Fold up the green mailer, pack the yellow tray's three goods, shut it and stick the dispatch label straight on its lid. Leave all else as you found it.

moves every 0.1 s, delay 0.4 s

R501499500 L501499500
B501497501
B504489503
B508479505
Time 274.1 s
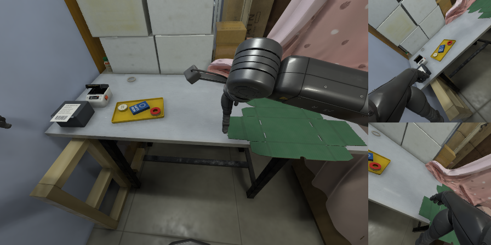C546 R531580331500600500523500597096t515488623i521606624m504606625r487607622l472604602e599546281 L379569301500600500477500403096t515512623i521394624m504394625r487393622l472396602e373550206 E514537

B512469507
R505501500 L505497500 B515460510
B518451512
B521446514
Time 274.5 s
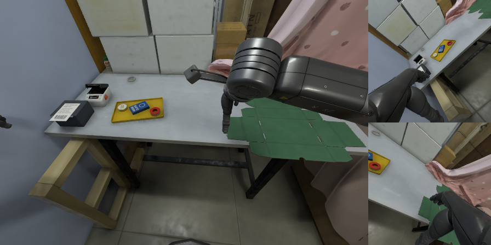C546 R531580331501600500523500597096t515488623i521606624m504606625r487607622l472604602e600546281 L380569301501600500477500403096t515512623i521394624m504394625r487393622l472396602e373550207 E514537

B522442514
B523440515
B523439515
B523441515
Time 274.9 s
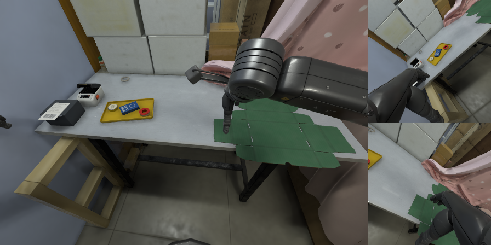C546 R532580331500600500523500597096t515488623i521606624m504606625r487607622l472604602e598546280 L380569300500600500477500403096t515512623i521394624m504394625r487393622l472396602e370550207 E514537

B522443514
B520448513
B517455511
B514463509
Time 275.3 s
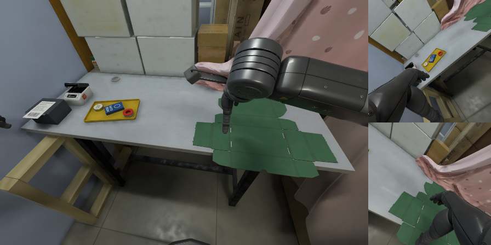C546 R531581331500600500523500597096t515488623i521606624m504606625r487607622l472604602e596546280 L379569300500600500477500403096t515512623i521394624m504394625r487393622l472396602e369550207 E514537

B510472507
B506482505
hold
hold
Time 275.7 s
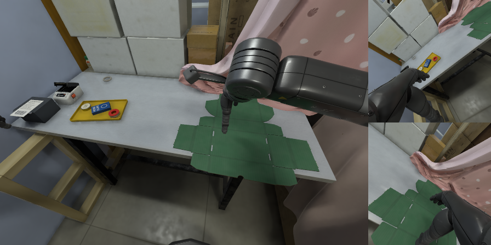C546 R530581331500600500523500597096t515488623i521606624m504606625r487607622l472604602e598546281 L378569301500600500477500403096t515512623i521394624m504394625r487393622l472396602e372550206 E514537

hold
hold
hold
hold
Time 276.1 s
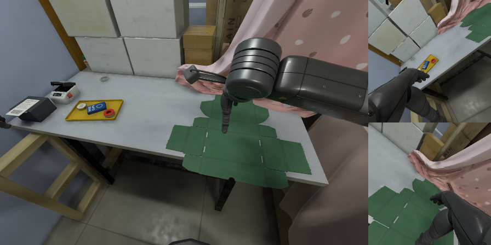C546 R530581331500600500523500597096t515488623i521606624m504606625r487607622l472604602e598546281 L378568301500600500477500403096t515512623i521394624m504394625r487393622l472396602e372550206 E514537

hold
hold
hold
E494504
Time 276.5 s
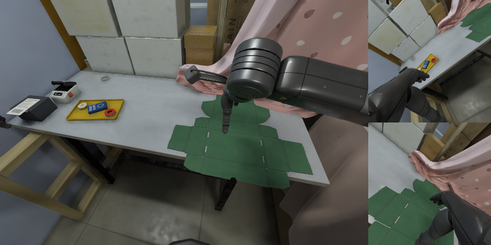C546 R531580331500600500523500597096t515488623i521606624m504606625r487607622l472604602e599546281 L379569301500600500477500403096t515512623i521394624m504394625r487393622l472396602e373550206 E514537

E474516
E452530
E442537
E454529
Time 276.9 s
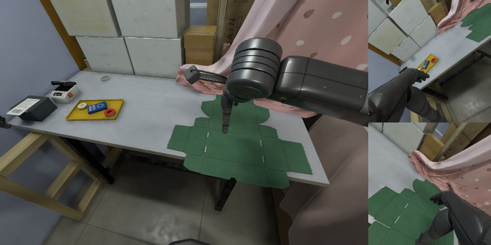C546 R531580331500600500523500597096t515488623i521606624m504606625r487607622l472604602e599546281 L379569300500600500477500403096t515512623i521394624m504394625r487393622l472396602e373550206 E514537

hold
hold
hold
hold
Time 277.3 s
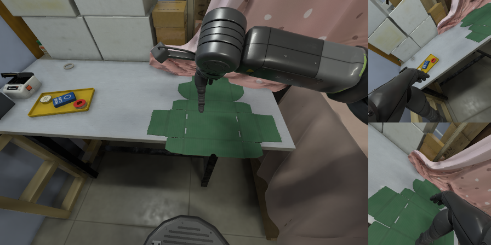C553 R511578336500600500505500600096t515488623i521606624m504606625r487607622l472604602e588544299 L368566278500600500495500400096t515512623i521394624m504394625r487393622l472396602e379547184 E503544

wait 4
R500501498499500502500
R498503496496500504500e500501500
R497505494494501506500e502499499
R495506492492502508500e503499499
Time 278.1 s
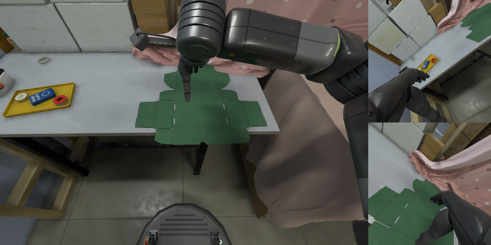C555 R505577337500600500499500600096t515488623i521606624m504606625r487607622l472604602e584543304 L365566270500600500501500400096t515512623i521394624m504394625r487393622l472396602e382547177 E500546

R492506489490502510500e503500499
R490507487488503512500e506500498
R489506485485504515500e507501497
R488505482482506517500e509502497
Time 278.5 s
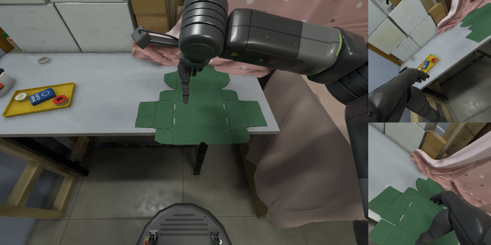C555 R504579335494600494500506600096t515488623i521606624m504606625r487607622l472604602e585543304 L365566270500600500501500400096t515512623i521394624m504394625r487393622l472396602e382547177 E500546

R486502480480508519500e509502497
R484498479478510521500e510501496
R483493479475512522500e512501495
R482488480472514523500e512502495
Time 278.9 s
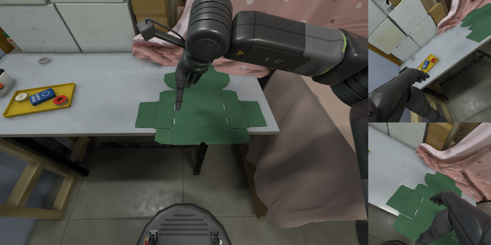C555 R498582328476594476502525597096t515488623i521606624m504606625r487607622l472604602e587543303 L365566270500600500501500400096t515512623i521394624m504394625r487393622l472396602e382547177 E500546

R482482483470516524500e512503495
R483475488467519525500e514503494
R486469494464521526500e515503493
R489463502462524526500e516504492
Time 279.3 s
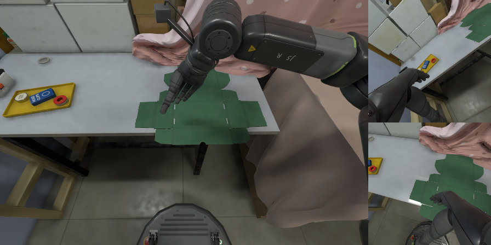C555 R490580319446571455504556583096t515488623i521606624m504606625r487607622l472604602e591544301 L365566270500600500501500400096t515512623i521394624m504394625r487393622l472396602e382547177 E500546

R493460511460526526500e515503492
R499458522457527526500e516503491
R506459532455528526500e515503491
R514462542454530526500e516504490
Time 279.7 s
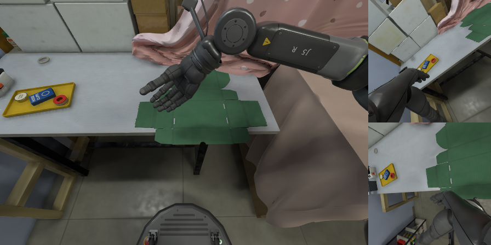C556 R482569314418529450498585552096t515488623i521606624m504606625r487607622l472604602e597545299 L365565270500600500501500400096t515512623i521394624m504394625r487393622l472396602e382547177 E500546

R522468550452531526500e515504490
R531475556451531527500e514504490
R540485560450531527500e515503489
R548497561450531527500e514504489
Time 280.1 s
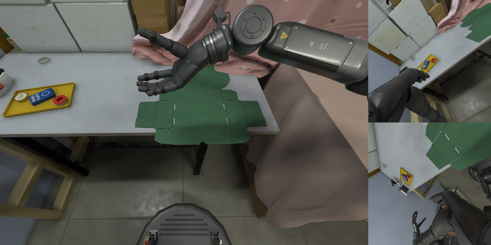C555 R481548326405469493470595494096t515488623i521606624m504606625r487607622l472604602e603546296 L365566270500600500501500400096t515512623i521394624m504394625r487393622l472396602e382547177 E500546

R554507559450531526500
R559518553451531526500
R561528545453531526500
R562537536454530526500
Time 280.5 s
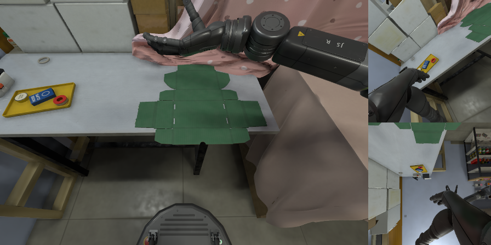C555 R492539349427456552434564462096t515488623i521606624m504606625r487607622l472604602e610547291 L365566270500600500501500400096t515512623i521394624m504394625r487393622l472396602e382547177 E500546

R562544527455530525500e512503488
R560548517456529524500e512503488
R555549506459528522500
R552550497461528520500
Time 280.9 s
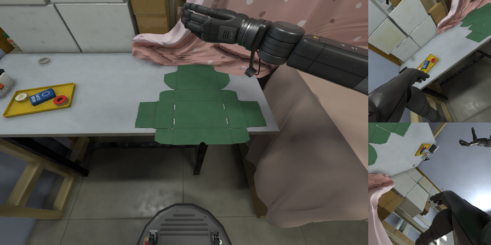C555 R520550375478498597403501478096t515488623i521606624m504606625r487607622l472604602e615548286 L365566270500600500501500400096t515512623i521394624m504394625r487393622l472396602e381547177 E500546

R549548490463528519500
R545547484465527517500
R540543479468525515500
R535539476470523513500
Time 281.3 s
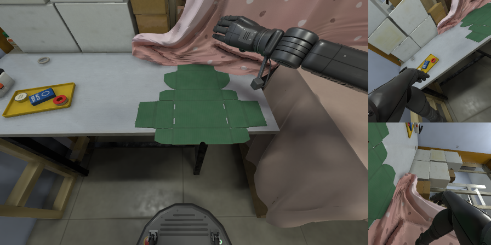C556 R545572380508554584409470528096t515488623i521606624m504606625r487607622l472604602e620549281 L365566270500600500501500400096t515512623i521394624m504394625r487393622l472396602e381547177 E500546

R529533474472521511500
R524528473475519509500
R518522474478516508500
R515518477482513507500
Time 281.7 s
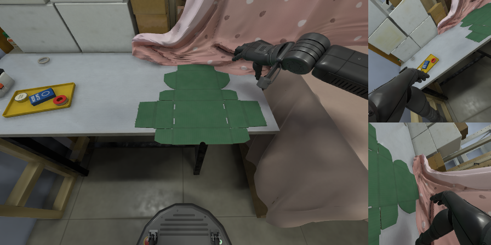C555 R563592372515589543435476572096t515488623i521606624m504606625r487607622l472604602e624551277 L365566270500600500501500400096t515512623i521394624m504394625r487393622l472396602e381547177 E500546

R511513481485510505500
R508510484488508504500
R505506489491506503500
R503504493
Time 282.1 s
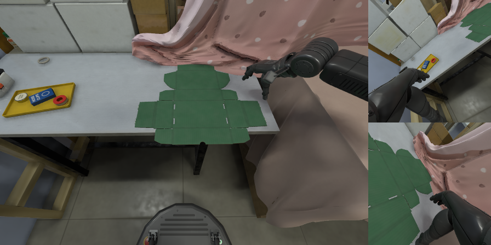C555 R572604360509599507457498590096t515488623i521606624m504606625r487607622l472604602e626552273 L365565270500600500501500400096t515512623i521394624m504394625r487393622l472396602e381547177 E500546

R502501497498501500500
R501500499
hold
hold
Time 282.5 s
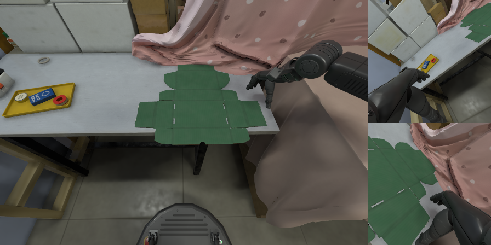C555 R575608354503600491467510594096t515488623i521606624m504606625r487607622l472604602e628552272 L365565270500600500501500400096t515512623i521394624m504394625r487393622l472396602e381547177 E500546

hold
Rt500499500i500501500
Rt500494498i500507497m500504498r500502499
Rt500486493i500514492m500512493r500508496l500504497
Rt500481487i500521486m500517488r500514491l499511492
Rt501482486i500519485m500516488r500515489l499515488
Rt498489491m500512491r500515488l498515486
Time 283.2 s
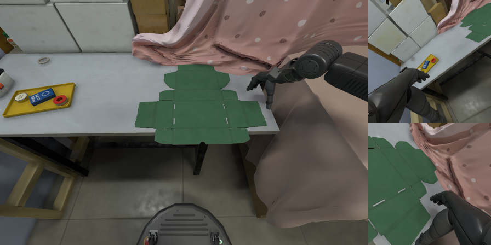C555 R575608353504599490467511594096t515487623i521606624m504606625r487607622l472604602e628552272 L365565270500600500501500400096t515512623i521394624m504394625r487393622l472396602e381547177 E500546

Rt500495496m500508494r500511491
Rt500498498i500502498
Rl499504496
hold
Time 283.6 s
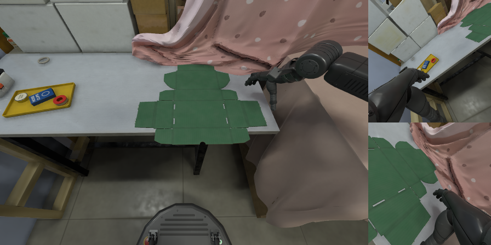C555 R575608353504599490467511594096t516467610i521626611m504624613r487622612l471616593e628552272 L365565270500600500501500400096t515512623i521394624m504394625r487393622l472396602e381547177 E500546

Rl499504495 L501500503
Rl499503496 L503502508500500499500
L504505515499501498500e492502511
L506508522499501498500e488503519
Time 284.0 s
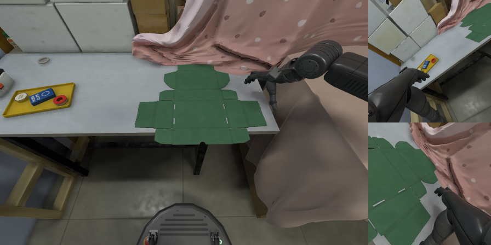C555 R575608353504599490467511594096t515463607i521630607m504630608r487630605l470621588e628552272 L365565270500600500501500400096t515512623i521394624m504394625r487393622l472396602e381547177 E500546

L508511529499501498500e485504526
L511513535498501497500e484503529
L515515540498501497500e483504535
L520517544498502497500e483505540
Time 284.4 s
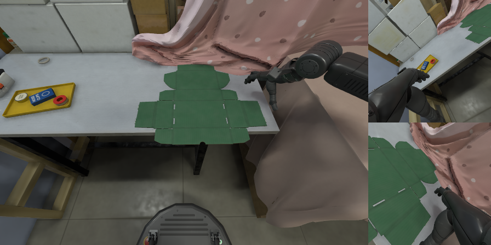C555 R575608353504599490467511594096t515463607i521630607m504630608r487631605l470623586e628552272 L366567274502600499500499400096t515512623i521394624m504394625r487393622l472396602e380547180 E500546

L525518548498503497500e484505545
Re500497500 L530520551497503497500e485503551
L536521553497503498500e488503556
L542520553498503499500e492502558
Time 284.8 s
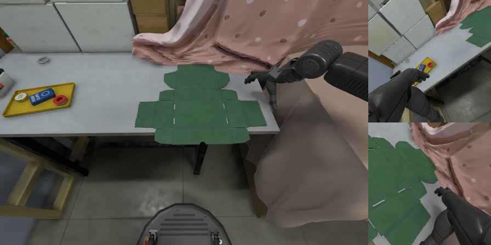C556 R575608353504599490467511594096t515463607i521630607m504630608r487631605l470623586e628552272 L371573289506600496499497400096t515512623i521394624m504394625r487393622l472396602e373548191 E500546

L548522551498503499500
L553521549498504500500
L557521546498505501500e505499563
L560521542499505502500
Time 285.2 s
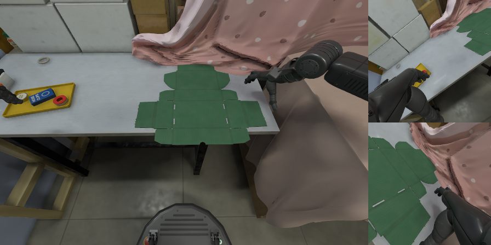C556 R575608353504599490467511594096t515463607i521630607m504630608r487631605l470623586e628552272 L384582310510599492494492400096t515512623i521394624m504394625r487393622l472396602e367550212 E500546

L561518537500505502500
L562519531500505502500e519498555
L562518527500505503500e522496552
L560516522501505503500e526495550
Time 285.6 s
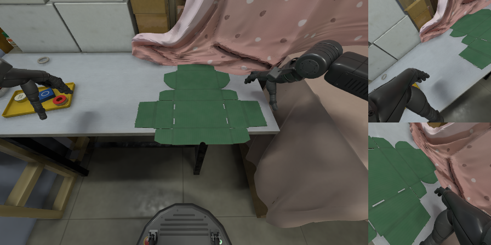C556 R575608353504599490467511594096t515463607i521630607m504630608r487631605l470623586e628552271 L405591330509599487488488401096t515512623i521394624m504394625r487393622l472396602e367551237 E500546

L558515517502505503500e526497543
L553513513502505502500e526497538
L547511509502505502500e526497533
L541510506502504502500e524497528
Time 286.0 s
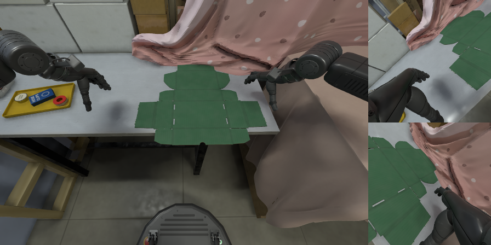C556 R575608353504599490467511594096t515463607i521630607m504630608r487631605l470623585e628551271 L430599343504599486481487403096t515512623i521394624m504394625r487393622l472396602e374550261 E500546

L535507504502504502500e521497522
L528507502502503501500e518499518
L520504501502502501500e514499513
L512503500e510499509
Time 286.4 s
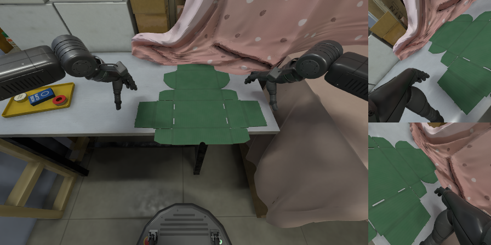C556 R575608352504599490467511594096t515463607i521630607m504630608r487631605l470624585e627552271 L451605349499599487475488404096t515512623i521394624m504394625r487393622l472396602e384548277 E500546

L506500500500501500500
hold
L499499499
hold
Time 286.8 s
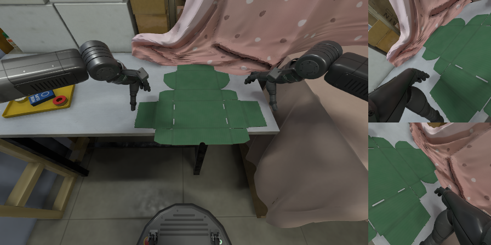C556 R575608353504599490467511594096t515463607i521630607m504630608r487631605l470624585e627552271 L461608350497599490472489405096t515512623i521394624m504394625r487393622l472396602e392547284 E500546

hold
hold
hold
L499498499
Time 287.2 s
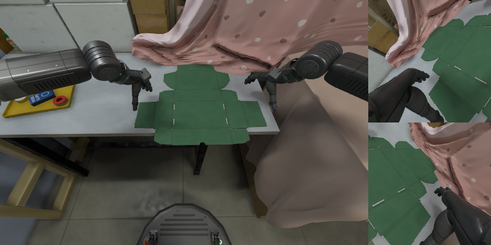C556 R575608353504599490467511594096t515463607i521630607m504630608r487631605l470624585e627552271 L462608350497599490471489405096t515512623i521394624m504394625r487393622l472396602e393547285 E500546

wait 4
Lt500504499i500495498m500498499
Lt498512494i500491495m500491495r500495497l500498498
L500499498t501519489i500480487m500483489r500487492l499491494
Lt502519486i500480485m500482487r500483489l499487490
Lt500513489r500483487l497481483
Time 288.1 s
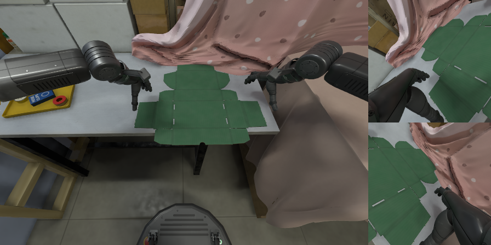C556 R575608353504599490467511594096t515463607i521630607m504630608r487631605l470624585e627552271 L462608350497599490471489405096t515512623i521394624m504394625r487393622l472396602e393547285 E500546

Lt500507494i500493493m500491493
Lt497502497m500495496r500493494l499493492
Ll500497496
R500503499t500504503i500496503m500496503r500497503l501496504 L500503499t500497502i500505504m500504504r500503503l502504504
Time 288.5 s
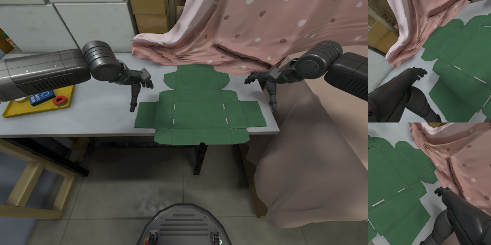C556 R575608353504599490467511594096t515463607i521630607m504630608r487631605l470624585e627552271 L462608350497599490471489405096t516530613i521377614m504378615r487381614l471389598e392547285 E500546

R499518497t500509507i500491508m500490508r500491508l502492509 L501518498t502491508i500511509m500511509r500510508l502508509
R498534496t500512509i500488510m500488510r500488510l502489511 L503533497t502488510i500513510m500513510r500512510l502512511
R496538496t500510507i500488509m500488509r500487509l501488510 L505538497t501490508i500513509m500513509r500512509l500511509
R494529497t500507505i500487508m500488508r500487508l500495504 L506530497t500493504i500512507m500511507r500512508l500505504
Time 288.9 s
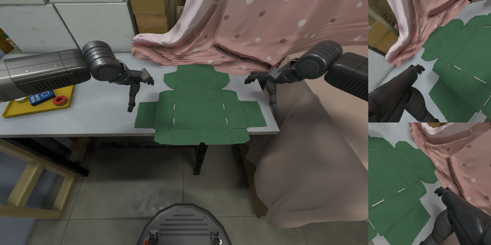C556 R575608353504599490467511594096t515463607i521630607m504630608r487631605l470624585e627552271 L462608350497599490471489405096t514536607i521370607m504370608r487370605l470377586e392547285 E500546

R492513497t500505503i500493504m500494504r500495503l500496503 L506513497t500495502i500506503m500505503r500506504l500504503
R491500495t500504502i500494503m500495503r500496503l500498501 L506500495t500495502i500504502m500504503r500505503
R491500488t500504502r500498502 L502500488t500494503r500502501e498497499
R492500480t500503502i500499500m502498500e505497493 L497500480t500497501i500502501m501504501e491496493
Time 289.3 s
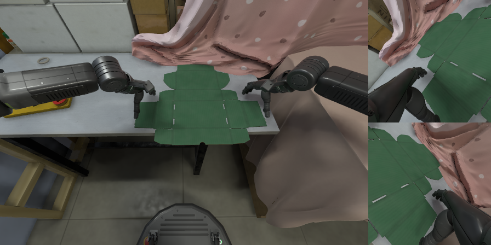C556 R574619352504599490467511594096t515474615i521618617m504618618r487619615l472612597e627556271 L463619349497599489471489405096t515525616i521383618m504383619r487382615l472389598e394552286 E500546

R492500472t500507502i500493503m501493502e508497488 L492500472t500486504i500511504m501510502
R491500468t500524505i500485505m501487503e508497487 L491500468t500468505i500520506m501515503
R492500469t501535504i500479505m501484503 L491500469t501465504i499522505m501514503
R494501474t501529503i500486503m501489503 L492501474t501473501i499514502m500508501
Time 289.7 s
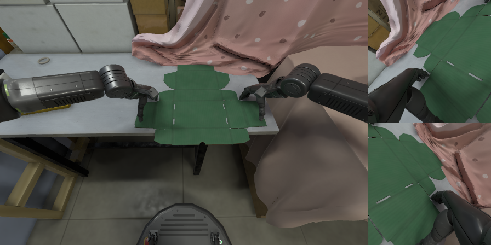C556 R571622350504600491467509594096t515481619i521609622m503614622r487611619l472607600e627557272 L465622348497600491471490405096t515518620i521390622m503386622r487390620l472393600e394554287 E500546

R496501484t500482497i501514496m500506500 L495502484t500525496i500485495m500491498
R498502493498500500500i501519495m500511499 Li501478493m500487498
Ri501517494m501512498 Li501478493m500487498
Ri500503498m501509498 Li500494498m500490499
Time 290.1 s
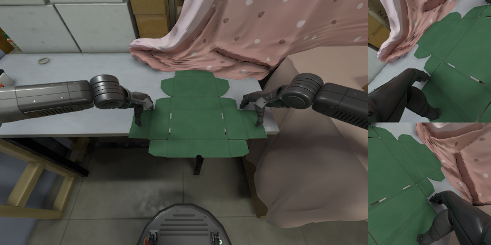C555 R568622340503600492467509594082t515503624i521597626m504604624r487610620l472607600e630556267 L463621337497600491471491405074t515490625i521404626m504400625r487390620l472393600e388553282 E500546

Ri500498500m501507499 Li500503501m500493499
R500501499 Li500506503
Ri500502499m500504500 Lm500497500
Rm500503500
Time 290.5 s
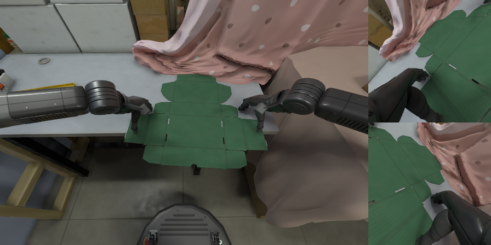C555 R567622336503600491467509594096t515490623i521610622m504606624r487610620l472607600e631556265 L462622334497600491471490405096t515510623i521390622m504393623r487390620l472393600e387554280 E500546

Rm500502500 Li500501500m500499501
Rm500501500 Lm500500501
Rm499500500
Rm499499501 Lm500501501
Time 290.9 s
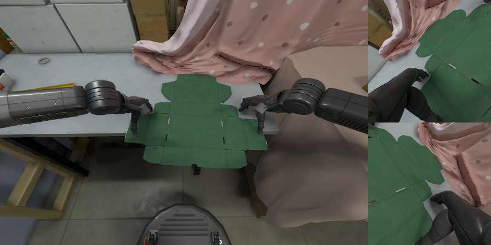C555 R567622336503600491467509594096t515485621i521605624m504612623r487610620l472607600e631556265 L462622334497600491471490405096t515515621i521390622m504387623r487390620l472393600e387554280 E500546

hold
Rm500499501 Lm500502500
Rm500498501
Lm500503500
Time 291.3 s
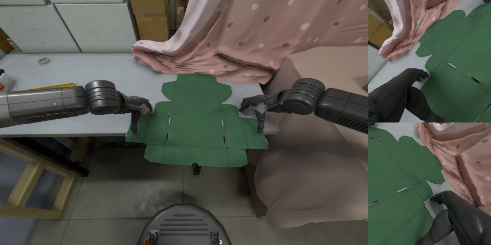C555 R567622336503600491467509594096t515485621i521605624m504612623r487610620l472607600e631556265 L462622334497600491471490405096t515515621i521392622m504387623r487390620l472393600e387554280 E500546

Rm500498501 Lm500503501
Rm499497501 Lm500504501
Lm500504502
hold
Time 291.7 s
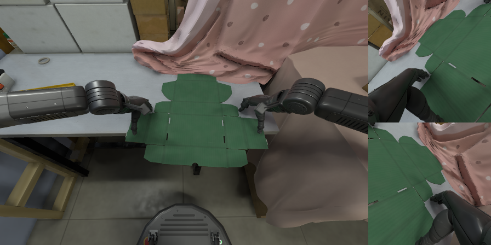C555 R567622336503600491467509594096t515485621i521605624m504612623r487610620l472607600e631556265 L462622334497600491471490405096t515515621i521391622m504388623r487390620l472393600e387554280 E500546

Rm500496501 Lm500505502
hold
Lm500505501
hold
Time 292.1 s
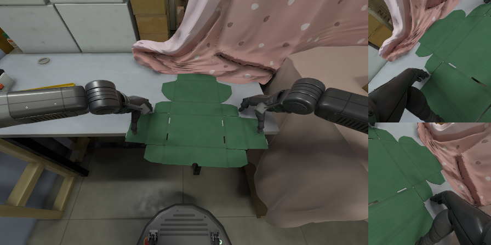C555 R567622336503600491467509594096t515485621i521605624m504611624r487610620l472607600e631556265 L462622334497600491471490405096t515515621i521391622m504388623r487390620l472393600e387554280 E500546

Rt500501500i500502499m499495501r500498501 Lt500501500m500506502r500501500
R499494504500501500500t500505502i500494501m500493502r500493501l500496503 L501490500499501501500t500495502i500505502m500509502r500507502l500505503
R497483513501501500500i500495501 L506474504499502501500t500490503i500510503m500513502r500512502l500509505
R494477524504501501500t500503502m500496501 L518470512499506501500t500489503i500510503m500511501r500510501
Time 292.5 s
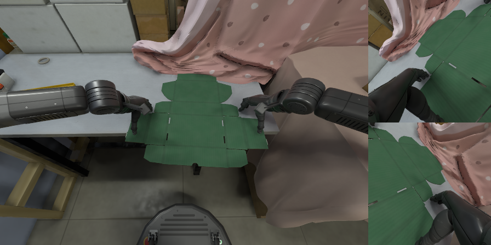C555 R567622336503600491467509594096t515485621i521605624m504611624r487610620l472607600e631556265 L462622334497600491471491405096t515515621i521391622m504389624r487390620l472393600e387554280 E500546

R492479531507501502500t500502501m500495500r500494500l500497502 L531481518499512502500i500508501m500512500r500511500l500505503
R491485535508502502500t500502501r500494500 L540494522499517503500i500506500m500504500r500509500e534493530
R490488539508502502500t500504501i500507498m500495500r500494500l500498501 L544497525500518503500t500497500i500504500m500504500r500505500l500502501e539495531
R490490539509502502500t500505501i500508498m500495500r500494500l500497502e485500521 L544498525500518502500t500495500i500505500m500503500r500503500l500503501e541498528
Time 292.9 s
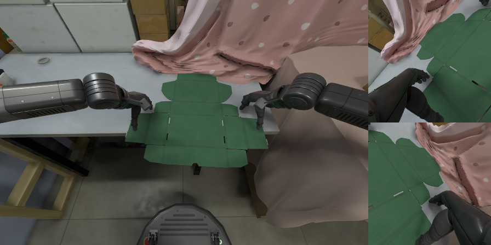C556 R567619338503600492468508594096t515488623i521597627m504605625r488604621l472605602e631556266 L463617334497599491470490405096t515511623i521396624m504398625r488397622l472398603e387552280 E500546

R489490539509502502500t500506500m500495500r500494500e485500520 L544498524500518502500i500505500l500503501
R489489538510502502500t500505500m500495500r500494500e484501520 L545498523500518502500t500495500
R490491538509502503500t500504500m500495500r500494500l501496502 L545499523500517503500t500499500i500501500r500501500l500503502
R490491539510503503500t500505500m500495500r500494500l500495502 L544499523500517502500t500491500i500505500m500503499
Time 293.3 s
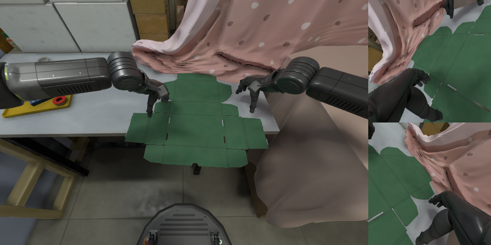C556 R562612355499600503470497595091t515492624i521597627m504599625r488597621l472601604e626555273 L479612344490599490449487415081t515503624i521406625m504407626r488408622l472403606e400548291 E500546

R490491538510503502500m500495500r500494500 L541500521500516502500t500498500i500501500m500501500
R489492537509502502500t500504500m500495500r500495500l500497501 L530507515501511501500t500493500i500503500m500502500
R489491538509502502500t500504500m500495500r500495500l500495502 L515514508501505500500t499502500i500498500m500499500
R489492538509502502500t500504500m500495500r500495500l500491501e476505519 L503519503501501500500i500498500
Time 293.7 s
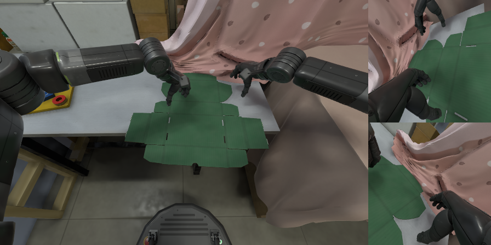C556 R558608371496599516473484595085t515498625i521603625m504593625r488589621l472596607e620555281 L498612355484598493430484431073t516498625i521410625m504410625r488410622l472407608e418549301 E500546

R488492537510502502500t500504500m500495500r500495500e475504518 L500520501
R490495534509502502500t500504500m500495500r500495500 L501515500
R493500529507502502500t500504500m500495500r500495500l500495500 L500508499
R496508522505501501500t500504500m500495500r500495500l500494500
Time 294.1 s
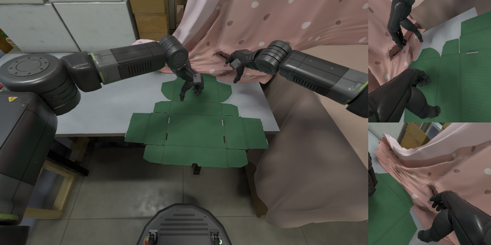C556 R554605388494596528477471593076t515504625i521603625m504586625r488583621l472590609e611558288 L508616360482598495421482441067t515493625i521412625m504412625r488410622l472408608e433553305 E500546

R498515516t500504500m500495500r500495500l500494500 Li501496500
R500519511t499504500m500495500r500495500l500495500 Li501495500
R501520508t500504500m500495500r500496500l500494500
R500516505t500504500m500495500r500496500l500494500 Li501493500
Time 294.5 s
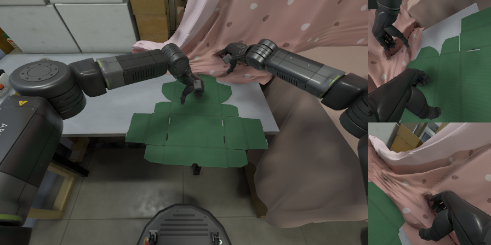C555 R550605402492592538481461590068t515508625i521603625m504580625r488576621l472581609e602561295 L509620362483598496421484440068t515495625i520414625m504411625r488410622l472408608e435556306 E500546

Rt500504500m500495500r500496500l500494500
Rt500504500m500495500r500496500l500495500 Li501492500
Rt500504500m500495500r500496500l500495500
Rt500504500m500495500r500496500l500495500 Li501491500
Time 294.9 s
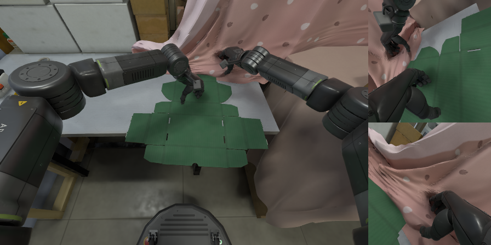C555 R550613407492592539480460589060t515513625i521603625m504574625r488570621l472574609e596565298 L509620362484599496421485440068t515495625i521414625m504411625r488410622l472408608e435557306 E500546

Rt500504500m500495500r500496500l500495500 Li501491500
Rt500505500m500495500r500496500l500495500 Li501490500
Rt500505500m500495500r500496500l500495500
R500498499t500505500m500495500r500496500l500495500 Li501489499
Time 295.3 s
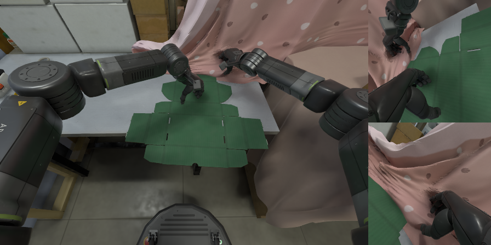C555 R550614407492591540480459589053t515518625i521603625m504568625r488565621l472567609e595566298 L509620362484599496421485440068t515495625i521414625m504411625r488410622l472408608e435557306 E500546

Rt500505500m500495500r500496500l500495500
Rt500505500m500495500r500496500l501495500 Li501488499
Rt500505500m500495500r500496500l501495500
Rt500505500m500495500r500496500l500495500 Li502487499
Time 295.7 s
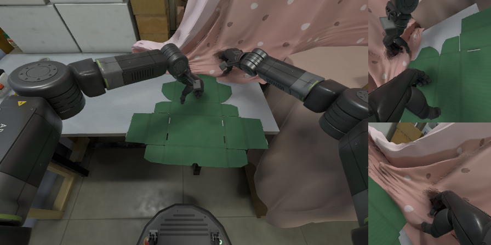C555 R550614407492591540480460589044t515523625i521603625m504561625r488560621l472561609e595566298 L509620362484599496421485440068t515495625i521413626m504411625r488410622l472408608e435557306 E500546

Rt499505500m500495500r500496500l500495500
Rt499505500m500495500r500495500l500495500
Rt500505500m500495500r500495500 Li501487498
Rt500505500m500495500r500495500
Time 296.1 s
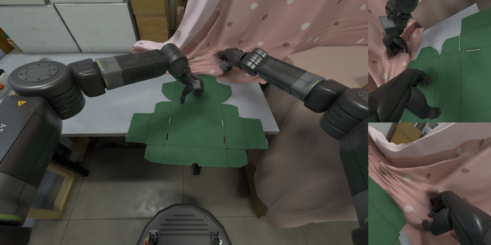C555 R550613407492591540480460589035t516529625i521603625m504555626r488556621l473555609e596566298 L509620362484599496421485440069t515495625i521413626m504411625r488410622l472408608e435557306 E500546

Rt500506500
Rt500506500
Rt500506500r500499500
R500501499t500507499
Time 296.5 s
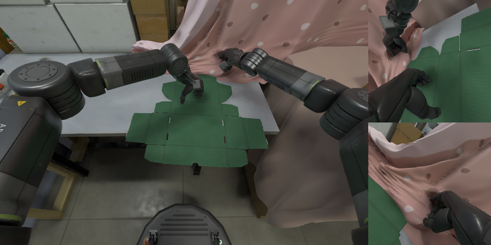C555 R550613407492591540480460589027t515535625i521603625m504549626r488550622l472549609e596566298 L509620362484599496421485440070t515495625i521411626m504411625r488410622l472408608e435557306 E500546

R500502497t500507499
R500503496
R500503496r499505501l499503501
R500504497t501518492i500490503m500494497r500522500l499520500
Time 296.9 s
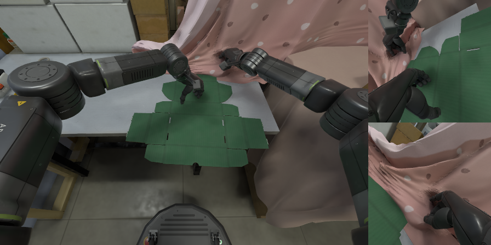C555 R550613407492591540480460589021t515539625i521603625m504547626r488547622l473549609e596566298 L509620362484599496421485440070t515495625i521410625m504411625r488410622l472408608e435557306 E500546

R500503497t504533481i500480504m501489493l500522500 Li500489499
R500503497t506541472i499474503m502486491
R500504496t504526480
R500504496t501507495i500489500m500496498 Li501490498
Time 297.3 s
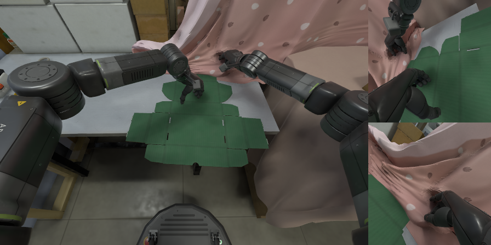C555 R550615406492591540480460589017t516544625i521603625m504548626r487550622l472551610e596567297 L509620362484599496421485440070t515495625i521410625m504411625r488410622l472408608e434557306 E500546

R500504496t496472517i501512497m499510507r500495500l500495500
R500504497m499511507
R500504497t496476513i500511497r500495500l500495500
R499503497i500501499r500495500l500494500
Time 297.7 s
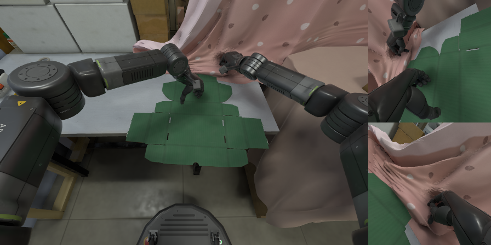C555 R550616405492591540480459589000t519575608i520584629m505536619r488569622l472571609e597568297 L509620362484599496421485441070t515496625i521410626m504411625r488410622l472408608e434557306 E500546

R499503496i500497499r500495500l500494500 Li501491499
R499504496i500495500r500495500l500494500
R500504496i500495500r500495500l500494500
R500504497i500493501r500495500l500494500 Li501491500
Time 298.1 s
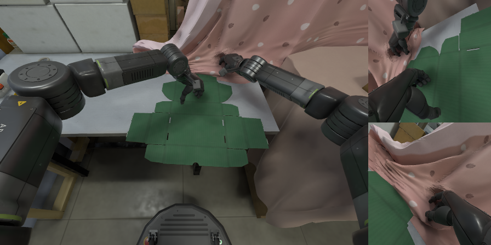C555 R550618404492591540481459589003t517552623i521595626m505544625r488564622l472566609e598570296 L509620362484599496421485440070t515496625i521410625m504411625r488410622l472408608e434557306 E500546

R500504497r500495500l500494500
R500504496i500494500r500495500l501494500 Li501492500
R500505496r500495500l501494500
R500506496r500494500
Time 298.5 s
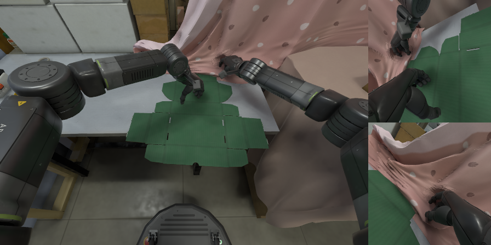C555 R550619402492591540481459589003t517551624i521592625m504545625r488557622l472558610e599571295 L509620362484599496421485440070t515496625i521410625m504411625r488410622l472408608e434557306 E500546

R500506497i500494500
R500506497
R500506496
R500506496t499501499i501497500m500501500r500504500l499502500e502500499
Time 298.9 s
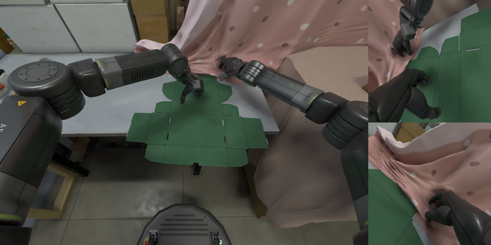C555 R550620401491591540481459589002t517550624i520589625m504545625r488551622l473550610e600572295 L509620362484599496421485440070t515496625i521410626m504411625r488410622l472408608e435557306 E500546

R500506496t501518491i500487500m500496497r500514500l500515500e501500500
R500506497499500500500t503533481i500477499m501491495 Li500492499
Rt504536475i500472497m501489493
R500505499t503522484i500477497r500502500l500502499
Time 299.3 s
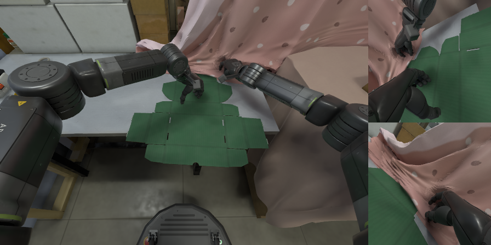C555 R550622400491591540481459589002t517550624i520589625m504545625r488548622l473549610e600573294 L509620362484599496421485440070t515496625i521410626m504411625r488410622l472408608e435557306 E500546

R500501501499500499500t498484510i500494500m499505503r500498500l500497500 L500499500500500500500i501493498
Rt500496503i500485498m500503502
Rt502511491i500476495m500498499l500498500
Rt503518485r500499500 Li500504501
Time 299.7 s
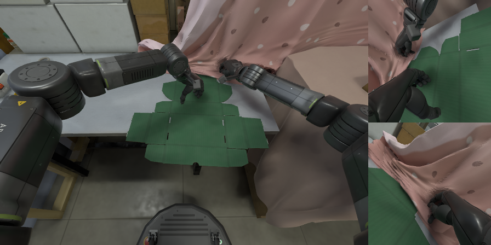C555 R550622400491591541481458589000t518576610i520580625m505537620r488561622l473563610e601573293 L509620362484599496421485440070t515496625i521410626m504411625r488410622l472408608e435557306 E500546

Rt502516487 Li500505501
Rt502514488r500499500 L499499499i499506501
hold
hold
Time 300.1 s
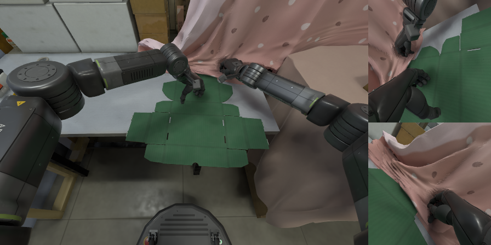C556 R550621400491591541481458589000t518572614i521577625m505538620r488559622l473560609e601573293 L509620362484599496421485441073t515496625i522404624m504411625r488410622l472408608e434557305 E500546

R499503498t503513489
hold
hold
hold
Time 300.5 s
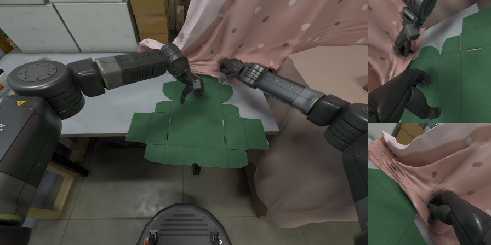C556 R550621400491591541481458589000t518573613i521577625m505537620r488558622l473560609e601573293 L509620362484599496421485440070t515496625i521410625m504411625r488410622l472408608e434556305 E500546

hold
hold
hold
hold
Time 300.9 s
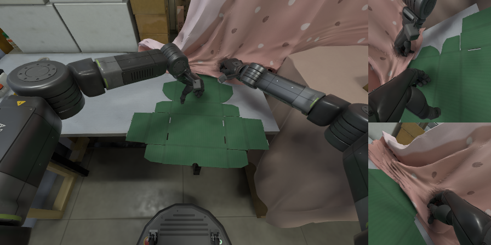C556 R550621400491591541481458589000t518573613i521577625m505537620r488558622l473560609e601573293 L509620362484599496421485440070t515496625i521410625m504411625r488410622l472408608e434556305 E500546

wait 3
R499505499 L499502499
L499504499
R499505500 L499506499i501501501
R499505501 L498507499
L498507499
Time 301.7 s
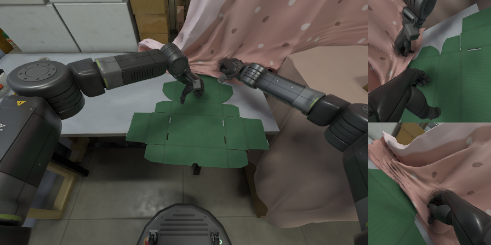C556 R550621400491591541481458589000t518573613i521577625m505537620r488558622l473560609e601573293 L509620362484599496421485440070t515496625i521410625m504411625r488410622l472408608e434556305 E500546

hold
R499505499 Li500499500
Li500498500
hold
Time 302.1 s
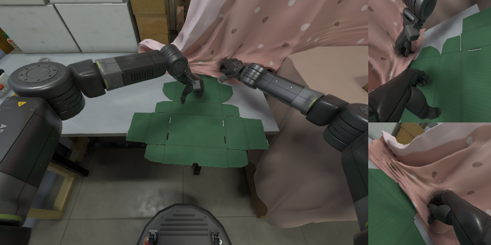C555 R550621401491591541481458589000t518573613i521577625m505536619r488558622l473560609e600573294 L510620362485599497421486440069t515496625i521412626m504411625r488410622l472408608e434557306 E500546

R500504501
R501504505 Li500497500
R503504508 L498507498
R504504509
R504504510
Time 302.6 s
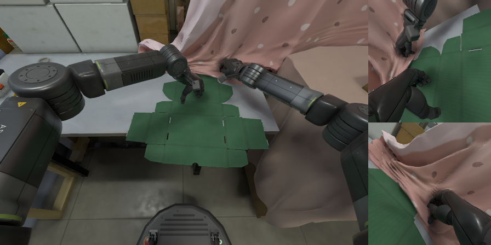C555 R550622401491591541481458589000t518573613i521577625m505536619r488558622l473560609e600573294 L510620363486599498421487440069t515496625i521412626m504411625r488410622l472408608e434557306 E500546

R504504510 Li500496500
R504504510
R505503510 Li501496499
R504503507
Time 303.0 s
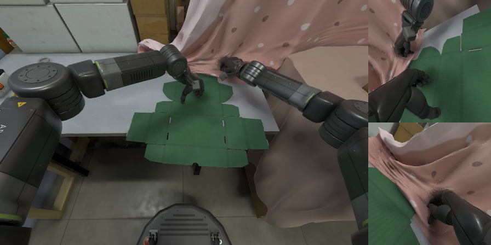C555 R552622405491591541481458589000t518573613i521577625m505536619r488558622l473560609e598572295 L510620363486599498421487440069t515496625i521412626m504411625r488410622l472408608e434557306 E500546

R503503503
R502503500 Li500496500
hold
hold
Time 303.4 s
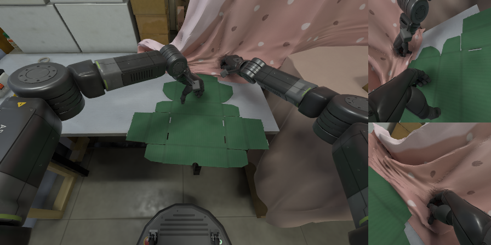C555 R553622409491591541481458589000t518573613i521577625m505535619r488557622l473560609e594570298 L510620362486599498421487440070t515496625i521411625m504411625r488410622l472408608e434557306 E500546

R503503503 Li500497501
R504503508
R505503510
R506503510
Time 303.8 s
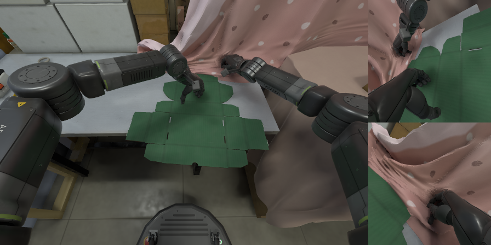C555 R553622409491591541481458589000t518573613i521577625m505535619r488557622l473560609e593570298 L510620362486599498421487440070t515496625i521410625m504411625r488410622l472408608e434557306 E500546

R506503510
R506502510
R506501510 Li500499500
R506501509t502514489 Li500501500
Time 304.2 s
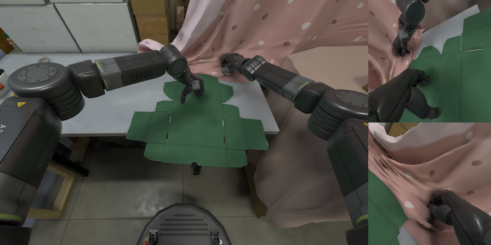C555 R555622413491591541481458589000t518573613i521576625m505535619r488557622l473560609e590569300 L510620363486599498421487440070t515496625i521410626m504411625r488410622l472408608e434557306 E500546

R505502506 Li501503500
Li501505501
Rl500499500 Li501506501
Li501508501
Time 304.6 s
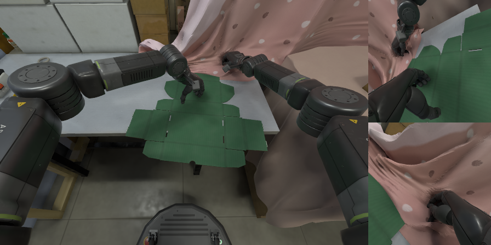C555 R556622417491591541481458589000t518573613i522576625m505535619r488557622l473560609e584568302 L510620363486599498421487440072t515496625i520406625m504411625r488410622l472408608e434557306 E500546

Li501509501
Li501510501
Li502510501
Li502511501
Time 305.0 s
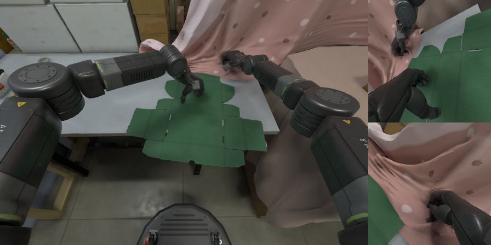C556 R557622418491591541480458589000t518572613i522575625m505535619r488557622l473560609e581570303 L510620363486599498421488440073t515496625i520405625m504411625r488410622l472408608e434557305 E500546

Li502512501
Li501512501
Li501512501
hold
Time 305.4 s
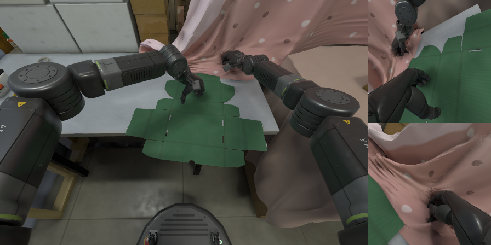C556 R557622418491591541480458589000t518572613i522575625m505535619r488557622l473559609e581570303 L510620363486599498421488440072t515496625i520406625m504411625r488410622l472408608e434557305 E500546

Li500511500
hold
R502502499 L497508497
R502504499 L497510497
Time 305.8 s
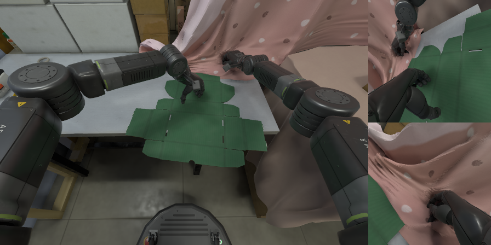C556 R557622418491591541480458589000t518572613i522575625m505535619r488557622l473559609e581570303 L510620363486599498421488440070t515496625i521410625m504411625r488410622l472408608e434557305 E500546

R502506499 L497511497
R501507499 L497513497i500507501
R500507499 L497514497i500506501
hold
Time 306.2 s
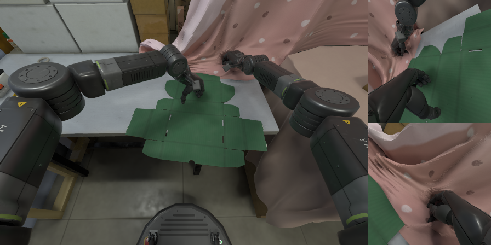C556 R557622418491591541480458589000t518572613i522576625m505535619r488557622l473559609e581570303 L510620363486599498421488440069t515496625i521413625m504411625r488410622l472408608e434557305 E500546

Li501504501
Li501503501
Li501502501
Li501501501
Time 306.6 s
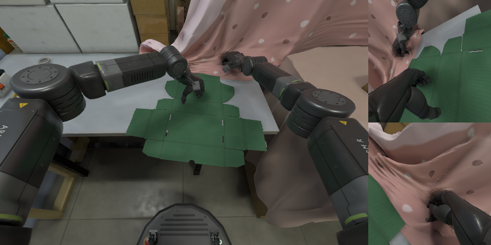C555 R556623418491591541481458588000t518573613i522576625m505535618r488557622l473559609e580571304 L510621363487599499421489440068t515496625i521414625m504411625r488410622l472408608e434558306 E500546

hold
L496514496i501500500
R501508499 L495515494i501499500
R501509499 L494515491i501499500
L495515490
R501510498 L495515489i502502501
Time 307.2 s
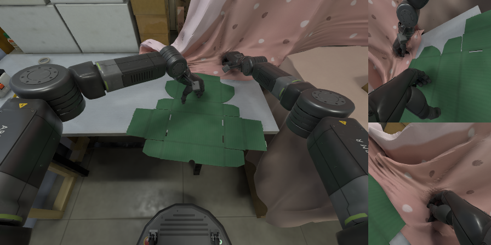C555 R556623419491591541481458589000t518573613i522576625m505535618r488557622l473559609e580571304 L510621363488599499421489440068t515496625i521414626m504411625r488410622l472408608e434558306 E500546

R501511498 L496515489i503504501
R501512498m500500501 L496515489i504507501
Li504510502
Li504511502
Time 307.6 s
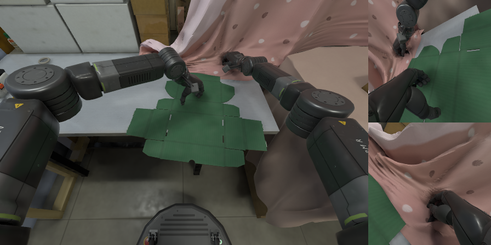C555 R557623419491591542481458588000t518573613i522576625m505535618r488557622l473559609e580571304 L509621362488599499421490440072t515496625i519408625m504411625r488410622l472408608e432558306 E500546

Li504512502
R501512498 Li505511501
Li505510501
Li505511501
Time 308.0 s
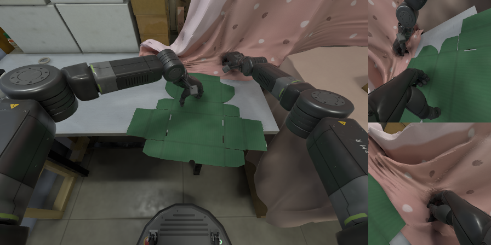C555 R557623419491590542481457588000t518573613i522576625m505535618r488557622l473559609e580572304 L509621360488599500421490439073t515496625i519406625m504411625r488410622l472408608e430558306 E500546

L497516492
L497516490
L496516488i504512501
L496516488i503511501
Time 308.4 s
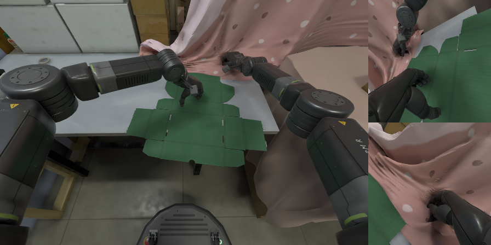C555 R557623419491590542481457588000t518573613i522576625m505535618r488557622l473559609e580571304 L509621360488599500421490439071t515496625i520409625m504411625r488410622l472408608e430558305 E500546

L496516488i502511501
L496515487
L496515488
L497515490i504516501
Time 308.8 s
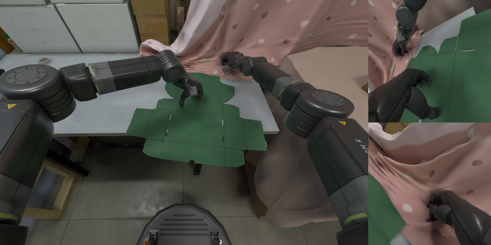C555 R557623419491590542481457588000t518573613i522576625m505535618r488557622l473559609e580571304 L508621359488599500421491439071t515496625i522409625m504411625r488410622l472408608e429558305 E500546

Li504518501
Li504520501
Li504521500
R501508496t502512490i499481496m500502502r500502500l500502500 L500513494t500497500i503508501m500504500r500504500l501506501
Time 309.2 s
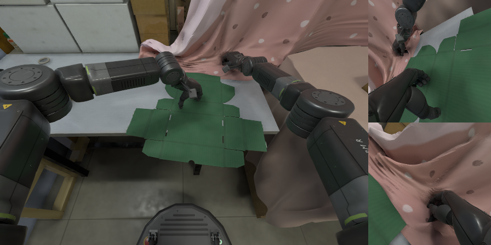C555 R557623419491590542480457588000t518573613i522576625m505535617r488557622l473559609e580571303 L508621357488599500422491439073t515496625i520405625m504411625r488410622l472408608e427558305 E500546

R499498492497501500500t499488505i499493500m499520508r499513502l499510502 L505505500494502504500t500496500i502503501m500505501r500505500l501507501
R498488488497500500500t497451514i499511502m498546510r499530502l497525501 L510497506493502503500i501500501m500505501r500505500l500506500e522496505
R496478486497500500500t495430512i499518501m498556506r500534500l498531498 L514489511494501501500t500497500i501498500m500505500r500505500l500504500
R486472483494499498500t498441506i500522499m500539500r501526498l501526495 L515482515497499499500t500497500m500505500r500505500l500505500
R473465480489497497500t500456497i500517498m501521497r501519496 L512478517501496496500t500497500m500505500r500505500l500505500
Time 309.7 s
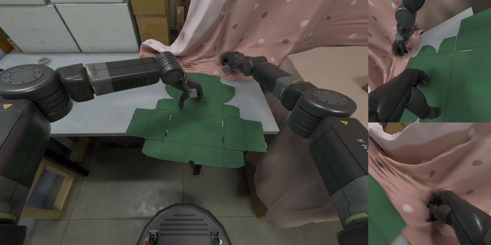C555 R557623418491591541480458589000t518572613i522576625m505537619r488558622l473560609e580571303 L508621357488599499422490439070t515494625i520407625m504413625r488412622l473412609e427558305 E500546

R463466478486496496500t502468494i500511498m501514497r501510498l502508497e491470506 L505485515505493493500t500496500m500505500r500505500l500505500
R461466479484495496500t501487497i500501499m500506499r500502499e482471508 L498494513508490491500t500496500m500506500r500505500l500505500
R460467479484495496500t500501500i500496500m500501500r500497501l500501500 L494499511510489490500t500496500m500506500r500505500l500505500
R463469480485495496500t499507502i500496501m500497501 L494499511511489490500t500496500m500506500r500505500l500505500
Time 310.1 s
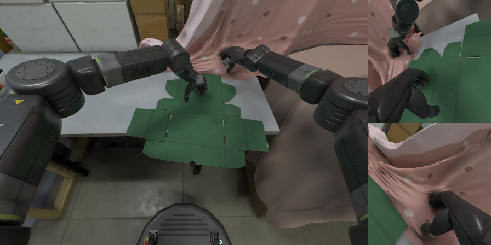C556 R554616412492593537480462591057t514518627i521591626m503588627r487591623l471591609e589562300 L512617360488599493422486440064t515491625i521406625m504418626r488418622l473418609e434555305 E500546

R474478486490497497500 L495499510511489490500t500496500m500506500r500505500l500505500
R489490493495499499500 L496499510511489490500t500496500m500506500r500505500l500505500
L496500510511489490500t500496500m500506500r500505500l500505500
L496500511510489490500t500496500m500506500r500505500l500505500
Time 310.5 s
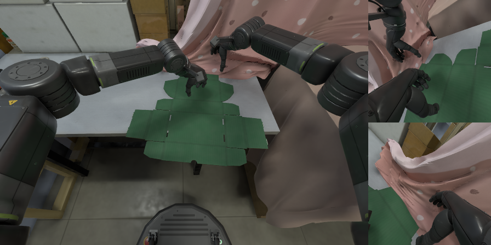C556 R538601402496599514472486595090t515493623i521598625m504599625r488598621l472597606e585550303 L513613367501600504430504428055t515486625i521406625m504426626r488425622l473425609e432555304 E500546

L497499507507493493500t500495500m500506500r500505500l500505500
Lt500495500m500506500r500505500l500505500
L500499499501499499500t500495500m500506500r500505500l500505500
Lt500495499m500506499r500505500l500505500
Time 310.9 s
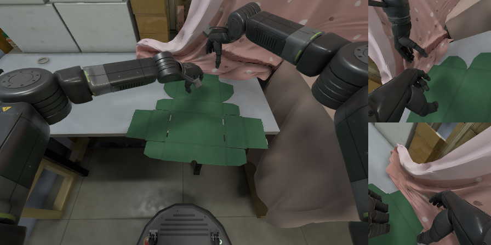C556 R533597399498600507470493595085t515496624i521597625m504597625r488597622l472598606e580546304 L512612373513597521444525421047t515481625i521406625m504434626r488431622l472432609e426559303 E500546

L500500499t500495499m500506499r500505500l500505500
Lt500496500m500505500r500505500l500505500
Lm500504500r500505500l500505500
Lt500497500m500504500r500505500l500505500
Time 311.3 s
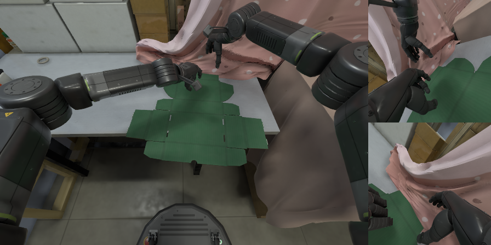C556 R533597400498600507470493595085t515496624i521597625m504597625r488597622l472598606e580547304 L512612374516595526449531419037t515476625i521406625m504441626r488437622l472438609e424563302 E500546

R499500498 Lt500496500r500505500
Lt500496500r500505500
Lt500496500
Lt500496500
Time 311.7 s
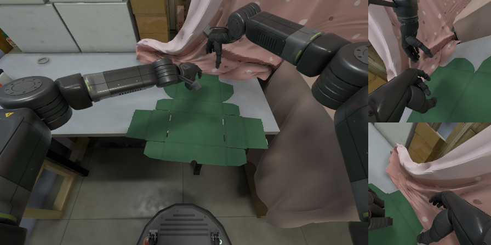C556 R533597400498600507470493595085t515496624i521597625m504597625r488597622l472598606e580547304 L512612374516595526450531419030t515471624i521406625m504447625r488443622l472444609e424563302 E500546

Lt500496500
Lt500496500
Lt500496500 B501500500
Lt500496500 B504499500
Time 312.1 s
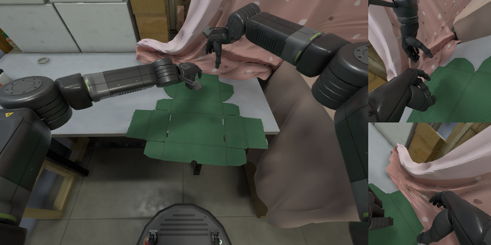C556 R533598399498600507470493595085t515496624i521597625m504597625r488597622l472598606e580547304 L512612374516595526449531419024t515466624i521406625m504449625r488449622l472447609e424563302 E500546

Lt500496500 B506498500
R500500500 Lt500496500 B508498500
Lt500496498i500504500m500501499r500485500l500487500 B509498501
Lt502483493i500513501m500505498r500486500l500486500 B509498501
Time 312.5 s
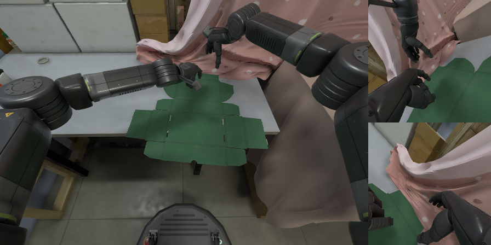C556 R533598400498600507470493595085t515496624i521597625m504597625r488597622l472598606e580547304 L512612374516595526449531419020t515462624i521406625m504450625r488449622l472447609e424563302 E500546

Lt499499500i500505500m499500500r500503500l501503500 B508499500
Li500505500r500506500l501506500 B506499500
Li500503500m500499501
Lr500505499l500504499
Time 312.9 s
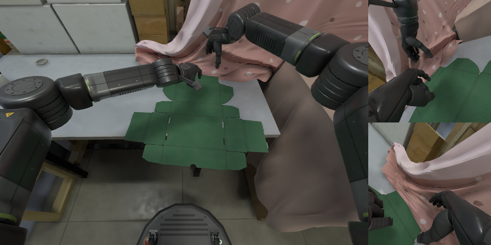C556 R533598400498600507470493595085t515496624i521597625m504597625r488597622l472598606e580547304 L512613374516595526449531419013t516457624i521408625m504450625r488442622l472440609e424563301 E500546

Lt499502501i500504500
Li500504500l500503500 B501500500
Li500504500r500501500
Li500505500 B502500500
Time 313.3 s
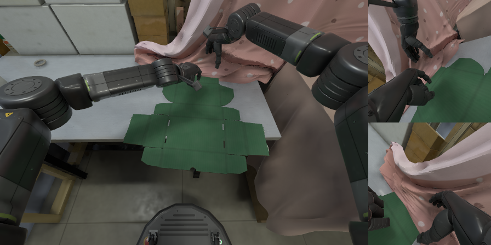C556 R533598399498600507470493595085t515496624i521597626m504597625r488597622l472598606e580547304 L512613374516595526449531419007t516455624i521416626m504450625r488445622l473443610e424563301 E500546

Li500505500
Li500506500 B502499500
Li500506500 B502499500
L500499499i500506500 B503499500
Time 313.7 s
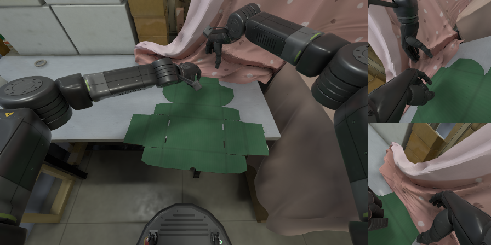C556 R533598400498600507470493595085t515496624i521597625m504597625r488597622l472598606e580547304 L512612374516595526449531419005t516456624i521421626m504450626r487449621l472447609e424563302 E500546

Li500506500 B503500500
Li500506500 B504500500
Li500506500 B504499500
Li500507500 B504499500
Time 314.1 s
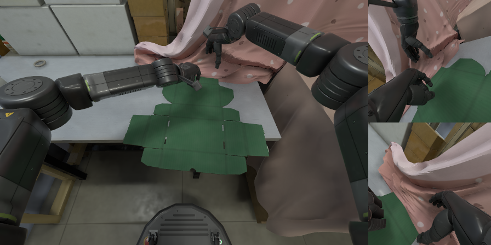C556 R533598400498600507470493595085t515496624i521597625m504597625r488597622l472598606e580547304 L512612374516595526449531419002t516456624i521429626m504450626r487449622l472447609e424563302 E500546

Li500507500 B504499500
Li500507500 B504499500
Li500507500 B504499501
Li500507500 B504499501
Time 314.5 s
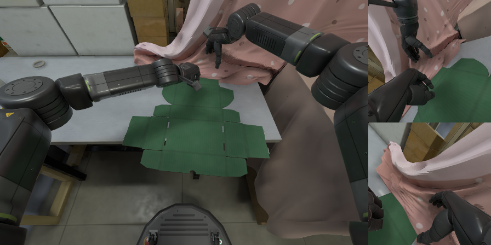C556 R533598400498600507470493595085t515496624i521597626m504597625r488597622l472598606e580547304 L512613374516595526449531419000t516456624i521435626m504450626r487449622l472447609e424563302 E500546

Lt500494498i500505498m500501499 B505499500
Lt500496499i500503498 B505499500
Lt500497499 B505499500
Lt500496499i500503499 B505499500
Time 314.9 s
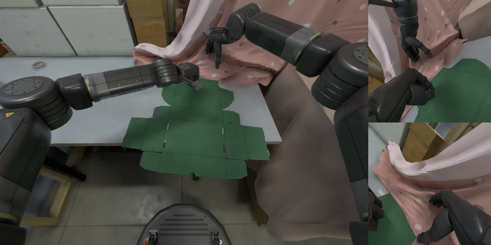C556 R533598400498600507470493595085t515496624i521597626m504597625r488597622l472598606e580547304 L512613374516595526449531419000t516457625i521444626m504450626r487449622l472447609e424563302 E500546

B506499500
B505499500
B505499500
B505499500
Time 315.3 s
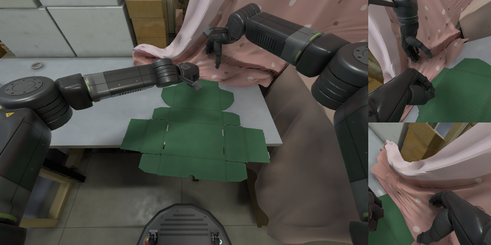C556 R533598400498600507470493595085t515496624i521597625m504597625r488597622l472598606e580547304 L512613374516595526449531419000t516456624i521445626m504450625r487449622l472447609e424563301 E500546

B506498501
B505498501
B505499500
B505499500
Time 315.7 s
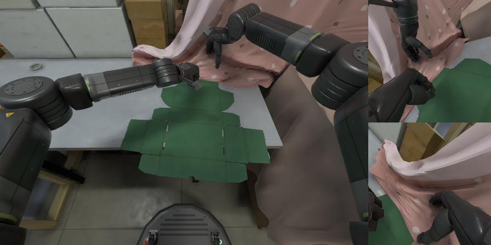C556 R533598400498600507470493595085t515496624i521597625m504597625r488597622l472598606e580547304 L512613374516595526449531419000t516455624i522445626m504450625r487449622l472447609e424563301 E500546

B505499500
B505499500
B505499500
B504499500
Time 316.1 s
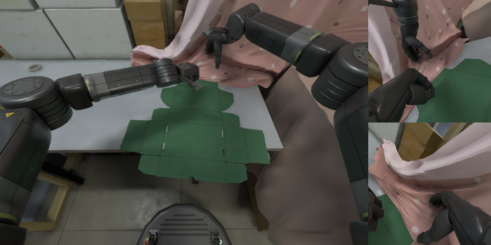C556 R533598400498600507470493595085t515496624i521597625m504597625r488597622l472598606e580547304 L512613374516595526449531419000t516455624i522445626m504450625r487449622l472447609e424563301 E500546

B504499500
B504499500
B504500500
B503500500
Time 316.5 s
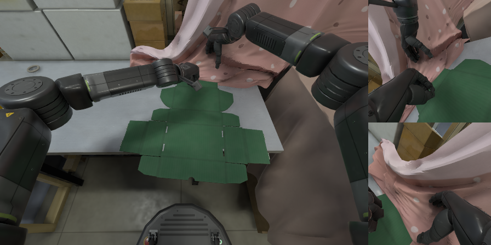C556 R533598400498600507470493595085t515496624i521597625m504597625r488597622l472598606e580547304 L512613374516595526449531419000t516455624i522445626m504450625r487449622l472447609e424563301 E500546

B503499500
B503499501
B503499501
hold
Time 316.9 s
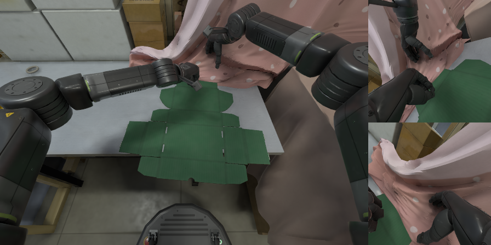C556 R533598400498600507470493595085t515496624i521597626m504597625r488597622l472598606e580547304 L512613374516595526449531419000t516455624i522445626m504450625r487449622l472447609e424563301 E500546

B501500500
B501500500
B502500500
hold
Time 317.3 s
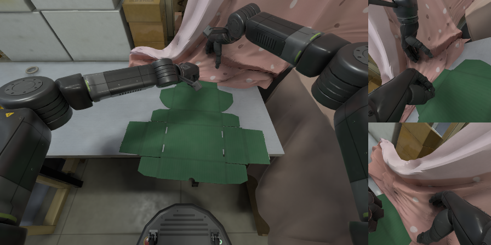C556 R533598400498600507470493595085t515496624i521597626m504597625r488597622l472598606e580547304 L512613374516595526449531419000t516455624i522445626m504450625r487449622l472447609e424563302 E500546

hold
B502499500
B507498500
B512497500
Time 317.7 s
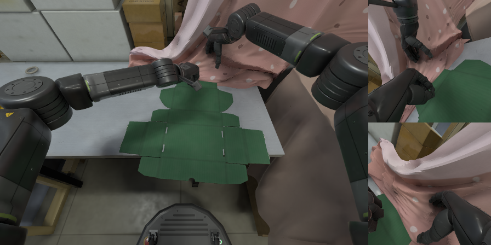C556 R533598400498600507470493595085t515496624i521597625m504597625r488597622l472598606e580547304 L512612374516595526449531419000t516455624i522445626m504450625r487449622l472447609e424563302 E500546

B511498500
Rm500501500
hold
hold
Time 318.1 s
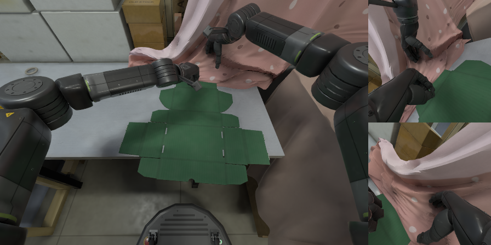C555 R533597400498600507470493595085t515496624i521597626m504597625r488597622l472598606e580547305 L512612375516595526450531419000t516455624i522445626m504450625r487449622l472447609e424563302 E500546

hold
hold
hold
hold
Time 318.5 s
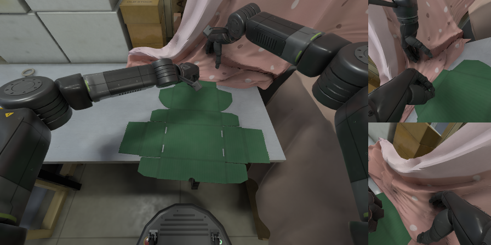C556 R533598399498600507470493595085t515497624i521597626m504597625r488597622l472598606e580547304 L512612374516595526449531419000t516455624i522445626m504450625r487449622l472447609e424563301 E500546

hold
hold
hold
hold
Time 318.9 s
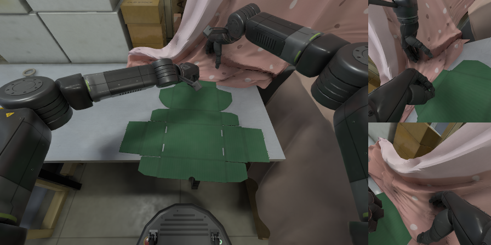C556 R533598400498600507470493595085t515497624i521597626m504597625r488597622l472598606e580547304 L512613374516595526449531419000t516455624i522445626m504450625r487449622l472447609e424563302 E500546

hold
hold
hold
hold
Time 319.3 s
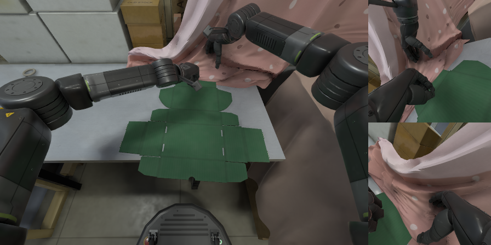C556 R533598400498600507470493595085t515497624i521597626m504597625r488597622l472598606e580547304 L512613374516595526449531419000t516455624i522445626m504450625r487449622l472447609e424563302 E500546

hold
hold
hold
hold
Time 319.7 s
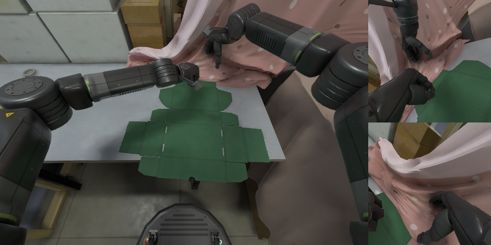C556 R533598400498600507470493595085t515497624i521597626m504597625r488597622l472598606e580547304 L512613374516595526449531419000t516455624i522445626m504450625r487449622l472447609e424563302 E500546

hold
hold
hold
hold
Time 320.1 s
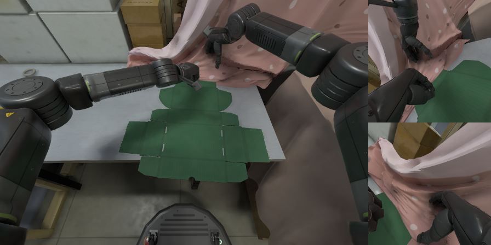C556 R533598400498600507470493595085t515497624i521597626m504597625r488597622l472598606e580547304 L512613374516595526449531419000t516455624i522445626m504450625r487449622l472447609e424563302 E500546

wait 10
R500497498 L500498499
Re500503502 L500497499e500502502
Re502505503 Le498505504
R499498499e504507504 Le497507505
R499497499e505507504 L500497499e496508506
Re506509505 Le495510507
Re507511505 Le495512508
R500497498e507512506 Le495513509
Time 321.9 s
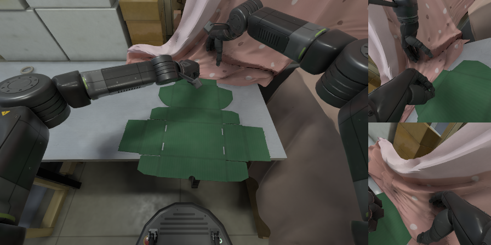C556 R533595398498600507470493595085t515497624i521597626m504597625r488597622l472598606e581545303 L512610373516595526449531419000t516455624i522445626m504450625r487449622l472447609e424561301 E500546

Re507513506 Le495514510
Re507514507 Le495515510
Re506515507 Le495515511
Re505515507 Le496515510
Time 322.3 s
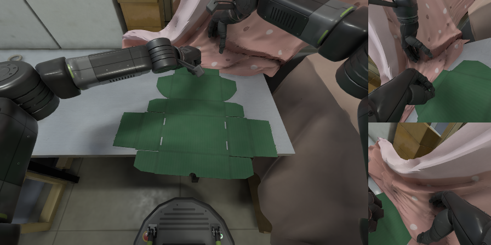C559 R533587393498600507470493595085t515497624i521597626m504597625r488597622l472598606e584540300 L512601368516595526449531419000t516455624i522445626m504450625r487449622l472447609e421557299 E500546

R499498498e504515507 Le497515510
Re502514507 L500498499e498513509
R499500499e501513506 L500500499e499512508
Re500511505 L499500499e499510506
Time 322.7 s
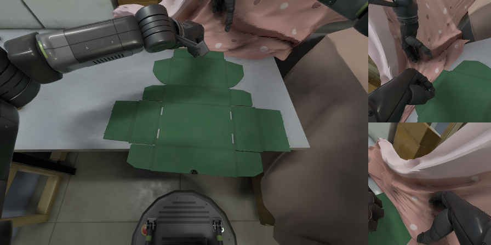C563 R534572384498600507470493595085t515497624i521597626m504597625r488597622l472598606e588530293 L512586359516595526449531419000t516455624i522445626m504450625r487449622l472447609e419548294 E500546

R500500499e500509505 Le500509505
R500501499e499508504 L499500499
R500501499e498505503
Re497502502
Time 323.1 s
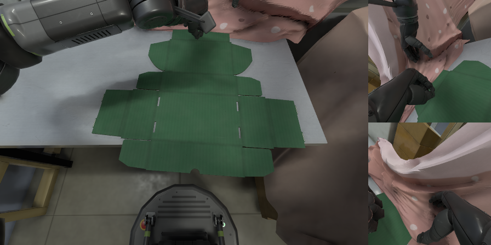C567 R533561377498600507470493595085t515497624i521597626m504597625r488597622l472598606e590525288 L512576352516595526449531419000t516455624i522445626m504450625r487449622l472447609e418543291 E500546

hold
hold
hold
hold
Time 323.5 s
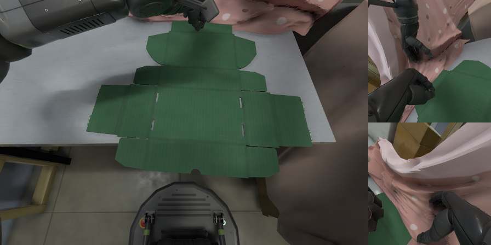C568 R534557375498600507470493595085t515497624i521597626m504597625r488597622l472598606e591523287 L512572350516595526449531419000t516455624i522445626m504450625r487449622l472447609e417542290 E500546

hold
hold
L500499499
hold
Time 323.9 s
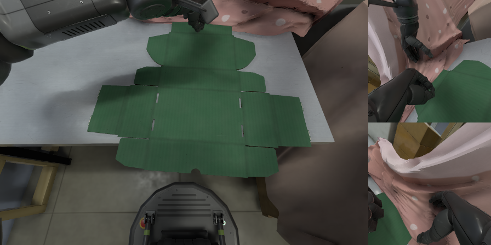C568 R534558375498600507470493595085t515497624i521597626m504597625r488597622l472598606e591524287 L512573350516595526449531419000t516455624i522445626m504450625r487449622l472447609e417542290 E500546

L499500504
L496504519500498500500
L493507533500496500500
R500499499 L492509539500496500500
R497502503 L493509535501496500500
R490513515499501500500 L496512522
R483525526 L499514509e505507502
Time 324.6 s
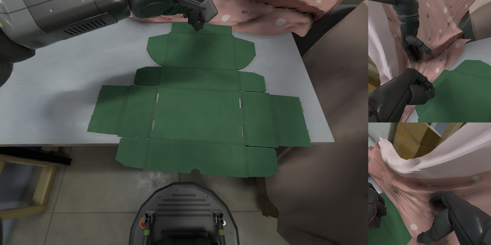C568 R534558375498600507470493595085t515497624i521597626m504597625r488597622l472598606e591524287 L512573352516595526449531419000t516455624i522445626m504450625r487449622l472447609e418542291 E500546

R481530529498501499500 L499516504e503507501
R485529525m500499500 L499513502
R491527515498501499500 L500507500
R496528508497500499500r500496500 Lt500496498i499505498
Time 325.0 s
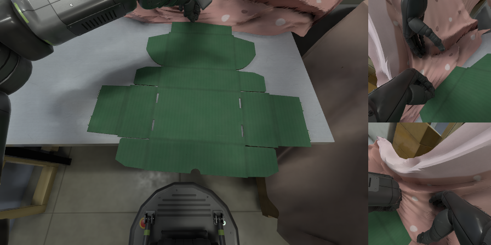C568 R532560378498600506471493595085t515497624i521597626m504597625r488597622l472598606e588525289 L509578367515595527454531417000t516455624i522445626m504450625r487449622l472447609e423546292 E500546

R498529505496500499500r500495501 L501505500499500500500t502481491i498514495m501506497
R498532504494500499500m501502500r500494501 Lt505467479i498522489m501511494
R498534503r501493502 Lt506462474i498526487m501513493
R498535501492499499500r502490503 L500504500
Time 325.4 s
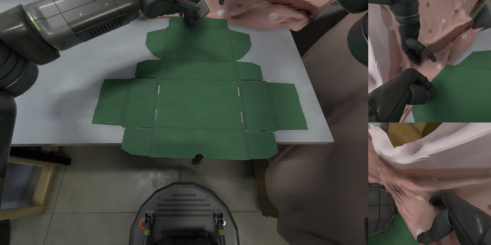C567 R526570389499600506472494596085t515497624i521597626m504596625r487601621l472598606e574532295 L509582369515595528454532417000t515453624i522444626m504449625r487449622l472447609e424548293 E500546

R499530499r502488504 Lt507466476i498525487
R500522496r503486504
Rr503484505 Lt506467477
Rr503482505
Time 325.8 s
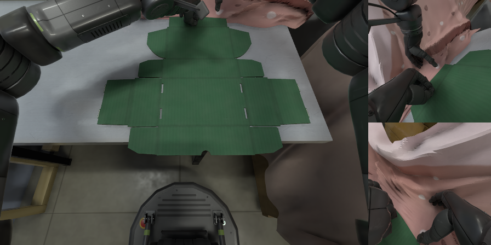C567 R526576393499600507473493596085t515497624i521597626m504596626r486604619l472598606e569536297 L509583370515595528454532417000t514449622i521445626m504450625r487449622l472447609e424548294 E500546

Rm500502499r503481505
Rr503480504 Lt505470480i498522489m500511494
Rr503480504 Lt504477486i498518492m500509496
Rr504479504 Lt503485491i499513495m501506498
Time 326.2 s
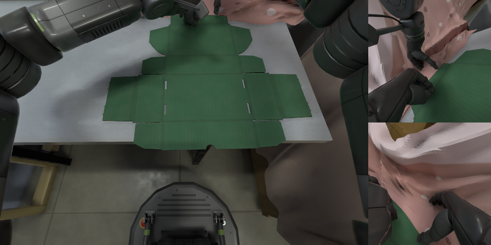C567 R525579394500600509472492596085t515497624i521597626m504596626r486605619l472598606e567537298 L509583370515595528454532417000t515448621i522445626m504450625r487449622l472447609e424548294 E500546

Rr504479504 Lt502495496i500507498m502502500
Rm500503500r504479503 Lt500502499i500503499m501501500
Rm499504500r503479503 Lt499506500i500501500m500500501
Rr503479503
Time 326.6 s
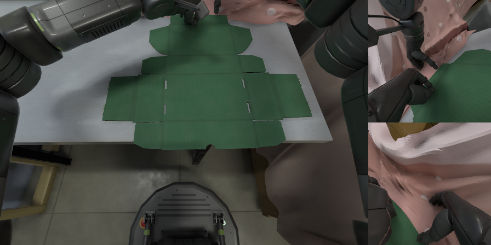C567 R525578394500600509472491596085t515497624i521597626m504596625r486602620l472598606e567537298 L509583370515595528454532417000t513448621i521445626m502451624r487449622l472447609e424548294 E500546

Rm500503500r500494501
Rr499500500 Lt499502501
Rr499506499 Li500501500
Rr499509499l499498501 Li500501500m501502499
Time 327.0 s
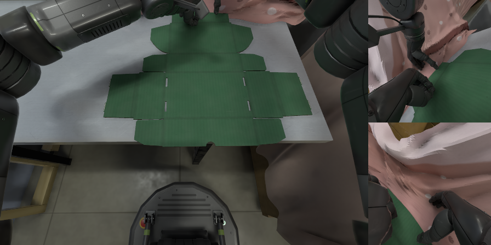C567 R525581393501600507472494596085t515497624i521597626m504597625r490587623l472598606e567538298 L509583370515595528454532417000t515452621i522444626m503451624r487449622l472447609e424548294 E500546

Rm501499501r499509499l499498501 Lt501483493i499510496m501507496
Rm501498502r499510498 Lt504469482i498519490m502512493
Rm501497502r499509498 Lt504468480i498519490m502513493
Rr499508498l499500500 Lt504478487i501514494m502511495
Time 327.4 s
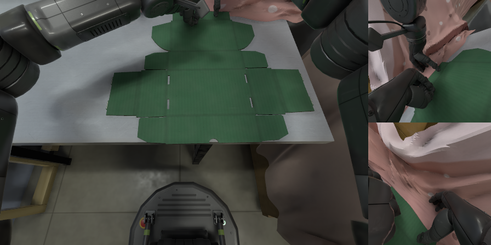C567 R525581393500600504472496596087t515497624i521597626m503600624r489583624l473598605e567538297 L509582370515595528454532417000t514455621i522445626m503448626r487449622l472447609e424548293 E500546

Rm500497501 Lt504486492i505511497m500509496
Rm500497501r499504500 Lt502494496i504505499m499507497
R501507497m500496501r499504500l499501499 Lt499503499i499498501m499505498
Rr499505500 Lt499507501i500497501m500503499
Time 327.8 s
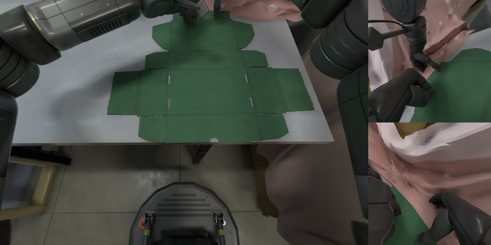C567 R525581392500600504472497596087t515497624i521597626m504599625r488592622l473597606e566538297 L509582369515595528454532417000t512450620i516446625m503447626r487449622l472447609e424548293 E500546

Rm500495501
Lm501503499
Rm501494501r499505499l500499500 Lt500493497i499505498m501506498
Rm501493501l501498501 Lt503476489i498514494m502510496
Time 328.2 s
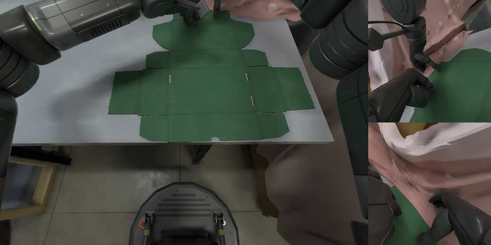C567 R525581392500600503472497596087t515497624i521597626m504599625r488596622l472597606e566538297 L509582369515595528454532417000t513451620i523447626m503447626r487449622l472447609e424548293 E500546

Rl501499501 Lt505464478i497521488m502514492
Rm501492501r499506499l500501500 Lt504470482i497517491m502514493
R502505496 L499502502499498500500t502481488i498511495m501512494
R501501494497499500500 L498497509499494500500t502491494i502506498m503509496
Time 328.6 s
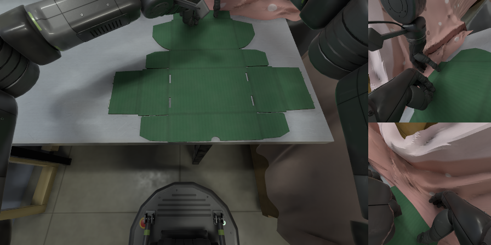C567 R525581392500600503472497596087t515497624i521597626m504600625r487596622l472597605e566538297 L509582369515595528454532417000t513455620i523446626m503447626r487449622l472447609e424548293 E500546

R501497493497498500500m501491500r499506499l500501500 L498495515499492500500t501500498i502502500m503506497
R501494492m501490500 L499493517500493500500t499510504i500495503m502502499
R502492491497498500500 L499494517500495500500t498513505i500493504m501501500
R501489491m500501500r500501500 L498496518t497512505
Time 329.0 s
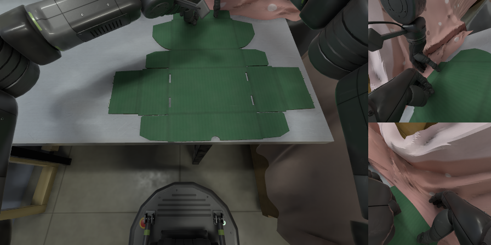C567 R525581392500600503472497596087t515497624i521597626m504599625r487596622l472597606e566538297 L509582369515595528455532417000t512445617i520450624m501448626r487449621l472447609e424548293 E500546

R500490493498499500500m500505500r501499500 L499498518t497512504
R500496495m500506500r501498501 L498499518i501496501
R500501496499501499500r501496501 L499503514t496511503
R500503497499502499500r500496501 L499508507
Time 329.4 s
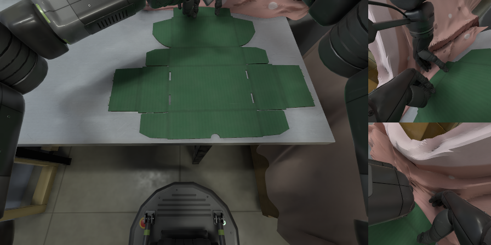C568 R525579389500600501470499595082t515497624i521597626m504591625r486603621l472598606e569536296 L508580376512595528463531412000t514445616i523449626m503450625r487449621l472447609e429546294 E500546

R499503497499502500500 L500511501i501495501
R499503497499502500500r500498500e494500501 L499512499e502505500
R500505497e496500501 L499512498i502495501
R500507498
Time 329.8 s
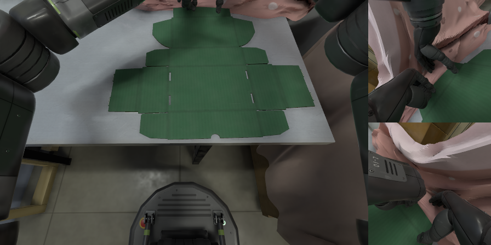C568 R525577388500600500469500595085t515497624i521597626m504596626r487601621l472598606e570535295 L508580383512595528463531412000t514447616i523449626m504451625r487449621l472447609e434546295 E500546

R500511498
R500511498 Li499501500
R500509498 Li498502500
Rm499500500
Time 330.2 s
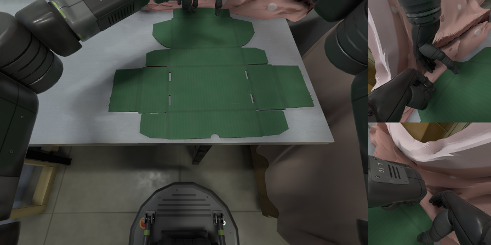C568 R525578388500600499472501596085t515497624i521597626m504597626r487597622l472598606e569534296 L508582384513595530463532413000t515449616i525444627m504452624r487449621l472447609e434547295 E500546

hold
hold
Rm500499500 Li499502499
Lm500499501
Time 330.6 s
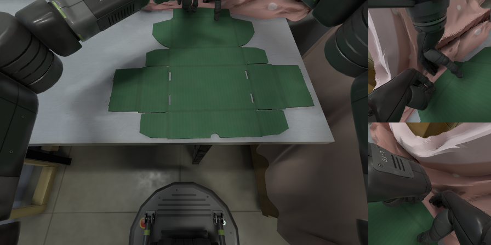C568 R525582387501600499472501596085t515497624i521597625m504597625r487597622l472598606e571536296 L508582384513595530463532413000t515450616i524444627m504452624r487449621l472447609e434547295 E500546

hold
hold
Ri500499500r500501500
hold
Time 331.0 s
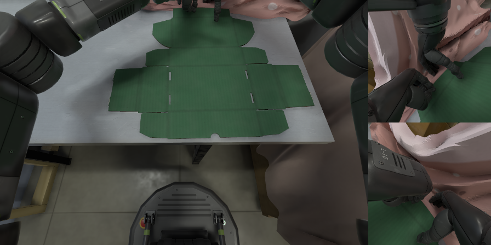C568 R525582387500600499472501596086t515497624i521597625m504597625r487597622l472598606e571536296 L508582384513595530463532413000t515450616i524445627m504452624r487449621l472447609e434547295 E500546

Rm500499500
hold
Rm500498500 Li499502500
R500500499498500500500
R500500500496500499500 Lt495506503
R499501500495500499500
R499502500495500498500
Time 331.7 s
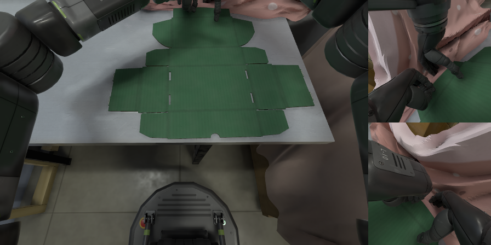C568 R525582387500600499472501596085t515497624i521597625m504597625r487597622l472598606e571536296 L508582384513595530463532413000t515450616i523445626m504452623r487449621l472447609e434547295 E500546

R499503499496500499500i501500500
R500503499497500499500
hold
hold
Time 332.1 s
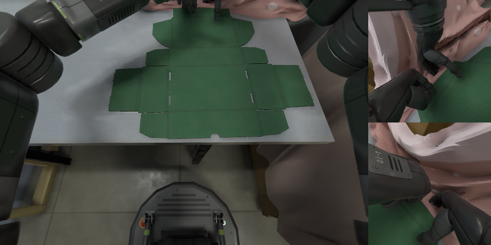C568 R525582387501600495472505596085t515497624i521596625m504597625r487597622l472598606e567536296 L508582384513595530463532413000t515451617i523445627m504452623r487449621l472447609e434547295 E500546

hold
Rm500499501 L491501495496500502500t495506503i500501500m500498502r500499500l500499500
Ri500501500 L482491491494500502500t495515504i501495501m500491503r500492501l499492501
L475484486493500502500t495526504i501487500m500484502r500483501l499488501
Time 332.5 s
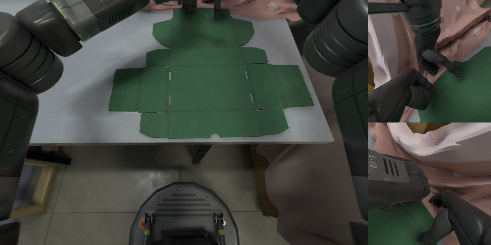C568 R525582388502600493472508596085t515497624i521596625m504597625r487597622l472598606e563537297 L508582385513595530463532413000t515451617i523445627m504451623r487449621l472447609e434547295 E500546

L475478480493500502500t495529503m500478503r500480500l500483500
Ri501502499m500500501r500502500 L474483468492499503500t499518501i499489499m500486500r500487499l501490499
L473490459491498504500t501508501i499492499m500492499r500494499l501492499e468487489
L471494453490498504500t502502501i498495499r500498500l501495499e466487487
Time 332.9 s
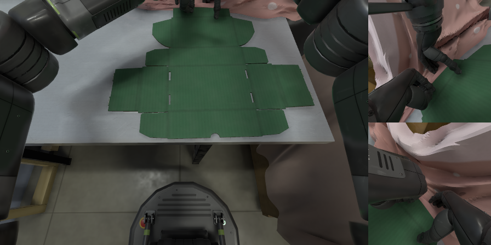C568 R525581388502600493472507596084t515497624i521596626m504596625r488597622l472598606e563536297 L504582383511596526463528412000t515453618i523444627m504450624r487447622l472445610e432546295 E500546

Ri500501500 L471495452489498504500t502499501i499498499l500496500
Ri499500501r500502499 L472496453488497504500t502499501
Rm500500501 L472495453489497504500t502499501
L473494454489498504500t502499501
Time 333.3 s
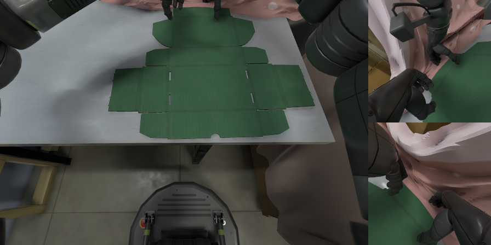C568 R525581388502600493472508596085t515497624i522597625m504596625r488597622l472598606e563536296 L494575370507598516463517409036t510480622i523430627m504430626r487429621l472430609e420541291 E500546

L473495454489498504500e476491484
R501504497m500500501 L475498455489497505500
R501503496499500500500i500499500 L478503458489497504500
R501497492501500500500 L485511465490497503500t501499501
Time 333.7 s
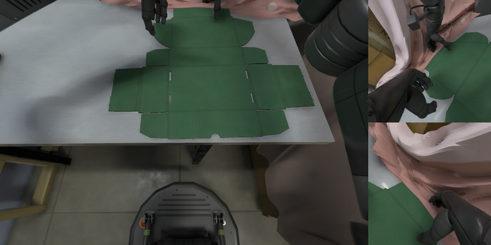C568 R525582388502600493472508596085t515497624i521597625m504597625r487597622l472598606e563536296 L484574353502600503466504406037t512480623i522428626m504428625r487428622l472426609e407537285 E500546

R501491488502500501500 L491519472492497503500
R497488486502500501500 L497522482495498502500i499500499
R492489486502500501500r500500501 L500520490
R485493486m501498499r500499501 L500513491
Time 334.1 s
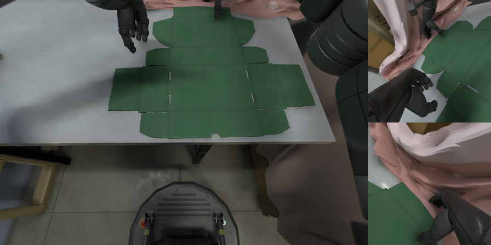C568 R525581387502600493472507596086t515497624i521597626m504597626r487598621l472598606e564536296 L472572332496599488470487406036t514479624i522428626m504428625r487428622l472426609e397534278 E500546

R482497487500499500500 L497505488
R481499487m500500499r500499500 L496502486e494499494
R480498487500499500500 L496502485
R480498487500499500500 L496502485i501501501
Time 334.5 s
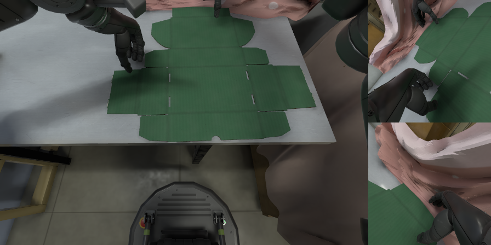C568 R523577382501600496472504596085t515497624i521596626m504597626r487599621l472598606e573533295 L469580323494598480473479406035t515478625i521428625m504428625r487428622l472426609e394537275 E500546

R481499488e492497501 L496502485
R481499488500499500500e492496501 L496503485
R481498488e491497501 L495503484
R480497488500499501500e491498501 L495503483
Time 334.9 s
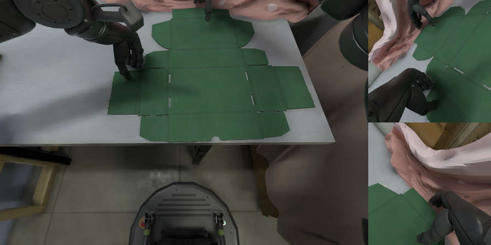C568 R516577378501600497471504596085t515497624i521596626m504596625r488598622l472598606e572532295 L468581319495598481473480406035t515478625i521428625m504428625r487428622l472426609e392537273 E500546

R481498488500499501500 L495503484i499502500
R488499492500499500500 L496503484
L496503485i499503500
R501499499 L497503489
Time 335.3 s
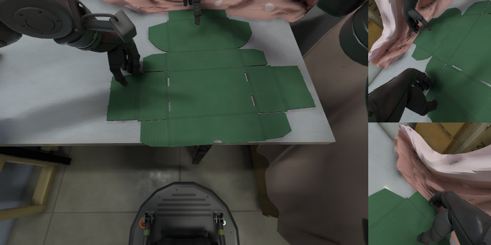C568 R508577373502600497470504595085t515497624i521596626m504597625r488598622l472598606e570530295 L466581314495598481473481406036t515478625i522427626m504428625r487428622l472426609e389537270 E500546

hold
hold
hold
hold
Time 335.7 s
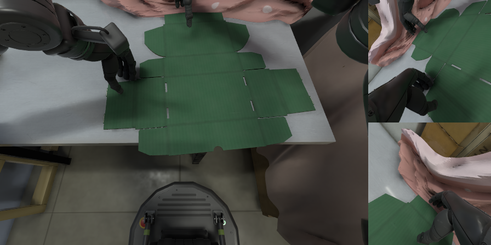C568 R502576370501600497469503595085t515497624i521596626m504597625r488598622l472598606e568528295 L465581308495598481473481406036t515478625i521427626m504428625r487428622l472426609e386537267 E500546

Li500502499
hold
R501498499
hold
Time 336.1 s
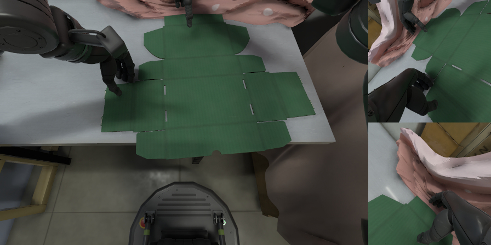C568 R502576370501600497469504595085t515497624i521596626m504597625r488598622l472598606e568529295 L464581307495598481473480406035t515478625i521428626m504428625r487428622l472426609e385538267 E500546

hold
hold
hold
Li500501501
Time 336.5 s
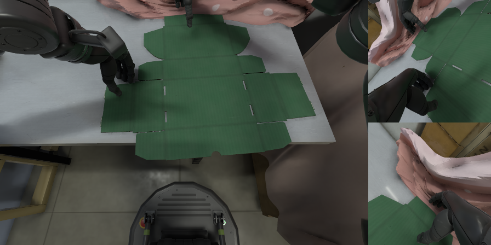C568 R503576370501600497469504595085t515497624i521596626m504597625r488598622l472598606e568528295 L464581307495598481473480406035t515478625i521429625m504428625r487428622l472426609e386538267 E500546

R500500500 Lm501500500
R496501504499498500500 L501503498i500500501
R493502509499496500500 L501505498
R492503511499496500500 L501506498
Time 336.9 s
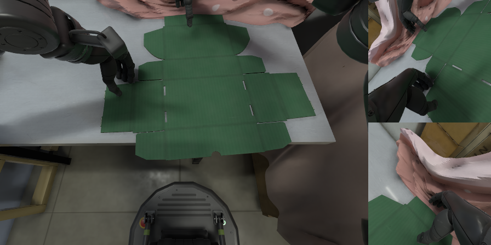C568 R503576370501600497469504595085t515497624i521596626m504597625r488598622l472598606e568528295 L464581307495598481473480406035t515478625i521429625m504428625r487428622l472426609e386538267 E500546

R493504509499497500500 L500507498m499500500
R495507504498498499500i500501500 L500507497i501498500
R498509501498499499500 Li501497501
R500511500498500499500 Li501496501
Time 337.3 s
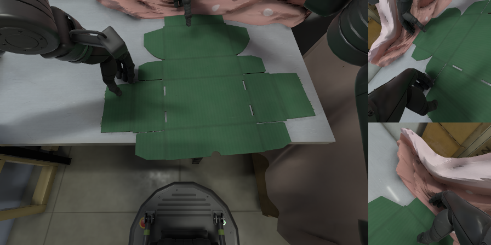C568 R501576372502600496467505594085t515497624i521596626m504597625r488598622l472598606e565530295 L464581307495598481473480406034t515478625i521430625m505428625r487428622l472426609e386538267 E500546

R501511500498500499500m501501500
R501512500498500499500 Li500496501
R501512499497500499500 Li500495501
R501512499
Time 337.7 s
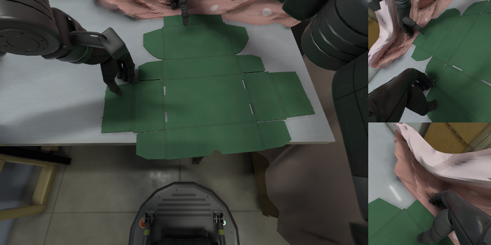C568 R499579375503600493464507593085t515497624i521597626m504596625r487598622l472598606e559533296 L464581308495598482473481406034t515478625i521431625m504429625r487428622l472426609e385538267 E500546

Rm501502501
Ri500500499m501503501 Li501496501
hold
Rm501504501r500502499
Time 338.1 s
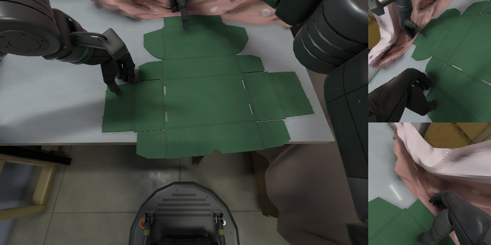C567 R499582376503600493464508593085t515497624i521597626m504596625r488597622l472598606e557535297 L464582308495598482473481406035t515478625i521429625m504428625r487428622l472426609e385538268 E500546

Rm501505501 L501507497i501495502
Rr500503499 L500507495i501494502
Rm501506502 L500508492m501499501
Ri500501501 L500509490
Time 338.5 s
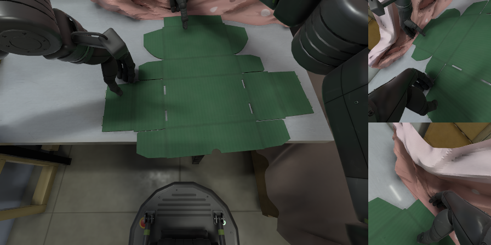C567 R499582377503600493464507593084t515497624i521596625m504595625r488596622l472598606e557535297 L464582308495598482473481406034t515478625i521429625m504429625r487428622l472426609e385539268 E500546

Rm501507502r500504500 L500510490
hold
Rm501508501r499504500 Li501501501
Ri501502500 Li501502500m499500499
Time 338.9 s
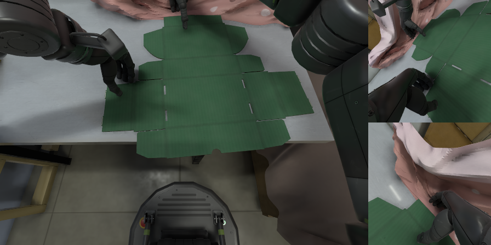C567 R499582377503600494464507593084t515497624i521596625m504595624r488596621l472598606e557535297 L464581308496598483473482405036t515478625i521428626m504428625r487428622l472426609e385539267 E500546

Rm501508501 Li502503500
Rm501508501 L501511495i502504500
Rm501508501 L501511493i502505500
L501511491i502506500
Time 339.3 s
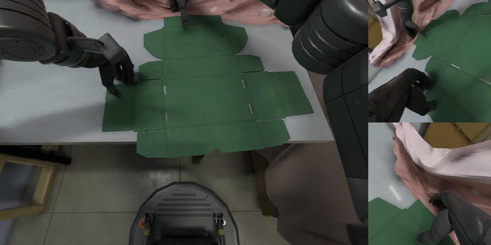C567 R499582377503600494464507593084t515497624i521596626m504595625r488597622l472598606e557535298 L464581307496599484474483405038t515478625i520423626m505428626r487428622l472426609e384539267 E500546

Rm501509501 L501511489i502507500
Ri500501499 L500512487i501509500m500501500
L500512488i501511500
Rr499504499 Li501513499m501504500
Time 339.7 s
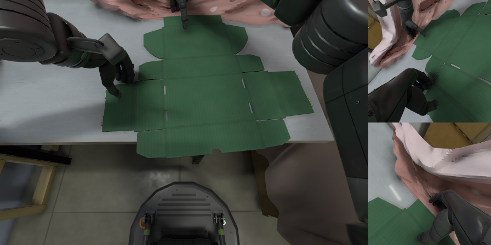C567 R499582377503600494464507593085t515497624i521597626m504596625r488597622l472598606e557535297 L464581306496599484474483405038t515478625i521423626m504428625r487428622l472426609e384539267 E500546

Rm501510501 Li501516499
Li501518498m501506499
Li500519498m501506499
L500513491i500520498m500507499
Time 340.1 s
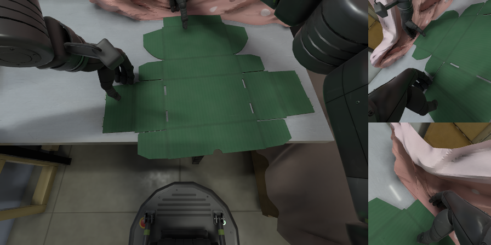C567 R498582376503600494464507593085t515497624i521597625m504596625r488597622l472598606e557535297 L464581305496599485474484405041t515478625i521420626m503425626r487428622l472426609e384539266 E500546

L500513488i500521497
Rm501511500 L500514486i500522496m500507498e500501500
R502512498496500499500 L499514484i500524496m501507498e499500499
L498515484i500525495m501508498
Ri500500501m500513501 L498515485i499526495m501508498
Rm499513501 Li498528494m500508497
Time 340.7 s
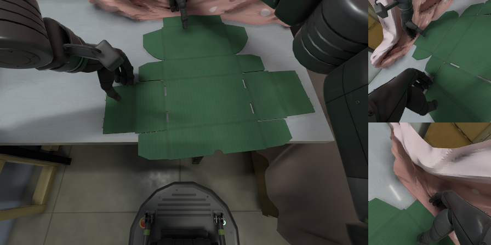C568 R498582376503600494464507593085t515497624i521597625m504596625r488597621l472598606e557535297 L464581304496599485474485405040t515478625i522421626m504426626r487428622l472426609e383539265 E500546

Rm499514500 Li498529493m500509497
Rm498515500 Li498531492
Rr498505500 Li499532492m501510497
Ri500501499m497516500 Li499533491
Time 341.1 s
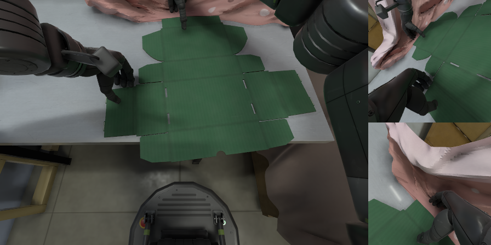C567 R498582376503600494463507593084t515497624i521597625m505595625r488597621l472598606e557535297 L464581302497599486474486405040t515478625i522421626m504426626r487428622l472426609e383538264 E500546

Rr497506500 Li499534490m501510496
Rm497517500r497506499 L499514490493501503500i498535489
L500512494493499503500i498535489m500510496
Ri499501500m497518499 L501511497493498503500
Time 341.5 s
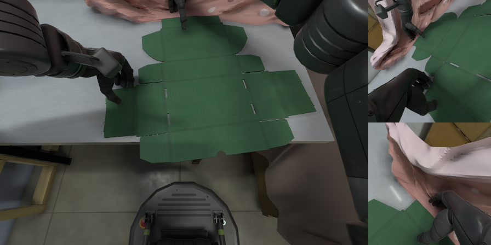C568 R497582375502600493463507593084t515497624i521596626m505594625r488597622l472598606e557535297 L464581302497599486474486405040t515478625i522421626m504426626r487428622l472426609e383538264 E500546

Rm496518499 L501509498493498503500
R508507501497501499500m496519499 L501507499494498502500m500505499
R512497499498499499500 L501506500495497502500m500496502
R516487499499498500500m496519499r498506499 L501504501496497502500m500492503
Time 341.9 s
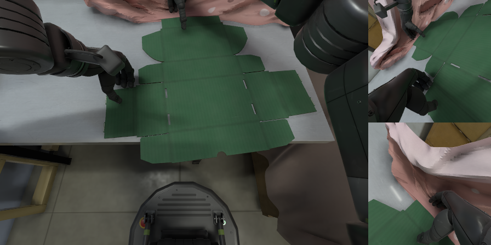C568 R497582375502600493463507593084t515497624i521597625m505594625r488596622l472598606e557535297 L465581303497599485476485404035t515478625i522425625m504430624r487428622l472426609e383538265 E500546

R517478498501498500500i501499500 L502502502497497502500i499523492
R521477491r499503499e523486495 L503499502i499513495m500493502
R528484478m501496500r501497500e539486492 Li500485506m500493503
R539492469m503487501r502495501e554490488 L501500500i501476508m500493502
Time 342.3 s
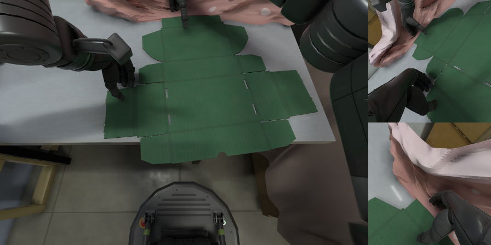C568 R499580374503600493461507592087t515497624i520597625m504599626r487599622l472598606e560534296 L465582304497598481480481404028t515478625i521437623m504434623r487428622l472426609e386537267 E500546

R545498464m503485501e558496485 Li501478507
R545498463498501500500e555498481 Li501488503
R545497463e551498478 L501502500500499500500i500489503m499496502
R545498463e549500475 Li500488502
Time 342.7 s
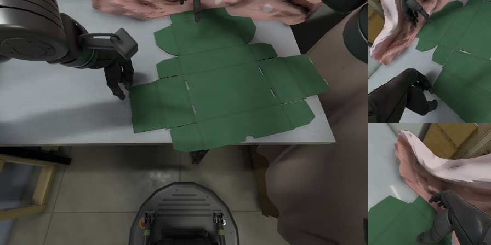C568 R509573369503600495460506591091t515497624i521596625m502610625r486601621l472598606e571529294 L466582305496598480482480404025t515478625i520446621m504430625r487428622l472426609e387537269 E500546

R546498463498501500500e546500472 Li500487502
R545498463e543502470 Li501486502
R545498463498501499500e541503467 Li501486502m500498500
R544499463e537504466 Li501486502m500499500
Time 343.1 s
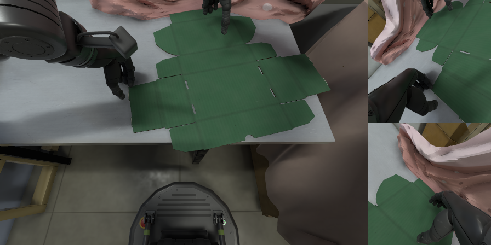C568 R527571354503600494461507592085t515497624i521596625m504597626r487598622l472598606e594526287 L466581305497598480483480404032t515478625i521436624m504427626r487428622l472426609e387537269 E500546

R544497464498500499500
R544499463498501499500 Li501485502m501502500
R543502463498502500500 Li501484502m501502499
R537508465498502500500 Li501483502m500502499
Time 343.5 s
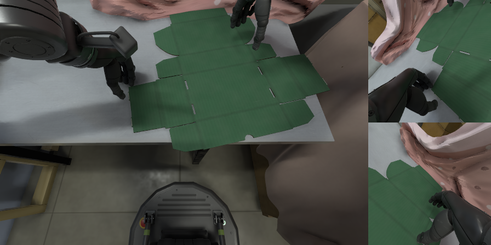C568 R543571342503600493462508592085t515497624i521596625m504597626r487598622l472598606e613527274 L466581306497598480483480403034t515478625i521433624m503426626r487428622l472426609e387537269 E500546

R527517471499502500500 Li501482502
R515523479499502499500
R506527486 Li500491501
R501522490
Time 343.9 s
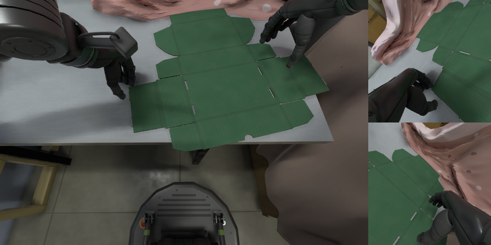C567 R563571325503600491464510593085t515497624i521596625m504597626r487598622l472598606e628531258 L466581306497598480483480403034t515478625i521432624m504427626r487428622l472426609e387537269 E500546

R500512488
R500505484499501500500 Li500491501
R500504482m501497500
R500504482m501494501 Li500492501
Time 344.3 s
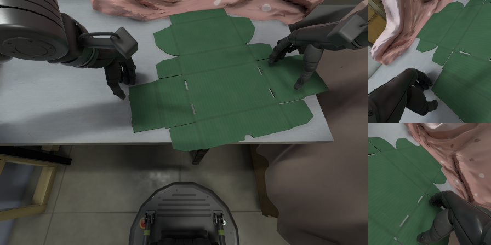C567 R569580317504599490466511593085t515497624i521596625m504597626r487598622l472598606e634536248 L466581306497598480483480403036t515478625i521427626m504428625r487428622l472426609e387537269 E500546

R500504483498501500500m501493501
R500503482m501492501 Li500492500
R501503482m501491501
R501503482m501490502 Li500492501
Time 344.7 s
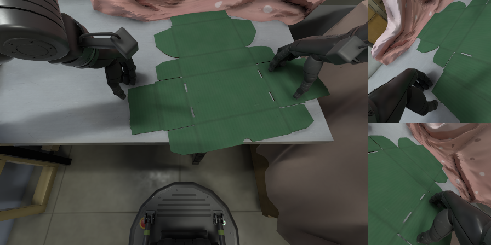C567 R569581312503600492467509594088t515497624i521596625m503602624r487598622l472598606e636538244 L466582306497598481483480403036t515478625i521427626m504428625r487428622l472426609e387537269 E500546

R500503482497501499500 Li500493501
R500503484m500492502
hold
Li500494501
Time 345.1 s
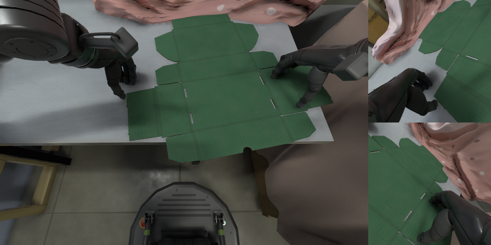C567 R569581305503600492468508594086t515497624i521596625m504599624r487598622l472598606e638539239 L466582306497598480483480403036t515478625i521427625m504428625r487428622l472426609e387537269 E500546

hold
hold
R500505497m500493501 L499504500
Re499494502 L499505500i501494501
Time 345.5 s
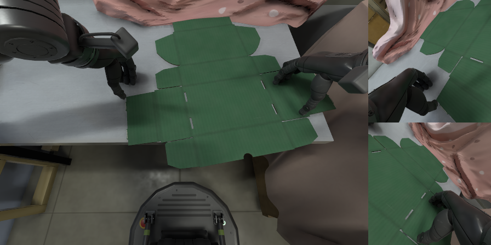C567 R569581301503600492468508595085t515497624i521596625m504597625r487598622l472598606e639540235 L466582306497598481483480403036t515478625i521427625m504428625r487428622l472426609e387537269 E500546

R500505498e499490500 Le501497499
R500506498m501492501e499488500 Li500494501e501494497
Re498486500 Le502491496
Re498482500 Le502489495
Rm500493501e498480500 L500506499e503488494
Re497477500 Le503486493
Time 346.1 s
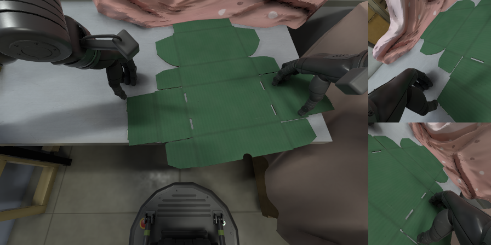C567 R569582302503600492468508594085t515497624i521596625m504598625r487598622l472598606e639539235 L466582307497598481483480403035t515478625i521428625m504428625r487428622l472426609e387537269 E500546

Re497476501 Le504485493
Re496476502 Le504485493
Re496476502 L499505499e504485493
Re496476503 Le505485494
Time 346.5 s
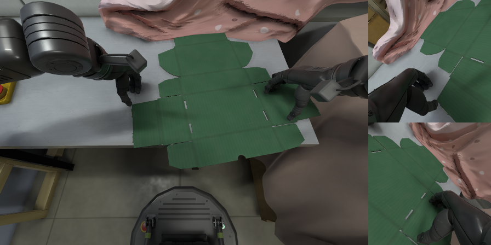C564 R569592308503600492468509594085t515497624i521596625m504597625r487598622l472598606e638542240 L466592313497598481483480403035t515478625i521428625m504428625r487428622l472426609e387542273 E500546

Re495477503 Le505485495
R500505497e495480504 Le505486495
Rm501495501e495482504 Le505488496
Re496484504 L499504499e504490497
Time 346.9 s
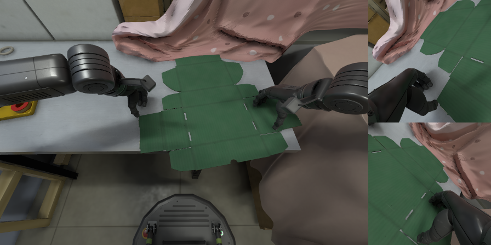C560 R569606316503600492468509594085t515497624i521596625m504596625r487598622l472598606e637546248 L466606321497598480483480403036t515478625i521428625m504428625r487428622l472426609e389549278 E500546

R500505498498500500500e496487504 Le504492497
R500504498m501496501e497490503 Le504493498
Re497493503 L499503499i500495501
hold
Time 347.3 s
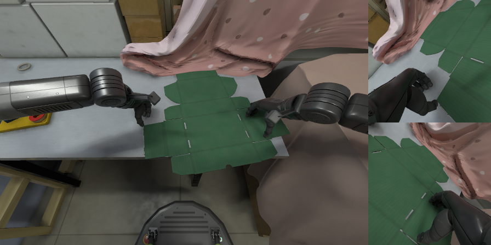C557 R569616323503600492468509594084t515497624i521596625m504596625r487598622l472598606e635547255 L466617328497598480483480403036t515478625i521428625m504428625r487428622l472426609e390552282 E500546

R500504498
Rm500497501
hold
Rm500498501
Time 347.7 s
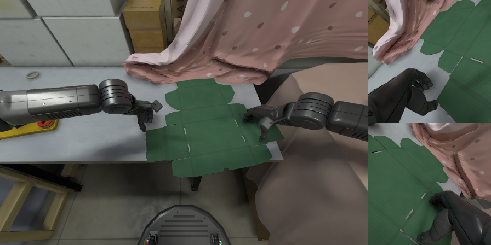C555 R569623327503600492468509594084t515497624i521596625m504596625r487598622l472598606e634550260 L465624332497598480483480403036t515478625i521428625m504428625r487428622l472426609e392556286 E500546

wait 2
R500504499 L499503500 B499500500
R500504501m501499501 L499503502i500496501 B497500500
R499504503 L498503504 B495499500
R498504505 L497503505 B494498500
R498504507m501500501 L497503507 B492498500
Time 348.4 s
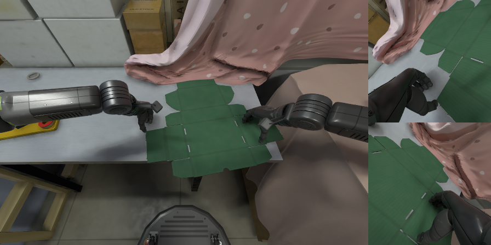C555 R569624327503600492468509594084t515497624i521596625m504596625r487598622l472598606e634550260 L465624332497598480483480403036t515478625i521428625m504428625r487428622l472426609e392556286 E500546

R498504509 L497504510 B490498500
R498504510 L497504511 B488498500
R497504512 L497503512i501495501 B487498500
R497504513m500501500 L496503513 B486498500
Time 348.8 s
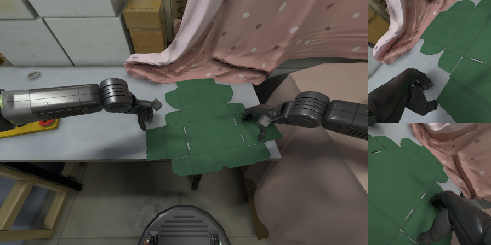C555 R568624330503600492468509594084t515497624i521596625m504595625r487598622l472598606e633550262 L465624335497598481483480403036t515478625i521428626m504428625r487428622l472426609e392556286 E500546

R496504514 L496504514 B485497500
R496504514 L496504515 B485497500
R496503515m500500501e490496516 L496504515i500497500 B485497500
R496503516 L496504515 B485497500
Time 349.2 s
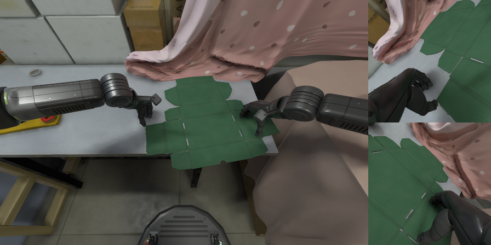C555 R567624335503600492468509594085t515497624i521596625m504596625r487598622l472598606e631550267 L464624340497598481483480403036t515478625i521428626m504428625r487428622l472426609e393557288 E500546

R496503515 L496504514 B485497500
R497504514 L496503514 B486498500
R497504513 L497503513 B486498499
R497504512 L497503512i500498501 B487498500
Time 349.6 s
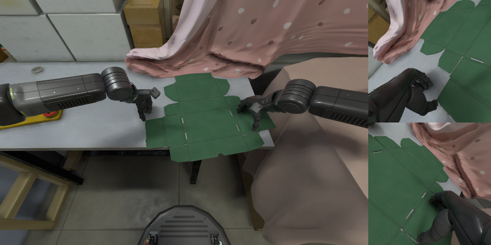C555 R566624341503600491468509594085t515497624i521596625m504597625r487598622l472598606e628550272 L462624347497598480483480403036t515478625i521428626m504428625r487428622l472426609e394557289 E500546

R497503510m501500502 L497503510 B489498500
R498503508 L497504508 B491498500
R498504507 L497504507i500499500 B493498500
R498504505 L498504505i500499500 B495499500
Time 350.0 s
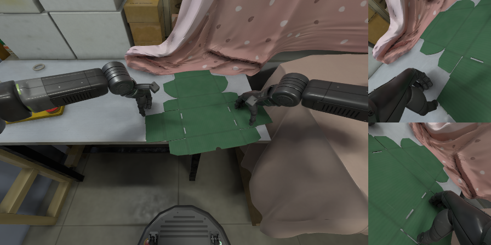C555 R565624348503600492468509594085t515497624i521596625m504597625r487598622l472598606e625549276 L461624353497598480483480403036t515478625i521427625m504428625r487428622l472426609e397557291 E500546

R498504503 L499504503 B496499500
Li499500500
hold
hold
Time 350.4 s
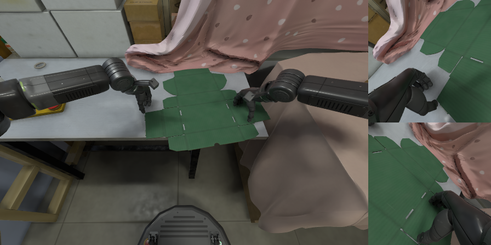C555 R564624352503600492468509594085t515497624i521596625m504597626r487598622l472598606e623550279 L460624357497598481483480403036t515478625i521427626m504428625r487428622l472426609e398558292 E500546

Rm500501500
Li500500501
R500504498
Li501499501
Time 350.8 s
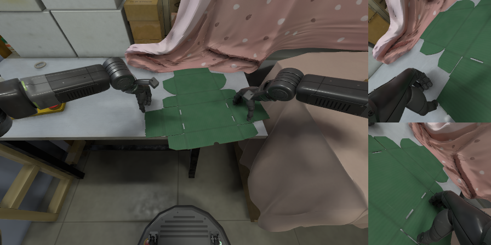C555 R564624352503600492468509594085t515497624i521596625m504596626r487598622l472598606e622550279 L460625357497598481483480403036t515478625i520428625m504428625r487428622l472426609e399558292 E500546

Li501499500
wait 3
R505493509499500500500 L507494499501502500500
R511487519 L514488499502504500500
R516487527498500499500 L520487500503506499500
R518493528497500499500 L521491498503507499500i500501500
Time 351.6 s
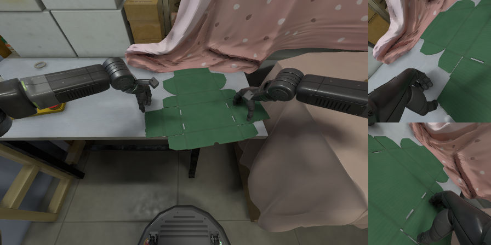C555 R564624352503600492468509594085t515497624i521596625m504596625r487598622l472598606e622550279 L460625357497598481483480403035t515478625i521428625m504428625r487428622l472426609e399558291 E500546

R519496528497500499500 L520497496504507499500
R518498526m500499499 L518502496504506499500
R511508514505500501500 L512509495505503498500
R504518499510500503500e508509492 L507513493506501498500
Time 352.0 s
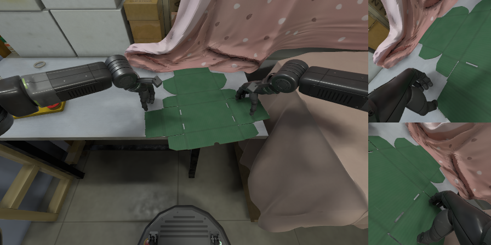C555 R568621358503599490468510594085t515497624i521596625m504598626r487598622l472598606e621549280 L465621357496598483479483404036t515478625i521427626m504428625r487428622l472426609e400557292 E500546

R499515489508500502500 L505511490
R497506487504500501500 L504504490
R497501489 L500501492
R496501490 L497501495500500500500
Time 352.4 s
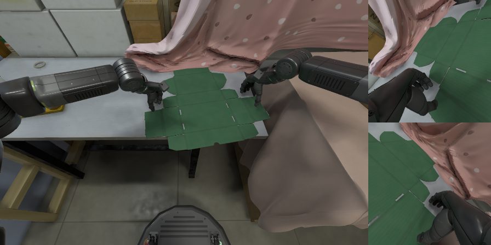C555 R574621368503599489468511594085t515497624i521596625m504597625r487598622l472598606e617551284 L472622356497599489471489405035t515478625i521428626m504428625r487428622l472426609e402558293 E500546

R495500489 L494501495
R494500486m500500501 L492501494
R493500484m500499501 L490501492e492497495
R492500482 L489501492i499501499
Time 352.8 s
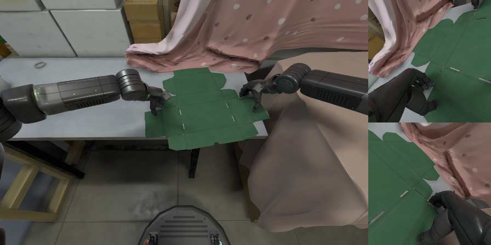C555 R574626365501600497468503595085t515497624i521597625m504597625r487598622l472598606e621552280 L474625353498600493471493405035t515478625i521428626m504428625r487428622l472426609e401561292 E500546

R491500480i499500500 L489501491
R490500479 L489500491
R490500479m500498500e504498494 L489500490
R490500479m500498500e503497495 L489500490
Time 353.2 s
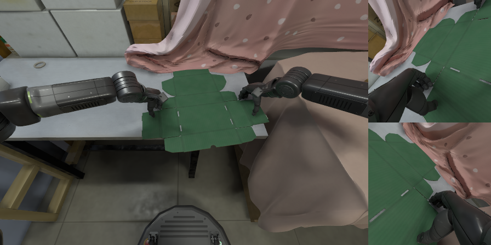C555 R572625360501600498468503595086t515497624i521597625m504598625r487598622l472598606e623552277 L471625351498600493471493405036t515478625i521428626m504428625r487428622l472426609e398560290 E500546

R490500478 L489500491i500500501
R490500479i501499501 L489500491
R490500480m501498501 L489500491
R491500481 L490500491
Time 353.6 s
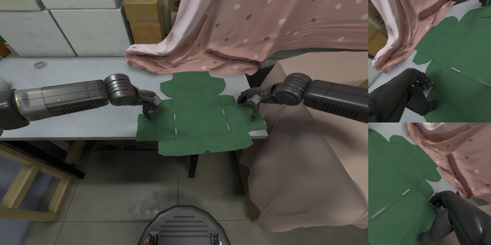C555 R568625352501600498468503595086t515497624i520597625m504598625r487598622l472598606e626552274 L467625348498600493471493405035t515478625i521428625m504428625r487428622l472426609e394560287 E500546

R491500483 L491501492
R492501485i501498500m500499500 L492501493
R494501487 L494501494i501501500
R495501490i501498500 L495501495
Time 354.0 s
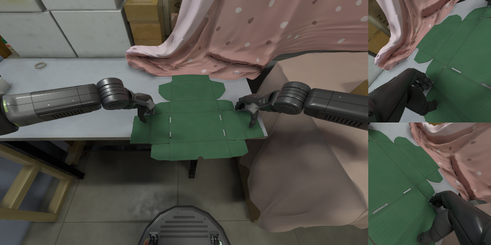C555 R564626344501600497468503595086t515497624i520598626m504597625r487598622l472598606e628552272 L463625345498600493471493405036t515478625i521428626m504428625r487428622l472426609e390560284 E500546

R497501494
Li500502499
hold
Rm501499500
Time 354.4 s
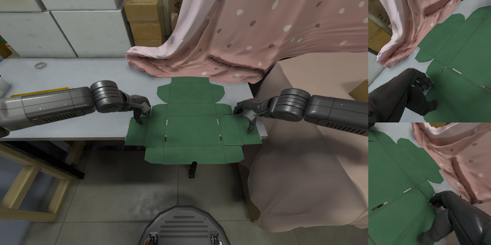C555 R562626338501600498468502595085t515497624i521597626m504597626r487598622l472598606e629553270 L460625342498600493471493405036t515478625i521428626m504428625r487428622l472426609e388559281 E500546

Ri501500500 L500500499
hold
hold
R494486495499499499500 L500501499
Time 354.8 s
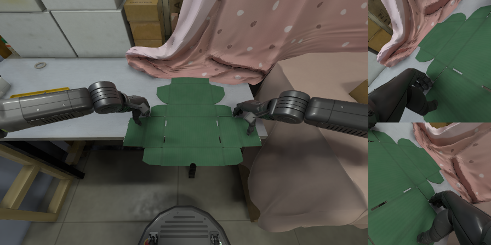C555 R561626337501600498468503595085t515497624i521596626m504597625r487598622l472598606e629553270 L460626342498600493471493405035t515478625i521429625m504428625r487428622l472426609e387559280 E500546

R487473490498498498500 L500502499i500500501
R474474481499495497500i501501500e493486510 Li500499501m501500501
R462486472498493495500m499501500 Li500498501
R458494467498493494500i500501500 Li500497501
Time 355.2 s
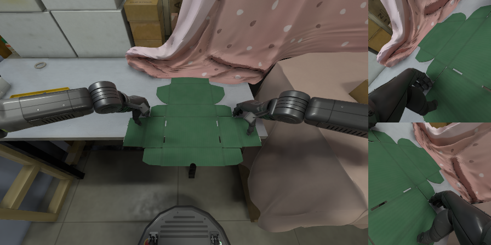C555 R561626337501600498468503595085t515497624i521596625m504597625r487598622l472598606e629553270 L460626342498600493471493405035t515478625i521429625m504428625r487428622l472426609e387559280 E500546

R457495466498493494500
R458496466497494495500 Li500496501
R458496466497494495500e467494534
R458496466498493495500e462492535 Lm499500500
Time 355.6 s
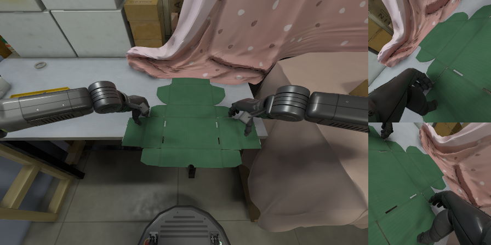C555 R552618330506600496463506593084t515497624i522596626m505596625r487598622l472598606e627548273 L459625342498600493471493405034t515478625i521430625m504428625r487428622l472426609e387559281 E500546

R461497467498493495500 Li500495501
R471503475498495496500
R481510484499497497500 Li501494500
R492517493 Li501494500m500499500
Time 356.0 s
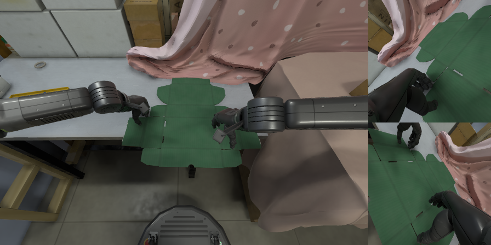C555 R535616316514599493456512589085t515497624i521597626m504597625r487598622l472598606e616547285 L460625342498600493471493405034t515478625i521431625m505428626r487428622l472426609e387559280 E500546

R498520497 L501498499i501493500
R501516499 L501479499
R500509500 L501458502500500500500i500496501e499479500
R501506500 L504450512502499499500i500501501e503476504
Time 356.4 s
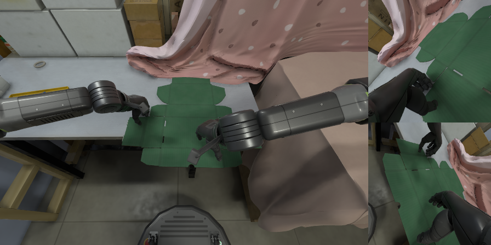C555 R523617305521598493451517585085t515497624i521597626m504597625r487598622l472598606e603546296 L460625341498600493471493405034t515478625i521430625m504429625r487428622l472426609e387559280 E500546

R501506499 L509458523503498499500i500504500
R502507500i500502499 L513470536505497499500
R501507500 L516476546506496499500
R501507500i500502499 L517479549507496499500i500501500
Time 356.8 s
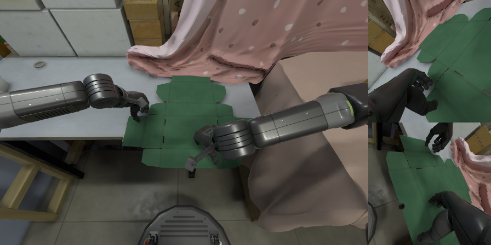C555 R523623304521598493450517585084t515497624i521596626m504597625r487598622l472598606e601551297 L460620341498600493471493405037t515478625i522424625m504428625r487428622l472426609e387556280 E500546

R502507499i500503500 L518480550508495498500e529494523
R502506499m501502501 L519486550509494498500
L521494550510492498500
Rm501503501 L523501551511491498500
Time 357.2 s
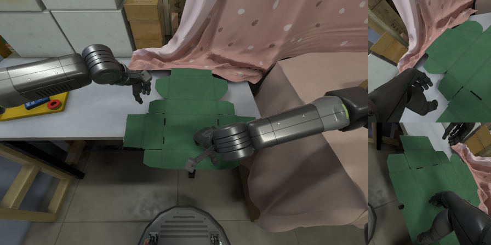C555 R522626305520598494450516585084t515497624i521595625m504596625r487598622l472598606e601553297 L464604356500600499475499403036t515478625i521427626m504428625r487428622l472426609e393551287 E500546

Ri501503499 L522504548511491498500
Ri501504499 L515503531508494499500
L506501511504497500500
Rm501504501 L500499501
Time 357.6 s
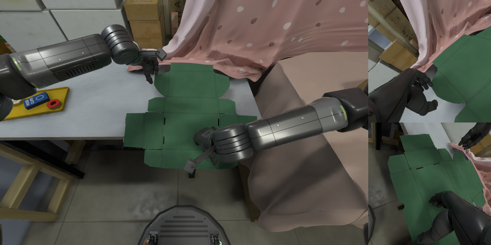C555 R522626305520598495450515585084t515497624i521596626m504595625r487597622l472598606e601553298 L472598377502599510483510402036t515478625i521428626m504428625r487428622l472426609e406550296 E500546

hold
Rm501504501
Ri500502500m501505501
hold
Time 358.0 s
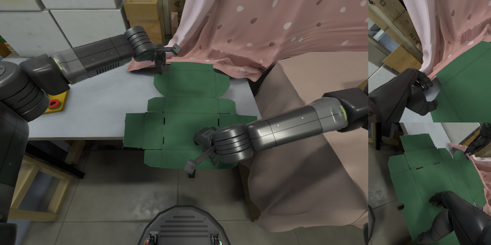C555 R522626305520598495450515585085t515497624i521597625m504595625r488597622l472598606e600553297 L478600390502598520492520402036t515478625i521428626m504428625r487428622l472426609e417553301 E500546

Ri500501500m501505500 L500500500
hold
Rm501505500
Ri499500500
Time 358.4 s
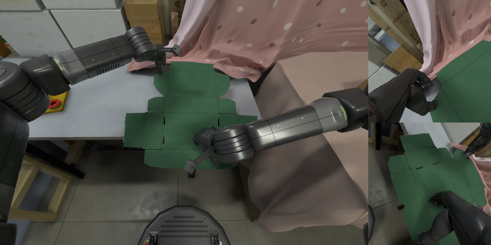C555 R522626305520598495450515585085t515497624i521598625m504596625r488598622l472598606e601553297 L478600390502598521492521403036t515478625i521428626m504428625r487428622l472426609e417553302 E500546

Rm501506500r499499500
hold
Lt505498500i500496500
Ri499499500 Lt528486498i501477499m500487503r500495501l500499500
Rr501500500 Lt548465486i503454491m500460501r499475501l497491499
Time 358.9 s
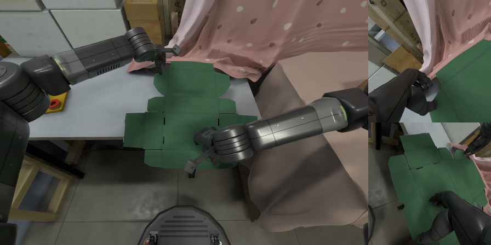C555 R522626305520598495450515585085t515497624i521598625m504596625r488598622l472598606e601553297 L478600391502598521492521403036t515478625i521428626m504428625r487428622l472426609e417554302 E500546

Lt547446469i504445480m500441492r497453494l494479495
Ri500499500m501506501r501501500 Lt521438457i504455475m501440479r496442481l490465486
Rm501507501 Lt494450462m501464481r496455477l492467483
Lt485472479i501489490m501484488r498476482l495478486
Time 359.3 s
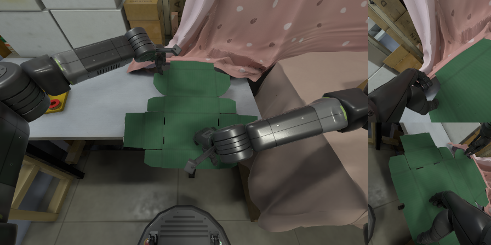C555 R522626305520598495450515585085t515497624i521598625m504596625r487597622l472598606e601553297 L478600391502598521492521403037t524475625i522421626m504425626r487427622l472425609e417554302 E500546

Rr500501500 Lt491490493i500499499
Lt498499501i499516510m500508505r500502501
Lt503503502i497541514m500532513r502520512l501508505
Lt501503503i497551505m500552507r503544513l504527509
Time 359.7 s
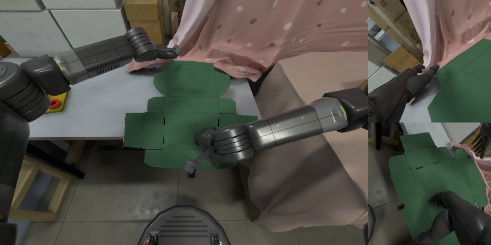C555 R522627305520598495450515585085t515497624i520596625m504596625r488597622l472598606e601553297 L478600391502598521492521403035t568408583i526362602m504356612r483365607l463391598e417554302 E500546

Lt502503502i498541495m500548498r503551503l506541503
Lt504503501i499519493m500528493r502541494l505538495
Rm501507500 Lt504502500i500507496r501521493
Rr499501500 Lt503502501m500505496
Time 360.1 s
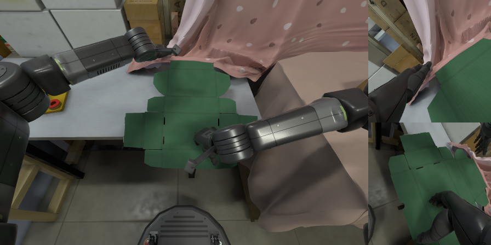C555 R522626305520598495450515585085t515497624i520596625m504596625r488597622l472598606e601553297 L478600391502598521492521403013t560400578i525378611m505365616r483364605l461384592e417554302 E500546

Rm501508500 Li500502499m500503497l501502498
Lt502503502i500500502
Rm501508501 Lt511522514i499495511m500498503r500499502
Lt506553533i499485518m500492508r501493508l501495506
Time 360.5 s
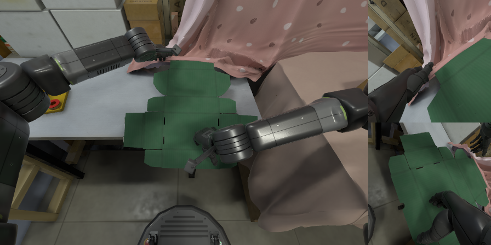C555 R522626305520598495450515585085t515497624i520596625m504596625r488597622l472598606e601553297 L478600391502598521492521403000t563403579i523418606m505412614r486417608l468427594e417554302 E500546

Lt478580541i498482516m500486511r501482513l502483514
Lt447581531i499486508m499482511r501480512l502467510
Rr500501499 Lt449555513m499487506r501483507l502471503
Rm501508500 Lt468533498i500490497l502484498
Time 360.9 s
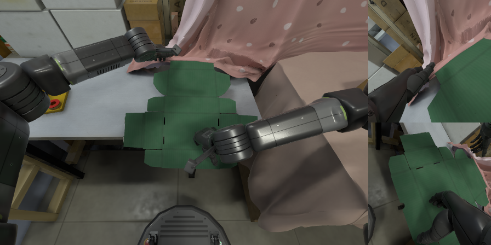C555 R522627305520598495450515585085t515497624i520596625m504597625r487597622l472598606e601553297 L478600391502598521492521403000t568409584i523417610m505415612r486421606l469431591e417554302 E500546

Lt487517496i500493498m500498500r500495501
Rr500499501 Lt493507498i500497499r500497500
Lt496497501i500501500m500501500r500501500
Rm501509500 L490494498497498496500t497487502i500508501m500507500r500507500l501504502e493494497
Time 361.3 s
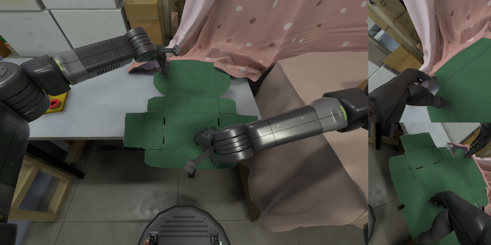C555 R522626305520598495450515585085t515497624i520596625m504596626r487598622l472598606e601553298 L478600391502598521492521402086t530498626i521400626m504396625r488399621l471399604e417554302 E500546

L477487497493495490500i500512501m500512500r500511500l500508504
Rr501500500 L467481496490492486500t500488500i500513500m500512500r500511500
L465481495489492485500t500491499i500512500m500512500r500511500
L465481496489492485500t500490499i500512500m500512500r500511500l501505503
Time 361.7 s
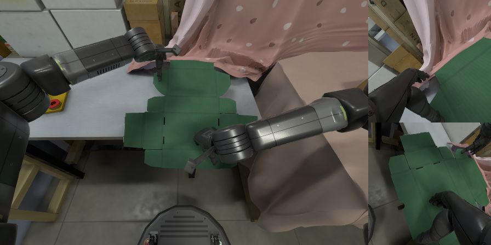C555 R522626305520598495450515585085t515497624i520596625m504596625r487597622l472598606e601553297 L478600391502598521492521403096t516512623i521395624m504394625r488394622l472396602e417554302 E500546

L465482496489492485500t500494500i500505500m500512500r500511500l501510503
L470484496488492485500t500494500i500505500m500505500r500504500l501512503
Rr499500500 L477487497488492485500t500495500i500504500m500504500r500505500l500507501
R501504499499500500500 L487491498489493485500t500492500i500505500m500501500l499503499
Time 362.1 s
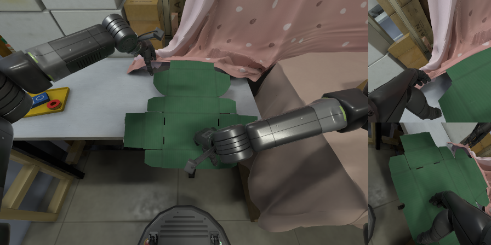C555 R522627305520598495450515585085t515497624i520596625m504597625r488597622l472598606e601553297 L467594389517598510503509400072t515496625i521411625m504408625r488408622l472404606e410552298 E500546

R501505499501500500500 L495494499489493486500t500501500i500501500r499500500l499498498
R501506498502500500500 L500496500489492486500t500497500i500502500m500501500r500501500l499497498
R501507498503500499500 L501497500489492486500t500501500i500499500l500500499e505500503
R501507499503500499500 L501497500489492485500m500501500l500501500
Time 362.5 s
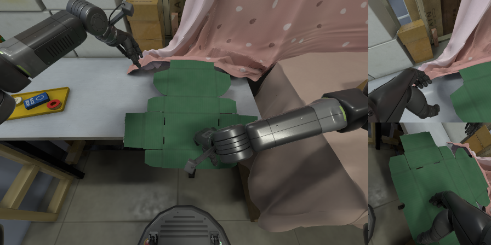C555 R523627305520598495450515585085t515497624i520596625m504597625r488597622l472598606e601553298 L456588387537593497515491402055t515488624i521419625m504418625r488417622l474418611e404551295 E500546

R501507499503500500500 L501496500489492485500i500499500
R501506499503500500500 L501497499489492485500
R501506499503500500500 L501498499489492486500
R501506500503500499500m502509500e497503502 L500498499489492486500
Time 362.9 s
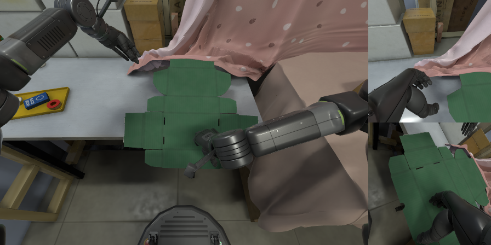C555 R522628305520598500450510586085t515497624i520596625m504597625r487597622l472598606e600555298 L455586387556582489521472406050t515485624i521421625m504420625r488419622l472416609e405552296 E500546

R501507500503500499500e497503502 L501497500489492485500
R501507500503500499500 L501498499489493485500
R501507499503500500500 L502498499489493486500
R501507500502500500500m501510500 L501498499489492486500
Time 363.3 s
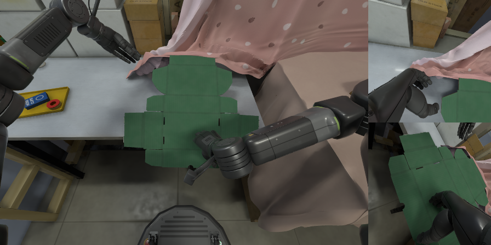C555 R522629305520598506451504587085t515497624i520596625m504597625r487597622l472598606e599557298 L456584386574566485524453415050t515486624i521420625m504420625r488420622l473418609e407554297 E500546

R501506500502499499500 L501498499489492486500
R501506500503500499500 L501497498489492485500
R501506500503500500500 L502497498489492485500
R501507501503500500500 L502498498489492485500
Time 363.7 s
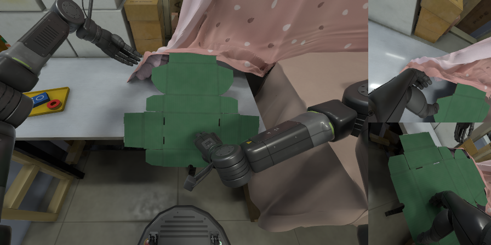C555 R522630305520597513451498587085t515497624i520596625m504597625r487597622l472598606e598560299 L457583386587546485521436426051t515486624i521420625m504420625r488420622l473418609e408556297 E500546

R501507501503500499500 L502498498489492486500
R501506501502500499500m502510500 L502498498489492486500
L502498498490492485500
L502499498492495489500
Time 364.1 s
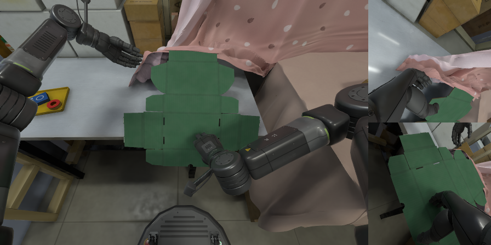C555 R522631305520596520451492587085t515497624i520596625m504597625r487597622l472598606e597562299 L458581386596524490513422439051t515486624i521420625m504420625r488420622l473418609e408560297 E500546

hold
L501498500
Rm502510500
hold
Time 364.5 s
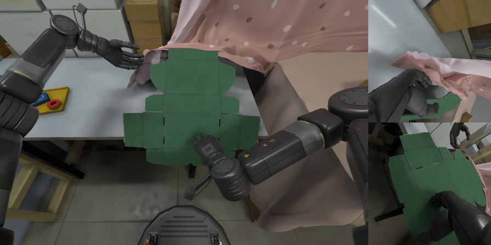C555 R522632305520595524451488586085t515497624i520596625m504597625r487597622l472598606e596564299 L459580386600503499502412453051t515486624i521420625m504420625r488420622l473418609e406564295 E500546

hold
hold
L501499499
hold
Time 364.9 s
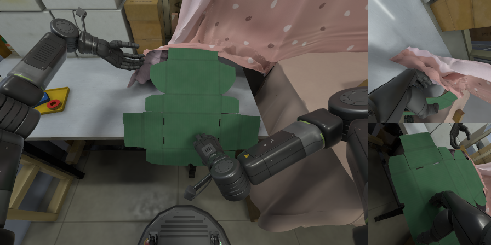C555 R522632305520595524451488586085t515497624i520596625m504597625r487597622l472598606e596564299 L459580386600499501499410456051t515486624i521420625m504420625r488420622l473418609e406565295 E500546

hold
hold
Rm503510500 L509502501505500500500t500498500i500502500m500502500r500502500l500501500
L517506503511501500500t500495500i500505500m500505500r500505500l500504500e500507498
L522508504514502501500i500505500m500505500r500505500
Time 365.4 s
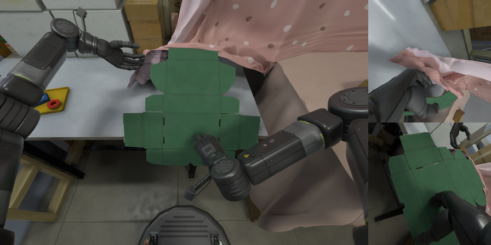C555 R522632305520595524451488586085t515497624i520596625m504597625r487597622l472598606e596564299 L459580386600499500499410456051t515486624i521420625m504420625r488420622l473418609e406565295 E500546

L521507503513502501500t500496500i500505500m500505500r500505500l500504500
L522504502509501500500t500496500i500505500m500505500r500506500l500504500
L522502501505500500500i500505500m500505500r500506500l500504500
L523500500t500496500i500505500m500505500r500506500l500504500
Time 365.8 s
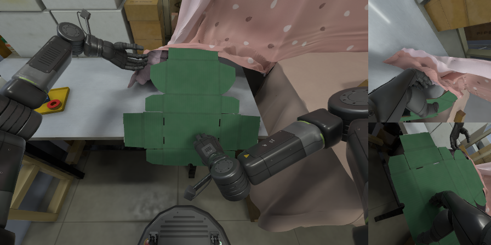C555 R522632305520595524451488586085t515497624i520596625m504597625r487597622l472598606e596565299 L463581387600499499499415447045t515483624i521424625m504423625r488423622l473420609e406567295 E500546

L523500499t500496500i500505500m500505500r500506500l500504500
Rm502511500 L523499498t500496500i500505500m500505500r500506500l500505500
L522499498t500496500i500505500m500505500r500506500l500505500
L522499499t500496500i500505500m500505500r500506500l500505500
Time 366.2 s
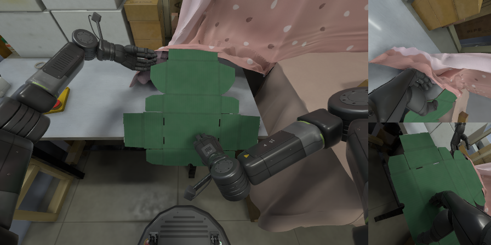C555 R522632305520595525451488586085t515497624i520596625m504597625r487597622l472598606e596565299 L472583388600500498499421438034t515479624i521430625m504430625r488430622l472425609e408570295 E500546

L523499499t500496500i500505500m500505500r500506500l500505500
L523499499t500495500i500505500m500505500r500506500l500505500
L522499499t500495500i500501500m500505500r500506500l500506500
L515499499t500495500i500499500m500505500r500506499l500506500
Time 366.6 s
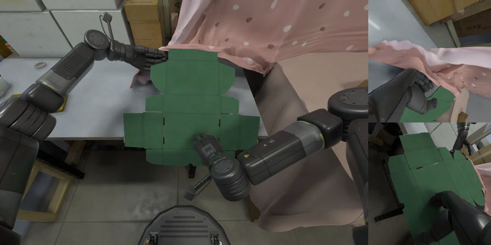C555 R522632305520595525451488586085t515497624i520596625m504597625r487597622l472598606e596565299 L481583388600500498499421438023t515474624i521436625m504436625r488437622l472431609e411571297 E500546

Lt499495500m500505500r500506499l500506500
Lt499495500m500505500r500505500l501506500
Rm501511500 Lt500495500m500505500r500504500l501506500
Lt500495500m500506500r500504500l500506500
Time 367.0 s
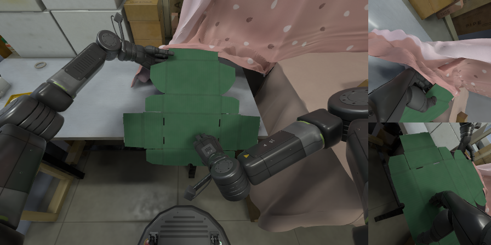C555 R522632305520595524451488586085t515497624i520596625m504597625r487597622l472598606e596565299 L489584387600500498499421438013t516469624i521441626m504441625r488444622l472437609e415572298 E500546

Lt500495500m500500499l500506500
Lt500499500i500501500m500502499r500499500l500503500
L500499499t501487496i500508498m500505498r500500499
Lt503476489i499514495m501509496r500501499
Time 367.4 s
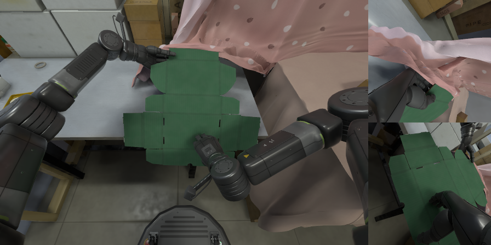C555 R522633305520595524451488586085t515497624i520596625m505597625r487597622l472598606e596565299 L491583387600500498499421438006t515463625i521439626m504447626r488450622l473444610e415571298 E500546

Lt504469485i499516494m501511495r501504498
Rm501511500
hold
hold
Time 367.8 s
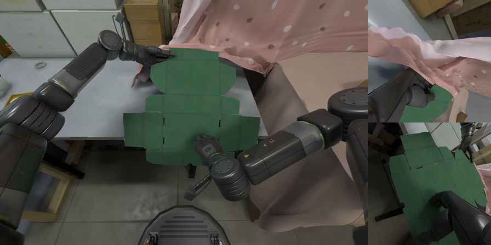C555 R522633305520595524451488586085t515497624i520596625m504597625r487597622l472598606e596565299 L491583387600500498499421438000t515460624i521443625m504448626r488451622l472449610e415571298 E500546

Lt503471485i499514494m501511494
Rm500510500
hold
L499499500
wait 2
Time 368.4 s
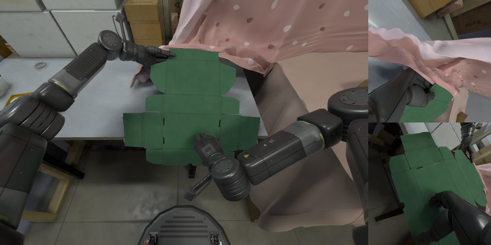C555 R522633305520595524450488586085t515497624i520596625m504597625r487597622l472598606e596565299 L491583387600500498499421438000t516458624i520444625m503448626r488451621l472449610e415572298 E500546

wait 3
R502493503496500499500t500502500i501499500m501506500r500499500l500499501
R502483503493500499500t500508500i501493500m500495500r500494500l500494503e507479500
R501476504492500500500t500512500i500488500m499489500r500489500l500490503e508473499 Le499496501
R502473503491500500500r500490500
R514468511490499500500t500505500i500495500m500495500r500496500l500495501
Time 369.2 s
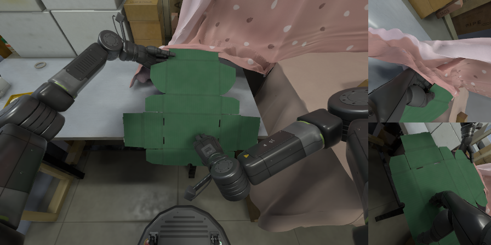C555 R522633305520595524450489586085t515497624i520596625m504597625r487597622l472598606e596565299 L491583387600500498499421438000t515458624i520444624m503448626r488451621l472449610e415572298 E500546

R527464522489498500500t500501500i500499500r500498500
R535462528488497501500t500507500i500496500m500498500
R537464528489497501500t500501500i500499500
R542474524492496500500t500505500i500498500
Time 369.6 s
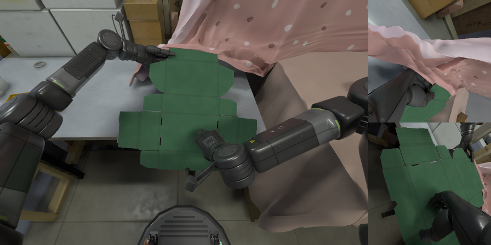C555 R523626305520597516450496587068t515506624i521587625m504590626r487589622l472590609e599555298 L490583387600500498499421438000t515458624i520444624m503449626r488451621l472449610e414570297 E500546

R547485519495494498500t500497500i500502500m500498500e531493463
R551494516497493497500t500498500e527497464
R552496516498493497500
R553497516498493496500
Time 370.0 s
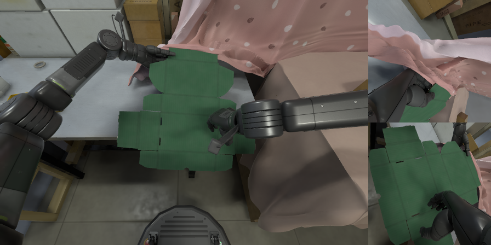C555 R535610315520598499447511584057t515512624i521582625m504586626r487585622l472587609e616542285 L490583387600500498499422438000t515458624i520444624m503449626r488452621l472449610e414570298 E500546

R550499515498493496500
R532505510 L499499497502500500500
R512513504501498499500 L499498495504500499500
R501517501 L498497494505500499500
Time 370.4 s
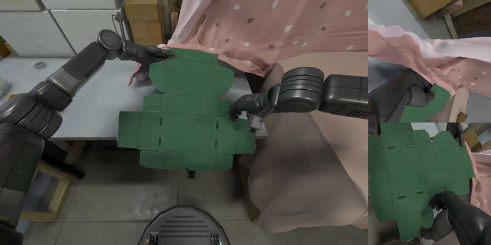C555 R555606323523597496440517578059t515510624i521584625m504584626r487585622l472587609e628540270 L490583387600500498499422438000t515458624i520444624m503449626r488452621l472449610e414570298 E500546

R499517501 L498497493505500499500
R500516501501500500500 L499498494506500500500
R500517501 L500498494506500500500
R500516502500500501500 L499497494506501500500
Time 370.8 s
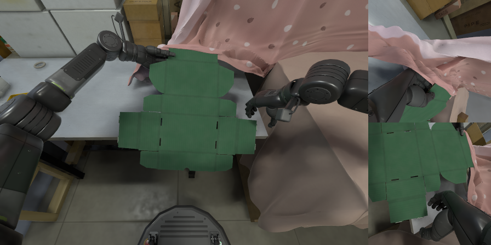C555 R569609328526597496436520574059t515510624i521584625m504584626r487585622l472587609e632543263 L490583386600500498499423436000t515458624i520444624m503449626r488452621l472449610e413571297 E500546

R500515503500500501500 L498497494505500499500
R501514503500501502500 L498498494505500499500
R502514504e498503504 L499497495506500499500
R503515505499501501500e497501506 L498496495506500499500
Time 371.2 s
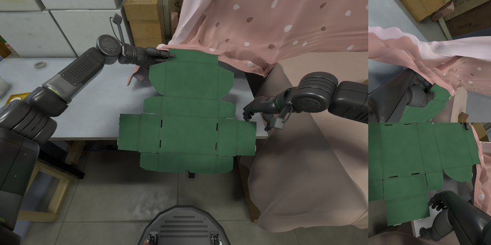C555 R570615329526597497436519574059t515510624i521584625m504584626r487585622l472587609e632546264 L490583384600500498499428431000t516458624i520444625m503449626r488452621l472449610e410573295 E500546

R504515505 L498496495505500499500
R504512502499501500500i499503500 L498498497503500499500
hold
Ri498504501
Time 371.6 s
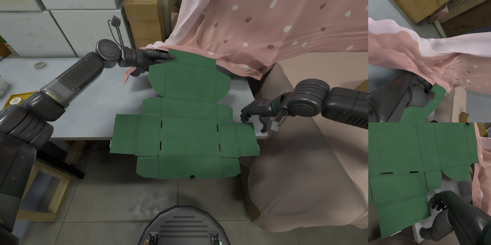C555 R569621331522597498435517575059t515510624i522583625m504584626r487585622l472587609e631548265 L491583382600500498499434425000t516458624i520444625m503449626r488453620l472449610e408575293 E500546

Ri498505501
hold
R503506499
R503505499t500502500i499501500m500498500r500499500l500498500
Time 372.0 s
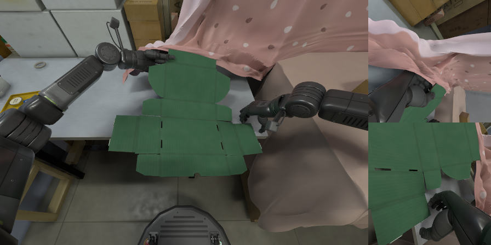C555 R569624333520598498435515575058t515510624i522582625m504584626r487585622l472587609e631548266 L490582381600500498499438421000t516458624i520444625m503449626r488453620l472449610e406576292 E500546

R501497498t500507500i500496500m500492500r500493500l500492500
R499486496499501499500t500512500i500495500m500488500r500488500l500488500
R497477494500500500500m500494500r500489500l500495500 L499499503499501500500
R494473493501500500500t500503500i500495500m500495500r500494500l500495500 L500502505498501500500
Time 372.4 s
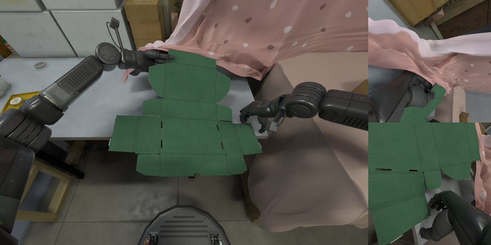C555 R569624333520598498435515575058t515510624i521582625m504584626r487585622l472587609e631548266 L490582381600500498499438421000t516458624i520444625m503449626r488453620l472449610e406576292 E500546

R479474493501498500500t500502500i500495500 L501505507
R460477493500496499500t501505499i500496500m500497499e485486524 L500506509497500500500
R447480493499495498500t501500500i500499500 L499506510497500500500
R443482493498494498500t500501500i500499500 L499505510497500500500
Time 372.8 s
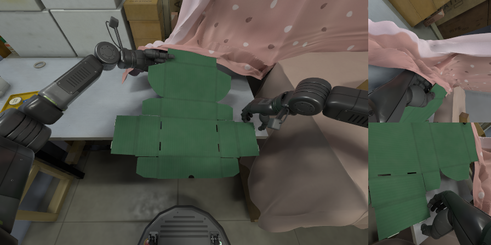C555 R569619331519598498435515575041t515520624i521577625m504574626r487575622l473577609e632547264 L490582382600500498499438422000t516458624i520444625m503449625r488454620l472449610e406576292 E500546

R442484493498493499500t500499500 L500506509497500500500
R443487496498492499500e463485539 L500505509497500500500
R443492500498491498500 L500505509497500500500
R445496504498490498500 L500504509497499500500
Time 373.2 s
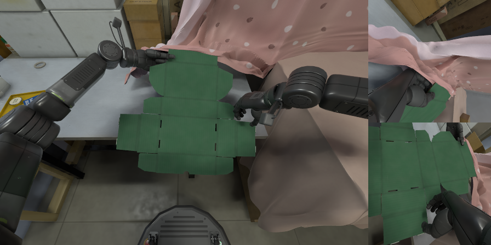C555 R555610329521598499432515572034t515523624i521572625m504572625r487573622l473574609e627542271 L490585386600500498498435424000t516458624i520444625m503449625r488453620l472449610e411576295 E500546

R461498504499492499500 L500503505
R482499501 L500500502
hold
hold
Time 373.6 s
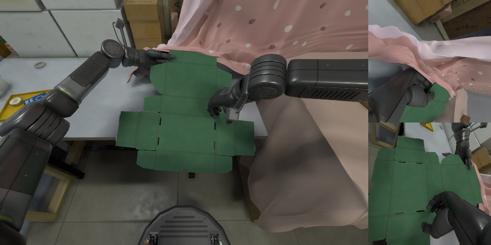C555 R532605327523597498425519563034t515522624i521572625m504571625r487573622l473574609e612537287 L490588390600500497498432427000t516458624i520444625m503449625r488453620l472449610e416576297 E500546

hold
hold
R500499500
R500499500
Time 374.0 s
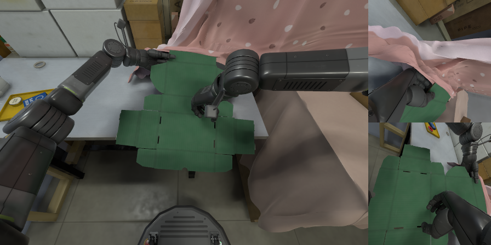C555 R522605328525597499421521558034t515522624i521572625m504571625r487573622l473574609e604536293 L490589391600500498498431428000t516458624i520444625m503449625r488453620l472449610e419575298 E500546

R500499500
hold
hold
hold
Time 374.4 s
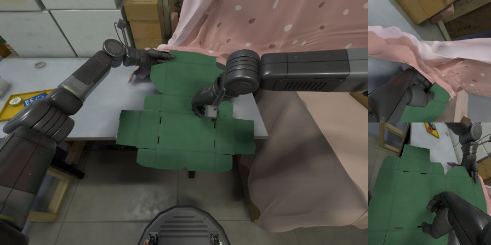C555 R522605328524597499421520558034t515522624i521572625m504571625r487573622l473574609e604536293 L490589392600500498499431428000t516458624i520444625m503449625r488453620l472449610e419575298 E500546

hold
R496501501503503504500t500503500i500497500m500497500r500495500l500496500
R492503502505506508500t500504500i500495500m500496500r500494500l500495500
R490505503506507510500r500494500l500495500
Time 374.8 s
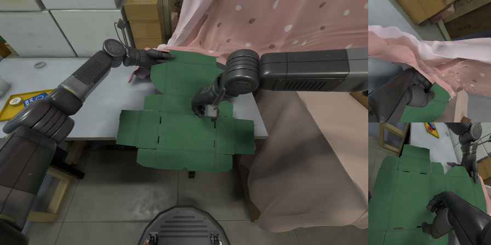C555 R522605329524597499421520558034t515522624i521572625m504571625r487573622l473574609e604536293 L490589392600500498499431428000t516458624i520444625m503449625r488453620l472449610e419575298 E500546

R489506503507507511500t499503500i500495500m500496500r500494500l500495500
R489507502507507511500t499503500i500495500m500496500r500494500l500495500
R489507501507507511500t500503500i500495500m500496500r500494500l500495500e503516500
R489506502507507511500t500503500i500495500m500496500r500494500l500495500
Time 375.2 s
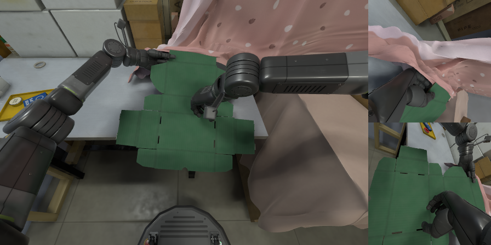C555 R520606329519598502423514562030t516524624i521569625m504569625r487569622l473571609e605538293 L490589392600500498499431428000t516458624i520444625m503449625r488453620l472449610e419575298 E500546

R490507502506507511500t500504500i500495500m500496500r500494500l500495500
R489508501506508511500i500495500m500496500r500494499l500495500
R489508501507507511500t500504500i500495500m500496500r500494499l500495500
R488508501507507511500t500504500i500495500m500496500r500495500l500495500
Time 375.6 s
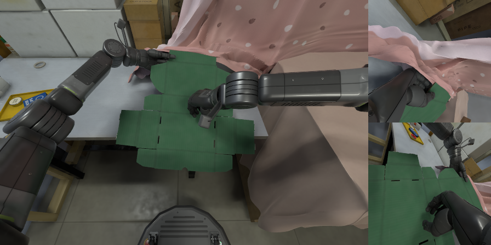C555 R515609331505599510428497570021t515528624i521563625m504564625r487562622l473565609e606544293 L490589391600500498499431428000t516458624i520444625m503449625r488453620l472449610e419575298 E500546

R490509501507507510500t500504500i500495500m500496500l500495500
R493510501506505508500t500504500i500495500m500496500l500496500
R498512502504502505500t500504500m500496500
R501512504503500502500t500504500m500496500
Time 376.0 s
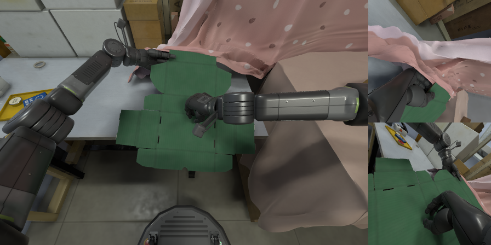C555 R510612332491598518438480576011t515532624i521557626m504559625r487554621l473559609e607554293 L490588391600500498499431428000t516458624i520444625m503449625r488453620l472449610e419575298 E500546

R501512505t500504500m500496500
R501512506501500500500t500504500e498506500
R501513507t500502500i500499499m500501500e497504501
R501513508t501511496i500493497m500498499 L500498499
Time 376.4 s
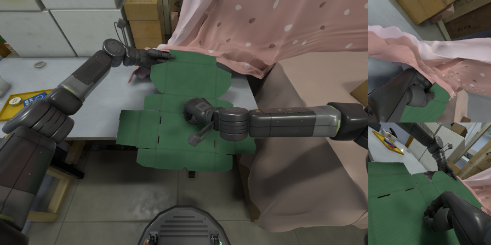C555 R507616333481595527446467578001t515537624i521552626m504554625r487551622l473554609e607565291 L490588391600500498499431428000t516458624i520444625m503449625r488453620l472449610e419575298 E500546

R501514508t503526488i499484493m501494497
R501515509t505538477i498477488m501489494
R502515509t506538475i498474486m501490494
R502512506t507535477 L500498500499500500500
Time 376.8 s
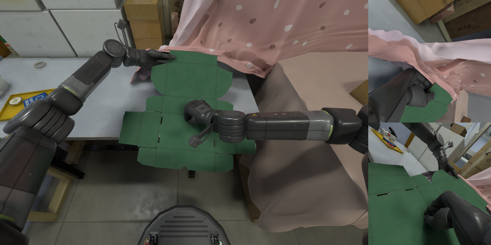C555 R507621336480594529446465577000t515540624i521552626m504551625r487551622l473553609e607568291 L490589391600500498498431428000t516458624i520444624m503449626r488452621l472449610e419576298 E500546

Lr500504498l501502499
Ri497473486 L500496499
hold
Rm498491496
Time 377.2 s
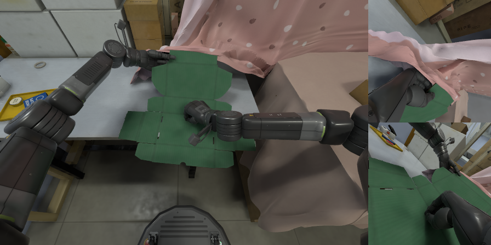C555 R507625340480594528446465577000t515548621i520553626m505549623r487551622l473553609e606570292 L490589392600500498498431428000t515458624i520445624m503448626r488450622l472449610e419576298 E500546

hold
hold
R501506499 L499490490504503500500
R501507499m499491495 L498483479509506500500
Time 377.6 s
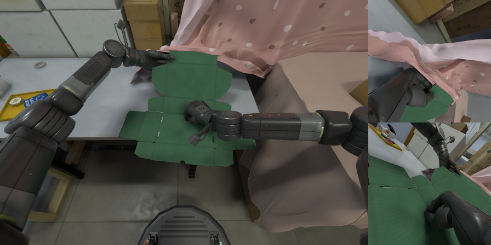C555 R507626341480594529446465577000t516548621i522553626m507549623r487551622l473553609e606570291 L490589391600500497498431428000t515458624i520445624m503448626r487449622l472449610e419576298 E500546

R501507499 L497479472513505499500
L497482471514503499500e471507483
L498484471515501499500
L498485470515501499500
L497486468515501498500
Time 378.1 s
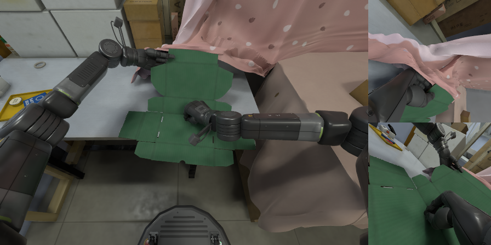C555 R507626341480594529446465576000t516549621i522553626m507549623r487551622l473553609e605571291 L490584386600500492494438422000t515458624i520445624m503448626r487449622l472448610e415577296 E500546

L497488468515500498500
L498490467516500499500
L498492467516500499500
L497494467515501498500
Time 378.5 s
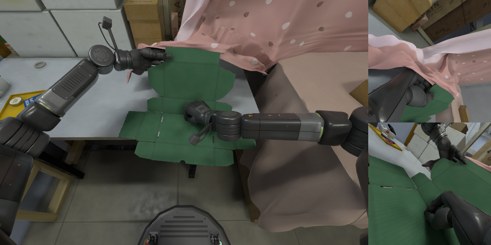C555 R507626341480594529446465576000t516549621i522553626m507549623r487551622l473553609e606571292 L489577375600500491491458410000t515458624i520445624m503448626r487449622l472448610e404580289 E500546

L497496466515501498500
L497498466515500498500
Rr500501500 L498499468514500499500e491515476
L499499478509501499500e494509485
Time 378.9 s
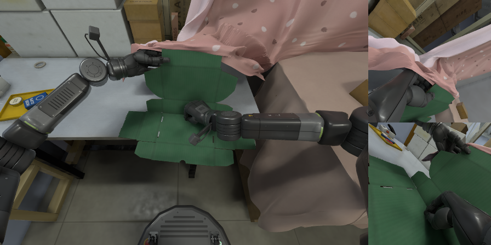C555 R507626341480594529446465576000t516549621i522553626m507549623r487551622l473552609e606571292 L487573362600500491491481402000t515458624i520445624m503448626r487448622l472448610e396585280 E500546

Le498503494
hold
hold
hold
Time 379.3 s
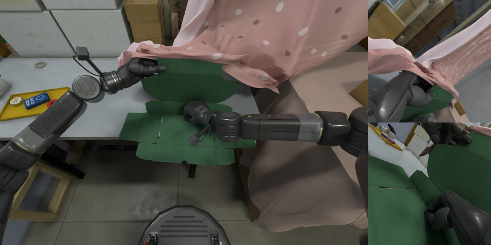C555 R507626341480593530446464576000t516549621i522553626m507549623r488549621l475552609e606571292 L486572350600500491491503400000t515458624i520445624m503448626r487448622l471448610e392593270 E500546

hold
L502500498506499499500
L501500498514498499500
L501500498517497499500
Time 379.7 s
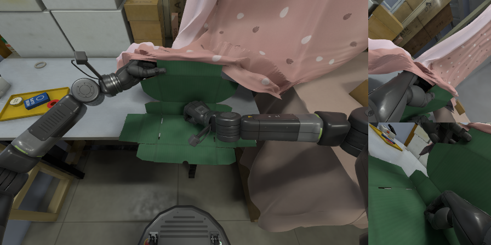C555 R507626341480593530446464576000t516549621i522553626m507549623r488549621l475552609e606571292 L486572349600500491491505401000t515458624i520445624m503448626r487448622l471448610e391594268 E500546

L500500498518497498500
L500500498518498498500
L500500498518499498500
L500500497519500499500
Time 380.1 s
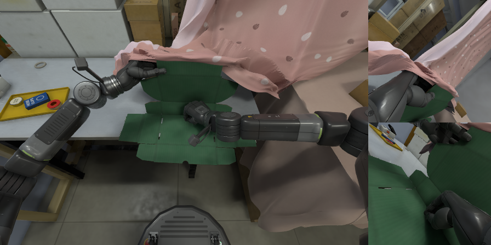C555 R507626341480593530446464576000t516549621i522553626m507549623r488549621l475552609e606571292 L486572349600500493493518402000t515458624i520445624m503448626r487449622l472450609e394598267 E500546

L500499496519500499500
L499499496519500499500
L499499496519500498500
R502507500 L500500495520500499500
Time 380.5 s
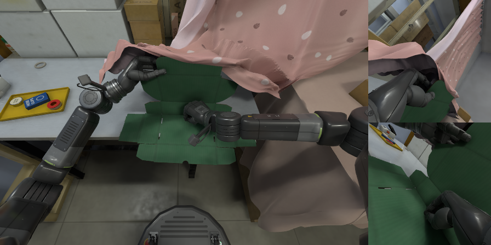C555 R507626341480593530446464576000t516549621i522553626m507549623r488549621l475552609e605571292 L486572348600500496496542409000t516457624i519443625m503448626r488452621l473451609e405611264 E500546

L500500495520500499500
L500500496519500499500
L500500496519500499500e517502508
L500500496520501499500
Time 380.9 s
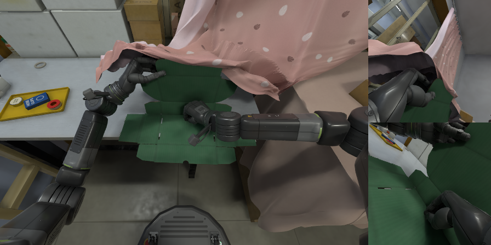C555 R507626341480593530446464576000t516549621i522553626m507549623r488550621l475552609e605571292 L485573347600499496497565424000t517457624i519442625m503450625r488453620l473451609e418619262 E500546

L500500496520501499500
L500501496519500500500
L500501496519500500500
L500501496520500499500
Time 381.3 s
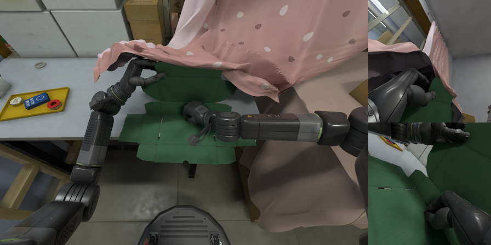C555 R507626341480593530446464576000t516549621i522553626m507549623r488550621l475552609e605571292 L485573345600500496498583444000t519457624i519441625m504453624r488454620l473451609e427621264 E500546

L500501497518500499500
L500501498512500500500
hold
L500499499502501501500
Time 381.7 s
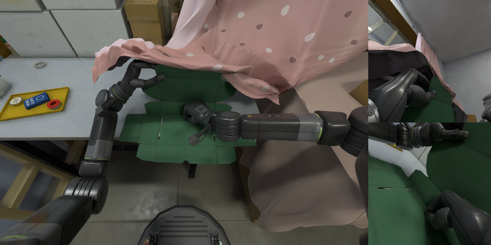C555 R507626341480593530446464576000t516549621i522553626m507549623r488550621l475552609e605571292 L485574344600500496499595469000t521456623i519440626m504456622r488454620l473451609e433621268 E500546

hold
hold
hold
hold
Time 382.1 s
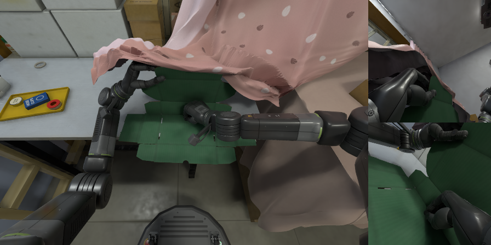C555 R507626341480593530446464576000t516549621i522553626m507550623r488550621l474552609e605571292 L485575344600499496500598482000t523455623i519439626m504458621r488454620l473451609e436619271 E500546

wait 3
L500499500492500501500
L500498501484500501500
L500497501480500501500e487506487
L500496501480500501500
L500495501480499501500
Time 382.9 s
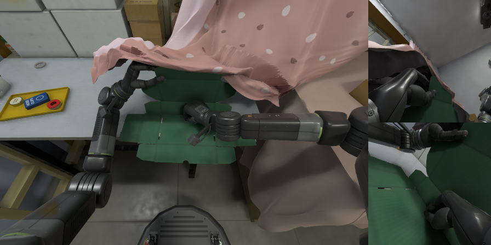C555 R507626341480593530446464576000t516549621i522553626m507549623r488550621l474552609e605571292 L485574344600500495499598483000t523455623i519439626m504458621r488454620l473451609e436619271 E500546

L500495501480499501500
L501494500480500501500
L501494500480500501500
L501494500480500501500e473493494
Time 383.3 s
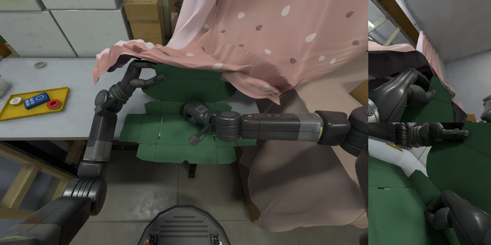C555 R507626341480593530446464576000t516549621i522553626m507549623r488550621l474552609e605571292 L485574344600500496498591458000t522455623i519440626m504457622r488454620l473451609e431621267 E500546

L500494500480500500500e470490495
L500495500479500500500
L500495500479500500500
L500495501479500500500
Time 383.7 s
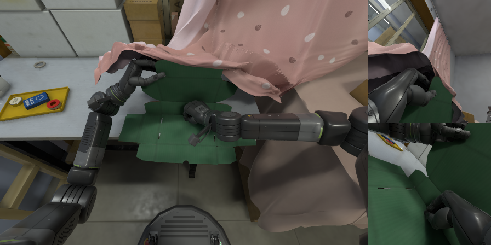C555 R507626341480593530446464576000t516549621i522553626m507550623r488550621l474552609e606571292 L486574345600501496497578437000t522455623i519441625m504455622r488454620l473451609e424621262 E500546

L501495501479501500500
L501495501479501501500
L501495500481500501500
L501496500487500500500
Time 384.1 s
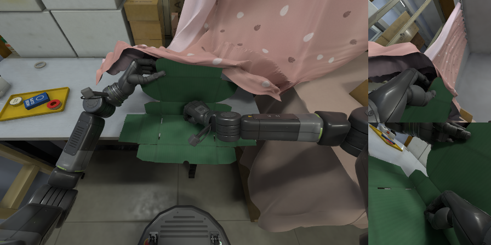C555 R507626341480593530446464576000t516549621i522553626m507550623r488550621l474552609e606571292 L485573346600501497497553415000t520455623i520442625m503452624r488454620l473451609e412617261 E500546

hold
hold
hold
Le494493502
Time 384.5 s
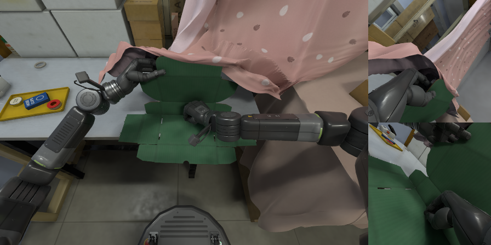C555 R507626341480593530446464576000t516549621i522553626m507549623r488550621l474552609e606571292 L485573347600501496496528404000t519456623i520443625m503449625r487451621l473451609e398605263 E500546

Le489486503
L502496498e486481504
Le487481504
Le488482504
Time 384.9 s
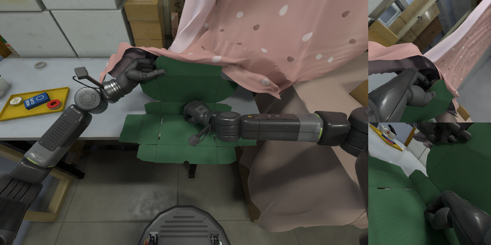C555 R507626341480593530446464576000t516549621i522553626m507549623r488550621l474552609e606571292 L485573347600501496496523403000t519456623i520443625m503449625r487450621l473451609e396603263 E500546

Le490483504
Le491484504
Le493486504
Le494487503
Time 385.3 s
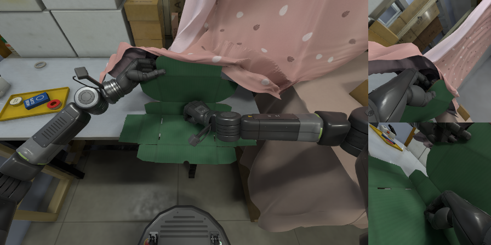C555 R507626341480593530446464576000t516549621i522553626m507549623r488550621l474552609e606571292 L485573347600501497496523403000t519456623i520443625m503448625r487450621l473451609e392597265 E500546

Le495488503
hold
hold
hold
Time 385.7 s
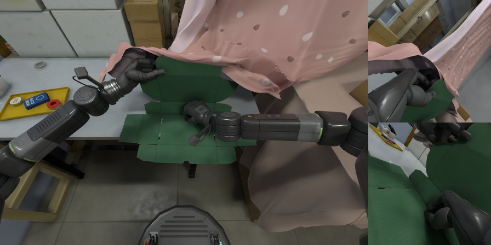C555 R507626341480593530446464576000t516549621i522553626m507549623r488550621l474552609e606571292 L485573347600501497497523403000t519456623i520443625m503448625r487450621l473451609e388591266 E500546

L501496497498500499500t500474486i500514494m502511495
L501496496497500499500t499483491i500509496m502505497r500498500l499496501
L501496495497500499500t497502498i501498499m500494499r499491500l498488501
L501495495497500500500t497515501i501491501m501486500r499484501l499484501
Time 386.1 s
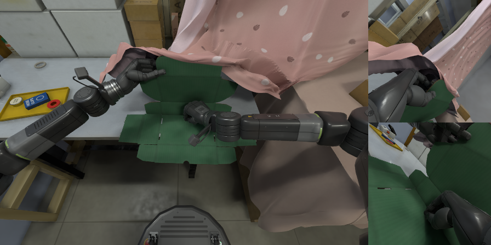C555 R507626341480593530446464576000t516549621i522553626m507549623r488550621l474552609e606571292 L485573347600501497497523403000t519456623i520443625m503448625r487450621l473451609e387588267 E500546

L500496496t497517502i501489501m500487500r500489500l500488500
L501496497498499500500i501491501m501489500r501491500l501493499
L503493497497499500500t500506500i501495500l501495499
L504487498t500501500m501499500e497490504
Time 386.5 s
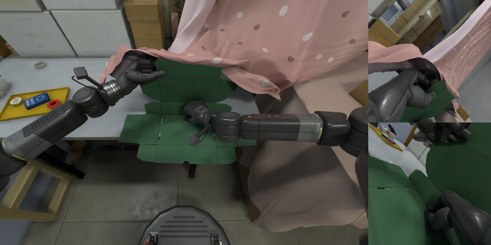C555 R507626341480593530446464576000t516549621i522553626m507550623r488550621l474552609e606571292 L486573346600500497497520402000t517458623i520442624m503444625r487444621l471443610e386587267 E500546

L505484498498500500500m500502500e498489505
L506483499498500500500i500501500
L507484499i499502500
L509486499499500500500i499503500m500502500
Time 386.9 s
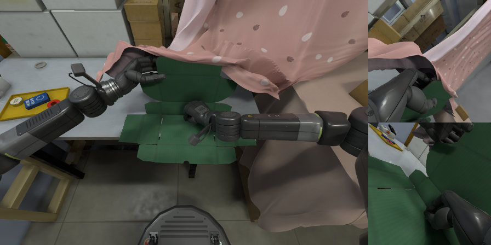C555 R507626341480593529446464576000t516549621i522553626m507549623r488550621l474553609e606571292 L486570345600500498498517401028t515474624i521430626m504431625r487433622l472432609e384584267 E500546

L512490498
L515491498i500503500
L517492498
L516492499
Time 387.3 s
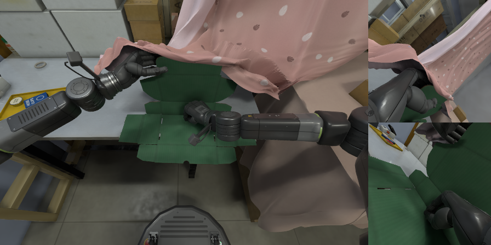C555 R507626341480593529446465576000t516549621i522553626m507549623r488550621l473553609e606571292 L488564345600500498498514401027t515473625i521431626m504433625r487432622l472431609e383578269 E500546

L511495499i501502499m500499500
hold
hold
hold
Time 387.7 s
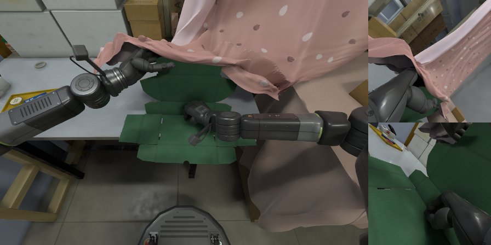C555 R507626341480593529446465576000t516549621i522553626m507549623r488550621l473553609e606571292 L494561345600500498498514401025t515473625i521433626m504434626r487432622l472431609e385573273 E500546

hold
Lm500501499
hold
Li500500501
hold
Lm501502500
Li499500500
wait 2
Li500499500
hold
Lm500502500
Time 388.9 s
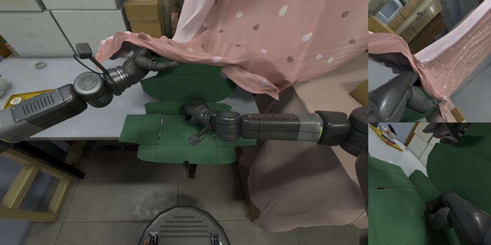C555 R507626341480593529446465576000t516549621i522553626m507549623r488550621l473553609e606571292 L495560345600500498498514401025t515473625i521434626m504433625r487432622l472431609e386572275 E500546

hold
Li501500500
Li501500499
Lm499501499
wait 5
Li500501501m501502500
hold
L502497499
L503493499
L504489499
L505487499i500499500
L505488499
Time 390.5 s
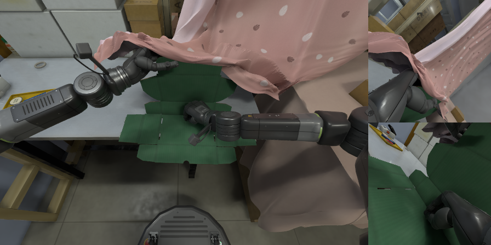C555 R507626341480593529446465576000t516549621i522553626m507549623r488550621l473553609e606571292 L495560345600500498498514401025t515473625i521433626m504433625r487432622l472431609e386572275 E500546

Li500498500
hold
hold
L503491498i501498500m500501499
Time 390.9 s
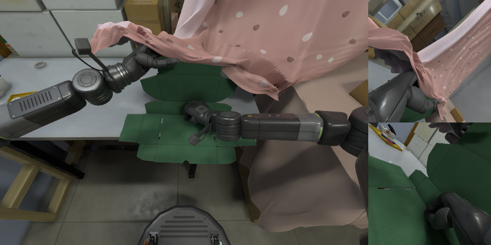C555 R507626341480593529446464576000t516549621i522553626m507549623r488550621l473552609e606571292 L496558345600500498498514401025t515473625i521435625m504433625r487432622l472431609e386569276 E500546

L505487498
L506484499
L505486499m500499500e501482505
L504490499m500499501
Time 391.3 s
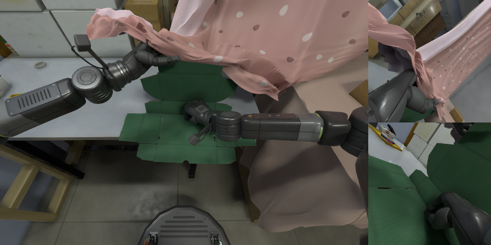C555 R507626341480593529446464576000t516549621i522553626m507549623r488550621l473552609e606571292 L497557345600500498498513401025t515474625i520434625m504433625r487432622l472431609e386567277 E500546

Lr500501500
hold
L501498499i501502500
Lm499500500
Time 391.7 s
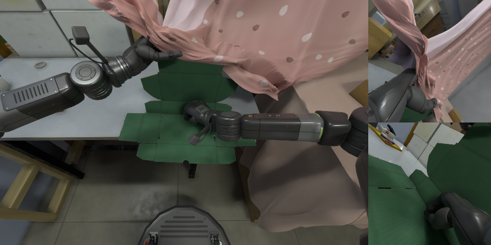C555 R507626341480593530446464576000t516549621i522553626m507549623r488550621l473552609e606571292 L498553345600500498498513401026t515474625i521432625m504434625r487432622l472431609e386563278 E500546

L502496499i501503500
L503492499
L504489499i500502500
L505487499m500499500
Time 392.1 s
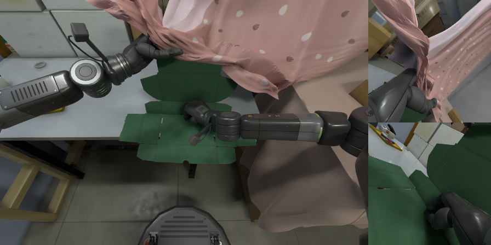C555 R507626341480593529446464576000t516549621i522553626m507549623r488550621l473552609e606571292 L498552345600500498498514401026t515474625i521431625m504433626r487433622l472431609e386561279 E500546

L505489498m501500500
L504493498i499500500
L502497499
hold
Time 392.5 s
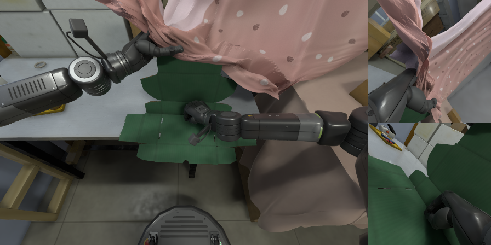C555 R507626341480593529446464576000t516549621i522553626m507549623r488550621l473552609e606571292 L499550345600500498498514401025t515474625i522434625m503433626r487433622l472431609e386559279 E500546

hold
hold
hold
Li501499500
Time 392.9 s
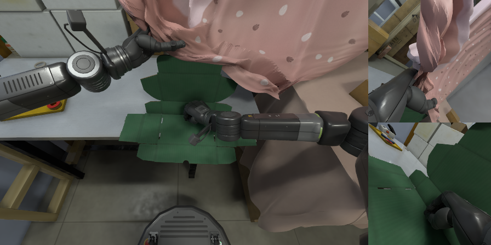C555 R507626341480593529446464576000t516549621i522553626m507549623r488550621l473552609e606571292 L500547344600500498498514401025t515474625i521434625m504433626r487433622l472431609e386556280 E500546

Lr501500500
hold
hold
hold
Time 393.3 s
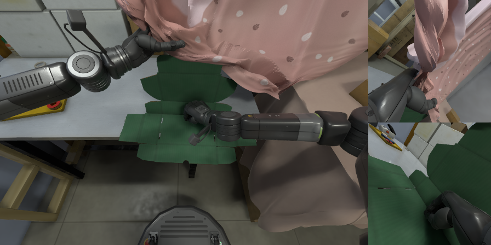C555 R507626341480593529446464576000t516549621i522553626m507549623r488550621l473552609e606571292 L500547344600500498498514401025t515474625i521434625m504433626r487433622l472431609e386556280 E500546

hold
Li500499500
Lr499500500
hold
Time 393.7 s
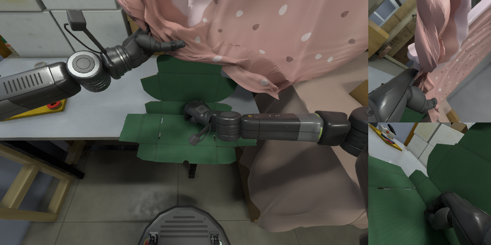C555 R507626341480593529446464576000t516549621i522553626m507549623r488550621l473552609e606571292 L500547344600500498498514401025t515474625i521434625m504433626r488433622l472431609e386556280 E500546

hold
hold
hold
hold
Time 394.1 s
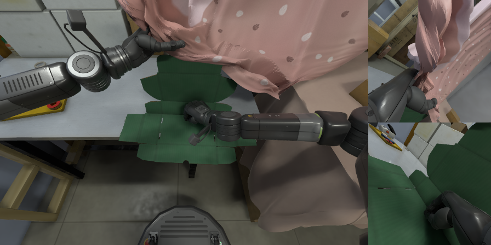C555 R507626341480593529446464576000t516549621i522553626m507549623r488550621l473552609e606571292 L500547344600500498498514401026t515474625i521433625m504433626r488433622l472431609e386556280 E500546

hold
hold
hold
hold
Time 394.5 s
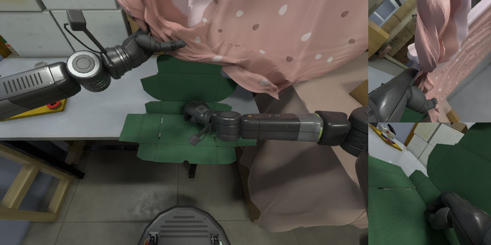C555 R507626341480593529446464576000t516549621i522553626m507549623r488550621l473552609e606571292 L500547344600500498498514401026t515474625i521433625m504433626r488433622l472431609e386556280 E500546

Lr501500500
hold
Lt500498500i500500501m500502500r500501500l500501500
Lt500494500i500504500m500505500r500505500l500505500
Li500505500m500506500
Lt500494500i500506500m500506500r500505500l500505500
Lt500494500i500505500m500506500r500506500l500505500
Lt500495500i500505500m500506500r500506500l500505500
Lt500494500i500506500m500506500r500506500l500505500
Lt500494499i500505500m500506499r500506499l500505500
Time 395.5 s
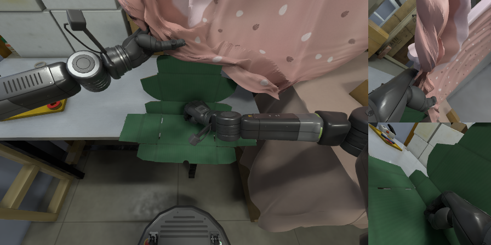C555 R507626341480593529446464576000t516549621i522553626m507549623r488550621l473552609e606571292 L500547344600500498498514401016t515468625i521437625m504438626r488436622l472435609e386556280 E500546

Lt500494500i500506500m500506499r500506499l500505500
Lt500493499i500506499m500507499r500506499l500505500
Lt500494500i500507499m500507499r500505500l500505500
Lt501494498i500505499m500504498r500507500l500506500
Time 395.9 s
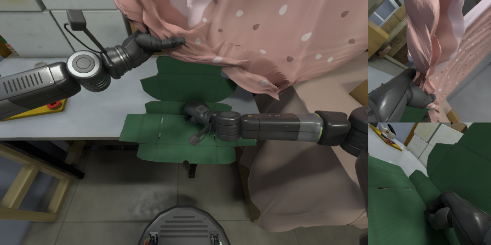C555 R507626341480593529446464576000t516549621i522553626m507549623r488550621l473552609e606571292 L500547344600500498498514401003t515462625i521444626m504444626r488443622l473441609e386556280 E500546

Lt503475490i499513495m501508495
Lt505459479i498522490m501513493
Lt507451471i497527486m501515492
Lt507452471
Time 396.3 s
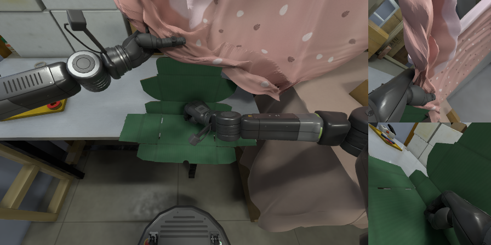C555 R507626341480593529446464576000t516549621i522553626m507549623r488550621l473552609e606571292 L500547345600500498498514401000t514462626i521448626m504447627r487447622l473447609e386556280 E500546

hold
hold
L502501514499498500500e506494507
L502503528498496500500e512492513
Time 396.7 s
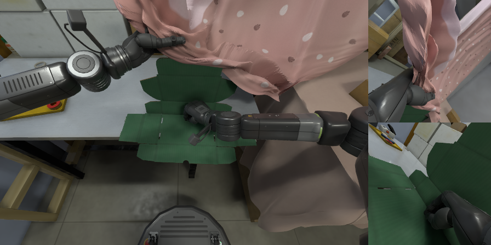C555 R507626341480593529446464576000t516549621i522553626m507549623r488550621l473552609e606571292 L500547345600500498498514401000t515460625i521449626m504448626r487451623l473450609e386556280 E500546

L503504537498495500500e514494515
L502505538498494500500m500515491
L502507536499494500500
L502511535499494500500
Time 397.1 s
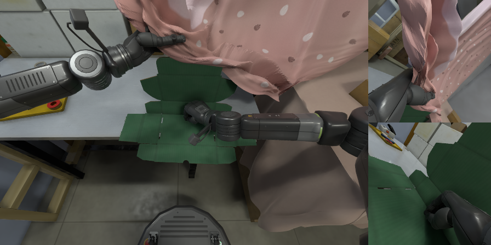C555 R507626341480593530446464576000t516549621i522553626m507549623r488550621l473553609e606571292 L500547348600500500500514401000t514459625i522449626m505448627r487451623l473451609e387555281 E500546

L502514535498494500500
L502515534498494500500
L502517533498493500500
L502521532498493500500
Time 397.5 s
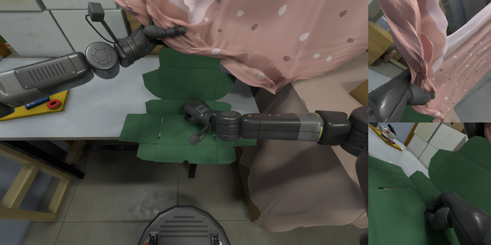C555 R507626341480593529446464576000t516549621i522553626m507549623r487551621l473553609e606571292 L500549362600500506506512401000t515459625i522449626m505448626r487452622l473451609e393555287 E500546

L503523531498493500500
L503524529498494500500
L503525527498494499500
L503526524498494499500
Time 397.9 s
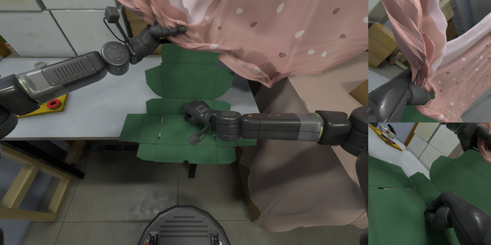C555 R507626341480593529446465576000t516549621i522553626m507549623r487551621l473553609e606571292 L500556378599500516516510402000t514459625i522449626m506448626r487452622l473451609e400559292 E500546

L503518515
L503508505499498500500
hold
hold
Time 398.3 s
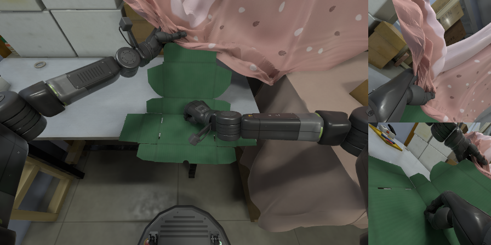C555 R507626341480593529446465576000t516549621i522553626m507549623r487551621l473553609e606571292 L500565390597500524524507403000t514459625i522449626m506448626r487452622l473451609e409567296 E500546

hold
hold
hold
hold
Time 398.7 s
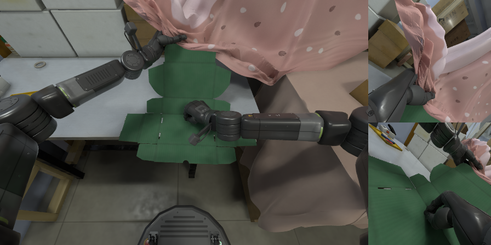C555 R507626341480593529446464576000t516549621i522553626m507549623r487551621l473553609e606571292 L501569393597500526526506404000t514459625i522449626m506448626r487452622l473451609e412570297 E500546

hold
hold
hold
hold
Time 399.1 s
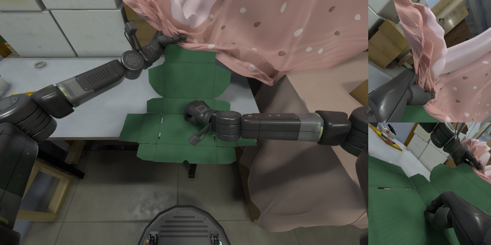C555 R507626341480593529446464576000t516549621i522553626m507549623r487551621l473553609e606571292 L501569393596500526526506404000t514459625i522449626m506448626r487452622l473451609e412570297 E500546

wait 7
L503501501500500508500
L504502503499499516500
L503501504499499520500
L503503504499499521500
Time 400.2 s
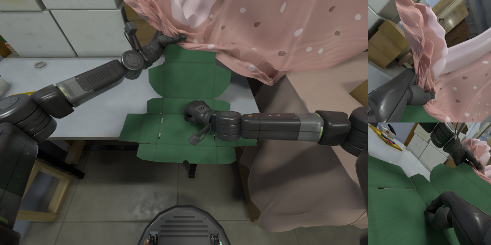C555 R507626341480593529446464576000t516549621i522553626m507549623r487551621l473553609e606571292 L500569393596500526526506404000t514459625i522449626m506448626r487452622l473451609e412570297 E500546

L503503505499499522500e523436505
L502502505499498522500e530436502
L502502505499498522500e536442500
L502503505499499521500e538453499
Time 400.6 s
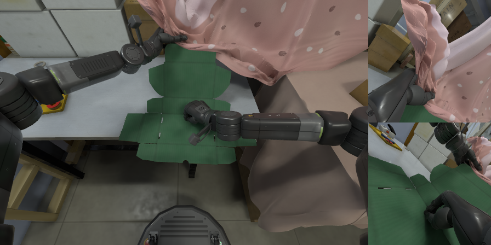C555 R507626341480593529446464576000t516549621i522553626m507549623r487551621l473553609e606571292 L501570394595516527525509404000t514458625i522448626m506448626r487453622l473451609e412554299 E500546

L502507508503501521500e534473501
L502513510506503520500e527494505
L503519513509504519500e519511508
L503521512510505517500e513518508
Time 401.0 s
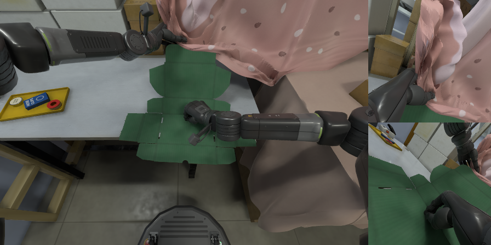C555 R507626341480593529446464576000t516549621i522553626m507549623r487551621l473553609e606571292 L501572397586543527523515404000t514458625i522448626m506448626r487453622l473451609e422531301 E500546

L502517507507504512500
hold
hold
hold
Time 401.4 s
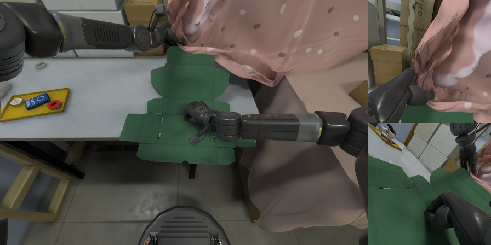C554 R507627341480593529446464576000t516549621i522553626m507549623r487551621l473553609e605571292 L501577402573562528515526405000t514458625i522448626m506448626r487453622l473451609e431528302 E500546

L501511504505502509500
L502520510509505515500
L503528512508505514500
L502530512506503510500
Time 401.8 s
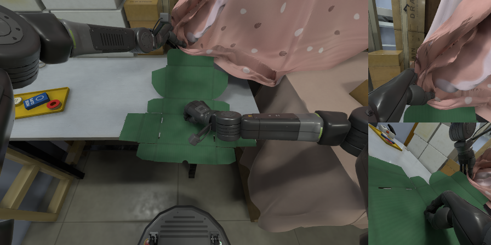C555 R507626341480593529446464576000t516549621i522553626m507549623r487551621l473553609e606571292 L501580403569566529509532406000t514458625i522448626m506448626r487453622l473451609e432532303 E500546

L502532511
L502534511502501504500
L501535511
L500534510
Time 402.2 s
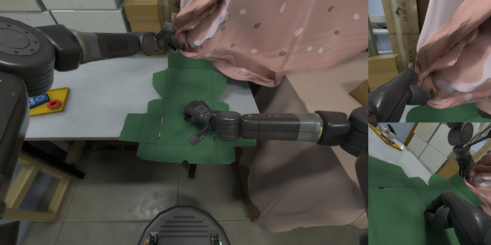C555 R507626341480593529446464576000t516549621i522553626m507549623r487551621l473553609e605571292 L502586407562572531500539408000t514458625i522448626m506448626r487453622l473451609e434539305 E500546

L500523506
hold
L500503500
hold
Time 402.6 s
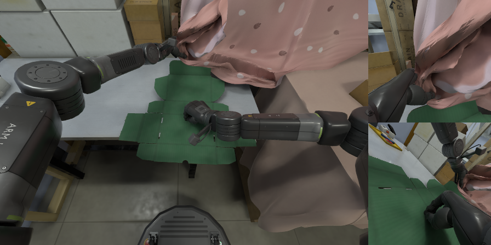C555 R507626341480593529446464576000t516549621i522553626m507549623r487551621l473553609e606571292 L502599411561573531497542409000t514458625i522448626m506448626r487453622l473451609e437559306 E500546

L500502500501499502500
hold
L500500500
hold
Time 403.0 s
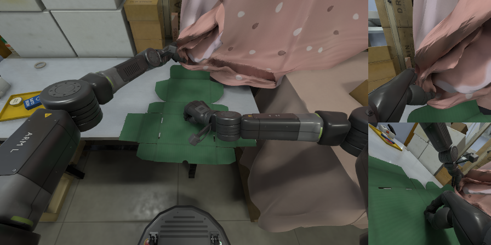C555 R507626341480593529446464576000t516549621i522553626m507549623r487551621l473553609e605571292 L502604413560573531497542409000t514458625i522448626m506448626r487453622l473451609e440567306 E500546

hold
hold
R508493500498497500500
R514479503498493500500
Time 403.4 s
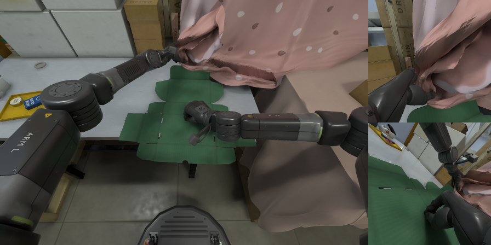C555 R507626341480593529446464576000t516549621i522553626m507549623r487551621l473553609e605571292 L502605413560573532497542409000t514458625i522448626m506448626r487453622l473451609e440567306 E500546

R518466506500491500500
R516465504500492500500
R510477502500495500500
hold
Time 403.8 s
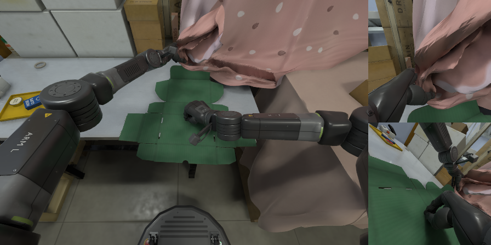C555 R508626341480594528445465576000t516549621i522553626m507549623r487551621l473553609e607570291 L502605413560573532497542409000t514458625i522448626m506448626r487453622l473451609e440567306 E500546

R499498500
R499499500
Rt504529480i497475487m498492496
Rt503522486i498480491m497494498
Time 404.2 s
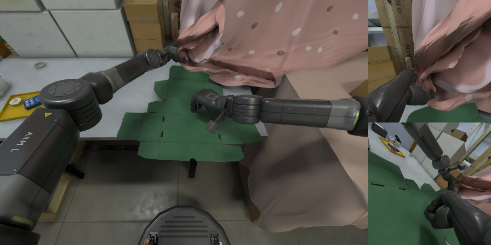C555 R514614343477594526438465570000t516549621i522553626m507549623r487551621l473553609e613558288 L502605413560574532497542409000t514458625i522448626m506448626r487453622l473451609e440566306 E500546

Rt501515491i498485494m497497499
R499500498t501507495i500489496m498500500
Rt501499499i502494499m499503502
Rt500493501i501498500m500504503
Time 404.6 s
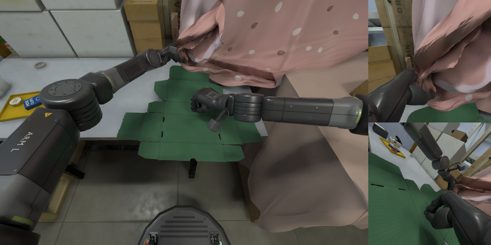C555 R514613343477594525437465570000t516549621i522553626m507549623r487551621l473553609e613557288 L502605413560574532497542409000t514458625i522448626m506448626r487453622l473451609e440566306 E500546

Ri500499500m500504502
Rm500502501
Rt501506498i499496499m500498499
Rt502510496i500497499m501497498
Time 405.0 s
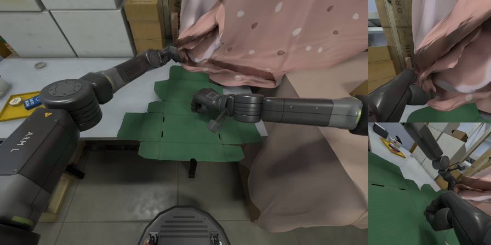C555 R514614342477594525437466570000t514546621i522552626m503549624r487551621l473553609e613557288 L502605413560574532497542409000t514458625i522448626m506448626r487453622l473451609e440566306 E500546

Rt518517493i502521504m500509503r499504502
Rt536525486i505553499m497540508r497524506l495509502
Rt542534474i508577481m499576497r495560500l486531499
Rt529537465i503569469m501582480r496577482l484551489
Rt509536463i500540474m503558474r499563474l493554478
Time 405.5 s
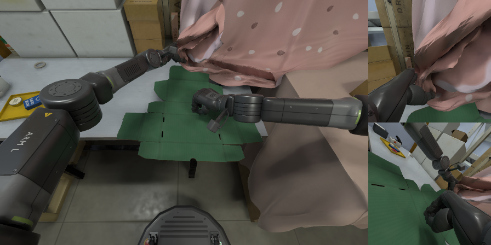C555 R514614342477594525437465570000t514543621i522551626m503551625r487551621l473553609e613557288 L502605413560574532497542409000t514458625i522448626m506448626r487453622l473451609e440566306 E500546

Rt501524475m502529478r500535477l499535481
Rt498511489i498501499r500512490l501513491
Rt497500503i494483515m500488508r500497502l500502498
Rt496484512i489452527m500440518r502467517l502486509
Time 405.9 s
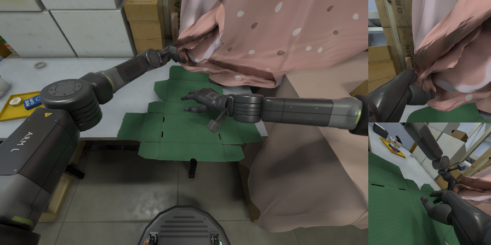C555 R514614342477594525437465570032t559578597i530627613m502623626r482608623l460583609e613557288 L502605413560574532497542409000t514458625i522448626m506448626r487453622l473451609e440566306 E500546

Rt487469514i491425524m501403492r505419507l510450511
Rt475457506i496427509m503415456r507408467l517426485
Rt470459495m504456451r505438449l515441461
Rt479473494m502490473r503480458l511474463
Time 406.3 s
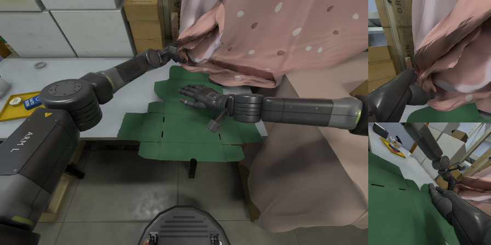C555 R514614342477594525437465570026t559601574i526637605m504648609r482640602l459616591e613557288 L502605413560574532497542409000t514458625i522448626m506448626r487453622l473451609e440566306 E500546

Rt487486498i500496499m500499492l504496482
Rt493496497i500498499l501499494
Rt497499498l500500495
Rt499499499 L499499497 B501500500
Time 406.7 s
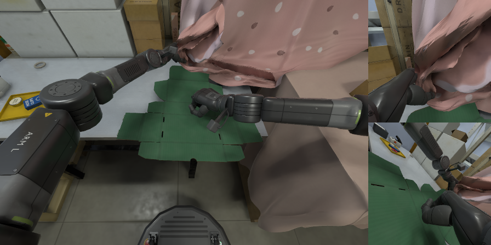C555 R514614342477594525437465570000t534559586i517553626m506545582r489542582l474542581e613557288 L502605413560574532497542409000t514458625i522448626m506448626r487453622l473451609e440566306 E500546

Rt499499499i500499500 L499499495 B503500500
Ri500500501 L499499494 B505500500
L500500492 B507500500
L500500490 B509500500
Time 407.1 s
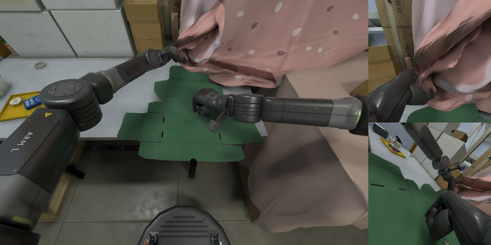C555 R514614342477594525437465570000t522545581i517548624m506544575r490540566l478538561e613557288 L502605413560574532497542409000t514458625i522448626m506448626r487453622l473451609e440566306 E500546

L500499488 B511500500
L500499487 B512500500
L500499486 B513500500
L500500485 B514500500
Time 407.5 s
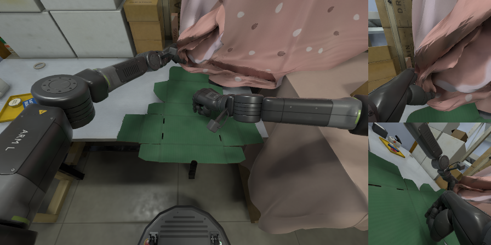C555 R514614343477594525437465570000t521544581i517547624m506544575r490540566l477538560e613557288 L502605411560574532497542409000t514458625i522448626m506448626r487453622l473451609e437563306 E500546

L500499484 B514500500
L499500483 B515500500
L499500483 B515500500
L499499483 B515500500
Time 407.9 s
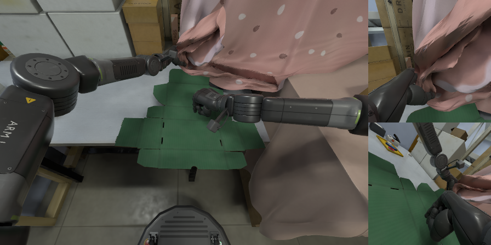C555 R514614343477594525437466570000t521544580i517547624m506544575r490540566l477538560e613557288 L502605406560573532497542409000t514458625i522448626m506448626r487453622l473451609e435551306 E500546

L500500484 B515500500
L500499484 B514500500
L500499486 B513500500
L499499486 B512500500
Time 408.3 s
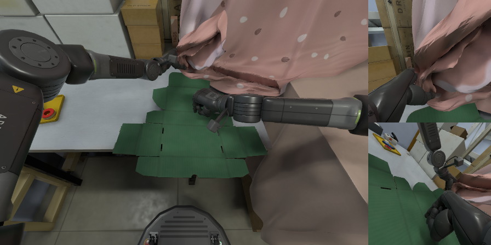C555 R514614343477594525437465570000t521544580i517547624m506544575r490540566l477538560e613557288 L502605399560573532497542409000t514458625i522448626m506448626r487453622l473451609e435542306 E500546

L500499488 B511500500
L500500489 B509500500
L500499491 B508500500
L499499493 B506500500
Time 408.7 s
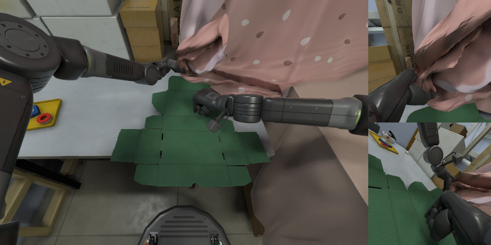C555 R514614342477594525437466570000t521544580i517547624m506544575r490540566l477538560e613557288 L502605393560573532497542409000t514458625i522448626m506448626r487453622l473451609e434536304 E500546

L499499495 B504500500
hold
L500499498
hold
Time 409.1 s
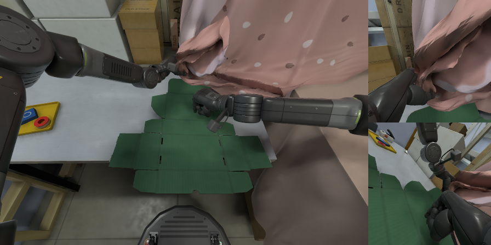C555 R514614342477594525437466570000t521544580i517547624m506544575r490540566l477538560e613557288 L502605389560573532497542409000t514458625i522448626m506448626r487453622l473451609e434533304 E500546

hold
hold
L500499499500500500500
hold
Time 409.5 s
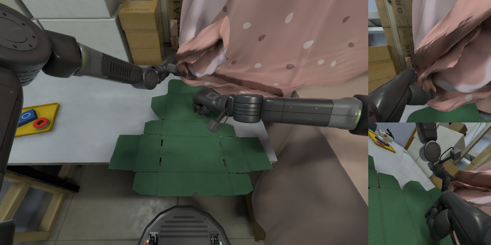C555 R514614342477594525437465570000t521544580i517547624m506544575r490540566l477538560e613557288 L502605388560574532497542409000t514458625i522448626m506448626r487453622l473451609e434532303 E500546

L499499499
hold
hold
hold
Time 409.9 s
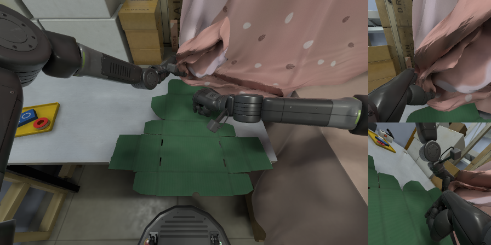C555 R514614343477594525437466570000t521544580i517547624m506544575r490540566l477538560e613557288 L502605388560573531497541409000t514458625i522448626m506448626r487453622l473451609e433532304 E500546

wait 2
R497499520504500503500
R495500541508500506500
R494501553509500508500
R495501552509500508500
R496503544508500506500
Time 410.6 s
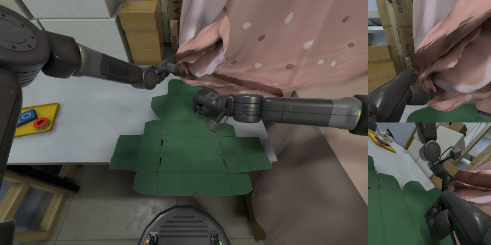C555 R514614343477594525437465570000t521544580i517547624m506544575r490540566l477538560e613557288 L502605388561573531497541409000t514458625i522448626m506448626r487453622l473451609e433532304 E500546

R496505535506500504500 Le500503501
R496507528 L500500499
R497509522501500501500 L500502498e498506501
R498512515 L500508498e495513502
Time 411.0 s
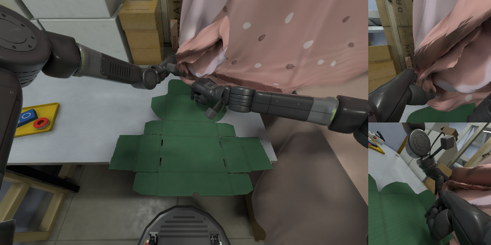C555 R511614362468588535441452565000t521544580i517547624m506544575r490540566l477538560e608565291 L502605387561573531497541409000t514458625i522448626m506448626r487453622l473451609e433532303 E500546

R499513510 L500514497e494519503
R499514507 L500517497e497519503
R499512507i499503501 L500515496e498516502
R499513505 L501515495e499515502
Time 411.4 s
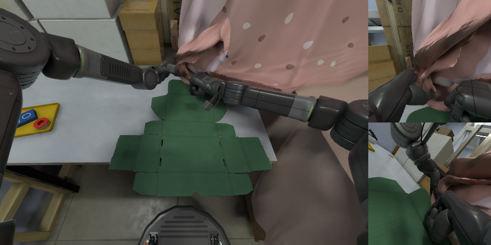C555 R510617375464585539443447563000t521544580i518546624m506544575r490540566l477538560e601569295 L502605388560573531497541409000t514458625i522448626m506448626r487453622l473451609e432534304 E500546

R501516503i499508503 L501516494e499514502
R502516503i498509503 L502515495
Ri498511504
R502514504i498512504 L502513495
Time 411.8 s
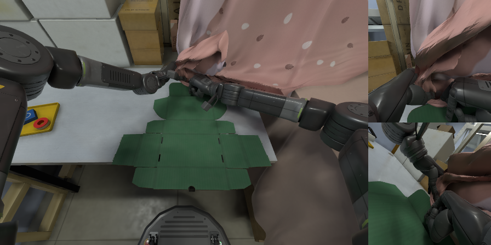C555 R509622378464585539443447563000t521544580i518543623m506544575r490540566l477538560e598572296 L502610387561573532498542409000t514458625i522448626m506448626r487453622l473451609e429541304 E500546

Ri498513504r500500499
Ri497514505r499499498
Ri497515505
Ri497516505
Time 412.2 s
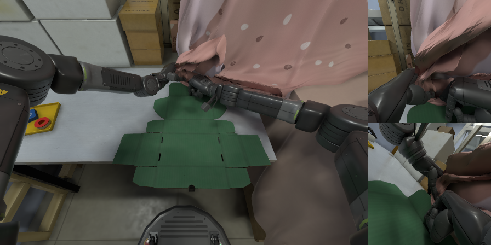C554 R509623379463584540443446562000t521543581i518541622m506544575r490541567l477538560e597574297 L502611388561572533498543410000t515457625i522447626m506447627r487453622l473451609e427544306 E500546

Ri497515505
Ri497516505
Ri497517505r501499499
Ri497518505
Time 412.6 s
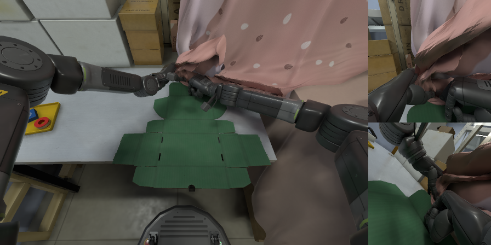C554 R509623379463584540443446562000t521544580i518541622m506544575r490541566l477538560e597574297 L502611388561572533498543410000t515456625i522447627m506446627r487453622l473451609e427544306 E500546

Ri497519505 L502509495
R502513504 L502505494
Ri496520506r500499498 L501501494
Ri496521506 L501497494
Ri496523506 L501494494
Ri496524506r501499499 L500491495
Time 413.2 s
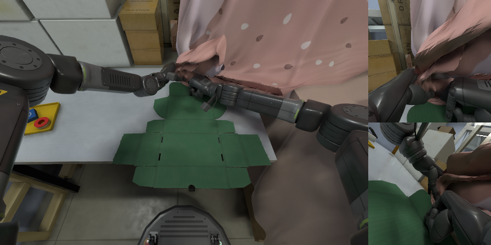C554 R509623379464584540443446562000t521543581i518541622m506544575r490540567l477538560e597574297 L501611388561572533498543410000t515456625i522446627m506446627r487453622l473451609e427544306 E500546

Ri496525506 L500491497
Ri496525506
Ri495527506
Ri495528506
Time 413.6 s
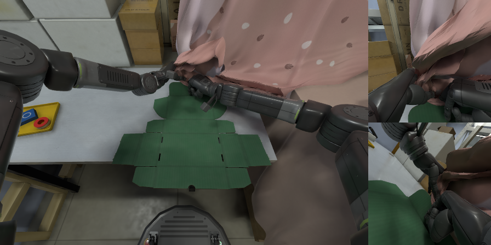C555 R509623379464584540443446561000t521544580i518541622m506544575r490540566l477538560e597574296 L501609387561573532498542409000t515456625i522447627m506446627r487453622l473451609e427541305 E500546

Ri495529506r501498497
Ri495529506
hold
Ri495529505
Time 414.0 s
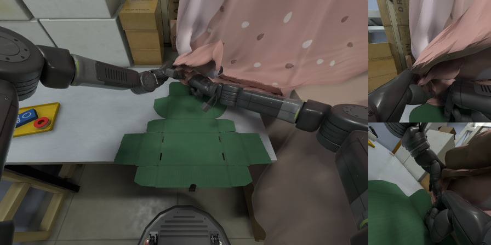C555 R509623379464584540442446561000t521544580i518544623m506544575r490541567l477538560e597574296 L501608386561573532497542409000t514456625i522447627m506446627r487453622l473451609e426539304 E500546

Ri495530505r501498496
hold
Ri496526504r500498496 L502499498
Ri497521502
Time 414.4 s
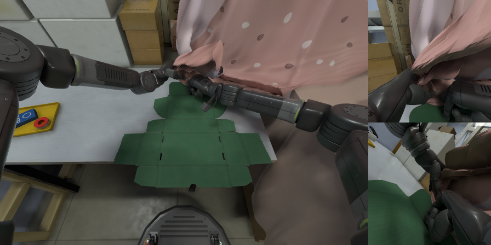C555 R509623379464584540442446561000t521544580i518544623m506544575r490541567l477538560e597574297 L501608386560573532497542409000t514456625i522447627m506446627r487453622l473451609e426539304 E500546

Ri498516501
Ri498513501r500500501
Ri498510500r500501501
Ri499508500r500501502
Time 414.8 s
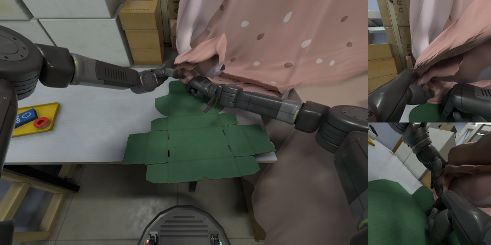C555 R509625379464585540442447562000t521544580i515560627m506544575r491539563l477538560e597575296 L501607386560573532497542409000t514456624i522447626m506445627r487453622l473451609e426539304 E500546

Ri499506500
Ri499505500r500501502
Ri499503500m500499500
Ri499502500r499501502
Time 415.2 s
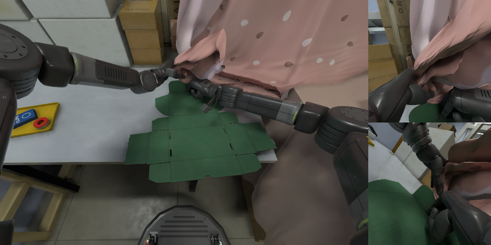C555 R509626379464585539443447562000t521544580i515562628m506544575r490539564l477538560e597575295 L501607386560573533497543410000t514456624i522447626m506445627r487453622l473451609e427538303 E500546

Ri500501500r499501502
Ri500501500
Ri500501500m500501500r500502502
Ri500501500
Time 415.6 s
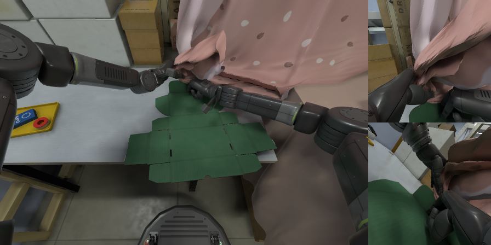C555 R509626379464584540443447563000t521544580i515560627m506543575r490539565l477538560e597576295 L501607386560573533497543410000t514456624i522447626m506445627r487453622l473451609e427538303 E500546

Ri500500499
Ri500499499
Ri500498499
Rr500500501
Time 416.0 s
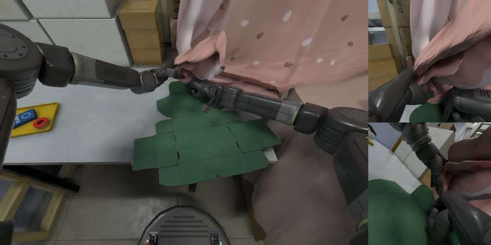C555 R509626379464585540443447563000t521544580i516555627m506543574r490540566l477538560e597576295 L501607386560573533497543410000t514455624i522448626m506445627r487453622l473451609e427538303 E500546

hold
hold
hold
hold
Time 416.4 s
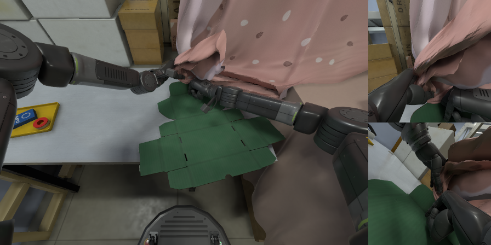C555 R509626379464585540443447563000t521544580i517549625m506543574r490541567l477538560e597576295 L501607385560573532497542409000t514455624i522448626m506445627r487453622l473451609e427538303 E500546

Rr500500499
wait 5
Rr500500501
Rm500501501
hold
Ri499503501
hold
hold
Ri500501500
Rm500501501
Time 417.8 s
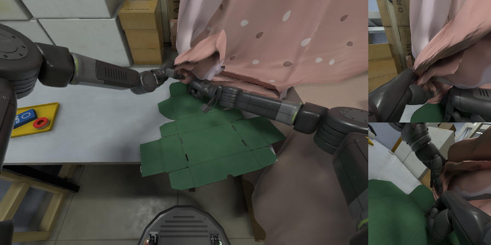C555 R509626379464585540443447563000t521544580i517548624m506543574r490540566l477538560e597576295 L501607385560573532497542409000t513455624i522448626m506445627r487453622l473451609e427538303 E500546

hold
Ri499503501r500500499
Ri499504501m499501502
Ri499503501
Ri499502501
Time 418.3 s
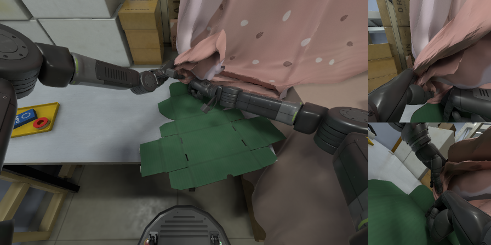C555 R509626379464585539443447563000t521544580i517549625m506543574r490540567l477538560e597576295 L501607385560573532497542409000t513455624i522448626m506445627r487453622l473451609e427538303 E500546

Ri499503501
R499497498502505501500i500499500m500501500
R499493497504512502500i500498499e500531486
R500491495506517503500m501501500e498541482
R501488496507519503500i500499500m501500500e493540482
R501490495507519504500i500499500
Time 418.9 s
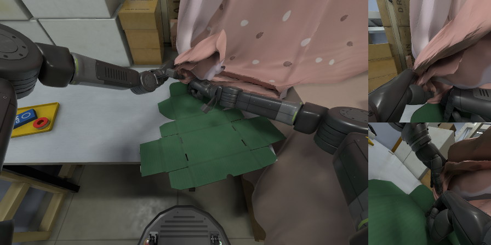C555 R509626379464584540444447563000t521544580i517549625m505544575r490540566l477538560e597576295 L501607385560573532497542409000t513455624i522448626m506445627r487453622l473451609e427538303 E500546

R501489496507518504500
R500493498505514503500i500501500m500499499
R500496503i500502501
R500499506
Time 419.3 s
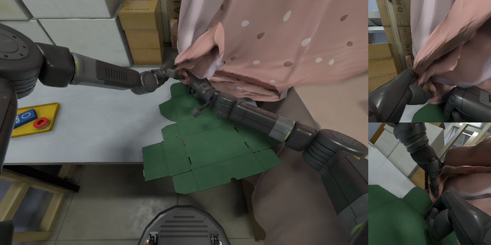C555 R510623378472579554462439570000t521544580i517546624m506545575r490540566l477538560e596590289 L501608385560573532497542409000t513456624i522448626m506445627r487453622l473451609e427538303 E500546

R500501507i500502501
R500501505i499503501
hold
Ri499505502
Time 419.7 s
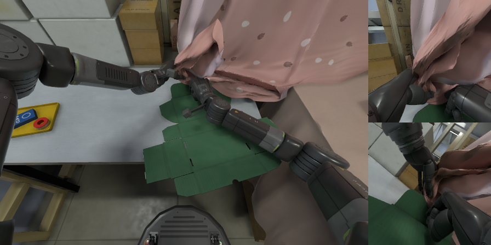C555 R510620379478575562475434571000t521544580i518545623m506544574r490540566l477538560e592600284 L501608385560573532497542409000t513456624i522448626m506445627r487453622l473451609e427538303 E500546

Ri499506502
Ri499507502
hold
hold
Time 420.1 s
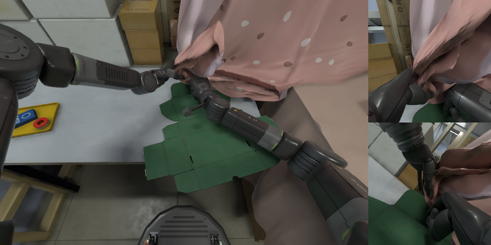C555 R510621380478575562475434571000t521544580i518544623m506543574r490540566l477538560e590600285 L501608385560573532497542409000t513456624i522448626m506445627r487453622l473451609e427538303 E500546

Ri498506502
hold
Ri498507502
Ri498508502
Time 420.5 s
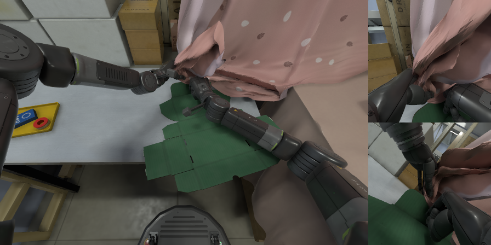C555 R510621380478575562475434571000t521544580i518545623m506543574r490540566l477538560e590600285 L501608385560573532497542409000t513456624i522448626m506445627r487453622l473451609e427538303 E500546

hold
Ri498508502
hold
Ri498509502
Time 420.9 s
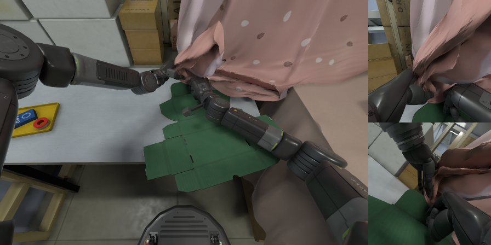C555 R510621380478575562475434571000t521544580i517546624m506543574r490540566l477538560e590600285 L501608385560573532497542409000t513456624i522449626m506445627r487453622l473451609e427538303 E500546

hold
R501499499499498499500
R502500497497491498500i498510503
R503500495495485497500i498510503
R504500493493482497500i498508502
R504500494494484497500
R503499496496490498500i499504501
Ri499500500
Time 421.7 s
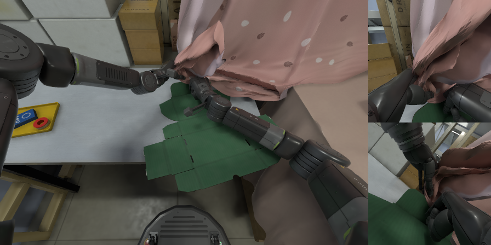C555 R510621379476577559470436571000t521544580i517549625m506543574r490540566l477538560e592598286 L501608385560573532497542409000t513456624i522449626m506444627r487453622l473451609e427538303 E500546

Ri500498499
Ri500497499
Ri500497499
Ri500497499
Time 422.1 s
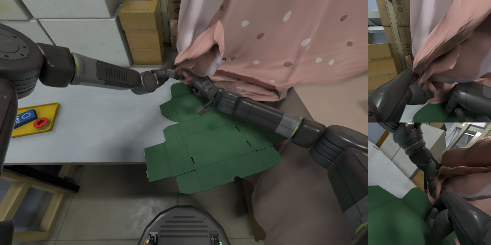C555 R511622377468582548454442568000t521544580i516555627m506543574r490540566l477538560e599586289 L501608385560573532497542409000t513456624i522449626m506444627r487453622l473451609e427538303 E500546

Ri500501500
Ri501496499
Ri501496499
Ri500498500
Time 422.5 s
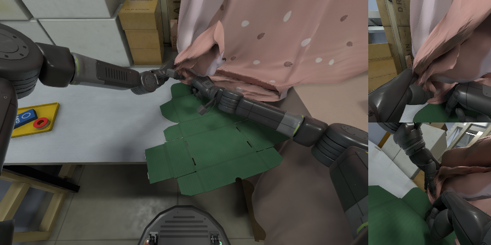C555 R511622377468582547453443568000t521544580i516552626m506543574r490540566l477538560e600585290 L501608385560573532497542409000t513456624i522449626m506444627r487453622l473451609e427538303 E500546

Ri500499500
hold
hold
Re500491504
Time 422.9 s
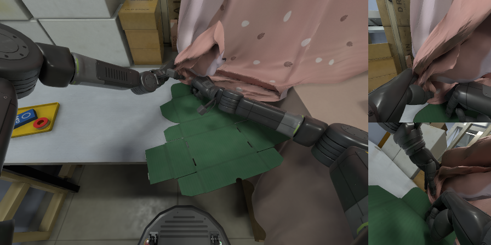C555 R511622377468582547453443568000t521544580i517549625m506543574r490540566l477538560e600585290 L501608385560573532497542409000t513456624i522449626m506444627r487453622l473451609e427538303 E500546

Re501482508
Re501477510
Re500477510
Re498477509
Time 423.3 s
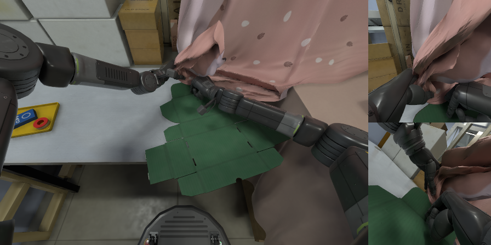C555 R511622377468582547454443568000t521544580i517548625m506543574r490540566l477538560e599585290 L501608385560573532497542409000t513456624i522449626m506444627r487453622l473451609e427538303 E500546

Re497477509
Re495476510
Re494476510
Re492475510
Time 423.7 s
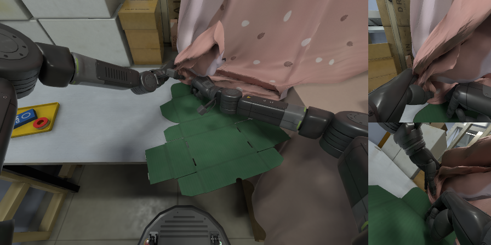C555 R511622377468582547453443568000t521544580i517548625m506543574r490540566l477538560e600577293 L501607385560573532497542409000t513456624i522449626m506444627r487453622l473451609e427538303 E500546

Re491475509
Re490477509
R500498499
hold
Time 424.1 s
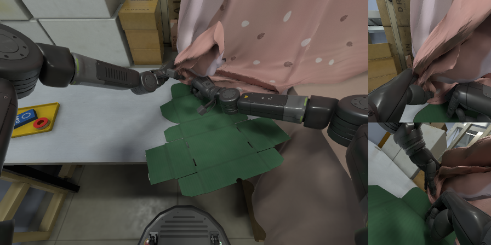C555 R512622377468582547453443568000t521544580i517548625m506543574r490540566l477538560e599567296 L501608385560573532497542409000t513456624i522449626m506444627r487453622l473451609e427538303 E500546

hold
hold
R500504499e498504500
R500509498e498508500
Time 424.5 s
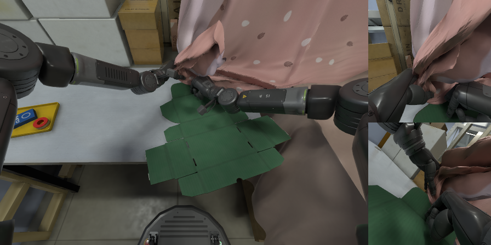C555 R512622377468582547453443568000t521544580i517548625m506543574r490540566l477538560e596559299 L501608385560573532497542409000t513456624i522449626m506444627r487453622l473451609e427538303 E500546

R500512498e498511500
R500511498e498512499
R500507499e498508499
Ri499502501e499504500
hold
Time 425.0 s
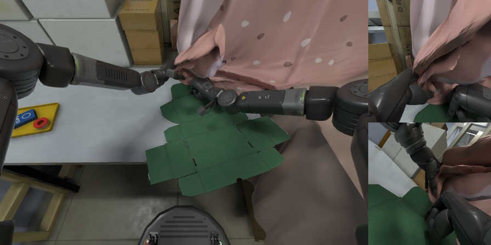C555 R512623377468582547453443568000t521544580i517547624m506543574r490540566l477538560e596560299 L501608385560573532497542409000t513456624i522449626m506444627r487453622l473451609e427538303 E500546

hold
hold
hold
Ri499503501
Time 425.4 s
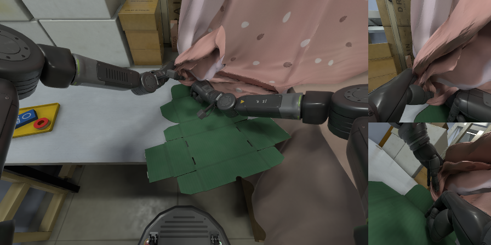C555 R512626377468582547454443568000t521544580i517547624m506543574r490540566l477538560e595563299 L501608385560573532497542409000t513456624i522449626m506444627r487453622l473451609e427538304 E500546

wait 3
R500503500 L499502503
R499505500 L498505507
L497507510
R499505499500499500500 L496507510
L496508510
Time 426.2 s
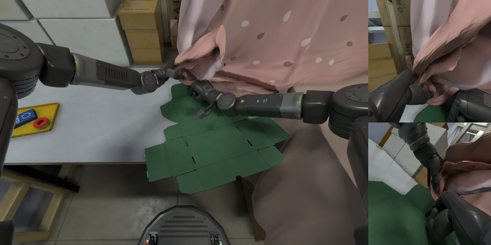C555 R512626376468582547454443568000t521544580i517548625m506543574r490540566l477538560e595563299 L501608385560573532497542409000t513456624i522449626m506444627r487453622l473451609e427538303 E500546

L496509509
L497509509
R499504500 L497510509
L497512508
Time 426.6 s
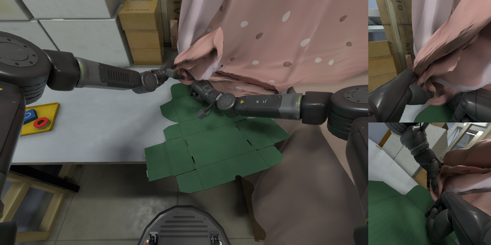C555 R512627377468582548454442567000t521544580i517548625m506543574r490540566l477538560e595564299 L500610389560573532497542409000t513456624i522449626m506444627r487453622l473451609e427543305 E500546

Ri500499500 L496514507i496526486
L496515506
L496515505
L497512503
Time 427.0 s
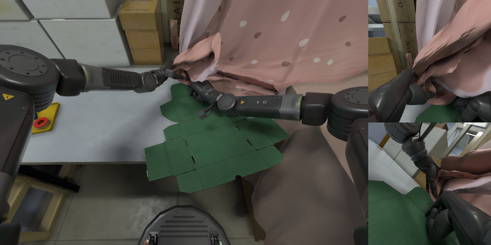C555 R512627377467581548453442567000t521544580i517549625m506543574r490540566l477538560e596564299 L499613393561573532497542409000t513456624i522449626m506444627r487453622l473451609e427549305 E500546

Ri500498500
L498507500
hold
hold
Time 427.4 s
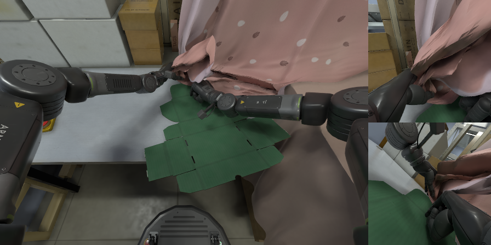C555 R512627377467581548453442567000t521544580i517549625m506543574r490540566l477538560e596564299 L499616396561572532498542409000t513456624i522449626m506444627r487453622l473451609e427556305 E500546

Ri500499500
hold
hold
Ri500498499
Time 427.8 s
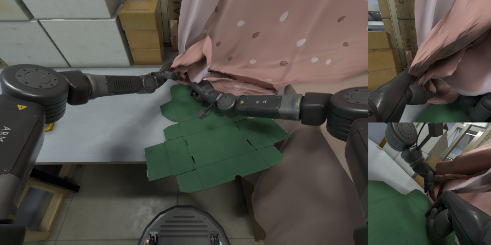C555 R512627377467581548453442567000t521544580i517548625m506543574r490540566l477538560e595564299 L499617397562572532498542409000t514456624i522449626m506444628r487453622l473451609e427557305 E500546

hold
R499500501500502500500i500497499
R499495503500503500500
R498490505500504500500i501497499e494489504
R498488507501504500500i500499500e493488505
R497489509i500501501e493492504
R497493512i499502501e492498504
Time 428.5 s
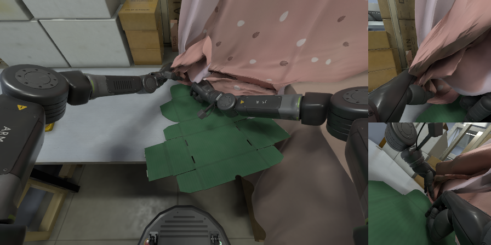C555 R512627377467581548454442567000t521544580i517548625m506543574r490540566l477538560e595564300 L499617396562572532498542409000t514456624i522449626m506444628r487453622l473451609e427557305 E500546

R498495514e491500504
R498497514e491501504
R498499510
R499504505
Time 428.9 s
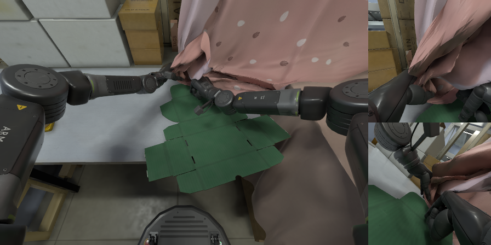C555 R511623380470581550457441569000t521544580i518546624m506543574r490540566l477538560e593561301 L499618396562572532498542409000t514456624i522449626m506444628r487453622l473451609e427557305 E500546

R500508502
R500510501i500502501
R500513501
R500516501
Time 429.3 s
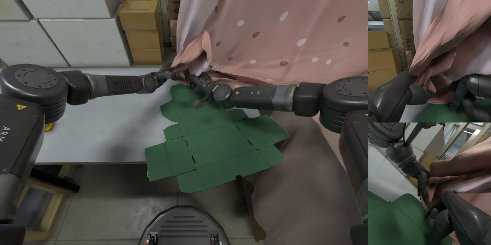C555 R510622385470581550457441569000t521544580i517547624m506543574r490540566l477538560e590561302 L499617396562572532498542409000t514456624i522449626m506444628r487453622l473451609e427557305 E500546

R500517501
hold
Ri499502501
hold
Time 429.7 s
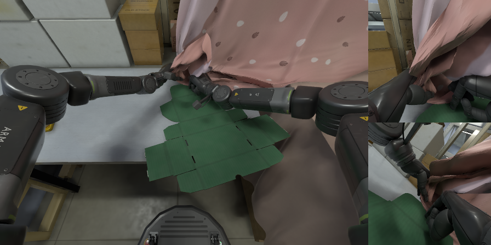C555 R510623387469580551458440568000t521544580i518547624m506543574r490540566l477538560e589564302 L498618397562572532498542409000t513456624i522449626m506444628r487453622l473451609e427558305 E500546

hold
hold
Ri499503501 L504497497499503507500
L507493494498506513500
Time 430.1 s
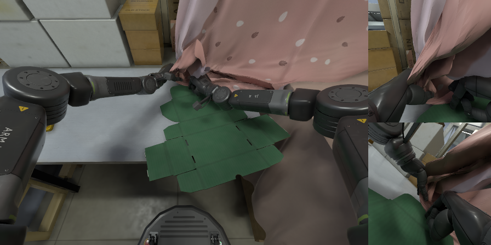C555 R510624387469580551458440568000t521544580i517548624m506543574r490540566l477538560e589565302 L498619397561572532498542409000t513456624i522449626m506444628r487453622l473451609e427558305 E500546

L509490492497508515500
L509489492496508516500
L509489492496508515500
L510489492497508515500
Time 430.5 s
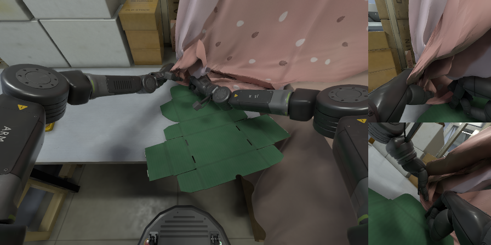C555 R510624387469580551458440568000t521544580i517547624m506543574r490540566l477538560e590565302 L499618396559575530494542409000t513456624i522449626m506444628r487453622l473451609e427557305 E500546

L508493493498506510500
Ri499506502
Rm500500501 L505499497499501503500
Ri498507502
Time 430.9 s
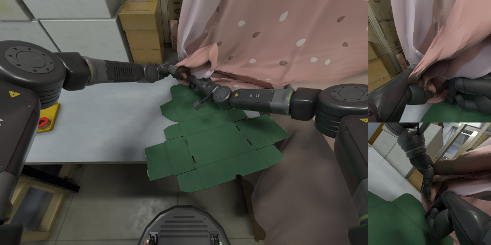C554 R510623387468579552458439568000t521544580i518546624m506543574r490540566l477538560e590565302 L500614394547585521477535409000t513455624i522448626m506444628r487451623l473451609e431547306 E500546

hold
Ri498508502
hold
hold
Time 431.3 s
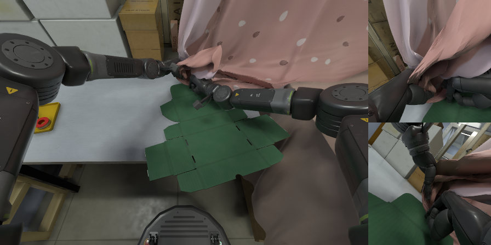C554 R510622387468579552458439568000t521544580i518545624m506543574r490540566l477538560e590564302 L501613393544588519472533410000t513455624i522448626m506444628r487450623l473451609e432544307 E500546

Ri499506502m499500500
R500518501 L504499497500499500500
R501514499i499507502 L502499497501496496500
R501511497i498509502m500500499 L499499497501494492500
R501506496i498509502 L498499497502493489500
R502502495i498509502 L497500498502492489500
R502498494e501491500 L496500498502492489500
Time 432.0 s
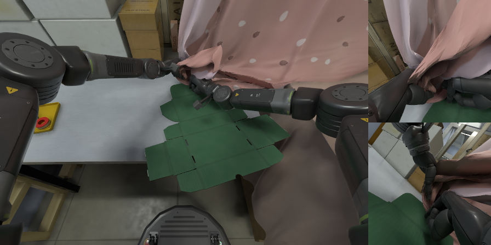C554 R510622387468579552458439568000t521544580i518546624m506543575r490540566l477538560e590564302 L501613393544587520473534410000t513455624i522448626m506444628r487450623l473451609e432544307 E500546

R502497492e502491500 L496500498502493491500
R503499488i499504501e505496498
R504503485i500499500e508501496 L499500498501498499500
R505504484i501496499e509503495
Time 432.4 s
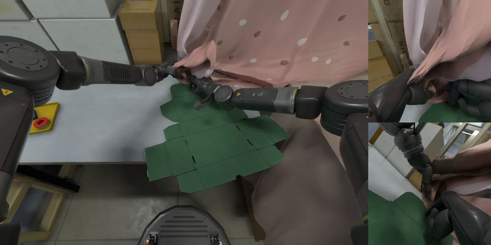C555 R511622384469580551458441568000t521544580i517551625m506543574r490540566l477538560e592562301 L500613392555579527488539409000t513455624i522449626m506444628r487452622l473451609e429545305 E500546

R504507486e506505496
R502509492e502508498 L500500499500500500500
R500511498e498510500
R499511500i500499500e497511500
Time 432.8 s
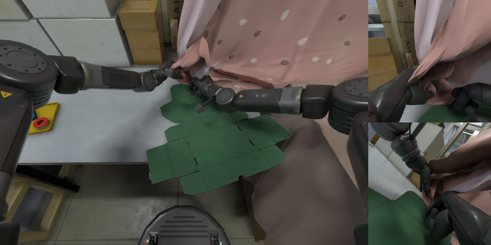C555 R512622380470581550457441569000t521544580i516553626m506543574r490540566l477538560e594560300 L499613392560573532497542409000t513455624i522449626m506444628r487453622l473451609e428546304 E500546

R500510500e497511500
R500513499e497512499
R500515499499500500500e496512500
R500515500
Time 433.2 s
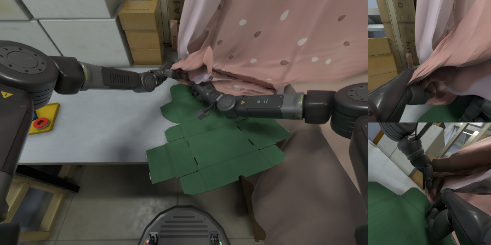C555 R513625377470581550457441569000t521544580i517549625m506543574r490540566l477538560e596562299 L499613392560573532497542409000t513455624i522449626m506444628r487453622l473451609e427546305 E500546

Ri500498499
Ri500497499
hold
hold
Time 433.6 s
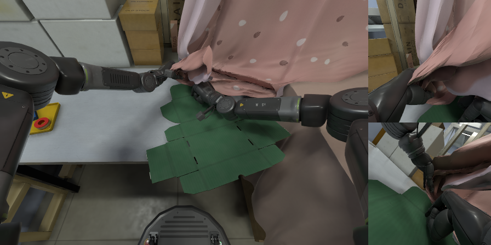C554 R513627378469580552458440568000t521544580i517550625m506543574r490540566l477538560e596565300 L499613393560573532497542409000t513455624i522449626m506444628r487453622l473451609e427547306 E500546

Ri500496499
hold
hold
hold
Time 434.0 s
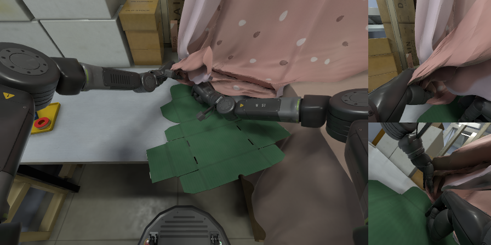C554 R513627378468580552458439568000t521544580i517550625m506543574r490540566l477538560e596565300 L499613393560573532497542409000t513455624i522449626m506444628r487453622l473451609e428547306 E500546

Ri500498499
hold
hold
Ri500499500 L498498503
L497495505
hold
Ri500497499
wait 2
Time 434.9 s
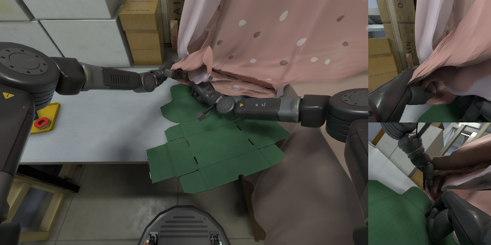C554 R513627378468580552458439568000t521544580i517548624m506543574r490540566l477538560e596565300 L499613393560573532497542409000t513455624i522449626m506444628r487453622l473451609e427547306 E500546

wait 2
Ri501496499 L499500503
hold
L499501502
Ri500495498
hold
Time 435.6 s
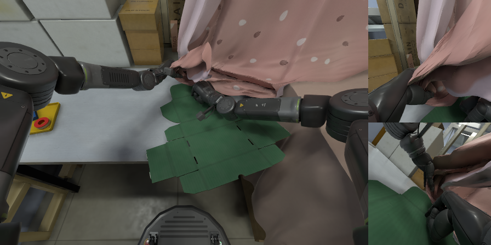C554 R513627378468580552458439568000t521544580i517549625m506543574r490540566l477538560e596565300 L498612394560573532497542409000t513455624i522449626m506444628r487453622l473451609e427547306 E500546

hold
Ri501494498 L498498503
L497495505
L497496505
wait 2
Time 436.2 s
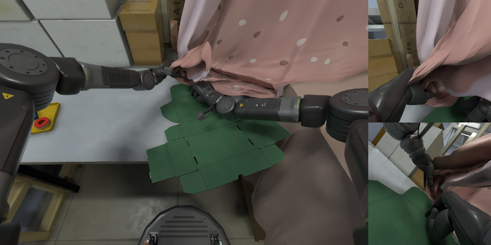C554 R513627378468579552458439568000t521544580i517549625m506543574r490540566l477538560e596565300 L498612395560573532497542409000t513455624i522449626m506444628r487453622l473451609e427547306 E500546

hold
L497496504
L496494506
L496494505
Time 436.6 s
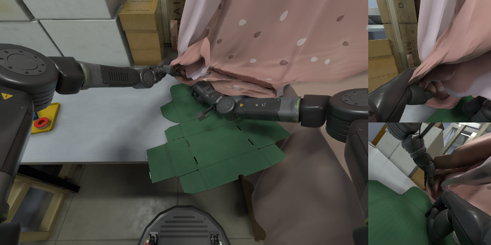C554 R513627378468580552458439568000t521544580i517548625m506543574r490540566l477538560e596565300 L498611396560573532497542409000t513455624i522449626m506444628r487453622l473451609e427548306 E500546

hold
L497497503
hold
hold
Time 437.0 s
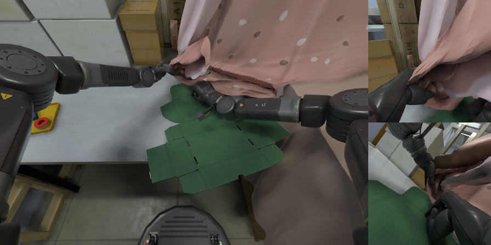C554 R513627378468580552458439568000t521544580i517548625m506543574r490540566l477538560e595565300 L497610396560573532497542409000t513455624i522449626m506444628r487453622l473451609e427548306 E500546

Ri501494498 L496495505
L495493507
L494493506
Ri501492497
hold
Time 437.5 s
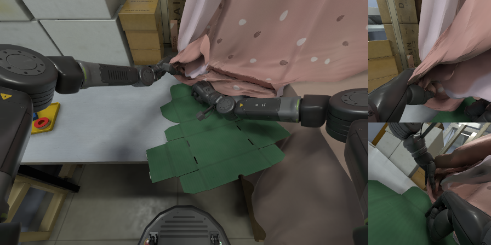C554 R513627378468580552458439568000t521544580i517548625m506543574r490540566l477538560e595565300 L497610397560573532497542409000t513455624i522449626m506444628r487453622l473451609e427548305 E500546

hold
Ri502490496
L496495503
L495493506
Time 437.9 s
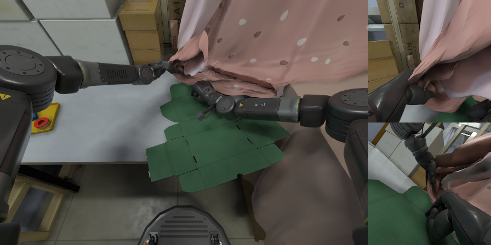C555 R513627378468580552458439568000t521544580i517550625m506543574r490540566l477538560e595565299 L497609397560574531497541409000t513455624i522449626m506444628r487453622l473451609e426548305 E500546

Ri502489495 L494491507
Ri502487495
Ri502485494
Ri502484494 L495494503
Ri503483494
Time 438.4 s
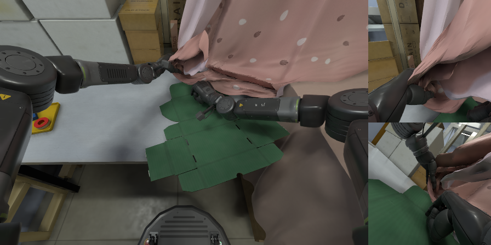C555 R513627378469580552458439568000t521544580i517552626m506543574r490540566l477538560e595565299 L496608398560573531497541409000t513455624i522449626m506445628r487453622l473451609e426548305 E500546

Ri503482493
Ri504480492 L494492504
Ri504481493 L493490506
Ri504480492 L493489507
hold
L493491505
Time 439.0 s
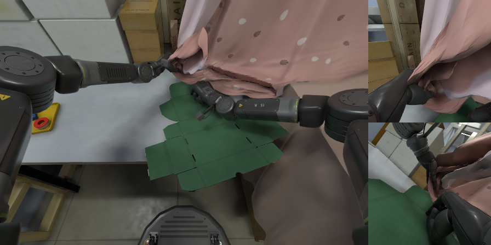C555 R513627378468580552458439568000t521544580i516554626m506543574r490540566l477538560e595566299 L496608398560573531497541409000t513455624i522449626m506445628r487453622l473451609e426548305 E500546

hold
Ri504480492
Ri504479491
Ri504478491 L492489506
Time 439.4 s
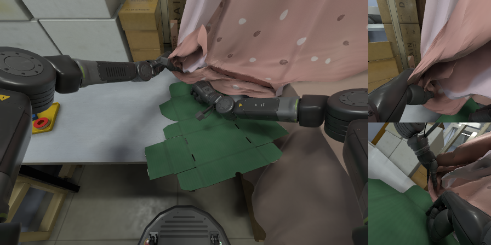C555 R512627378468580552458439568000t521544580i516553626m506543574r490540566l477538560e595566299 L496607399560574531497541409000t513456624i522449626m506445628r487453622l473451609e426549305 E500546

L491487508
Ri504477490 L491487508
Ri504476490
Ri504475489
Ri505474489
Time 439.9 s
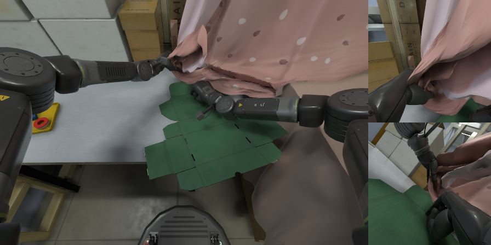C555 R512627378469580552458439568000t521544580i516554626m506543574r490540566l477538560e595566299 L496607399561574530497541409000t513456624i522449626m506445628r487453622l473451609e426549304 E500546

Ri505473488
Ri506473488
Ri506472487
Ri506471487
R502510495i506471486 L493490504502500502500
R500503498498498499500i507470485 L496493500501503504500
R498496500498497499500i507470485 L500496497500505507500
R496491502498496499500i506474486 L502499494500507508500
R494488505499496499500i505480487 L504501492500507508500
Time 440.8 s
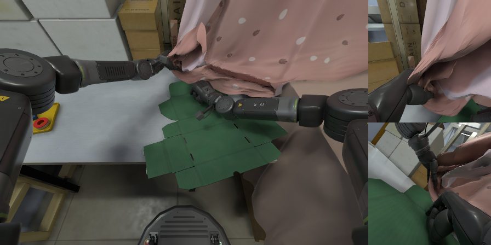C555 R512627378468579552459439568000t521544580i516553626m506543574r490540566l477538560e595566299 L495606400561574530497540409000t513456624i522449626m506445628r487453622l473451609e426549304 E500546

R493487509i505483489 L503503493
R492488512i502494496 L502500496499502502500
R492492513i499505503 L501500497499501501500
R493496512i498508504e486498506 L501501498500502502500
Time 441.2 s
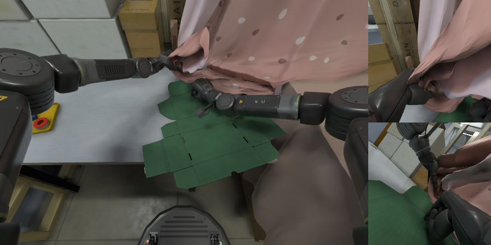C555 R512626379468580550457440567000t521543581i519538621m506543574r490540566l477538560e595564299 L496607399558577527490540409000t513455624i522449626m506445628r487453622l473451609e425549304 E500546

R495503508i499507503e488504504 L502502497500503503500
R498509506i499504501e491511502 L501503497499504504500
R498513505i499504501e493517500 L501503496499505505500
R498515504i499505502 L501503496499505505500
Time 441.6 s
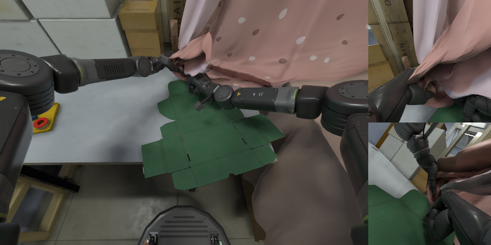C555 R508621384467581549454441566000t521542581i520535619m506543574r490540566l477538560e591562301 L497608397555580524484538409000t513455624i522449626m506445628r487453622l473451609e425550304 E500546

R498520505i499506502 L501503497499504505500
R498524506 L502504498499504504500
hold
Ri498509503
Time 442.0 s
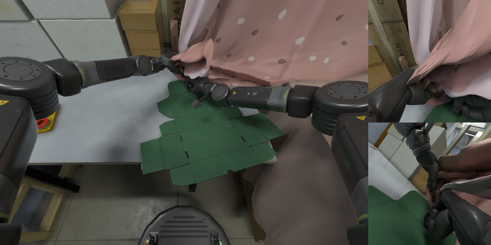C555 R507623387466580549455440566000t521543581i518542622m506543574r490540566l477538560e588564302 L497609397552583520477537410000t513455624i522449626m506444628r487453622l473451609e425553304 E500546

Ri498510504
Ri498511504
R499524503
Ri498513504
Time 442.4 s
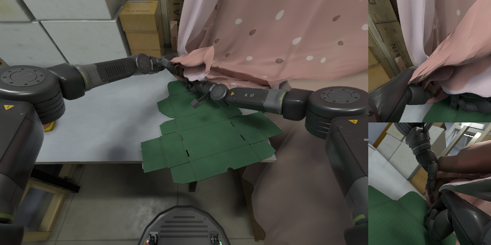C554 R506623390466579550455439566000t521542581i518541622m506543574r490540566l477538560e586567304 L496610397549585518471536411000t513455624i522449626m506444628r487451623l473451609e425557306 E500546

hold
Ri498515505
hold
Ri498512504
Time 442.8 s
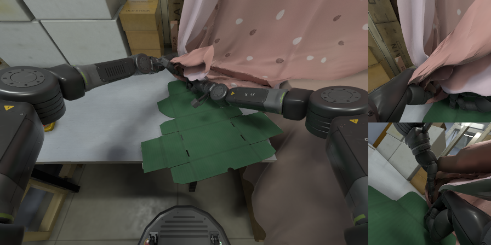C554 R506623390466579550455439565000t521543581i518541622m506543574r490540566l477538560e587567304 L496610397549585518471536411000t513455624i522449626m506444628r487451623l473451609e425557306 E500546

Ri497515504
hold
Ri497515504
Ri497515504
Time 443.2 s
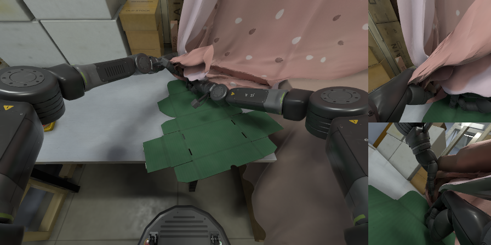C554 R506623390466579551455439565000t521544581i518545624m506543574r490540566l477538560e587567304 L496610397549585518471536411000t513455624i522449626m505444628r487451623l473451609e424557305 E500546

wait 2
Ri498513503
hold
Ri497515504
R499523503i497516505
hold
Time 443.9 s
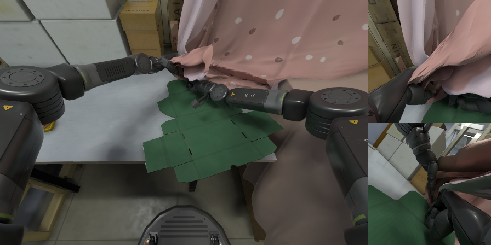C554 R506623390466579551455439565000t521544580i517547624m506543574r490540566l477538560e587568304 L496610397549585518471536411000t513455624i522449626m505444628r487450623l473451609e424557305 E500546

Ri498514504
hold
Ri498511502 Lr502509495
hold
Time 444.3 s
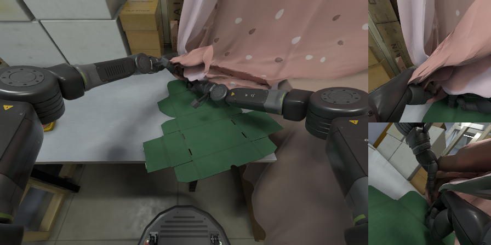C554 R506623390466579551455439565000t521544580i517546624m506543574r490540566l477538560e587568304 L496610397549585518471536411000t513455624i522449626m505444628r487450623l473451609e424557305 E500546

Ri498510502 Lr502508496
hold
Ri498509502
Ri499508502
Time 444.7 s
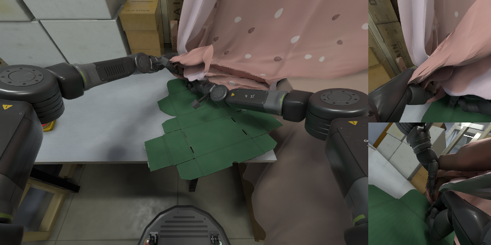C554 R506624389466579551455439565000t521544580i517551626m506543574r490540566l477538560e587568303 L496610398549585519471536411000t513455624i522449626m505444628r487451623l473451609e424557305 E500546

Ri499507502
Ri499506501
hold
Ri499505501
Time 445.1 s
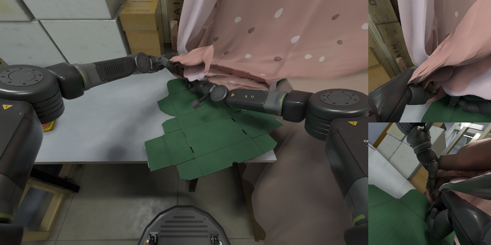C554 R506624389466579551455439565000t521544580i517551626m506543574r490540566l477538560e587569303 L496610398549585519471536411000t513455624i522449626m505444628r487452622l473451609e424557305 E500546

Ri499504501
R499520502 L504502498
R499514500497499499500i499504501 L503501501498500499500
R499508498498498499500i499503501 L501500503499499497500
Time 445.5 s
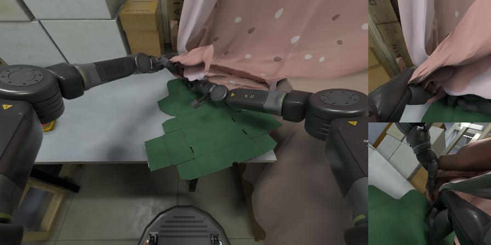C554 R506624390466579551455438565000t521544580i517551625m506543574r490540566l477538560e587569303 L496610398549585519471536411000t513455624i522449626m505444628r487452622l473451609e424557305 E500546

R499501498499497500500 L498499504499498496500
R500495496500497500500i500501500 L497497503499498496500
R500496491i500501500 L498497501
R501498487i500498499 L499497499500499499500
R503502486i501496500
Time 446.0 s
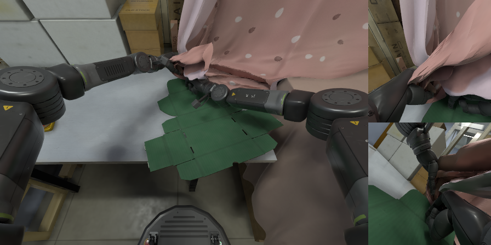C554 R506624389465579550455439565000t521544580i517552625m506543574r490540566l477538560e588568303 L496609398550585518472536411000t513455624i522449626m505444628r487454621l473451609e424558305 E500546

R504503488i501496500
R502508493i500497500e501506498
R500512497e497511499
R499514500e495515499
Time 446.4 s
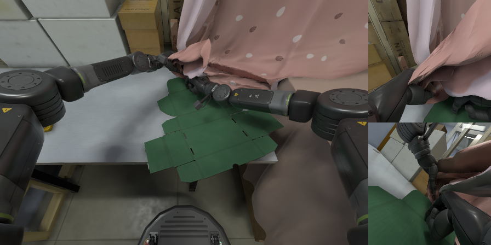C555 R507623385464579549453439564000t521544580i517553625m506543574r490540566l477538560e591567300 L495609398554582519475537410000t513455624i522449626m505444628r488457619l473451609e423559303 E500546

R499512500i500499500e496514498 L500499498
R500509499500500500500i500498500e497510499 L502495494
L504493491500501500500
L505493489500502500500
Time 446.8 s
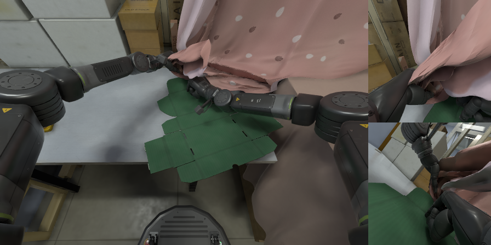C555 R508626382464579549453439564000t521544580i517549625m506543574r490540566l477538560e592569299 L495609398554582519476537410000t513455624i522449626m505444628r488457619l473451609e423559303 E500546

Ri500499500 L505492489500502500500
Ri500500501 L505492488500502501500
Ri500499500 L505492489
Ri501496499 L504495492499501500500
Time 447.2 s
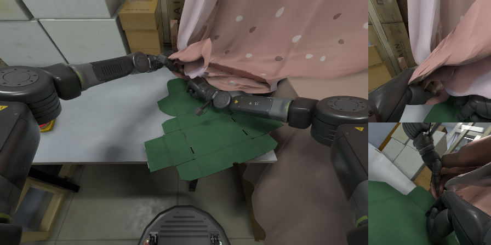C555 R508627383463578550454438563000t521544580i517550625m506543574r490540566l477538560e592571300 L496607397554582519476537410000t513455624i522449626m505444628r488458619l473451609e422556304 E500546

hold
hold
Ri500496499 L500499499500501500500
hold
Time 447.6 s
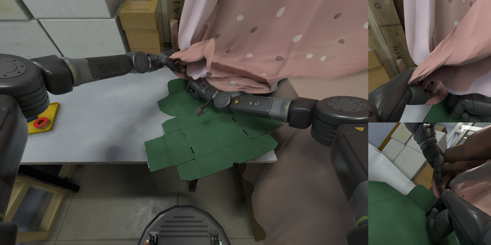C555 R508627383463578550454438563000t521544580i517550625m506543574r490540566l477538560e592571299 L498604393554582518473537411000t513455624i522449626m505444628r488457619l473451609e421550303 E500546

hold
hold
L501499499
hold
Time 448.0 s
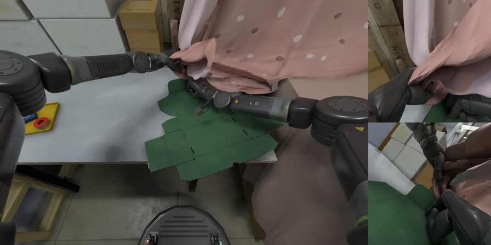C555 R508627383463578550454438563000t521544580i517549625m506543574r490540566l477538560e592571299 L498604392554582518473537411000t513455624i522449626m505444628r488458619l473451609e421549303 E500546

hold
R499510499 L501493499
R499512500 L500487499
R499514500 L500484500
R499516500 L499486501
L499489501
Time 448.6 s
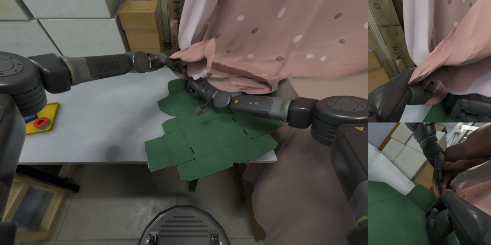C555 R508627383463578550454438563000t521544580i517548625m506543574r490540566l477538560e592571300 L498604392554582518473537411000t513455624i522449626m505444628r488458619l473451609e421549303 E500546

hold
Ri500499500
hold
Ri500498499
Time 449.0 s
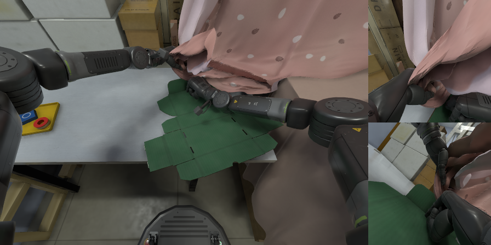C555 R507627384463578551454437563000t521544580i517547624m506543574r490540566l477538560e591572300 L498600392554582517473537411000t513455624i522449626m505444628r488458619l473451609e420547303 E500546

R500515499 L498495500
L498490500
Ri501495498 L498486501
Ri501491497
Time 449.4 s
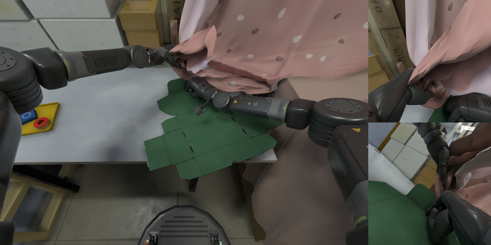C555 R507627384463578551454437563000t521544580i517550625m506543574r490540566l477538560e591573300 L498599392555582518473537411000t513455624i522449626m505444628r488458619l473451609e420547303 E500546

Ri502489497
Ri503484495 L498491499
Ri502486496
Ri502485495
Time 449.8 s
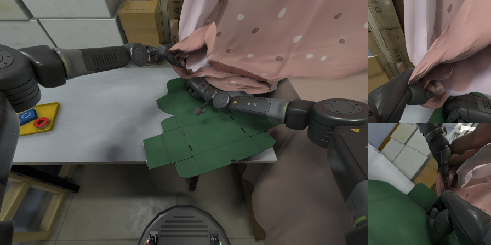C555 R507627384463578551454437563000t521544580i516556627m506543574r490540566l477538560e591573299 L499597392555582517473537411000t513455624i522449626m505444628r488458619l473451609e420545302 E500546

Ri502485495 L498488500
Ri502487496 L498482501
Ri502486495 L498481501
Ri503485495
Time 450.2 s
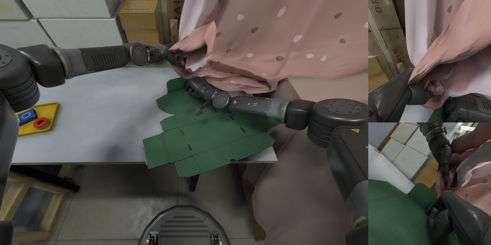C555 R507627384463578551454437563000t521544580i516555626m506543574r490540566l477538560e591573299 L499597392555582517473537411000t513455624i522449626m505444628r488458619l473451609e420545302 E500546

hold
Ri503482494 L497487501
Ri502481493
Ri502480493
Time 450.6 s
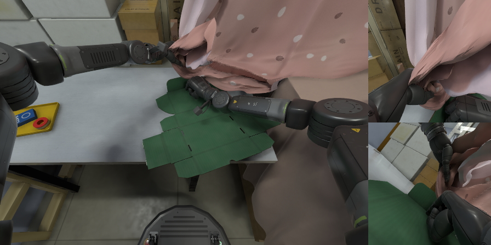C555 R507627384462577551454437562000t521544580i516556627m506543574r490540566l477538560e591573299 L499595392555582517473537411000t513455624i522449626m505444628r489459619l473451609e420544302 E500546

Ri503476491 L497482501
Ri501478491 L497477502
Ri501478491 L497478502
Ri504476490
hold
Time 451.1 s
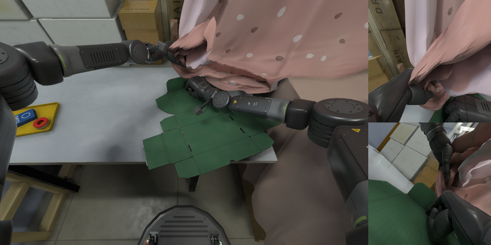C555 R507627384463577551454436562000t521544580i519555627m506543574r490540566l477538560e591573299 L499595391555582517473537411000t513455624i522449626m505444628r489459619l473451609e420544302 E500546

Ri505478490
hold
L497497499
Ri505479490 L497492499
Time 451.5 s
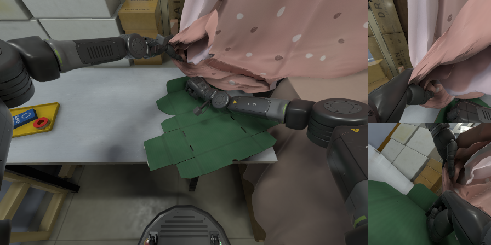C555 R506627384462577551454437562000t521544580i517551625m506543574r490540566l477538560e591573299 L499590392556581518473538411000t513455624i522449626m506444628r488458619l473451609e420541302 E500546

L497487500
hold
hold
Ri505479490
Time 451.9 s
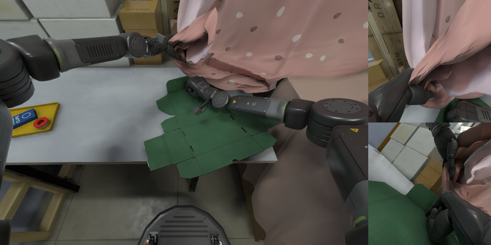C555 R506627384462577551454437562000t521544580i517549625m506543574r490540566l477538560e590573299 L499589393555581518473538411000t513455624i522449626m506444628r488458619l473451609e420541302 E500546

hold
hold
Ri505478489 L494486500
L494481501
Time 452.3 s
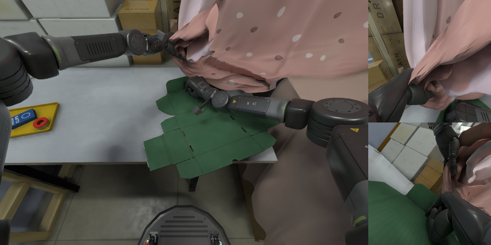C555 R506627384462577551454437562000t521544580i517549625m506543574r490540566l477538560e590573299 L499588392555582517473537411000t513455624i522449626m506444628r488458619l473451609e420540301 E500546

L494481501
hold
hold
hold
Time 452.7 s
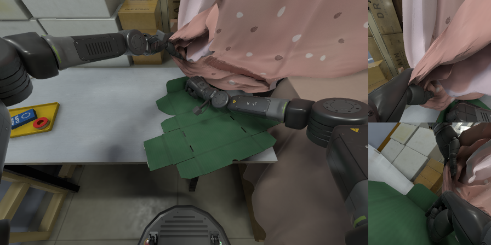C555 R506627384462577551454437562000t521544580i517548625m506543574r490540566l477538560e590573299 L499588392555582517473537411000t513455624i522449626m506444628r488458619l473451609e420540301 E500546

hold
hold
hold
hold
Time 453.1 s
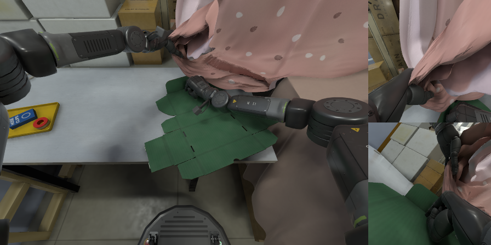C555 R506626384462577551454436562000t521544580i517549625m506543574r490540566l477538560e590572299 L499586392555582517472537411000t513455624i522449626m506444628r488458619l473451609e420539301 E500546

hold
Ri506477488
hold
hold
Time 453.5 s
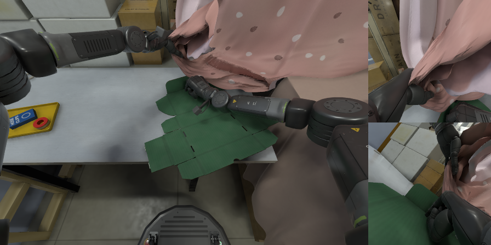C555 R506626384462577551454436562000t521544580i517549625m506543574r490540566l477538560e590572299 L499586392555582517472537411000t513455624i522449626m506444628r488458619l473451609e420539301 E500546

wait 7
Ri506476488
hold
hold
hold
Ri506478488
hold
hold
Ri506477488
Ri506476487
hold
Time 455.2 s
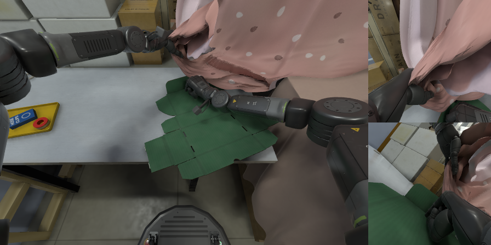C555 R506626384462577551454436562000t521544580i517548625m506543574r490540566l477538560e590572299 L499586392555582516472537411000t513455624i522449626m506444628r488458619l473451609e420539301 E500546

Ri506475487
hold
hold
hold
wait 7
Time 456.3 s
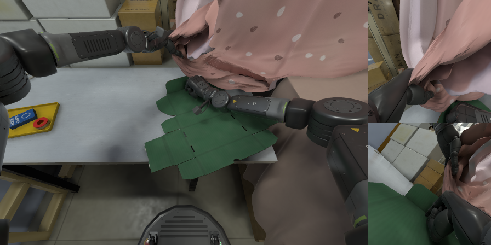C555 R506626384462577551454436562000t521544580i517548625m506543574r490540566l477538560e590573299 L499586392555582517472537411000t513455624i522449626m506444628r488458619l473451609e420539301 E500546

hold
hold
Ri506475486
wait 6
Ri506475486 L495488501
L500487503
L506485504
L510484505e515489502
L510483505
Ri506475486 L511483505
L511484505
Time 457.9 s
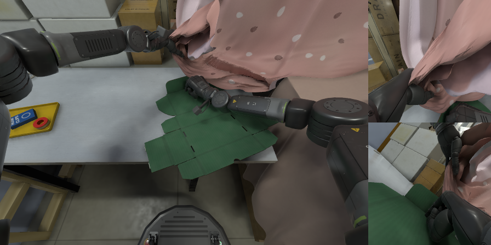C555 R506626384462577551454436562000t521544580i517548624m506543574r490540566l477538560e591573299 L501585393555582517473537411000t513455624i522449626m506444628r488458619l473451609e421539302 E500546

L512484505
Ri506477487 L512484506
Ri505478488 L514485505
Ri505479489 L514488505
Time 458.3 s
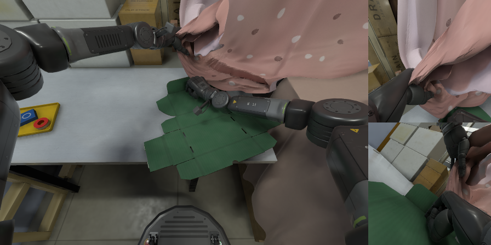C555 R506627385462577551455436562000t521544580i518545624m506543574r490540566l477538560e590573299 L506584395555582516472536411000t513455624i522449626m506444628r489459619l473451609e427538303 E500546

L514493504
Ri505479488 L513492504
L509493502
Ri505480489
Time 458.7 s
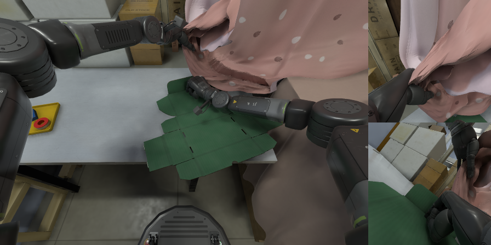C555 R507627385463577551455437563000t521544580i518544623m506543574r490540566l477538560e591573299 L512581397555582517473537411000t513455624i522449626m506445628r489459619l473451609e433538305 E500546

Ri505481489
Ri505481490
Ri505482490
L500491500
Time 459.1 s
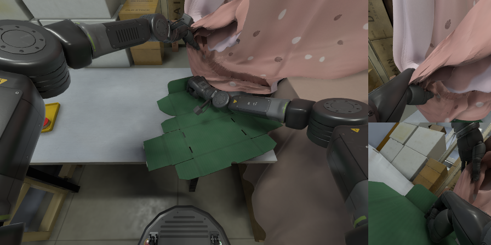C555 R507627385463577551455437563000t521543580i518543623m506543574r490540566l477538560e591573299 L516581399554582517472536411000t512455624i522449626m505445628r489459619l473451609e438539306 E500546

L500486500
Ri504483491 L500484500
Ri504484492 L500487500
Ri504485492
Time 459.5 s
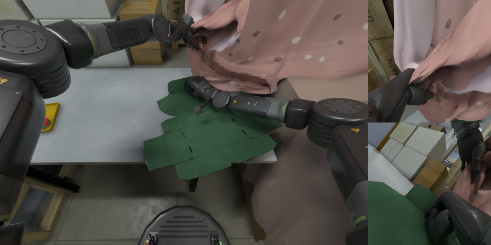C555 R507627385463577551455437563000t521543580i518544623m506543574r490540566l477538560e591573299 L516581399554582517473536411000t512455624i522449626m505445628r489459619l473451609e438539306 E500546

Ri504484492
hold
Ri503485493
Ri503486493 L498488500
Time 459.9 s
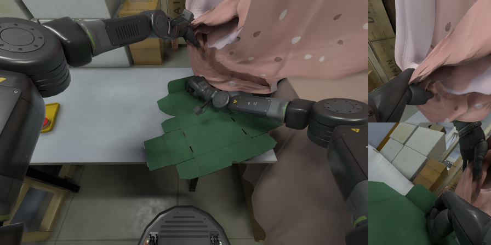C555 R507627385463577551455437563000t521544580i518545623m506543574r490540566l477538560e591573299 L516578399554582517472536411000t512455624i522449626m505445628r489459619l473451609e438538306 E500546

L498483500
L498481500
hold
hold
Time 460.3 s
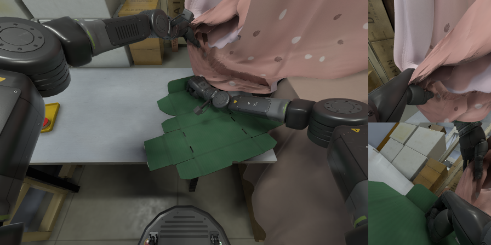C555 R507627385463577551455437563000t521544580i518546624m506543574r490540566l477538560e591573299 L516578399554582517472536411000t512455624i522449626m505445628r489459619l473451609e438538306 E500546

hold
hold
L497491500
L497487500
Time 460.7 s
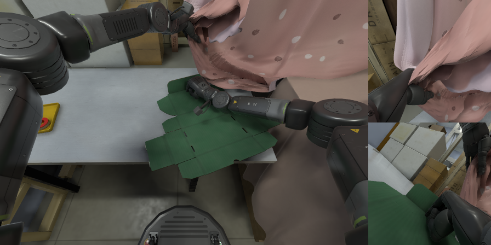C555 R507627385463577551455437563000t521544580i517548625m506543574r490540566l477538560e590573299 L516574399555582517473537411000t512455624i522449626m505445628r489459619l473451609e438536306 E500546

L498487500
hold
hold
hold
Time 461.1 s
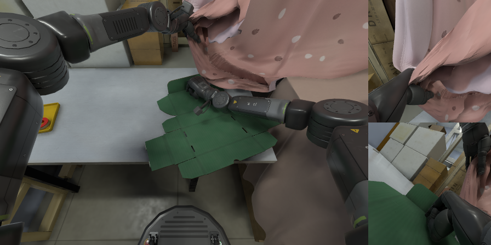C555 R507627385463577551455437563000t521544580i517548625m506543574r490540566l477538560e590573299 L516573399555582517473537411000t512455624i522449626m506445628r489459619l473451609e438537306 E500546

L497489499
L496484500
L496485500
hold
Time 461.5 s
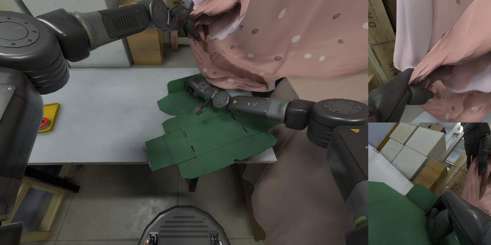C555 R507627385463577551455436562000t521544580i517548625m506543574r490540566l477538560e590573299 L516572399555582517473537411000t512455624i522449626m506445628r489459619l473451609e439536305 E500546

Ri504481492
hold
hold
L497493499
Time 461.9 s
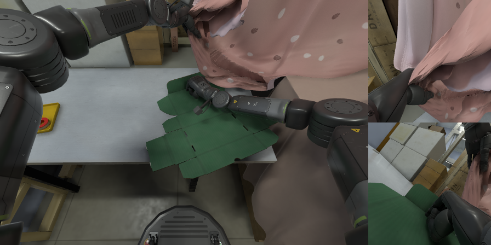C555 R507626385462577552455436562000t521544580i517549625m506543574r490540566l477538560e590573299 L516569400555582517473537411000t512455624i522449626m506445628r489459619l473451609e439535306 E500546

Ri504482492
hold
hold
Ri504483492
L498493500
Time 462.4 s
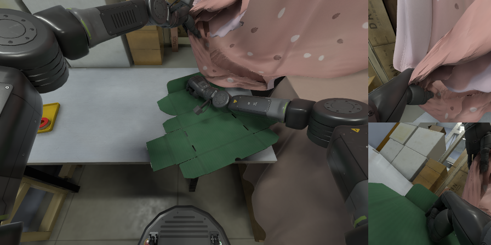C555 R507626385463577551455436562000t521544580i517548624m506543574r490540566l477538560e590573299 L516569400555582517473537411000t512455624i522449626m506445628r489459619l473451609e439535305 E500546

Ri504482492 L505491503
Ri504481491 L513488507
Ri504480491 L519486509
L520485509
Ri504480491 L519485507
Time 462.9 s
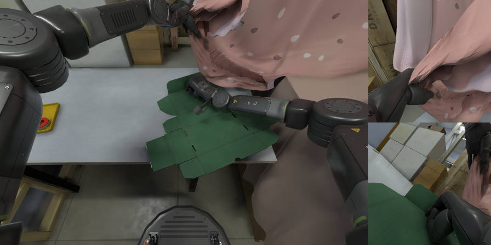C555 R507626385463577551455436562000t521544580i517549625m506543574r490540566l477538560e590573299 L517569400555582517473537411000t512455624i522449626m506445628r489459619l473451609e439535305 E500546

L516485506
L510499502
hold
hold
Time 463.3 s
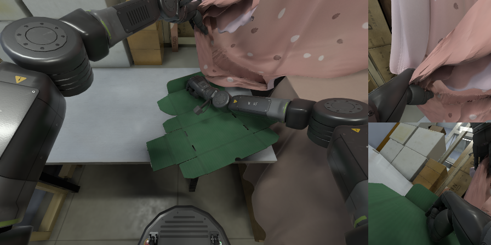C555 R507626385463577552455436562000t521544580i517549625m506543574r490540566l477538560e591573299 L523567403554582517472536411000t512455624i522449626m505445628r489459619l473451609e451539306 E500546

L499501500
hold
hold
Ri503485492
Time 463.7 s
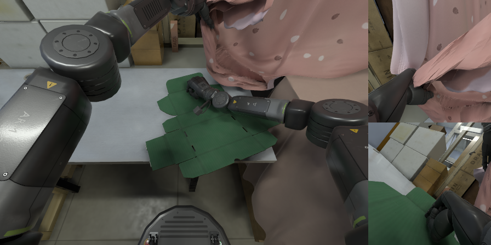C554 R507627385463577551455437563000t521544580i518546624m506543574r490540566l477538560e590573300 L528563405554582517473537411000t512455624i522449626m506445628r489459619l473451609e461540306 E500546

hold
Ri503486493 L500499499
hold
hold
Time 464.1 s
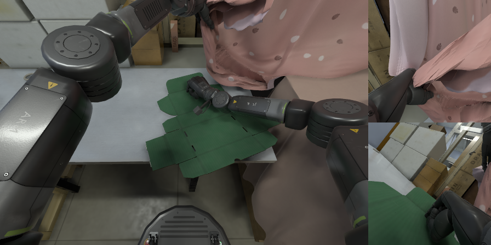C554 R507627385463577551454437563000t521544580i518546624m506543574r490540566l477538560e590573300 L528563405554582517473537411000t512455624i522449626m506445628r489459619l473451609e462541306 E500546

hold
hold
hold
Ri503485493
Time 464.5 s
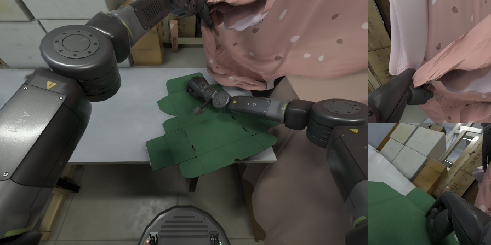C554 R507627385463577551455437563000t521544580i517547624m506543574r490540566l477538560e590573300 L529563405554582517473537411000t512455624i522449626m506445628r489459619l473451609e461540306 E500546

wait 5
Re500517495
Re501526491
Re501529489
Ri503486494e499527489
Re498526490
Re497525490
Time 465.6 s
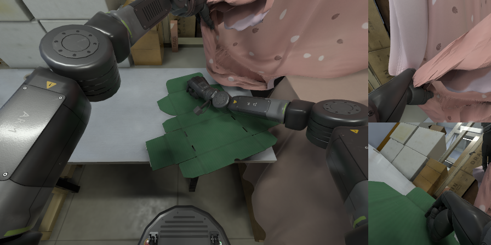C554 R507627385463577551454437563000t521544580i517546624m506543574r490540566l477538560e591575299 L529563405554582517472537411000t512455624i522449626m506445628r489459619l473451609e461540306 E500546

Ri503486494e496523491
Ri503487494e495522491
Re495521491
Re494520491
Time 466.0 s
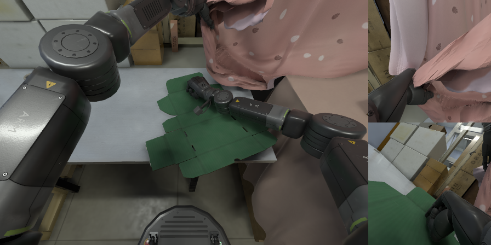C554 R507627385463578551454437563000t521544580i517547624m506543574r490540566l477538560e592583296 L529563405554582517472537411000t512455624i522449626m506445628r489459619l473451609e461540306 E500546

Ri503486494e494520491
hold
Re493518492
Re491519491
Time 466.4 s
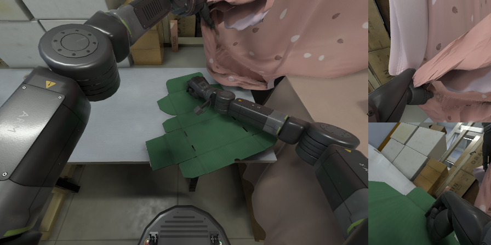C555 R507627385463578551454437563000t521544580i517548625m506543574r490540566l477538560e591589293 L529563405554582517472537411000t512455624i522449626m506445628r489459619l473451609e461540306 E500546

R500514498498501498500e492517492
R498503498495502496500e496500501
R496490499491502494500
R495478499490502493500
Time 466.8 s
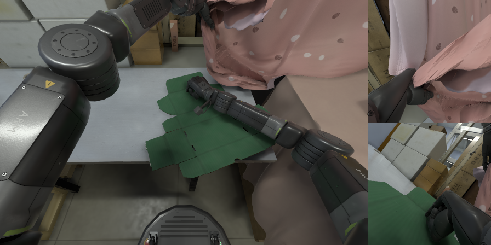C555 R507627385462578551454437562000t521544580i517548624m506543574r490540566l477538560e590593290 L529563405554582517472537411000t512455624i522449626m506445628r489459619l473451609e461540306 E500546

R494469500491503493500i502490495 L499498497
R493468502490504493500i500501500
R491472504488505492500i499504502
R491476507487506492500i499507503
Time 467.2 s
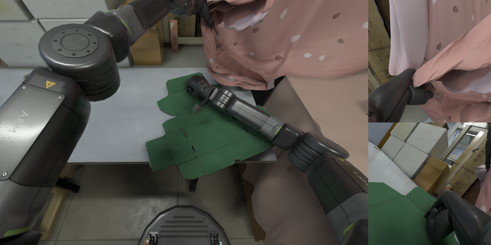C555 R506626384466582547453443567000t521544580i518542622m506543574r490540566l477538560e589593290 L529563405554582517473537411000t512455624i522449626m506445628r489459619l473451609e461540305 E500546

R490477509486507492500i499507503
R490478509486507492500
R490479508487507492500i499503501
R493486504491504495500
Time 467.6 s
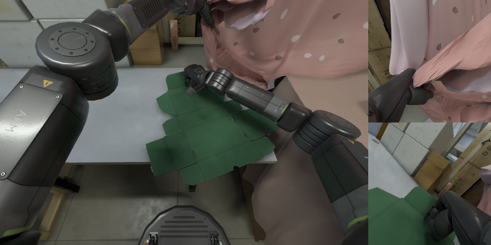C555 R505616384475589537452455575000t521543580i519539621m506543574r490540566l477538560e587580298 L529563405554582517472537411000t512455624i522449626m506445628r489459619l473451609e460539305 E500546

hold
hold
hold
hold
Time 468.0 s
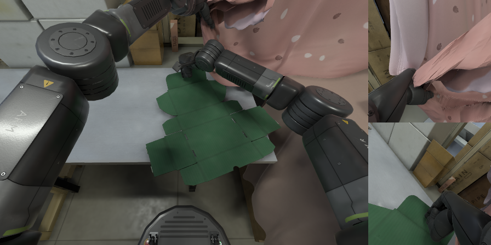C555 R501607388490598519456479587000t521544580i517547624m506543574r490540566l477538560e576568305 L529563405554582517472537411000t512455624i522449626m506445628r489459619l473451609e460539305 E500546

Rt500500501i500503501m501500501
Rt499500512i499512503m500500508r500499503
Rt497486535i499530505m499506527r500498519l501498510
R500499499t495459542i501549501m498532545r498520547l500506534
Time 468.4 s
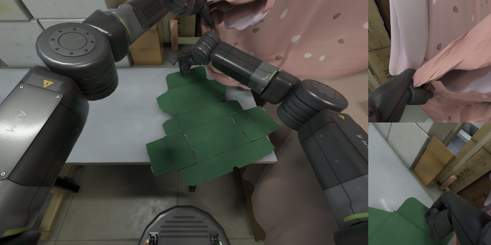C555 R501605388492599515457483589000t521544580i517547624m506543574r490540566l477538560e573566306 L529563405554582517472537411000t512455624i522449626m506445628r489459619l473451609e460539305 E500546

Rt495449529i503545498m498554541r496554552l496536547
Rt497460509i505527496m499549522r497561534l492565531
Rt499479499i503513497r500543509l496555509
Rt500491498m500515499r501517499l498529495
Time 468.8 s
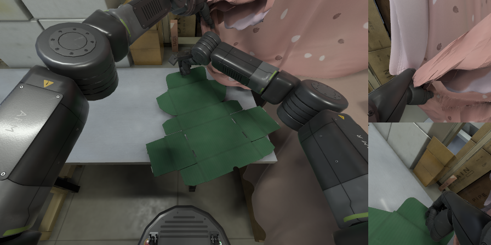C555 R501605388492598516457483589000t520543595i517558627m506543585r490538571l478537562e573566306 L529563405554582517472537411000t512455624i522449626m506445628r489459619l473451609e460539305 E500546

Rm500509500r501510498l501508496
Rr500507499l500504498
hold
hold
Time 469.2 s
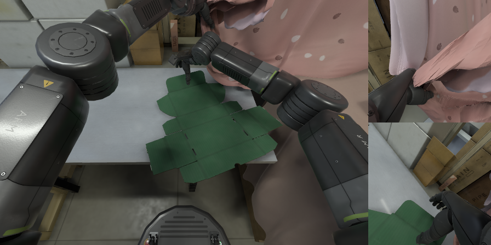C555 R501605388492598516457483589092t515492624i521602625m504597625r487597623l472593607e573566306 L529563405554582517472537411000t512455624i522449626m506445628r489459619l473451609e460539305 E500546

hold
hold
hold
hold
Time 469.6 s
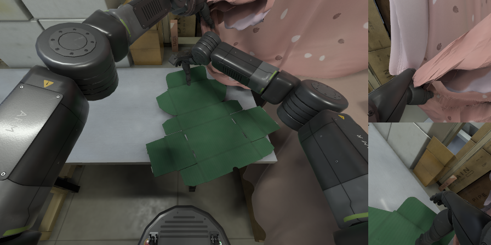C555 R501605388492598516457483589096t515488623i521605624m504606625r488607622l472602603e573566306 L529563405554582517472537411000t512455624i522449626m506445628r489459619l473451609e460539305 E500546

hold
hold
hold
hold
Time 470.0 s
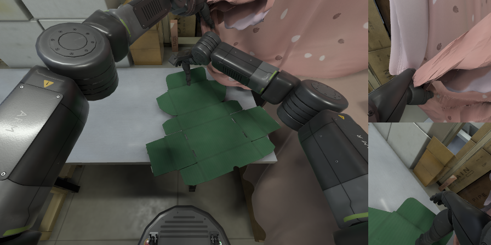C555 R501605388492598516457483589096t515488623i521605624m504606625r488607622l472603603e573566306 L529563405554582517472537411000t512455624i522449626m506445628r489459619l473451609e460540305 E500546

hold
hold
hold
hold
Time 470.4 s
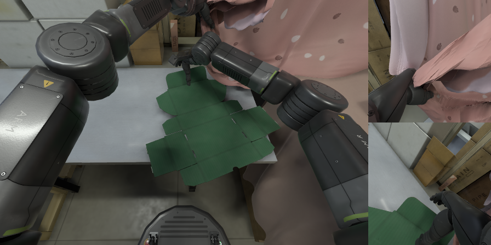C555 R501605388492598516457483589096t515488623i521605624m504606625r488607622l472603603e573566306 L529563405554582517472537411000t512455624i522449626m506445628r489459619l473451609e460540305 E500546

hold
hold
hold
hold
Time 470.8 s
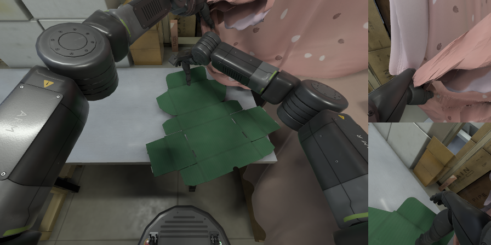C555 R501605388492598516457483589096t515488623i521605624m504606625r488607622l472603603e573566306 L529563405554582517472537411000t512455624i522449626m506445628r489459619l473451609e460540305 E500546

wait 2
R499511499497502498500t500506501i500496501m500499500r500498500l500501500
R499523500494504497500t500510501i500491501m500495500r500495500l500498501
R499531500492505497500l500498501
R499528500493504497500t499507500i500495500m500495500r500495500
R500518499495502497500t499507500i500495500m500495500r500495500
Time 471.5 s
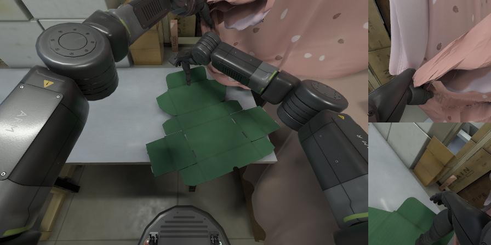C555 R501606388492599515457483589096t515488623i521605624m504606625r488607622l472603603e573566306 L529563405554582517472537411000t512455624i522449626m506445628r489459619l473451609e460540305 E500546

Rt500507500i500495500m500495500r500495500
R500499498t500507500i500495500m500495500r500495500l500503498
Rt500507500i500495500m500495500r500495500
R500499498t500507500i500495500m500495500r500495500
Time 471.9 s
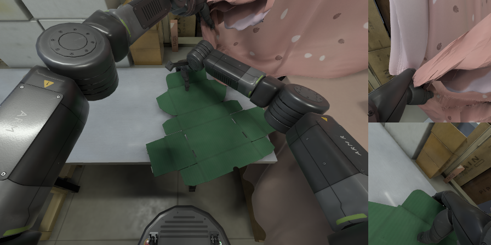C555 R501618388497600505462494592084t515499624i521596625m504600625r488601622l472601604e567569306 L529564405554582517472537411000t512455624i522449626m506445628r489459619l473451609e461540305 E500546

Rt500506500i500495500m500495500r500495500
Rt500505500i500495500m500495500r500495500
R500499498499500500500i500495500m500495500r500495500
Rt500503500i500495500m500495500r500495500
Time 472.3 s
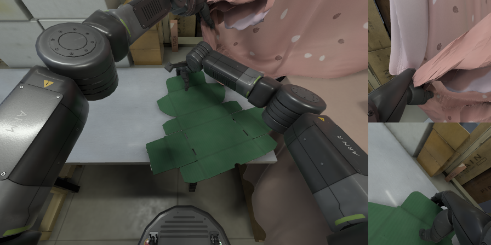C555 R501618388498600504462495592068t515508624i521589625m504594625r488594622l472603602e565569306 L529563405554582517472537411000t512455624i522449626m506445628r489459619l473451609e460540305 E500546

R500499498t500503500i500495500m500495500r500495500
Ri500495500m500495500r500495500
Rt500502500i500495500m500495500r500495500
R500500498499500499500t500502500i500495500m500495500r500495500
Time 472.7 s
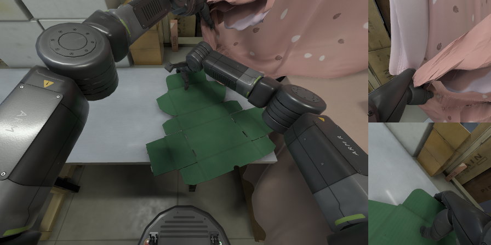C555 R501619388498600503462496592056t515514624i521583625m504588625r488588622l472604602e565569306 L529563405554582517472537411000t512455624i522449626m506445628r489459619l473451609e460540305 E500546

Rt500502500i500495500m500495500r500495500
R500499498t500502500i500501500m500495500r500495500
Rt500502500m500495500r500495500
Rt500503500m500495500r500495500
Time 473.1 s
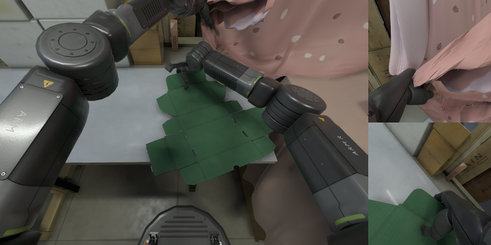C555 R501619388498600503462496592048t515516624i521577625m504581625r488581622l472604602e565569306 L529563405554582517472537411000t512455624i522449626m506445628r489459619l473451609e460540305 E500546

R500499498m500495500r500495500
Rt500502500m500495500r500495500
R500500498499500500500t500502500m500495500r500495500
Rt500502500m500495500r500495500
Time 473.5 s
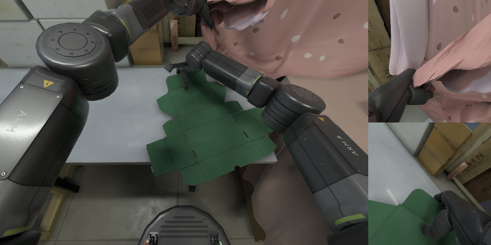C555 R501619387499600502462498592042t515519624i521576625m504575625r488575622l472604602e565569306 L529563405554582517472537411000t512455624i522449626m506445628r489459619l473451609e460540305 E500546

R500499498t500502500m500495500r500495500
Rt500502500m500495500r500495500
R501499498t500502500m500495500r499495500
R500499498500500499500t500503500m500495500r500495500
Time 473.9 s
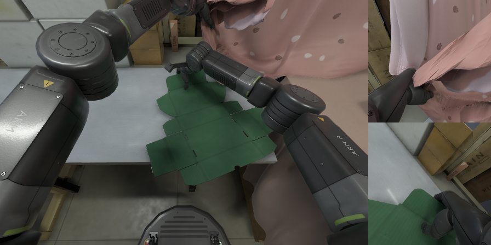C555 R501619387499600501462498592037t515521624i521577625m504569625r488569622l472604602e565569306 L529563405554582517472537411000t512455624i522449626m506445628r489459619l473451609e460540305 E500546

R500500498m500495500r500501500
R500499498499500500500t500503500m500495500r500502500
Rt500503500m500495500
R500499499t500503500m500494500
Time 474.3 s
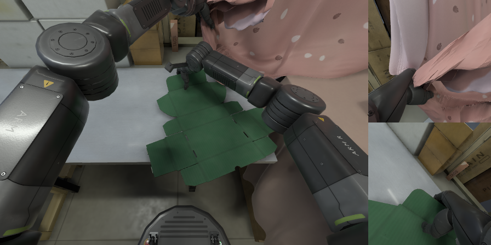C555 R501619387499600501462499592032t515523624i521577625m504563625r487563622l472604602e565569306 L529563405554582517472537411000t512455624i522449626m506445628r489459619l473451609e460540305 E500546

Rt500503500m500501500
Rt500503500
R500499498t500503500
Rt500503500m500501500
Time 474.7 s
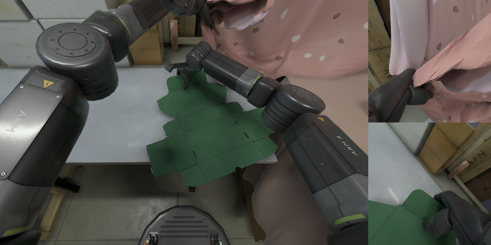C555 R501620387500600500462500592025t515526624i521577625m504557626r487564622l472604602e565569306 L529563405554582517472537411000t512455624i522449626m506445628r489459619l473451609e460540305 E500546

Rt500503500
hold
Rt500502500
Rt500502500
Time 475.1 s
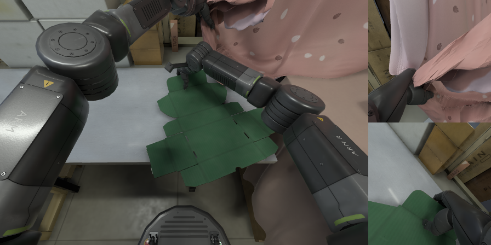C555 R501620386500600500462500592023t515530624i521577625m504558626r487564622l472604602e565569306 L529563405554582517472537411000t512455624i522449626m506445628r489459619l473451609e460540305 E500546

Rt500502500
Rt500502500
Rt499502500
Rt499502500
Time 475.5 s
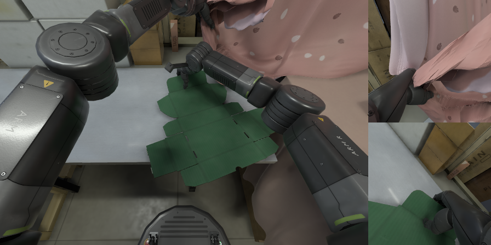C555 R501620386500600500462500592020t515533624i521577625m504558626r487564622l472604602e565570306 L529563405554582517472537411000t512455624i522449626m506445628r489459619l473451609e460540305 E500546

Rt500503500
Rt500501500
Rt501512495i500492499m500496498r500498499l500500501
Rt503527487i500484497m501491496r500496499l500499501
Rt506538477i500477494m501488494r501494498
Rt505531481m501486493
Rt504526484i500490497m501481490r501495498l500499501
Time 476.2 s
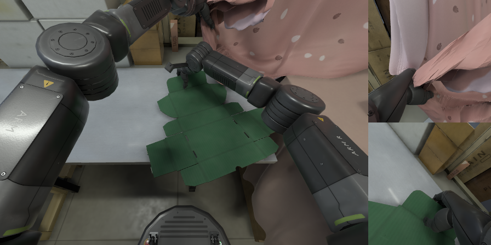C555 R501620386500600500462500592017t515536624i521577625m504558626r487564622l472604602e565570306 L529563405554582517472537411000t512455624i522449626m506445628r489459619l473451609e460540305 E500546

Rt503525485i500493498
Rt504526485m502480490
Rt505527484i500492498l500499501
hold
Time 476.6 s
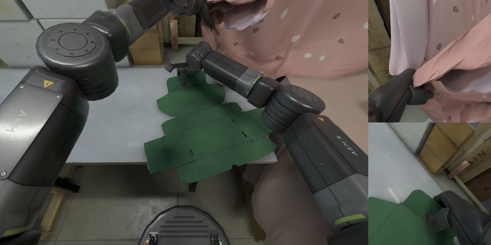C555 R501620386500600500462500592000t516548620i521561622m505558626r488561621l472603603e565570306 L529563405554582517472537411000t512455624i522449626m506445628r489459619l473451609e460540305 E500546

Ri499490497m503480489l500498501
Rt503527484l500497501
hold
Ri500490497m502479488l500497502
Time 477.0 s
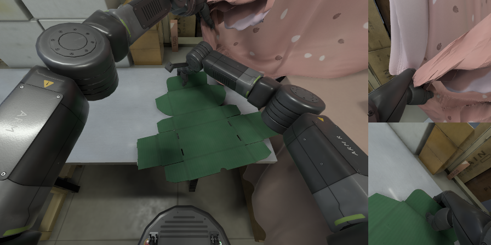C555 R501620386499600500462500592000t516548620i521562623m503557626r488559620l472601604e565570306 L529563405554582517472537411000t512455624i522449626m506445628r489459619l473451609e460540305 E500546

R499499498500501499500m502478488l500496502
R497499495500503499500
R494498491501506499500
R493498488501507500500
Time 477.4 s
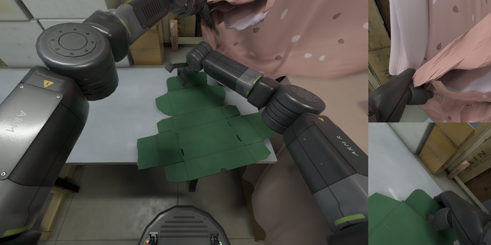C555 R501620386499600500462500592000t516548620i520561623m503557626r488559620l473595607e565570306 L529563405554582517472537411000t512455624i522449626m506445628r489459619l473451609e460540305 E500546

R492499487501507500500t503527484m502478486l500498501
R492499488500507500500l500496501
R492499488500507499500l500498501
R492499488500507499500l500498501
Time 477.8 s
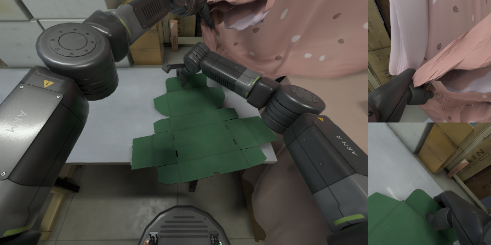C555 R500620384500600500467500594000t516548621i520561623m503556626r488559620l473592608e565570306 L529563405554582517472537411000t512455624i522449626m506445628r489459619l473451609e460540305 E500546

R492499488500507499500
R492499488500507500500
R493499488501506500500t502526485m502477486e497498501
R496499492
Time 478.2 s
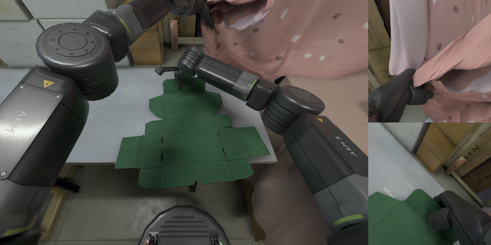C555 R497619380499600500475500597000t516548621i520561623m504556626r488558620l473587610e565570306 L529563405554582517472537411000t512455624i522449626m506445628r489459619l473451609e460540305 E500546

R499499497500502499500
R500499499
Rm502477485r499498500
hold
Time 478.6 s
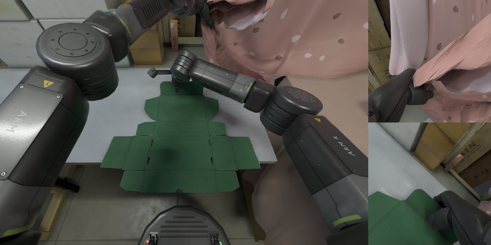C555 R494620375499600500484500599000t516548621i520561623m504556626r488558620l472588610e564570306 L529563405554582517472537411000t512455624i522449626m506445628r489459619l473451609e460540305 E500546

B500503500
Rt501526485m502476484r500497499 B500513500
B500527500
R495499499501500499500 B500541500
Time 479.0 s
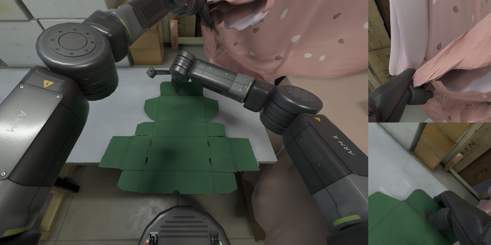C555 R494620375500600500485500599000t516547621i520561623m504556626r488558620l472588610e564570306 L529563405554582517472537411000t512455624i522449626m506445628r489459619l473451609e460540305 E500546

B500551500
B500557500
B500558500
Rt501525486 B500555500
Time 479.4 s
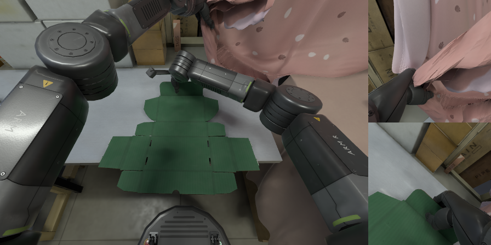C555 R493620375499600500485500599000t516547621i520561623m504556626r487557620l472587610e564570306 L528564405554583517472536411000t512455624i522449626m506445628r489459619l473451609e460540305 E500546

B500547500
B500538500
Rt500525486m502475483r501497499 B500526500
B500512500
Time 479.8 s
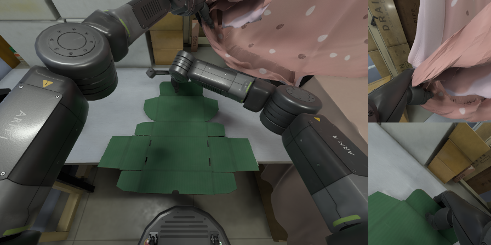C555 R494619375500600500485500599000t516547621i520561623m503556626r487557620l472587610e568570306 L529563405555582517473537411000t512455624i522449626m506445628r489459619l473451609e464539305 E500546

hold
hold
hold
hold
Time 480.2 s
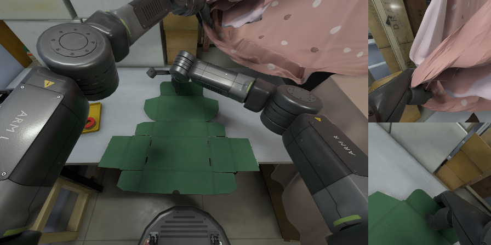C555 R495620375500600500485500599000t516547621i520561623m504555626r488557620l472587610e567570306 L529563405555582517473537411000t512455624i522449626m506445628r489459619l473451609e463540305 E500546

hold
hold
hold
hold
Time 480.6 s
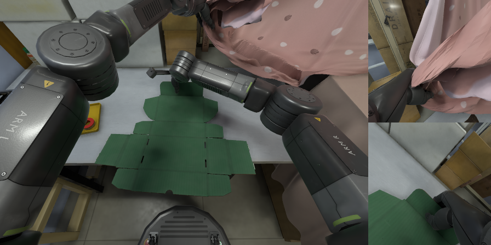C555 R494620375499600500485500599000t516547621i520561623m504555626r488556620l472587610e564570306 L529564405554582517472537411000t512455624i522449626m506445628r489459619l473451609e460540305 E500546

R500499499500500500500
hold
hold
hold
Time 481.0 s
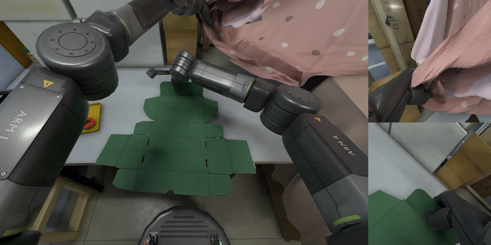C555 R494620375499600500485500599000t516547621i520561623m504555626r488556620l472587610e564570306 L529563405554582517473537411000t512455624i522449626m506445628r489459619l473451609e460540305 E500546

hold
hold
hold
hold
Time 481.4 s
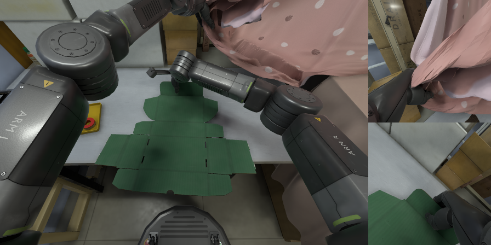C555 R494620375499600500485500599000t516547621i520561623m504555626r488556620l472587610e564570306 L529563405554582517473537411000t512455624i522449626m506445628r489459619l473451609e460540305 E500546

hold
hold
hold
hold
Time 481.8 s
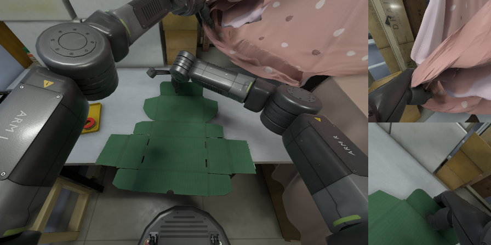C555 R494620375499600500485500599000t516547621i520561623m504555626r488556620l472587610e564570306 L529563405554582517473537411000t512455624i522449626m506445628r489459619l473451609e460540305 E500546

hold
Ri501492497m502475482
hold
hold
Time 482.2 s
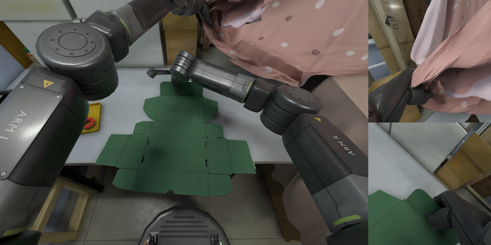C555 R494620375499600500485500599000t516547621i520561623m504555626r488556620l472587610e564570306 L529563405554582517473537411000t512455624i522449626m506445628r489459619l473451609e460540305 E500546

hold
hold
hold
hold
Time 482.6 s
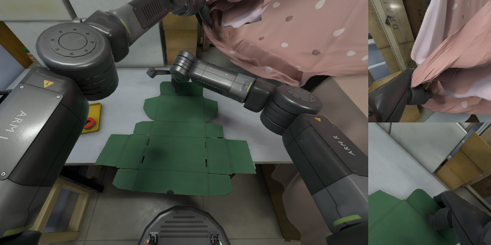C555 R494620375499600500485500599000t516547621i521561623m504555626r488556620l472587610e564570306 L529563405554582517473537411000t512455624i522449626m506445628r489459619l473451609e460540305 E500546

hold
hold
hold
hold
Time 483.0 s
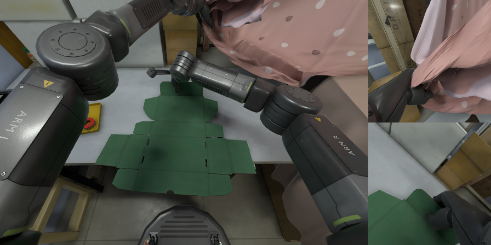C555 R494620375499600500485500599000t516547621i521561623m504555626r488556620l472587610e564570306 L529563405554582517473537411000t512455624i522449626m506445628r489459619l473451609e460540305 E500546

hold
hold
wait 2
R496501498501497499500
R492502496501494499500
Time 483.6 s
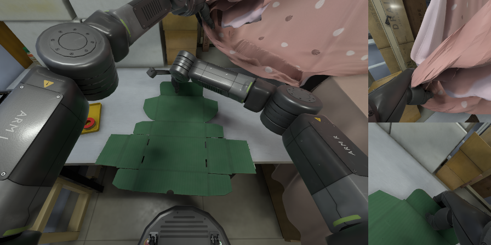C555 R494620375499600500485500599000t516547621i521561623m504555626r488556620l472587610e564570306 L529563405554582517473537411000t512455624i522449626m506445628r489459619l473451609e460540305 E500546

R490504495500493500500
R491504496500494500500
R494503497500496499500
hold
hold
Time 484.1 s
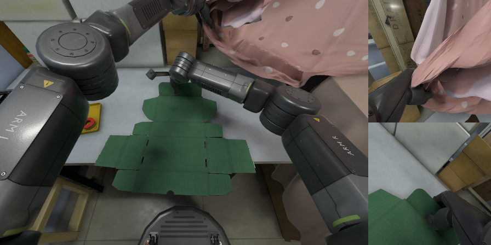C555 R492620374499600500480500598000t516547621i521561623m504555626r488556620l472587610e564570306 L529563405554582517473537411000t512455624i522449626m506445628r489459619l473451609e460540305 E500546

hold
R500499501t499513494i500496499m501487492
R500499502t499500500i500499500m500499500r500501500
R500499503t500499500i500501500m500501500l500501500
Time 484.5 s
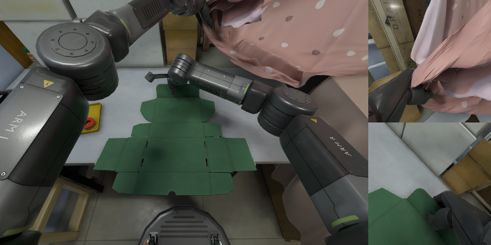C555 R490622374499600500475500597000t516547621i521561623m504555626r488555620l472587610e563571306 L529563405554582517473537411000t512455624i522449626m506445628r489459619l473451609e460540305 E500546

R500499503t500499500i500502500m501502500r500502500l500502499
R500498503t500499500i500502500m501502499r500502500l500503499
R500498503t499498499i500503500m500502499r500503500l500503499
R500499503t498486501i500511501m500512499r500510501l500510496
R499499502t498474502i500520502m500515500r500515501l500510496
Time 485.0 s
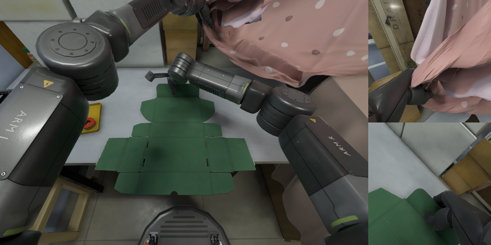C555 R490622375499600500475500597000t517545622i521563623m503556626r488556620l472588610e562571306 L529563405554582517473537411000t512455624i522449626m506445628r489459619l473451609e460540305 E500546

R499498503t498465501i500528500m501519500r499519501l500513494
R499498503t499475501i500522500m501518500r500515501
R500498503i500511500m500514500r500514501
R500498503i500501501r500509500l500502499
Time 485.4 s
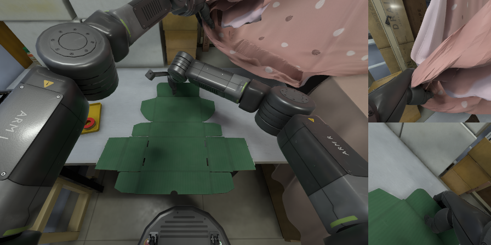C555 R490622377500600500475500597016t516536622i521571624m503564625r488564620l473593608e561571306 L529563405554582517473537411000t512455624i522449626m506445628r489459619l473451609e460540305 E500546

R501498503i500496500
R500498503i500495500m500501500
R500498503i500495500
R499496503i500496500
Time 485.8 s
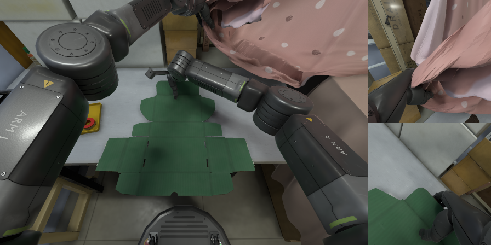C555 R490621378500600500475500597068t515507624i521596625m504585625r488584622l472604603e560570306 L529563405554582517473537411000t512455624i522449626m506445628r489459619l473451609e460540305 E500546

R499485501i500496500
R500472500
R501465499l500499501
R503466497l500498501
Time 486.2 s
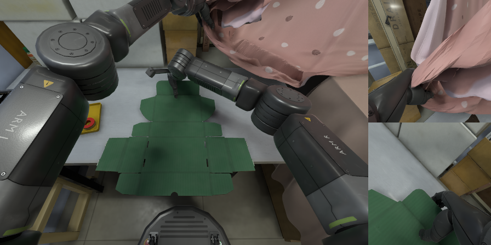C555 R490621380500600500475500597067t514506624i521590625m504586625r488587621l472604602e558570306 L529563405554582517473537411000t512455624i522449626m506445628r489459619l473451609e460540305 E500546

R515471490l500497502e521486501
R529477481500499500500l500497502e540490499
R540480476l500497502
R543481473l500497502
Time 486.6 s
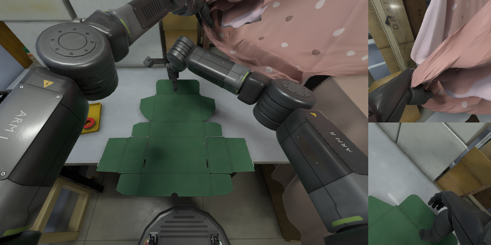C555 R490611380500600500475500597065t514506624i521587625m504587625r488587621l472603603e559566307 L529563405554582517473537411000t512455624i522449626m506445628r489459619l473451609e460540305 E500546

R544480473500499500500l500497502
R544481473l500496502
R543481473l500497501
R543483473499498499500l500497501e543492480
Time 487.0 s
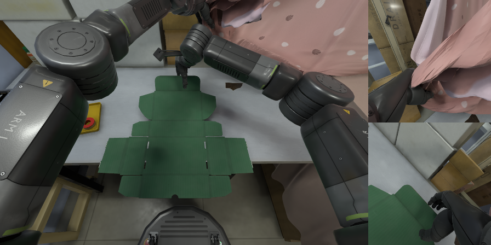C555 R502601373500600501474499597065t514506624i521587625m504587625r488587621l472599605e573562306 L529563404554582517473537411000t512455624i522449626m506445628r489459619l473451609e460539305 E500546

R541488470499495499500l500497501
R540495465499491500500l500496502
R537501462499489500500l500496502
R537502462500488500500
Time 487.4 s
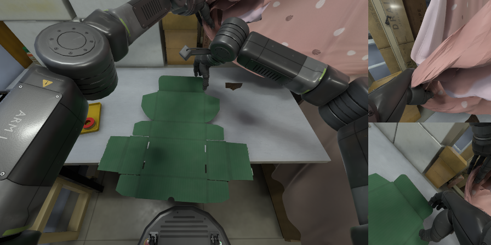C555 R520594363500600501473499596065t514506624i521587625m504587625r488587621l472595607e592560300 L529563404554582517473537411000t512455624i522449626m506445628r489459619l473451609e460539305 E500546

R537502462500487500500
R537502461499487500500
R537503461499487499500
R535502464499488499500
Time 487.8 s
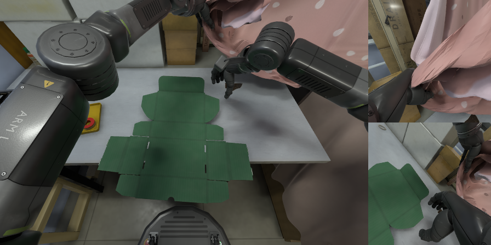C555 R536592349500600501462499592065t514506624i521587625m504587625r488587621l472590609e611560289 L529564405554582517472537411000t512455624i522449626m506445628r489459619l473451609e460540305 E500546

R522501477500492500500
R507499491
hold
hold
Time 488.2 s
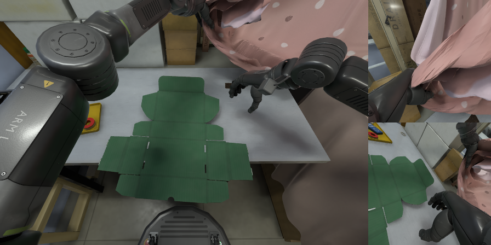C555 R550594336500600501447499585065t514506624i521587625m504587625r488587621l472589609e627560271 L528563405554582517473537411000t512455624i522449626m506445628r489459619l473451609e460540305 E500546

hold
hold
hold
hold
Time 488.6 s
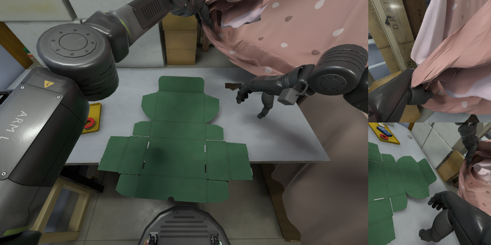C555 R556594330500600501441499581065t514506624i521587625m504587625r488587621l472589609e632559263 L528564405554582517473537411000t512455624i522449626m506445628r489459619l473451609e460540305 E500546

R499499499 L497513502501498499500
L495526505502495497500
L494534508503494496500e492524504
L495532508503494496500e498526502
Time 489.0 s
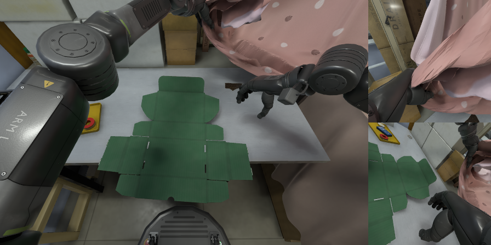C555 R556594330500600501442499581065t514506624i521587625m504587625r488587621l472589609e632559263 L528563405554582517473537411000t512455624i522449626m506445628r489459619l473451609e460540305 E500546

L496532507503494497500
L496531506503494497500
L496532505503495497500
L497531504502495498500
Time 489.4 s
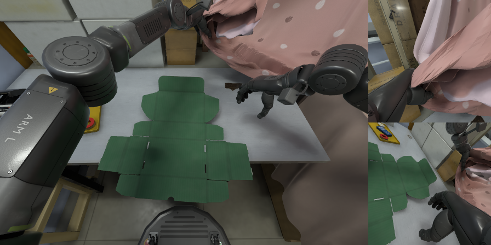C555 R556594330500600501442499581065t514506624i521587625m504587625r488587621l472589609e632559263 L527574408556580523479540411000t512455624i522449626m506445628r489459619l473451609e457545306 E500546

L499530502502496499500
L501528500503496500500
L500529499503496500500
L501527499503497500500
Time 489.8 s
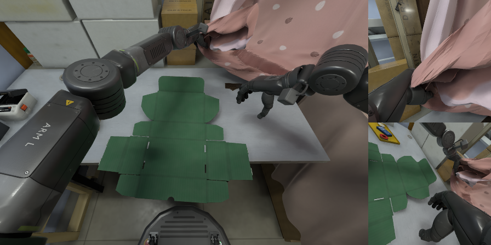C555 R556594330500600501442499581065t514506624i521587625m504587625r488587621l472589609e632559263 L526588412557576530488544411000t512455624i522449626m506445628r489459619l473451609e458555306 E500546

Re500497500 L500524499503497500500e525522490
L500521498502497500500e531516487
L498515496e524508490
L498510495e510504496
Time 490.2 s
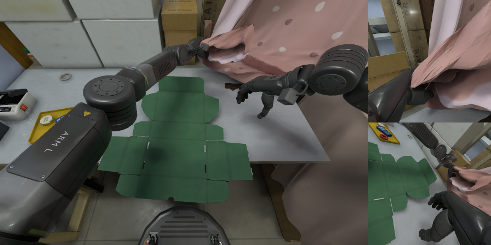C555 R556594330500600501442499581065t514506624i521587625m504587625r488587621l472589609e632559263 L527599413556575535493547412000t512455624i522449626m506445628r489459619l473451609e463563305 E500546

hold
hold
hold
hold
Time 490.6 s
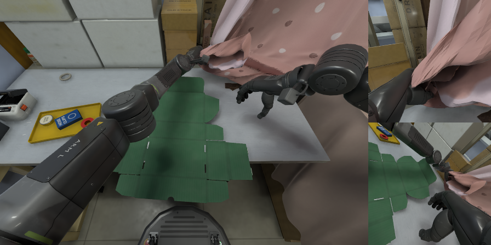C555 R556594330500600501442499581065t514506624i521587625m504587625r488587621l472589609e632558263 L527607413555573539496549413000t512455624i522450626m506445628r489459619l473451609e472570302 E500546

Lt508463478i497521490m499514492r500496501l499497501
Lt505490493i499500498m498497497r498484504l496488502
Lt503523501i500475501m499478500r497464504l498470501
Lt504534501i499470500m501474499r498466502l500469500
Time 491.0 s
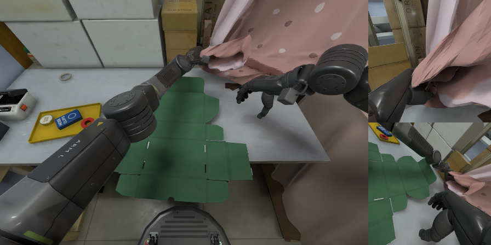C555 R556594330500600501442499581065t514506624i521587625m504587625r488587621l472589609e632558263 L527608413555574539496549413000t512455624i522450626m506445628r489459619l473451609e472570301 E500546

L498498498t504541501i498473499m501479499r501478499l502478498
Lt501531497i499481497m501488498r502489499l502489498
Lt499521496i500493499m500495499r501493499l502495499
Lt499513497
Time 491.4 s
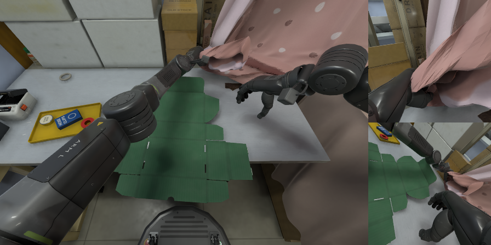C555 R556594330500600501442499581065t514506624i521587625m504587625r488587621l472589609e632558263 L527608413555574539496549413013t515463624i522437626m503433627r486434623l469430612e472570301 E500546

Lt497496501i501506501m500503500r500502500l501504500
Lt497478502i500511500m500506499r500507500l500508500
Lt498463498i500518498m500510498r500507500
Lt500461493i499519497m500510498r500505500l499504499
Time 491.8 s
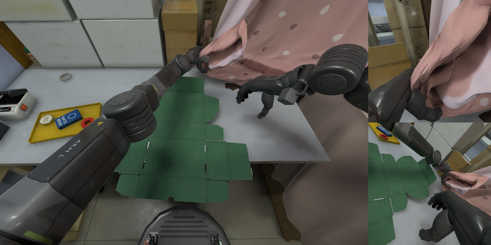C555 R556594330500600501442499581065t514506624i521587625m504587625r488587621l472589609e632558263 L527608413555574539496549413070t519500622i520414625m504416625r487416622l472413609e472570301 E500546

Lt500477495i500514498m500510499r500507500l500507500
Lt497524503i500485502m500492502r500494500l500495500
Lt496538504i501477502m500487502r500491500l500490500
Lt497540501i501478501
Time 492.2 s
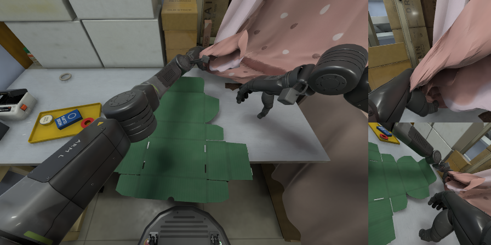C555 R556594330500600501442499581065t514506624i521587625m504587625r488587621l472589609e632558263 L527608413555574539496549413032t517474623i521429624m504424624r487422622l473420610e472570301 E500546

Lt498523498i500493500
Lt501500500i500501500
Lt501490501
Lt501488501
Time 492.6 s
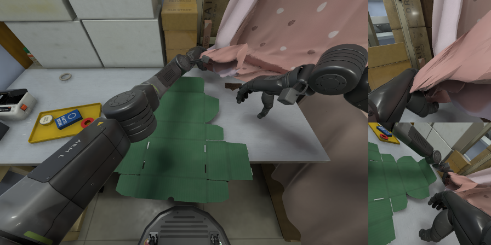C555 R556594330500600501442499581065t514506624i521587625m504587625r488587621l472589609e632558263 L527608413555574539496549413057t515490624i521418625m504418625r487417622l472415609e472570301 E500546

hold
hold
hold
hold
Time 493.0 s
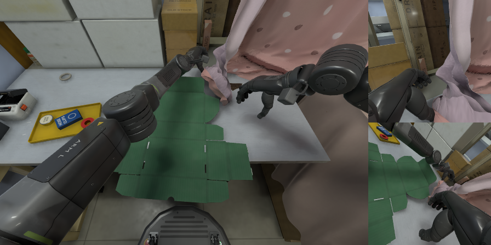C555 R556594330500600501442499581065t514506624i521587625m504587625r488587621l472589609e632558263 L527608413555574539496549413065t515495624i521415625m504416625r487415622l472413609e472570301 E500546

hold
hold
hold
hold
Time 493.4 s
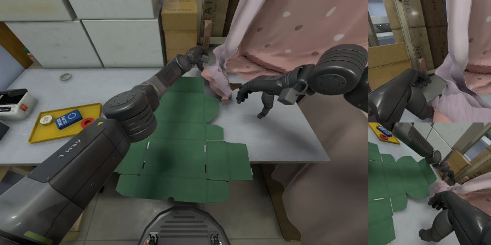C555 R556594330500600501442499581065t514506624i521587625m504587625r488587621l472589609e632558263 L527608413555574539496549413061t515491624i521416625m504416625r487415622l472413609e472570301 E500546

hold
hold
hold
hold
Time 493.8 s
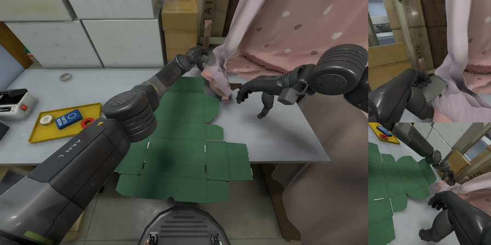C555 R556594330500600501442499581065t514506624i521587625m504587625r488587621l472589609e632558263 L527608413555574539496549413061t515491624i521416625m504416625r487415622l472413609e472570301 E500546

hold
hold
hold
hold
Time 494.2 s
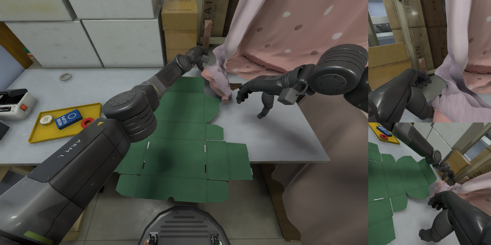C555 R556594330500600501442499581065t514506624i521587625m504587625r488587621l472589609e632558263 L527608413555574539496549413061t515491624i521416625m504416625r487415622l472413609e472570301 E500546

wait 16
L497496499r500499500
L493490500501500499500t500506500i500494500m500494500r500494500l500495499e490515500
L492489497t500511500i500488500m500488500r500488500l500491497e478530498
L488487496501498500500t500516500i500484500m500484500r500484500l500488495e472537497
L476482500t501519498i500485499m500484500r500484500l500488494e468536497
L470475502t501511499e467532497
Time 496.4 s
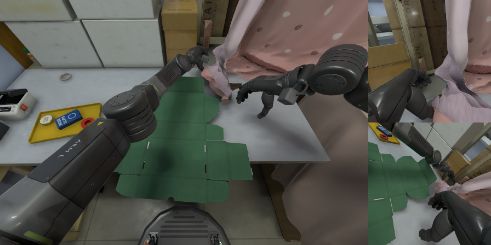C555 R556594330500600501442499581065t514506624i521587625m504587625r488587621l472589609e632558263 L527608413555574539496549413061t515491624i521416625m504416625r487415622l472413609e472569301 E500546

L468471499i500496499e465526498
L474472492501497501500e466516500
L482473485499501502500t500499500e468507501
L477473481497502504500e466504501
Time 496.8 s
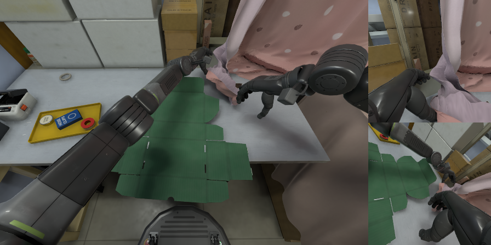C555 R556594330500600501442499581065t514506624i521587625m504587625r488587621l472589609e632558263 L530607410557574535492548413095t515508624i521398625m504399626r487398622l472400604e467576301 E500546

L469472477495502507500e463500501
L463471474493502510500
L460471473493503511500
L461471473493503510500
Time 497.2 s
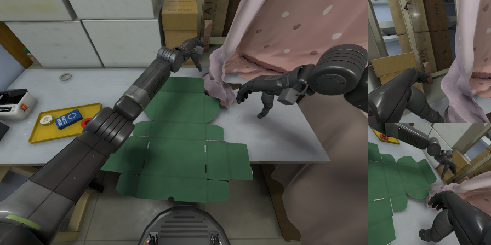C555 R556594330500600501442499581065t514506624i521587625m504587625r488587621l472589609e632558263 L519596408554575539496549413096t515513623i521394624m504394625r487394622l472396602e453584300 E500546

L461471473493503510500
L460475472493503510500e472487499
L458486470494504511500
L456496469495505511500
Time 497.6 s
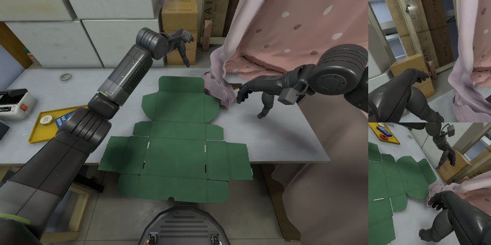C555 R556594330500600501442499581065t514506624i521587625m504587625r488587621l472589609e632558263 L505585398545583532488541409096t515512623i521394624m504394625r487394622l472396602e437583300 E500546

L454500468496506510500
L455500468496506510500
L455501468496505510500
L455501468496505510500
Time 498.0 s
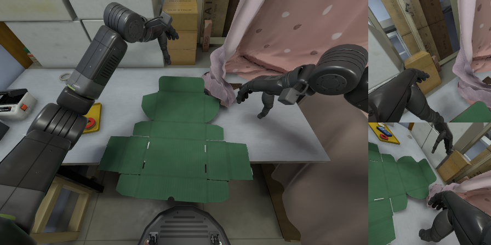C555 R556594330500600501442499581065t514506624i521587625m504587625r488587621l472589609e632558263 L488577386534591523480530407096t515512623i521394624m504394625r487394622l472396602e424579299 E500546

L456501469496505510500
L455501469496506511500
L455502468496506511500
L462501473497505508500
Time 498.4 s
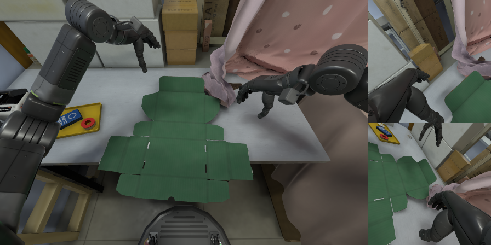C555 R556594330500600501442499581065t514506624i521587625m504587625r488587621l472589609e632558263 L470578373521596516470522407096t515512623i521394624m504394625r487394622l472396602e409579292 E500546

L479500484498503504500
L493499495499501502500
hold
hold
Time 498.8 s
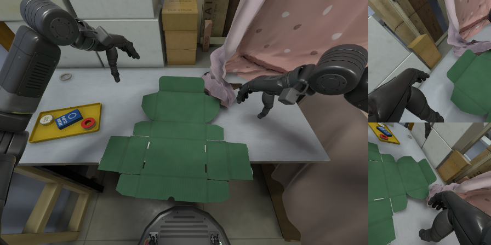C555 R556594330500600501442499581065t514506624i521587625m504587625r488587621l472589609e632558263 L451579360507599510461512409096t515512623i521394624m504394625r487394622l472396602e395577283 E500546

hold
L500498498
hold
hold
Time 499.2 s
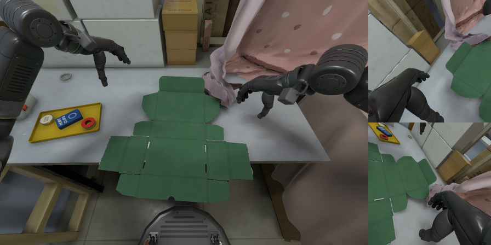C555 R556594330500600501442499581065t514506624i521587625m504587625r488587621l472589609e632558263 L446579356504600508459509409096t515512623i521394624m504394625r487394622l472396602e392576281 E500546

hold
hold
hold
R500499499
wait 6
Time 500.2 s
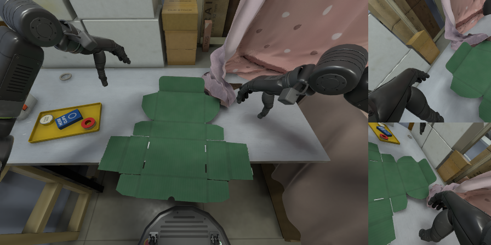C555 R556594330500600501442499581065t514506624i521587625m504587625r488587621l472589609e632558263 L446579356503600508459509409096t515512623i521394624m504394625r487394622l472396602e392576281 E500546

hold
B494503500
B482510500
B473515500
B472515500
B482510500
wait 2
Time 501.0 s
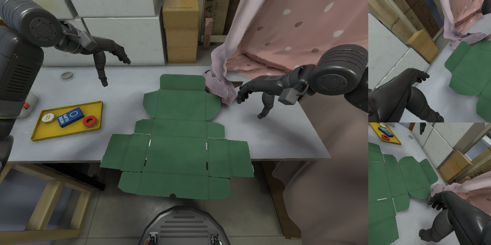C555 R556595329499600500442500581065t514506624i521587625m504587625r488587621l472589609e631558261 L446579355503600507459508409096t515512623i521394624m504394625r487394622l472396602e391576278 E500546

hold
hold
hold
L498497496
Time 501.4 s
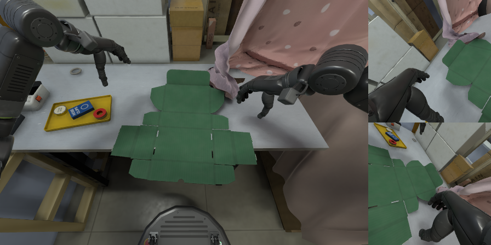C554 R557593331500600501442499581065t514506624i521587625m504587625r488587621l472589609e633559266 L446579357504600509459510409096t515512623i521394624m504394625r487394622l472396602e393577283 E500546

hold
hold
hold
hold
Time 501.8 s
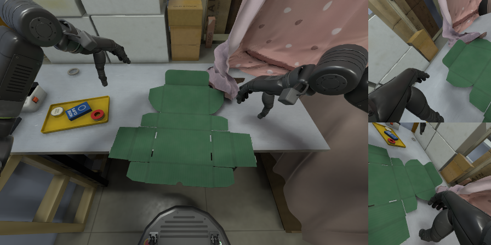C555 R556594330500600501442499581065t514506624i521587625m504587625r488587621l472589609e632558263 L446579356503600508459509409096t515512623i521394624m504394625r487394622l472396602e392576281 E500546

hold
Lt502499501i500499499
Lt526483503i501494497m500494499r500498499
Lt553453493i503477487m500480496r499489496l498497499
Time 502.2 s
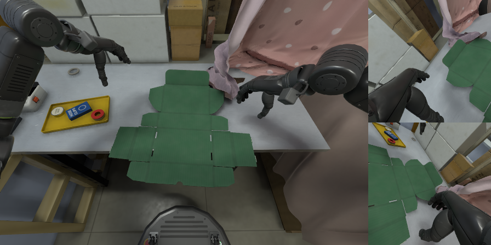C555 R556594330500600500442499581065t514506624i521587625m504587625r488587621l472589609e632558263 L446579356503600508459509409096t515512623i521394624m504394625r487394622l472396602e392576281 E500546

Lt556425474i504466478m500463486r498481492l494491493
Lt526412456i505467474m501467484r496468480l490485488
Lt489426457i503479480m501475482r496476484l490485486
Lt482459474i502492491m500487488r498486489
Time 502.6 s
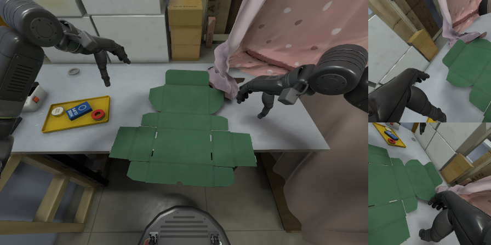C555 R556594330500600501442499581065t514506624i521587625m504587625r488587621l472589609e632558263 L446579356503600508459509409096t531504625i522394624m504390625r487392621l472396602e392576281 E500546

Lt491487491i501500500m500495495r499496496
Lt497502504i501502502m500516512r500504503l499500500
Lt492509513i502513511m500571522r502543520l501516511
Lt482515516i503519513m501606488r506591503l509558514
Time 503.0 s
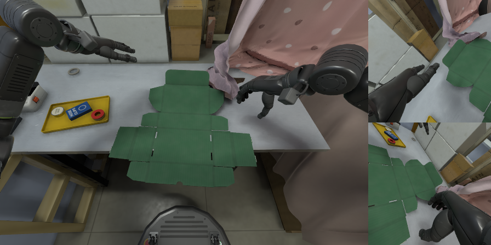C555 R556594330500600501442499581065t514506624i521587625m504587625r488587621l472589609e632558263 L446579356503600508459509409036t569406579i526360601m505351606r483360603l462380589e392576281 E500546

Lt475516514i502520513m501587450r507595458l516581484
Lt479512506i501512506m501541442r504558440l515562455
Lt488508504i500505502l510524456
Lt495502500i500502500m500500490l503502478
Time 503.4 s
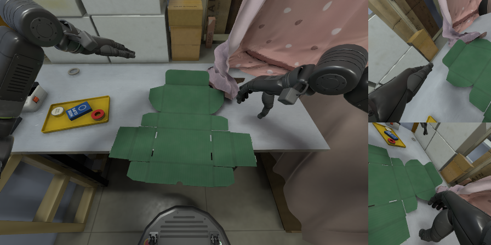C555 R556594330500600501442499581065t514506624i521587625m504587625r488587621l472589609e632558263 L446579356503600508459509409019t560404582i527366607m504373620r483370611l461382591e392576281 E500546

Lt499502500i500499499m500500496r500499495l501499493
Ri500501500 Lr500498497l500500497
Rt500492500i500511498m500506499r500502500 Li501497498r500499498
Rt499477497i500526492m500519496r500513498l500506498 Lt499501500
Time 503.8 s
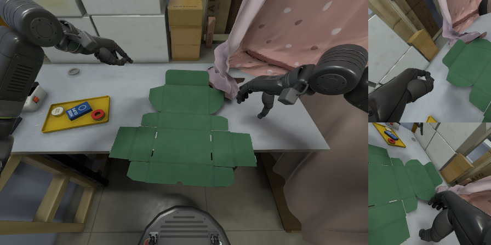C555 R556594330500600501442499581065t514506624i521587625m504587625r488587621l472589609e632558263 L446579356503600508459509409000t533421596i529391623m505460567r490464563l478463559e392576281 E500546

Rt500466489i500532488m500529492r500527493l499517492 Lt500501500r500500499
Rt499468484i500528487m500535486r500536486l498526485 Li500496498
Rt499479486i500519489m500523489r500527488l497529477
Rt501490492i500510493m500514491
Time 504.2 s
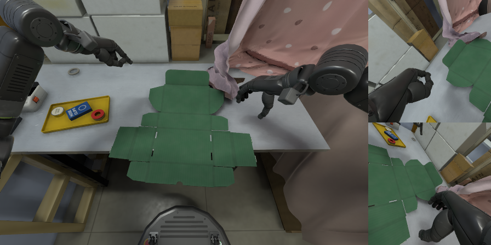C555 R556594330500600501442499581074t514502624i521594624m504590625r488588621l472590609e632558263 L446579356503600508459509409000t533422595i528393624m505460564r490462559l478462555e392576281 E500546

Rr500508495l499510489
Rt502498497l500503496
R501502496500500499500t501505504i500494505m500495505r500495504l502495506 L499505500501503499500
R505510490499498497500t500512509i500488510m500488510r500488510l502491510 L496521502503509497500
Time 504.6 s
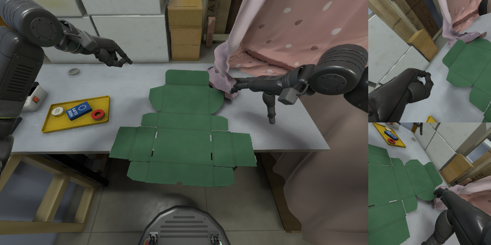C555 R556594330500600501442499581096t513467610i521627609m504626612r488625608l470619591e632558263 L446579356503600508459509409000t533422595i528394624m505460564r490462559l478462554e392576281 E500546

R509518484499497495500i500487510m500488510r500487510l502488511 L494536504505515495500
R510521480499497494500t500510506i500486509m500487509r500488509l501489509 L493542505506518494500
R510521480499497494500i500493504m500494503r500494504l500495504 L493542505507518494500
R510521480498497494500t500504502i500494503m500494503r500494503l500497502 L493542505507518495500
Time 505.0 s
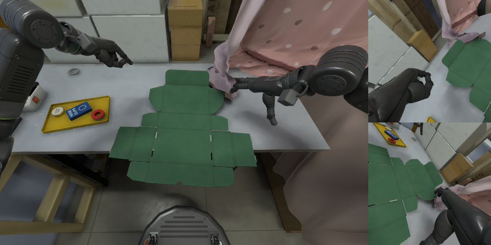C555 R557595330500600501442500581096t515465608i521629608m504629610r488629606l470622587e632558263 L446580356504600509458509410000t533422595i528394624m505460564r490462559l478462554e392577280 E500546

R509521481498497494500t500503502i500496502m500496502r500496502 L493542505506518495500
R509522481498497494500t500505503 L493542505506519494500
R509522481499497495500t500505502i500497501m500498501 L495541505507518494500
R509522480499497495500t500495498i500501500 L499542506507516494500
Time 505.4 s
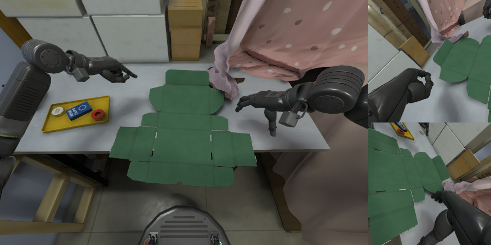C555 R561603323508600499438505579096t515478617i521613620m504614621r488614618l472609599e635559258 L444596359514598514439520423000t533422595i528394624m505460564r490462559l478462554e389586272 E500546

R508521481499497495500t500500501i500500501 L504542507506513493500
R505519486499498496500t500511503i500497501m500497501 L510543508505511493500
R502516493499499497500t500504501i500499500m500500501 L515537508505508493500
R500514498t500501500 L518521508504504495500
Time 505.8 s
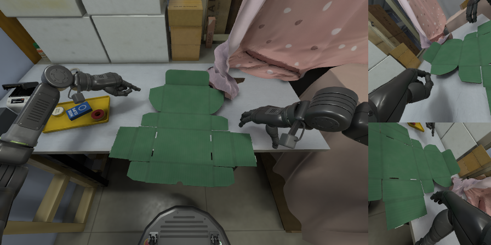C555 R566613315517599498436513575096t515484621i521608622m504610623r488610620l472608600e637560252 L441615362527595518423533446000t533422595i528394624m505460564r490462559l478462554e392594269 E500546

R498512500m500501500 L518507507502501497500
R498511501i500501500 L518499506501500498500
R498510500 L516500505501500499500
Rm501502500 L509500503
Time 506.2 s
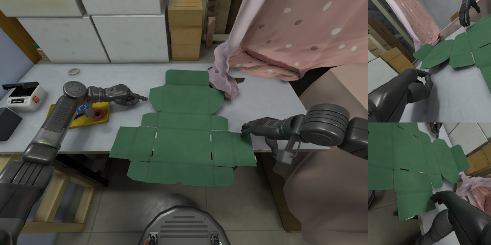C555 R568621310522597496434517573096t515488622i521607623m504609624r488610620l472608600e637561250 L446632365540590520420544459000t533422595i528394624m505460564r490462559l478462554e402601272 E500546

L503500501
Rm502505500
Li501496498
Rm502506500 L500498500i501496497
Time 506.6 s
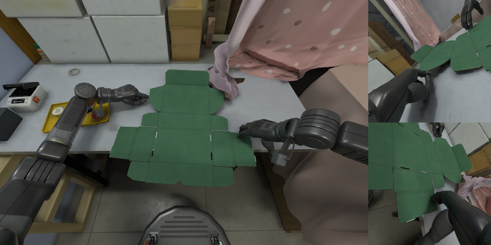C554 R567624311521598499434515574096t515485621i521609622m503606623r488610620l472608600e637563251 L453632368542588521421547460000t533422595i528394624m505460564r490462559l478462554e407603275 E500546

L505489499501502498500i501496497
Rm502507500 L511477498502504497500i501495497
Rm502508500 L514471497503507494500i501495496
Ri500499500 L514473495503511491500
R500506499m503509500 L513478493504514489500i501496495
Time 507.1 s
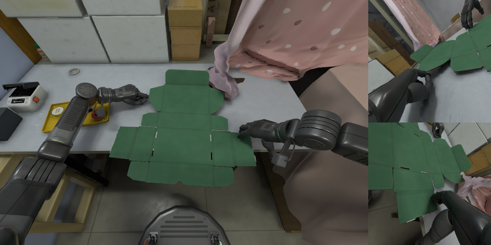C554 R567624311521598499434514574096t515485621i521609622m503606623r488610620l472608600e637563250 L454633368542588521421547460000t533422595i528394624m505460564r490462559l478462554e407604275 E500546

L512480491504515489500i501496495
Rm503510500 L511479486502515492500i501498497
Ri500501500 L510476482500516497500i501498498
R500507498m502511499 L510476477500518501500e497488508
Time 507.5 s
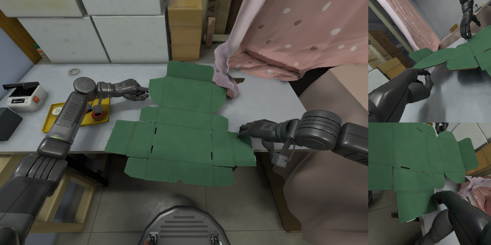C554 R567624311521598499434514574096t515485621i521609622m503607623r488610620l472608600e637563250 L459623367551584520422554470000t533422595i529391622m505460564r490462559l478462554e409602278 E500546

Rm502512499 L510478474500518502500i500499500
Rm502512498 L508483471499516502500i500500501
L506487468499513502500
Rm501510499 L502492466500509502500i500501502
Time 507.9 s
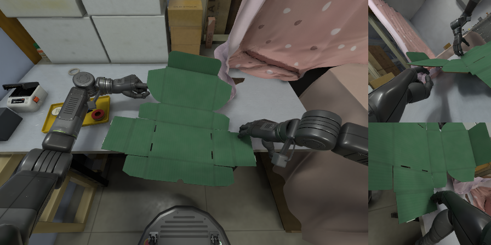C554 R567624311521598500434514574096t515485621i521608622m504606624r488610620l472608600e637563250 L463615362563577512424564486000t533422595i529388618m505460564r490462559l478462554e412600282 E500546

Rm501508499 L499495465500505502500i500501502
Rm500506500 L498498464500504502500i501502501
Rm500504500 L498502465500504503500i501501501
Rm500501500 L498503475i501502501
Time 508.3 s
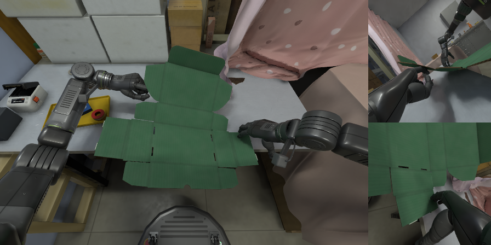C555 R567624311520598500434514574096t515485621i521609622m505612623r488610620l472608600e637563250 L468606349561579496421561506000t533422595i529388618m505460564r490462559l478462554e410598282 E500546

Rm500499501 L499501489500502501500
Rm500498501 Li500501501
Rm500496502
Rm500495502
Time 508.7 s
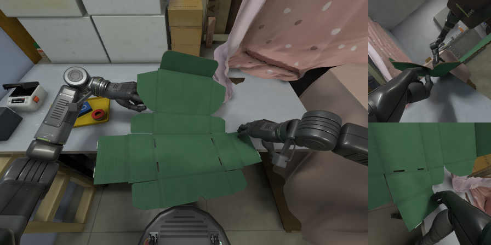C554 R567624311520598500434514574096t515485621i521609622m505616623r488610620l472608600e637563250 L467606334558581492420558511000t533422595i529390620m505460564r490462559l478462554e403602274 E500546

Rm500494502 Li500498500
Rm500493503
Rm500491503 L501500501
Rm500490503
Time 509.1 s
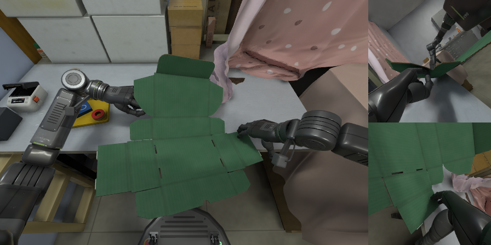C555 R566624311520598500434514574096t515485621i521609622m505616622r488610620l472608600e637563250 L467606331557582491419558513000t533422595i529392622m505460564r490462559l478462554e402603272 E500546

Rm500489503
Rm500489503
Rm499488503
Rm499487504 Li500499499
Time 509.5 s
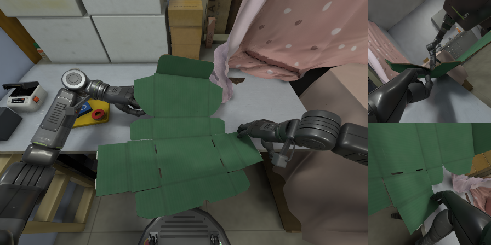C555 R566624311520598500434514574096t515485621i521609623m504615622r488610620l472608600e637563250 L467606331557582491419558513000t533422595i529391622m505460564r490462559l478462554e402603272 E500546

Rm500487504 L497502500500498500500
Rm500487503 L488510502500493502500
L480518504500488503500i501498499e484502480
Rm500487503 L477521504500486503500i501498499e482502476
Rm500487503 L477521504500486503500
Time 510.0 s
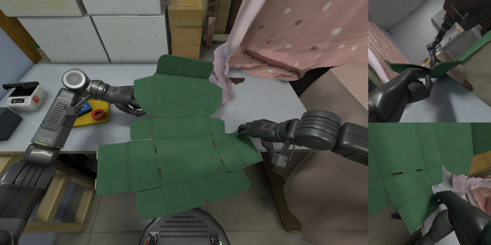C555 R566624311520598500434514573096t515485621i521608623m504612623r488610620l472608600e637563250 L467606332557582491419558513000t533422595i529391622m505460564r490462559l478462554e403603272 E500546

L477521503500486503500i500501500
Rm501487503 L477521503500486504500
L478521501500487505500i499501501
L478521499500487505500
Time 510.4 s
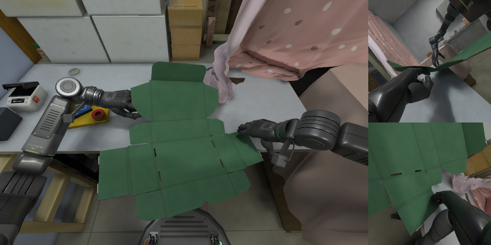C555 R566624311520598500433513573096t515485621i521609622m504611623r488610620l472608600e637563250 L461612333556583497417556503000t533422595i529389621m505460564r490462559l478462554e398603265 E500546

Rm501486503 L478520497499488506500
L477518495498488507500
L477513492497489508500
L478507488496489511500
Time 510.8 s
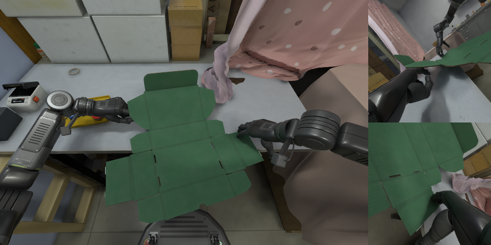C555 R566624312520598500433514573096t515485621i521609622m504611623r488610620l472608600e637563251 L451622335550586509415551485000t533422595i529390621m505460564r490462559l478462554e393605256 E500546

Rm501486503 L480498485495490514500
L484493486495492513500
L491494492497496508500
Rm501486503
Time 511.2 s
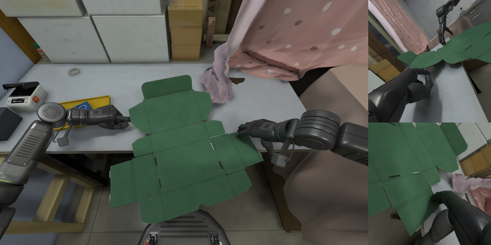C555 R566624312520598500434514573096t515485621i521609622m504610623r488610620l472608600e637563251 L440630333540591514415542469000t533422595i528390622m505460564r490462559l478462554e388603247 E500546

hold
hold
L502494493497502507500
L504489487494505513500
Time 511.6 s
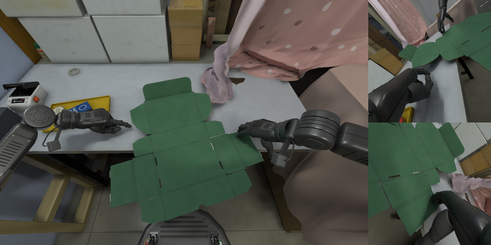C554 R566624312520598500434514574096t515485621i521609622m504610624r488610620l472608600e637563251 L433629328523596512414526457000t533422595i528390622m505460564r490462559l478462554e380596241 E500546

L510487486492505517500
L516489488492504517500
L521491493493502516500
Rm501488503 L523493499494501513500
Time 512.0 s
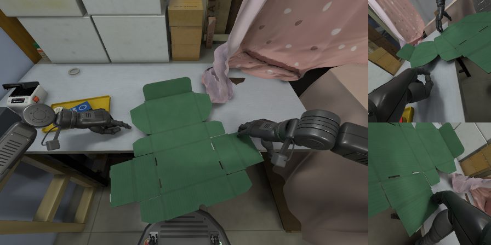C555 R566624312520598500434514574096t515485621i521609622m504609624r488610620l472608600e638563251 L433628326518598509411520458000t533422595i528390622m505460564r490462559l478462554e380595241 E500546

L517495511497500508500
L509497522
Rm501488502 L505499528
L505499528i500499499
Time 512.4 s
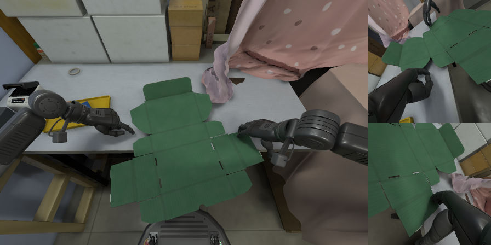C554 R566624312520598500434514574096t515485621i521609622m504609624r488610620l472608600e637563251 L439624322495600498408495462000t533422595i528390622m505460564r490462559l478462554e380591250 E500546

Rm501491502 L505499528
Rm501493502 L505499528
Rm501495502 L507499528
Rm501496502 L508499528
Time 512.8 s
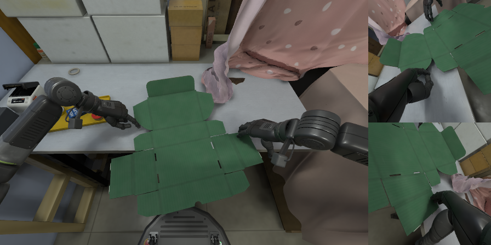C554 R566624312520598500434514574096t515485621i521609622m504606624r488610620l472608600e637563251 L442624330490599496408490462000t533422595i529390622m505460564r490462559l478462554e386593261 E500546

Rm501498502 L508499527
Rm501499502 L509499527
Rm501501502 L510499527i501500500
Rm502502502 L510499525
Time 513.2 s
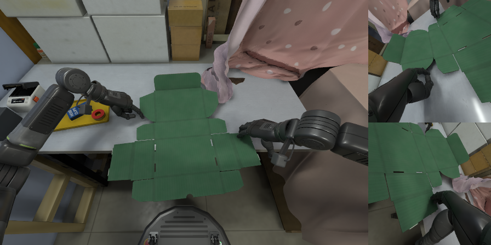C554 R566624312520598500434514574096t515485621i521609622m504604624r488610620l472608600e637563251 L444623340491599496408490462000t533422595i529390621m505460564r490462559l478462554e392594270 E500546

Rm502503501 L506499515
Rm502504501 L503499506i500499500
Rm502505500 Li500498499
Rm502505500
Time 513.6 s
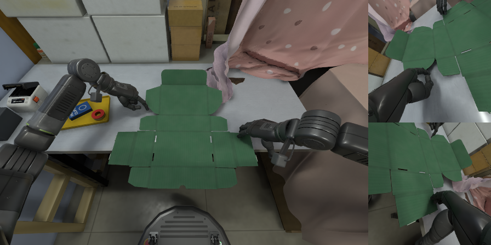C554 R566624312520598500434514574096t515485621i521609622m503604625r488610620l472608600e637563250 L448623353491599496408490462000t533422595i529391621m505460564r490462559l478462554e400592279 E500546

Rm502506500
R500498498496501499500m502507500 L495498501501499498500i500498499
R497483498497501500500 L487495503503497494500
R490473501500502503500m502506500 L480493505504496491500
R480472502503505508500m499500499 L479491507505495490500i500500501
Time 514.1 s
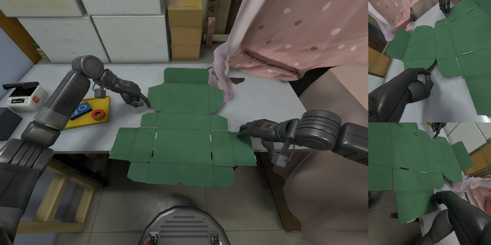C554 R567624312520598500434514574096t515485621i521609622m504605624r488610620l472608600e637563250 L448623356490599496408490462000t533422595i529391621m505460564r490462559l478462554e403592282 E500546

R474478502505507512500m499498499 L482490511505496489500i500501501
R473482503506508513500e498499506 L487490516505497489500
R473484504506508513500 L490490520505497489500
R473483504507508513500 L492490521506497490500
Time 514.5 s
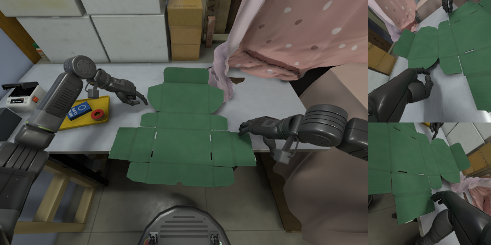C555 R565618311519598498435513575096t515485621i521609622m506612624r488610620l472608600e637561250 L444622357498600499409497459000t533422595i529389621m505460564r490462559l478462554e400592279 E500546

R473483503507508513500 L491490521506497490500
R473483502507508513500 L491489521506498489500
R478487502505506510500 L493491516504498491500
R489493501503503505500 L497496507502499496500
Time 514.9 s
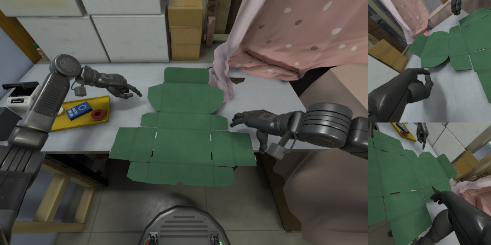C555 R554611313501600505443497582096t515485621i521609622m505610624r488610620l472608600e636561253 L439618364513599507412515454000t533422595i529390622m505460564r490462559l478462554e400592279 E500546

R497498500501501502500
hold
L500499499
hold
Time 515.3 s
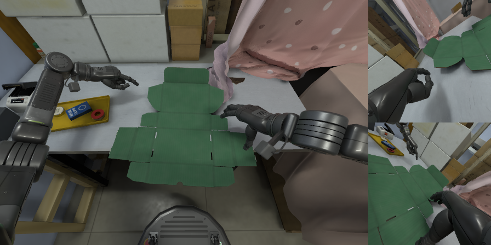C555 R543604314486598514454481587096t515485621i521609622m505610624r488610620l472608600e635564256 L436614372526595514417530453000t533422595i529390622m505460564r490462559l478462554e402591282 E500546

hold
L500499499
R500500499
hold
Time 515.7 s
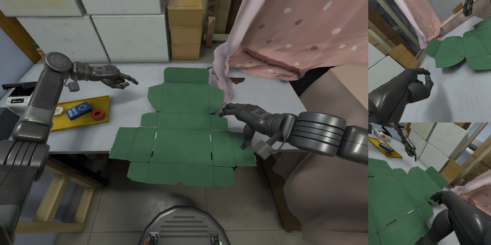C555 R542604315484598515455479587096t515485621i521609622m505610624r488610620l472608600e634565257 L436614373527595515417531453000t533422595i529390622m505460564r490462559l478462554e403591282 E500546

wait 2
B496500500
B484500500
B472500500
L499495494 B467500500
B474500500
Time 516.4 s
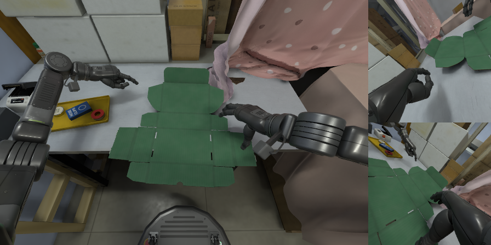C555 R542604315484598515455479587096t515485621i521609622m505610624r488610620l472608600e634565257 L436614372527595515417531453000t533422595i529390622m505460564r490462559l478462554e403591282 E500546

hold
hold
hold
hold
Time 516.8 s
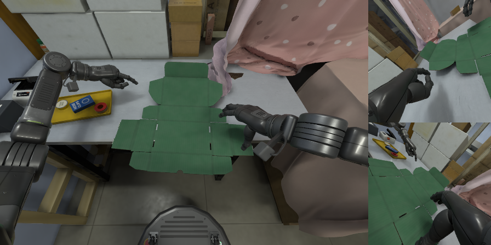C554 R542604314484597516455479587096t515485621i521609622m505610624r488610620l472608600e635565259 L436613372527595516417531453000t533422595i529390622m505460564r490462559l478462554e402591284 E500546

hold
hold
hold
hold
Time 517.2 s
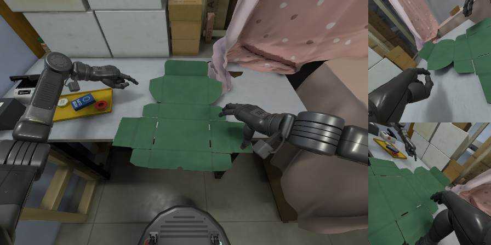C555 R542605314484598515455480587096t515485621i521609622m505610624r488610620l472608600e634565255 L436614372527595515417531453000t533422595i529390622m505460564r490462559l478462554e403591281 E500546

hold
hold
hold
Rt501501500i500501500
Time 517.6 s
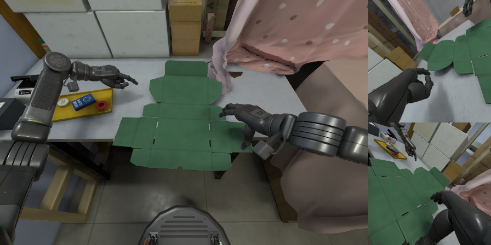C555 R542604315484597515455479587096t515485621i521609622m505610624r488610620l472608600e635565257 L436614372527595515417531453000t533422595i529390622m505460564r490462559l478462554e402591282 E500546

Rt523515503i501508496m499504500r500501500
Rt552545495i503520488m499515497r499509497l498502499
Rt559575477i505528480m500529490r497517492l495506496
Rt530591458i504526479m500533484r496524486l492508493
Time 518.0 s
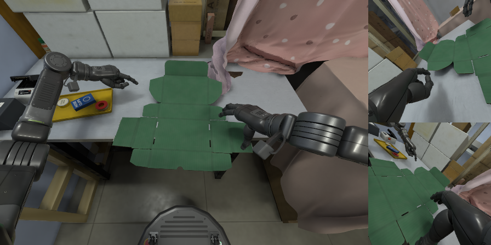C555 R542604315484598515455479587096t515485621i521609622m505610624r488610620l472608600e634565257 L436614372527595515417531453000t533422595i529390622m505460564r490462559l478462554e402591282 E500546

Rt490579457m501523486r496519487l491510490
Ri501506493m500513489r497517486
Rt486515493i501500499r499506495l497505495
Rt495499504i501495505m500488509r500497502l499502497
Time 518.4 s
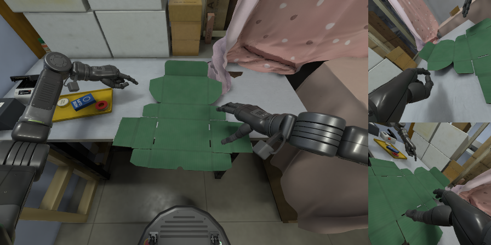C555 R542604315484598515455479587078t577540610i525633607m504633618r486623615l468612597e634565257 L436614372527595515417531453000t533422595i529390622m505460564r490462559l478462554e402591282 E500546

Rt494490512i502485513m500435521r502466519l501487509
Rt486485515i503481515m501396491r505415507l508446516
Rt476482513i502480512m501410448r507404463l515420488
Rt479489506i501487507m501455444r506436439l514434458
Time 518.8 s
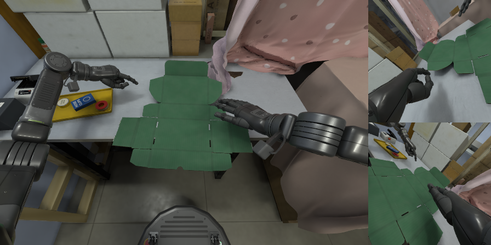C555 R542604315484598515455479587030t560601576i527641601m504651605r483641601l461621588e634565257 L436614372527595515417531453000t533422595i529390622m505460564r490462559l478462554e402591282 E500546

Rt488493503i500494502l511472455
Rt496497500i500499500l504497475
Rt500497501i500500499m500501494r500501495
Rt509495503i500502498
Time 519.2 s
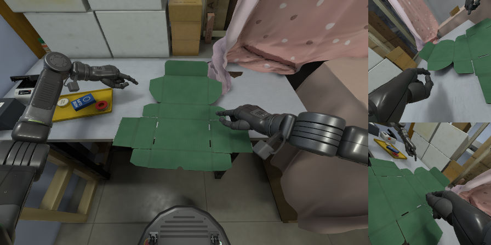C555 R542604315484598515455479587000t540584593i529615620m505541584r489542592l470549593e634565257 L436614372527595515417531453000t533422595i529390622m505460564r490462559l478462554e402591282 E500546

Rt530473514i501503498l500500499
Rt523471516i501504497
Rt518470513i501504497
Rt518464505i500504497
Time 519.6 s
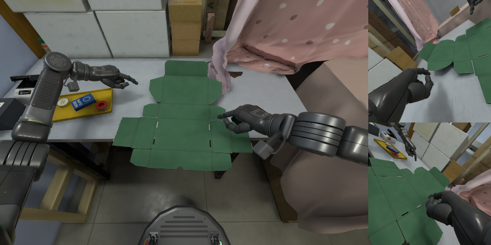C555 R542604315484598515455479587000t534579594i528607624m505540566r491537559l478537556e634565257 L436614372527595515417531453000t533422595i529390622m505460564r490462559l478462554e402591282 E500546

Rt519455499i500504497
Rt519458493i500504497
Rt516469488i501504497
Rt515484486i501504497
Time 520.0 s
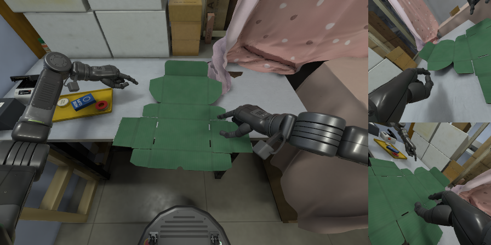C555 R542604315484598515455479587007t559551610i528606624m505540564r490538559l478537556e634565257 L436614372527595515417531453000t533422595i529390622m505460564r490462559l478462554e402591282 E500546

Rt514492486i501504497
Rt513498487i501504497
Rt512502487i500504497
Rt512505485i500504497
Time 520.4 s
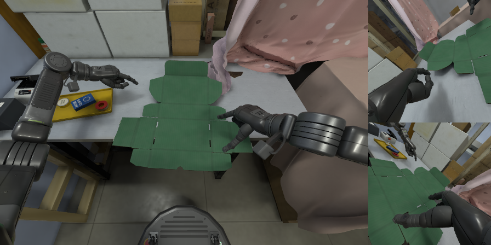C555 R542604315484598515455479587058t584500604i528606624m505540564r490538559l478537555e634565257 L436614372527595515417531453000t533422595i529390622m505460564r490462559l478462554e402591282 E500546

Rt512507484i500504497
Rt510507486i501504497
Rt507505490i501504497
Rt506506488i501504497
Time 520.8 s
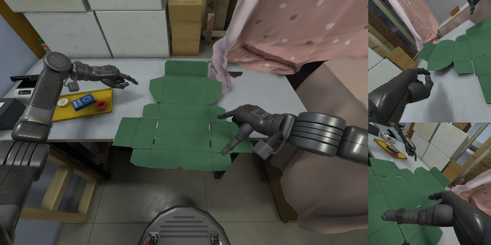C555 R542604315484598515455479587061t601497587i528606624m505540564r490538559l478537555e634565257 L436614372527595515417531453000t533422595i529390622m505460564r490462559l478462554e402591282 E500546

R500498499t507508484i500504498
Rt507507484
Rt505505488
Rt503504491
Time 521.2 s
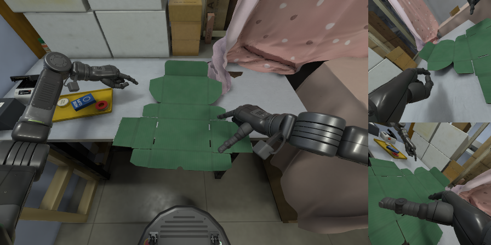C555 R542604315484598515455479587053t613505570i528607624m505540564r490538559l478537555e634565257 L436614372527595515417531453000t533422595i529390622m505460564r490462559l478462554e402591282 E500546

R499500499
R486508498503502502500 L503506501501500499500
R467519497506504505500 L507516505502501497500
R454527497508505507500 L510523507502502495500
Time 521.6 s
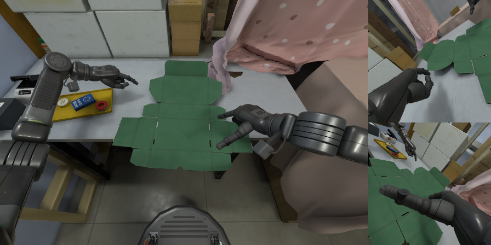C555 R542604315484598515455479587045t621513552i528606624m505540564r490538559l478537555e634565257 L436614372527595515417531453000t533422595i529390622m505460564r490462559l478462554e402591282 E500546

R450528497510506508500 L510524508503502495500
R450528497510506508500 L510524507503502496500
R450528496510506508500e455557513 L511523507503502496500
R455532497509505507500e457550504 L512518506502501496500
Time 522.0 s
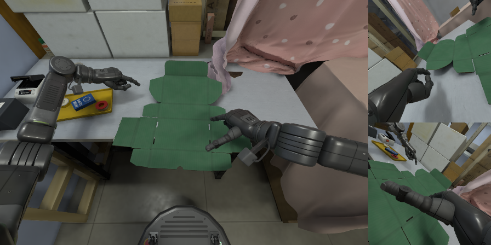C555 R533609314480596521459473587043t622516548i528606624m505540564r490538559l478537555e631571261 L438618374530594516418534454000t533422595i529390622m505460564r490462559l478462554e404592282 E500546

R461537500508503505500e463543496 L514511505502500497500
R475533501506502503500e476530492 L515506503502500497500
R489521500 L516504503502500497500
R499511500501500501500i501504497 L516504503
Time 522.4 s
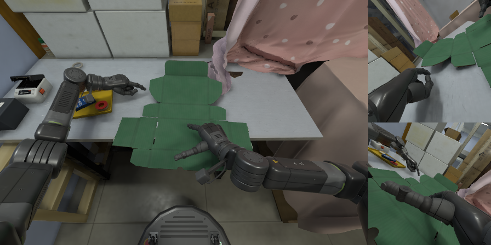C555 R512621313472590534470458586043t622516548i528606624m505540564r490538559l478537555e615595270 L442628377536591519419541458000t533422595i529390622m505460564r490462559l478462554e411595285 E500546

R501509500i501504497 L516503503501500498500
R502506500i501504497 L512501502
Ri501503498
R501503499i500502498
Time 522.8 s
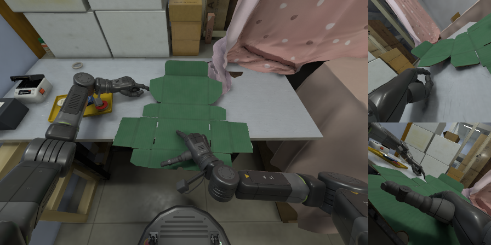C555 R503633314470586541474451583042t622516548i528606624m505540564r490538559l478537555e604607267 L449631379540589521421545459000t533422595i529390622m505460564r490462559l478462554e415596286 E500546

Ri500501498
L500499499
R501498499499501498500
R500488499498502495500i499498500
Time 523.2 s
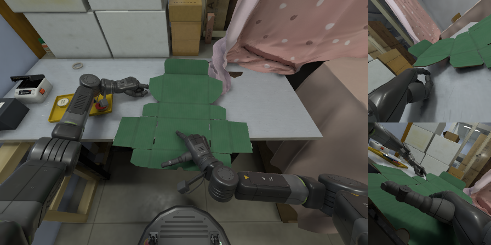C555 R503634314469586541474451583043t622516548i529608623m505541563r490538559l478537555e604608266 L452632381542588521421547460000t533422595i529390622m505460564r490462559l478462554e418597287 E500546

R499477498497504492500i500500501
R499470497497504490500i500501500e480495525
R499473496497504491500
R500484497498502494500
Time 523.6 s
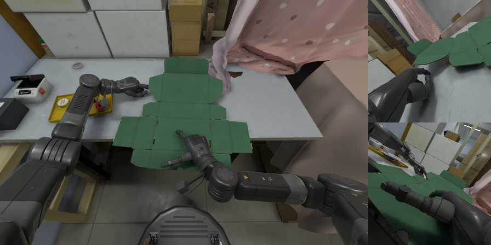C555 R504634314471587541474452584044t622516548i529610621m505541563r490538559l478537555e604608266 L452632380542588521421547460000t533422595i529390622m505460564r490462559l478462554e418597287 E500546

R500494498
hold
hold
hold
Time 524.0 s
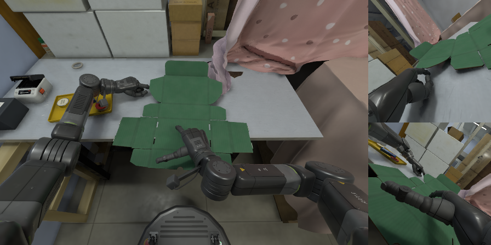C555 R504625313482591539473458587044t622516548i529610622m505540564r490538559l478537555e597607274 L452632380542588521421547460000t533422595i529390622m505460564r490462559l478462554e418597287 E500546

hold
Rm500499507r500499508l501499507
Rm501501510r500500510l501501508
Rm501501510r499500510l500501509
Rm500502511r498502511l497501509
Rm499503511r498503511l497502509
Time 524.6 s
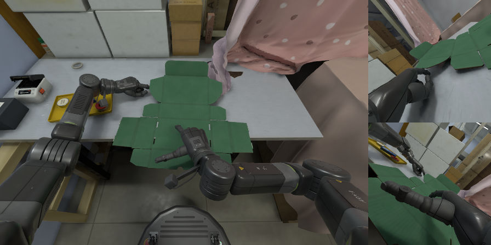C555 R503624313485591538473459587044t622516548i529610621m505540564r490538559l478537556e596607276 L452632380542588521421547460000t533422595i529390622m505460564r490462559l478462554e418597287 E500546

Rm499504511r499504511l498503509
Rm500506511r500505511l499504509
Rm500507511r500506511l499505509
Rm500508511r500507510l500506509
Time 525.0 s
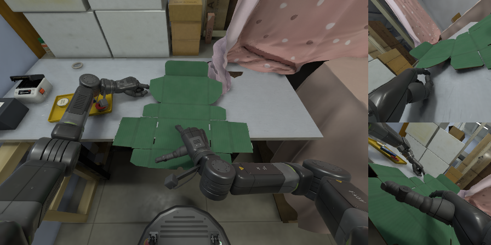C555 R503624313485591538473459587045t622516548i529610621m506541578r489538573l477537568e596607276 L452632380542588521421547460000t533422595i529390622m505460564r490462559l478462554e418597287 E500546

Rm499509510r500508510l500508508
Rm500510510r500509509l500508508
Rm500511509r500510509l499509508
Rm500512508r500511508l502511507
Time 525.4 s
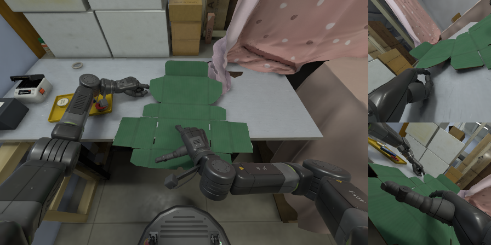C555 R503624313485591538473459587048t622516548i529610621m505548592r489544588l475542580e596607276 L452632380542588521421547460000t533422595i529390622m505460564r490462559l478462554e418597287 E500546

R500504499503502499500m500513507r500512508l502512506
R498512498507504497500m500514506r500513507l502512505
R496519496510506495500m499515505r500514506l502508504
R495521495512507494500m499513505r499514505l502506503
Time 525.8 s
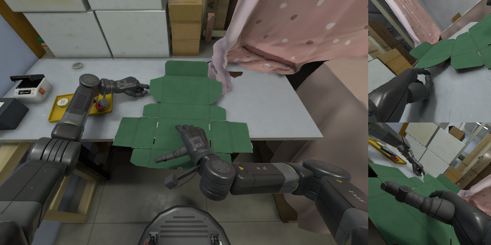C555 R503624313485591538473459587055t622516548i529610621m505561605r489555600l473552590e596607275 L452632380542588521421547460000t533422595i529390622m505460564r490462559l478462554e418597287 E500546

R496518496510506495500m500510504r499511504l502505503e485512494
R498513498m500507504r500508503l502504503
R500509499m500506503r500506503l502504503
R501511499m500504504r500505503l502504503
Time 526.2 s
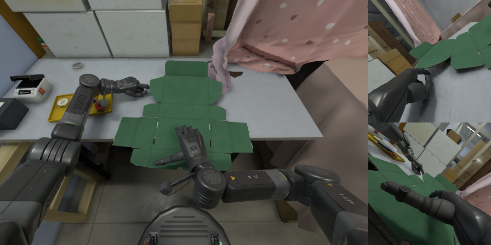C555 R503629313492587548476452584064t622516548i529610621m504579613r489572609l472565597e592611273 L452632380542588521421547460000t533422595i529390622m505460564r490462559l478462554e418597287 E500546

R501511500r500504503l502505502
Rm501497504r500504503l501505502
Rm502493505r500503503l501506502
Rm502492505r500503503l501505502
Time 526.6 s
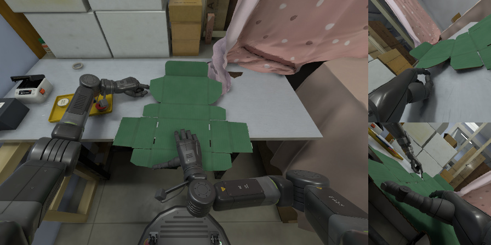C555 R502634312496583555478445581069t622516548i529610621m504590616r488583614l473571602e588614272 L452632381542588521421547460000t533422595i529390622m505460564r490462559l478462554e418597288 E500546

Rm502492505r500505502l501505501
Rm502492505r500506502l501506501
R501504503495499501500r500507501l501506501
R501499505493497502500m502493504r500507501l500506500
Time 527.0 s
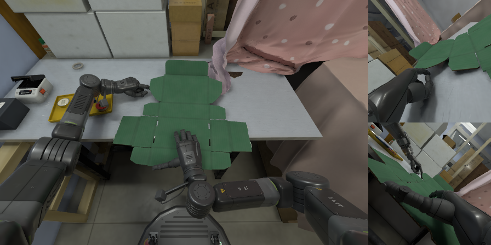C554 R502634313496582557478444580071t622516548i529610621m504593618r488588617l472577604e588615271 L452632381542588521421547460000t533422595i529390622m505460564r490462559l478462554e418597288 E500546

R501494507493497503500m502496504r500507501l500506500
R500492505494497504500m501502503r500506501l500506500
R500496504496497504500m499512501r500506500l500506500
R501500502m497518499r499507500l499506499
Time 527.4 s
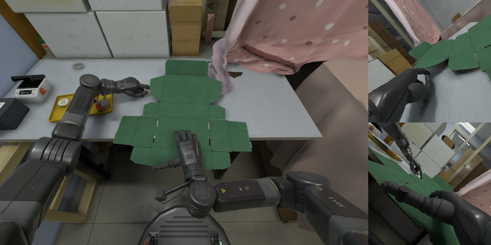C554 R502633313494582556479444580070t622516548i529610621m505591622r488596620l472586606e589615271 L452632381542588521421547460000t533422595i529390622m505460564r490462559l478462554e418597288 E500546

R501502500499499501500m498514500r499507499l499507498
Rm499508500l499508497
Rm500502501l499507497
Rr500501500l499506497
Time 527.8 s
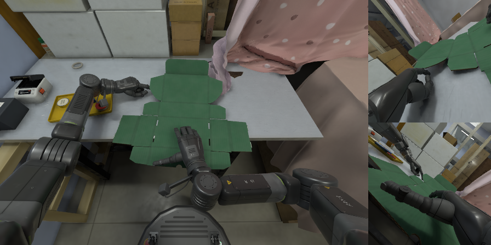C555 R502631314488585551478448582072t622516548i529610621m506596625r488605621l472594606e592612271 L452632380542588521421547460000t533422595i529390622m505460564r490462559l478462554e418597287 E500546

hold
R501501499e501498503
R501504499
R501507499
R501508498
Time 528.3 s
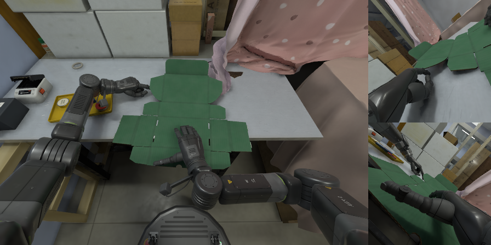C555 R501632314487586550478448583078t622516548i529610621m504607625r487611620l470604602e593612271 L452632380542588521421547460000t533422595i529390622m505460564r490462559l478462554e418597287 E500546

R501507498
Rm500497500
Rm500493501
Rm500489501
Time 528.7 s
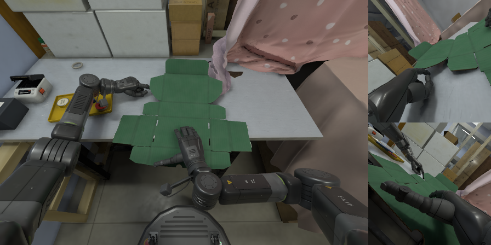C555 R502633314487586550478448583078t622516548i529610621m504607626r487611620l470605601e593612271 L452632380542588521421547460000t533422595i529390622m505460564r490462559l478462554e418597287 E500546

Rm500486502
R501503499m501484502
R501505499m501484503
R501507498498500500500
R501509498m500486503
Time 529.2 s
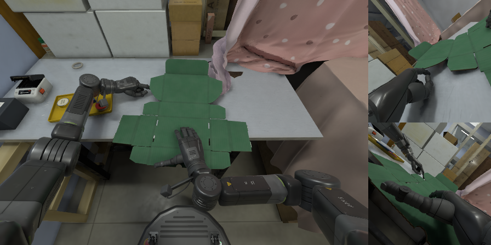C555 R502635314487585551478447582079t622516548i529610621m504609624r487611620l470605601e593612271 L452632380542588521421547460000t533422595i529390622m505460564r490462559l478462554e418597287 E500546

R501510498m500486504
hold
hold
Rm500482503
Rm500480502
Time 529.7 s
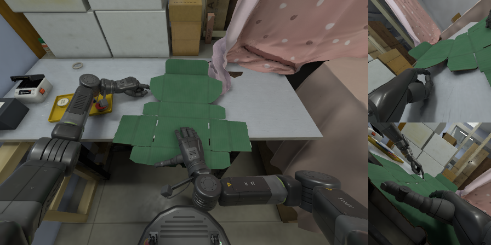C555 R502635314486584552479446581079t622516548i529610621m504609624r487611620l470605601e593613270 L452632380542588521421547460000t533422595i529390622m505460564r490462559l478462554e418597287 E500546

R501508500
Rm501480502 L504492500501501498500
L511480501502503496500
L517472501503505494500
L519472500504508492500
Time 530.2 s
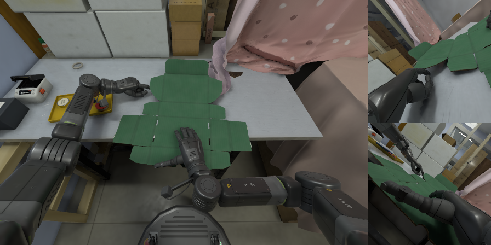C555 R502635314486583553479445581079t622516548i529610621m504610625r487611620l470605601e593613270 L452632381542588521421547460000t533422595i529390622m505460564r490462559l478462554e418597288 E500546

L518476496504512491500i500499499
Rm502481502 L516478493503515491500
L516478488502516493500i500499499
L515475483501517497500
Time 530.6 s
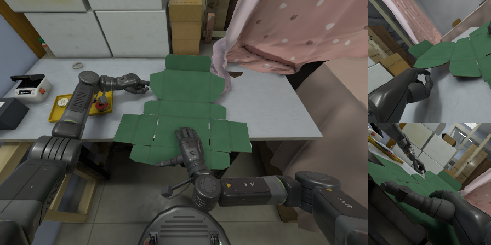C555 R502635315486583553479445581079t622516548i529610621m504609624r487611620l470605601e593613270 L455627381546586522422550463000t533422595i529391622m505460564r490462559l478462554e419596289 E500546

L514474478500517500500
Rm501482502 L514475474500518501500
L511480471500515502500
Rm501483503 L506488466500512503500
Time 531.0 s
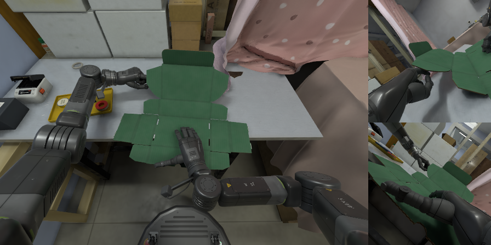C555 R502635315486583553479445581079t622516548i529610621m504609624r487611620l470605601e593613270 L463617378560578515424562481000t533422595i529391621m505460564r490462559l478462554e423590294 E500546

L500497463500509503500i500500501e483521481
Rm500484503 L499502462500508503500
L498508464500507504500
Rm500484503 L499514466500508505500
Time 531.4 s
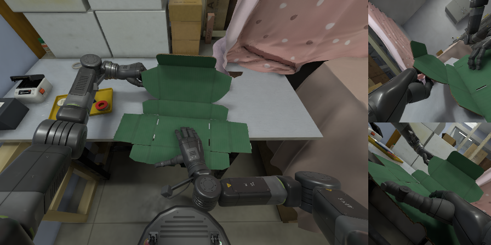C555 R502635315486584553479445581079t622516548i529610621m504610624r487611620l470605601e593613270 L468608369562578502422562498000t533422595i529390621m505460564r490462559l478462554e424588295 E500546

Rm500485504 L499514474500507505500
L500508486i501499499
Rm501484504 L500502496
Rm501483503
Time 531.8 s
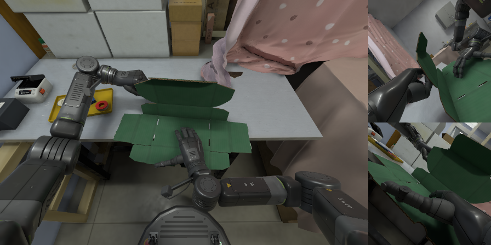C555 R502635315486584553479445581080t622516548i529610621m504610624r487611620l470605601e593613270 L469607355558581495419558508000t532422594i529390622m505460564r490462559l478462554e417597287 E500546

Rm502481503 Li501502500
Rm502480502 Li500503501
L500501498501500501500
L498507494501501504500i500503501
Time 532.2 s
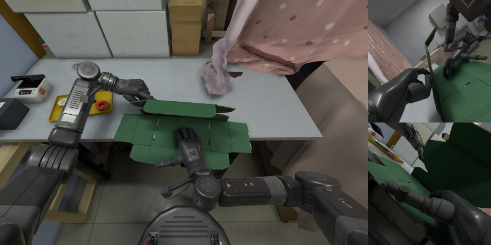C555 R502635315486584553479445581080t622516548i529610621m503611624r487611620l470605601e593613270 L468612346553584491417554514000t533422594i529388621m505460564r490462559l478462554e415600284 E500546

R500508498 L496513489502501507500
L495513485502498509500
L495512482502495509500
Rm501482503 L496511481501494509500i501504502
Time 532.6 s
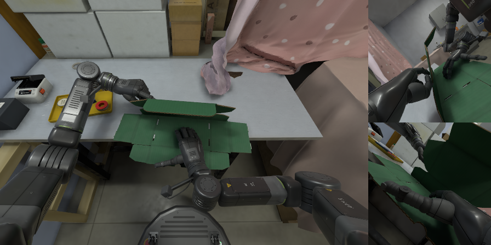C555 R502635315486584553479445581079t622516548i529610621m504610624r487611620l470605601e593613270 L468612346553584491417554514000t533422594i529389621m505460564r490462559l478462554e415600284 E500546

Rm500482503 L498511484501495508500i501504502
L499507491
Rm500482503 Li500505502
hold
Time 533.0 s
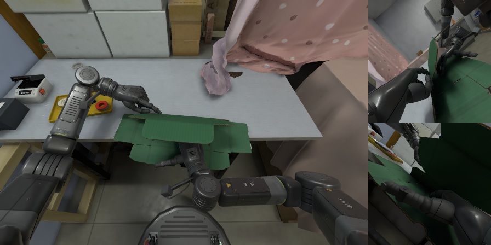C555 R502635315486584553479445581079t622516548i529610621m504610624r487611620l470605601e593613270 L466617341544590494411544513000t533422595i529388620m505460564r490462559l478462554e411604278 E500546

Li501507503
Rm501482503
L501504498
Rm502482503 L500507497
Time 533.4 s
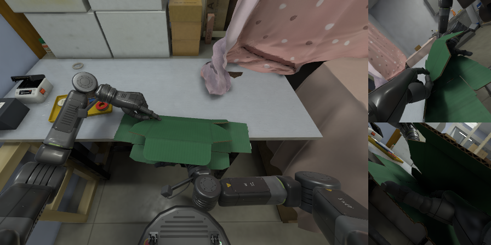C554 R502635315486584553479445581080t622516548i529610621m504610624r487611620l470605601e593613270 L465620337538592497408539509000t533422595i529388620m505460564r490462559l478462554e408606273 E500546

L500508496i500508502
L500509496
L501509496
Rm502481502 Li502510504
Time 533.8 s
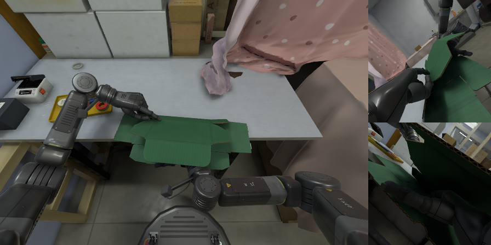C554 R502635315486584553479445581080t622516548i529610621m504610624r487611620l470605601e593613270 L465620336539592497408539508000t533422595i529388621m505460564r490462559l478462554e408606273 E500546

Li503510504
Li504511504
Rm501482503 Li504513504
L502503501i504514505
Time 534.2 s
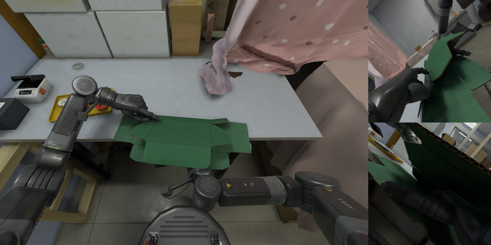C554 R502636315486583553479445581080t622516548i529610621m504610624r487611620l470605601e593613270 L464621336540592497409540508000t533422594i527386619m505460564r490462559l478462554e407607272 E500546

Rm501483503 L502493510500504501500
Rm500483503 L503484519500506498500i503514505
L503480528500506497500i501513504
Rm500483503 L504481532500504498500i500509502
L503485535501502499500i500506501
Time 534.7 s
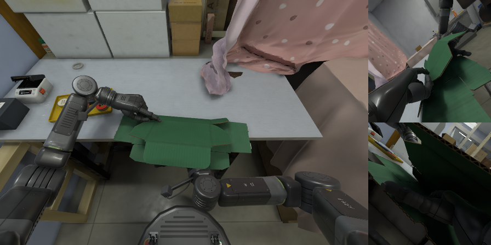C554 R502636315486583553479445581080t622516548i529610621m504611624r487611620l470605601e593613270 L465621336540592496409540508000t533422595i529388620m505460564r490462559l478462554e407607272 E500546

L501490535501500500500i500502500
Rm501484503 L496495535501496502500i500499500
L490499533501493504500i498492498
L480500525501490506500i498489497
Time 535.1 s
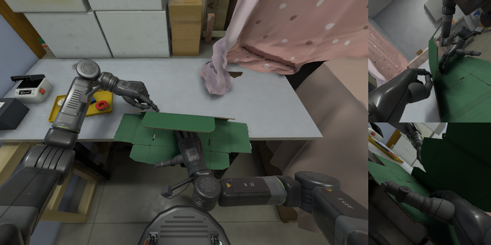C555 R502635315486584553479445581080t622516548i529611621m504611624r487611620l470605601e593613270 L466614347543590493411544514000t533422595i531402625m505460564r490462559l478462554e414600283 E500546

Rm502484503 L473499518501488508500i498490497
L468499514501486508500
L471499511501488507500
Rm502485504 L482500506500493504500
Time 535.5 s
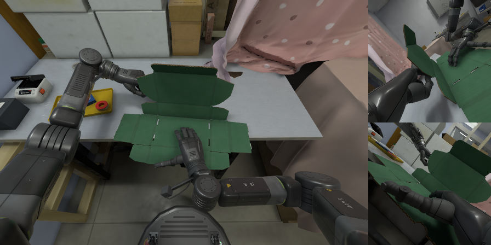C555 R502635315486584553479445581080t622516548i529611621m504611624r487611620l470605601e593613270 L463612361541591496409541509000t533422595i530398624m505460564r490462559l478462554e420589293 E500546

hold
Rm501485504
Rm501483503
Rm501482503
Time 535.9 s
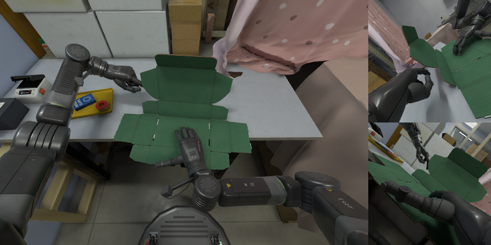C555 R502636315486584553479445581080t622516548i529611621m504611624r487611620l470605601e593613270 L451613367532595502405532493000t533422595i529391622m505460564r490462559l478462554e415586293 E500546

Rm500481503
Rm500480502
L501499499
hold
Rm501481502
Rm501482503
hold
Rm501483503
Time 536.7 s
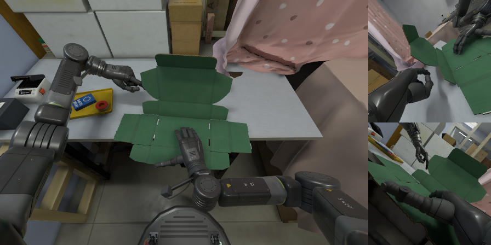C555 R502635315486584553479445581079t622516548i529610621m504610624r487611620l470605601e593613270 L450613367531595502405531492000t533422595i529391622m505460564r490462559l478462554e414586293 E500546

Rm502484503 L497509498501498497500
L491522495501496493500
L490530491501495491500
Rm501485504 L493531489501495490500e492523481
L500530487501497490500e494523481
L506527484501499491500e498523481
Rm501483503 L505516479501499494500
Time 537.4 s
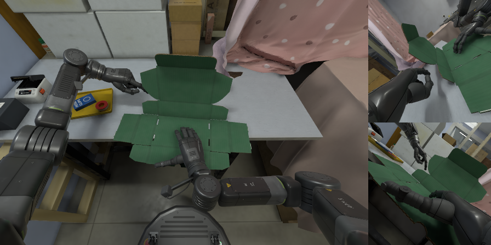C555 R502635315486584553479445581080t622516548i529610621m504610624r487611620l470605601e593613270 L449617366535593504407536490000t533422595i529391622m505460564r490462559l478462554e413589290 E500546

Rm501482503 L498499473501499497500
Rm501481502 L496490469500498499500
Rm501480502 L503489467500497499500
L513491469500494498500
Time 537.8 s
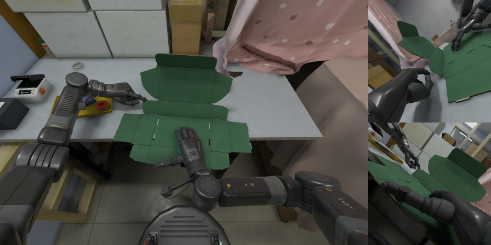C555 R502635315486584553479445581080t622516548i529611621m504611624r487611620l470605601e593613270 L449629361548588507413548487000t533422595i529391622m505460564r490462559l478462554e411599283 E500546

Rm501481502 L520491472500491498500
Rm501482503 L524493476500488499500i501498499
L527493480500484500500i502497499
Rm501483503 L528494485500481501500
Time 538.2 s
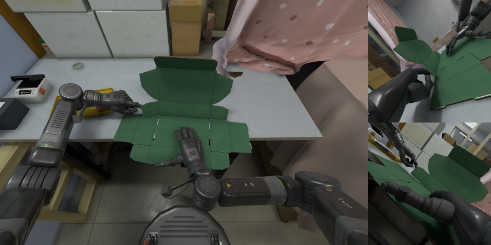C555 R502635315486584553479445581080t622516548i529610621m504610624r487611620l470605601e593613270 L449628350550586510415551484000t533422595i528391622m505460564r490462559l478462554e405607269 E500546

Rm501484503 L529495490499481502500i502497499
L529498496498481503500
L528501500498481503500
L520501501499486502500
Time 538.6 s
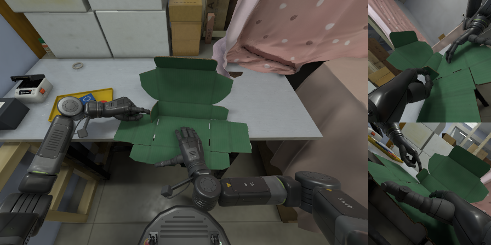C555 R502635315486584553479445581080t622516548i529610621m504610624r487611620l470605601e593613270 L458625340548586518420551470000t533422595i528392622m505460564r490462559l478462554e402614254 E500546

L510500501
Li500499499
hold
Li499500500
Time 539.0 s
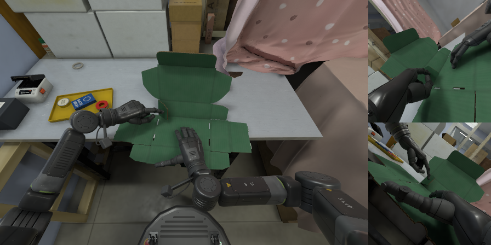C555 R502635315486584553479445581080t622516548i529611621m504611624r487611620l470605601e593613270 L468624338538588528429548448000t533422595i530390621m505460564r490462559l478462554e403617247 E500546

hold
hold
L500500501
Li499501500
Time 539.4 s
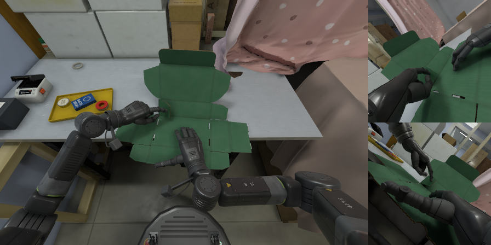C555 R502635315486584553479445581080t622516548i529611621m504611624r487611620l470605601e593613270 L471624338536588530432547444000t533422595i530389620m505460564r490462559l478462554e405619247 E500546

L500500501
hold
Rm502483503 Li500501501
hold
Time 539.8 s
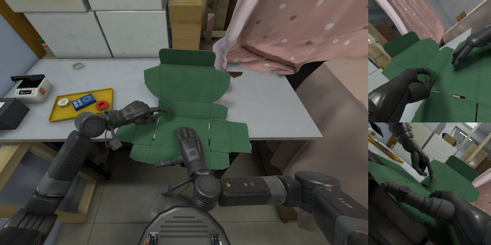C555 R502635315486584553479445581080t622516548i529611621m504611624r487611620l470605601e593613270 L471624339536588530432547444000t533422595i529389621m505460564r490462559l478462554e405619247 E500546

L502501502500499500500
Rm501483503 L507504505500496500500
L506505505i500501500
L490498496500504500500
L471492489500511500500
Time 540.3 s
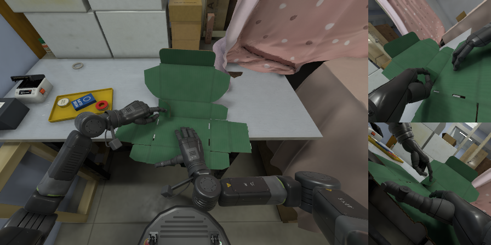C555 R502635315486584553479445581080t622516548i529611621m504611624r487611620l470605601e593613270 L471624339536588530432547444000t533422595i528390621m505460564r490462559l478462554e405619247 E500546

Rm500483503 L458492491500514500500
L457494493500513500500
Rm500483503 L461492488500511499500i500499500
L466491480500511499500
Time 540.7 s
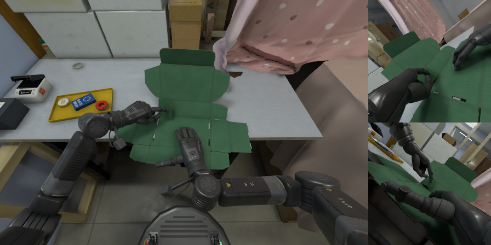C555 R502635315486584553479445581080t622516548i529611621m504611624r487611620l470605601e593613270 L471625339536588531433547443000t533422595i529391622m505460564r490462559l478462554e405619246 E500546

Rm501483503 L469489473501511498500
L475489473501509498500
Rm502483503 L486493482
hold
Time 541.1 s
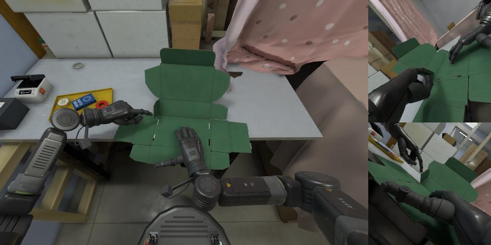C555 R502635315486584553479445581080t622516548i529611621m504611624r487611620l470605601e593613270 L456623335541588525424548455000t533422595i529391622m505460564r490462559l478462554e394611244 E500546

hold
Rm502483503
hold
R502494499496499499500 L504495505499502503500
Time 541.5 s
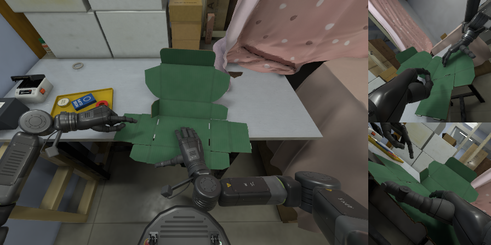C554 R502636315486584553479445581080t622516548i529611621m503611624r487611620l470605601e594613271 L444618325546586520420550466000t533422595i529390622m505460564r490462559l478462554e388607237 E500546

R505476500495498499500e504489512 L509488510497504507500
R517465504493496498500m501483502e518477515 L512483513496505511500
R532465508492494497500m499497501e536465511 L513482513496505512500
R541469509491492496500m499508500e548456503 L512482513497504512500
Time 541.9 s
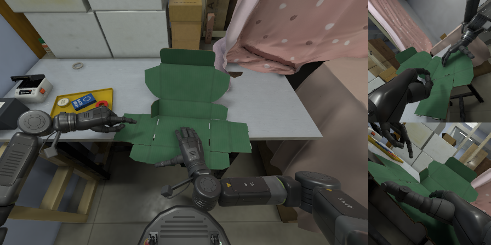C555 R502635315486584553479445581080t622516548i529611621m504611624r487611620l470605601e593613270 L444618324546586520420550466000t533422595i529390622m505460564r490462559l478462554e388607237 E500546

R543470510491491497500m499512499e551450497 L513482513497504511500
R542471510491491497500m499510498e549447492 L514482512497505511500
R542472509491491496500 L514483512497505511500
R542471509491491496500 L516484513498505512500
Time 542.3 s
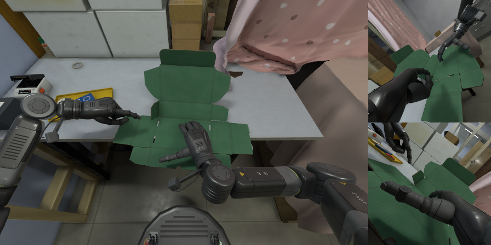C555 R509625316487588545473453584071t622516548i529610621m506593627r487611620l470605601e601605274 L448613328536593513413538469000t533422595i529390622m505460564r490462559l478462554e387602248 E500546

R542472509490491497500 L517486512499504512500
R543477514491491497500 L519486512500505512500
R542485521492491496500 L520488512501505511500
R542490525493490496500 L521489513501505511500
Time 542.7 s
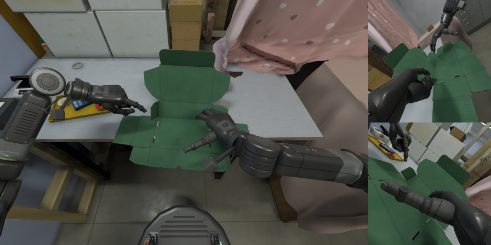C555 R526613320487594533460465585077t622516548i529610621m504606625r487611620l470605601e620583271 L452606334521598507406522474000t533422595i529390622m505460564r490462559l478462554e390596264 E500546

R542491526493490496500 L522490513501505512500
R542491526493490495500 L522489512502505512500
R541491525493489495500 L522489511502505511500
R529493517496492497500 L515492508501503508500
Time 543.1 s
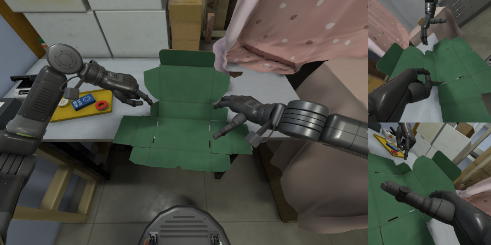C555 R543604326489597519448478582077t622516548i529610621m504606625r487611620l470605601e632566262 L459601339505600505402506481000t533422595i529390622m505460564r490462559l478462554e397591278 E500546

R512496507498496499500
hold
hold
hold
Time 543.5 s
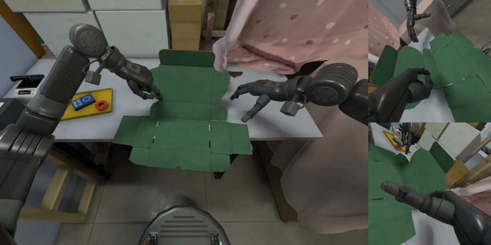C555 R560601337493599508435489575077t622516548i529610621m504606625r487611620l470605601e634561259 L467597345488599507401489488000t533422595i529390622m505460564r490462559l478462554e407584289 E500546

hold
hold
hold
L499499498
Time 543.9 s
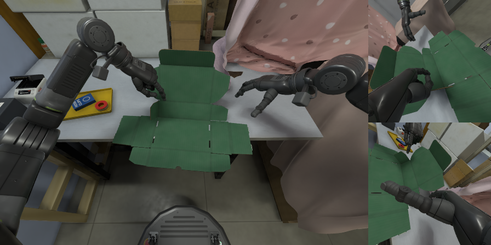C555 R564600339493600506432491573077t622516548i529610621m504606625r487611620l470605601e634560259 L469597346485599507402486488000t533422595i529390622m505460564r490462559l478462554e409582291 E500546

hold
hold
hold
B498500500
R499499499 B488500500
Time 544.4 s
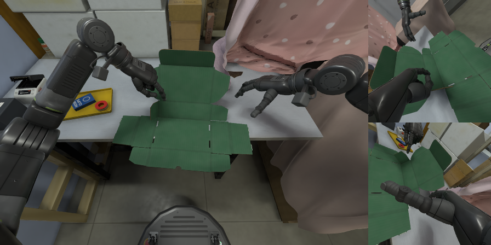C555 R563600339494600506432491573077t622516548i529610621m504606625r487611620l470605601e634560259 L469597345485599507402486488000t533422595i529390622m505460564r490462559l478462554e409582291 E500546

B475500500
B468500501
B471500501
B485500500
hold
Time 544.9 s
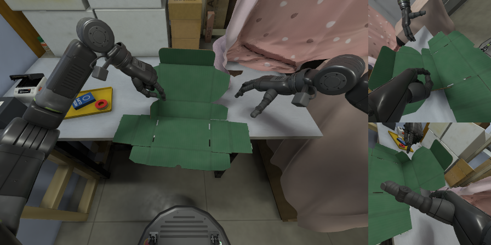C555 R563601338494600506432492573077t622516548i529610621m504606625r487611620l470605601e634560259 L469597344485599506402486488000t533422595i529390622m505460564r490462559l478462554e409582290 E500546

hold
hold
hold
hold
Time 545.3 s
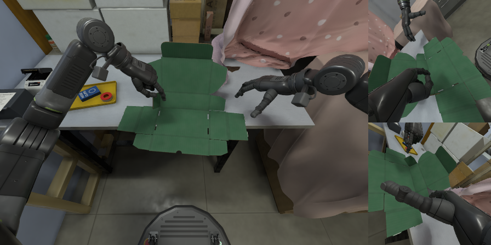C554 R563599340494600507432490573077t622516548i529610621m504606625r487611620l470605601e634561262 L469596346485599508402486488000t533422595i529390622m505460564r490462559l478462554e409583294 E500546

hold
hold
hold
hold
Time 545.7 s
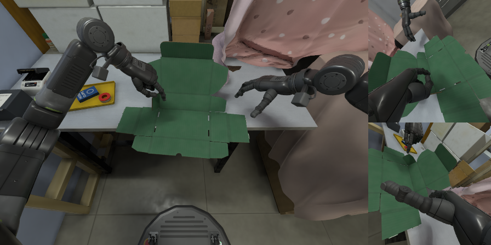C555 R563600338494600506432491573077t622516548i529610621m504606625r487611620l470605601e634560259 L469597345485599507402486488000t533422595i529390622m505460564r490462559l478462554e409582291 E500546

hold
hold
Rt497492510i499503499m500501500
Rt482475532i497509495m500508497r500503498l500502499
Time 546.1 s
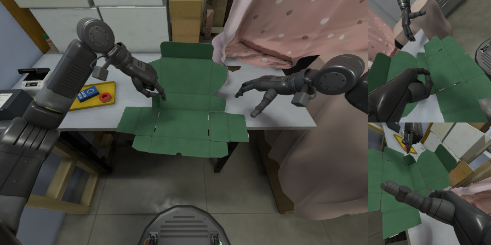C555 R563600339494600506432491573077t622516548i529610621m504606625r487611620l470605601e634560259 L469597345485599507402486488000t533422595i529390622m505460564r490462559l478462554e409582291 E500546

Rt460463546i494515489m500516490r500509494l500507495
Rt435462546i494515488m500517488r501516488l500513489
Rt417472529i496511491m500516487r501512490l499515486
Rt436485512i498506495r500511490l500511490
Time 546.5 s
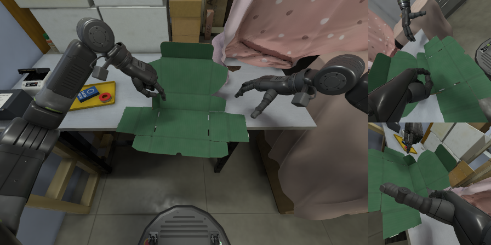C555 R563600339494600506432491573083t620511553i528612621m504607625r487611620l470605601e634560259 L469597345485599507402486488000t533422595i529390622m505460564r490462559l478462554e409582291 E500546

Rt463494501
Rt485499497m500502498r500504497l500505494
Rt493500498
Rt496500499 Lt500504505i500498499m500500502
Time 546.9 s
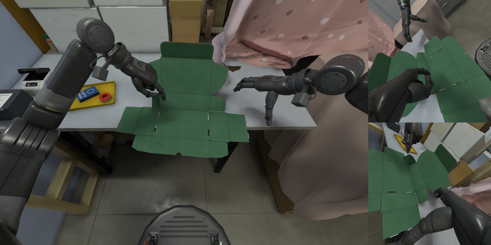C555 R563600339494600506432491573096t541466608i522628608m504627611r488626609l470618591e634560259 L469597345485599507402486488000t533422595i529390622m505460564r490462559l478462554e409582291 E500546

Rl500501499 Lt500525523i498492495m500496519r500501506l500501502
Rt500500499 Lt494568531i495486490m499473544r499490538l501501521
Lt486594514i493484487m499431546r496450556l497476547
Lt483587490i495488490m499420524r497414540l491433541
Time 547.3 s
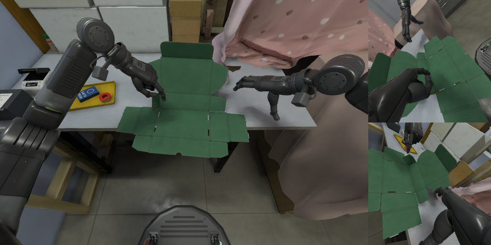C555 R563600339494600506432491573096t516464607i521630607m504630608r487631605l470624584e634560259 L469597345485599507402486488000t533422595i529390621m505460564r490462559l478462554e409582291 E500546

Lt492554481m500441502r499417507l491416509
Li499497498m500474494l494439486
Lt499507494m500488495r501483491l500474484
Lt497502498r500495497l501492492
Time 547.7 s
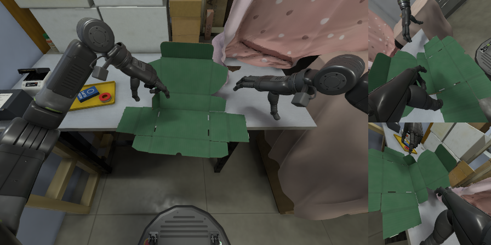C555 R563600339494600506432491573096t515464606i521630607m504630608r487631605l469625583e634560259 L469597345485599507402486488089t524499625i523375610m504417616r489437610l476455592e409582291 E500546

Lt498501499l501495494
hold
Lt499499499i500501501m500500501l500499499
R501504505499498499500 L503507498501500501500t498495504i500505505m500504505r500505504l501505505
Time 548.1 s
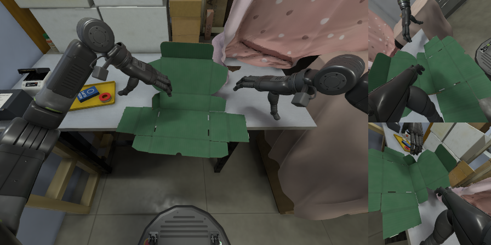C555 R563600339494600506432491573096t515464606i521630607m504630608r487631605l469625583e634560259 L469597345485599507402486488096t519536608i521370607m504374610r488371605l469379589e409582291 E500546

R503511515497496496500 L508520497501501504500l501504505
R505517522495495495500 L512530496502502506500i500506504m500505504r500505504l501503504
R505518524495494494500 L514532496502502506500t500497503i500505504m500505504r500504504l501502503
R505519522496494495500 L514532495502502505500t500497502r500504503
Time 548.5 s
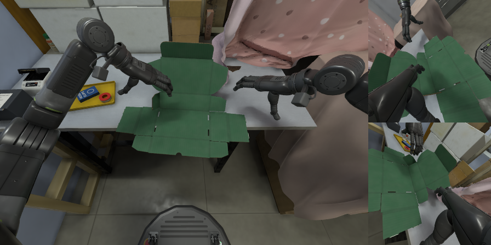C555 R563600339494600506432491573096t515464606i521630607m504630608r487631605l469625583e634560259 L469597345485599507402486488096t516536607i521371607m504370609r488369604l470376584e409582291 E500546

R502519519497495495500 L514532495502502505500t500497502
R499521515497496496500 L511529495502501504500i500502501m500502501r500501501
R496523513498497497500 L507524496t500492505i500506503m500504501
R494525510 L503520497t500501500i500501500m500501500
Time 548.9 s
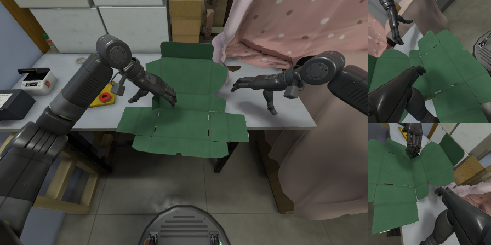C555 R566608347500600499426501568096t515464606i521630607m504630608r487631605l469625583e629563267 L474609344478597509403479490096t515531612i521377613m504377615r488376610l471381590e411586290 E500546

R491526507 L502519498t500501499i500498499m500499499
R492520503 L501514498
R495509501 L500509498
hold
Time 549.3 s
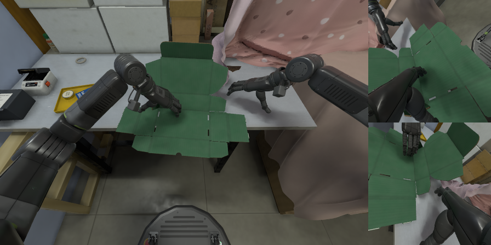C555 R566617354505600495423507564096t515464606i521630607m504630608r487631605l469625583e623567275 L478620343473596511404474491096t515525616i521382616m504380616r488377611l472383592e414591289 E500546

L500507500499500503500i502496498
R500499500
L500507499i502495498
hold
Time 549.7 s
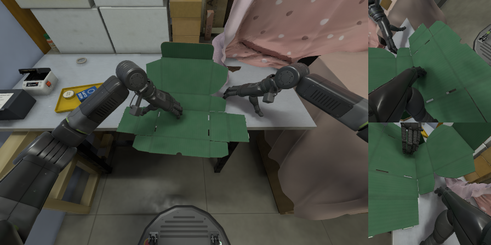C555 R564624356505600496423507564096t515464606i521630607m504630608r487631605l469625583e621570278 L479624343476596512403477491096t514527614i520381615m504379615r488377612l472383592e414594288 E500546

L499506498
Lm499500501
R500497500
Li502499500m499499502
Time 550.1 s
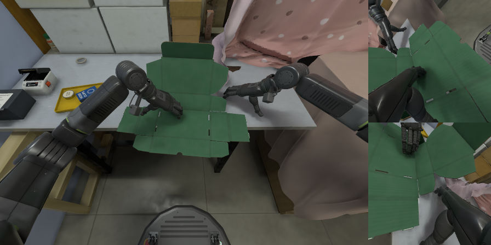C555 R563624356505600496423507564096t515464606i521630607m504630608r487631605l469625583e620570278 L479624343477597512403478491096t514527614i520379614m504378615r488377612l472383592e414594287 E500546

Li502500500
Lt501500500
Li500502501
R499499497 Li499502501
R495499485e507495493 Lm500498502
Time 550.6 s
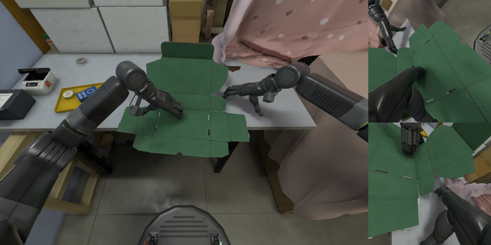C555 R563624356505600496423507564096t515464606i521630607m504630608r487631605l469625583e621570278 L479624343477596512403478491096t514528614i521377613m504379614r488377612l472383592e414594287 E500546

R491498474500501500500
R489496469501502500500
R487496468501502501500 Lm500497501
R484494469502503503500i502499501
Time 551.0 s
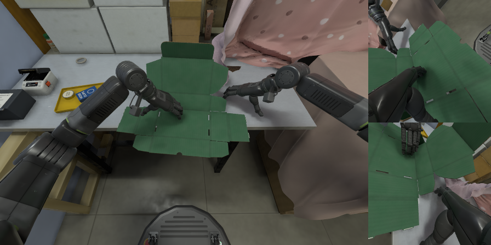C555 R563624355505600496423507564096t515464606i521630607m504630608r487631605l469625583e621570278 L479624343477596513403478491096t515528614i522377614m504379615r488377612l472383592e414594287 E500546

R480491473503505504500i502499501
R476491479505508505500i502499500
R472493484505511505500i502500500
R468495489504514503500 Lm500497500
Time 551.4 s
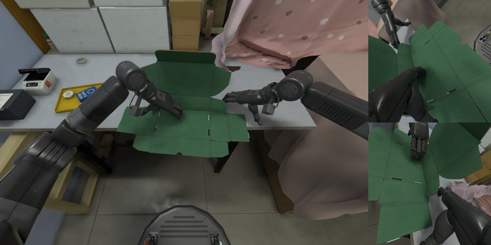C555 R559623343504600497425505566096t515464606i520630607m504630608r487631605l469625583e626568272 L479624343477596513403478491096t515528614i521379614m504379616r488377612l472383592e414594288 E500546

R466496493502516502500i502502499
R466498498501516501500 Lm500496500
R466501503501517501500
R467505506501517500500i503503498e471517529
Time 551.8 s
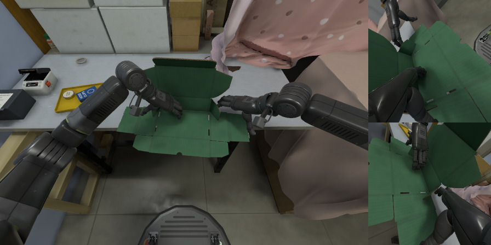C555 R549620335497600504435496576096t515464606i521628608m504630608r487631605l469625583e628569267 L479624343477596513403478491096t515528614i521379614m504379616r488377612l472383592e414594288 E500546

R473506506500514500500
R498499497500503500500
R524492488500491500500i500501499
R541493491500484500500
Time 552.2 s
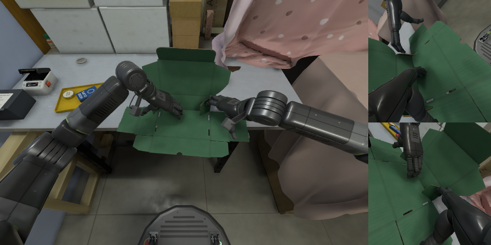C555 R535620335497600506455493589096t515464606i521629608m504630608r487631605l469625583e621575275 L479624343477596513403478491096t515528614i521379614m504378616r488377612l472383592e414594288 E500546

R543497496500483500500i499500500
R535496489501487501500i499499501 Lm500497500
R524493475503490502500i499499501
R515491463504492503500i499499501
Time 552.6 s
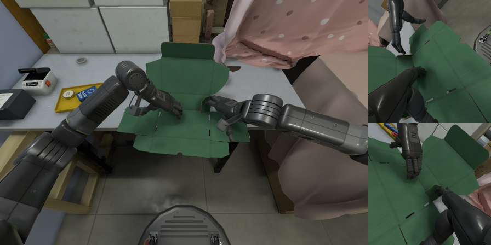C555 R537619333497600506455493589096t515464606i523631606m504630608r488631605l469625583e620576277 L479624343477596513403478491096t515528614i521379614m504378615r488377612l472383592e414594287 E500546

R511490462504493503500
R506493475
hold
hold
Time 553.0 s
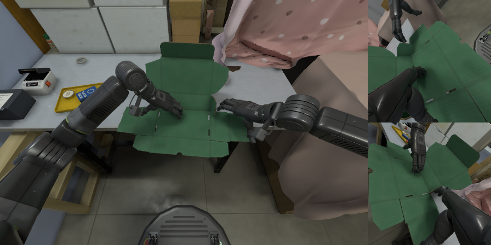C555 R550617326494599509440490579096t515464606i522630607m504630608r488631605l469625583e632568262 L479624343477596513403478491096t515528614i521379614m504378615r488377612l472383592e414594287 E500546

hold
hold
hold
R500501501
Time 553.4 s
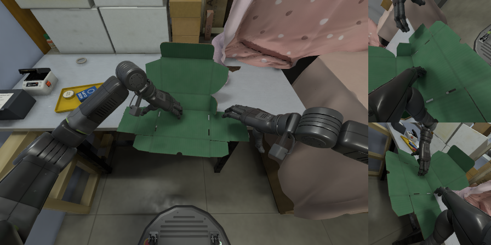C555 R552615318491599511436486576096t515464606i521630607m504630608r488631605l469625583e637564251 L479624344477596513403478491096t515528614i521379614m504378615r488377612l472383592e414594288 E500546

hold
hold
Lm501496500
hold
hold
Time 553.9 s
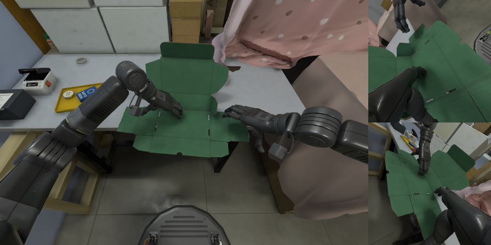C555 R552615318491599511436486576096t515464606i521630607m504630608r488631605l469625583e637564251 L479624343477596513403478491096t515528614i521379614m504378615r488377612l472383592e414594288 E500546

R500497501 L499508499
R500493500e499499498 Li499501500e504495499
R500487500e498498496 Le505490496
R499484500e497496495 Le506487494
R499483500501499500500e497495495 Le507486494
R499483500e497494495 Li501499500e507485494
R500485500500500500500e497495495 L499507499e506486495
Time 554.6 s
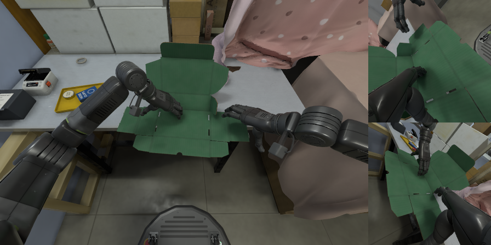C554 R552615319491599511436486576096t515464606i521630607m504630608r488631605l469625583e637564251 L479624344477596513403478491096t515528614i521379614m504378615r488377612l472383592e414594288 E500546

R500488500e496498497 Lm500496500e506489496
R500493500499500500500e497503497 L499506499
R500498501e497506498
R499500501 L499507499
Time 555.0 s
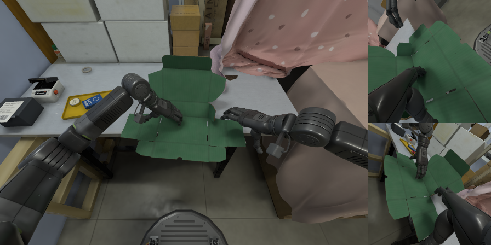C552 R552616323491599512436485575096t515464606i521630607m504630608r488631605l469625583e635571254 L479633349476596513403477491096t515528614i521379614m504378615r488377612l472383592e415597289 E500546

Lm500497500
hold
hold
R492513487502500502500 L500506499498500506500
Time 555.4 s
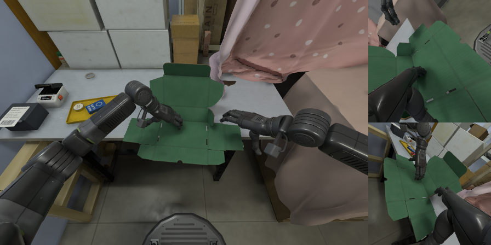C551 R552618326491599511436486575096t515464606i521630607m504630608r488631605l469625583e634576255 L478637351476596513403477491096t515528614i521378614m504378615r488377612l472383592e416598290 E500546

R483526473504499504500 L500506500497500508500
R479533465506498505500
R479532466506497505500
R478532466506497505500 Lm499496501
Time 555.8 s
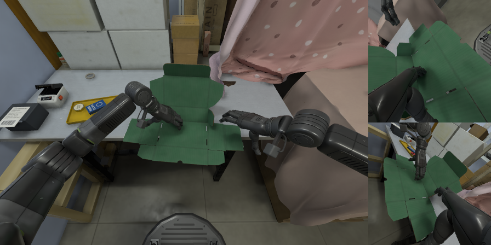C551 R552618326491599511436486575096t515464606i521630607m504630608r488631605l469625583e634576255 L478638351477596513403478491096t515528614i521378614m504378615r488377612l472383592e416598290 E500546

R477532466505498505500
R476530465505499504500 Li499500500
R474526464505500504500
R472522464505501504500 Li500501500m499496500
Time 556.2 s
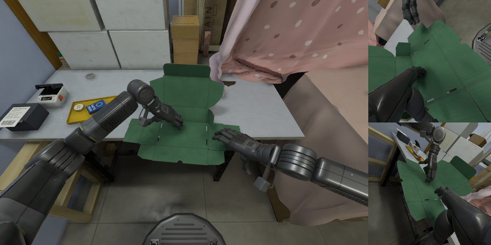C551 R543632312484597518435475572096t515464606i521630607m504630608r488631605l469625583e634581248 L479637351474596512404475492096t515528614i521379614m504378615r488377612l472383592e417597292 E500546

R472522465505502504500 Li501500500
R475526470505503504500
R479532477506503504500
R484540488506503505500
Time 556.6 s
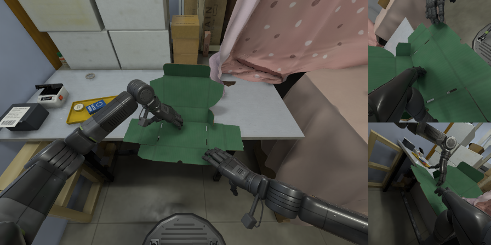C551 R533643297477594525436466569096t515464606i521630607m504630608r488631605l469625583e631592237 L479637351474596512404475492096t515528614i520379614m504379616r488377612l472383592e417597292 E500546

R489545498506503505500
R490533513e473522489 Lm500496500
R488515526e487518521
R486503535e494516538
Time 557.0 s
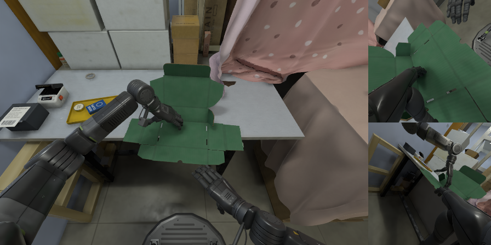C551 R523654286472590533442457569096t515464606i521630607m504630608r488631605l469625583e621606219 L479637351474596512404475492096t515528614i521378614m504378615r488377612l472383592e417597292 E500546

R486500533e494513536 Li499500500
R489489520e500505527
R493476506
R497467500499500499500
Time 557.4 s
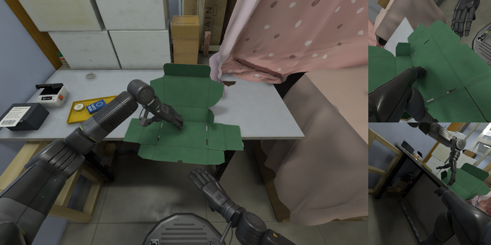C551 R518665292470587538445452568096t515464606i521630607m504630608r488631605l469625583e610616213 L479637352474596512404475492096t515528614i522378614m504378615r488377612l472383592e417597292 E500546

R498463501498499498500
R501462507496498496500r500502498
R504465514494498495500r500503497 Li502502501
R505467521492498493500r500503497
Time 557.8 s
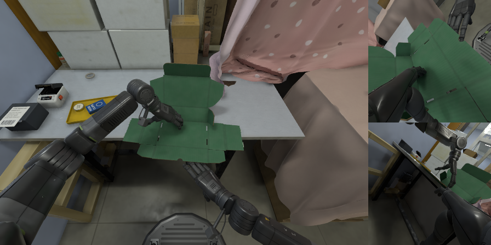C551 R514660298470588537445452568096t515464606i521630607m504630608r487629606l469625583e609618224 L479637351474596512404475492096t515528614i521378614m504378615r488377612l472383592e417597291 E500546

R505471526490499491500l499503496 Li504503502
R504476530488500489500l499504495 Lm502498500
R503483532486501488500r500499501l498507492 Li505504503m503498500
R502490532485501488500l498507491e483489555 Li506505503
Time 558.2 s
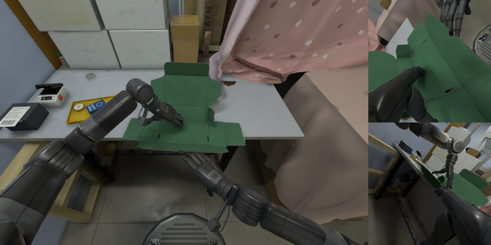C551 R515646301474592530441460570096t515464606i521630607m504630608r488631604l470622587e614614236 L479636352475596512403476491096t515528614i518377613m502377615r488377612l472383592e417597292 E500546

R503496529486501488500l498507491 Lm505500501
R502500518490501492500l499503496 Li503505503m506502502
R501501508r497501500l500499502
Rr496502500 Lm506503502
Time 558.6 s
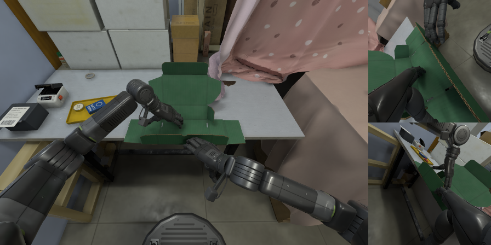C551 R517638311489598514437482576096t515464606i521630607m504630608r488631604l470623586e612610257 L479637352474596512404475490096t515528614i521377614m500374614r488377612l472383592e417597291 E500546

Rr496502500l501498503 Lm507504502
Rr495502499 Lm506504502
R501503503 Li502505502m505505502
R501505505r494502499 Lm504505502
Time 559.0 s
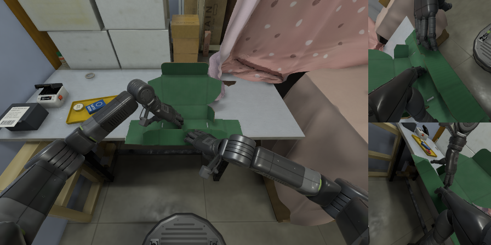C551 R518638316497600503436496577096t515464606i521630607m504630608r490630605l469627581e607607269 L479637352474596512404475490096t515527614i522378614m502375614r488377612l472383592e417597291 E500546

R501507507
R501508507 Li502504502m503504503
R501507506r494502499 Lm503504503
Lm502504503
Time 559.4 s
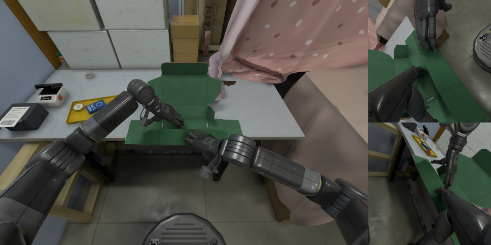C551 R518638316497600503436496577096t515464606i521630607m504630608r489630605l469625583e607607269 L479637352474596512404475490096t515528614i522379614m505376614r488377612l472383592e417597291 E500546

Li501503502
Rr493503498 Lm502505503
Li501502502
R504504503497501499500r492503498
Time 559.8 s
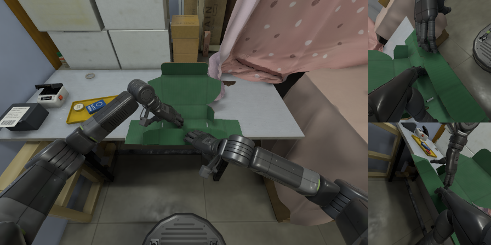C551 R517639318497600505436494576096t515464606i521630607m504630608r489630605l469625583e607608269 L479637352474596512404475490096t515528614i522380615m505377615r488377612l472383592e417597292 E500546

R513497496499496500500
R523491487502493502500 Li501501501
R529494478503494504500 Lm502506502
R530502473503498504500r497500501 Li501501500
R532506474
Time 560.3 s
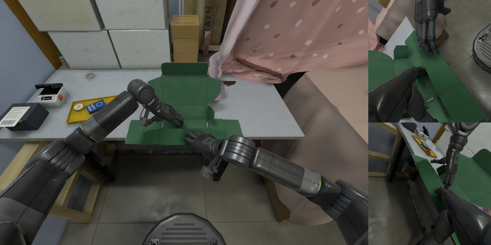C551 R518639317496600505435494576096t515464606i521630607m504630608r488631603l469625583e608607269 L479637352474596512404475491096t515528614i521380615m505377615r488377612l472383592e417597292 E500546

R534506479r499499501 Li501501500m501505502
R538502487498500499500r502498501
R540498492497499498500r503498501 Li501500500
R540495494497499497500r503499501 Lm500504502
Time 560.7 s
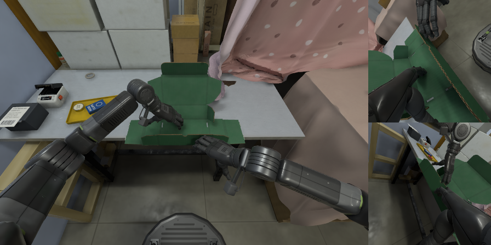C551 R529638308491599510430487570096t515464606i521630607m504630608r482633603l469625583e621600257 L479637351474596511404475491096t515528614i521380615m505378615r488377612l472383592e417597291 E500546

R538495495496499497500r504499500
R524497497 Li501499500
R509499500499500499500r502500500
R500500500
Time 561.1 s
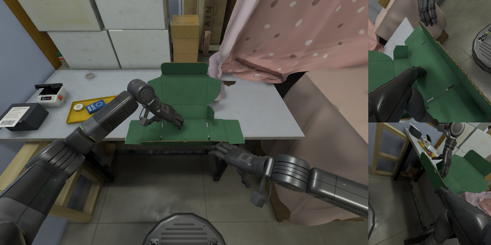C551 R545638303493599508430489570096t515464606i521630607m504630608r484631604l469625583e633585246 L479637351474596512404475491096t515528614i521380615m505379615r488377612l472383592e417597291 E500546

Li501499499
hold
Li502498499m500504503
hold
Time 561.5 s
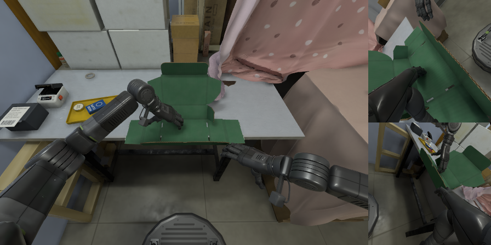C551 R554637302495600505429493570096t515464606i521630607m504630608r487631604l469625583e638572242 L479637351474596512404475491096t515528614i521380615m504378615r488377612l472383592e417597292 E500546

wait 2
R497506513497498497500
R497511525495496494500 Li499500500m501503503
R502505532495491495500
R508497532496487496500 Li499501501
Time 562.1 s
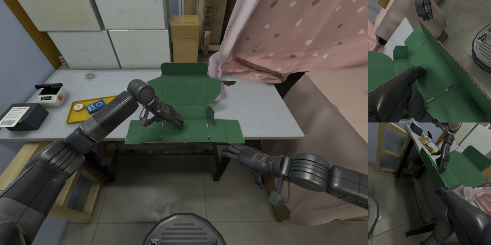C551 R554637301495600505429493570096t515464606i521630607m504630608r487631604l469625583e638573242 L479637351474596512404475491096t515528614i522378614m504379615r488377612l472383592e417597291 E500546

R509494533497484497500l502497505 Lm501502503
R507492534498484498500l501497504
R504490533498484498500l501498503
R500490532498483498500
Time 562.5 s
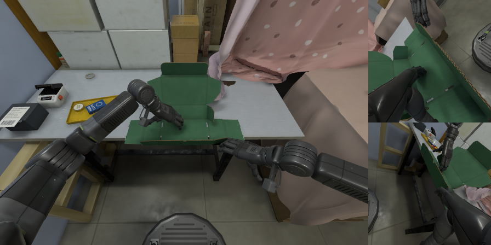C551 R554639308499600502426498568096t515464606i521630607m504630608r487631605l468628579e635579248 L479637351474596512404475491096t515528614i522378614m503379615r488377612l472383592e417597292 E500546

R495491529499481498500l500500499
R490492525500480498500 Lm501501502
R486493522500480498500
R485495520500480498500
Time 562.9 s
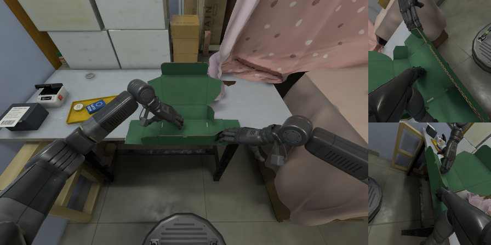C551 R557637321502600499414502550096t515464606i521630607m504630608r488630605l470624584e631582258 L479637351474596512404475492096t515528614i521378614m504379616r488377612l472383592e417597291 E500546

R484498520500480498500m499502499
R483501520500480499500l499503497
R482502516500480500500m500501500
R481503511500480500500i500502498e476499525
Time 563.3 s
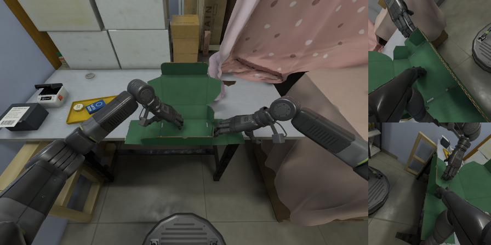C551 R554633333505600499402506521096t515464606i521630607m504629609r487631605l470623586e623585271 L479637351474596512404475492096t515528614i521379615m504379616r488377612l472383592e417597291 E500546

R481503507500480499500m500499500 Lm500501502
R484503504500483499500i500503498m500499500
R497501502500495500500
R511498501500508501500 Lm500501502
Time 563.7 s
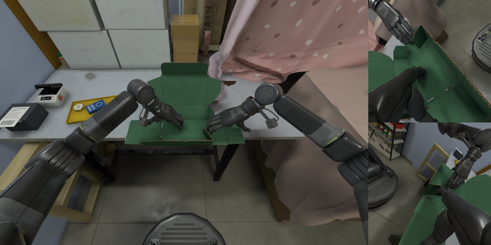C551 R549633340507600500400507496096t515464606i521628608m504631608r487631605l470624585e612587283 L479637351474596512404475492096t515528614i521379615m504379616r488377612l472383592e417597291 E500546

R520496500500516501500 Lm500501502
R521497498500518501500
R521498493500518501500
R520500488500518500500i500499500 Li500500499m500501502
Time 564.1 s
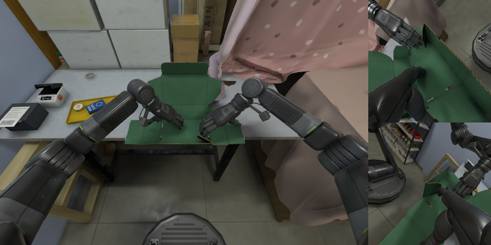C551 R542634342507600502404507471096t515464606i521630607m504630608r487631605l469625583e605587289 L479637351474596512404475492096t515528614i521379615m505378615r488377612l472383592e417597291 E500546

R519500485500518500500i500499501
R518499486500518501500
R516497489501517502500 Lm499501502
R514496492501517502500 Li500500501
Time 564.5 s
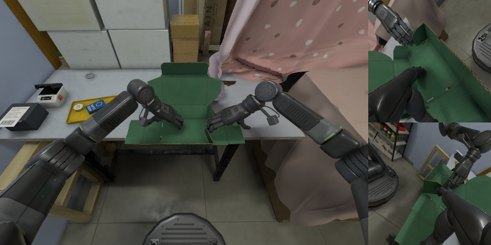C551 R551633342505600500400505496096t515464606i521631606m504630608r487631605l469625583e613587282 L479637351474596512404475492096t515528614i521379614m504378615r488377612l472383592e417597291 E500546

R512495494501517503500
R510495495501516503500 Lm500500502
R506496497500510502500
hold
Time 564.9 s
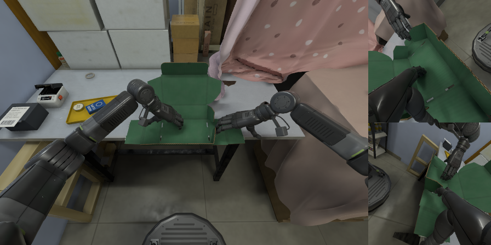C551 R558633336504600500402504521096t515464606i521630607m504630608r487631605l469625583e623585271 L479637351474596512404475492096t515528614i521379614m504378615r488377612l472383592e417597291 E500546

hold
R499500501500500500500 Li500501500
hold
hold
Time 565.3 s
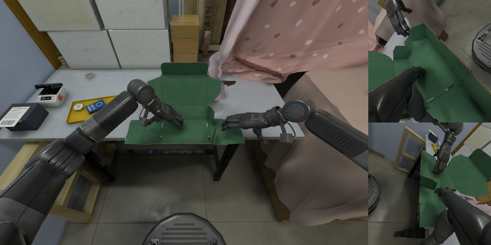C551 R562631334500600500408500540096t515464606i521630607m504630608r487631605l469625583e628582263 L479637351474596512404475492096t515528614i521378614m504378615r488377612l472383592e417597291 E500546

R503503489502508502500
R506506478504515504500
R507508471505518505500
R505507472505518506500
R504508473505518506500
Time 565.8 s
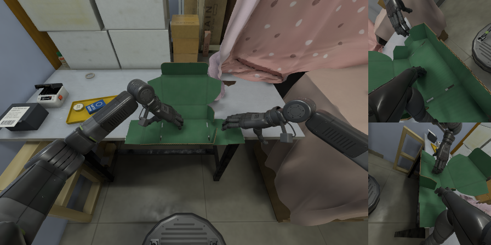C551 R562631334500600500409500541096t515464606i521630607m504630608r487631605l469625583e628582263 L479637351474596512404475492096t515528614i521379614m504378615r488377612l472383592e417597291 E500546

R503507474505518506500
R502507476504517505500 Li500499500
R501507478504516505500
R499510482505515505500
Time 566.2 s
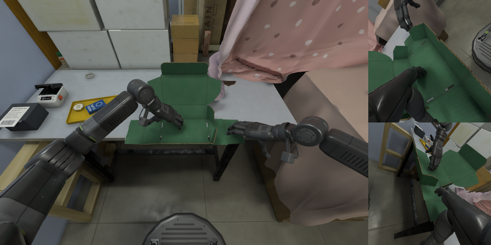C551 R565634325494600507421491561096t515464606i521630607m504630608r487631605l469625583e636576249 L479637351474596512404475492096t515528614i521379614m504378615r488377612l472383592e417597291 E500546

R497514487506514504500e499513482
R495516490506514504500e495527479 Li500501500m501500502
R495520490507516504500
R495521489509517504500
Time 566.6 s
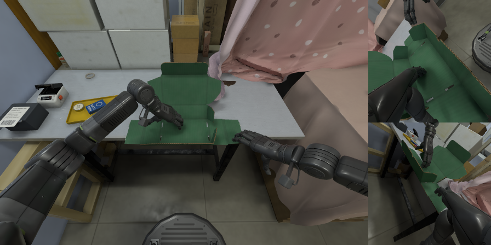C551 R566637315489598516439481577096t515464606i521630607m504630608r487631605l469625583e639567239 L479637351474596512404475492096t515528614i521378614m504378615r488377612l472383592e417597291 E500546

R495523490509517504500
R495524493509516503500
R494531500509514502500
R494534508508510501500
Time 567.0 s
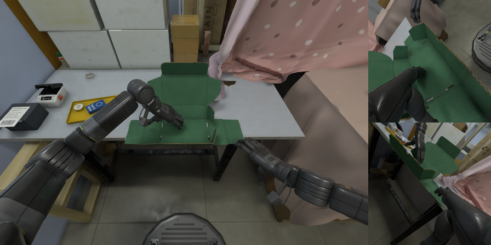C551 R564644310487595527457470585096t515464606i521630607m504630608r487631605l469625583e638576230 L479637351474596512404475492096t515528614i521379614m504378615r488377612l472383592e417597291 E500546

R494523518505505500500
R496507525502502500500
R497495524
R498489517499500500500e510497522
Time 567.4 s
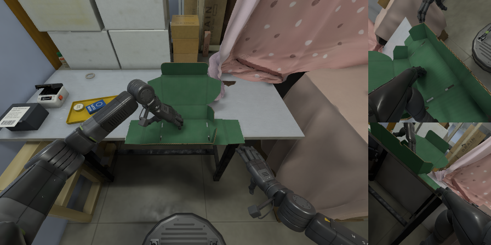C551 R563654308490590542479457588096t515464606i521630607m504630608r487631605l469625583e624599212 L479637351474596512404475491096t515528614i521379614m504378615r488377612l472383592e417597292 E500546

R497481509e514491519
R497479504498500500500e513489514
R497485501m501502499e508492508 Lm503501502
hold
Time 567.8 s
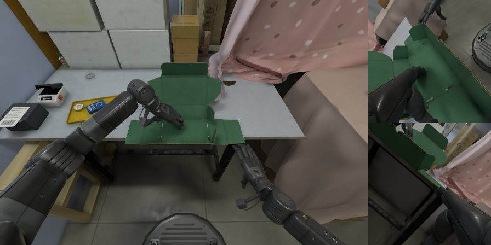C551 R561659316492588546484453587096t515464606i521630607m504630608r487631605l469625583e617609213 L479637351474596512404475491096t515528614i521379614m503378615r488377612l472383592e417597292 E500546

R499499501m501503499 Lm504501502
Lm504502502
Rt500500501i500498501m501502500r500499501
R501493503498495499500t500506506i500493506m500495505r500493506l502495506 Lm505502502
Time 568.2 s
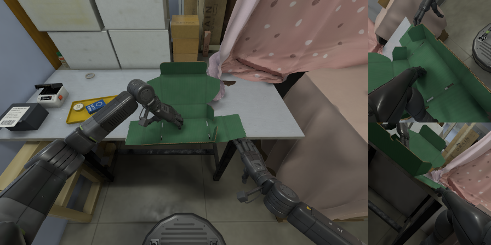C551 R560652318492589545484454588096t515464606i521630607m504629609r487631605l469625583e621605218 L479637351474596512404475491096t515528614i521379614m502377615r488377612l472383592e417597291 E500546

R503482507494488498500t500512510i500488510m500489509r500488510l502491510
R504473510491483497500i500488509m500488509r500487510l502491510
R505470512490481496500t500509506i500487509m501489508r500487509l501490509 Lm506503502
R505473513490481496500t500506503i500487508m501490507r500488507l501489509
R504475515492481496500t500504502i500488506m501490505r500489504l500489508
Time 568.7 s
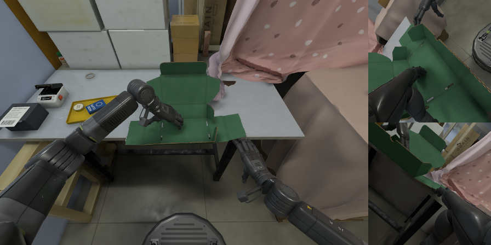C551 R560651318491589544482455588096t515465608i521628609m504628611r487629606l470624585e623604220 L479637352474596512404475491096t515528614i521379614m502377615r488377612l472383592e417597292 E500546

R503477516494482496500t500504502i500486504m500489503r500490502l500490506
R502478516495483497500t500505503i500488502m500489501r500489500l500490506 Lm505502502
R501479516496483498500t500508504i500492501m500488500r500490500
R499480516498482499500t500507504i500494500m500489500r500497499
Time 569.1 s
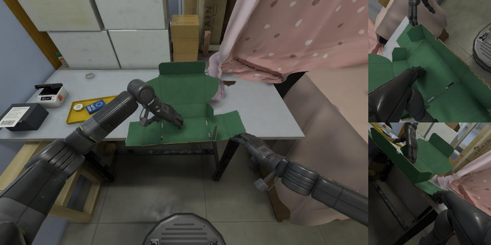C551 R562641322487595529459468585096t515477617i521612621m504611622r487609620l472611598e635582237 L479637352473596512404475490096t515528614i521379614m503378615r488377612l472383592e417597291 E500546

R497482516499481500500t500510503i500494500m500495500r500499500l500495502
R494482517500480501500t500510502i500495500m500497500
R491482517501479501500t500509501i500497500r500503500l500501500
R489482517501478502500t500507500l500503499 Li500499500m504502502
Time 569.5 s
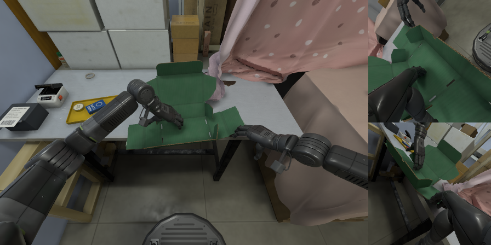C551 R563633327485597519438476575096t515484621i521596625m504597625r487591622l472599605e637572246 L479637351474596512404475491096t515528614i521379614m505378615r488377612l472383592e417597291 E500546

R489484517501479502500t500506500m500499500
R487486516501479503500t500506500l500502499
R483488515501480504500t500505501i500497500m500498500l500501500 Lm503502502
R480490514501480505500t500510501i500494501m500497500l500499500
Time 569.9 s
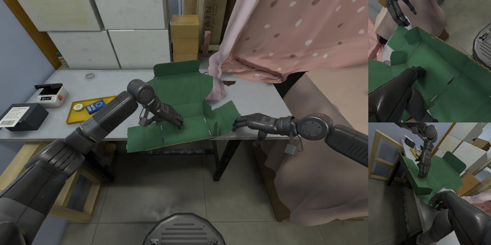C551 R562626334481597514420476555079t515496624i521590625m504590625r487588622l472595607e635573253 L479637352474596512404475490096t515528614i521379614m505379615r488377612l472383592e417597291 E500546

R479491515502481505500t500501500i501500500m499500500l500494503
R478492514501482505500i500502500m500501500 Lm503502503
R476491512501484504500 Li501500500
R475490507501489501500
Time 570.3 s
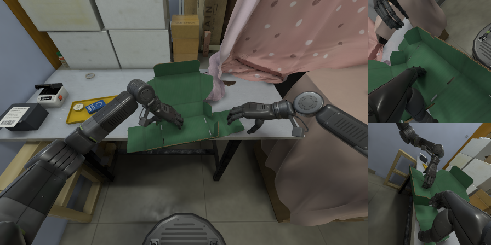C551 R556620340473596508409472529071t515503624i521589625m504589625r488590622l472598606e629579265 L479637351474596512404475491096t515528614i521378614m505378615r488377612l472383592e417597291 E500546

R474491503500494498500
R473494501500497494500 Lm502501502
R475497500500499492500 Li499500500
R485499500
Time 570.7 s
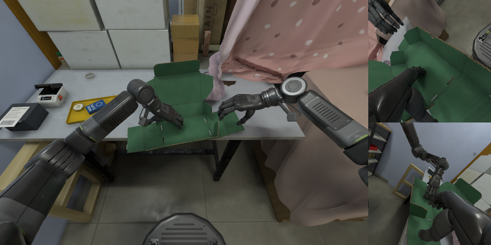C551 R547617346465594502407465505069t515505624i521589625m504589625r488590622l472592608e618584278 L479637351474596512404475491096t515528614i521378614m505378615r488377612l472383592e417597291 E500546

hold
Lm502501502
hold
hold
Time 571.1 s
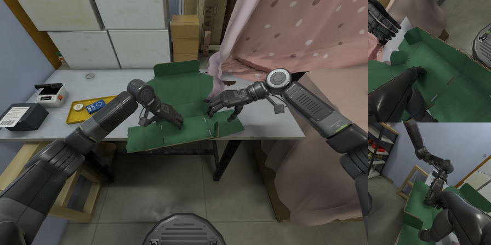C551 R537614346471596500404471499070t515504624i521589625m504589625r487590622l473592608e612583285 L479637351474596512404475491096t515528614i522378614m504379615r488377612l472383592e417597291 E500546

hold
hold
R500499498
hold
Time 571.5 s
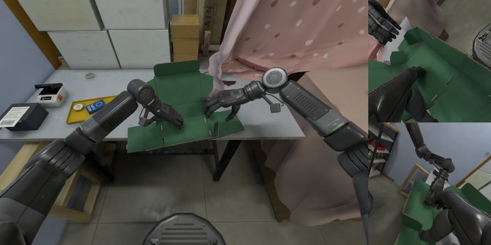C551 R536615347472596500404472499070t515504624i521589625m504589625r488590622l473592608e612583285 L479637351474596512404475491096t515528614i521378614m504378615r488377612l472383592e417597291 E500546

hold
Lm502500503
hold
Ri500501500m500501500
R506499503500499498500t500494500i500506500m500506500r500506500l500505498 Lm502500502
R515498508500497497500t500488500i500512500m500512500r500511500l500509496
R522497512500496496500t500484499i500512500m500516500r500516500l499512494e499489507 Lm502500501
R524497513500496496500t500484495i500516495m500517497r500516497l500510494
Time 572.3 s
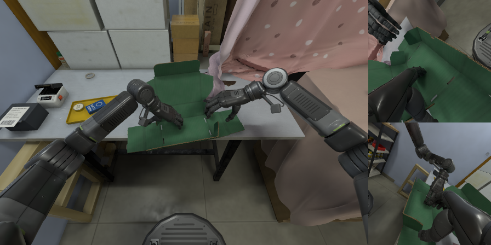C551 R536614346472596500404472499070t515504624i521589625m504589625r487590622l473592608e612583285 L479637351474596512404475491096t515528614i521378614m504378616r488377612l472383592e417597291 E500546

R525496513501496495500t500484493i500517492m500517493r500517493l500512492
R524497513501496495500t502482490i500520488m500516490r500516490l500514489
R524497513500496495500t500483489i500515489m500518487r500515489l498517486
R524497513500496496500t498487489i500513489m500514489r500514489l496515485
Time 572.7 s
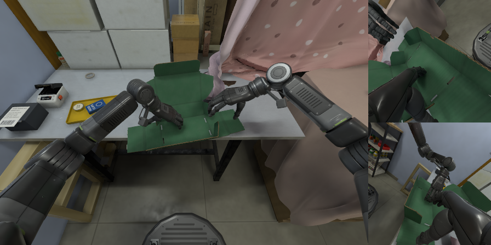C551 R543614350476597499403476495096t515491624i521602625m504604625r487604622l472602604e612581287 L479637351474596512404475491096t515528614i521378614m504378616r488377612l472383592e417597291 E500546

R525497512501497496500t499492492
R525499510501498496500
R525502508500499495500
R524505506500500496500
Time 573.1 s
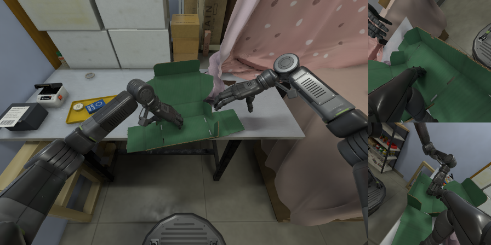C551 R553613355482598498402482489096t516469612i521623613m504625613r487624610l472617592e610577290 L479637351474596512404475491096t515528614i521378614m504378615r488377612l472383592e417597291 E500546

R524506504501501496500l500501499 Lm502499501
R524507504501501496500
R525508504500501496500
R524508504500501496500
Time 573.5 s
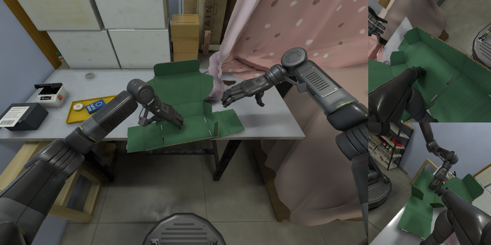C551 R563613359487599498402487487096t515464606i521630607m504631608r487631605l469624584e608574293 L479637351474596512404475491096t515528614i521378614m504378615r488377612l472383592e417597291 E500546

R524508504501501496500e500494502
R524508504501500496500
R525508504501501496500
R524508503500501496500
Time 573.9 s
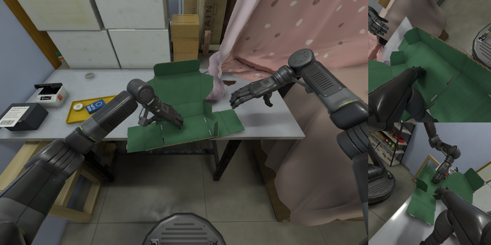C551 R574617361493600499401493488096t515464606i521630607m504631608r487631605l469625583e608573293 L479637351474596512404475491096t515528614i521378614m504378615r488377612l472383592e417597291 E500546

R520511503
R513517502500500498500 Li501501500
R509522501501500497500
R508524501
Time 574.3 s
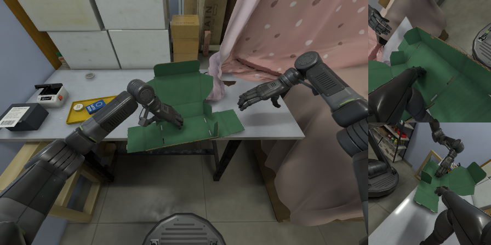C551 R585621363498600500401498489096t515464606i521630607m504631608r487631605l469625583e607572294 L479637351474596512404475491096t515528614i521378614m504378615r488377612l472383592e417597291 E500546

R507524501500500498500
R506524501500500498500
R503523500
R499523499
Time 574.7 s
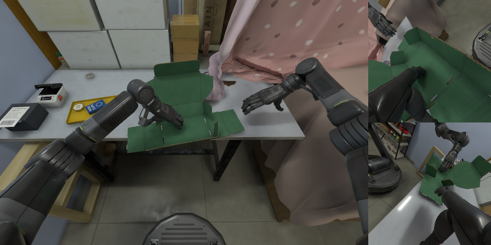C551 R591628364501600500401502489096t515464606i521630607m504631608r487631605l469625583e604572295 L479637351474596512404475491096t515528614i521379614m504378615r488377612l472383592e417597291 E500546

R497518499
Lm502499502
hold
hold
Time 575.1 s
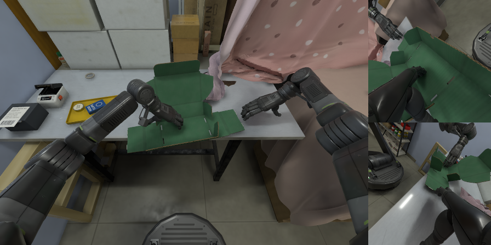C551 R593639364503600500401503489096t515464606i521630607m504631608r487631605l469625583e599575298 L479637351474596512404475491096t515528614i521379614m504378615r488377612l472383592e417597291 E500546

hold
R493500498
R486500497
R483499496500500501500
R482495496500500504500
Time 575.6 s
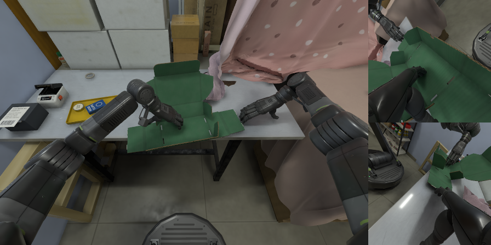C551 R592642364503600501401503489096t515464606i521630607m504631608r487631605l469625583e597577299 L479637351474596512404475491096t515528614i522379614m504378615r488377612l472383592e417597291 E500546

R478492496499499507500i501504498
R476490497499498511500i501506497m500506497 Lm501494500
R475489498499497513500i501507495m500508496r500503498 Lm501489498
R473488498499497514500i500508494 Lm501484496
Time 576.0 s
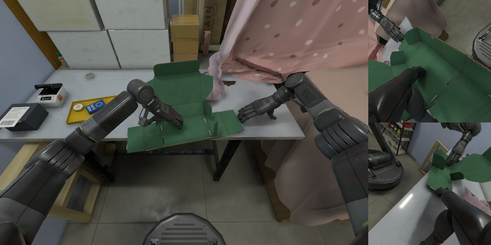C551 R589642364503600501401503490096t515464606i521626609m504627610r487630605l469625583e600579296 L479637351474596512404475491096t515528614i522379614m504379616r488377612l472383592e417597291 E500546

R473487498498497513500i500507495m500509496r500503497 Lm501482496
R474486497498497512500i500502499m501508496r500501499e495500503 Lm501483496
R475484497498497509500i500498502e498499502 Li499500500m501483496
R477483498499496506500i500497502r500499501e499499501 Lm500484495
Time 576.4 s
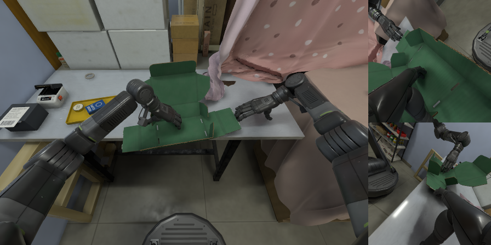C551 R582639362489599499401489489096t515464606i521627609m504626610r488629606l469625583e600580296 L478637351473596512404474491096t515528614i522379614m505389618r488377612l472383592e416597291 E500546

R485488499e499499502
R494495500m500499501e500500501
Ri500499500m500498501e500499501
Rm500497502 Li501499500m500501501
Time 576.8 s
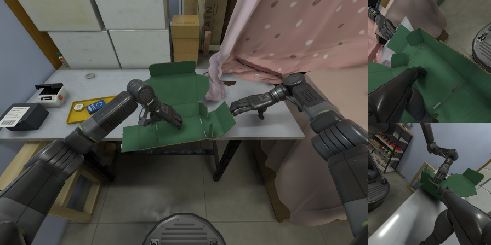C551 R572633361472596496405472486096t515464606i521632605m504635606r488632603l469625583e599580296 L478637351474596512404475491096t515528614i521379614m505380616r488377612l472383592e417597291 E500546

Li502499500m499509503
Rm501497502 Li502498500m499510503
R497498499t500503503i500497503m500494504r500497503l501497504 Li503498500m500510503
R491492498500500500500t500509508i500491508m500489509r500491508l502492509 Lt500498501i502499499
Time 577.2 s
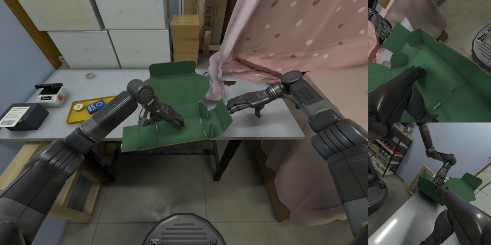C551 R568630361469595495406469484096t515464606i521630607m504634606r488631604l469625583e599580297 L479637351474596511404475492096t515528614i520380614m505367612r488377612l472383592e417597291 E500546

R485486496500501501500t500512509i500489510m500488510r500488510l502490511 Lt500492504i501502501m500505502
R481484495t500510508i500489509m500488509r500487509l502489510 Lt500488506i501505502m500506502
R480484494499501500500t500507504i500487508m500488508r500487508l501489509
R479485495499501501500t500505503i500491506m501489507r500490506l500495504 Lt500496502i501502502m500504502r500505504l500504504
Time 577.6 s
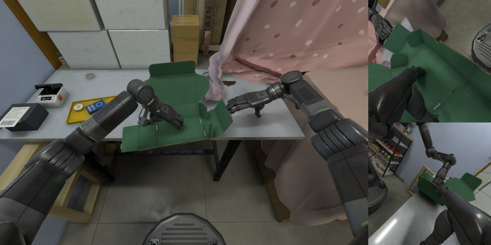C551 R568629361469595495406469484096t515464607i521629607m504630608r488630605l469625584e599580297 L479637351474596511404475492096t515528614i520380615m504376614r488377612l472383592e417597291 E500546

R478486495t500504502i500494504m501496503r500496503l500495504 Lt499503498i501499500m500501501r500506505
R477488496t500504502i500496502m501497502r500497502 Lt499504498m500501501r500506504l500504503
R476489496501499500500t500506504 Li502500501m500502502r500504502
R476491496t500503501i500496501m500497501 Lt500503499i502499500m500499500r500495496l500494495
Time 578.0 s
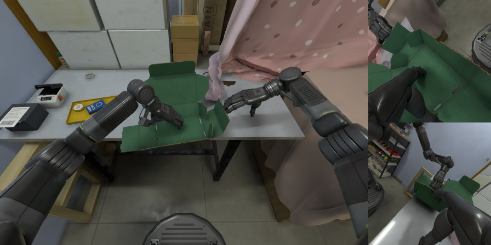C551 R561624359468594495407467485096t515476617i521615619m503615620r488615617l472611597e603581294 L479637351474596511404475491096t516519618i519382615m504380615r488377612l472383592e417597291 E500546

R476492496500499500500t500515503i500490503m500494501
R476493496500498499500t500501500i500502500m499500500e497498504 Lt500506497i502496499m500498500
R476494496500498498500t500499501 Li502496499
R476495496500498497500
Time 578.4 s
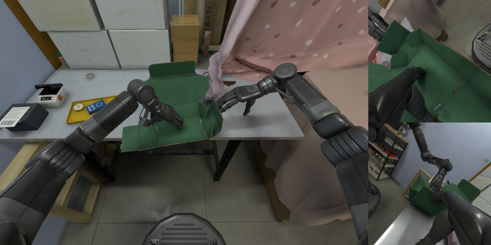C551 R552618357467594495407466485096t515482620i521607624m504608624r488609620l472607601e604582292 L479637351474596511404475492096t515522617i519382615m504380616r488384616l472389598e417597291 E500546

R476495496501499497500 Li503497498
R477496496501500496500m500502500 Li503497498
R479498496501500495500
R486499497m501503500 Li502498499
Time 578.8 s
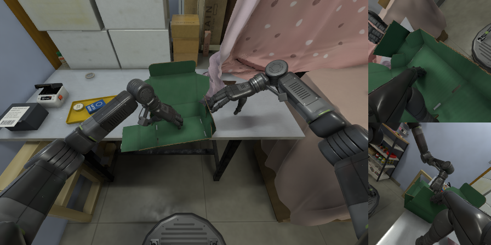C551 R544616356467594495407467483096t515489622i521604625m504606625r488608621l472606601e603582294 L479637351474596511404475492096t515526615i520381615m504378615r488378612l472383592e417597291 E500546

Rm501503499
Rm501503499
Rm500503499 Li500500501
L500499500500500500500i500501501
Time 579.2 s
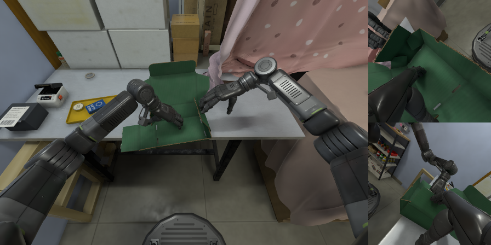C551 R534614354474596495405473482096t515486622i521606624m504606625r488608621l472606601e600581295 L479637351474596511404475492096t515528614i522378613m504379615r488378612l472383592e417597291 E500546

Lm500498502
Rm500502500 Li499501500
Li499501500
Lm500500499
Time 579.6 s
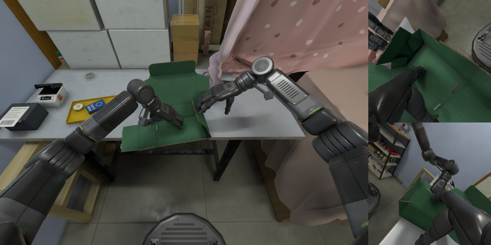C551 R533614354474597495405474482096t515486622i521606624m504608624r488608621l472606601e600581295 L479637351474596512404475492096t515528614i522377613m504379615r488378612l472383592e417597291 E500546

Lm500500499
L500499499500500500500
hold
Rm499500500
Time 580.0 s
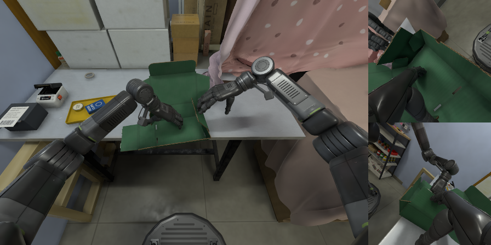C551 R533614353474597495405474482096t515486622i521606624m504609624r488608621l472606601e600581295 L479636351475596512403476492096t515528614i521378614m504378616r488378612l472383592e417597290 E500546

hold
R500499499m499499500 Lt500503498i500497498m500497498r500497497l499496496
R502499499 Lt500505496i500495496m500495496r500495495l499496495
R504498500m500499500 Lr500495496l499496495
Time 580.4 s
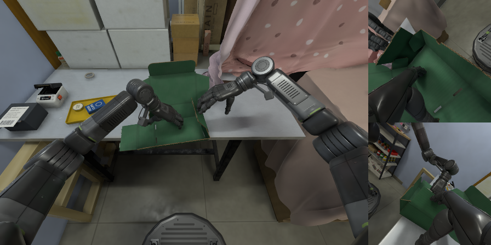C551 R533614353474596495405474482096t515486622i521606624m504610624r488608621l472606601e600581295 L479637351475596512403476492096t515528614i521379614m504378615r488378612l472383592e417597290 E500546

hold
hold
hold
Rm500500501
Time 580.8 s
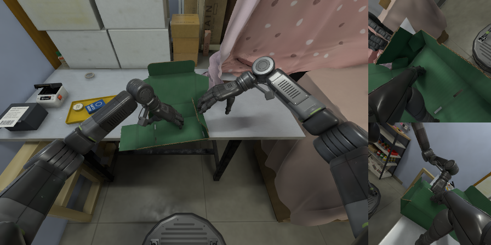C551 R533614353474596495405474482096t515486622i521606624m503609624r488608621l472606601e600581295 L479636351475596512403476492096t515532611i521375611m504374613r488374609l471380589e417597290 E500546

hold
hold
Rm501500500
hold
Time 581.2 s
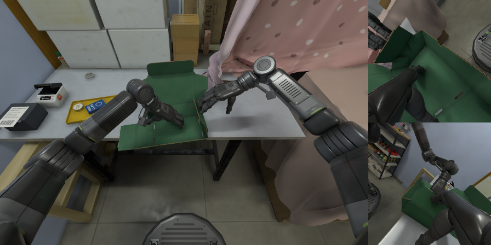C551 R534614353474596495405474482096t515486622i521606624m504608624r488608621l472606601e601581294 L479636351475596512403476492096t515533610i521374610m504373612r487373608l471380590e417597290 E500546

hold
hold
hold
hold
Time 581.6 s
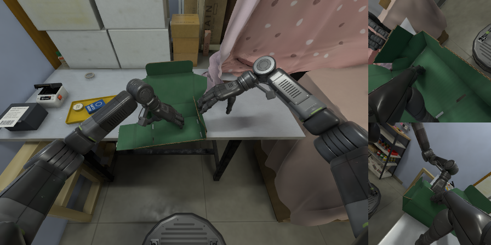C551 R534614353474596495405474482096t515486622i521606624m504608625r488608621l472606601e601581294 L479636351475596512403476492096t515533610i521374610m504373612r487373608l471380590e417597290 E500546

hold
hold
Rm499501499
hold
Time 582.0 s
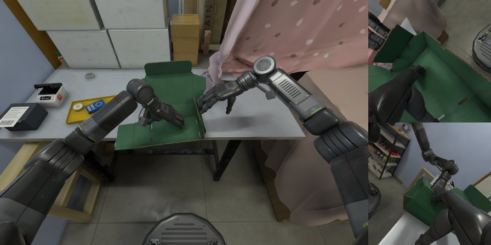C551 R534614353474597495405474482096t515486622i521606624m505608625r488608621l472606601e601581294 L479636351475596512403476492096t515533610i521374610m504373612r487373608l471380590e417597290 E500546

hold
hold
hold
hold
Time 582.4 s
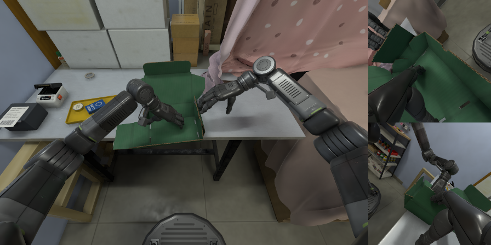C551 R534614353474597495405474482096t515486622i521606624m504608624r488608621l472606601e600581294 L479636351475596512403476492096t515533610i521374610m504373612r487373608l471380590e417597290 E500546

hold
hold
R500499499
hold
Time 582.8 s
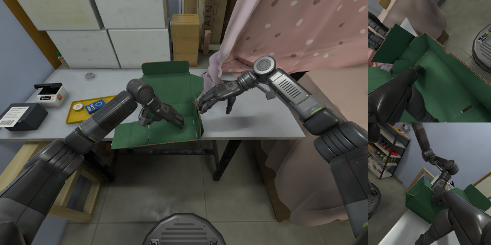C551 R534614353474597495405474482096t515486622i521606624m504608624r488608621l472606601e600581294 L479636351475596512403476492096t515533610i521374610m504373612r487373608l471380590e417597290 E500546

Rm500500501
hold
hold
hold
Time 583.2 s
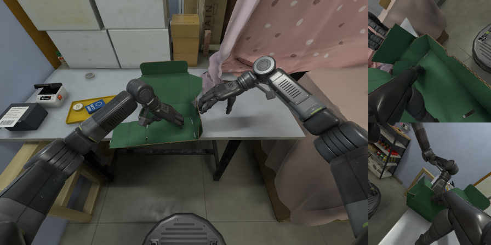C551 R534614353474597495405474482096t515486622i521606624m504608624r488608621l472606601e600581294 L479636351475596512403476492096t515533610i521374610m504373612r487373608l471380590e417597290 E500546

Rm501501500
hold
Rm500500499
hold
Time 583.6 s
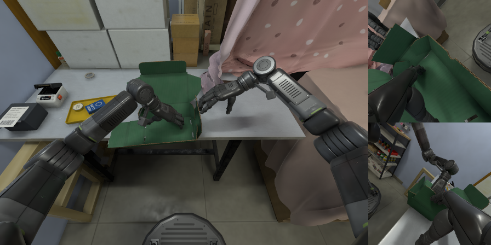C551 R534614353474597495405474482096t515486622i521606624m504608625r488608621l472606601e601581294 L479636351475596512403476492096t515533610i521374610m504373612r487373608l471380590e417597290 E500546

hold
hold
hold
hold
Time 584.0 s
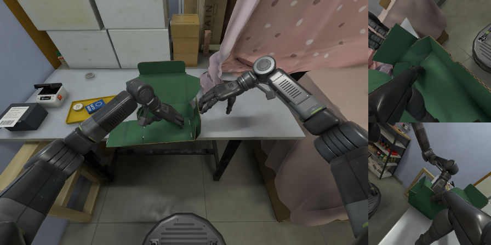C551 R534614353474597495405474482096t515486622i521606624m504608625r488608621l472606601e601581294 L479636351475596512403476492096t515533610i521374610m504373612r487373608l471380590e417597290 E500546

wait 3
L498496499
L494482498
L489468496500499500500
L486465494500492499500
L486470492499485498500
L485474492498481498500
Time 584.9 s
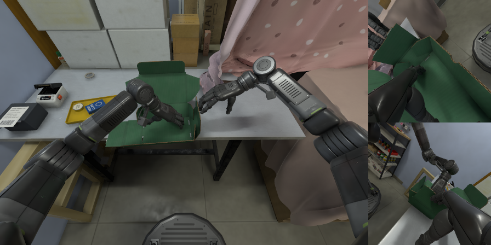C551 R534614353474597495405474482096t515486622i521606624m504607624r488608621l472606601e601581294 L479636351475596512403476492096t515533610i521374610m504373612r487373608l471380590e417597290 E500546

L485475492498480498500
L486475492498480497500
L486477492498480497500
L486483494499479498500
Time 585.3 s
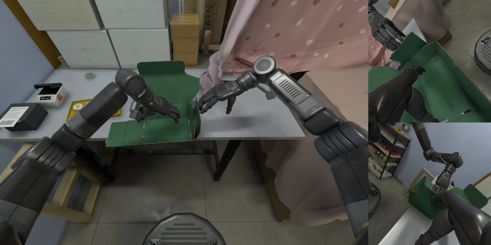C551 R534614353474597495405474482096t515486622i521606624m504607624r488608621l472606601e601581294 L474624349475596509404477482096t515533610i521374610m504373612r487373608l471380590e412594290 E500546

L488491496501479499500
L489496497502480498500
L489497497502480498500
L489498497502480498500
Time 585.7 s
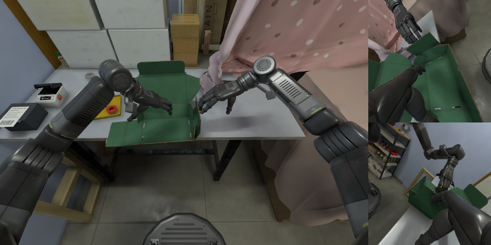C551 R534614353474597495405474482096t515486622i521606624m504607624r488608621l472606601e601581294 L468614345478597499413480456096t515533610i521374610m504373612r487373608l471380590e406592288 E500546

L489498497502480499500
L489498497502480499500
L489497497502480498500
L489497497502480498500
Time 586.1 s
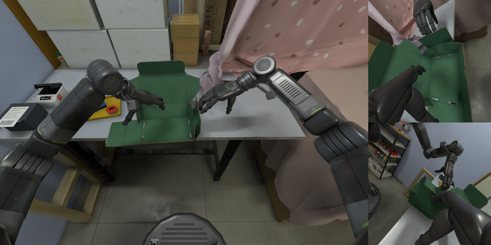C551 R534614353474597495405474482096t515486622i521606624m504608624r488608621l472606601e601581295 L464612344481598496426483435096t515533610i521374610m504373612r487373608l471380590e402593284 E500546

L489498498502480498500
L492501500503480499500
L495504502503480500500
L499507504504480500500
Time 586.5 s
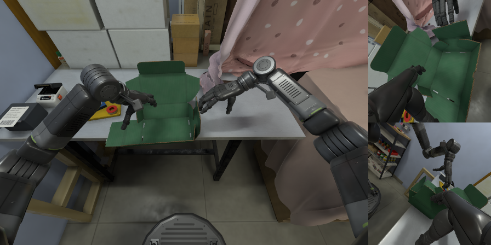C551 R534614353474597495405474482096t515486622i521606624m504608624r488608621l472606601e601581295 L459611343485599493451487414096t515533610i521374610m504373612r487373608l471380590e400594281 E500546

L500509506504480500500
L500510507504480500500
L500510507504480500500
L500510506504481500500
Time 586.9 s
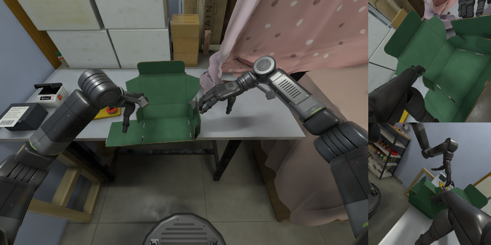C551 R534614353474597495405474482096t515486622i521606624m504607624r488608621l472606601e601581295 L456612343489599493477491403096t515533610i521374610m504373612r487373608l471380590e400596279 E500546

L501509506504482500500
L500505503503488500500
L500501501
hold
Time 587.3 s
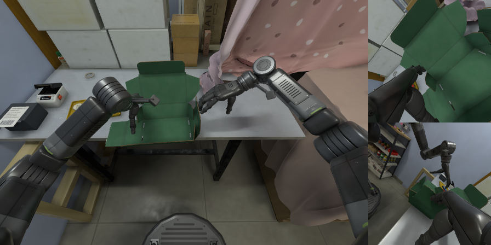C551 R534614353474597495405474482096t515486622i521606624m504608624r488608621l472606601e601581295 L456616346491600496506496400096t515533610i521374610m504373612r487373608l471380590e405600280 E500546

hold
hold
hold
L500498499
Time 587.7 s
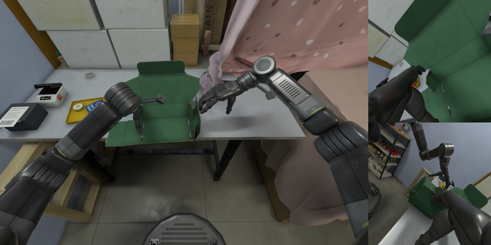C551 R534614353474597495405474482096t515486622i521606624m504608624r488608621l472606601e600581295 L456619348492600498524500403096t515533610i521374610m504373612r488373608l471380590e408602281 E500546

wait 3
L500504498
L500510497
L499513496
L498511496
L499506494499500500500
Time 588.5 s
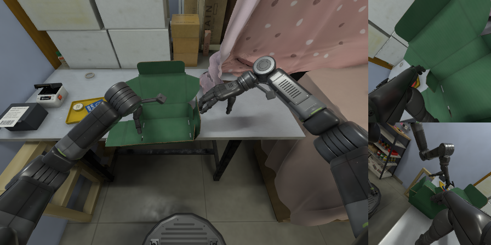C551 R534614353474597495405474482096t515486622i521606624m504608624r488608621l472606601e601581295 L456619348492600498523500403096t515533610i521374610m504373612r488373608l471380590e408602281 E500546

L500502491
L501500489499500500500
L501500489499500500500
L501500489498500499500e497499499
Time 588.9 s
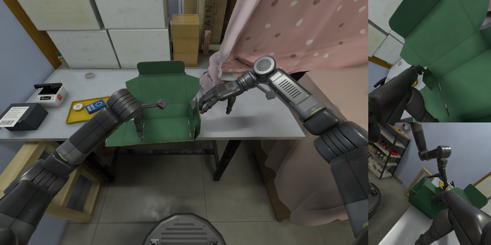C551 R534614353474597495405474482096t515486622i521606624m504608624r488608621l472606601e601581295 L456624347492600498523500403096t515533610i521374610m504373612r487373608l471380590e407604278 E500546

L501500489
L501501490498500500500
L502502490
L502503490
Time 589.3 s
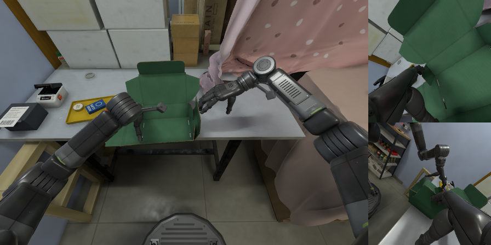C551 R534614353474597495405474482096t515486622i521606624m504608624r488608621l472606601e601581295 L456624343492600496523498403096t515533610i521374610m504373611r488373608l471380590e407605277 E500546

L501504491499500500500
hold
L500500498
hold
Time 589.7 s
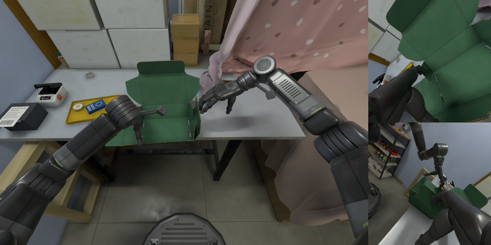C551 R534614353474597495405474482096t515486622i521606624m504607624r488608621l472606601e601581295 L457625339492600494523496403096t515533610i521374610m504373611r488373608l471380590e406605276 E500546

hold
L500488503501500498500
L499479506502499495500
L499482510503498490500
L499493511505497487500
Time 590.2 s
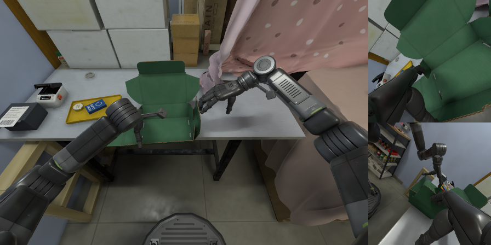C551 R534614353474597495405474482096t515486622i521606624m504608624r488608621l472606601e601581295 L457626337492599493523495403096t515533610i521374610m504373611r488373608l471380590e406606275 E500546

L499499512506496485500
L500500512506495485500
L500500512506495485500
L500500512507496485500
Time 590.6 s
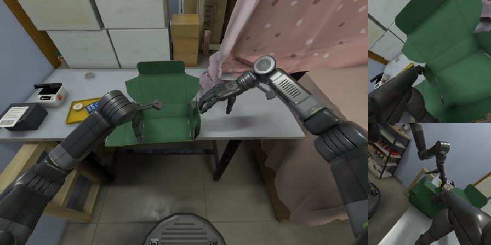C551 R534614353474597495405474482096t515486622i521606624m504608624r488608621l472606601e600581295 L457621341502600496525496403096t515533610i521374610m504373611r488373608l471380590e405605276 E500546

L499500512507496485500
L500500511506496485500
L500500506504497490500
L500499502
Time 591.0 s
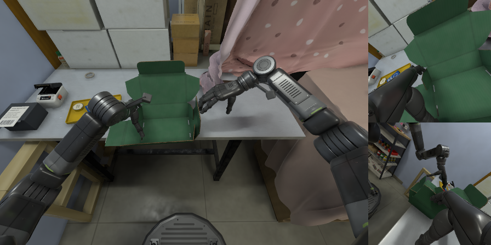C551 R534614353474597495405474482096t515486622i521606624m504608624r488608621l472606601e601581295 L458621346520598504529498404096t515533610i521374610m504373611r488373608l471380590e404608271 E500546

hold
hold
hold
L499503498
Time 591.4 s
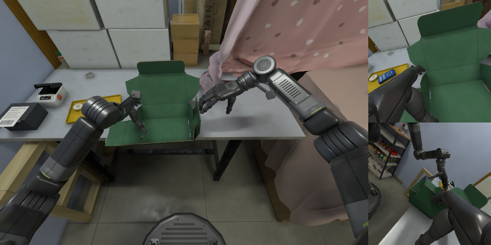C551 R534614353474597495405474482096t515486622i521606624m504607624r488608621l472606601e601581295 L459621350538592513534500406096t515533610i521374610m504373611r488373608l471380590e404612265 E500546

L498506496
L497508495
L497507495e495499493
L498505493
L500500491499500500500
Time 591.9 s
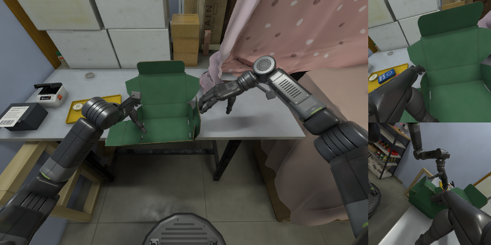C551 R534614353474597495405474482096t515486622i521606624m504608624r488608621l472606601e601581295 L459622350538591514534500406096t515533610i521374610m504373611r488373608l471380590e403612265 E500546

L501498489498500499500
L501499488
L501500488
L501500488499500500500
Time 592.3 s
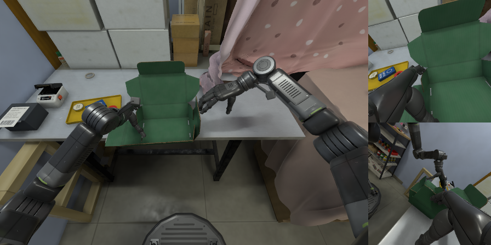C551 R534614354474597495405474482096t515486622i521606624m504608624r488608621l472606601e601581295 L458625348538591514534500406096t515533610i521373610m504373611r488373608l471380590e402612262 E500546

L501500488498500499500
L501502489498500499500i499501500
L501503490498500500500m501501500
L501503491m501502500
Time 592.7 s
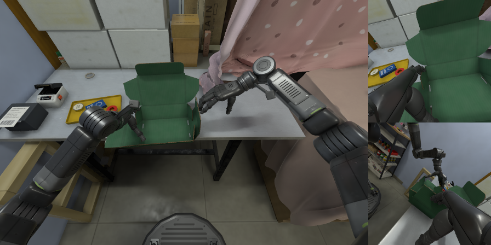C551 R534614354474597495405474482096t515486622i521606624m504608624r488608621l472606601e601581295 L458625344539591512534498406096t515533610i522373610m504372611r488373608l471380590e401613259 E500546

L501502493499500500500
Li498499500
Lm501502501
hold
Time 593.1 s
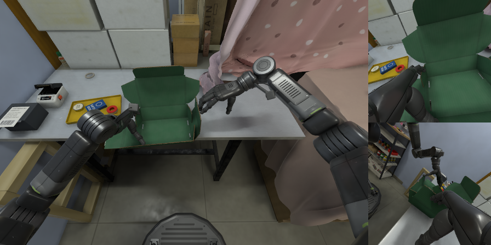C551 R534614354474597495405474482096t515486622i521606624m504608624r488608621l472606601e601581295 L459626340539591510534496406096t515533610i522374610m504372611r488373608l471380590e400613257 E500546

Lm501503502
L500501499
L500503497
L500506494i498499499m501503502
L500507493
L500508493m501504502
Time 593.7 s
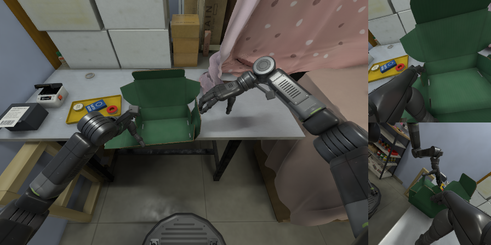C551 R534614354474597495405474482096t515486622i521606624m504608624r488608621l472606601e600581295 L459626339539591510534495406096t515533610i521374611m504372610r488373608l471380589e399613256 E500546

L500508494
L500506495i497498499
Li497498498m502505503
L501503498i497497498
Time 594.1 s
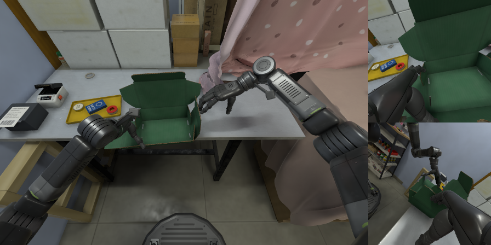C551 R534614354474597495405474482096t515486622i521606624m504608624r488608621l472606601e600581295 L459628338539591511534496406096t515533610i522374611m504372611r488373608l471380589e399614254 E500546

L501502499
Li496497498m502506503
Lt497499501
Lt485490506
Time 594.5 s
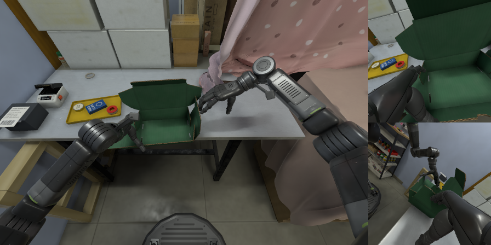C551 R534614354474597495405474482096t515486622i521606624m504608624r488608621l472606601e600581295 L459630336539591511534497406096t515533610i522375611m503372610r488373608l471380589e399615252 E500546

Lt486480510
Lt488475510
Lt489473507
Lt490478504
Lt493486502i496497497m503507504
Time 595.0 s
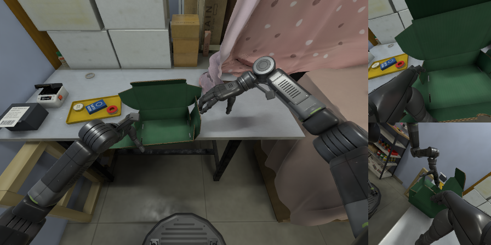C551 R534614354474597495405474482096t515486622i521606624m504608624r488608621l472606601e600581295 L459630336539591511535497406096t507529613i522374611m503372610r488373608l471380589e399615252 E500546

Lt499493502i496496497m503508504
Lt501497502i496495496m504508504
Lt501499501
hold
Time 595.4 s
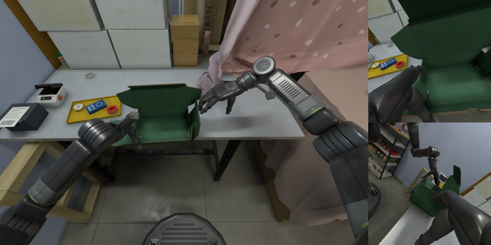C551 R534614354474597495405474482096t515486622i521606624m504608624r488608621l472606601e600581296 L459629336539591510534496406096t496510619i522374611m503371610r488373608l471380589e398614253 E500546

hold
hold
L499503499498500499500
L499502499497500499500
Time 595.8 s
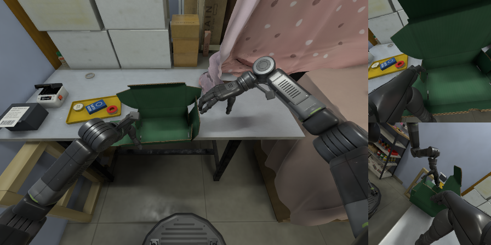C551 R534614354474597495405474482096t515486622i521606624m504608624r488608621l472606601e600581295 L459629336539592510534496406096t498510620i522374610m503370610r488373608l471380589e399614253 E500546

L499501499496500499500
L500501499496500499500l500499499
L500501499496499499500t495491502
L500501499496499499500t493488501
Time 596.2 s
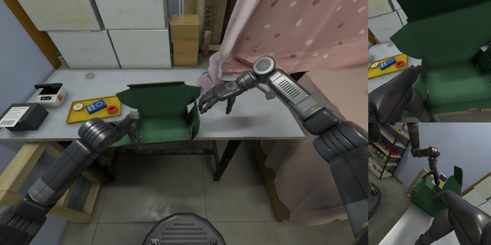C551 R534614354474597495405474482096t515486622i521606624m504608624r488608621l472606601e600581295 L459630336539592510534495406096t499511620i522373610m504370610r488373608l471380589e399614253 E500546

L500500498496500499500t493486501
L499501499497500499500t494488500
L499501499498500499500t497492500m504509504
Lt499493500
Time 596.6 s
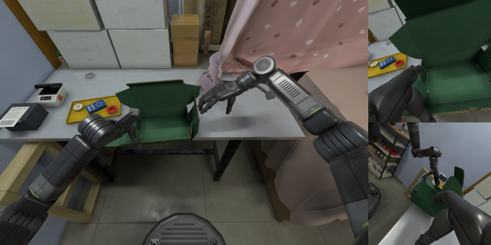C551 R534614354474597495405474482096t515486622i521606624m504608624r488608621l472606601e600581295 L459629335539592505534490407096t497508621i522373610m504370610r488373608l471379588e399614255 E500546

hold
hold
Lt514505502
Lt513507502
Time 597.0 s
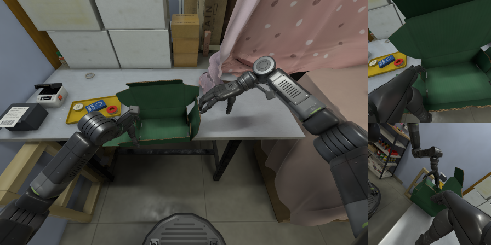C551 R534614354474597495405474482096t515486622i521606624m504608624r488608621l472606601e600581295 L459629335540592502534487407096t491497621i522373610m504370610r488373608l471379588e399614256 E500546

L500500499t510505502
Lt509502501
Lt508501501
Lt508501501
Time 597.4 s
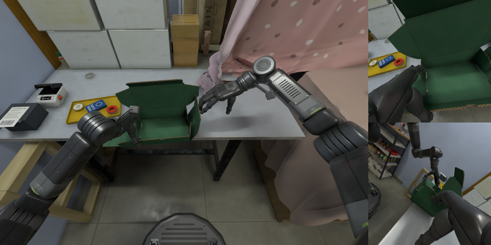C551 R534614354474597495405474482096t515486622i521606624m504608624r488608621l472606601e600581295 L459629335540592502534487407096t498498622i522373610m504370610r488373608l471379588e399613256 E500546

Rm500501501 Lt505501501
hold
hold
hold
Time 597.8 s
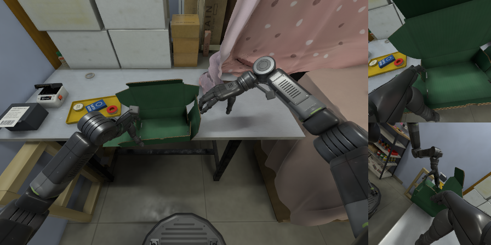C551 R534614354474597495405474482096t515486622i521606624m504608624r488608621l472606601e601581295 L459629335540592502534487407096t509504623i522373610m504370610r488373608l471379588e399613256 E500546

Lt508497501
Rm500500499
hold
Lt503499500
Lt501500500
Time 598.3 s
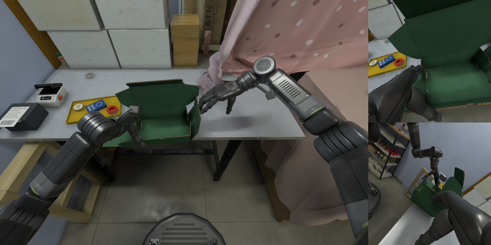C551 R534614354474597495405474482096t515486622i521606624m504608625r488608621l472606601e600581295 L459629335540592502534487407096t512505624i522373610m504370610r488373608l471379588e399613256 E500546

Lt499500500m504508504
Lt498500500i496495497
Rm501501500
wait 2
Lt506498500
Lt504500499
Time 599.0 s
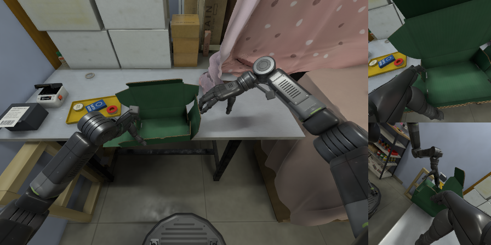C551 R534614354474597495405474482096t515486622i521606624m504608624r488608621l472606601e600581295 L459629335540592502534487407096t518504624i522373610m504370610r488373608l471379588e399613256 E500546

Lt503499499
Lt499499499
Rm499500500 Lt500499500
Lt499500500
hold
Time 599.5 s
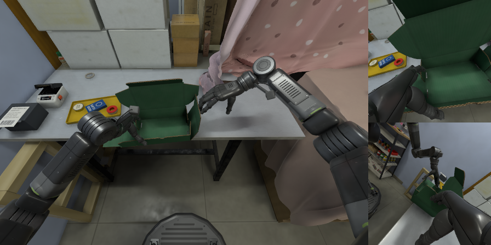C551 R534614354474597495405474482096t515486622i521606624m505608624r488608621l472606601e600581295 L459629335540592502534487407096t521504624i522372610m504370610r488373608l471379588e399614256 E500546

Lt499500500
hold
hold
L500501499t499499500
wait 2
Lt502518497
Rm500501500 Lt503512499
Lt503499501
Lt501483503
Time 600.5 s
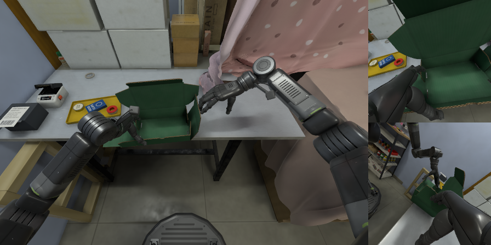C551 R534614354474597495405474482096t515486622i521606624m504608625r488608621l472606601e600581295 L459629335540592503534488407096t519503623i522372610m504370610r488373608l471379588e399614256 E500546

hold
Lt501494500
Lt498502499
Lt496504499m504507504
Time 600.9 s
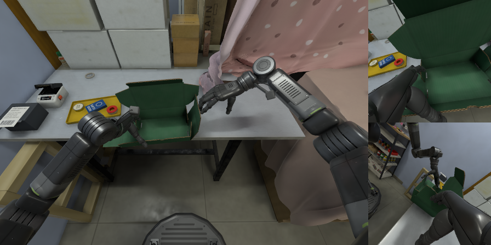C551 R534614354474597495405474482096t515486622i521606624m504608625r488608621l472606601e600581295 L459629335540592503534488407096t522514622i522372610m504370610r488373608l471379588e399614256 E500546

Lt498498500
hold
Rm501500499 Lt499496501
Lt500497500
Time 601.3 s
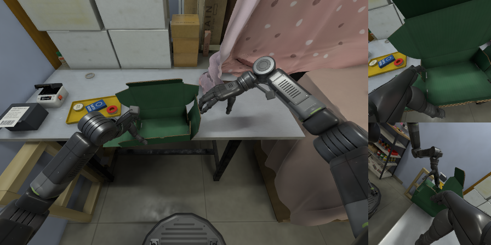C551 R534614354474597495405474482096t515486622i521606624m504608625r488608621l472606601e600581295 L459629335540592502534488407096t523503624i522372610m504370610r488373608l471379588e399614256 E500546

Lt501497500
R497499498500501501500t500506502i500494501m500495501r500494501l500495503 Lt502496500
R491499495500503503500t500512502i500489501m499490501r500489501l500490505 Lt502497500
R487499493499503504500t500512502i500488501r500489501l500491505 Lt503498500
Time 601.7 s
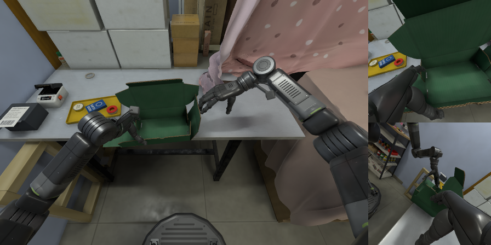C551 R534614354474597495405474482096t515486622i521606624m504608625r488608621l472606601e600581295 L459629335540592503534488407096t521503623i522372610m504370610r488373608l471379588e399614256 E500546

R485498493499503504500t500509500i500492499m500490500r500488500
R485498495500502504500t500509499i500491499m500488500r500489500
R485498495500502504500t500511500i500490500m500487501r500489500l500495502
R484498495500502504500t500506500i500495500m500495500r500495500l500490503
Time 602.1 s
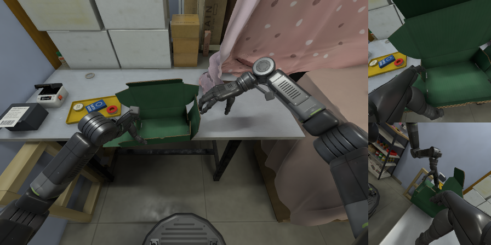C551 R532614353473596495405472484094t515492624i521599626m504602625r488602622l472601604e601582294 L459629335540592503534488407096t522499623i522372610m504370610r488373608l471379588e399614256 E500546

R484499496499501504500t500505500i500496500m500496500r500495500l500490502
R485500496500501503500m500499500l500493501
R485500496500501503500t500515499i500492500m500496500
R485500496500501503500t501528496i500485499m500492499
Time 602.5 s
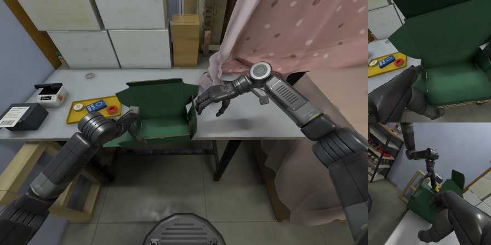C551 R526614351467594496407466487066t515505624i521586625m504587625r488588622l472595607e601585293 L459629335540592503534488407096t523499623i522372610m504370610r488373608l471379588e399614256 E500546

R485500496500501503500t500499500i500501500m500501500
R485501497500500503500
R485502497m500507501
R485502498m500506501e494500504
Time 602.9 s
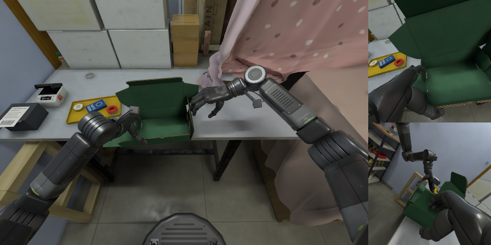C551 R520614350462592496408462489054t515512624i521581625m504582625r488583622l472585609e599587293 L459629335540592503534488407096t523499623i522371610m504370610r488373608l471379588e399614256 E500546

R484503497
R488502498m501504500
hold
R499499499
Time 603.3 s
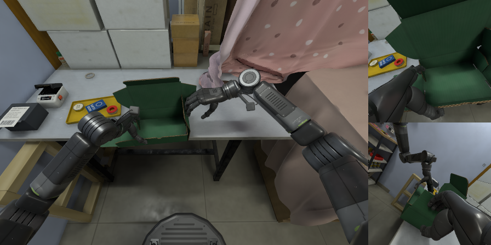C551 R514614349458591496410458490052t515513624i521581625m504580625r488583622l472585609e597590293 L459629335540592503534488407096t523499623i522370609m504370611r488373608l471379588e399614256 E500546

Rm500502501
hold
R500499499m500501501 L501500499499500499500
L503500500499497499500
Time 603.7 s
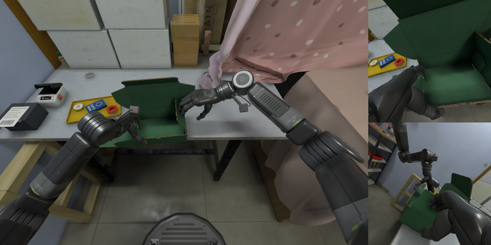C551 R510615348458591496410458490056t515512624i521582625m504583625r488583622l472585609e595590294 L459629335540592503535488407096t523499623i523369608m503371611r488373608l471379588e400614256 E500546

L505500500499494499500
L506500501499493499500
Rm499501500 L506500501499493499500
L506500502499493499500
L506500501500493499500
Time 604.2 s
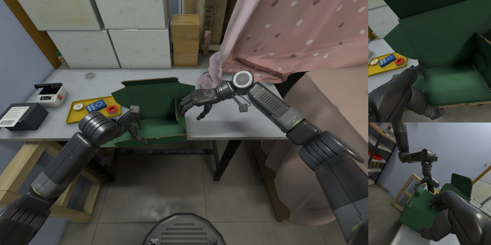C551 R509615348458591496410458490056t515511624i521582625m504583626r488583622l472585609e595590294 L459629336540592503537487408096t523499623i523369608m503371611r488373608l471379588e400614257 E500546

L504500501500495499500
L502500500
hold
L501500499
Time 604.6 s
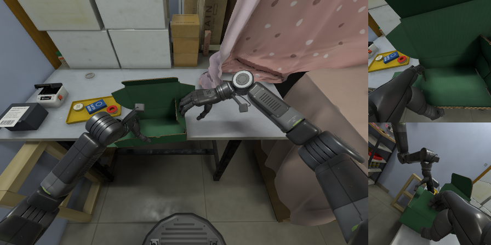C551 R509615348458591496410458490056t515511624i521582625m504583626r488583622l472585609e595590294 L461629336539592507545487412096t523499623i523369608m504371611r488373608l471379588e404616258 E500546

Rm501501499
R496498499t500501500i500499500m501499499r500499500l500499500
R489497499
R483498499500499498500
R482502498500499496500i500503500m500500501
R485506498501500494500
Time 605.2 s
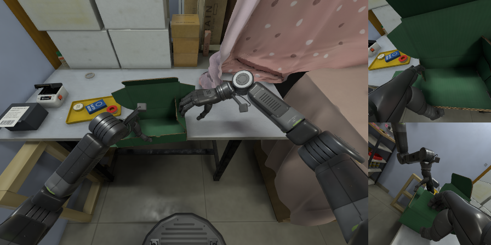C551 R509615348458591496410458490056t515511624i521581625m504583625r488583622l472585609e595590294 L461629337539592509549488414096t523499623i523369608m504371611r488373608l471379588e406617259 E500546

R487509498501500492500i501505500
R489511498501500491500
R490513498501500490500i500504500
R492514498502500489500m499502500
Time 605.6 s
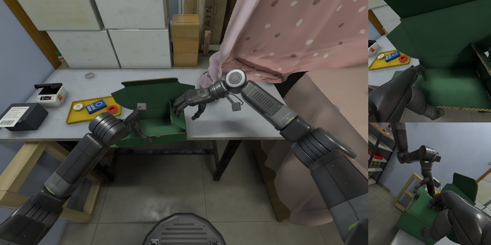C551 R503615348462592495408461489052t515512624i521578625m504581625r488582622l472584609e591589296 L461629337539592509549488414096t523499623i523369608m503371611r488373608l471379588e406617259 E500546

R494514498502500489500i499500500
R496514499501500489500i500498500
R499514499501500488500m500502501
R501511500501500490500
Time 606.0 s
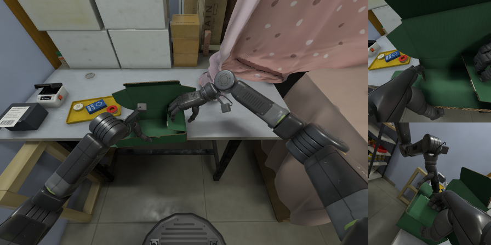C551 R500620347472596496405472489054t515512624i522583625m504580625r488582622l472584609e588587299 L462629337539592509549488414096t523499623i523369608m503371611r488373608l471379588e406617259 E500546

hold
hold
R501500499
hold
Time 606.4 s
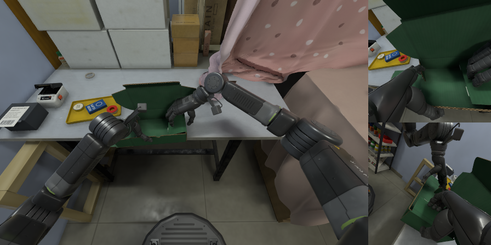C551 R499626347490599498401490488054t515512624i521582625m504582625r488582622l472584609e584585301 L462629337539592509549488414096t523499623i523370608m503371611r488373608l471379588e406617259 E500546

Rt500503500i500497500m500497500r500497500l500497500
R500499499501501498500t500505500i500495500m500495500r500495500l500495500
R500499499501501497500i500495500m500499500r500495500l500495500
R501503500501500496500t499504500i500495500r500495500l500495500e498494503
R502509500500500496500t499504500i500495500m500501500r500495500l500495500
R503511500500500496500i500501500r500495500l500495500
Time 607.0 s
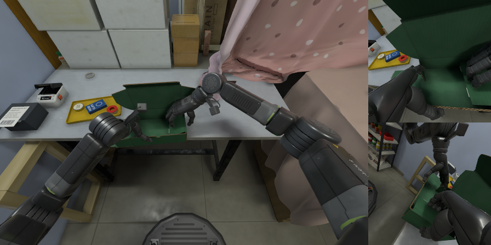C551 R499627347492600499401492488054t515513624i521581625m504582625r488582622l472583609e583584302 L462629337539592509549488414096t523499623i523370608m503371611r488373608l471379588e406617259 E500546

R504510499500500496500t500504500i500502500r500494500l500495500
R504508499t500504500r500494500l500495500
R504508499t500504500r500500499l500495500
R504507499t500504500r500501500l500495500
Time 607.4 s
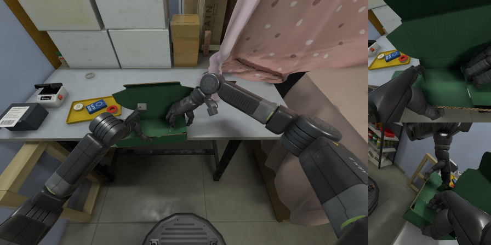C551 R499629348497600500401497489046t515518624i521576625m504581626r488575622l473576609e582583303 L462629337539592509549487414096t523499623i523370608m503371611r488373608l471379589e406617259 E500546

R504505500t500504500r500502500l500495500
R504504500t500504500l500495500
R504504500t500504500l500495500
R505503499t500504500l500500499
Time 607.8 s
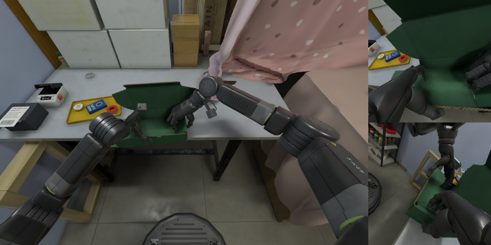C551 R501632348500600500401500489042t515523624i521578625m504582626r488570622l473570609e582584303 L462629337539592509549488414096t523499623i523370609m503371611r488373608l471379589e406617259 E500546

R505503500t500503500l500501500
R505503500t500503500 Lt516498499
R505502500t500503500 Lt513497499
R504501499t500503500 Lt509496499
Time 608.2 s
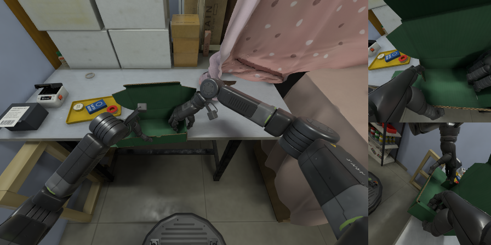C551 R502634348500600500401500489038t515527624i521578625m504582626r488573621l472565609e582585302 L462629337539592509549488414096t523499623i523370609m503371611r488373608l471379589e406617259 E500546

Rt500503500 Lt503495499
Rt500501500 Lt500496500i495497498
Rt501514495i499491499m500495499r500501500l501509500 Lt500496500m505506503
Rt504530486i499482497m501490498
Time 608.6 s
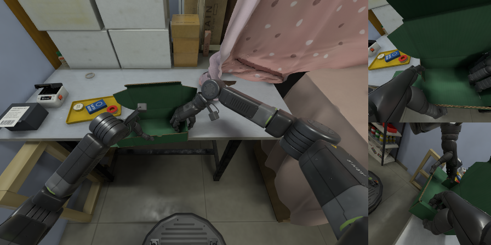C551 R503636348500600500401500489034t515531624i521578625m504582626r488573622l472567609e583585302 L462629337539592509549488414096t533499623i523370609m503371611r488373608l471379589e406617259 E500546

Rt506540477i499477494m501487497r500498499
Rt505535480r500493499l500502500
Rt505534481i500477494m500491498r500492498l500499500
Rt505534481i500477494
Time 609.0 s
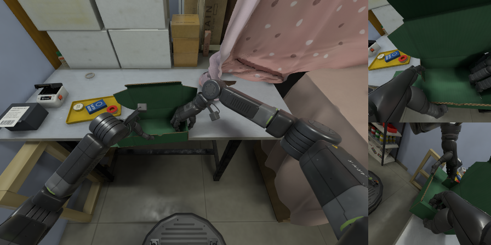C551 R504636348500600500401500489030t515534624i521576625m504581625r488573622l472569610e583585301 L462630337539592509549488413096t534497622i523369609m503371611r488373608l471379589e406617259 E500546

Rt505533481i499478494m500492498r501493499
Rt505532482i499479494m500493499r501494499l500499500
Ri499481494m500494499r500496500l500499500 Lt506498499i497499499m503506503
R499498499t505527484i500480494 Lt504499500i498500500m502503502
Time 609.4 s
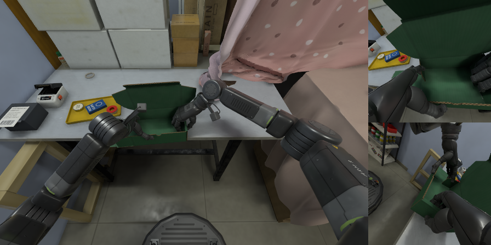C551 R504636348500600500401500489016t515541622i521572624m504573624r487572621l473575610e584585301 L462629337539592509549487414096t533496622i523368608m503371611r488373608l471379589e406617259 E500546

R500498499t505528483i499479493m500493498r500496499l500499500 Lt499500500i499500500m500499500
Rt505529483r500495499l500498500 Lt498501500i500499499m500498499r500499499
R501498500t505529482i499479492 Lt501502499i500498498m501498498r500498498l499498498
R502498500 Lt499503499i499497497m501497497r500497497l499497497
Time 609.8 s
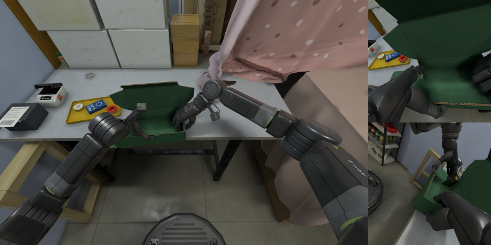C551 R504636348500600500401500489004t515548620i521566624m504567623r488567620l473574610e584585301 L461629337539592509549487414096t533497622i523368608m503371611r488373608l471379589e406617259 E500546

R503498500i500478492m500492497r501494499l500498500 Lt499505500i499497496m501497496l499496496
Lt493520495i498498496m501498497l499496495
Lt489527491i497502499m502501499l499498497
Rt504529482r500494498l500497499 Lt488525490i497504501m502503500l500500499
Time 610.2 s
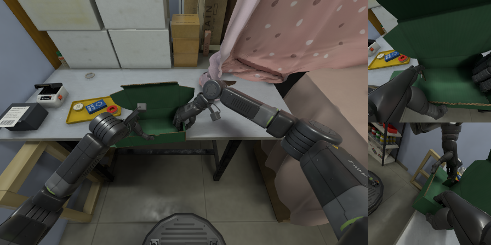C551 R504636348500600500401500489003t515548621i520566624m504567624r487567621l472572610e584585301 L462630337540591508549487414096t533498622i524366606m502369610r487371606l470378588e406617259 E500546

Lt490517490i497505503l500501501
Lt494509493i497504502m503503501r500501501
Rl500498500 Lt496505496i497504503l501501502
Lt498503498i497503502m503503502l500500501
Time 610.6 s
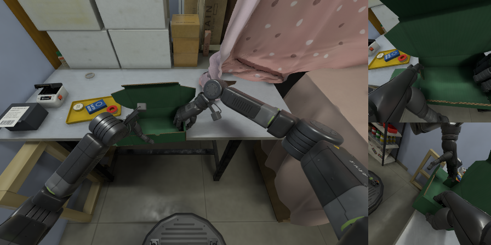C551 R505636348500600500401500489003t516548621i521566624m504566624r488566621l472570610e584585301 L462630337540591508549487414096t527517619i523365603m502366606r487369604l469375583e406617259 E500546

Lt499501499m504503502
hold
L501500499i497501501
Rt504529483 Li496501501l500499499
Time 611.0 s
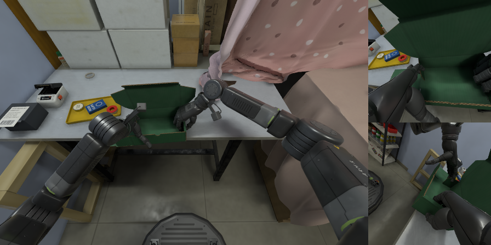C551 R505636348500600500401500489003t516548621i521566624m504566623r487566621l472567609e584585301 L462630337540591508549487414096t516534608i522371606m503369607r487370605l470376584e406617259 E500546

Li496500501
Lm505502502
hold
Li496501500
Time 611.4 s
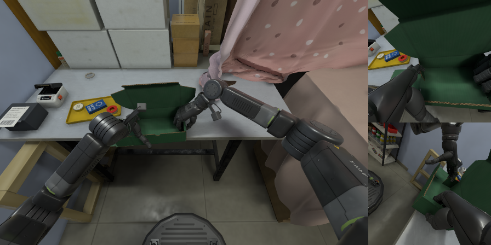C551 R505636348500600500401500488003t515548621i521565624m504566623r487566621l472567609e584585301 L462630337540591508549487414096t516535607i522371607m503370608r487370605l470377585e406617259 E500546

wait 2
Rt503525486i499482494m501493497 Li495501500m505503501
R501499499t502519490i500485495m501495497r501495498
Rt501515493i500488496m501496498
R501500500t500512495m500497499r501496499 Lm506503502
Rt500511496i499489497r500497499 Li495500499
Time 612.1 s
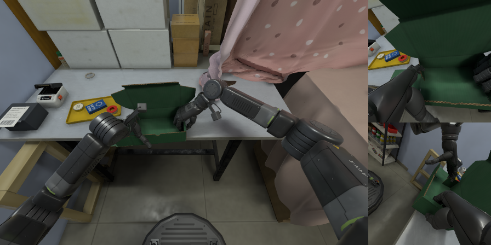C551 R505636348500600500401500489003t515547622i521565624m504566623r487566621l472567609e584585301 L462630337539592509549487414096t515535607i522371607m503369608r487370605l469376584e406617259 E500546

R500500499t500511495i499490497m500498499
Rm500497499 Li494499499m506503501
Rt500510496i500491498
Ri500492498m500498499 Lm507503501
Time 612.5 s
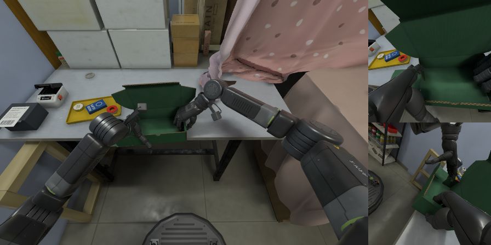C551 R505636348500600500401500489005t515546622i521565624m505566623r488566621l472566609e584585301 L462630337539592508549487414096t515535607i522371608m503370608r487370605l469376584e406617259 E500546

Li494499499
hold
Rt501509497i500493498
Rt500504499i500497499m500499500r500499500
Rt500499500i500501500m500501500r500501500 Lm508503502
R501500499l500501500 Li493499498
Rt500499500i500501500m500502500r500502500l500502500
Rm500501500r500501500l500501500
Rl500499500
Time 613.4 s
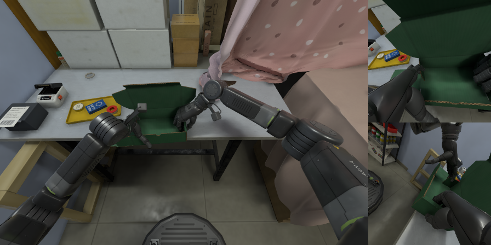C551 R505636348500600500401500489005t515545623i521565625m504566623r488565621l472566609e584585301 L462630337539592508549487414096t515535607i522370607m503369608r487370605l469376584e406617259 E500546

Rt500500499m500499500r500499500l500498500
Rm500497500r500497500 Li492498498m509504502
Rm500496500r500496500
Rm500496500r500496500
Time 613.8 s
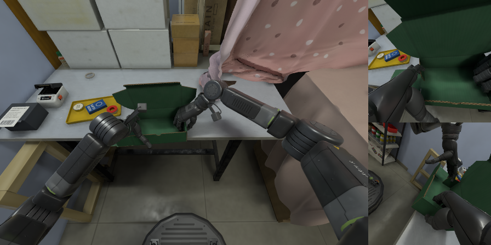C551 R505636348500600500401500489009t515543623i521567625m504568623r487567621l472568609e584585301 L462630337539592508549487414096t515535607i522371607m503369608r487370605l469376584e406617259 E500546

Rt500501500i500499500m500496500
Rt500502500i500498500m500497499r500497499
Ri500497500m500497499
R500499500t500505499i500494500m500495499r500496499l500499500
R500500500m500495499 Li491498497m510505501
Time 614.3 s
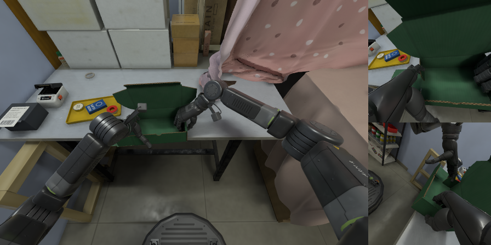C551 R505636348500600500401500489009t515542623i521567625m504565624r487564621l472566609e584585301 L462630337539592508549487414096t515535607i522370607m503369608r487370605l469376584e406617259 E500546

R500501499t500506499r501496499l500499500
R501502499t500507498i500497499m500496498
R501503499i500497499 Lm510505502
Rt501508497i500496499r500497499
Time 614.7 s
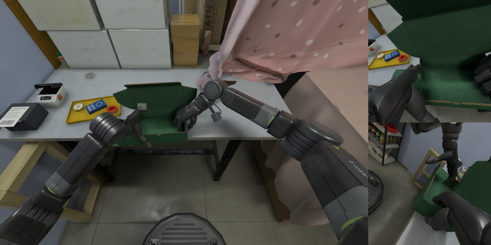C551 R505636348500600500401500489007t515542623i521564625m504563624r487563621l472566609e584585301 L462630337539592508549487414096t515535607i522370607m503369608r487370605l469376584e406617259 E500546

R501504499t501509497
R501505499
R501505499t501510496i499496499r500497499
Rt501511496 Li490498497m511506503
R501505499i499495499
Rt501512496
Rt501513495r500497500
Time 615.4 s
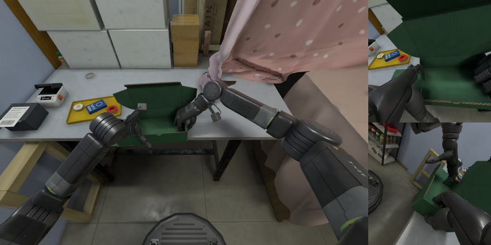C551 R505637348500600500401500489005t515542624i521562625m504561623r488561621l472565609e584586301 L462630337539592508549487414096t515535607i522370607m503369607r487370605l469376584e406617259 E500546

R500499500500500500500i500495498m501496499
Rt501514495 Lm511507503
Ri501494498
Rt501515494m500496498r501497499
Li489498497m512507503
R500499499t501516493
Rt501517493i499493498m499496498
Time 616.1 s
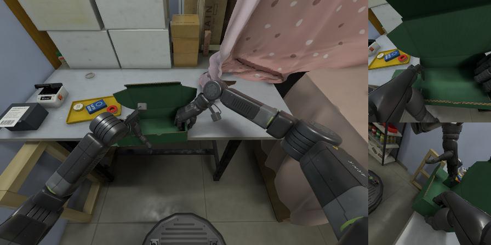C551 R505637348500600500401500488005t515542624i520561625m505561623r487561621l472565609e584586301 L462630337539592508549487414096t515535607i522371607m503369608r487370605l469376584e406617259 E500546

hold
Rt501518492
hold
Rr500497498 Li489497496m512508503
Rt501519491i499492497
Rt502519491 Lm513508503
Rt502520491i500491497 Li488497496
Rt502515492i500495498m501500499r500501499l500504500
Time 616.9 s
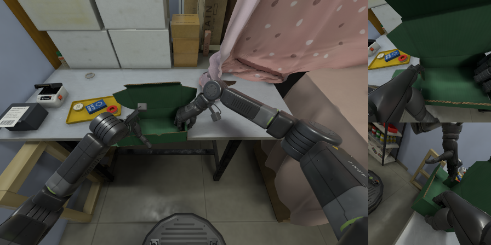C551 R505637348500600500401500488004t515542623i521562625m504562623r488561621l472565609e584586301 L462630337539592508549487414096t515535607i522371607m503369608r487370605l469376584e406617259 E500546

Ri500496497r500502499
Rt502514492m501500499l500503500
Rt501513494i500496498m500500499r500501500
Rt501512495 Lm513509503
Rt501511495
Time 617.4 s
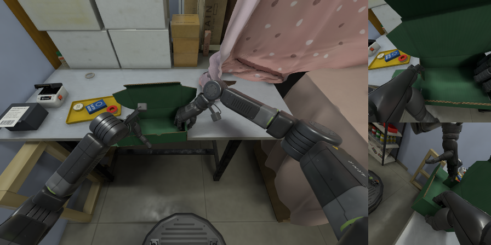C551 R505637348500600500401500488004t515543623i521562625m504562623r488562620l472565609e584586301 L462630337539592508549487414096t515535607i522371607m503369608r487370605l469376584e406617259 E500546

Rt501510496m500500501r500500501
Rt501509496
Rr500500501 Lm514509504
Rt501508497i499495499
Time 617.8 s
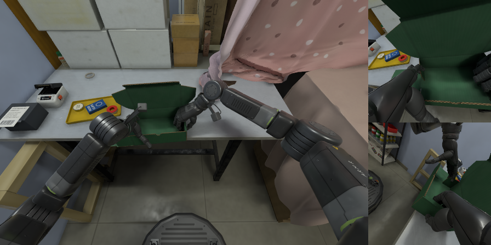C551 R505637348500600500401500488005t515544622i521564624m505564622r488564620l472568609e584586301 L462630337539592508549487414096t515535607i521370607m503369608r487370605l469376584e406617259 E500546

Rt501507497 Li487497496
Rt501507498i500495500
Rt501506498
Rt501506498
Rt501505498
hold
Rt500504499i499496499m500501500 Lm514510504
hold
Rt500504499m499500500
Rt500503499i500497499m500498500 Li487498495m515510503
Rm500497500
Rt500502499
Li486496495
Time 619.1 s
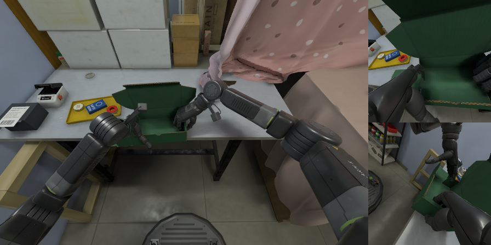C551 R505637348500600500401500489007t515542623i520563625m504565623r488565621l472568609e584586301 L462630337539592508549487414096t515535607i522370607m503369608r487370605l469376584e406617259 E500546

Ri500498499
Rt501502499m500498500
hold
Rm500498499 Lm515511504
Ri501499499
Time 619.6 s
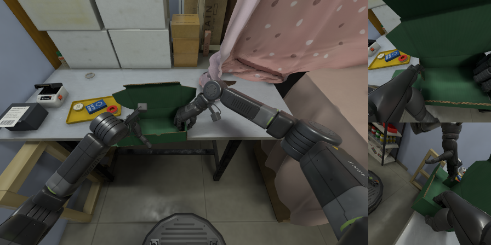C551 R505637348500600500401500488007t515541623i520563625m504563623r488565621l472568609e584586301 L462630337539592508549487414096t515535607i521371607m503369608r487370605l469376584e406617259 E500546

Rt500502499
Rt500502500 Lm516511504
Ri500500501
Rt500501500 Li485496495
hold
Ri499500500
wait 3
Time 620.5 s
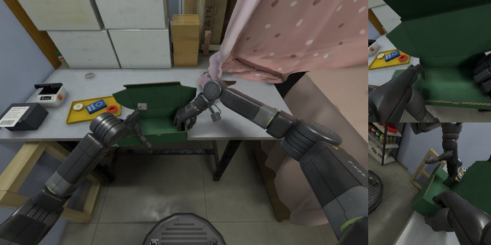C551 R505637348500600500401500488007t515541623i521563625m504563623r488565621l472568609e584586301 L462630337539592508549487414096t515535607i522370607m503369608r487370605l469376584e406617259 E500546

Li485497494
Rt500501500
hold
hold
Lm517512504
Rm500498500
Li484496494
hold
Rm500498499
Li484495494
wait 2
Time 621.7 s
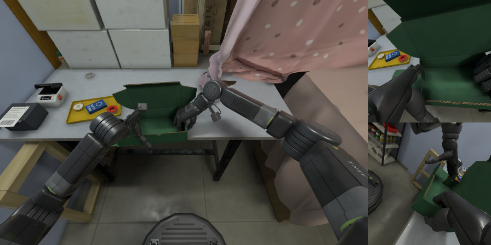C551 R505637348500600500401500488008t515540623i520564625m504562623r488565621l472568609e584586301 L462630337539592508549487414096t515535607i521371607m504369608r487370605l469376584e406617259 E500546

Rt500501499
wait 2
Lm517513504
Li484497493
hold
Li483497493
Rt500502500
Li483495493
Lm518513504
hold
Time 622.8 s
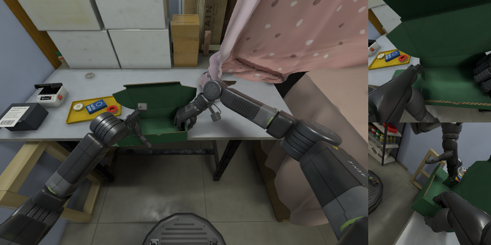C551 R505637348500600500401500488008t515540623i520564625m504562623r488565621l472568609e584586301 L462630337539592508549487414096t515535607i521371607m504369608r487370605l469376584e406617259 E500546

Li483495493
hold
hold
Li483495493
hold
hold
hold
Li482495493m518514504
Rm501499499
hold
Lm519514504
Rm500499500
hold
Rm499499500
hold
Rm499498500 Li482496492
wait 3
Lm519515504
hold
Rm501499499
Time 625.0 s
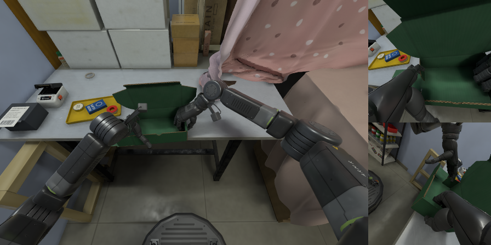C551 R505637348500600500401500488008t515540623i520564625m504562623r488565621l472568609e584586301 L462630337539592508549487414096t515535607i521371607m503369608r487370605l469376584e406617259 E500546

Li482494492
hold
Rt500502499
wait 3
Li482495492
Rm499498500
hold
hold
Rt500503499
hold
hold
Lm519516505
Rt500503500m501499499
hold
Rt500504499m501497499r500499500l500499500 L500499499500501499500
R501502499t499492500i500506500m500504500r500505500l500505500 L498498498498504502500
R501505498500500499500t499481501i500508501m500509502r500508500l500507500 L496498497497508504500
R500504498t499477501m499511502 L495498497497509506500
Rt501486501i501505501m499506502 L495499497497510506500
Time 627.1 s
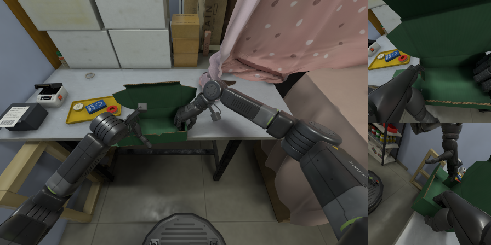C551 R505637348500600500401500488008t515540624i520564625m505563623r488565621l472568609e584586301 L462630337539592508549487414096t515535607i521370607m503369608r487370605l469376584e406617259 E500546

R499499499t501496500i501504500 L495498497498510506500m519516504
R499499499i501504500 L495498497498509506500
R499498499t501502500 L497498498499506504500i485495493
Ri500502500 Li486495492
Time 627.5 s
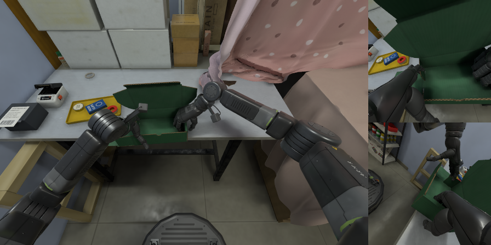C551 R505638348501600500401501488030t514525624i521570625m505570624r487572621l472574609e584586301 L460630336533594501542487410096t515535607i520370607m504370608r487370605l469376584e404615261 E500546

R500499499 Lm517514503
Lm517513503
Li486495493
Ri499500500 Li487495493m517512503
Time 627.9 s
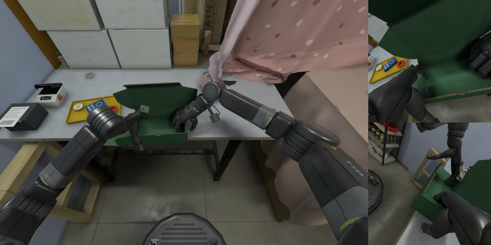C551 R504638348501600500401501488037t515521624i522573625m504572625r487573621l472575609e583586301 L458630335524597495532487406096t515535607i519370607m505371609r487370605l469376584e402612263 E500546

hold
Rm500501500 Li487495494m516512503
Ri500499500 Li487495494m516511503
L502499499
Li488496494m515511503
Ri500499501 Lm515510503
L501499499i488496495
hold
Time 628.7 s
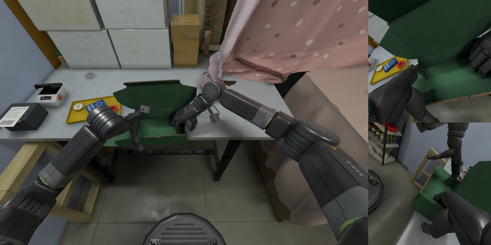C551 R504638348501600500401501488036t515521625i521574625m504572625r487573621l472575609e583586301 L458630335524597495532487406096t515535607i520370606m506371609r487370605l469376584e402612263 E500546

Lm514510503
R500490500500502500500 Li489496496m514509503
R500473501500503500500i500500499 Li489497496
R501460503500503500500
R503456504500502500500 Lm513508503
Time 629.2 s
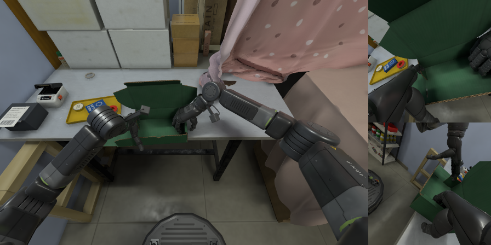C551 R504638348501600500401501488036t515521625i521572626m504573625r487573621l472575609e583586301 L458630335524597495532487406096t515535607i520369606m506371609r487370605l469376584e402612263 E500546

R508463504 Li490498496m513508502
R514475504500501500500 Lm512507502
R515489503
R509499501
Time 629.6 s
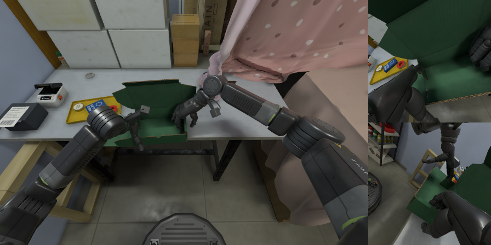C551 R504629348501600500400501492036t515521625i521572625m504573625r487573621l472575609e585583302 L458630335524597495532487406096t515535607i520369606m506371609r487370605l469376584e402612263 E500546

R503504500 Li490498497m511506502
R500506500 Li491498497
R500507499
R500507499e501500500 Lm511505502
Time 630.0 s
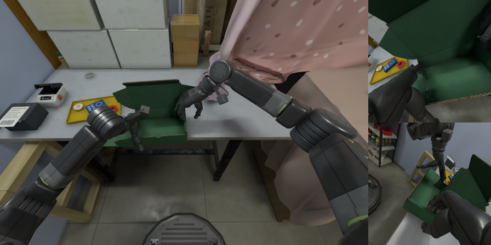C551 R509619350501600500400501493036t515521625i521572625m504573625r487573621l472575609e588578303 L458630335524597495532487406096t515535607i520370606m506371609r487370605l469376584e402612263 E500546

R501505499m500501501 Lm510505502
hold
R502504499m500503502 Li491498497m510505501
Lm509504501
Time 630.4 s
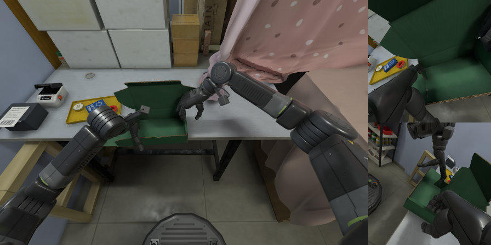C551 R509621351501600500400501493035t515521625i521572625m504571625r487573621l472575609e588579302 L458630335524597495532487406096t515535607i521370607m506371609r487370605l469376584e402612263 E500546

hold
Rm500504503
hold
Rm500505503 Li492498498m508503501
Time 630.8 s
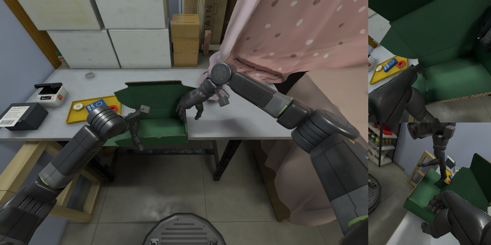C551 R509621351500600500400500493035t515521625i521572625m504570624r487573621l472575609e588578303 L458630335524597495532487406096t515535607i520370607m506371609r487370605l469376584e402612263 E500546

Rm500505503
L501499499499500503500i492499498
Rm500506503 L501498499498500507500
L501498500497500510500m507503501
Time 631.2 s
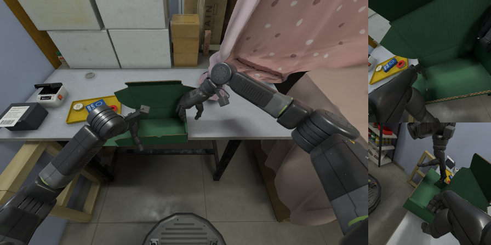C551 R509621351500600500400500493035t515521625i521572625m504571624r487573621l472575609e588578303 L458630335524597495532487406096t515535607i520370606m506371609r487370605l469376584e402612263 E500546

L500497500497501511500m507502501
Rm500507503 L500497500498501511500i494499499m506502501
L500497500498500511500
L500498499498499508500m506501500
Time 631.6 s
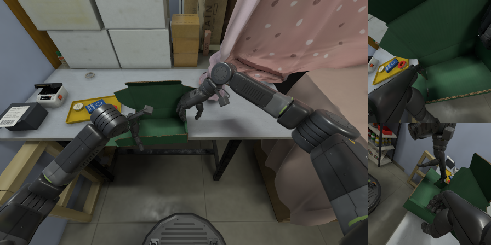C551 R509621351500600500400500493035t515521625i521572625m504571625r487573621l472575609e588578302 L458630335518598493533487406096t515535607i520370606m506371609r487370605l469376584e403611265 E500546

Rm499508504 L500498499i494499498m505501500
hold
Li494500499m504501500
hold
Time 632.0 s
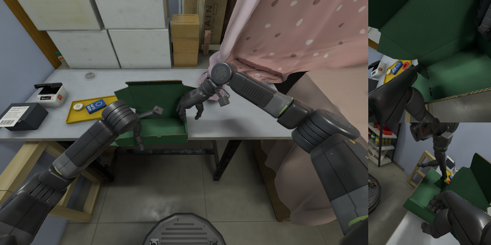C551 R509621351500600500400500493035t515521625i521572625m504571625r487573621l472575609e588578302 L457629335503599489534489407096t515535607i520370607m506371609r487370605l469376584e406610272 E500546

Rm500509503 Li495500499m504500499
hold
L499499500m503500499
Rm499510503 Li495500500
hold
Li496500500m503499499
hold
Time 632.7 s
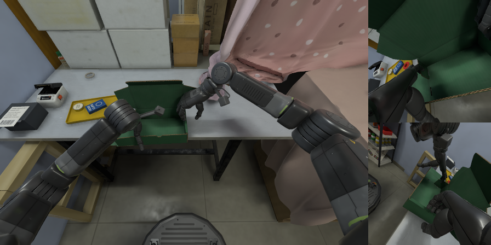C551 R509621351499600500400500493035t515521625i521572625m504571625r487573621l472575609e588578302 L457629334502599488535488407096t515535607i520370606m506370609r487370605l469376584e407609273 E500546

Lm502499500
R495502498t500496500i500504500m499514502r500504501l500504500 Lm502498500
R483493495500502498500m499515502 Lm502498499
R469488492500504499500m500515501 Li497500500
R457489490500506500500m500502499r500501500 Li498500500
R454499489500508500500m501493498
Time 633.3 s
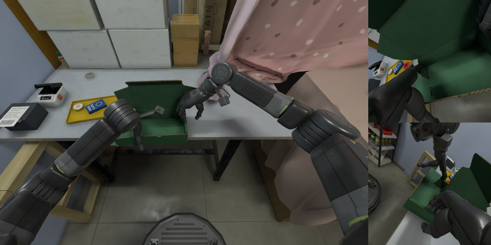C551 R509621351500600500400500493036t515521625i521572625m504572625r487573621l472575609e588578302 L457629335502599488535488407096t515535607i520370607m505370608r487370605l469376584e407609273 E500546

R459512491500508500500m500491499 Li498501501m502500500
R471526494500506500500 Li499501501
R485539496m500497500e487516496
R495542498 Li499501501
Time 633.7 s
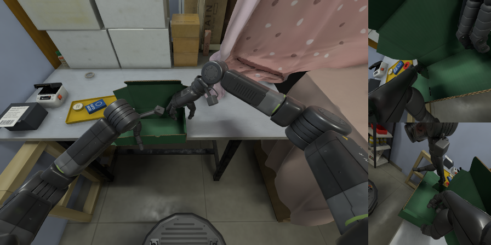C551 R498618348501600500400501498048t515518625i521576625m503586627r487576622l472579609e583577304 L457629334502599488535489407096t515535607i519369606m505369608r487370605l469376584e407609272 E500546

R500532499
R501520499 Lm501500500
R501514499 Li500501500m501500499
R501512499
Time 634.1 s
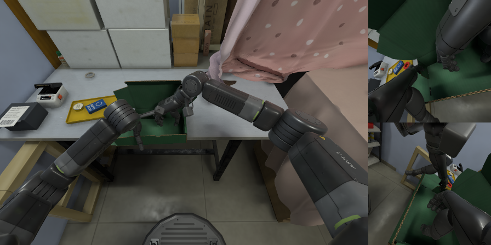C551 R486627346501600499400501507044t515517625i521576625m504577626r487576622l472579609e574582305 L457629334502599488535489407096t515535607i520370607m505369608r487370605l469376584e407609272 E500546

R501507499 Li500501500
hold
Lm500500501
hold
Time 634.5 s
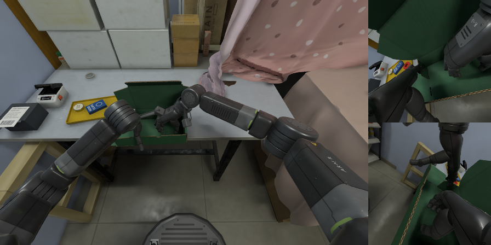C551 R485638346501600499400501506044t515517625i521576625m504577626r487576622l472579609e573587303 L457629334501599488535489407096t515535607i520370607m505370608r487370605l469376584e407609272 E500546

L500498500t500499501i500502501m500502502r500501501l501502502
Ri500501501 L498491500501503497500t500494506i500507506m500508506r500507506l502506507
L495481499501506493500t500489509i500511509m500512510r500512510l502510510
L492478499500507490500t500489508i500510509m500512510r500512509l501509509
Rm500502500 L489480499501507490500t500492505i500511508m500512508r500512508l501511509
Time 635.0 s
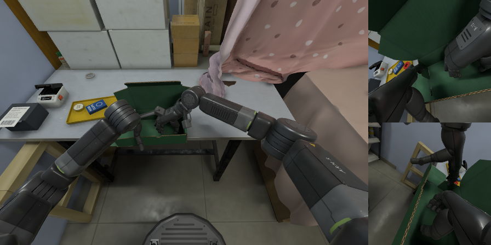C551 R485639346500600500400500506044t515517625i521576625m504576625r487576622l472579609e572587304 L457630335501599488535489407096t515535607i521371607m505369608r487370605l469376584e407609273 E500546

L484487500502506491500t500495503i500512508m500513508r500513507l500511508
L478495499503505493500t500497502i500514507m500513506r500512505l500510507
Rt499501499m500499500 L475499499503505494500t500497502i500514505m500512503r500511503l500509506
Ri500502500m500499500 L475500499503505494500t500495503i500513503m500512501r500508501l501507504
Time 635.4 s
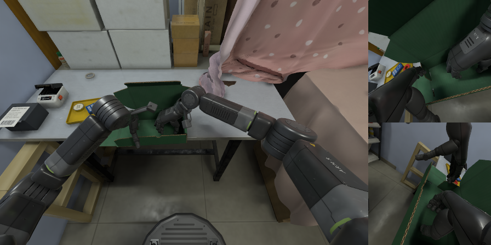C551 R485639346500600500400500506044t515517625i521575626m504576625r487576622l472579609e572587303 L455624335509599489528487405096t515526615i521381616m504380617r488381614l472385594e403608271 E500546

L477500499503504494500t500492504m500505500r500506500l501507503
R503505499 L479502498504504494500t500489504i500505500m500505500r500505500l500503501
Rt500500501i500503500 L485504498504503495500t500487503m499504500r500505500l500502501
L492507497504502496500t500489502
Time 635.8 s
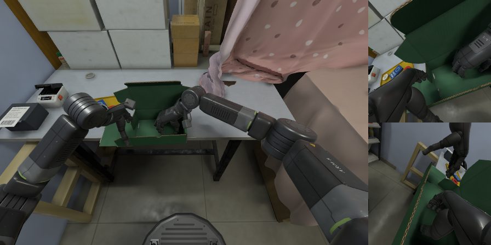C551 R485639346500600500400500506045t515517624i521575626m504577625r487576622l472579609e572588303 L447621335519598491519488403096t515520619i521397625m504396625r488396621l472397603e395606263 E500546

Ri500503501 L497508496503501497500m500502500e493499484
Rt501499501 L499509496503501497500t500495501i500503500m500502500
L499509496503502497500t499500500i501500500m501500500
L498509496503502497500t500498500i500501500m500501500
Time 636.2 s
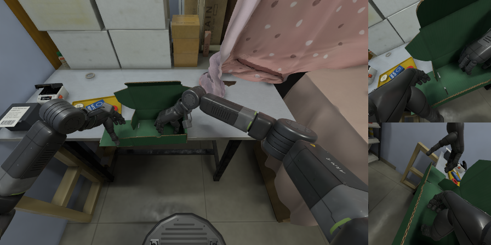C551 R485639346499600500400499506043t515518624i521575625m504577625r487576622l472579609e573588303 L440622334526597494512491401091t515510623i521405626m504403625r488403621l472404606e388604252 E500546

Rt501498500 L498509496503501497500t500490501i500505501m500503500
Ri501502500 L498510497503501497500t501482501i500509501m500505500
Rt501497500 L499509505503501498500t500502499i500498500m500499500
L499508516
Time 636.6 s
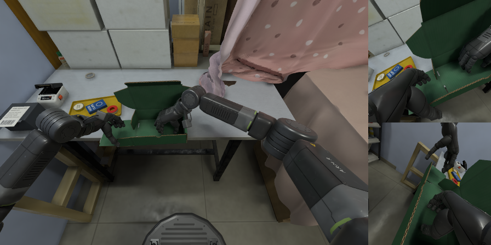C551 R485639346500600500400500506043t515519625i521576626m504577625r487576622l472579609e573587304 L438626333531595498509495401079t515501625i521407625m504406625r488405621l472404607e385603246 E500546

Ri500502500 L502505525m500496500
L505502528
Rt501497500 L509499526500500500500
L514499523
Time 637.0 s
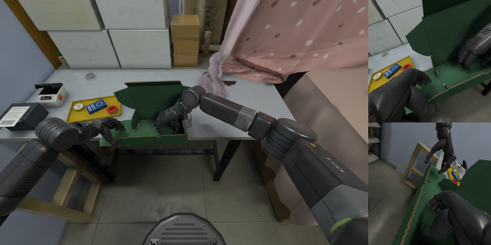C551 R485639346500600500400500506043t515518624i521577625m504576625r487576622l472579609e573587304 L437630333534594502507499400064t516490626i521412626m504410625r488405621l472404607e385604241 E500546

Rt501496500 L520499517
L525500510
L528500505t503498501
L528499502
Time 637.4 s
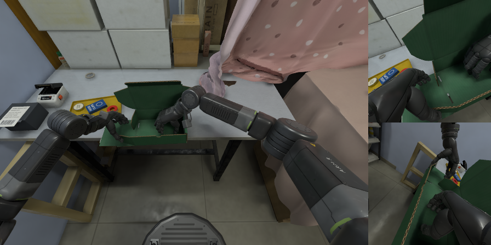C551 R485639346500600500400500506043t515518624i521576625m504576625r487576622l472579609e573587303 L438631343535594502507499400081t514502624i521406626m504406625r488405621l472404607e390607250 E500546

Ri500502501 L528499500
L527499500t504499500i502499499
Rt500498501m500501501 L520499499i502498499
Lt504501500i501499500
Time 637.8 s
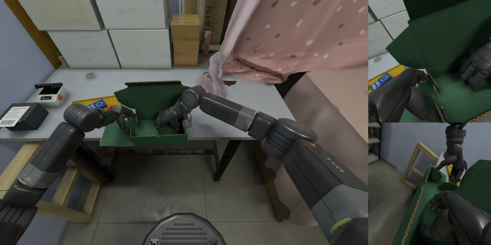C551 R485639346500600500400500506044t515517624i521576625m504576625r487576622l472579609e573587303 L447632349535594502507499400079t513500624i520406626m504406625r488405621l472404607e396610257 E500546

Rt499500500 Lt502502500m501498500
L501499500t502503500i499500500
Rt499500500i500503500 Lt501503500m501498500
L503497498t500507500i499496500m501493500r500496500l500497499
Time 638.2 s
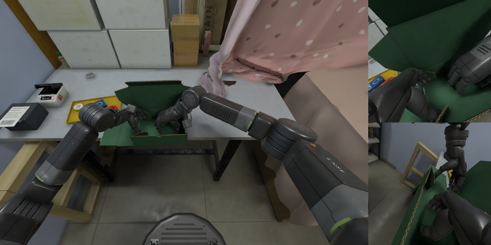C551 R485639346500600500400500507045t516516624i521576625m504576625r487576622l472579609e573588303 L456632349535594502507499400077t515499625i521406625m503407625r488405621l472404607e402613261 E500546

L506492494500502500500t500513498i500491500m501486499r500490500l500493496
Rt499501500 L507485491499502500500t500520494i500487497m501479496r500485498l500493496
L505476492498501501500t500524489i500485493m501475491r500484495l500489493
Rm501500500 L502471493497501502500t500527484i500488492m501474486r500487493l500485490
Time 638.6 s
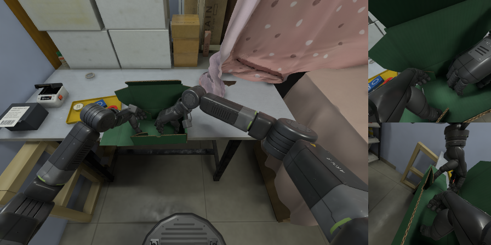C551 R485639346500600500400500507045t515516624i521576626m504576625r487576622l472579609e573588303 L457632349535594502508500400079t517500625i521406625m504407626r488405621l472404607e402613261 E500546

L501468494496501502500t503532478i500484489m501471479r500488492l498482487
Rt499502500 L500465495496501503500t500527475i500484488m500474476r500487491l497483485
Rm499500500 L497459498498503505500t499507492i500487490m500482480
L495458502500505507500t498500500r500491493
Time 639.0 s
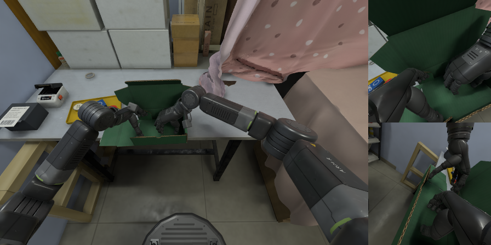C551 R485639346500600500400500506045t515516625i521576625m504576625r487576622l472579609e573587303 L459627347535594501506499400096t515510623i521392623m504390623r488390620l473399604e402612262 E500546

Ri501500500 L494465508501506507500t501499501m500494492l499496495
L494476513502505505500m499497497
Ri501499500 L495485517503505504500t500499501m499499501
L492492513504507503500m499501504
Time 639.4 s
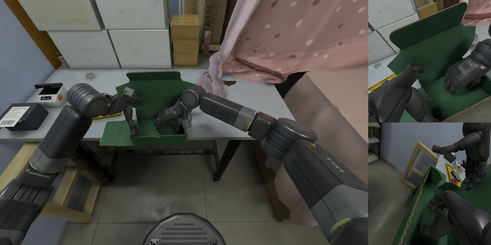C551 R485639346500600500400500507045t515517624i521578625m505576625r487576622l472579609e573587303 L459615345531595496505495400096t515537605i521375611m505363603r488376610l471380590e401606270 E500546

L482499498503511503500m500503505
Ri501498501 L472506484502515503500m500503505
L466509478501517503500m500504505
L466509478501518503500m499506506
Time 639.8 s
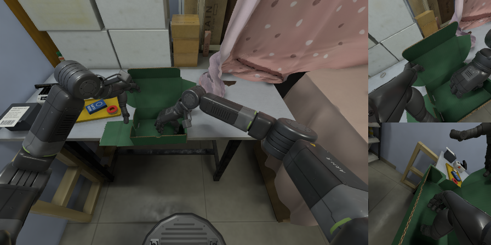C551 R485639346500600500400500507045t515517624i521578625m504576625r487576622l472579609e572587303 L456603348523597496498497400096t515537605i521370607m504357594r487370605l470376584e401599278 E500546

Rt499501500i500498500 L466508479501518504500m500507506
L467508480501517504500
L467508481501517504500
L467510480502518503500
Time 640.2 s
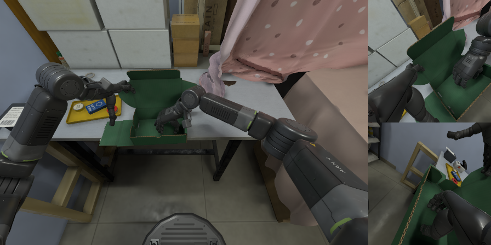C551 R485639346500600500400500507045t515517625i521577626m504576625r487576622l472579609e572587303 L447603346518598496481500402096t515536606i521370607m504361601r487369605l469375584e392598269 E500546

L467516479503518502500m500501500
L466521477503517500500
L466523476503517500500
L466523477504518500500
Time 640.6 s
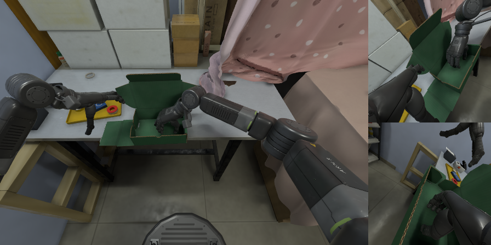C551 R485639346500600500400500507044t514517625i521577626m504576625r487576622l472579609e573587303 L431608337511599494454500411096t515536606i521370607m504369608r487369605l469375584e383594257 E500546

Rt500502499i501498499 L467524479504518500500
L467524480504518500500
Rt501501500 L468522481504518500500
Ri500498500 L470521483504518500500
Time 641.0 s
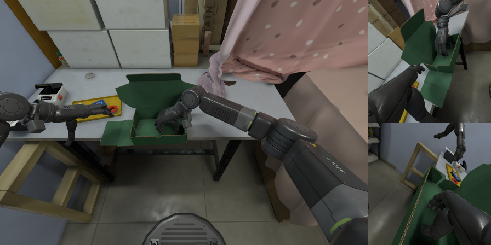C551 R485639346500600500400500507044t514517625i521577626m504576625r487576622l472579609e573587303 L417616328509600496434503425096t515536606i521370607m504370608r487369605l469375584e376590242 E500546

L471520484504518500500
Rm501500500 L476525486504516499500
L486538489503514497500
L497549493503511494500
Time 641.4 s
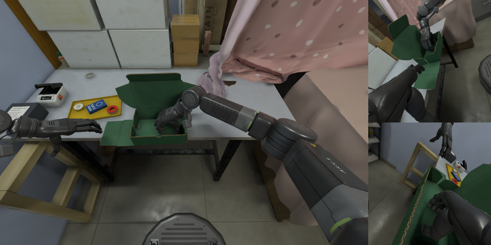C551 R485639346500600500400500507044t514517624i522576625m504577625r487576622l472579609e573588303 L405625321509600499419507442096t515536606i521370607m504370608r487369605l469375584e375590233 E500546

Rm500499501 L502555495503510492500
Ri499499501 L504553498503509492500
Rt502501501 L507545505502508492500
Ri499500501 L508531509502506493500
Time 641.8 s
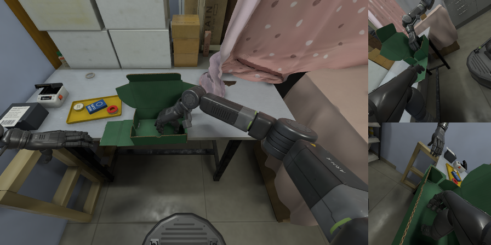C551 R485639346500600500400500506043t514518624i522576625m504577625r487576622l472579609e573587304 L394637314512599503407513465096t515536606i521370607m504370608r487369605l469375584e377594232 E500546

Rt502501500 L506515507
Ri500501500 L502504502
hold
Ri500502500m500501500
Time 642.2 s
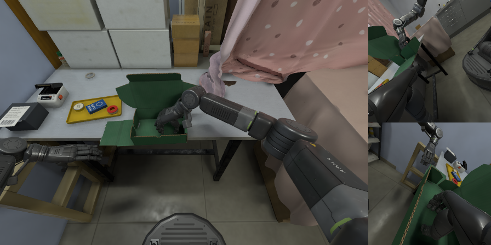C551 R485639346500600500400500506043t514518624i521575626m504576625r487576622l472579609e573587304 L395659314525597505406526478096t515536606i521370607m504370608r487369605l469375584e385604240 E500546

Rt501500500 L501499500
L506499503500501499500
Rt501499500i500502500 L513500507500502498500
L518500510500503498500
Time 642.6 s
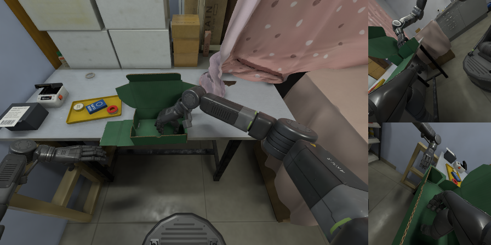C551 R485639346500600500400500506042t515518624i521575626m504576626r487576622l472579609e573588303 L397663315528596505406529481096t515536606i521370607m504370608r487369605l469375584e387606244 E500546

L519500511501502498500
L514491508501501497500
Rt501498500i499502500 L507480504501501497500
L503473503500501497500
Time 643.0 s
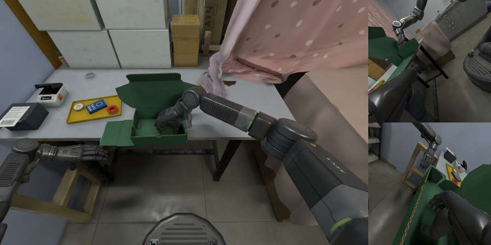C551 R485639346500600500400500506042t515518624i521575626m504576625r487576622l472579609e573588304 L398663316529595505406530482096t515536606i521370607m504370608r487369605l469375584e388607245 E500546

Ri499503500 L504473505500502497500r500500499
Ri500503500 L505473509500502498500
L505472511500503499500r500499499
Rt501498501 L503473514
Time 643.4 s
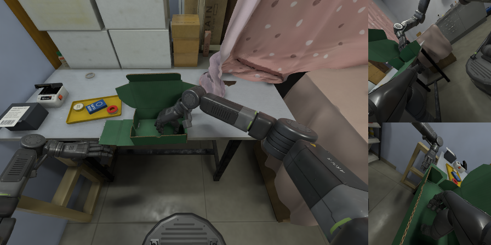C551 R485639346500600500400500506042t515518624i521575625m504576625r487576622l472579609e573587303 L404661320533594505407533484096t515536606i521370607m504370608r488369605l469375584e390608247 E500546

L500474517500502500500
Rt500497501 L498475519500502500500
L499474520500502501500m498499500
Ri501500501 L504475519500502502500
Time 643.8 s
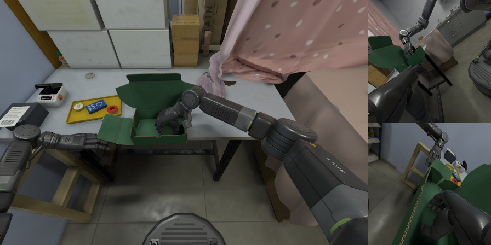C551 R485639346500600500400500506043t515518624i521576625m504576625r487576622l472579609e573588303 L406649323536593504408536488096t515536606i521370607m505370608r488370605l469375584e389605250 E500546

Rt501497500i501499501 L509476517500502503500
L513476516500502503500
L515476515500502504500m498498499
Ri500499500 L511483511
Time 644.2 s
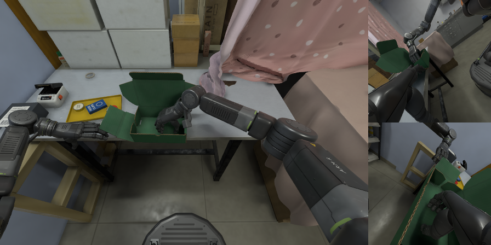C551 R485639346500600500400500507044t515518624i521578625m504576625r487576622l472579609e573587303 L405639330535593503407536491096t515536606i521370607m505371609r488369604l469375584e389601259 E500546

Ri500498500
Rt501500500 Lm497498498
Rt501501500 L501499499500500500500
Ri501498500
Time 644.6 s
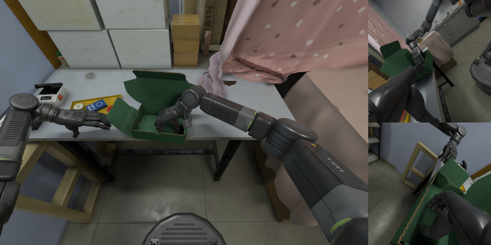C551 R485639346500600500400500507046t515516624i521578626m504576625r487576622l472579609e573587303 L409630337531595501405531494096t515536606i521370607m505370609r488369604l469375584e390598266 E500546

Rt501502500 L503497500500501500500t500496504i500504504m500505504r500504504l501504505
L509491500500503500500t500496505i500505504r500505505l502505506
Rt501503500 L515486500500505500500i500505504m501505504r500505504
Rm500501500 L518485501500508499500t500497503i500505504m500505504r500505504l501503503e503494511
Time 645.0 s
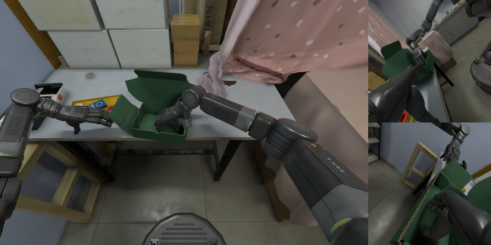C551 R485639346500600500400500507046t515515624i521577626m504576625r487576622l472579609e573587303 L411628339530595501405530495096t515536606i521370607m503369608r487369604l469375584e391597267 E500546

L519486502499510498500t500497502m500504503e503490514
Rt500504500i501497500 L519487504499511498500t500497502m500503503e505487518
L516489504500510498500t500499501m500499500e505488517
Rt500504500 L509493503500506498500t500493504i500505503m500502501
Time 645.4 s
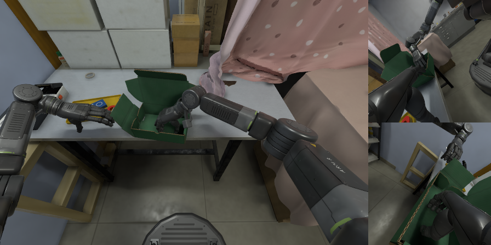C551 R485639346500600500400500507046t515515624i521577626m504576625r487576622l472579609e573587303 L413625339530595500405530498096t515532610i521375611m504374612r487375609l471380589e392597269 E500546

Rt500504500 Lt501485508i500510505m500506502
Lt501484507
Ri500496499 L501499499t500505497i500496498m500498500
Rm500499500 Lt500509495i500496498m500498500r500500501l500500501
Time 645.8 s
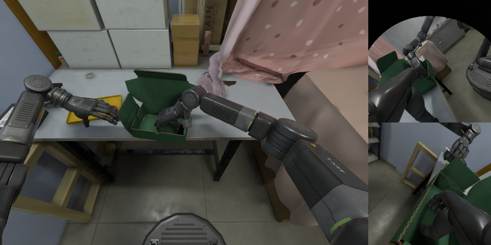C551 R485639346500600500400500507046t515516625i521577626m504577625r487576622l472579609e573587303 L421620340533594495407533513096t515529613i521378614m504377615r487379612l471382591e393592275 E500546

Rt500505500 L504498502t499505498i500502502m500504504r500506505l500505505
Ri500501500 L507496505500500499500t500492505i500510507m500511508r500512508l501511509e502496506
L509495508500500498500t500490507i500509507m500511508r500513507l500512509e503494508
Rt501504499i500503500 L509495508500500498500t500491506i500511506m499512505r500513505l500511507e503493509
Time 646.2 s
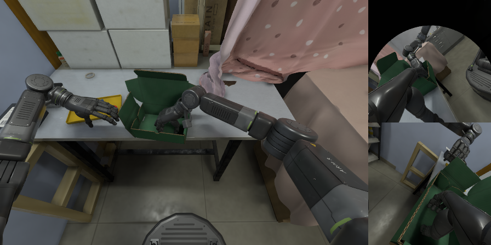C551 R485639346500600500400500507045t515517625i522575625m504577625r487576622l472579609e573587303 L421620341534594494407534513096t515521618i521383617m504380616r487379612l471382591e394592276 E500546

L509495508500500498500t500494503i500513504m500513502r500512502l500509506e505495509
L509494508500500498500t500492502i500513502m500512500r500511501l501507504e506496510
Ri499501501 L510495508t500488502i500510500m500511500r500512500
Rm500498501 L510495508500500499500i500510499m500512500r500512500l500504502
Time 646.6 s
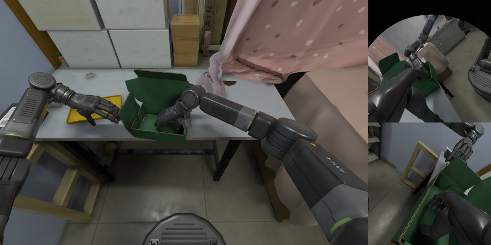C551 R485639346501600500400501506044t515517625i522575625m504577625r487576622l472579609e573587303 L424619343535593494408536513096t515516621i521390623m504391624r487391620l472393600e394591278 E500546

L509495508500500499500t500489500i500511500m500512500r500511500l500502501
L509495509500500498500t500489500i500505500m500505500r500505500
Rt500500501 L509495509t500489500i500505500m499503500r500505500l500503502
Ri500503501 L510496508500500499500i500505500m499503500l500508503
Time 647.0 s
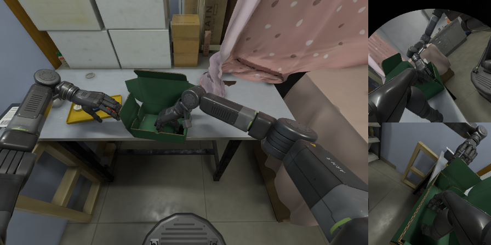C551 R485639346500600500400500506042t515519624i521575625m504577625r487576622l472579609e573587303 L427617347538592494409538513082t515504624i521407625m504408625r487407622l472402605e397589281 E500546

Rt500499501m501500501 L510497508500500499500t501479499i500514499m500507499l500512503
Rt500498500 L510497508t503464493i500522497m500510498l500508501
Rt500497500i500503500 L510498506t500502500i500497500m500497500l501505500
L510498504500500500500t499515501m500493501l500499499
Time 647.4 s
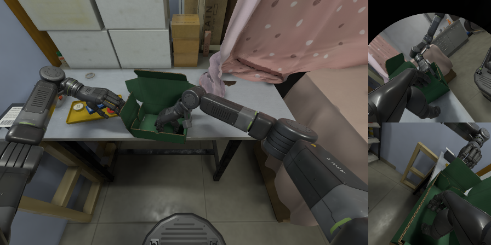C551 R485639346500600500400500506040t515520624i521575625m504576625r487576622l472579609e573588303 L430616350540592494409540513063t515493625i521415625m504417625r488415622l472404606e400588285 E500546

Rt500497500i500504500 L510498501m500493501
Rt499496500m500501500 L510498500m500496501l499498499
L510498500m500497500
Rt499496500 L511499500
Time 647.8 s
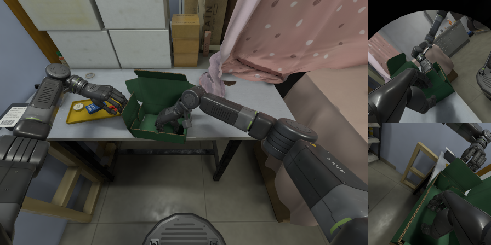C551 R485639346500600500400500506040t516520624i521575626m504576626r487576622l472579609e573587303 L434615353541591493410541513035t516474623i521426625m504423625r488418622l473417610e403586289 E500546

Rt499496500 L511499500
L510499500
L509498499
L509499498
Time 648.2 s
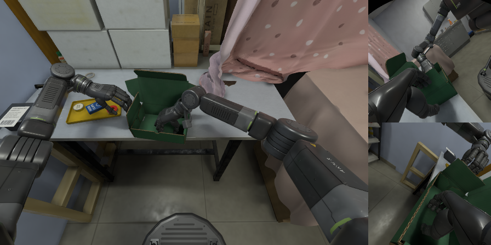C551 R485639346500600500400500506042t515519624i521576625m504576625r487576622l472579609e573587303 L437615354541591493410541513056t515488625i521418625m504418625r488417622l472416609e404587289 E500546

L509500498
Rt500498501m499501500 L509500498m499499501
L508500498
L508500498
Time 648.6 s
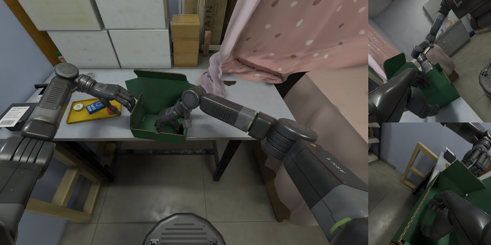C551 R485639346500600500400500506044t515517624i521576625m504576625r487576622l472579609e573588303 L441615354541591493410541513056t515489625i521418625m504417625r488417622l472415609e405588289 E500546

hold
L504499499i501498500m500497500
Rt500498500
Ri501502500m501501500
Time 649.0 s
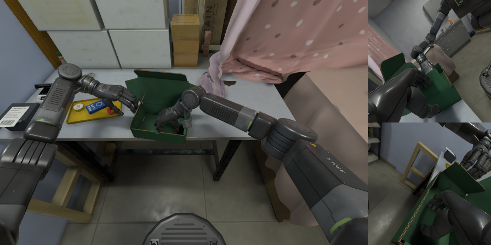C551 R485639346500600500400500506044t515517625i521577625m504576625r487576622l472579609e573587303 L444615354541591493410541513055t515489625i521419625m504418625r488417622l472415609e406590289 E500546

Li500497500
L504500499t500499500i500498501r500501500l500501500
Rm500500501 L512500498m501498501
L519501497500500502500
Rt500499500i500502501 L521505497501500506500i500497500
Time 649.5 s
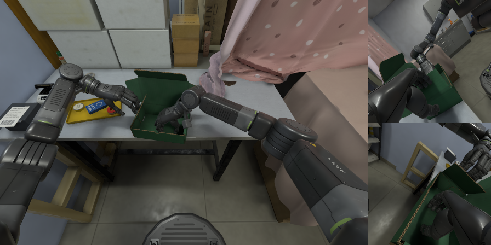C551 R485639346500600500400500506045t515517625i521577625m504577625r487576622l472579609e573587303 L445615354541591493410541513055t515489625i521419625m504418625r488417622l472415609e406590288 E500546

L518509497502500510500m500499500
Ri500501501 L515512497502500511500m499500500
L512514497502500512500
L509516498502500512500i500500499
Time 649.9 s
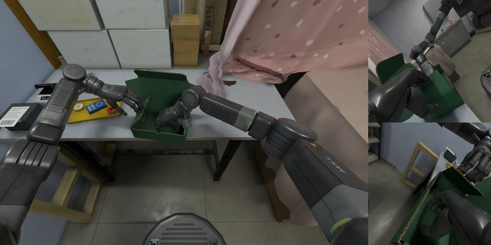C551 R485639346500600500400500507045t515517624i521577625m504576625r487576622l472579609e573587303 L449615353540591493410541513055t515488625i521420626m504417626r488418622l472416609e407592288 E500546

Ri500501500 L506516499502500512500i500501500m500499500
L504516499502500512500
L502513499502500511500i500501500
L501508499501500507500e498497501
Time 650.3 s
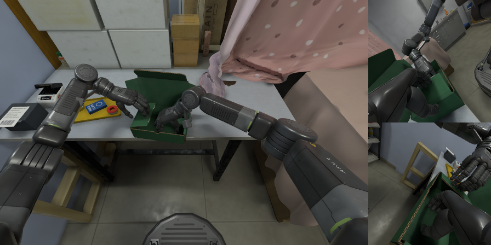C551 R485639346499600500400499506045t515517624i521577626m504576626r487576622l472579609e573588303 L454620352526596496405527514055t515488625i521417626m504419625r488418622l472416609e408593288 E500546

Rt499500500
hold
hold
Ri499500500 L499497498500500502500t500496500i500505500m500504500r500505500l500506500
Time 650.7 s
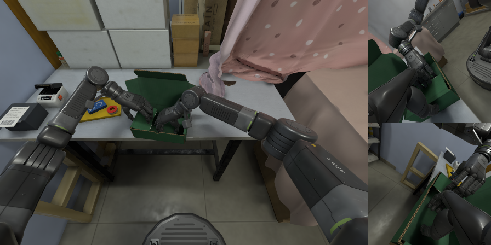C551 R485639346499600500400499506045t515517624i521577626m504576626r487576622l472579609e573588303 L455626352512599498402512515055t515488625i521418626m504418625r488418622l472416609e408594288 E500546

Ri499500500 L499496496500500503500t500495500m500505500
Ri500500499 L498501497501500504500i500505500r500505500l500506500
Rt500501501 L498509498501500504500t500501500i500505500m500505500r500505500l500506500
L498512499500500505500i500505500m500505500r500505500l500506500
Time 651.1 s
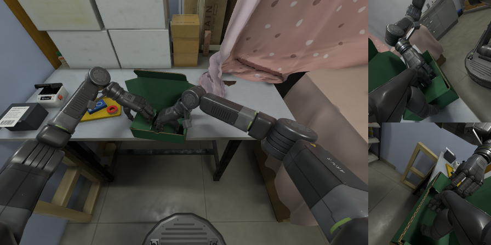C551 R485639346500600500400500506045t515517624i521577626m504576625r487576622l472579609e573587303 L455628352508600498401508515055t515488625i521419625m504418625r488418622l472416609e408593288 E500546

Ri500500501m501500500 L497510500500500505500t501493499m500502500r500503500l500501500
L497508500i500502500
L497507500t500490499i500503500m500501500r500502500l501500500
Ri500499500m500499500 L497507500t500494499i500504499m500502499r500503500l500503500
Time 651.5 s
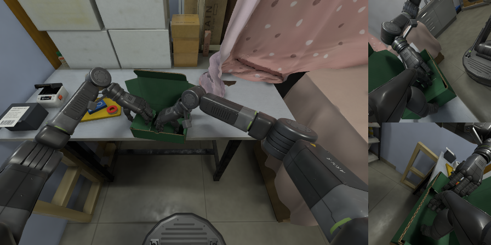C551 R485639346500600500400500506044t515517625i521577625m504577625r487576622l472579609e573587303 L454629352503600499401503515047t515485625i521425625m504422625r488425622l472425609e407593288 E500546

Rt500500499 L497506500t500495500m500503500r500504500l500504500
Rm499500500 L497505500i500504500m500503500r500503500l500503500
L497504500t500497500l500502500
L497503500t500497500i500503500m500503500l500503500
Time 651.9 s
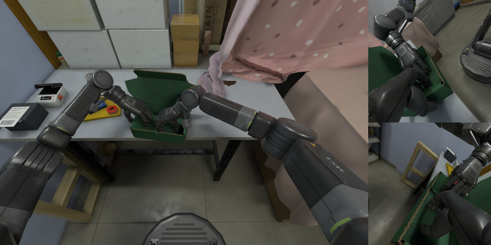C551 R485639346500600500400500507044t515518625i521577626m505577625r487576622l472579609e572587303 L453632352499600499401500515038t516478624i521427625m504424625r488428622l472426609e407593287 E500546

L497503500t500497500i500504500m500503500r500501500l500503500
L497502500t500497500l500503500
L497502500t500496499i500505499m500503499r500501500l500503500
Lt500495499i500507499m500503500
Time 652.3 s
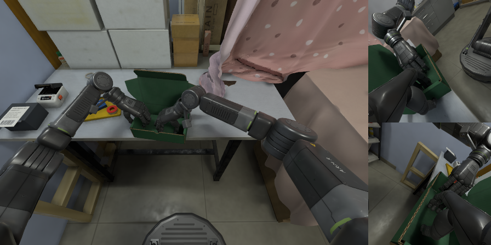C551 R485639346500600500400500506044t515517624i521577625m504576625r487576622l472579609e572587303 L451634352499600499401499515029t516473624i521431625m504428625r488432622l472430609e407594287 E500546

Lt500494499m500504500r500502499
R500499500500500500500i501498500 L500499500500500500500t500494498i499508498m500504499
Lt500493498i499509498
Lt500491497i499510498m500505498l501501500
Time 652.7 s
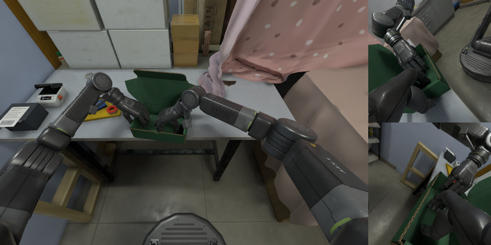C551 R485639346500600500400500506044t515517624i521577625m504576625r487576622l472579609e572588303 L451635352500600499401500515024t516469623i521431625m504430625r488432622l472434609e407594287 E500546

Lt501488497m500504499l501502500
Lt501487496
R502500499 L500500498t502486496i500510498
R502503499i499500500 L499502498501499500500t502484495i500511497m501504499
R502505499500500499500 L499503498
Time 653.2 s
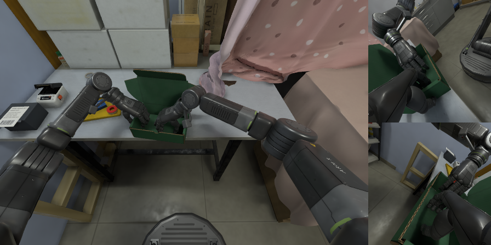C551 R485639346499600500400499506043t515518624i522576625m504576625r487576622l472579609e573587303 L451635352500600499401500515022t515469623i521433625m504432625r488433621l472435609e407594287 E500546

R503506499 Lt502483495i500512497m500505499r500501500l500501500
Rm501499500 L499502499500500501500t502482494i500512497
Rt500499501 Lt503481493i500513496m500505498
R502506499500500499500
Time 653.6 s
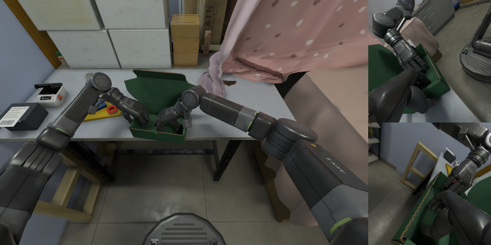C551 R485639346499600500400499506043t515518624i522576625m504577625r487576622l472579609e573588303 L450635352500600500401500515021t515469623i521433625m504432625r488433621l473436609e406594286 E500546

Rt501498501 Lt503479493i499514496m501506498r500502500
R502506499
Rm499500500 L500502498t503477491i499515495m500507498r500503499
L500501498
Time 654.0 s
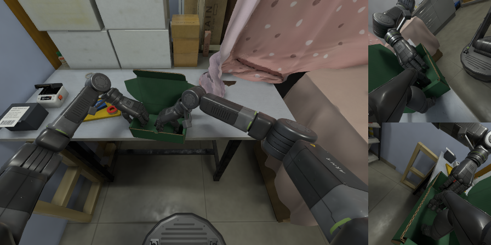C551 R485639346499600500400499506043t515518624i521576625m504577625r487576622l472579609e572588303 L450635352500600500401500514020t515468623i521434625m504433625r488433621l473437609e406594286 E500546

Rt501497500 L500499499t504476490i499517495r500503499
L499497499t504475489
Rm500501500 L499497499t504474489i500517495m501508498
L498497499t504472488i500520494m501510497l500501500
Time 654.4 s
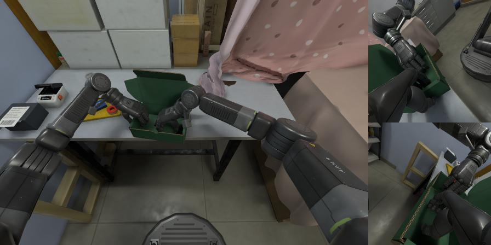C551 R485639346500600500400500506042t515518625i521576625m504576625r487576622l472579609e572587303 L450635352500600500401500514019t515468623i521434625m504433625r487434621l473437609e406594286 E500546

Ri499501500
Lt504471487i499521493m500510496r501504499
Lt504469485i499522492m500511496l500502500
L500497500
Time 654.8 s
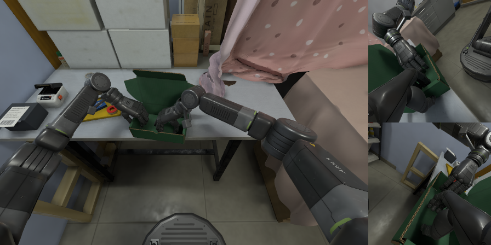C551 R485639346500600500400500506043t515518624i521576625m504576625r487576622l472579609e572587303 L450635352500600500401500514018t515467623i521434625m504433625r487434621l473437609e406594286 E500546

Rt501497501m501501501 Lt505470485i499520493r500502500l500502500
Lt505471485m500506498l500502500
Ri500502501 Lt505470484i499519492m500507498r500502500l500502500
Lt505468483i499520492m500508498r500502500l500503500
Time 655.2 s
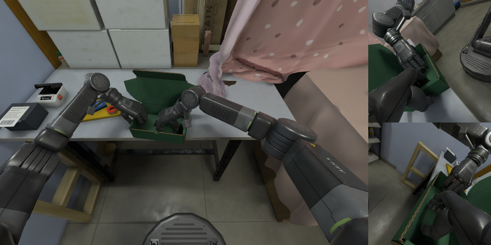C551 R485639346500600500400500506044t515517624i521575625m504576625r487576622l472579609e573587303 L449635352500600500401500514006t516461622i521441624m504440623r488437620l473439609e406594286 E500546

Lt503478490i499514495m501505498r500501500l500502500
Rt500498500m499501500 L503496499t500494498i498504499m500501499r500499500l500499500
Ri500502500 L503495498t499500500i497499500m500498500r500498500l500498500
L502494498t499500499i499498499r500497500l500497500
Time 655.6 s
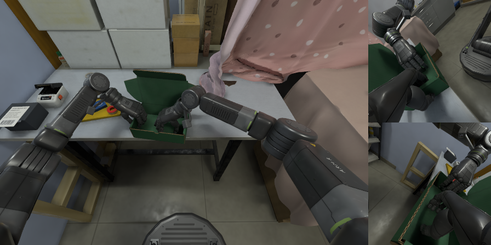C551 R485639346500600500400500506044t516517625i521576625m505576625r487576622l472579609e573587303 L449635352500600500401500514004t516460622i522442625m504441624r488439620l473441609e406594286 E500546

Rt499498500i501502500 L501490499500499500500t500500499i499497500m500497500r500497500l500497500
L500481502t500500499i499497500m500497500r500496500l500496500
Rt499497500 L499471505t500507500i499493501m500492501r500492501l500491500
L498466507t499514501i500490500m500489501r500490501l500488500
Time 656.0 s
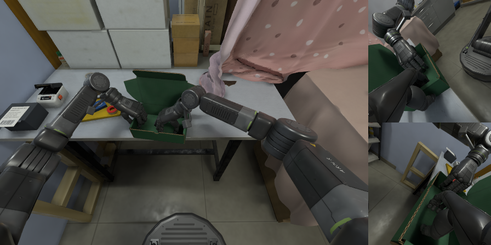C551 R485639346500600500400500506044t516517625i521576625m504577625r487576622l472579609e573587303 L449634352500600500401500514008t516464623i522441625m504441624r488439620l473440609e406594286 E500546

L495469508i500491500m500492501
L489479508i500494500r499497500
L485490507
L490499504m500499500l499499500
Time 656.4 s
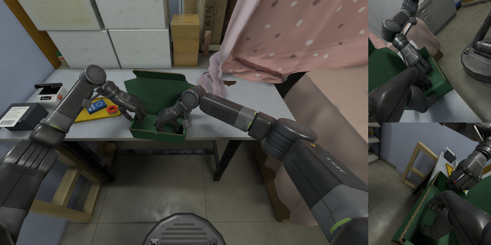C551 R485639346500600500400500506044t516518624i521577625m504577625r487576622l472579609e573587303 L449627353500600500401500513014t516466623i521437625m504436624r488434620l473435609e405591287 E500546

L497504501
L501506499
L501507499
Rt498497500 L501506500
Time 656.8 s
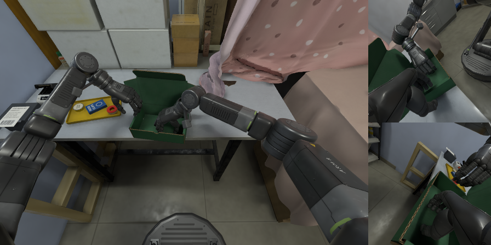C551 R485639346500600500400500506044t515517624i521577625m504577625r487576622l472579609e573588303 L445619356500600500401500513035t515478624i521428625m504429625r487427621l473426609e405586290 E500546

Ri500500501 L501507500
Rm500500501 Lt500500501
hold
Rt500499501m500499500 Li500498501
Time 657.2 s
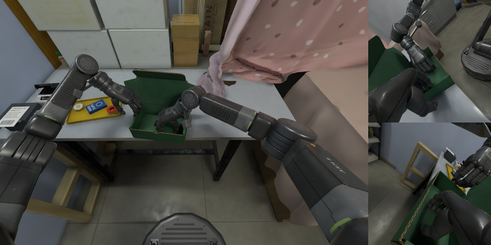C551 R485639346500600500400500506044t515517624i521577625m504577625r487576622l472579609e573588303 L444621356500600500401500513036t515479624i521428625m504428625r487427621l472425609e405587290 E500546

Rt500500501i500499500 Lm500499501
Li500497502
Rt500501500i500499499
Rt501501500
Li499496501
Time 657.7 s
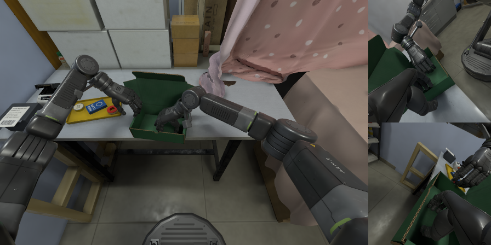C551 R485639346499600500400499507046t514515624i521577626m504577626r487576622l472579609e572588303 L444621357501600500401501513035t515479625i521429625m504428625r487427621l472425609e406587291 E500546

Rt501501500 L500507499
hold
R501506502499499500500t501502500 L498507501500499502500
R499506507499497500500t502502500 L496506503500497502500
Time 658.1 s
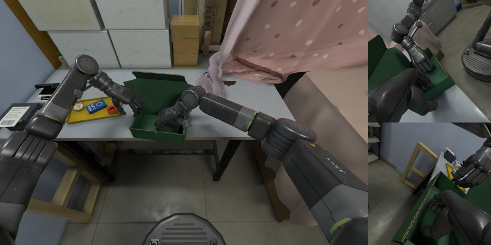C551 R485639346500600500400500506046t514516625i521577625m504576625r487576622l472579609e572588304 L444621357501600500401501513035t515479625i521429626m504428626r487427621l472425609e406587291 E500546

R497506513498495500500 L493506506500495502500i500496500
R494506518497494501500t499504499m500501500 L491506509501493501500
R493506521497493501500t497504499 L489506510501493501500i499499500
R493505520497493500500t495504500i499501501m500503501 L489506509500493501500i499501500
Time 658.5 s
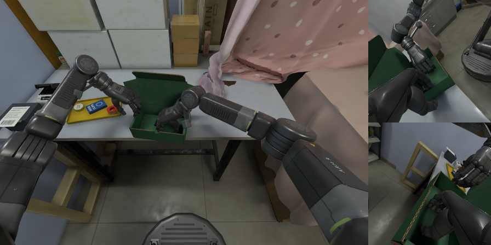C551 R485639347500600500400500506045t515516625i521576625m504576625r487576622l472579609e572587304 L444621357501600500401501513036t515479625i521428626m504427626r487427621l472425609e405587291 E500546

R494505516497494500500 L492504508500494502500i499503500
R496505512498495500500t494502500m500504502 L495499506501495501500i500503500
R499505506e482493501 L498498503501497501500
R501506502500499500500i500501500m500504502e492496501 L499498500
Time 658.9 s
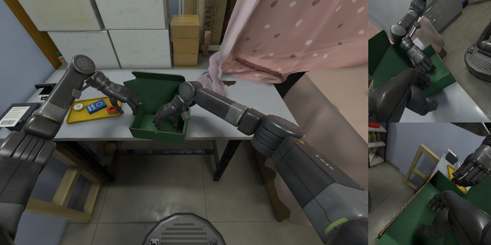C551 R482639353500600496400500498044t519516624i521576625m504574624r487576622l472579609e562586306 L440621359501600500400501506038t515479625i521424626m504427626r487427621l472425609e405586291 E500546

Rm500505502
hold
Rt499499500i501501500m499505502
Ri501500500
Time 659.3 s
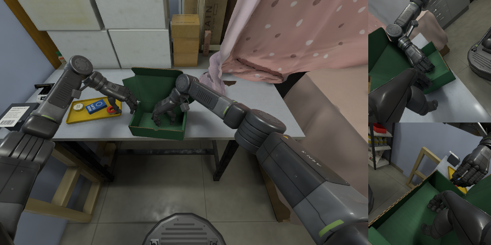C551 R480639357500600493400500491041t514519624i520576626m504575624r487576622l472579609e552582306 L438623362500600500400500499037t515479625i521427626m504427626r487427621l472425609e405586290 E500546

Rm499506502
Rt500498500
L502500500
Rm499507503
Rt501498501
Rt501497501i499499499m499508503
hold
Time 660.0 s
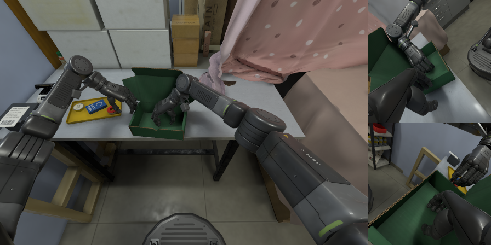C551 R480639358500600494400499491042t513519624i521577626m504575625r487576622l472579609e551581307 L438622362499600500400499498036t515479625i521427626m504427626r487427621l472425609e405586290 E500546

Rt502497501m499509503 L496496500500499499500
Rt502496501 L480486501500497496500
Ri501501501 L466477505500494494500
Rt502496500m499508502 L468475512501489494500
L478477518501484495500
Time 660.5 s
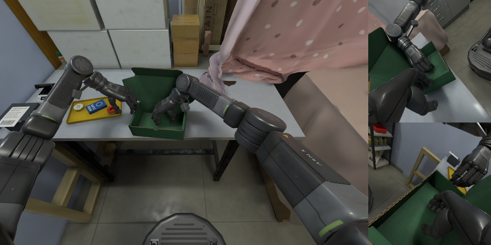C551 R480639358500600494400499491041t514519624i520575625m504575625r487576622l472579609e551581307 L438623362500600500400500498036t515479625i521427626m504427626r487427621l472425609e405586290 E500546

L486479522501481495500
Rt501500500 L490480524501480495500
Rm500504502 L498483529502480495500
R502506498t500505499i500498499m501500500 L506486532502481495500
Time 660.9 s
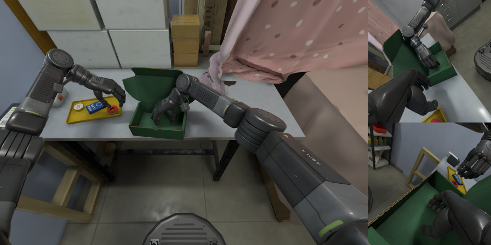C551 R480639358500600494400499491047t515516625i521577626m504578625r487576622l472579609e552581307 L427614365507600502401507487036t515479625i521427626m504427626r487427621l472425609e402582290 E500546

Rt500510499i499495499m500497500 L511487533503482495500
Rt500515498i499493499m500496500 L516488528503484495500
Rt500515498m500495500 L525493513503490496500e502507499
Rt500508499i500498500m500494500 L531497496503497497500
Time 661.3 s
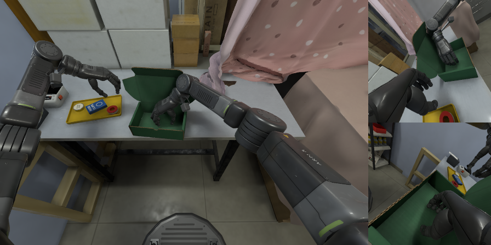C551 R480639358499600494400499491048t516515625i521576626m504580625r487576622l472579609e552581307 L424607376514599506409515460036t515479625i521427626m504427626r487427621l472425609e402578292 E500546

Rt499489501i501506501m500497501 L522499481502504498500
L508498475501509499500
R504505498 L499498477501514498500
Rt500492501i500502500 L499499482501518497500
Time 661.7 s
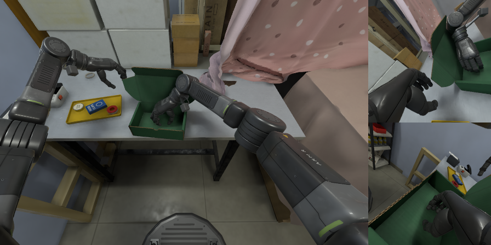C551 R480639358499600494400499491029t516530623i520570625m504578624r487576622l472579609e552581306 L432604385519598512419522445036t515479625i521427626m504427626r487427621l472425609e406578294 E500546

Rt501493501 L501499487501520497500
Rt502494501m500500502 L504500488501520496500i501501499
Rt502494501m500501502 L507500489501520495500
Rm500502502 L510500489501520494500
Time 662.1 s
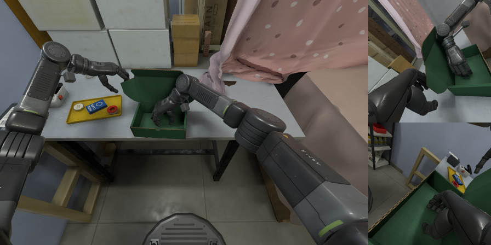C551 R480639358500600494400499491040t514520624i521575626m504575624r487576622l472579609e552581306 L435603377523597511413526458037t515479625i520427626m504427626r487427621l472425609e402583290 E500546

Rm499504502 L514500489501519493500
Rt503498501m499505502 L517501487501517493500i502497501
Rm499506502 L518501483501513493500i502495501
Rt503500501m499507503 L518502479500510494500
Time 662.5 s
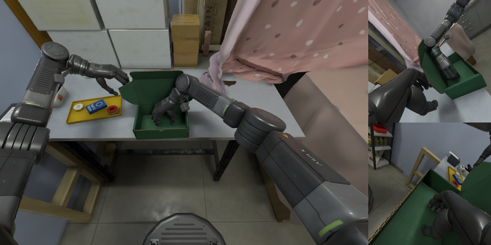C551 R480639358500600494400500491043t514516624i521576626m505572625r487576622l472579609e552581306 L436604372531595505407532483035t515479625i520430625m504427626r487427621l472425609e406579294 E500546

Rm499508502 L519503477499507494500i501492501
Rt503504500 L520504479499506495500
Rt504507500m499510503 L516504486i500491501m501492502
Rt505510499m499511503 Li500490501m501489502
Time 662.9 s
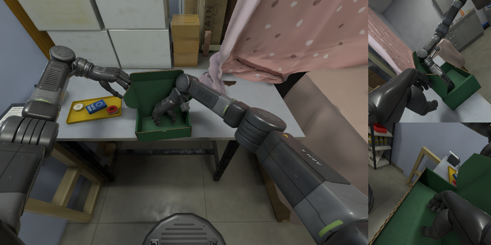C551 R481639358501600494400500491047t514512625i521576626m504572625r487576622l472579609e552581306 L442604366542591499409542503033t515479625i521432625m504430625r487427621l472425609e411578297 E500546

Rt505512499i500504500m500512503l499500501 Li500490501m501487503
Rt505512499m500512503 Lm501486503
Rt504511499m500512503 Li499491501m501485503
Rt503510499m500512503 L503501497500498502500m501485503
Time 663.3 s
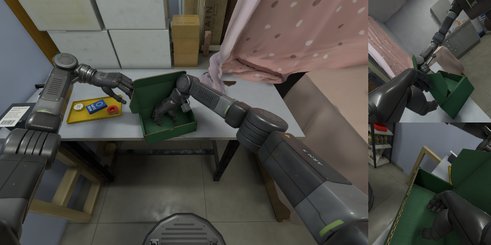C551 R481639358501600495400501491049t513509625i521574625m504572624r487576622l473579609e553581307 L446605360548588496412548508031t515479625i522431625m504436623r487427621l472425609e409586294 E500546

Ri500499500l499499500 L498501493500492504500m501485502
Rm501511503 L493500490500488505500i499494500m501486502e476514476
Rt500504500 L491498489499487504500i499496500m501489502e474512474
Rt500501500l498500500 L490498489499487504500i500498500m500494501e477510475
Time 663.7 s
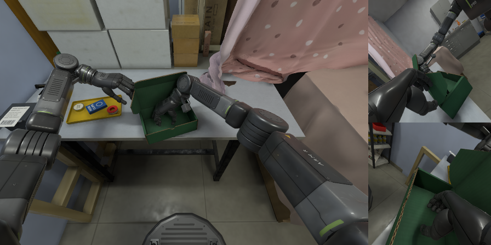C551 R481639358500600495400500492045t516516624i521577625m503575624r487576622l473579610e553582307 L447605360547588496412548508034t515479625i522427625m504433624r487427621l472425609e409586293 E500546

Rt499500500 L490498489500486504500i501500500m500499500
Rt498499501m501509504 L496499489500485504500i501502500m500503500
Rt498498501 L505500487500482502500i501503500m499508499
Rt498497501m501509504l500500499 L513501487500481500500i501503500m499508499
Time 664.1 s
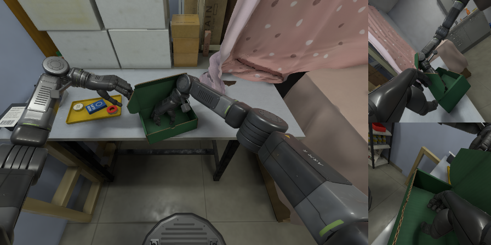C551 R481639358499600495400499492040t518522624i521577625m504577625r487576622l473578610e553582306 L443605357543590502410543496043t515479625i520422626m505420626r487427621l472425609e401590285 E500546

Rt498496500 L516500488500480499500m499506499
Rt498496500m501509503 L518500491501480498500i501501499m500503499
Rt498496500 L518501493501480498500
Rt498497500 L518501495501480498500
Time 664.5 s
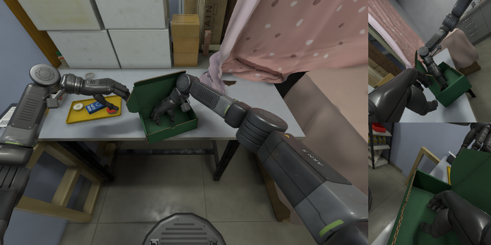C551 R480639358499600495400499492040t517522624i521576625m504577625r487576622l472578610e552581307 L441605353538592510411539475041t515479625i521425626m505421627r487427621l472425609e393595274 E500546

Rt498497500l499502500 L518500497501480499500i500498501
Rt499497500 L519500499502480499500
L519500500502481499500
Rm502510503 L515500501501486499500m501497501
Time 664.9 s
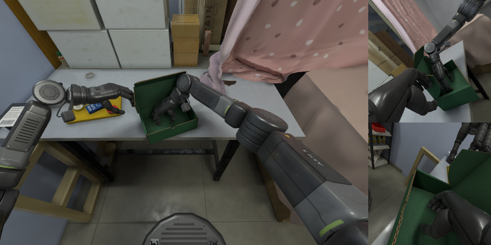C551 R480639358499600495400499492043t515519624i521576625m504576625r487576622l473578609e553581307 L448605350534591523425541449036t515479625i521429625m504428625r487427621l472425609e389599262 E500546

L508500501i500501500
Rl499501501 L503500501m501496501
L501500501500500501500m501496501
hold
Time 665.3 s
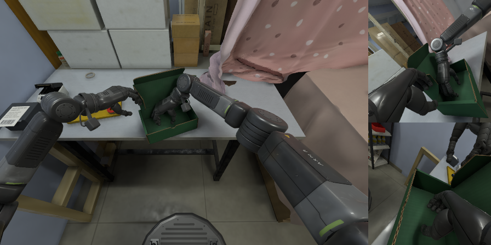C551 R481639358499600495400499492045t514517624i521576625m504576625r487576622l473579609e553581307 L455605350529590534442544431035t515479625i521427626m504430625r487427621l472425609e389602257 E500546

Rt501501500 Lm500496501
Rm500507502l500499500
Rm500505502
Rm500503501
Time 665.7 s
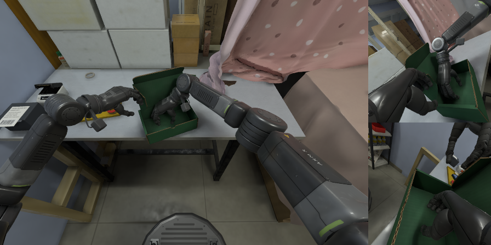C551 R480638358499600495400499492046t514516624i521576625m505578626r487576622l472580610e552581307 L456605350528589535445545429035t515479625i521428626m504429625r487427621l472425609e390604257 E500546

Rm499501501 Lm500496500
Rm499500501 L497499499499501501500
Rm499499501 L485499494496505504500
Rm500498501 L474500488493508507500
L472500483491510509500
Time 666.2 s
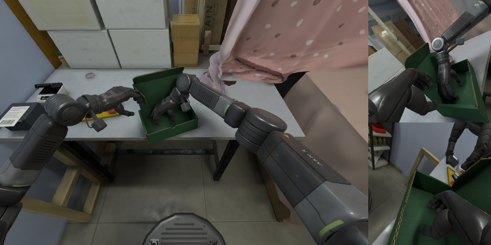C551 R480638358499600494400498491047t515517624i521576625m505582626r487576622l472579610e552581307 L456606350528590535445545429036t515479625i521428626m504428626r487427621l472425609e390604257 E500546

R504504497m500496501 L479501479492512510500m500501500
R510495494t500501500 L494502474494513511500m500503500
R516483490m500495501 L509504471495514512500
R519469489501502499500m500496500 L517505470496515513500
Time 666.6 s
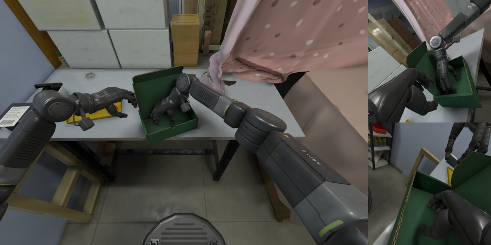C551 R480638358499600494400498491047t515517624i521576625m504581626r487576622l472579610e552581307 L449606346525593527437536431037t515479625i521428626m504425625r487427621l472425609e386599256 E500546

R519459488502505499500m500499499 L521507476497515512500
R520455489503507499500 L527512494498513512500
R520456490503509499500e536480500 L532517510499511511500
R521463495502512500500e532481499 L532520517500509510500
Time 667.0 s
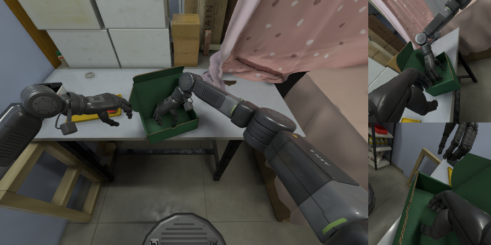C551 R484634355500600494400500491044t515517624i521576625m504577627r487576622l472579610e558581306 L447607335513598515421520442036t515479625i521428626m504427625r487427621l472425609e381592254 E500546

R521471499501514500500 L528522515500507509500
R520477502500516500500 L517525508
R520480503500517500500 L507527502
R520480504500518500500 L502530499
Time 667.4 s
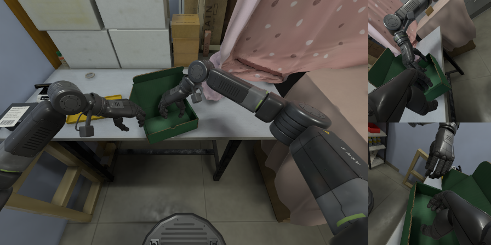C551 R491619352501600498400501501044t515517624i521576625m504576626r487576622l472579610e574576307 L456612333501599512411506455036t515479625i521428626m504427625r487427621l472425609e387594264 E500546

R520481505500518500500 L502527499
R520481505500518500500 L501516500
R521482505500518500500 L501505500
R521482505500518500500
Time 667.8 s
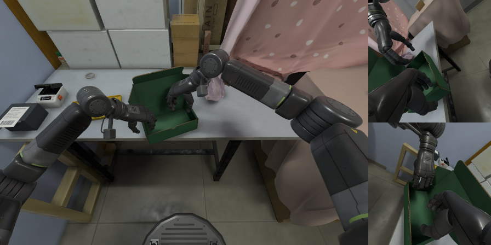C551 R500608353501600499403501526044t515517624i521576625m504577626r487576622l472579610e585571305 L463625337494599511408499461036t515479625i521428626m504427625r487427621l472425609e394599270 E500546

R519483504500516500500
R511489502500510500500 L500499499
R504496500
hold
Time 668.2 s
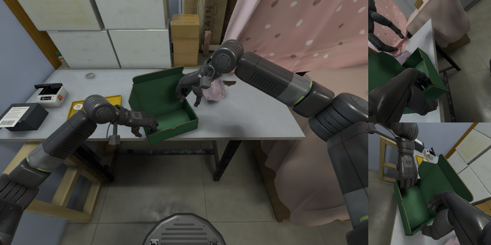C551 R508601356500600499413501550044t515517624i521576625m504577626r487576622l472579610e593567303 L463631337494599511408499461036t515479625i521428626m504427625r487427621l472425609e394601268 E500546

R500499499500500500500
hold
Rm500499499r500499500l500501499 Lt500498500i500501500m500501500l500501500
R501498500499502501500i500499500r500496500l500496500e501496500 Lt500494500i500506500m500505500r500504501l500505500
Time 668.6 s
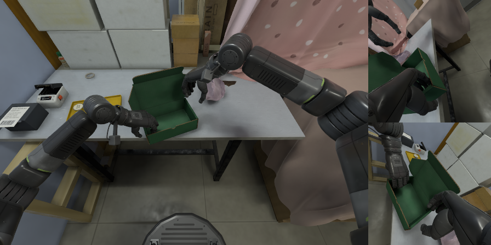C551 R512598357500600499420501560044t515517624i521576625m504577626r487576622l472579610e596564302 L463631337494599512408499461036t515479625i521428626m504427625r487427621l472425609e394601268 E500546

R501495502499506502500t501512498i500494499m500496499l500496500 Lm500505500
R502493503498509503500t500503500i500498500m500498500l500498500 Lt500494500i500506500m500505500r500505500l500505500
R502493503498510504500t500507499i500497500l500498500 Lt500494500i500506500m500505500r500506500l500505500
R502493503498510504500t501519495i500489498m500494499 Lt500495500i500506500m500505500r500506500l500505500
R501493503499510504500t500503500i500499500m500499500 Lt500495500i500506500m500506500r500505500l500505500
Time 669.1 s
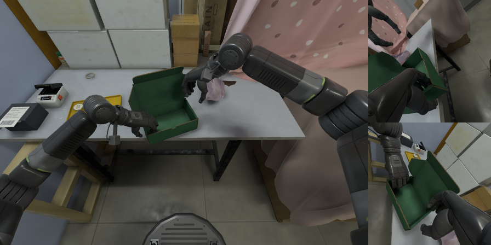C551 R512597357500600498420501560043t515517624i521576625m504576625r487575622l472579609e596564302 L463631337494599512408499461032t515477625i521430626m504429626r487428621l472427609e394601268 E500546

R501493503499510503500t499493502i500502501 Lt500494500i500506500m500506500r500506500l500506500
R502493503498510503500m500502501 Lt500494500m500506500r500506500l500506500
R502493503498510504500 Lt500497499i500503499m500501499r500506500l500505500
R502493504498510504500t500497500 Lt501491497i499506498m500501499r500507500l500506500
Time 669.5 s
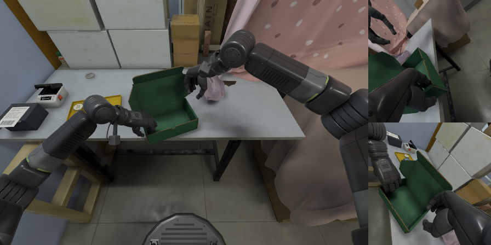C551 R512595358494600495430499572020t516533622i521567624m504571624r487573622l472575609e597563302 L463631337494599512408499461016t515468625i521439626m504436626r487436622l472434609e394601268 E500546

R502493503498509503500 L499498500500501500500t501485494i499508497m500503498
R502493503499509503500 L496496502500502500500t502482493i499509496r501504499
R501493503499510504500 L489496506500504500500t502480492i500511495m500504498r501505498
R501493503498510504500 L482497510500508500500i500512495r501505498
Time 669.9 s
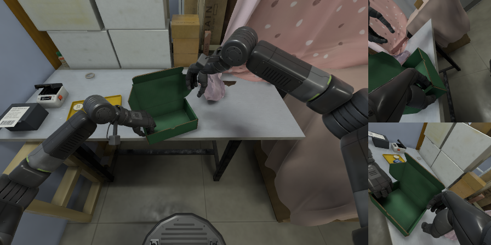C551 R512592360488599494442498581035t515522625i521572625m504572625r487573622l472575609e597562302 L463631337494599512408499461008t515465625i521442626m504441625r487442622l472441609e394601268 E500546

R499494508498511504500 L475497513500511500500t502479491i499514495m500504498
R495495517498512504500 L472498516500512500500t502478490r501505498
R492496523498514505500 L470499518500513500500
R491496525498514505500 L470499519501513500500t501479491
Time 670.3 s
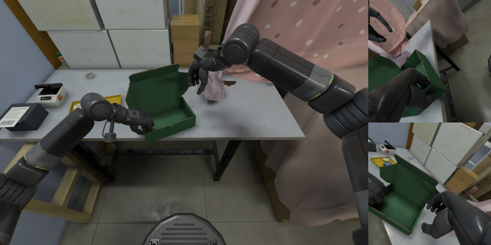C551 R513590362483598494452497588036t515521624i521572625m504572625r487573622l472575609e597562302 L461630338494599512407499464005t516462624i521443625m504443624r487444622l472445609e394600268 E500546

R492496525498514505500e481495509 L473499517501512500500t501480492
R492495525497514505500 L477500515500511501500
R492496525498514505500 L483500511500508501500t500482493i500514495
R492496525498514505500 L489502508500506501500t500483493i500513495m500503499
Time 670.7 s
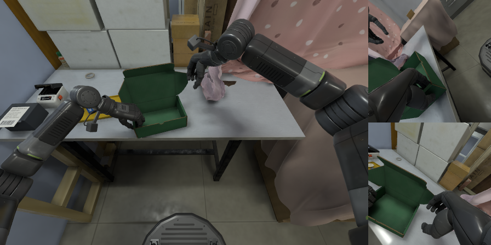C551 R510588369475597494470498595036t515521624i521572625m504572625r487573622l472575609e594562304 L448630346497599512402499482004t516462623i520442626m504443624r488446622l472445609e393597271 E500546

R494496518499511504500 L494501504r500503499
R498497508 Lt500484493i500512495m500502499
Lt499484494
Lt499484494i500511496
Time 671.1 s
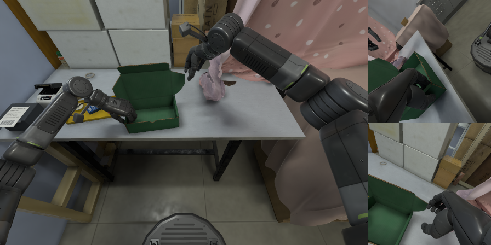C551 R506587380467594496490501599036t515521624i521572625m504572625r487573622l472575609e585560307 L440630352498599513400499496004t516462624i520442626m504443624r488446622l472445609e394594275 E500546

L501499499t500482493i499512495
Lt500480492i499513495
Rt500501500i500499500r500499500 Lm501502499
R496503503500498500500t500505500i500495500m500495500r500494500l500496500 L501500499500501500500t502468484i499520491m501506497r501505498
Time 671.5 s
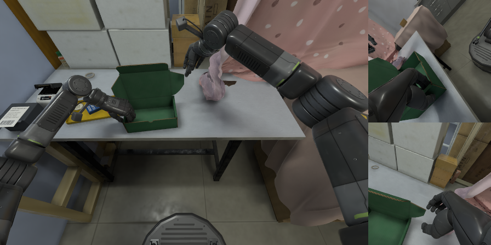C551 R505586384465593498497501600036t515521624i521572625m504572625r487573622l472575609e581559308 L439631353498599513400499498005t516463624i521443625m504444624r487446622l472445609e395593276 E500546

R490508510500495500500 L501501499t503462478i498524488m501508496r501506497
R486512515500492500500t500505500i500495500m500495500r500494500l500495500 Lt503461477i498525488m500509496r501507497l500501500
R485514517500492500500t500504500i500495500m500495500r500494500l500495500 Lt503461477r501506497
R487515512501494500500t500504500i500495500m500495500r500494500l500495500
R490517505501497500500t500504500i500494500m500495500r500494500l500494500
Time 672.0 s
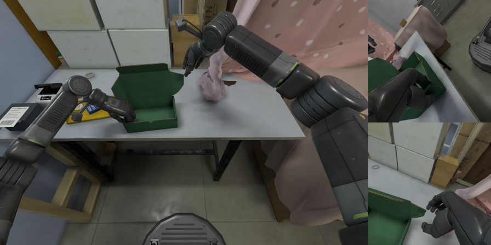C551 R503587385465594497495501600031t515524624i521569626m504570625r487569622l472573609e580560309 L438631353498599513400499498004t516462624i522443625m504444624r487447622l472445609e395593277 E500546

R492519501t500504500i500494500m500495500r500494500l500494500
R493519499t500504500i500494500m500495500r500494500l500494500
R495514498t500505500i500494500m500495500r500494500l500494500
R499507498t500505500i500494500m500495500r500494499l500494500
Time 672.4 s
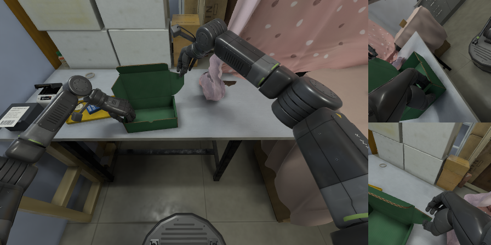C551 R498594391465594494485501599019t515529624i521563626m504563625r487562622l472567610e570561310 L439631353499599513400499499003t516461623i521443625m504444624r487447622l472446609e395593277 E500546

Rt500505500i500494500m500495500l500494500
Rt500505500m500495500l500495500
Rt500505500i500497499m500495500r500499500
Rt501511496i499493497m500498498l500495500
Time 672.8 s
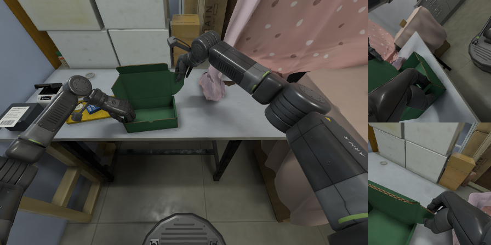C551 R495600391465594494485501599009t515533624i521557626m504558625r487555622l472560610e568565310 L439631353499599513400499499003t516461623i521443625m504444624r487447621l472446609e395593277 E500546

R501499498500503500500t503527487i498484493m500495496r501496498 Lt502462478i498526487
R501499496500509501500t506540476i498476488m501491494r501494497
R501498495500514500500t506540475i499475487m501489494r501493497e504496500
R501498493500518500500t507539476i501473486m501488494r501494497e503495501
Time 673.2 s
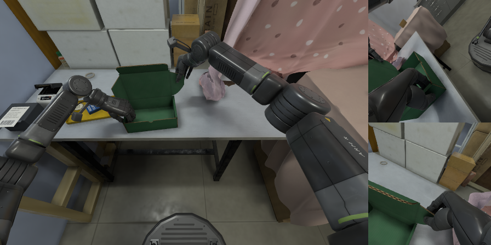C551 R495601391465594494485501599000t515537625i521552626m504553626r487552622l472553610e568566310 L438631353499599513400499499003t516461623i521443625m504444624r487447621l472446609e395593277 E500546

R500498493500519500500t506539476e499496501
R500499492500520500500
R499499492499520500500m501489494
R498499492500520500500
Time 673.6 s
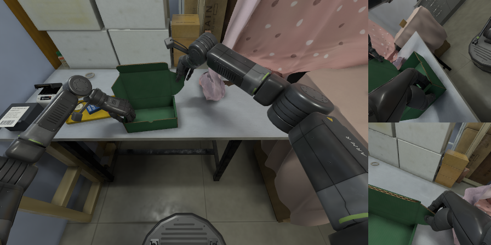C551 R495601390465594499498501600000t515541623i520552626m504552624r487551621l472550610e569565310 L438631353499599513400499499003t516462623i521443625m504444624r487447621l472446609e395593277 E500546

R498499493500520501500
R498499493500520501500
R497499494499520500500
R497499494499520500500
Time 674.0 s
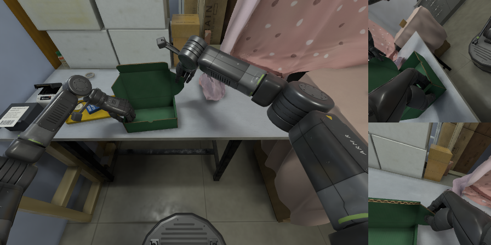C551 R495601387466594509526501597000t515540624i521552626m502552625r488551621l472550610e568564310 L438631353499599513400499499003t516462623i521443625m504444624r487447622l472446609e395593277 E500546

R496499494500520500500e477495501
R496499493500520500500
R496499494499518500500e476494499
R497499495499517500500e477490499 Lt501462478r501507497
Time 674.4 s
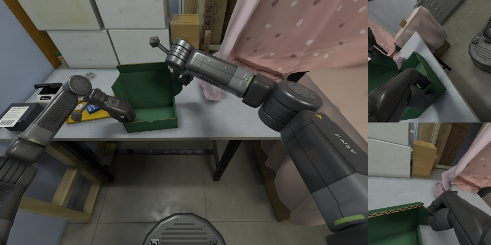C551 R494601386469593517549500587000t515540624i520552626m502551624r488551621l472550610e563564311 L438631353499599513400499499003t516462623i521443625m504444624r487447621l472446609e395593277 E500546

R498499497500512500500e483490499
hold
hold
hold
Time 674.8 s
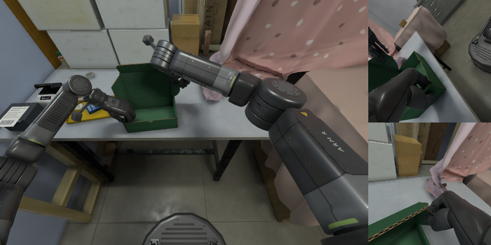C551 R493601384475593525570500571000t515540624i520552626m502551624r488551621l472550610e554562311 L439631353499599513400499499003t516462623i521443625m504444624r487447621l472446609e395593277 E500546

hold
hold
R502499499t505539476r501496498
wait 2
R502499499499501501500t504538477
R502501498499503501500t501520492i499487495m502495498r500498499
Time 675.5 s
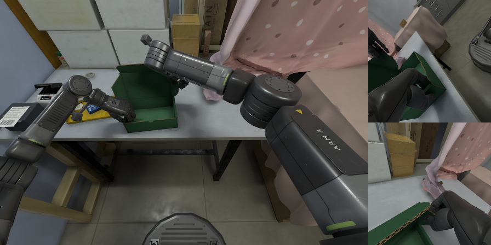C551 R492601383478594527577500563000t515540624i520552626m502551624r488551621l472550610e550560311 L439631353499599513400499499003t516462623i521443625m504444624r487447621l472446609e395593277 E500546

R501502496498504500500t501500500i500501500m500500501r499500500e495496499 Lt500463479
R500501494t500499500m500501500r500501500l500501500e495493500
R499501492499502500500t501499499i500502500m499502499r501501500l500502500e498494500
R497500490t500499499i500502500m499502499r500502499l500503500e500497500
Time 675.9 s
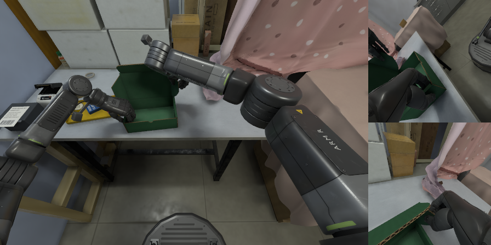C551 R492601383477594527577501563000t515540624i520551626m502551624r488551621l472550610e550560311 L439631353499599513400499499003t516462623i521443625m504444624r487447621l472446609e395593277 E500546

R495499488t500498500i500503500m499503500r500502499l500504500
R493498488t500492501i500514501m499509500r500509500l500513500
R491499489t500487501i500518499m501514500r499516500l499515500
R489499490t500486500i501522497m504516498r501514499l500515500
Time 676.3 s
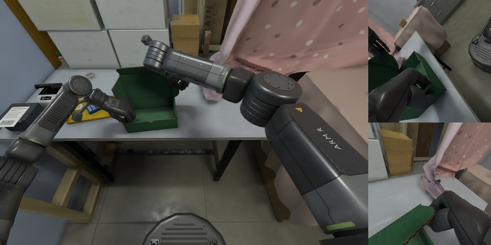C551 R492601382479594526580501560001t515537624i520553626m502554625r487554622l472550610e549558311 L439631353499599513400499499003t515462623i521443625m504444624r487447621l472446609e395593277 E500546

R489499491t500491500i501510498m504515498r501513499
R489499493i501501500m504510499r502510499l501508499
R490499495i500496501m503505500
R490499497i500494501m502501501l500504500
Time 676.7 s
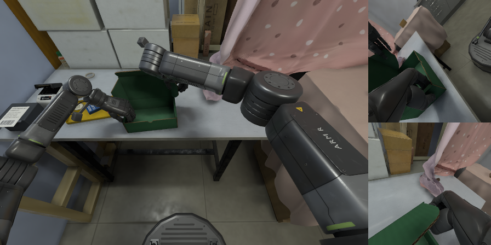C551 R490601377479594526580502560020t515530624i520566626m501564625r487564622l472562610e549558311 L438631353499599513400499499003t515462623i521443625m504444624r487447622l472446609e395593277 E500546

R492500498i500491500m499495501r499496501
R504500500500497501500i500489499m498493501r499494501
R517500502500495501500i499488499m498494501r499494501
R525499507500492500500i499490499 Lr501507496
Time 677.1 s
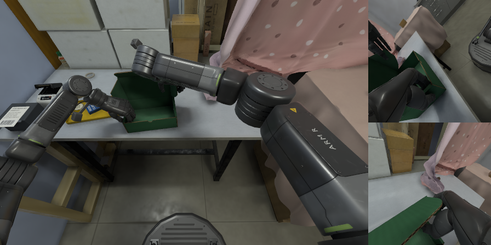C551 R485601375479594526580501559043t515521624i521579625m506580624r488579620l473573609e545558310 L438631353498599513400499499003t516462623i521443625m504445624r487447621l472446609e395593277 E500546

R526496510500489500500i499493499e532497503
R526483505500486501500m500499500e539490502
R527468498500484501500e544484500
R531459494500482500500i501504500e548484497
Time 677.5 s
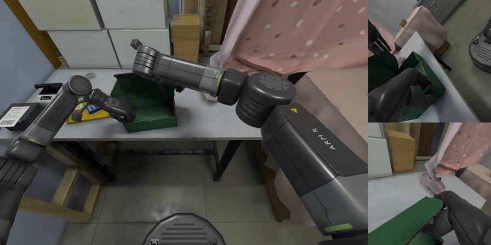C551 R487601375478594526578502562037t515521624i521573626m504574625r488574621l473575609e548559311 L439631353499599513400499499003t516462623i521443625m504445624r487447621l472446609e396593277 E500546

R534460494500482500500i501505501e547489494
R524475496500488500500
R510489498i500502500
hold
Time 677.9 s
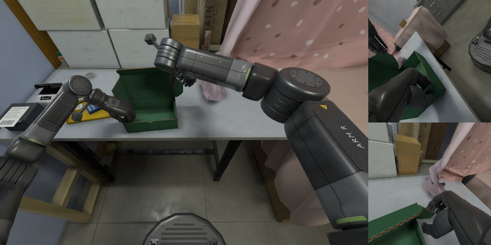C551 R497596377473594521566502575033t515521624i520567625m504573625r487573621l473575609e564555311 L439631353499599513400499499003t515462623i521443625m504445624r487447621l472446609e395593277 E500546

hold
hold
hold
R499493494505495499500
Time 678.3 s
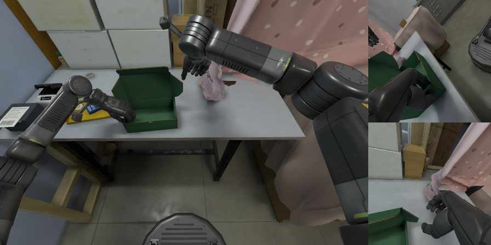C551 R505585376470594516552502586036t515521624i521571626m504572625r487573621l473575609e576552310 L438631353498599513400499499003t515462623i521443625m504445624r487447621l472446609e395593277 E500546

R496486489510490497500
R495482486512488496500
R495482486512487496500
R495482486513487496500
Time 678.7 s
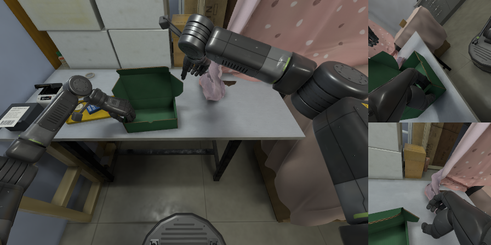C551 R505585376470594516552502586036t515521624i521572625m504572625r487573621l473575609e577552310 L439631353499599513400499499003t515462623i521443625m504445624r487447621l472446609e395593277 E500546

R495482486513487496500
R493484487512488496500
R490486490512488496500 Lt499463480r502508496
R482492497512487496500
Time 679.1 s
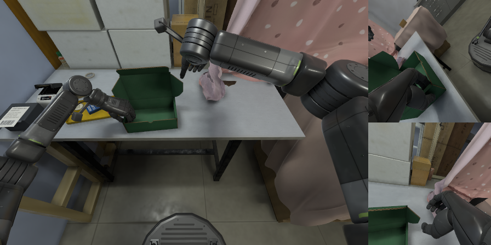C551 R503579372471592526537486592036t515521624i521572625m504572625r487573621l473575609e582551309 L438631353499599513400499499003t515462623i521443625m504445624r487447621l472446609e395593277 E500546

R474497503512487496500e491499503
R468501507512488496500
R467501507513488496500
R468501507513487496500
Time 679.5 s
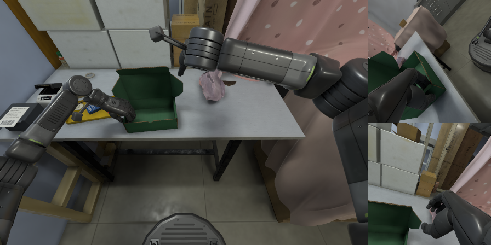C551 R500573367471589536522470593036t515521624i521572625m504572625r487573621l473575609e586549307 L438631353499599513400499499003t515462623i521443625m504445624r487447621l472446609e395593277 E500546

R471501506512488496500
R482500504508492498500
R494499501
hold
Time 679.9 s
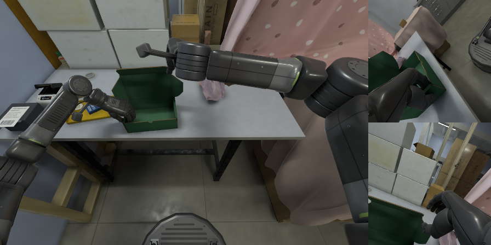C551 R487572370469583546501451587036t515521624i521572625m504572625r487573621l473575609e580550309 L439631353499599513400499499003t515462624i521444625m504445624r487447621l472446609e395593277 E500546

hold
R499505503t500505500i500496500m500495500r500495500l500496500e496500501
R496512508
R494515510t500505500i500496500m500495500r500495500l500496500
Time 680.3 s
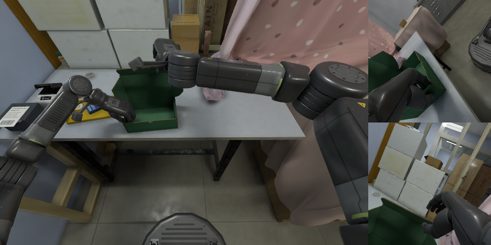C551 R479572372466578552489442580036t515521624i521572625m504572625r487573621l473575609e577552310 L439631353499599513400499499003t515462624i521444625m504445624r487447621l472446609e395593277 E500546

R494515510t500504500i500496500m500495500r500495500l500495500
R494515510t500504500i500496500m500495500r500495500l500495500
R495513509t500504500i500496500m500495500r500495500l500495500
R498508506t500504500i500496500m500495500r500495500l500495500
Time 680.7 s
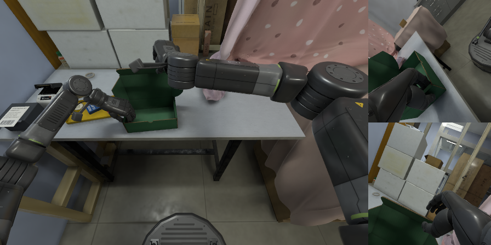C551 R478575374466578552489442581029t515525624i521569625m504569625r487569621l473572609e575553310 L439631353499599513400499499003t515462624i521444625m504445624r487447621l472446609e395593277 E500546

Rt500504500i500496500m500495500r500495500l500494500
Rt500504500i500496500m500495500r500495500l500494500
Rt500504500i500496500m500495500r500495500l500494500
R501499499t500504500i500496500m500495500r500495500l500494500
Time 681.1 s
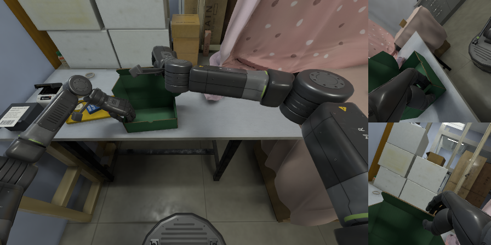C551 R475581378466578552489442581019t515529624i521564625m504563625r487564621l473567610e572557311 L439631353499599513400499499003t515462624i521444625m504445624r487447621l472446609e395593277 E500546

R501500499501500500500t500505500i500496500m500495500r500495500l500494500
R501502499508500500500t500505500i500496500m500495500r500495500l500495500 Li498526486r501507496
R501504498515500501500t500505500i500495500e502516498
R501505498519500503500t500499500i500495500m500500499r500499500e500521498
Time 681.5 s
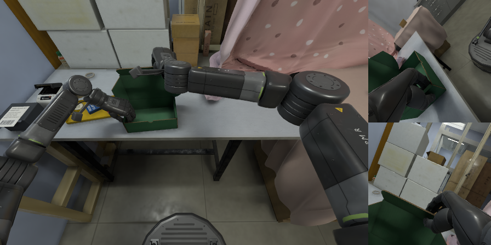C551 R475582379466578552489442581009t515534624i521560625m504557626r487557622l473559610e571558311 L439631353499599513400499499003t515462624i521444625m504445624r487447621l472446609e395593277 E500546

R501506499519500503500t500503499i500499500m500498499r500499499l500498500
R501508499519500503500t502520492i499493496m500493496r501496498l500497500
R501508500520500503500t504536482i499485492m501489495r501495498
R501509500520501503500t506544473i498479488m501486492r501494497l501496498
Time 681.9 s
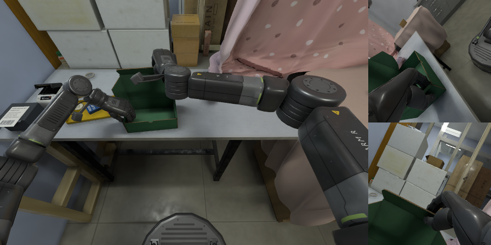C551 R475582379465572560489434574001t515538625i521555625m504553626r487553622l473553610e572561310 L439631353499599513400499499003t515462624i521444625m504445624r487447621l472446609e395593277 E500546

R501509501520501503500t506542474l501495498e492522495
R500510502519500503500i496480489
R501510503519500503500l502496498
R501511503519500503500l502495498
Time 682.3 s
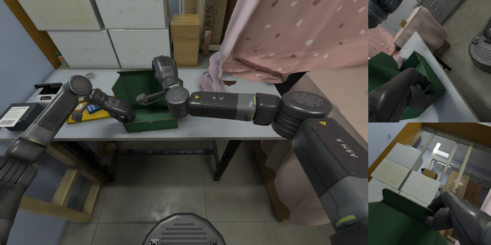C551 R475584379463552577492416553000t515540624i522553625m504552625r487552622l472552610e571571309 L439631353499599513400499499003t515462624i521444625m504445624r487447621l472446609e395593277 E500546

R501511503518500503500
R501508502512500503500
R501504500
hold
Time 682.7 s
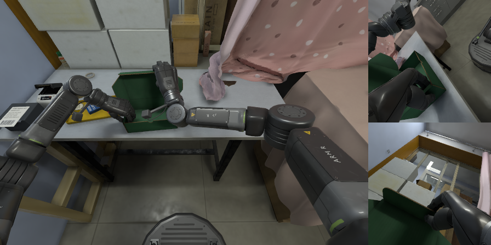C551 R475586381462528588495404528000t516541624i521553624m506552625r487552621l472552610e568579307 L439631353499599513400499499003t515462624i521444625m504445624r487447621l472446609e395593277 E500546

Ri498479489l503495498
hold
R501501498t502523490i499489495m499493496r501497499l502498499
R500501494t499500500i499500500m500499500r500499500l499500500
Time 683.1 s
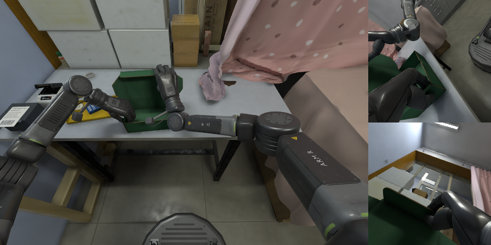C551 R475588381461511591497401511000t516541624i521553625m506552625r487552621l472552610e564584306 L439631353499599513400499499003t515462624i521444625m504445624r487447621l472446609e396593277 E500546

R500501493497500501500t500499500i500501500m500501500r500501500l499501500
R500502495494500500500t500499500i500501500m501501500r500502500l500502500
R500504496491500500500t501499499i500502499m501502499r500502499l500502500e506496501
R501506496490500500500t501498499i500502499m501502499r500502499l501502499
R500508496489500499500t500491500i500508500m500509499r500509499l499512500
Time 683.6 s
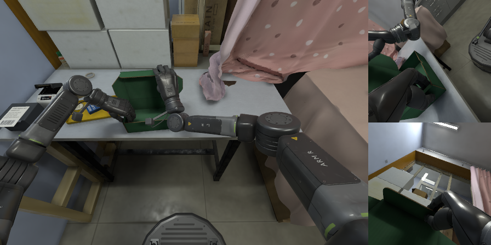C551 R475588380461511591497401511000t515540624i521554625m505553626r487553622l472553610e564584306 L439631353498599513400499499003t515462624i521444625m504445624r487447621l472446609e395593277 E500546

R500509496488500499500t499488501i500513500m499513499r500514500l500520499
R500509496487499499500i500513500m499512499r500512499l501516499
R501508497487499499500i500509500m498507499r501508499l501506499
R501506498487500498500i500504500m498502499l500498500
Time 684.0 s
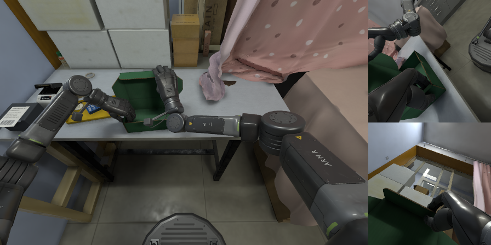C551 R475589379461520590497402520004t516538623i521557625m506557626r487557622l472556610e566583306 L438631353498599513400499499003t515462624i521444625m504445624r487447621l472446609e395593277 E500546

R501505499488500498500m498498499r502499500
R501504499491500499500i500498500m499495499l500497500
Ri500497500m499494499r501497500l500497500
R501503500497500500500i500496500m500492499r500495500
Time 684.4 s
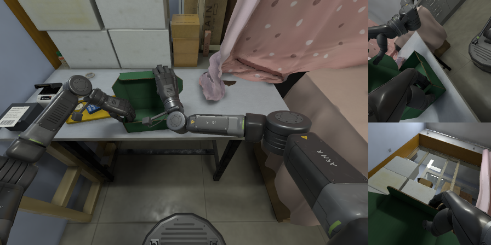C551 R475593377461535585495407536031t515527624i521573625m505574625r487573621l473574609e569582306 L438631353498599513400499499003t515462624i521444625m504445624r487447621l472446609e395593277 E500546

Ri500496500m500491499r500493500
Ri500496500m500490499r500492500l501498500 Lt500463480m501509496r501506497
Ri500496500m501489499r500492500l501500500
Ri500498500m501489499l500501500
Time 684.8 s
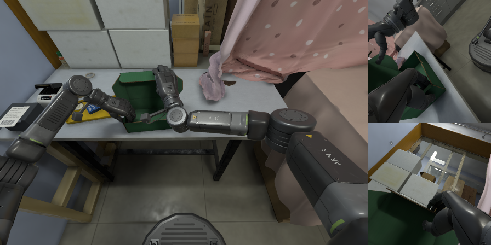C551 R475594377462545581493411546033t515526624i521573625m503575625r488575621l472571609e570581306 L438631353499599513400499499003t515462624i521444625m504445624r487447621l472446609e395593277 E500546

R500493504i500499500m501489498r500493499e499492503
R499478510497500500500i500499500e498483506
R499469504495500500500m500491498r499495499e502478506
R501470490493500500500m500496499r499499500e507479505
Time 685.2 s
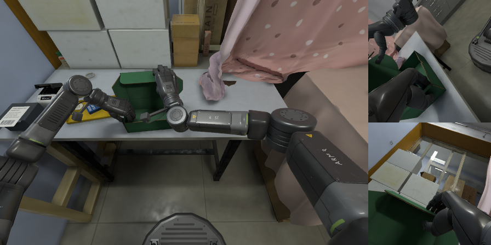C551 R475593377462545581493412546029t515526624i521569625m503572626r488571622l473569609e571581307 L438631353498599513400499499003t515462624i521444625m504445624r487447621l472446609e395593277 E500546

R503484481494500500500m500502500r500503500
R504500483m500506501r500504501
R503513488500500500500m500506501
R502518491503500500500m500504501r500502500
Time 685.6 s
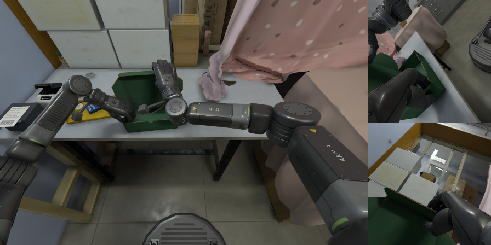C551 R475587379463548579493413549023t515526624i521567625m504561624r488564621l472570609e571575308 L439631353499599513400499499003t515462624i521444625m504445624r487447621l472446609e395593277 E500546

R501519494504500500500
R501518497505500501500e497512496
R501517500505500501500
R501516501505500501500r500499500
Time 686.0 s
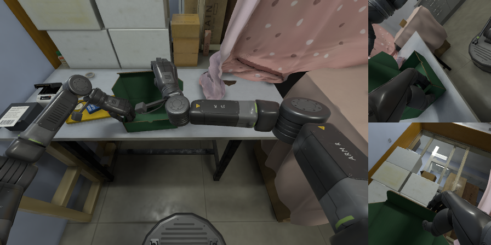C551 R475584373463552577493416554025t515527624i521567625m504565625r487567622l472570609e573574308 L439631353498599513400499499003t515462624i521444625m504445624r487447621l472446609e395593277 E500546

R500514502504500500500
R500513503504500500500m500497500r500498500
R500509503503500501500r500497500
Rm500495499
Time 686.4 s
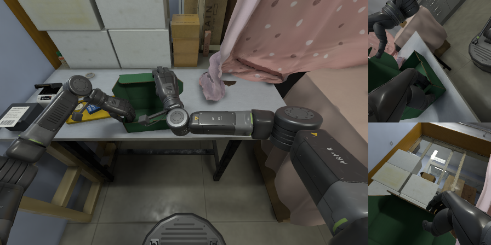C551 R475591371462547580493413548026t515527624i521567625m504569625r487569621l472570609e573580306 L438631353498599513400499499003t515462624i521444625m504445624r487447621l472446609e395593277 E500546

Rm500494499r500496499
Rr500495499
Rm501493498
Rr500495499
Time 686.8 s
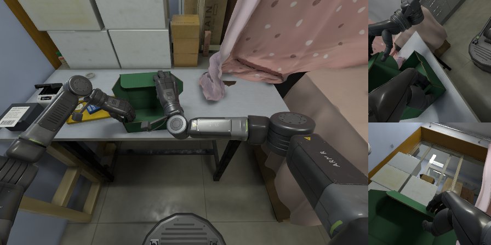C551 R475596372462541583494409541028t515526624i521567625m504571626r487570622l472570609e571583305 L438631353498599513400499499003t515462624i521444625m504445624r487447621l472446609e395593277 E500546

Rm501493498
Rm500494498
Rr501496499
hold
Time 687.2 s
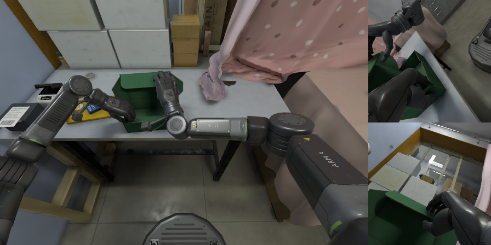C551 R475596372462540583494409541027t515526624i521567625m504569626r487569622l472570609e571584305 L438631353498599513400499499003t515462624i521444625m504445624r487447621l472446609e395593277 E500546

R501499498t500496500i500504500m499499499r501501499l500504500 Lt500475489i499518492m501506497r501504498
R501490495497500499500t500490500i500510500m499506499r500505499l500509500 Lt500494498i500504498m500501499r500501500
R501479493495500499500m499509499r500507499l500509500e506485505 L500499499t500501500i500499500m500499500r500499500l500499500
R501471496492500500500m500508499r500509500e506479507 Lt500501500i501499500m500499500r500498500l500498500
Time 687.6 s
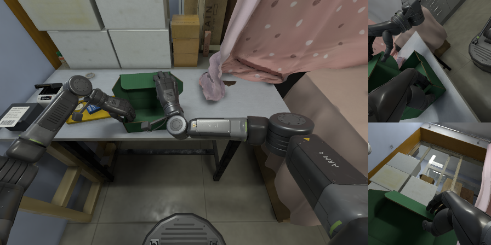C551 R475596372462540583494409541026t515526624i521567625m505567625r487568622l472570609e571584305 L439631353498599513400499499003t515462624i521444625m504445624r487447621l472446609e395593277 E500546

R506469494492500500500m500506500r500507501e510478505 L500498499t500502500i500499500m500498500r500498500l500497500
R523471484495500500500m500502501e526482499 Lt500502500i500498500m500498500r500498500l500497500
R539478476497500499500r500501501e542485493 L501498499t500507500i500493500m500493501r500491500l500491500
R550490480493500496500e550484488 L502498499t500513500i500486500m500487501r500487500l500486500
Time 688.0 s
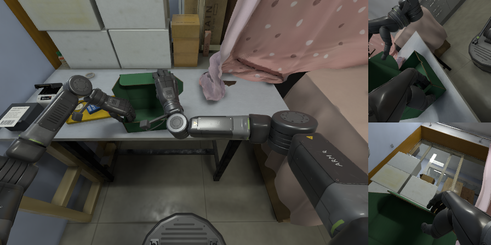C551 R475592371463543582493411544040t515519625i521575625m504573624r488572621l473578609e572581306 L439631353498599513400499499006t515464624i520442625m504444624r487446621l472446609e395593277 E500546

R552498488488499494500e550479485 L502493499t500516500i500484500m500483501r500483500l500486500
R553502491485499493500e550476481 L501480498t500517500i500483500m500482500r501482500l500484500
R552503491485499493500e547474478 L500469496500499500500t500517500i500484500m500482500r501485501l499480500
R553503491485499493500e545473474 L498466495500496500500t500516500i500484500m500483500r501483500l500480498
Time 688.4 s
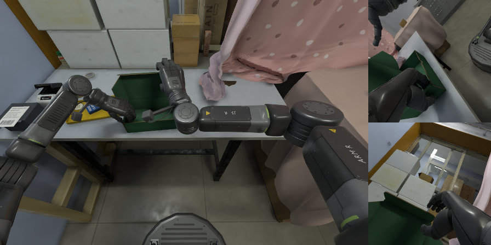C551 R484582365463551578493415552046t515517624i521577625m504578625r488579622l473580609e583573306 L439631353498599513400499499013t515467624i520439625m504440624r487442621l472441609e396593277 E500546

R554504491485499493500e544473470 L496470494499492499500t500511500i500490500m500490500r500488500
R553504491485500493500e538474469 L493476494498487499500
R552504492485500493500e535475467 L489480494497483499500r500497500
R552504492485499493500 L487482494496481498500
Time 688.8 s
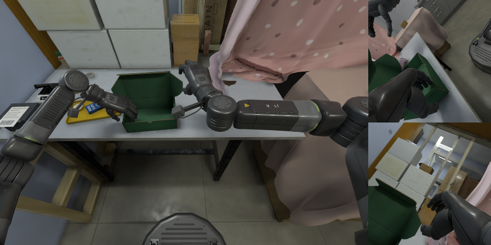C551 R505583360468567567485427566046t515516624i521577625m504577625r488578622l473580609e602564298 L438624352498599513400499498054t515487624i521418626m504418625r487420622l472418610e394591277 E500546

R552504492485499493500 L487483494496481498500
R552504492484499493500 L488483494496481499500
R552505492484499493500 L488483494497481499500
R552505492485499493500 L487482494497480499500
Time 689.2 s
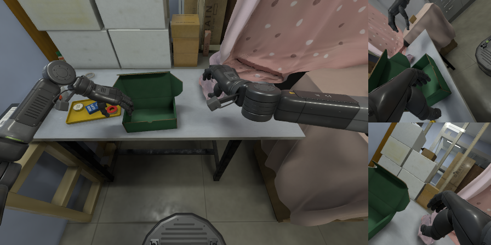C551 R524586357474581553478442578046t515516624i521577625m504577625r488578622l473580609e619554286 L436615350498599511401499485075t515498624i521408626m504408625r488408622l472406608e389588274 E500546

R551505492485500493500e513489475 L487483494497481498500
R551505492485500492500 L488483493496481498500
R551505492485499492500 L489485494497483499500
R552506491484499493500 L493491496498490500500
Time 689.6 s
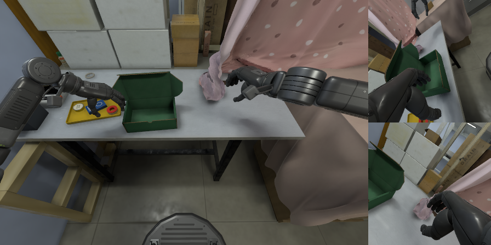C551 R548588354483593531472465589046t515516624i521577625m504577625r488578622l473580609e629547272 L430607348498600504410500456075t515498624i521408626m504408625r488408622l472406608e384585270 E500546

R545504492486499494500
R526502495492499496500
L500499500
hold
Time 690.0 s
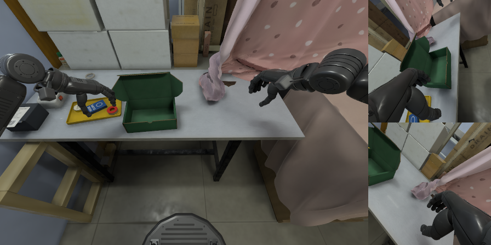C551 R570591350493599511469487594046t515516624i521577625m504577625r488578622l473580609e634544263 L425601346500600499425499433075t515498624i521408626m504408625r488408622l472406608e380582266 E500546

hold
hold
R500499499
hold
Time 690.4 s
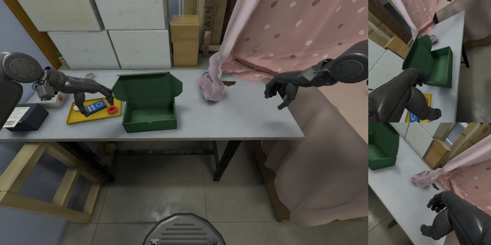C551 R582593348498600498467501595046t515516624i521577625m504577625r488578622l473580609e635545261 L424600345499600498427498431075t515498624i521408626m504408625r488408622l472406608e380582265 E500546

hold
R499499499
hold
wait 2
B500502500
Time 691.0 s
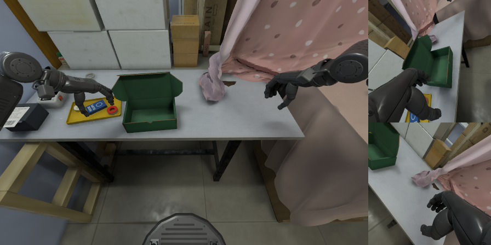C551 R582593348499600498467501595046t515516624i521577625m504577625r488578622l473580609e635545261 L424600345499600498427498431075t515498624i521408626m504408625r488408622l472406608e380582265 E500546

B503509501
B507522503
B511536505
B513547506
B515554507
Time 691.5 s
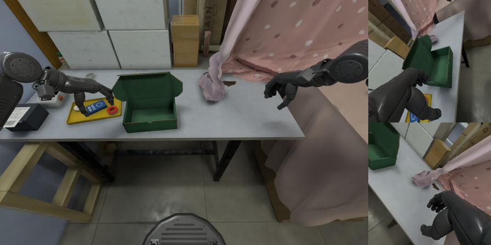C551 R582593348499600498467501595046t515516624i521577625m504577625r488578622l473580609e635545261 L424600345499600498427498431075t515498624i521408626m504408625r488408622l472406608e380582265 E500546

B517557508
B517556508
B515552507
B512544506
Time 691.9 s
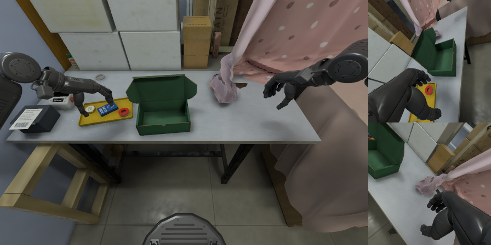C551 R581593348499600498467501594046t515516624i521577625m504577625r488578622l473580609e637545260 L423601345499600498427498431075t515498624i521408626m504408625r488408622l472406608e382582264 E500546

B510533504
B506520503
hold
hold
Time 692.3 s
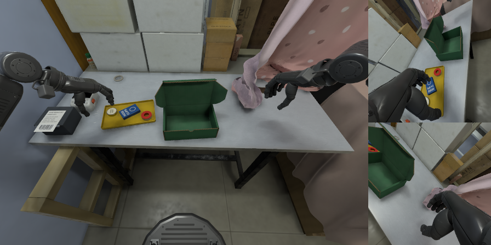C551 R582593348499600498467501595046t515516624i521577625m504577625r488578622l473580609e638545259 L425601345500600498427499431075t515498624i521408626m504408625r488408622l472406608e383581264 E500546

hold
hold
hold
hold
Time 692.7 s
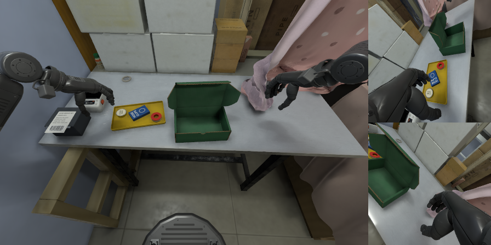C551 R583593348499600498467501595046t515516624i521577625m504577625r488578622l473580609e636545260 L425601345500600498427499432075t515498624i521408626m504408625r488408622l472406608e381581265 E500546

hold
R501499499
hold
hold
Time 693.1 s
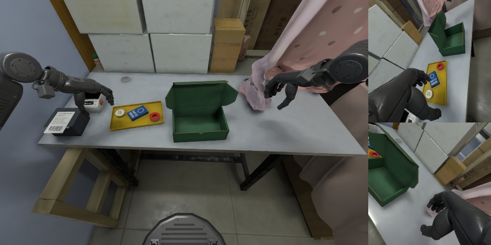C551 R582593348499600498467501595046t515516624i521577625m504577625r488578622l473580609e635545261 L424601345499600498427498431075t515498624i521408626m504408625r488408622l472406608e380582265 E500546

hold
E503501
E519503
E542506
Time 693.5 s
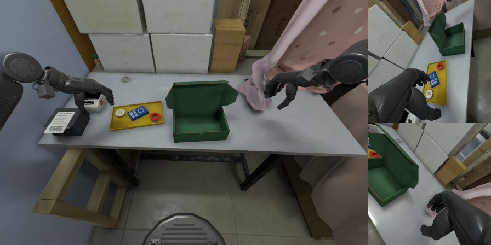C551 R582593348499600498467501595046t515516624i521577625m504577625r488578622l473580609e635545261 L424600345499600498427498431075t515498624i521408626m504408625r488408622l472406608e380582265 E500546

E557508
E550507
hold
hold
hold
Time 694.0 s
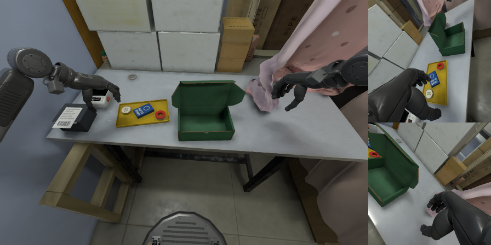C552 R587593345499600498471501596046t515516624i521577625m504577625r488578622l473580609e636545255 L429600349499600498424498434075t515498624i521408626m504408625r488408622l472406608e381581270 E502546

hold
hold
hold
hold
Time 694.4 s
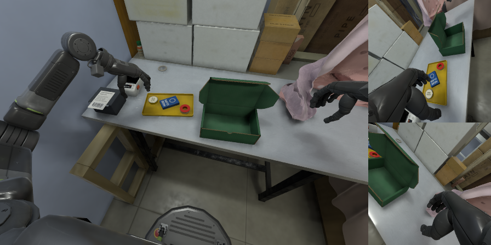C553 R608592327499600499491501600046t515516624i521577625m504577625r488578622l473580609e638544229 L454600361499600499413498451075t515498624i521408626m504408625r488408622l472406608e392581294 E514548

L505502503501492501500t500499500i500501500m500501500r500501500l500501501
L511505508501484503500
L514507510502480504500
L514506510502480504500r500501500
L514507510502480504500
L514507510502480504500
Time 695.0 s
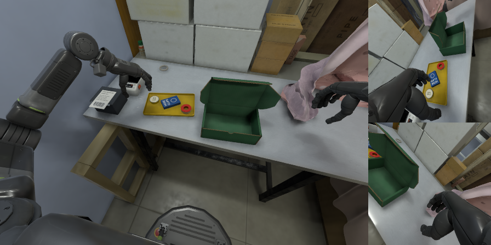C553 R608592326499600499491501600046t515516624i521577625m504577625r488578622l473580609e638544229 L455600362499600499415498448075t515498624i521408626m504409625r488408622l473407608e392581295 E514548

L513507510502480504500
L513506510502480504500
L513507510502480504500
L514507510502480504500
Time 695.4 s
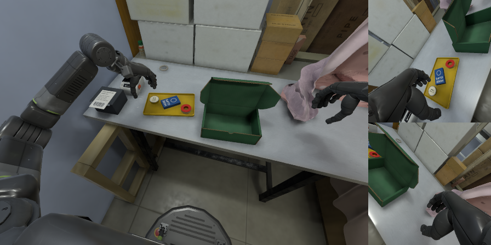C553 R608592326499600499491501600046t515516624i521577625m504577625r488578622l473580609e638544229 L461604367493600500433495426073t515497624i521409626m504409625r488409622l473408608e397583298 E514548

L514507510502480504500
L513507510502480505500
L513507510502480505500
L513507510502480504500
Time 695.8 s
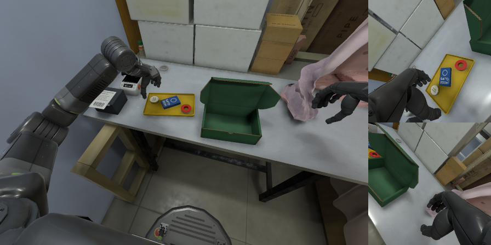C553 R608592326499600499491501600046t515516624i521577625m504577625r488578622l473580609e638544229 L465606371488599499454494412073t515497624i521409626m504409625r488409622l473408608e405586303 E514548

L513507510502480504500
L513507510502481504500
L513507511502481504500
L513507511502480504500
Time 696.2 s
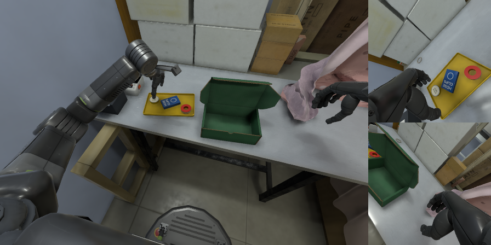C553 R608592326499600499491501600046t515516624i521577625m504577625r488578622l473580609e638544229 L471610376482598497485494401073t515497624i521409626m504409625r488409622l473408608e416588309 E514548

L513507511502480504500
L512509510502481504500
L508524507501487503500
L503536503501493502500
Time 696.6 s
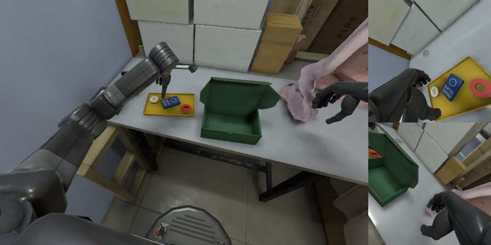C553 R608592326498600499491501600046t515516624i521577625m504577625r488578622l473580609e638544228 L477613380478597493513496401073t515497624i521409626m504409625r488409622l473408608e429588314 E514548

L499529500
L499511499
hold
hold
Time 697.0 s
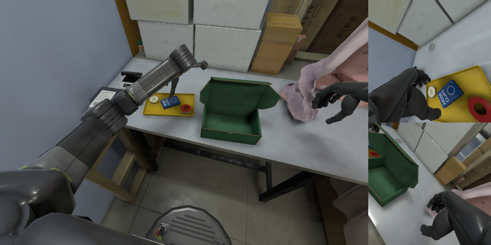C553 R608593326498600499491501600046t515516624i521577625m504577625r488578622l473580609e638544228 L481619384475596489538500407073t515497624i521409626m504409625r488409622l473408608e443588316 E514548

hold
hold
hold
L498498500
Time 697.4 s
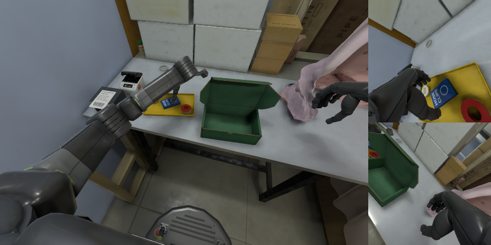C553 R608592326499600499491501600046t515516624i521577625m504577625r488578622l473580609e638544228 L482627384474596489540500408073t515497624i521409626m504409625r488409622l473408608e445591315 E514548

hold
L498499500
hold
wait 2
L499511500e500501500
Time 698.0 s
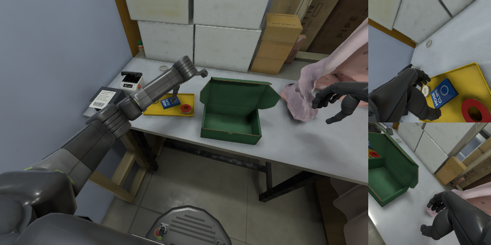C553 R608592326498600499491501600046t515516624i521577625m504577625r488578622l473580609e638544228 L481627385474596489540500408073t515497624i521409626m504409625r488409622l473408608e444591315 E514548

L499522500
L499525500
L500519500
L499513500
L499508500
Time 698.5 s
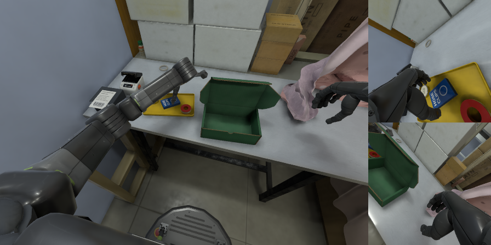C553 R608592326498600499491501600046t515516624i521577625m504577625r488578622l473580609e638544228 L481630385474596489540500408073t515497624i521409626m504409625r488409622l473408608e444591315 E514548

hold
hold
hold
Lt500494500i500504500m500505500r500505500l500509501
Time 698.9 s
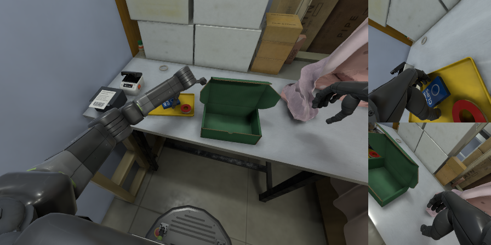C553 R608592326498600499491501600046t515516624i521577625m504577625r488578622l473580609e638544228 L481637385474596489540500408073t515497624i521409626m504409625r488409622l473408608e445594313 E514548

hold
Lt500494500i500504500m500505500r500505500l500507501
Lt500495500i500504500m500505500r500505500l500506500
Lt500495500i500505500m500505500r500505500l500505500
Lt500495500m500505500r500505500l500504500
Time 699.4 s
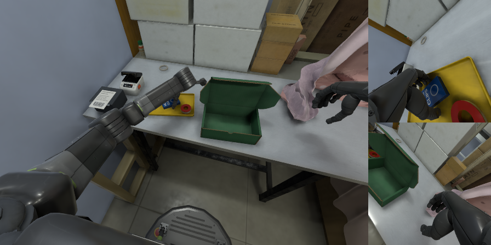C553 R608592326498600499491501600046t515516624i521577625m504577625r488578622l473580609e638544228 L481638385474596489540500408068t515495624i521411625m504412625r488412622l473413609e445594313 E514548

Lt500496500i501505500m500505500r500505500l500505500
Lt500496500i501505500m500505500r500505500l500505500
Lt500501500m500499500r500505500l500505500
Li500505500m500499500r500505500l500505500
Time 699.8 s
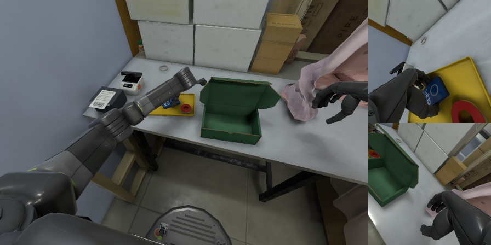C553 R608592326498600499491501600046t515516624i521577625m504577625r488578622l473580609e638544228 L481638385474596489540500408057t515488624i520416625m504418625r488418622l473421609e445594313 E514548

L499500499i500505500r500505500l500505500
Li500505500r500505500l500505500
Lt500495500i500501500m500501500r500499500l500494500
Lt500490499i500502499m500502499
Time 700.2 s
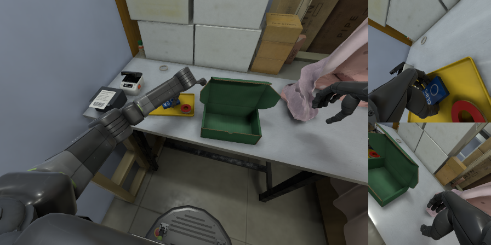C553 R608592326498600499491501600046t515516624i521577625m504577625r488578622l473580609e638544228 L481638385474596489540501408053t515487624i521419625m504420626r488423622l473426609e445594313 E514548

Lt501485499i500504499m500504499
Lt501488499i500506499r500501500
Lt500488499i500508500m500504500r500503500l500501500
hold
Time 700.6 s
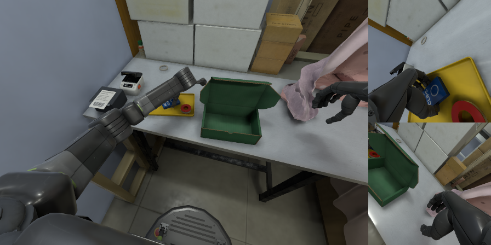C553 R608592326498600499491501600046t515516624i521577625m504577625r488578622l473580609e638544228 L481638385474596489540501408053t515488624i521421626m504419625r488425622l473427609e445594313 E514548

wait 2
L493489498500508499500
L487478496499515499500
L485472490500519500500
L490474482500520500500
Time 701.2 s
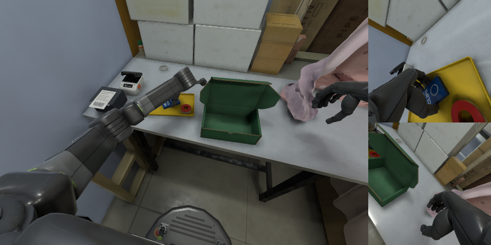C553 R608592326498600499491501600046t515516624i521577625m504577625r488578622l473580609e638544229 L481638385474596489540501408050t515486624i521421626m504421625r487425622l473424609e445594313 E514548

L494477475500520500500
L497478471500519500500e466496492
L497479468499519500500
L498479468499520500500
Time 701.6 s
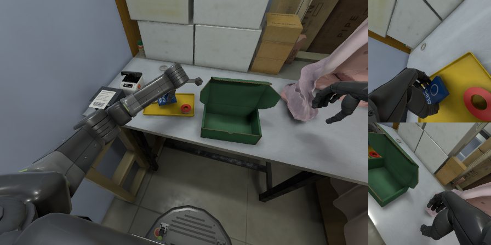C553 R608592326498600499491501600046t515516624i521577625m504577625r488578622l473580609e638544228 L478631384473596494524500403050t515486624i521421626m504421626r487426622l473424609e435594312 E514548

L504482468499520499500
L511486467500519499500
L519491467500519500500
L524494468500520500500
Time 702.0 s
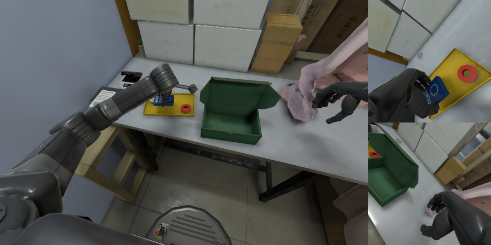C553 R608592326498600499491501600046t515516624i521577625m504577625r488578622l473580609e638544228 L476621371472596503492500400050t515486624i521421626m504421626r487426622l473424609e421592309 E514548

L525495468499519500500
L525495467499519500500
L525495468499519500500
L526496469500520500500e505499503
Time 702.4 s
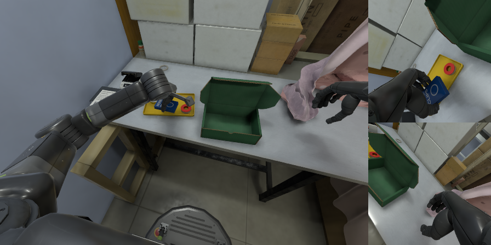C553 R608592326498600499491501600046t515516624i521577625m504577625r488578622l473580609e638544229 L482616358474596511465501406050t515486624i521421626m504421626r487426622l473424609e414592306 E514548

L528496474500520499500
L531497479500520499500
L533497486500519500500
L535498491500519500500
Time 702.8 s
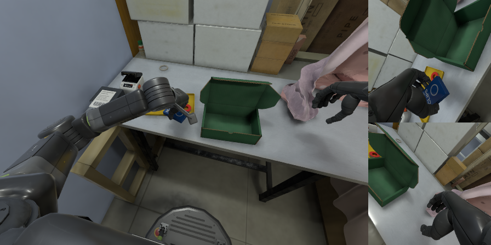C553 R608592326498600499491501600046t515516624i521577625m504577625r488578622l473580609e638544229 L493615346477596517440500420050t515486624i521421626m504421626r487426622l473424609e415593306 E514548

L536499493499519500500
L536499493500519499500
L535499493500519499500
L535499495500520499500
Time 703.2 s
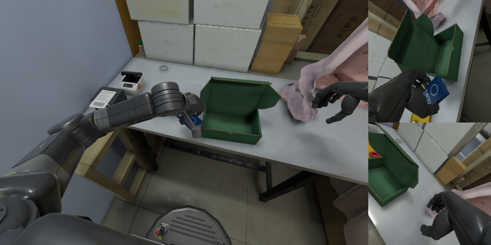C553 R608592326498600499491501600046t515516624i521577625m504577625r488578622l473580609e638544229 L507614339483596523420500440050t515486624i521421626m504421626r487426622l473424609e420593308 E514548

L535499500500520500500
L534500505500520500500
L533500507500519499500
L532501508500519499500
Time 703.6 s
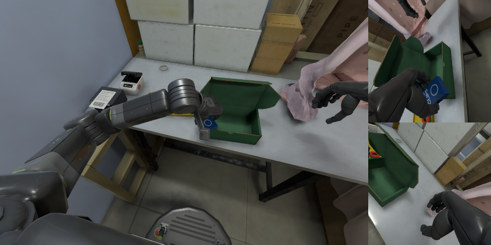C553 R608592326498600499491501600046t515516624i521577625m504577625r488578622l473580609e638544229 L522614336490596526407500464050t515486624i521421626m504421626r487426622l473424609e429593311 E514548

L530505511500520499500
L525509513500519499500
L514507510501512499500
hold
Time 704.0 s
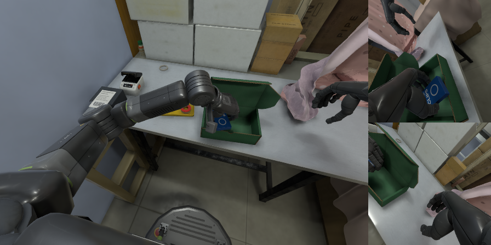C553 R608592326498600499491501600046t515516624i521577625m504577625r488578622l473580609e638544229 L537615339497596527400500491050t515486624i521421626m504421626r487426622l473424609e439591315 E514548

hold
hold
L499499499
L500509502
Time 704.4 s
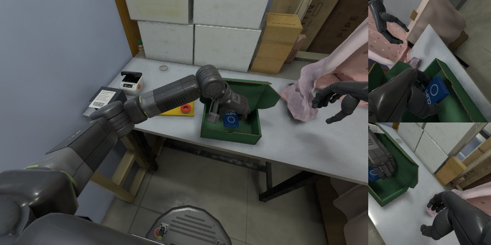C553 R608592326498600499491501600046t515516624i521577625m504577625r488578622l473580609e638544228 L546618343503596527401500512050t515486624i521421626m504421626r487426622l473424609e447589316 E514548

L502527506
L502538508
L501538508
L500530505500500500500
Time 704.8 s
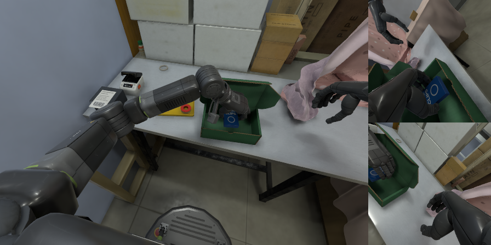C553 R608592326498600499491501600046t515516624i521577625m504577625r488578622l473580609e638544229 L546618343504596528401500512050t515486624i521421626m504421626r487426622l473424609e448589316 E514548

L500520501
L500511499
L499507499
hold
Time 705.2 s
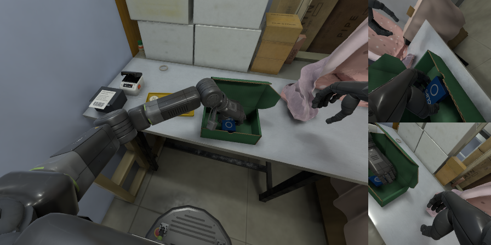C553 R608592326498600499491501600046t515516624i521577625m504577625r488578622l473580609e638544228 L547633346503596527401500512050t515486624i521421626m504421626r487426622l473424609e449594313 E514548

L498501500
hold
hold
L499499500500500500500
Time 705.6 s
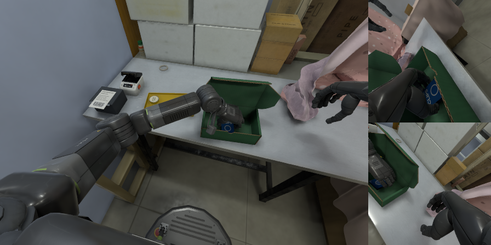C553 R608592326498600499491501600046t515516624i521577625m504577625r488578622l473580609e638544229 L547638347503596528401500512050t515486624i521421626m504421626r487426622l473424609e449597312 E514548

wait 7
Lt500491499i499505499m500502499
Lt500498500i500501500m500501500r500501500
Lt500501500i500499500m500499500r500499500l500499500
Lt500501500i500499500m500499500r500498500l500498500
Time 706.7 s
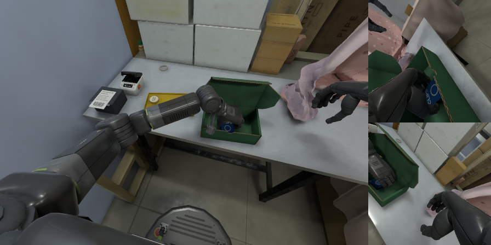C553 R608592326498600499491501600046t515516624i521577625m504577625r488578622l473580609e638544229 L547638347504596528401500512050t515486624i521421626m504421626r487426622l473424609e449597312 E514548

Lt500502500i500498500m500498500r500497500l500497500
Lt500502500i500498500m500497500r500496500l500497500
Lt500506500i500494500m500494500r500491500l500492500
Lt500504500i500494500r500489500l500492500
Li500494500r500492500
Li500499500
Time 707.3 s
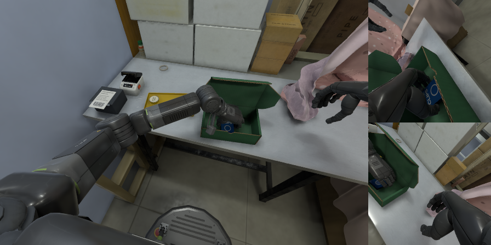C553 R608592326498600499491501600046t515516624i521577625m504577625r488578622l473580609e638544229 L547638347504596528401500512055t515489624i521419626m504419626r487424622l473422609e449597312 E514548

Ll500499500
Ll500499500
Ll500498500
hold
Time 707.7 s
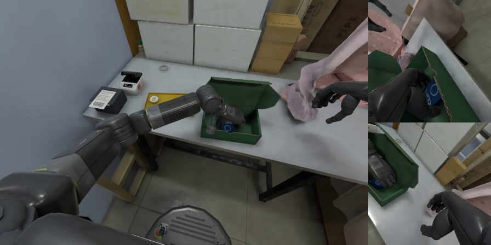C553 R608592326498600499491501600046t515516624i521577625m504577625r488578622l473580609e638544229 L547638347504596528401500512065t515493624i521413626m504413625r487413622l473413609e449597312 E514548

L499494499
L498476497
L495457494500499500500
L491450488500496500500
L485455483499492500500
L474471484498487500500
L465486486498484500500
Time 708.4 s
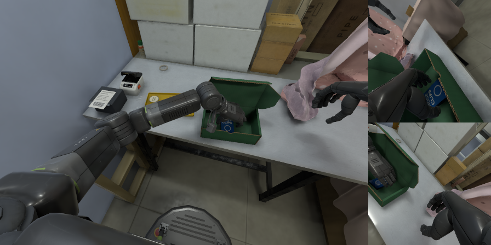C553 R608592326498600499491501600046t515516624i521577625m504577625r488578622l473580609e638544228 L547632346504596528401500512065t515493624i521413626m504413625r487413622l473411609e449596312 E514548

L460495488498482500500
L459495490498481500500
L456496496497481500500
L452497503496481500500
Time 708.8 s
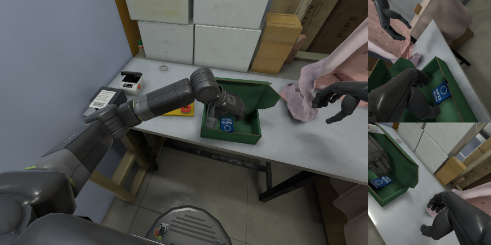C553 R608592326498600499491501600046t515516624i521577625m504577625r488578622l473580609e638544229 L541617341501596527400501502065t515493624i521413626m504413625r487413622l473411609e443591315 E514548

L449499510496482499500
L448500514496482499500
L452500518496483498500
L458501525496483498500
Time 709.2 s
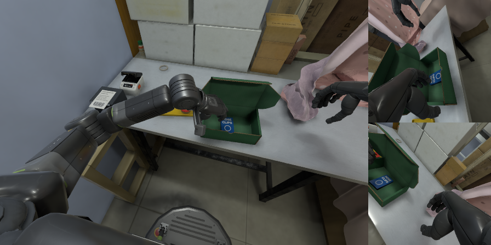C553 R608592326498600499491501600046t515516624i521577625m504577625r488578622l473580609e638544229 L522615337494597523404501472065t515493624i521413626m504413625r487413622l473411609e430593312 E514548

L470504537496483498500e486494496
L482508547496483498500e501496503
L495513549496486497500
L505518546497489498500
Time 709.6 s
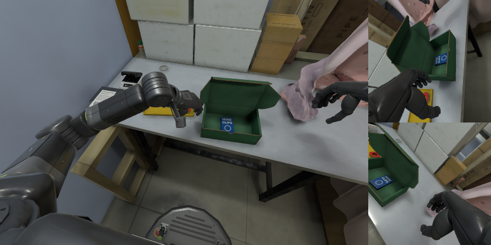C553 R608592326498600499491501600046t515516624i521577625m504577625r488578622l473580609e638544229 L502616343492598515414501449065t515493624i521413626m504413625r487413622l473411609e414592306 E514548

L514523542499493499500
L519524536500495499500
L514515521
hold
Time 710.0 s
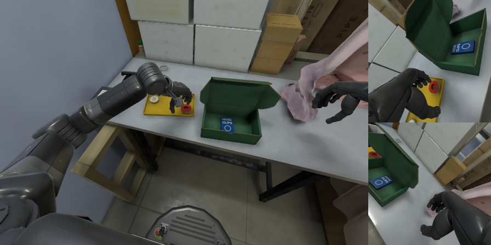C553 R608592326498600499491501600046t515516624i521577625m504577625r488578622l473580609e638544229 L496620361493599507427500431065t515493624i521413626m504413625r487413622l473411609e413591306 E514548

hold
hold
hold
L500500500
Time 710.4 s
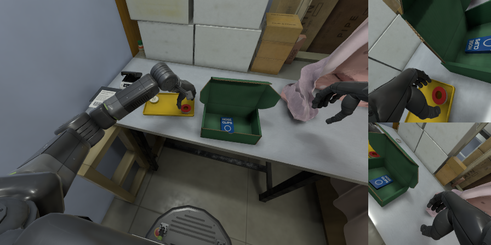C553 R608593326498600499491501600046t515516624i521577625m504577625r488578622l473580609e638544228 L501628373493600505432499427065t515493624i521413626m504413625r487413622l473411609e424594309 E514548

L500502500
L499511499500499500500
L498519498
L498521498500499500500
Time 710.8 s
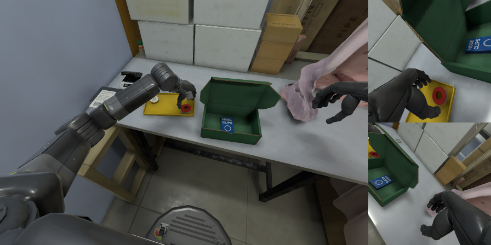C553 R608592326498600499491501600046t515516624i521577625m504577625r488578622l473580609e638544228 L501628374493600506431500427065t515493624i521413626m504413625r487413622l473411609e424594309 E514548

L499516498
L499511498
L499506499
hold
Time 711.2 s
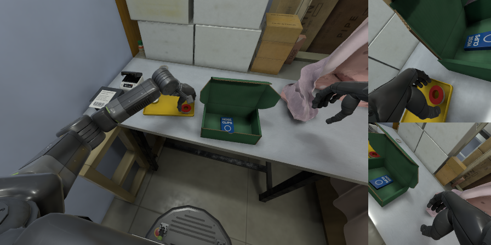C553 R608592326498600499491501600046t515516624i521577625m504577625r488578622l473580609e638544229 L501632373493600506432500427065t515493624i521413626m504413625r487413622l473411609e424595308 E514548

hold
L499499499
hold
Lt501500500i500499500m500501500r500501500
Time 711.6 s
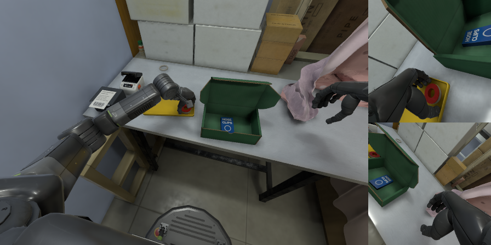C553 R608592326498600499491501600046t515516624i521577625m504577625r488578622l473580609e638544228 L501638373493600506432500426064t514492624i521413626m504413625r487413622l473411609e424597307 E514548

Lt501496500i500503500m500505500r500505500l500505500
Lt501495500
Li500504500m500505500r500505500l499504500
Lt500496500i500504500m500505500r500505500l499504500
Lt500496500i500504500m500505500r500505500l500504500
Lt500496500i500504500m500505500r500505500l500504500
Lt500496500i500505500m500506500r500505500l500504500
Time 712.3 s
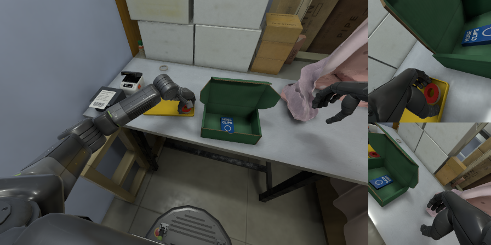C553 R608592326498600499491501600046t515516624i521577625m504577625r488578622l473580609e638544228 L501638373493600506432500426057t515488624i521416626m504418626r487418622l473416609e424598307 E514548

Lt500496500i500505500m500506500r500505500l500504500
Lt500501500i500506500m500500499r500505500l500504500
Lt500496499i500502499m500501499l500504500
Lt500491499i500503499m500502499
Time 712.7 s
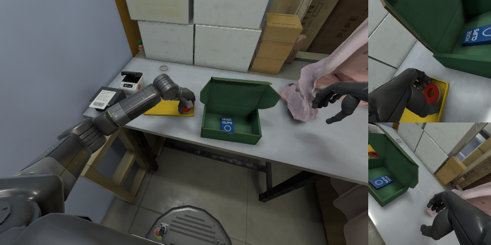C553 R608592326498600499491501600046t515516624i521577625m504577625r488578622l473580609e638544228 L501638373493600506432500426048t515484624i521420626m504423626r487424622l473421609e424598307 E514548

Lt501485498i500504499m500504499
Lt501488498
Lt501488498i499507499m500505499r500501500l500502500
hold
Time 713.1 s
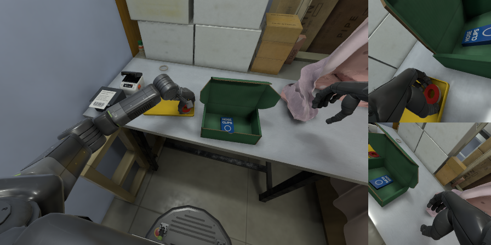C553 R608592326498600499491501600046t515516624i521577625m504577625r488578622l473580609e638544228 L501638373493600506432500426046t515485624i521423626m504425625r487429622l473426609e424598307 E514548

Ll500501500
hold
L498494498500499500500
L494476493
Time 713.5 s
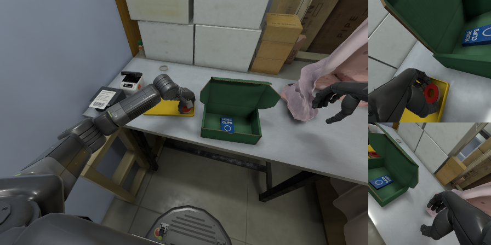C553 R608592326498600499491501600046t515516624i521577625m504577625r488578622l473580609e638544228 L501638373493600506432500426044t515483624i521423625m504425625r487430622l473428609e424598307 E514548

L490459485500499500500
L486454472500498500500
L488461461500497500500e477489496
L496472454500496500500
L507482451499495500500
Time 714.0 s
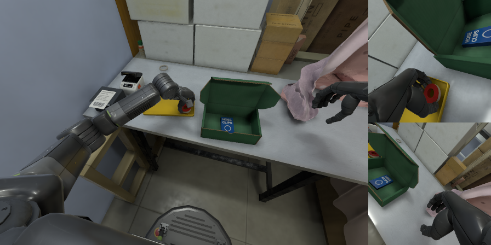C553 R608592326498600499491501600046t515516624i521577625m504577625r488578622l473580609e638544228 L500634372493600506433500426044t515483624i521423625m503425625r487430622l473428609e423597307 E514548

L517491450499494500500
L527495455499494500500
L540497470500493500500t500489499
L552499484500493500500
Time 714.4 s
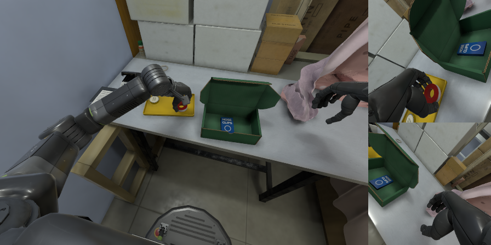C553 R608592326498600499491501600046t515516624i521577625m504577625r488578622l473580609e638544229 L497619358493600507436501423044t515483624i521423625m503425625r487430622l473428609e415593306 E514548

L557499492500494500500
L557499493500494500500
L556499496500493500500e561495507
L557500499500492500500e560492504
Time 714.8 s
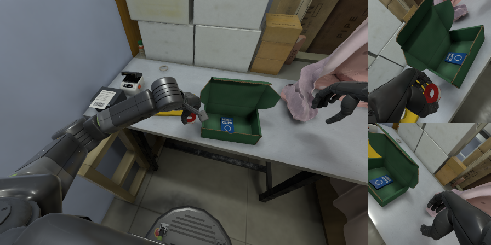C553 R608593326498600499491501600046t515516624i521577625m504577625r488578622l473580609e638544229 L508616341493600505443500418044t515483624i521423625m503425625r487430622l473428609e424597307 E514548

L557499502500492500500
L556501503500493499500e558486496
L554505505501493499500e550477498
L547509507501494499500e542471501
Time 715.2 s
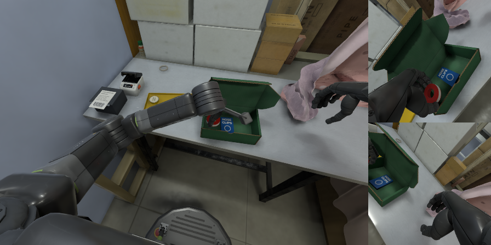C553 R608593326498600499491501600046t515516624i521577625m504577625r488578622l473580609e638544229 L531616339492600504451500413044t515483624i521423625m503425625r487430622l473428609e449598311 E514548

L528506506501496499500e525479501
hold
L499499500500500499500
hold
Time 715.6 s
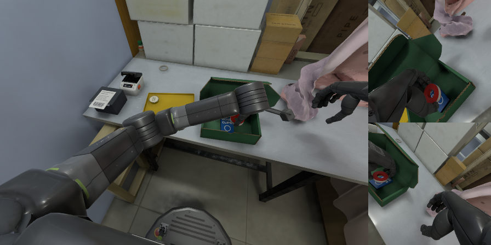C553 R608592326498600499491501600046t515516624i521577625m504577625r488578622l473580609e638544229 L552617340491600503460499408044t515483624i521423625m503425625r487430622l473428609e472591311 E514548

hold
L499509502e499499501
L500524505t499489498m501506499e498497503
L499533507e498495504
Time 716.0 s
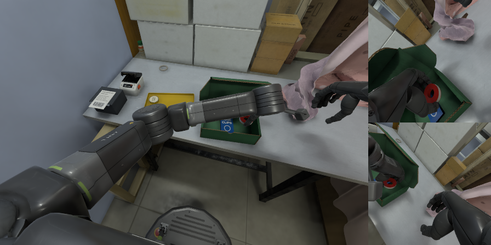C553 R608592326498600499491501600046t515516624i521577625m504577625r488578622l473580609e637544229 L562619342492600503464500407044t515483624i521423625m503425625r487430622l473428609e478586311 E514548

L500534506e500493503
L500528504e501495501
L499519502
L499512499
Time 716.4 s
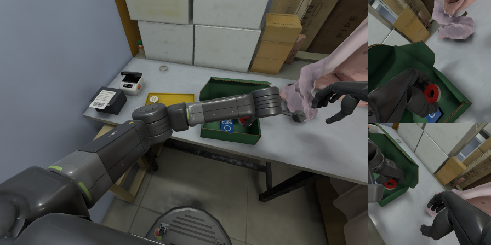C553 R608592326498600499491501600046t515516624i521577625m504577625r488578622l473580609e638544229 L562622343492600503464500407044t515483624i521423625m503425625r487430622l473428609e478585312 E514548

L499507499
hold
hold
L499499499t501489499i500505500m500505499
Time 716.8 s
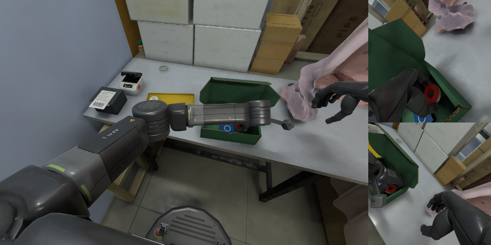C553 R608592326498600499491501600046t515516624i521577625m504577625r488578622l473580609e638544229 L562636345492600503464500407044t514483624i521423625m504425625r487430622l473428609e478584313 E514548

Lt500495500i500503500m500502500
Lt500501500i499500500m501500500
Li500499500m500499500r500499500l500499500
Lt500501500i500498500m500498500r500498500l500498500
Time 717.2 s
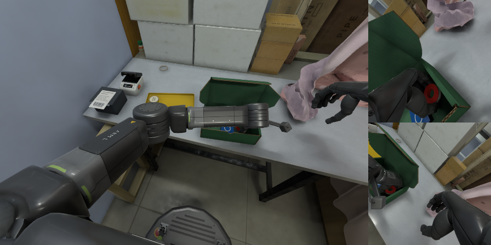C553 R608593326498600499491501600046t515516624i521577625m504577625r488578622l473580609e638544229 L562638345492600503464500407044t514483624i521423625m504425625r487430622l473428609e478585312 E514548

Lt500502500i500497500m500498500r500497500l500497500
Lt500503500i500496500m500497500r500496500l500496500
Lt500506500i500493500m500493500r500488500l500491500
Lt501505500r500488500l500488500
Lt501503500
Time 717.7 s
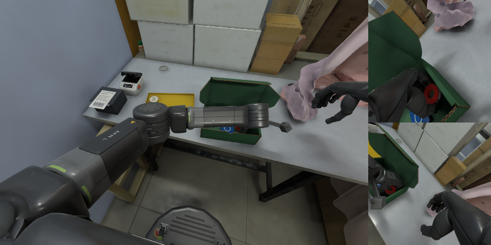C553 R608593326498600499491501600046t515516624i521577625m504577625r488578622l473580609e638544229 L562638345492600503464500407048t514485624i521422626m504424626r487429622l473427609e478585312 E514548

Li500501500
Li500501500
hold
hold
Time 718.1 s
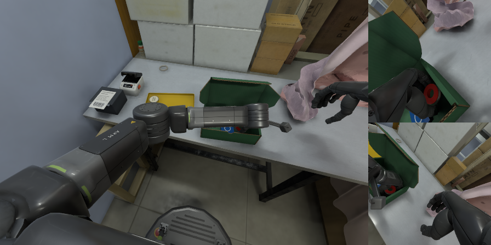C553 R608593326498600499491501600046t515516624i521577625m504577625r488578622l473580609e638544229 L562638345492600503464500407059t514490624i521415626m504417626r487419622l473418610e478585312 E514548

hold
L499485498e500487506
L498464495e499474512
L492451491e493474513
L482451487e486484511
L468464487500500501500
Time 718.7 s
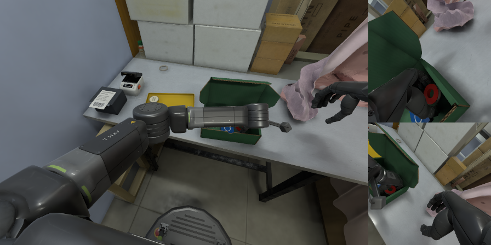C553 R608593326498600499491501600046t515516624i521577625m504577625r488578622l473580609e638544229 L562638345492600503464500407061t515491624i521415626m504416626r487415622l473413609e478585312 E514548

L455481490
L446493493500501502500
L444498494500501502500e451501508
L444498494500500502500
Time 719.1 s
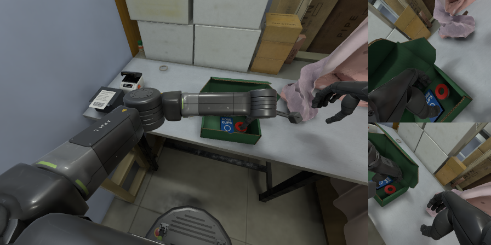C553 R608592326498600499491501600046t515516624i521577625m504577625r488578622l473580609e637544229 L558620341492600504464501407061t515491624i521415626m504416626r487415622l473413609e474577317 E514548

L444498496500500503500
L444499499500499503500
L443500503501497503500
L444500505501496503500e452494493
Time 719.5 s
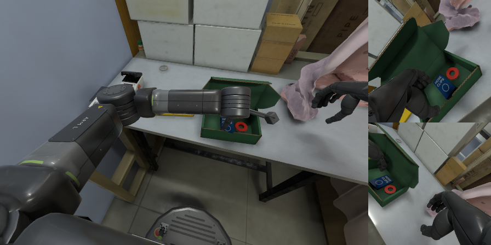C553 R608592326498600499491501600046t515516624i521577625m504577625r488578622l473580609e638544229 L537617338490599505463501407061t515491624i521415626m504416626r487415622l473413609e456577321 E514548

L445499506500496503500e452492491
L448500512500496503500e455492489
L454501522500496502500e461493488
L458501532501496502500
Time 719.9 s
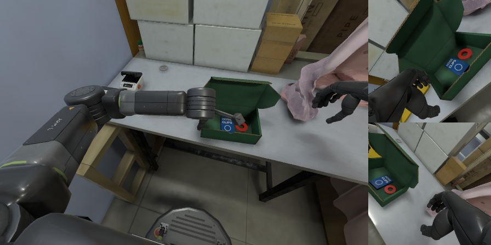C553 R608592326498600499491501600046t515516624i521577625m504577625r488578622l473580609e638544229 L514616338487599506466501406061t515491624i521415626m504416626r487415622l473413609e436577320 E514548

L461501538501496502500
L462502539501496502500
L462502540501496502500
L463502540501496502500
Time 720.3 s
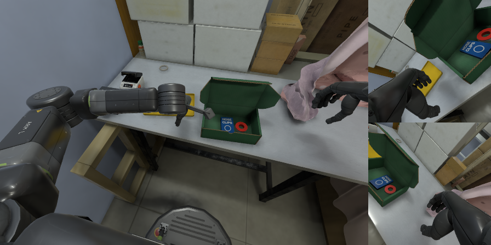C553 R608592326498600499491501600046t515516624i521577625m504577625r488578622l473580609e638544229 L494617345483598505471500404061t515491624i521415626m504416626r487415622l473413609e418574316 E514548

L464503541501496502500e489493495
L467508541501496502500
L471514543501497502500
L475519544501497501500
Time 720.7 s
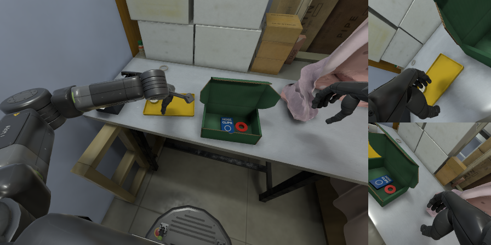C553 R608592326498600499491501600046t515516624i521577625m504577625r488578622l473580609e638544229 L481618359480598505476500403061t515491624i521415626m504416626r487415622l473413609e408572311 E514548

L477520544501497501500
L483515533
L492506515501499500500
hold
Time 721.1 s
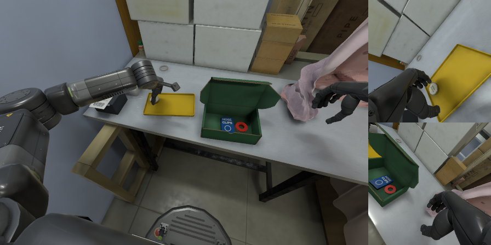C553 R608592326499600499491501600046t515516624i521577625m504577625r488578622l473580609e638544229 L466623379477597504481500402061t515491624i521415626m504416626r487415622l473413609e405570310 E514548

hold
L500499499
L500502500
L500511500
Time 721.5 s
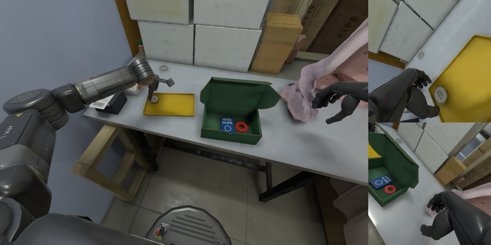C553 R608592326499600499491501600046t515516624i521577625m504577625r488578622l473580609e638544228 L460628390476597504484500401061t515491624i521415626m504416626r487415622l473413609e408573311 E514548

L499519499
L500521498
L500516499e503504501
L500511499
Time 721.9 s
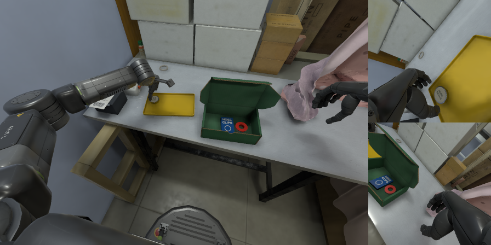C553 R608592326498600499491501600046t515516624i521577625m504577625r488578622l473580609e638544228 L460629390476597504484500401061t515491624i521415626m504416626r487415622l473413609e408573311 E514548

L499506499
hold
hold
Lt500499500m500501500r500501500
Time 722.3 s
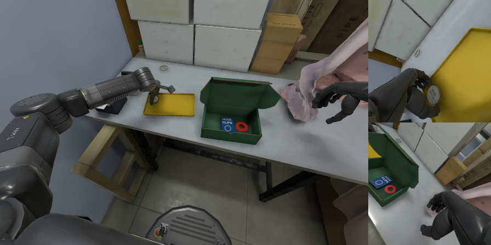C553 R608592326499600499491501600046t515516624i521577625m504577625r488578622l473580609e638544228 L460636390476597504484500401061t515491624i521415626m504416626r487415622l473413609e409576311 E514548

Lt500495500i500504500m500505500r500505500l500504500
hold
Lt500495500i500505500m500506500r500505500l500504500
Lt500496500i500505500m500506500r500505500l500504500
Lt500496500i500505500m500506500r500505500l500504500
Lt500496500i500505500m500506500r500505500l500504500
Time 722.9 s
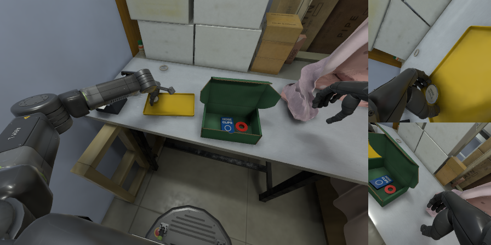C553 R608592326498600499491501600046t515516624i521577625m504577625r488578622l473580609e638544228 L460637390476597504484500401058t515490624i521416626m504417626r487417622l473414609e410576311 E514548

Lt500501500i500506500m500501500r500505500l500504500
Lt500496499i500502499m500501499r500505500l500507500
Lt500491499i500503499m500502499
Lt501486498i500503499m500503499
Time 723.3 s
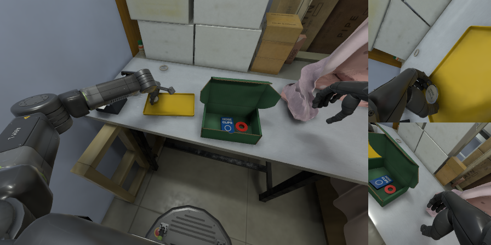C553 R608592326498600499491501600046t515516624i521577625m504577625r488578622l473580609e638544228 L460637390476597504484500401046t515485624i521422626m504425626r487424622l473420609e410576311 E514548

Lt501488499i500505500
Lt501488499i500507500m500505499r500501500l499501500
Li500508499
Lr500501500
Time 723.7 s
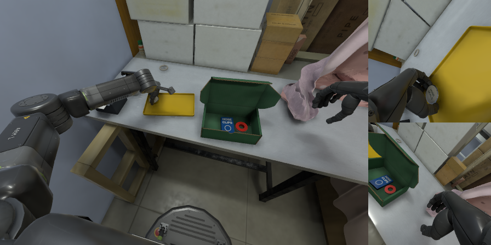C553 R608592326498600499491501600046t515516624i521577625m504577625r488578622l473580609e638544228 L460637390476597504484500401045t515485624i521424625m504426625r487429622l473427609e410576311 E514548

Ll500501500
L501495498
L504479491500501500500
L508464482500502500500
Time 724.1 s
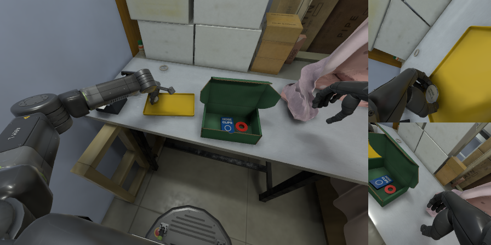C553 R608592326498600499491501600046t515516624i521577625m504577625r488578622l473580609e638544228 L460637390476597504484500401043t515483624i521424626m504426626r487430622l472429609e410576311 E514548

L514464470500503500500
L518473460500503500500
L521478456500503500500
L522479456500503500500e497493500
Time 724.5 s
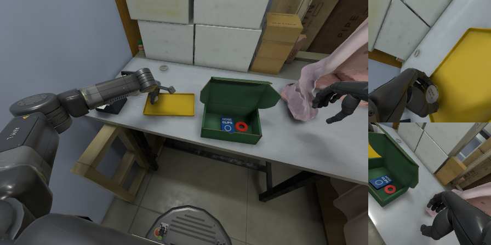C553 R608592326498600499491501600046t515516624i521577625m504577625r488578622l473580609e638544228 L461635388476597504484500401043t515484625i521424625m504426625r487431622l472429609e409575310 E514548

L525482456499504500500e502494503
L528486457499504500500e508497506
L533491460499504500500
L537495463499504500500
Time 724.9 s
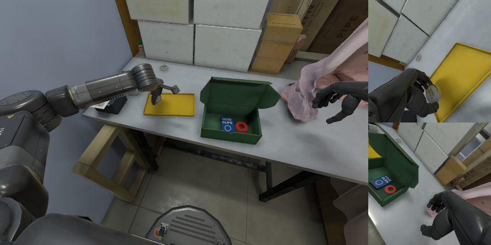C553 R608592326498600499491501600046t515516624i521577625m504577625r488578622l473580609e638544228 L468623374476597506480501402043t515484625i521424625m504426625r487431622l472429609e404572309 E514548

L539497463499504500500
L540498465500504500500
L541497469500504500500e538505514
L544498475500504500500e543503514
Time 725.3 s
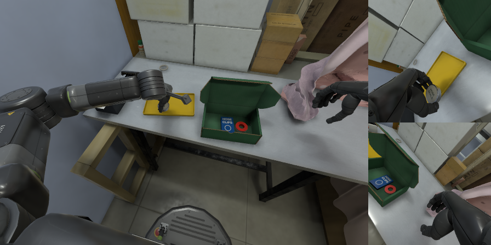C553 R608592326498600499491501600046t515516624i521577625m504577625r488578622l473580609e638544229 L479617357477597507474501403043t515484625i521424625m504427625r487431622l472429609e407570311 E514548

L548498485500504500500
L551499493500504500500
L551499498500503500500
L549501502500503500500
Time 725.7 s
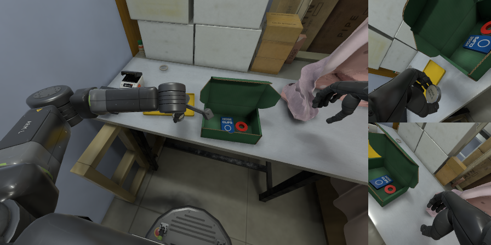C553 R608592326498600499491501600046t515516624i521577625m504577625r488578622l473580609e638544229 L496616343477597508469500405043t515484625i521424625m504427625r487431622l472429609e420574316 E514548

L544506514500503500500e540499502
L536509523500502499500e532498500
L520507518
L506502507
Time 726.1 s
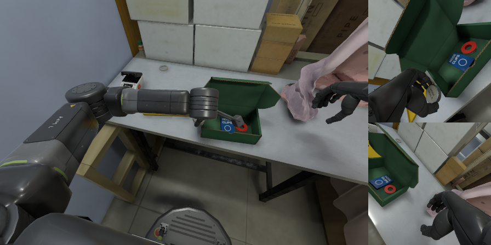C553 R608592326498600499491501600046t515516624i521577625m504577625r488578622l473580609e638544229 L517616340477597509464500407043t515484625i521424625m504427625r487431622l472429609e440575321 E514548

hold
hold
L499501501
L500514504
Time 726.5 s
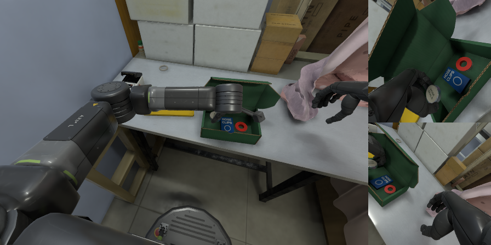C553 R608592326498600499491501600046t515516624i521577625m504577625r488578622l473580609e638544229 L532619347477597509462499408043t515484625i521424625m504427625r487431622l472429609e453575321 E514548

L500529507
L500535508
L500533506
L500524503
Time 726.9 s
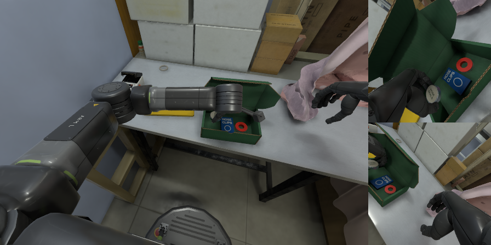C553 R608592326498600499491501600046t515516624i521577625m504577625r488578622l473580609e638544229 L532620347478597509461500408043t515484625i521424625m504427625r487431622l472429609e453575321 E514548

L499517500
L499509500e501502500
L499505499e501499500
L499501500
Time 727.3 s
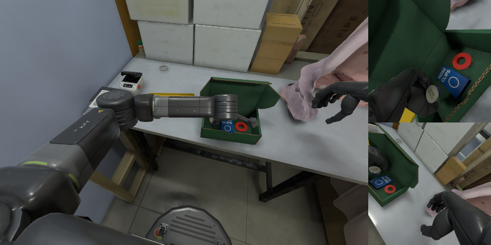C553 R608592326498600499491501600046t515516624i521577625m504577625r488578622l473580609e638544229 L532633350477597509461500408043t515484625i521424625m504427625r487431622l472429609e454581319 E514548

hold
hold
hold
R499499503500499503500t500503500i500498500m500498500r500497500l500497500 Lt500491498i499505499m501503499
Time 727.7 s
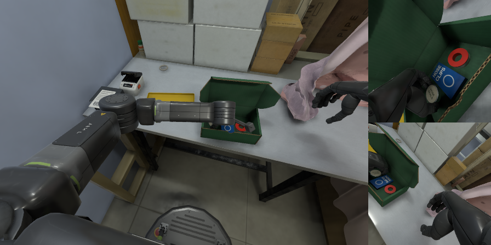C553 R608592326498600499491501600046t515516624i521577625m504577625r488578622l473580609e638544229 L532638350478597509461500408043t515484625i521424625m504427625r487431622l472429609e454583319 E514548

R499500507499499507500t500505500i500495500m500495500r500495500l500495500 Lt500497500i500502500m500501500
R499500509499498509500t500505500r500495500 Lt500501500i500499500m500499500r500499500l500499500
R498500509499498509500t500504499i500498500m500499500 Lt500501500m500499500r500498500l500498500
R498500508499498509500t501516497i500493499m500497499l500499500 Lt500501500i500498500m500498500r500497500l500497500
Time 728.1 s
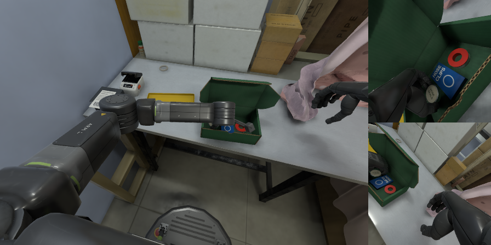C553 R608593326498600499491501600046t515516624i521577625m504577625r488578622l473580609e638544229 L533638351478597509461500408043t515484625i521424625m504426625r487431622l472429609e454583319 E514548

R498500508499499509500t500503500i500498500m500499500 L499496499t500502500i500497500m500497500r500497500l500497500
R499500508500499509500t501510498i500494499m500496499 L500479497t501505500i500493500m500493500r500493500l500493500
R499500509500498509500t500492502i500503501m500500501 L501460494t500504500r500489500l500489500
R499500508499498509500t500493501 L498451486500500498500t500502500i500497500l500490500
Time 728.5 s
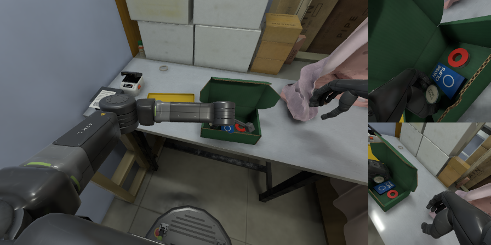C553 R607593330486599497488502599035t515522624i521573625m504573625r488573622l473575609e637545231 L532638351478597509461500408047t515486624i521423625m504425626r487430622l472428609e454583319 E514548

R498501508499499508500 L492456477498501497500e490484506
R498501508499499508500i500501500 L478467472497502495500t500499500i500501500e474490504
R498500509500498509500 L465479472495502493500e458497501
R498500509499498509500 L455488479494503491500
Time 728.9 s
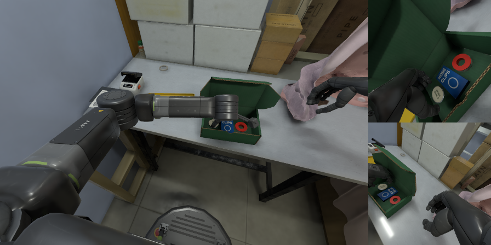C553 R607594333473596495486501599028t515527624i521569625m504571625r488573622l473575609e637546234 L533628349478597509461500408057t515490625i521417625m504419626r487420622l472418610e454580320 E514548

R498500509499499509500 L451491489492504489500
R499500508499499509500 L448491499491504487500
R499501508500498509500 L448491507491504486500
R499501508500498509500 L454490514491504485500e434492471
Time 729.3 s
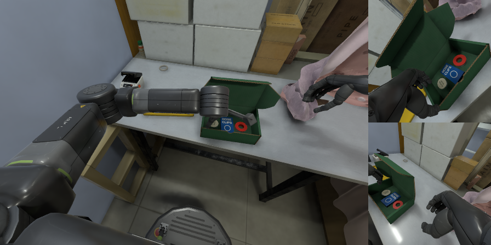C553 R606594337461592493483501599034t515522624i521572625m504572625r488573622l473575609e636548239 L524616338487599505459499409056t515489625i521418625m504418626r487417622l472415609e443576321 E514548

R498502508499499508500 L463489519491504485500e448489473
R499502509499499508500 L471487524490504485500
R499501508499498508500 L476487525491504486500
R499500505500499506500 L485491517495502490500
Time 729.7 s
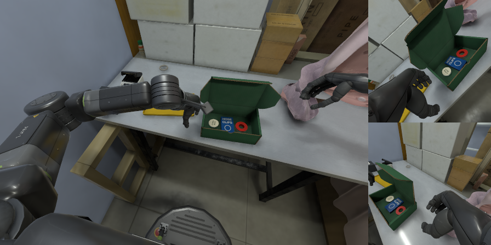C553 R606595341450586491481500598034t515522624i521572625m504572625r488573622l473575609e635551243 L504612338505600494453497412056t515489625i521418625m504418626r487417622l472415609e415577313 E514548

hold
R500499499500500500500 L499498499
L500498499
hold
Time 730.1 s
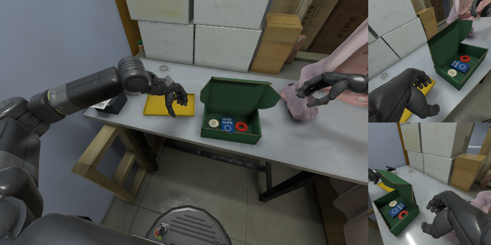C553 R605595344441580488479499598034t515522624i521572625m504572625r488573622l473575609e633554249 L494608347524595481448496415056t515489625i521418625m504418626r487417622l472415609e398573304 E514548

hold
hold
R498498499
hold
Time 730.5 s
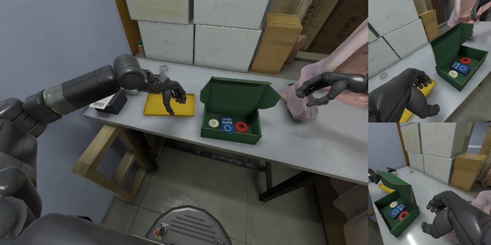C553 R605596345440579488479499598034t515522624i521572625m504572625r488573622l473575609e632555250 L493607348526595481448497415056t515489625i521418625m504418626r487417622l472415609e397573303 E514548

R498498499
hold
hold
hold
R500500503500500504500 L502496508496502494500t500494500i500506500m500506500r500506500l500505500
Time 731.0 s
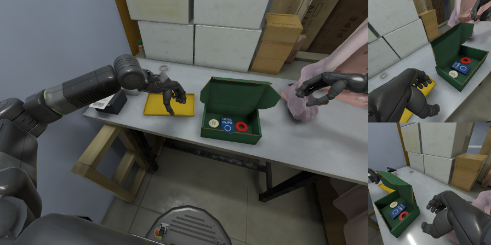C553 R605595344440579488479499598034t515522624i521572625m504572625r488573622l473575609e632555250 L493607348526595481448497415056t515489625i521418625m504418626r487417622l472415609e397573303 E514548

R499501507499499507500 L505492517492504488500t500489500i500511500m500512500r500511500l500510500
R499502509499498508500 L506491523490504484500t500488500i500512500m500513500r500512500l500510500
R498501509499498509500 L506491523491504484500t500490500i500505500m500506500r500505500l500510500
R498500508499498509500 L506491523491504484500t500497500i500505500m500504500r500505500l500504500
R497501508499498508500 L506490522491504484500i500501500m500501500l500504500
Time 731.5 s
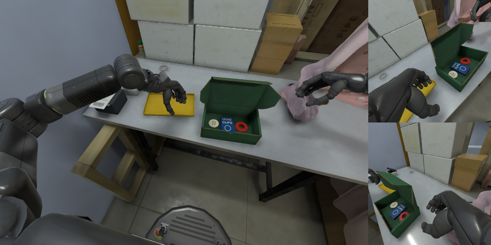C553 R605595345440579488479498598034t515522624i521572625m504572625r488573622l473575609e632555251 L494607348526594480447497415056t515489625i521418625m504418626r487417622l472415610e397573303 E514548

R496501507500499508500 L506491522491504484500t500494498i500505499m500504499
R494502507500499508500 L507491522491504484500t500498500i500502500m500501500
R494501507499499507500e488512514 L507491522491505484500t500494498i500503499m500502499
R491501506499499506500e489512514 L509492520491504484500t501489497i500506499m500503499
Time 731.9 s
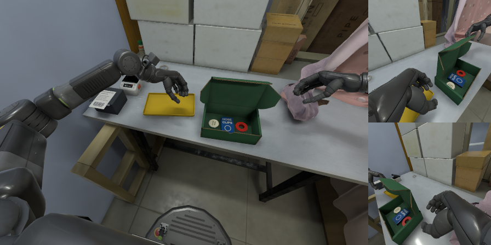C553 R604596349430570485477497597034t515522624i521572625m504572625r488573622l473575609e628559257 L497603358546582465441498419031t515476625i521429625m504431626r487429622l473428610e401576305 E514548

R487500505e493511507 L517494513493503488500t500501500i500499500m500499500
R482498503e498509501 L528495504496502493500
R478498502e499509499 L537497497i500496501
R479498502e499508500 L539498493
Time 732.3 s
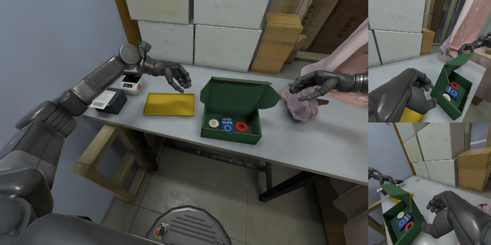C553 R602597352423561483475495597034t515522624i521572625m504572625r488573622l473575609e624563263 L501599367560564452436502423024t515473624i521433625m504433625r487432622l473430610e411582309 E514548

R486499502 L526498494
hold
hold
hold
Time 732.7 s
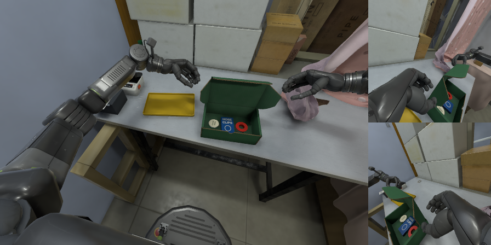C553 R595597354421559482475495597034t515522624i521572625m504572625r488573622l473575609e623567264 L511597370565553445434505425025t515472624i521433625m504433625r487432622l473430610e422584313 E514548

L499499499
R494500502499500500500 L502500500499500500500
R484502508498501500500 L507500500497501500500
R478502509498501500500 L510500500
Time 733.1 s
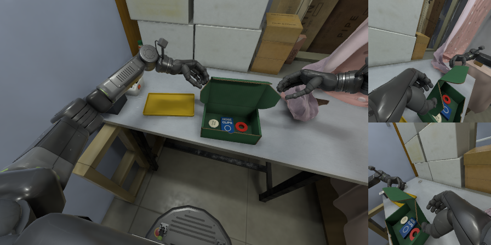C553 R592597355421559483475495597034t515522624i521572625m504572625r488573622l473575609e622568264 L518597369565553446434505425026t515473624i521432625m504432625r487432622l473430610e425584314 E514548

R479500504 L510499498
R483498499 L508498497
R486496496 L507497496t500501501
R487496496501500500500 L506497497501500500500
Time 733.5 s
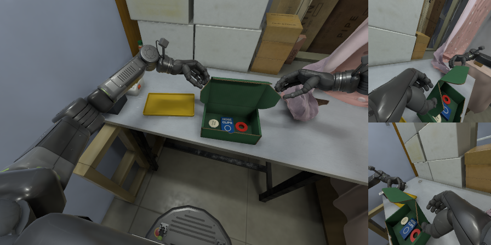C553 R589597356421559482476496597034t515522624i521572625m504572625r488573622l473575609e621568265 L519597369565552445434503425026t515473624i521432625m504432625r487432622l473430610e427584315 E514548

R488496497 L506498497
R488497498501500500500 L505499497t501499500
R489498500 L504499498501500499500t501498500
R489499500501500500500 L502499498
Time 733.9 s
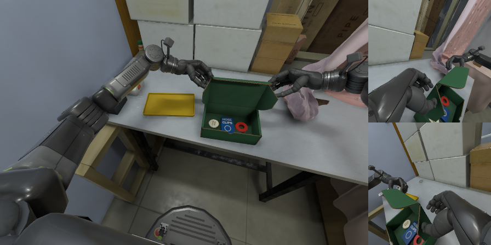C553 R582597357421559482476497597035t514522624i521572625m504572625r488573622l473575609e621569265 L523597368565551444433503426027t515474624i521432625m504432625r487432622l473430610e429584315 E514548

R489499500t502502500 L501499498t501497499
R492500500t502503500
Rt502503500 Lt502497499
Rt502503500
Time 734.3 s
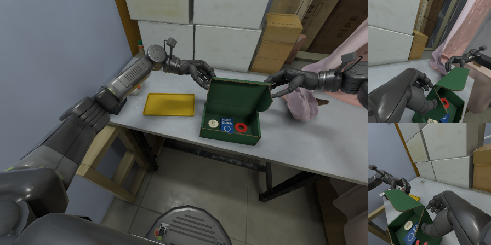C553 R578597356421559483476496597036t514520624i521572625m504572625r488573622l473575609e622569264 L525597368565552444433504426029t514476625i521432625m504432625r487432622l473430610e430585315 E514548

Rt502503500
hold
R498499498501500500500 L500499498501500500500
R497501494504501499500 L500501494504501500500e496500500
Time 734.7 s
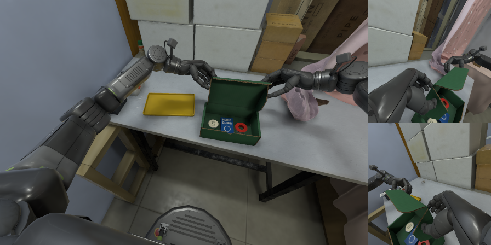C553 R575597357421559483476496597036t515521625i521572625m504572625r488573622l473575609e622570264 L525597367565552444433504426027t514474624i521432625m504432625r487432622l473430610e430585315 E514548

R496503488508501498500 L499503490508503499500e493503497
R495504484512501498500 L497504486512502498500t501498500e488508493
R495504483515501497500 L497504484515501497500e484512489
R495506482516500497500t500501500 L496505483516500496500e482513487
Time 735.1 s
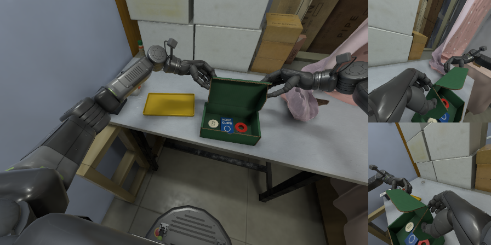C553 R575597357421559483476495597035t515522625i521572625m504572625r488573622l473575609e622570264 L525597367565552445433504426027t515474624i521432625m504432625r487432622l473430610e430585315 E514548

R495507483516500497500 L496506483516500496500t499499500e483513487
R496507485516500497500 L497507484516500496500e484513487
R496507486515500497500t499500500 L497507486515500497500
R497505491510500498500 L498504490510500498500t499499500i500501500
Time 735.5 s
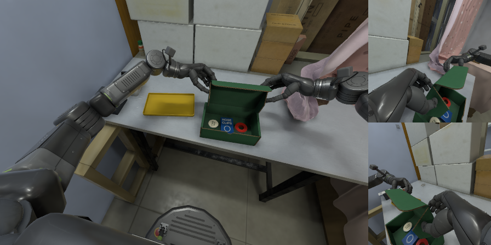C553 R574599352423563493476481595033t516523624i521572625m504572625r488573622l473575609e627573255 L525599363565559451431517429026t516474624i521432625m504432625r487432622l473430610e425587313 E514548

R498502496504500499500t499499500
Lt499500500
Li500502500
Ri500499500
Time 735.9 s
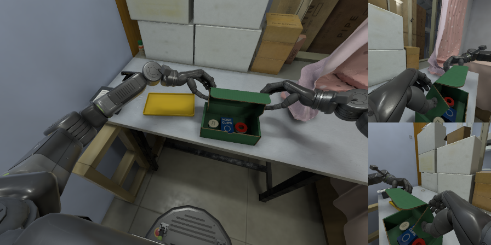C553 R573601347425566506475464590034t516523625i521572626m504572625r488573622l473575609e630578246 L524601358567564464432534434026t516473624i521432625m504432625r487432622l473430610e418592308 E514548

Lt499500500
R498502496504500499500e501500496 L499501496504500499500
R497505491511500498500 L498505490511500498500
R496509487516500497500i500498500 L497508486516500497500i499502499
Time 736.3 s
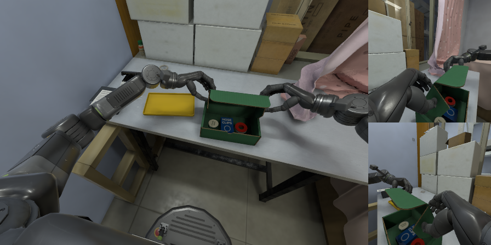C553 R573602345426567510475459588035t515522624i521572626m504572625r488573622l473575609e630579244 L524602357568566468433538437027t515474624i521432626m504432625r487432622l473430610e417593307 E514548

R496511486518500496500 L496510485518500496500
R496512487518500496500t500500499i500498499e494528480 L497511486518500496500
R496512488518500496500e490532481 L497512487518500496500
R497512490516500497500e486533482 L497512489516500496500
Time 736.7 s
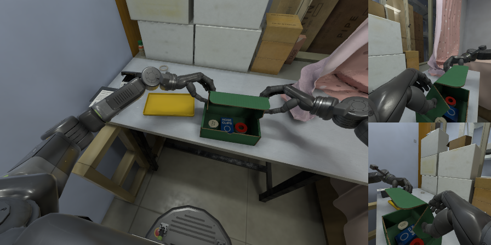C553 R573603344427567514474453585035t515522624i521572626m504572625r488573622l473575609e630580242 L523603355569567472433543439027t515474624i521432626m504432625r487432622l473430610e416594305 E514548

R498511491515500497500t500501500e485530484 L498510491515500497500
R498510492513500498500t500503500m500498499r499495500l500495500 L498509492513500497500i501501500
R497509494511500498500t501509499i500496500m500497499r499494500l500494500 L498508494511500497500
R498506497507500499500t502514498i500493499m501496499 L499505496507500498500
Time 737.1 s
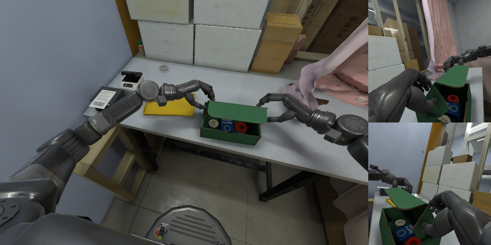C553 R572608340431565531471436571035t515521624i521571625m504572625r488573622l473575609e629590234 L522607351572568489436560452027t515474624i520433625m504432625r487432622l473430610e412601298 E514548

R499502498503500499500
R499500499t501505499i499495499m500498500r500497500l500497500 L500500499501500500500
Rt501500500 Lt500498500
Rr500497500l500497500
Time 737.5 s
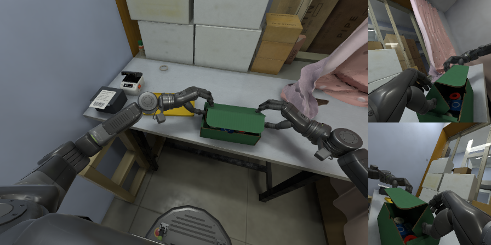C553 R571612337433560543469425558034t515522624i521571625m504570625r487569622l473571609e623600229 L522611348575566501438570464027t515474624i521432625m504432625r487432622l473430610e412607292 E514548

Rt500498501i500497500
R499500500 L500500500t501498500
hold
Rt501499501i500498500
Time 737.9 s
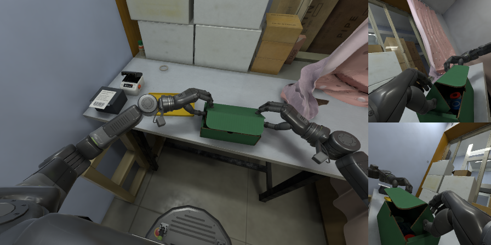C553 R571613337433560544468423556025t515528623i521570625m504567625r487565622l473567609e623601228 L522612348575566503439572466027t514475624i521433625m504432625r487432622l473430610e412608290 E514548

hold
R501498500t501499500i500499500 Lt501497500i500499500
R509490498494499496500t500500499 L499499500
R517481497488498492500i500501500m500501500r500501500l500501500 L498499500
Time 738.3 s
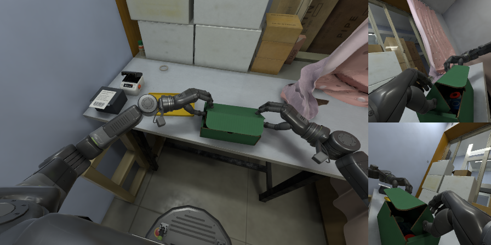C553 R571613337433560544468423556027t514526624i521569625m504567625r487563622l473565609e623601228 L522612348575566503439571466027t515475625i521433625m504432625r487432622l473430610e412609291 E514548

R511475496485498489500t500499500i500502500m500502500r500502500l500502500 Lt500498499
R500475495485499488500t500492501i500508500m500508501r500511500l500512500 L498500499i499502500
R493475495486500487500t501491501m500509501r501511500l500513500 Lt500500499
R491477496486501487500r500511500l500511500
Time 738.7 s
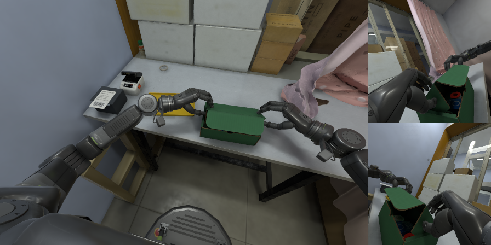C553 R574611336435565540465428559027t514526624i521569625m504567625r487563622l473565609e624599228 L522612348575566503439572466026t515473625i521431625m504432625r487432622l473430610e412608290 E514548

R487482497487504487500i500502500 Lt500501500i500504500
R483487498488507488500t500498500
R479492498490509488500t500499500m500501500 Li500504499
R477494499491511488500 Lt500501501i500504499
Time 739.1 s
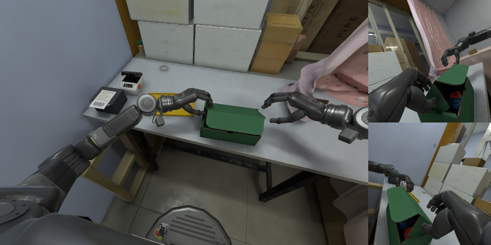C553 R574602334447581524453448572042t515519624i521576626m504575625r488574622l473577609e633581232 L521612348575566503439572466026t515472624i521430626m504432625r487432622l473430610e412608290 E514548

R477495500491512487500 Li500504499
R477495500491512487500 Lt500501500
R477496500491512487500 Li500505499
R478496500492512488500
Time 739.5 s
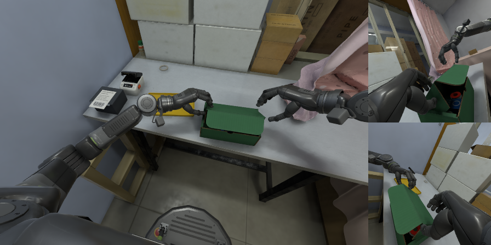C553 R568598333465592514453469583045t515516624i521577626m504577626r487578622l473580609e635570238 L521612348575566503439572466026t515473624i521431626m504432625r487432622l473430610e412609290 E514548

R479497501495514491500
R480499500498517494500
R481501500499519496500
R482502500500519497500 Li500505498
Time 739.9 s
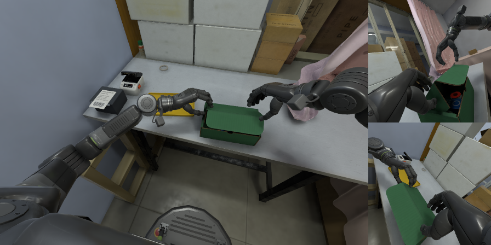C553 R560597333484599506464488593046t515516624i521577626m504577626r487578622l473580609e631566250 L521612348575566503439572466027t515474624i521431626m504432625r487432622l473430610e412609290 E514548

R482502500500519497500e480499527 Li500506498
R482502500500519497500e478498528
R481501500500519497500
R482503500500517497500
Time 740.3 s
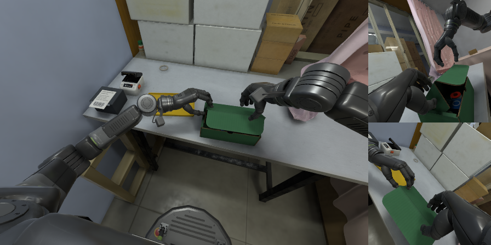C553 R553598333494600505487494599046t515516624i521577626m504577626r487578622l473580609e625565262 L521612348575566503439572466027t515474624i521431626m504432625r487432622l473430610e412609290 E514548

R486509501500511498500
R491515501 Li499505499
R495515500500501500500
R497509499
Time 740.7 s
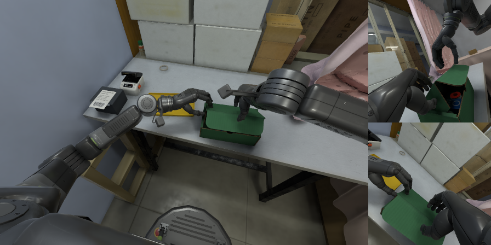C553 R545599334500600506513494599046t515516624i521577626m504577626r487578622l473580609e616565273 L521612348575566503439572466027t515474624i521432625m504432625r487432622l473430610e412609290 E514548

R498504499 Li500504500
hold
Lt500499500
hold
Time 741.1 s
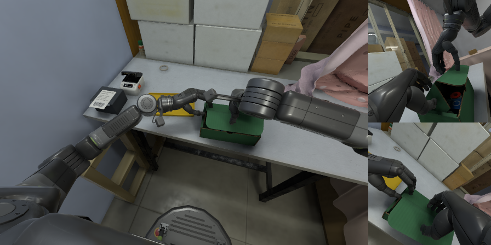C553 R542604334501600506520493598046t515516624i521577626m504577626r487578622l473580609e610568278 L521612348575566503439572466027t515475624i521433625m504432625r487432622l473430610e412609290 E514548

R501499499 Li500503499
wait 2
R502499499
hold
Li500502499
hold
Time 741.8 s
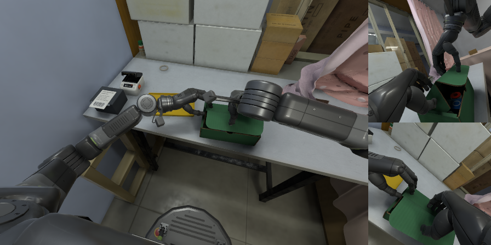C553 R542605334501600506520494598046t515516624i521577626m504577626r487578622l473580609e610569278 L521612348575566503439572466026t515474624i521433625m504432625r487432622l473430610e412609290 E514548

Li500502500
hold
L497496503500502503500t500507500i500496500m500494500r500494500l500494500
L493491510500505509500t500510500i499493500m500492500r500492500l500492500
L491489519500507514500t500507500i499492500
L495491525502508516500i500495500
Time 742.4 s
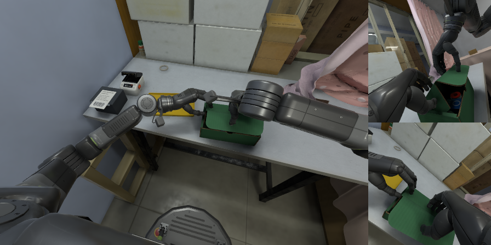C553 R542605334501600506520494598046t515516624i521577626m504577626r487578622l473580609e610569278 L521612348575566503439572466027t515474624i521433625m504432625r487432622l473430610e412609290 E514548

L500496529504509516500
L503498530504509516500
L507500527504509515500
L513505520505509515500
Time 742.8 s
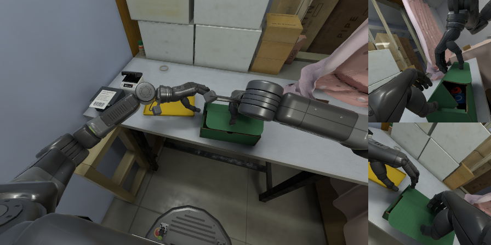C553 R542605334501600506520494598046t515516624i521577626m504577626r487578622l473580609e610569278 L518610353566575498427562471042t515482624i520426625m504425625r487424622l473423610e412602296 E514548

L519509515506510515500
L522511514506510515500
L523512514506510514500
L524512513506510514500
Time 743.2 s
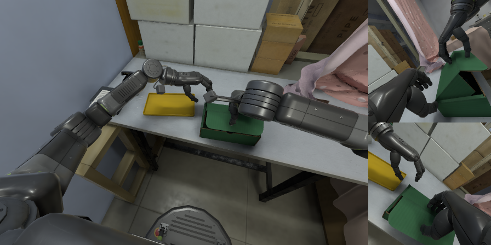C553 R542605334501600506520494598046t515516624i521577626m504577626r487578622l473580609e610569277 L518610364550587495414548483043t515482624i521425625m504424625r487424622l473422610e422593309 E514548

L522518508505509513500
L519528500504507512500
L512531494502504509500
L504520491e505503499
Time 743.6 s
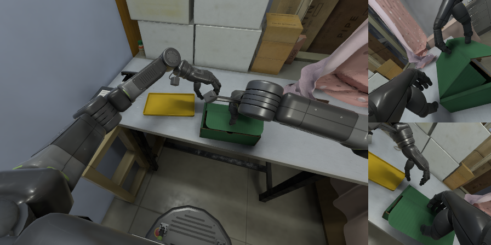C553 R542605334501600506520494598046t515516624i521577626m504577626r487578622l473580609e610569277 L526615370530595496405530499043t515482624i521425625m504424625r487424622l473422610e439585317 E514548

L499508492501500501500
Rt499500500 L498501495
hold
L500500498
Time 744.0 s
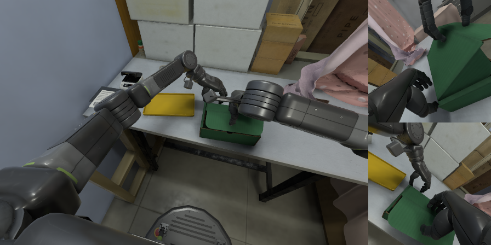C553 R542605334501600506520494598046t515516624i521577626m504577626r487578622l473580609e610569277 L533627371512599498401513511043t515482624i521425625m504424625r487424622l473422610e454581319 E514548

Lt501499500
R500500499502500499500
R499501497507499498500
R498502495512498497500 Lt502500500
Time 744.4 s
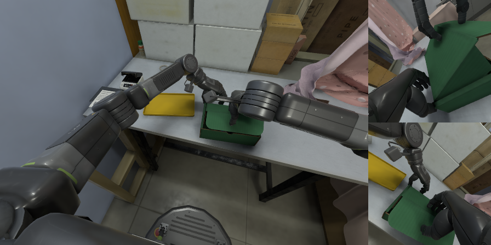C553 R542605334501600506520494598046t515516624i521577626m504577626r487578622l473580609e610569277 L533628370512599499401512511043t514482624i521425625m504424625r487424622l473422610e452582319 E514548

R498504497513499498500
R499505500511500498500e502505497
R500505503508500498500 Lt501500501
R501505504506500499500t501500500
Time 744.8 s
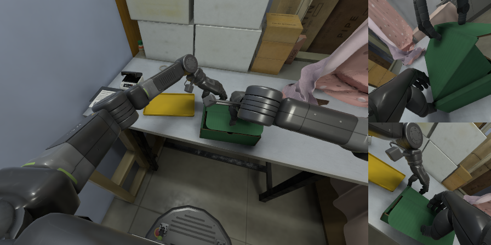C553 R542605334503599513519487597046t515516624i521577626m504577626r487578622l473580609e610569277 L533628370512599499401512511042t514481624i521425625m504424625r487424622l473422610e452582319 E514548

R501505505
R501504506
R501504506499500500500t502501500 Lt502499500
R501503506498500500500
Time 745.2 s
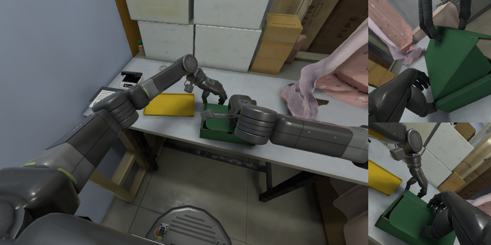C553 R542607335505596526518473595047t514516624i521577626m504577626r487578622l473580609e611571276 L533628370512599499401512511043t515482625i521425625m504424625r487424622l473422610e452582319 E514548

hold
Rt502503500 Lt502499499
hold
Rt502504500
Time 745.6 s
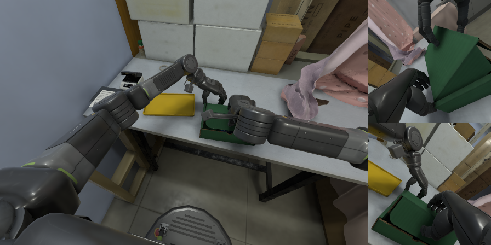C553 R542609337505596527518472594048t514515624i521577626m504577626r487578622l473580609e611572275 L533628370512599499401512511043t515482625i521425625m504424625r487424622l473422610e452582319 E514548

Rt502505500
R500500501499500500500
R500501503497500501500
R500502504t502505499
R500503503t502506499
R500505500503500499500
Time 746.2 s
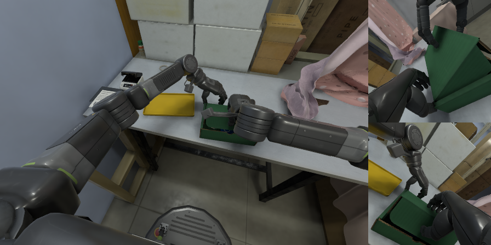C553 R543609338505597526518474595048t515514624i521577626m504577626r487578622l473580609e611572276 L533628370512599499401512511042t515481624i521425625m504424625r487424622l473422610e452582319 E514548

R499507497507500498500t502506500 Lt501500501
R499509495509500498500
R499510495510500498500
R498510495510500499500
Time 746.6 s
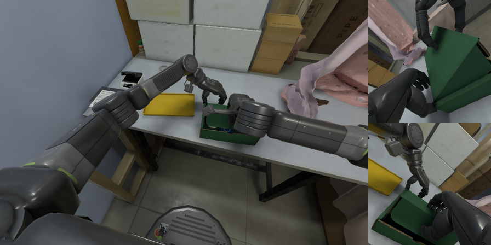C553 R543610339504597523518477596047t515515624i521577626m504577626r487578622l473580609e611572276 L533628370512599499401512511042t515481624i521425625m504424625r487424622l473422610e452582319 E514548

R498510495510500499500e500510496
R498508496509500499500
R499504498
Rt502503501
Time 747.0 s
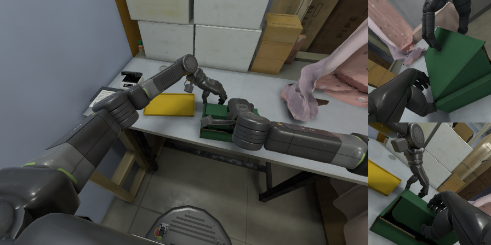C553 R543613338507594533517467593045t515517624i521577626m504577626r487578622l473580609e611576274 L533628370512599499401512511043t515482625i521425625m504424625r487424622l473422610e452582319 E514548

Lt502498499i501501500
hold
R499499500499500500500t502500500i500502500m500502500r500503500l500502500
R499497498493500501500t502497500i500505500m500505500r500505500l500505500
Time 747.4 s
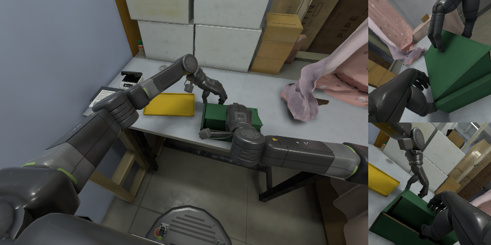C553 R542616336508590542516457589045t515517624i521578626m504578626r487578622l473580609e611579273 L533628370512599499401512511043t515482625i521425625m504424625r487424622l473422610e452582319 E514548

R499495496486501503500t502496500
R499494496482501503500t502497500 Lt501500500
R499494497481500504500t500497500 L498496500i500500501
R499497498480500504500t499498500e498486507 L490485503500496499500t499501500i499499500
R499500498480500504500t498499500 L481472505500492499500
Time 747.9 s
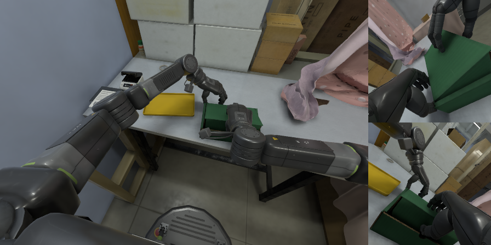C553 R542616336507592539516460590050t515515625i521579626m504580626r487580622l473582610e611578273 L533628370512599499401512511041t515481624i521425625m504424625r487424622l473422610e452582319 E514548

R499503499480500503500m500497500 L472465503500487498500
R499504499481500504500 L468465499500484497500
R500506499481500504500m500495500 L467465496500483497500
R500506500483500504500 L470467495500484497500
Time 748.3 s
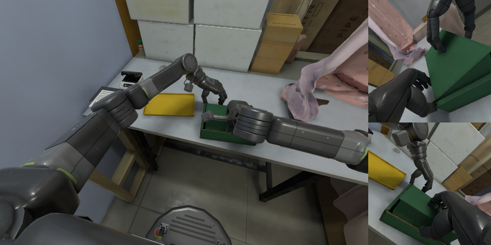C553 R542614334503599514518486597057t516511625i521583626m504585626r487582622l473585609e611574275 L532626370513599499401513509041t516481624i521425626m504424625r487424622l473422610e450582319 E514548

R500505500487500503500 L481479496500490498500
R500504500491500502500 L493492498
R501504500494500501500m500501500
R501503499496500501500i500498500
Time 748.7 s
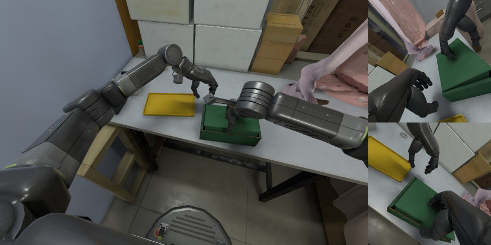C553 R542616333498599487518513597057t515511625i521583626m504584625r487582622l473585609e609572278 L520613371516599502402516488042t515481624i521425625m504424625r487424622l473422610e432580318 E514548

hold
Rm500501500
hold
R500500499
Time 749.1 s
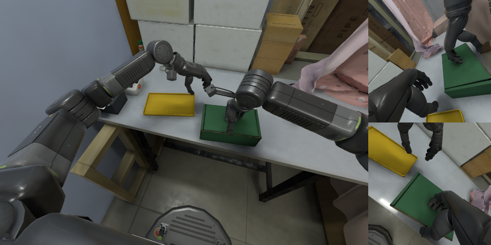C553 R542618333495596473518527595056t515511625i521583625m504580625r487582622l473585609e607572280 L515607370517598504404518480042t515481624i521425625m504424625r487424622l473422610e426579317 E514548

Ri500498500
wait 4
R504490498500494500500 L482498492502499493500t500496500i500505500m500505500r500505500l500503500
R508481498500488500500 L463498485504498485500
R509479499501486501500i500501500 L450499481504498481500i500505500m500505500r500505500e439519462
R510486500500485501500e511490493 L450498481504498480500t500500501i501500500m501500500l500504500
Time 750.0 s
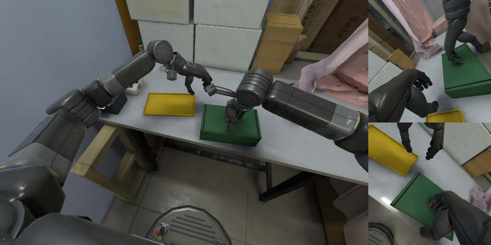C553 R542618333494596471518529594056t515511625i521582625m504582625r487582622l473585609e606572280 L515607370517598503404518480042t515481624i521425625m504424625r487424622l473422610e426579316 E514548

R512492500500485501500 L452499482504498480500t500492499i500504499m500502499
R513495501500485501500 L454500483504498481500t499500500i500501500m500501500l500500499
R513497500500485501500 L453501483504497482500t500495499i500502500l500501500
R513497500500485501500 L452501483505496483500t501487497i500507499m500504499
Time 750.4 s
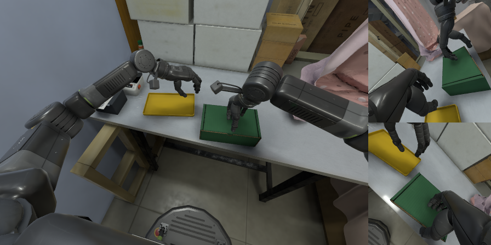C553 R544613333498596471505529596055t515511625i521581625m504582625r487582622l473585609e609569278 L504607365533594508408534479034t515478624i521429625m504429625r487429622l473425610e410584307 E514548

R513496500501485501500 L450502482505493486500t500496500i500502500m500501500l500501500
R512496500501486501500 L449504483504490489500t500504501i500498500m500499500
R512496500500486501500 L449505484504489490500t499509502i500495501m500498501
R512497500500486501500 L449505484504488490500e490515447
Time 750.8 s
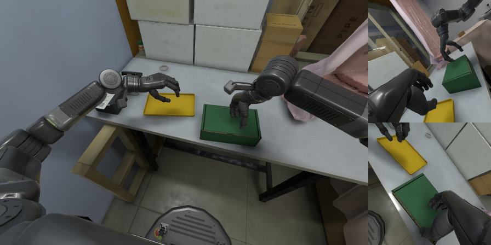C553 R549611333503596471484529594056t515511625i521582625m504582625r487582622l473585609e614567275 L486607359556581515422559479029t515475624i521431625m504430625r487430622l473427609e392590288 E514548

R512497500500485501500 L449506484504488490500e503529444
R513497500500485501500 L447506483504488491500e514536445
R513496500500485501500 L446507484504487491500e521536448
R513496500500485502500 L447508485504486492500
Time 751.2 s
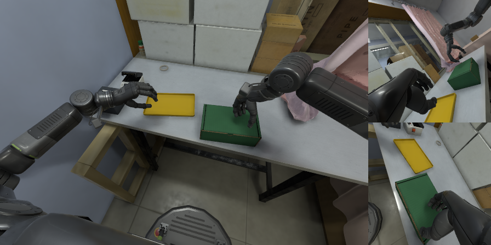C553 R554610334507596472467528590056t515511625i521582625m504582625r487582622l473585609e617567272 L468607353566570527434571476025t515472624i521433625m504431625r487430622l473428609e382592267 E514548

R512496499501485502500 L452509489503484494500
R513497499501485501500 L456510494501482497500
R513497500500485501500 L460511498500480499500e512508473
R513497501500485501500 L460512499500480500500e512507476
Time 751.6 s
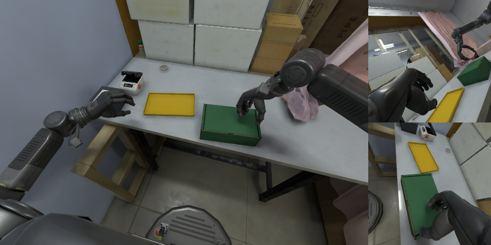C553 R559609334511596474448528581056t515511625i521582625m504582625r487582622l473585609e619567270 L447609347569559542449581471030t515475624i521431625m504431625r487430622l473428609e386604245 E514548

R513497500500485501500 L461511499500480500500e513507479
R513497500500485501500 L462511500501480500500e515509482
R513497500500485501500 L467511504500480500500
R512496500500485501500 L472511509500480500500
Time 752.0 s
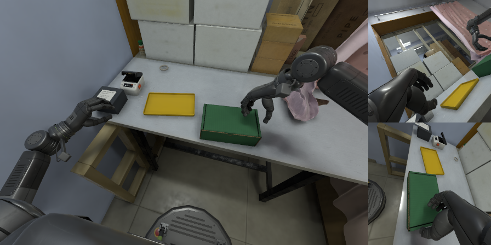C553 R565607335515596478430526566056t515511625i521582625m504582625r487582622l473585609e620567269 L425613345558552562464585462030t515475624i521431625m504431625r487430622l473428609e392610232 E514548

R512496500500485501500 L479511515499480500500
R513497501500485501500 L484512519499481501500
R509498500500490500500 L491509515499487501500
R504499500500496500500
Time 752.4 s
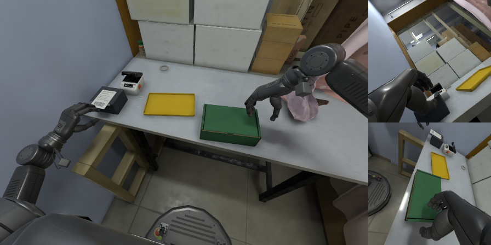C553 R570606335518597481417525550056t515511625i521582625m504582625r487582622l473585609e620566269 L408618346539552576476586454030t515475624i521431625m504431625r487430622l473428609e398614225 E514548

L499499500500498500500
hold
L501499499
L502499505
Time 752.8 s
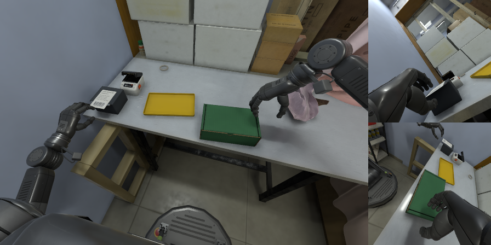C553 R574605336520597485409524533056t515511625i521582625m504582625r487582622l473585609e619566269 L400623352519553583488585448030t515475624i521431625m504431625r487430622l473428609e403618226 E514548

L505499516
L506499524e494500522
L506500524e494500522
L504500518
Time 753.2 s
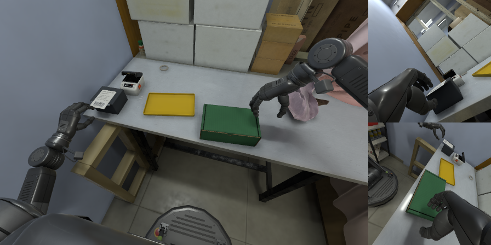C553 R574605336520597485408524532056t515511625i521582625m504582625r487582622l473585609e619566270 L400623352517553583489585448030t515475624i521431625m504431625r487430622l473428609e403618226 E514548

L503499511
R501498499 L502498505
hold
hold
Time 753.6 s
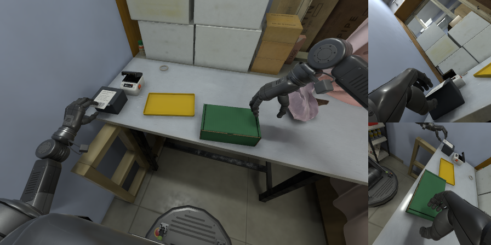C553 R574605336520597485408524532056t515511625i521582625m504582625r487582622l473585609e619566269 L402623360518553583489585448030t515475624i521431625m504431625r487430622l473428609e402619233 E514548

hold
Lt500495500i500505500m500505500r500505500l500504500
Ll500505500
Lt500495500i500505500m500505500r500505500l500505500
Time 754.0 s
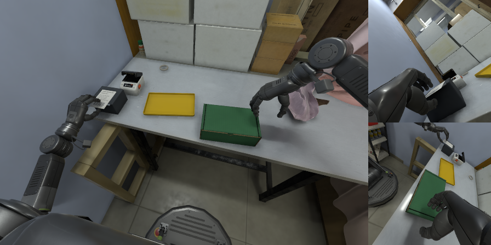C553 R574605336520597485408524532056t515511625i521582625m504582625r487582622l473585609e619566269 L402623364518553583489585448030t515475624i521431625m504431625r487430622l473428609e401619236 E514548

Lt500496500i500505500m500505500r500505500l500505500
Lt500496500i500505500m500505500r500505500l500505500
Lt500496500i500506500m500505500r500505500l500505500
Lt500496500i500506500m500505500r500506500l500505500
Lt500496500i500506500m500505500r500505500l500505500
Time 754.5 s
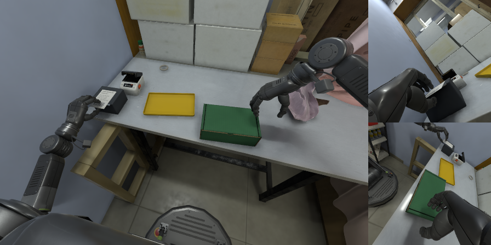C553 R574605336520597485408524532056t515511625i521582625m504582625r487582622l473585609e619566269 L402623364518553583489585448020t515470624i521436626m504436625r487435622l473433609e401619236 E514548

Lt500496500i500506500m500506500r500506500l500505500
Lt500495500i500506500m500506500r500506500l500505500
Lt500495500i500501500l500505500
Lt500496498i500504498m500501498r500506500l500507500
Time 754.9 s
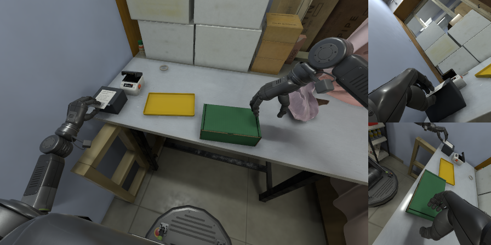C553 R574605336520597485408524532056t515511625i521582625m504582625r487582622l473585609e619566269 L402623364518553583489585448008t515466624i521443626m504442626r487442622l473440609e401619236 E514548

Lt501490496i499506497m500503497
Lt502485494i499507496m500504497r501503499
Lr501503498
Lm500502499r501504498
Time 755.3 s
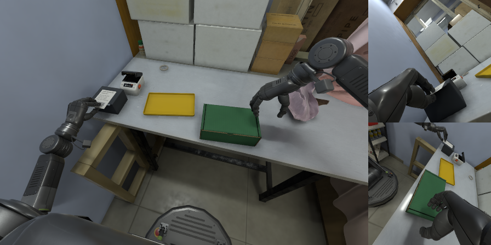C553 R574605336520597485408524532056t515511625i521582625m504582625r487582622l473585609e619566270 L402623364518553583489585448002t515464625i521447626m504446627r487448622l473446609e401619236 E514548

Lt501488496i500508497m500503499r500504498
hold
hold
L501498502
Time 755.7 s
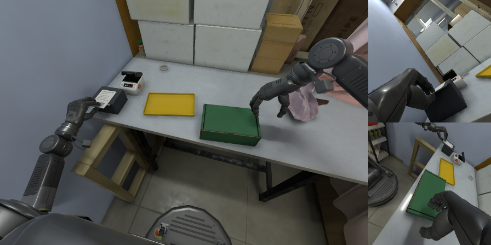C553 R574605336520597485408524532056t515511625i521582625m504582625r487582622l473585609e619566270 L402622364517552583489585449000t515461624i521448625m504447625r487450622l473450609e401619236 E514548

L501493503
L502488506498500500500
L502484509
L503481511497500501500t501488496l500501500
L503478511i499505498r501505498
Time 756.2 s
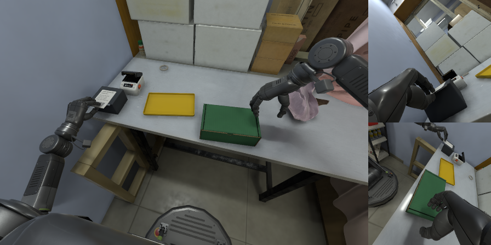C553 R574605336520597485408524532056t515511625i521582625m504582625r487582622l473585609e619566270 L402622364517552583489585449000t515461624i521448625m504448624r487450622l473450609e401619236 E514548

L503476511498500500500i499506498m501503499r501503499
L503476511498500500500t501491497i499507497m501504498
L503475510497500501500
L503475509
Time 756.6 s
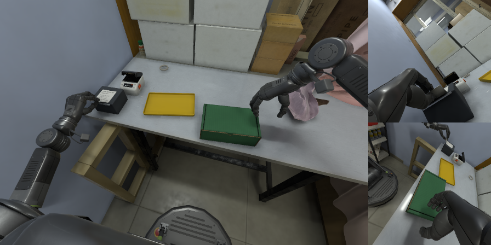C553 R574605336520597485408524532056t515511625i521582625m504582625r487582622l473585609e619566270 L403616367517555582488584446000t515460623i521449625m504448624r487451622l473450609e394613238 E514548

L503475508499500500500
L503476507
L502476504501500500500
L502478501
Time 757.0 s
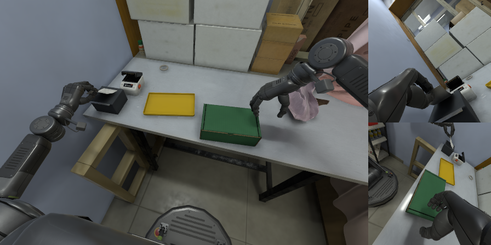C553 R574605336520597485408524532056t515511625i521582625m504582625r487582622l473585609e620566269 L404607371517558580488582443000t515459623i521449625m504448625r488454621l473451609e383600243 E514548

L501485500502500500500
L501493499501500500500
hold
hold
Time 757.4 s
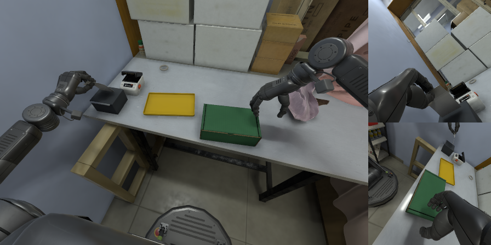C553 R574605336520597485408524532056t515511625i521582625m504582625r487582622l473585609e620566269 L405598374517558579488581443000t515459623i521449625m504448625r488454621l473451609e376589247 E514548

hold
L509498493501508500500
L517497487501516499500e510520495
L520497483502519499500m500505497e510519496
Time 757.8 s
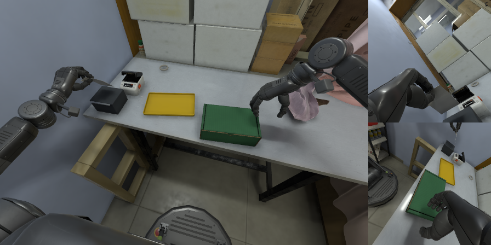C553 R574605336520597485408524532056t515511625i521582625m504582625r487582622l473585609e620566269 L405594374517557580488582444000t515459623i521449625m504448625r488454621l473451609e375587247 E514548

L521497483502520499500e509516499
L522497484502520499500e511519503
Re501497500 L524497485501520500500e511517507
L534499487501519500500e508511510
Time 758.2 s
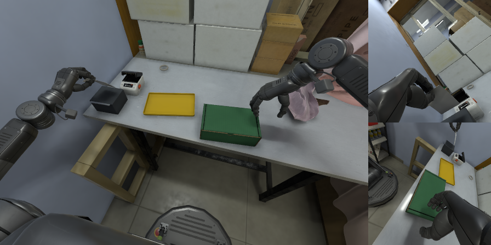C553 R574605336520597485408524532056t515511625i521582625m504582625r487582622l473585609e620566269 L408594372526557578483582446000t515459623i521449625m504448625r488454621l473451609e377591246 E514548

L545500488501518499500e506506512
L552500488501518498500e505505515
L554499489501518499500
L554499489501517499500
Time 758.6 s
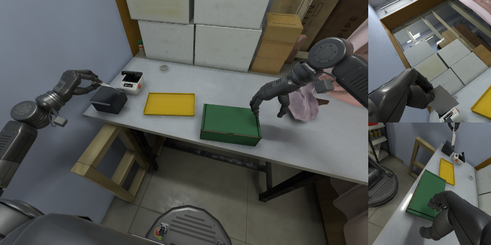C553 R574605336520597485408524532056t515511625i521582625m504582625r487582622l473585609e620566269 L418593366547555570469584455000t515459623i521448625m504448624r488454621l473451609e381598247 E514548

L553499489501517499500
L553500489500517499500e510505524
L554500489500518499500e512504527
L553500489501518499500e516506528
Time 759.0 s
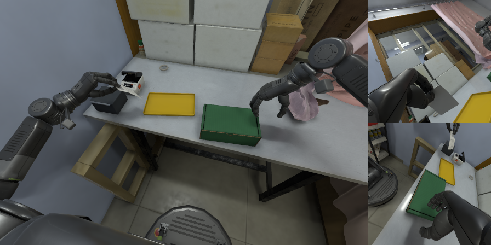C553 R574605336520597485408524532056t515511625i521582625m504582625r487582622l473585609e620565269 L438594361564553556460585465000t515459623i521448625m504448624r488454621l473451609e383600253 E514548

L553500489501517498500e520509529
L554500490501515498500e523510529
L555501491500514499500
L554502492500512499500
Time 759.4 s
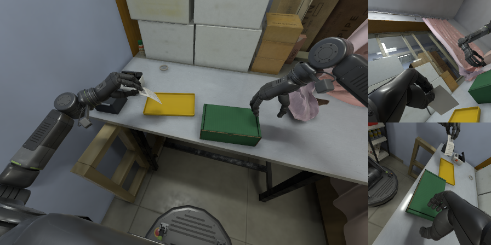C553 R574605336520597485408524532056t515511625i521582625m504582625r487582622l473585609e620565269 L461594356576552539454586476000t515459623i521448625m504448624r488454621l473451609e388603263 E514548

L554503492500510499500
L555503493501509499500e532509524
L555503493501509499500e533507524
L555503493500509499500
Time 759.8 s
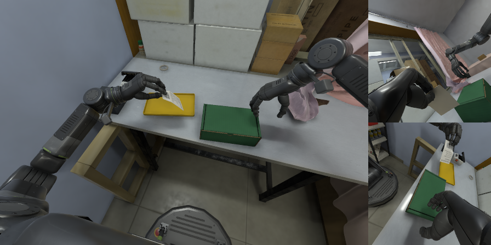C553 R574605336520597485408524532056t515511625i521582625m504582625r487582622l473585609e620565269 L480595353584550523452587487000t515459623i521448625m504448624r488454621l473451609e397607275 E514548

L554504493500509499500
L554503494500509499500
L555503493500509499500e543501521
L554503493500509500500
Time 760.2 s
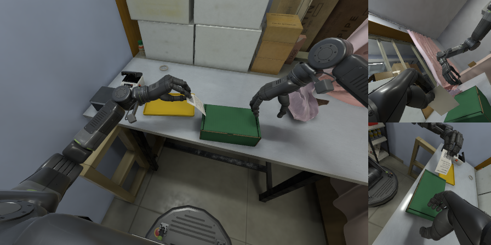C553 R574605336520597485408524532056t515511625i521582625m504582625r487582622l473585609e620565269 L506597349587548509452587495000t515459623i521448625m504448624r488454621l473451609e410611285 E514548

L550503494501508500500
L532502496501505499500
L512500497
L499499499500500500500
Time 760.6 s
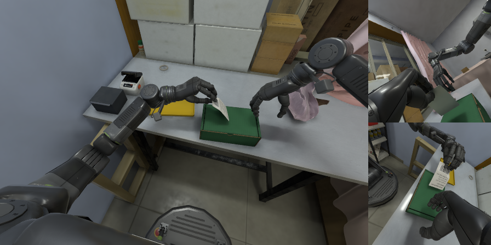C553 R574605335520597485408524532056t515511625i521582625m504582625r487582622l473585609e619565269 L529598346588547497453588501000t515459623i521448625m504448624r488454621l473451609e427613294 E514548

L498498499
hold
R499501500501499500500 L499501500t502492497
R499503500501497500500 L497505500500502499500
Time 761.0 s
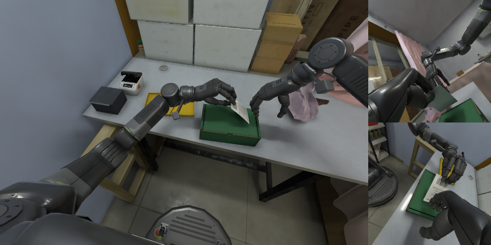C553 R574605335520597485408524532056t515511625i521582625m504582625r487582622l473585609e619565269 L542600345588547490453588506000t515459623i521448625m504448624r488454621l473451609e439612298 E514548

R498505500501496499500 L496508500500503498500
R498505500501496499500 L496508500500503498500
R498505500501496499500 L497507500500502499500
R499505500501496500500 L498506500500501499500
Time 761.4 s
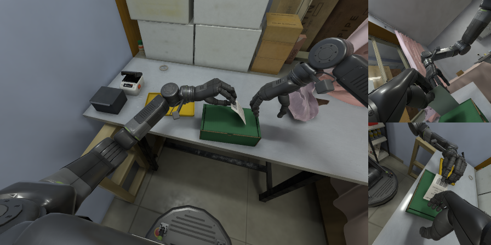C553 R574605336520597486408524532056t515511625i521582625m504582625r487582622l473585609e619565269 L543600345588547490453588506000t515459623i521448625m504448624r488454621l473451609e439612298 E514548

R499505500501496500500 L498506499
R499505500502496500500 L498505499500500499500
R499504500 L499503499
hold
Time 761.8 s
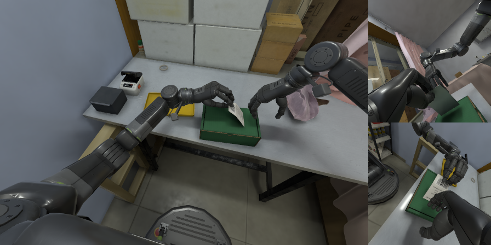C553 R574608336522597488407524527056t515511625i521582625m504582625r487582622l473585609e619566269 L541603345588545487455589507000t515460623i521449625m504448624r488454621l473451609e441613297 E514548

hold
R499499499
hold
hold
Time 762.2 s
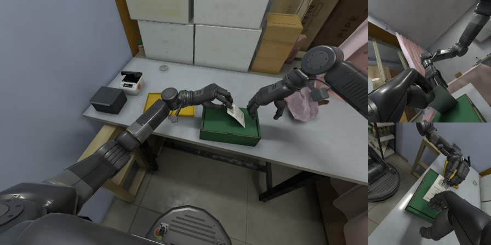C553 R574610336522597491406524523056t515511625i521582625m504582625r487582622l473585609e618568269 L541606345589544487457590507000t515460623i521449625m504448624r488454621l473451609e441614296 E514548

hold
R498498499 L498499500
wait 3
R496500500 L498502499499500499500
R493500500 L496506499499500498500
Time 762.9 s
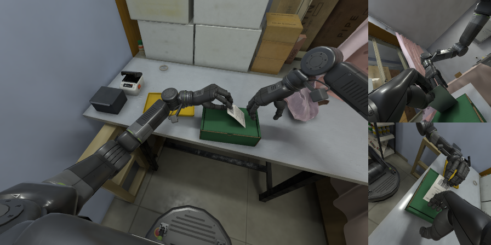C553 R573611336522597491406524523056t515511625i521582625m504582625r487582622l473585609e618568269 L541606345589544487456590507000t515460623i521449625m504448624r488454621l473451609e441614296 E514548

R490501501 L493509500500500497500
R488502501 L492509500500500497500
R487504501 L492510500500500497500
R487505501 L493511500e500501499
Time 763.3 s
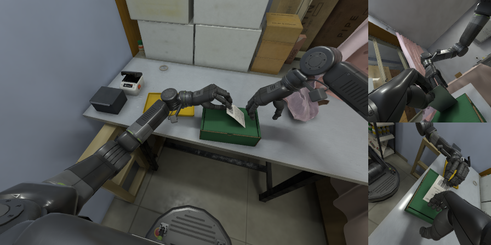C553 R572611337522597491406524523056t515511625i521582625m504582625r487582622l473585609e618568270 L540607345589543486457590506000t515460623i521449625m504448624r488454621l473451609e441614296 E514548

R489506501 L495510500499500498500
R490507501 L496508500t501492497m500505497
R493507500 L497507500500500499500
R495506500 L498504500500501499500
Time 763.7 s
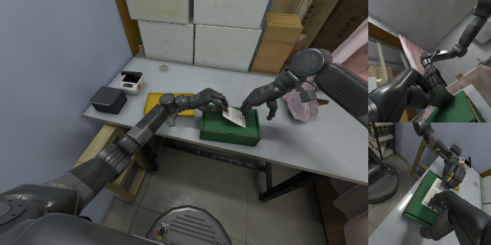C553 R568612337522597491406524523056t515511625i521582625m504582625r487582622l473585609e616569271 L538610345591540486460592506000t515460623i521449625m504448624r488454621l473451609e442616294 E514548

R498504500
hold
hold
hold
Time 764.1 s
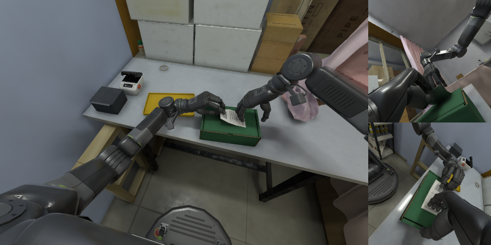C553 R565615338522597491406524523056t515511625i521582625m504582625r487582622l473585609e615570273 L536615346591538486462593506000t515460623i521449625m504449624r488454621l473451609e442617293 E514548

R499500499 L498499500501501500500
L497499501501503500500
L497498501500503500500
L498499501500503500500
L499499500
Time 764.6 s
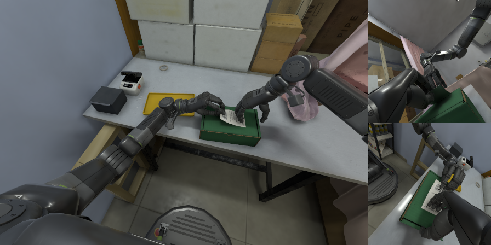C553 R564616338522597491406524523056t515511625i521582625m504582625r487582622l473585609e614571273 L536615346591538485463593506000t515460623i521449625m504449624r488454621l473451609e443617293 E514548

hold
hold
hold
R501501499
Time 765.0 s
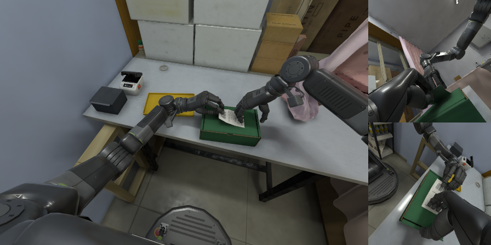C553 R564617338522597491406524523056t515511625i521582625m504582625r487582622l473585609e614571273 L535615347591538482463593508000t515460623i521449625m504449624r488454621l473451609e444615295 E514548

R501504499
R501504499
R500502499 Lt500492498
R500501499
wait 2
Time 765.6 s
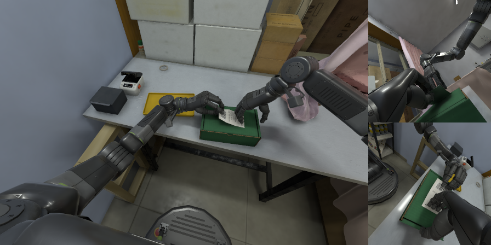C553 R564617338522597491406524523056t515511625i521582625m504582625r487582622l473585609e614572273 L535615346591538481463593508000t515460623i521449625m504449624r488454621l473451609e444615296 E514548

R500502499501499499500
hold
R500502498
R500502498
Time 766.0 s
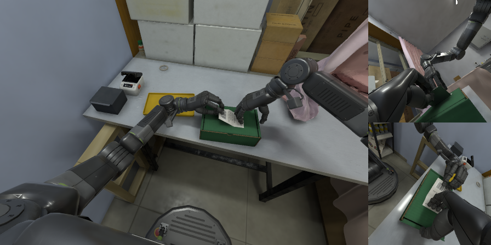C553 R565618338522597491406523523056t515511625i521582625m504582625r487582622l473585609e614572273 L535615346591538481463593508000t515460624i521449625m504449624r488454621l473451609e444615296 E514548

Rm501501500
R500502499500500499500
hold
Rm500501500
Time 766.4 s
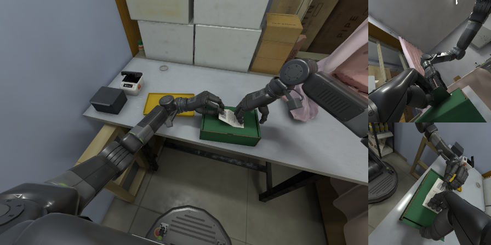C553 R565619338522597493405523522056t515511625i521582625m504582625r487582622l473585609e614572272 L536615347591538481463593508000t515460624i521449625m504449624r488454621l473451609e444615296 E514548

hold
Lt500494498i500504499m501503499
L498497500t500499500i500501500m500501500
L497496500500500501500t500501500i500499500m500499500r500499500l500499500
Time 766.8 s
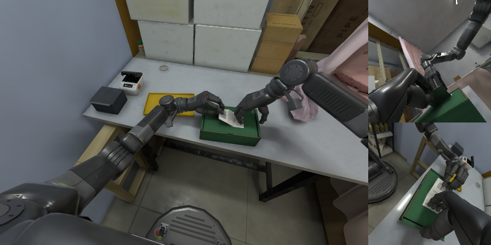C553 R565619338522597493405523523056t515511625i521582625m505582625r487582622l473585609e614572272 L536615347591538481463593508000t515460624i521449625m504449624r488454621l473451609e444615296 E514548

L497496500t500502500i500498500m499498500r500498500l500498500
L494496500500499501500i500497500m500497500r500497500l500497500
L488495501500499502500t500501499i500496500m500497500r500497500l500497500
Rm499501501 L481495503501500503500t500506499i500490500m500492500r500489501l499491500
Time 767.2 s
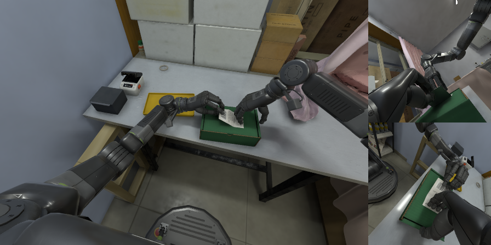C553 R565619338522597493405523522056t515511625i521582625m504582625r487582622l473585609e614572272 L535615347591538481463593508000t515461624i521449625m504448624r488454621l473451609e444615296 E514548

L477496503501500505500t500508499i500490500m500491501r500490500l499487500
Rm500499500 L474498503501500508500t500509500m500492501r500491500l500490500
L470500503502499512500t500507500r500492500l500492500e468489504
L467503502504499515500r500494501e463486503
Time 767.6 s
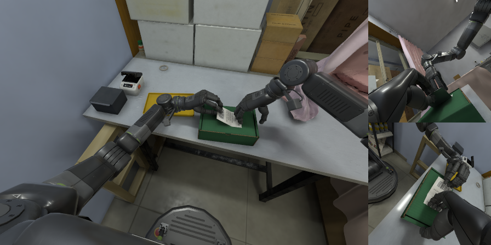C553 R565619338522597493405523522056t515511625i521582625m504583625r487582622l473585609e614572272 L532614347590540482461592508005t515465624i521445625m504445624r488450621l473448609e441615296 E514548

L467509500504499516500i500499500l500497500e465487500
L470515497503499516500t500499500e470489498
Rm500501501 L473520496503498516500
L480524496503499516500t500501501
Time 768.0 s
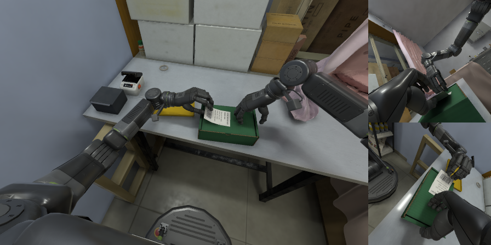C553 R565619338523597493405524522056t515511625i521582625m504582625r487582622l473585609e615572272 L523614349585550484451587509023t515474624i521436625m504436625r488439621l473436609e432612296 E514548

L493527496502500517500t500508503
L505520497502500514500t500502501
L510518497502500511500t500498500
Rm500501500 L510519497i500501500m501503501
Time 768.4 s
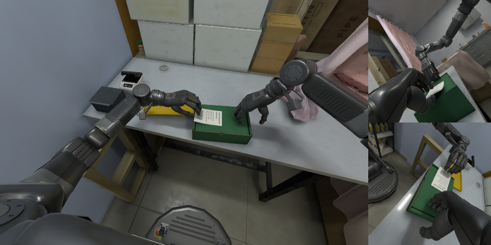C553 R565619338523597493406524522056t515511625i521582625m504582625r487582622l473585609e615572272 L509621348570570489431571512016t515467622i521436625m504436625r488436622l473433609e419607296 E514548

Li500502500m501503503
R501500501 L506519497498500504500m500503503
Li500503500m500503504
Li500503500m500503504
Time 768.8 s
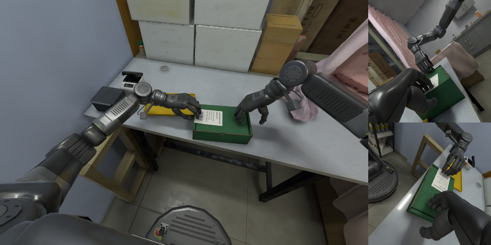C553 R565619338523597493406524522056t515511625i521582625m504582626r487582622l473585609e615573273 L509625349560580492421560514023t515472624i521434625m504434623r488436622l473433609e417604298 E514548

Rm500501500 L505518497m500503505
L502511498498501504500m500502505
L498501498498501503500m500501506
L496493499497501500500
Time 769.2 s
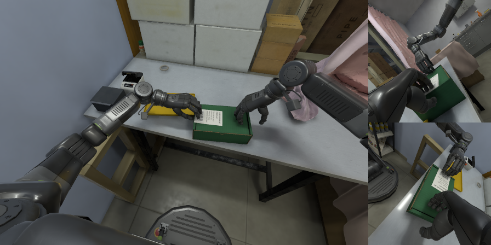C553 R565619338523597493406524522056t515511625i521582625m504582625r487582622l473585609e615573273 L510624349560580493421560514021t515471624i521435626m504435622r488436622l473433609e417604298 E514548

L497487499498501498500i500500499m500501503
L498486499499500498500i500499500m500501500
Lm500499497
hold
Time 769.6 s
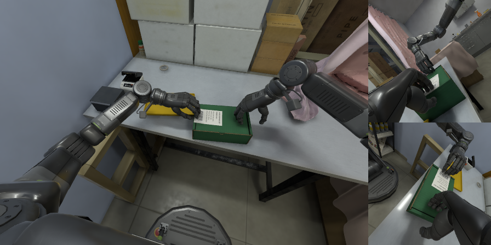C553 R565619338523597493406524522056t515511625i521582625m504582625r487582622l473585609e615572273 L508623348559580492421560513020t515471624i521437626m504436627r488436622l473433609e416604298 E514548

hold
hold
hold
hold
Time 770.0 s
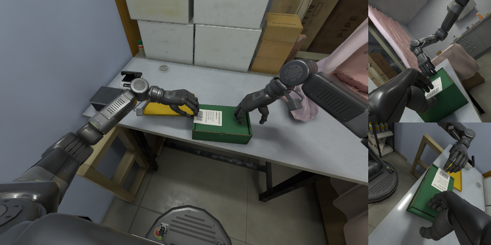C553 R565619338523597493406524522056t515511625i521582625m504583625r487582622l473585609e615572272 L507620348561579491422561513020t515471624i521436626m504437627r488436622l473433609e415603297 E514548

L501499499
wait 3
L501496499501500507500e497489507
L503493498502500514500e496480514
R500500499 L503491498503501517500
L503492498503500518500
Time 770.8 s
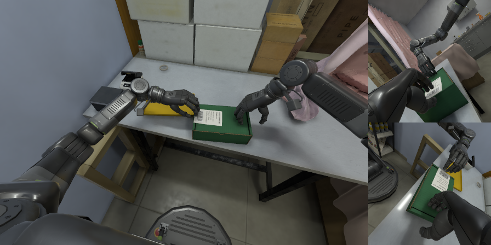C553 R565619338523597493406524522056t515511625i521582625m504582625r487582622l473585609e615572272 L508620348561579490422561513020t515471624i521436626m504436626r488436622l473433609e415603297 E514548

L503492499504500518500
L503492499504500518500
L504495498503500518500
R500501499 L505498498502500518500
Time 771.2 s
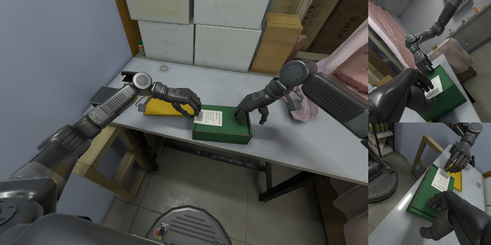C553 R565619338523597493406524522056t515511625i521582625m504582625r487582622l473585609e615572272 L508618347548588492414548514020t515471624i521436626m504436626r488436622l473433609e414597302 E514548

L505500498502499518500
L505501498502499518500
L506501498502499518500
L506501499502500518500
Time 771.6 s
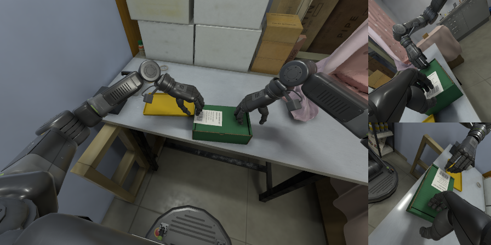C553 R565619338523597493406524522056t515511625i521582625m504582625r487582622l473585609e615572272 L508616347524597496404524516020t515471624i521436626m504436626r488436622l473433609e416589308 E514548

L506501498502500518500
R501501499 L505502498501499517500
L503504498501499512500
Rm500502501 L502505499501500506500
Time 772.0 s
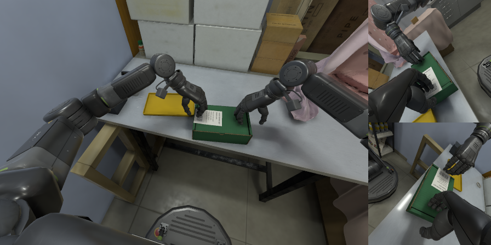C553 R565619338523597493406524522056t515511625i521582625m504582625r487582622l473585609e615572272 L510617347498600498401498515020t515471624i521436626m504436626r488436622l473433609e423583314 E514548

L500505499
R500502499 L500504499e500499501
hold
hold
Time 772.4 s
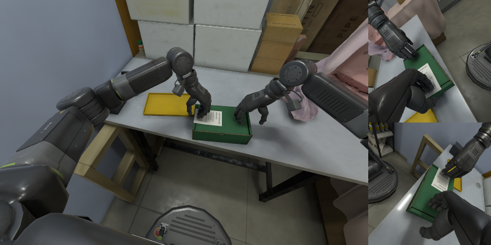C553 R565619338523597493405524522056t515511625i521582625m504582625r487582622l473585609e614572272 L511618347475597500404476514020t515471624i521436626m504436626r488436622l473433609e432578319 E514548

Li500499500
Lm500498500
Rm500503501
L500501499
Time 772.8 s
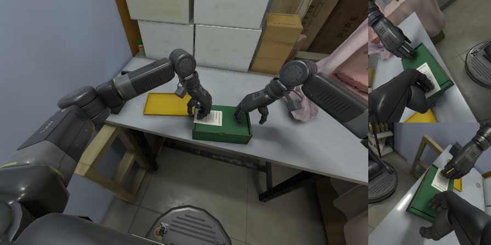C553 R564619338523597493405524522055t515511625i521582625m504582625r487582622l473585609e615573272 L511620347474597501404474514020t515471624i521437625m504437625r488436622l473433609e433577319 E514548

L502501499i500498500m499498501
L504501498
L506500498i500497501
Ri500501500 L506500498m500497501
Rm500504501 L506500498m500497501
L504500498
L503500499m500497501
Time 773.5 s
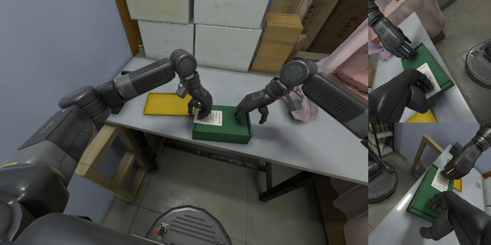C553 R565619338523597493405524522055t515511625i521582625m504582625r487582622l473585609e615573272 L512620347474597500404474514019t515471624i521437625m504437624r488436622l473433609e433577319 E514548

hold
hold
hold
L498497497500499497500i500499500m500499501r500503500l500503500
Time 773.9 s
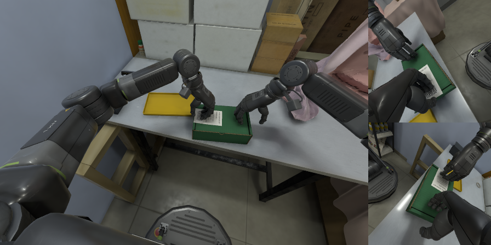C553 R565619338523597493405523522056t515511625i521582625m504582625r487582622l473585609e615573272 L514620346474597500404474514020t515471624i521436625m504436625r488436622l473433609e435577319 E514548

L496495495501498493500t501490498i500505499m500502500
Rm500504501 L490495494501499487500t502477492i499513496m501507497
L486497495500500483500t504466485i499519493m501511496
Ri501501500 L486501497499500481500t499507502i500498501m500501500
L490504498498500481500t499512505i501496502
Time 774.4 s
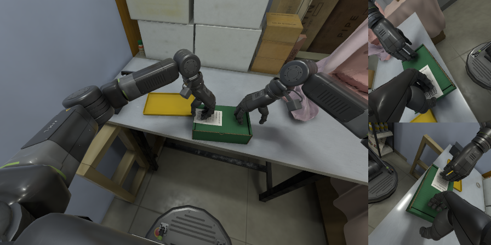C553 R564619338522597493405523522056t515511625i521582625m504582625r487582622l473585609e615573272 L514620346475597500404475514022t515471624i521435626m504434626r488436622l473434609e435578319 E514548

L493506499498500484500t499515506i501495502
Rm499505502 L496506500498500487500m500499501
L498506499498500491500
Ri499500501 L500505499499500495500
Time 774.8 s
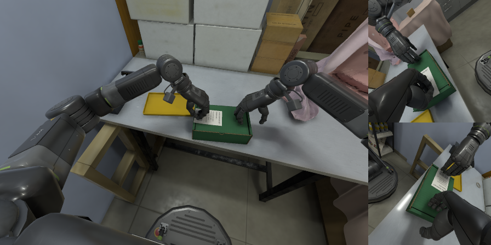C553 R565619338523597493405524522056t515511625i521582625m504582625r487582622l473585609e615572272 L511619344497600501401497512000t516453619i520443623m504443623r488438622l473436609e422583314 E514548

Ri499499500
Rm500505501
Li499499501m500499501
hold
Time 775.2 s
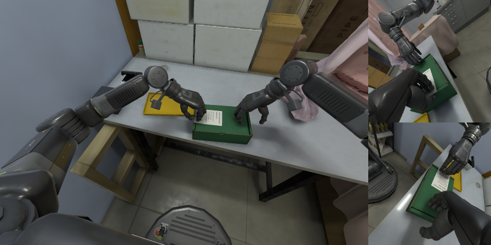C553 R565619338523597493405524522056t515511625i522583625m504582625r487582622l473585609e615572272 L510621344516599498402516512014t515467625i521439625m504439625r488438622l473436609e416589308 E514548

Lm500498501
R501501499500499502500t500504499i500495500m500497500r500495500l500496500 L499501499500500502500t500505500i500493500m500493501r500495500l500495500
R501499498502497508500m500496500 L498498500500500504500t500508500i500488500m500488501r500492500l500492500
R501499497503497512500t500504500l500496500 L499495499i500487500m500488501
R501498495504498514500t500508499i500496499m500497499e510507485 L501494496500500500500i500495500
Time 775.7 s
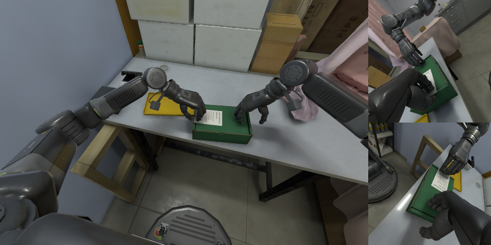C553 R565619338523597493405524522056t515511625i521582625m504582625r487582622l473585609e615573272 L510621344518598498402518512013t515468625i521440625m504440625r488438622l473436609e416590308 E514548

R500499494504499514500t501518498i500491499m500495499 L502496494500500497500i500501500m500500499
R499500495504499514500t500499500i500501500m500499500 L502499494500500493500m500503499
R499503497504500514500t500494501 L502502496499500491500m500504500
R499504498503500515500 L501504498498500490500m500502500
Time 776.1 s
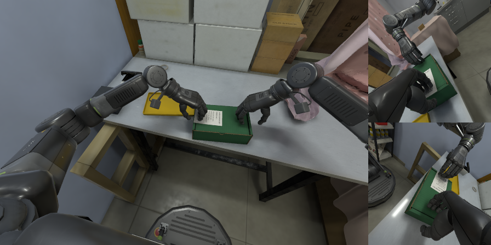C553 R564619337511599496403511520047t515515624i521577625m504578625r487578622l473581609e616575269 L509620344515599498402515512032t514475625i521428626m504428626r488431622l473429609e416588308 E514548

R499505498503500514500m500501500 L501504498499500491500
R498505499503500514500 L501505499499500492500
R497505499503500513500 L501505499499500495500
R497505499502500512500 L501505499
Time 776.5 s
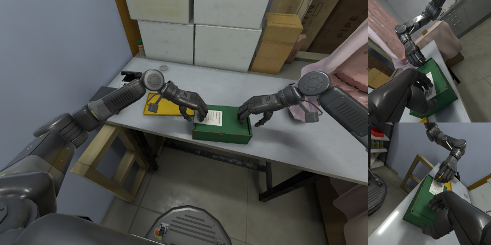C553 R563620336491600502402491519043t515518624i521576625m504576625r487578622l473580609e620579263 L511621342525597497404525512031t514476625i521430626m504430626r488431622l473428609e414591306 E514548

R497505499502500508500 L501504499
R497505500501500504500 L500504499
R498503500 L499504499
L499504499t501500500
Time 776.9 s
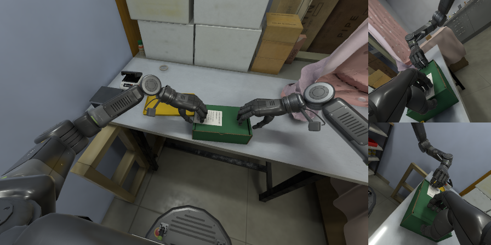C553 R562622336472596506406471518045t515517625i521577625m504577625r487578622l473580609e620585259 L511623342534594496407534512030t514476625i521430625m504430625r488431622l473428609e413595303 E514548

Lm500500501
L500504499500500501500
hold
Lm500500502
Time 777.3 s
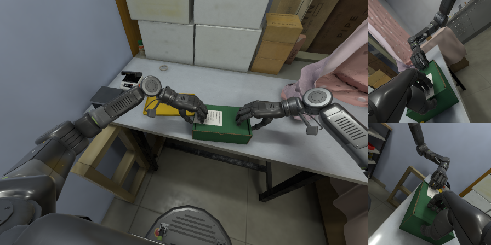C553 R561624337466594507408465518046t515516625i521577625m504577625r487578622l473580609e619588258 L512623342535594496407535512030t515476625i521430625m504431624r488431622l473428609e413596303 E514548

Rm500500501 L499505499
L499506499500500502500m499499502
L499507499500500503500t500499499
L499508499
Rm501501500
Lm500499502
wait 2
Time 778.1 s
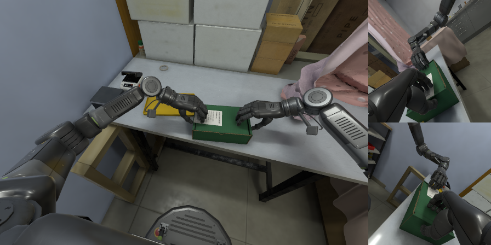C553 R561624337466594507408465518046t515516625i521577625m504577625r487578622l473580609e619588258 L512623343535594497407535512030t515476625i521430625m504431625r488431622l473428609e413596303 E514548

Lt500492501
hold
Lt499492501
L500508499t499489500
Rm500500501 Lt499486498m500501501
Lt500481496
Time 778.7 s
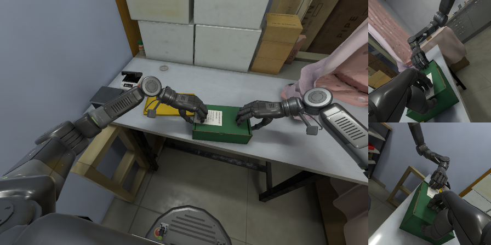C553 R561624337466594507408465518047t515516625i521577625m504578625r487578622l473580609e619588258 L512623343535594497407535512029t515475624i521430625m504431625r488431622l473428609e413596303 E514548

Rm499500501 Lt499481496
R500501500 Lt498481495
Lt498481495m500502501
Rt500502499 Lt497481494m500503500
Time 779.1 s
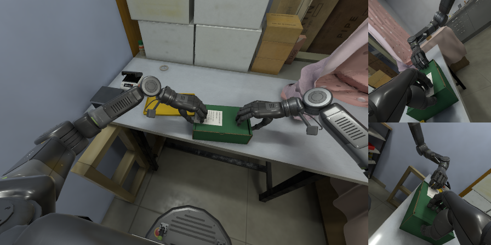C553 R561624337466594507408466518047t515516625i521577625m504577625r487578622l473580609e619588258 L511623343534594497407534512026t515470626i521430625m504428625r488431622l473428609e413595303 E514548

Rm500501500
Rt500503500m500501500 Li500502500
Lm500505500
Rt501504500 L503507498t499482495m500505500
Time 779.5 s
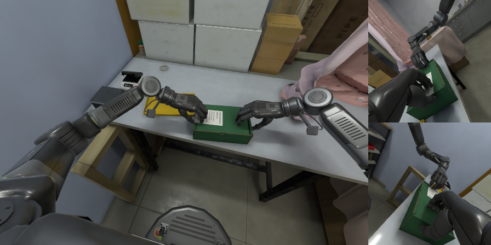C553 R561624337466594507408466518047t515515625i521577625m504577626r487578622l473580609e619588258 L511623343534594497407534512024t514466626i521429626m504425626r488431622l473428609e413595303 E514548

R498501500t501505500 L504507498
R497501500 L506508498
R496501501 Lt498485495m500503500
R497501501m501501500 Lt498488496
Ri500499500m500499500r500496500l500496500 Lt497489496
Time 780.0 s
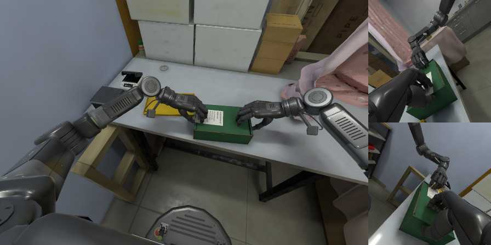C553 R561624337466594507408466518048t515514624i521577625m504577625r487578622l473580609e619588258 L511624343535594497407535511024t513465626i521429626m503424626r488431622l473428609e413596303 E514548

R498501500t501512499i500496500m500498500r500494500l500494500
Rt501518497i500492499m500496499 Lt498487496
Rt501520497m500495499 Lt503478493m500502500
Rt501517498
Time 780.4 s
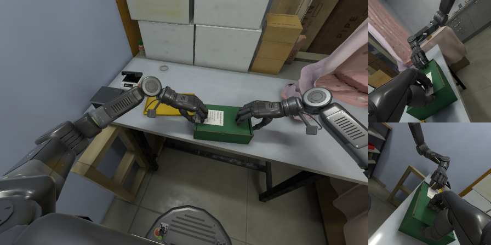C553 R561624337467594507408466518050t515513625i521577625m504577625r487578622l473580609e619588259 L512624343534594497407535511024t513467626i520430626m503425626r488431622l473428609e414596303 E514548

Rt501512499i500499500m500498500 Lt503478493m500503500
Rt501509499i500502500m500499500
Rt501507499
Rt501506500i500504501m500500501 Li500501500
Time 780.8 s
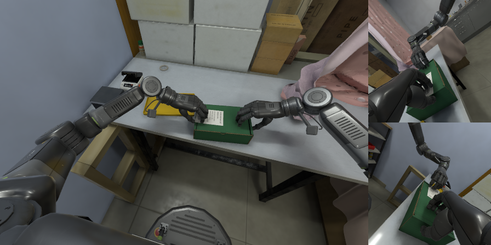C553 R561624337467594507408466518044t514514624i521572625m504576625r487572622l473574609e619588259 L512623343534594497407534511024t513467626i520430626m503425626r488431622l473428609e414596303 E514548

Rt501505500
Rt501504500m500501501
Ri500501500
Rt500504500
Ri500501500
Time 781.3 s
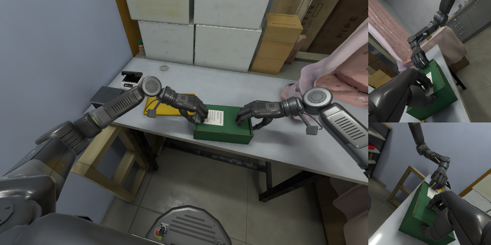C553 R561624337467594507408466518047t515513624i521575625m504575625r487572622l473574609e619588259 L512624343534594497407535512024t514466626i521429626m503425626r488431622l473428609e414596303 E514548

hold
Rt501507500i500499500
Rt501509499i500498499m500501500 L504508497499500503500
Rt501510499 L504507497499500506500e504495506
Ri500499500 L505506497500501508500e505491509
Rt501508500 L505506497501501510500m500503500e507491509
L505506497501500510500
L505506497500500511500
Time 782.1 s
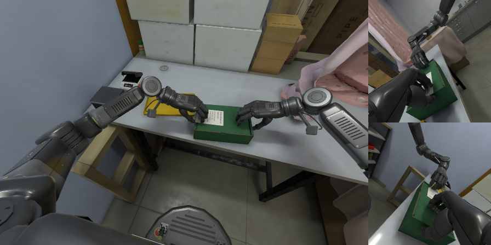C553 R561624337467594507408466518048t515512624i521575625m504575625r487572622l473574609e619588259 L512623343534594497407534511024t514466626i520429626m503425626r488431622l473428609e414596303 E514548

Rt501507500i500501500 L505506497500500511500
Rt501506500 L505506497501501511500
Rt501505500 L504506497501501510500
L504507498500500508500
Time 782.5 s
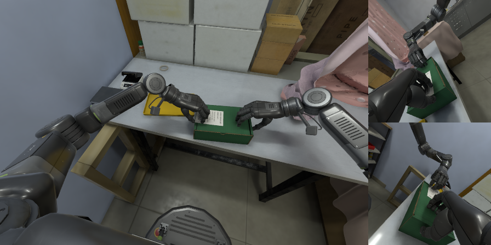C553 R561624337467594507408466518047t515513624i521575625m504576624r487572622l473574609e619588259 L512623343525597498404526512024t514466626i520430625m503426625r488431622l473428609e415592306 E514548

Rt501507500
Rt501508499i500499500 L502508498500500503500
Rt501509499
hold
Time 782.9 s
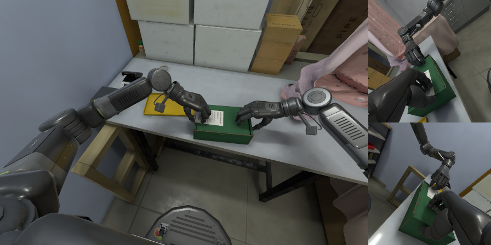C553 R561624337467594507408466518048t515512625i521576625m504576624r487572622l473574609e619588259 L512622343514599499402514512024t514467626i520430625m503426625r488431622l473428609e418589309 E514548

Rt501508500 L502508498500500504500
Rt501507500 L503507498500500508500
Rt501506500i500501500 L504506497500500510500
Rt500505500 L503505498501500511500
L503506498501500509500
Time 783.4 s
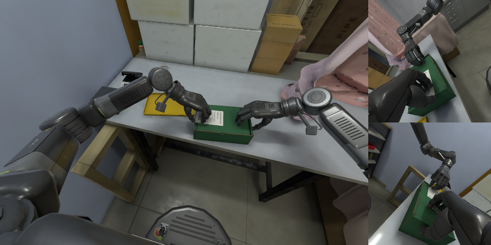C553 R561624337467594507408466518047t515513624i521575625m504576624r487572622l473574609e619588259 L512622343513599499402513512024t514467626i521430625m503426625r488431622l473428609e418588310 E514548

hold
Rt501507500
Rt501508499i500499500
hold
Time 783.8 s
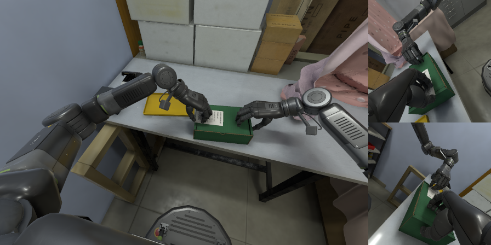C553 R561624337467594507408466518048t515513624i521575625m504576624r487572622l473574609e619588259 L513622343503600500401503512020t514463625i520430626m503426625r488431622l473428609e421586312 E514548

L501507498t502489496
R499499500 L501505498t501496499m500501500
R500498500t501506500i500501500 L501503499499501500500t500501500i500499500m500499500
R502497500 L501500499t500502500i500498500m500498500r500498500l500498500
R502495500500500499500t500504500 L500497500499500499500t500502500i500497500m500497500r500497500l500497500
R501492501499499493500t500502500i500501500 L498494501499500495500t500503500i500496500m500497500r500496500l500496500
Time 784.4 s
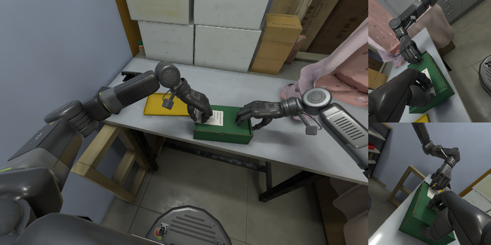C553 R561624337467594507408466518047t515513624i521575625m504576624r487572622l473574609e619588259 L513621343499600501401499512016t514459624i521430626m503427625r488431622l473428609e422585313 E514548

R500489502497498486500i500502500m500501500r500506500l500505500 L495492503499500491500t500507500i500495500m500495500r500495500l500495500
R499488503497498481500e499476518 L493495505499500487500t501512500i500497500m500497500r500497500l500497500
R499491502497498484500 L493499506498500487500t501512500i500501500m501500500r500501500l500501500
L496501503499500492500i500504500m501503500r500503500l500503500
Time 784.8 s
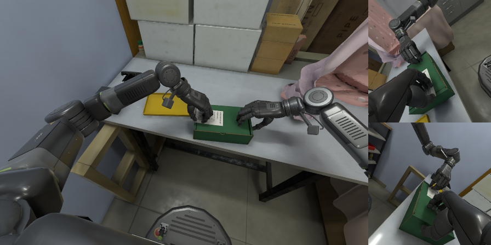C553 R562624336467594506408466518045t515516624i521576625m504576625r487572622l473574609e619588258 L513621342500600500401500512020t514462624i521429626m503425625r488429622l473427609e422585313 E514548

R500498500500500498500 L499500501i500505500m501504500r500504500l500504500
Li500504500m500504500r500504500l500504500
R500499499 Lm500504500
R499499499500500500500 Lm500505500
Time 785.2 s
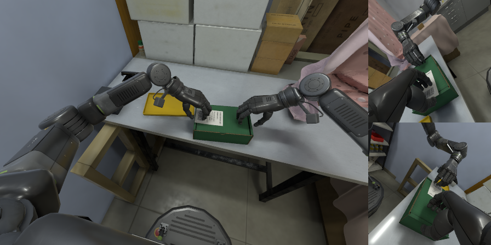C553 R563620337488599502402488516045t515517624i521577625m504577625r487577622l473579610e619580264 L512619344515599498402516513034t515472624i521425626m503421625r488425622l473423609e418588309 E514548

Lm500504500
hold
R498499500500500498500 L499499501500500497500
R495498502499499494500 L498500503499500492500
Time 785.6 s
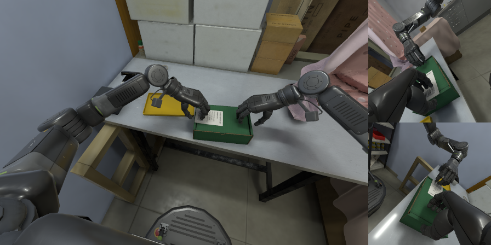C553 R563620338490599502402489516046t515517624i521577625m504577625r487578622l473579610e619580264 L511619345518598498402518512033t515476624i521430626m504426625r488430622l473427609e417588309 E514548

R492497504498499492500 L496502505498500489500
R491496505498499491500 L496502505498500488500
R488497506499499490500 L497503506498500486500
R483498508499499489500 L497505505498500483500
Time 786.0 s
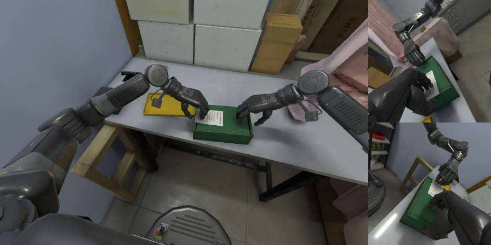C553 R562620338490600502402490516046t515517624i521577625m504577625r487578622l473579610e618579264 L511619345519598498403519512031t515476624i521431626m504430625r488430622l473428609e417589309 E514548

R479498510499500490500 L498507504498500481500
R478498511499500490500 L498507503498500481500
R484498507499499492500 L499505501498500486500
hold
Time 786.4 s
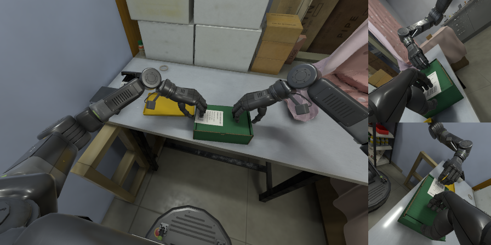C553 R560619339501600499401501515046t515517624i521577625m504577625r487578622l473579610e615576270 L511620347533594496406533512030t515476624i521431626m504430625r488430622l473428609e415594305 E514548

R499499499
hold
hold
hold
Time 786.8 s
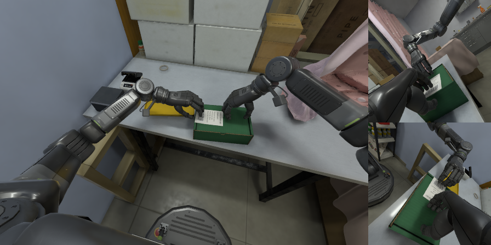C553 R552619344517599498402517514046t515517624i521577625m504577625r487578622l473579609e607573279 L511623349557582493419558510030t515476624i521431626m504430625r488430622l473428609e416602298 E514548

R499501500 L501500499500499499500
R498504500500499500500 L503501499500499498500
R497505499500498500500 L504501498500500497500
R497504499
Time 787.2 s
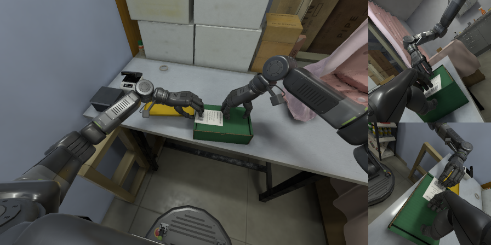C553 R552619344518598498403518513046t515517624i521577625m504577625r487578622l473579609e607573279 L511623349558581493420559510030t515476624i521431626m504430625r488430622l473428609e416603298 E514548

L502499499
hold
Rm500501501
Ri500502501
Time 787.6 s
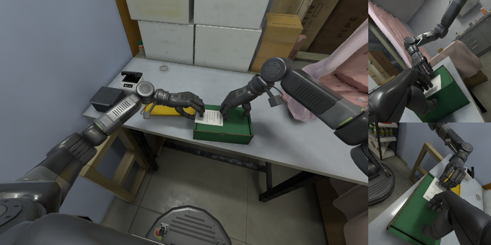C553 R551620344517598498402518512045t515517624i521577625m504577625r487578622l473579609e606574280 L512623349561579493421561510030t515476624i521431626m504430625r488430622l473428609e417604298 E514548

hold
R499501499500501500500i500503501m500502501
R497502499500502500500 Lt500499500
R495502499i500504500
R494502500i500505500m500503501
R495502500i500506500
R496502499 Lt501499500
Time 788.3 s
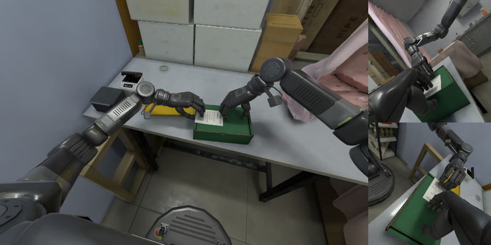C553 R550620344517599498402517512044t515516624i521575625m504576625r487578622l473579609e606574280 L513623349561579493421561510031t515476624i521431626m504430625r488430622l473428609e417604298 E514548

R496502499m500504501
R495502499i500505501m500505501
R495502499
R495502499i500506501
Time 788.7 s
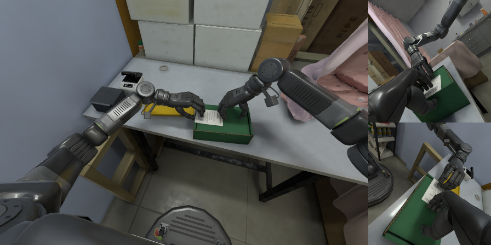C553 R548620345517599498402517513044t515516624i521576625m504576625r487578622l473579609e605574280 L513623349561579493421561510031t515476624i521431626m504430625r488430622l473428609e417604298 E514548

R496502499
Rm500504501
Ri501508500
Rm500505501
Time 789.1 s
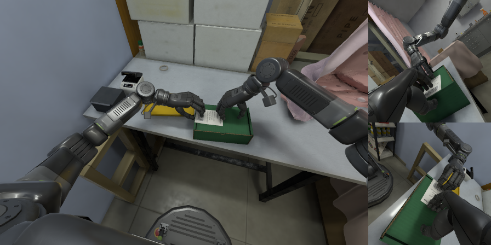C553 R547620345517599498402517513045t515516624i521576625m504577625r487578622l473579609e604574281 L513623349561579493421561510031t515476625i521431626m504430625r488430622l473428609e417604298 E514548

Ri501509500
R499501499 L499497499
R500498499 L497486499500497506500
R503494498 L496476500500493512500t500498499
R511494496500502500500 L498478499500488513500t500499500e479475508
R519495494500503500500i499497500m500499500e513495491 L501488497499485511500t500501500
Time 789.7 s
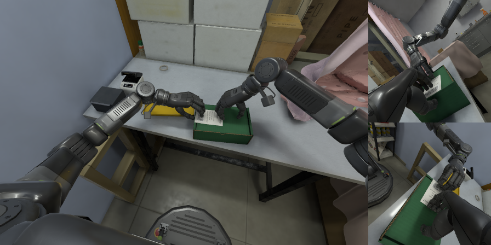C553 R546620345517599498402517514045t515516624i521576625m504577625r487578622l473579609e604574281 L513623349561579493421561510031t515476625i521431626m504430625r488430622l473428609e417604298 E514548

R523498493500504500500i499494500m500497499e515496489 L503494495499483509500
R523498494500504500500m500496499 L503494495499482508500
R516502495 L503495495498483508500
R508504497 L503494496498483508500
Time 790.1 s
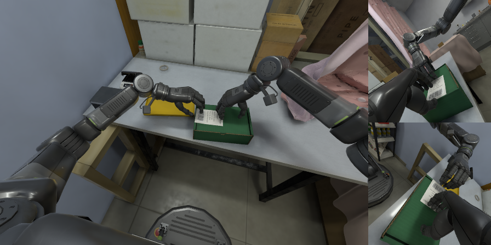C553 R548619344517599498403517514051t515517624i522584625m504581626r487578622l473579609e605574280 L511617349551586498414551502029t515475624i521431626m504430625r488430622l473428609e412597300 E514548

R502506499i500499500 L503495496498483508500
R501505499 L503495496498482508500
L503496495498482507500
R501502499 L503497495498482505500
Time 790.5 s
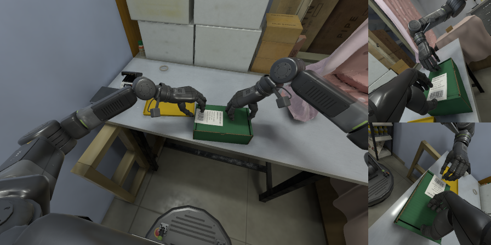C553 R556619342517599497403517519046t515516624i521578625m504578625r487578622l473579609e611573276 L512615348539592507410539480030t515476624i521431626m504430625r488430622l473428609e406591301 E514548

L503499496498481504500
L503499496498481503500
L502500495498481502500
L502500495498481502500
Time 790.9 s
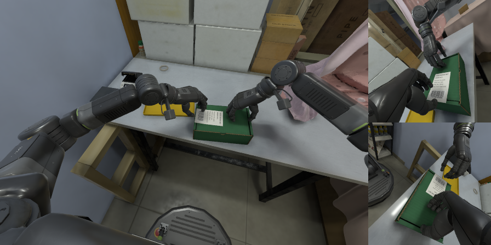C553 R557620342516599497403517519046t515516624i521577625m504577625r487578622l473579609e611574276 L513614347526596512414529457031t515476624i521431626m504430625r488430622l473428609e408590303 E514548

L502500495498480502500
Rm500501501 L503500495497480502500
L503500495497481502500
L502500495498482502500
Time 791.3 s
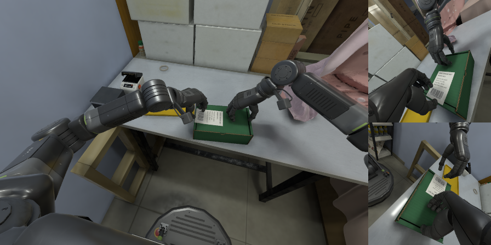C553 R557620342516599497403516519046t515516624i521577625m504577625r487578622l473579609e611574276 L513614345519597515428524435031t515476624i521431626m504430625r488430622l473428609e413594304 E514548

L502500495498481502500
L502500494498481502500e525504506
L502500495498481502500
Ri500501500 L502500496498483502500
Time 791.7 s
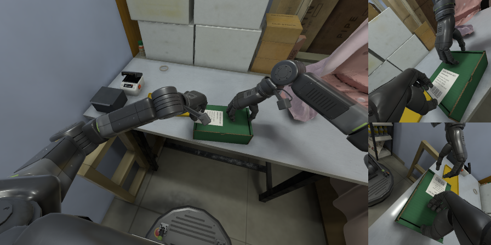C553 R557620342516599497403516519046t515517624i521577625m504577625r487578622l473579609e611574276 L514614344512598515448519417031t515476624i521431626m504430625r488430622l473428609e421598305 E514548

L502500497498489502500
hold
hold
L499499499500500500500
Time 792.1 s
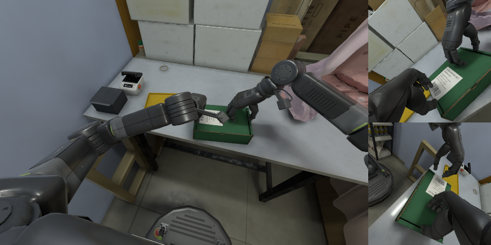C553 R557620342516599497403516519045t515517624i521577625m504577625r487578622l473579609e611574276 L514614342506599515472516405031t515476624i521431626m504430625r488430622l473428609e431600307 E514548

hold
Li500498500m500501500
Lt499508502i499489502m500508496r500505498l500501500
Lt499521502i497476502m501519479r501521485l503514495
Rm500502500 Lt500531499i496471499m502524460r502527467l506530480
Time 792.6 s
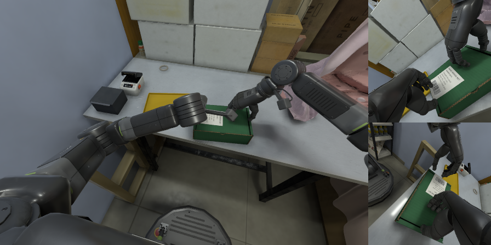C553 R557620342516599497403516519046t515517624i521577625m504577625r487578622l473579609e611574276 L515615341503599513481514403031t515476624i521431626m504430625r488430622l473428609e436601307 E514548

Lt501528497i496476496m501516458r502523454l506530462
Lm501506476r501507464l502517461
Lt500507498m501502491r500501479l500503472
Rm499501501 Lm500500495l500500490
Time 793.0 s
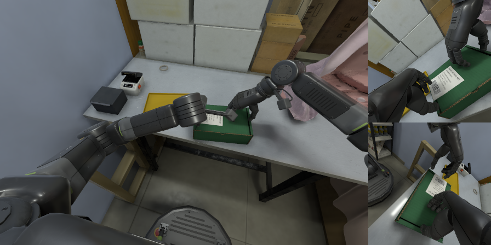C553 R557620342516599497403516519046t515517624i521577625m504577625r487578622l473579609e611574276 L515615341503599513481514403046t514490627i519412628m505446611r488445612l475437606e436601307 E514548

Ll501500498
Lt500492501i500503501m500499497r500500498l501500498
Ri500500501m500501501 Lt500487501i499509501
Lt500486500i499512501
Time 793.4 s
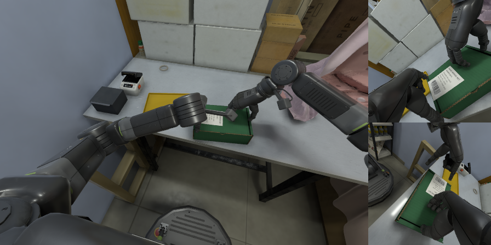C553 R557620342516599497403516519046t515517624i521578625m504578625r487578622l473579609e611574276 L515615341503599513481514403070t515512623i516396624m506457578r490460569l478461563e436601307 E514548

Lt500488494i500510500
Lt500488487i500505498l500500499
Ri500500499 Lt500488484i500507490
Lt500495491i501511483
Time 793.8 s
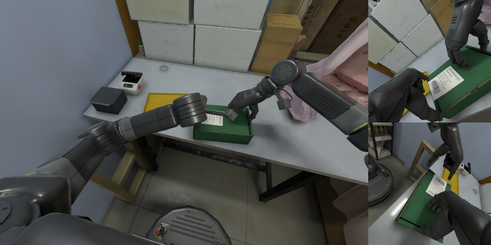C553 R557620342516599497403516519046t515517624i521577626m504577625r487578622l473579609e611574276 L515615341503599513481514403058t515502624i515403626m506456574r490460566l479461560e436601307 E514548

Lt500495494i501510484
Lt500496498i500502501
Lt501485495i500509503m500500497r500499498l500499498
Lt500499499i500502497m500501500r501500500l501500500
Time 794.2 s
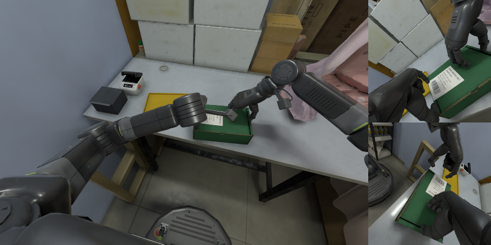C553 R557620342516599497403516519046t515517624i521577626m504577625r487578622l473579609e611574276 L515615341503599513481514403035t516486610i515415621m506456574r490460566l479461560e436601307 E514548

Lt501494499i502511490m500500499r500500499l500500499
Lt500507501i500493498m500500502r500500501l500500501
Lt500503500i500498499
Lt500505500i500495500r500500501
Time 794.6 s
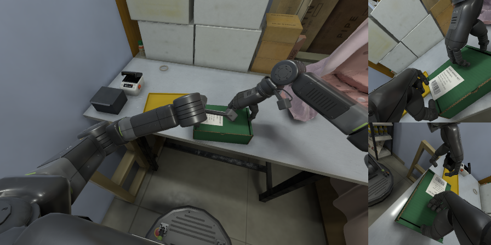C553 R557620342516599497403516519046t515517624i521577625m504577625r487578622l473579609e611574276 L515615341503599513481514403026t516480607i515422615m506456574r490460565l478461559e436601307 E514548

Li500499498
hold
Rm500502501
hold
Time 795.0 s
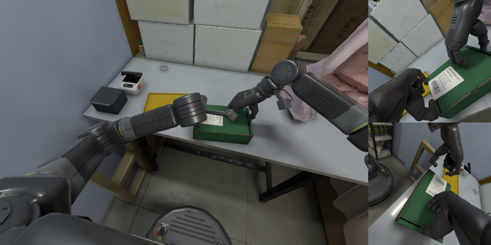C553 R557620342516599497403516519046t515517624i521577625m504577625r487578622l473579609e611574276 L515615341503599513481514403025t516480606i516424609m506456574r490460565l478461559e436601307 E514548

hold
L500508503499500500500
R500503499 L501517507497500501500
R500504499 L501522509496500501500
L502520508497500500500
R501504498m500503501 L501515505498500500500
R501505498i500501501 L500509501
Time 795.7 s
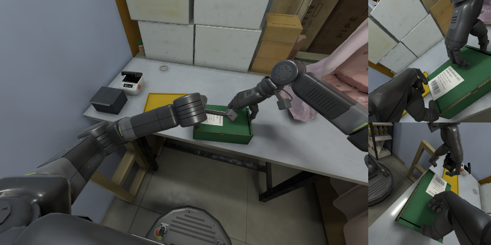C553 R557620342516599497403516519046t515517624i521577625m504577625r487578622l473579609e611574276 L515615341503599513481514403028t516482606i516423607m506456574r490460566l478461559e435601307 E514548

L500504500
L500502500
R501506499m500504501 L500501500
hold
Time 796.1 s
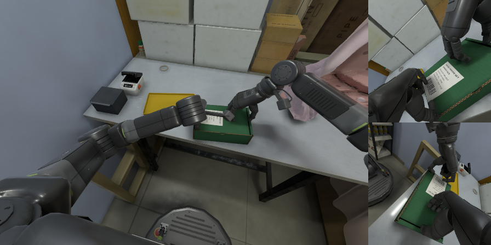C553 R557620343516599497403516519045t515517624i521577625m504577625r487578622l473579609e611574276 L515624345502600508481508402028t516482606i516423607m506456575r490460566l478461559e435604306 E514548

hold
R501506498i500502500m499504501
hold
L500499499501500500500
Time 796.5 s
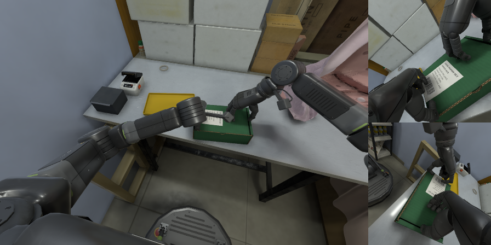C553 R557620343515599497403516519045t515517624i521577625m504577625r487578622l473579609e611574276 L515626345502600508481508402028t516482606i516423607m506456575r490460566l478461559e435604305 E514548

L500499500502500500500
hold
hold
Ri500503501m500505502
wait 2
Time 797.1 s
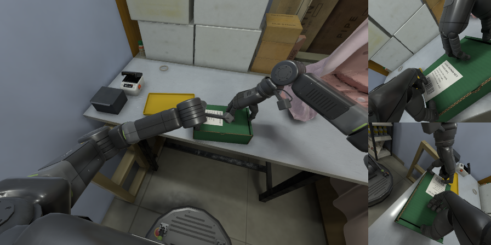C553 R557620343515599497403516519045t515517624i521577625m504577625r487578622l473579609e611574276 L515626345502600509481509402028t516482606i516423607m506456575r490460566l478461559e435604305 E514548

hold
hold
L499500500
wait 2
Ri500503500
Lt499501500
hold
L500499501
L500499502
L500499504
L500500504
L500500503
L500500503
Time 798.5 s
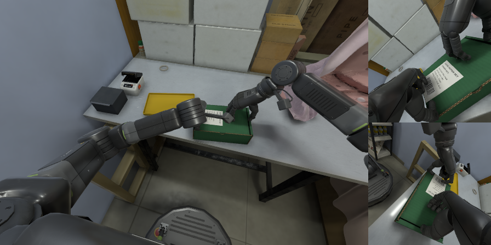C553 R557620343515599498403516519046t515517624i521577625m504577625r487578622l473579609e611574276 L515626345501600510481510402028t516483606i516423607m506456575r490460566l478461559e435604305 E514548

L500500503
Ri500504500 L500500503
hold
Lt501499500
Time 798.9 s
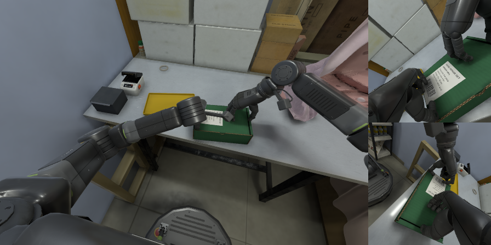C553 R557620343515599498403516519046t515517624i521577625m504577625r487578622l473579609e611574276 L515626347502600510481510402028t516483606i516423607m506456575r490460566l478461559e435604305 E514548

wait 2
Ri501503501 L500499501504500499500
L500498501508500498500e493500498
Ri501502501 L499497501510500498500t500498499
L499496501510500498500
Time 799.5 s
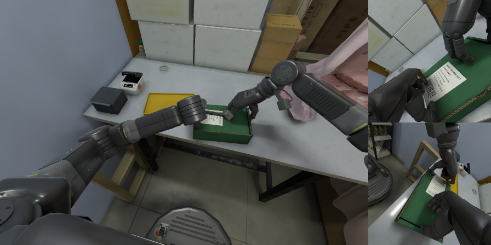C553 R557620343516599498403516519046t515517624i521578625m504578625r487578622l473579609e611574276 L515626348502600510481510402029t516484607i516423607m506456575r490460566l478461559e435604306 E514548

L500497500
L500498500503500499500t500498499
L500499501
Ri500502500m500504501
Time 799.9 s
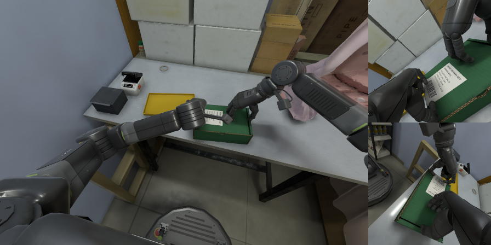C553 R557620343516599498403516519046t515517624i521578626m504578626r487578622l473579609e611574276 L515625348503598518481518404029t516484607i516423607m506456575r490460566l478461559e433604305 E514548

hold
hold
Ri500501500 L500498501502499499500
L500496500504499499500
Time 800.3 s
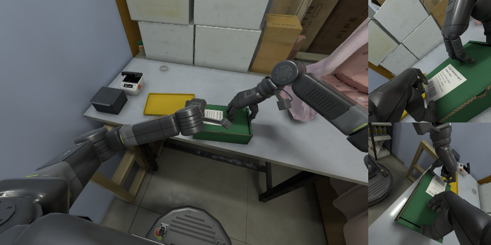C553 R557620343515599498403516519046t515517624i521578626m504578626r487578622l473579609e611574276 L515624348504597524481524405028t516483606i516423607m506456575r490460566l478461559e432605304 E514548

Rm501504501 L500497500
hold
hold
L500498500503500499500
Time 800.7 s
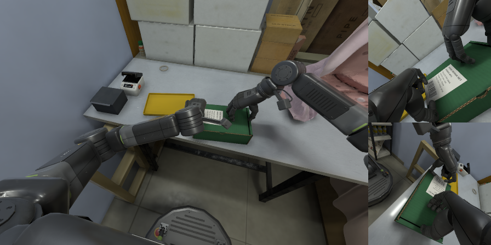C553 R557621343515599498403516519046t515517624i521578625m504578625r487578622l473579609e611574276 L515624348505597525481526405028t516482606i516423607m506456575r490460566l478461559e432605304 E514548

L500496500505500499500
L500496500506500499500
L500496501506500499500t499500500
L500497501
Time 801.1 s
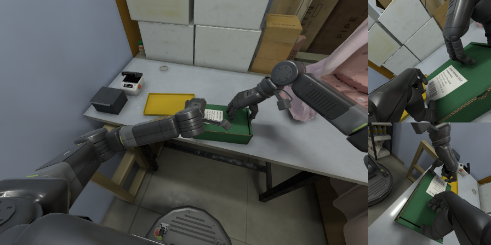C553 R557621343515599498403516519046t515517624i521578625m504578625r487578622l473579609e611574276 L516623348505596527482528406027t516482606i516423607m506456575r490460566l478461559e432605304 E514548

hold
Ri500500501 Lt499500500
hold
hold
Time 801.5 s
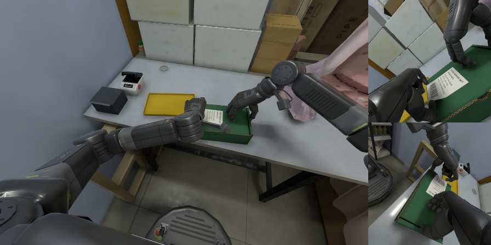C553 R557621343515599498403516519046t515517624i521578625m504578625r487578622l473579609e611574276 L516622348506594535482535408027t516482606i516423607m506456575r490460566l478461559e431605303 E514548

Ri501500500m500503501 L500498500503500499500
L500497500505500498500
L499497500506500499500
L499496501506500499500
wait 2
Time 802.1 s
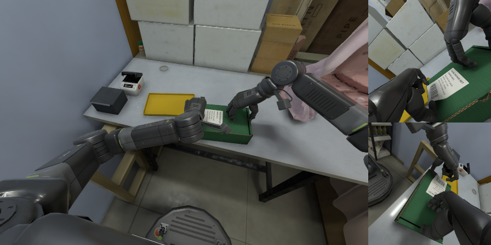C553 R557620343515599498403515519046t515517624i521577626m504578625r487578622l473579609e611574276 L516621349507593536482537409028t516483606i516423607m506456575r490460566l478461559e431606303 E514548

Rm499502501
hold
hold
L499499500504500499500
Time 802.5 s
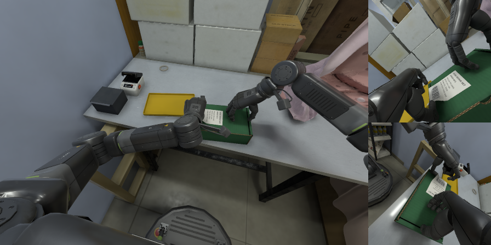C553 R557621343515599498403515519046t515517624i521577625m504578625r487578622l473579609e611574276 L516620349508590543483544412028t516483606i516423607m506456575r490460566l478461559e430606302 E514548

L499497500508500498500
L499496500510500498500e495501498
Ri500501500 L499496500509500498500
L500497500506500499500
Lt501500500
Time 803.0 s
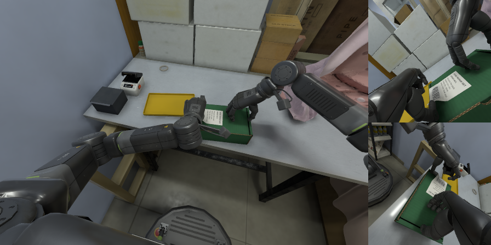C553 R557621343515599498403515519046t515517624i521577625m504578625r487578622l473579609e611574276 L516620349509588546483547413028t516483606i516423607m506456575r490460566l478461559e430606302 E514548

L501499499
hold
hold
hold
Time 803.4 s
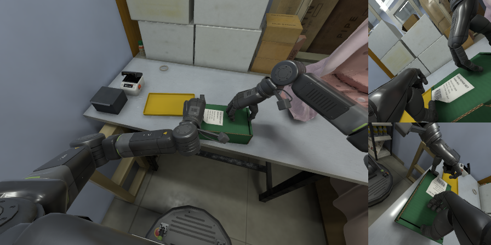C553 R557620343515599498403516519045t515517624i521577625m504577625r487578622l473579609e611574276 L515618350510583555484556419028t515482606i516423607m506456575r490460566l478461559e428607301 E514548

L500501500498500500500t500498500i500503500
Ri500502500m500502502 L500502501496500501500t501492500i501508500
L499503501494500501500t501488500i501512500
L499503500493500501500i501511500
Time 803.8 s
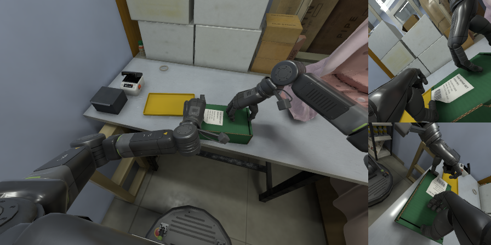C553 R557620343515599498403516519046t515517624i521577625m504577625r487578622l473579609e611574276 L516618349510583555484556419028t516482606i516423607m506456575r490460566l478461559e428607301 E514548

L499503499493500501500i501505500
L499502498493501502500t500497500i500503500
Rm500503502 L499502498493500502500t500504499i501502499
L499503498493500502500t500496497i502511496m500500497r500500498l501500498
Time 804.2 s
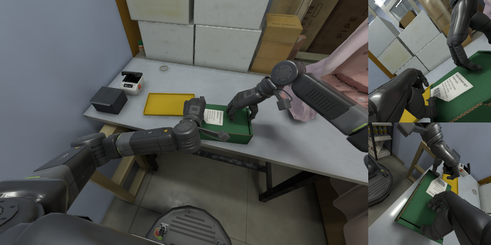C553 R557620343515599498403516519046t515517624i521577625m504577625r487578622l473579609e611574276 L515620350510586550484550415014t517474606i517433607m506456574r490460566l478461559e429607301 E514548

L499503498493500501500t500499500i500501500m500500499r500500501l501500500
Ri500502501 L499502499493500501500t500496499i500503499r500500499
L499502499494500501500t500500501i499495502m500500502r500500501
L499502498494500502500
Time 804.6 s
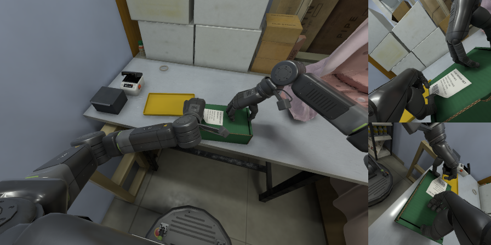C553 R557620343515599498403516519046t515517624i521577625m504577625r487578622l473579609e611574276 L515621349508591541483541411010t517471606i518437607m506456574r490460566l478461559e429606302 E514548

L499501499495500501500t500501501e501496504
L499500500496500501500
L499500500
Ri500502500 L500500500499500500500
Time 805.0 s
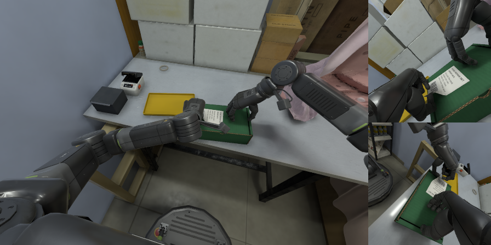C553 R557620343515599498403515519046t515517624i521577626m504577626r487578622l473579609e611574276 L514623348506595532482533407005t517468605i518440607m506457574r490460566l479461559e430606303 E514548

hold
Rm501503501
hold
L500500499498500501500t500495500i500504500
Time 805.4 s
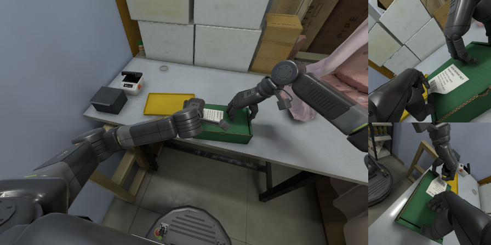C553 R557620343515599498403515519046t515517624i521577626m504577626r487578622l473579609e611574276 L514623348505596527481528406007t517468606i518438607m506456575r490460566l479461559e431604304 E514548

L499501499496500501500
Rm500503501 L499501498494500501500i500504500
L499501498494500501500i500504500
L499500497495500501500i500504500
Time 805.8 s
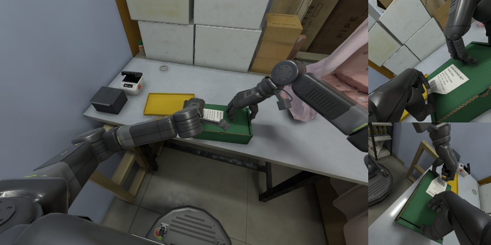C553 R557620343515599498403515519046t515517624i521577626m504577625r487578622l473579609e611574276 L514623348505596527481527406006t517468606i518438607m506456575r490460566l479461559e431604304 E514548

L499500497497500501500t500499500i500505500
L499500497t500498500i500505500
L500500497499500500500t500497500i500500499
R501506498i499501500 Lt500500499i500501499
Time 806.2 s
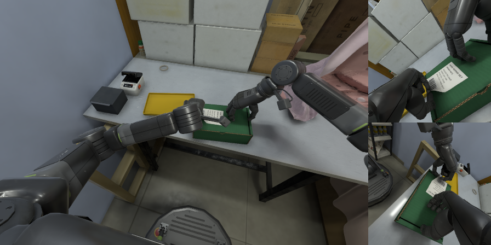C553 R557620343515599498403515519046t515517624i521578625m504578625r487578622l473579609e611574276 L514624347504598519481520404000t517464606i518443608m506457574r490460566l479461559e431604304 E514548

Lt501497498i501505498m500500499
Rm500502501 Li501506497m500500497r500500498l500500498
Lt500496497r500500497
Lm500500497l500500497
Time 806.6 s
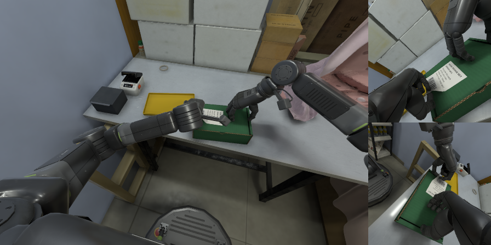C553 R557620343515599498403515519046t515517624i521578625m504578625r487578622l473579609e611574276 L514624346503599517481517403000t517463607i518443609m506457574r490460566l479461559e432604304 E514548

Lm500500497r500500497
Li501506498m500500497l500500498
Lt500496498i501506497m500500497r500500497l500499498
L499500499505500499500i501507497m500500497l500499498
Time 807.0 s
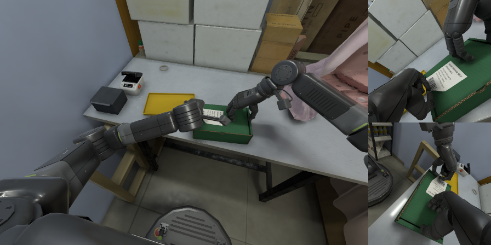C553 R557620343515599498403515519046t515517624i521577625m504577625r487578622l473579609e611574276 L514624346503599517481517403000t518463606i519444608m506456572r490460564l479461558e432604304 E514548

Ri500501500 L499500499510500498500t500495497m500500497r500499498l501499498
L499500499513500497500i502508496m500500497r500499498l500499498
L500499500514500497500t501495498r500499498l500499498
L500499500510500498500m500499498r500499498l500499498
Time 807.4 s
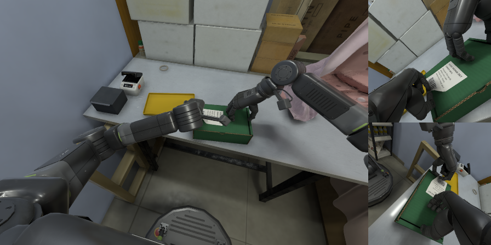C553 R557620343515599498403515519046t515517624i521577625m504577625r487578622l473579609e611574276 L514624346503598518481518403000t518462605i519445608m507456568r490460561l479460555e432604304 E514548

L500500499505500499500t500496499i500507496m500499498
Ri500501501 Lr499499498
Rm499503502 Ll500500499
Lr499499499
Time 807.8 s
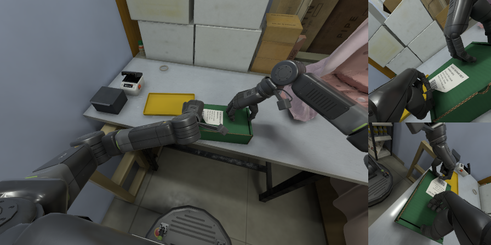C553 R557620343515599498403516519046t515517624i521577625m504577625r487578622l473579609e611574276 L514624347507594534482535408000t518459604i520447607m507456565r490459558l478459552e429606302 E514548

Li502508496
hold
L500499499
Ri501502500 Li499508495
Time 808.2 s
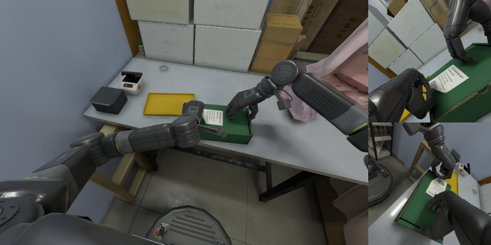C553 R557620343515599498403515519046t515517624i521577625m504577625r487578622l473579609e611574276 L514624347507593537482537409000t518459605i519447608m507455563r490458556l478458551e429607301 E514548

L501498499
L500497499
Lt501496498i502507495
L499497499
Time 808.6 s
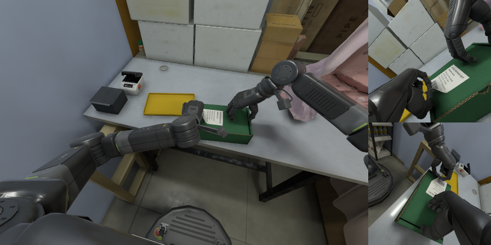C553 R557620343515599498403515519045t515517624i521577626m504577625r487578622l473579609e611574276 L514623347507593537483537409000t518459605i522447608m507455563r490458556l478458551e429607301 E514548

Lt501494498i501508495
hold
Rm500504501
hold
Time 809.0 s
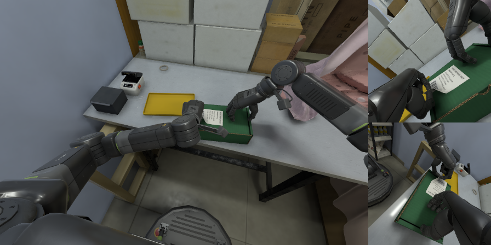C553 R557620343515599498403515519045t515517624i521577625m504577625r487578622l473579609e611574276 L514623347507593537482537409000t518460605i521448608m507455563r490458556l478458551e429606301 E514548

L501499499501501500500
L501498499502501500500i499509493e499497502
Ri500502500 L500497499502500500500
L499496499502500499500
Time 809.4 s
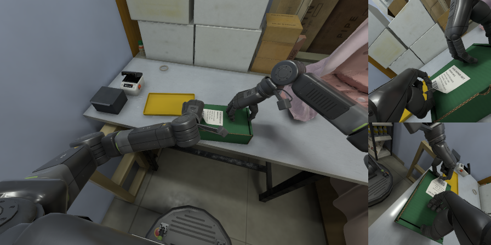C553 R557620343515599498403516519046t515517624i521577625m504577625r487578622l473579609e611574276 L514623347507593537483537409000t519459606i522448609m507455563r490458556l478458551e429606301 E514548

L499497499502500500500i502508494
L499499500501500500500
Rm499503502
hold
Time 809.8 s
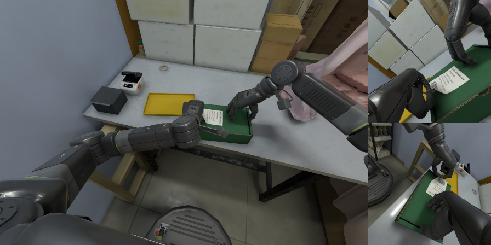C553 R557620343515599498403516519046t515517624i521578625m504578625r487578622l473579609e611574276 L514622347507592538482539410000t518460606i519448608m507455563r490458556l478458551e429606302 E514548

hold
Ri500501501 L500496498508500499500
L500492496515500497500
L500491495519500496500
L500492495519500496500
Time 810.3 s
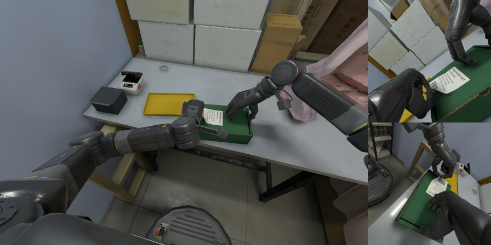C553 R557620343515599498403516519046t515517624i521578625m504578625r487578622l473579609e611574276 L514622347508591540482541410000t518460606i519448608m507455563r490458556l478458551e428606302 E514548

L501492496519500496500e496505493
L501492496518500496500e497504495
L501492496517500496500e498504495
L501492496516500496500e499504495
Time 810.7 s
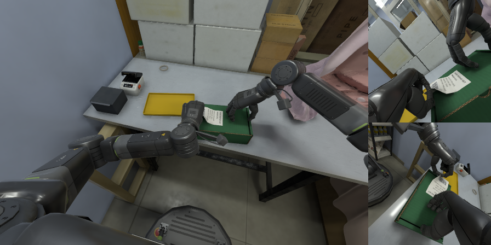C553 R556620343515599498403515519046t515517624i521577626m504578626r487578622l473579609e611574276 L514619347510583554484555418000t519460606i519448608m507455563r490458556l478458551e427608299 E514548

L500493497511500497500
Ri499501499
hold
hold
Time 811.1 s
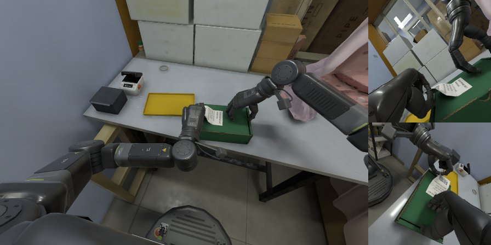C553 R556620343515599498403515519046t515517624i521577626m504578626r487578622l473579609e611574276 L515616346514567573487575435000t519460607i519449608m507455563r490458556l478458551e426610297 E514548

hold
Ri501499500m499502501 L501497499501500503500
L504496499503500507500
Ri501499501 L506496499503500509500
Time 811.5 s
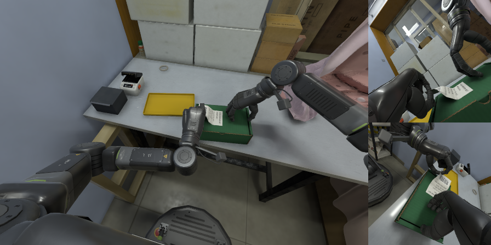C553 R556620343515599498403515519046t515517624i521578625m504578625r487578622l473579609e610574276 L516615346515559579488581442000t519461607i519449608m507455563r490458556l478458551e426611296 E514548

Rm500503502 L507497499503500510500i501506496
L508498499503500510500
L507498499503500509500
L504499500
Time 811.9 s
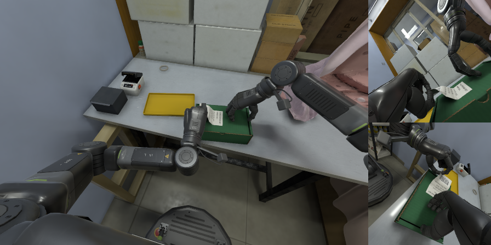C553 R557621343515599498403516519046t515517624i521578625m504577625r487578622l473579609e611574276 L517615346512558581483581444000t519461607i519449607m507455563r490458556l478458551e427611297 E514548

L502500500500500502500
hold
hold
hold
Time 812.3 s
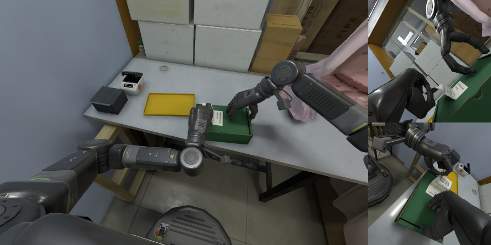C553 R557620343515599498403515519046t515517624i521577626m504577625r487578622l473579609e611574276 L519614345504556583473581447000t519460607i519449607m507455563r490458556l478458551e431610298 E514548

L504498500501500504500
L508496500502500508500
Rm500503501 L511495500502500509500e512495508
L510495500502500509500e512494509
L510495499502501510500
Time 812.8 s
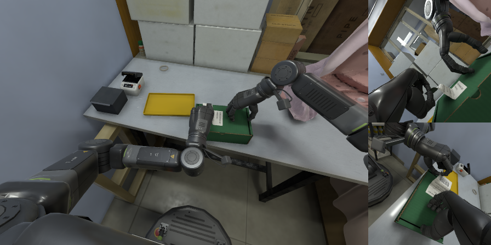C553 R557620343515599498403515519046t515517624i521577626m504577625r487578622l473579609e611574276 L520614345504556583472580447000t519460607i519449607m507455563r490458556l478458551e431610299 E514548

Ri500499500 L509496498502501509500
L506497499501500506500
L502498500t500493495
hold
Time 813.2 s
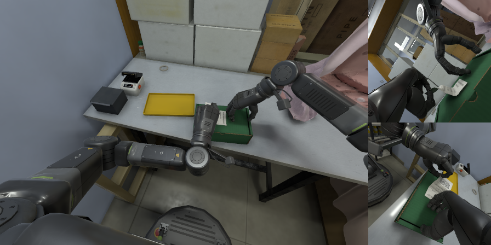C553 R557620343515599498403515519046t515517624i521577626m504578625r487578622l473579609e611574276 L523612345498554584463578449000t519460607i519449607m507455563r490458556l478458551e436609301 E514548

hold
Ri500499499 L502498500501500502500
L504496499502501504500
L505495499502501506500
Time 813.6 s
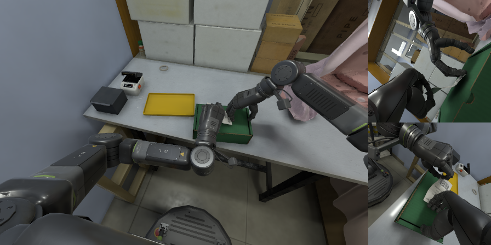C553 R556620343515599498403515519046t515517624i521577626m504578625r487578622l473579609e611574276 L525611345493552585456575450000t519460607i519449607m507455563r490458556l478458551e439608303 E514548

L505496499502501506500
Ri500501501
Rm499502502
hold
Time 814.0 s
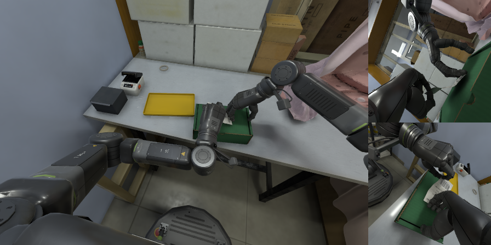C553 R557620343515599498403515519045t515517624i521577625m504578625r487578622l473579609e611574276 L526610345492551586454574452000t519461606i519449607m507455563r490458556l478458551e440608303 E514548

hold
L502498500500500502500
Ri500502500 L504496500500500505500
L505495500501500506500
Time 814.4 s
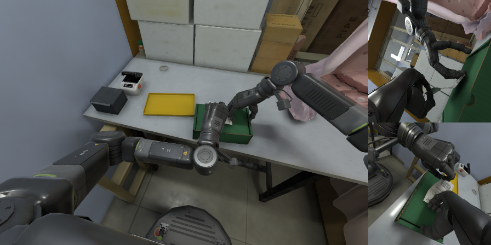C553 R556620343515599498403516519045t515517624i521576625m504578625r487578622l473579609e611574276 L527609345490549587449572453000t519461606i519449607m507455563r490458556l478458551e441607304 E514548

L505496499501500506500
L503498499
Ri500502500
L500499500
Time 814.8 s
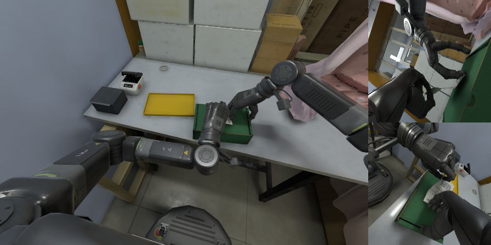C553 R557620343515599498403516519045t515517624i521576625m504578625r487578622l473579609e611574276 L528609345489549587447571453000t519461606i519449607m507455563r490458556l478458551e442606304 E514548

hold
Ri500502501m500502502
R502504499
R503500499
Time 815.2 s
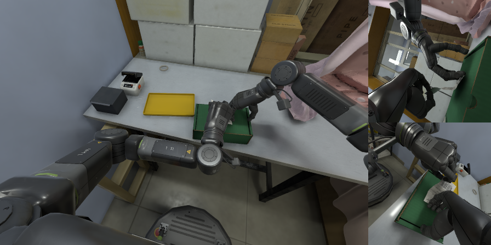C553 R556620343515599498403515519046t515517624i521577625m504578625r487578622l473579609e611574276 L529608345486547587443568454000t519461606i519449607m507455563r490458556l478458551e444606305 E514548

R505498498i500502500
R510495496
R515493494499500498500i500499499m500499500
R519491492500500498500m500498499
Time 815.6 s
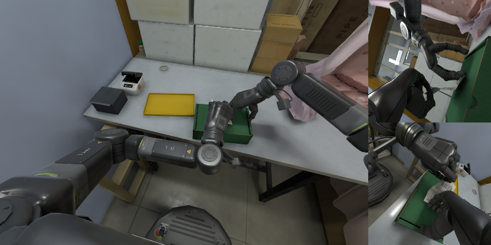C553 R557620343515599498403516519046t515517624i521577626m504578626r487578622l473579609e611574276 L529608345486547587443568454000t519461606i519449607m507455563r490458556l478458551e444606305 E514548

R520490492500500497500i500499500 Lt499492495i501505498
R518490493499500497500m500499499
R512491495499500498500m500499499
Lt500491495i501507497
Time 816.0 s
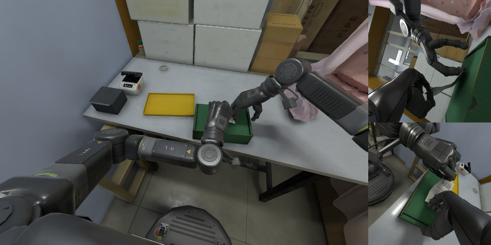C553 R560619341517599497403517519047t515517624i521579626m504580627r487578622l473579609e612573274 L529608345486547587443568454000t519461606i519449607m507455563r490458556l478458551e444606305 E514548

R501498499
hold
hold
L499499500505505498500
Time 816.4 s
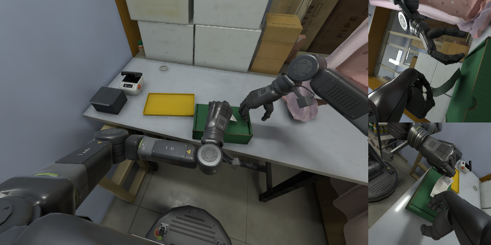C553 R567616339520598496404520518046t515517624i521578626m504578626r487578622l473579609e616571271 L529608345486547587443568454000t518460606i519449608m507455563r490458556l478458551e443606305 E514548

L500498500510510496500
L500499500512513494500e477492503
L500500500512514494500
L499504498513510494500
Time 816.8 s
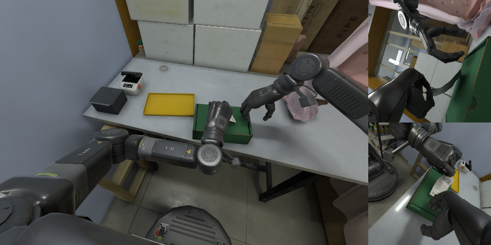C553 R568615339520598496404521518046t515517624i521578626m504577625r487578622l473579609e616571271 L529608345486547587443568454000t517460606i519449608m507455563r490458556l478458551e444606305 E514548

L499510495513507494500
L499513494510504494500
L498512495507502495500
L498507497504501497500
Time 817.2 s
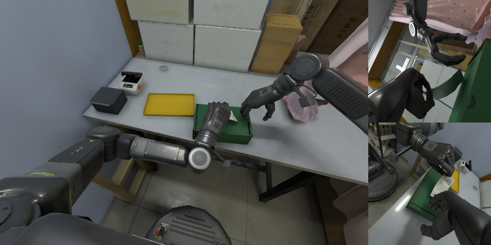C553 R568615339520598496404521519046t515517624i521578626m504577625r487578622l473579609e616571271 L530607345503534594443578474000t517460606i519449608m507455563r490458556l478458551e436604306 E514548

L499502499
hold
hold
R492497500500499500500 L499500498501500499500
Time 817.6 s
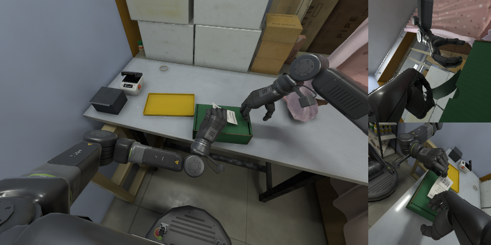C553 R568615339520598496404521518046t515517624i521578626m504577625r487578622l473579609e616571271 L530611344512519597448585490000t517460606i519449608m507455563r490458556l478458551e434606303 E514548

R485496501500498500500 L498501498
R481497501500497500500 L497502498502500499500
R481499501500497500500 L497502498502500499500
R481502501e492499508 L498502497502500499500
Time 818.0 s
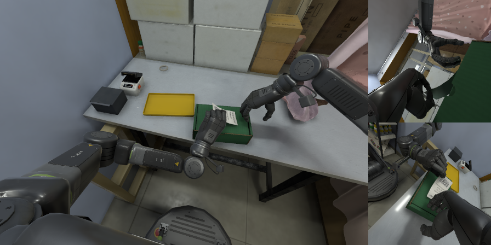C553 R568615339520598496404521518046t515517624i521578626m504577625r487578622l473579609e616571271 L530612344513518598448585491000t517460606i519449608m507455563r490458556l478458551e434607303 E514548

R483504501500499500500 L499501498502500499500
R487506500500499500500 L499501498
R492508500
R496509499
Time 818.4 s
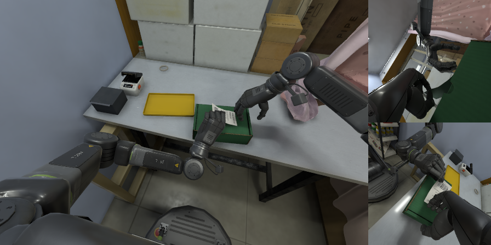C553 R563615339520598497403521516046t515517624i521578626m504577625r487578622l473579609e613571274 L530613343513515598449586493000t517460606i519449608m507455563r490458556l478458551e434607302 E514548

R498507499
R499503499
hold
hold
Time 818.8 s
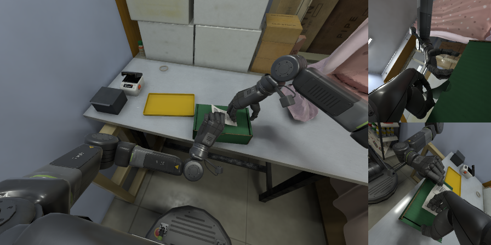C553 R557617340520598497403521514046t515517624i521578626m504577625r487578622l473579609e611572276 L529614343513513598450587495000t517460606i519449608m507455563r490458556l478458551e434608301 E514548

R500501499
R500502499
R500503499
R500503500
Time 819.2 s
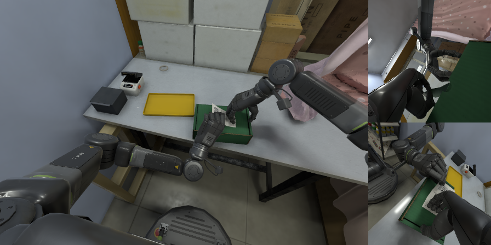C553 R556619340520598497403521514046t515517624i521578626m504577625r487578622l473579609e610573276 L529614343513513598450587495000t517460606i519449608m507455563r490458556l478458551e434608301 E514548

R500504499
R500505499500500499500
L499498500
hold
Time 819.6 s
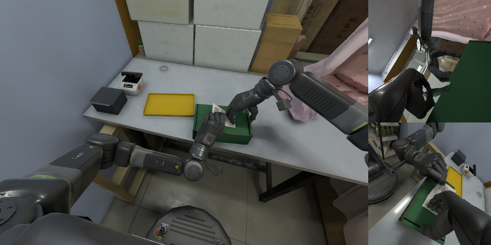C553 R556620340520598497403520514046t515517624i521577625m504577625r487578622l473579609e610573276 L529614343513513598450587495000t517460606i519449608m507455563r490458556l478458551e434608302 E514548

hold
L500498500t501496498i501504498
Rm500501500 L501497500t499500500i500501500
Ri500502500 Lt500501500i500499500
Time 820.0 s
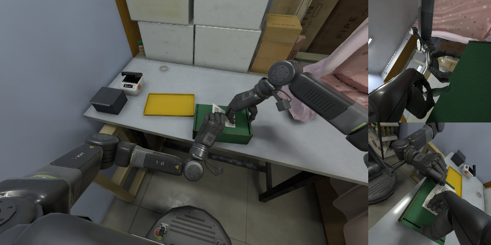C553 R556620340519598497403520514045t515517624i521576625m504577625r487578622l473579609e610573276 L529614343513513598450587495000t518460606i519449608m507455563r490458556l478458551e434608302 E514548

Rm500502501 Lt499502499i499498500
Ri499503500 Lt500502499i500497500
Lt500503500i500497500
Ri499503501 Lt499509501i499490500m500502503r500500503l500501503
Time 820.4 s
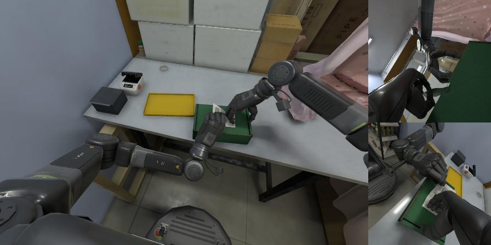C553 R556620340519598497403520514045t515517624i521576625m504576625r487578622l473579609e610573276 L530614343513513598450587495000t518460607i519449609m507455563r490458556l478458551e434608302 E514548

Lt499513501i499489499m500502507r500501504
Rm501502501 Lt499513501i499492499m500501509r501503504l501502506
Lt499508499r500501505l501501503
Rm501503501 Lm500499504r500501505l500500503
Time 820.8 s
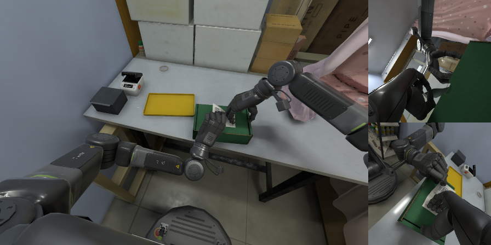C553 R556620340519598497403520513045t515517624i521577625m504577625r487578622l473579609e610573276 L530613343513513598450587495000t518463606i519446609m507455563r490458556l478458551e435608302 E514548

Lt500500498r500500504l500500502
Ri500504500m500503501 Lt500498497m500500502
Lt500497497r500500502
Lt500497498l501500501
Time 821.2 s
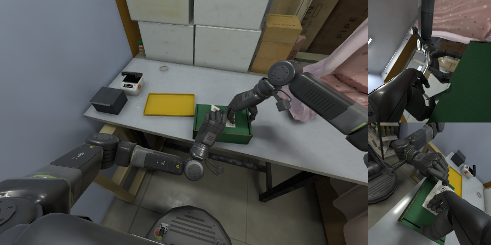C553 R556620340519598497403520513045t515517624i521576625m504577625r487578622l473579609e610573276 L530613343513513598450587495016t517477608i518436608m507457572r490460561l478460556e434608302 E514548

Ri500504501 Lt500497499
Lt499497499
Rm499503501 L499499499t499497499l500501501
L497498499t499498500
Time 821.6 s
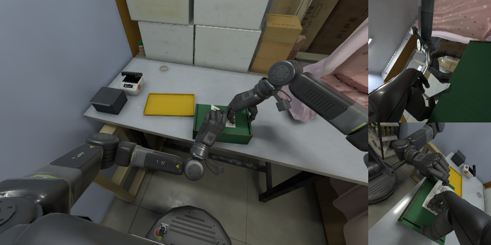C553 R556620340519598497403520513045t515517624i521577625m505577625r487578622l473579609e610573276 L530613343513513598450587495016t517477606i518436608m507457574r490460565l478460558e434608302 E514548

Rm499502501 L495498500t499498500
L494497500t501499502
L494497500t501499502
L495497500
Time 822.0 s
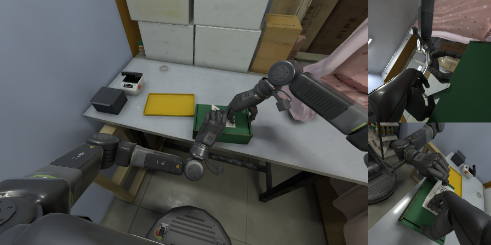C553 R556620340519598498403520513046t515517624i521577626m505578625r487578622l473579609e610573276 L530613343513513598450587495012t517473604i518435608m507457574r490460566l479461559e434608302 E514548

L495498500
Ri500504500 L495497499
L495498499
hold
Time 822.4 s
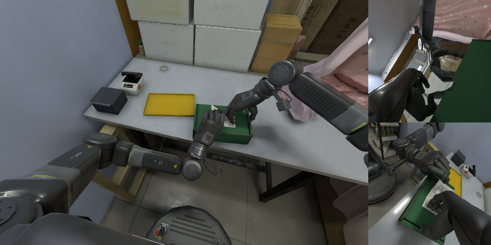C553 R556620340519598498403520514046t515517624i521577626m504578625r487578622l473579609e610573276 L528613343513513598450587495010t517471606i518435608m507457574r490460566l478461560e432607302 E514548

L499499500
hold
hold
L488494498494499495500t499504500i499496500e491497501
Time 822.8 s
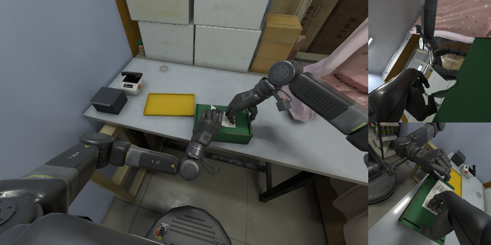C553 R556620340519598498403520514046t515517624i521577626m504578625r487578622l473579609e610573276 L526612343513513598450587495010t518471606i518435608m507457574r490460566l478461560e431607302 E514548

L477489496487498491500t499510500i499490500
L477491497484497489500t498512502i498486501
Ri501504500 L485496500484497490500t499511502
L491500502484497490500
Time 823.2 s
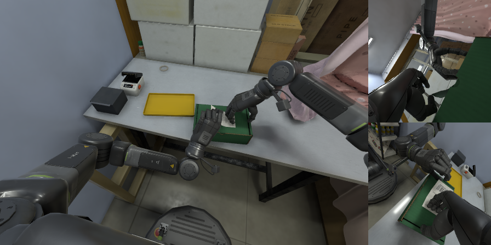C553 R556620340519598498403520513046t515517624i521577625m504578625r487578622l473579609e610573276 L526612343513513598450587495010t518471606i518435608m507457574r490460566l478461560e430607302 E514548

Rm500502501 L493501502484497489500
L493501502484497489500
L492501502484498489500e496500498
L492501502484498490500e495498499
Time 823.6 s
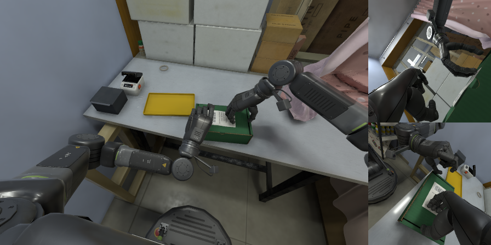C553 R556620340520598498403520513046t515517624i521577625m504577625r487578622l473579609e611573276 L518610342513531594463590476028t516483608i516422609m507457574r490460566l478461560e425606300 E514548

L491501502484497489500e495499498
L491502502484497490500
Ri500503500 L492502502484497490500
Ri499502501 L492501503484497489500
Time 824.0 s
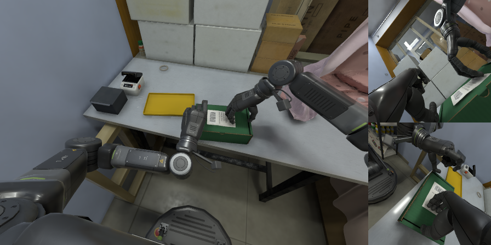C553 R556620340520598498403520514046t515517624i521578625m504577625r487578622l473579609e610573276 L516611342515547587476587457032t516486608i516421609m507457574r490460566l478461560e423607298 E514548

L492501502485498490500
L495500501491499494500
hold
hold
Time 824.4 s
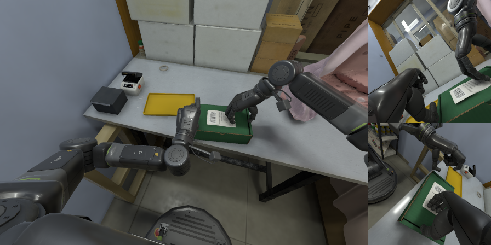C553 R556620340520598498403520514046t515517624i522578625m504577625r487578622l473579609e611573276 L512613343522565573492576435032t516486608i516421609m507457574r490460566l478461560e421607297 E514548

L500499500500500500500
hold
hold
L501500507
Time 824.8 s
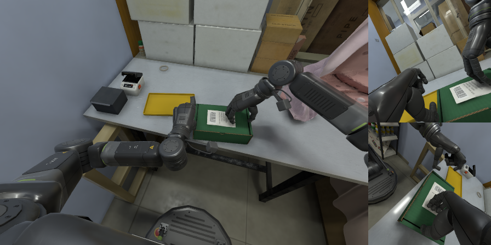C553 R556620340519598498403520514046t515517624i521578626m504577626r487578622l473579609e611573276 L510613343527572564501566425032t516486608i516421609m507457574r490460566l478461560e419607296 E514548

Ri500502500 L502502515e501495506
L503503519
L503504520
L503504516
Ri499502500 L502504511
L501504505
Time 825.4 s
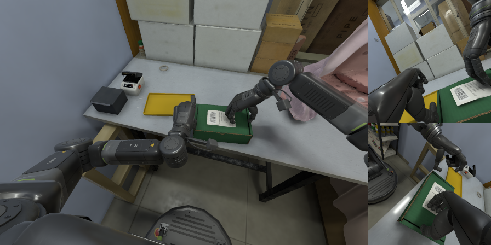C553 R556620340519598497403520514046t515517624i521578626m504577626r487578622l473579609e611573277 L510614345527572564501566425032t516486608i516421609m507457574r490460566l478461560e419606297 E514548

L501504501
L500504499
L500504499
Ri500502500
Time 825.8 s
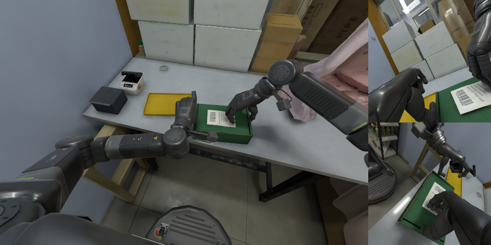C553 R556620340519598498403520513046t515517624i521577625m504577625r487578622l473579609e611573276 L511615353527572564501566425032t516486608i516421609m507457574r490460566l478461560e420605299 E514548

hold
hold
R498504500
R495504501 Lt500503500
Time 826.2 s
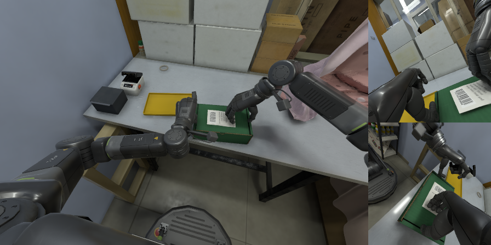C553 R556620340520598498403520514046t515517624i521578625m504577625r487578622l473579609e611573276 L512617353527572564501566425031t516485608i516421609m507457574r490460566l478461560e420605298 E514548

R491504502m500504501 Lt499503500
R488503502
R486503502m500506501
R485503503i500505501 Lt500503500
R485503503m500507501
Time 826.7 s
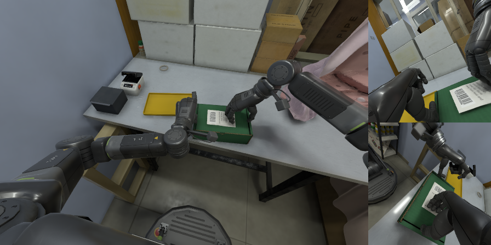C553 R555620341520598497403520514044t515517624i521576625m504575625r487578622l473579609e610573277 L512617353527572564501566425031t516484608i516421609m507457574r490460566l478461560e420605299 E514548

R485503503i500506501 Lt500504500
R484504502
R484504502i501508501m500506502 Lt500504501
R484504502i501509501m500507502
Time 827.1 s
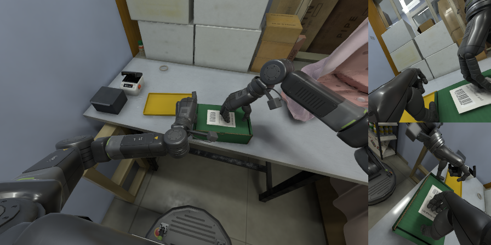C553 R551620342520598497403520514044t515517624i521575625m504576625r487578622l473579609e607574280 L512617353527572564501566425031t515485608i516421609m507457574r490460566l478461560e420605299 E514548

R484504501i501510501e491498507
R484504501i500510501
R484504501i500510501m500507502 Lt500504500
R484504501
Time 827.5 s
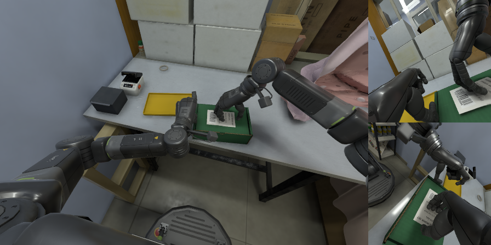C553 R545620343520598497403520514043t515517624i521573625m504576624r487578622l473579609e603574282 L512617354527572564501566425031t515485608i516421609m507457574r490460566l478461560e420605299 E514548

R484505501
R486505501i500508500 Lt500504499
R488505501m500505501
R491505500
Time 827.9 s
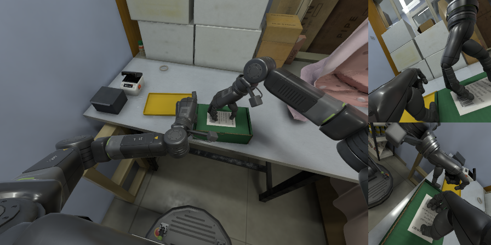C553 R538620344520598497403520514046t515517624i521577626m504578625r487578622l473579609e600573285 L512617354527572564501566425032t516485609i516421609m507457574r490460566l478461560e420605299 E514548

R493505500
hold
hold
hold
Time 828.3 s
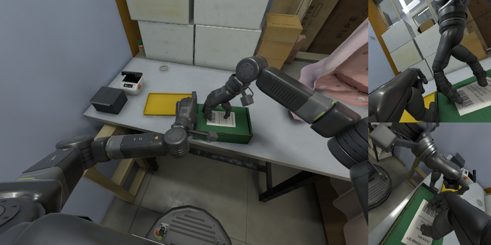C553 R533620345520598497403520514046t515517624i521578626m504578625r487578622l473579609e596573287 L512617354527572564501566425032t516485608i516421609m507457574r490460566l478461560e420605299 E514548

R500504503
R502503507m499505501
R505502512i500507500
R508503513m499503501 Lt499505500
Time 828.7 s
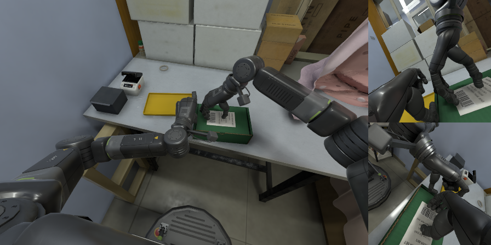C553 R531620345520598497403520514046t515517624i521578625m504578625r487578622l473579609e595573287 L512617354527572564501566425032t516485608i516421609m507457574r490460566l478461560e420605299 E514548

R512503510i500501500
R517503505i499498500m500501501 Lt499505500
R522503501i499495500m500500501 Lt499506500
R526504499i498490500m500498501
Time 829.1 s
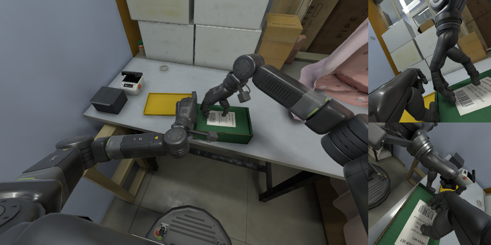C553 R532620348520598497403520513050t515517624i522583626m504580625r487578622l473579609e593573288 L512617354527572564501566425032t516485608i516421609m507457574r490460566l478461560e420605299 E514548

R527504497i498486500
R526503496i499488500m500500501 Lt500497500
R525503495i499488499 Lt500495500
R524503495i500489499m500502500e513497492
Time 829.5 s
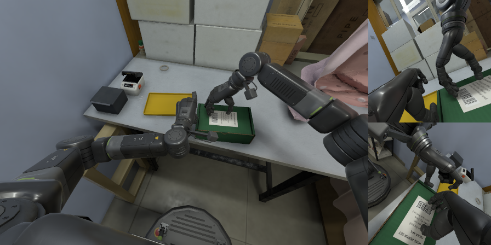C553 R537619350519598497403519513053t515517624i522590625m504580626r487578622l473579609e595572288 L512617353527572564501566425034t516487608i516421609m507457574r490460566l478461560e420605298 E514548

R525502495
R525502495i500499500
R522503495i500504501
R518503493i500505501
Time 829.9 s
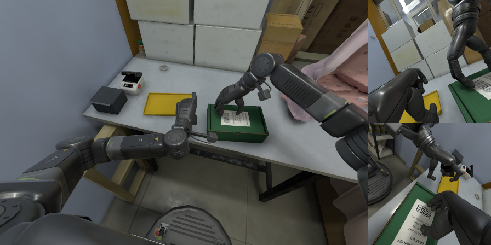C553 R547620349520598497403520514045t515516624i520579625m504575626r487578622l473579609e600573284 L512618353527572564501566425034t515487609i516421609m507457574r490460566l478461560e420606298 E514548

R512503489
R506503484
R502503482i501501500
R500503481m501501501
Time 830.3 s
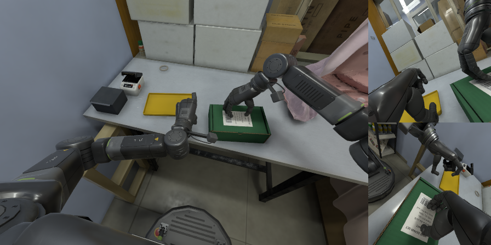C553 R556620348520598498403520514045t515517624i520575625m504578625r487578622l473579609e605572281 L512618353527572564501566425033t515486608i516421609m507457574r490460566l478461560e420606298 E514548

R497503483i501502500
R493503486
R488503492
R483503497m500503501
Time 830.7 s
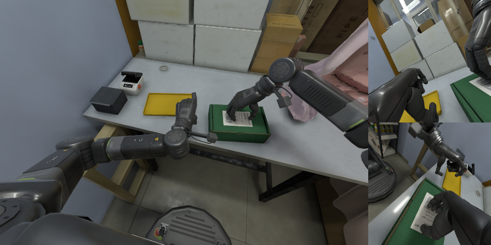C553 R558620342520598498403520514045t515517624i521576625m504577625r487578622l473579609e609573277 L512618353527572564501566425033t515486608i516421609m507457574r490460566l478461560e420606298 E514548

R479503500i500503500
R477503501i500504500m500505501
R477502501m500506501
R477502501i500505501e488499510
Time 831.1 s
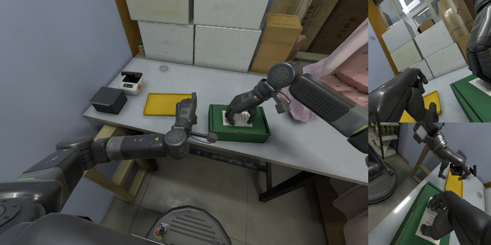C553 R554620339520598498403520514044t515517624i521575625m504575625r487578622l473579609e611574275 L512618353527572564501566425033t515486608i516421609m507457574r490460566l478461560e420606298 E514548

R477502502i500505501m500507501e487498510
R476502502
R477502502
R478503501
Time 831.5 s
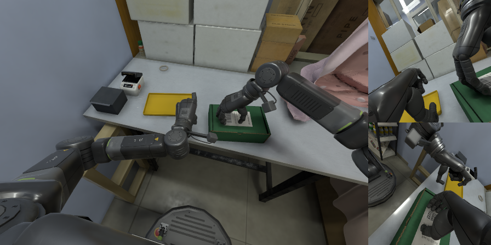C553 R546620339520598497403520514044t515517624i521576625m504575625r487578622l473579609e607574279 L512618353527572564501566425033t515486608i516421609m507457574r490460566l478461560e420606298 E514548

R480503501
R483502501i500505500
R489499500
R496495499m499505502
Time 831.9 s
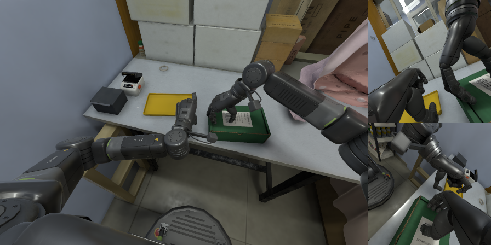C553 R538621340520598497403520514045t515517624i521576625m504577625r487578622l473579609e601574283 L512618353527572564501566425033t515486608i516421609m507457574r490460566l478461560e420606298 E514548

R503487500i500503501
R507481502i500499500m499502501
R506485501i500496500m500497499
Rm501496499
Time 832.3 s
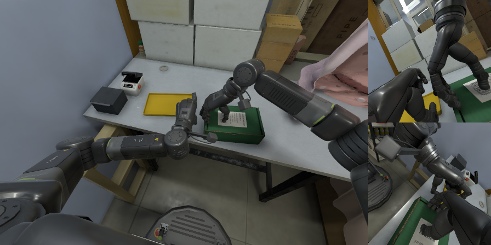C553 R531620341520598497403521514047t515517624i521579625m504579625r487578622l473579609e597574285 L512618353527572564501566425033t515486608i516421609m507457574r490460566l478461560e420606298 E514548

Rm501496499
hold
hold
hold
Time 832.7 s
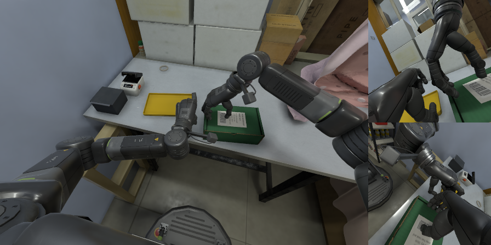C553 R533615341521598497403521514048t515517624i521579626m503580626r487578622l473579609e598572286 L512618353527572564501566425033t515486608i516421609m507457574r490460566l478461560e420606298 E514548

hold
R501499499
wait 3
R512486496502508501500t500494500i500505500m500505500r500506500l500506500 L493490498500502502500t500505507i499494508
R524473494504515503500t500488500i500511500m500511500r500511500l500509500 L485481498500504503500t500508513i499489517
R531465492505519504500i500511500m500511500r500511500e535486479 L482475498501505504500t501514514i500488514e476479505
R531468491504519504500 L483476497501505504500t498517509i501486507
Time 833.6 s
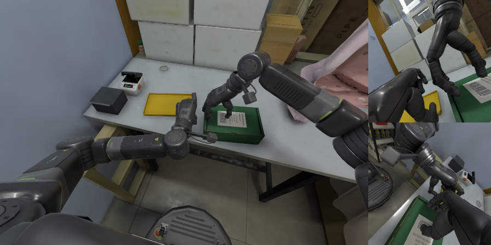C553 R533615341521598497403521514046t515517624i521578626m504578625r487578622l473579609e598572286 L512618353527572564501566425033t515486608i516421609m507457574r490460566l478461560e420606298 E514548

R533478491504519503500t500497500l500503499 L486481498500504504500t500515503i501490501
R536490491504519503500 L489487498500504503500i500491499
R538499490504519503500 L493490498500504502500t501504499
R539502490504519503500 L494491498501503502500
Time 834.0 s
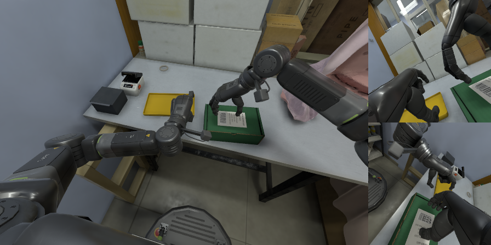C553 R541607340517599498406517531065t515507624i521587626m504587626r487587622l473588609e607568280 L507612353527573563495566425047t515495621i515409624m507457574r490460566l478461560e414601298 E514548

R539504490504519503500 L494492498501503502500
R540504490504519503500 L494492498500503503500
R540505490504519503500 L493492499500503503500
R540504490504519503500e519497462 L494492498500503502500
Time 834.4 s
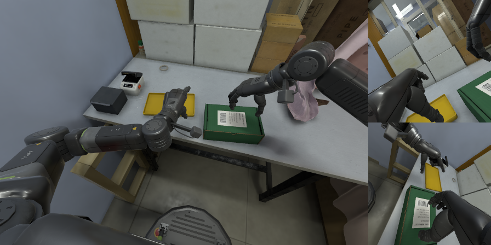C553 R555601337512599500418510556070t515504624i521589626m504589625r487590622l473591609e620567268 L502606352528574561488566426068t515510624i515396624m507457574r490460566l478461560e407595299 E514548

R539504490504519504500e517495462 L493493498500503502500
R539504490504519504500 L493492498500503502500
R539504490504519503500 L493491499501503502500
R539504490504519502500 L494492499501503502500
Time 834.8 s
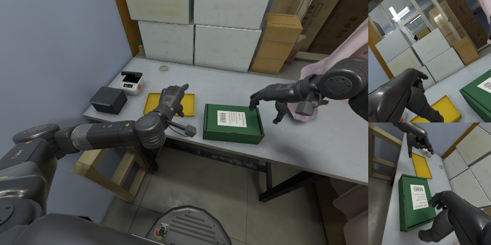C553 R571603333508600503435503576070t515504624i521589626m504589625r487590622l473591609e629568253 L500603352527575561482566427069t515511623i515396624m507457574r490460566l478461560e403591298 E514548

R539504490504519503500 L493492499500503503500
R538504490505519503500 L493492498500503503500
R539504490505519503500 L493492498500502502500
R538504489504519503500 L494492498500503502500
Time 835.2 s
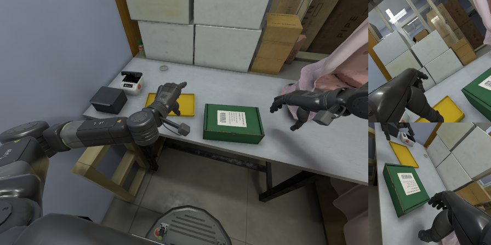C553 R587605330504600507458495591070t515504624i521589626m504589625r487590622l473591609e636566238 L497600351528575560477566428070t515511623i515396624m507457574r490460566l478461560e399587298 E514548

R539504490504519503500 L493492498500503502500
R536503491504518503500 L494493498501503502500
R523501494503511502500 L496495499
R508500497501504500500
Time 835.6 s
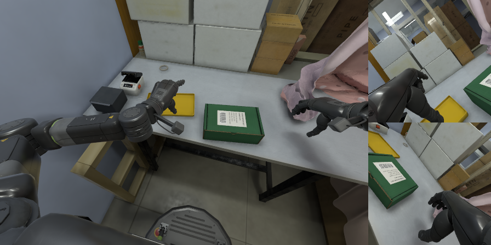C553 R603607326502599513485488598070t515504624i521589626m504589625r487590622l473591609e638564225 L495597351527576559472565429070t515511623i515396624m507457574r490460566l478461560e395583297 E514548

L499499500
hold
hold
hold
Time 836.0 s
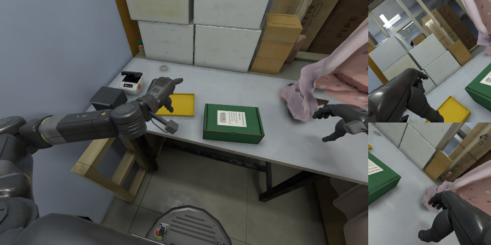C553 R617609323501599517508483598070t515504624i521589626m504589625r487590622l473591609e639561216 L493595350527576558468564431070t515511623i515396624m507457574r490460566l478461560e392580296 E514548

hold
R498498501
hold
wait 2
R503509513506499500500t500503500i500498500m500497500r500498500l500497501
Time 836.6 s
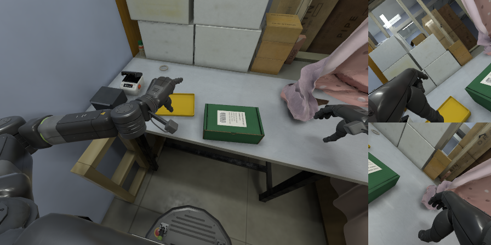C553 R618609323502598517509483598070t515504624i521589626m504589625r487590622l473591609e639561216 L492595350527576558468564431070t515511623i515396624m507457574r490460566l478461560e392580295 E514548

R506518527512499499500t500506500i500496500m500495500r500496500l500495501
R507524534514499499500i500496500m500495500l500496500
R507524535515499499500t500505500i500496500m500495500r500496500
R507524533515498498500t500500501i500501500m499500500r500496500l499501499
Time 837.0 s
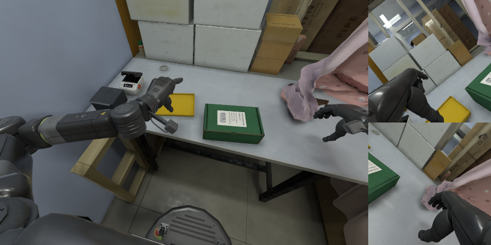C553 R617609323502598517509483598070t515504624i521589626m504589625r487590622l473591609e639562216 L492595350527576558468564431070t515511623i515396624m507457574r490460566l478461560e392580295 E514548

R506523532515498498500t500510500i500495500m500497500l499501498
R505520527511499499500t500501500i500498500m500499500l499506498
R504518523508500500500t500506499i500496499m500497499l499501498e491522516
R503515520506500499500t500497500i500499500m500499500e491519515
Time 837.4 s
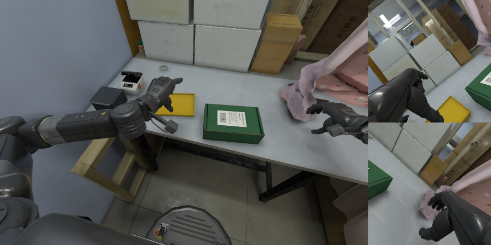C553 R620617337502594535507465594060t515510624i521585626m504584626r487586622l474583611e638569222 L492595350527576558468564431070t515511623i515396624m507457574r490460566l478461560e392580295 E514548

R502515519505500499500
R503515519505501499500t500497500i500501500m500501500
R503513519505501500500
R502509512503500500500
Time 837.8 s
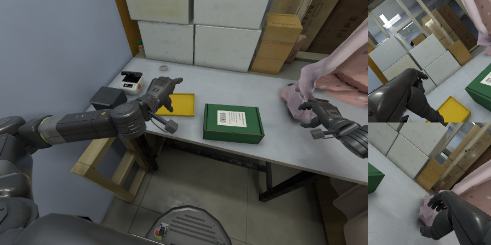C553 R622626349502587549505451587053t515514625i521582625m504582625r487583622l473586609e634580229 L492595350527576558468564431070t515511623i515396624m507457574r490460566l478461560e392580295 E514548

hold
hold
hold
hold
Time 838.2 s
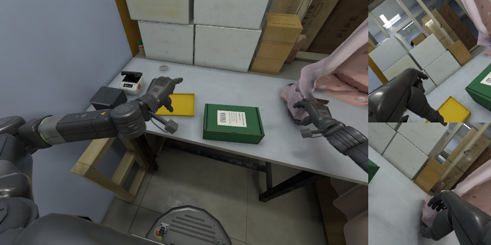C553 R623631356503584554505446584054t515512625i521582625m504582625r487583622l473584609e629588235 L493595350527576558468564431070t515511623i515396624m507457574r490460566l478461560e392580295 E514548

hold
hold
hold
R500499500t500505500i500495500m500495500r500495500l500494500
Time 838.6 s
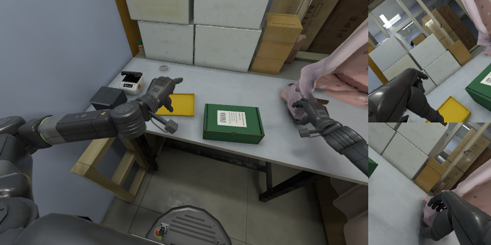C553 R624633358503583556505444583055t515512624i521582625m504582625r487583622l473584609e628589236 L492595350527576558468564431070t515511623i515396624m507457574r490460566l478461560e392580295 E514548

R501500501
R501500503t500505500i500495500m500495500r500495499l500494500
R501500503t500504500i500495500m500495500r500494499l500494500
R501500503t500504500m500495500r500495500l500494500
R501500502t500504500i500496500m500495500r500495500l500494500
R501500503t500504500i500496500m500495500r500495500l500495500
R501501503t500504500i500496500m500495500r500495500l500495500
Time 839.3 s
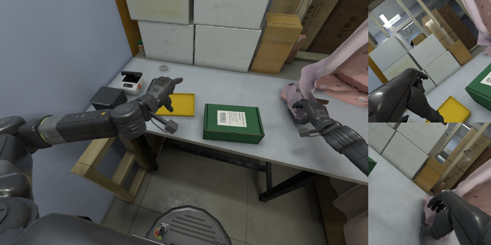C553 R624634359503583556505444583045t515517624i521577625m504577625r487577622l473577609e628589236 L492595350527576558468564431070t515511623i515396624m507457574r490460566l478461560e392580295 E514548

R500501503t500504500i500496500m500495500r500495500l500495500
R501500502t500505500i500496500m500495500r500495500l500495500
Rt500505500i500496500m500495500r500495500l500495500
Rt500505500i500496500m500495500r500495500l500495500
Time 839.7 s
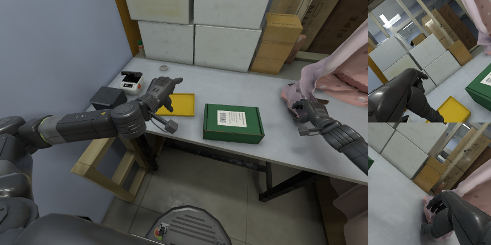C553 R625634361503583556505444583034t515521625i521571625m504570625r487571621l473570609e628589238 L493595350527576558468564431070t515511623i515396624m507457574r490460566l478461560e392580295 E514548

Rt500505500i500496500m500495500r500495500l500495500
Rt500505500i500496500m500495500r500495500l500495500
Rt500505500i500496500m500495500r500495500l500495500
Rt499505500i500496500m500495500r500495500l500495500
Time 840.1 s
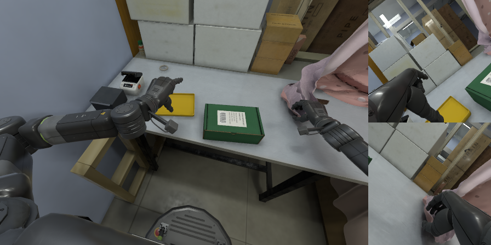C553 R625635362503583556505444583023t515527625i521566625m504564625r487564622l473564609e627589239 L493595350527576558468564431070t515511623i515396624m507457574r490460566l478461560e392580295 E514548

Rt499505500i500496500m500495500r500495500l500495500
Rt500506500i500496500m500495500r500495500l500495500
Rt500506500i500495500m500495500r500495500l500495500
Rt500506500i500495500m500495500r500495500l500495500
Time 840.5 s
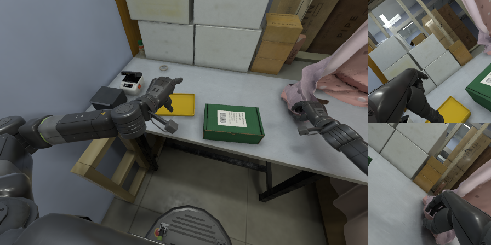C553 R625635362503583556505444583012t516532625i521562625m504558625r487558622l473558609e627589239 L493595350527576558468564431070t515511623i515396624m507457574r490460566l478461560e392580295 E514548

Rt500506500i500495500m500495500r500494500l500496500
Rt500507500i500495500m500495500
Rt500508499i500494499
Rt500503498i500493498
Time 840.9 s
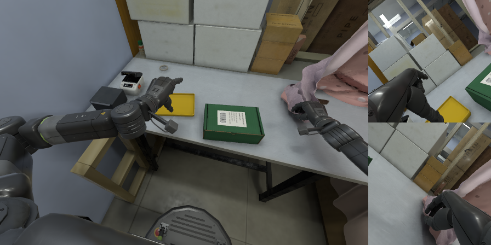C553 R625635362503583556505444583000t515539625i521557625m504552625r487552622l472553609e627589239 L493595350527576558468564431070t515511623i515396624m507457574r490460566l478461560e392580295 E514548

Rt500510497i500495498
R498493501499499500500t500516495i499493497m501495497
R497485503497498500500t501522494i499491497m501494497
R495477506495497500500t501523492i499489496
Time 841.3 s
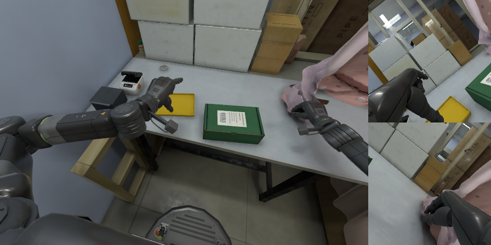C553 R625635362503583556504444583000t515540626i521554626m504550627r487547622l472550609e627589239 L493595350527576558468564431070t515511623i515396624m507457574r490460566l478461560e392580295 E514548

R491475509493497500500
R487473513493497500500
R481473517494496500500m500493496
R478473520494496500500
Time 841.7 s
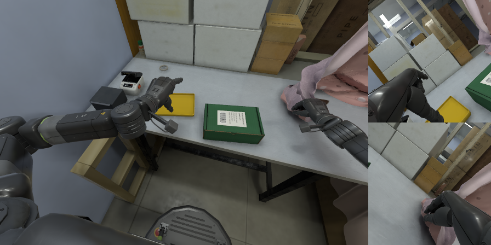C553 R625632362502584554503446584000t516541626i521555626m504550627r487547622l472549609e629585240 L492595350527576558468564431070t515511623i515396624m507457574r490460566l478461560e392580295 E514548

R477474521494496500500t500521493
R475478521494495500500
R472486523495494500500
R470492525496494500500e478480535
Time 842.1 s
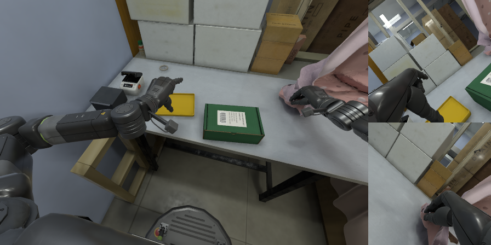C553 R619621368499589546499454589000t517542626i522555627m503549627r487547622l472549609e631570249 L492595350527576558468564431070t515511623i515396624m507457574r490460566l478461560e392580295 E514548

R469495526497494500500e476487534
R469495526497495499500 Le500496502
R469496525496495499500
R469495525496494500500
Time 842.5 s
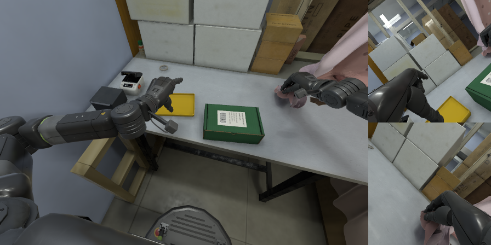C553 R610615376497592539493461592000t516543626i522555627m503549627r487547622l472549609e626557261 L493595350527576558468564431070t515511623i515396624m507457574r490460566l478461560e392580295 E514548

R469496525497493500500
R476497519498495500500
R487497509
hold
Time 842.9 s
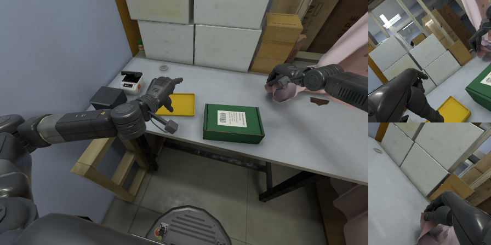C553 R596613388495594533484467593000t516543626i522555627m503549627r487547622l472549609e616554274 L493595350527576558468564431070t515511623i515396624m507457574r490460566l478461560e392579295 E514548

hold
hold
hold
hold
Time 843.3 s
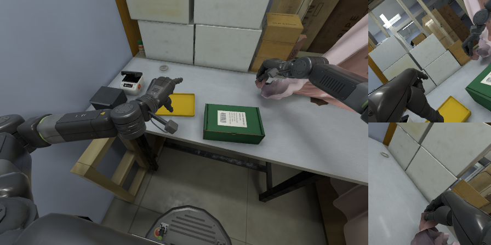C553 R588613394493595530479470593000t516543626i522555627m503549627r487547622l472549609e607559282 L493595350527577558468564431070t515511623i515396624m507457574r490460566l478461560e392579295 E514548

hold
hold
hold
hold
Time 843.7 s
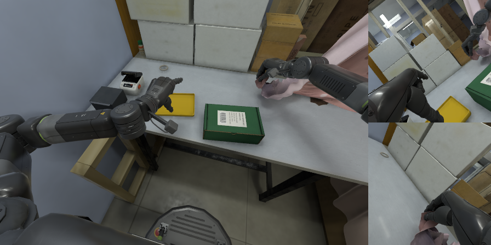C553 R588612394493595530479469593000t516543626i522555627m503549627r487547622l472549609e607559282 L492595350527576558468564431070t515511623i515396624m507457574r490460566l478461560e392579295 E514548

hold
B502500500
B511500500
B524500500
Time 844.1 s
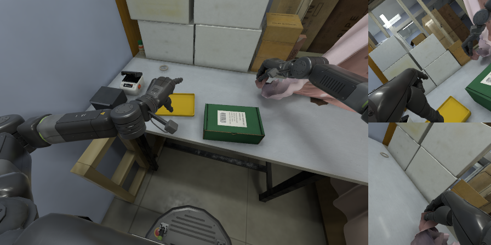C553 R588612394493595530479469593000t516543626i522555627m503549627r487547622l472549609e607559282 L492595350527576558468564431070t515511623i515396624m507457574r490460566l478461560e392579295 E514548

B536500500
B545500500
B550500500
B549500501
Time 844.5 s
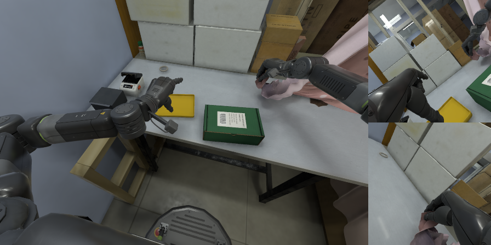C553 R588611395494595531479469593000t516543626i522555627m503549627r487547622l472549609e607559283 L493594351528576559468565431070t515511623i515396624m507457574r490460566l478461560e392579296 E514548

B545500501
B536500500
B525500500
B511500500
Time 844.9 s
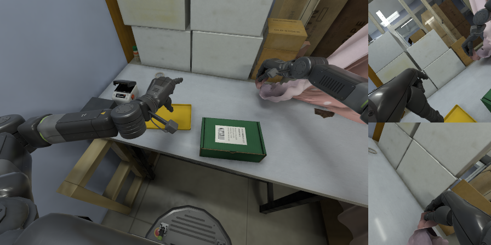C553 R588613394493595530479469593000t516543626i522555627m503549627r487547622l472549609e607559282 L493595350527577558468564431070t515511623i515396624m507457574r490460566l478461560e392579295 E514548

hold
hold
hold
hold
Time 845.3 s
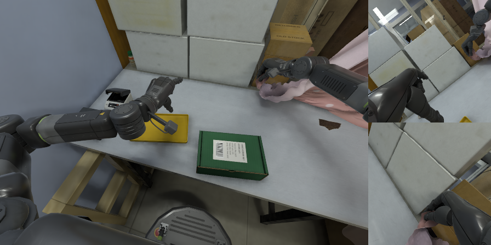C553 R588613394493595530479469593000t516543626i522555627m503549627r487547622l472549609e607558279 L492595349527577558468564431070t515511623i515396624m507457574r490460566l478461560e391579293 E514548

hold
hold
hold
hold
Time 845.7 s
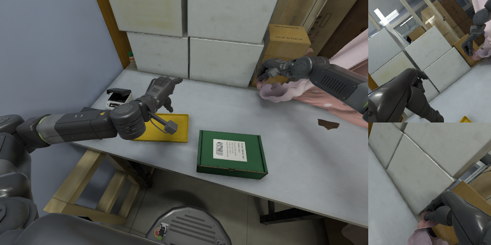C553 R588612395493595530479469593000t516543626i522555627m503549627r487547622l472549609e607558282 L493595350528576558468565431070t515511623i515396624m507457574r490460566l478461560e392579296 E514548

hold
hold
hold
R492507503503499501500
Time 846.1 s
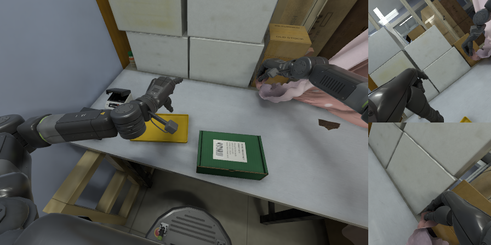C553 R588612394493595530479469593000t516543626i522555627m503549627r487547622l472549609e607559282 L493595350528576558468564431070t515511623i515396624m507457574r490460566l478461560e392579295 E514548

R485514508505499501500
R481519511506499502500
R482518511507499502500
R485519508506499501500
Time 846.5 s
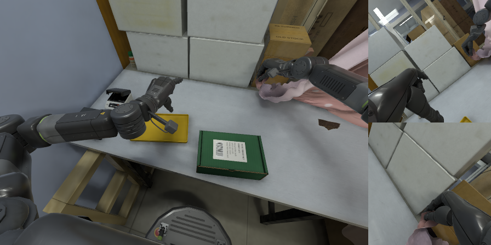C553 R588612395493595531479469593000t516543626i522555627m503549627r487547622l472549609e607559282 L492595350527576558468564431070t515511623i515396624m507457574r490460566l478461560e392579295 E514548

R489518505505499501500
R492518503504499501500
R493520501503499501500
R493519501503499501500
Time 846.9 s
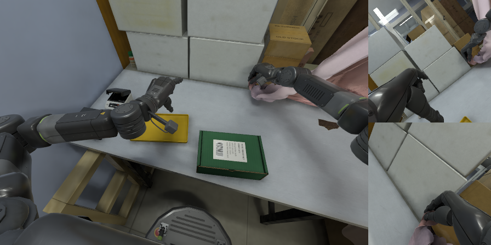C553 R580620399490592538478461589000t516543626i522555627m503549626r487547622l472549609e602566284 L493595350527577558468564431070t515511623i515396624m507457574r490460566l478461560e392579295 E514548

R494518501
R496512500502499501500
R498505499
hold
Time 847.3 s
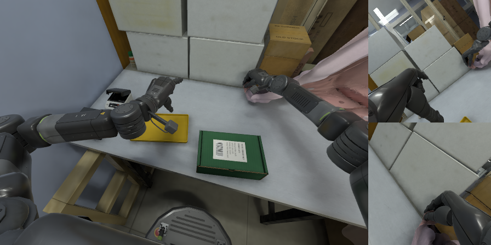C553 R577628401489590542478456587000t516543626i522555627m503549626r487547622l472549609e596575285 L493595350528576558468564431070t515511623i515396624m507457574r490460566l478461560e392579295 E514548

hold
hold
hold
hold
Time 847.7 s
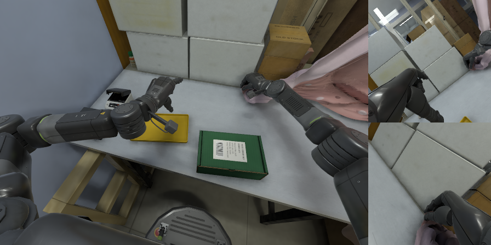C553 R576632402488589545477454586000t516543626i522555627m503548626r487547622l472549609e592581286 L493595350527576558468564431070t515511623i515396624m507457574r490460566l478461560e392579295 E514548

hold
hold
hold
hold
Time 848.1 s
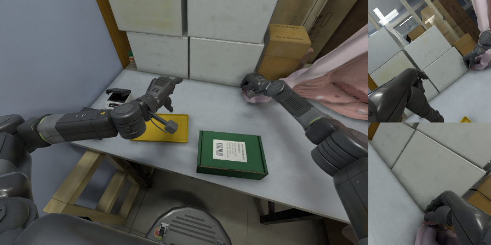C553 R576632402488589545477454586000t516543626i522555627m503548626r487547622l472549609e592581286 L493595350527576558468564431070t515511623i515396624m507457574r490460566l478461560e392579295 E514548

hold
hold
hold
hold
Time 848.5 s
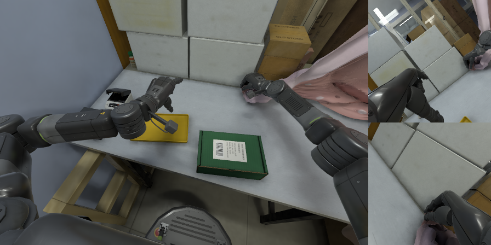C553 R576632402488589545477454586000t516543626i522555627m503548626r487547622l472549609e592581286 L493595350528576558468564431070t515511623i515396624m507457574r490460566l478461560e392579295 E514548

hold
hold
hold
hold
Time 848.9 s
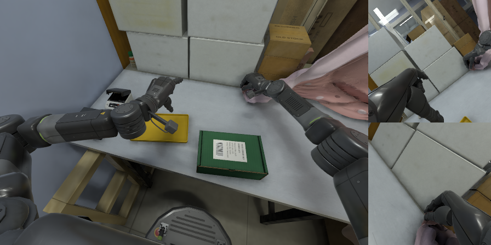C553 R576632402488589545477454586000t516543626i522555627m503548626r487547622l472549609e592581286 L493595350528576558468564431070t515511623i515396624m507457574r490460566l478461560e392579295 E514548

hold
hold
hold
hold
R500499498499500500500t500518494i498490496m501496498r500502500l500501500
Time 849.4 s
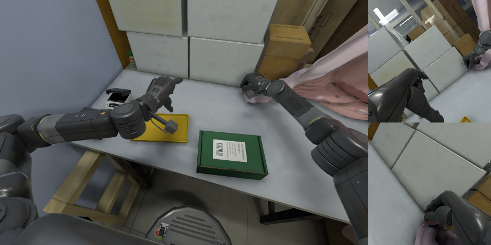C553 R576632402488589545477454586000t516543626i522555627m503548626r487547622l472549609e592581286 L493595350528576558468564431070t515511623i515396624m507457574r490460566l478461560e392579295 E514548

Rt499501499i499503500m500510501r500510501l497512502
Rt499479500i499521500m500523501r499527502l497526502
R499500498t499467499i499523499m500533500r498535501l501533500
Rt500467498i499520498m501524499r501526499
Rt500481498i500513498m501515498
Rt500493499i500506499r502504498l501505498
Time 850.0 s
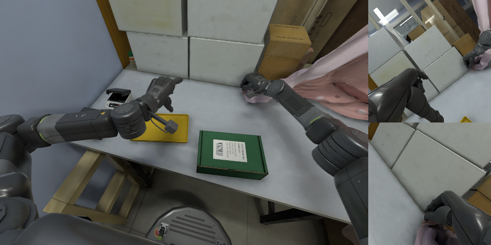C553 R576632402489589544477454586000t516544626i522557627m503550626r487550622l471552610e592581286 L493595350528576558468564431070t515511623i515396624m507457574r490460566l478461560e392579295 E514548

hold
Rr500501500
Rl500501500
hold
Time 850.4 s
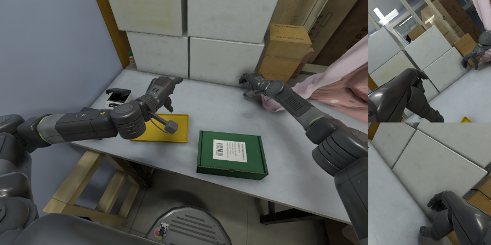C553 R576633402488589544477455586056t515511624i521581625m504582626r487583622l472584610e592581285 L493595350528576558468564431070t515511623i515396624m507457574r490460566l478461560e392579295 E514548

hold
hold
hold
hold
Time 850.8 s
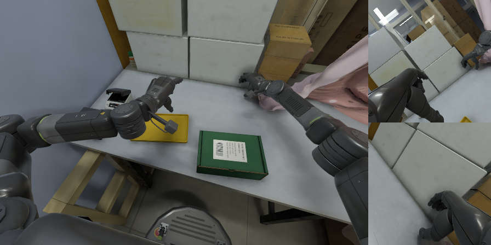C553 R576633402488589544477455586060t515509624i521584625m504585625r488585622l472587609e592581285 L493595350528576558468564431070t515511623i515396624m507457574r490460566l478461560e392579295 E514548

hold
R500496499
R498490498
R497485498499500500500
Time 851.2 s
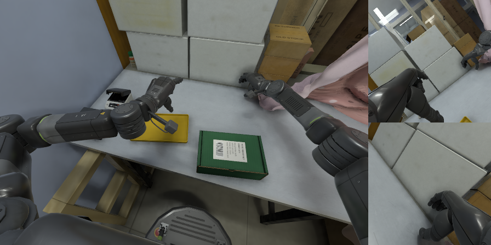C553 R576633402488589544477455586060t515509624i521584625m504585625r488585622l472587609e592581285 L493595350528576558468564431070t515511623i515396624m507457574r490460566l478461560e392579295 E514548

R497483498
R497480496499500499500e512475501
R496474490498501499500
R496470484497501499500
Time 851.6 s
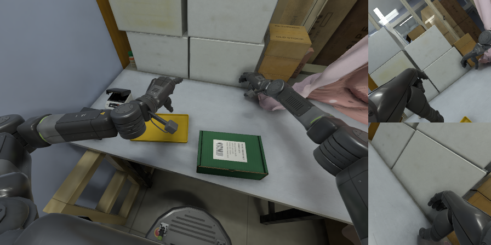C553 R575631402488589544477455586060t515509624i521584625m504585625r488585622l472587609e593580285 L493595350528576558468564431070t515511623i515396624m507457574r490460566l478461560e392579295 E514548

R497471481497501500500
R498474480496502500500e513458494
R498473480496502500500e516473489
R497472481497502500500e517482487
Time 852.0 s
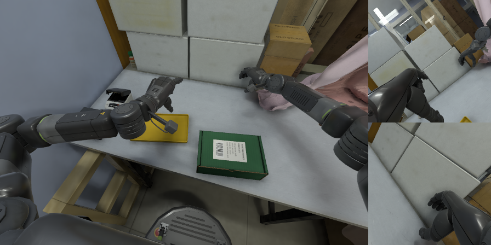C553 R574623400490590542477457587060t515509624i521584625m504585625r488585622l472587609e599569286 L493595350528576558468564431070t515511623i515396624m507457574r490460566l478461560e392579295 E514548

R498480487
hold
hold
hold
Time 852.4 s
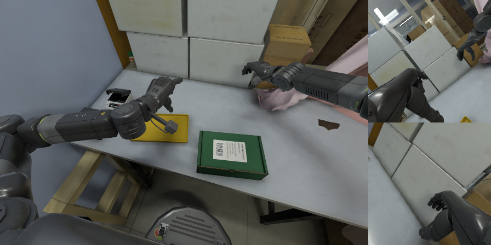C553 R573612393491592538478461589060t515509624i521584625m504585625r488585622l472587609e605551283 L493595350528576558468565431070t515511623i515396624m507457574r490460566l478461560e392579295 E514548

hold
R505491483499502500500t500495500i500506500m500505500r500505500l501502500
R509483467498503500500t500489500i500511500m500511500r500511500l501506498
R512478459498504500500t500485500i500514500m500515500r500516500l500510496
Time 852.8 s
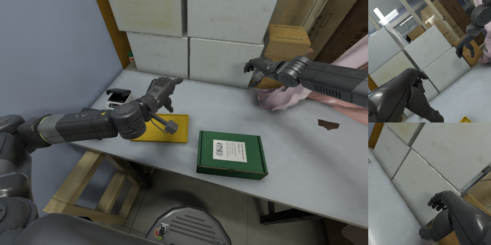C553 R573608391492592537479462590060t515509624i521584625m504585625r488585622l472587609e608548281 L493595350527576558468564431070t515511623i515396624m507457574r490460566l478461560e392579295 E514548

R511479459498503500500t500485499i500514499m500515500l499513495
R512481460498503500500r500509499l499508497
R513484459498504500500i500505500e523489467
R517489458497505500500r500503500l500502499
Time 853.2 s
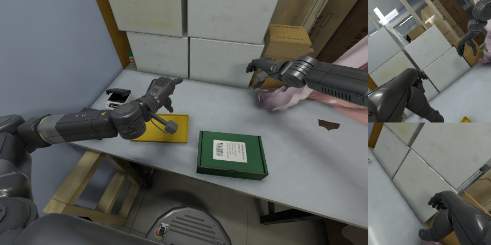C553 R574606386492593536481463591066t515506624i521587625m504587625r488588622l473589609e614547276 L493595350528577558468564431070t515511623i515396624m507457574r490460566l478461560e393579295 E514548

R521495457497505500500
R524497456497505500500
R524498456497505500500
R524498456496505500500
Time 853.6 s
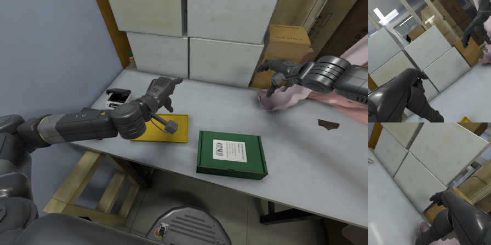C553 R580597368495594534486465593096t515489623i521604624m504604625r488604621l472601604e625543263 L493595350528576558468564431070t515511623i515396624m507457574r490460566l478461560e392579295 E514548

R524498456496506500500
R523498456496506500500e511501457
R523498456497505500500
R523498457497505500500
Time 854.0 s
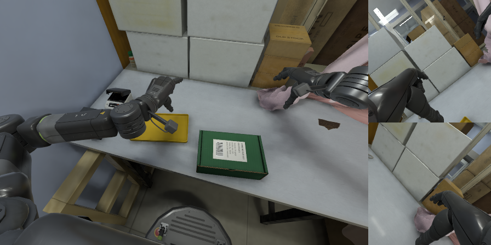C553 R588595353497595532492468594096t515489623i521604625m504604625r487605622l472603603e633543246 L492595350528576558468564431070t515511623i515396624m507457574r490460566l478461560e392579296 E514548

R522499459497505500500
R514498474498503499500
R505499490
R500499499499500500500
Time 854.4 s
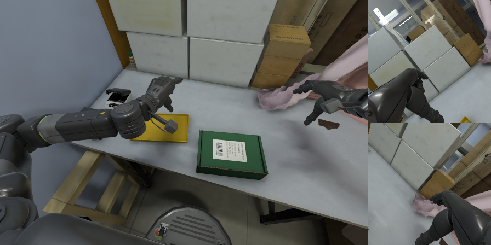C553 R598595335499596528500472596096t515489623i521604625m504604625r488605622l472603603e638545228 L492595350527576558468564431070t515511623i515396624m507457574r490460566l478461560e392579296 E514548

hold
hold
hold
R499499500
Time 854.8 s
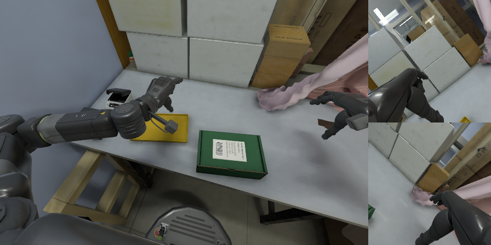C553 R605595322501597525505475597096t515489623i521604625m504604625r488605622l472603603e639548216 L492595351527576558468565431070t515511623i515396624m507457574r490460566l478461560e392579296 E514548

hold
hold
hold
hold
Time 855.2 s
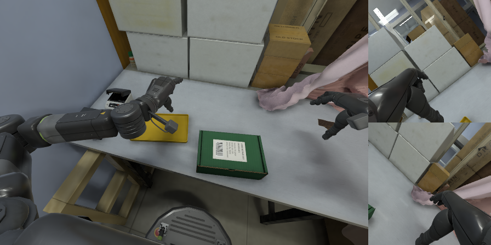C553 R606595322501597524505476597096t515489623i521604625m504604625r488605622l472603603e639548216 L493595350527576558468564431070t515511623i515396624m507457574r490460566l478461560e392579296 E514548

hold
hold
hold
hold
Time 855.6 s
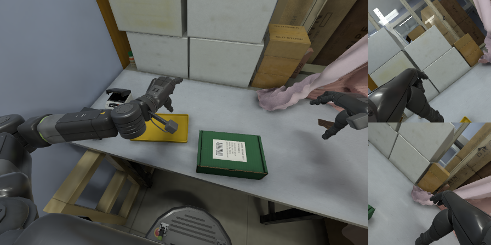C553 R606595322501597524505476597096t515489623i521604625m504604625r488605622l472603603e639548216 L493595350527576558468564431070t515511623i515396624m507457574r490460566l478461560e392579296 E514548

hold
hold
hold
hold
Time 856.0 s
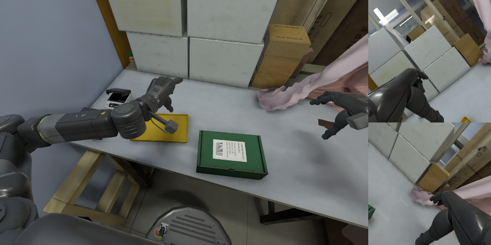C553 R606595322501597524505476597096t515489623i521604625m504604625r488605622l472603603e639548216 L493595350527576558468564431070t515511623i515396624m507457574r490460566l478461560e392579296 E514548

done
